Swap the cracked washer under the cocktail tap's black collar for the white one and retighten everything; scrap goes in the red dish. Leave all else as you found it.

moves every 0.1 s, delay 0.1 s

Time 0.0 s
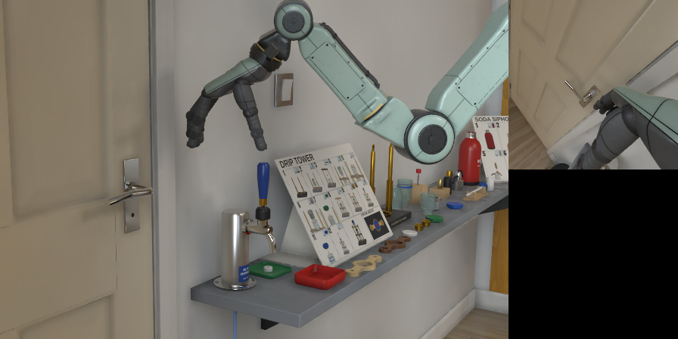C509 R486540580500600500405500530115t519487648i527625649m505626650r484626645e581537585

hold
R500497500
R500490500e500491500
R500482500e500482500
R500477500e499478500
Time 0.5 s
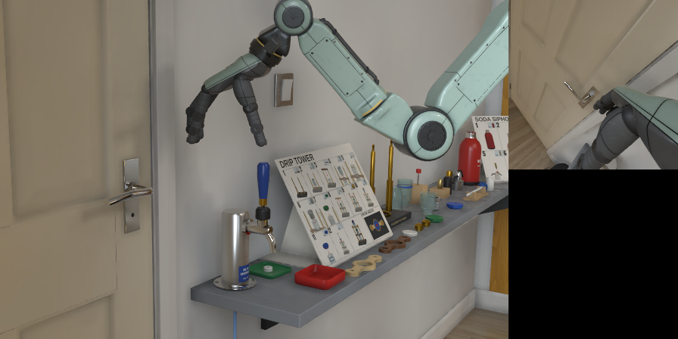C509 R486535580500600500405500530115t519487648i527625649m505626650r484626645e581533585

R501476500e498479500
R501478500e499480500
R500481500e501481500
R499487500e503482500
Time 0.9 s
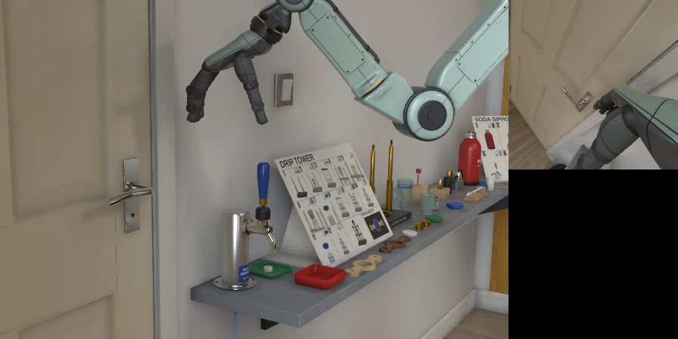C509 R486526580500600500405500530115t519487648i527625649m505626650r484626645e580526585

R500494500e503490501
hold
hold
hold
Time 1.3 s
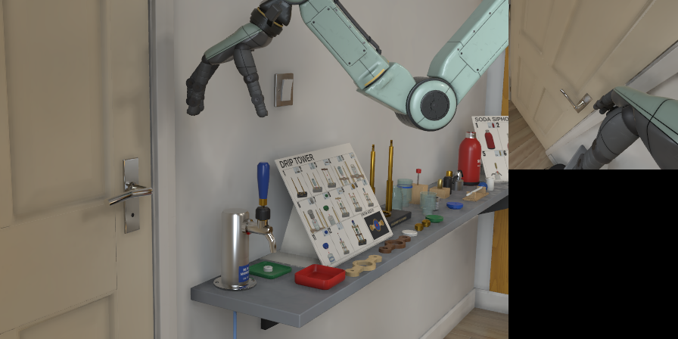C509 R486524580500600500405500530115t519487648i527625649m505626650r484626645e581521585

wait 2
Rr500498500
Ri502500500m501500500r500477500
Ri503500500m502500500r501439484
Rm503500500r502427449
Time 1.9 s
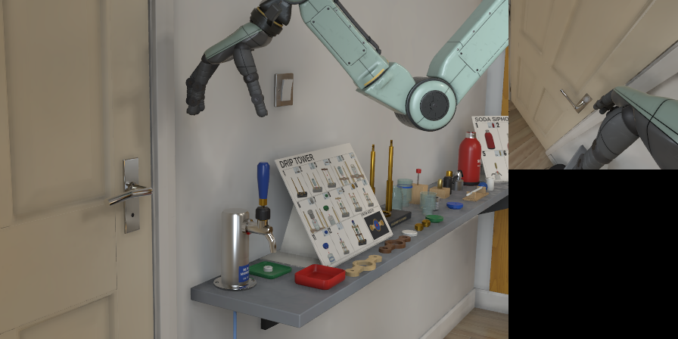C509 R486523580500600500405500530115t519487648i528625649m505626650r484620646e581521585

Rr502451438
Rr502484453
Rr501498485
Rr501500494
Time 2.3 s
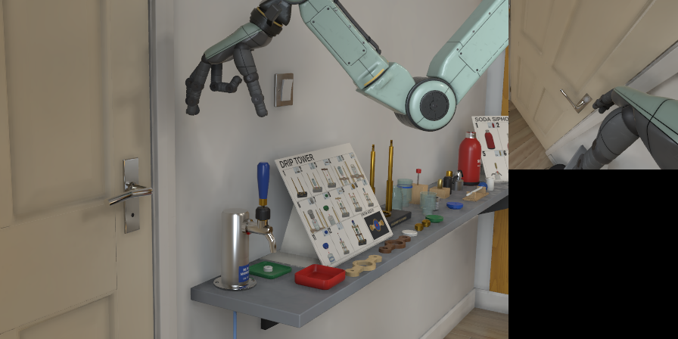C509 R486523580500600500405500530115t519487647i530625649m508626650r486548583e581521585

R501501502t500502501i500496501m500498500
R505506512500503500500t500505501i500492501m500495500r500501497
R511512524500507500500t500508501i500490500m500492500
R515516534500510500500t500510501i501490500m500490500
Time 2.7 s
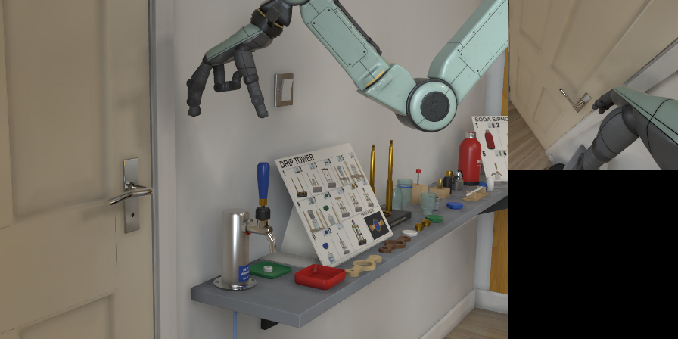C509 R487525583500600500406500534112t520490648i530619650m508622650r487548580e584524587

R518519539500511500500t500510501i501490500m500489500
R519521542500511500500t500507500i500490500m500489500
R519521541500512500500t500505499i500489500m500489500
R519520541500512500500t500503498i500489500m500489500
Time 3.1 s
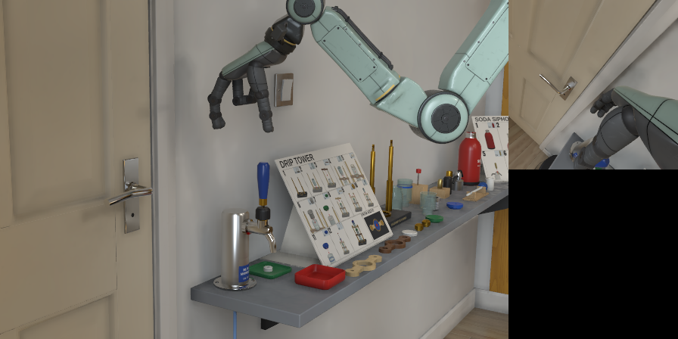C509 R495534601500600499413500549086t520502650i531605650m508609650r487548580e593530594

R518520541501511499500t500506499i500490500m500489500
R517519539501511499500t500508500i500495500m500495500
R516517535500510500500t500510500i500497500m500495500
R512513525501507500500t500511500m500496500
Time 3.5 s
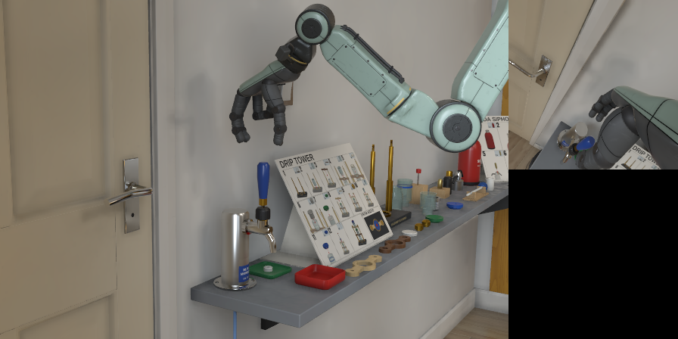C509 R503543619500600499423501563068t520509649i531595650m508598650r487548580e601534599

R507508515501505500500t500504500i500497500m500497500
R503504507t501515499i499491499m500491498r500500497
Rt500501500i500500499m500499500r500500501
R500500500t500503500i500501500m500499500r500500501
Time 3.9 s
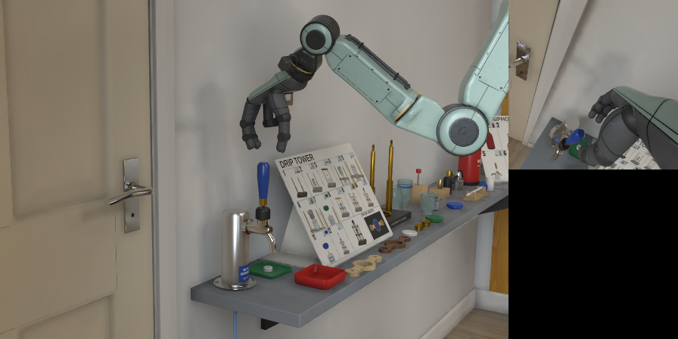C509 R506546625500600500427500568049t520521649i530589650m508591649r487549578e603535600

Rt499496500i500505501m500504501
hold
Ri500501500
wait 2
R499503499500507500500t500504500i500496500m500496500
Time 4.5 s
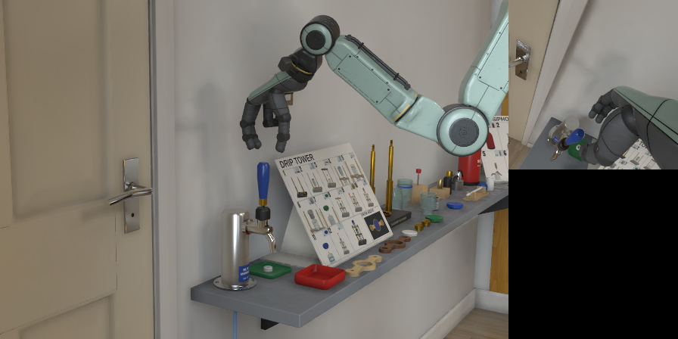C509 R506546625500600500427500568056t519519648i530593650m508594650r487549580e603535600

R498507498500514500500t500505500i500495500m500495500
R497508498500516500500t500505500i500495500m500495500
R497508498500517500500t500504500i500495500m500495500
R498509498500517500500t500499500i501500500m501500500
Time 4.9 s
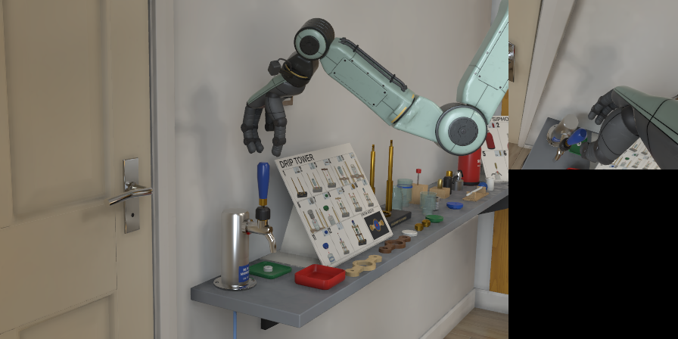C509 R506548624500600500439500579047t519523648i530589650m508589650r487549580e602534598

R499509498500516500500t501508499i500496499m500496499r500500499
R499508499500516500500t500500501i500499500m500499500r500499500
R499508500500516499500t500502500r500500499
R499509500500516499500t500510498i499494499m500494499r500500498
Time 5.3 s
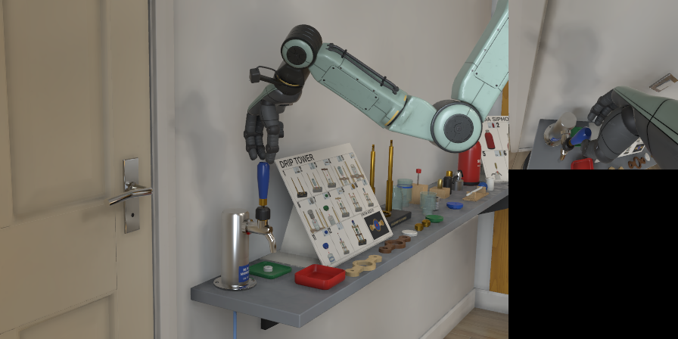C509 R505553623500600499465500594040t520527649i531585650m508586649r487548580e597532595

R500509500501516500500t500501500i500500501m500500501r500501500
R500509500501516500500t500498500i500501500m500501500r500500501
R500508500500516500500
R500508500500516500500m500501500
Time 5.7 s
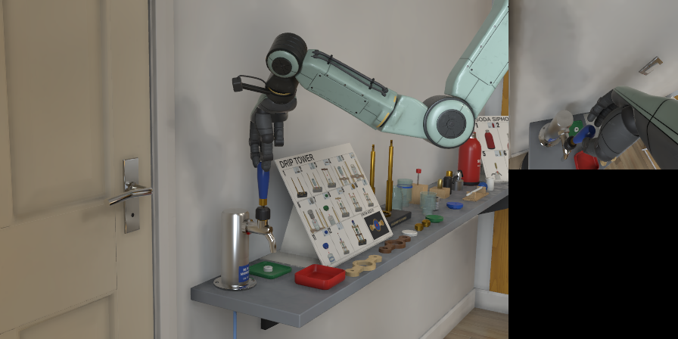C509 R505557624500600500487500599036t520529648i530584650m508585650r487549579e593530594

R500508500500515500500
R500504500500509500500
hold
hold
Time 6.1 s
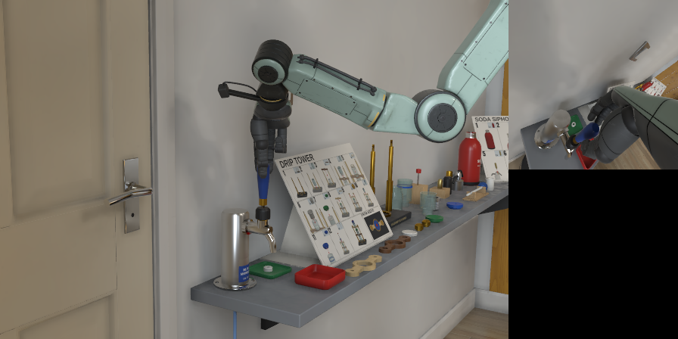C509 R505560623500600500508500600040t520527648i531585650m508586650r487548580e589528594

R500500500
hold
hold
hold
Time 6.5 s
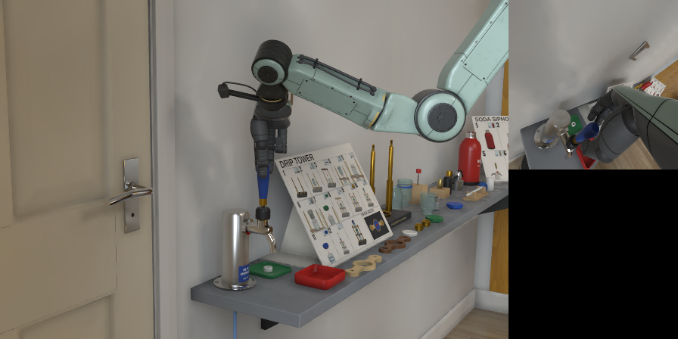C509 R505560623500600500507500600040t520527648i531585650m508586650r487548580e589528594

Rt500503500i500498500m500496500
Rt500504500i500496500m500495500
Rm500495500
Rt500503500i500496500m500495500
Rt500503500i500496500m500495500
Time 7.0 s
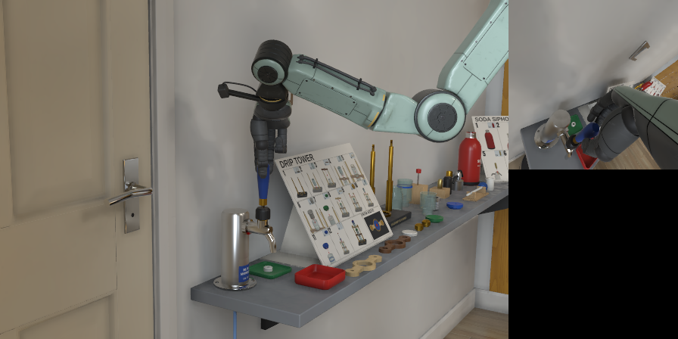C509 R505560623500600500507500600032t520530648i530582650m508581650r487548580e589528594

Ri500496500m500495500
Rt500503500i500496500m500495500
Rt500503500i500496500m500495500
Rt500503500i500496500m500500499
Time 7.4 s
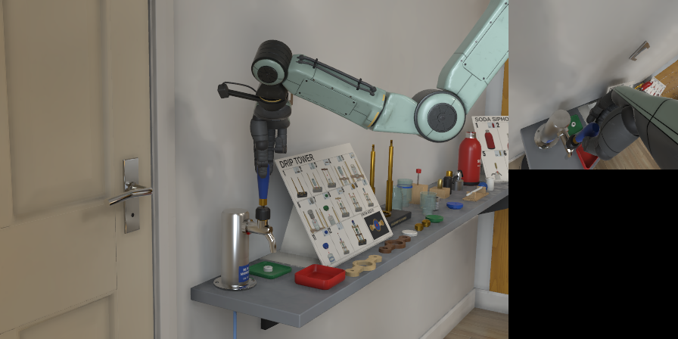C509 R505560624500600500507500600024t520533648i531577650m508576650r487548580e589528594

Rt499499500i500496500m500501499
Rt500505499i500498499m500495498
Rt501517496i499493498m499489497r500500497
Rt502523493i498490496m499486495r500500496
hold
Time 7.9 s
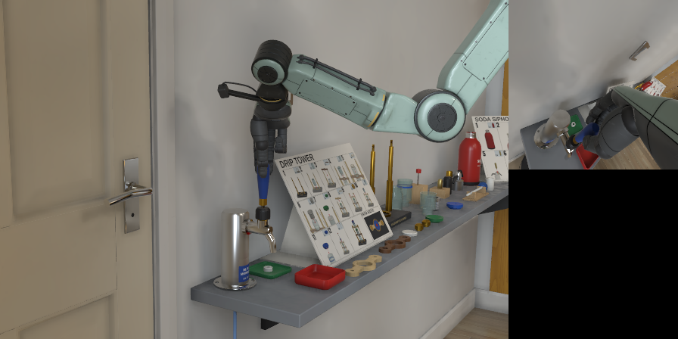C509 R505560624500600500507500600019t520536648i531574650m508574650r487548577e589528594

R500500500500490500500t502522493i498490497r500500497
R500500500500472500500r500500497
R500500500499461500500t501525492i499488497m499486495r500500497
R499500500500459500500t499528490i499485495m500486494r500501497
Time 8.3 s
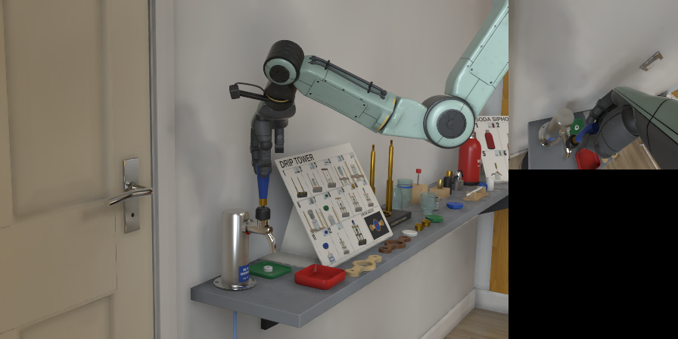C509 R505560624501600500479500598018t524536648i530575650m508572649r487548574e594531594

R499500500500460501500t496530489i498483494m500486494r500501497
R498500499500462501500t493530488r500501497
R498500499500463501500t492530488m500487494r500501497
R499500499499463501500
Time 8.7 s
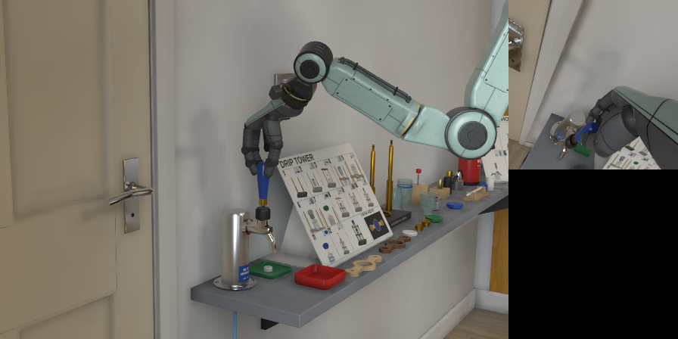C509 R505560624501600501423500563017t524537648i531574650m507572650r487550570e609537599

R500501499499464500500
R500501500500465500500m500484493r500502498
R500501500499466500500
R500501500499466500500
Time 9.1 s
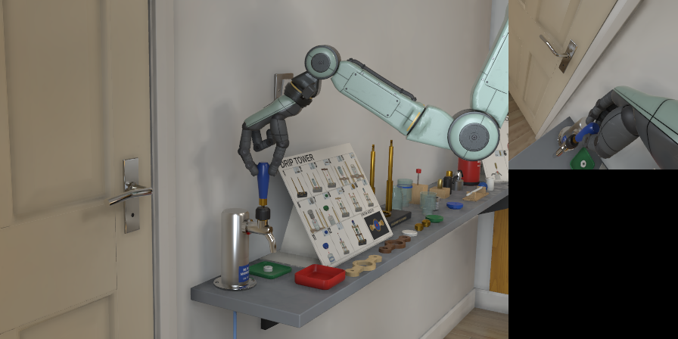C509 R505560624500600501401500514018t521536648i531574650m508573650r487552567e611538604

R500501500499465500500
R500501500499464500500
R500501500500463500500
R500501500500462499500
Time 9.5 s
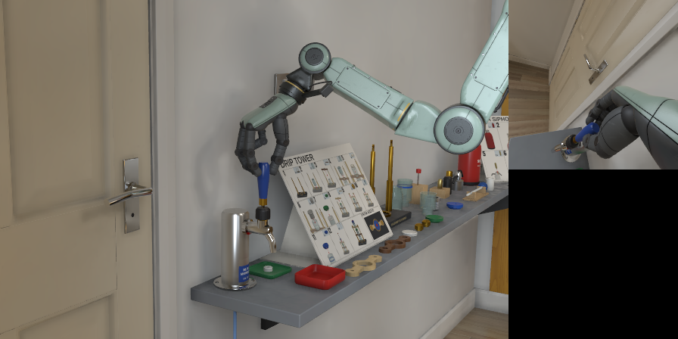C509 R505560624499600501409500458018t521536648i531573650m508573650r487552567e604534611

R500501500499461499500
R500501500499459499500
R500501500500458499500
R500501500500460499500
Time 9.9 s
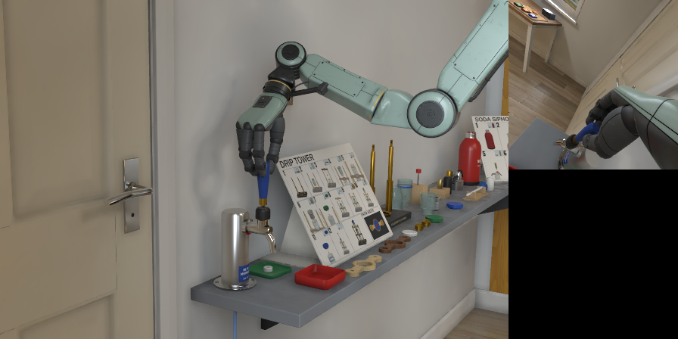C509 R505560624499600500444500417018t521536648i531573649m508573650r487552567e595528617

R500501500500474499500
R500501500500491499500
hold
hold
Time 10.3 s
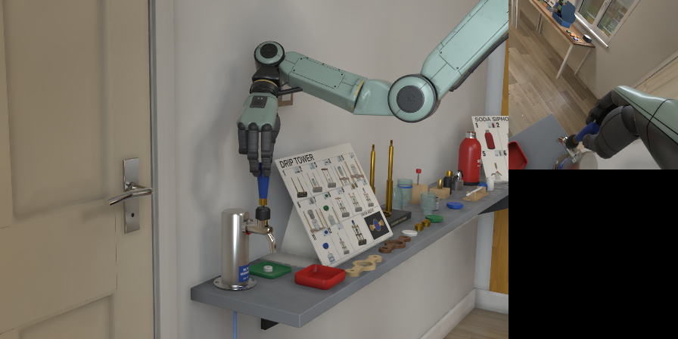C509 R505559624500600500473500404018t521536648i531573649m508573650r487552567e585521621

Rt498527490i498488496m499485494
Rt498530488i497486495m499484493
hold
Ri497486495
Rt499525491i498489496m500487494
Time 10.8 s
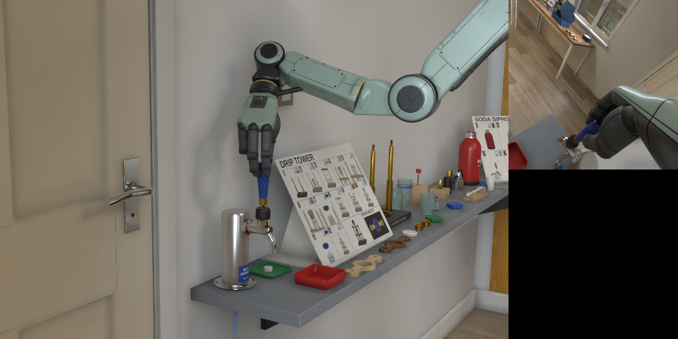C509 R505560624500600500472500404018t520536648i531573649m508573650r487552567e585521621

R500501500500501500500t499510498i499496499m500495498
R500501500500502500500t501500500i500501500m500500501
R500501500500503500500t500499500m499500500
R499502500500505499500i500501500m500501500
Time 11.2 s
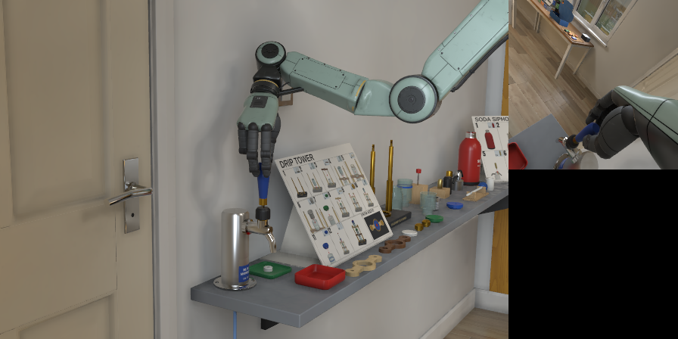C509 R505559624500600500470500405021t520535649i531575650m508574651r487552567e586521621

R500502500500518499500t500500499i500501500
R500501501500534500500t500498500i500503500m500503500
R500500500500541501500t500494500i500507500m500508500r500499503
R501499500500543501500i499508500m500508499r500498506
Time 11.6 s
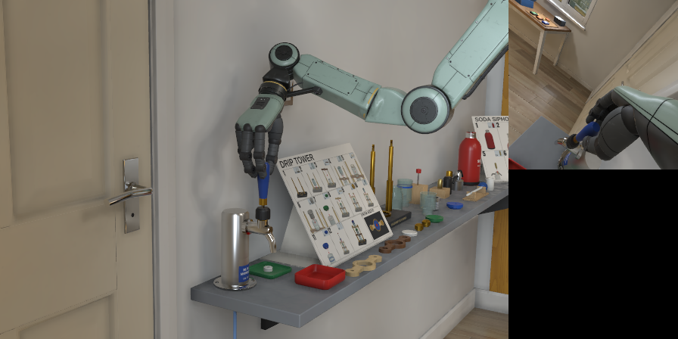C509 R505560624501600500438500421025t520533648i531577650m508577651r487552567e592526619

R501499500500542500500t500497500i500505500m501505499r500499507
R499499499501539500500i500501500r500499507
R499500499501538501500t500501500r500499506
R500500500501537501500r500498505
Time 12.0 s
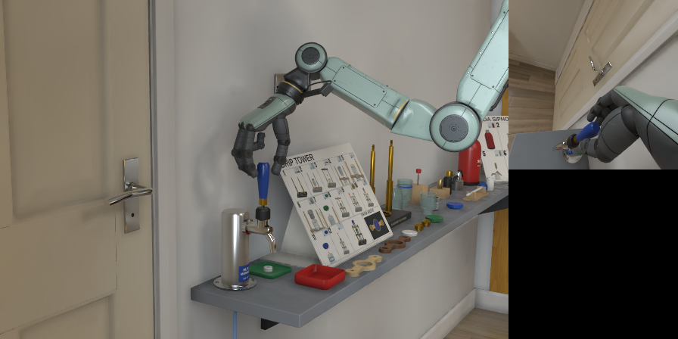C509 R505560624501600500402501479035t520529648i531583650m508583650r487550576e607536608

R500499500501536501500
R499498500501536501500
R499499500500536501500
R499500499500536500500
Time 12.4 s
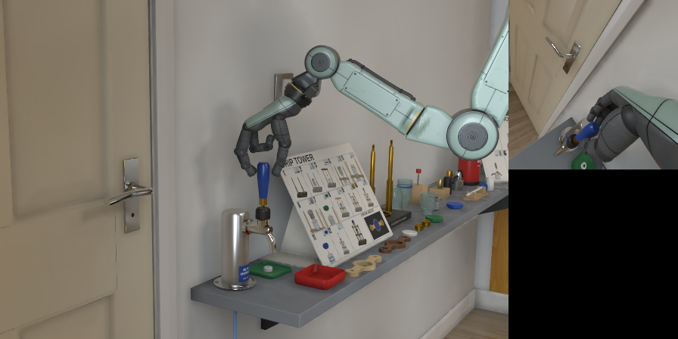C509 R505560624501600499404501527034t520529648i531582650m508583650r487548579e611538604

R500500499501537500500
R500499500501537500500
R499499500501538500500
R499499500501539500500
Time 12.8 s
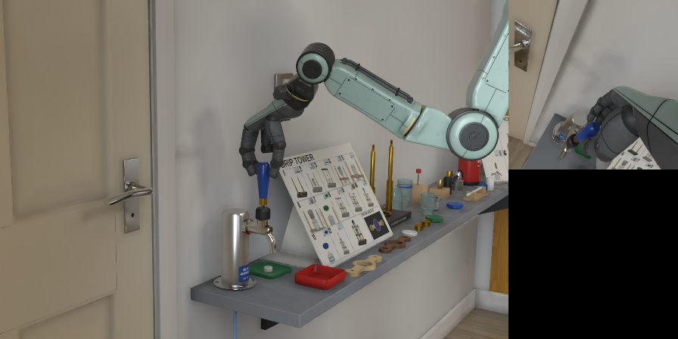C509 R505560624500600499440501580034t520529648i531582650m508583650r487548579e606536598

R499499500501540500500
R499499500501541499500
R499498499500541499500
R499498499500528500500
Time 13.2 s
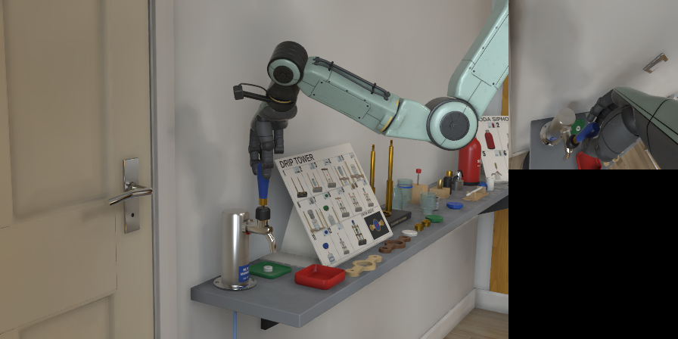C509 R505560624500600499498501600034t520529648i531582650m508583650r487548579e592529594

R500498500501511500500
hold
hold
hold
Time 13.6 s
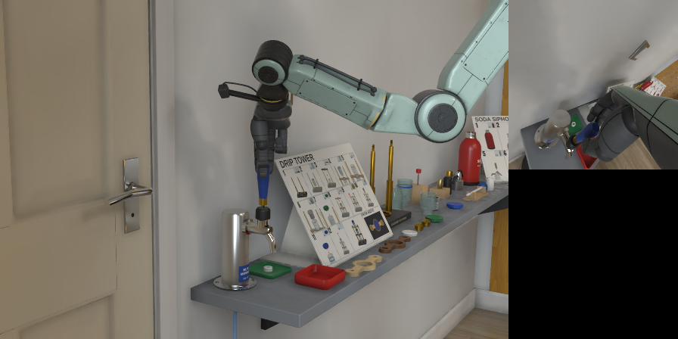C509 R505560624499600500507500600034t520529648i531582650m508583650r487548579e589528594

Rt500504500i500496500m500496500
hold
Ri500496500m500496500
R500500500t500503500i500496500m500495500
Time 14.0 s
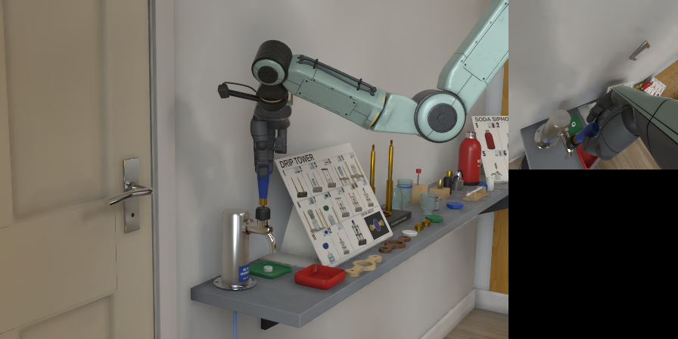C509 R505560623500600500507500600028t520533648i531579650m508580650r487548579e589528594

Rt500503500i500496500
Rt500503500i500495500m500495500
Rt500499500i500495500m500499500
Rt500504499i499498499m500498499
Rt501510497i499497498m499496498r500500497
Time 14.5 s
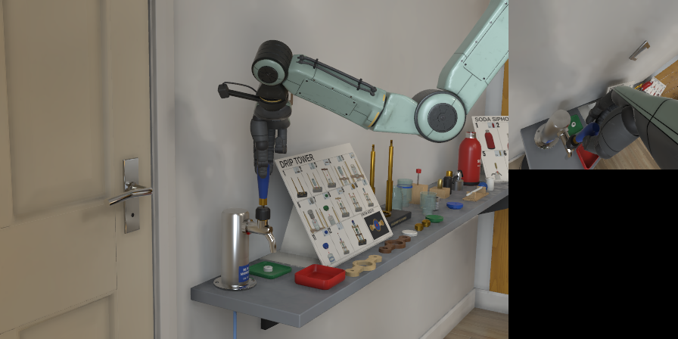C509 R505560624500600500507500600023t520533649i531574650m509576650r487548579e589528594

R500500500500499500500t501513497i499496498m499495498r500500496
R500500500500485500500t501510498i499496499m500496499
R500500500500468500500r500500497
R501500501500460500500t501510498i499495499m500495499r500500497
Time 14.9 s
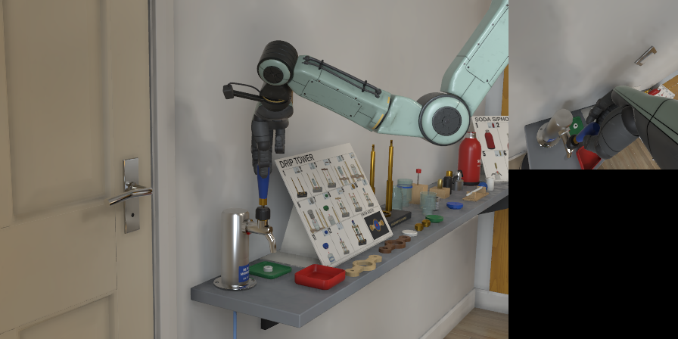C509 R505560623500600500490500600020t520536648i531575650m508575650r487548575e592529594

R500500501500459500500t501511497i499494498m500494498r500500497
R500500500500461500500t500514496i499493498r500501497
R500500500500462500500r500501497
R500500500499463501500r500501497
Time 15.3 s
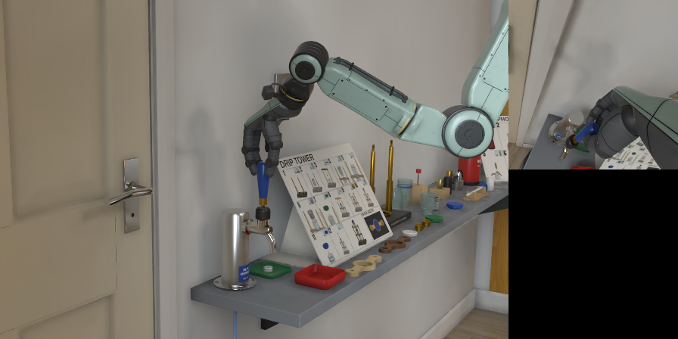C509 R505560624501600501429500571020t521536648i531575650m508575650r487549571e607537598

R500500500499464501500r500501497
R500500500499465501500
R500500500499465500500
R500500500500465500500t499513496r500502499
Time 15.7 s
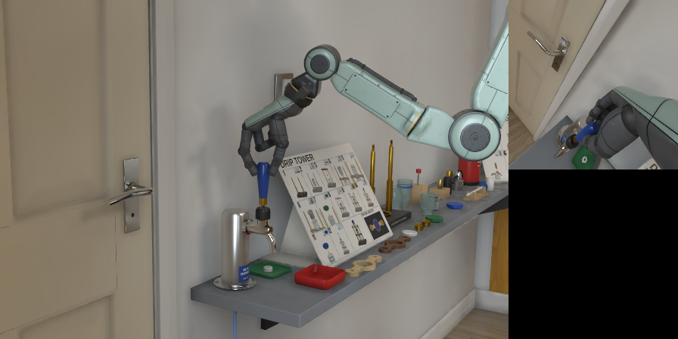C509 R505560624501600500403501523020t520536648i531575650m508575650r487550568e611538603

R500500500500465500500
R500500500499465500500
R500500500499464500500
R500500500499463500500
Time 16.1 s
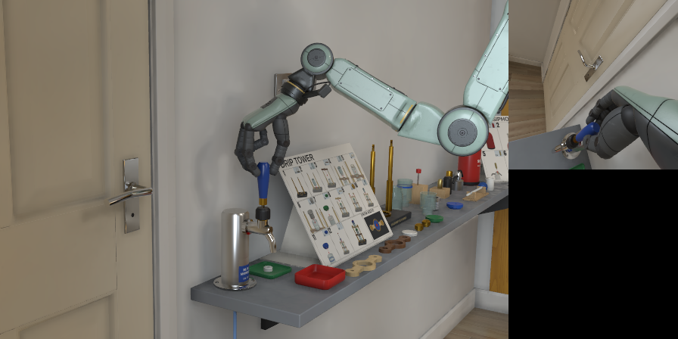C509 R505560624500600501403500475020t520536648i531575650m508575650r487552567e608536608

R499500500499461499500
R499500500499460499500
R500500500500459499500
R500500500500458499500
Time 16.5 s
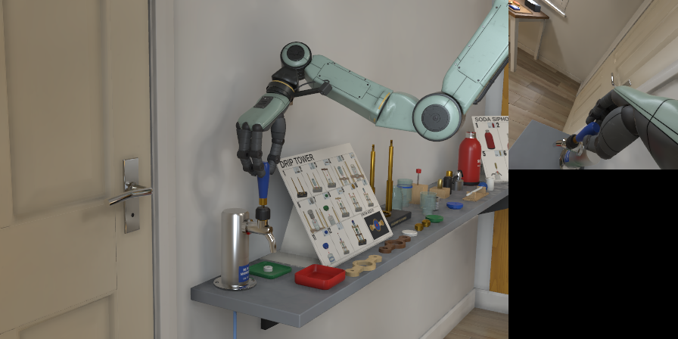C509 R505560624500600501435500424020t519536648i531574650m508575650r487552567e597530616

R500500500499463499500
R500499500499479499500
hold
hold
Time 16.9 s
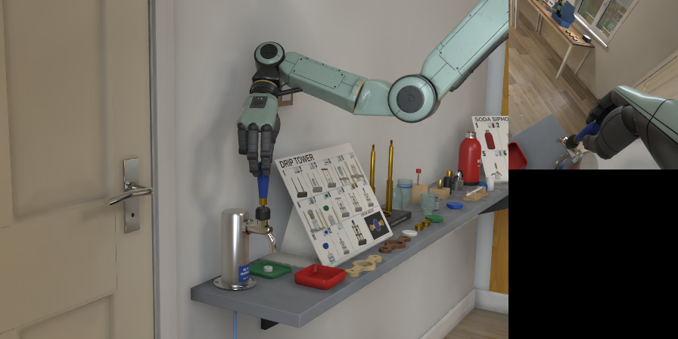C509 R505560624500600500473500404020t519536648i531574650m508575650r487552567e585520621

R500500499501502500500t501512497i499495498
Rt500505499i500498499m500497499
R500500500500503500500t500499500i500501500m500501500
R500500500500507500500
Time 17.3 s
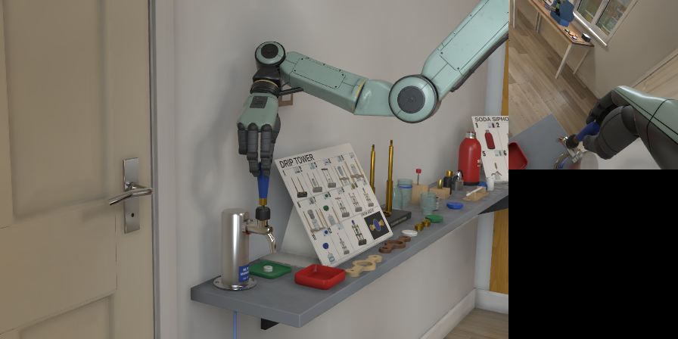C509 R505560624500600500470500405021t519535648i531575649m508575650r487552567e586521621

R500500500500520500500i500501500m500501500
R500500500500535500500t501500500i500501500m500501500
R501500500500541500500t501499500i500502500m500502500
R501500500500542500500t501495500i500506500m500506500r500499502
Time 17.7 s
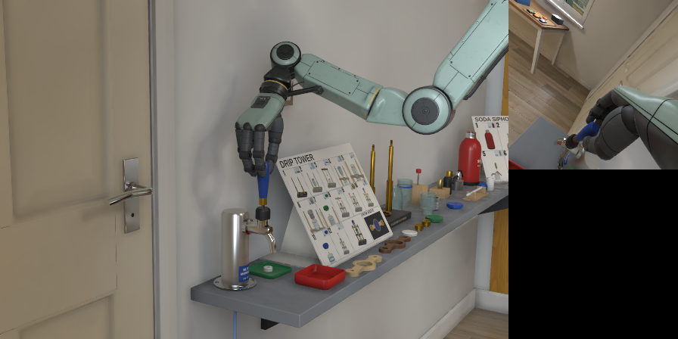C509 R505560624501600500431500428024t519533648i531577650m508577650r487552567e596529616

R500500499500541500500t500495500i500506500r500498506
R500500499500539501500t500497500m500504500
R500500500501538501500r500499507
R500500500501536500500r500499506
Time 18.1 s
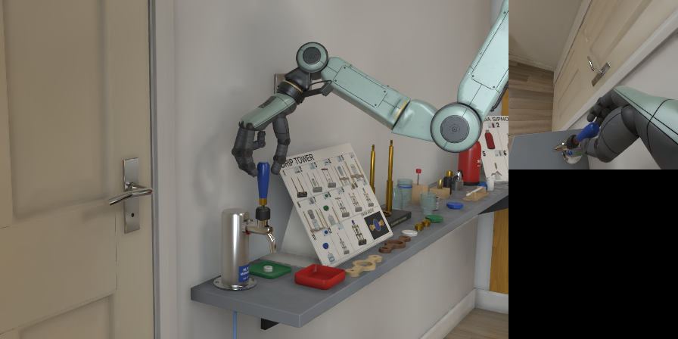C509 R505560624500600499402500481034t520529648i531583650m508582650r487550574e608536608

R500500500501536500500r500498505
R500501500501536500500r500499503
R500501499501535500500
R499500499501536500500r500500501
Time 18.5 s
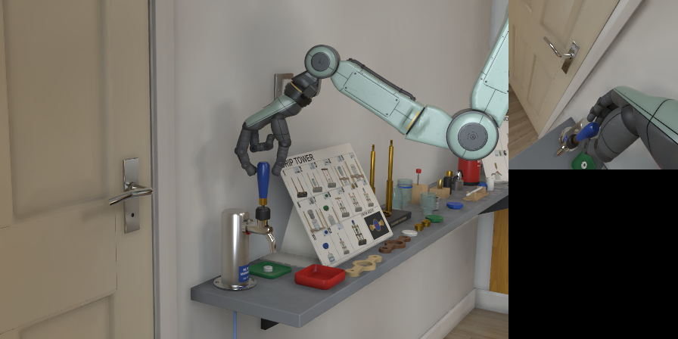C509 R505560624501600499404501529034t520529648i531583650m508582650r487548579e611538603

R499500500501536500500
R500500500501537500500
R500500500501538500500
R499500500501539499500
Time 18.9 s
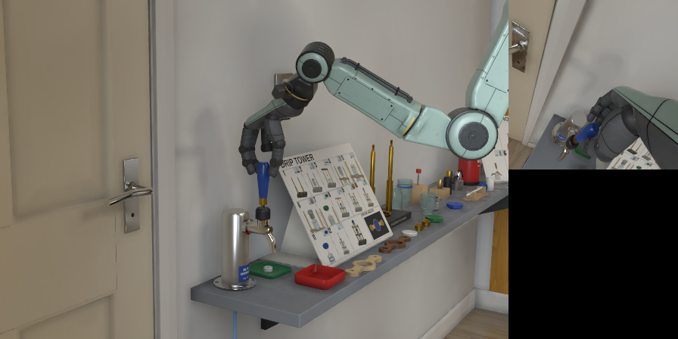C509 R505560624499600499435500576034t520529648i531583650m508582650r487548580e608537598

R499500499500540499500
R500500499500541499500
R500500500501540499500
R500499500501526499500
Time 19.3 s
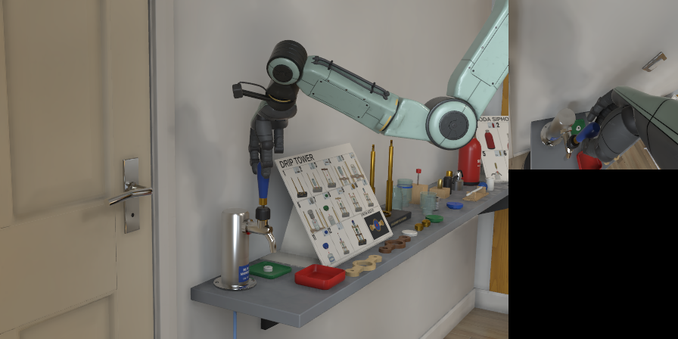C509 R505560624499600500499500600034t520529648i531583650m508582650r487548580e592529594

hold
R501499500500502499500
hold
hold
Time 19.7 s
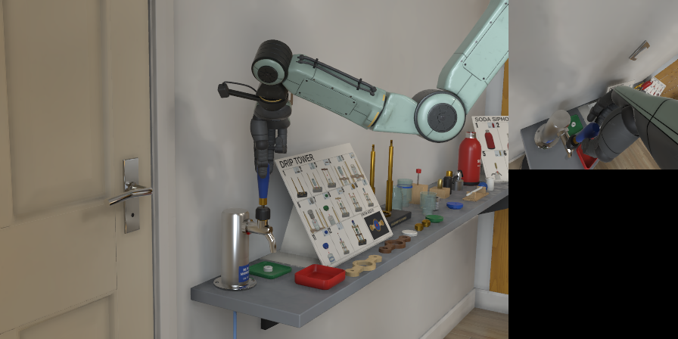C509 R505559624499600500508500600034t520529648i531583650m508582650r487548580e589528594

Rm500499500
Rt500504500i500496500m500495500
hold
Ri500496500m500495500
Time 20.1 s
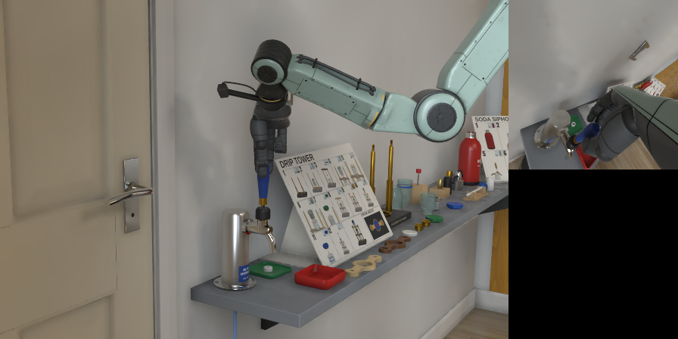C509 R505560624500600500508500600028t520532648i531580650m508579650r487548580e589527594

Rt500503500i500496500m500495500
Rt500503500i500496500m500495500
Rt500503500i500496500m500495500
Rt500498500i500496500m500500499
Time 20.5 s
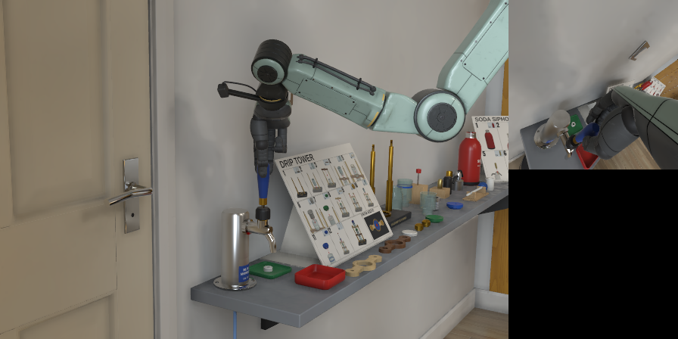C509 R505559624500600500508500600023t520533649i531575650m508575650r487548580e589527594

Rt500501500i499500500m500498499
Rt500506498i499499499m500496498r500500499
Rt501512498i499496499m499493498r500500496
hold
R500500500500498500500r500500496
R500500500500483500500r500500497
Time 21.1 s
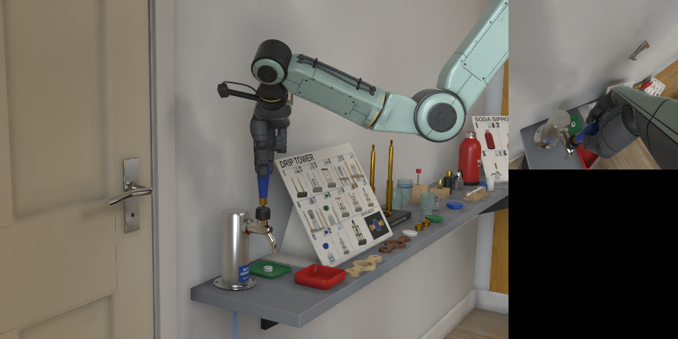C509 R505559624500600500506500600020t520535649i531575650m508574650r487548576e589528594

R500501500500466500500i499495498r500500497
R500500500500460500500t500510497m500493497r500500497
R500500500500460500500t500512497i499494498r500501497
R500501500500461500500t500514496i499493498m500492497r500501497
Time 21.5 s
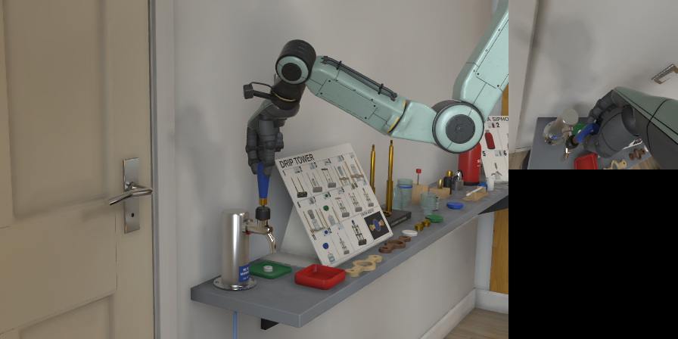C509 R505560624501600500452500588020t521535649i530575650m508573650r487549572e602535596

R500500500500462501500t499514496r500501497
R500500500499463501500
R500500500499464501500i499494498r500501498
R500500500500464501500
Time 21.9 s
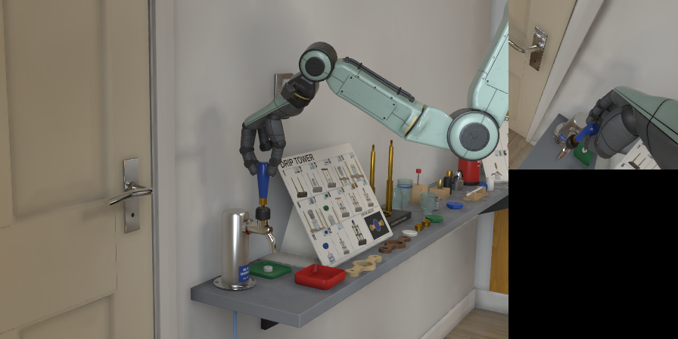C509 R505560624501600500412501547019t520536648i530574650m508573650r487550569e610538601

R500500500500465500500
R500500500499465500500r500501499
R500500500499465500500
R500500500499465500500
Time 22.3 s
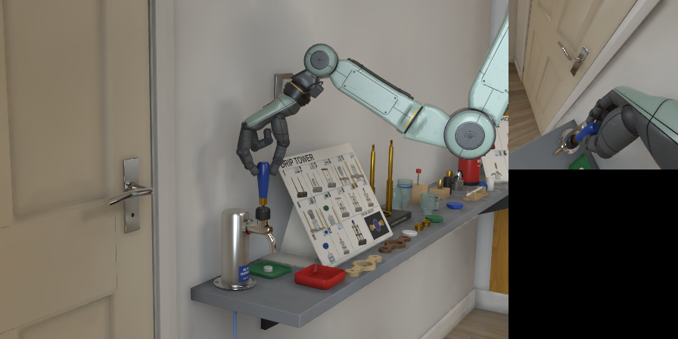C509 R505559624501600501400501501019t520536648i530574649m508573650r487551567e610538605

R500500500499464500500
R500500500499463500500
R500500500499461500500
R500500500500460499500
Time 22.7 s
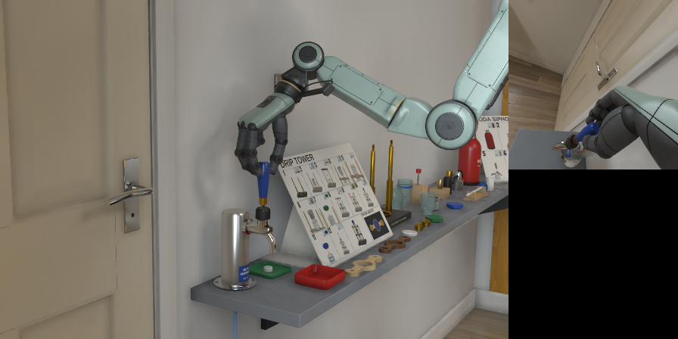C509 R505559624500600500420500440019t520536648i530574649m508573650r487551567e600532614

R500501500500459499500
R500501500499458499500
R500500500499464499500t498513496
R500500500500481499500
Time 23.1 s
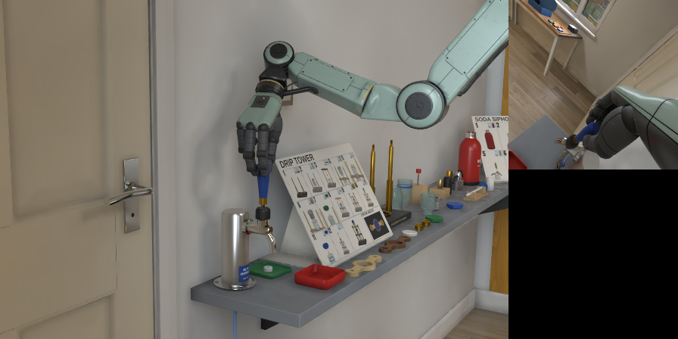C509 R505559624500600500468500405019t520536648i530574649m508573650r487551567e586521621

hold
hold
Rt498510497i500496499m500494497
Rt499505499i500498500m500496499
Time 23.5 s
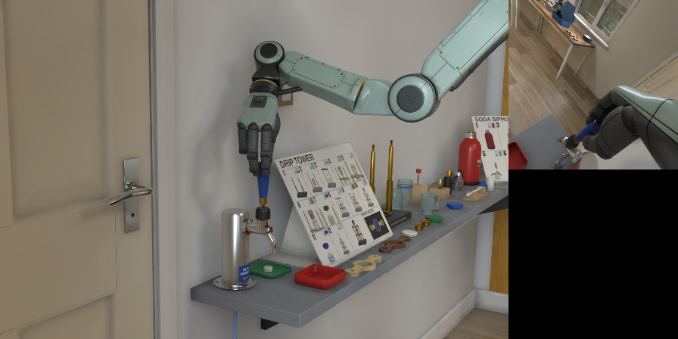C509 R505559624500600500472500404019t519535648i531574649m508573650r487551567e585520621

R500500500500501500500t500501500i500499500m500499500
R500500500500503500500t500499500i499500500m500501500
R500501500500503500500i499501500
R500501500500509500500m500501500
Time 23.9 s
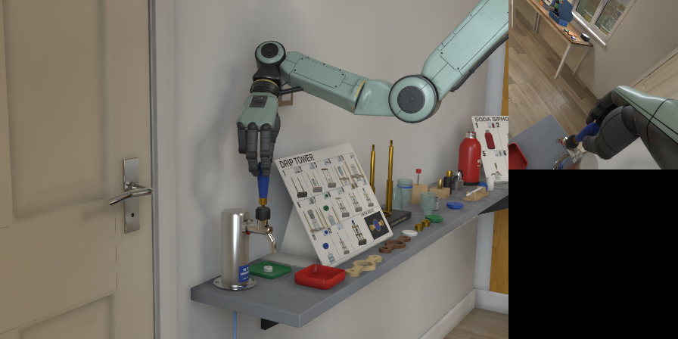C509 R505559623500600500470500405022t519533649i531575650m508575650r487551567e585521621

R500500501500525500500t500499500i500502500m500501500
R500500500500538500500t500496500i500505500m500504500
R501500500500542500500t501494500i501507500m500508500r500498505
R501500500500542501500t500497500m500507500r500499506
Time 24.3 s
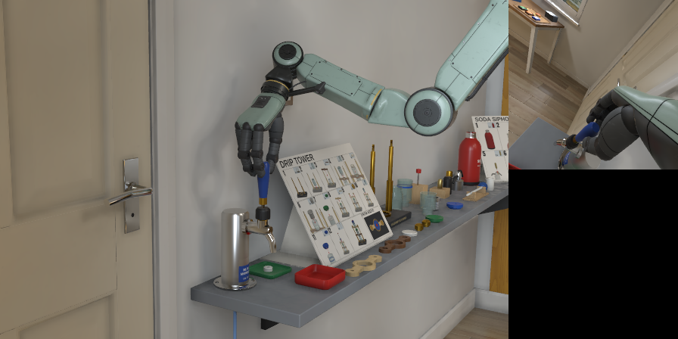C509 R505560624501600500433501426028t519531648i530579650m508577650r487551567e594527618

R500500499500540501500i500503500r500499506
R499500499501538500500t500501500r500499507
R499500500501537500500r500499506
R500500500501536501500r500499505
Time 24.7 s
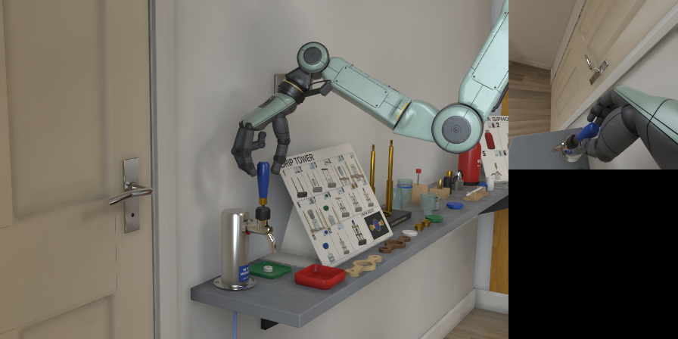C509 R504559624501600499401501485035t519529648i530583650m508583650r487549577e608536608

R501500499501536501500
R500500499500536500500
R499500500500535500500
R499500500501535500500
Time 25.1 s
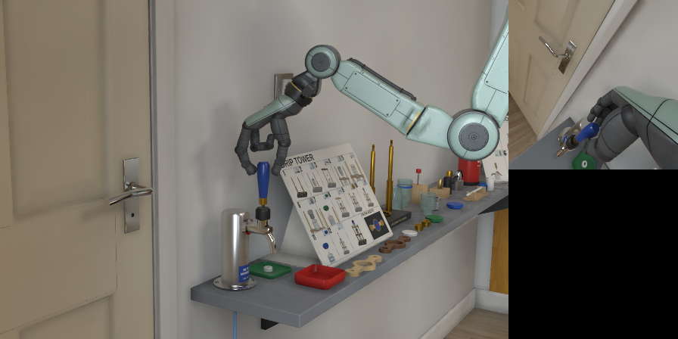C509 R505559624500600499406500533035t519529648i530583650m508583650r487548579e611538603

R500500499501536499500
R500500499501537499500
R499500499501538499500
R500500499501540499500
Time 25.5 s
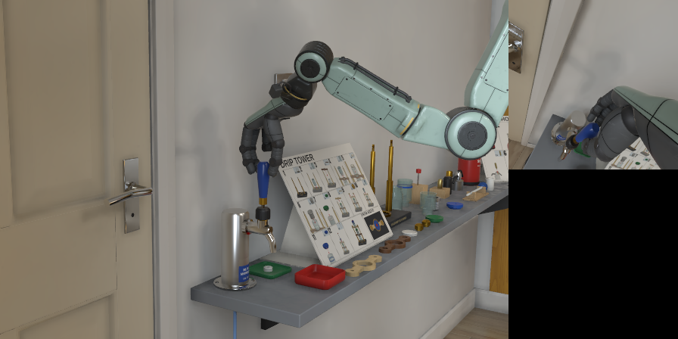C509 R505560624500600499444501583035t519529648i530583650m508583650r487548579e604536597

R499500500501541499500
R499500500500541499500
R500499500500536499500
R500499499501520499500
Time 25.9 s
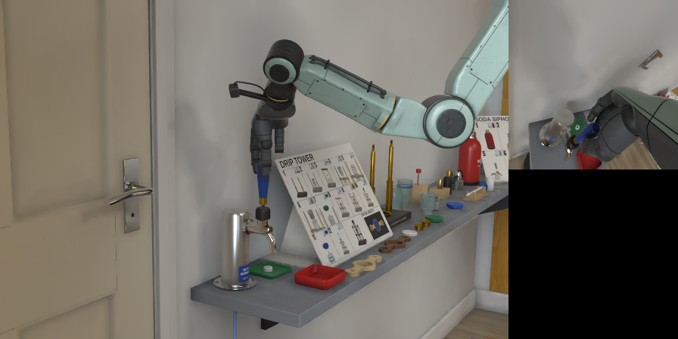C509 R505560624499600499496501600035t519529648i530583650m508583650r487548579e594531595

R500499499501506499500
R501499500500501499500
hold
Rt500502500i500498500m501497500
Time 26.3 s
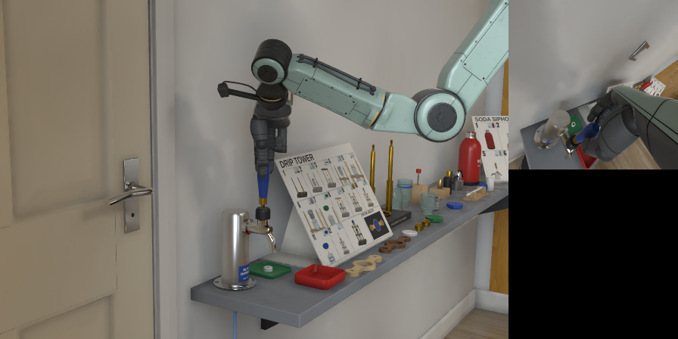C509 R505559624500600500507500600035t519529648i530583650m508583650r487548579e589527594

Rt500504500i500495500m501495500
Rt500504500m500494500
Rt500504500i500495500m500494500
R500500500t500504500i500495500m500494500
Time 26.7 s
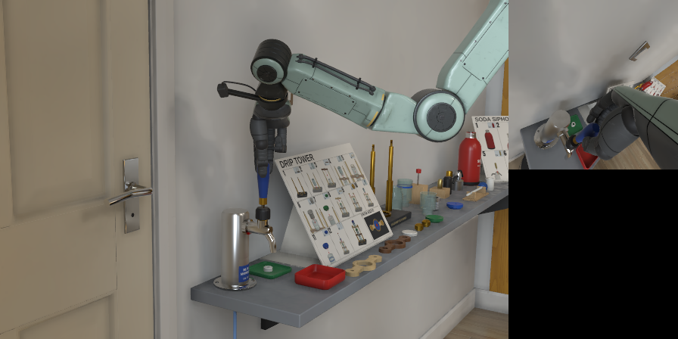C509 R505559624500600500507500600025t520533649i530578650m508577650r487548579e589527594

Rt500501500i500495500m500494500
Rt500498500i500495500m500499499
Rt500504499i500499499m500497498
Rt501511498i500497499m500495498r500500497
Rt501515497i499496499m499494498r500500496
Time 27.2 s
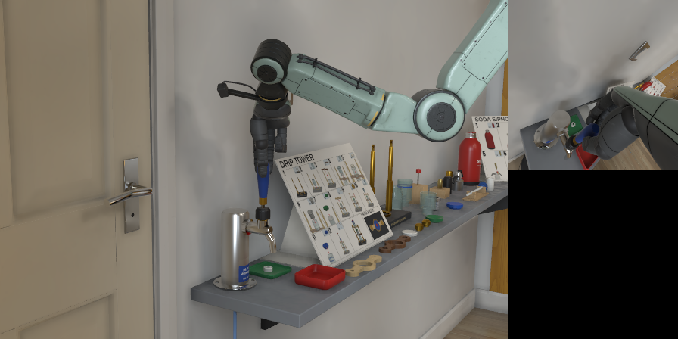C509 R505559624500600500507500600022t520533649i531574650m508574650r487548579e589527594

R500500499500495500500t501511497i499496499
R500500500500478500500t501511497i499495498m499493497r500500497
R500500500500463500500r500500497
R500500500500459500500r500500497
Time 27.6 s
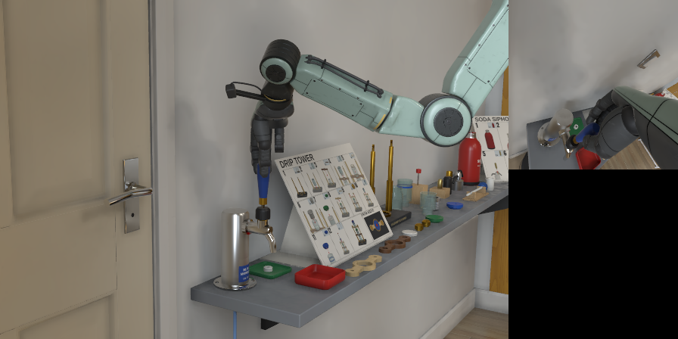C509 R504559624501600500484500599020t520535648i530574650m507574650r487548575e593530594

R500500500500460501500t500513497i499494499r500501497
R500500500499462501500t500514496i499493498m500492497r500501497
R500500500499463500500t500515496r500501497
R500500500500464501500r500501497
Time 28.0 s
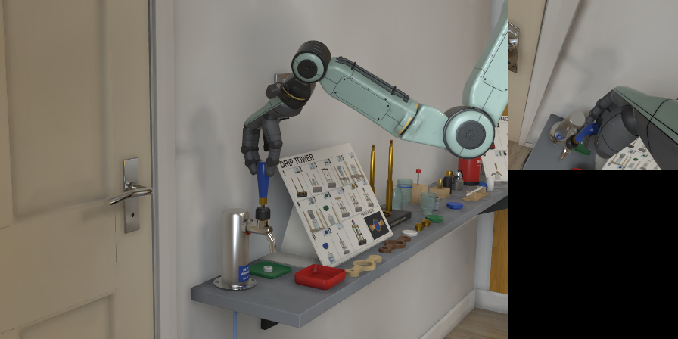C509 R505559624501600500430501572019t521536648i530574650m507574650r487549571e606536598

R500500500500465501500t499515496
R500500500500465500500
R500500500499465500500r500502499
R500500500499465500500
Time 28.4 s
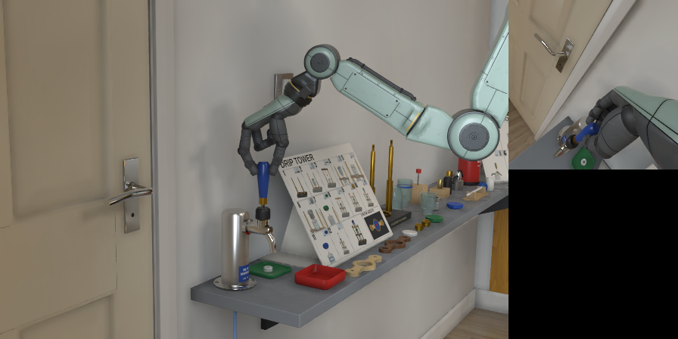C509 R505559623501600500402501517019t520536648i531574650m507573650r487551568e610538604

R500500500500465500500
R500500500500465500500
R500500500499464500500
R500500500499462500500
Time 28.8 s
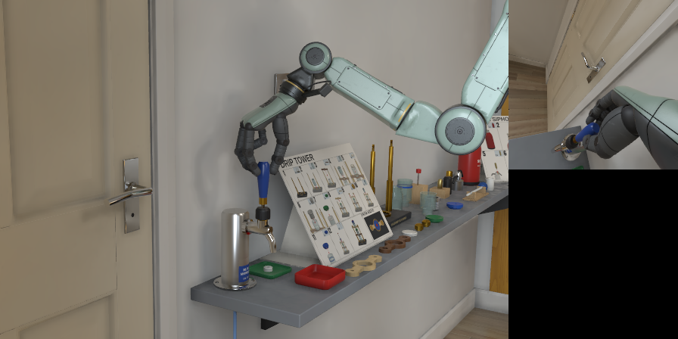C509 R505559623500600501405500470019t520535648i531574650m507573650r487552568e607536608

R500500501499461499500
R500500500500460499500
R500500500500458499500
R500500500500457499500
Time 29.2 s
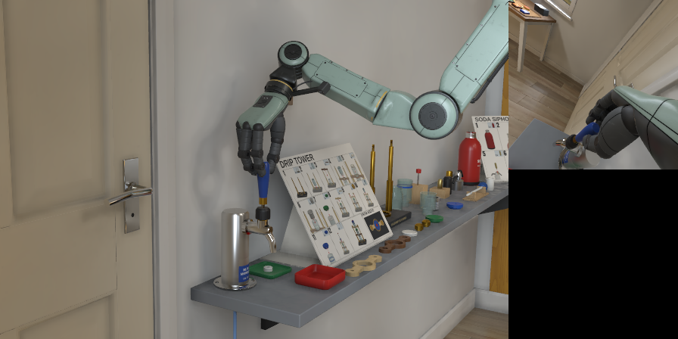C509 R505559624499600501440500420019t520536648i531574650m508573650r487552568e596529617

R500500500499469499500
R500500500499487499500
R500500500500497499500
hold
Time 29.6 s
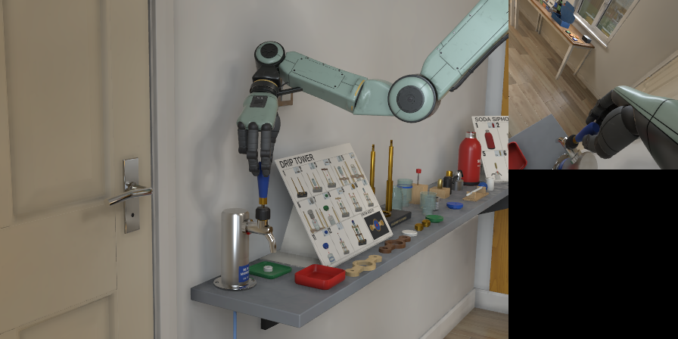C509 R505559624500600500473499404019t521536648i531574650m508574650r487552568e585520621

Rt498512497i499494498m500494498
R500500500500501500500t499506498i500497499m500497499
R500500500500502500500t501500500i500501500m500499500
R500500500501503500500t500499500m500501500
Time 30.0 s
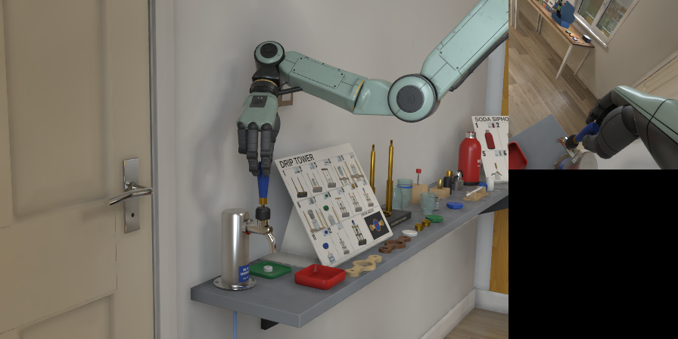C509 R505559624500600500471500404021t521535648i531575650m508574650r487552568e585521621

R500500500501504500500
R500501500500514499500t500499500i500501500m500501500
R500501500500530500500t500499500i500502500m500502500
R501500500500539500500t500495500i500506500m500506500r500499501
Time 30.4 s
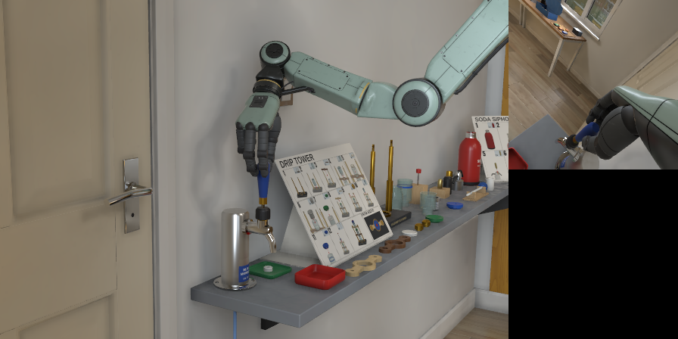C509 R504560624501600501448501414024t520533649i531577650m508576650r487552568e591525619

R501499499500542500500i500507500m500507500r500498505
R500500499500542501500t499497500i500505500r500497508
R500501500500540501500t499500500r500497508
R500500500500537501500r500499506
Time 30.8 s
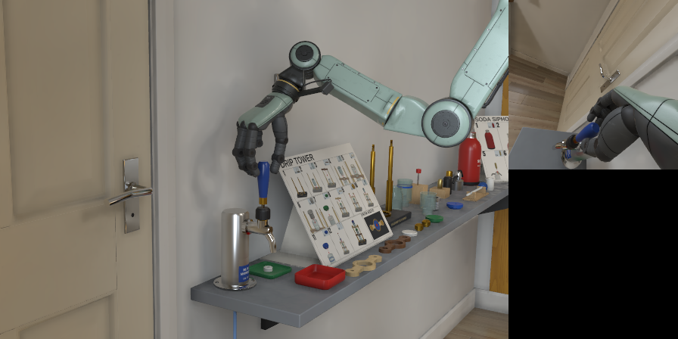C509 R505559624501600500411501455035t520529649i531583650m508582650r487549574e601533613

R500500500501536500500r500500504
R500500500501536500500
R500500499501536501500
R500500499501536500500r500500501
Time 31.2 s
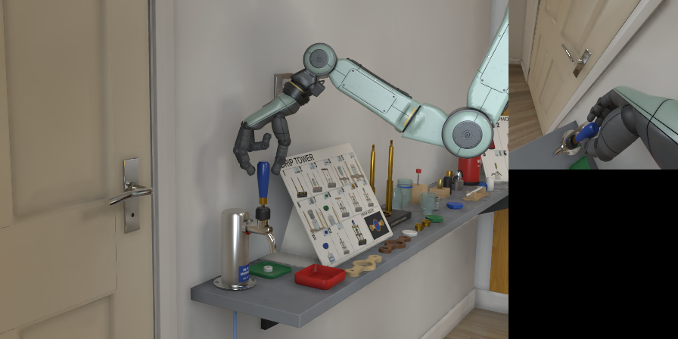C509 R505559624500600499401500517034t519530649i531583650m508583650r487549579e611538604

R500500499501535500500
R500500500501536500500
R500501500501537499500
R499500499501537499500
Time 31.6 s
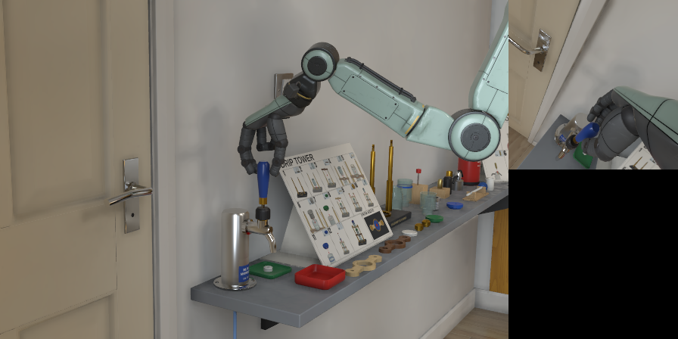C509 R505559624500600499426501567034t519530649i531583650m508583650r487549580e608537599

R499500499501538500500
R500500500500540500500
R500500500500541499500
R499500499500542498500
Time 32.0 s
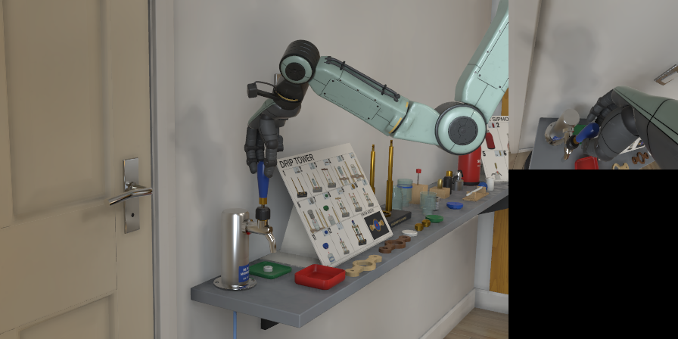C509 R505559624499600499478501597034t519530649i531583650m508583650r487549580e597532595

R499499499501532498500
R500499500501515499500
hold
hold
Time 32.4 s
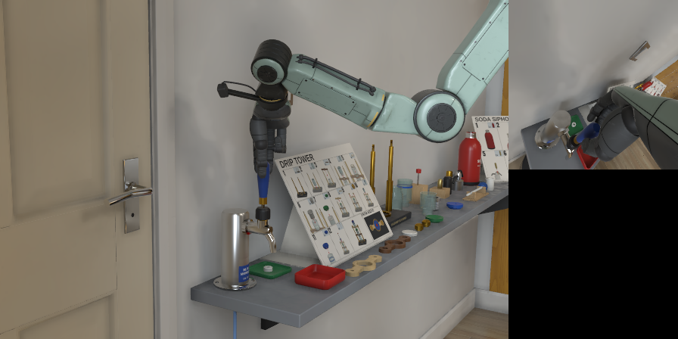C509 R504560624499600500508500600034t519530649i531583650m508583650r487549580e589528594

hold
Rt500504500i500497500m501496499
Rt500505500i500496500m501494499
Rt500505500i500496500
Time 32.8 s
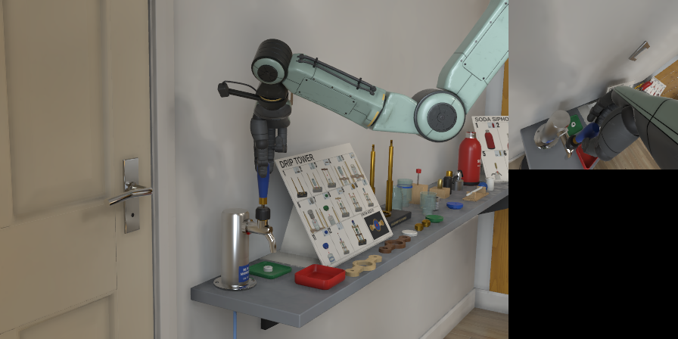C509 R505559624500600500507500600031t520531649i531582650m508581650r487549580e589527594

Rt500504500i500495500m500495500
Rt500499500i500496500m500496500
Ri500495500m500496500
R500500500i500495500m500501500
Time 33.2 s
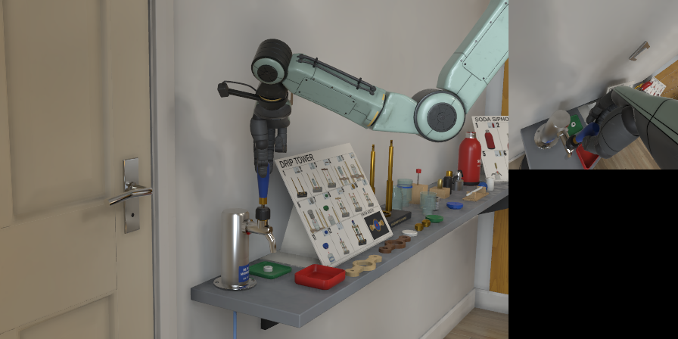C509 R505559624500600500507500600024t520533649i531576650m509575650r487549580e589527594

Ri500495500
Rt500504499i500499499m499498499
Rt501509498i499497499m499495499r500500498
Rt501510498m500494499r500500496
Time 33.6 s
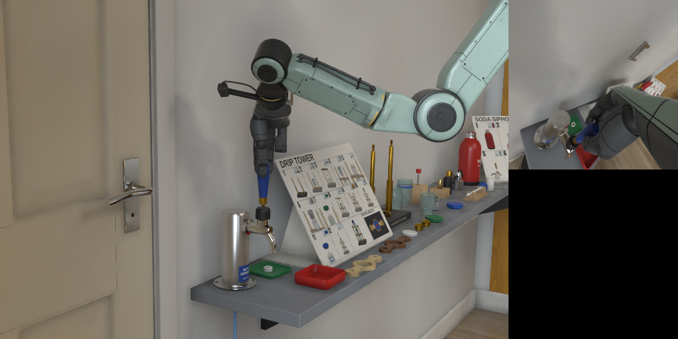C509 R505559624500600500507500600022t520534648i531574650m508575650r487549579e589527594

Rt500507499i499496499m500496499
R500500500500490500500t500508498i499495498m500496498r500500496
R500500500500472500500t500510498i499494498m500495498r500500497
R500500500500461500500m500495498r500500497
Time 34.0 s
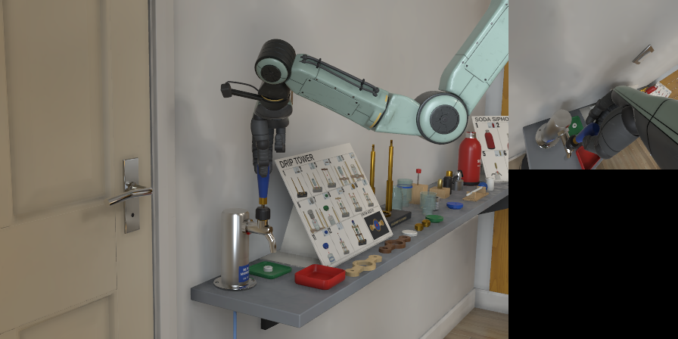C509 R504559624500600500487500599020t520535648i531574650m508574649r487549574e594530595

R500500500500460500500t501512497m500494498r500501497
R500500500500461500500t501514496i499493498r500501497
R500500500500462501500m499493497r500501497
R500500500499463501500r500501497
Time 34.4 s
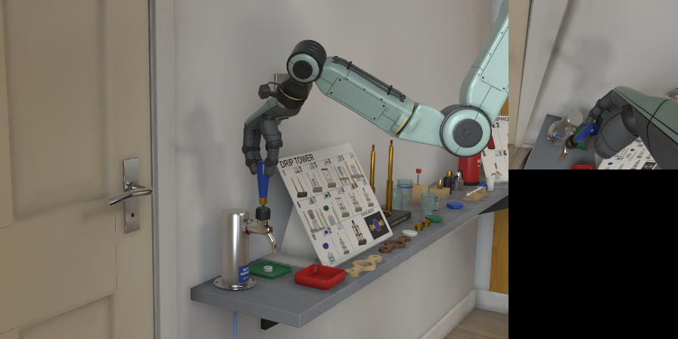C509 R505559624501600500438500578020t520535648i531574650m508574650r487550571e604535597

R500500500499464501500
R500500500500464501500
R500500500500465500500r499501499
R500500500499465500500
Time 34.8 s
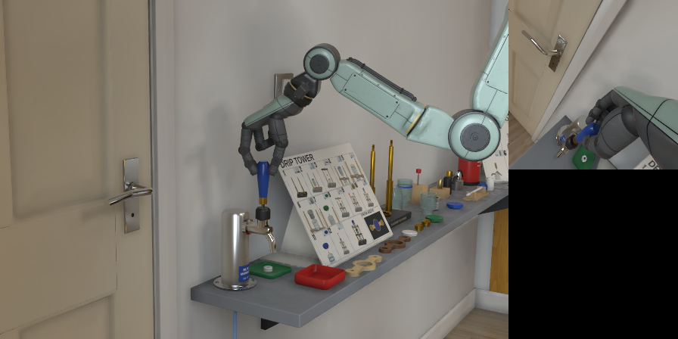C509 R505559624501600501404500527019t520535648i531574650m507574649r487551568e611538603

R500500500499465500500
R500500500499465500500
R500500500499464500500
R500500500499463500500
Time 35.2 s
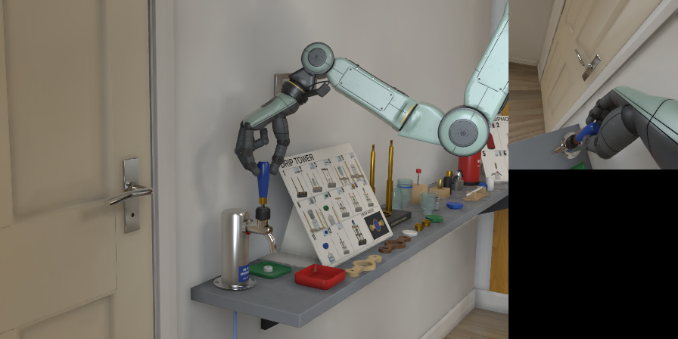C509 R505559623500600501402500479019t520535648i531574650m507574649r486552568e608537607

R500500500499462499500t499514497
R500500500500461499500
R500500500500459500500
R500500500499458499500
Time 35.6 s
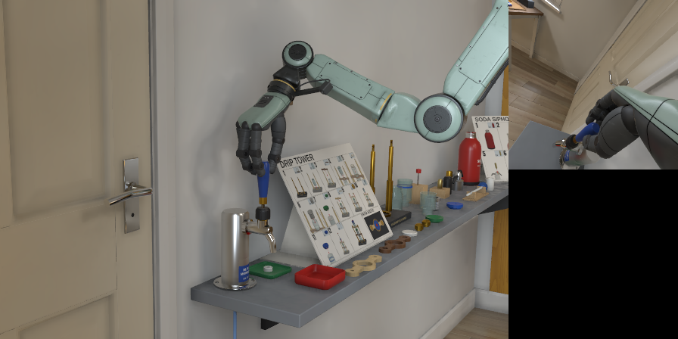C509 R505559623499600501438500422019t520535649i531574650m507574649r486552568e595528617

R500500501499460499500
R499500500500474499500
R500500500500491499500
hold
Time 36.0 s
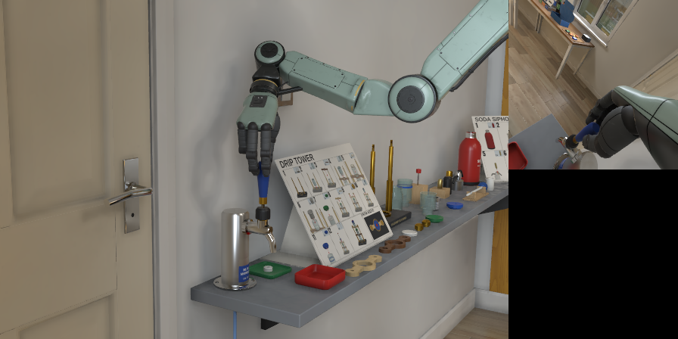C509 R505559624500600500473500404019t520535649i531574650m507574649r486552568e585520621

Rt498511497i499494498m501494498
Rt498507498i499496499m501496499
R500500500500501500500t499503499i500499499m500498499
R500500500500502500500t501500500i500501500m499500500
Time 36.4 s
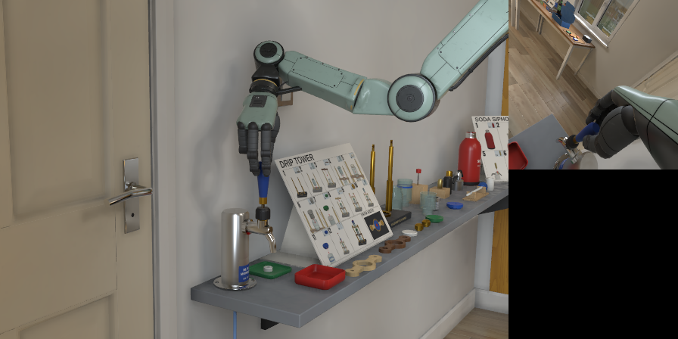C509 R505559624500600500472500404021t520535649i531574650m508574650r486552568e585520621

R500500500500503500500
R500500500500505500500t500499500i500501500m500501500
R500501500500519500500i500501500
R500501500500534500500t500498500i500503500m500503499
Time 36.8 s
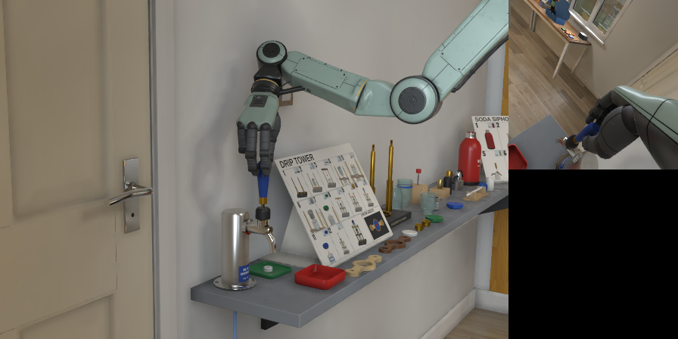C509 R504559624500600500458500409024t520533649i531576650m508575650r486552568e589523620

R501500500500541500500t500494500i500507500m500507500r500499503
R501499500500542500500t500495500r500499506
R500500499500542501500t500498500r501499506
R500500499501540501500r501499506
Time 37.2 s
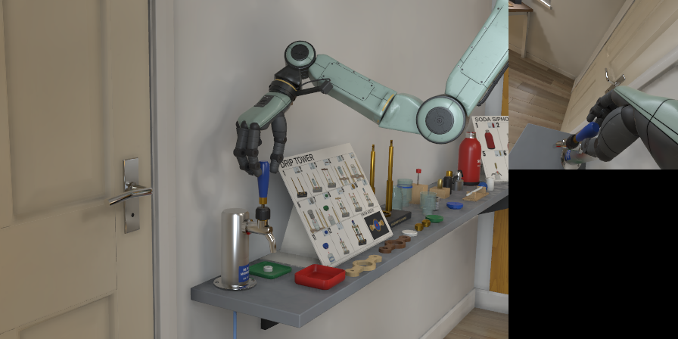C509 R505559624501600499412500452035t520528649i531583650m508582650r486550573e602533613

R500500500501539500500i499500500r501499505
R500500500501537500500r500498505
R500500499501536501500r500499503
R500500499501536501500
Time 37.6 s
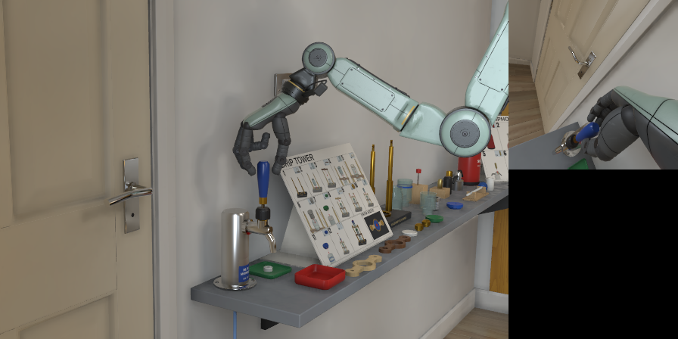C509 R505559624500600499400500509034t520529649i530583650m508582650r487548579e610538605

R500500500500535500500m501500500
R499500500501535500500
R499501499501536500500
R500500499501537500500
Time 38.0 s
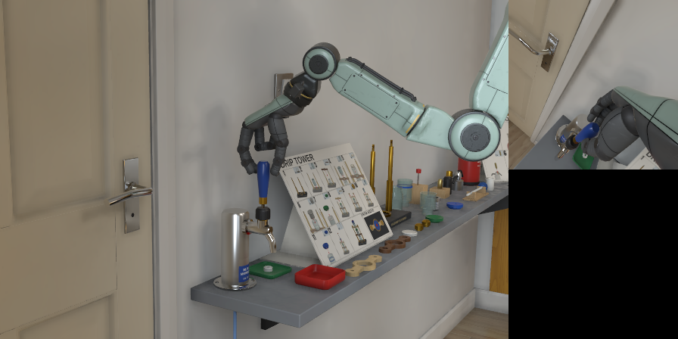C509 R505559624500600499416500554034t520529649i530583650m508582650r487548579e610538601

R500499500501538499500
R499500500500539499500
R499500500500540499500
R500500499501541499500
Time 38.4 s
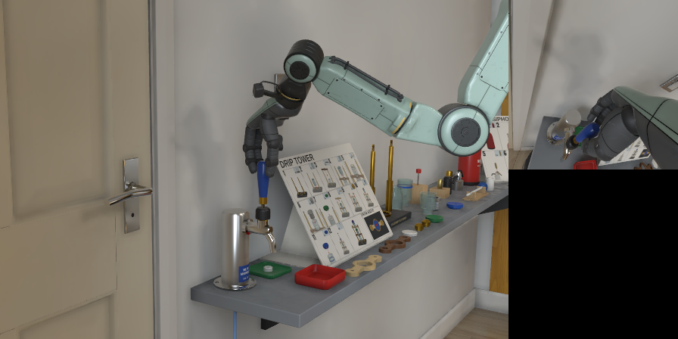C509 R505559624499600499468501595034t520529649i530583650m509582650r487548579e599533596

R500499499501540499500
R500499500500526499500
R500499500500509499500
hold
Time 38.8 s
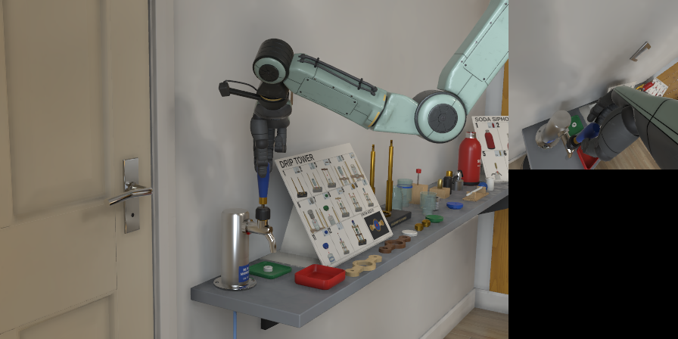C509 R505559624499600500507500600034t520529649i530583650m509582650r487548579e589528594

hold
Rt500502500i500499500m500499500
Rt500506500i500496500m500495500
hold
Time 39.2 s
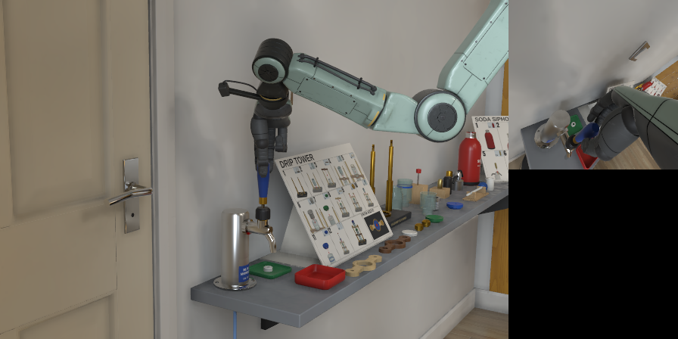C509 R505559624500600500507500600033t520530649i530582650m509582650r487548579e589528594

Rt500506500i500496500m500495500
Rt500505500i500496500m500495500
Rt500500499i500496500m500495500
Ri500495500m500499500
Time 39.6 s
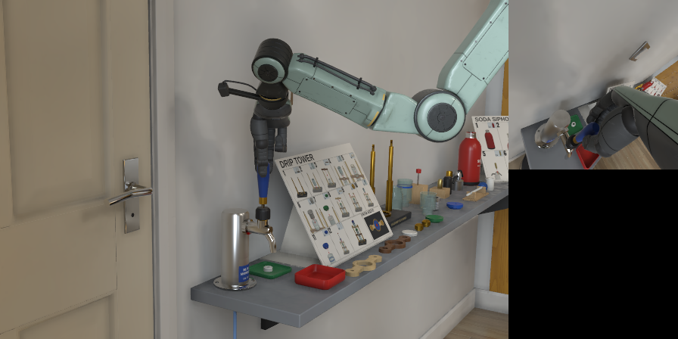C509 R505559623500600500507500600023t520535649i530576650m509576650r487548579e589528594

Rt500503499i501500500m499498499
Rt500510498i500499499m499497498r500500499
Rt501516497i499497499m499494498r500500496
R500500500500499500500t501514497i499496499
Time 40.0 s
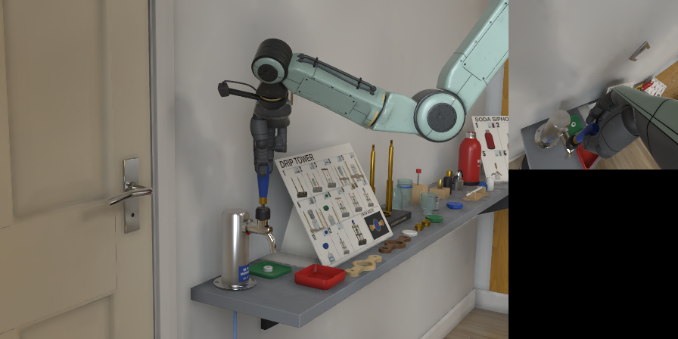C509 R505559624500600500507500600021t520535649i531576650m508575650r487548579e589528594

R500500501500484500500t501512497i499495499m500494498r500500496
R500500501500466500500r500500497
R500500501500459500500t500513497r500500497
R500500500500460500500t500515496i499494498m500493497r500501497
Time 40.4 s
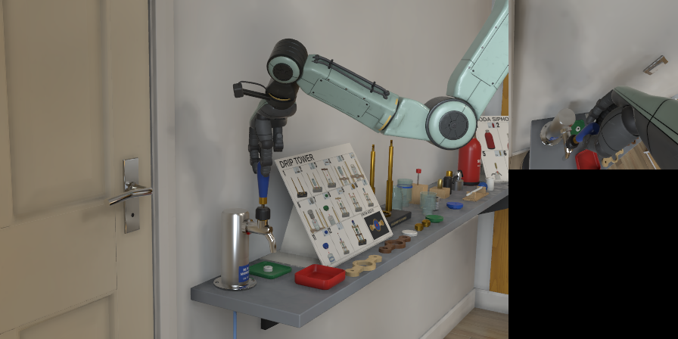C509 R505559623501600500465501594020t520536649i530575650m508575650r487549573e599533596

R500500500500461501500t500516496m500492497r500501497
R500500501500462501500r500501497
R500500501500463501500r500501497
R500500500500464500500
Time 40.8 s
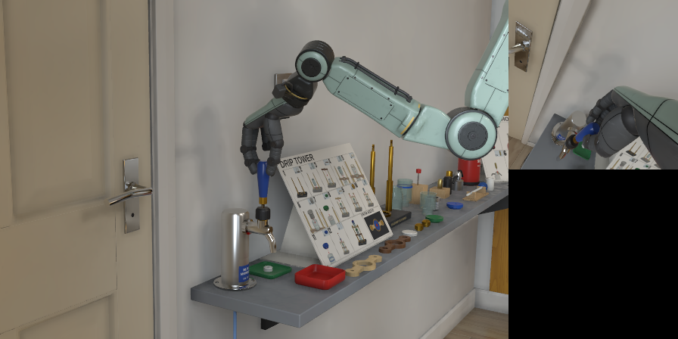C509 R505559623501600500423500564020t520536649i530575650m508575650r487550570e607537598

R500500500499465500500
R499500501499465501500i499493498r499502499
R499500500499464501500
R499500500499464500500
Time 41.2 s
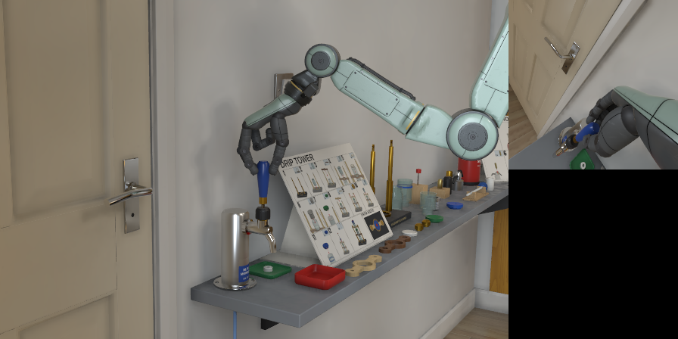C509 R505559624500600500401500515020t520536649i530575650m508575650r486551568e611538603

R499500500499463500500
R499500500499463500500
R499500500499462500500
R499500500500461500500
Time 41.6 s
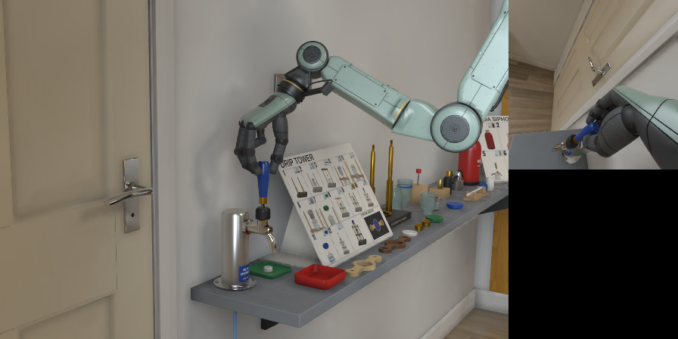C509 R505559624500600501412500452020t520536649i530575650m508575650r486552568e603533612

R499500500500460500500
R499500500499458499500
R499501500499457499500
R500500500499466499500
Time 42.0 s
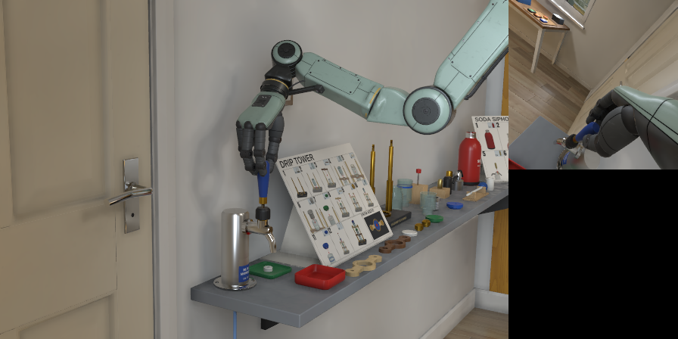C509 R505559624500600501451501413020t520536649i530575650m508575650r486552568e593527618

R500500499499483499500
hold
Rt499516495i499494498
Rt498514496i499495498m500494497
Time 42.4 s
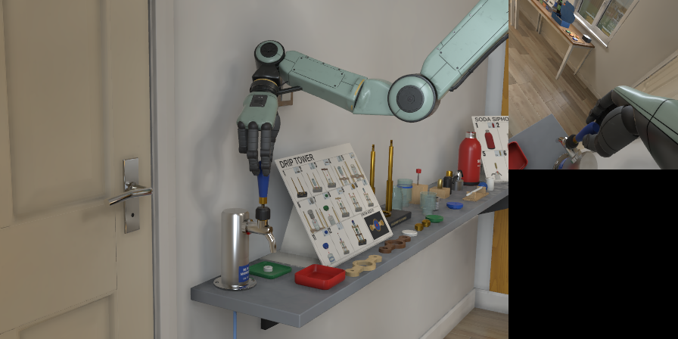C509 R505559624500600500472500404020t520536649i530575650m508575650r486552568e585520621

Rt498511497i500496499m500495498
Rt499509497i500497499m500496498
Rt500504499i500499500m500498500
R500500499500502500500t501500500i499500500m500499500
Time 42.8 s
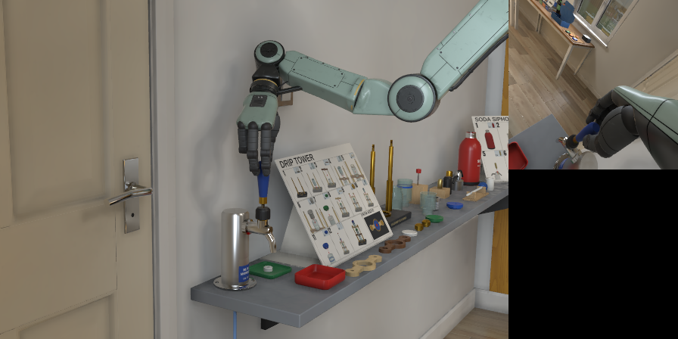C509 R505559624500600500472500404020t520536649i531575649m508575650r486552568e585520621

R500500500500503500500i499501500m500501500
R500500500500505500500t500499500i500501500
R500501500500518500500i500502500m500501500
R500501500500534500500t500498500i500503500m500503500
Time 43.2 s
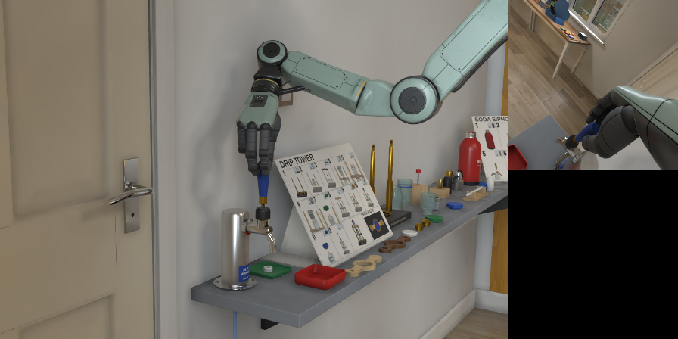C509 R504559624500600500458500409024t520533649i530577650m508576650r486552568e588523620

R501500500500541500500t500495500i500506500m500507500r500499503
R501499499500542500500t500495499r500499506
R500500499501542501500t500497499r500499506
R500500500501541501500m500501500r500499506
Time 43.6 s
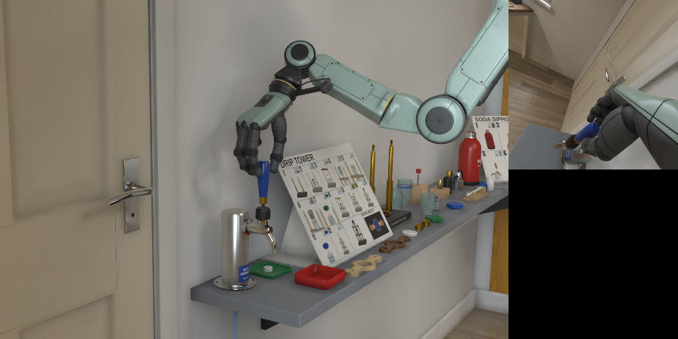C509 R505559623501600500412501452035t520529648i530582650m508583650r486551573e602533612

R500500500500539501500t500501500r501498505
R500500500500537501500r501498505
R500500500501536500500
R500499500501536500500
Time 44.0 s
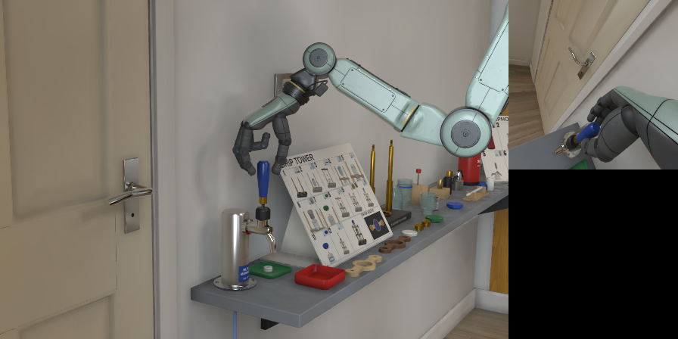C509 R505559624500600499400500502034t520529648i531583650m508583650r487549578e609537607

R500500500501536500500
R499500500501536500500
R499500500501536500500
R500499500501537500500
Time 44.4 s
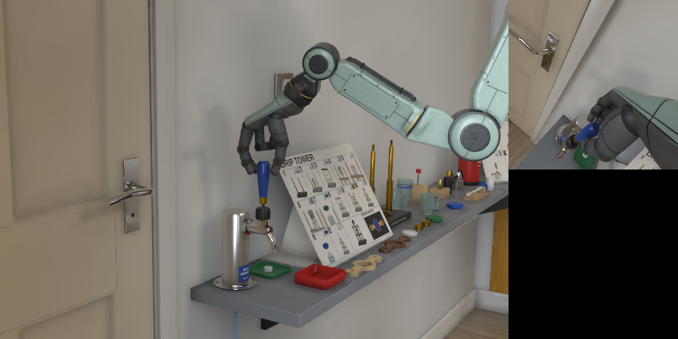C509 R505559624500600499420501560034t520530648i531583650m508583650r487549579e609538600

R500499500501538500500
R499500500501539499500
R499500500500540499500
R499499500500542499500
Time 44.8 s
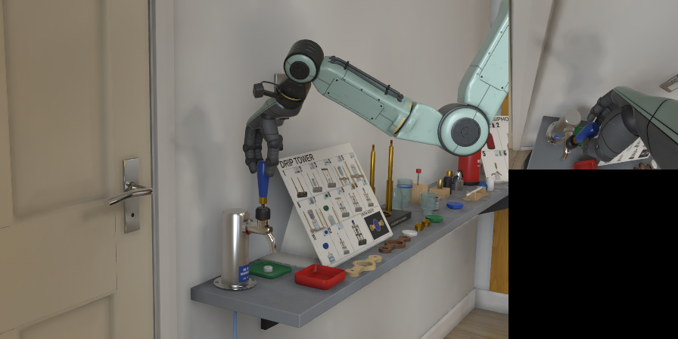C509 R505559624499600499468501595034t520530648i531583650m508583650r487549579e599533596

R499499500501541499500
R500499500501526499500
hold
R501499500
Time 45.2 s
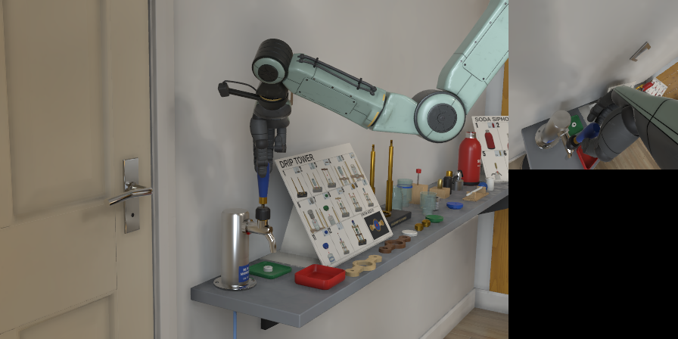C509 R505559624500600500507500600034t520530648i531583650m508583650r487549579e589528594

R500498500500500500500
hold
Rm500498499
Rt500504500i500496500m500494499
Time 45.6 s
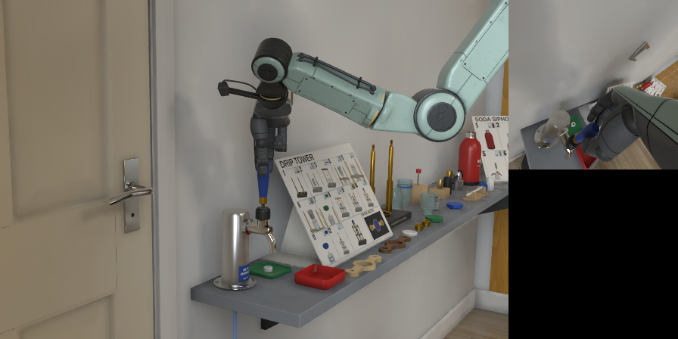C509 R505559624500600500507500600034t520530648i531583650m508583650r487549579e589527594

Rm500495500
R501500500t500504500i500496500m500496500
Rt500503500i500496500m500496500
Rt500503500i500496500m500495500
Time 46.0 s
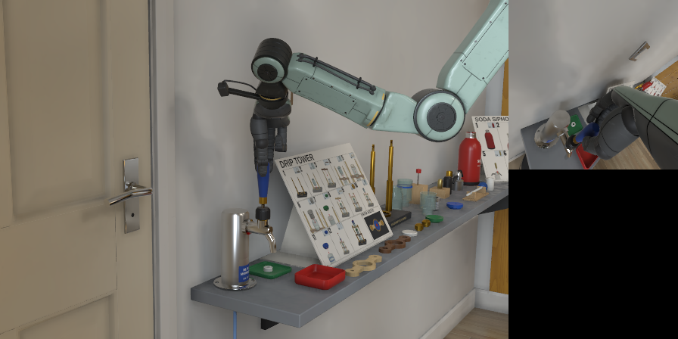C509 R505559624500600500507500600025t520534648i531578650m508577650r487549579e589527594

Rt499499500i500496500
Ri500495500m500501500
Rt500503499i500499499m500498499
Rt501510498i499497499m500496498r500500498
R500500500500498500500t501512497i499496498m500494498r500500496
R500500500500484500500t500510498
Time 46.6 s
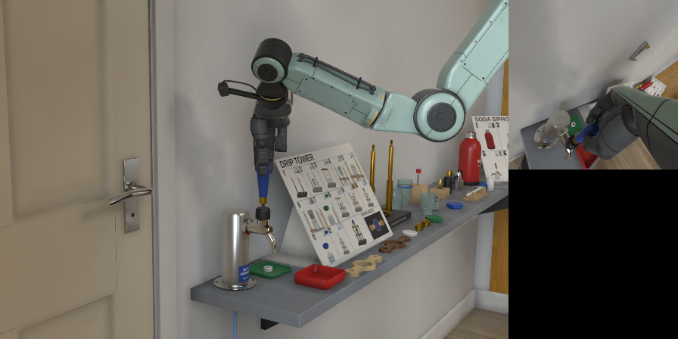C509 R505559624500600500506500600021t520535648i530575650m508575650r487549578e589528594

R500500500500467500500r500500497
R500500500500460500500t501510498i499495499m499494498r500500497
R500500500500459500500t501512497i499494499r500500497
R500500500500460501500t501514496i499493498m499493497r500500497
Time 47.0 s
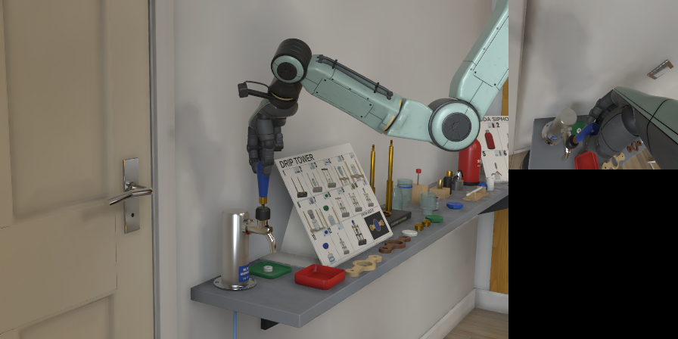C509 R505559624501600500466501594020t520535648i530575649m508574650r487549574e599533596

R500500500500463501500t500514496r500501497
R500500500500464501500t500515496m500493497r500501497
R500500500499464501500r500501497
R500500500499465500500
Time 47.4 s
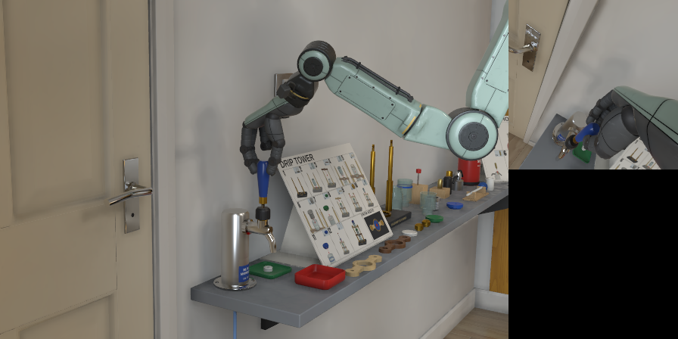C509 R505559624501600501419500559019t520536648i530574649m507574649r487550570e609538599

R500500500500465500500r499501498
R500500500500465500500
R500500500499464500500
R500500500499463500500
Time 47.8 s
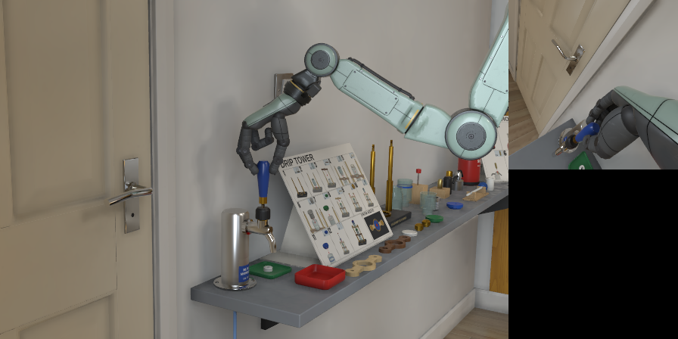C509 R505559624501600501400501508019t520536648i530574649m508574649r486551568e610538605

R500500500499463500500
R500500500499463500500
R500500500500462500500
R500500500500460499500
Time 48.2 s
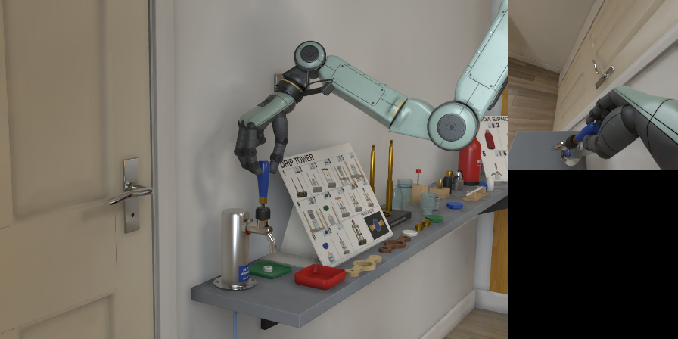C509 R505559624500600501416500446019t520536648i530574649m508574649r486551568e600532614

R500500500500458499500
R500500500499458499500
R500500500499466499500
R500500500500483499500
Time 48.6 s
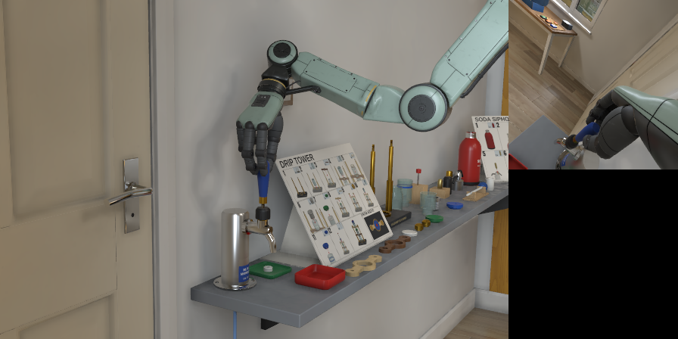C509 R505559624499600500458500409019t520536648i530574649m508574649r486551568e589524620

hold
Rt499512497i499494499m500494498r500501500
Rt498510498i500496499m500495499
Rt499505499i500497499m500497499
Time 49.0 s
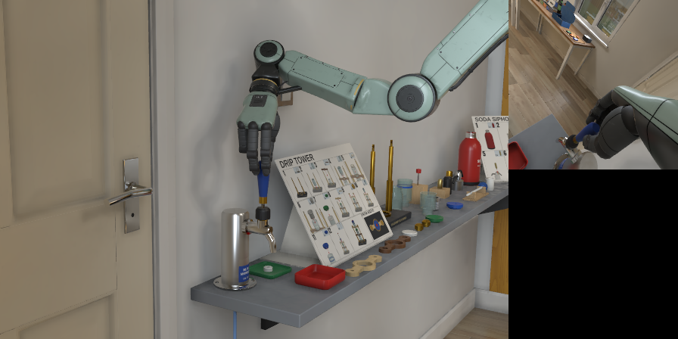C509 R505559624500600500472500404020t520536648i530574650m508574649r486551568e585520621

R500500500500502500500t500501500i500500499m500499500r500499500
R500500500500503500500t501500500i500501500m500500499
R500500500500503500500t501500500m500501500
R500501500500511500500t501499499i500501500m500501499
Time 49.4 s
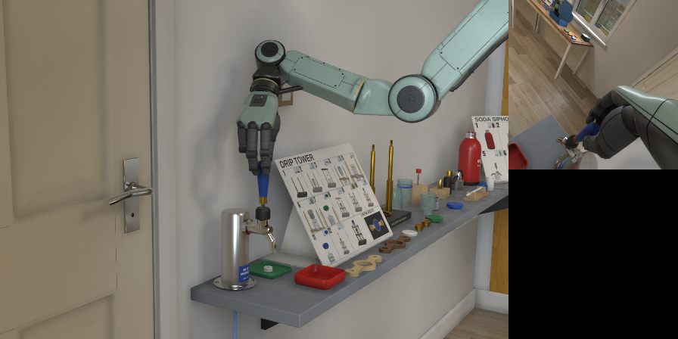C509 R505559624500600500470500405022t519534649i531576650m508575650r486551568e586521621

R500501500500527500500i499501500m500501500
R500500500500538500500t500496500i499505500m500504500
R501499500500542500500t500495500i500506500m500506500r500499505
R501500500500542501500t500496500m500506500r501497507
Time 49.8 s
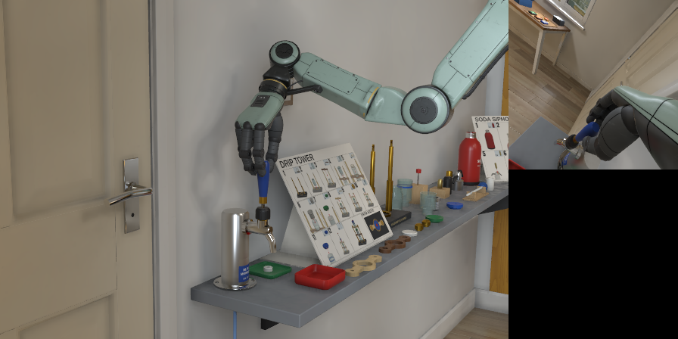C509 R504559624501600500438500422026t520532648i530578650m508577650r486551568e594527618

R500500499501540501500t500499500r501498509
R500500499501539500500r500499507
R500500500500538500500
R500500500500537501500r500500503
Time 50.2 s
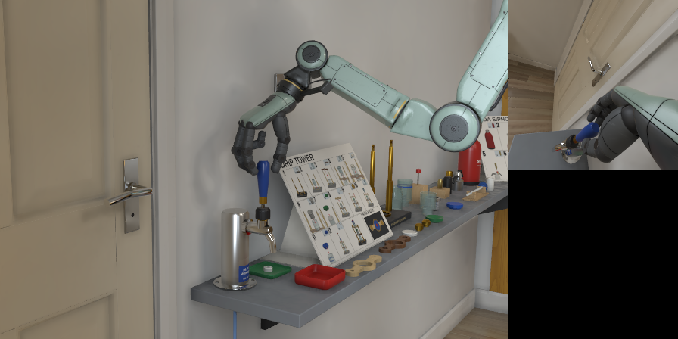C509 R505559624501600500404501473034t520529648i531582650m508583650r487548577e606535609

R500500500501536501500
R500500499501535500500
R499500499501535500500
R499500500501536500500
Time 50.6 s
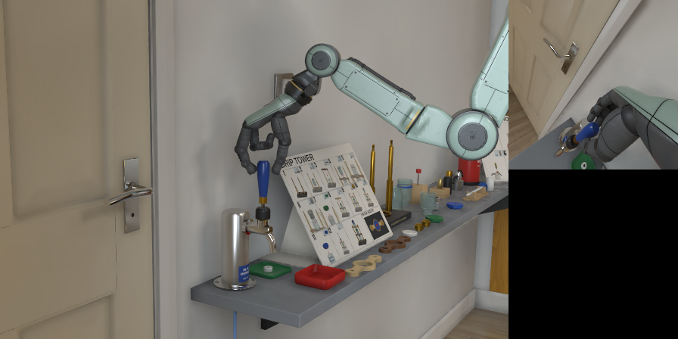C509 R505559624500600499404501529034t520529648i531582650m508583650r487548580e611538603

R500500500501537499500
R500500500501537499500
R499500499501538500500
R499500499501540500500
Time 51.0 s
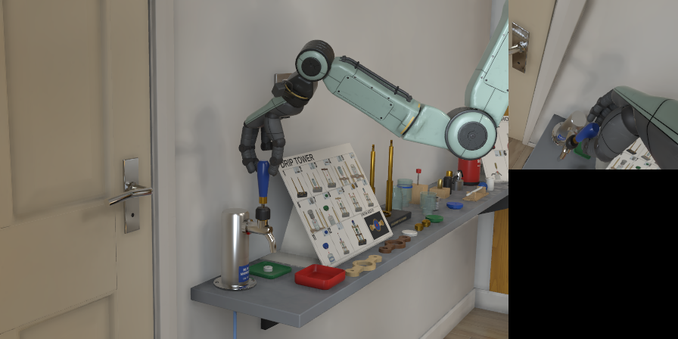C509 R505559624500600499441501580034t520529648i531582650m508583650r487548580e604536597

R500500499500541499500
R500499500500541499500
R499499500501534499500
R499499500501517498500
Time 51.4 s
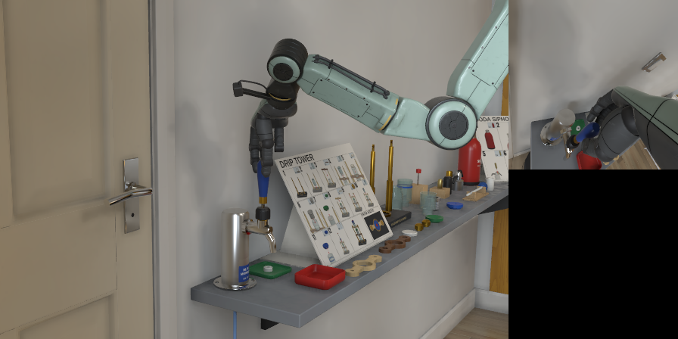C509 R505559624499600499498501600034t520529648i531582650m508583650r487548580e590528594

R500499500
R501499500500501500500
hold
hold
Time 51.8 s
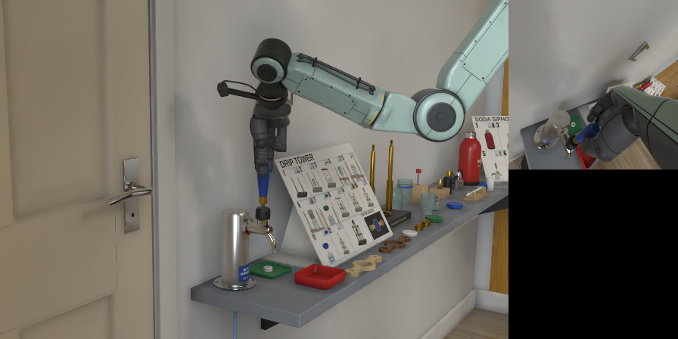C509 R505559624499600500508500600034t520529648i531582650m508583650r487548580e589527594

Rt500502500i500498500m500497500
Rt500504500i500496500m500495500
hold
Rt500503500i500496500m500495500
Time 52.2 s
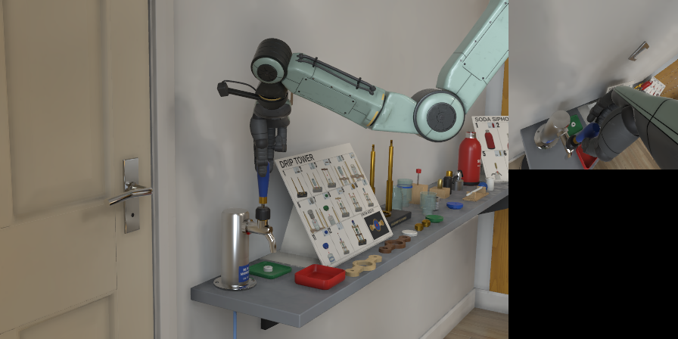C509 R505559624500600500508500600028t520532648i531580650m508579650r487548580e589527594

Rt500503500i500496500m500495500
Rt500503500i500496500m500495500
Rt500499500i500496500m500499500
Rt499500500i500501500
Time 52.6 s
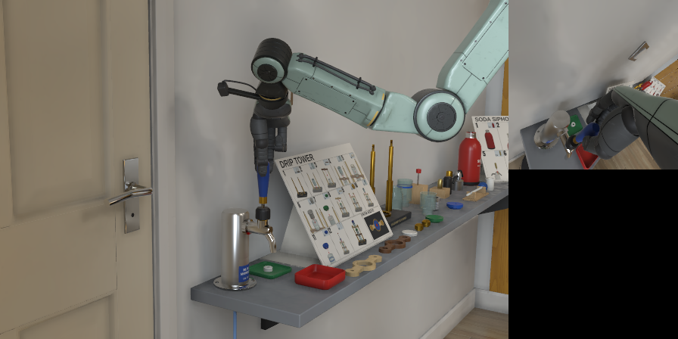C509 R505559624500600500508500600022t520534649i531576650m508575650r487548580e589527594

Rt500506499i500499500m500497499r500500499
Rt501512498i499496499m500494498r500500496
R500500500500491500500
R500500500500474500500t501511498i499494499m500493498r500500496
R500500500500462500500t501511497i499494498r500500497
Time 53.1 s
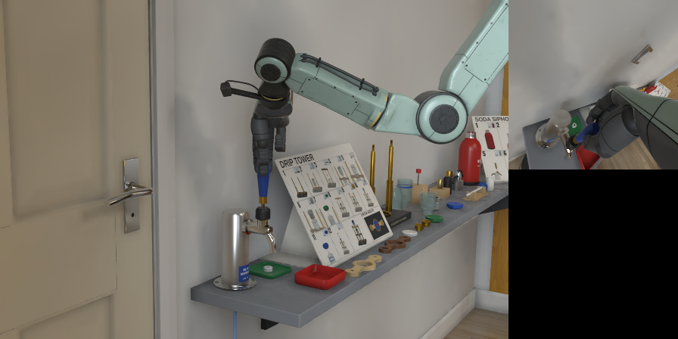C509 R505559624500600500496500600020t520535649i531575650m508574650r487548576e590528594

R500500500500458500500t501513496m500492497r500500497
R500500500500459500500t501515496i499493498r500500497
R500500500500461501500t500515496r500501497
R500500500499463501500r500501497
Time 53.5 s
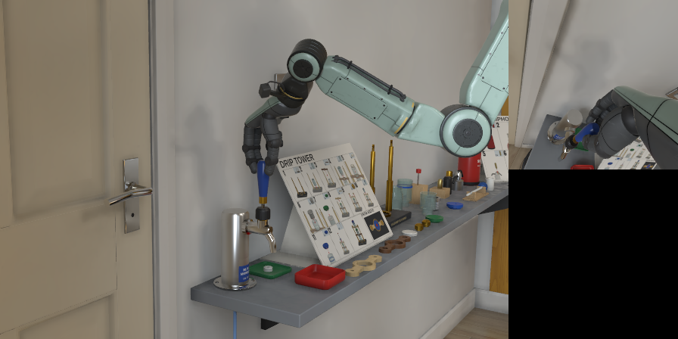C509 R505559624501600500438500578019t521536649i531575650m508574650r487548572e604535597

R500500500499464500500r500501497
R500500500500465500500
R500500500500465501500r500501498
R500500500499465501500
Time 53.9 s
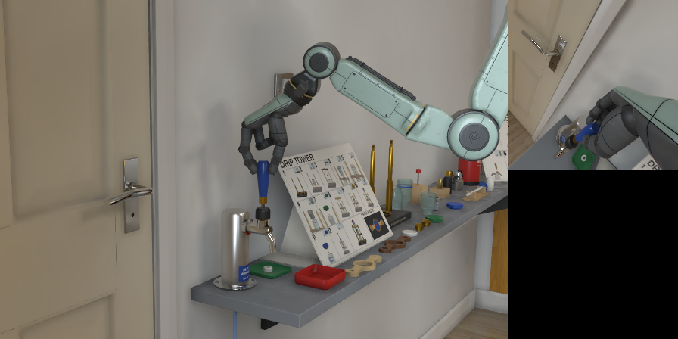C509 R505559624500600501404500527019t521536649i531574650m508574650r487550569e611538603

R500500500499464500500
R500500500500464500500r500502499
R500500500500464500500
R500500500499463499500
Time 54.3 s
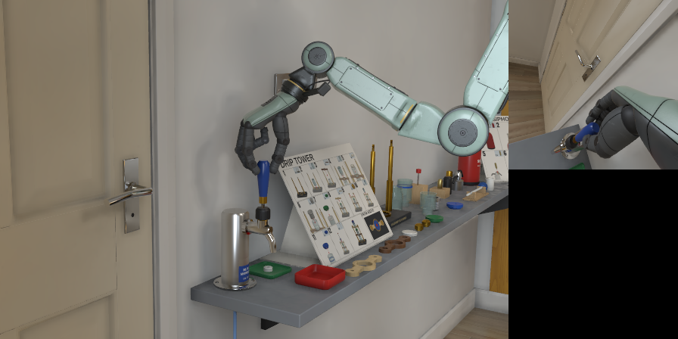C509 R505559624500600501404500471019t521536649i531574650m508574650r487552567e606535609

R500501500499461499500
R500501500500460500500
R500500500500459500500
R500500500500458499500
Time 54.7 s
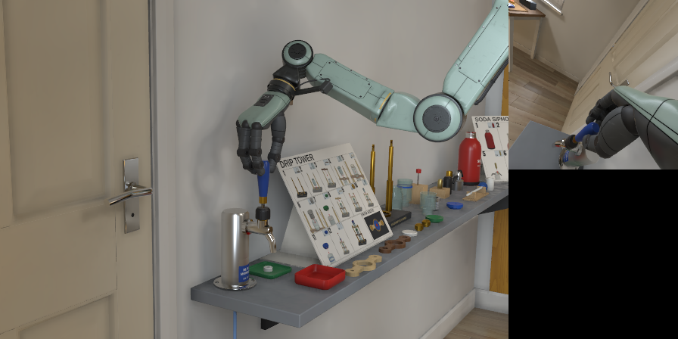C509 R505559624499600501433500426019t521536649i531574650m508574650r487552567e598530616

R500500500500461499500
R500500500500476499500
hold
hold
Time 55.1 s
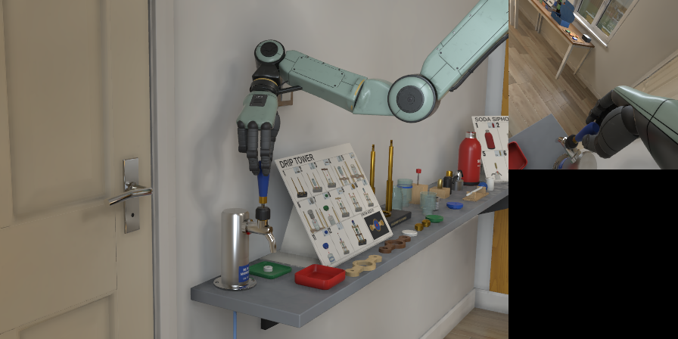C509 R505559624500600500473500404019t521536649i531574650m508574650r487552567e585520621

R500500500500500500500t498510497i499496498m500495498
hold
hold
R500500500500501500500t499508498i500496499m500496498
R500500500500503500500t500503500i500499500m500498500
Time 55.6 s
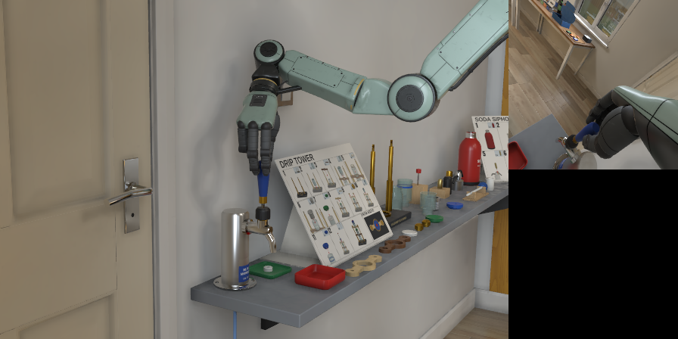C509 R505559624500600500473500404020t520535648i531575649m508574650r487552567e585520621

R500500500500503500500t500499500i500500501m500501500
R500500500500506500500i500501500
R500501500500521499500t500499500
R500501500500537500500i500501500m500501500
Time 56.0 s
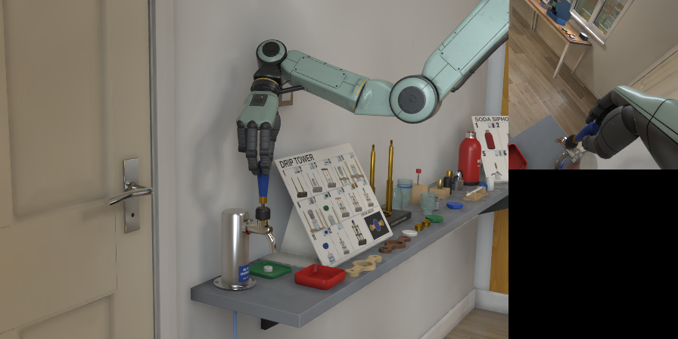C509 R504559624500600500462500407023t520534649i531576650m508575650r487552567e589524620

R501500500500543500500t500497500i499503500m500503500
R502499499500542500500t500494500i499507500m500508500r500498503
R501500499500541501500t500496500i500505500r500497507
R499500500501540501500t500499500m500504500r500497508
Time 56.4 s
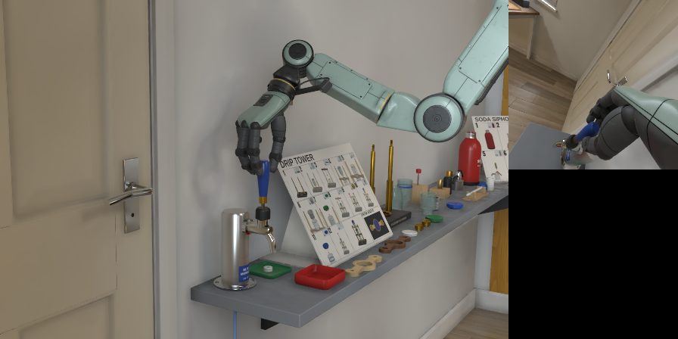C509 R505559624501600500415501448032t520529649i530581650m508581650r487551569e603533612

R499500500501539500500r500498507
R500500499501537501500r500500506
R500500499501536501500r500500504
R500500500501535500500t499500500
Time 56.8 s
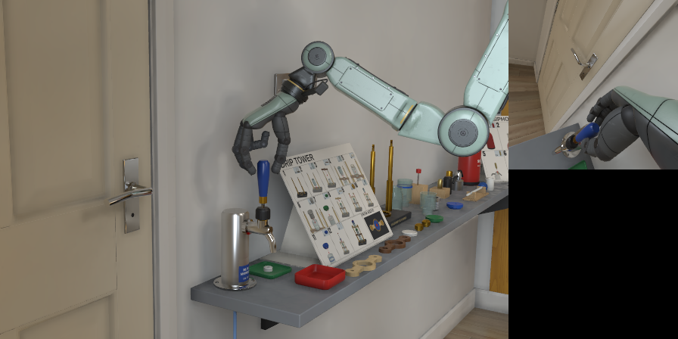C509 R505559624501600500400501498034t520529649i531582650m508583650r487548577e609537606

R500500500501535500500
R499500500501536500500
R500500499500537500500
R500500499501537500500
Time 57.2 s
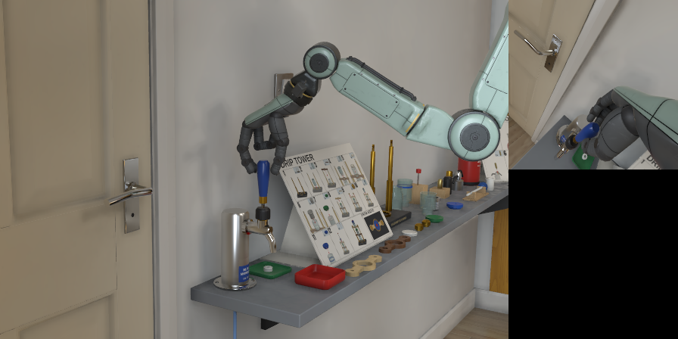C509 R505559624500600499414501550034t519529649i531582650m508583650r487548579e610538601

R499500500501538500500
R499500500500539499500
R499499500500540499500
R500499500501542499500
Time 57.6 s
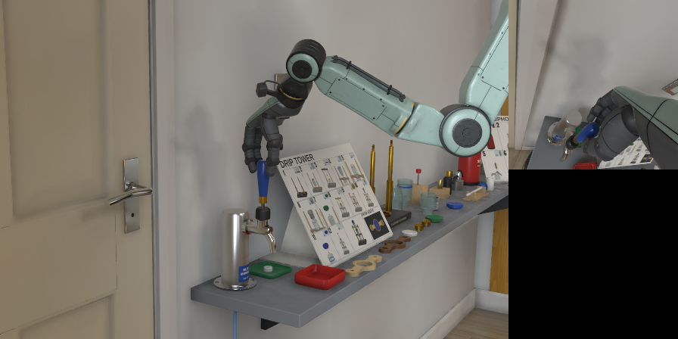C509 R505559624499600499464501593034t519529649i531582650m508583650r487548579e598533596

R500499499501538499500
R500499499501522499500
R500499500500507499500
hold
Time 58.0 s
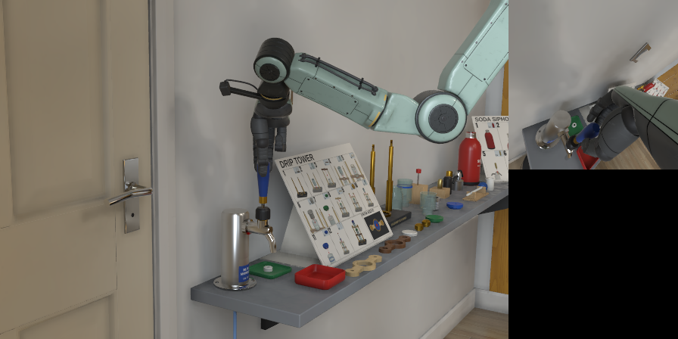C509 R504559624499600500506500600034t519529649i531582650m508583650r487548579e589528594

hold
Rt500503500i500498500m500497500
Rt500506500i500495500m500494500
Ri500495500
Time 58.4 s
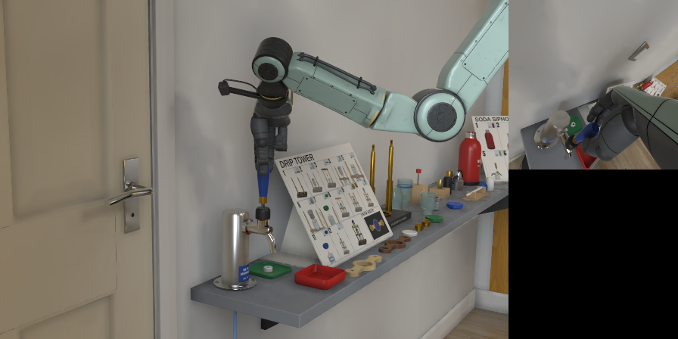C509 R505559624500600500507500600033t519530649i531582650m508582650r487548579e589527594

Rt500505500i500495500m500494500
Rt500499500i500494500m500494500
Rt500499500i500495500m500494500
Rt500503499i500499499m500498499
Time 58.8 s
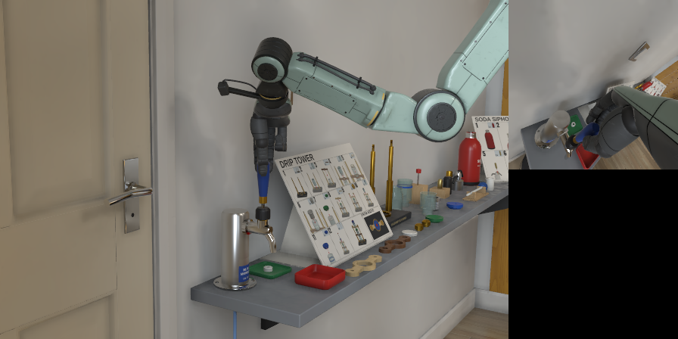C509 R505559624500600500507500600023t519533649i531575650m508575651r487548579e589527594

Rt501512497i499497498m499497497r500500499
Rt502520495i499494498m499494497r500500496
Rt502523493i498491497m499491496
R500500500500496500500t502521494m500490496r500500496
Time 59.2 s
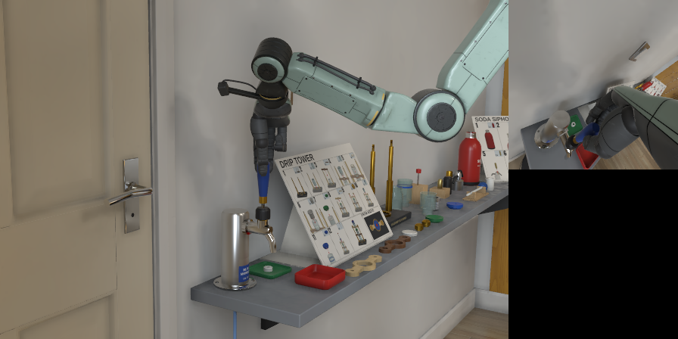C509 R505559624500600500507500600020t519535648i531575650m508575650r487548578e589527594

R500500501500480500500i498490497r500500497
R500500501500465500500r500500497
R500500500500460500500r500501497
R500500500500459500500r500501497
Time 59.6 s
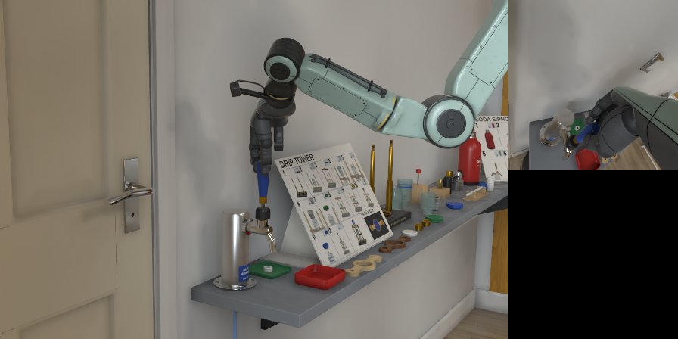C509 R505559624500600500478500598019t520536649i531574650m508574650r487548573e596532595

R500500500500460501500
R500500500500462501500r500501497
R500499500500463501500
R500499500499464500500
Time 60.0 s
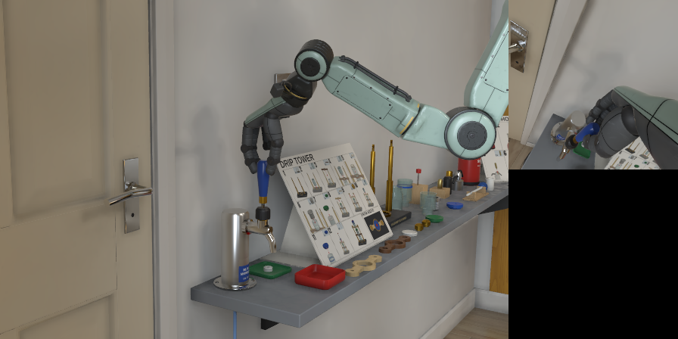C509 R505559624501600500421500561019t520536649i531574650m508574650r487550569e609538600

R500499500499464500500r500502498
R500500500500464501500
R500499500500464501500
R500499500499464500500
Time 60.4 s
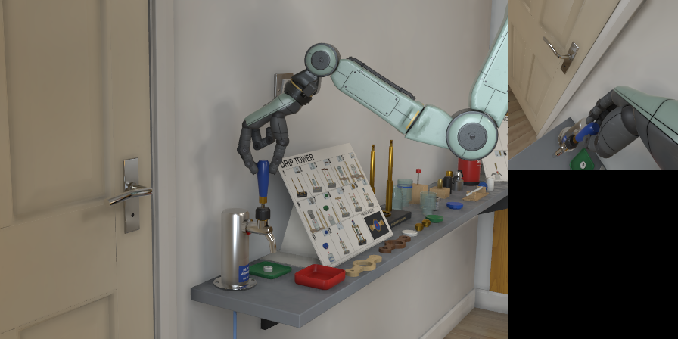C509 R505559624500600501400500510019t520536649i531574650m508574650r487552567e610537605

R499499500499464499500
R500499500499463500500
R500499500499461500500
R500499500500460500500
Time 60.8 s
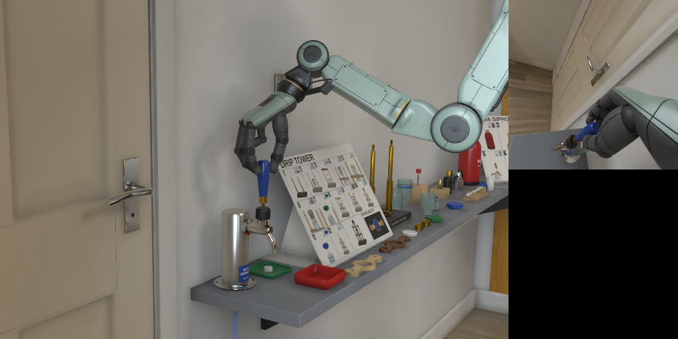C509 R505559624500600500411500454019t520536649i531574650m508574650r487552567e601533613

R500500500500459499500
R500500500500465499500
R500499500500478499500
R500499500499488499500t500520494
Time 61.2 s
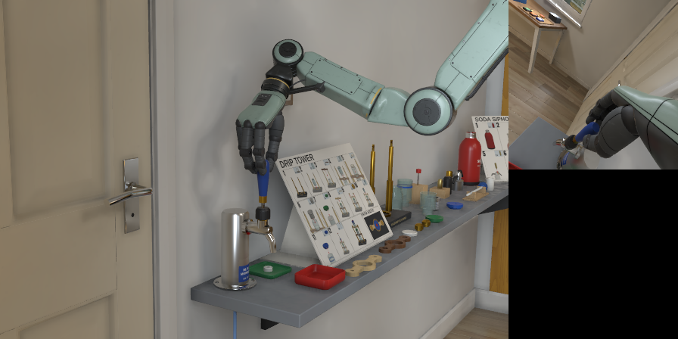C509 R504558624499600501449500414019t520536649i531574650m508574650r487552567e591525619

R500499500499493500500
R501499500500496500500
R500497500500496500500
R500496500500496499500
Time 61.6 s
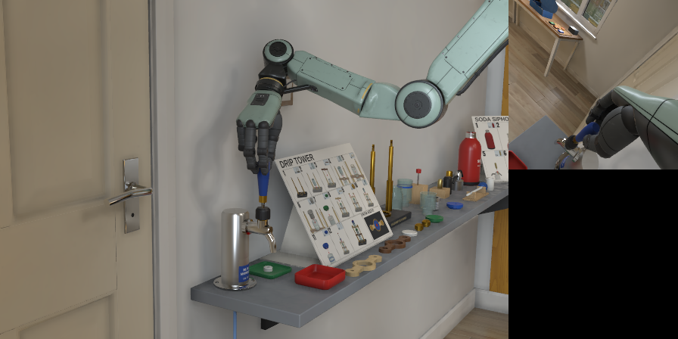C509 R505558624500600500458500409019t519536649i531574650m508574650r487552567e589523620

R500494500500497499500
R500492500500499500500
R500489500500502500500
R501490500500503500500
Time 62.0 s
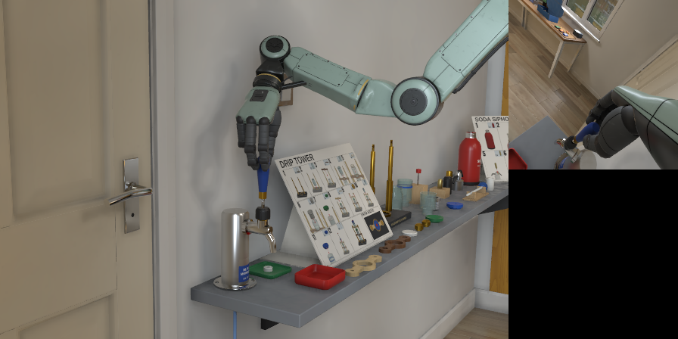C509 R505556624500600500462500407019t519536649i531574650m508574650r487552567e587522621

R501495500500502500500
R500499500
hold
hold
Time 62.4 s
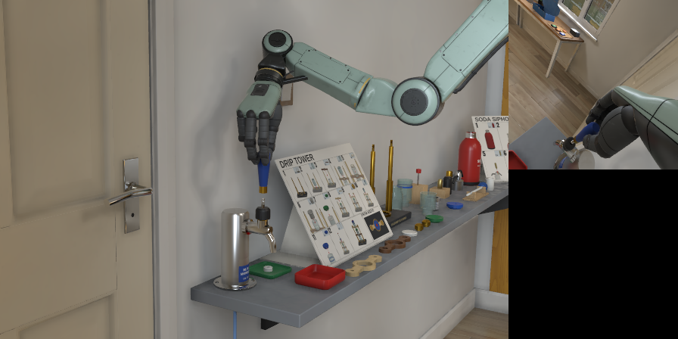C509 R505553624500600500459500409019t519536649i531574650m508574650r487552567e587522621

hold
R506499492500508500500t500517495i499492498m500492497
R511499484500516500500t500515496i499493498m500493498
R513500481500518500500t500514496m500494498
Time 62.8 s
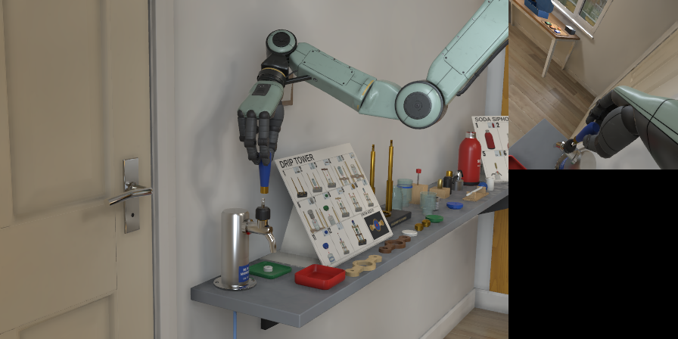C509 R507553620500600500448500414019t519536649i531575650m509575650r487552567e592526618

R513500481500518500500t499513496i499494498
R512501481500518500500t500512497
R512501482500518500500t500511497
R512503482500518500500i499495498
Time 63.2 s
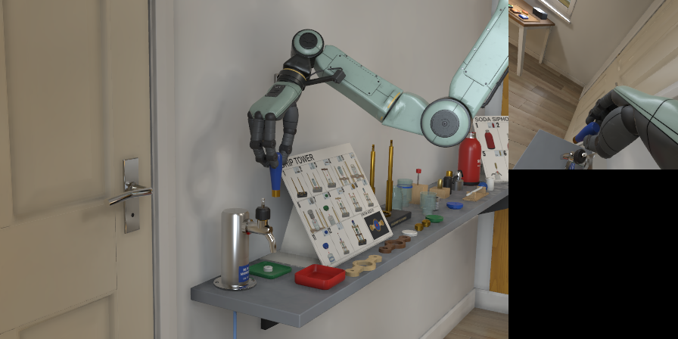C509 R512553612500600500426500432020t519536649i531574650m509575650r487552567e603534610

R512505483500518500500i499495499m499494498
R512507483500518500500
R511509484500518500500
R509513486500518500500t501510497
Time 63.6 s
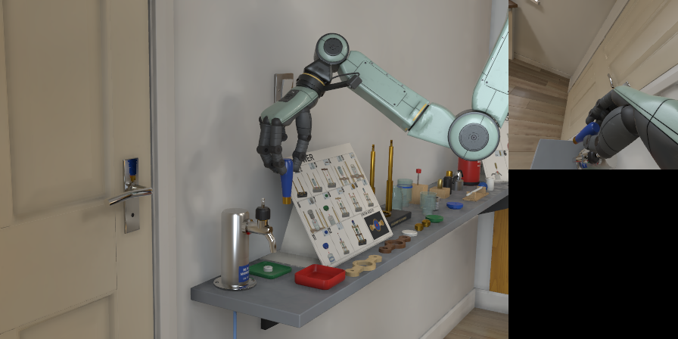C509 R518556604501600500410500456020t519536648i531575650m508575650r487552567e615539603

R507516488500518500500
R506519491500518501500
R505520493500518501500
R503521496500518500500
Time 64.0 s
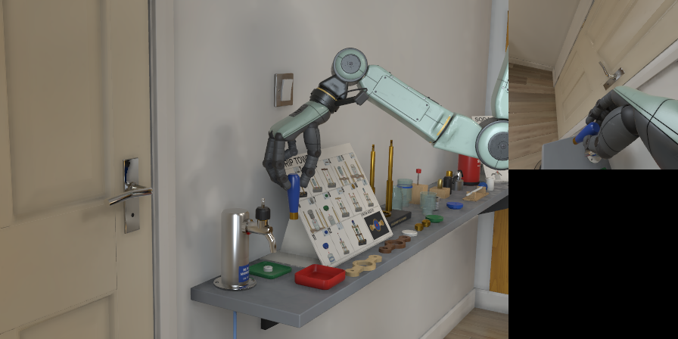C509 R520563600500600500402500480020t519536648i531574650m508575650r487552567e624542599

R502521498500518500500
R501521499501517500500
R500522499501517500500
R500522499500518501500
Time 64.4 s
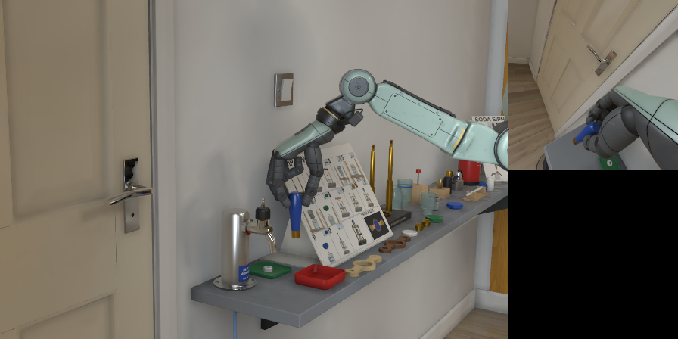C509 R521573600501600500400501507020t519536648i531574650m508574650r487552567e631543596

R501522500500519501500
R501522500500518500500
R500521500500518500500
R500521500500518500500
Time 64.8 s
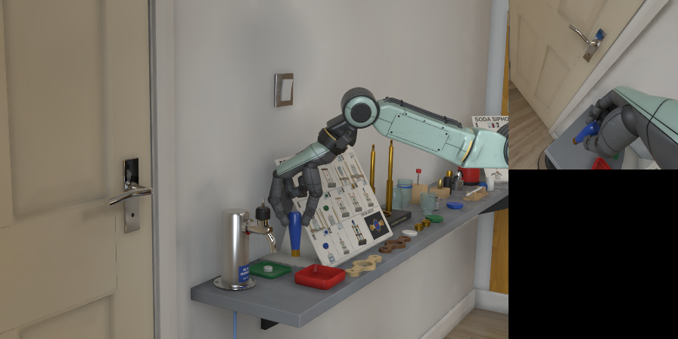C509 R521583599500600499407501536020t519536648i531574650m508574650r487552567e635544595

R500521500501518500500
R500521500501518500500
R499522499500517500500
R500527500500515500500
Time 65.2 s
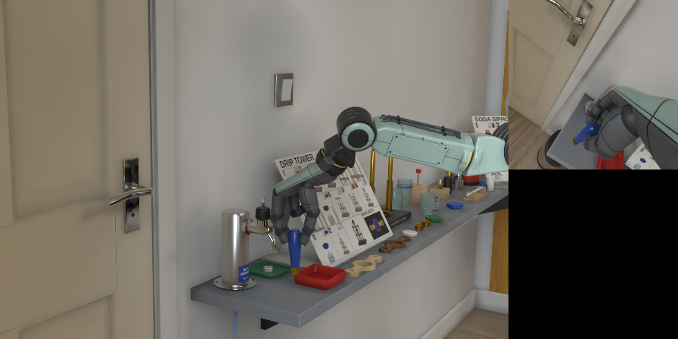C509 R521594599500600500422500563020t519536648i531574650m508574650r487552567e632543594

R501532500500511500500
R500529500500506500500
R500524500
R500517500
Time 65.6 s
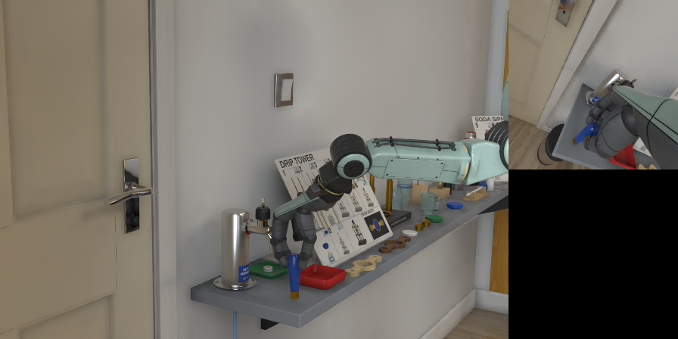C509 R521606600501600500430501571020t519536648i531574650m508574650r487552567e630543593

R501510500
R500504500
hold
hold
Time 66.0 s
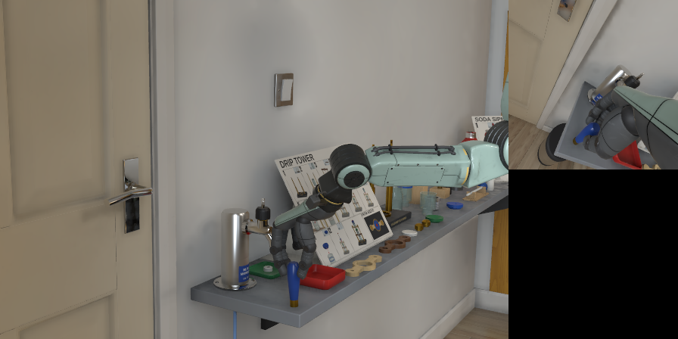C509 R521609599500600500429500571020t519536648i531574650m508574650r487552567e630543593

R500500500
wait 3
R500500500
hold
hold
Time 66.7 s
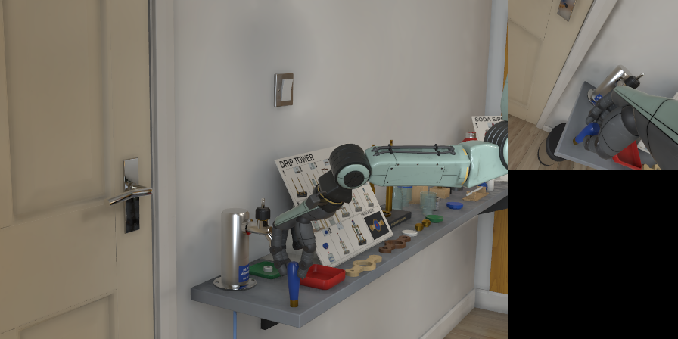C509 R520609599500600500429500571020t519536648i531574650m508574650r487552567e630543593

hold
R501501500500501500500t501507499i499496499m500496498
R501502500500502500500t500502500i500499500m500499500
R501502500500503500500t500499500i500501500m500501500
R500502500500503500500
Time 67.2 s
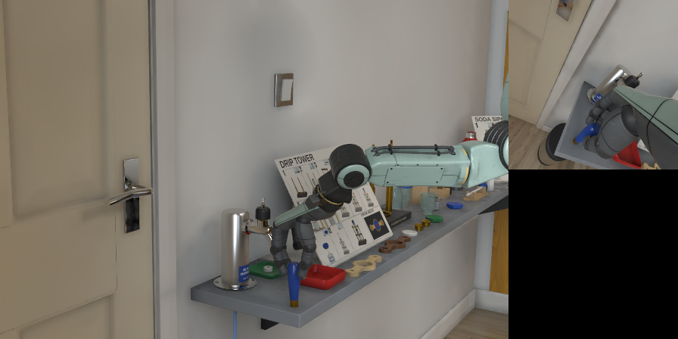C509 R521609599500600500431500572021t519535649i531574650m508574650r487552567e630543593

R500502500500502500500i500502500m500501500
R500499501500502500500t500499500m500501500
R500493501t500497500i500504500m500504500
R500487500500501500500t501492500i500508500m500510500r500498504
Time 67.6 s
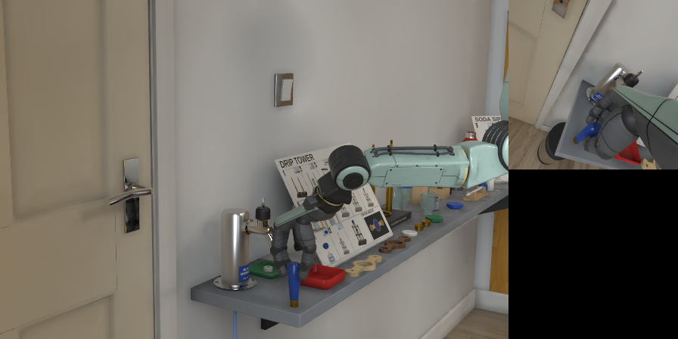C509 R521609600500600500434500575024t519533648i531577650m508576650r487552567e629543593

R500481500500503500500t501491500i500510500m500511500r500498506
R500476500500507500500r500499506
R500470500500512500500t500498500r500499507
R499466499500516500500r500499506
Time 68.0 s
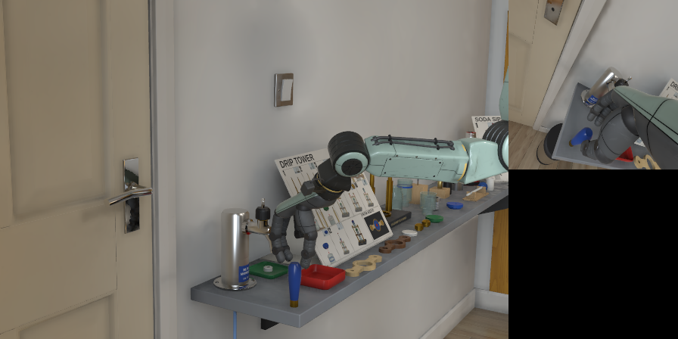C509 R521600600500600499440500580044t519524648i531587650m508587650r487550573e627543592

R499465499500518499500r500498505
R499465500500519499500r500499503
R498464502500519499500
R496465505500519499500m500499499
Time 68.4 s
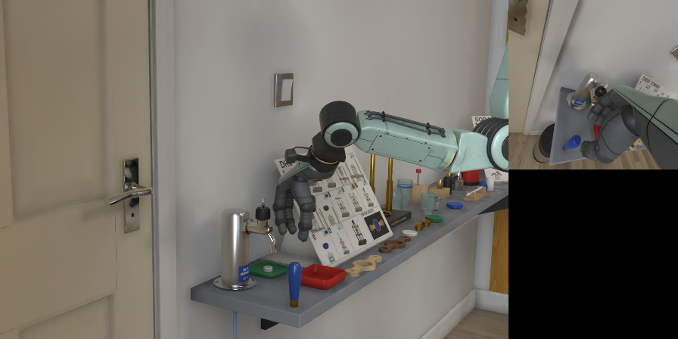C509 R521584600499600499464500593044t519525648i531587650m508588650r487548579e618540589

R492468510500519499500
R489472516500519499500
R485479522501519499500
R482487527500518499500
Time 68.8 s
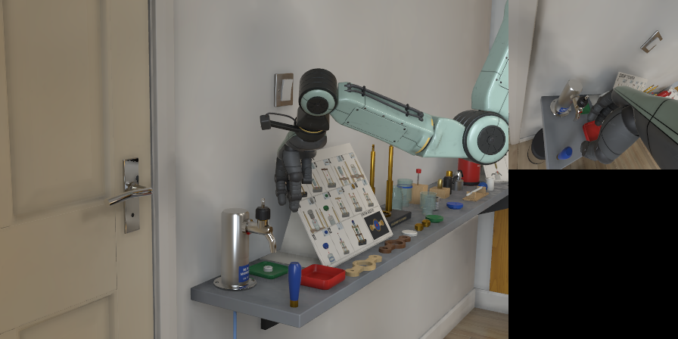C509 R517571605499600500493500600043t519525648i531587650m508587649r487548580e604535589

R480494529500518499500
R480499529500519500500
R481505527500519500500
R484511525501518500500
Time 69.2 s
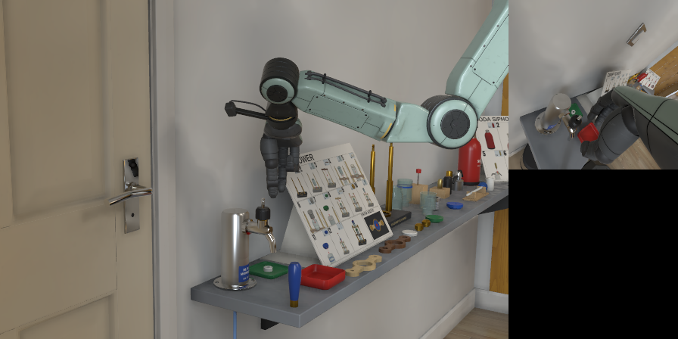C509 R508569618500600499522501597043t519525648i531587650m508587649r487548580e588527592

R490521516501516500500
R496528506500514500500
R499525501500509501500
R500518499
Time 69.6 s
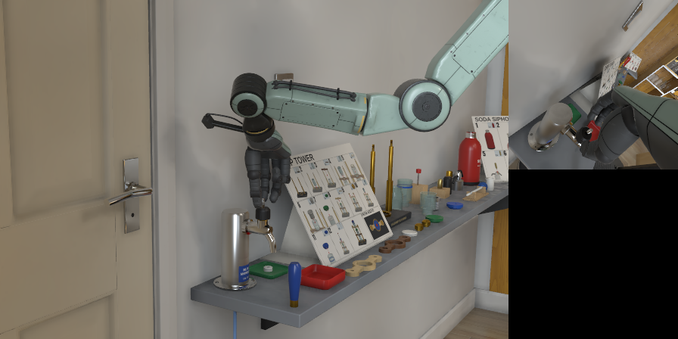C509 R505578624501600500543500590043t519525648i531587650m508587649r487548580e581522595

R501509500
hold
R500500500
hold
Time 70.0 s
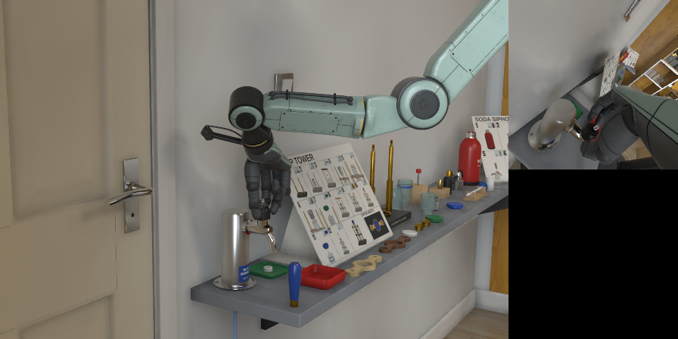C509 R505583624500600500545500589043t519525648i531587650m508587649r487548580e581521595

Rt500501500i500497499m500499500
Rt500505500i500494499m500496500
Ri500495500
Rt500504500i500496500m500496500
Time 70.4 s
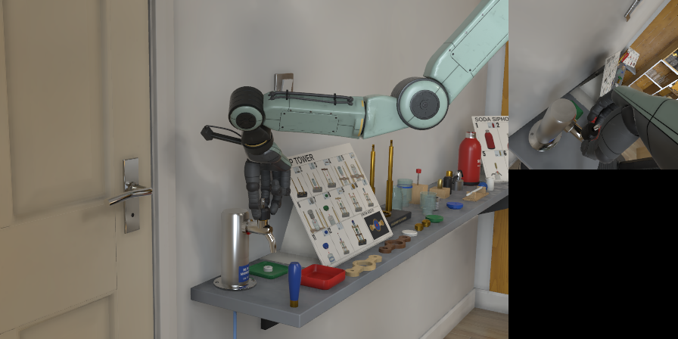C509 R505583624500600500545500589037t519527648i531583649m508584649r487548580e581521595

Rt500504500i500496500m500496500
Ri500495500m500496500
Rt500504500m500496500
Rt500499500i500496500m500496500
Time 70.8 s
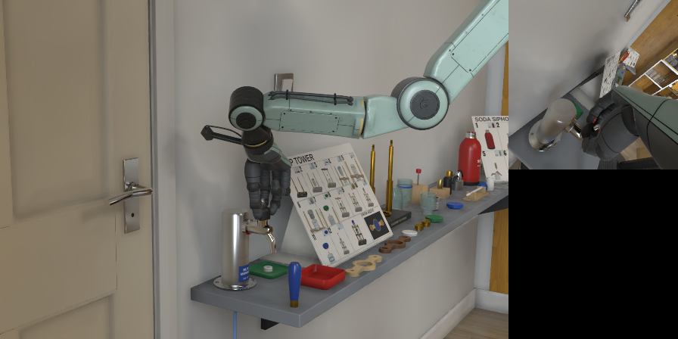C509 R505583624500600500545500589028t519532649i531578650m508579649r487548580e581522595

Ri499501500m500496500
Rt500501500i499499500m500501500
Rt501514497i499494498m500496498r500500498
Rt502525493i499488497m500491496r500500496
R500500500500497500500m500490496
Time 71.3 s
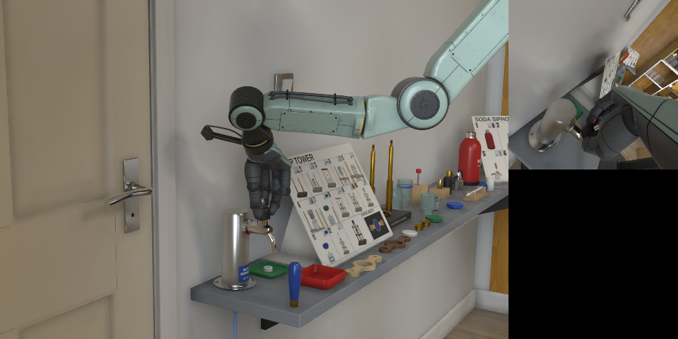C509 R505583624500600500545500589025t519533648i531577650m508577649r487548579e581522595

R500500500500483500500i498488496m500490496r500500496
R500499500500468500500r500500497
R500499500500461500500t501524493i498486496m500489496r500500497
R499499501500460501500t497527491i498484495m500489496r500501497
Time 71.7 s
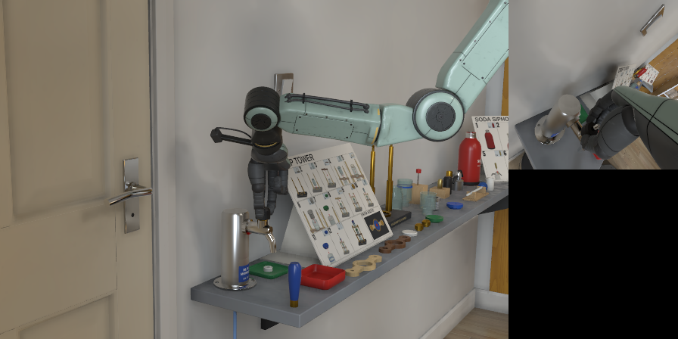C509 R505583623501600499513501599023t525535648i531577650m508575649r487548574e588527594

R498499500500460501500t495530489i498482494m500488495r500501497
R498500500501461501500r500501497
R499500500500463501500t497527491i497485495m500489495r500501497
R500500500500465501500t501530489i497485495m499486494
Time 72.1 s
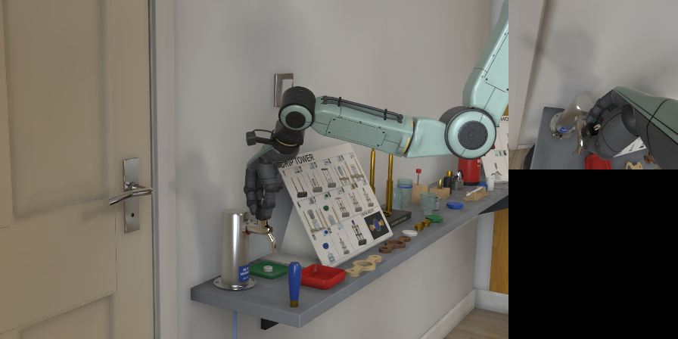C509 R505583623501600500455500589022t519535648i532575650m508576649r487549570e605536596

R500500500500467501500r500501498
R500500501500468500500t503531489r500502499
R500500501500469500500m500486494
R500500501500470501500
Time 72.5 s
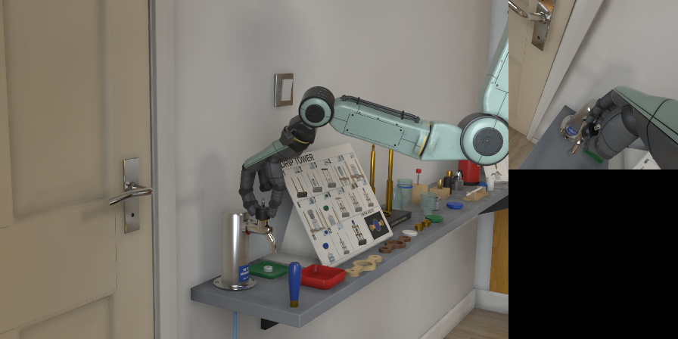C509 R505583623501600500413500550022t519535648i531576650m507576649r487552568e616540599

R500500501499470501500
R500500501499470500500
R500500500500471500500
R500500500500471500500
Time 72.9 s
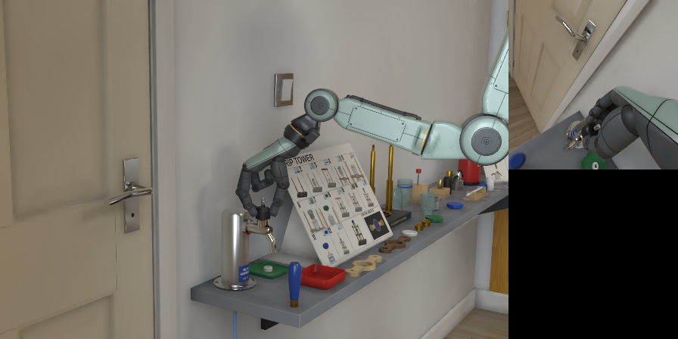C509 R505582623500600501400500506022t519535648i531576650m507576649r487552568e617540603

R499500500499470499500
R499500501499469499500
R499500500499468499500
R499500500499466499500
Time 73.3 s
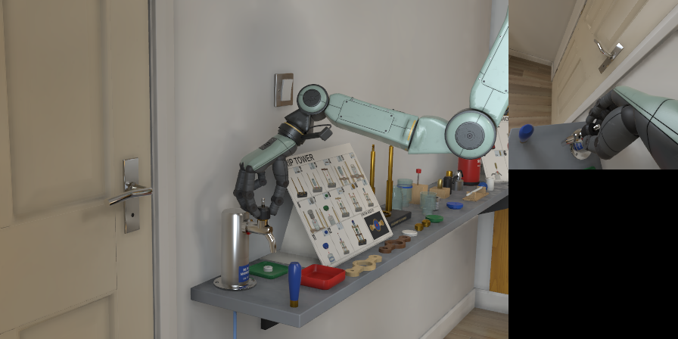C509 R505582624500600501409500459022t520534648i531576650m507576649r487552568e609537609

R500500500499464499500
R500500500500462499500
R499500500500460499500
R499500500499459499500
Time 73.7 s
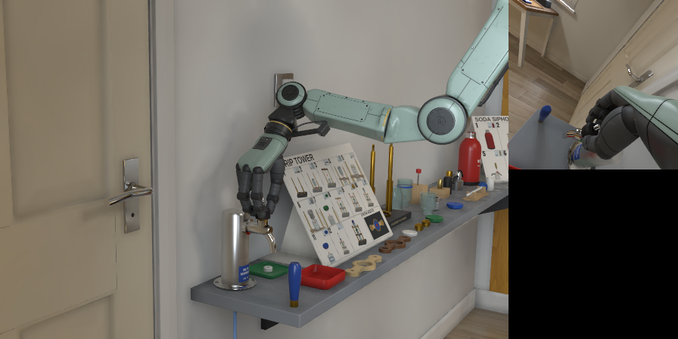C509 R505582624499600501440501420022t520534648i531576650m507576649r487552568e600531615

R500500500499468499500
R500500499499485499500
hold
hold
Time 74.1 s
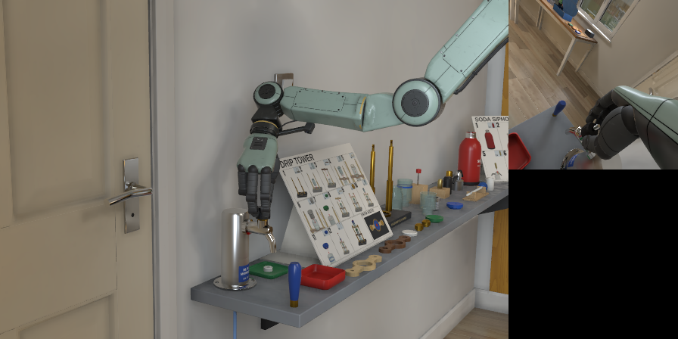C509 R505582624499600500472500404022t520535648i531576650m507576649r487552568e587523620

R500500500500500500500
hold
hold
hold
R500500499500501498500t500526491i497486495m500489495
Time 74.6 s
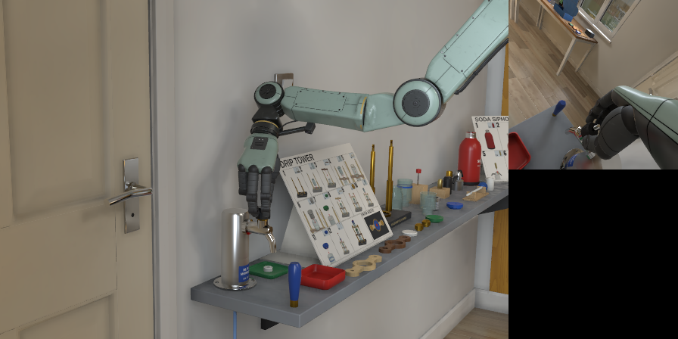C509 R505582624498600500472499404022t520535648i531576650m507576649r487552568e588523620

R500500499500502498500t500511497i499494498m500495498
R500500499500503498500t501500500i500501500m500500501
R500500499500506499500t500499500m500501500
R500500499500520499500i500501500
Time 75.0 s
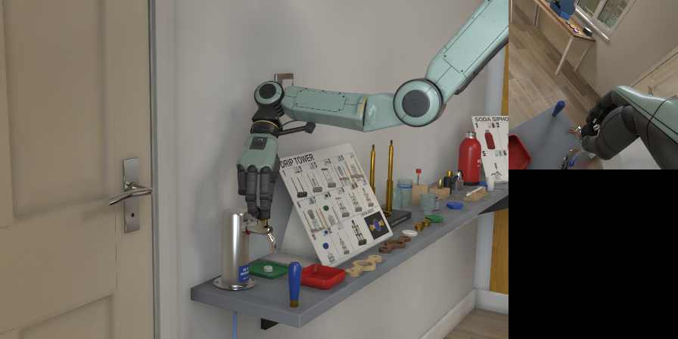C509 R505582624500600500469500405025t521533649i532577650m507577650r487552568e588523620

R500501500500534499500t500500499i500501500m500501499
R501501500500539500500t500499500i500502500m500502500
R502500499500539500500t501496500i500506500m500506500r500499502
R502500499500537500500t500494500i499507500m500507501r500498506
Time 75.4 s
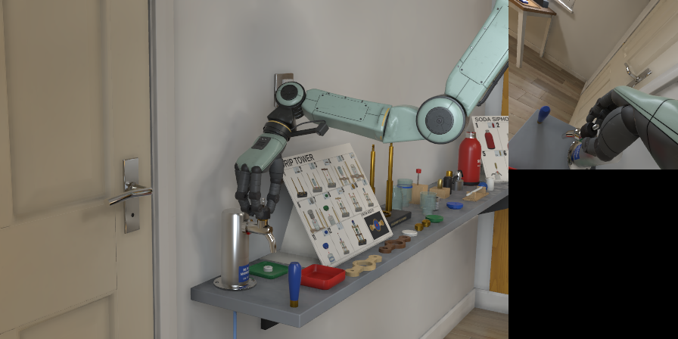C509 R504582624501600500422501437031t520530649i532580650m507580649r487552568e603533613

R501501499500535500500t500496500i499505500r500499506
R500502499500533500500t499499500r500499507
R500501499500532500500m501501500r500499506
R501501499501531500500r500498505
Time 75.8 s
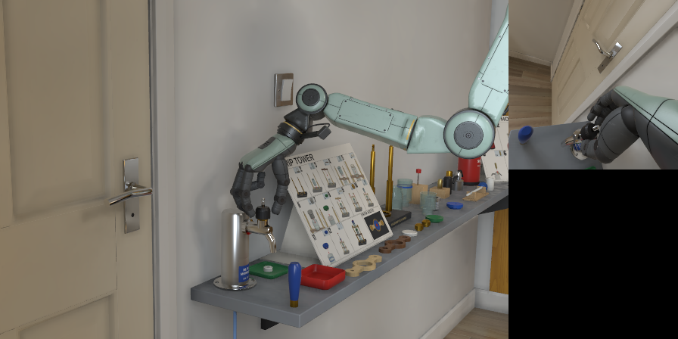C509 R504582624500600499402500478040t520526649i531585650m508585650r487550575e611538607

R501501499501531500500
R501501499500530500500
R500501499500530500500
R500501500501530500500
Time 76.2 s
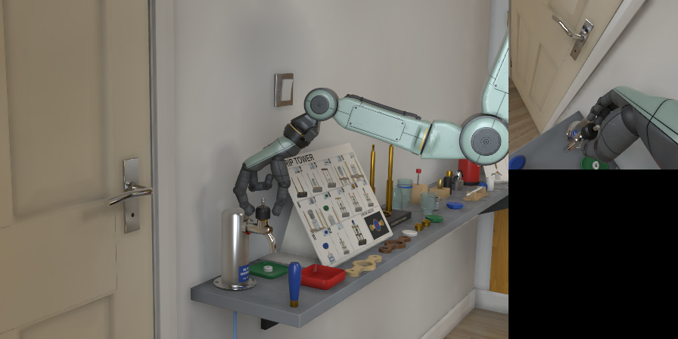C509 R504582623500600499405500531040t519527649i531585650m508585650r487548579e617540601

R500501500501529499500
R500501499501530499500
R500501499501531499500
R500501500500532499500
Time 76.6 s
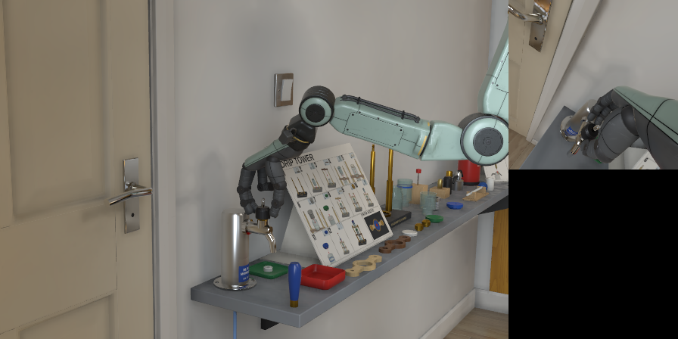C509 R504582623500600500429500571040t519527649i531585650m508585650r487548579e614539598

R500501500500533499500
R500501500501535499500
R500500500501537499500
R500500499500539499500
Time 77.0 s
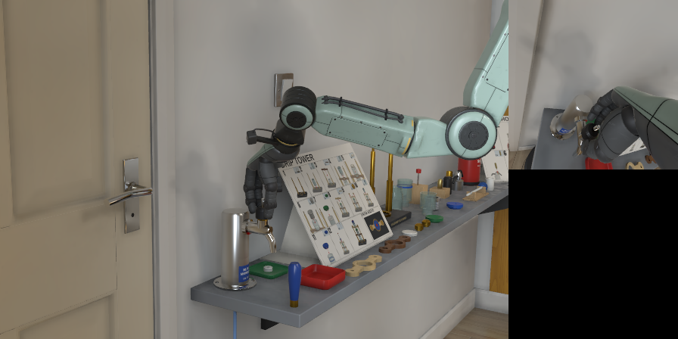C509 R504582624499600500476500597040t519527649i531585650m508585650r487548579e602535595

R500500500500540499500
R500500500500540499500
R501500500500539498500
R501499500500528498500
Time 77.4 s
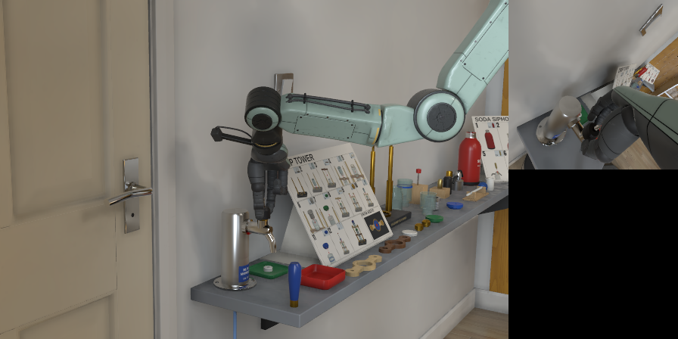C509 R504583624499600500536500593040t519527649i531585650m508585650r487548579e584524594

hold
hold
hold
hold
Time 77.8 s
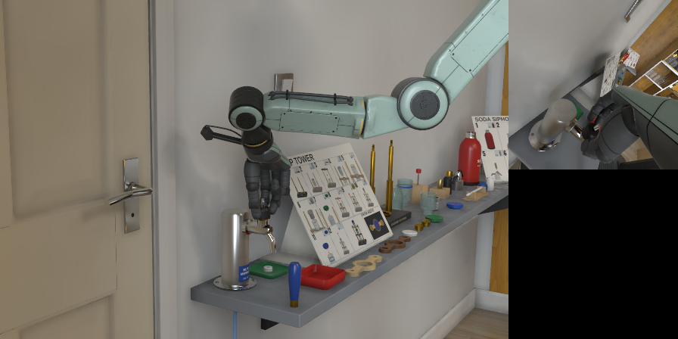C509 R505582624500600500545500590040t519527649i531585650m508585650r487548579e581521594

Rt500502500i500497500m500497500
R500500500500501500500t500505500i500495500m500495500
Ri500495500m500495500
Rt500504500i500495500m500495500
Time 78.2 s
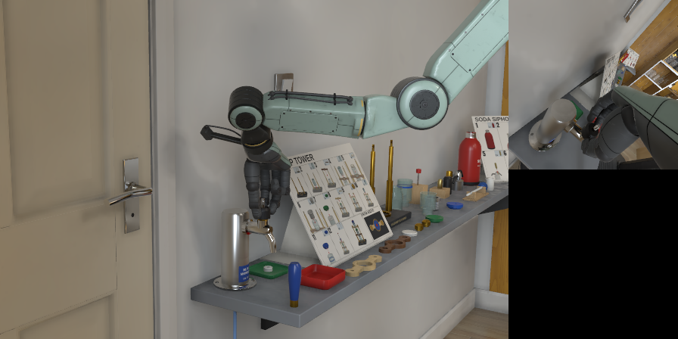C509 R505582624500600500545500589031t519531649i531581650m508581650r487548579e581521594

Rt500504500i500495500m500495500
Rt500501500i500495500m500495500
Ri500499500m500499500
Rt500507498i499497499m499497498r500500499
Rt501514497i499495498m499495497r500500496
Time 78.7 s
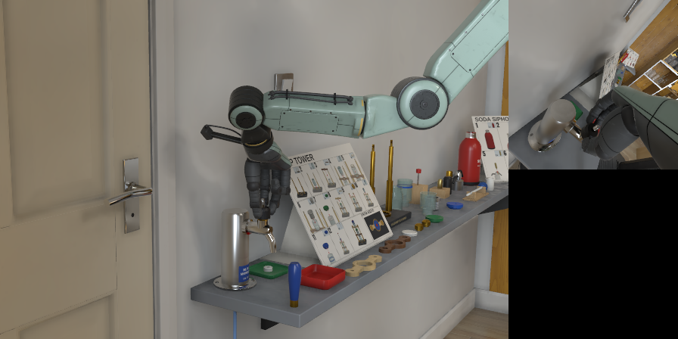C509 R505582624500600500545500589027t519532649i531578650m508578650r487548579e581521595

Rt501516496i499493498m499493497
R500500500500495500500i499492498m500492498r500500496
R500500500500479500500r500500497
R500500500500466500500r500500497
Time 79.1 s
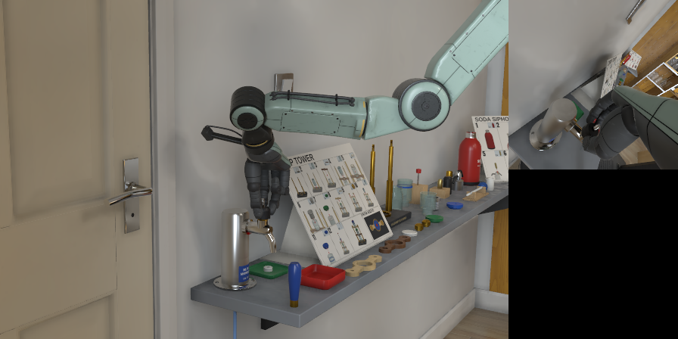C509 R504582624500600500538500593024t520534648i531577650m508577650r487548575e582522594

R500500500500461500500m500493497r500501497
R500500500500459500500
R500500500500459501500r500501497
R500500500500461501500
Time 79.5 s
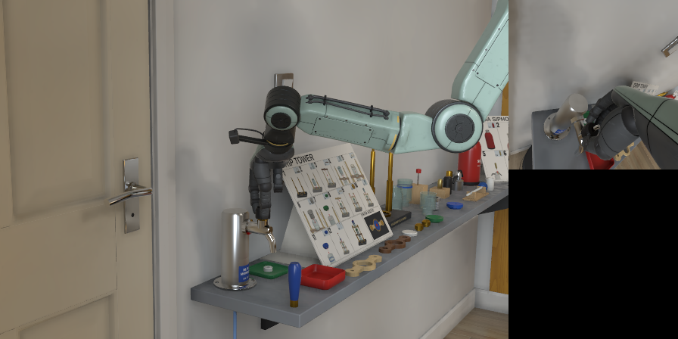C509 R505582624501600500478500598024t520533648i531577650m508577650r487549571e598533595

R500500500500464501500r500501497
R500500500500466501500
R500500500500467501500
R500500500500468500500r499502499
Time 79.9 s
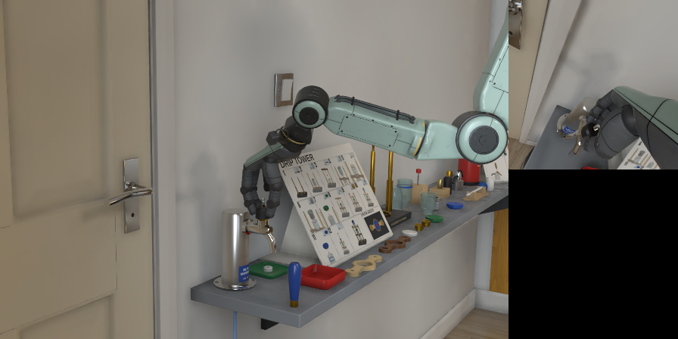C509 R505582623501600500430500571024t520534648i531577650m508577650r487550568e612539597

R500500500500470500500
R500500500499470501500
R500500500499470501500
R500500500500471500500
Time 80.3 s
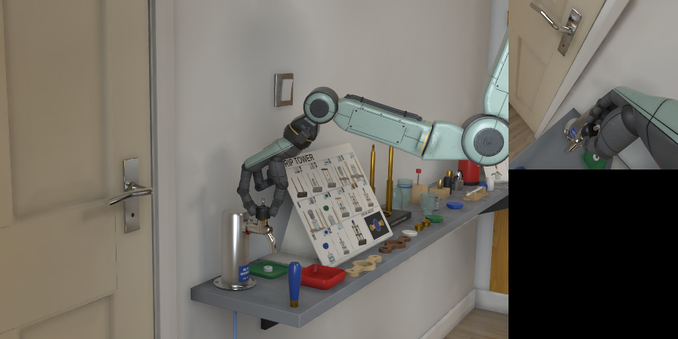C509 R505582623500600500405500531024t520533648i531577650m508577650r486552567e617540600

R500500500500471500500
R500500500500470500500t499514496
R500500500500470500500
R500500500499469500500
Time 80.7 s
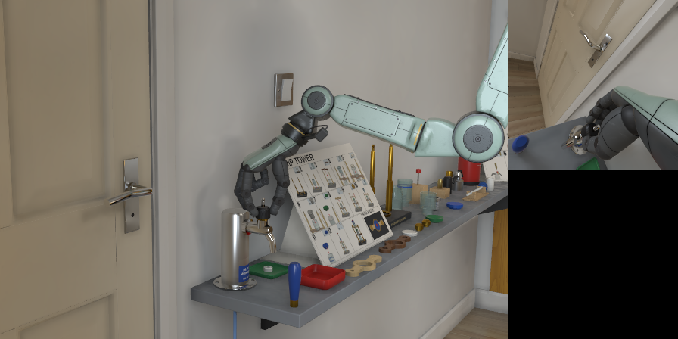C509 R505582624500600501401500485024t520533648i531577650m508577650r486552567e615539605

R500500500499467499500
R499500500500466499500
R499500500500464500500
R500500500500462500500
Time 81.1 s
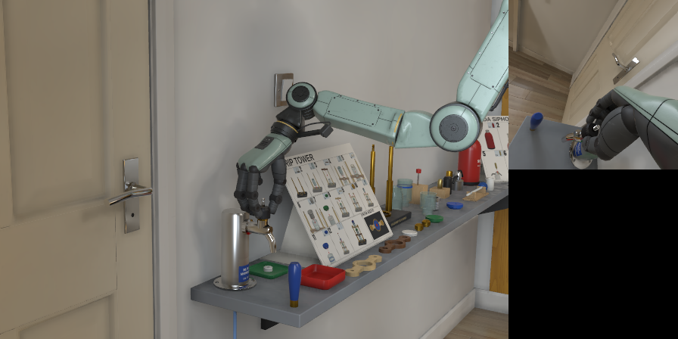C509 R505582623500600500426500433024t520533648i531576650m508576649r486552567e602533614

R500500500500460499500
R499500500500460499500
R499500500500473499500
R500500500500490499500
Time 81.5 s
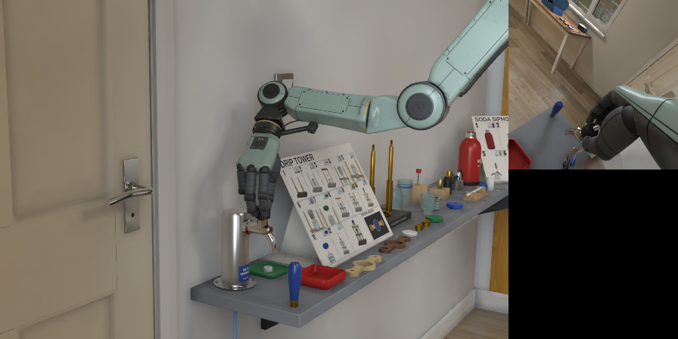C509 R505582624499600500469500405024t520533648i531576650m508576649r486552567e590524619

hold
hold
R500500500500501500500t499513497i499494498m500495498
R500500500500502500500t499505499i500498499m500498499
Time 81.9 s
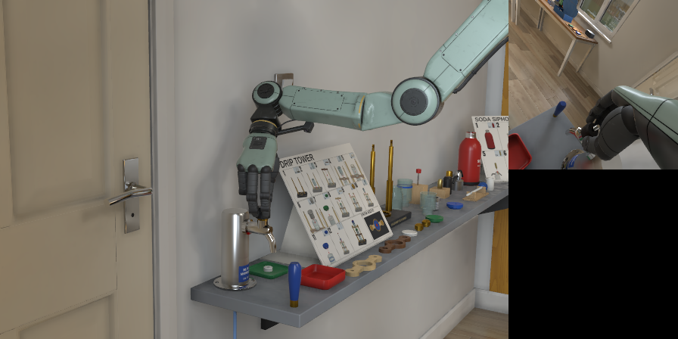C509 R505582624500600500472500404024t520533648i531576650m508576649r486552567e587522620

R500500500501503500500t500499500i500501500m500501500
R500500500501506500500
R500500500500520500500t500499500
R500501500500534500500i500501500m500501500
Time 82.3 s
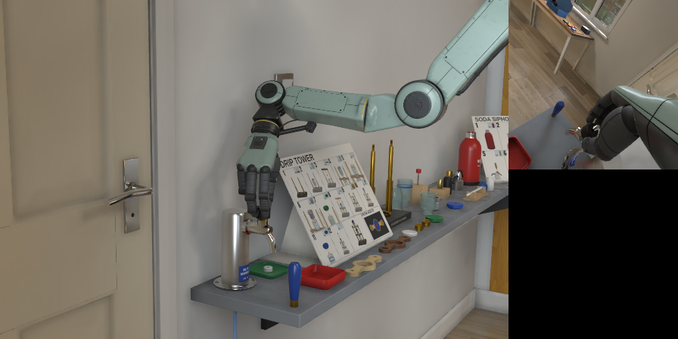C509 R504582624500600500457500410028t520531648i531578650m508578650r486552567e592526619

R501501500500539500500t501498500i500502500m500502500
R501500499500539500500t500495500i500507500m500506500r500499502
R500500499500537501500m500506500r501497507
R499500500500535501500t500498500r501497508
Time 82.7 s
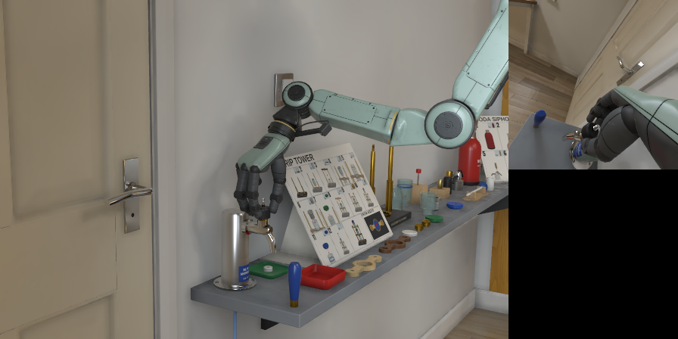C509 R505582624501600500418501443035t520528648i531583650m508582650r486551568e603533613

R500500500500533500500r501498508
R500500500501532500500r500499506
R501501500501531501500
R501500499501531501500
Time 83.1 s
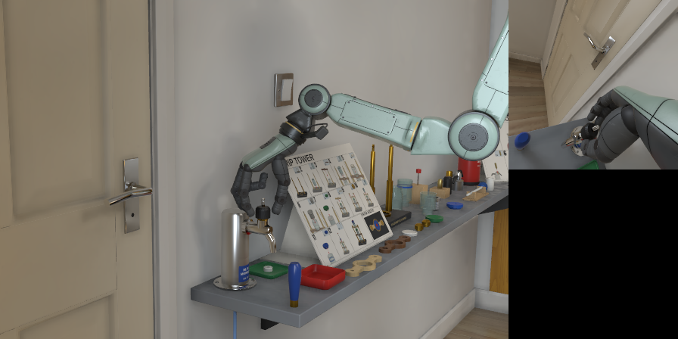C509 R504582624501600500400501490039t520527648i531585650m508585650r487548578e613538606

R500500499501530500500r500500501
R499500500501530500500
R499501500501530500500
R500501500500529500500
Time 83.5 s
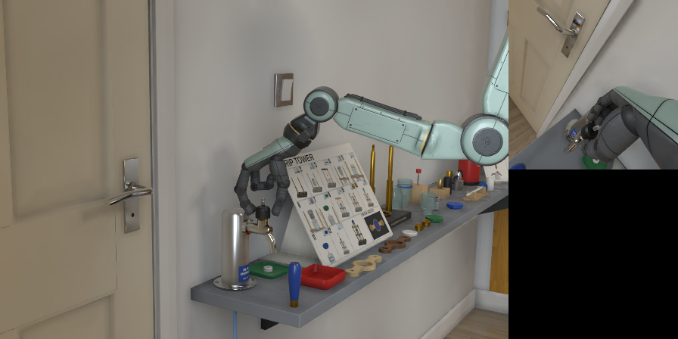C509 R505582624500600500409500542039t520527648i531585650m508585650r487548580e617540600

R500500499500530500500
R500500499501531500500
R500500500501532499500
R500500500500534499500
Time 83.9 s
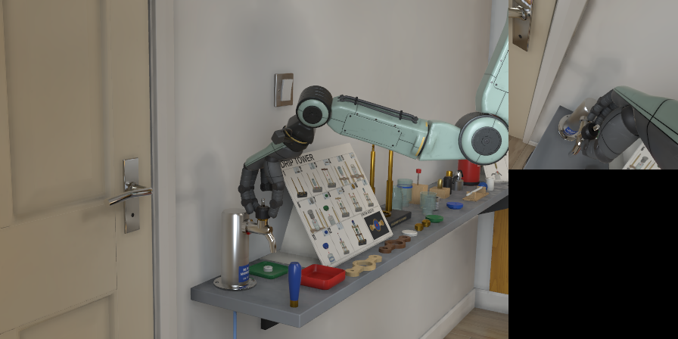C509 R505582624500600499439500579039t520527648i531585650m508585650r487548580e612539597

R499500500500536499500
R499500500501537499500
R500500499501539499500
R500500499500540499500
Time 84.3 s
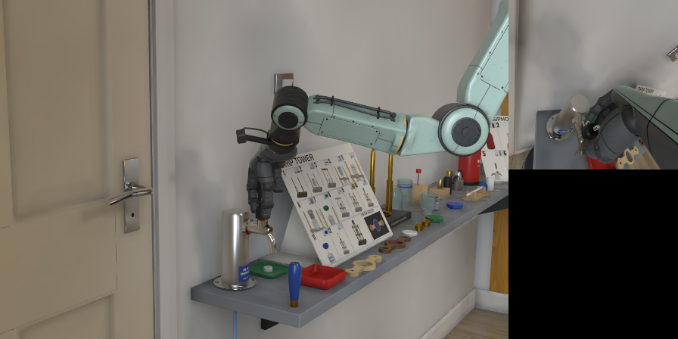C509 R505582624499600500485500599039t520527648i531585650m508585650r487548580e602535595

R500499500500540499500
R500499501500538498500
R500499501500525498500
R500499500499510499500
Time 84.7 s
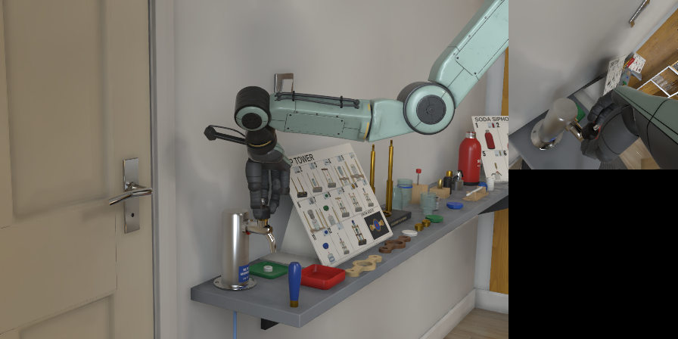C509 R504582624499600501544500590039t520527648i531585650m508585650r487548580e581522594

hold
hold
Ri500499500m500499500
Rt500504500i500495500m500496500
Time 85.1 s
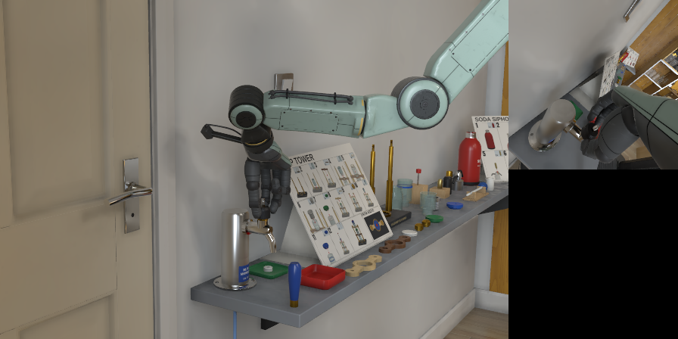C509 R505582624500600500545500589039t520527648i531585650m508585650r487548580e581521595

Rm500495500
Rt500504500i500494500m500495500
Rt499504500i500494500m500495500
Ri500494500m500495500
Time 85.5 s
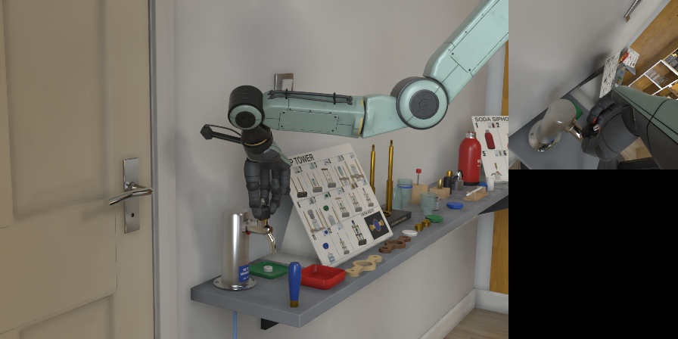C509 R505582624500600500545500589029t520531649i531579650m508579650r487548580e581521595

Rt500499500i500499500m501500500
Rt500504499i499497499m500498499r500500499
Rt501511497i499495498m500496498r500500497
Rt501515496i499493497m499493497r500500496
R500500500500499500500i499493498
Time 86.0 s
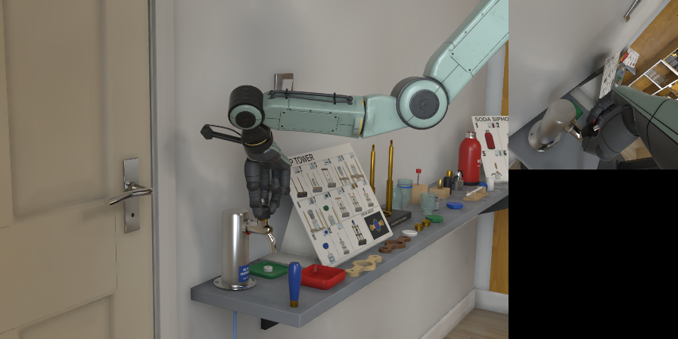C509 R505582624500600500545500589026t520533648i531577650m508578650r487548578e581521595

R500500500500486500500t501514497i499492498m500493498r500500497
R500499500500470500500r500500497
R501499500500461500500r500500497
R501500500500459501500r500501497
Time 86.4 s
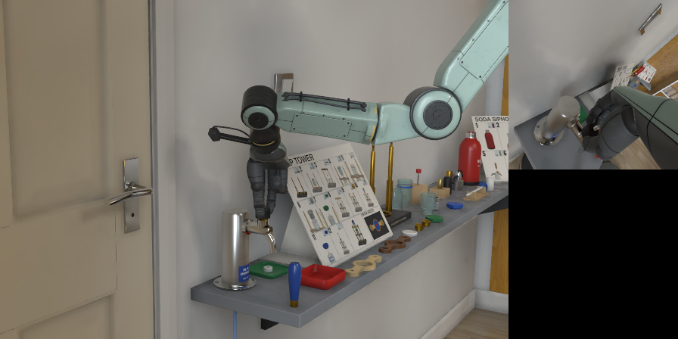C509 R505582624501600499516501599025t520533648i531577650m508578650r487548574e587526594

R500500500500459501500r500501497
R500500500501461501500
R500500500500463501500r500501497
R500500500500464501500
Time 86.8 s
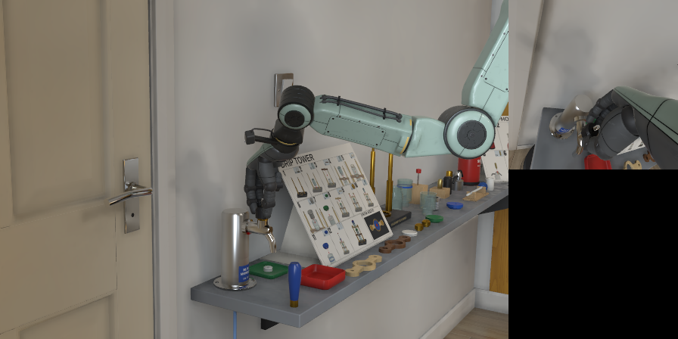C509 R505582624501600500450501587025t520533648i531577650m508578650r487550570e608537596

R500500500500466501500
R500500500500468501500r500502499
R500500500500469501500
R500500500499470500500
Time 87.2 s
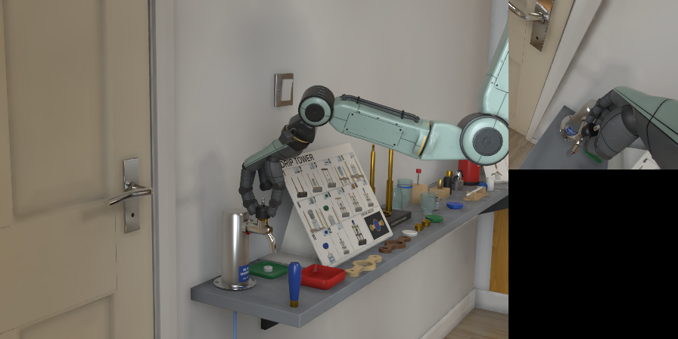C509 R505582623501600500417500556025t520533648i531577650m508578650r487551568e615540599

R500500500499471500500
R500500500500471501500
R500500500500470501500
R500500501500470500500
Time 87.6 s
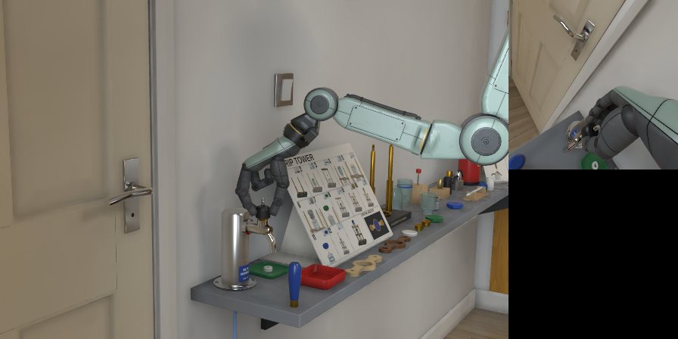C509 R505582623500600500400500507025t520533648i531576650m508577650r487552568e617540603

R500500501500470500500
R500500500499469500500
R500500500499468499500
R500500500500467499500
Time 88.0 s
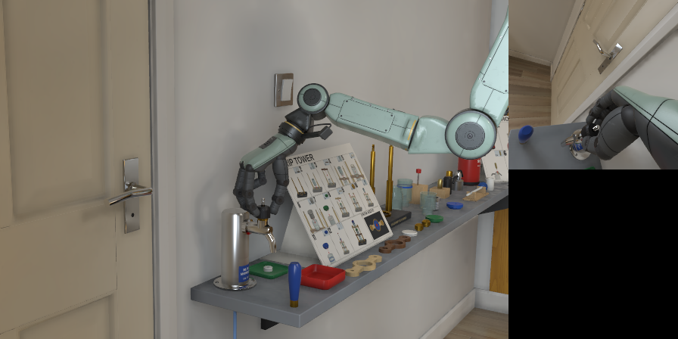C509 R505582623500600500406500466025t520533648i531576650m508577650r487552568e612538607

R500500500500465500500
R500500500500463499500
R500500500500461499500
R500500500500459499500
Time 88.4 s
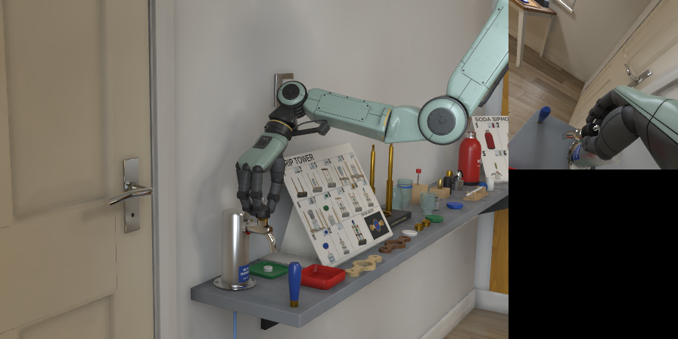C509 R505582623500600501438500421025t520533648i531576650m508577650r487552568e600532615

R500500500499467499500
R500500500499484499500
R500500500500496499500
hold
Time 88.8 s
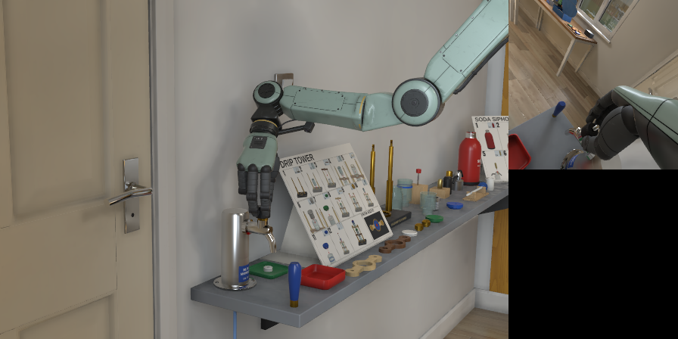C509 R505582624499600500472499404025t521533648i531577650m508577650r487552568e587522620

hold
Rt500508498i499496499m500496499
R500500500500502500500t500501500i500499500m500499500
R500500500500503500500t500499500i500501500m500501500
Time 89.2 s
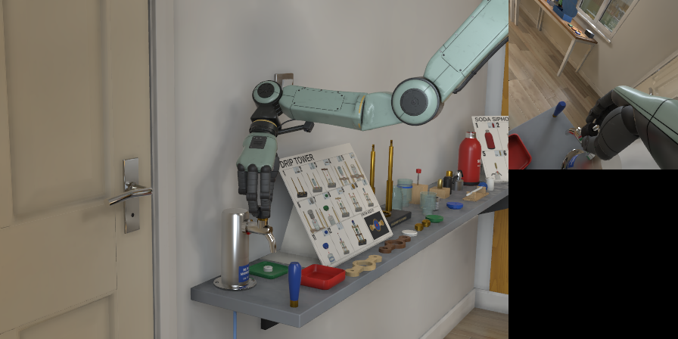C509 R505582624500600500472500404025t521533648i531577650m508577650r487552568e587522620

R500500500500506500500
R500501500501520500500t500499500i500501500m500501500
R500501500500534500500i500501500m500501500
R501500500500539500500t500496500i500505500m500505500
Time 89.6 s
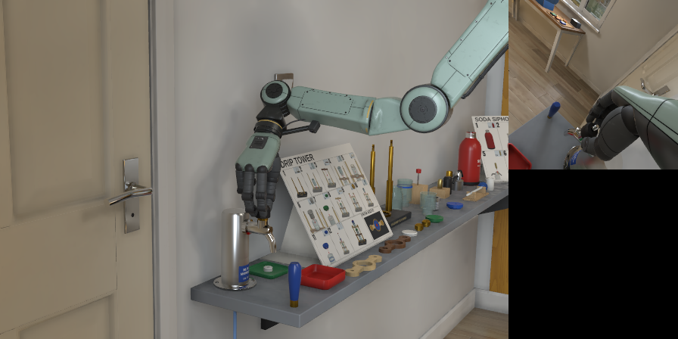C509 R504582624500600500451501413029t521531649i531578650m508579650r487552568e591526619

R501499500500539500500t500495500i500507500m500506500r500498505
R500500499500537501500t499496500m500505500r500499506
R500501499500535501500t499499500i499503500r500499506
R500501500501535500500r500499506
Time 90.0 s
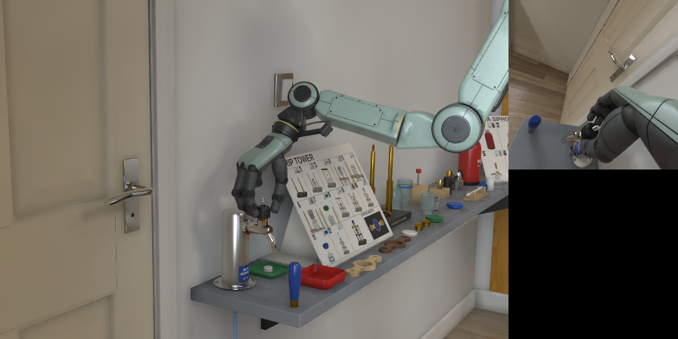C509 R505582623501600499408500461040t520526649i531585650m508585650r487551573e609537609

R500500500501533500500r500498505
R500499500501531501500r500498504
R500500500501531501500
R500500499500531500500r500500501
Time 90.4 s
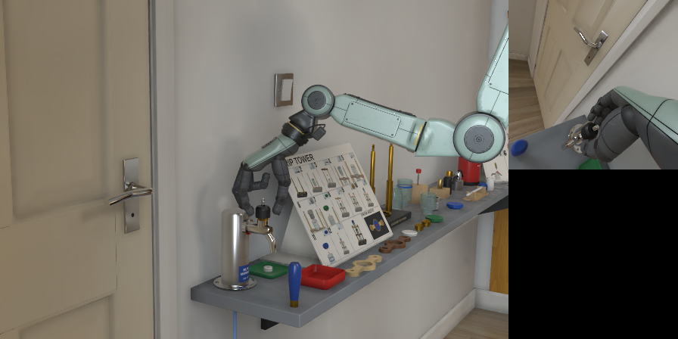C509 R505582624500600500400500503039t520527649i530585650m508585650r487548579e615539604

R500500499500530500500r500500501
R500500500501530500500
R500500500501531500500
R500500499501531500500
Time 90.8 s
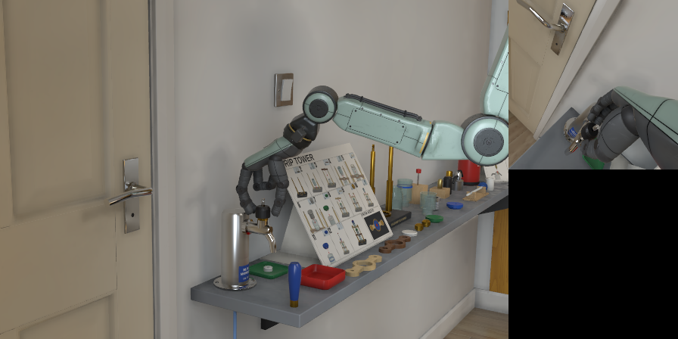C509 R505582624500600499416501554039t520527649i530585650m508585650r487548580e616540599

R500500499501532500500
R499500500501533499500
R499500500500534499500
R499500500500536499500
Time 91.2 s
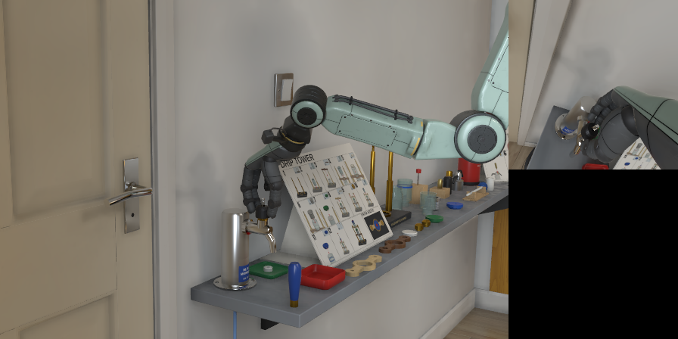C509 R505582624500600499447500585039t520527649i530585650m508585650r487548580e611538597

R500500500501538499500
R500499500501539499500
R499499499500540499500
R499500500500540499500
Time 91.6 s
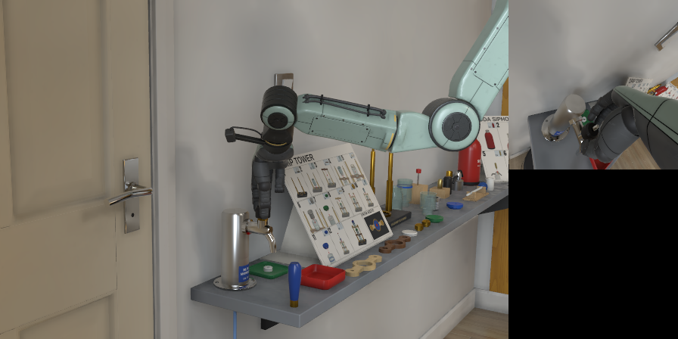C509 R505582624499600500503500600039t520527649i530585650m508585650r487548580e597532594

R500499500500537499500
R501498500500522499500
R501499500500507499500
hold
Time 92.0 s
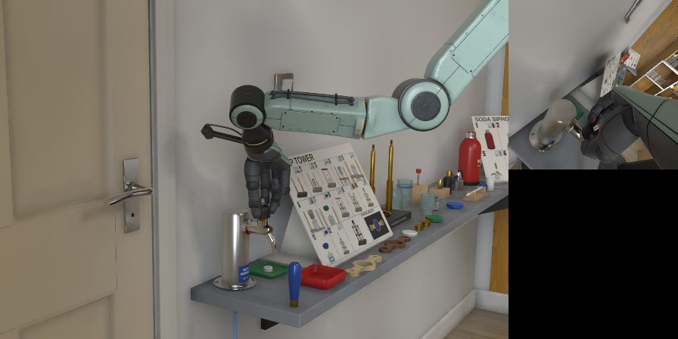C509 R505582624499600500545500589039t520527649i530585650m508585650r487548580e581522594

hold
Rt500502500i500498500m500498500
Rt500505500i500495500m500495500
Rt500505500i500495500m500495500
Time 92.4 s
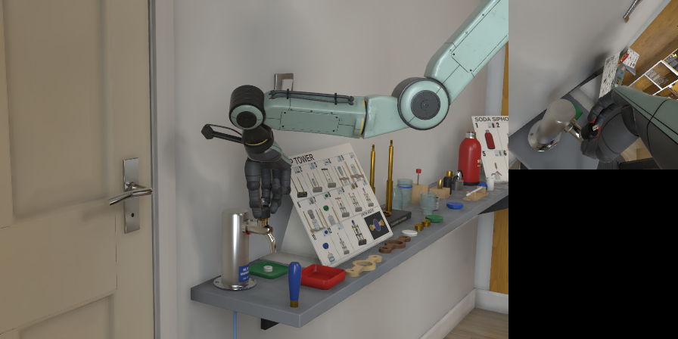C509 R505582623500600500545500589038t520528649i530584650m508584650r487548580e581522594

Rt500505500i500494500m500494500
R500499500t500504500i500494500m500494500
Rt500501500i500494500m500494500
Rt500502499i500498499m500498499
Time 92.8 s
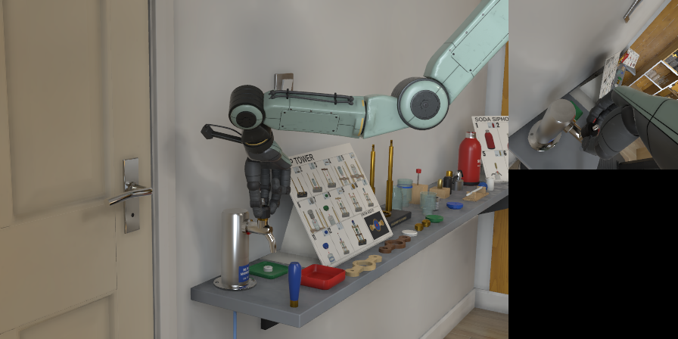C509 R505582624500600500545500589027t520532649i531577651m508577651r487548580e581522594

Rt500508498i500497499m500497498r500500498
Rt501515496i499495498m499495497r500500496
Rt501516496i499493498m499493497
R500500500500497500500i499492498r500500496
R500500500500483500500r500500497
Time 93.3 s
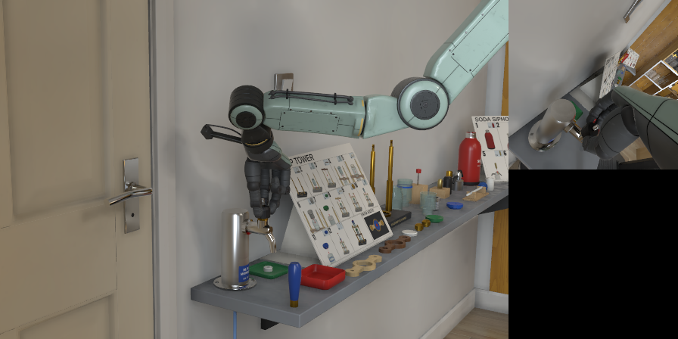C509 R505582623500600500544500590024t520534648i531577650m508577650r487548576e581522594

R500499500500468500500r500500497
R500499500500461500500r500501497
R500500500500459500500
R500500500500460501500r500501497
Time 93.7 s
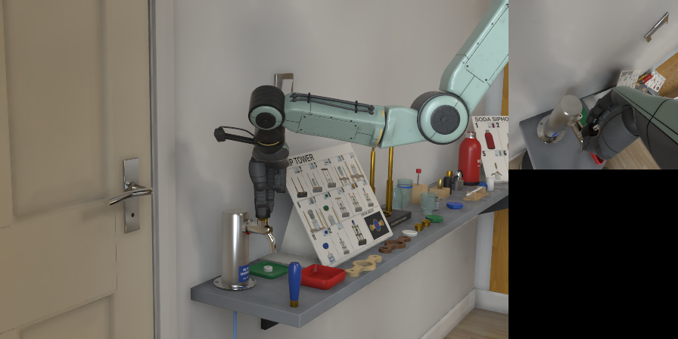C509 R505582623501600500505500600024t520534648i531577650m508577650r487549572e593530594

R500500500500462501500
R500500500500463501500r500501497
R500500500500465501500
R500499500500467500500
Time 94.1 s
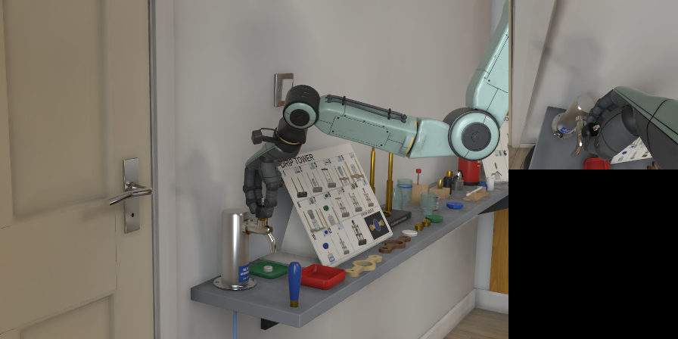C509 R505582624500600500447500585024t519534648i531577650m507577650r487550569e609538596

R500499500500468500500r500502499
R500500500500469501500
R500499500500470501500
R500499500499471500500
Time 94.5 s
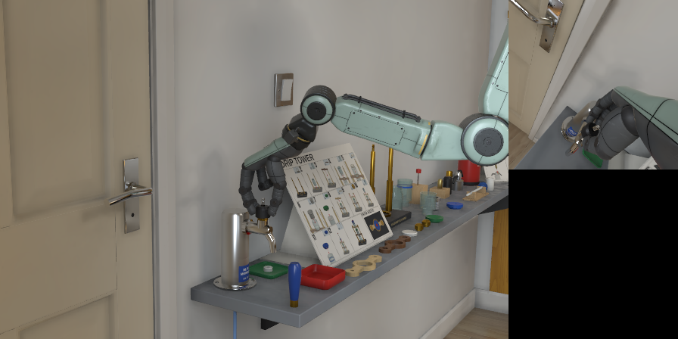C509 R505582623500600500413500549024t519534648i531576650m507577650r487552567e617540599

R500500500499471500500
R500500500500470500500
R500500500500470500500
R500500500500470500500
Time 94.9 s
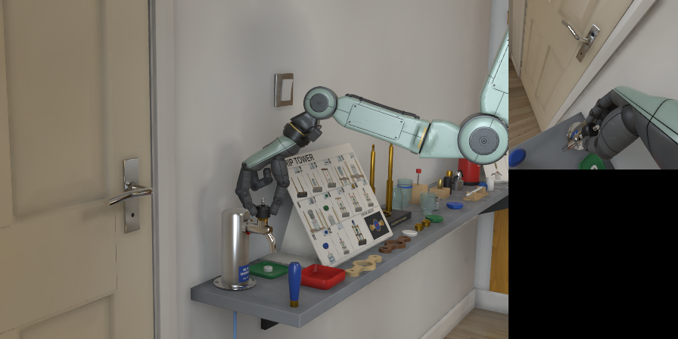C509 R505582624500600500400500499024t519534648i531576650m507577650r487552567e615539605

R500500500500469500500
R500500500499468499500
R500500500499466499500
R500500500500464499500
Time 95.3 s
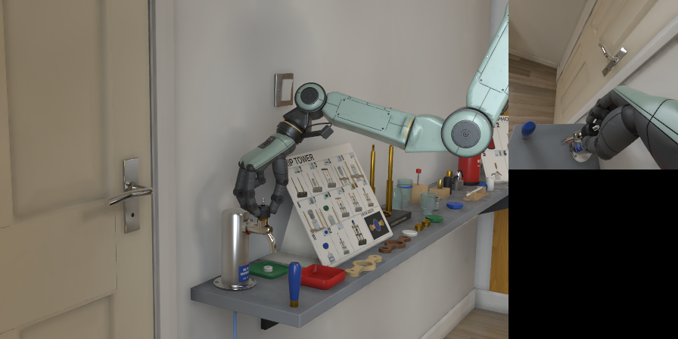C509 R505582624500600500409500458024t520534648i531576650m507576650r487552567e609537609

R500500500500462499500
R500500500500460499500
R500500500500460499500
R500500500500470499500
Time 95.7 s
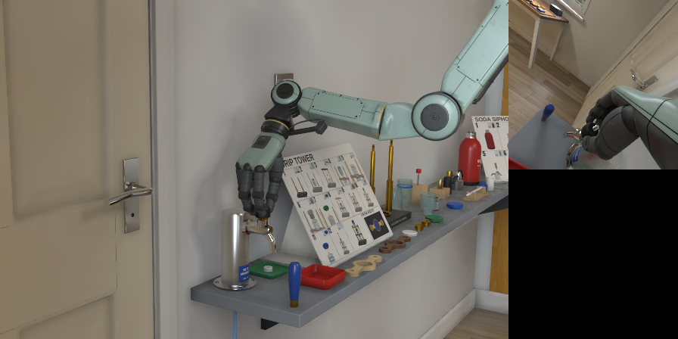C509 R505582624499600501454500411024t520534648i531577650m507576649r487552567e591525619

R500500500500487499500
R500499499500497499500
hold
hold
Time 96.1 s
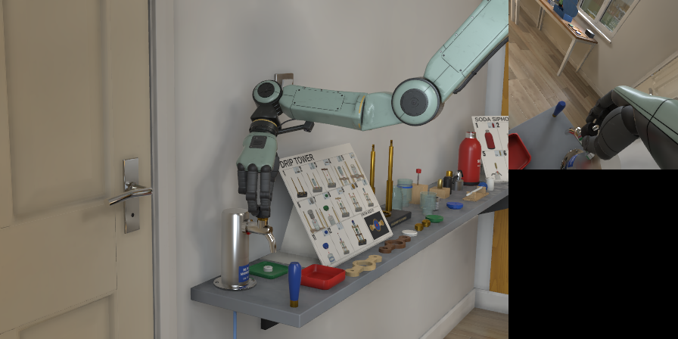C509 R505581624500600500473500404024t521533648i531577650m508576649r487552567e587522620

R500500500500501500500t500507499i499496499m500497499
R501500500500502500500t500499500i500501500m500501500
R501500500500503500500
R500500500500503499500i500501500m500501500
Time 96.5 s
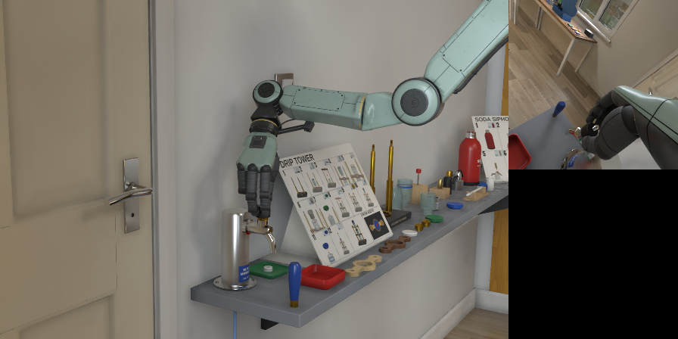C509 R505581624500600500471500404025t520533649i531577650m508577650r487552567e587522620

R500500500500513499500t501500500i500501500m500501500
R500501500500529500500t500499500i500502500m500501500
R501500500500538501500t500495500i500506500m500506500r500499501
R502499499501539501500t500493500i500507500m500507500r500498506
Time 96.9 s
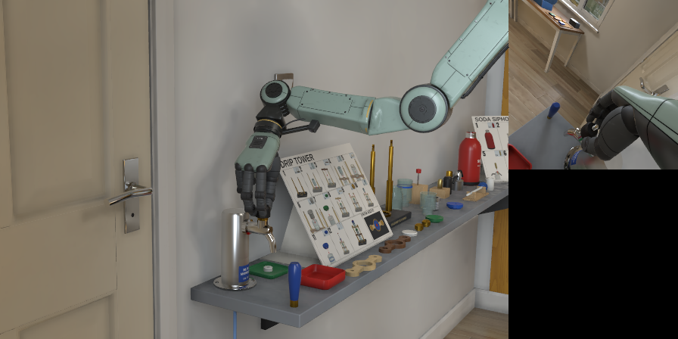C509 R504582624501600500450500414029t520531649i531579650m508578650r487552567e593527618

R501500499501538500500t500495500i500505500r500497508
R500501500500536500500t499500500r500497508
R499501500500535501500m501501500r500499506
R500500500501534501500r500500504
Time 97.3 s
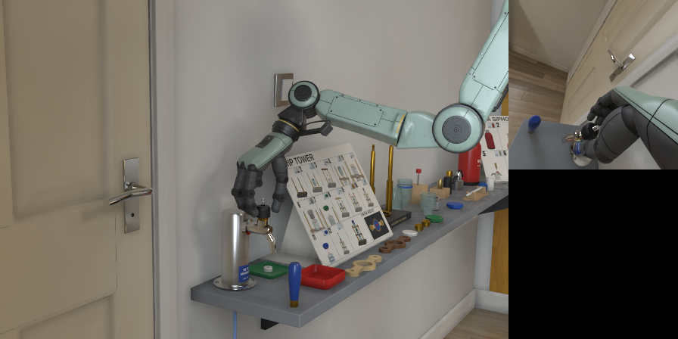C509 R505582624501600500407501462040t520526649i531586650m508585650r487548576e611537608

R501500499501532501500
R500500499500531501500
R500500500500530500500r500500501
R500501500501530500500
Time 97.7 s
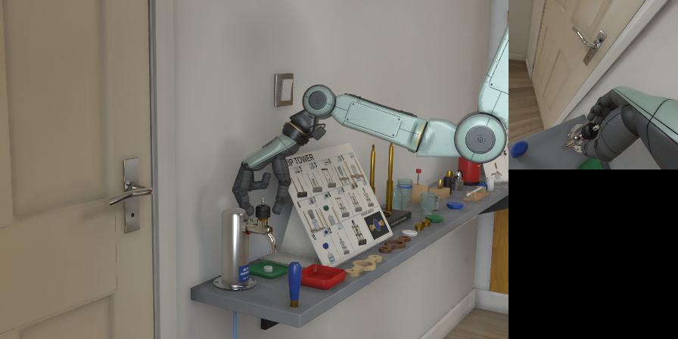C509 R505581623500600499400500505039t519527649i531586650m509585650r487549579e616540603

R499500500501530500500
R500500500501530500500
R500500500501531500500
R500501500501532499500
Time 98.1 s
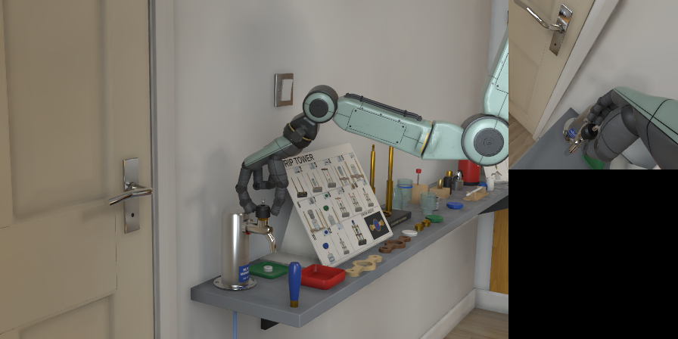C509 R505581624500600499413500550039t519527649i531586650m509585650r487549580e617540600

R500500500500532499500
R499500500500534499500
R499500500501535499500
R500500499501536499500
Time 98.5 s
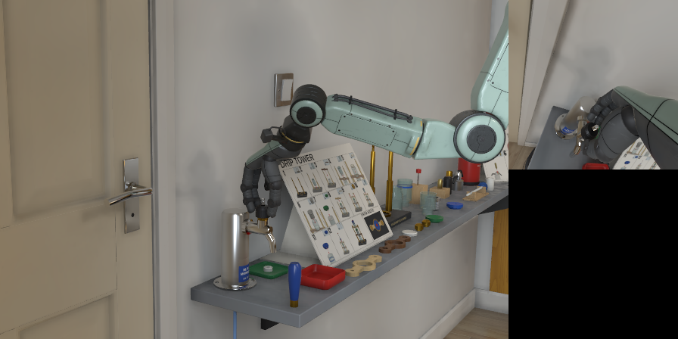C509 R505582624500600499449501586039t519527649i531586650m509585650r487549580e609538597

R500500499500539499500
R500500500500540499500
R499500500500540499500
R500499500500539499500
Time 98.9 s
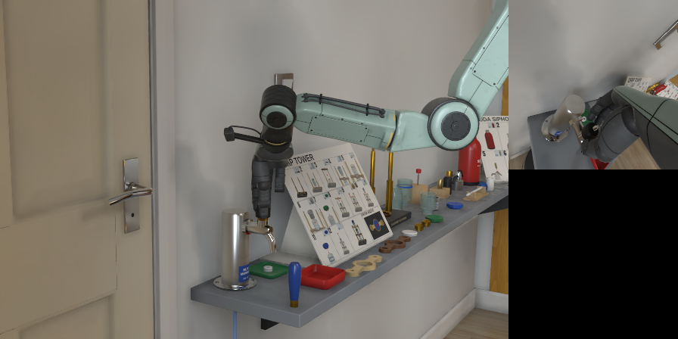C509 R505582624499600499513501599039t519527649i531586650m509585650r487549580e589528594

R500498500500529498500
R500499500500513498500
hold
R501499500
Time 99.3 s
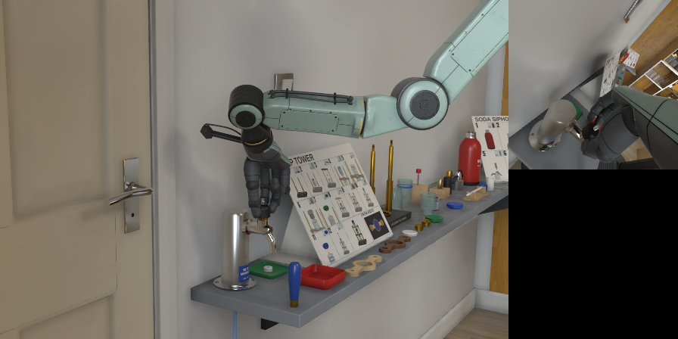C509 R504582624500600500546500589039t519527649i531586650m509585650r487549580e580521594

Ri500499500
Rt500504500i500495500m500496500
Rt500505500i500494500m500495500
Rt500505500i500494500m500495500
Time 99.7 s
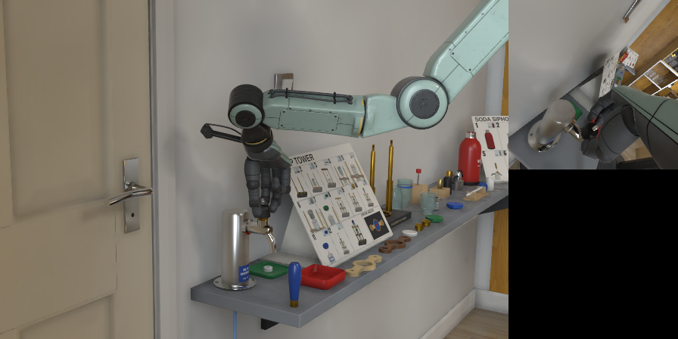C509 R505581624500600500545500589038t519528649i531584650m509585650r487549580e580521595

Rt500504500i500494500m500495500
Rt500504500i500494500m500495500
Rt500499500i500496500m500495500
Rt500502499i499497499m500499499
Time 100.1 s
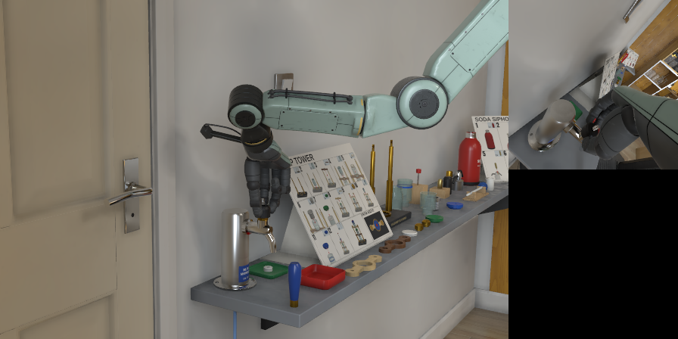C509 R505581624500600500545500589027t519532649i532577651m509578650r487549580e580521595

Rt501508498i499495498m499498498r500500498
Rt501515497i499493498m499496498r500500496
Rt501517496i499492498m499494498
R500500500500489500500r500500496
R500500500500473500500i498490497m500493498r500500497
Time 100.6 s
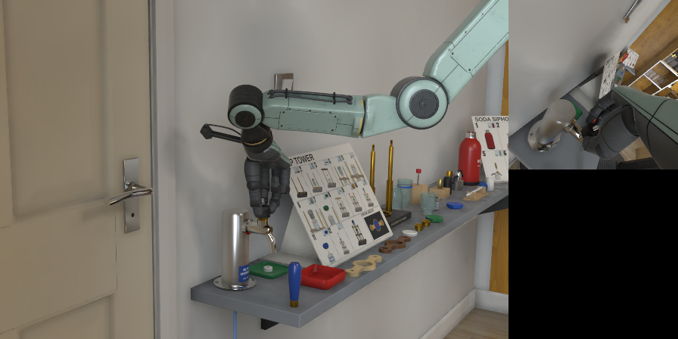C509 R505582623500600500545500589024t519534649i531576650m508577649r487549576e580521595

R501500500500463501500r500500497
R501500500500459501500r500501497
R500500500500458500500
R500500500500460500500r500501497
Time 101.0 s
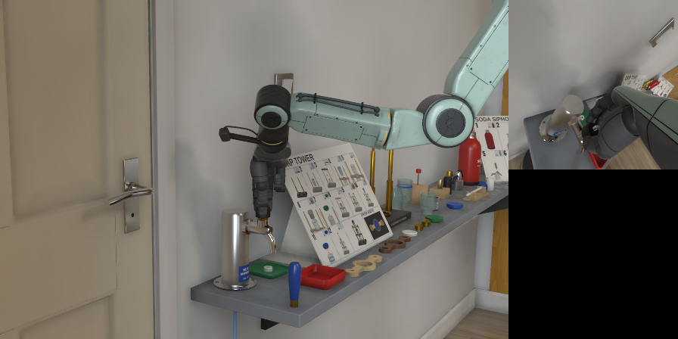C509 R505582623500600500496500600024t520534649i531576650m508577650r487549572e596532594

R500500500500462501500
R500500500500464501500r500501497
R500500500500466501500
R500500500500468501500
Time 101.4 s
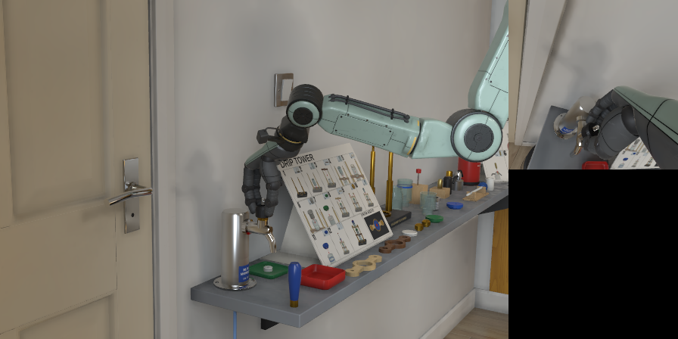C509 R505582623501600500435501576024t520534649i531576650m508577650r487551569e613539598

R500500500500469501500
R500500501499470500500
R500500501499470500500
R500500500500470501500
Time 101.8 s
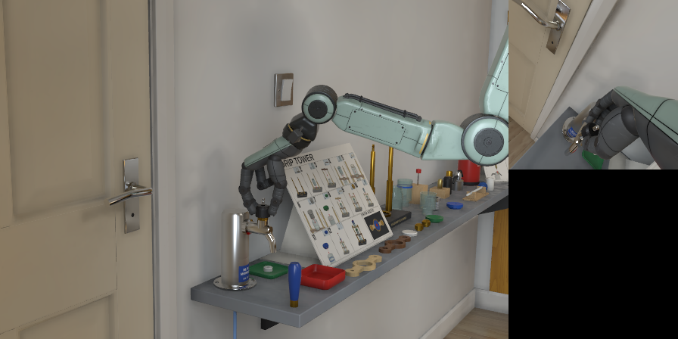C509 R505581623501600500407501538024t520534649i531576650m508577650r487551568e617540601

R500500500500471501500
R500500500499471500500
R500500500499470499500
R500500500500468500500
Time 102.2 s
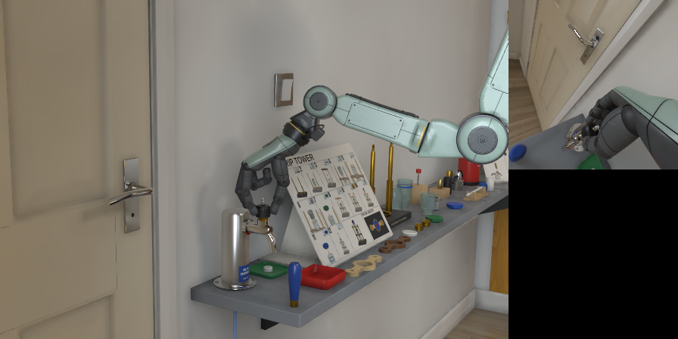C509 R505581623500600500400500498024t520534649i531576650m508577650r487551568e616539604

R500500500500467500500
R500500500500466499500
R500500500500464499500
R500500500499463500500
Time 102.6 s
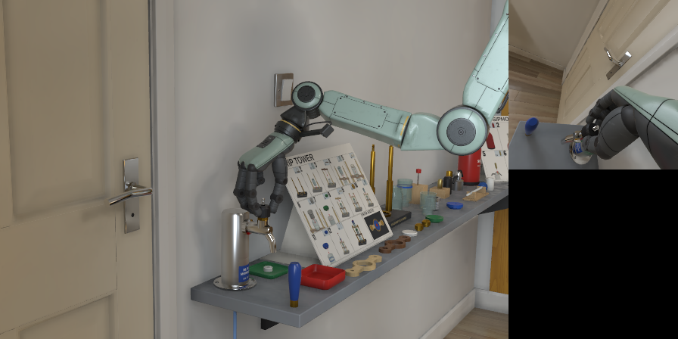C509 R505581623500600501414500449024t520533649i531576650m508576650r487551568e607536611

R500500500499462499500
R500500500500460499500
R500500500500465499500
R500500500500482499500
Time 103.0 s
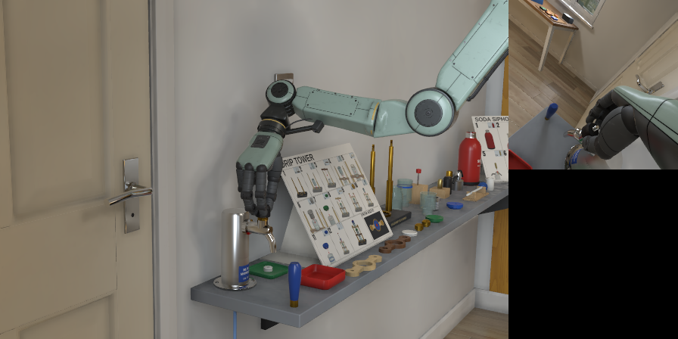C509 R505581624500600500463500407024t520533649i531576650m508576649r487551568e588523620

R500500500500495500500t499516496r500501499
hold
hold
R499500500500502499500t500509498i499495499m500496499
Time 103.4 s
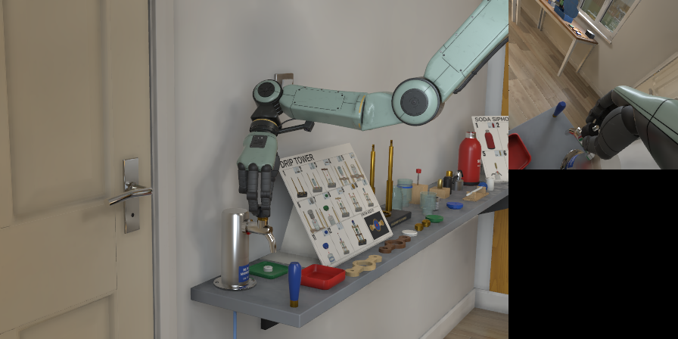C509 R505581624499600500473500404024t519534649i531576650m508577650r487552567e587522620

R499500500500503499500t501502500i500499500m500499500
R500500500501503500500t501500500i500501500m500501500
R500500500501506500500t501499500
R500501500500520500500i500501500
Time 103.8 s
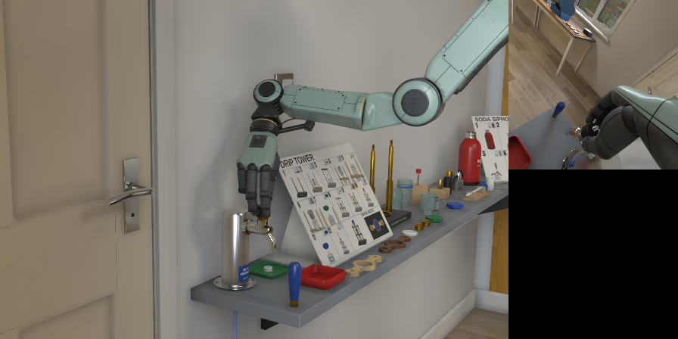C509 R505581624500600500469500405027t519532649i531577650m508578650r487552567e589523620

R500501500500534500500t500499500i500501500m500501500
R501500500500538500500t501497500i500504500m500504500
R501499500500539501500t500494499i499509499m500507499r500498505
R500500500500538501500t500496500i499507500m500506500r500497508
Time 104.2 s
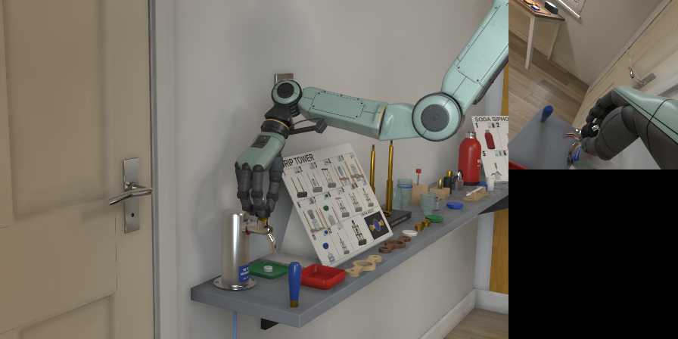C509 R505581624501600500427501432032t520529649i531580650m508580650r487552567e603533613

R500500499500535501500r500498509
R500500499501534500500t500501500r500499507
R500500500501533500500t500501500i500499500
R500500500500532501500r500500503
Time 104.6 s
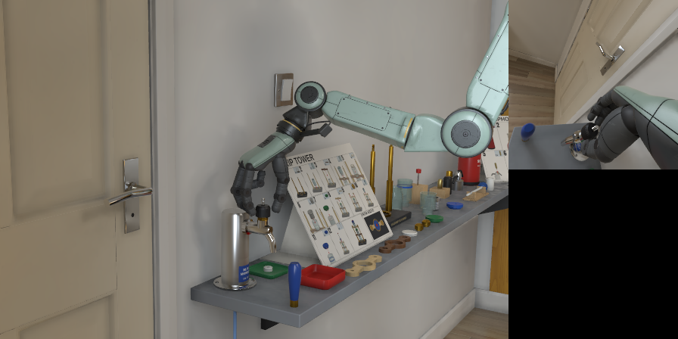C509 R505581624501600500404501473040t519526649i531586650m508585650r487549577e611538607

R500500499500531501500
R500500499501530500500r500500501
R500500500501530500500
R500500500501530500500
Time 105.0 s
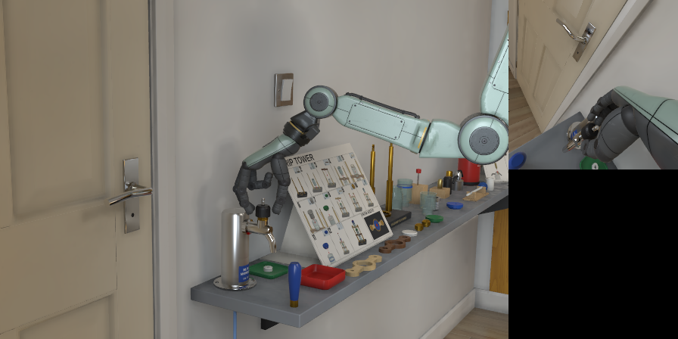C509 R505581624500600499404501527039t520527649i531585650m508585650r487549580e617540601

R500500499501530500500
R500500499501531500500
R500500500500532499500
R499499500500533499500
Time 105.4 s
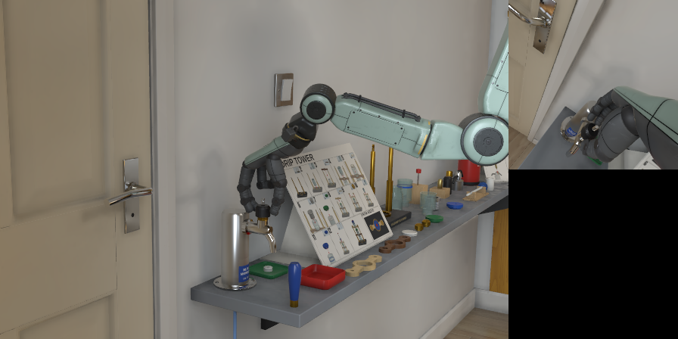C509 R505581623500600499427500568039t520527649i531585650m508585650r487549580e613539598

R500500500501535499500
R500500500501537499500
R499499500500539499500
R499499500500540499500
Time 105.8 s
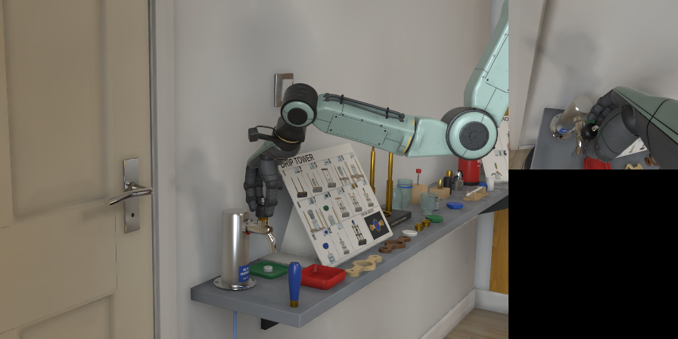C509 R505581624500600499467501594039t520527649i531585650m508585650r487549580e604536596

R500500499501541499500
R500499499501540499500
R500498500500535499500
R500499501499521499500
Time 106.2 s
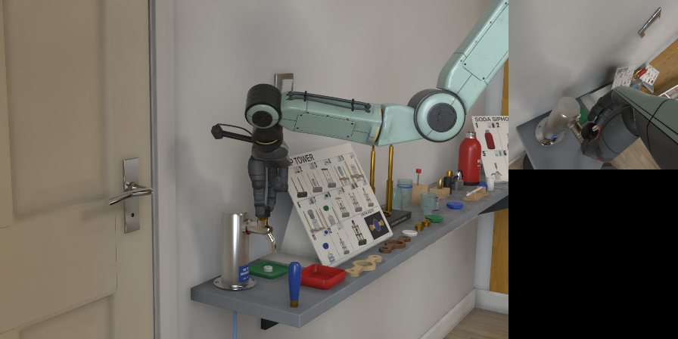C509 R504581623499600500528500596039t520527649i531585650m508585650r487549580e587526594

hold
R501499500
hold
Rt500502500i500497500m500498500
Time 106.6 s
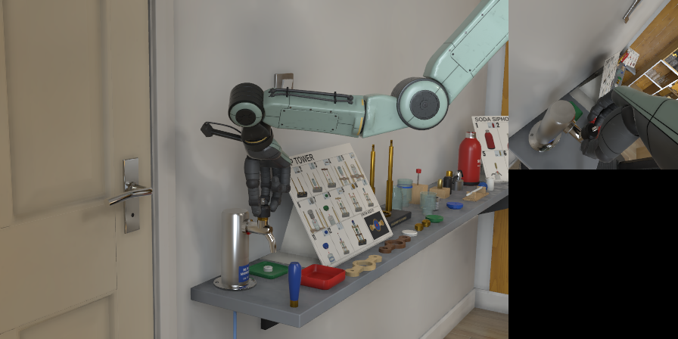C509 R505581624499600500545501589039t520527649i531585650m508585650r487549580e581522595

Rt500505500i500494500m500495500
Rt500505500i500494500
Rt500505500i500493500m500495500
Rt500504500i500494500m500495500
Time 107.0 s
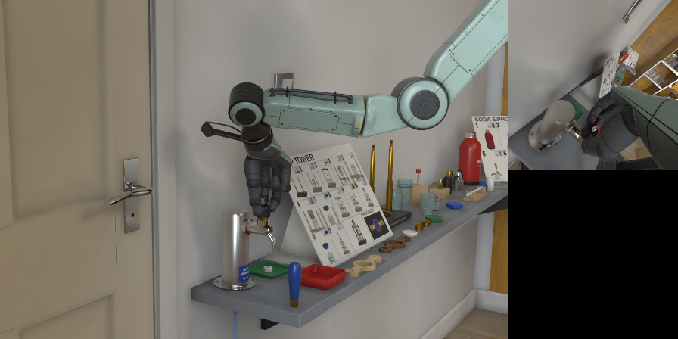C509 R505581623500600500545501589031t520531649i531580650m508581650r487549580e581522595

Rt500499500i500498500m500495500
Rt500502500i500497499m500499500
Rt500510498i499493498m500497498r500500498
Rt501518495i499490497m500494497r500500496
Rt501519495i498489497m500493497
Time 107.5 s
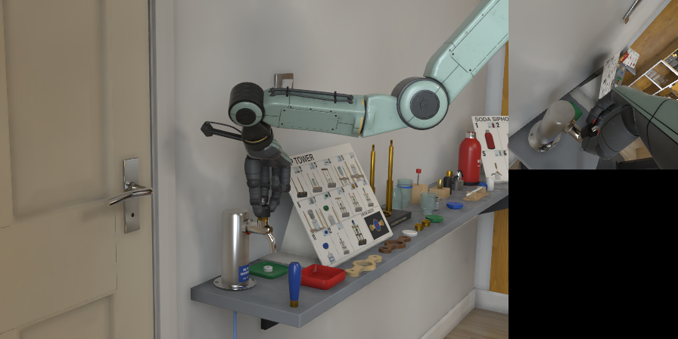C509 R505581624500600500545501589026t520532649i531577650m508578650r487549579e581522595

R500500500500496500500t502519495i498488497m500492497r500500496
R500500500500482500500m500491497r500500497
R500500500500467500500t502519495r500500497
R501500500500461500500t502520494i498488496r500501497
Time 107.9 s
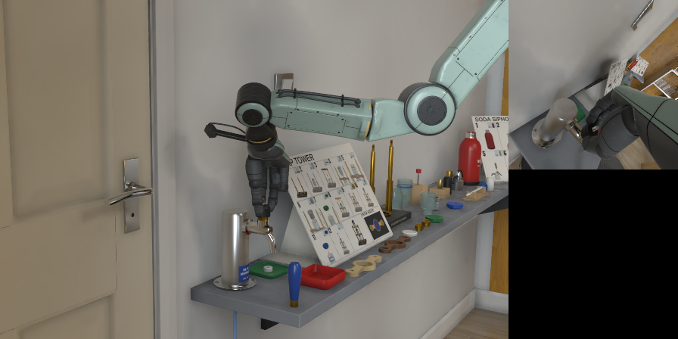C509 R504581624500600499519501598024t520533649i531576651m508577650r487549573e589527594

R501500500501460500500t502521494m500491497r500501497
R500500500501460501500t501521494r500501497
R500499500500461501500r500501497
R500499500500463501500
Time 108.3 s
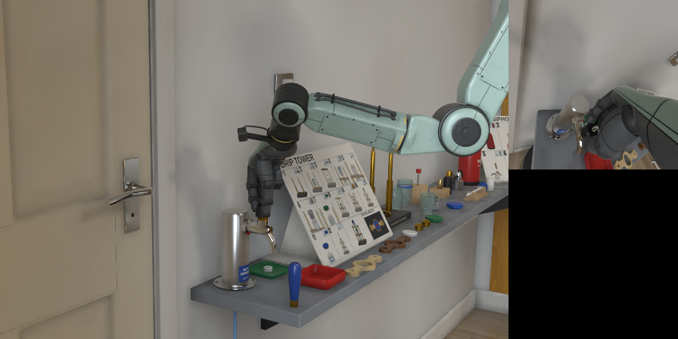C509 R505581623501600500459500591024t520534649i531576650m508577650r487550569e606536596

R500500500500465501500
R500499500500467501500r500501499
R500499500500468500500
R500499500499469500500
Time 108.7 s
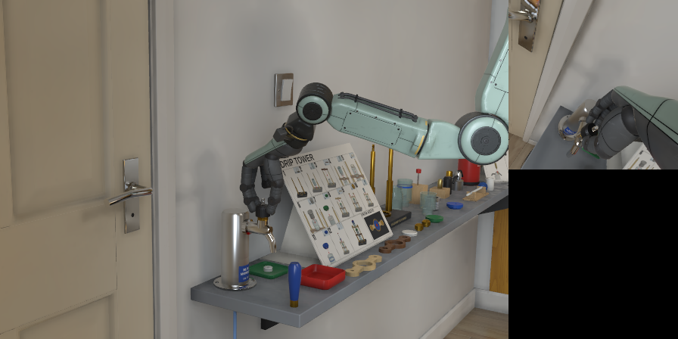C509 R505581623501600500423500563024t520534649i531576650m508577650r487551568e614539598

R500499501499470501500
R500499500500470501500
R500499500500470500500
R500499500500470500500
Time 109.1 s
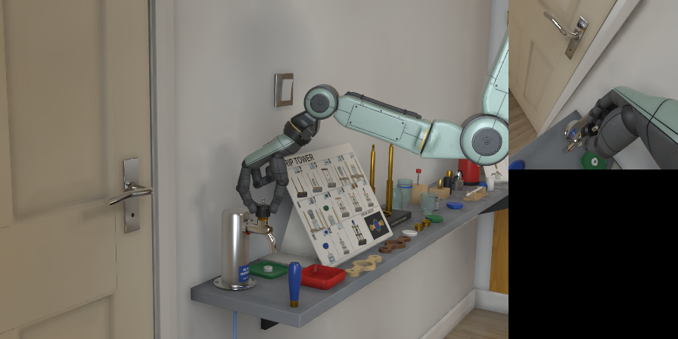C509 R505580623501600500401501515024t520533649i531576650m508577650r487552568e617540602

R500499500500470500500
R500499500499469500500
R500499500499468500500
R500499500500466500500
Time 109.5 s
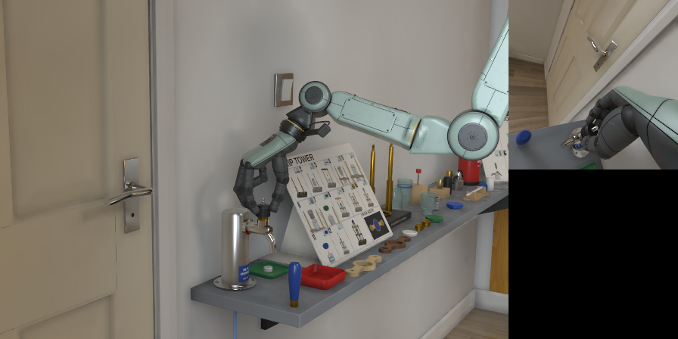C509 R505580623500600500405500468024t520533649i531576650m508577650r487552568e611537608

R500499500500465500500
R499499500499463499500
R500500500500462499500
R500500500500468499500
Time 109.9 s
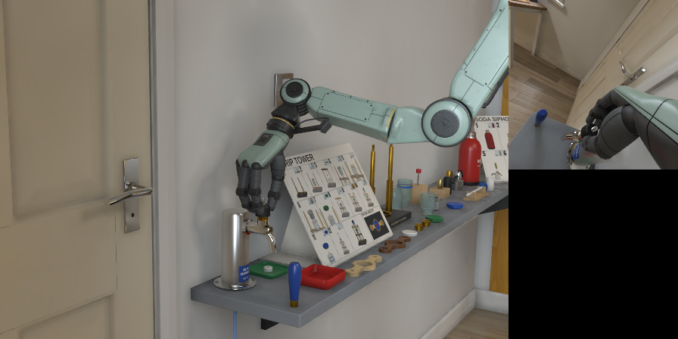C509 R505580624500600500432500426024t520533649i531576650m508577650r487552568e602533614

R500499500500480499500
R500499500500488499500
R500498500500492499500
R500496500500495499500
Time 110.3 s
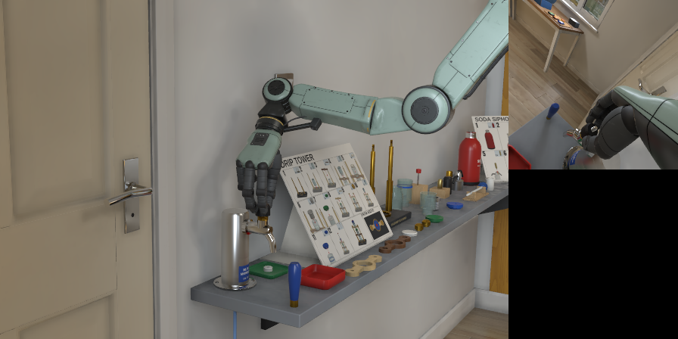C509 R505580624500600500457500410024t520533649i531576650m508577650r487552568e592526618

R500494500
R500490500500503500500
R501486500500507500500
R501484500500510500500
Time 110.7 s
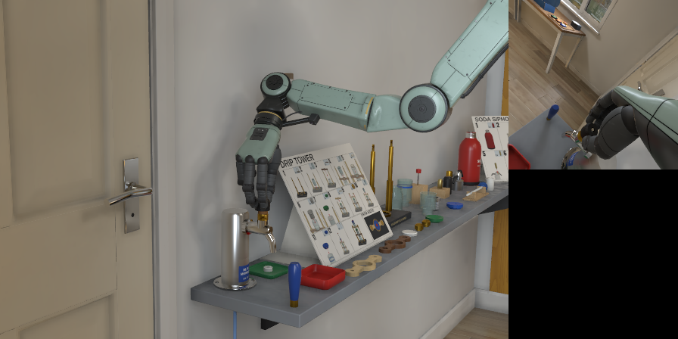C509 R505575624500600500455500411024t520533649i531576650m508577650r487552568e592526619

R500483500500513500500
R500484500500516500500
R500486500500517500500
R501491499500513500500
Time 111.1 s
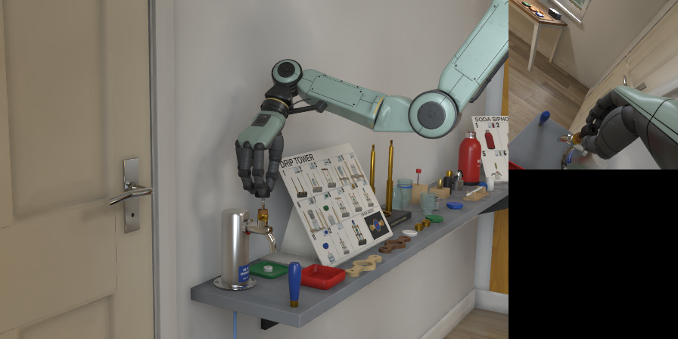C509 R504569624500600500438500421024t520533649i531576650m508577650r487552568e596529617

R500496500500506500500
hold
hold
R500500500
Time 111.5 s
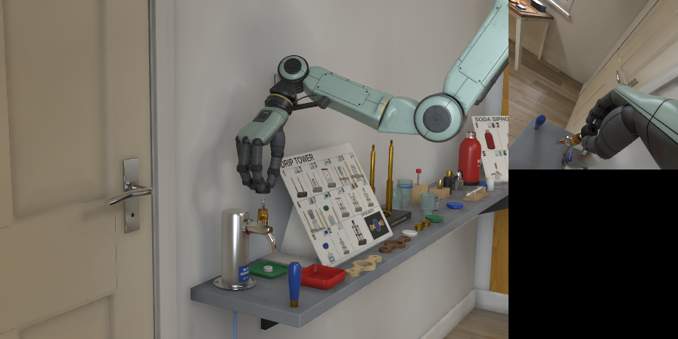C509 R504567624500600500432500427024t520533649i531576650m508577650r487552568e598530616

hold
Rt500521494
R507500497500504500500t499518495i499490497m499492497
R517500494500511500500t499516495i499491497m499493497
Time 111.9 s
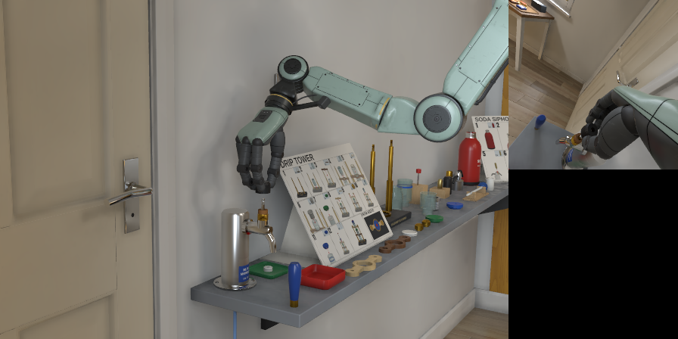C509 R505567624500600500431500428024t520533649i531576650m508577650r487552568e598530616

R525499492500515500500t500515496i499492498m500494497
R528499491500516500500t501514496
R528501490500517500500t501513497i499494499m500494498
R527503491500517500500
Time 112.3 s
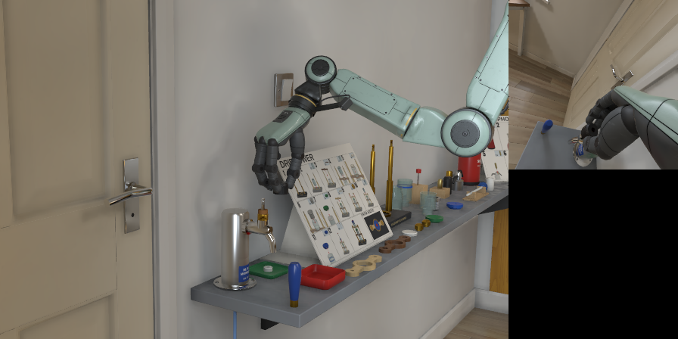C509 R518567619500600500414500448025t519533649i532576650m508578650r487552568e615539608

R526507492500517500500t502512497m500494498
R525511492500517499500
R522516493500517499500
R517521494500517500500
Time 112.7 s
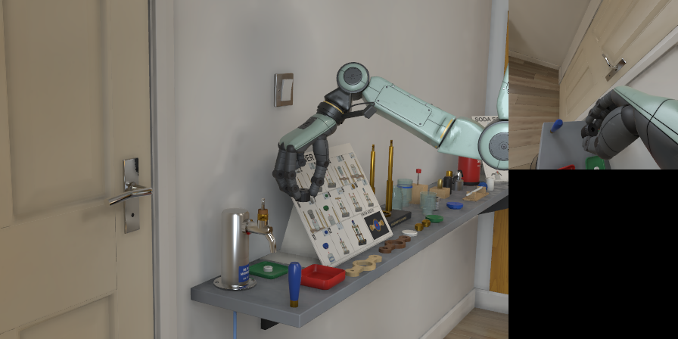C509 R527571616500600500405500470025t519533649i532576651m508578650r487552568e628543602

R512525496500517500500t501511498i498493498
R508527497500517500500
R504528498500517500500m499495498
R502529499500517500500
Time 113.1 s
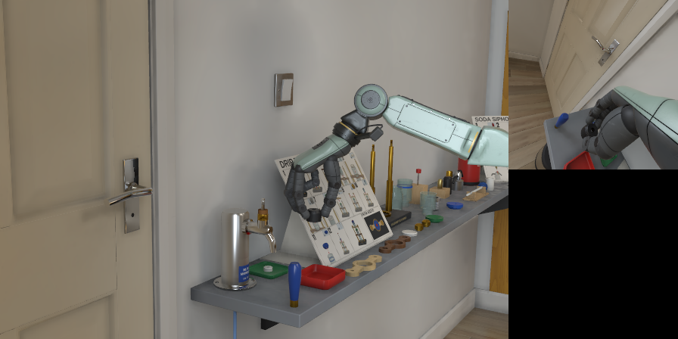C509 R532582614501600500400501497025t519533649i531576651m508578650r487552568e641544596

R501529500501517500500
R500529500501517501500
R500529500500517501500
R500528500500517500500
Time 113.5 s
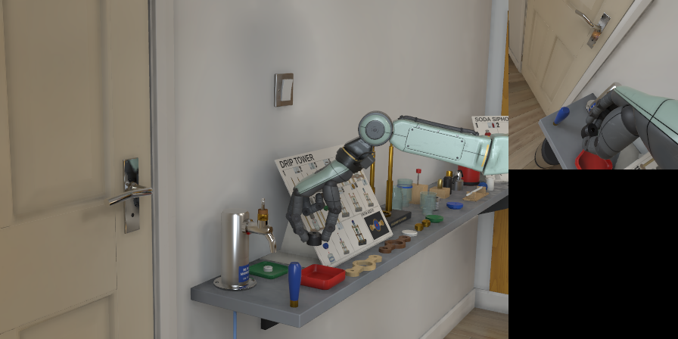C509 R533597614500600499404500527025t519533649i531576651m507578649r487552568e647544595

R499528500501517500500
R499529500501517501500
R500531499500514501500
R500535499500510500500
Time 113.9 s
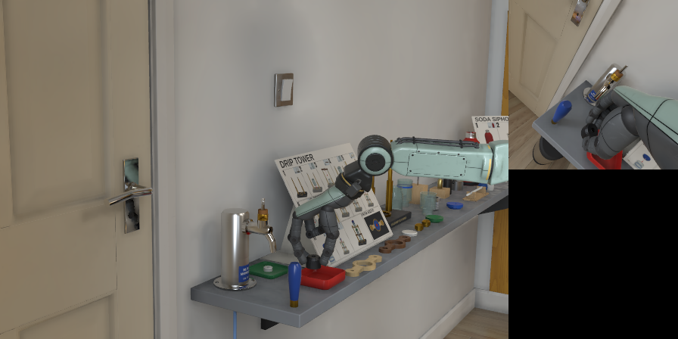C509 R532609615500600500412500548025t519533649i531576651m507578649r487552568e647544595

R500533500500506500500
R500525500
R500517500
R500511500
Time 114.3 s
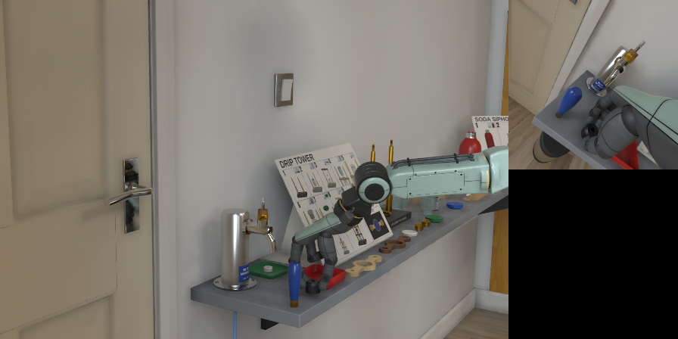C509 R532623614500600500416500554025t519533649i531576651m507578649r487552568e643544595

R501506500
hold
hold
R500502500500502499500t502508498i499495499m500497499
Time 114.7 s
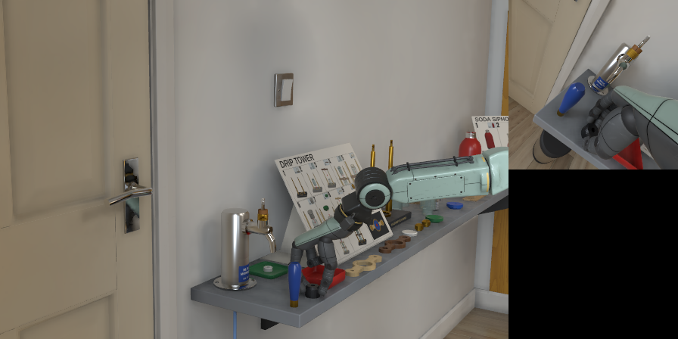C509 R532624614500600500416500554025t519533649i531576651m507577649r487552568e643544595

R501502500500503499500t500502500i500499500m500499500
R501501500500502500500t500499500i500501500m500501500
R501501500500502500500
R501501500500503500500i500501500m500501500
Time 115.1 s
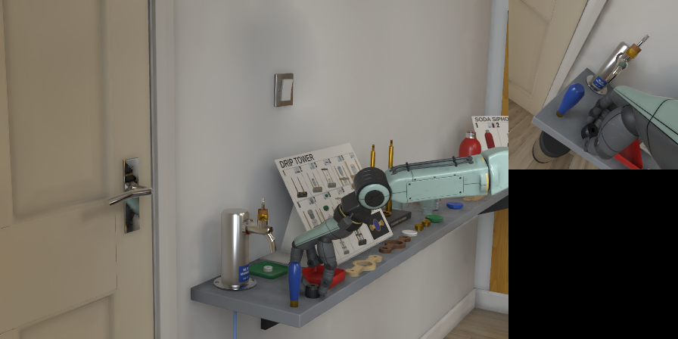C509 R532624614500600500418500557028t519531649i531577651m507579650r487552568e643544595

R501500500500503500500t500499500i500501500m500501500
R501493500t500497500i500504500m500504500
R500483500t501495500i499508499m500506500r500498504
R500471500t501497500i499506499r500499506
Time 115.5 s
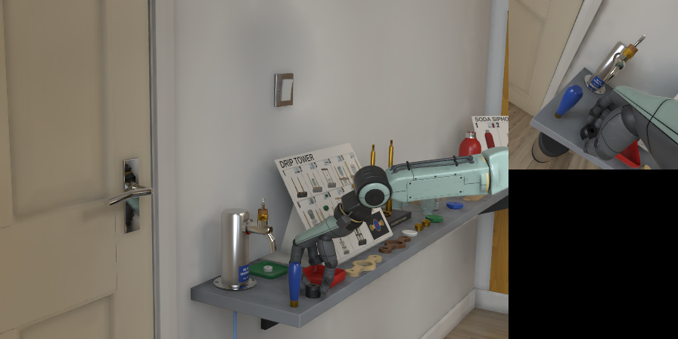C509 R532620614500600500420500559035t519528649i531581651m507583650r487551568e644544595

R500462500t500500499m501501500r500499506
R500455500t500501500i500499500r500499507
R500452500t500501500i500499500
R500451500500499499500r500499504
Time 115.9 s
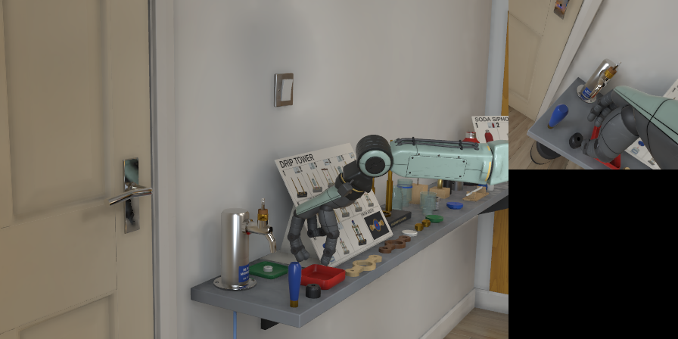C509 R533604614499600500420499559037t519528649i530584650m508584650r487549576e646544595

R499451500r500499502
R497451501
R493452502r500500501
R482457506500499499500
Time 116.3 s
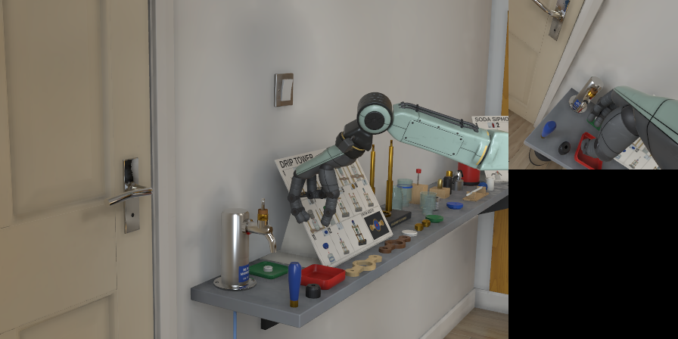C509 R531579615499600500419500559036t519528649i530584650m508584650r487548579e642544595

R471465510
R461478513
R455492514
R456505514500499500500
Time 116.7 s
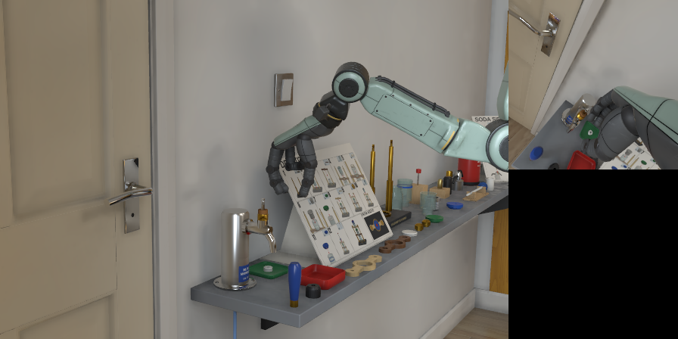C509 R515569620501600500419501558036t519528649i530584650m508584650r487548580e622542597

R463514513
R478521507
R493524502
R500520500
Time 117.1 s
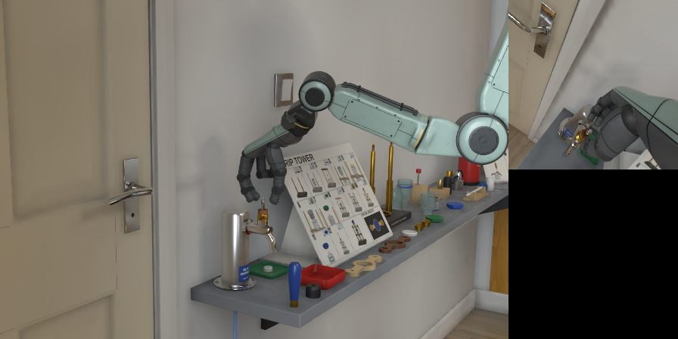C509 R504578624501600500418501557036t519528649i530584650m508584650r487549580e614539599

R501515499
R501508500
hold
R500500500
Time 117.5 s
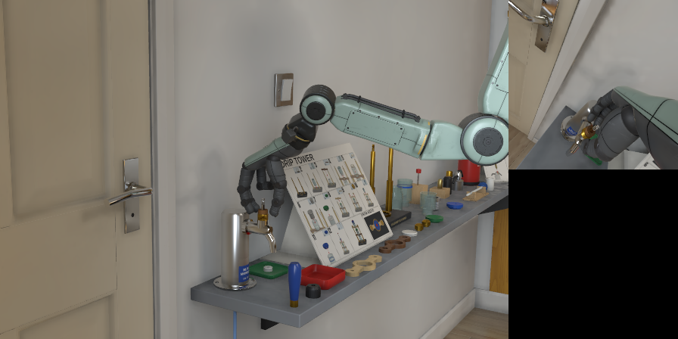C509 R505582624501600500418501557036t519528649i530584650m508584650r487549580e616540599

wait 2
Rt500503500i500499500m500499500
Rt500506500i500495500m500495500
hold
Rt500505500i500495500m500495500
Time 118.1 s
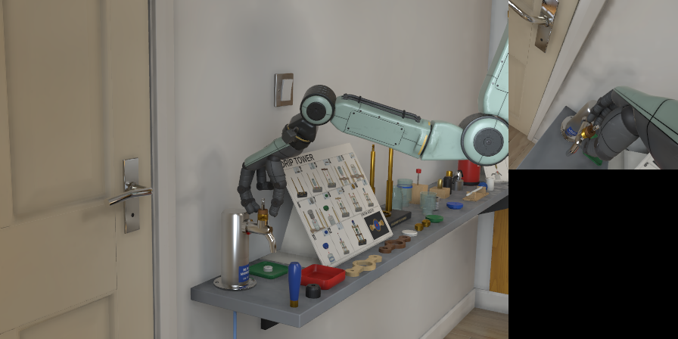C509 R505582624500600500418500557030t520532649i530581650m508581650r487549580e616540599

Rt500505500i500495500m500495500
Ri500495500m500495500
Rt500505500i500495500m500495500
Rt500505500i500495500m500495500
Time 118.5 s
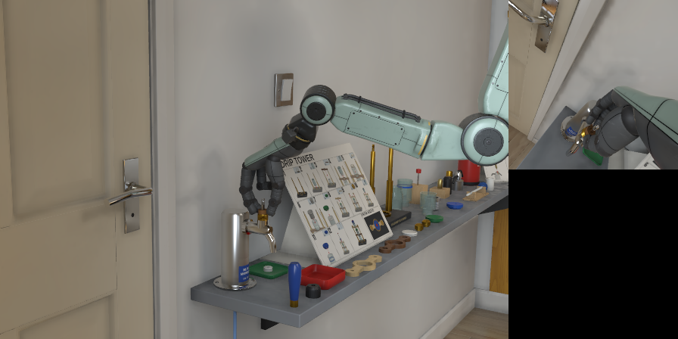C509 R505582624500600500418500557019t520537649i530575650m508575650r487549580e616540599

Rt500500499i500495500m500495500
Rt500502499i500499500m500499500
Rt500507498i500498499m500498499r500500499
Rt501513497i499498499m499497498r500500496
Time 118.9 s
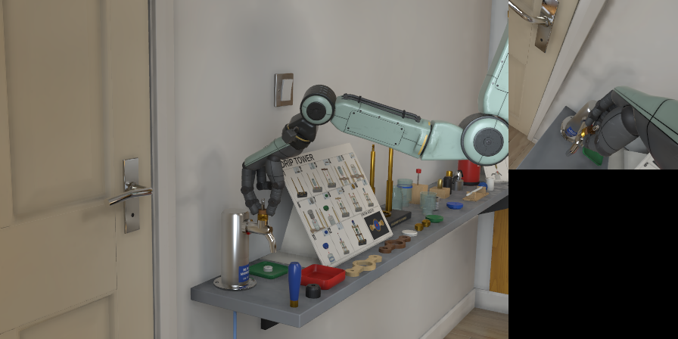C509 R505582624500600500418500557016t520537649i531571650m508572650r487549580e616540599

R500498500t501514496i499496498m499495497
R500490500i499495498r500500496
R499481500t501512497i499494498r500500497
R499476500500499500500r500500497
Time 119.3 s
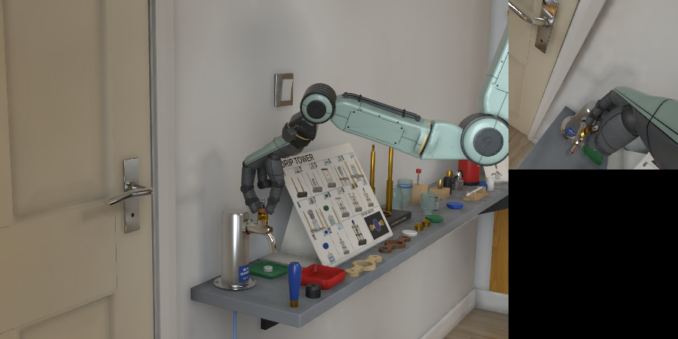C509 R505579623500600500418500557013t520540648i530572650m508572649r487549575e615540599

R501473501500497500500r500500497
R511473505500493500500r500501497
R523476509500488500500
R534489513500486499500r500501497
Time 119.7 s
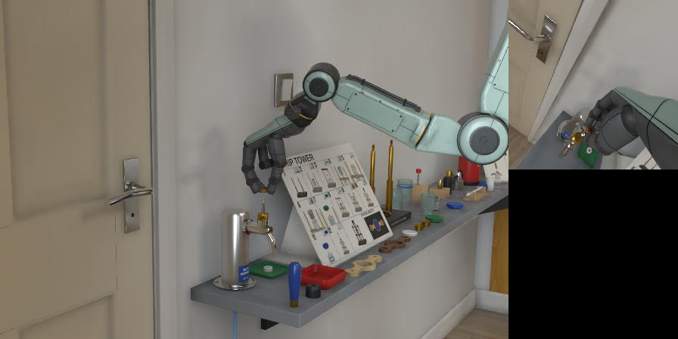C509 R508567625500600500414500550013t520540649i530572650m508572649r487549571e617540600

R542503516500486499500
R544512517499485500500
R542516516499485500500r500501498
R538523514500486499500
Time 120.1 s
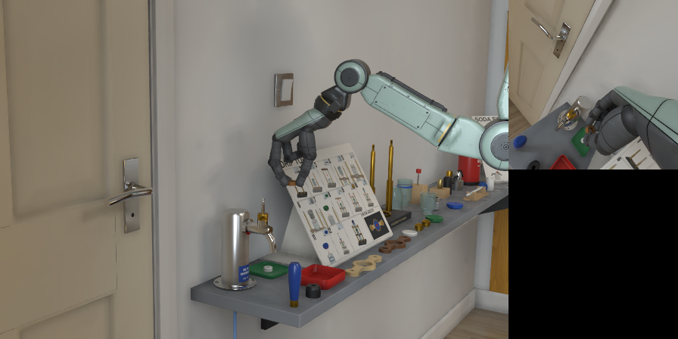C509 R524568631499600500405499532013t520540649i530572650m508572649r487550569e629543600

R533531512500486499500
R524539509500486499500
R515544506500486499500
R507547503500486500500
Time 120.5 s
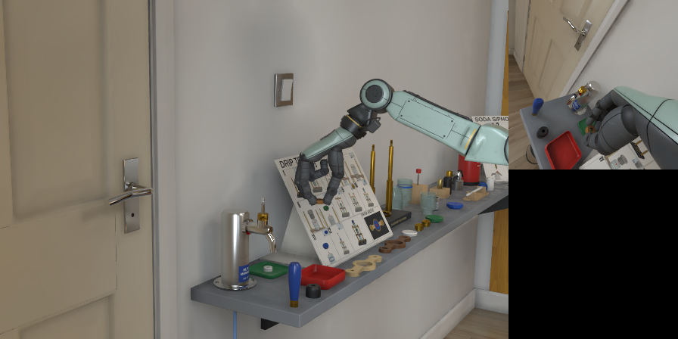C509 R538581636500600500401500510013t520540649i530572650m508572649r487551567e641544597

R502548501500486500500
R500546500500486500500
R500542500501487500500
R500533501501490500500
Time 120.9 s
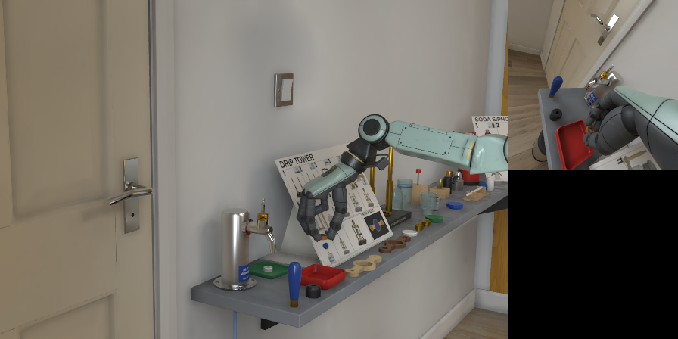C509 R540602637500600499401500488013t520540649i530572650m508572649r487551567e641544598

R501522500500494500500
R500510500500497500500
R500503500
hold
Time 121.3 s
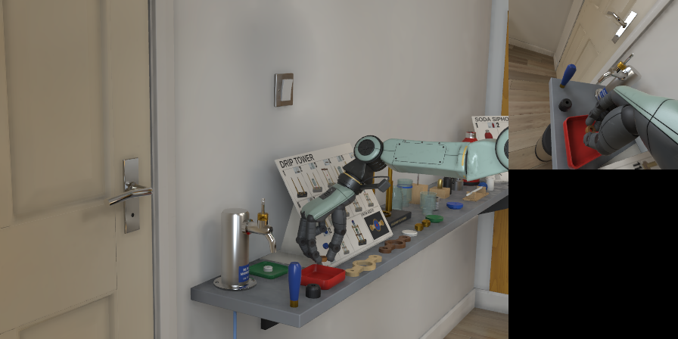C509 R540613637501600500403501477013t520540649i530572650m508572649r487551567e638544600

hold
R500508500t500511496r499501500
R500517500
R500519500500500501500
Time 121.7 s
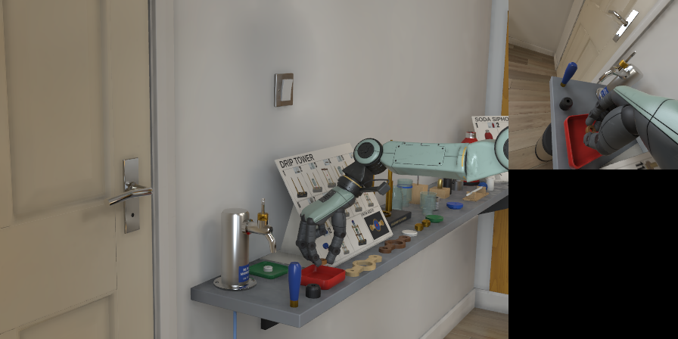C509 R540616637501600500403501477013t519540648i530572650m508572649r486551567e637544600

R500518500
R500514500
R500510500
hold
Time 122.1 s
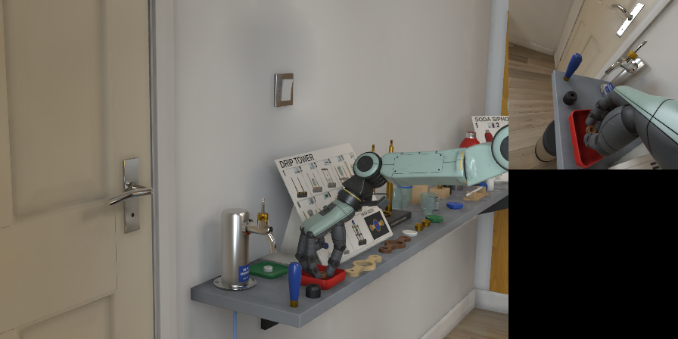C509 R540623637500600500403500477013t519540648i530572650m508573649r486552567e636544601

R500501500
hold
hold
R500500500500499500500t500508499i499496499m500496499
R500499500500498500500t500503500i500498500m500499500
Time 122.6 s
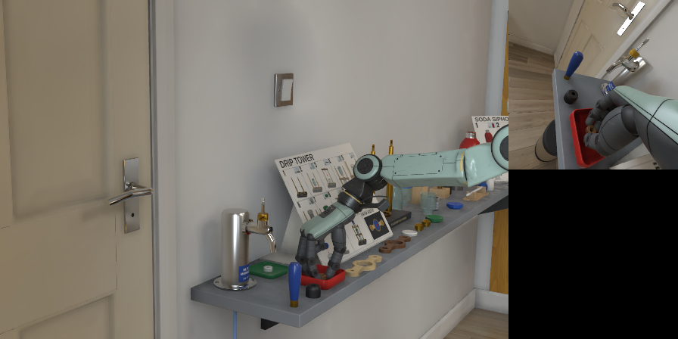C509 R540624637500600500403500477013t519540648i530572650m508573649r486552567e636544601

R500499500500497500500t500500499i500501500m500501500
R500500500500497500500t500500499
R500500500500497500500t500499499m500501499
R500499500i500501500
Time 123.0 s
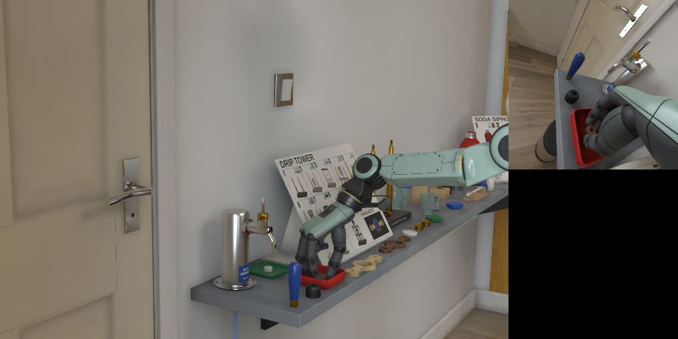C509 R540624637500600500404500473016t519538648i530573650m508574650r486552567e635543602

R500496500500499500500t500497500i500504500m500503500
R500491500
R500485500r500499502
R500480499t501499500m500501500r500498506
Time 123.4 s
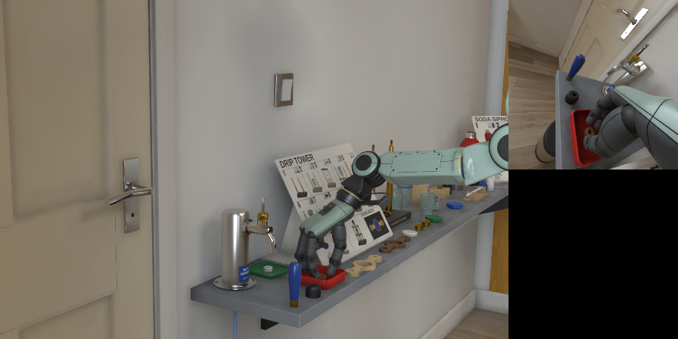C509 R540621637500600500404500471022t518536648i530577650m508577650r486552567e636544602

R500479499i500501500m500501500r501497508
R500481500t501499501r501498508
R500489500r501499506
Rr500500504
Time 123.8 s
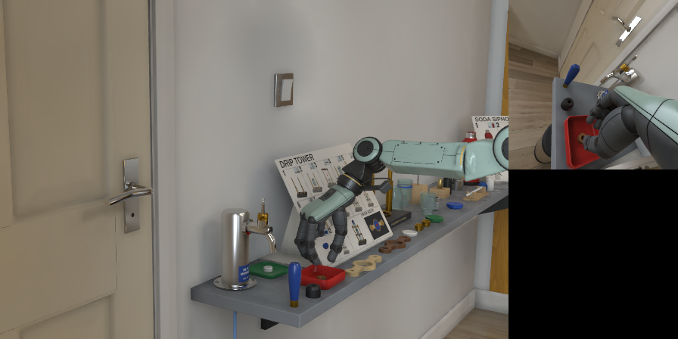C509 R540612637500600500404500471024t519535648i530578650m508578650r487548576e637544601

hold
hold
hold
Rt500495501i500507502m500496497
Rt499481502i497523503m499482483
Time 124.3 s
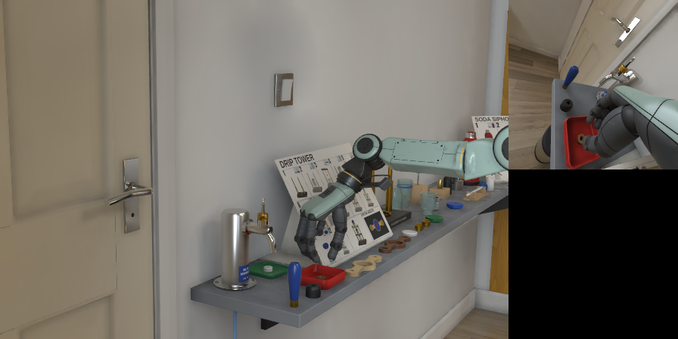C509 R540612637500600500404500471024t519534649i530578650m508578650r487549579e637544601

Rt500465501i495534501m499476463
Rt500463499i491536497m500480449
Rt501470496i493525495m501492463
Ri494513497m501499483
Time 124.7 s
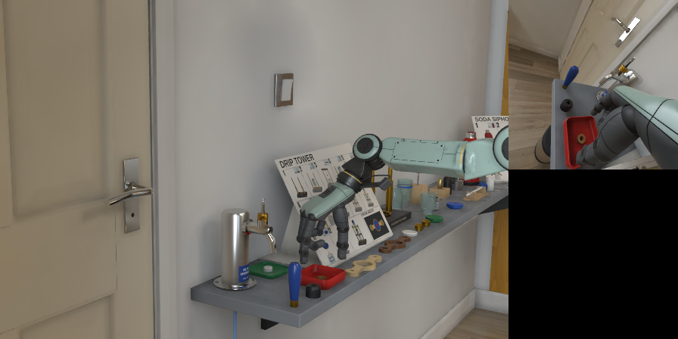C509 R540612637500600500404500471068t519497650i524617651m507551603r487549579e637544601

Rm501500494
Rm500501495
hold
hold
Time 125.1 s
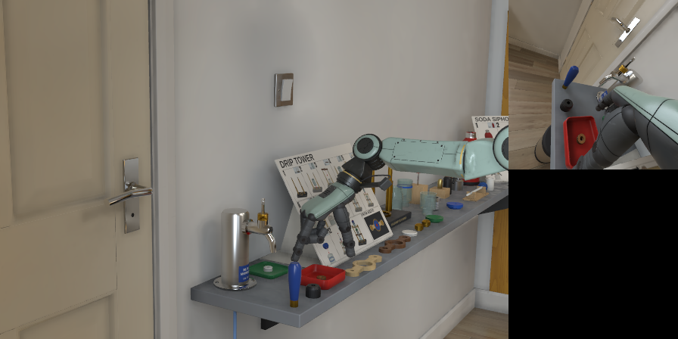C509 R540612637500600500404500471083t520487647i519625648m508552591r487549579e637544601

hold
R492501505500507500500t500507502i500493502
R484502510500514500500t500510502i500490502
R481502512500516501500t500513501i500487501
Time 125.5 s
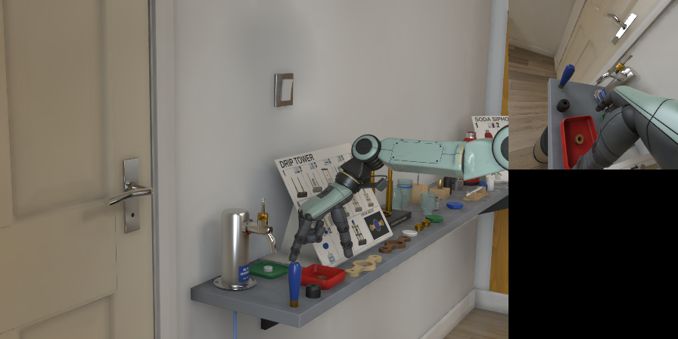C509 R538612638500600500402500478078t520490648i519621649m508553590r487549579e636544601

R481503512500516501500t500512500i500489500
R482503511500516501500t500510500i500490500
R482502511501517502500t500509500i500490499
R481502511501517502500t500508498i500489492
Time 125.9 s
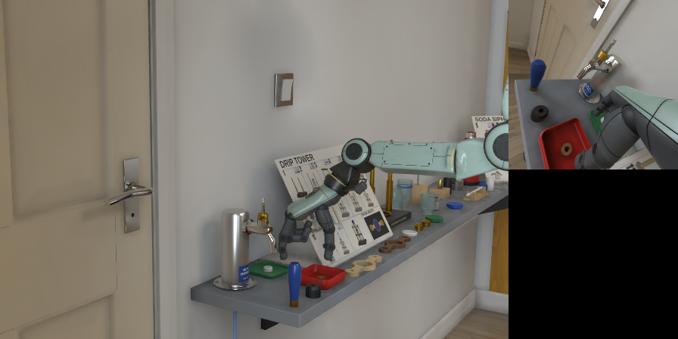C509 R528614644499600500400499507054t520506649i520604650m508553590r487549579e632543603

R482503511501517501500t500510492i501489487
R482503511501517501500t501511485i502491483
R481503511501516501500t502510482i502491488
R484502510501514501500t502508487i502491493
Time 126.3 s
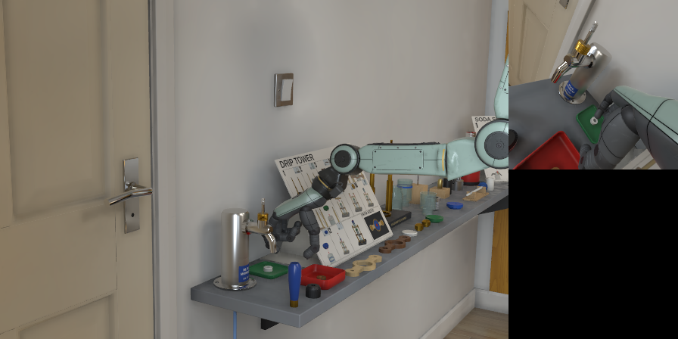C509 R520615649498600500405498532032t521520635i522590632m508553590r487549579e626542605

R487501508501511501500t501508494i502490499
R493500504500506501500t500509499i501495500
R498500501t500503501i499500500
Rt500499499i500499499m500500499r500500499
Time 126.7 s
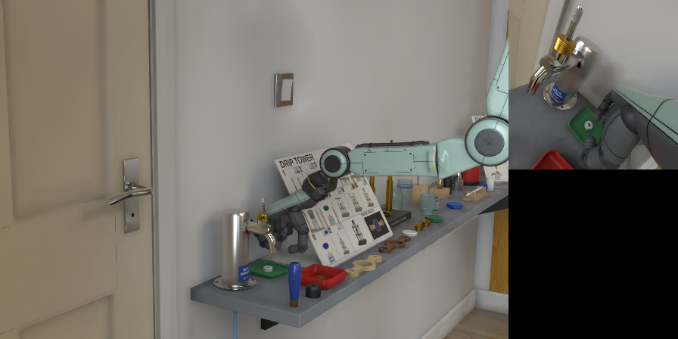C509 R516616651497600501409497542019t522529629i523581631m508553590r487549579e623541606

Rt500498499i500498500m501500500r500500501
Rt500502499
Rt500504500m500500501r500500501
Rt500504500
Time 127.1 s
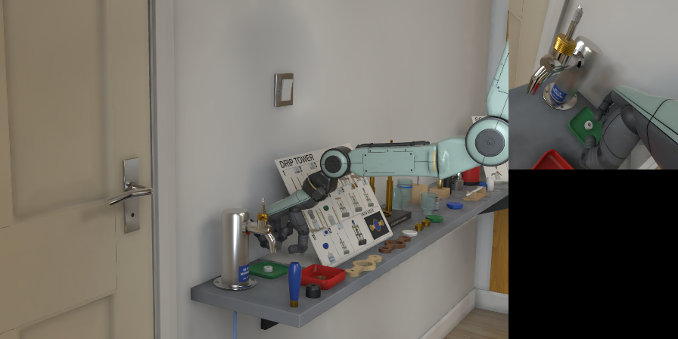C509 R516616651497600501409497542019t522529628i523580631m508553589r487549580e623541606

Rt500501500i500498499m499500500r500500499
Rt501503499i501496498m500500497r500500497
Rt500501500i500501500m500500499r500499500
R499501501i500502501m500500501r500500501
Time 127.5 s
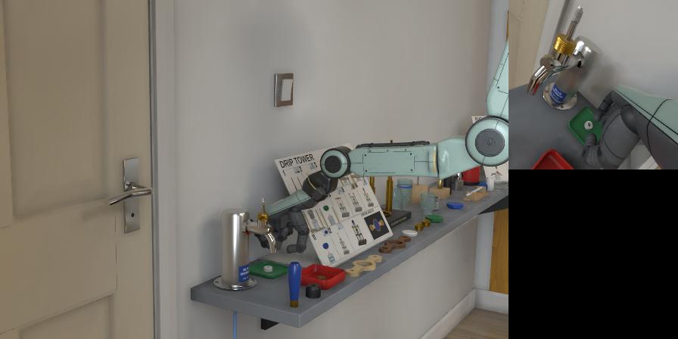C509 R516616651497600501409497542013t523533628i524578629m508553588r487548578e623541606

R494506505500501500500
R487513510m500500501
R484520512
R484523512
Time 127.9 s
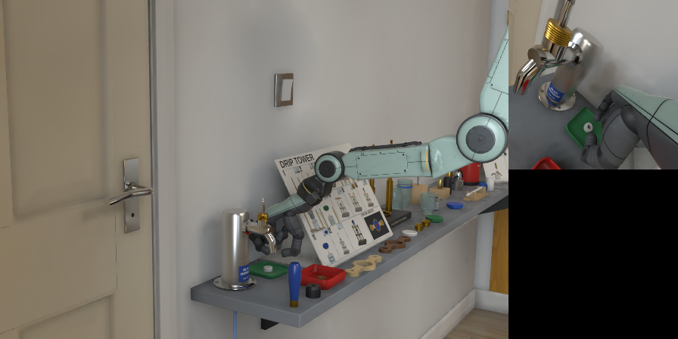C509 R512621655497600501409497542015t522532629i523580631m508552590r487549580e616539610

R490520508
R496515503
R500511500
R500507499
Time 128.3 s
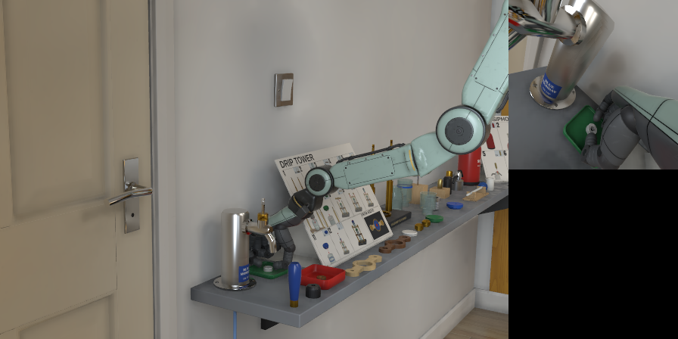C509 R509628657497600501410497543015t522532629i523580631m508552590r487549580e610536613

hold
R501503500
hold
hold
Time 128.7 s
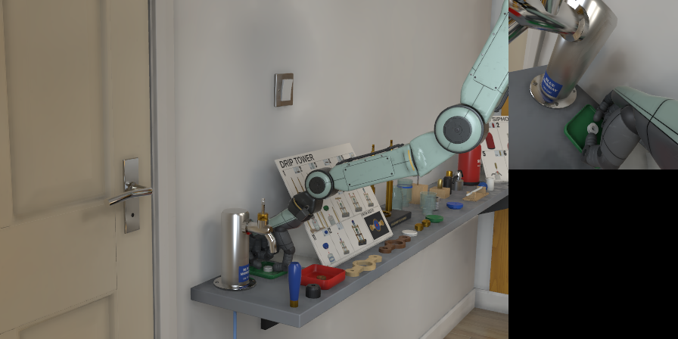C509 R509629657497600501410497543015t522532628i523580631m508552590r487549580e609536613

Rt500502500i500498500
Rt500505500i500495500
hold
Ri501495500
Ri501495500
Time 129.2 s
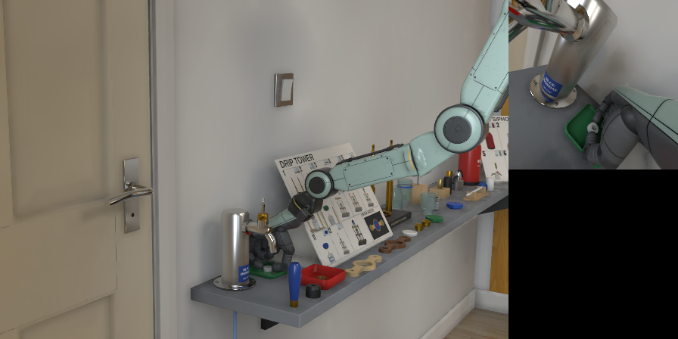C509 R509629657497600501410497543009t522536629i524575631m508552590r487549580e609536613

Rt500502500i501495500
Rt500499500i500499500
Rt500501499i500499499m500500499r500500499
Rt501503498i500497498m500500496r500500497
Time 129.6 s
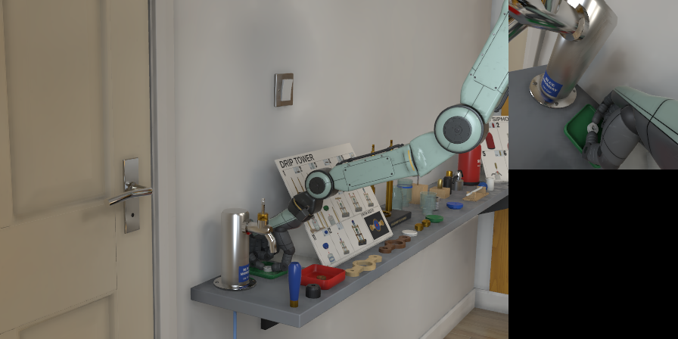C509 R509629657497600501410497543008t522536629i524573631m508552589r487549580e609536613

Rt501505498i501495498r500500496
Rm500500496
Rt501505499i501494498m500500496r500500497
Rm500500496r500500497
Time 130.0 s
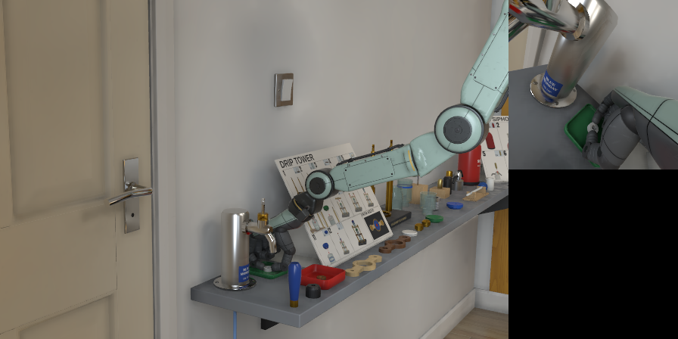C509 R509629657497600501410497543006t522537628i525572630m508553585r487549576e609536613

Rt500506498m500500496r500500497
Rm500500496r500501497
Rm500500496r500501497
R500501499
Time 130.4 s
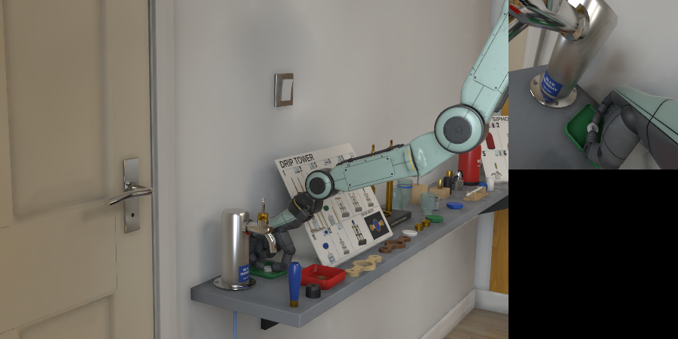C509 R509629657497600501410497543006t522537628i524572631m508553580r487549572e609536613

R500499499m500501497r500501497
R501495499
R501491500
R500488500t501505498r500501498
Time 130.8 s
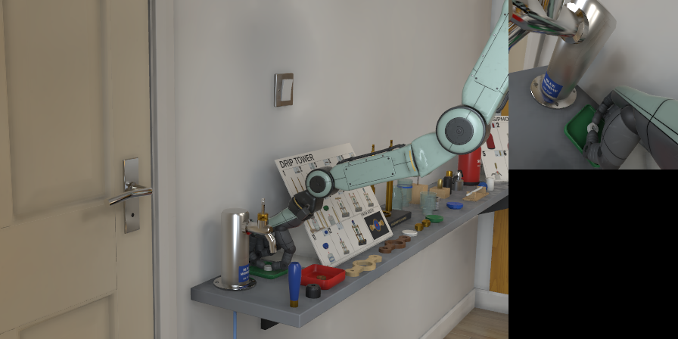C509 R509627657497600501410497542006t522537628i524572631m508554576r487550569e610537612

R500485500
R500484500
R500489500
hold
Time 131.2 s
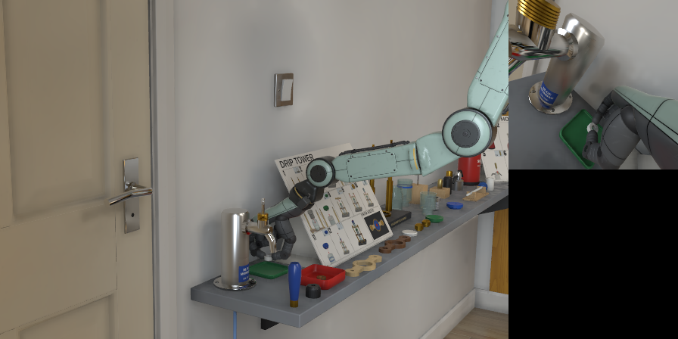C509 R509621657497600501410497542006t522537628i524572631m508554576r487551567e613538611

hold
hold
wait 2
R500485500
R500469500500501500500
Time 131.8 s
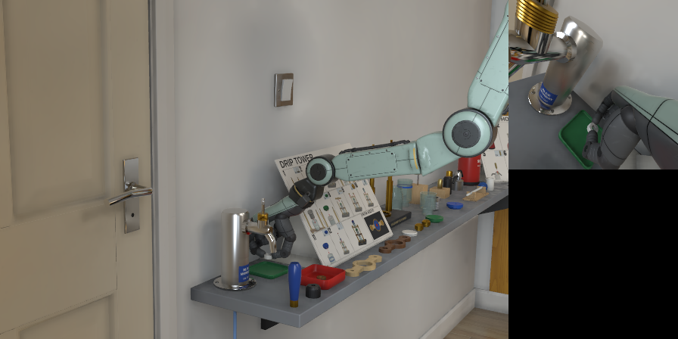C509 R509621657497600501410497542006t522537628i524572631m508554576r487551567e614538611

R500458499500503500500
R500453497500503499500
R499450494500503499500
R499452488500503499500
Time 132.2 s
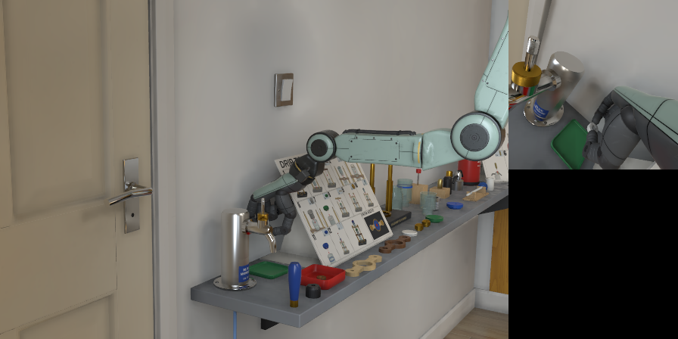C509 R509604657497600501411497545006t522537628i524572631m508554576r487551567e617539609

R499455480500503499500
R499457473500503500500
R498461467500503500500
R497467462499503499500
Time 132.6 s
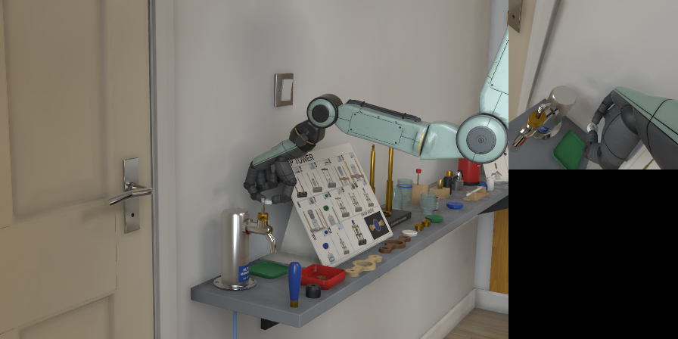C509 R508581647496600502414496550006t522537628i524572631m508554576r487551567e618540604

R494480458499503499500
R491494458
R492502466500502499500
R495504477
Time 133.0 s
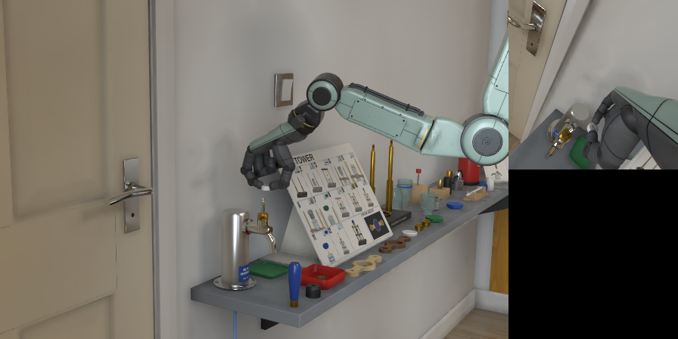C509 R505574629497600502416496553006t522537628i524572631m508554576r487551567e617540600

R498503489
R499501497499500500500
R500500500
hold
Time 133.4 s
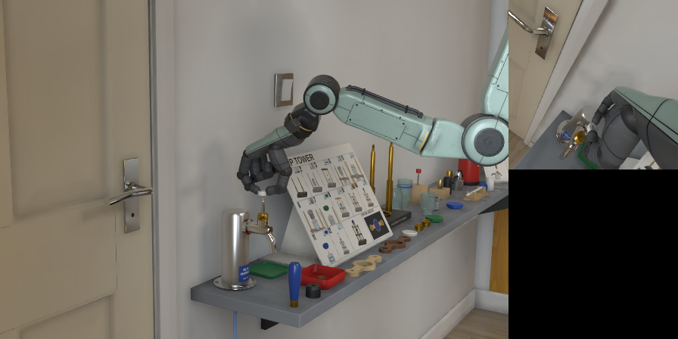C509 R505575624498600502416497555006t522537628i524572631m508554576r487551567e616540599

hold
R500503500
R500506500
R500507500
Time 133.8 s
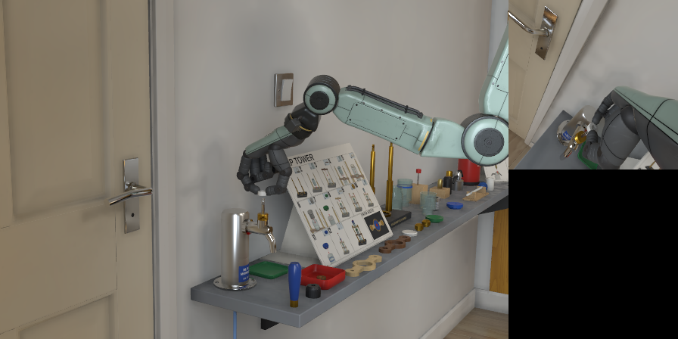C509 R505576624498600502416497555006t522537628i524572631m508554576r487551567e617540599

R500506500
R500508500
R500510500
R500511500
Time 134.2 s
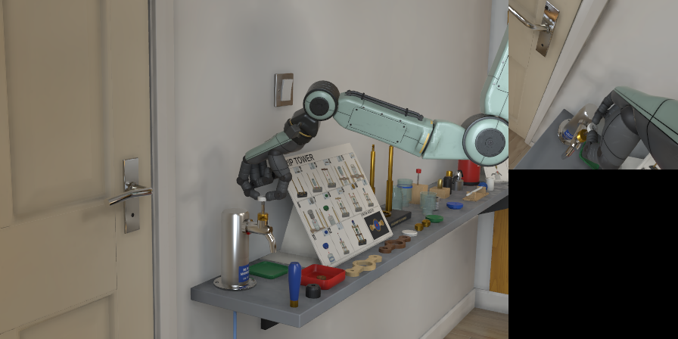C509 R505580625498600502416497554006t522537628i524572631m508554576r487551567e617540599

R500512500
R500511500
R500509500
R500505500
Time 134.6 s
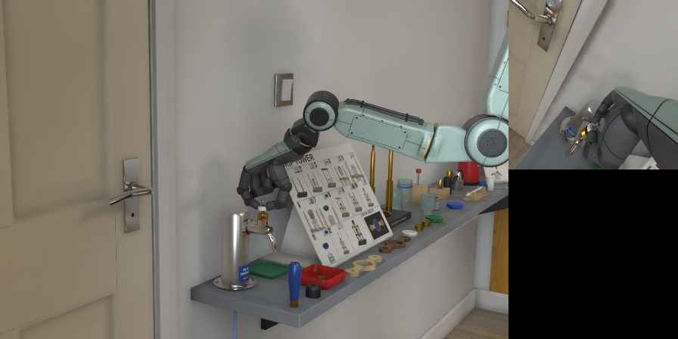C509 R505585625498600502416497555006t522537628i524572631m508554576r487551567e618541599

hold
hold
R500500500500499500500t500504499i501495498
R500500500500497500500t500501500i500498499
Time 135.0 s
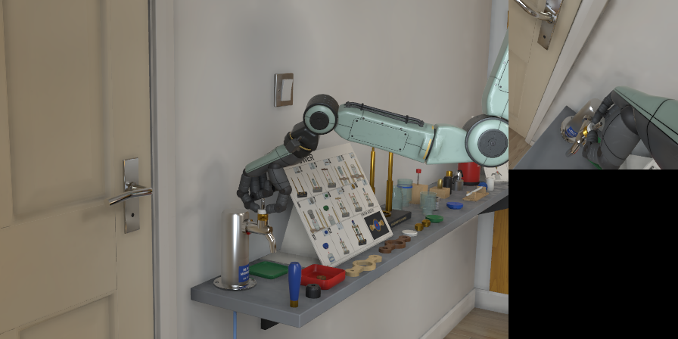C509 R505586625498600502416497554006t522537628i524572631m508554576r487551567e618541599

R500499500500497500500t500499500i500501500
R500499500500498500500
R500500500500497500500i500501500
R500499500t500499500i500501500
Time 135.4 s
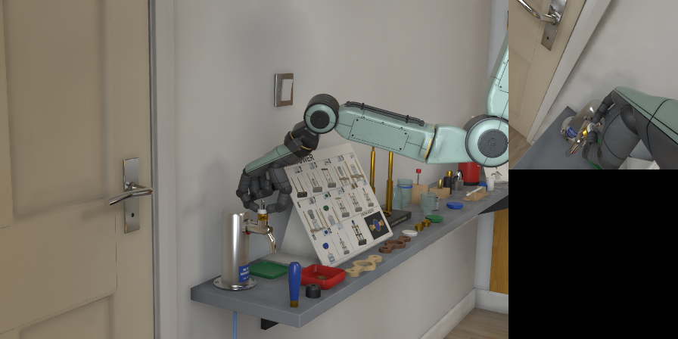C509 R505585625498600502414497551008t522536628i524573631m508554576r487551567e618541599

R500495500500499500500t500496500i500503499
R500490500t500493501i499508499m500499504r500499504
R500481500t500496500i499506499m500499508r500497507
R500473500t500499500i499503500m500498509r500497508
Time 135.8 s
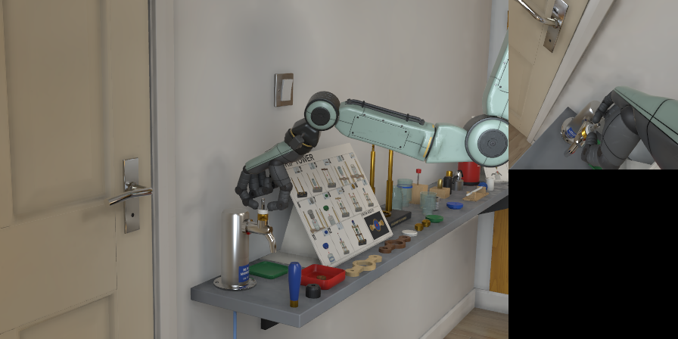C509 R505582625498600501413497549016t522531629i524579630m508553578r487551569e618540599

R500469500t500502500m500500507r500499507
R500471500m500500505r500500505
R500483500m500501504r500500504
hold
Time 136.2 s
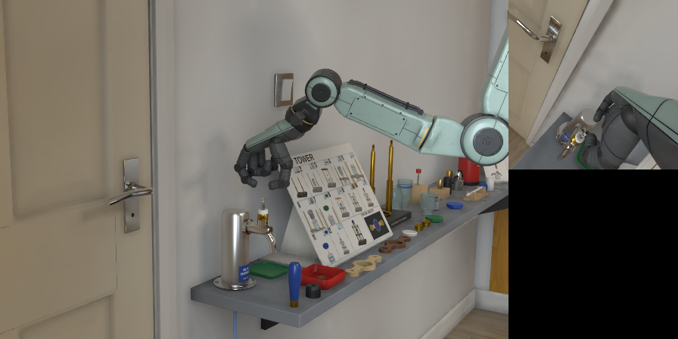C509 R505569625497600502413497549015t522532629i523580630m508552587r487548578e615540600

hold
hold
Rt500500501i500502503m500500501
Rt501493510i499511512m499501511
Rt501476519i501526519m498517541
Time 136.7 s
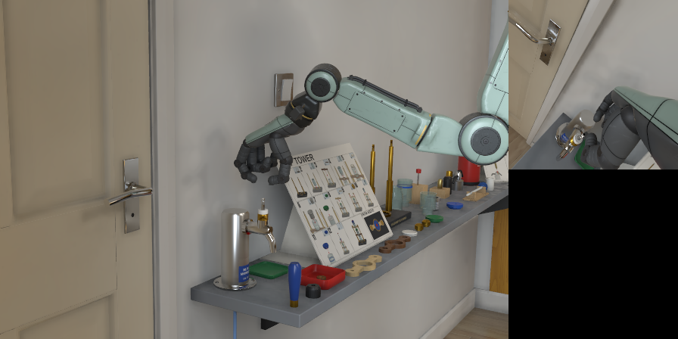C509 R505569625498600501413497549016t522532630i523581632m508553590r487548579e615540600

Rt501463518i503537515m499543556
Rt500468509i507531506m501568545
Rt497479500i507514500m502550519
Rt496489498i505506499m502530502
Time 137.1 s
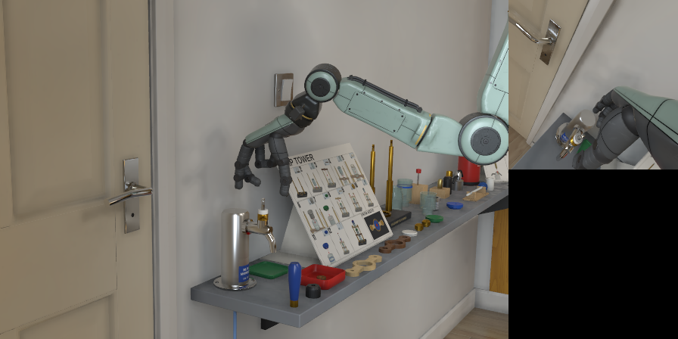C509 R505569625498600501413497549100t523495649i527622650m507606650r487548579e615540600

Rm501513499
Rm500508500
hold
R508501498t500504501i500494501m500493500
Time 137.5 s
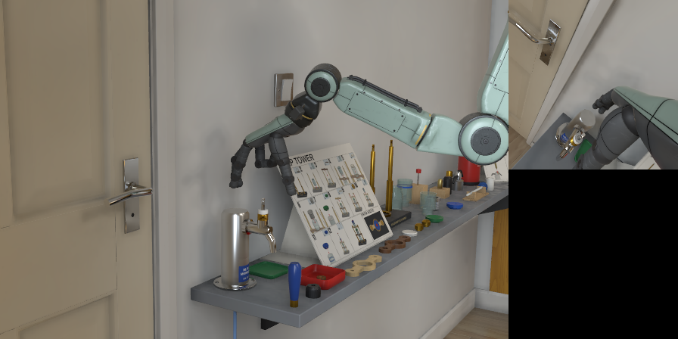C509 R505569625498600501413497549115t519487647i531625649m508625650r487548579e615540600

R521502493t500507501i500491501m500489500
R533504488500501499500t500510501i500489500m500488500
R542507485499502499500t500511500i500490499m500489500
R543514485499503499500t500511500i500490500m500490500
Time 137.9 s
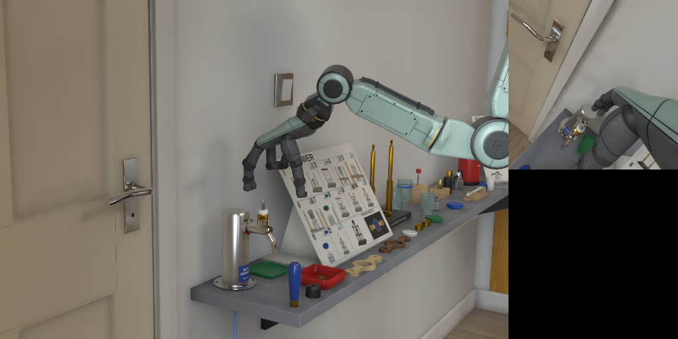C509 R513570622498600501413498550102t519494649i530616650m508615650r487548579e623542598

R540524487t500511500i500490500m500489500
R531534490500502499500t500511500i500489500m500489500
R519543494499502499500t500511500i500489500m500489500
R510548496499502499500t500511500i500489500m500489500
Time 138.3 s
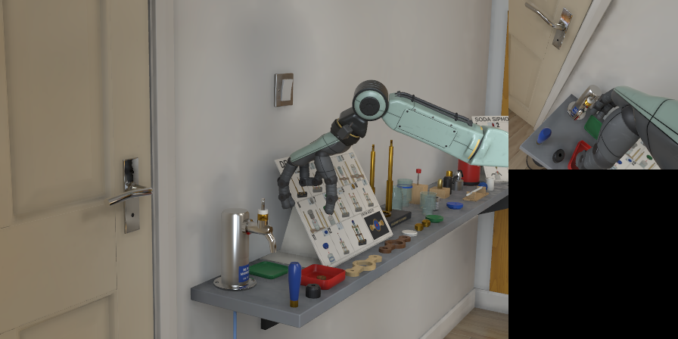C509 R531583615499600501415499553072t519509649i530600650m508600650r487548579e644544595

R503549499500502499500t500511500i500490500m500495500
R500549500500502499500t500509500i500495500m500495500
R500547500499502500500t500502500i500497500m500496500
R500539500500502501500t500502500
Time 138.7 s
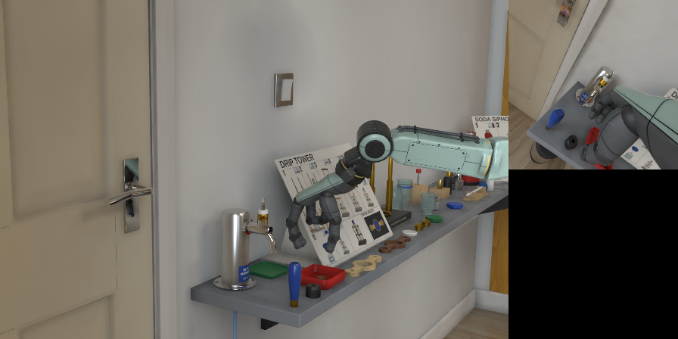C509 R533602615501600500417500556051t519521649i530590650m508592650r487548579e646544595

R500527500i500498500m500499500
R500514500t501506499i500496499m500498499r500501498
R500505500t500502500i501500500m501500500r500500501
Rt500502500i500499500m500498500r500500501
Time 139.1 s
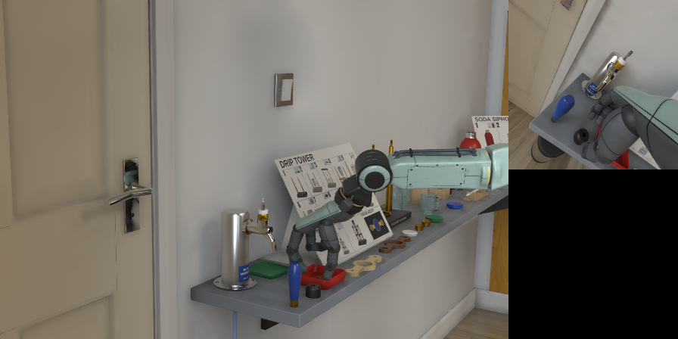C509 R533615615500600500418500557044t520525648i530587649m508588649r487549579e645544595

Rt500498501i500502501m500501501
hold
Rt500499500i500501500m500501500
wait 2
R500511500t500503500i500499500m500499500
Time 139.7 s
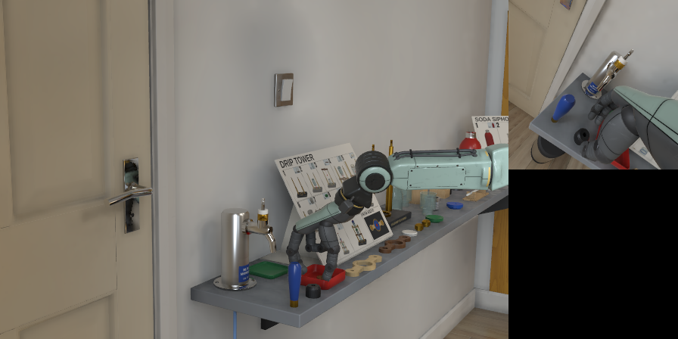C509 R533615615500600500418500557046t520524649i531589650m508589650r487548580e645544595

R500522500t500507499i500497499m500497499r500500498
R500522500t500501500i501500500m500499500r500500499
R500515500i500499500r500500501
R500507500i500500501r500500501
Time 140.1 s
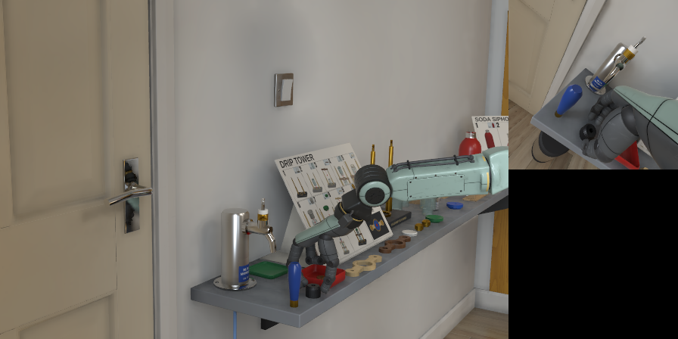C509 R533624615500600500418500557042t520526648i531588650m508587650r487548579e643544595

R500502500
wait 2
Rt500502500i500497500m500499500
Rt500505500i500494500m500495500
Ri500494500
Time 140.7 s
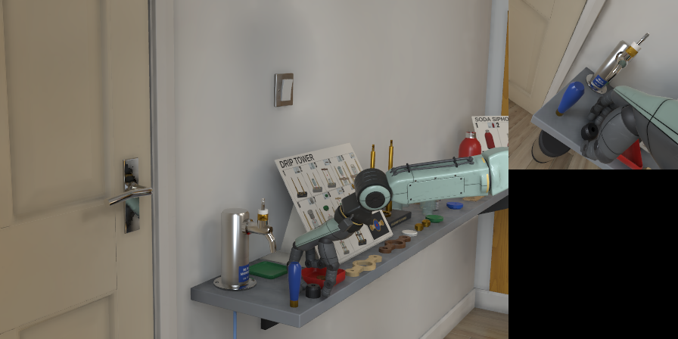C509 R533624615500600500418500557041t520526649i531585650m508587650r487548580e643544595

Rt500504500i500494500m500495500
Rt500504500i500494500m500495500
Rt500504500i500494500m500495500
Rt500499500i500498500m500495500
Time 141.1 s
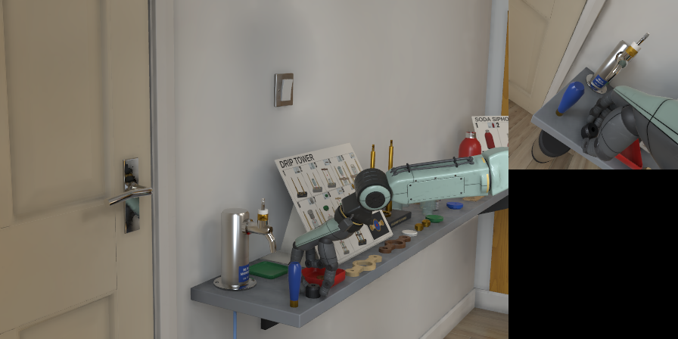C509 R533624615500600500418500557030t520531649i531579650m508581650r487548580e643544595

Rm500495500
Rt500502500i500496499m500500499
Rt501510498i499494498m500499499r500500498
Rt501515497i499493498m500498498r500500496
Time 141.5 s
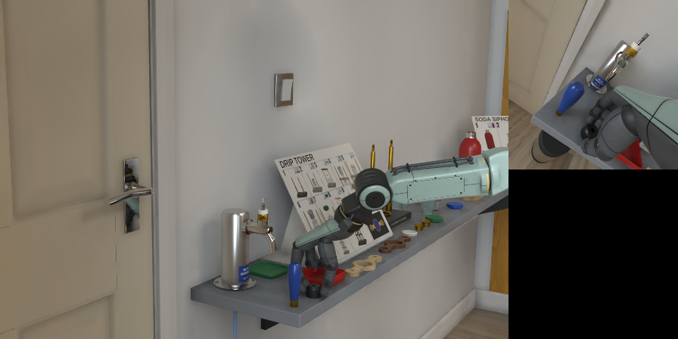C509 R533624615500600500418500557028t520530649i531576650m508577649r487548580e643544595

Rt501513497m500496499
R500499500i499493498r500500496
R500493500r500500497
R500486500r500500497
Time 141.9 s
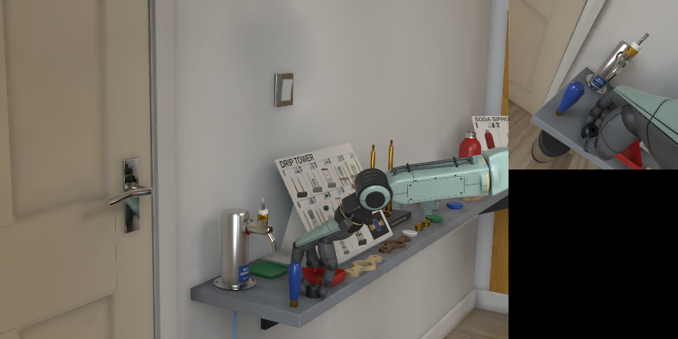C509 R533624615500600500418500557026t519532649i531576650m508577649r487548576e643544595

R500476500500498500500r500501497
R500468500500496499500t502513497i499492498m499495498r500501497
R500469500500490499500t502514497i498491498r500501497
R500474500500485500500t502516496m500494497r500501497
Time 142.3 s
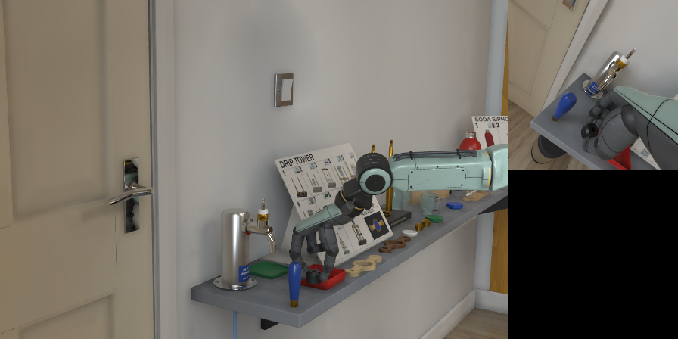C509 R533614615500600500416500555025t519532649i531576650m508577649r487549572e645544595

R500476500500483500500m500494498r500501497
R500476501500482500500i499490497r500501498
R500476501499482500500
R500476500499482499500
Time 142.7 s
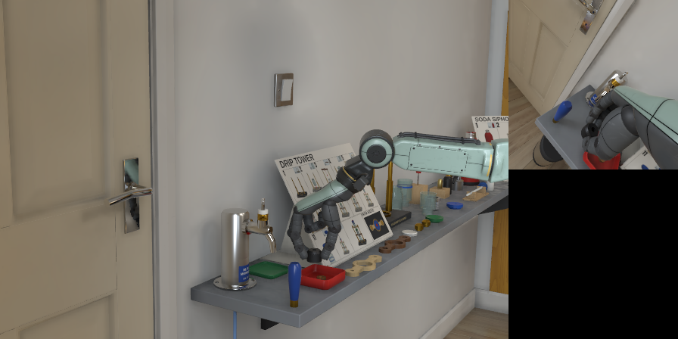C509 R533601615500600500404500528025t519533648i531576651m508577649r487551568e648544594

R499475500500482499500
R499475500500483500500
R500476500500483500500
R500476500500482500500
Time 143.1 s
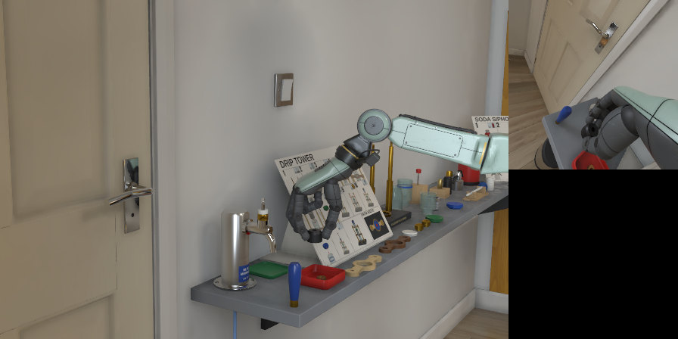C509 R533590615500600500400500501025t519532648i532576650m508577649r487551568e644544595

R499476501500482499500
R498476501499483499500
R496476502499483499500
R493477503500482499500
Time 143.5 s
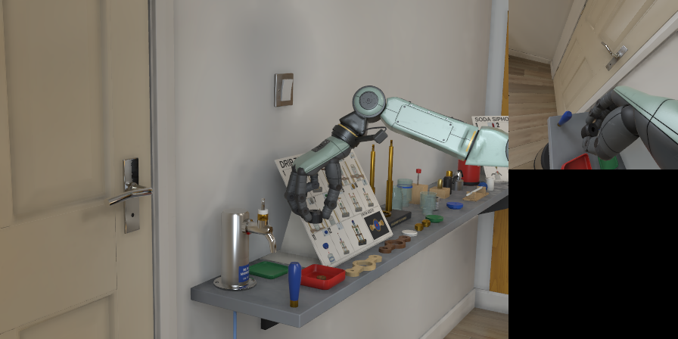C509 R532581615500600500403500477025t519532648i532576650m508577649r487551568e639544597

R489479503500482499500
R485481505500483499500
R482485506499483499500
R479490506499483499500
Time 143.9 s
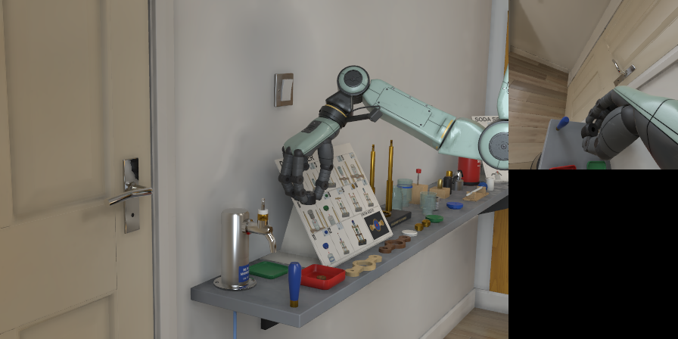C509 R528571616500600501413500451025t519532648i532576650m508577649r487551568e626542603

R477494507500483500500
R477496508500482500500
R477498508500482500500
R477499508500483500500
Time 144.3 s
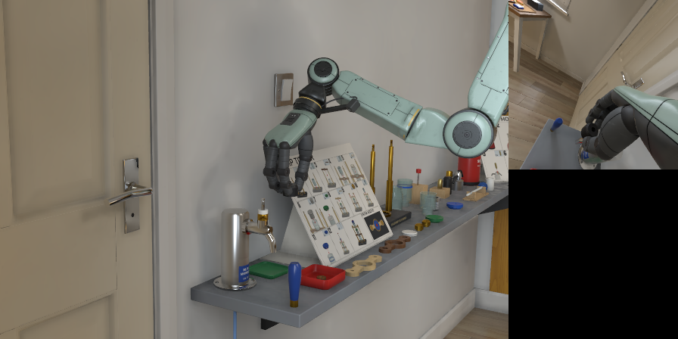C509 R517568620500600500432500426025t519533648i532576650m508577649r487551568e606535613

R477500507500483500500
R478500507500483500500
R482507505500483500500
R488513503500483500500
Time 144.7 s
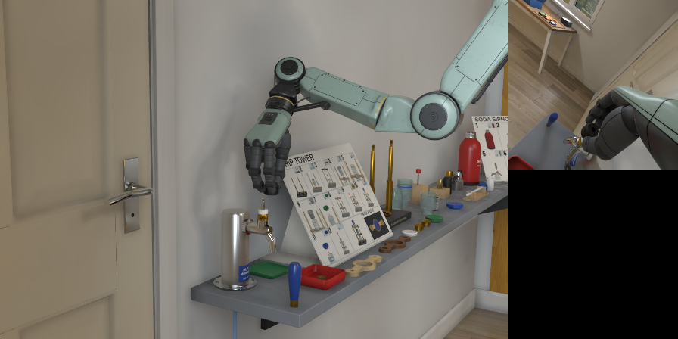C509 R508568623501600500452500412025t519532648i532576650m508577649r487551568e595528618

R495514502500486501500
R499511501500491501500
R501506500500496500500
hold
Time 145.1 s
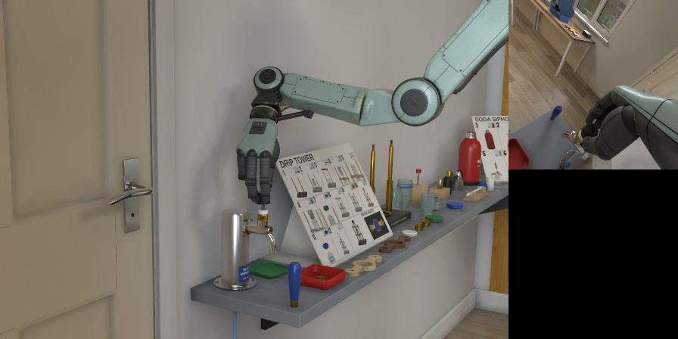C509 R505575624500600500472500404025t519532648i532576650m508577649r487551568e587522621

hold
R500500499
Rt503515496i498490497r500501499
hold
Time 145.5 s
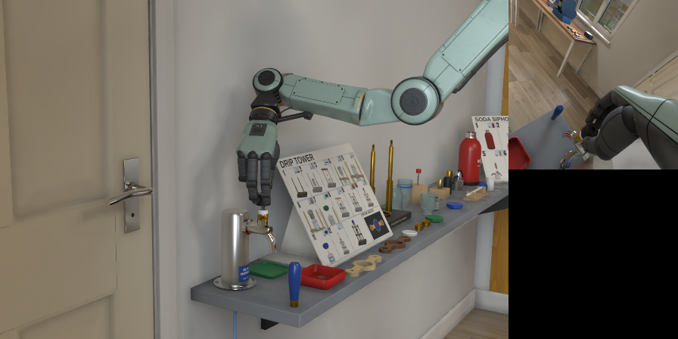C509 R505575624500600500472500404025t519532648i532576650m508577649r487551568e587522620

hold
hold
R500500500
R500502500
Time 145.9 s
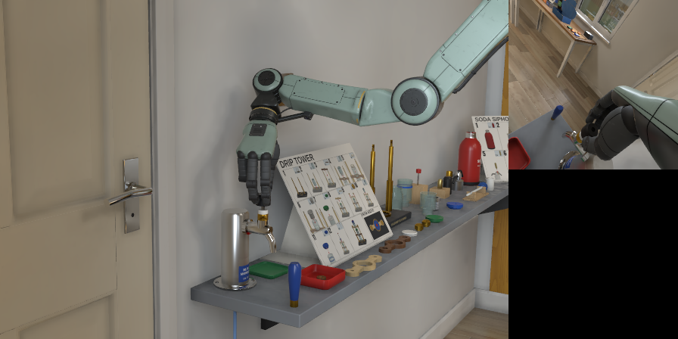C509 R505575623500600500472500404025t520532648i531576650m508577649r487552567e587522620

R500504500
R500504500
R501504500
R500505500
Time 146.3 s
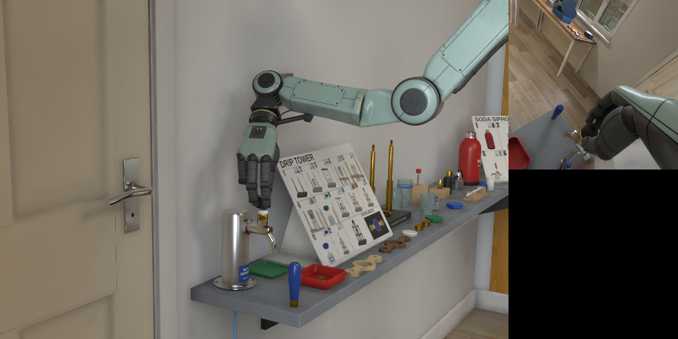C509 R505576623500600500472500404025t520532648i531576650m508577649r487552567e587522620

R500505500
R500504500
R500505500
R500505500
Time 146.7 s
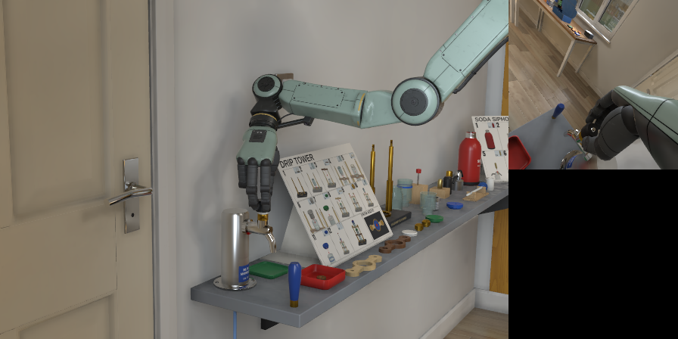C509 R505579623500600500472500404025t520532648i531576650m508577649r487552567e587522620

R500504500
R500504500
R500505500
R500504500
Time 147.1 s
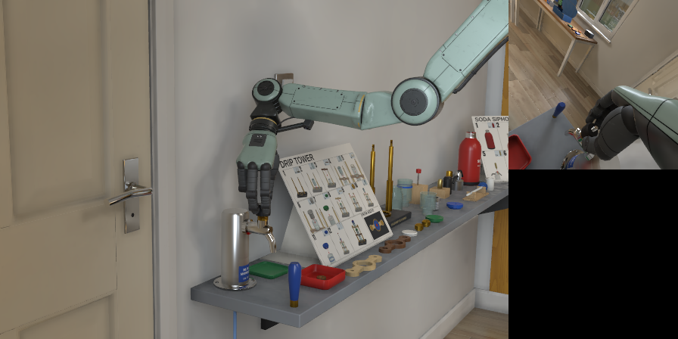C509 R505581623500600500472500404025t520532648i531576650m508577649r487552567e587522620

hold
Rt501516497m500496499
hold
hold
R501503500501517500500
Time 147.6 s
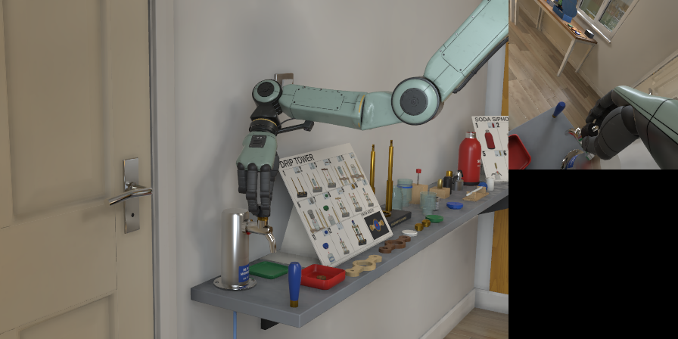C509 R505581623500600500472500404025t520532649i531576650m508577649r487552567e587522620

R501503500501535500500
R501502500500540500500
R500503500500540500500
R500503501500539501500
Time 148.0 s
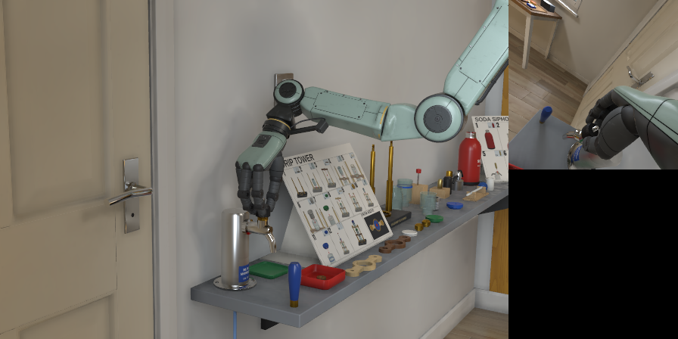C509 R505581623501600500425501434025t518533649i531576650m508577650r487552567e602533614

R500502500500536501500
R500502500500535500500
R500502500500534500500
R501502500501532501500t504515496
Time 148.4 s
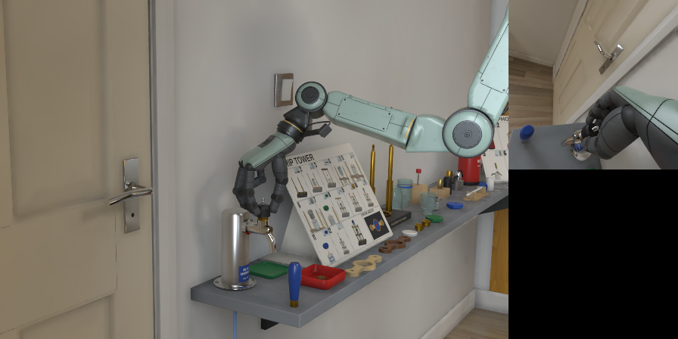C509 R505581623501600499403501476025t518533649i531576650m508577650r487552567e611537608

R501502500501530501500
R500502500500530500500
R500502500500530500500
R501502500501530500500
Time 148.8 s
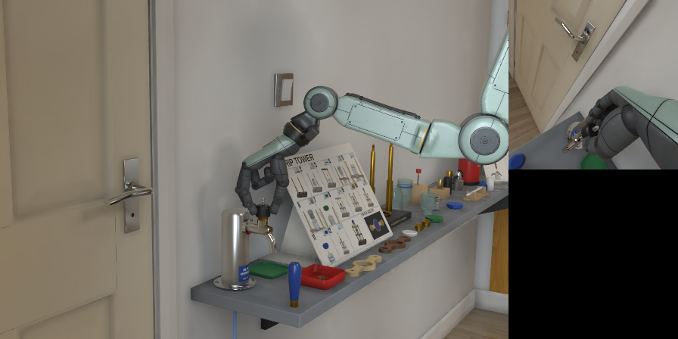C509 R505581624500600499404500528025t519532649i531575650m508577650r487552567e617540601

R501502500501530500500
R500502500500531500500
R500502500500532499500
R501501500500532499500
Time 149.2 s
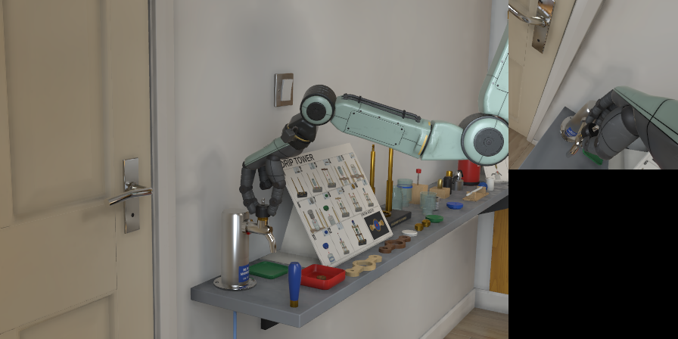C509 R505581624499600499423500564025t519533649i531576650m508577650r487552567e616540599

R500502500500534499500
R500502500500536499500i497489496
R500501500500538499500
R500501499500540499500
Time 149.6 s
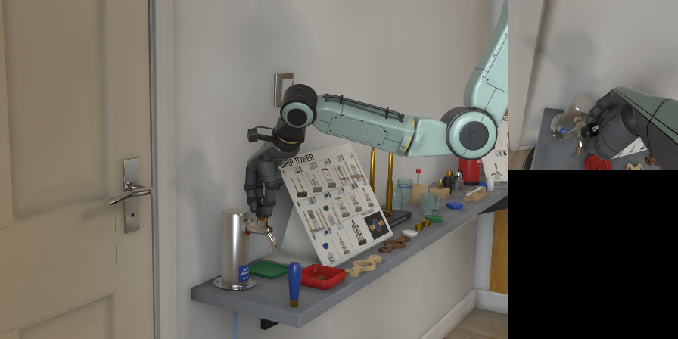C509 R505581624499600499474501597025t519533649i531576650m508577650r487552567e602535595

R500501499500541499500
R500501500500540499500
R500501500500539499500
R500500500500528499500
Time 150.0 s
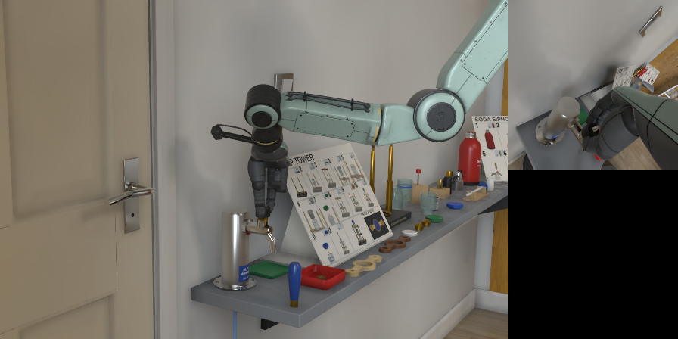C509 R505581624499600500528501596025t519533649i530576650m508577650r487552567e589527594

hold
hold
Rt503514496i499490497
R500501499500498500500t501506499i499496499m500498499
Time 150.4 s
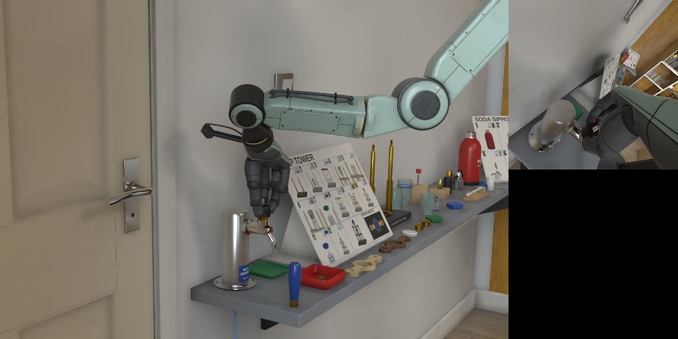C509 R505581624500600500544500590025t520532649i531576650m508577650r487552567e581522595

R500501499500497500500t499500500i499500500m500501500
R500501499500494500500t500499500i500501500
R500501500500481500500m500501500
R500501500500467500500t500499500i500500499m500501500
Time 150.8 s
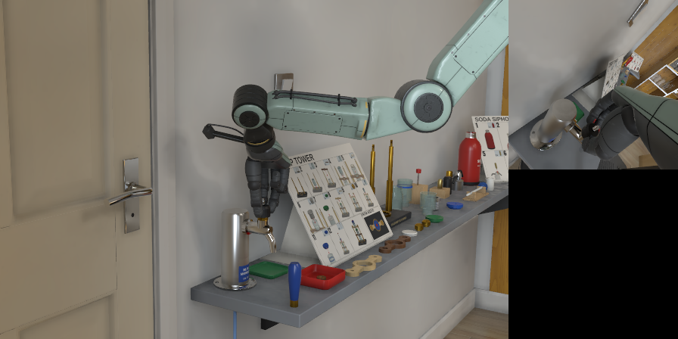C509 R504581624500600500536500593028t519531649i530578650m508579650r487552567e583523594

R501500500500461500500t500498500i500502500m500502500
R501499500500460500500t500495500i500507500m500506500r500499502
R501500500500460501500t500496500i500509500m500506500r500498506
R500500500500462501500i500506500r500499507
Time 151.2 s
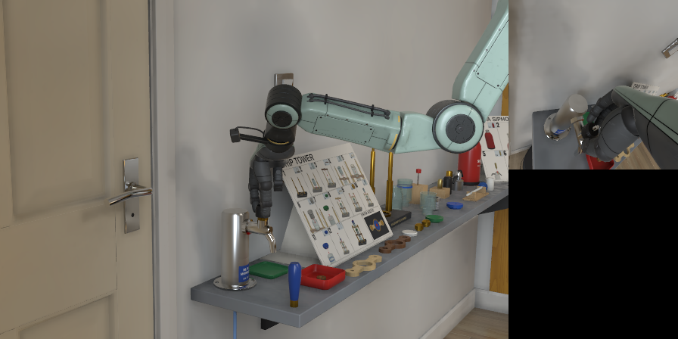C509 R505581624501600500477501597035t519528649i531582650m508583650r487551568e599533595

R500500500500464501500i500502500r500499506
R500500501500465501500i500499500r500499506
R501500501500467501500r500498505
R500500500500469501500r500499504
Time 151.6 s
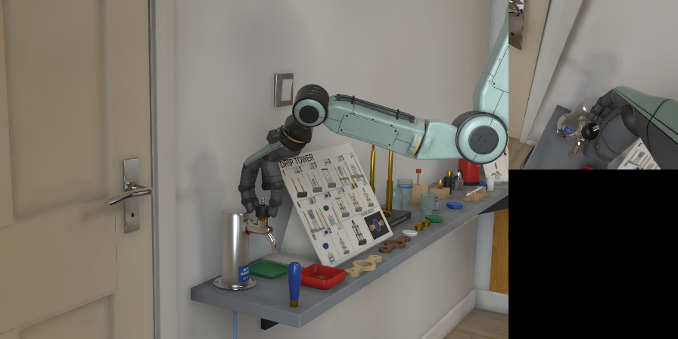C509 R505582624501600500425500566040t519527649i531586650m508586650r487549578e614539598

R500500500499470501500
R500499501499470500500
R500500501500470500500
R500500500499470501500
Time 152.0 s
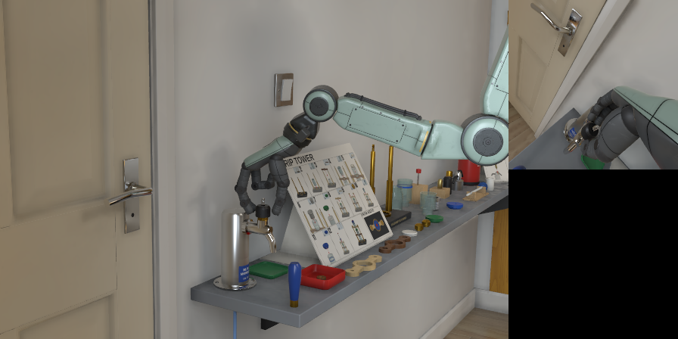C509 R505581624501600501403501525040t519527649i531585650m508586650r487548579e617540601

R500500500499470500500
R500500501499470500500
R499500500499469500500
R500500500499468500500
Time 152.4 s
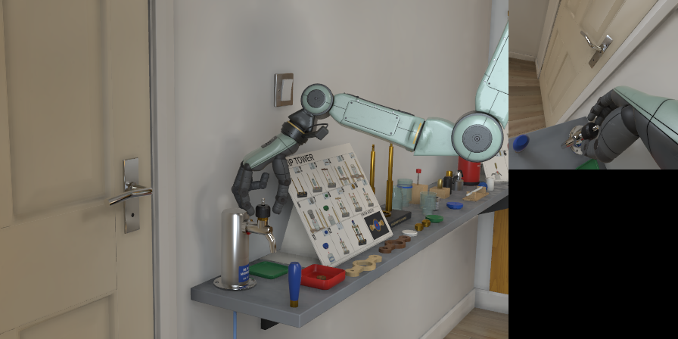C509 R505582624500600501401500483040t519526649i531585650m508586650r487548579e615539605

R500499501499467500500
R500500501499465499500
R499500500499463499500
R499499500500461499500
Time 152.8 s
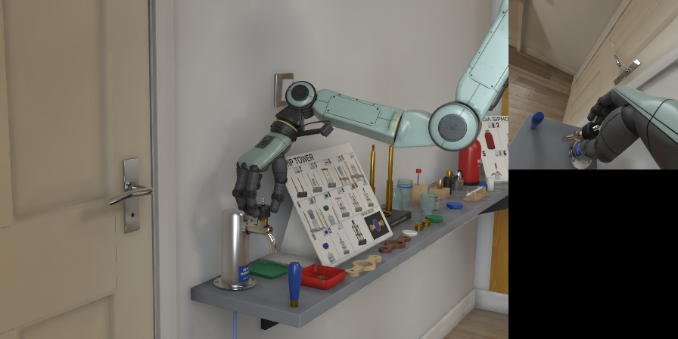C509 R505582624500600501423500436040t519526649i531585650m508586650r487549579e605534612

R500499500500460499500
R500499501499462499500
R500498500499477499500
R500498500499493499500
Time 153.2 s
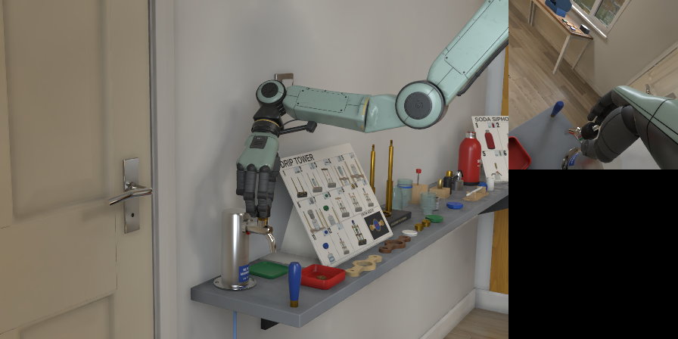C509 R504581624499600500470500405040t519526649i531585650m508586650r487549579e589524620

hold
R501499500500500500500
hold
Rt500502500i500498500m500498500
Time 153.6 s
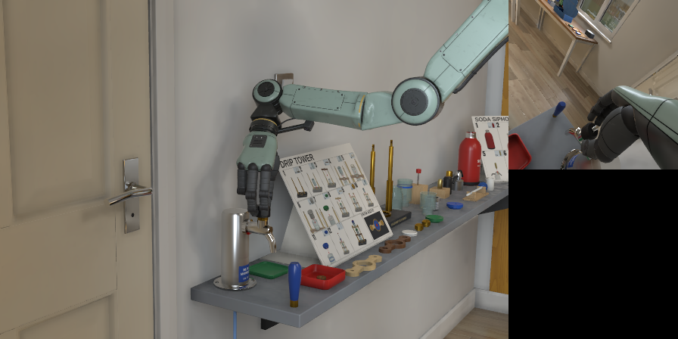C509 R505581624500600500473500404040t519526649i531585650m508586650r487549579e587522620

Rt500505500i500495500m500495500
Rt500505500i500495500
Rt500505500i500495500m500495500
Rt500504500i500495500m500495500
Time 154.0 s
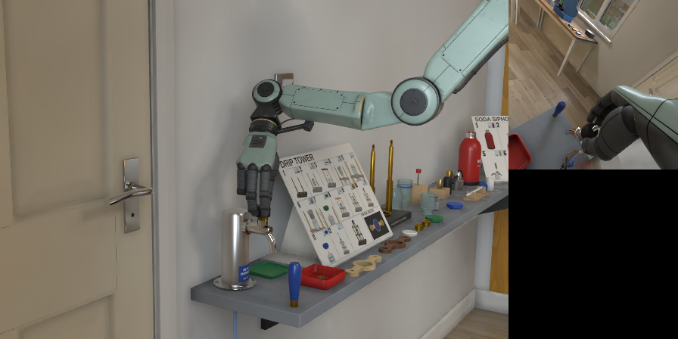C509 R505581624500600500473500404031t519531649i531581650m508581650r487549579e587522620

Rt500499500i500495500m500495500
Rt500499500i500495500m500495500
Rt500504499i500498499m500499499
Rt501512497i499497498m500498498r500500498
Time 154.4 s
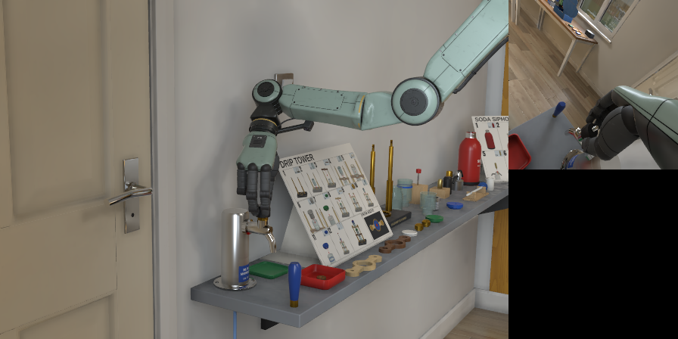C509 R505581623500600500473500404027t519531649i531577650m508577650r487549579e587522620

Rt502518496i499495498m500495498r500500496
R500500500500503500500i499494498m500494498
R500500500500518500500i499493499r500500496
R500500499500534500500i499492498r500500497
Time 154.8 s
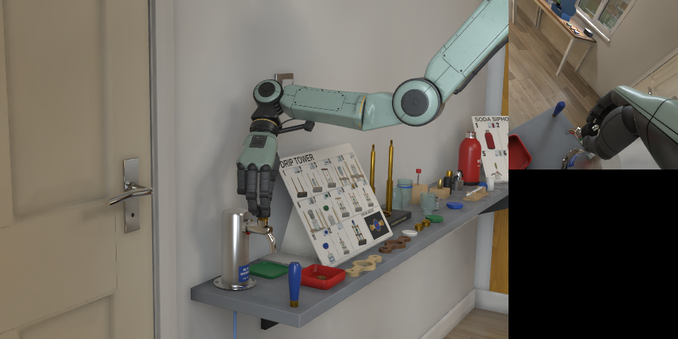C509 R505581624500600500461500408024t520534648i531578650m508577650r487549575e590525619

R500500499500539500500t501514496r500500497
R500501500500539500500i499493498r500501497
R500501500500538501500
R500500500501536501500r500501497
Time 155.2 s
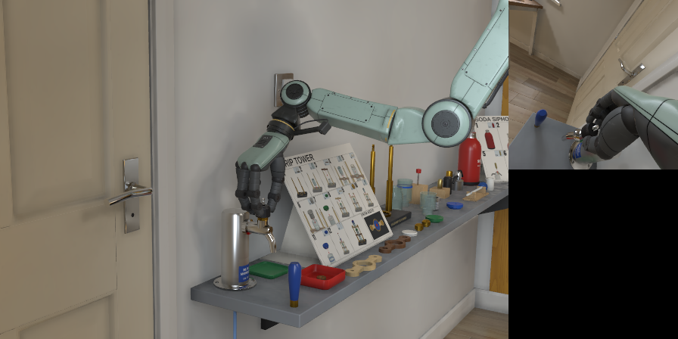C509 R505581624501600500420500440024t519534648i531577650m508577650r487549572e602533614

R500500499501535500500
R500500499500533500500r500501497
R500500500500531501500
R500500500501530501500
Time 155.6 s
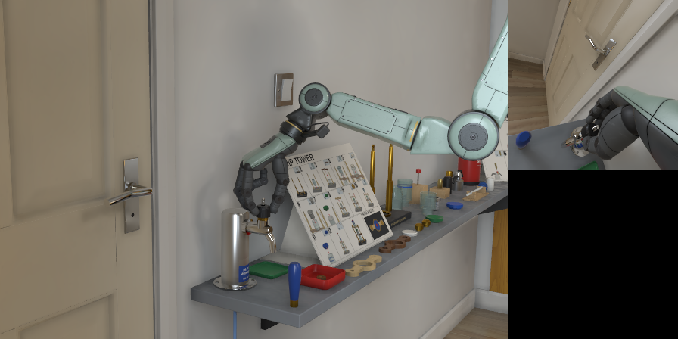C509 R505581624500600499400500494024t519534648i531577650m508577650r487550568e615539605

R500500500501530500500r500501499
R499500500501530500500
R499500500501530500500
R500500500500529500500
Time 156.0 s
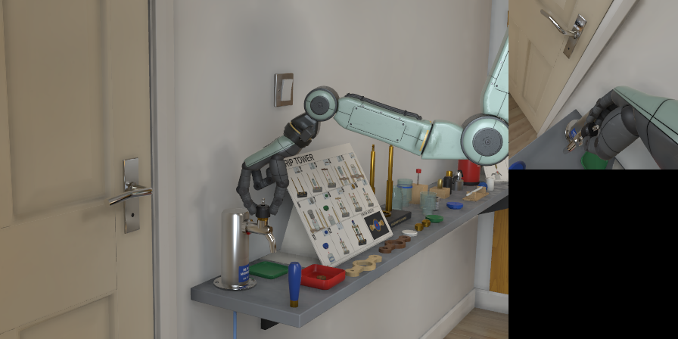C509 R505581624500600500406500534024t519534648i531577650m508577650r487551567e617540601

R500500500500530500500
R499500500500531499500
R499500500500532499500
R500500500501534500500
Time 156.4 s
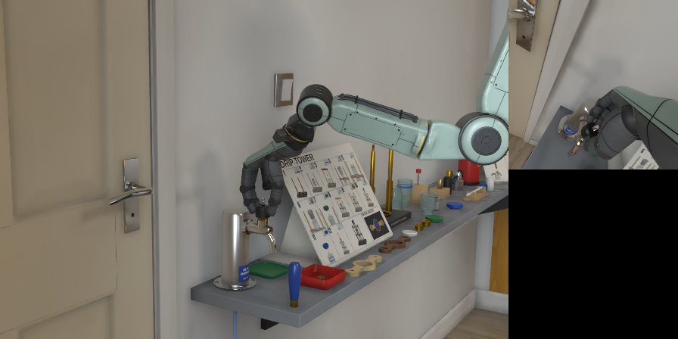C509 R505582624500600499432501574024t519534648i531577650m508577650r487551567e614539598

R500500500501535500500
R499500500500537499500
R499500500499540499500
R500500500500541499500
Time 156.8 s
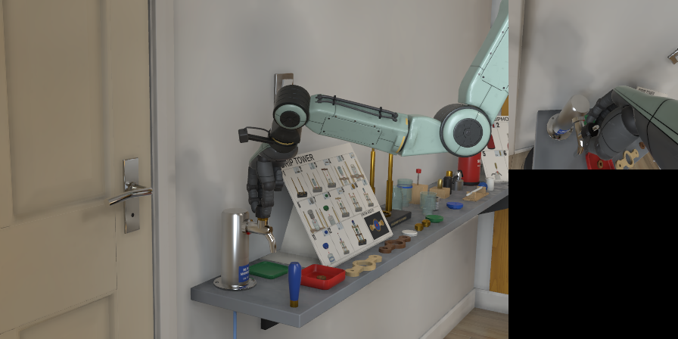C509 R505582624499600500490500600024t519534648i531577650m508577650r487551567e598533595

R500500500500540499500
R500500500499539499500t503515496
R500500501499528499500
hold
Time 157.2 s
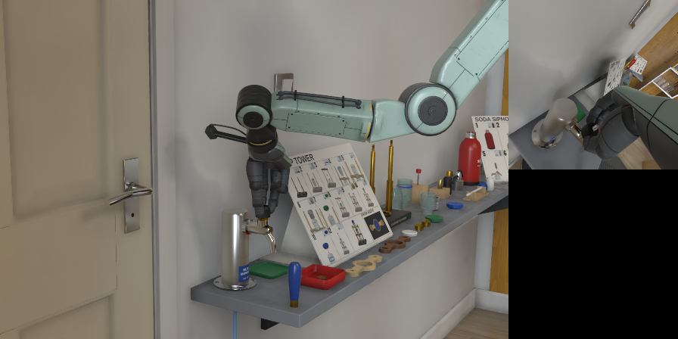C509 R505582624499600501543500590024t519534648i531577650m508577650r487551567e582522594

R500500500499502499500
hold
Rt503513497
R500500501500499500500t501506499i499497499m500497499
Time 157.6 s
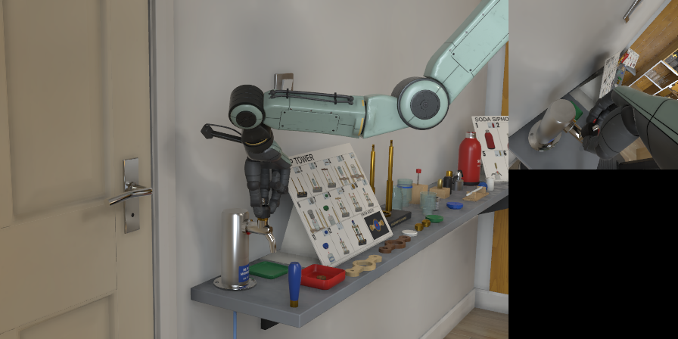C509 R505582623500600500545500589024t519534648i531577650m508577650r487551567e581521594

R500500500500498500500t499500500i500501500m500501500
R500500500500497500500t500499500
R500500500500496500500i500501500m500501500
R500501500500486500500t500499500i500501500m500501500
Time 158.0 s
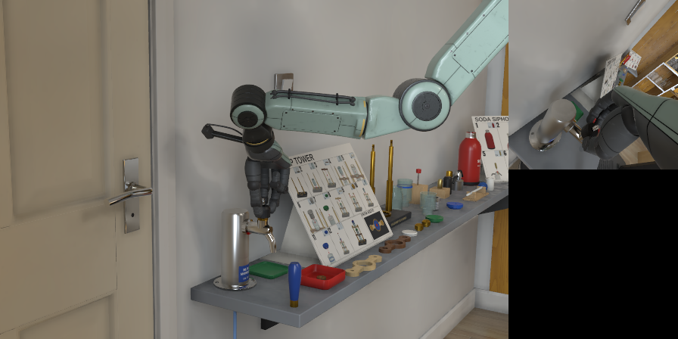C509 R505581624500600500542500591027t519532649i531578650m508578650r487551567e582522594

R500501500500471500500t500499500i500502500m500502500
R501500500500462500500t500494500i500506500m500507500r500499502
R501499500500460500500t500495500m500507500r500498506
R501500500500460500500i500504500m500505500r500497508
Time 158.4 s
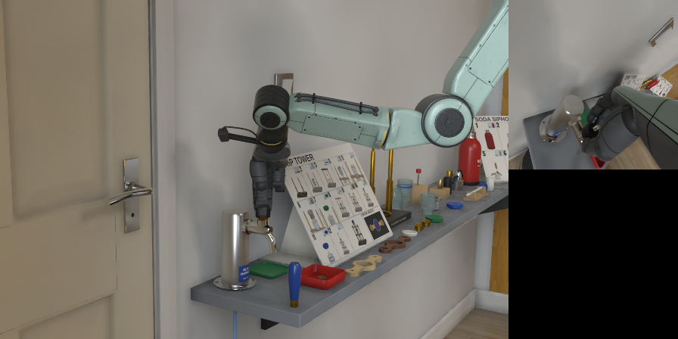C509 R505582623501600500497500600035t519529649i531582650m508583650r487551568e593530594

R500501501500461501500m500501500r500498508
R500501500500463501500r500499506
R500500500500465501500m500499500r500500504
R500500500499467501500t500501500
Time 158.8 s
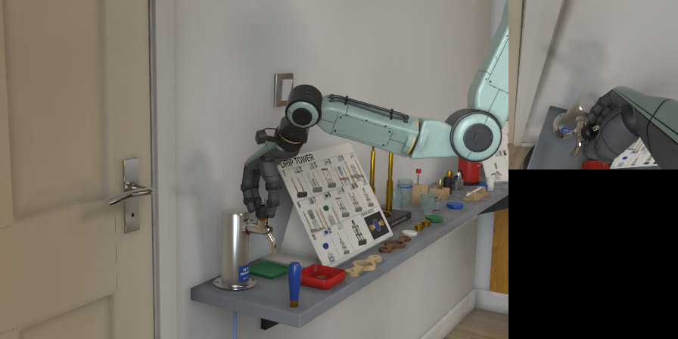C509 R505582624501600500437500577040t519526649i531585650m508586650r487548578e611538597

R501500500499469501500
R500500500500469501500r500500501
R500501500500469500500
R500500501499470500500
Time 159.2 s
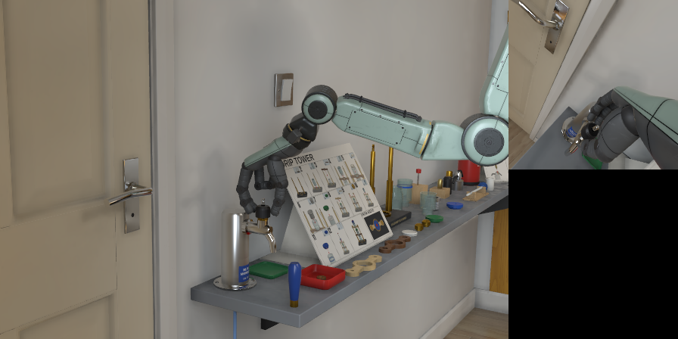C509 R505581623501600501408500539039t519527649i531585650m508585650r487548580e617540600

R500500501499470500500
R500500500499470500500
R500501500499470500500
R500500500499470500500
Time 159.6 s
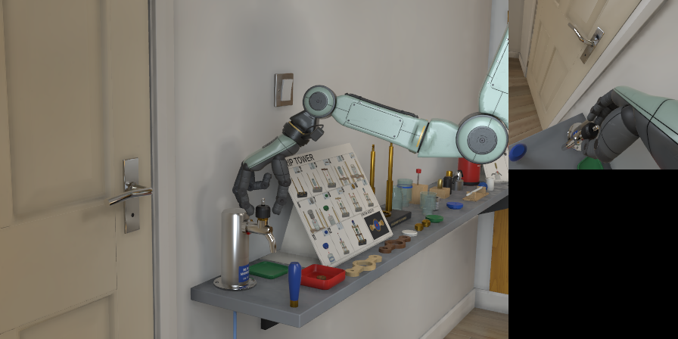C509 R505582624501600501400501499039t519527649i531585650m508585650r487548580e616540603

R500500500499468500500
R499500501499467500500
R499500501499466499500
R500500500499464499500
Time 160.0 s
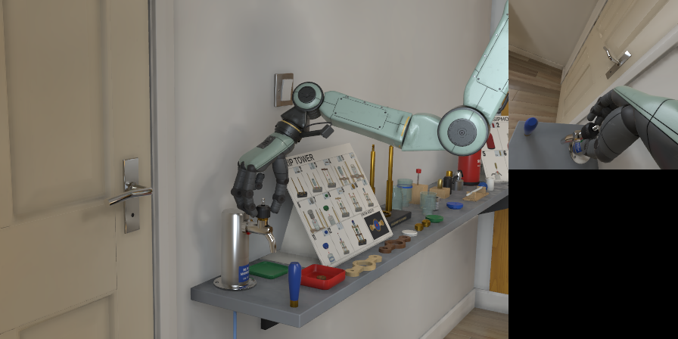C509 R505582624500600501417501445039t519527649i531585650m508585650r487548580e606535611

R500500500499462499500
R500499500499460499500
R500499500499460499500
R500499500499472499500
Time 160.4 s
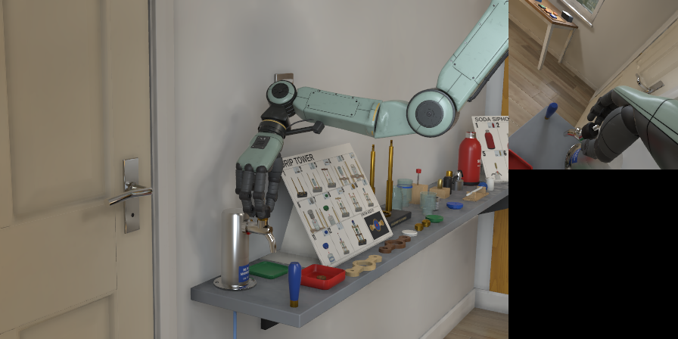C509 R505582624499600501463500407039t519527649i531585650m508585650r487548580e590525619

R500499500499489499500
hold
hold
R500499500500500500500i500499500m500499500
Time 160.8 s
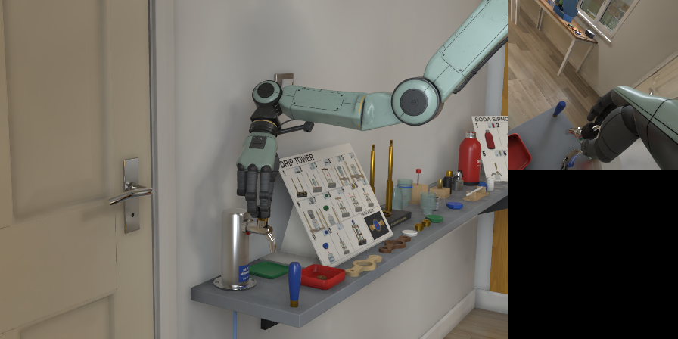C509 R505582624500600500472500404039t519527649i531585650m508585650r487548580e587522620

Rt500504500i500496500m500496500
Ri500495500m500495500
Rt500504500i500495500m500495500
Rt500504500i500495500m500495500
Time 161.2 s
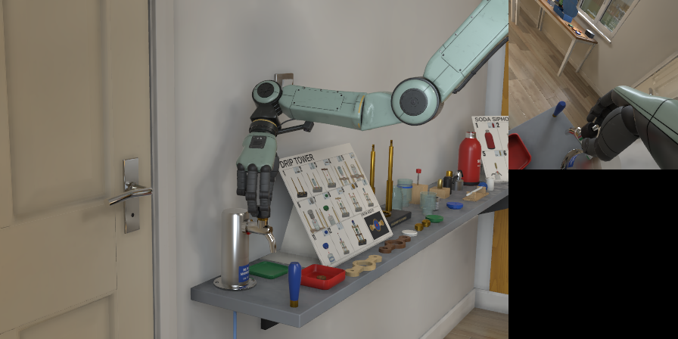C509 R505582624500600500472500404030t519531649i531580650m508580650r487548580e587522620

Rt500504500i500495500m500495500
Rt500499500i500495500m500495500
Rt500503499i499498499m500498499
Rt501510498i499496499m500497498r500500497
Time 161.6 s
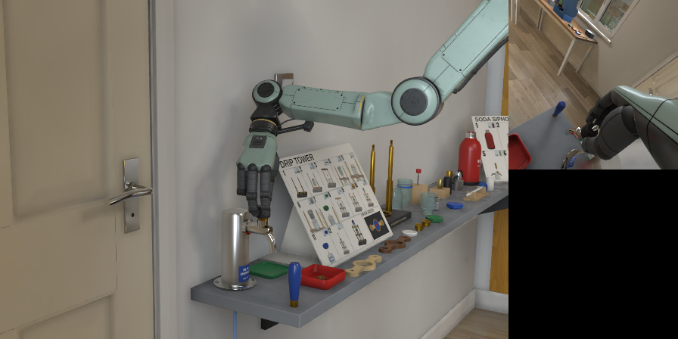C509 R505581623500600500472500404027t519531649i531577650m508577650r487548580e587522620

Rt501516496i499494498m500495497r500500496
Rt501516496
R500500500500513500500t501516496i499492498m500493498r500500496
R500500499500530500500
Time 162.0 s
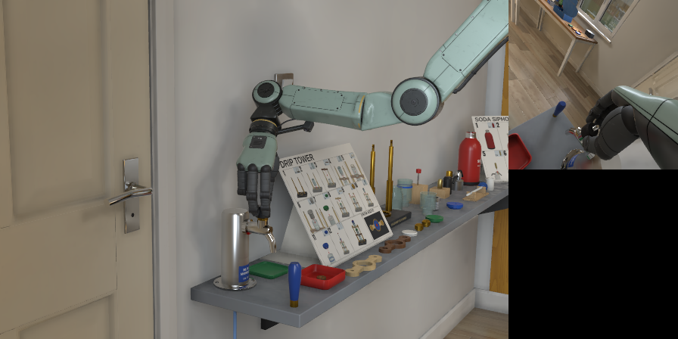C509 R505582624500600500465500406024t519534648i531577650m508577649r487548575e589524620

R500500499500538500500r500500497
R500500500500540500500r500501497
R500500500501539500500
R500500500501537501500t503515496r500501497
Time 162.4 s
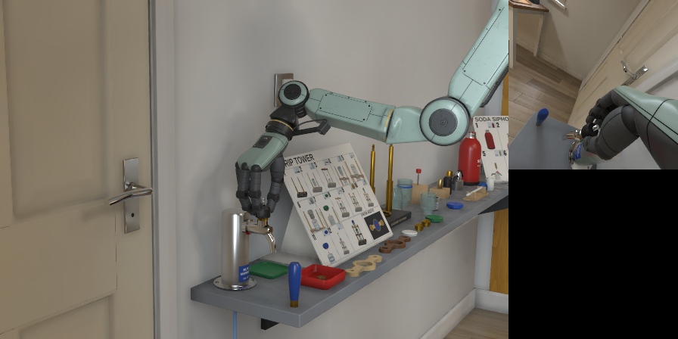C509 R505582624501600500423501437024t518534648i531576650m508577650r487549572e601532614

R500500500500535501500
R500500500500533501500m499493497r500501497
R500500500501531500500
R500500500501530500500
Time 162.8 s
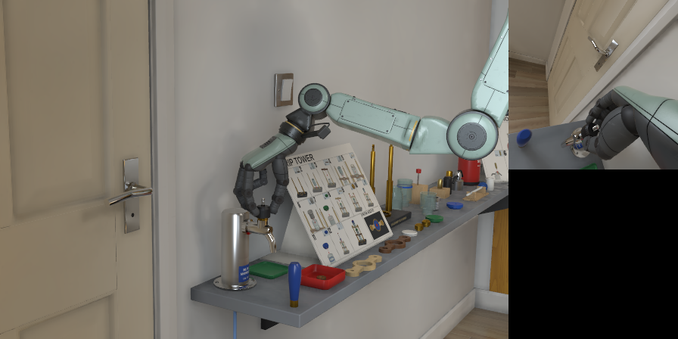C509 R505582624500600499401500485024t519534648i531576650m508577650r487550569e613538607

R500500500501530500500r500502499
R500500500500530500500
R500500500500530501500
R500500500501529500500
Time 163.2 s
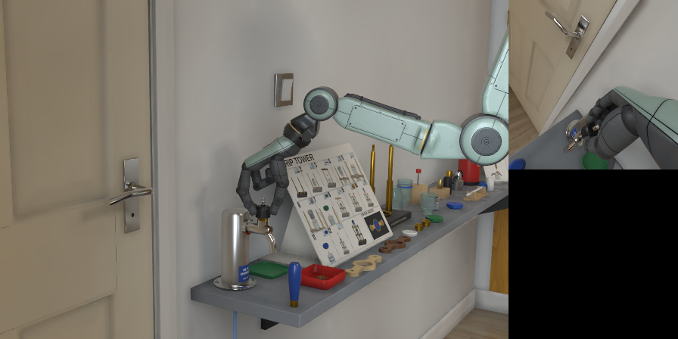C509 R505582624500600499407500537024t519534648i531576650m508576649r487552567e617540601

R500500500501530500500
R499500500500531500500
R499500500500531500500
R499500500500533499500
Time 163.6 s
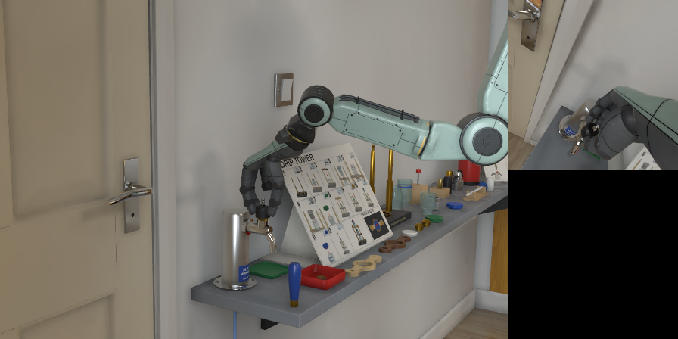C509 R505582624500600499429500571024t519534648i531576650m508576649r487552567e615540598

R500500500500535499500
R500500500500537499500
R499500500500539499500
R499500500500540499500
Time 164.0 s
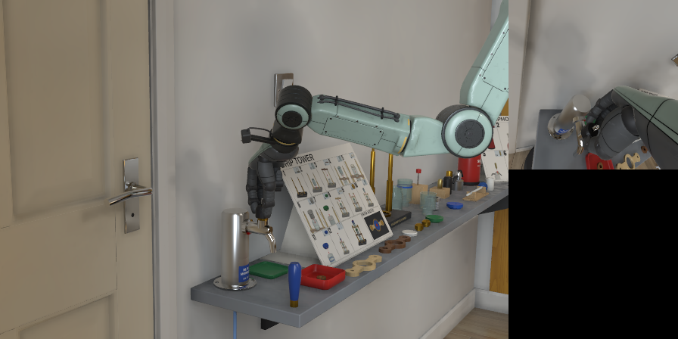C509 R505582624499600500478500597024t519534648i531576650m508576649r487552567e604535595

R500500500500540499500t504515496m500494498
R500500500499540499500
R500500500499532499500
R500500500500516499500
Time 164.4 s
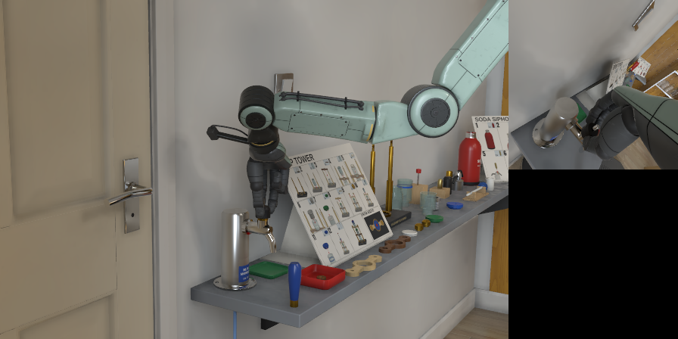C509 R505582624499600500537500593024t519534648i531576650m508577649r487552567e586525594

hold
hold
hold
R500500501499499500500t502508498i499495499m500496499
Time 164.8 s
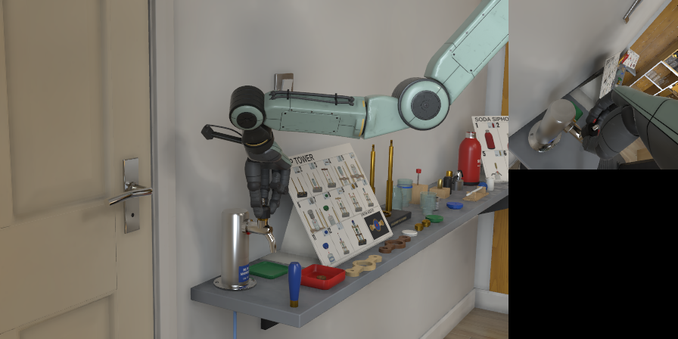C509 R505582623500600501544500590024t519534648i531576650m508576650r487552567e581522594

R500500501499498500500t500501500i500499500m500499500
R500500500500497500500t500499500i500501500m500501500
R500500500500494500500
R499501500500481500500i500501500m500502500
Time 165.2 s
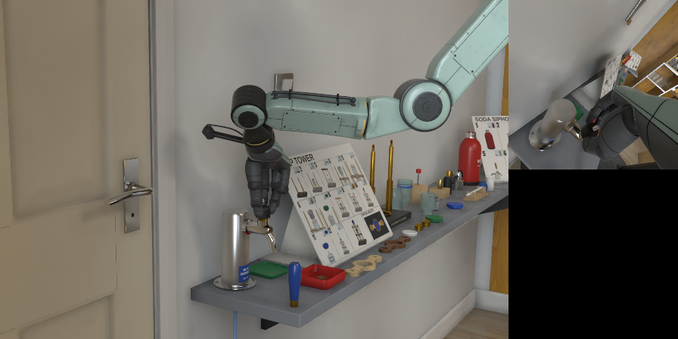C509 R505582624500600500539500592027t519531649i531578650m508578650r487552567e583523594

R499501500500468500500t500500499i500501500
R501500500500462500500t500496500i500505500m500504500
R502500500500460500500t500493500i500508500m500507500r500498505
R501500500500460500500t500495501i499506500r500496508
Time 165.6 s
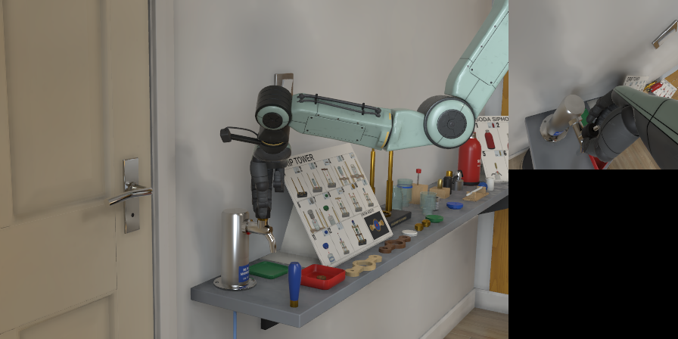C509 R505582624501600500485500599035t519528648i531582650m508582650r487552568e599533595

R500500500500461501500t500499500m500503500r500497509
R500500500500463501500r500499507
R501500500500466501500
R500500500500468501500r500500503
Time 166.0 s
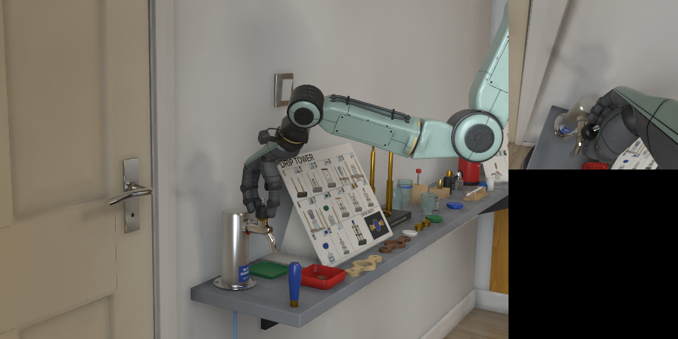C509 R505582624501600500434500575040t520527648i530585650m508586650r487549578e612539597

R500501500499468501500
R500501500499469500500
R500500500500470500500
R500500500499470501500
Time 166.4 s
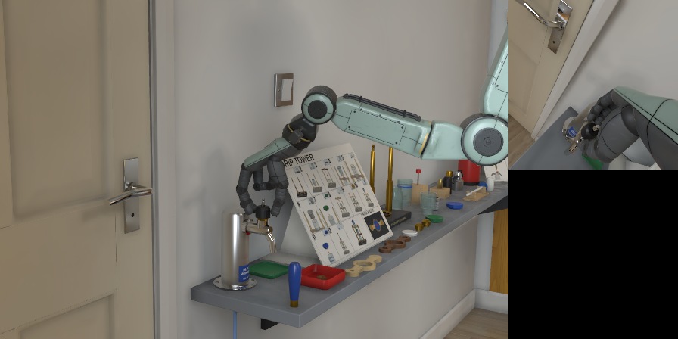C509 R505582624501600501407501536039t520527648i530585650m508585650r487549580e617540600

R501501500499470501500
R500500501499470500500
R500500501499470500500
R499500500499469500500
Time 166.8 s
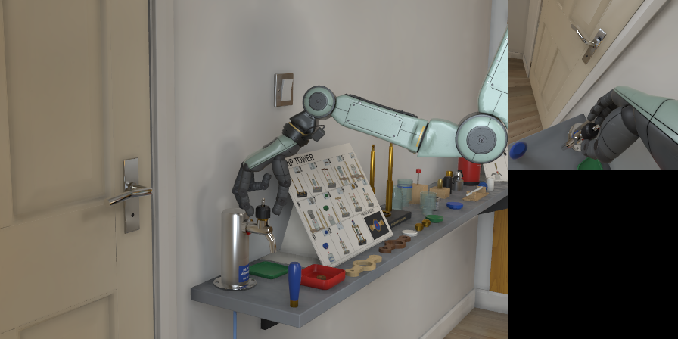C509 R505582624500600501400500496039t520527648i530585650m508585650r487549580e616540604

R500500500499468500500
R500499500499467500500
R500500500499465499500
R500500500500463499500
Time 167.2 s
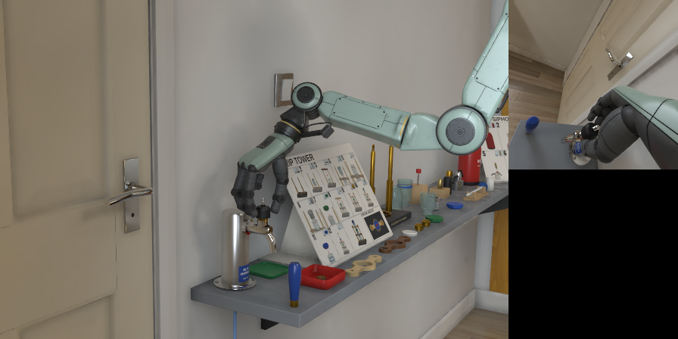C509 R505582623500600501419500442039t520527648i530585650m508585650r487549580e605534612

R500500501500461499500
R500500500499460499500
R500499500499462499500
R500498500499476499500
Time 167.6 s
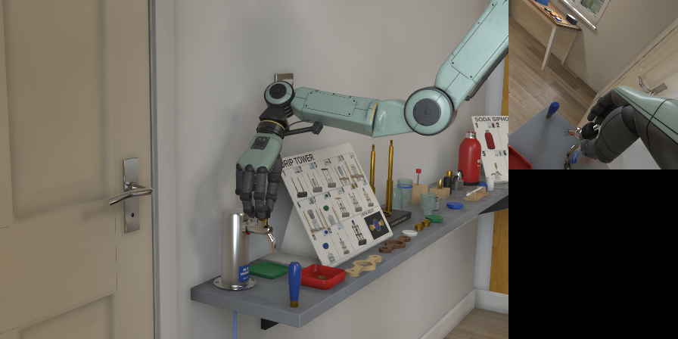C509 R505582624499600501466500406039t520527648i530585650m508585650r487549580e589524619

hold
hold
hold
hold
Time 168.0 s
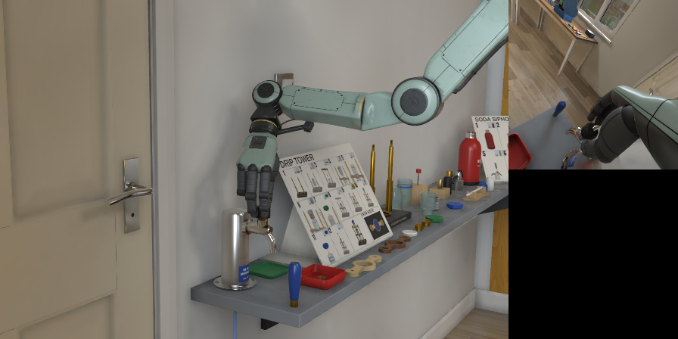C509 R505582624500600500473500404039t520527648i530585650m508585650r487549580e587522620

Rt500503501i500495500m500496500
Rt500504501i500494500m500495500
Rt500505500i500493500m500495500
Rt500506500i500493500m500495500
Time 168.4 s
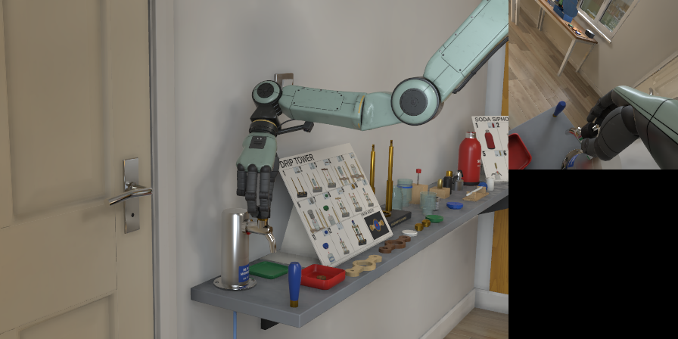C509 R505582624500600500472500404032t520530649i530580650m508581650r487549580e587522620

Rt500506500i500493500m500495500
Rt500501500i500498500m500495500
Rt500504498i500496498m500499499
R500501500t501511497i499493498m500497498r500500498
Rt501516496i499491497m500495497r500500496
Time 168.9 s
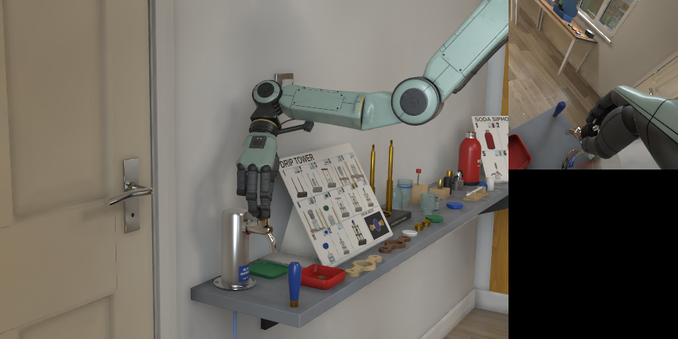C509 R505582623500600500472500404027t520531649i531577651m508578650r487549580e587522620

hold
R500500500500509500500r500500496
R500500500500526500500t501515496m500495498r500500497
R500500500500538500500t502516496i498491497m500494498r500500497
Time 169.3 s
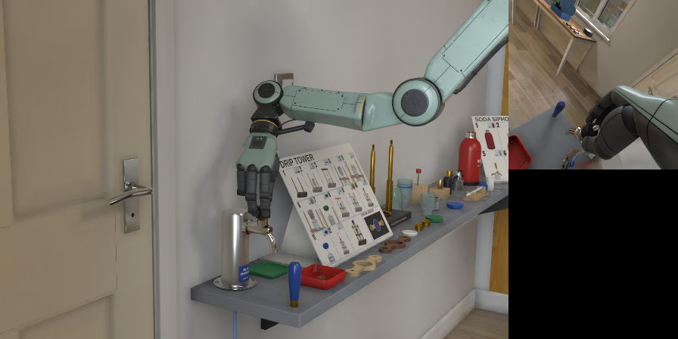C509 R505582624501600500461500408025t519533649i531576650m508577649r487549575e592526618

R500500500500540501500t503516496r500501497
R500500500501539501500r500501497
R500500500501537500500r500501497
R500500500500535500500i498490498r500501497
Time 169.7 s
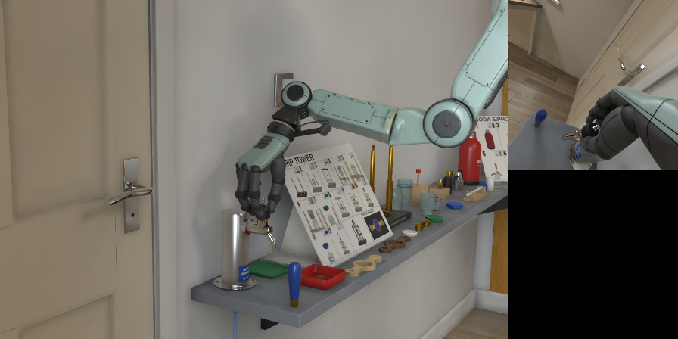C509 R505582624501600500416501446024t518533649i531576650m508577649r487550571e607536610

R500500500500533501500
R500500500501532501500
R500500500501530500500t504516496r500501499
R500500500500529500500
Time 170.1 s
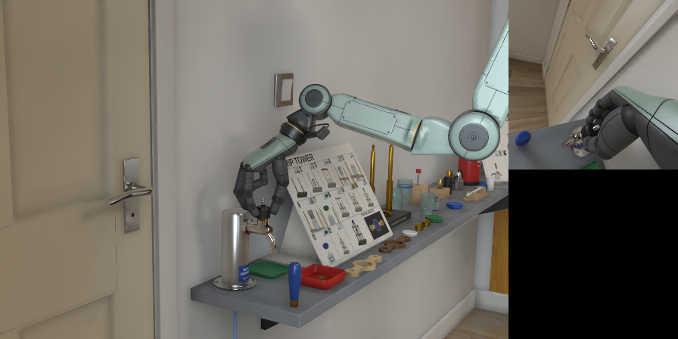C509 R505582624500600500400500494024t519533649i531576651m508577649r487550568e615539604

R500500500500530500500
R500500500500530500500
R500500500501529500500
R500500500501530500500
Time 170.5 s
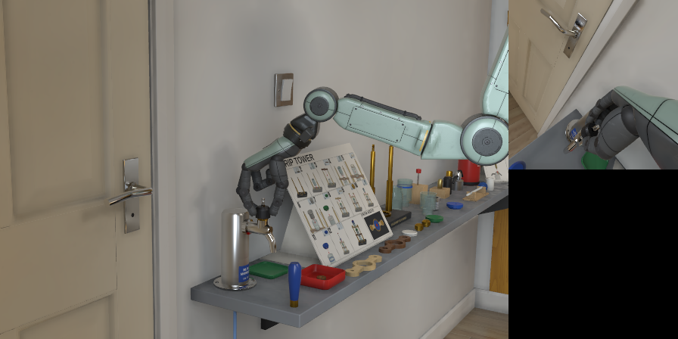C509 R505582624500600499406501534024t519533649i531576651m508577649r487551568e617540601

R500500500500531500500
R500500500500531500500
R500500500500532499500
R500500500500535499500
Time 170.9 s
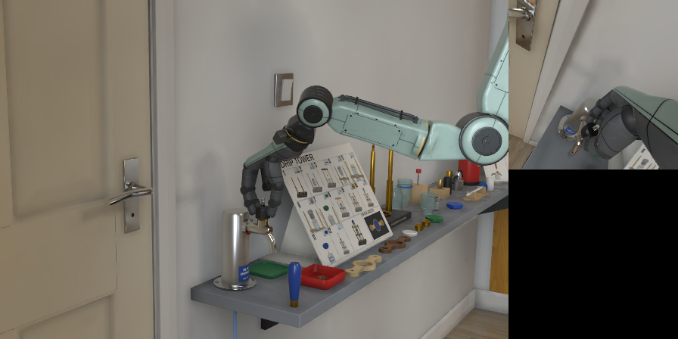C509 R505582624499600499437500578024t519533649i531576651m508577649r487551568e611538597

R499500500500536499500
R499500500500538499500
R500500500500540499500
R500500500500541499500
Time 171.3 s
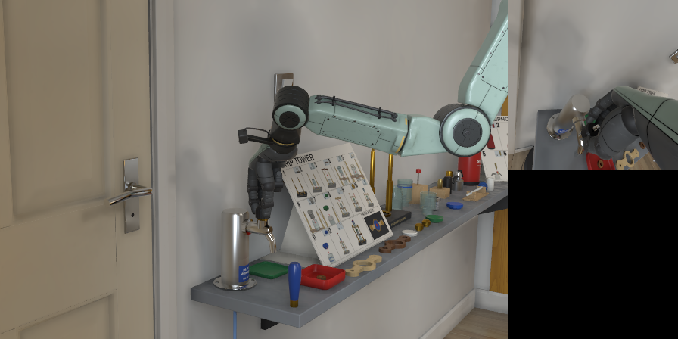C509 R505582624499600499490500599024t519533649i531576651m508577649r487551568e596532594

R499500500500540499500
R500500500500534499500
R500500500499519499500
hold
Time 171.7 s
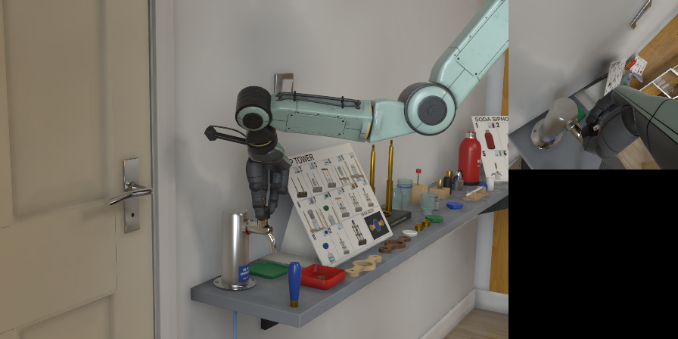C509 R505582624499600501540499592024t519533649i531576651m508577649r487551568e583523594

hold
R500500500500499500500t504515496m500495498
R500500500500498500500t502507499i499496499m500498500
R500500500500497500500t499500500i500501500m500501500
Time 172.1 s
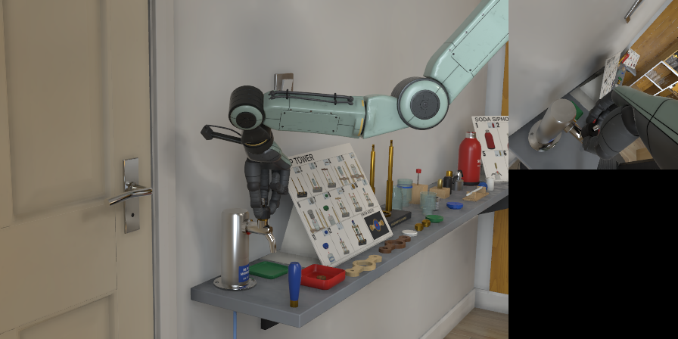C509 R505582624500600500544500590024t519533649i531576651m508577649r487551568e581522594

R500500500500494500500t500499500
R500500500499481500500
R500501500499467500500t500499500i500501500m500501500
R500500500500461500500t500498500i500502500m500502500
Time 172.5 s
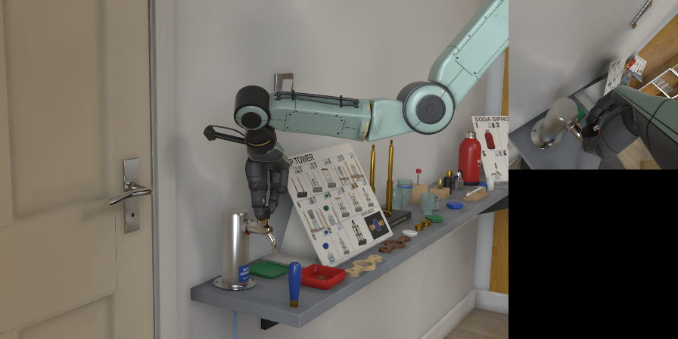C509 R505582624500600500530500595028t519531649i531578651m508578650r487551568e585525594

R501500500501460501500t500495500i500506500m500506500r500499502
R501500500500460501500i500508499m500507500r500498506
R500500500500462501500t500497500i500505499m500505500r500497508
R500500500500464501500m500501500r500498508
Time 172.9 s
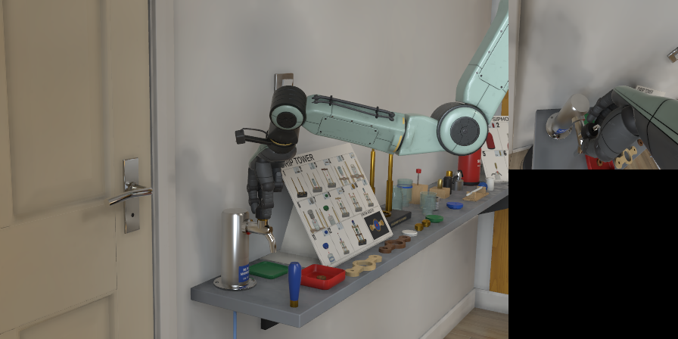C509 R505582623501600500469501595037t519527649i531583651m508584650r487550570e603535595

R501501500500465501500r500499506
R500500500500467501500t500501500
R500500500500469501500
R500501501499470500500
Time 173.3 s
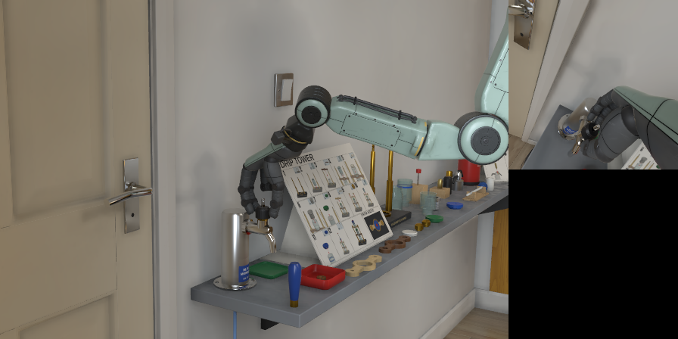C509 R505582623501600500425500566040t519526649i531585650m508585650r487548579e614539598

R500501501499470500500
R500500500499469501500
R500500500499470501500
R500500500499470500500
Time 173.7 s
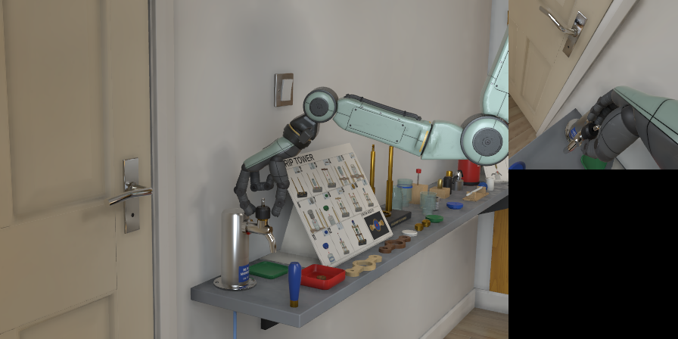C509 R505582624501600501403500524039t519527649i531585650m508585650r487548579e617540601

R500500500499470500500
R499500501499469500500
R500500501499468500500
R500500500499467500500
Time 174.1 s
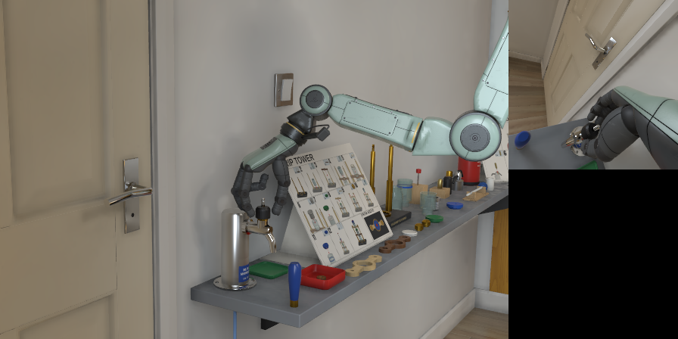C509 R505582624500600501404500471039t519527649i531585650m508585650r487548579e611537608

R500500500499465499500
R500499500500463499500
R499499500499461499500
R499500500499460499500
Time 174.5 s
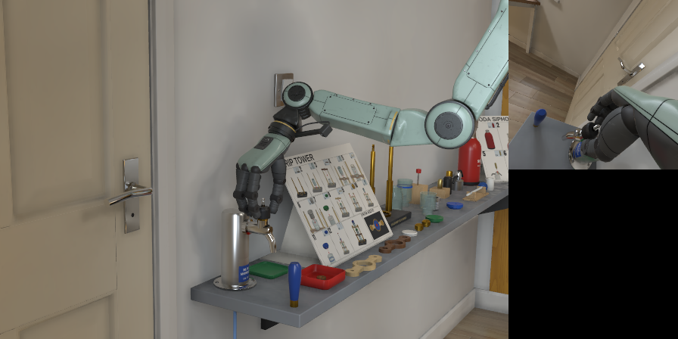C509 R505582624500600501429501430039t519527649i531585650m508585650r487548579e602533614

R500499501499463499500
R501499500499477499500
hold
R501499499
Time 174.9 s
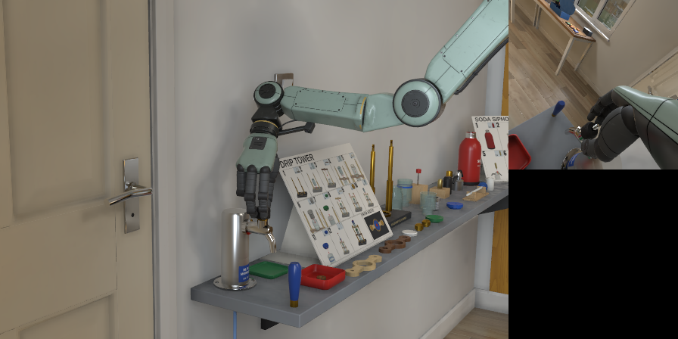C509 R504582624500600500472500404039t519527649i531585650m508585650r487548579e587522620

hold
hold
hold
Rt500504500i500496500m500497500
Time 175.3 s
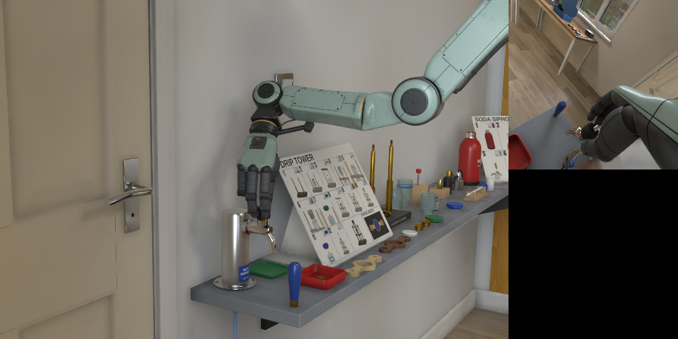C509 R505582623500600500472500404039t519527649i531585650m508585650r487548579e587522620

Rt500506500i500495500m500496500
Ri500495500m500496500
Rt500502500i500495500m500496500
Rt500500499i500495500m500496500
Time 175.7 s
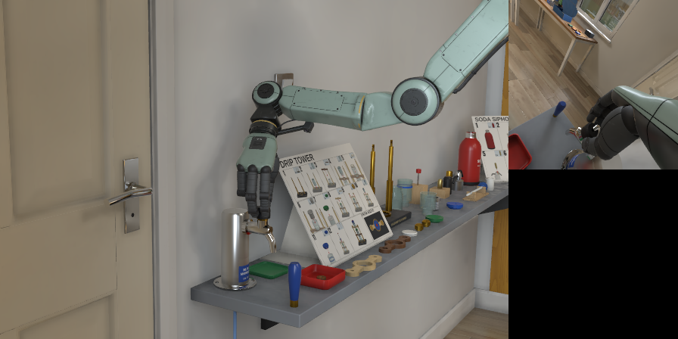C509 R505582624500600500472500404030t519531649i531580650m508581650r487548579e587522620

Ri500495500m500496500
Ri499500500m500496500
Rt501505499i499498499m500500499
Rt501512498i499496499m500498499r500501498
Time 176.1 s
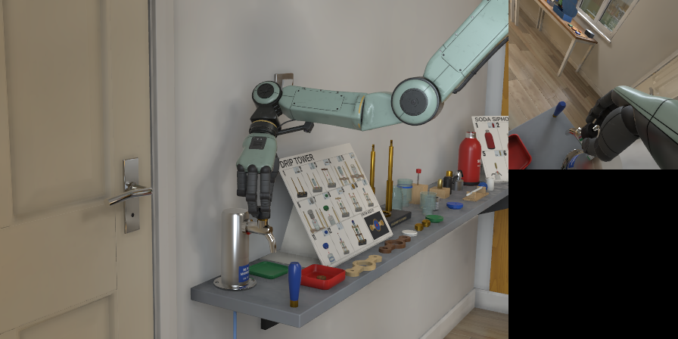C509 R505582623500600500472500404028t519530648i531577650m508577650r487548579e587522620

Rt501513498i499495499m500497499r500500496
R500500500500509500500t501511498m500496499
R500500500501526500500i499494498r500500497
R500500500501538500500r500500497
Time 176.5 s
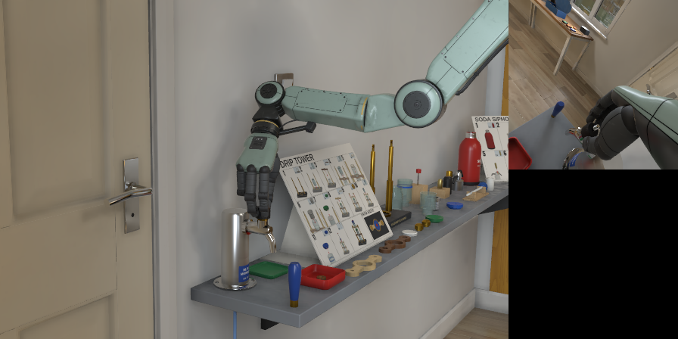C509 R505582624501600500461500408026t519533648i531578650m508578650r487548575e588523620

R500500500500540501500t501512497i499493498m500495498r500500497
R500500500500539501500t502514497i499492498m500494498r500501497
R500500500500536501500r500501497
R500500500500534501500r500501497
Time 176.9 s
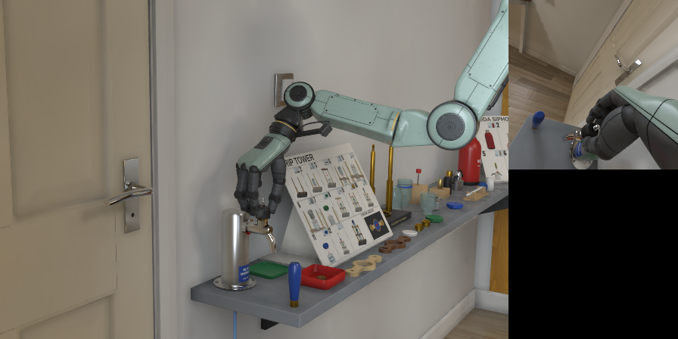C509 R505582624501600500413500452025t519533648i531577650m508578650r487549571e607536611

R500500500500533500500r500501497
R500500500501531500500
R500500500501530500500
R500500500500530501500r500502499
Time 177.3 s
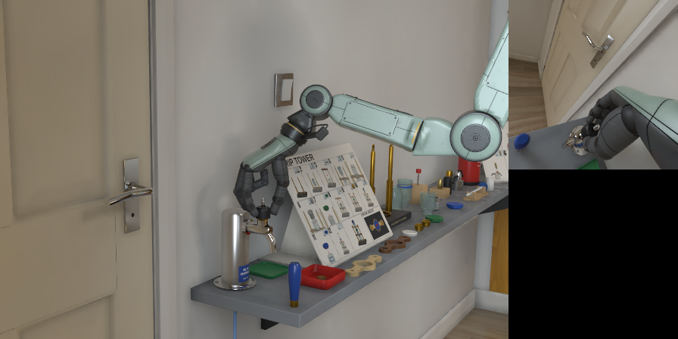C509 R505582624501600500400501493025t519533649i531577650m508578650r487550568e614539606

R500500500500529501500
R500500500501529500500
R500500500501530500500
R500500500500530500500
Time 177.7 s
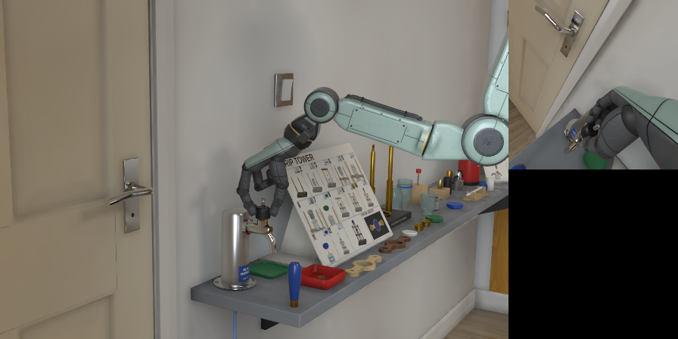C509 R505582624500600500408500538025t519533649i531577650m508578650r487552568e618540601

R500500500500531500500
R499500500500531500500
R499500500500532499500
R500500500500534499500
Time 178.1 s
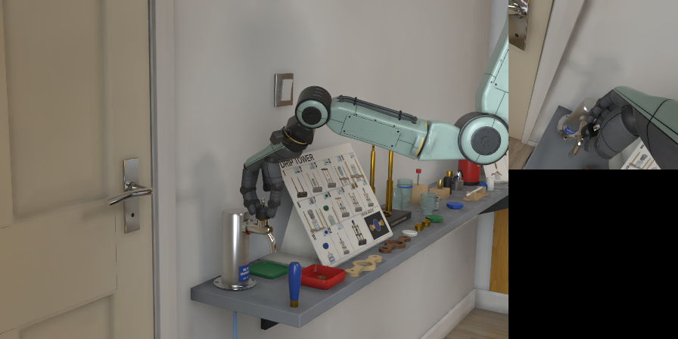C509 R505582624500600499436500577025t519533649i531577650m508578650r487552568e614539598

R500500500500536499500
R500500500500538499500
R500500500500540499500
R500501500500541499500
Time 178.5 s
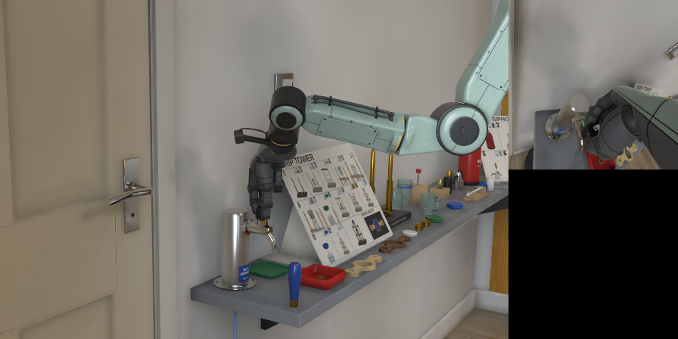C509 R505582624499600499488500599025t519533649i531577650m508578650r487552568e601534595

R500501500500540499500
R500500500500536499500
R500500500500521499500
R500500500499506499500
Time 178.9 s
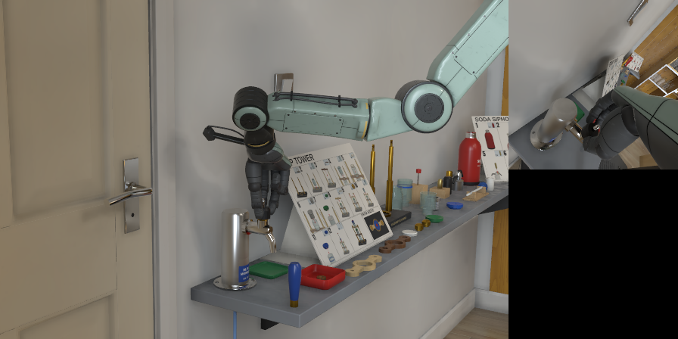C509 R505582624500600501544499590025t518533649i531577650m508578650r487552568e581522594

Rt503512497i499494498
Rt503510498i499495499m500495498
Rt502507499i499496499m500497499
R500500500500499500500t500502500i500499500m500499500
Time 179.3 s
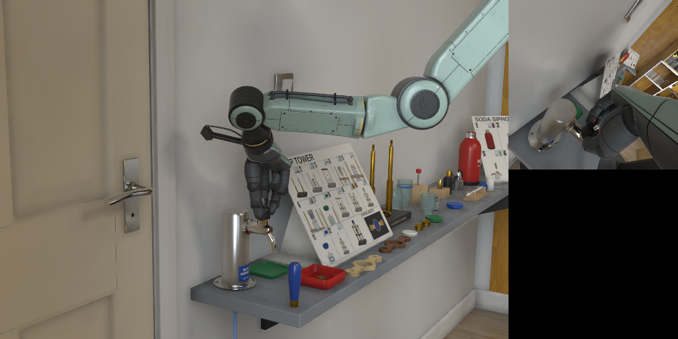C509 R505582624500600500544500590026t519533649i531577650m508578650r487552568e581521595

R500500500500498500500t499500500i500500499m500501500
R500500500500497500500t499500500i500501500
R500500500500493500500t500499500m500501500
R500500500500480500500i500501500m500501500
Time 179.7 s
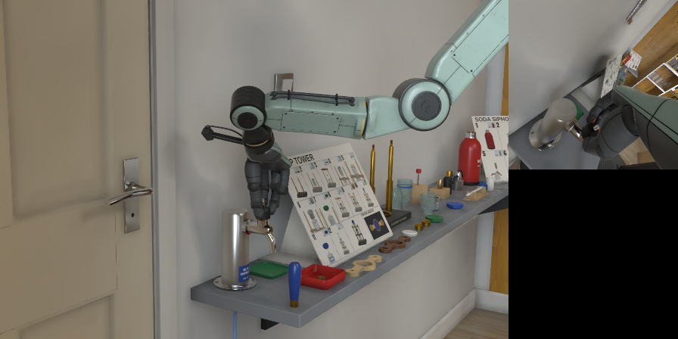C509 R505582624500600500540500591028t518531649i531579650m508579650r487552568e582522594

R500501500500467500500t500497500i500503500m500504500
R501500500500461501500t500495500i500507500m500506500r500498504
R501500500500460501500t501496500r500497507
R501500500500460501500r500497508
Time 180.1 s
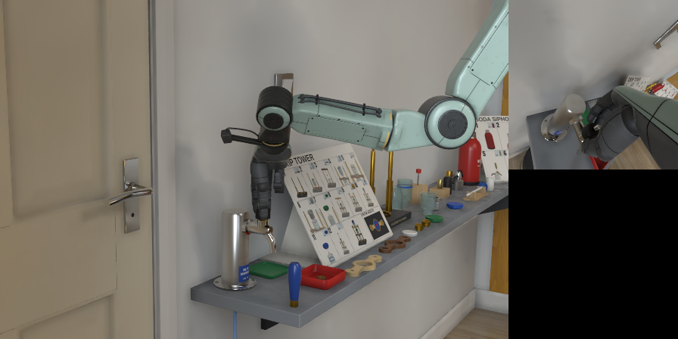C509 R505582623500600499491501600037t518528649i531583650m508584650r487551570e595531594

R500500500500462501500r500499507
R500500501500464501500r500500505
R500500501500465501500r500500503
R500500500500467501500
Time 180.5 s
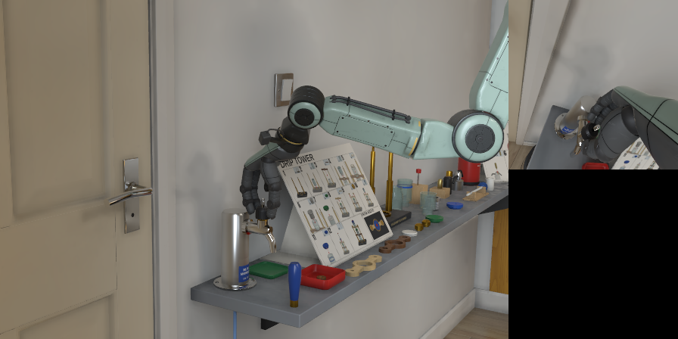C509 R505582624501600500433501574040t519527649i531586650m508586650r487549579e612539598

R500500500500469501500
R500500500499470501500r500500501
R500500500499471500500
R500500501500471500500
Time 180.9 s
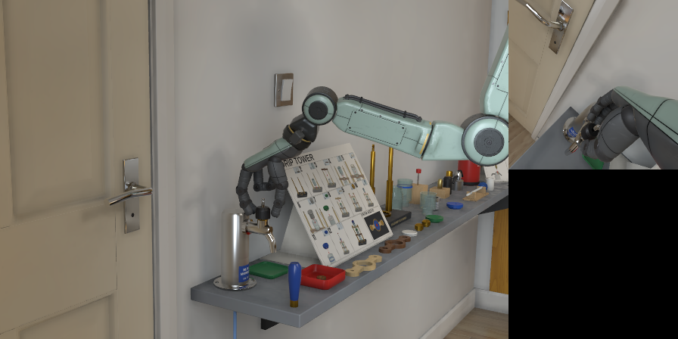C509 R505582623501600500406501535040t519527649i531586650m508586650r487549580e617540601

R500500501499470501500
R500500500499470500500
R500500500499470500500
R499500500499469500500
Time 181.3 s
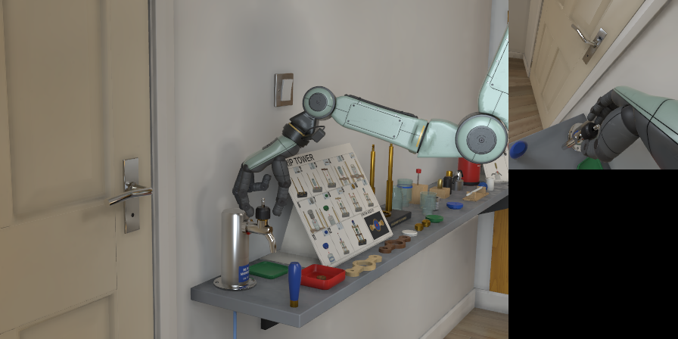C509 R505582623500600501400500495040t519527649i531586650m508586650r487549580e616540604

R500500500499468500500
R500500501499467500500
R500500501499465499500
R499500500499463499500
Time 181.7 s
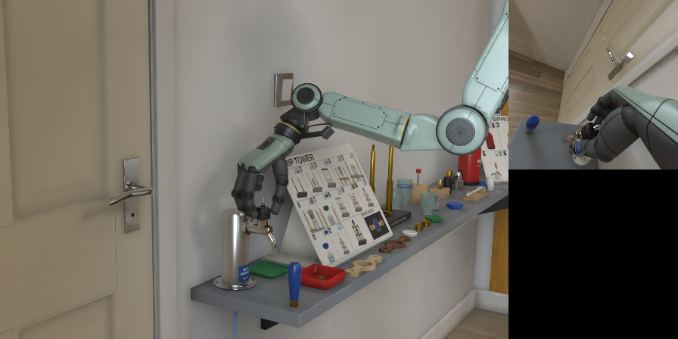C509 R505583624500600501415500447040t519527649i531586650m508586650r487549580e608536610

R499500500499462499500
R500499500500460499500
R500499500500462499500
R500498500499477499500
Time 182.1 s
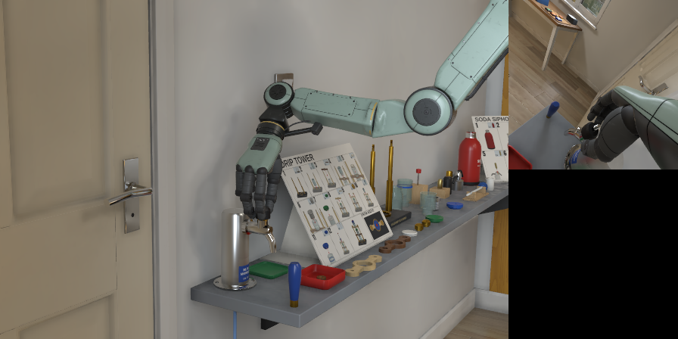C509 R505583624499600501466501406040t519527649i531586650m508586650r487549580e589524619

hold
R501499500500499499500
hold
Rt500503500i500498500m500498500
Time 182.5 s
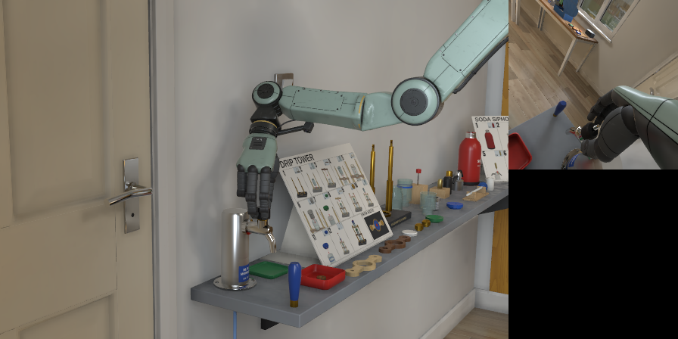C509 R505582624500600500473500404040t519527649i531586650m508586650r487549580e587522620

Rt500506500i500494500m500495500
Rm500495500
Rt500505500i500494500m500495500
Rt500505500i500494500m500495500
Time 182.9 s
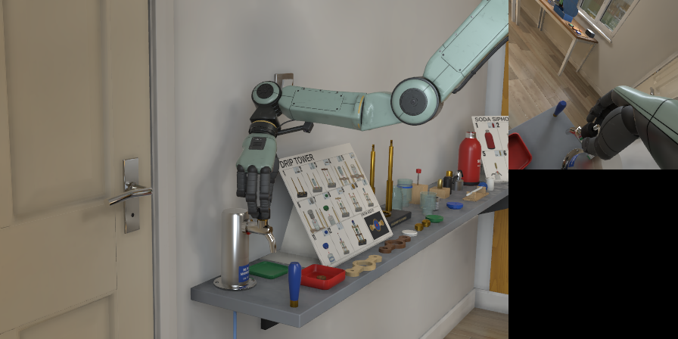C509 R505582624500600500473500404029t519532649i531580650m508580650r487549580e587522620

Rt500500499i500494500m500495500
Ri499499500m500498500
Rt501511497i499495498m500496498r500500498
Rt502522495i498491497m500493497r500500496
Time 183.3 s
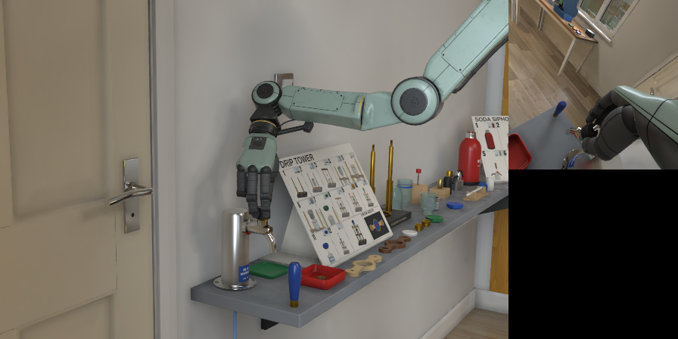C509 R505582623500600500473500404026t519532648i531577650m508577650r487549580e587522620

Rt503529492i498487496m499489495
R500500500500503500500t503527492r500500496
R500500499500518500500i498487496m499488495r500500497
R500500499500533500500r500500497
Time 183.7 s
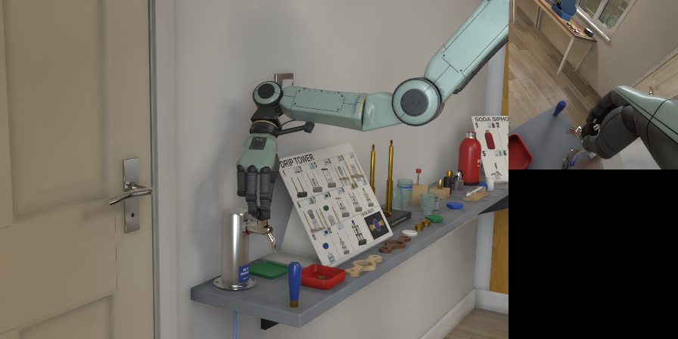C509 R505582624501600500467501406023t519535649i531577650m508577650r487549575e587522620

R500500500500539501500r500500497
R500500500500539501500
R500500500500538501500r500501497
R499500499500536501500
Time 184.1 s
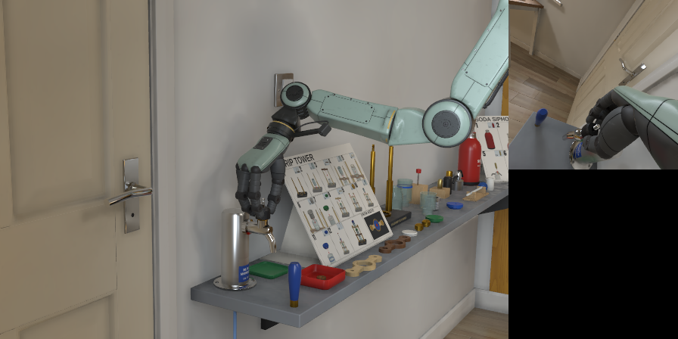C509 R505582624501600500420501440023t519535649i531577650m508577650r487549572e602533614

R499500499500534501500r500501497
R500500500501533500500
R499500500501531500500r500501498
R499500500501530501500
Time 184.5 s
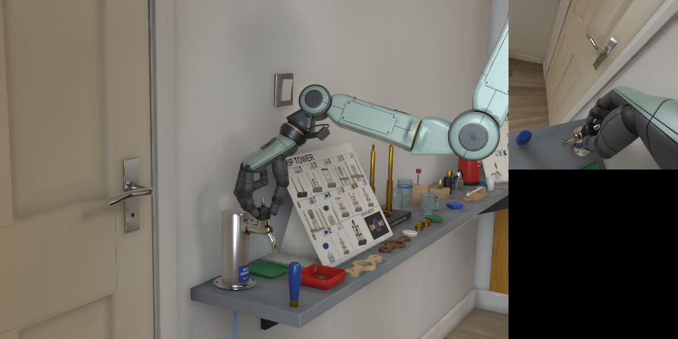C509 R505582624501600500400501494023t519534649i531576650m508577650r487550568e615539605

R500500500501530501500
R499500500500530500500
R499500500500529500500
R499500500501529500500
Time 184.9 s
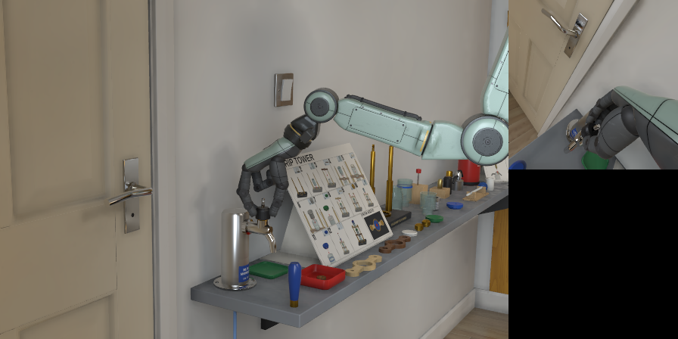C509 R505582624500600499408501539023t519534649i531576650m508577650r487551568e617540600

R499500500501530500500
R499500500500531500500
R499500500500531500500
R499500500501532499500
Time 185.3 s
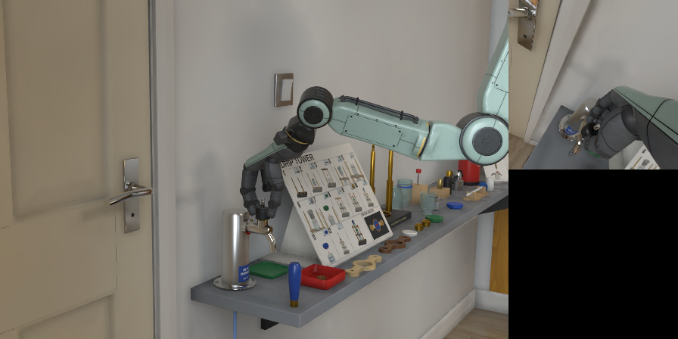C509 R505582623499600499436500577023t518534649i531576650m508577650r487551568e613539597

R500500501500533499500
R500500501500534499500
R500500501500534499500
R501500501500534499500
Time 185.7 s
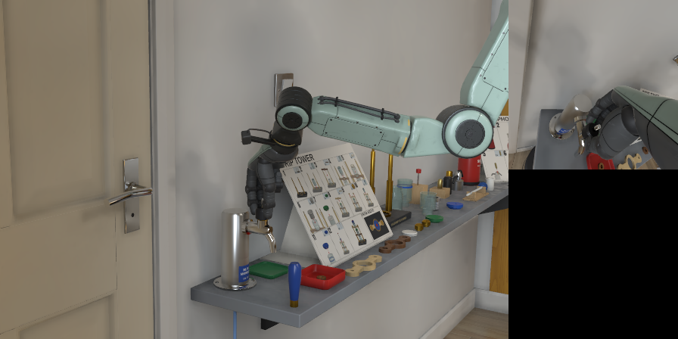C509 R504583623499600500482500598023t513535648i531575650m508578650r487551568e600534595

R501500501500534499500t511526492r500501500
R501500501500529499500
R501499501500516499500t515525492
hold
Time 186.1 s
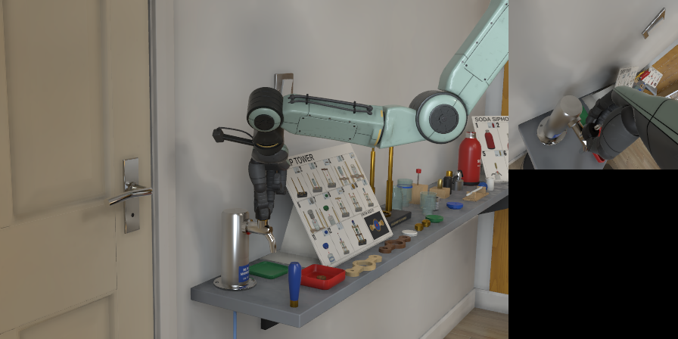C509 R504583623499600500520500598022t511535648i532575650m508578650r487552568e590528594

Rt516525492i497489496
hold
R501499500500500500500t517525492m500487495
hold
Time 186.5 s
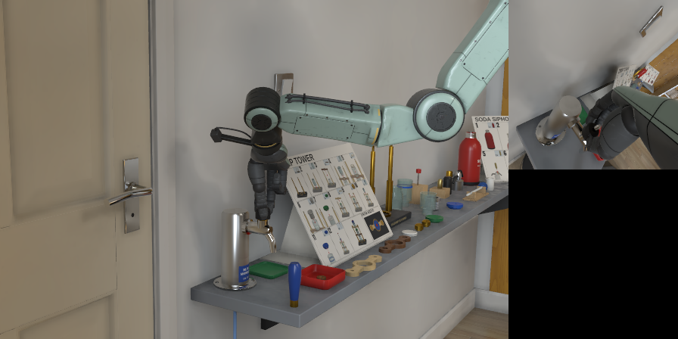C509 R504583623499600501520500598022t513535648i532575650m508578650r487552568e589527594

hold
hold
R500500500500500500500t516526492i497488496
hold
hold
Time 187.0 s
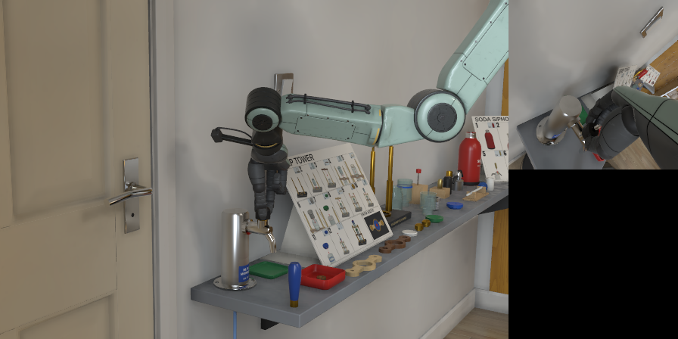C509 R504583623499600501519500598022t515535648i532575650m509578650r487552568e589528594

hold
R501499501t512521494i497490497m499489496
R501498501499501499500t505508499i499496499m499496499
R501492501t499500500i500501500m500501500
R501484501500500500500t500499500
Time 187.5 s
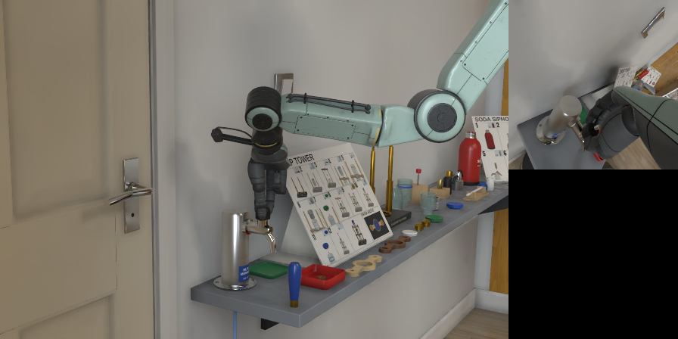C509 R504582624500600500519500598024t516534649i532575650m508578650r487552568e589528594

R501473500500494500500m501501500
R503470497500488500500t500499500i500502500m500502500r500499501
R508476490500485500500t501496500i500506500m500505500r500498506
R512484482500483499500t502493500i499510500m500508500
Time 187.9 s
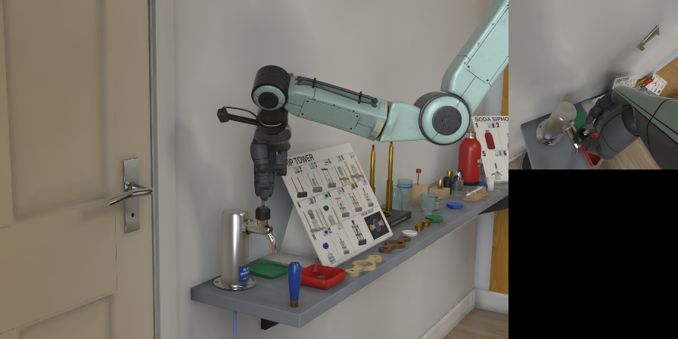C509 R505571623499600500507500600026t516533649i532577650m509580650r487551568e591529594

R515492476500482499500t502492500i499509500m500508500r500499507
R517498473500482500500t502494500i499506500m500504500r500499506
R518502473500482500500t501497500r500499505
R518505474500482500500r500499503
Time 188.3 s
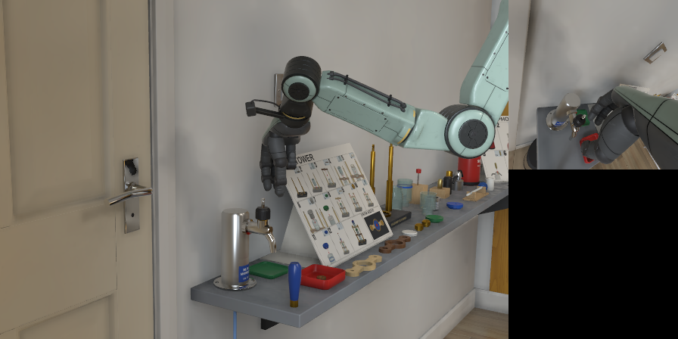C509 R513568611500600500476500597044t519525649i531587650m509588650r487549578e606537591

R517511476500483500500r500500502
R515517479500483500500
R511523484499482500500
R508528488499482500500
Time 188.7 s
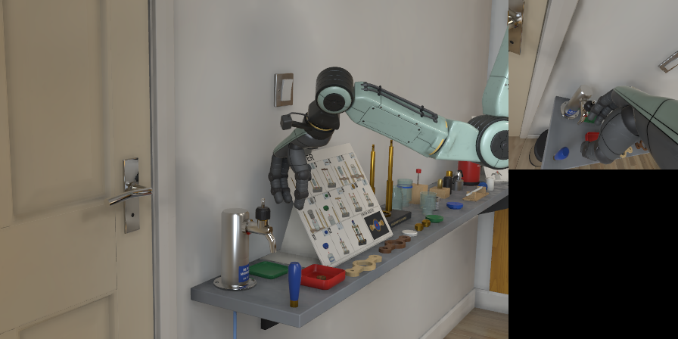C509 R520575601500600500450500587044t519524649i531587650m509588650r487549580e620541591

R505531494500483500500
R502532497500483500500
R500532499499483500500
R500531500499483501500
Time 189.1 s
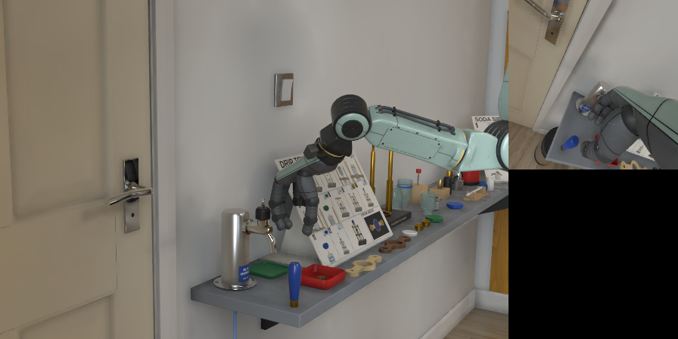C509 R521587599501600500431500572044t519524649i531587650m509588650r487549580e628543592

R500526501500486501500
R500519501500490501500
R500510501499495501500
hold
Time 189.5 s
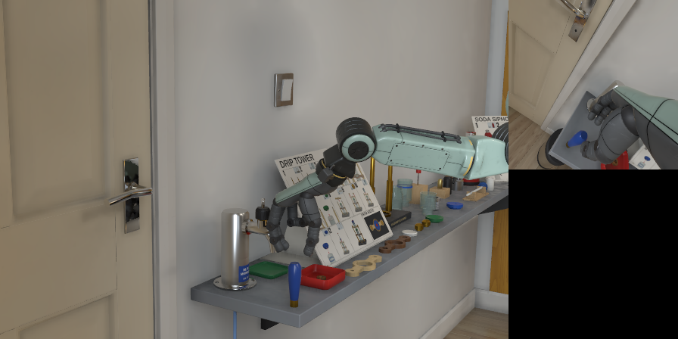C509 R521597599500600500418500558044t519524649i531587650m509588650r487549580e633544594

R500500500500500500500
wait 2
R500509500
R501518501t500501500
R501521501
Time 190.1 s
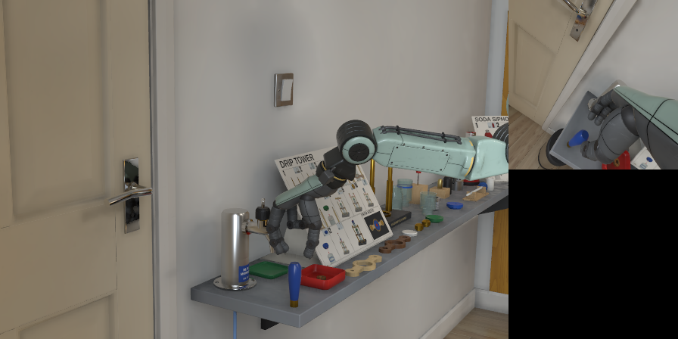C509 R521600599500600500418500557044t519524649i531587650m509588650r487549580e634544594

R500521500
R500517499
R500511500
R500505500
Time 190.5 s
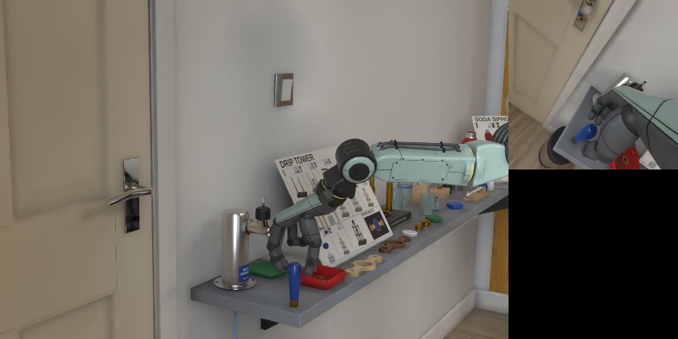C509 R521608599500600500418500557043t519525649i531587650m509588650r487549580e634544594

hold
hold
hold
Rt500503500i500497500m500496500
Rt500505500i500496500m500495500
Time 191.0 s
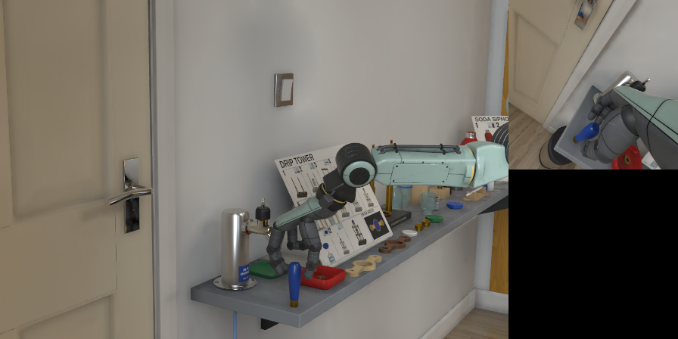C509 R521609599500600500418500557042t519526649i531587650m509587650r487549580e634544594

Ri500496500m500495500
Rt500504500i500496500m500495500
Rt500504500i500496500m500495500
Rt500504500i500496500m500495500
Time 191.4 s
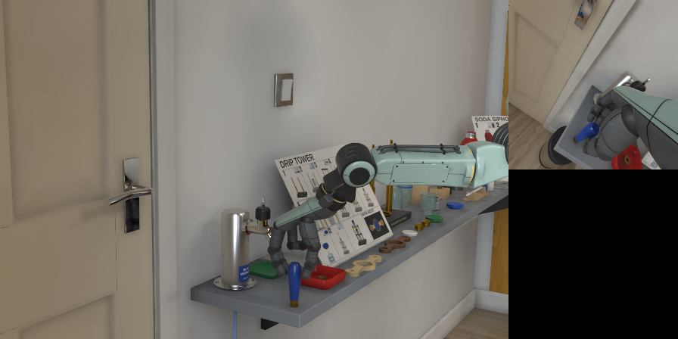C509 R521609599500600500418500557032t519531649i531582650m509581650r487549580e634544594

Rt500504500i500496500m500494500
Rt500504500i500496500m500494500
Rt500504500i500496500m500494500
Rt500499500i500496500m499500499
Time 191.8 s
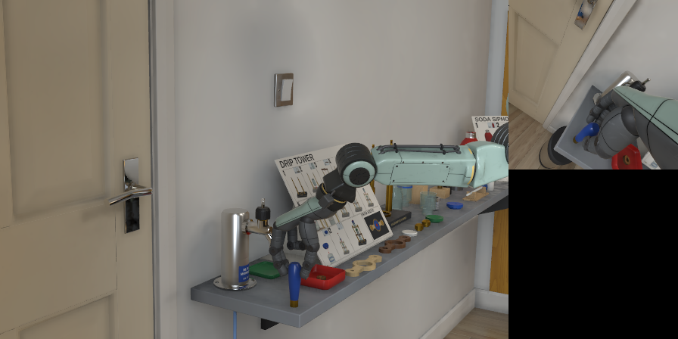C509 R521609599500600500418500557023t519534649i531577650m509575651r487549580e634544594

Ri500496500
Ri500495500
Rt500506499i500499500m500497500
Rt501512498i500499499m500495499r500500497
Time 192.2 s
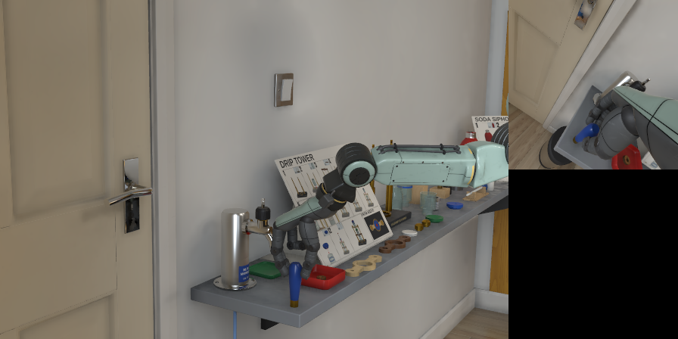C509 R521609599500600500418500557023t519532649i531573650m508575650r487549580e634544594

Ri499499499m500495499r500500496
Rt501511497i499496498m500494498
R500497500i499494498r500500497
R500491500r500500497
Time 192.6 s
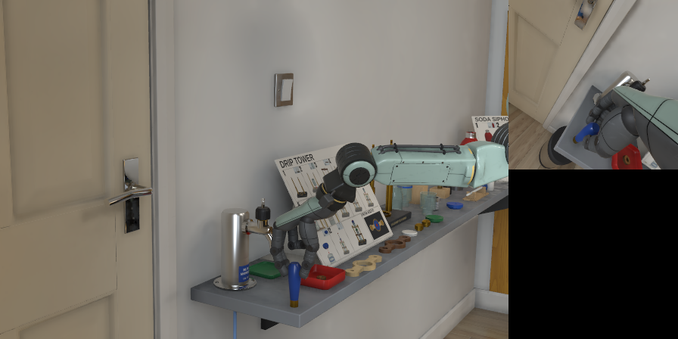C509 R521609599500600500418500557020t519535649i531575650m508574650r487549576e634544594

R500481500500499500500i499495499r500500497
R500471500500497500500r500500497
R500468500500493500500t501512497m500493497r500501497
R500472500500487500500t501514497i499494498r500501497
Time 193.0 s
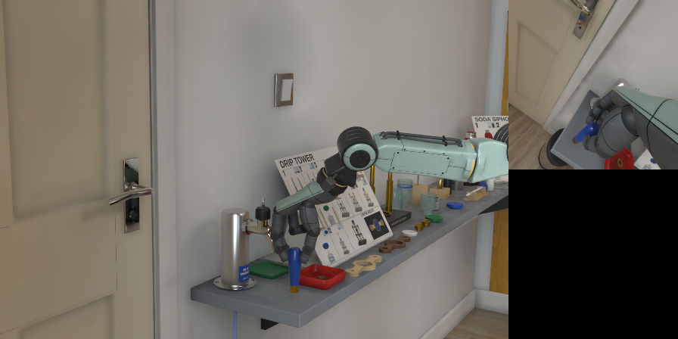C509 R521599599500600500416500554020t519535648i531575650m508574650r487549572e635544594

R500477501500483500500t502515496i499493498m500492497r500501497
R500478501500482500500r500501497
R500477500500483500500
R500477500500483499500t501515496r500502499
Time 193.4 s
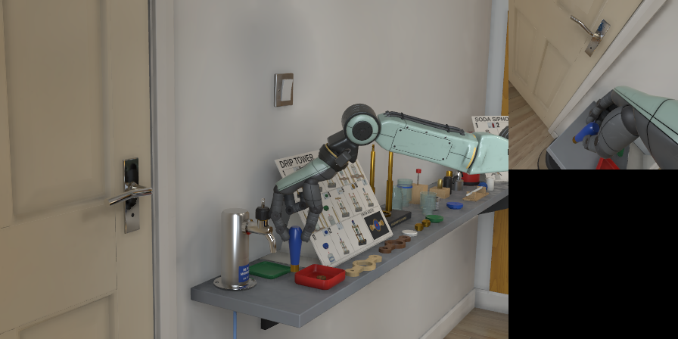C509 R521587599500600500404500528020t520536649i531575650m509574650r487550568e637544595

R500477500500482499500
R500477500500482500500
R500477501500483500500
R500477501500483500500
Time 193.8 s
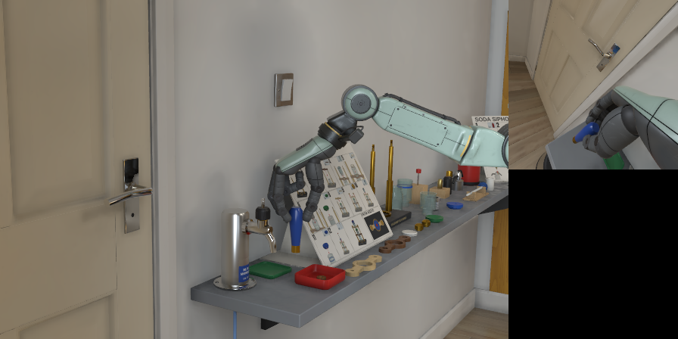C509 R521578599500600501400500504020t520536649i531575650m509574650r487552568e635544596

R499477500499482500500
R499477500499482499500
R499477502500483499500
R498477503500483499500
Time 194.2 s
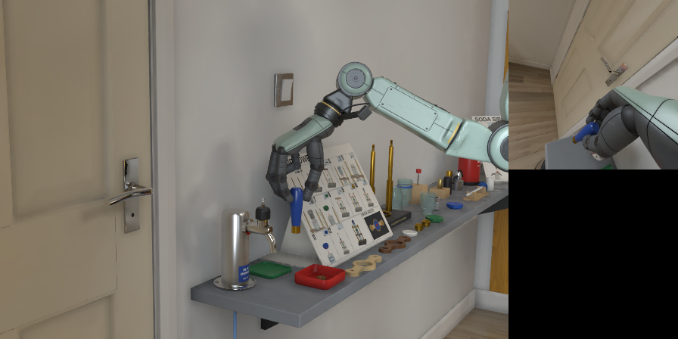C509 R521566599500600500404500473020t520536649i531575650m509574650r487552568e627543598

R496478505500483499500
R495480507500483499500
R493482510499483499500
R491484514499483499500
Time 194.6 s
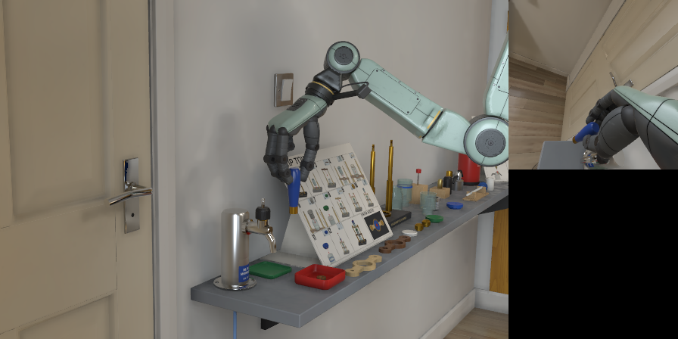C509 R520558602500600501413500451020t520536649i531575650m509574650r487552568e619541601

R489488516500482499500m499491496
R488492517500482500500
R487495518500483500500
R487497519500483499500
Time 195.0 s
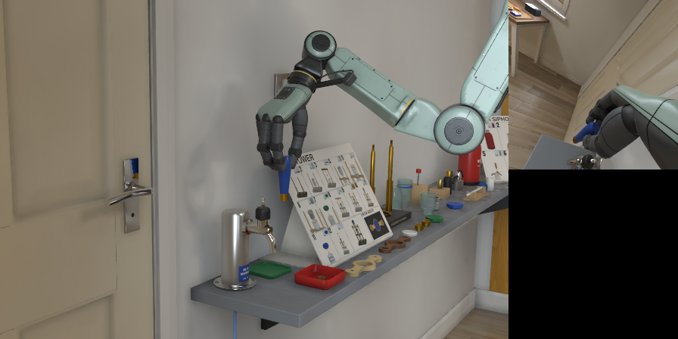C509 R515554609500600500430500429019t520536649i531575650m508574650r487552568e606536608

R487498519500483499500
R487499519500483500500
R487500519500483500500
R487500519500483500500
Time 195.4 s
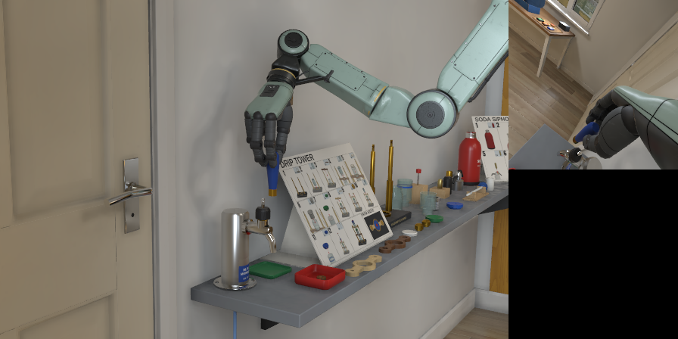C509 R508553619500600500454500411019t520536649i531575650m508574650r487552568e591526617

R490502516500485500500
R494505509500488500500
R497505504500492500500
R499503501
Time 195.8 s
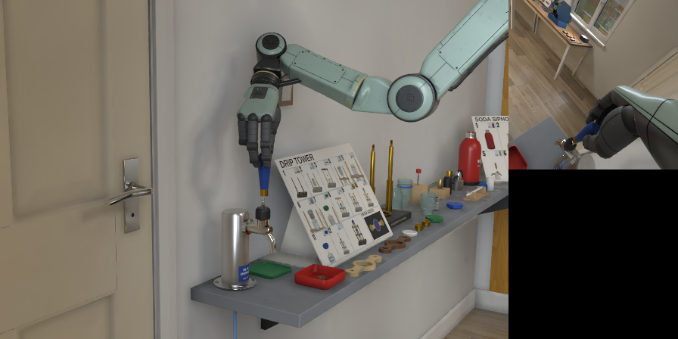C509 R505555623501600500471500404019t520536649i531575650m508574650r487552568e585520621

R500500500
R500499500501500501500
hold
hold
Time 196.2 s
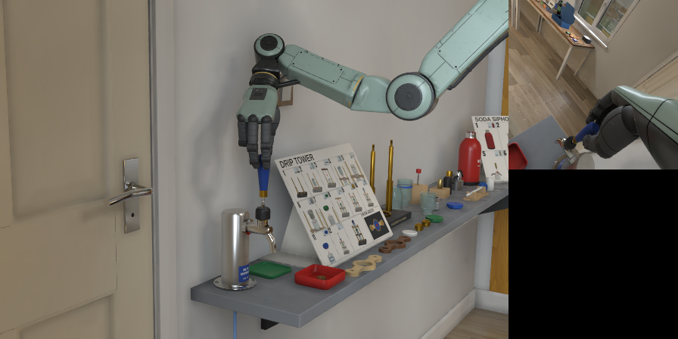C509 R505555624500600500473500404019t520536649i531575650m508574650r487552568e584520621

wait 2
R500501499
R500503499
R501504500
R501504500
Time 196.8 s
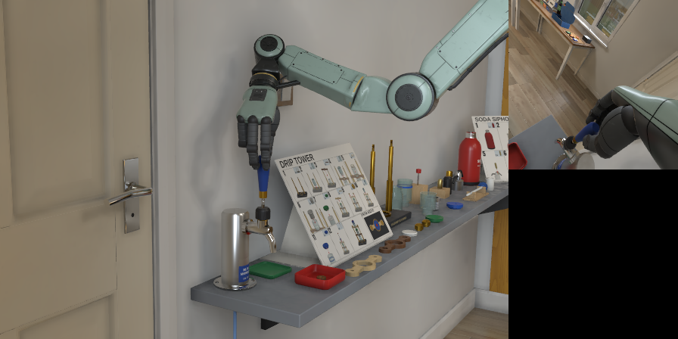C509 R504556623500600500473500404019t520536649i531575650m508574650r487552568e584520621

R500504500
R500504500
R500504500
R500504500
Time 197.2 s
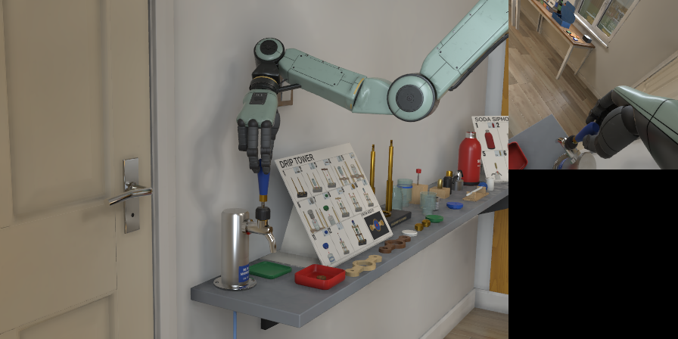C509 R505558623500600500473500404019t520536649i531575650m508574650r487552568e585520621

R500503500
hold
hold
R500503500500519500500
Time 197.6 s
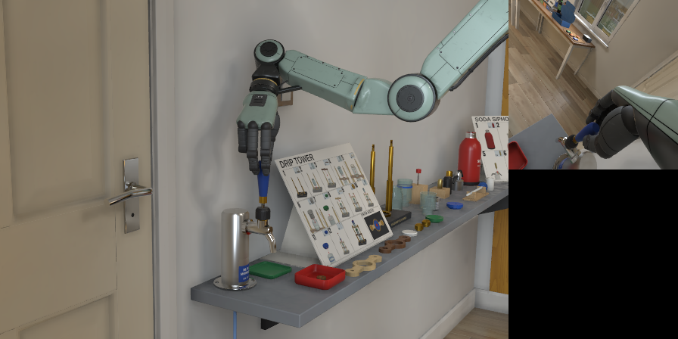C509 R505559624500600500473500404019t520535649i531574650m508573649r487552568e585520621

R500503500500537500500
R501502499500542500500
R501502499500542500500
R500502500500541500500
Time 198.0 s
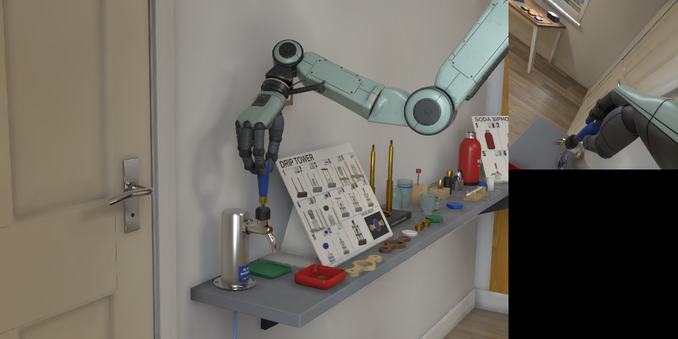C509 R505559624500600501428501430019t519536649i531574650m508573649r487552568e598531615

R500502500500539501500
R501502499500538501500
R500502499500537500500
R500502500500536500500
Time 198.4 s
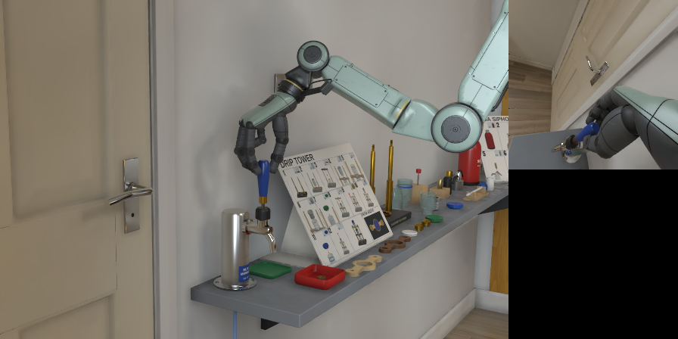C509 R505559624500600500403500476019t519536649i531574650m508573649r487552568e607536609

R500502500501536500500
R500502499501536500500
R500501499500536500500
R500501500500536500500t503514497
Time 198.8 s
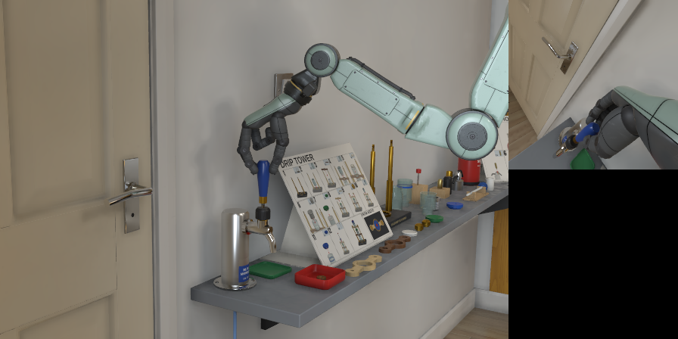C509 R505559624500600499407501537019t519536648i531574650m508573649r487552568e610538601

R500501500501536500500
R500501499501537500500
R500502499501538500500
R500501500500539499500
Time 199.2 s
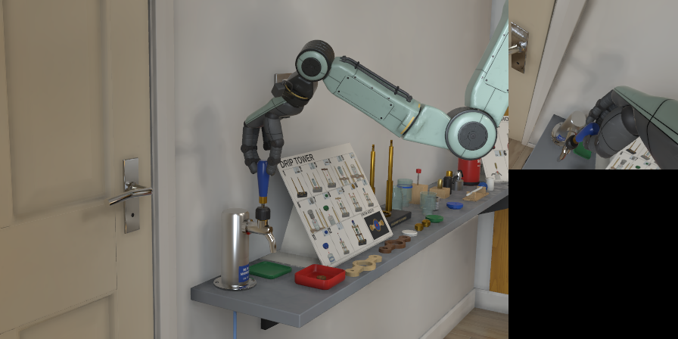C509 R505559624500600499435500576019t519536649i531574650m508573649r487552568e606536598

R499501500500540499500
R499501500501542499500
R500501500501535499500
R500501500500518499500
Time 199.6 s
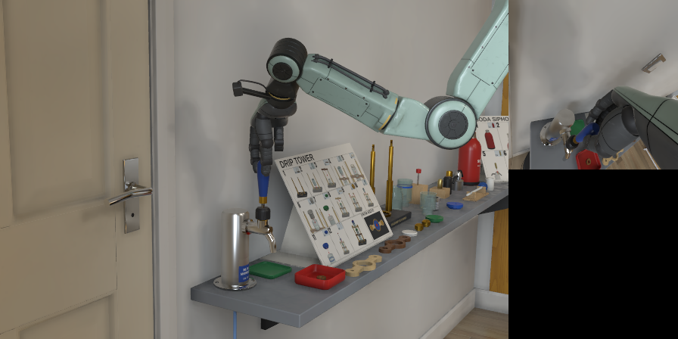C509 R505559624499600499492500600019t519535649i531574650m508573649r487552568e593530595

R500501500500505500500
hold
hold
R499501500500499499500t501508498i499496499m500495498
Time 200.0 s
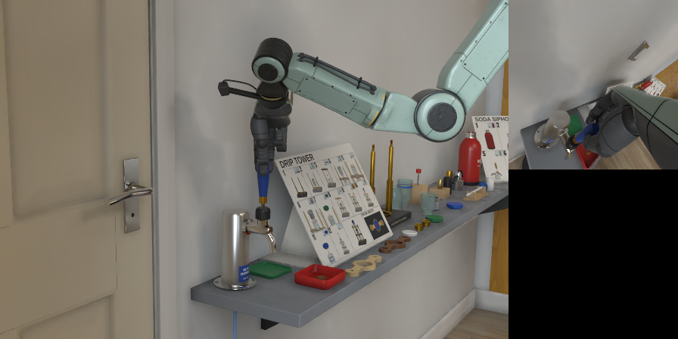C509 R505559624499600500508500600019t519535649i531574650m508573649r487552568e589527594

R499501500500498499500t500501500i500499500m500499500
R500501500500497500500t500499500i500501500m500501500
R500501500500494500500
R499501500500480500500t500499500i500501500m500501500
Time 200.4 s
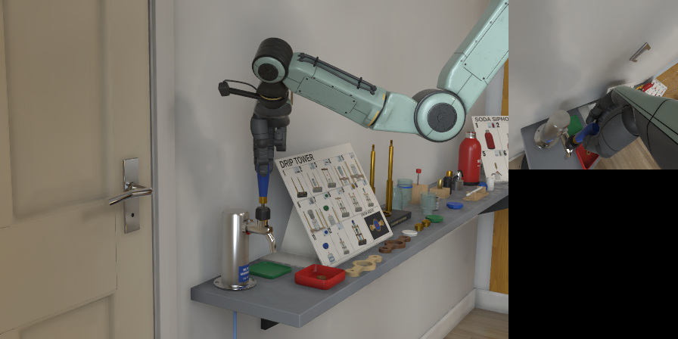C509 R505559624500600500505500600021t519534649i531575650m508574650r487552568e589528594

R500501500500465500500i500501500m500501500
R500500500500459501500t500496500i500504500m500505500
R501500500500459501500t500494500i500506500m500509500r500498505
R501500500500460501500t500496500r500499506
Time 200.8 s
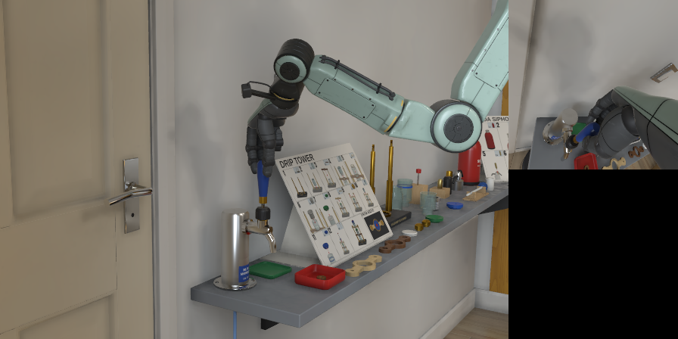C509 R505559624501600500453501588027t519531649i531578650m508578650r487552568e603535597

R500500500500462501500t500499500i500503500m500504500r500499506
R500500500500464500500m501500500r500499506
R500500501499465500500m500499500r500498505
R500499501499465501500m500499500r500498504
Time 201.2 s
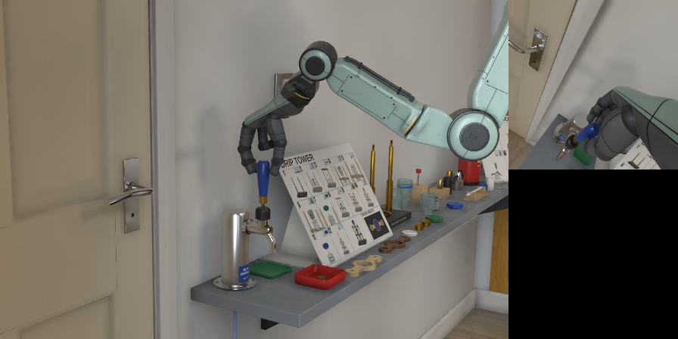C509 R505559623501600501416501554035t519529649i531582650m508584650r487550575e609538600

R500499501499464501500r500499503
R500500500499464500500
R500500500499465500500
R500500500499464500500
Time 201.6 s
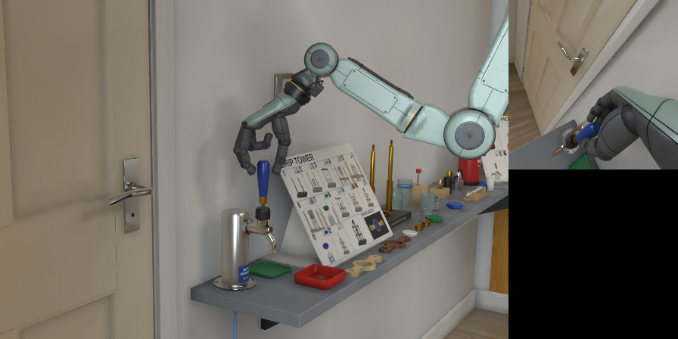C509 R505559623500600501400501495034t519529649i531582650m508583650r487548580e608537607

R500500501499462500500
R500499501499461500500
R500499501499459500500
R500500501500458499500
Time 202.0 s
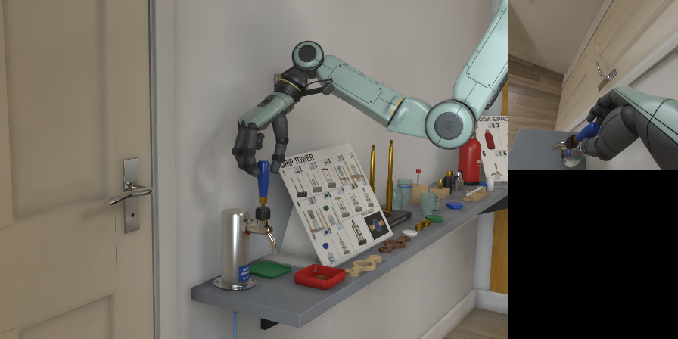C509 R505559623500600501416500446034t519529649i531582650m508583650r487548580e601533613

R500499500500458499500
R500499500499460499500
R500499500499474499500
hold
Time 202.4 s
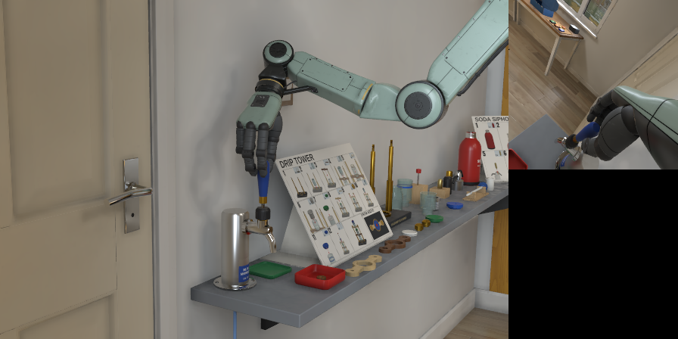C509 R505559624499600501465500406034t519529649i531582650m508583650r487548580e587522620

hold
R501499500500500500500
hold
Rt500503500i500498500m500499500
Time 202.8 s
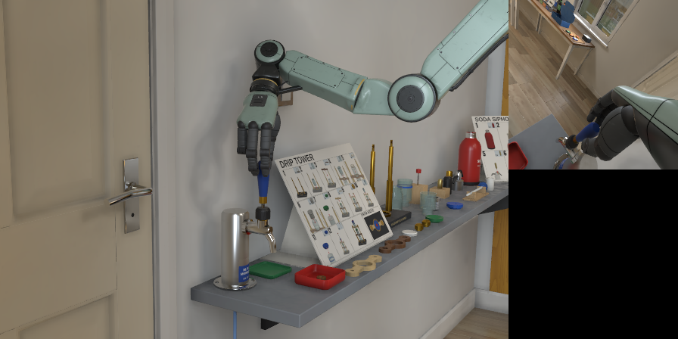C509 R505559624500600500472500404034t519529649i531582650m508583650r487548580e585520621

Rt500507500i500495500m500495500
Ri500495500
Rt500506500i500495500m500495500
Rt500501499i500495500m500495500
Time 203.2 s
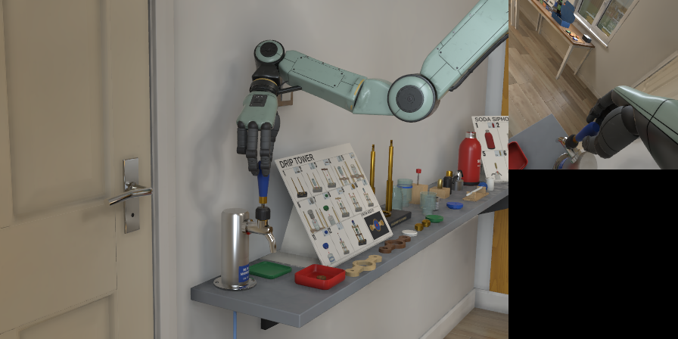C509 R505559624500600500472500404025t519534649i531578650m508579650r487548580e585520621

R500500499i500495500m500495500
Rt500503499i500499500m501500500
Rt501510498i499498499m500499499r500500499
Rt501516496i499496498m500497498r500500496
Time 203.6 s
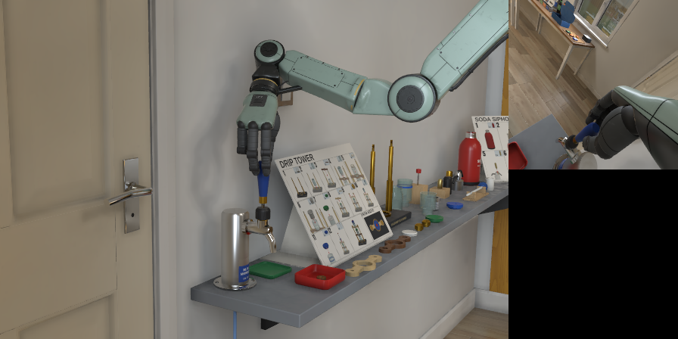C509 R505559623500600500472500404022t519534649i531575650m508576650r487548580e585520621

Rt502519495i499493497m499494497
R500500499500502500500r500500496
R500500499500516500500t502516496r500500497
R500500499500533500500r500500497
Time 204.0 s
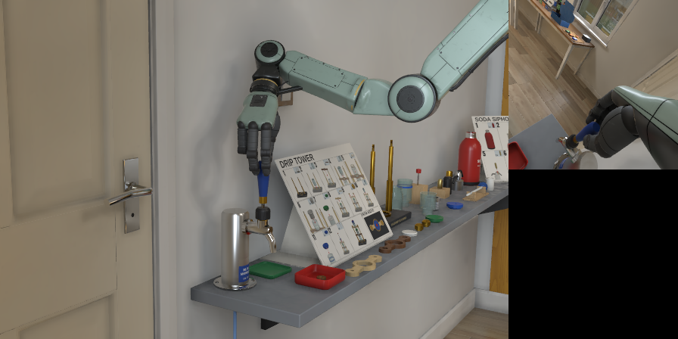C509 R505559624500600500471500404019t519536649i531575649m508575649r487548576e585521621

R500499499500541500500r500500497
R500500499500542500500r500501497
R499500499500541501500
R499500499500540501500r500501497
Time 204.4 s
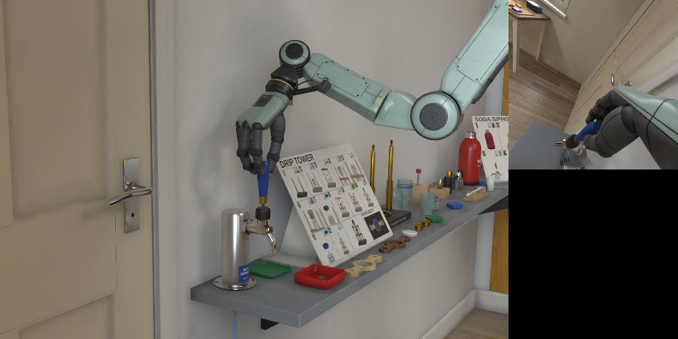C509 R505559624501600500424501435019t519537649i531575649m508575649r487549572e598530615

R499500500500539501500
R499500500501538501500r500501497
R499499500501537500500
R499499500500536500500
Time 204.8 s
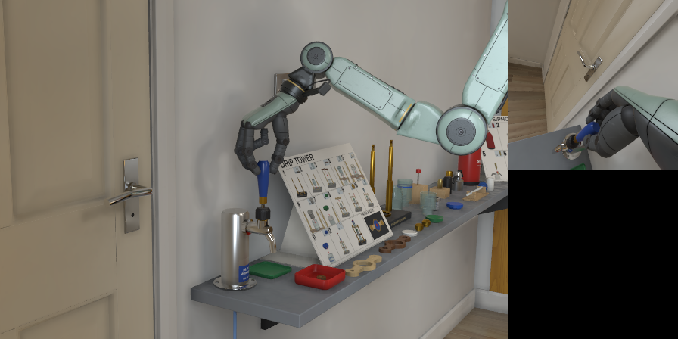C509 R505559624501600500401501489019t519537649i531575649m508575649r487550569e608537607

R499500500501536501500i498493498r499501499
R499499500501536501500
R499499500501536500500
R499500500501536500500
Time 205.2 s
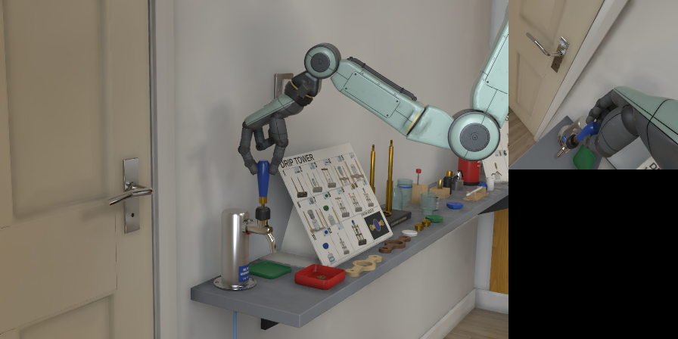C509 R505559623500600499413501549019t519537649i531575650m508575649r486551567e609538600

R499500501501537500500
R499500501501538500500
R499500501501539500500
R499500501500541500500
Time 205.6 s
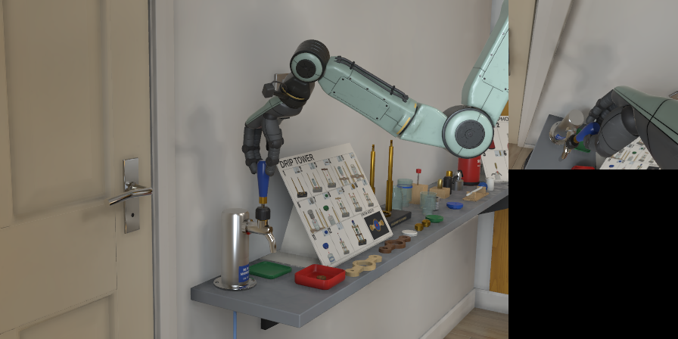C509 R505559623500600499447500585019t519537649i531575650m508575649r486551567e604535597

R499500501500543499500
R500499501501535499500
R500499501501517499500
hold
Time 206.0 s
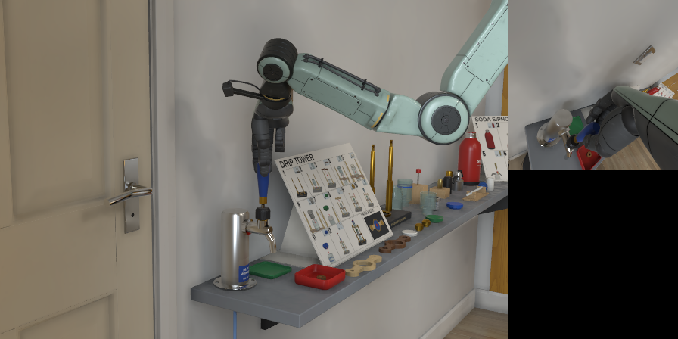C509 R504559623500600500506500600019t518537649i531575650m508575649r486551567e589527594

R501499501500501500500
hold
hold
R500500501500499500500t502509498i499496499m500497499
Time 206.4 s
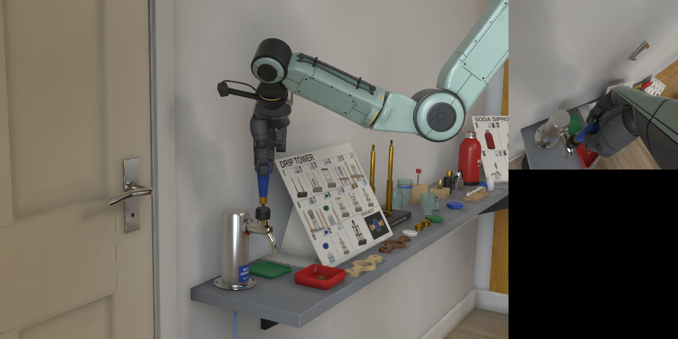C509 R505559623500600500507500600019t519537649i531575650m508575649r486551567e589527594

R500500501500498500500t500501500i500499500m500499500
R500499501500497500500t500499500i500501500m500501500
R500500501500494500500
R500500501500480500500t500500499i500501500m500502500
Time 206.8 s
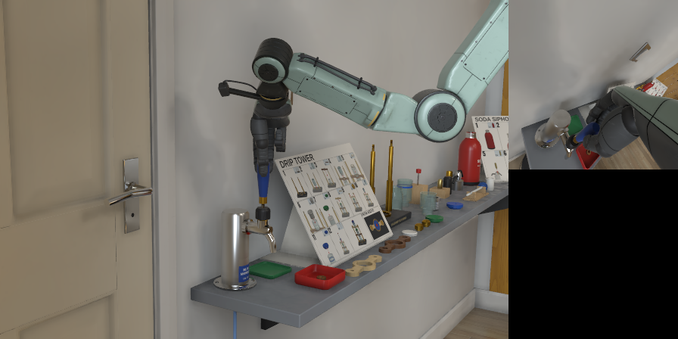C509 R505559623500600500503500600022t519535649i531576650m507576649r486551567e590528594

R501500500500465500500t500500499i500502500
R501500500500459500500t500497500i500505500m500505500
R501500501500459501500t500494500i500505500m500505500r500498505
R501500501500460501500t500495500i500504500r501499506
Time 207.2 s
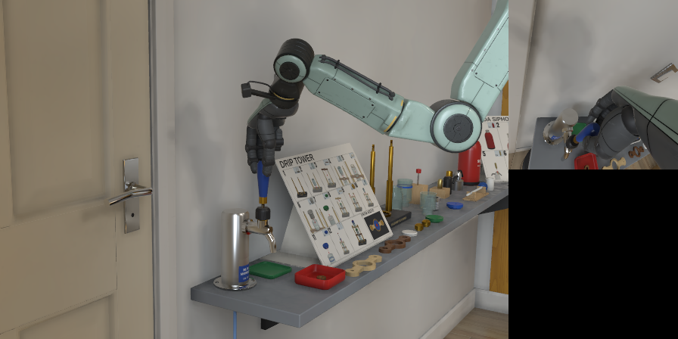C509 R505559624501600500453501588028t519533649i531579650m507580649r486551567e603535597

R500500500500461501500t500498500r500500508
R500500499500463501500r500499507
R500500499500463500500m501500500r500499506
R500500500499464500500r501498504
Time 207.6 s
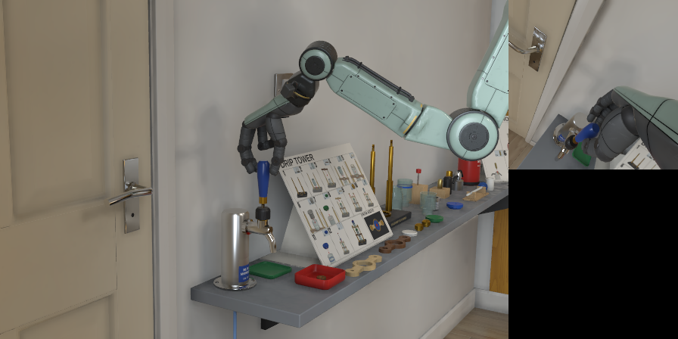C509 R505559624501600500416500554034t519529649i531582650m507582649r486550576e609538600

R500500501499464501500
R500500500499464501500
R500500500499464500500
R500500500499463500500
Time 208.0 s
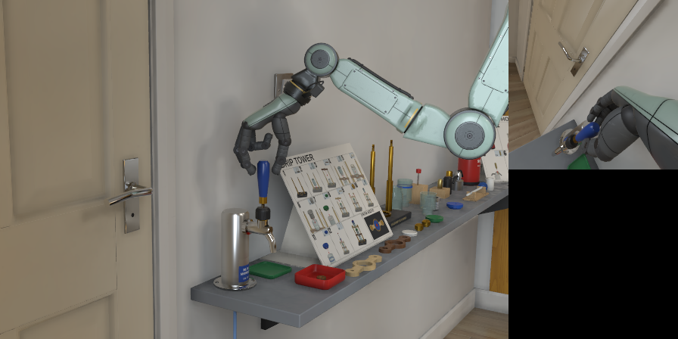C509 R505559624500600501400500493034t519529649i531582650m508582649r487548580e608537607

R500500500499462500500
R500500500499460500500
R499499500499459499500
R499499500499458499500
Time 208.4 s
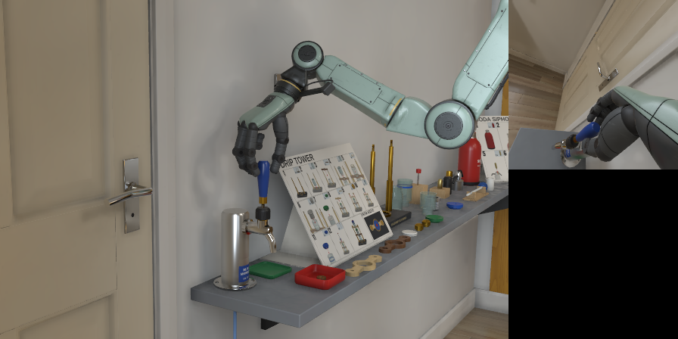C509 R505559624500600501421500438034t519529649i531582650m508582649r487548580e598530615

R500499500499457500500
R500499500499460500500
R500499500500476499500
R500499499500492499500
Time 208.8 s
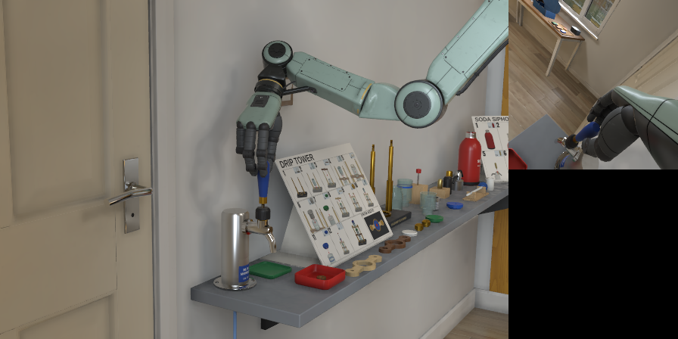C509 R504559624499600500470500405034t519529649i531582650m508582649r487548580e585521621

R501499499
hold
Rt500502500i500499500m500499500
Rt500505500i500496500m500496500
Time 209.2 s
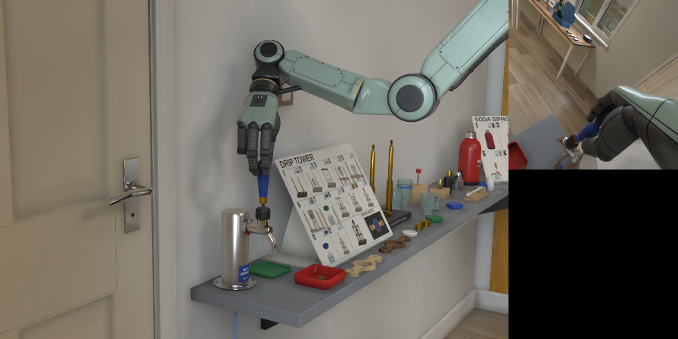C509 R505559624500600500473500404034t519529649i531582650m508582649r487548580e585520621

hold
Rt500505500i500496500m500496500
Rt500504500i500496500m500496500
Rt500499500i500496500m500496500
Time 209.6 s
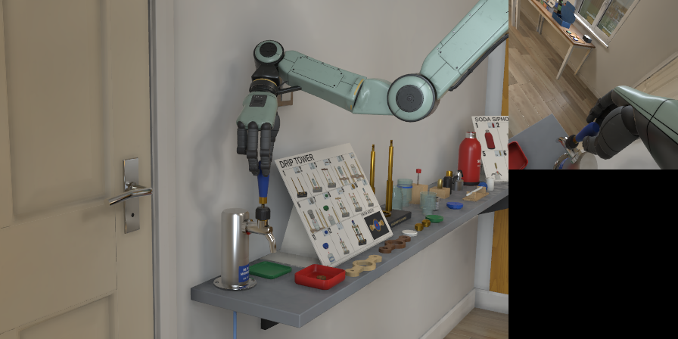C509 R505559624500600500473500404025t519534649i531578650m508578649r487548580e585520621

Ri500495500m500496501
Rt500502499i499500500m499500500
Rt501509498i499498499m499498499r500500499
Rt501514497i499496499m500496498r500500496
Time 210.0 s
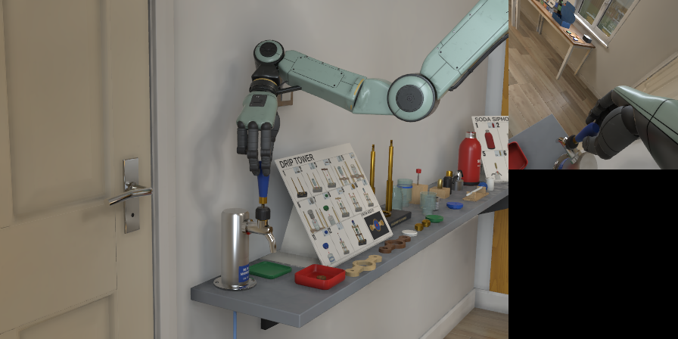C509 R505559623500600500473500404023t519533649i531575650m508575650r487548580e585520621

R500500500500503500500t502517496i499493498m500494497
R500500500500519500500r500500496
R500500499500535500500i499492497m500493497r500500497
R500500499500541500500t501515496r500500497
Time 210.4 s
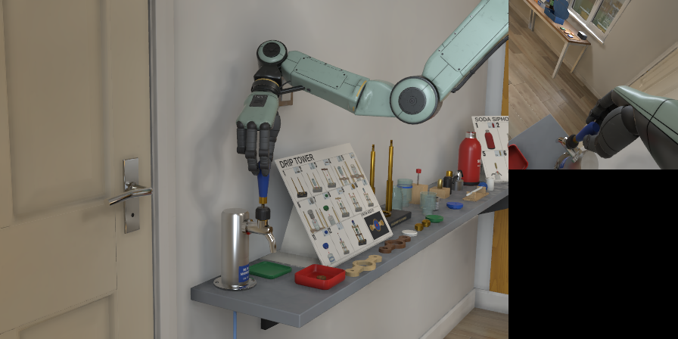C509 R505559624500600500461500408020t519536648i530575650m508575649r487548576e588523620

R500500500500542501500i499493498r500500497
R500500500500541501500r500501497
R500500500500539501500r500501497
R500500500501538500500
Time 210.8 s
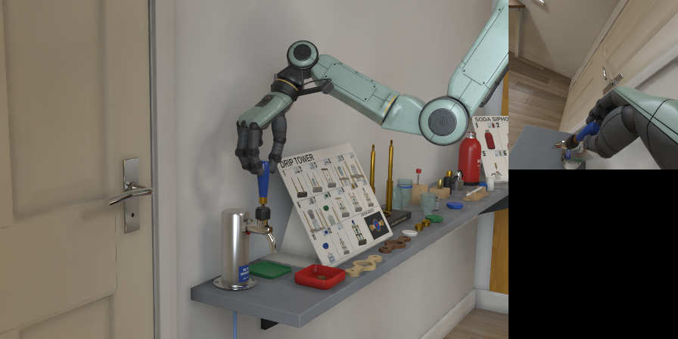C509 R505559624501600499410500456020t518536648i531575650m509575649r487549571e605534611

R500500500501537500500r499501497
R500500500501536501500
R500500500501536501500
R500500500500536500500m499493498r500502499
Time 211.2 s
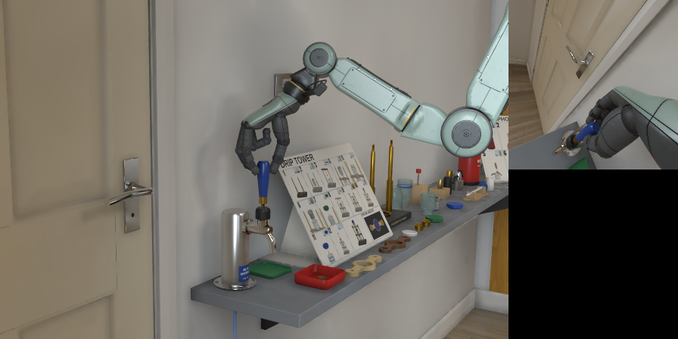C509 R505559624500600500400500505020t518536648i531575650m509575649r486550568e610537605

R499500500500535500500
R499500500501535500500
R500500500501536500500
R500500500500536500500
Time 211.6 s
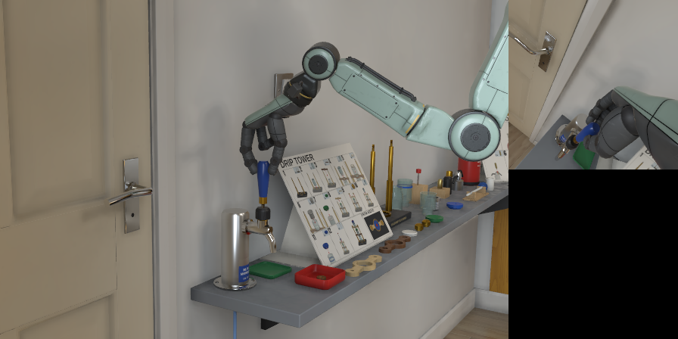C509 R505559623500600500418500557020t518536648i531574650m508575650r486552567e610538600

R500501500500537499500
R500500501500539499500
R500500501500540499500
R500501500500541499500
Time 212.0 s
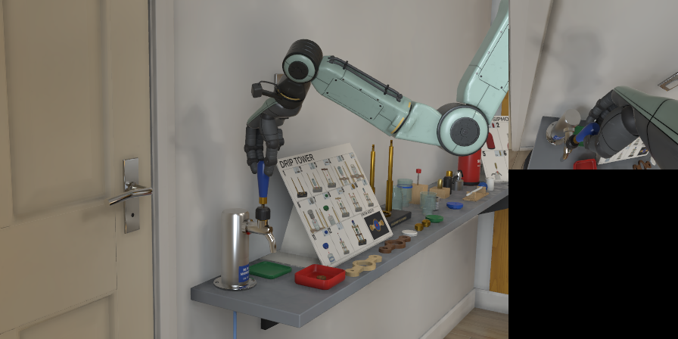C509 R505559623499600499470500595020t519536648i531575650m508575650r486552567e596532595

R500500500500533499500
R500500501500516499500
hold
hold
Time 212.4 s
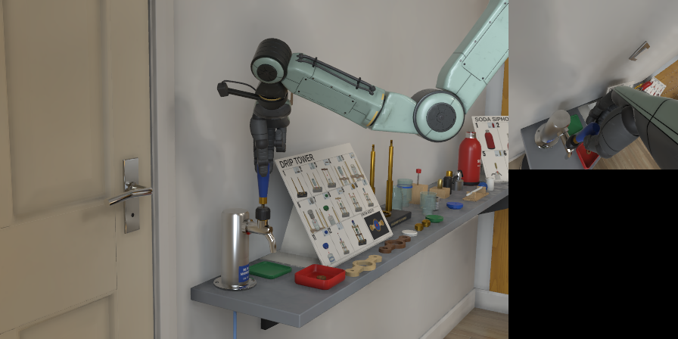C509 R505559624500600500508500600020t518536648i531574650m508575650r486552567e589527594

R500500500500498500500t502512497i499495498m500495498
R500500500500497500500t501504499i500498499m500498499
R501500501500497500500t500499500i500501500m500501500
R500500501500494500500
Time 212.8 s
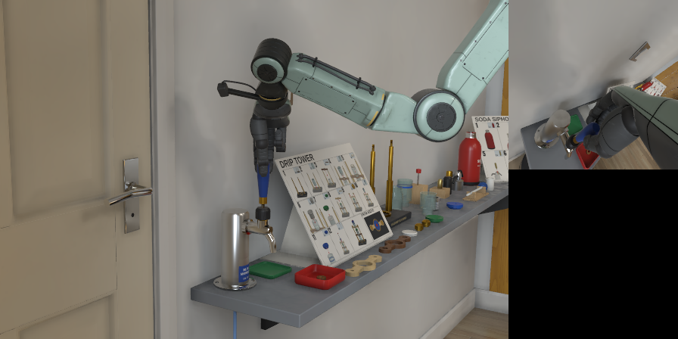C509 R505559623500600500506500600020t519536649i531575650m508575650r486552567e589527594

R500500500500479500500t499500500i500501500m500501500
R500501500500465500500t499500500i500501500m500501500
R501500500500459501500t499497500i500503500m500503500
R501499500500459501500t500494500i500506500m500507500r500499503
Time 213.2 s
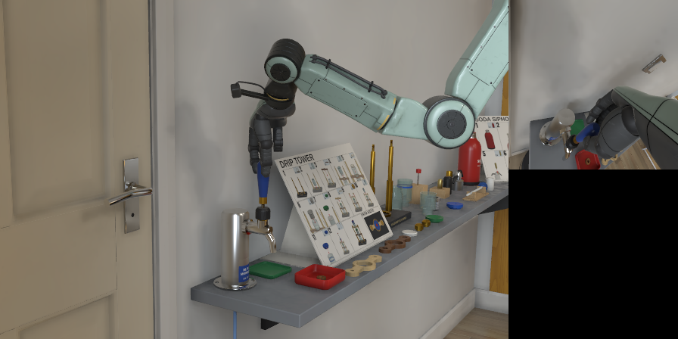C509 R504559624501600500468501595024t519533649i531576650m508577650r486552567e600534596

R501500500500461501500t501495500m500506500r500497507
R500500500500462501500t501498500r500497508
R500500500499463501500r500498508
R500500500499464500500r500500505
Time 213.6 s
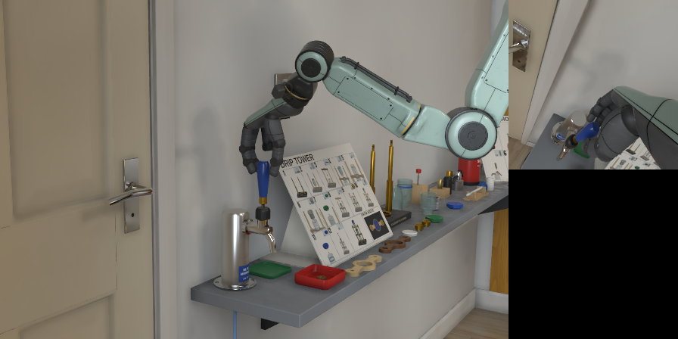C509 R505559624501600500420500560035t519529649i531582650m508583650r486549575e610538600

R500500500500465500500r500500504
R500500500499464501500
R500500500499464501500
R499499501499464501500
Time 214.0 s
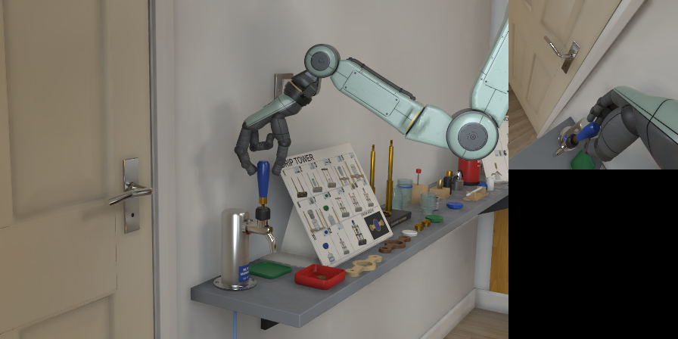C509 R505559623501600500400501509035t519529649i531582650m508583650r486548580e610537605

R499499500499463500500
R500500500499462500500
R500500500499461500500
R499499500499459499500
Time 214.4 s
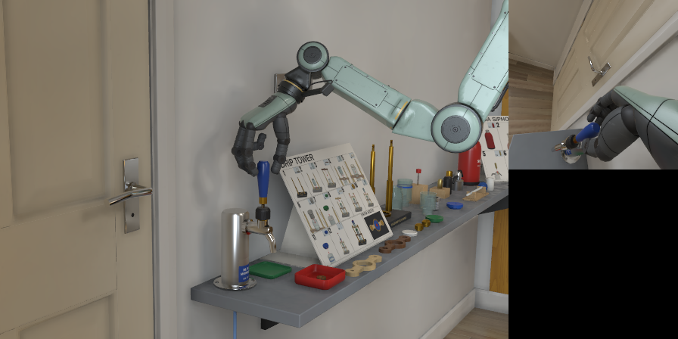C509 R505559624500600501412500453035t519529649i531582650m508583650r486548580e602533613

R499499500500458499500
R500499500499458500500
R500499500499460500500
R500499500499474499500
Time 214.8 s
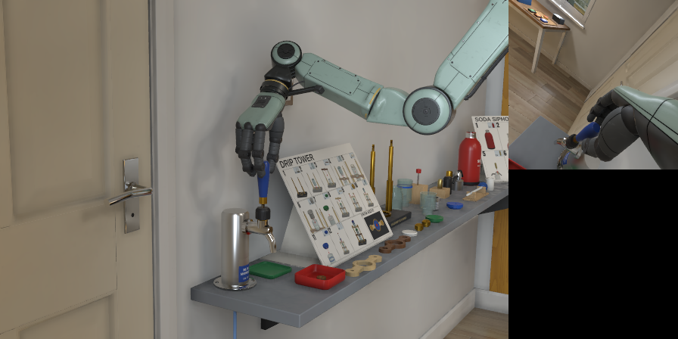C509 R505559624499600500458500409035t519529649i531582650m508583650r486548580e587523620

R500499500500490499500
hold
hold
Rt500502500m500499500
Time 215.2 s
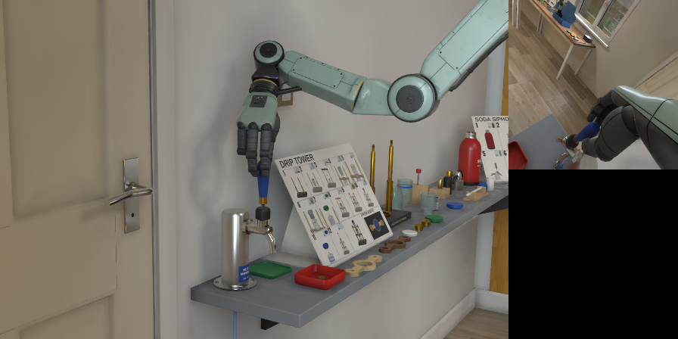C509 R505559624500600500473500404035t519529649i531582650m508583650r486548580e585520621

Rt500506500i500496500m500495500
hold
Rt500505500i500496500m500495500
Rt500505500i500496500m500495500
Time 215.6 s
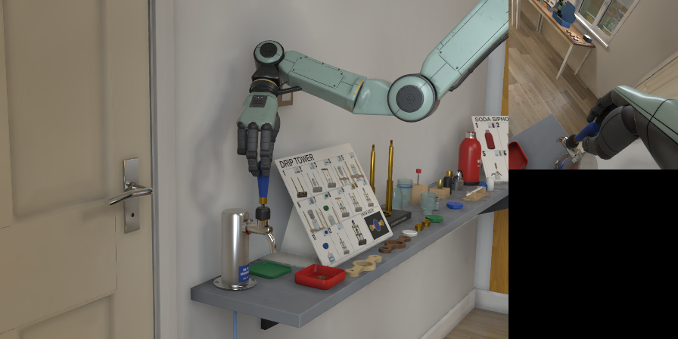C509 R505559624500600500473500404027t519533649i531579650m508579650r486548580e585520621

Rt500499500i500496500m500495500
Ri500496500m500495500
Rt501503499i500501500m500499499
Rt501510498i500499500m500498499r500500499
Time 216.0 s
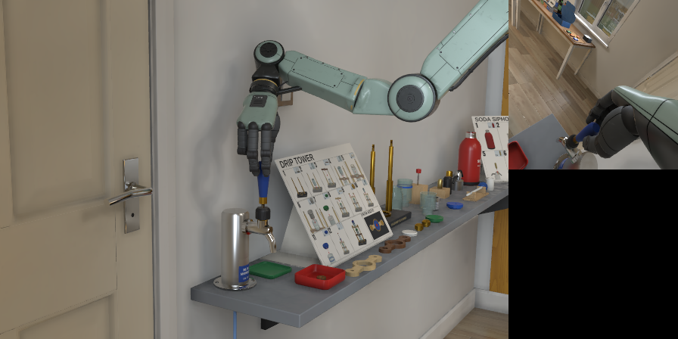C509 R505559623500600500473500404023t519533649i531575650m508575650r486548580e585520621

Rt502516497i499496499m500496498r500500496
R500500500500502500500t502518495i499493498m500493497
R500500499500517500500r500500496
R500500499500534500500i499492498m500492497r500500497
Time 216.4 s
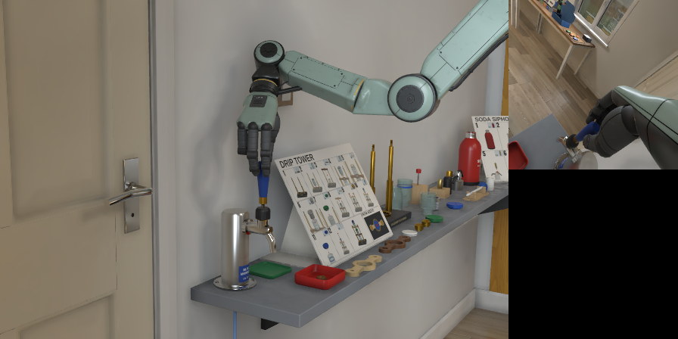C509 R505559624500600500472500404020t519536649i531576650m508575650r486549576e585521621

R500500499500541500500i499493498r500500497
R500500499500542501500r500501497
R500500499500541501500r500501497
R500500499500540501500
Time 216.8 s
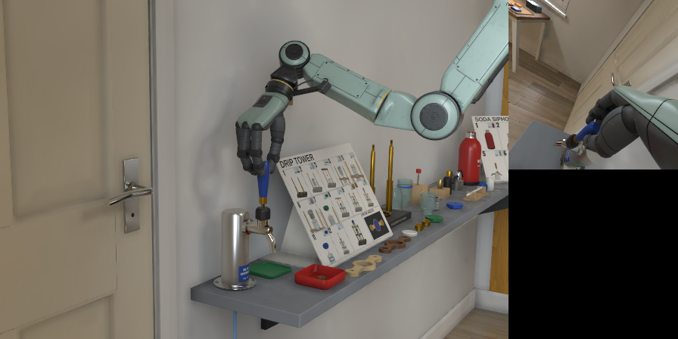C509 R505559624501600500419501441019t519536649i531575650m509575650r486549572e601533613

R500500499500538500500m499492497r500501497
R500499499500537500500
R499499500501536501500
R499499500501535501500r500501498
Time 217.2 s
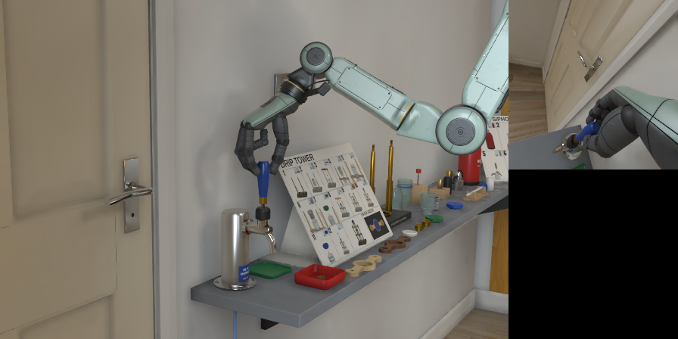C509 R505559624501600499401501489019t519536649i531575650m508575650r486550569e608537607

R500499500501535500500
R499499500501535500500
R499500500501536500500
R500500500501536500500
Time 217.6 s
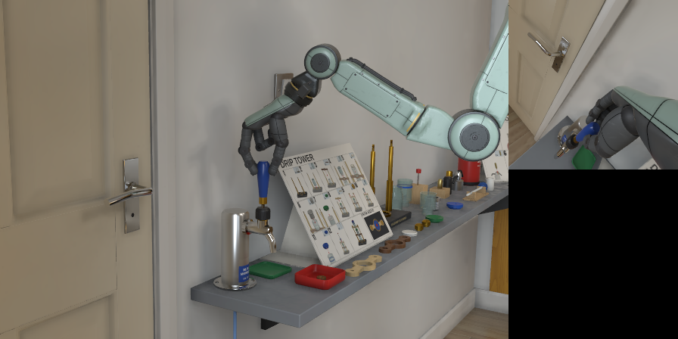C509 R505559624500600499409501542019t519536649i531575650m508574650r486551567e611538601

R499499500500536500500
R499500500500538500500
R500500500501539499500
R499500500501540499500
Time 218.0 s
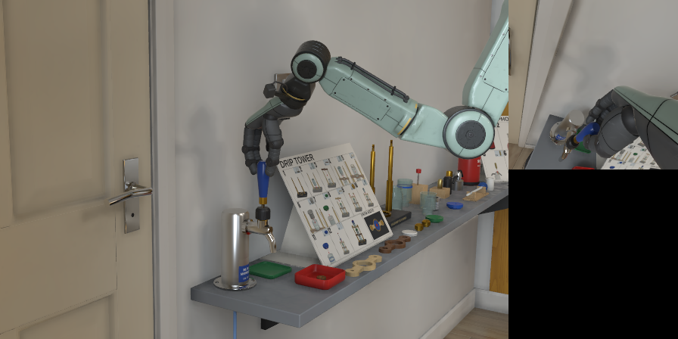C509 R505559624499600499446500584019t519536649i531575650m508574650r486551567e604536597

R499500500500542499500
R500499500500536499500
R500499501500518499500
R500499501500505499500
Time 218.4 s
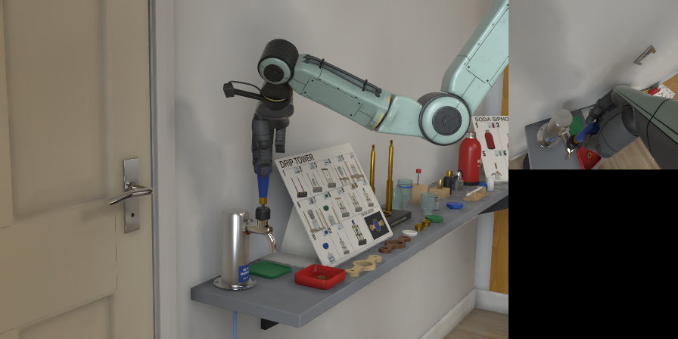C509 R505559623500600500506500600019t519536648i531575650m508575650r486551567e589528594

hold
Rt501515496m500494498r500501500
R500499501500499500500t500509498i499496499m500496499
R500499501500498500500t500501500i500499500m500499500r500499500
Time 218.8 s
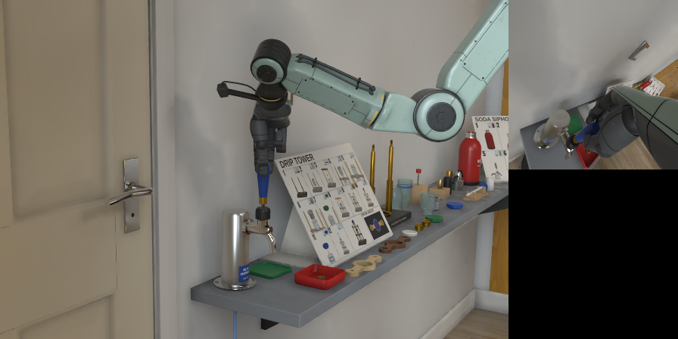C509 R505559623500600500508500600019t519536649i531575650m508575650r486551567e589527594

R500500500500497500500t500499500i500501500m500501500r500499500
R500500500500497500500
R500500500500490500500i500501500m500501500
R500500500500475500500t500500499i500501500m500501500
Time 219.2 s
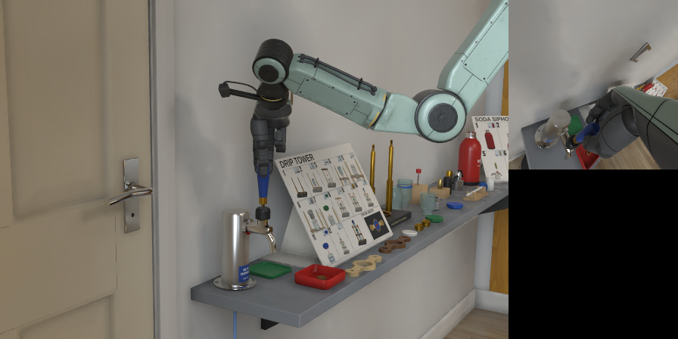C509 R505559624500600500502500600023t519534649i531576650m508576650r486551567e591529594

R501500500500463500500t500497500i500504500m500505500
R501500500500459500500t500494500i500506500m500508500r500499505
R501500500500459501500m500506500r500497507
R500500501499461501500t500498500r500498509
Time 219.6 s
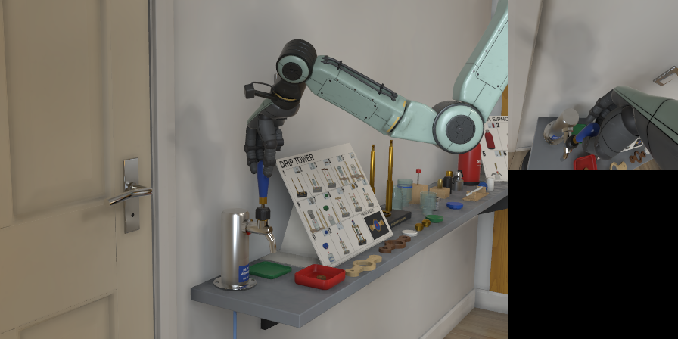C509 R505559624501600500449500586032t519530649i531581650m508582650r486550570e604536597

R500500500499463500500r500499507
R500500500500464501500m500499500r500500505
R501501500500464501500
R501500500499464500500
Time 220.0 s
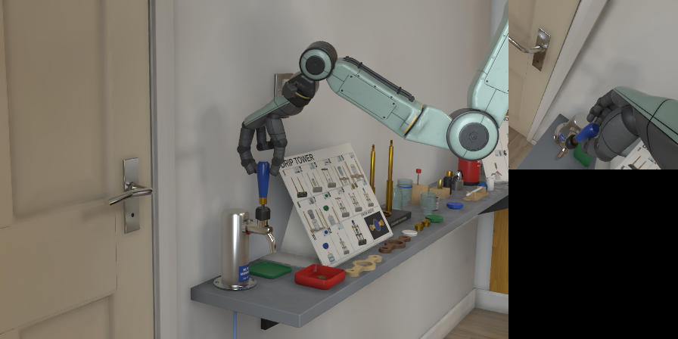C509 R505559624501600501410500545034t520529649i531582650m508583650r486548579e611538601

R500500500499464500500r500500501
R499500500499464501500
R499500500499464500500
R500500500499463500500
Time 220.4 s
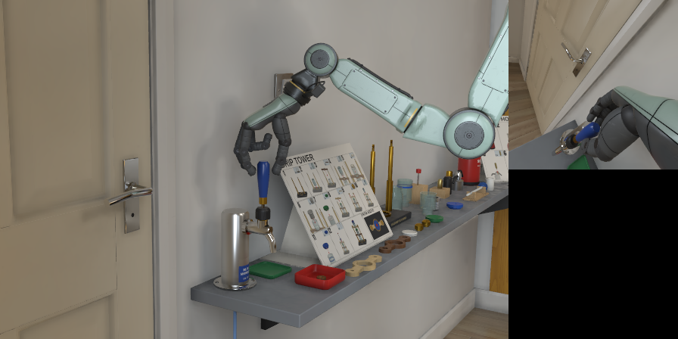C509 R505559624500600501400500497034t520529649i531582650m508582650r486548580e609537606

R500500500499462500500
R500500500499461499500
R500500500499459499500
R500500501499458499500
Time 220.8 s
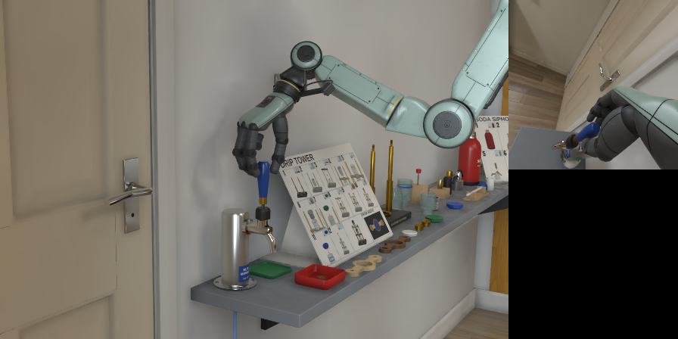C509 R505559623500600501418501442034t520529649i531582650m508582650r486548580e601532614

R500499500499458499500
R500499500499463500500
R500499499499479500500
hold
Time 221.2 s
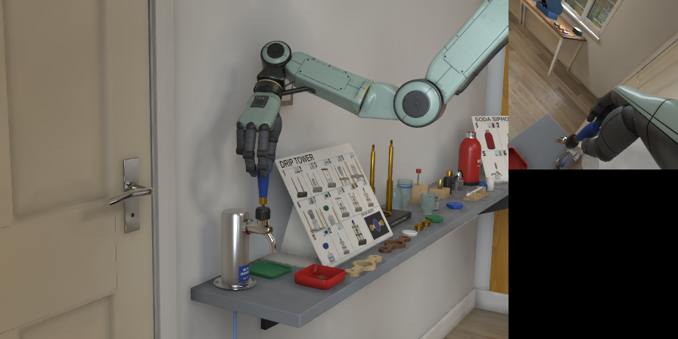C509 R505559624499600500467500406034t520529649i531582650m508582650r486548580e587522621

R501499500500499499500
hold
hold
Rt500503500i500497500m500497500
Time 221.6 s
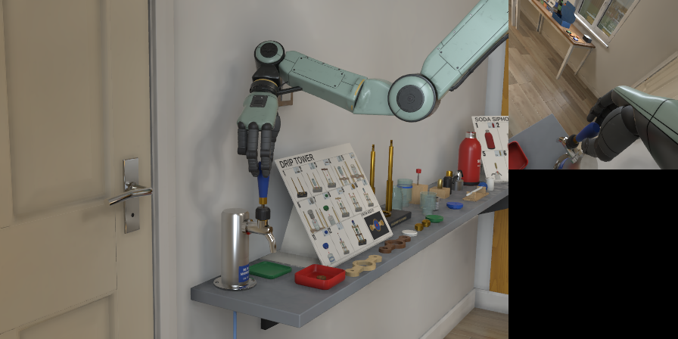C509 R505559624500600500473500404034t520529649i531582650m508582650r486548580e585520621

Rt500505500i500495500m500495500
Rt500505500i500495500m500494500
Rt500505500i500495500m500494500
Rt500504500i500495500m500494500
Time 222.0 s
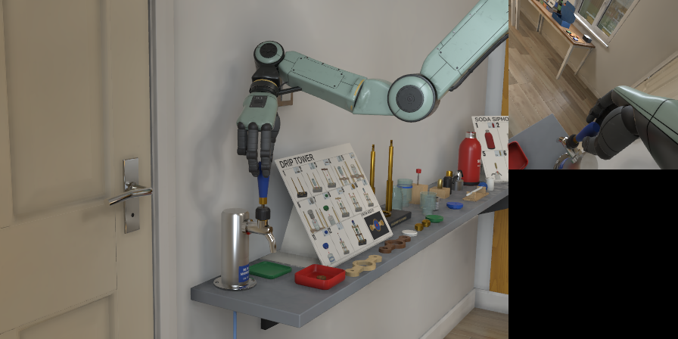C509 R505559624500600500473500404024t520534649i531577650m508577650r486548580e585520621

Rt500499500i500495500m500499500
Rt500501500i499499500m500498499
R500500500t500508498i499497499m500496498r500500499
R500500500t501513496i499496498m500494497r500500496
Rt501512497
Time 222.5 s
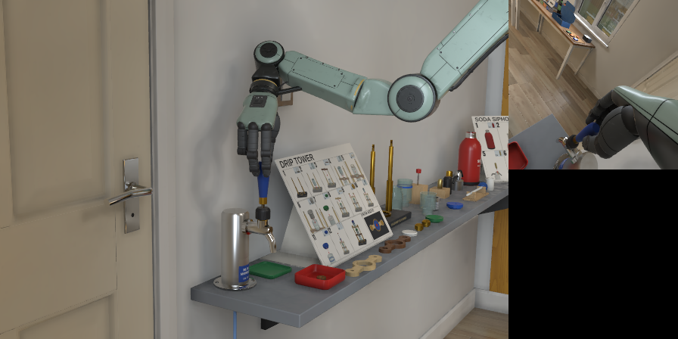C509 R505559624500600500473500404022t520534649i531575650m508575650r486548580e585520621

R500500500500506500500t501512497i499495498m500493498r500500496
R500500500500522500500r500500497
R500500500500536500500i499495499r500500497
R500500500500541500500r500501497
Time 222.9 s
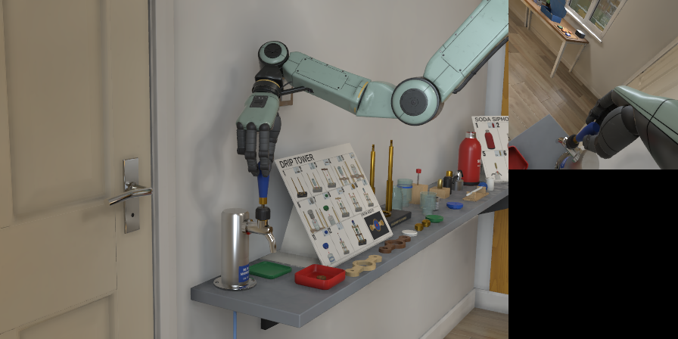C509 R505559624501600500451500413020t520536648i531574650m508575650r486548574e592526619

R500500500500542501500t501514496i499494498m499493497r500501497
R500500500500541501500t501516496i499493498m499492497r500501497
R500500500501539500500r500501497
R500500500501537500500r500501497
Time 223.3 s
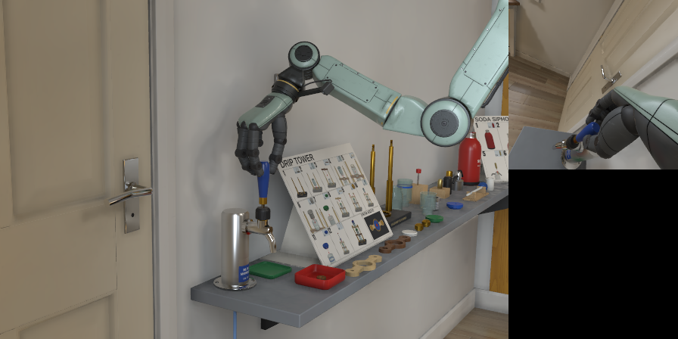C509 R505559624501600499409500459019t520536648i531574650m508574650r486550570e605535610

R500500500501536501500r500501498
R500500500500535501500
R500500500500535500500
R499500500501535500500
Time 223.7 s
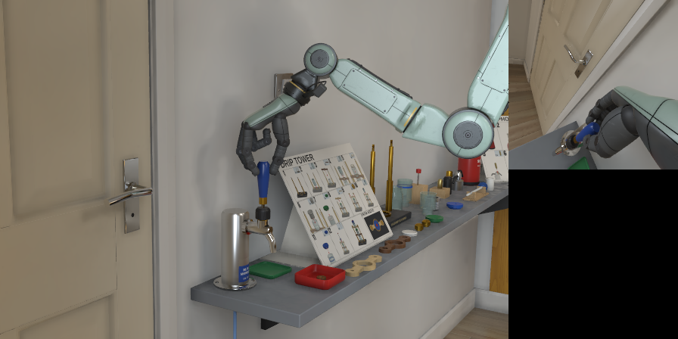C509 R505559624500600499401500514019t519536649i531574650m508575650r486551568e611538604

R500500500501535500500
R500500500500535500500
R500500500500535500500
R500500500500536499500
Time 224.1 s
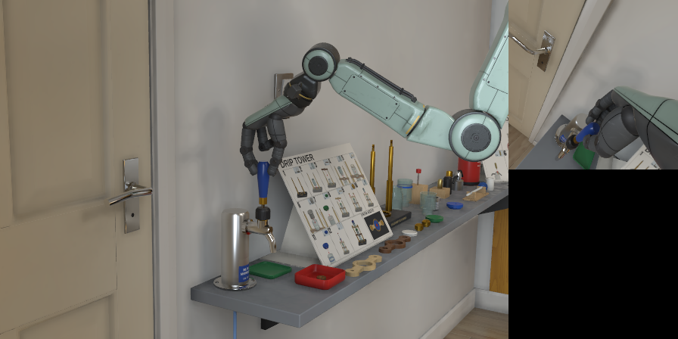C509 R505559623500600499423500563019t519536649i531574650m508574650r486551568e608537599

R500500501500538499500
R500500500501539499500
R500500500501540499500
R500500501500542500500
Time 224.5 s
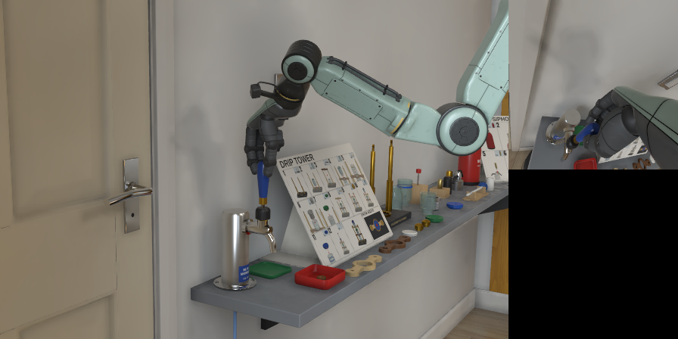C509 R505559623500600500472500596019t519536649i531574650m508574650r486551568e596532595

R500500501500531500500
R500500500500513499500
hold
Rt501513496m500493497r500501499
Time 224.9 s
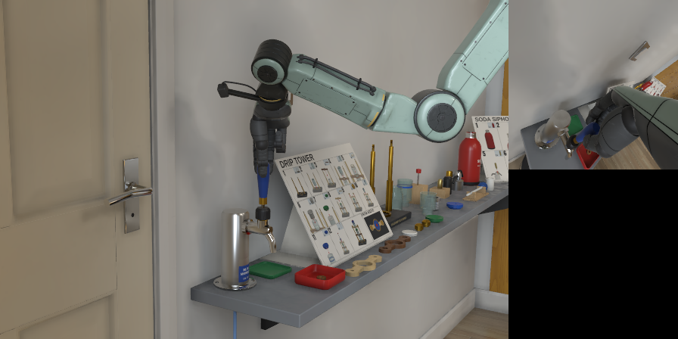C509 R505559623500600500508500600019t519536649i531574650m508574650r486551568e589527594

Rt501510498i499495499m500494498
R500500501500499500500t500505499i499498499m500497499
R501500501500498500500t500501500i500500499m499500500r500499501
R501500500500497500500t500500499i500501500m500501500
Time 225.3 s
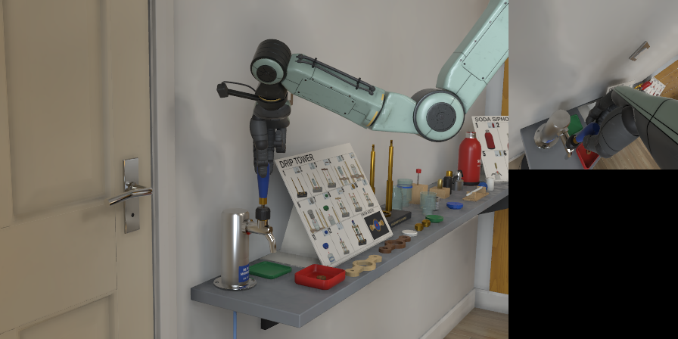C509 R505559624500600500507500600020t519535649i531574650m508574650r486552567e589527594

R500500500500497500500t500500499i500501500m500501500
R500500500500486500500t499500500i500501500m500501500
R500500500500470500500t500499500i500502500m500502500
R501500500500461500500t500495500i500505500m500506499r500500501
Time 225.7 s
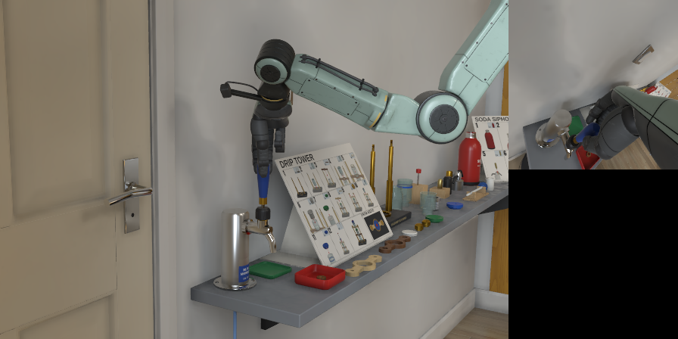C509 R504560624501600500489500599023t519534649i531576650m507576651r486551568e595531595

R501499500500459501500t500493500i500506500m501508499r500499506
R501499500499459501500t500496500m501505500r500498507
R500500500499461501500t500499500r500498508
R499501500500464501500t500501500r500499506
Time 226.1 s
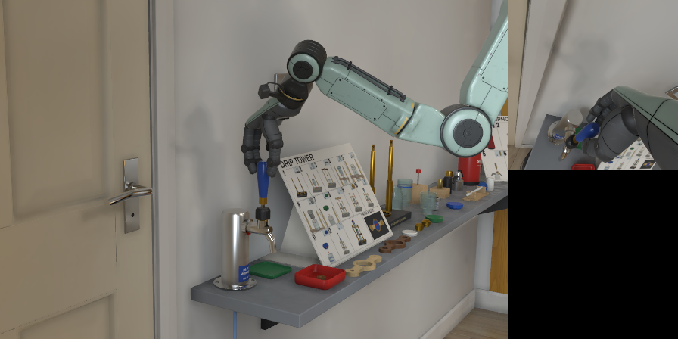C509 R505559624501600500433501574035t519528649i531582650m508583650r486549574e607537599

R500500500500464501500t500501500
R500500500499464501500
R500499501499464501500r500500501
R500500501500464500500
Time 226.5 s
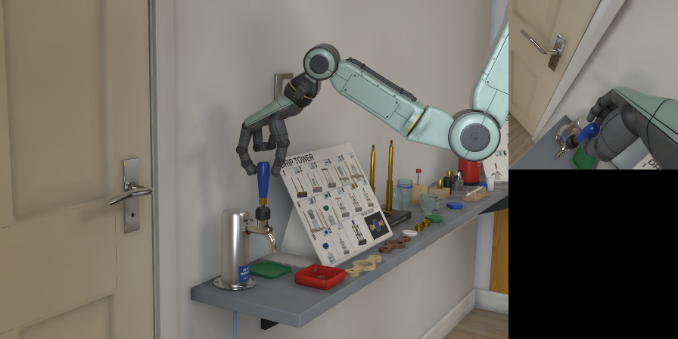C509 R505560623501600500404501528035t519529649i531582650m508583650r486548579e611538603

R499500500500464500500
R499499500499464500500
R500499500499463500500
R500499500499462500500
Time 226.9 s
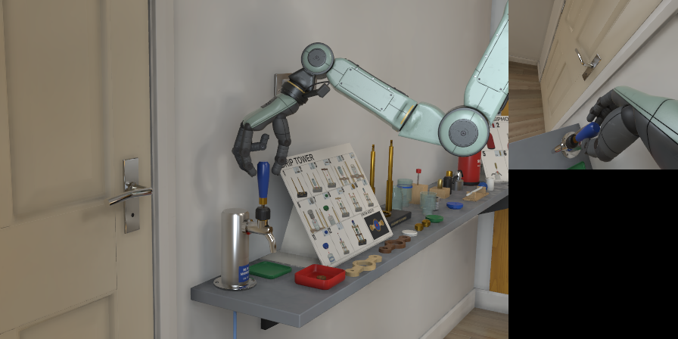C509 R505560624501600501402501479034t519529649i531582650m508583650r486548579e607536608

R500500500499460500500
R499500501499458499500
R499499501499458499500
R500499500499457499500
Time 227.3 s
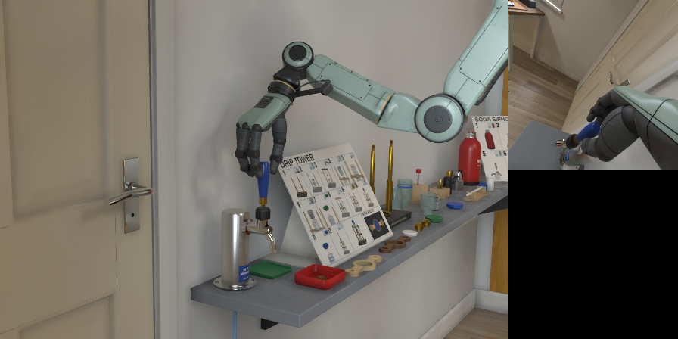C509 R505560624500600501432501426034t519529649i531582650m508583650r486548580e596529616

R500499500499467499500
R500498499499485500500
hold
hold
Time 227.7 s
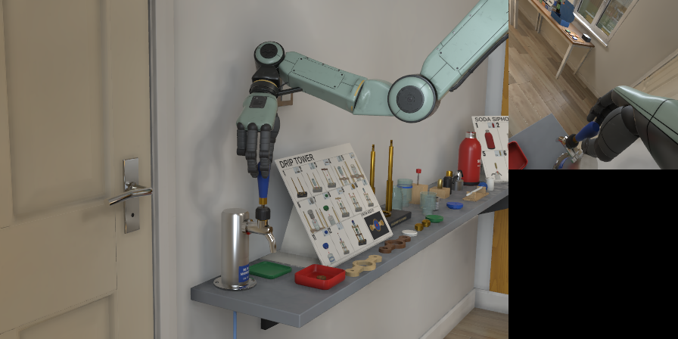C509 R504559624500600500472500404034t519529649i531582650m508583650r486548580e585521621

hold
Rt500503500i500497500m500496500
Rt500505500i500496500m500494500
Ri500496500m500494500
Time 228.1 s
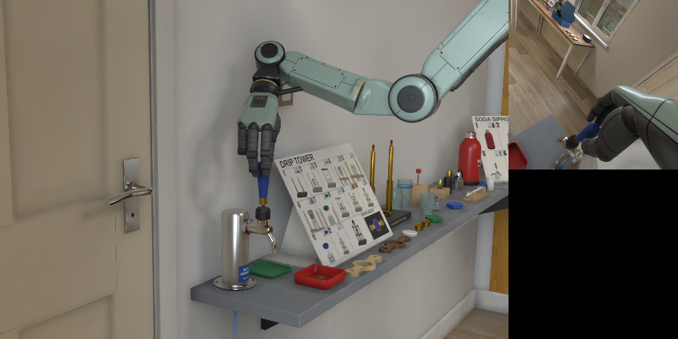C509 R505559624500600500472500404033t520530649i531582650m508582650r486548580e585521621

Rt500504500i500496500m500494499
Rt500504500i500496500m500494500
Rt500499500i500496500m500494500
Ri500495500m500500499
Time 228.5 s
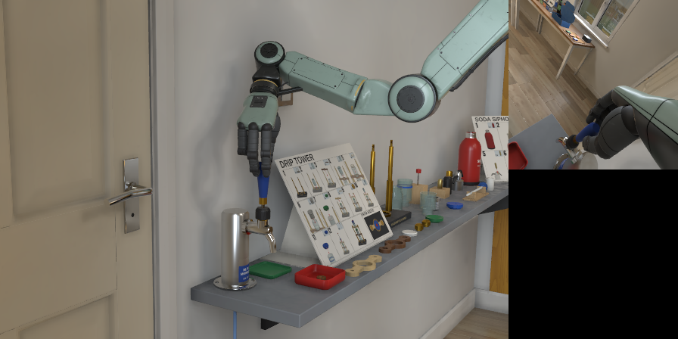C509 R505559624500600500472500404022t519534649i531576650m508575651r486548580e585521621

Ri499495500m500501499
Rt500502500i499500500m500497499
R500500501t501508498i499499499m500494499r500500499
Rt501511498i499497498m499493498r500500496
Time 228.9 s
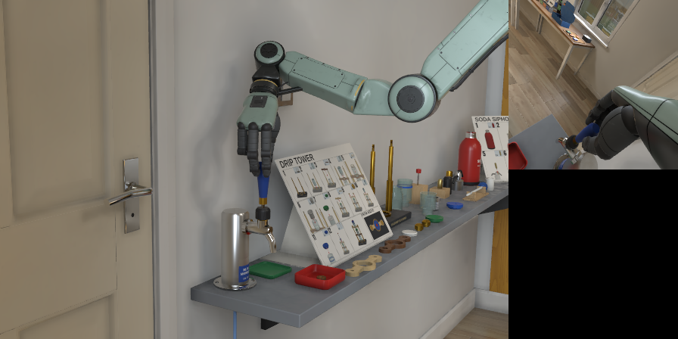C509 R505559623500600500472500404022t520533649i531574650m509574650r486548579e585521621

Rt501511497i499495498m499493497
R500500500500510500500i499494498r500500496
R500500500500528500500t500511498r500500497
R500500501500539500500t500512497m500492497r500500497
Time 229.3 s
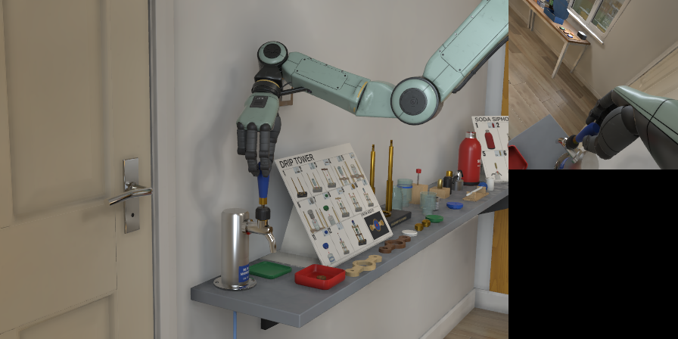C509 R505559623500600500454500411020t520534648i530573649m508574650r486548574e590525619

R500500501500541500500t500514496i499493498r500501497
R500500501500541500500t501515496m500491497r500501497
R500500500501540500500r500501497
R500500500501539501500r500501497
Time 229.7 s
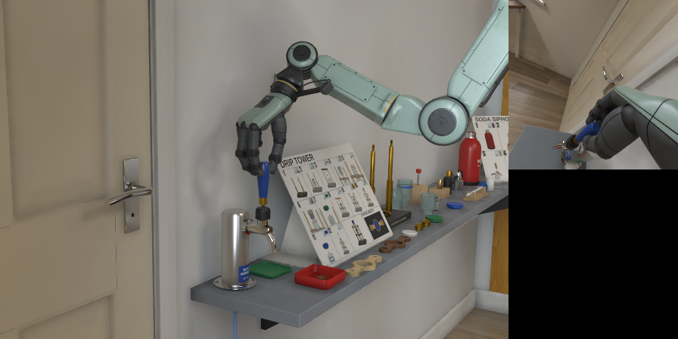C509 R505559623501600500414501449020t519535648i531573649m508574650r486549571e600532614

R501500500500537501500
R501500500500536500500
R500500500501535500500t501514496m499490496r500502499
R500500500501535500500
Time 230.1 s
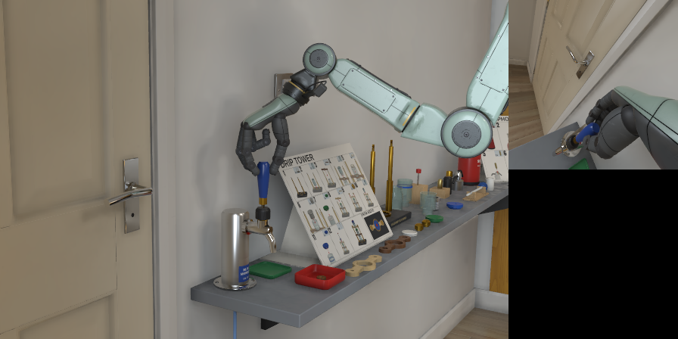C509 R505559624500600499400500505020t519535648i531573650m508574650r486550569e609537606

R501500500501534500500
R501500500500534500500
R500500500500535500500
R501500500500536499500
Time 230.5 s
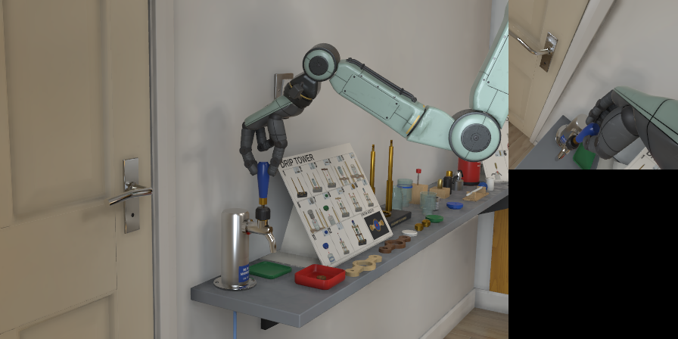C509 R504560624499600499421500561019t519535648i531573650m508574650r486552568e609538599

R501500500500537499500
R500500500501538499500
R500500500500539499500
R500500500500541499500
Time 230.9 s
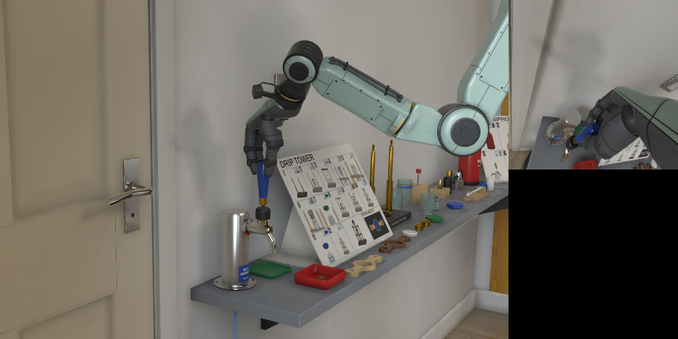C509 R505560624500600500461500592019t519535648i531573649m508574650r486552568e602535596

R500500500500540499500
R500500499500526500500
R501500499500509500500
hold
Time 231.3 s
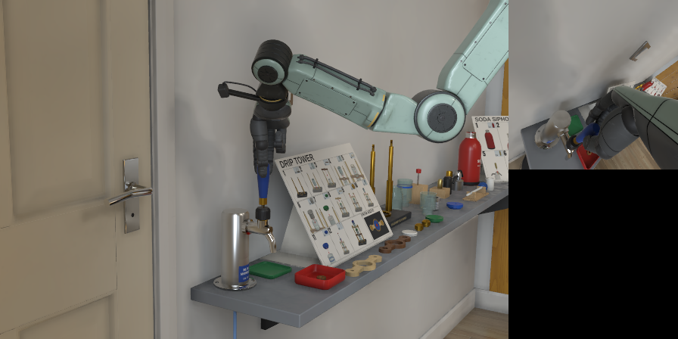C509 R505560624499600500508500600019t519535648i531573649m508573650r486552568e589528594

hold
R500500500500500500500
hold
hold
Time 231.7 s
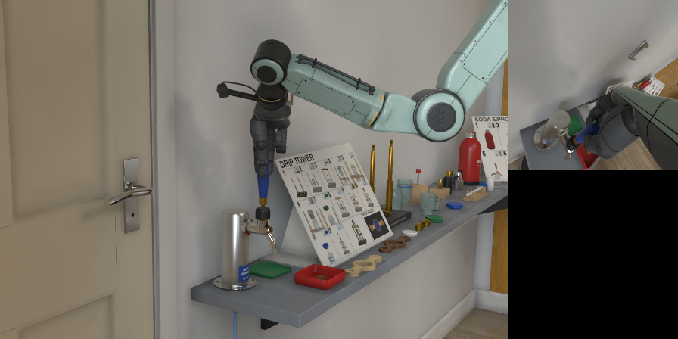C509 R505560624499600500509500600019t519535648i531573649m508573650r486552568e589527594

hold
R500500500500500500500
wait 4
R500500500500498500500t500507498i500497499m500495498
R500500499500497500500t500501500i500499500m500499500
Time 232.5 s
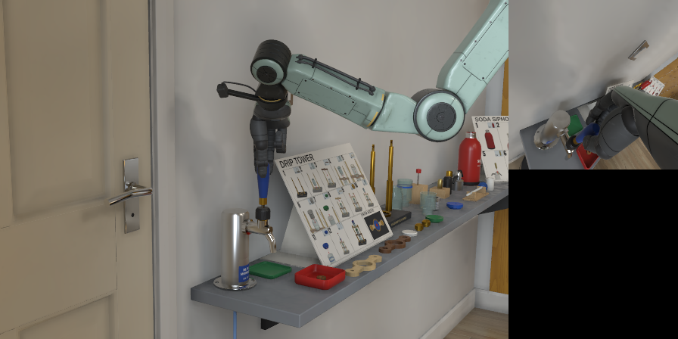C509 R505560624500600500508500600019t519535648i531573649m508573650r486552568e589527594

R501500499499497500500t500499500i500501500m500501500
R500500499499494500500
R500500500500479499500t500499500i500501500m500501500
R500500500500465500500i500501500m500501500
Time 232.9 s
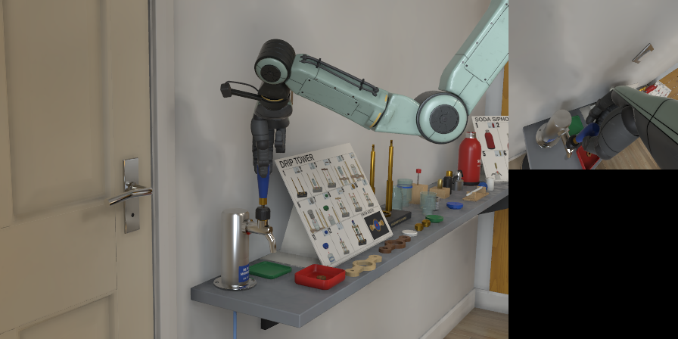C509 R504559624500600499497501600023t520533649i531575650m508575650r486552568e590528594

R501500500500460501500t499495500i500505500m500505500r500500501
R501500500500459501500i500507500m500509499r500498505
R500500500500460501500r500497508
R500500500500463501500t501500500m500503500r500497508
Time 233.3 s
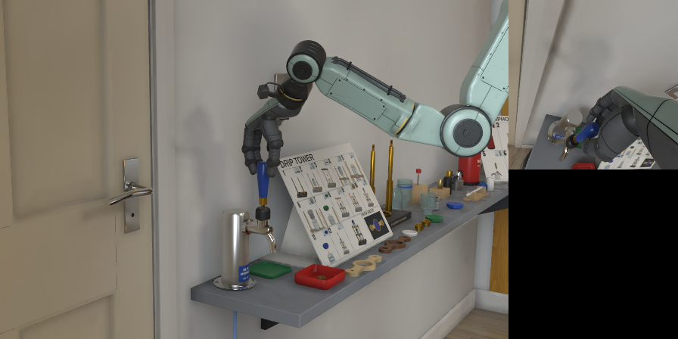C509 R505560624501600500434500575035t519528649i531581650m508583650r486550573e606536598

R500500500500464500500t500501500r500499506
R500500500500464500500r500500504
R500500501499464501500
R500500501499465501500
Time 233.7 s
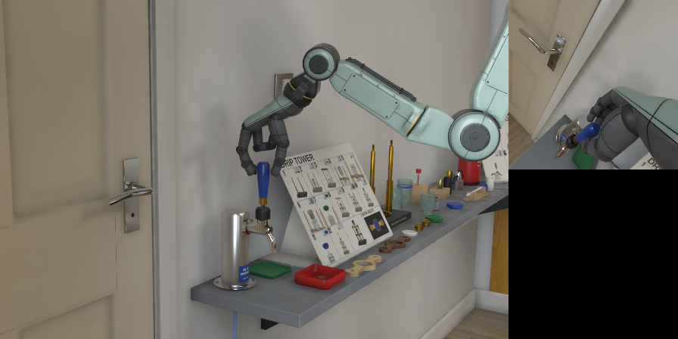C509 R505560623501600501406501535034t519529649i531582650m508583650r486549579e610538601

R500500501499465500500
R500500500499464500500
R499500500499463500500
R500500500499462500500
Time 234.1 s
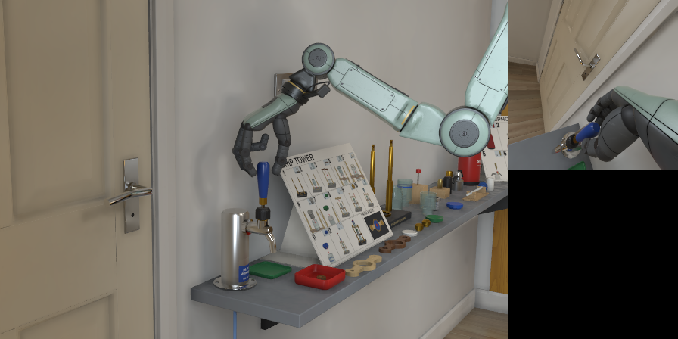C509 R505560623500600501404500473034t519529649i531582650m508583650r486549579e607536609

R500499501499461500500
R500499501499460499500
R499500501499459499500
R499500500499458499500
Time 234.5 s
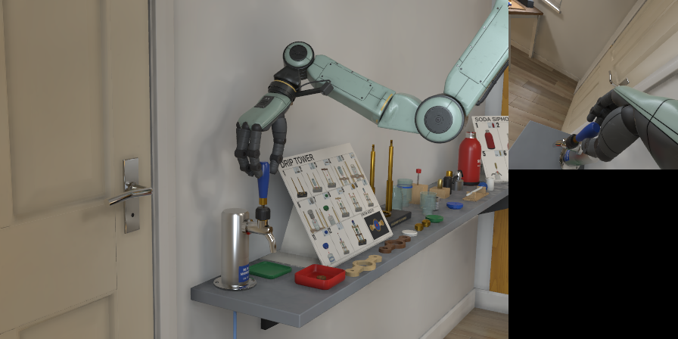C509 R505560624499600501437500422034t519529649i531582650m508583650r486549579e595528617

R500499500500459499500
R500498500500474499500
R500499500499491499500
hold
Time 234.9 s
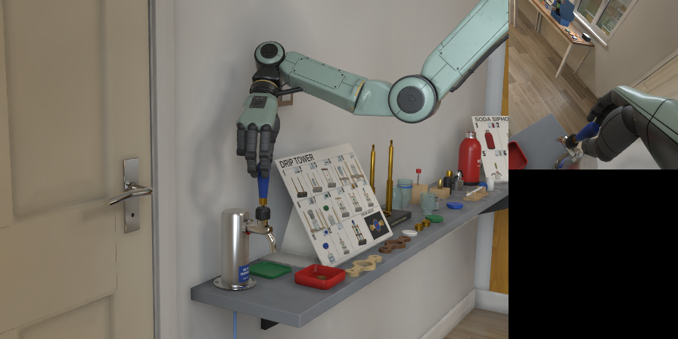C509 R504560624500600500472500404034t519529649i531582650m508583650r486549579e585521621

R501499500
hold
hold
Rt500503500i500497500m500496500
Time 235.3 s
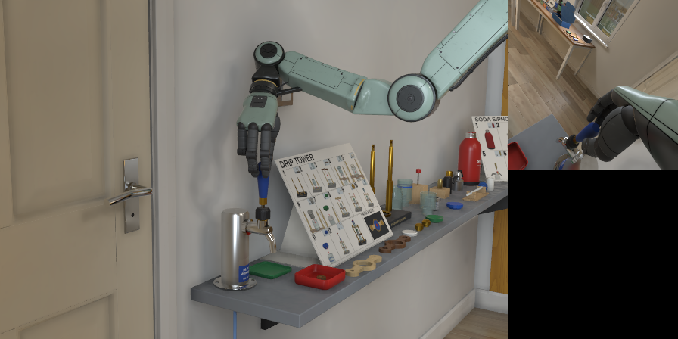C509 R505559624500600500473500404034t519529649i531582650m508583650r486549579e585520621

Rt500505500i500495500m500495500
Rm500495500
Rt500504500i500495500m500495500
Rt500504500i500495500m500495500
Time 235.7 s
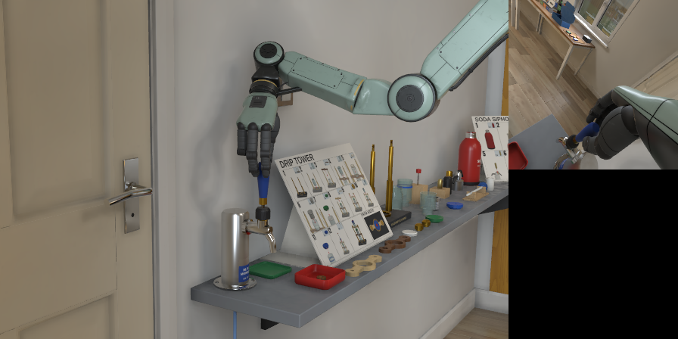C509 R505559624500600500473500404024t519534649i531577650m508577650r486549579e585520621

Rt500499500i500495500m500495500
Rt500502499i499499499m500499499
Rt501508498i499497499m500497498r500500499
Rt501515496i499495498m500495497r500500496
Rt502516496i499493498m500493497
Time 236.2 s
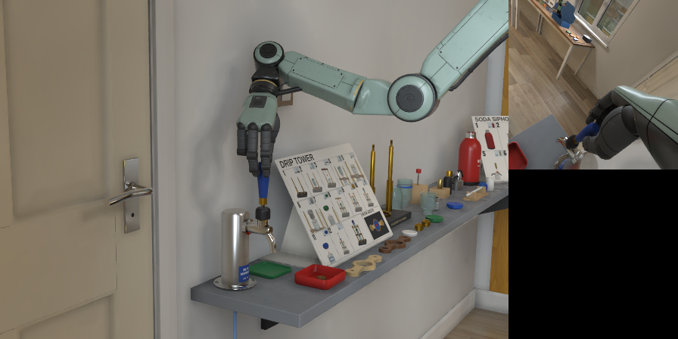C509 R505559623500600500473500404022t519534648i531575650m508575650r486549579e585520621

R500500500500508500500r500500496
R500500500501526500500r500500497
R501500500501539500500r500500497
R501500500500542501500t501514496r500501497
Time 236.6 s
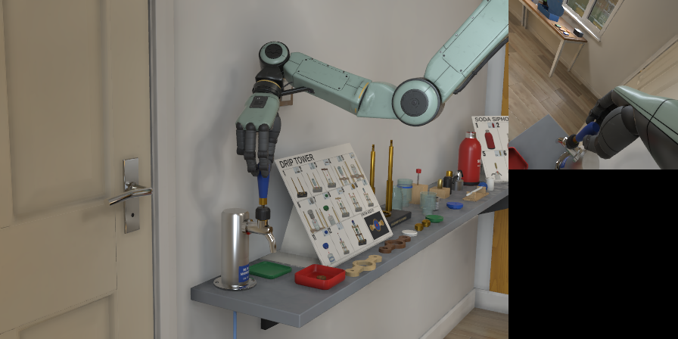C509 R505560624501600500455501411020t520536648i531575650m508574649r486549574e589524620

R500500500500541501500
R500500500500540500500r500501497
R500500499500539500500
R500500499501537501500r500501497
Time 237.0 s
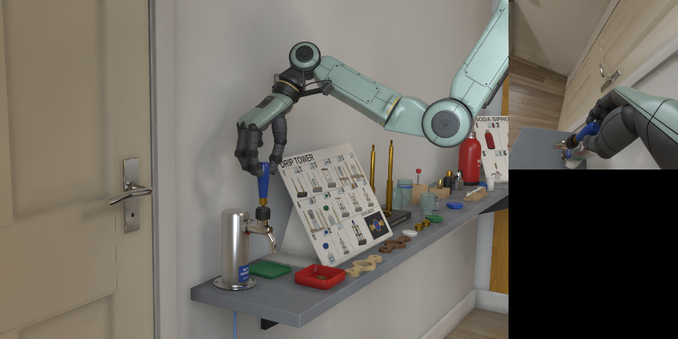C509 R505560624501600500411501455020t519536648i531575650m508574649r486550571e603534612

R500500500501536501500
R500500500500535500500
R500500500501535500500
R500500500501535500500
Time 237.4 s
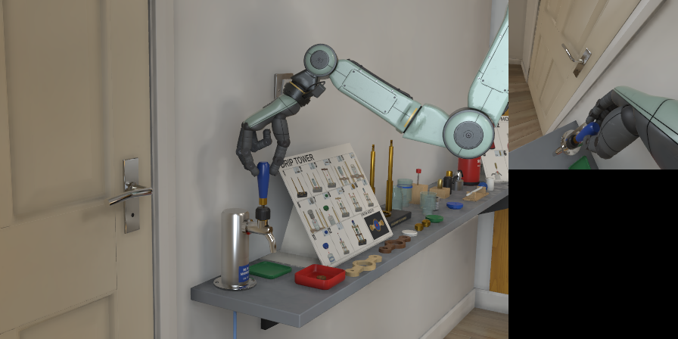C509 R505560624500600499401501516020t519536648i531575650m508574649r486551568e611538603

R500500499501535500500
R500500500501535500500
R500500500500536500500
R499500500500537499500
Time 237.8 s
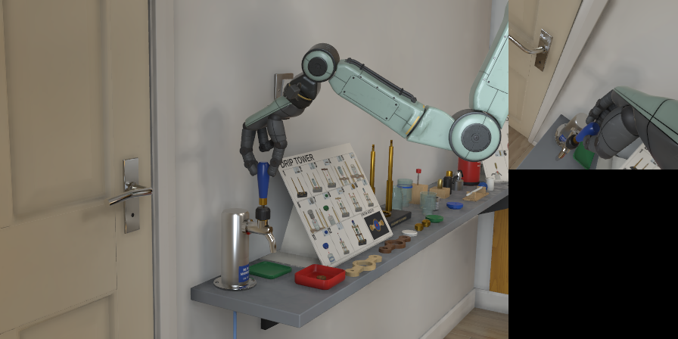C509 R505560624500600499420500560020t519536648i531575650m508574649r486551568e610538600

R499500500501538499500
R500500500501539499500
R500500500500540499500
R499500500500541499500
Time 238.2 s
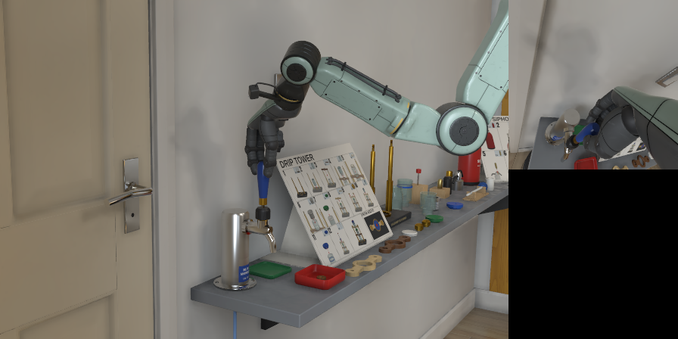C509 R505560624499600500475500597020t519536648i531574650m508574649r486551568e596532595

R500500500500528499500
hold
R500499500500502499500
hold
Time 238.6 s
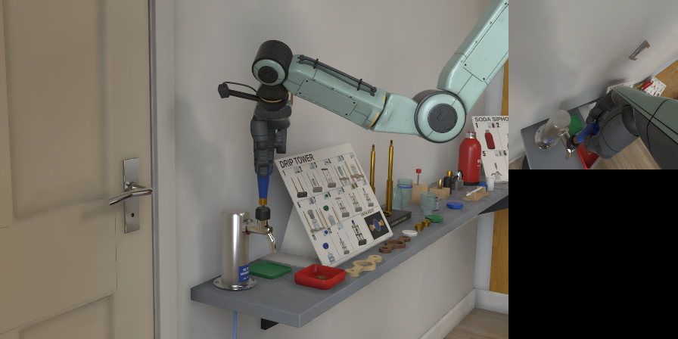C509 R505560624499600500508500600020t519536648i531574650m508574649r486551568e589528594

hold
R500500500500498500500t502512497i499494498m500494498r500501499
R500500501499497500500t501505499i500498499m500498499r500501500
R500500500499497500500t500499500i500501500m500501500r500499500
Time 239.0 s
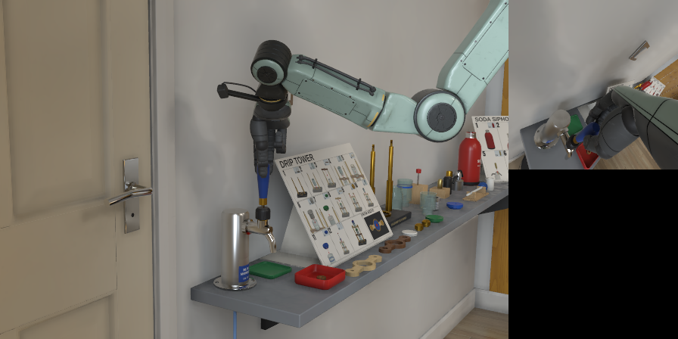C509 R505560624500600500507500600020t519536648i531574650m508574649r486551568e589528594

R500500500500494500500r500499501
R500500500500480500500i500501500m500501500
R500500500500465500500t500499500i500501500m500501500
R501500500500459500500t500498500i500502500m500502500
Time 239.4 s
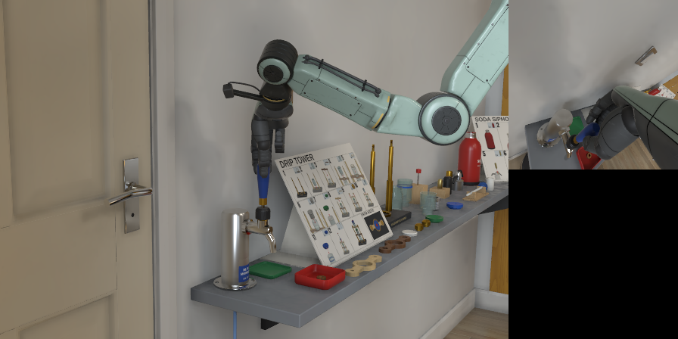C509 R504560624500600499491501600023t519534648i531576650m508576650r486551568e593530594

R501500500500459500500t499495500i500506500m500507500r500499502
R500500501500461501500t500496500m500507500r500499506
R500500500500463501500t500498500m500504500r500498507
R500501500500464501500r500499507
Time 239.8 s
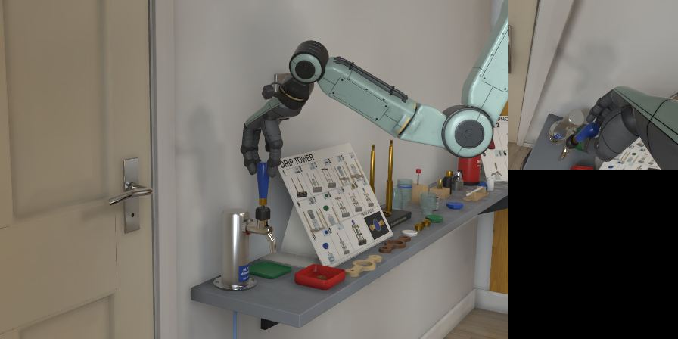C509 R505560624501600500429500570034t519530648i531582650m508583650r486550572e608537599

R500501500499464501500r500499505
R501500500499464500500r500500504
R501500500499464500500
R500500500499465500500
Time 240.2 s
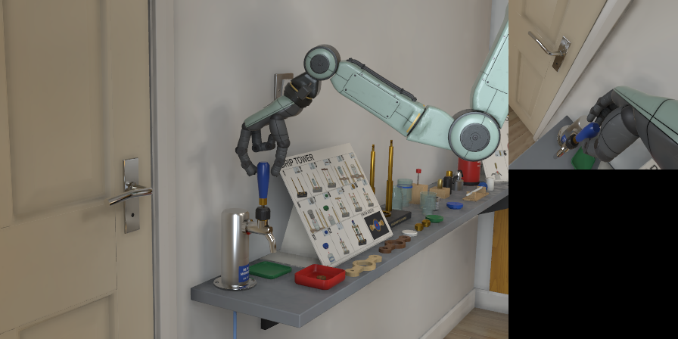C509 R505560624501600501404501529034t519530648i531582650m508583650r486548578e611538602

R499500501499465500500
R499500501499463500500
R500500500499462500500
R500500500499461500500
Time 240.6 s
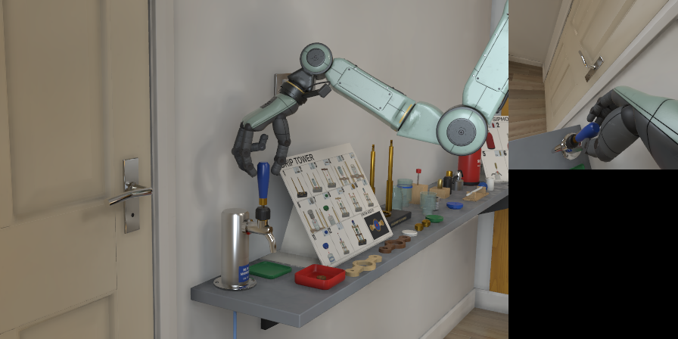C509 R505560624500600501404500473034t519530648i531582650m508583650r486549579e607536609

R500500500499459499500
R500500500499458499500
R500500500499458499500
R500499500499460499500
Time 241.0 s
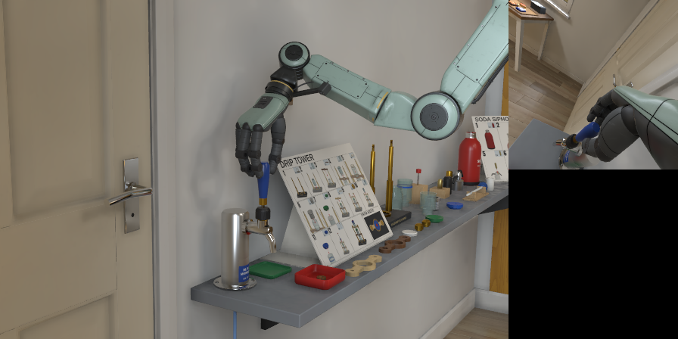C509 R505560624500600501444500417034t519530648i531582650m508583650r486549579e591525619

R500498500499474499500
R500499500500491499500
hold
hold
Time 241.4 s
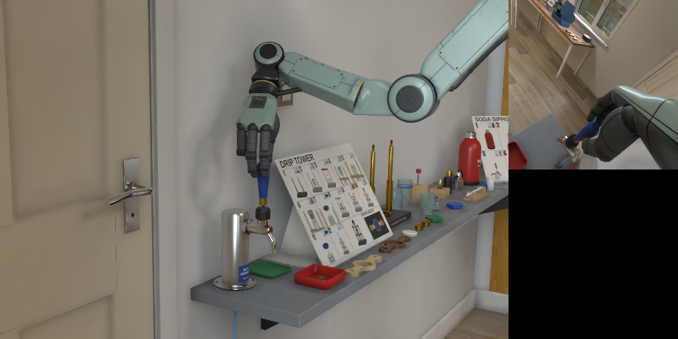C509 R504560624500600500473500404034t519530648i531582650m508583650r486549579e585520621

Rm500499500
R500500500t500504500i500496500m500496500
Rm500495500
Rt500504500i500496500m500495500
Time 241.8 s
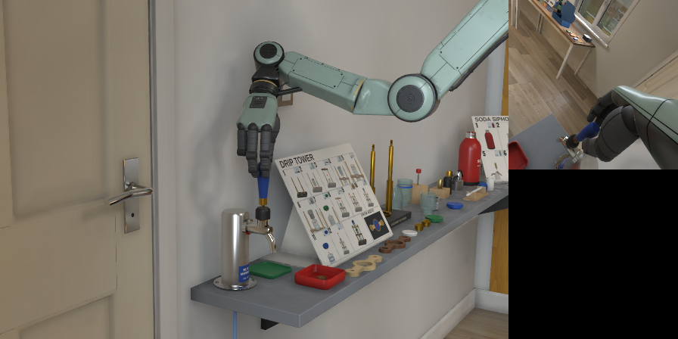C509 R505560624500600500472500404030t519532648i531580650m508580650r486549579e585520621

Rt500503500i500496500m500495500
Rt500503500i500496500m500495500
Rt500499500i500496500m500495500
Ri500496500m500501500
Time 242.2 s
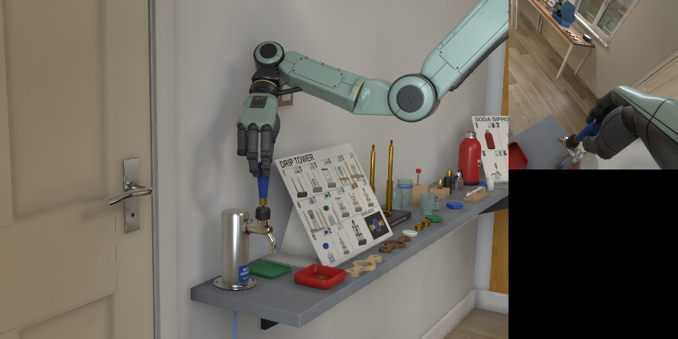C509 R505560624500600500472500404022t519534649i531576650m508575650r486549579e585520621

Rt501503499i499499500m500498499
Rt501511498i499498499m500496498r500500498
R500500501500502500500t501512498i499496499m500494498r500500496
R500500500500517500500i499495498
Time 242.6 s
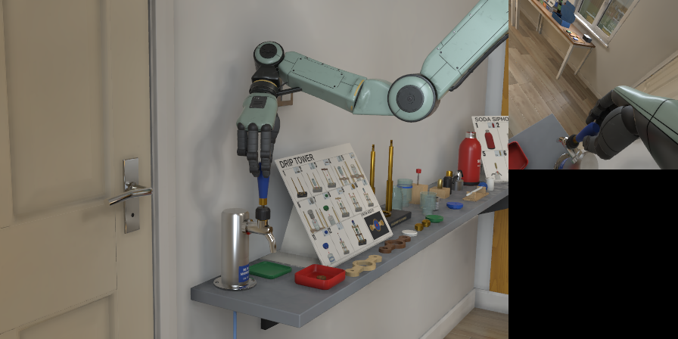C509 R505560624500600500472500404021t519535648i531575650m508575650r486549578e585520621

R500500500500534500500i499494498m499494498r500500497
R500500500500541501500t501511497m499493498r500500497
R500500500500542501500t501512497i499493498m499493497r500500497
R500500500500540501500t501514496m500492497r500501497
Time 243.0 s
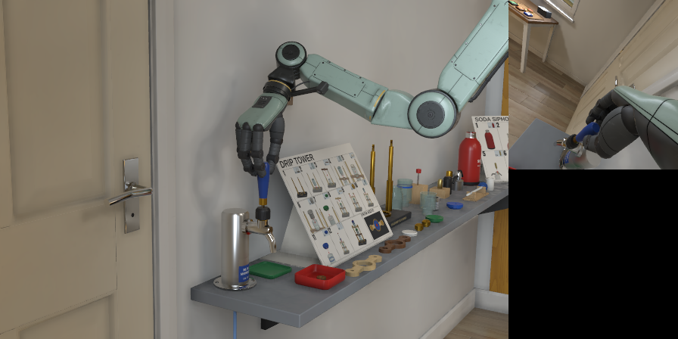C509 R505560624501600500429500430020t519536648i531574650m508574650r486549574e595528617

R500500500500539500500r500501497
R500500500500538500500r500501497
R500500500501536501500r500501497
R500500500501535501500
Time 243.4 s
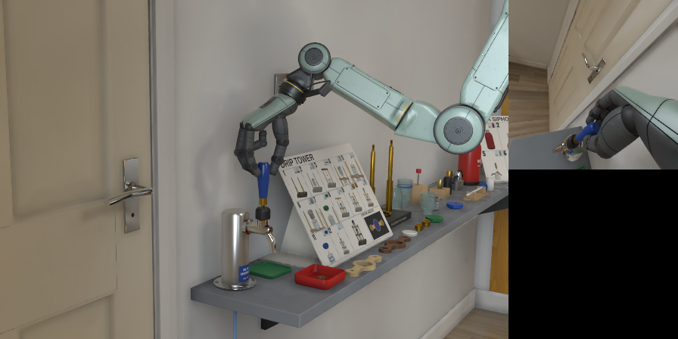C509 R505560624500600500401500489019t519536648i531574650m508574650r486550570e609537607

R500500500500535500500r500501498
R500500500500535500500
R500500500501535500500
R500500500501535500500
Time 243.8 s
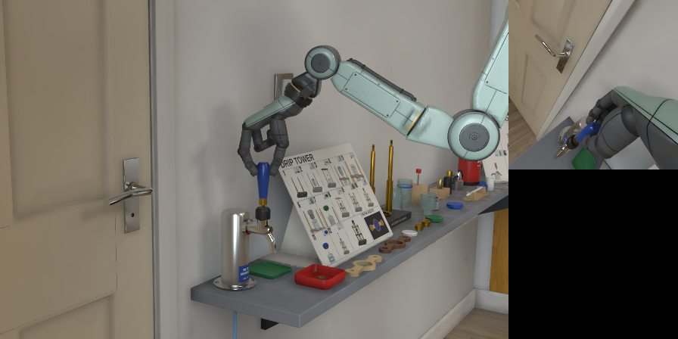C509 R505560624500600499407500536019t519536648i531574650m508574650r486551568e611538603

R500500500500535500500
R500500500500536500500
R500500500501537499500
R500500500500538499500
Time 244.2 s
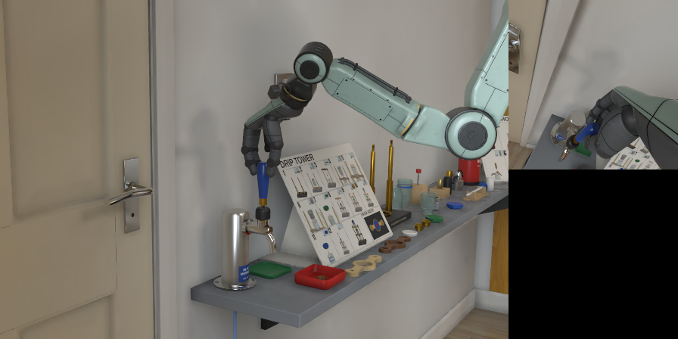C509 R505560624499600499440500580019t519536648i531574650m508574650r486551568e607537598

R500500500500540499500
R500500500500542499500
R500500500500536500500
R500500500501518500500
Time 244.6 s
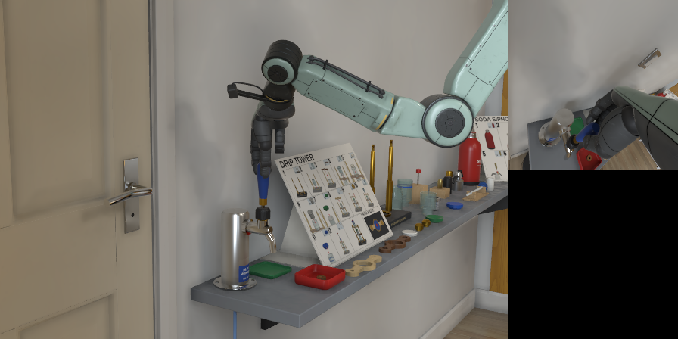C509 R505560624499600500504500600019t519536648i531574650m508574650r486551568e590528594

R500500500500504499500
hold
Rt501510498i499495499m500494498r500501499
Rt500506499i499497499m500497499
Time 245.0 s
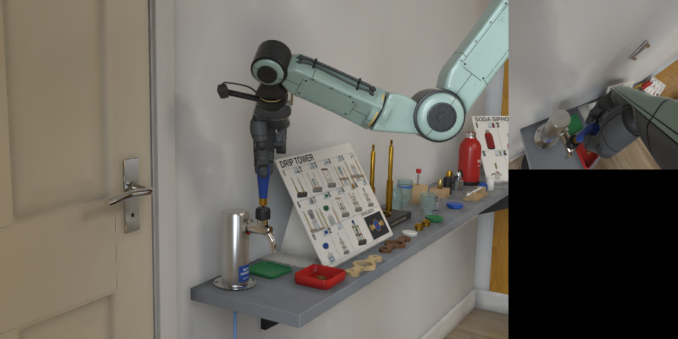C509 R505560624500600500507500600020t519536648i531574650m508574650r486551568e589527594

R500500500500499500500t500501500i500499500m500499500r500499500
R500500500500497500500t500500499i500501500m500501500r500499501
R500500500500497500500t500500499
R500500500500491500500t500499500i500501500m500501500
R500500500500475500500i500501500m500501500
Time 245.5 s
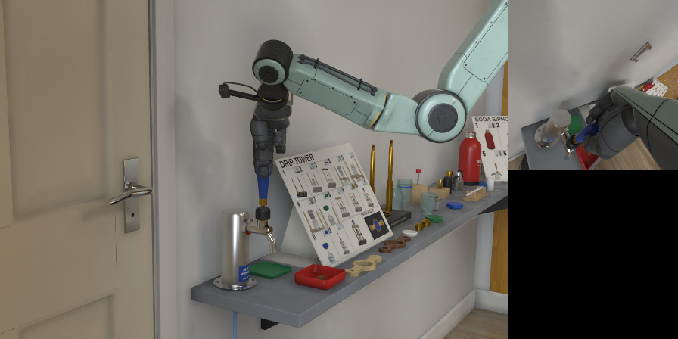C509 R505560624500600500502500600023t519534648i531576650m508576650r486551568e591529594

R500500500500462500500t500496500i500504499m500504499
R501500500500459501500t500495500i500506500m500508499r500499505
R501500500500459501500t500496500r500499506
R500500501500461501500t500499500m500504500r500499506
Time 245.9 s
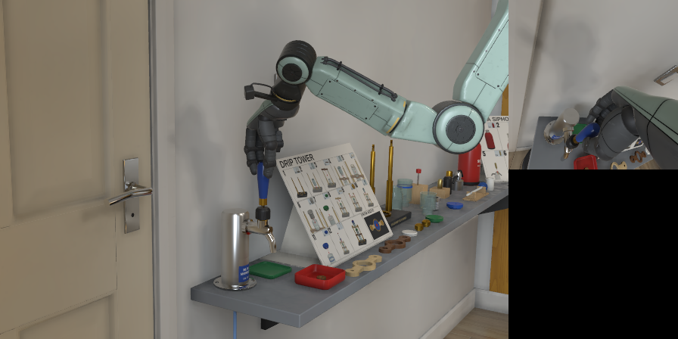C509 R505560624501600500449500586032t519530648i531580650m508582649r486550571e604536597

R500500500499463501500m500500501r500499506
R500500500499464501500i500501500r500499506
R500500501500464501500m500499500
R500499501500465501500
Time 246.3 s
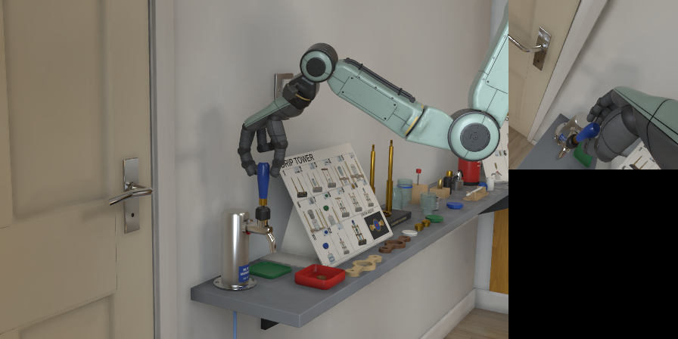C509 R505560624501600500410500544034t519529648i531582650m508583650r486549578e611538602

R500500500499465500500
R500500500499464500500
R500500500499464500500
R499500500499463500500
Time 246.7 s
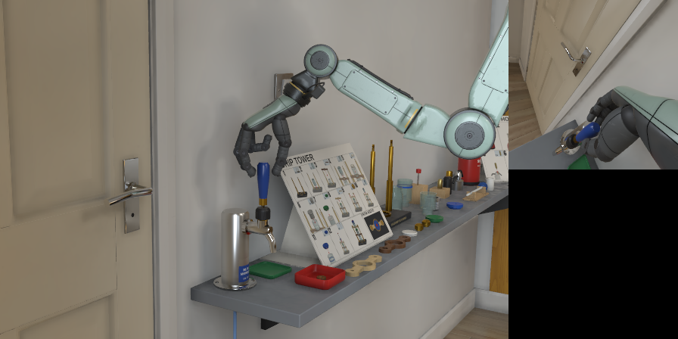C509 R505560624500600501400500497034t519529648i531583650m508583650r486549579e610537606

R500500500499462500500
R500499501499460500500
R500499501499458499500
R499500500499458499500
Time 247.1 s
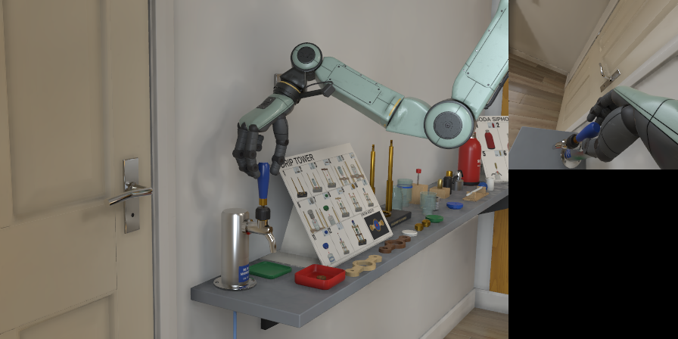C509 R505560624500600501424500435034t519529648i531583650m508583650r486549580e597530616

R499500500499458499500
R500499500500463500500
R500498500500479500500
hold
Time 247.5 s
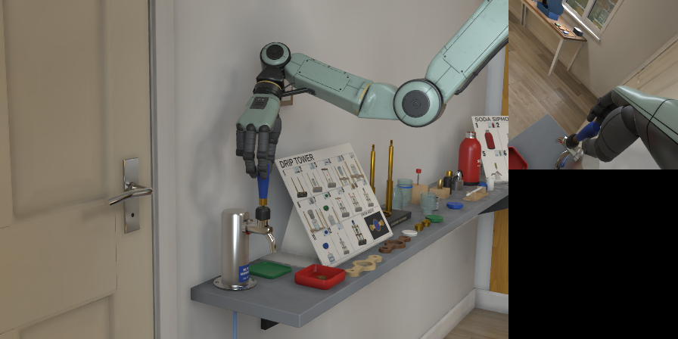C509 R504560624499600501468500405034t519529648i531583650m508583650r486549580e587522621

hold
hold
Rt500502500i500497500m500498500
Rt500504500i500495500m500495500
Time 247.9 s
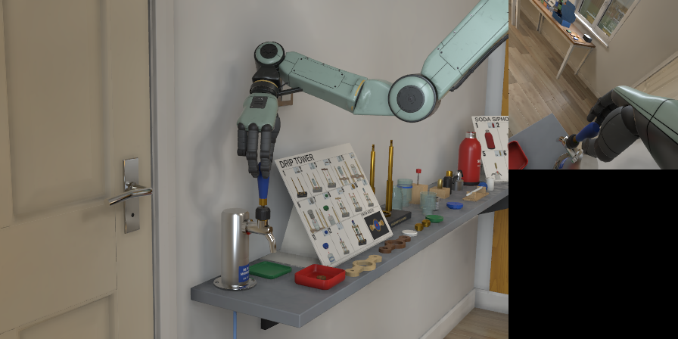C509 R505560624500600500473500404034t519529648i531583650m508583650r486549580e585521621

Ri500495500
Rt500504500i500495500m500495500
Rt500503500i500495500m500495500
Rt500503500i500495500m500495500
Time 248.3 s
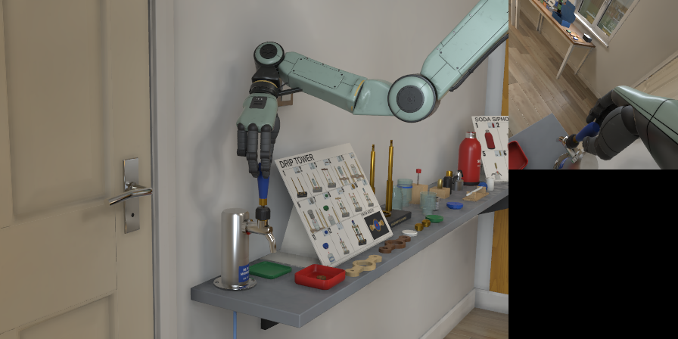C509 R505560624500600500472500404024t519534648i531576650m508577650r486549580e585521621

Rt501500500i499499500m500499500
Rt501510498i499495498m500496498r500500498
Rt502519494i498491497m499492496r500500496
Rt502525492i498488496m499489495
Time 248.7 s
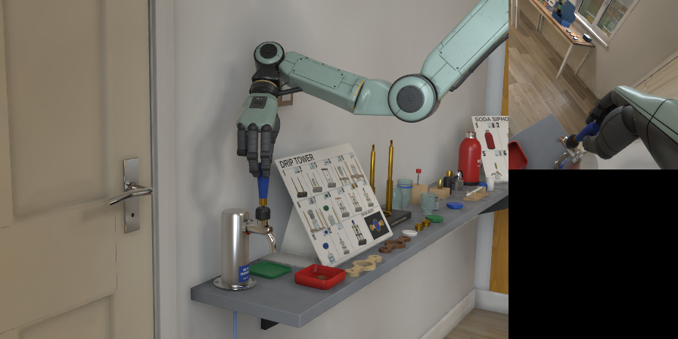C509 R505560624500600500472500404020t519535648i531574650m508575649r486549578e585521621

R500500500500505500500r500500497
R500500499500522500500i498487496m500489496r500500497
R500500499500537500500r500500497
R500500500500541500500t503524492r500501497
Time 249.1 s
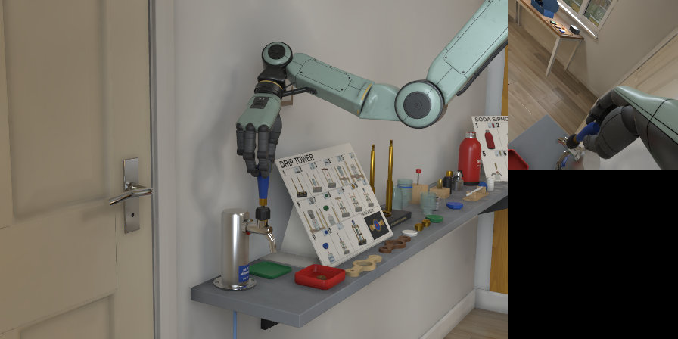C509 R505560624501600500444501417019t518536648i531574650m508574649r486549573e592526618

R500500500500542501500r500501497
R500500500500541501500
R500500500500539500500r500501497
R500500500500538500500
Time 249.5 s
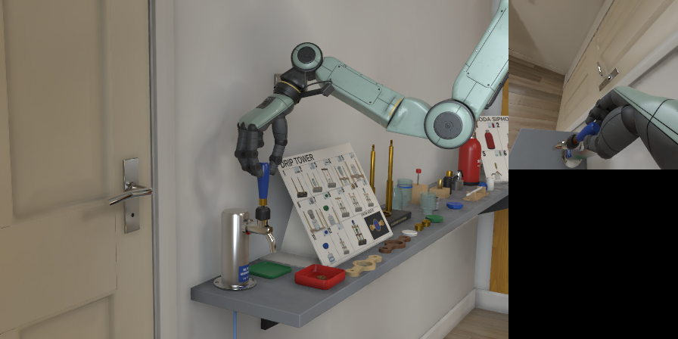C509 R505560624501600499406501466019t518536648i531574650m508574650r486550570e605535610

R500500500501536501500
R500500500501535501500r500501498
R500500500501535500500
R500500500501535500500
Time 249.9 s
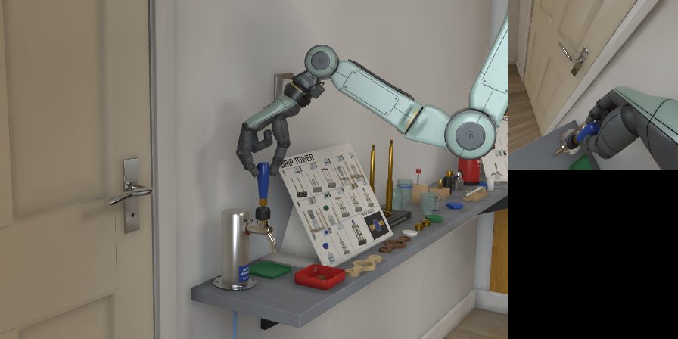C509 R505560624500600499401500514019t518536648i531574650m508574650r486551568e611538605

R500500500500535500500
R500500500500535500500
R500500501501534499500
R500499501501534499500t508523492i498489496m499487494
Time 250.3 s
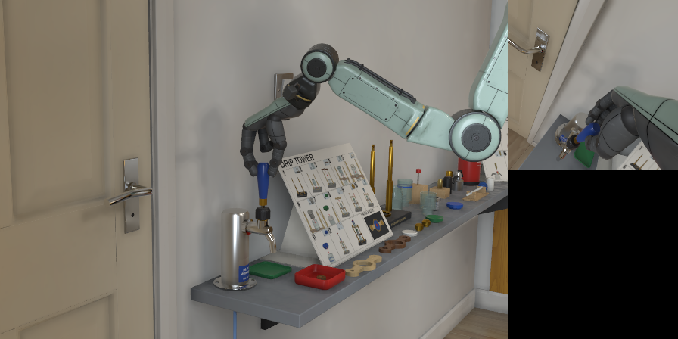C509 R505560623500600500426500568018t515537648i531572650m509575650r486551567e608537599

R500499501500534500500
R501499501500534500500t511523493
R501499501500534499500
R501499501500529499500t515523493
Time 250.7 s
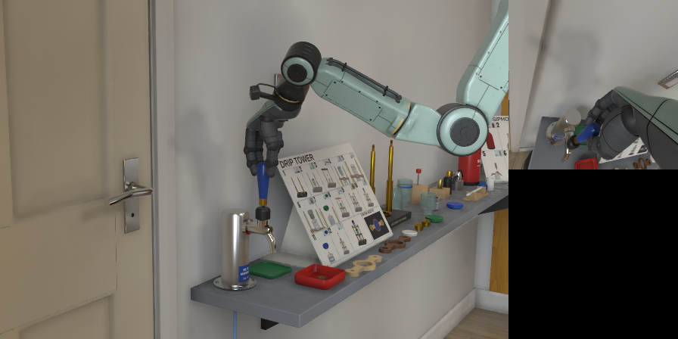C509 R504560623499600500463500593017t511538647i532571649m508575649r486551567e602535596

R502499501500516499500t518523493m499486494
hold
Rt522523493m498485494
hold
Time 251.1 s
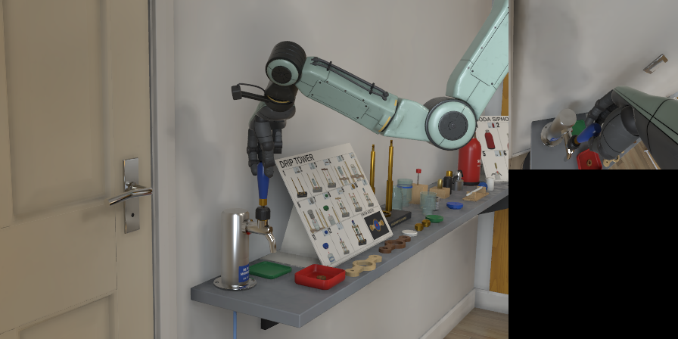C509 R504560623500600500482500598016t509538647i532569649m508576650r486551567e595531595

R501499500500500500500t523524493
hold
hold
R501499501
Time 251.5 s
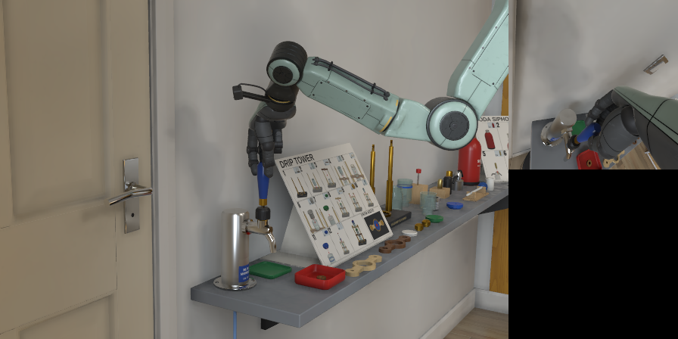C509 R504560623500600500481500598015t510539647i532570649m507576650r486551567e596531595

hold
R500500500500500500500i496491497
hold
hold
hold
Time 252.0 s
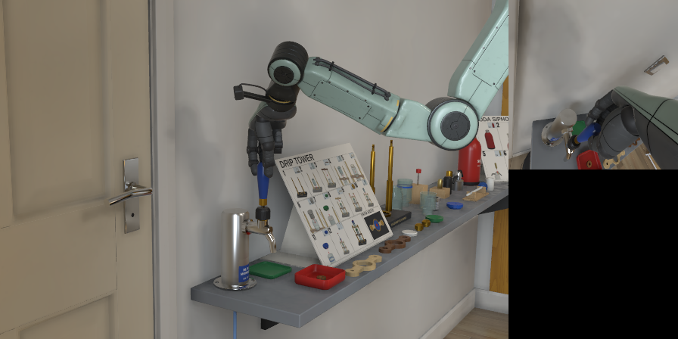C509 R504560623499600500479500598016t510539647i531570649m507576650r486551567e596532595

R500500500500500500500
Ri497490496
hold
hold
R501499501500503500500t514517496i497492498m500489496
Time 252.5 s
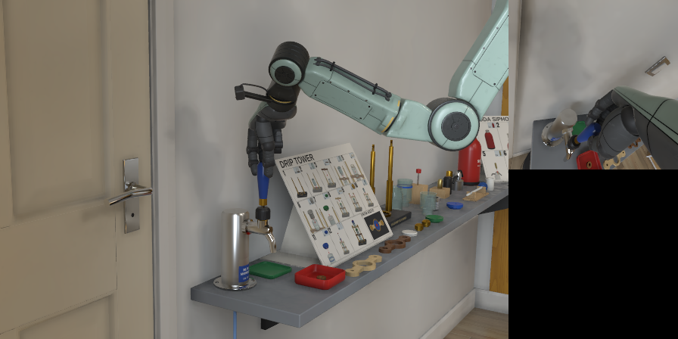C509 R504560623499600500478499598016t510538647i532570649m507576650r486551567e596532595

R502497502499503499500t505505499i499498499m500497499
R502491502499499499500t500499500i500501500m500501500
R503482502500494500500
R504471500501489500500i500500499
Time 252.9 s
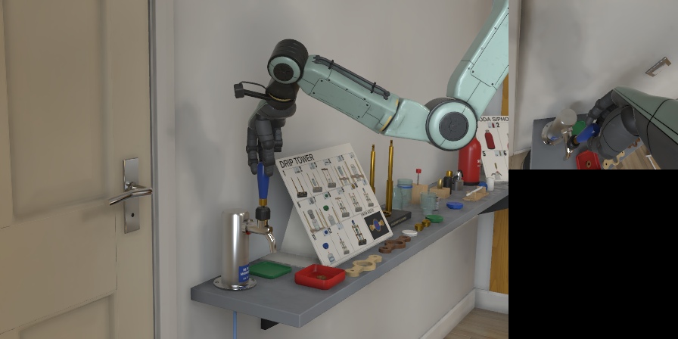C509 R504558623500600499476501597020t511536648i532573650m507577650r486551567e596532595

R505469498500484500500t500501500i500500499m500501500
R511476492500482500500t503497500i500506500m500504500r500499504
R518485487500482500500t506493501i499510501m501507500r500499506
R523493483500482500500t507490501i499512501m501510500r500499506
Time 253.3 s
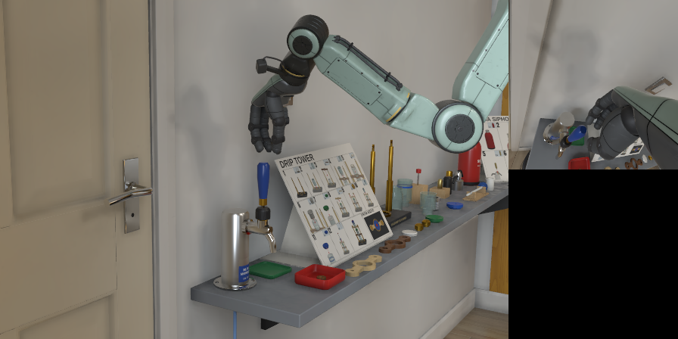C509 R509546620500600500450500587026t513534648i532577649m507580650r486550571e601534595

R526497482500481499500t505489501i499512501m501511500r500499507
R527498482500481499500t503488500i500512500m501511500r500499506
R526499482499482500500t502488500i500511500m500511500r500498505
R525500482499483500500m500507500
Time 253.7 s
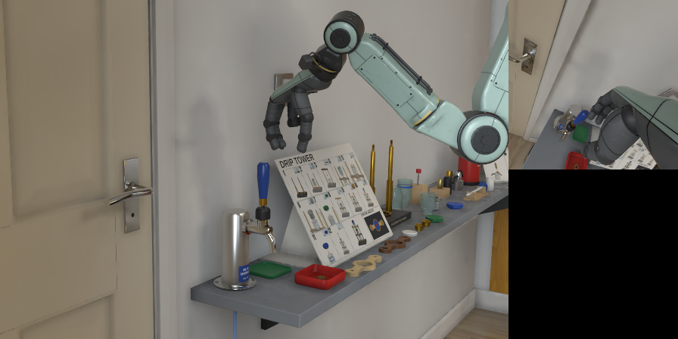C509 R520545613500600501430499571051t518522648i531591650m508593650r486549578e611538595

R522499484500485499500i500504500m500503500
R513499491500491499500
Rm500499500
hold
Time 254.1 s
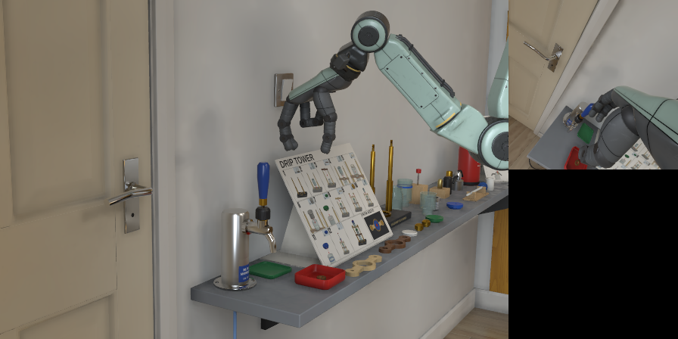C509 R527544608500600501418499557062t519515648i531596650m508597650r486548579e621541595

R499501500499500500500
hold
hold
hold
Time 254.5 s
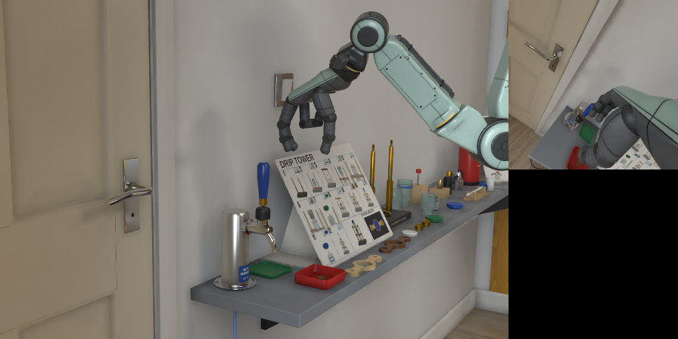C509 R527544608500600500418500557062t519515648i531596650m508597650r486548579e621541595

hold
hold
hold
hold
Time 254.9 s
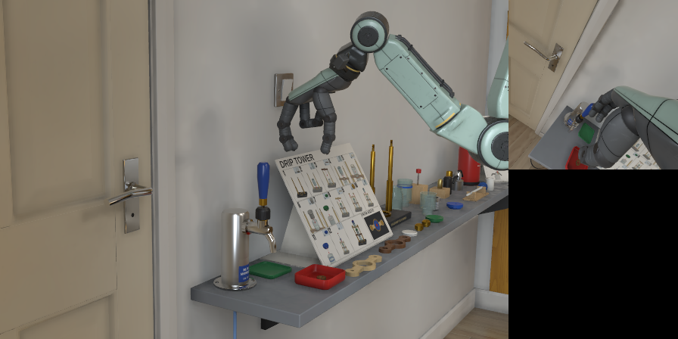C509 R527544608500600500418500557062t519515648i531596650m508597650r486548579e621541595

hold
hold
hold
hold
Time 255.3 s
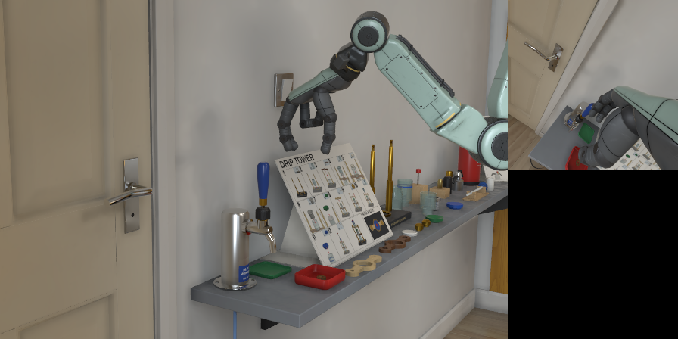C509 R527544608500600500418500557062t519515648i531596650m508597650r486548579e621541595

hold
hold
hold
hold
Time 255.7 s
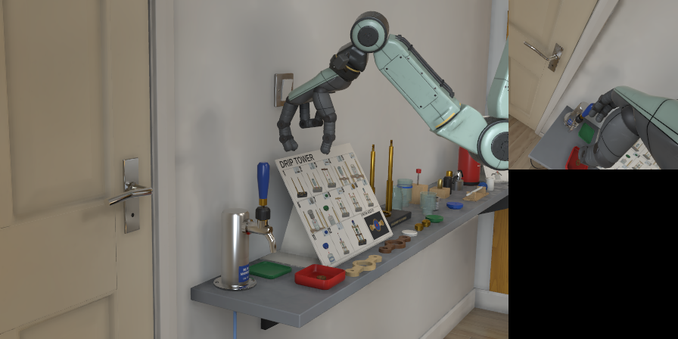C509 R527544608500600500418500557062t519515648i531596650m508597650r486548579e621541595

done
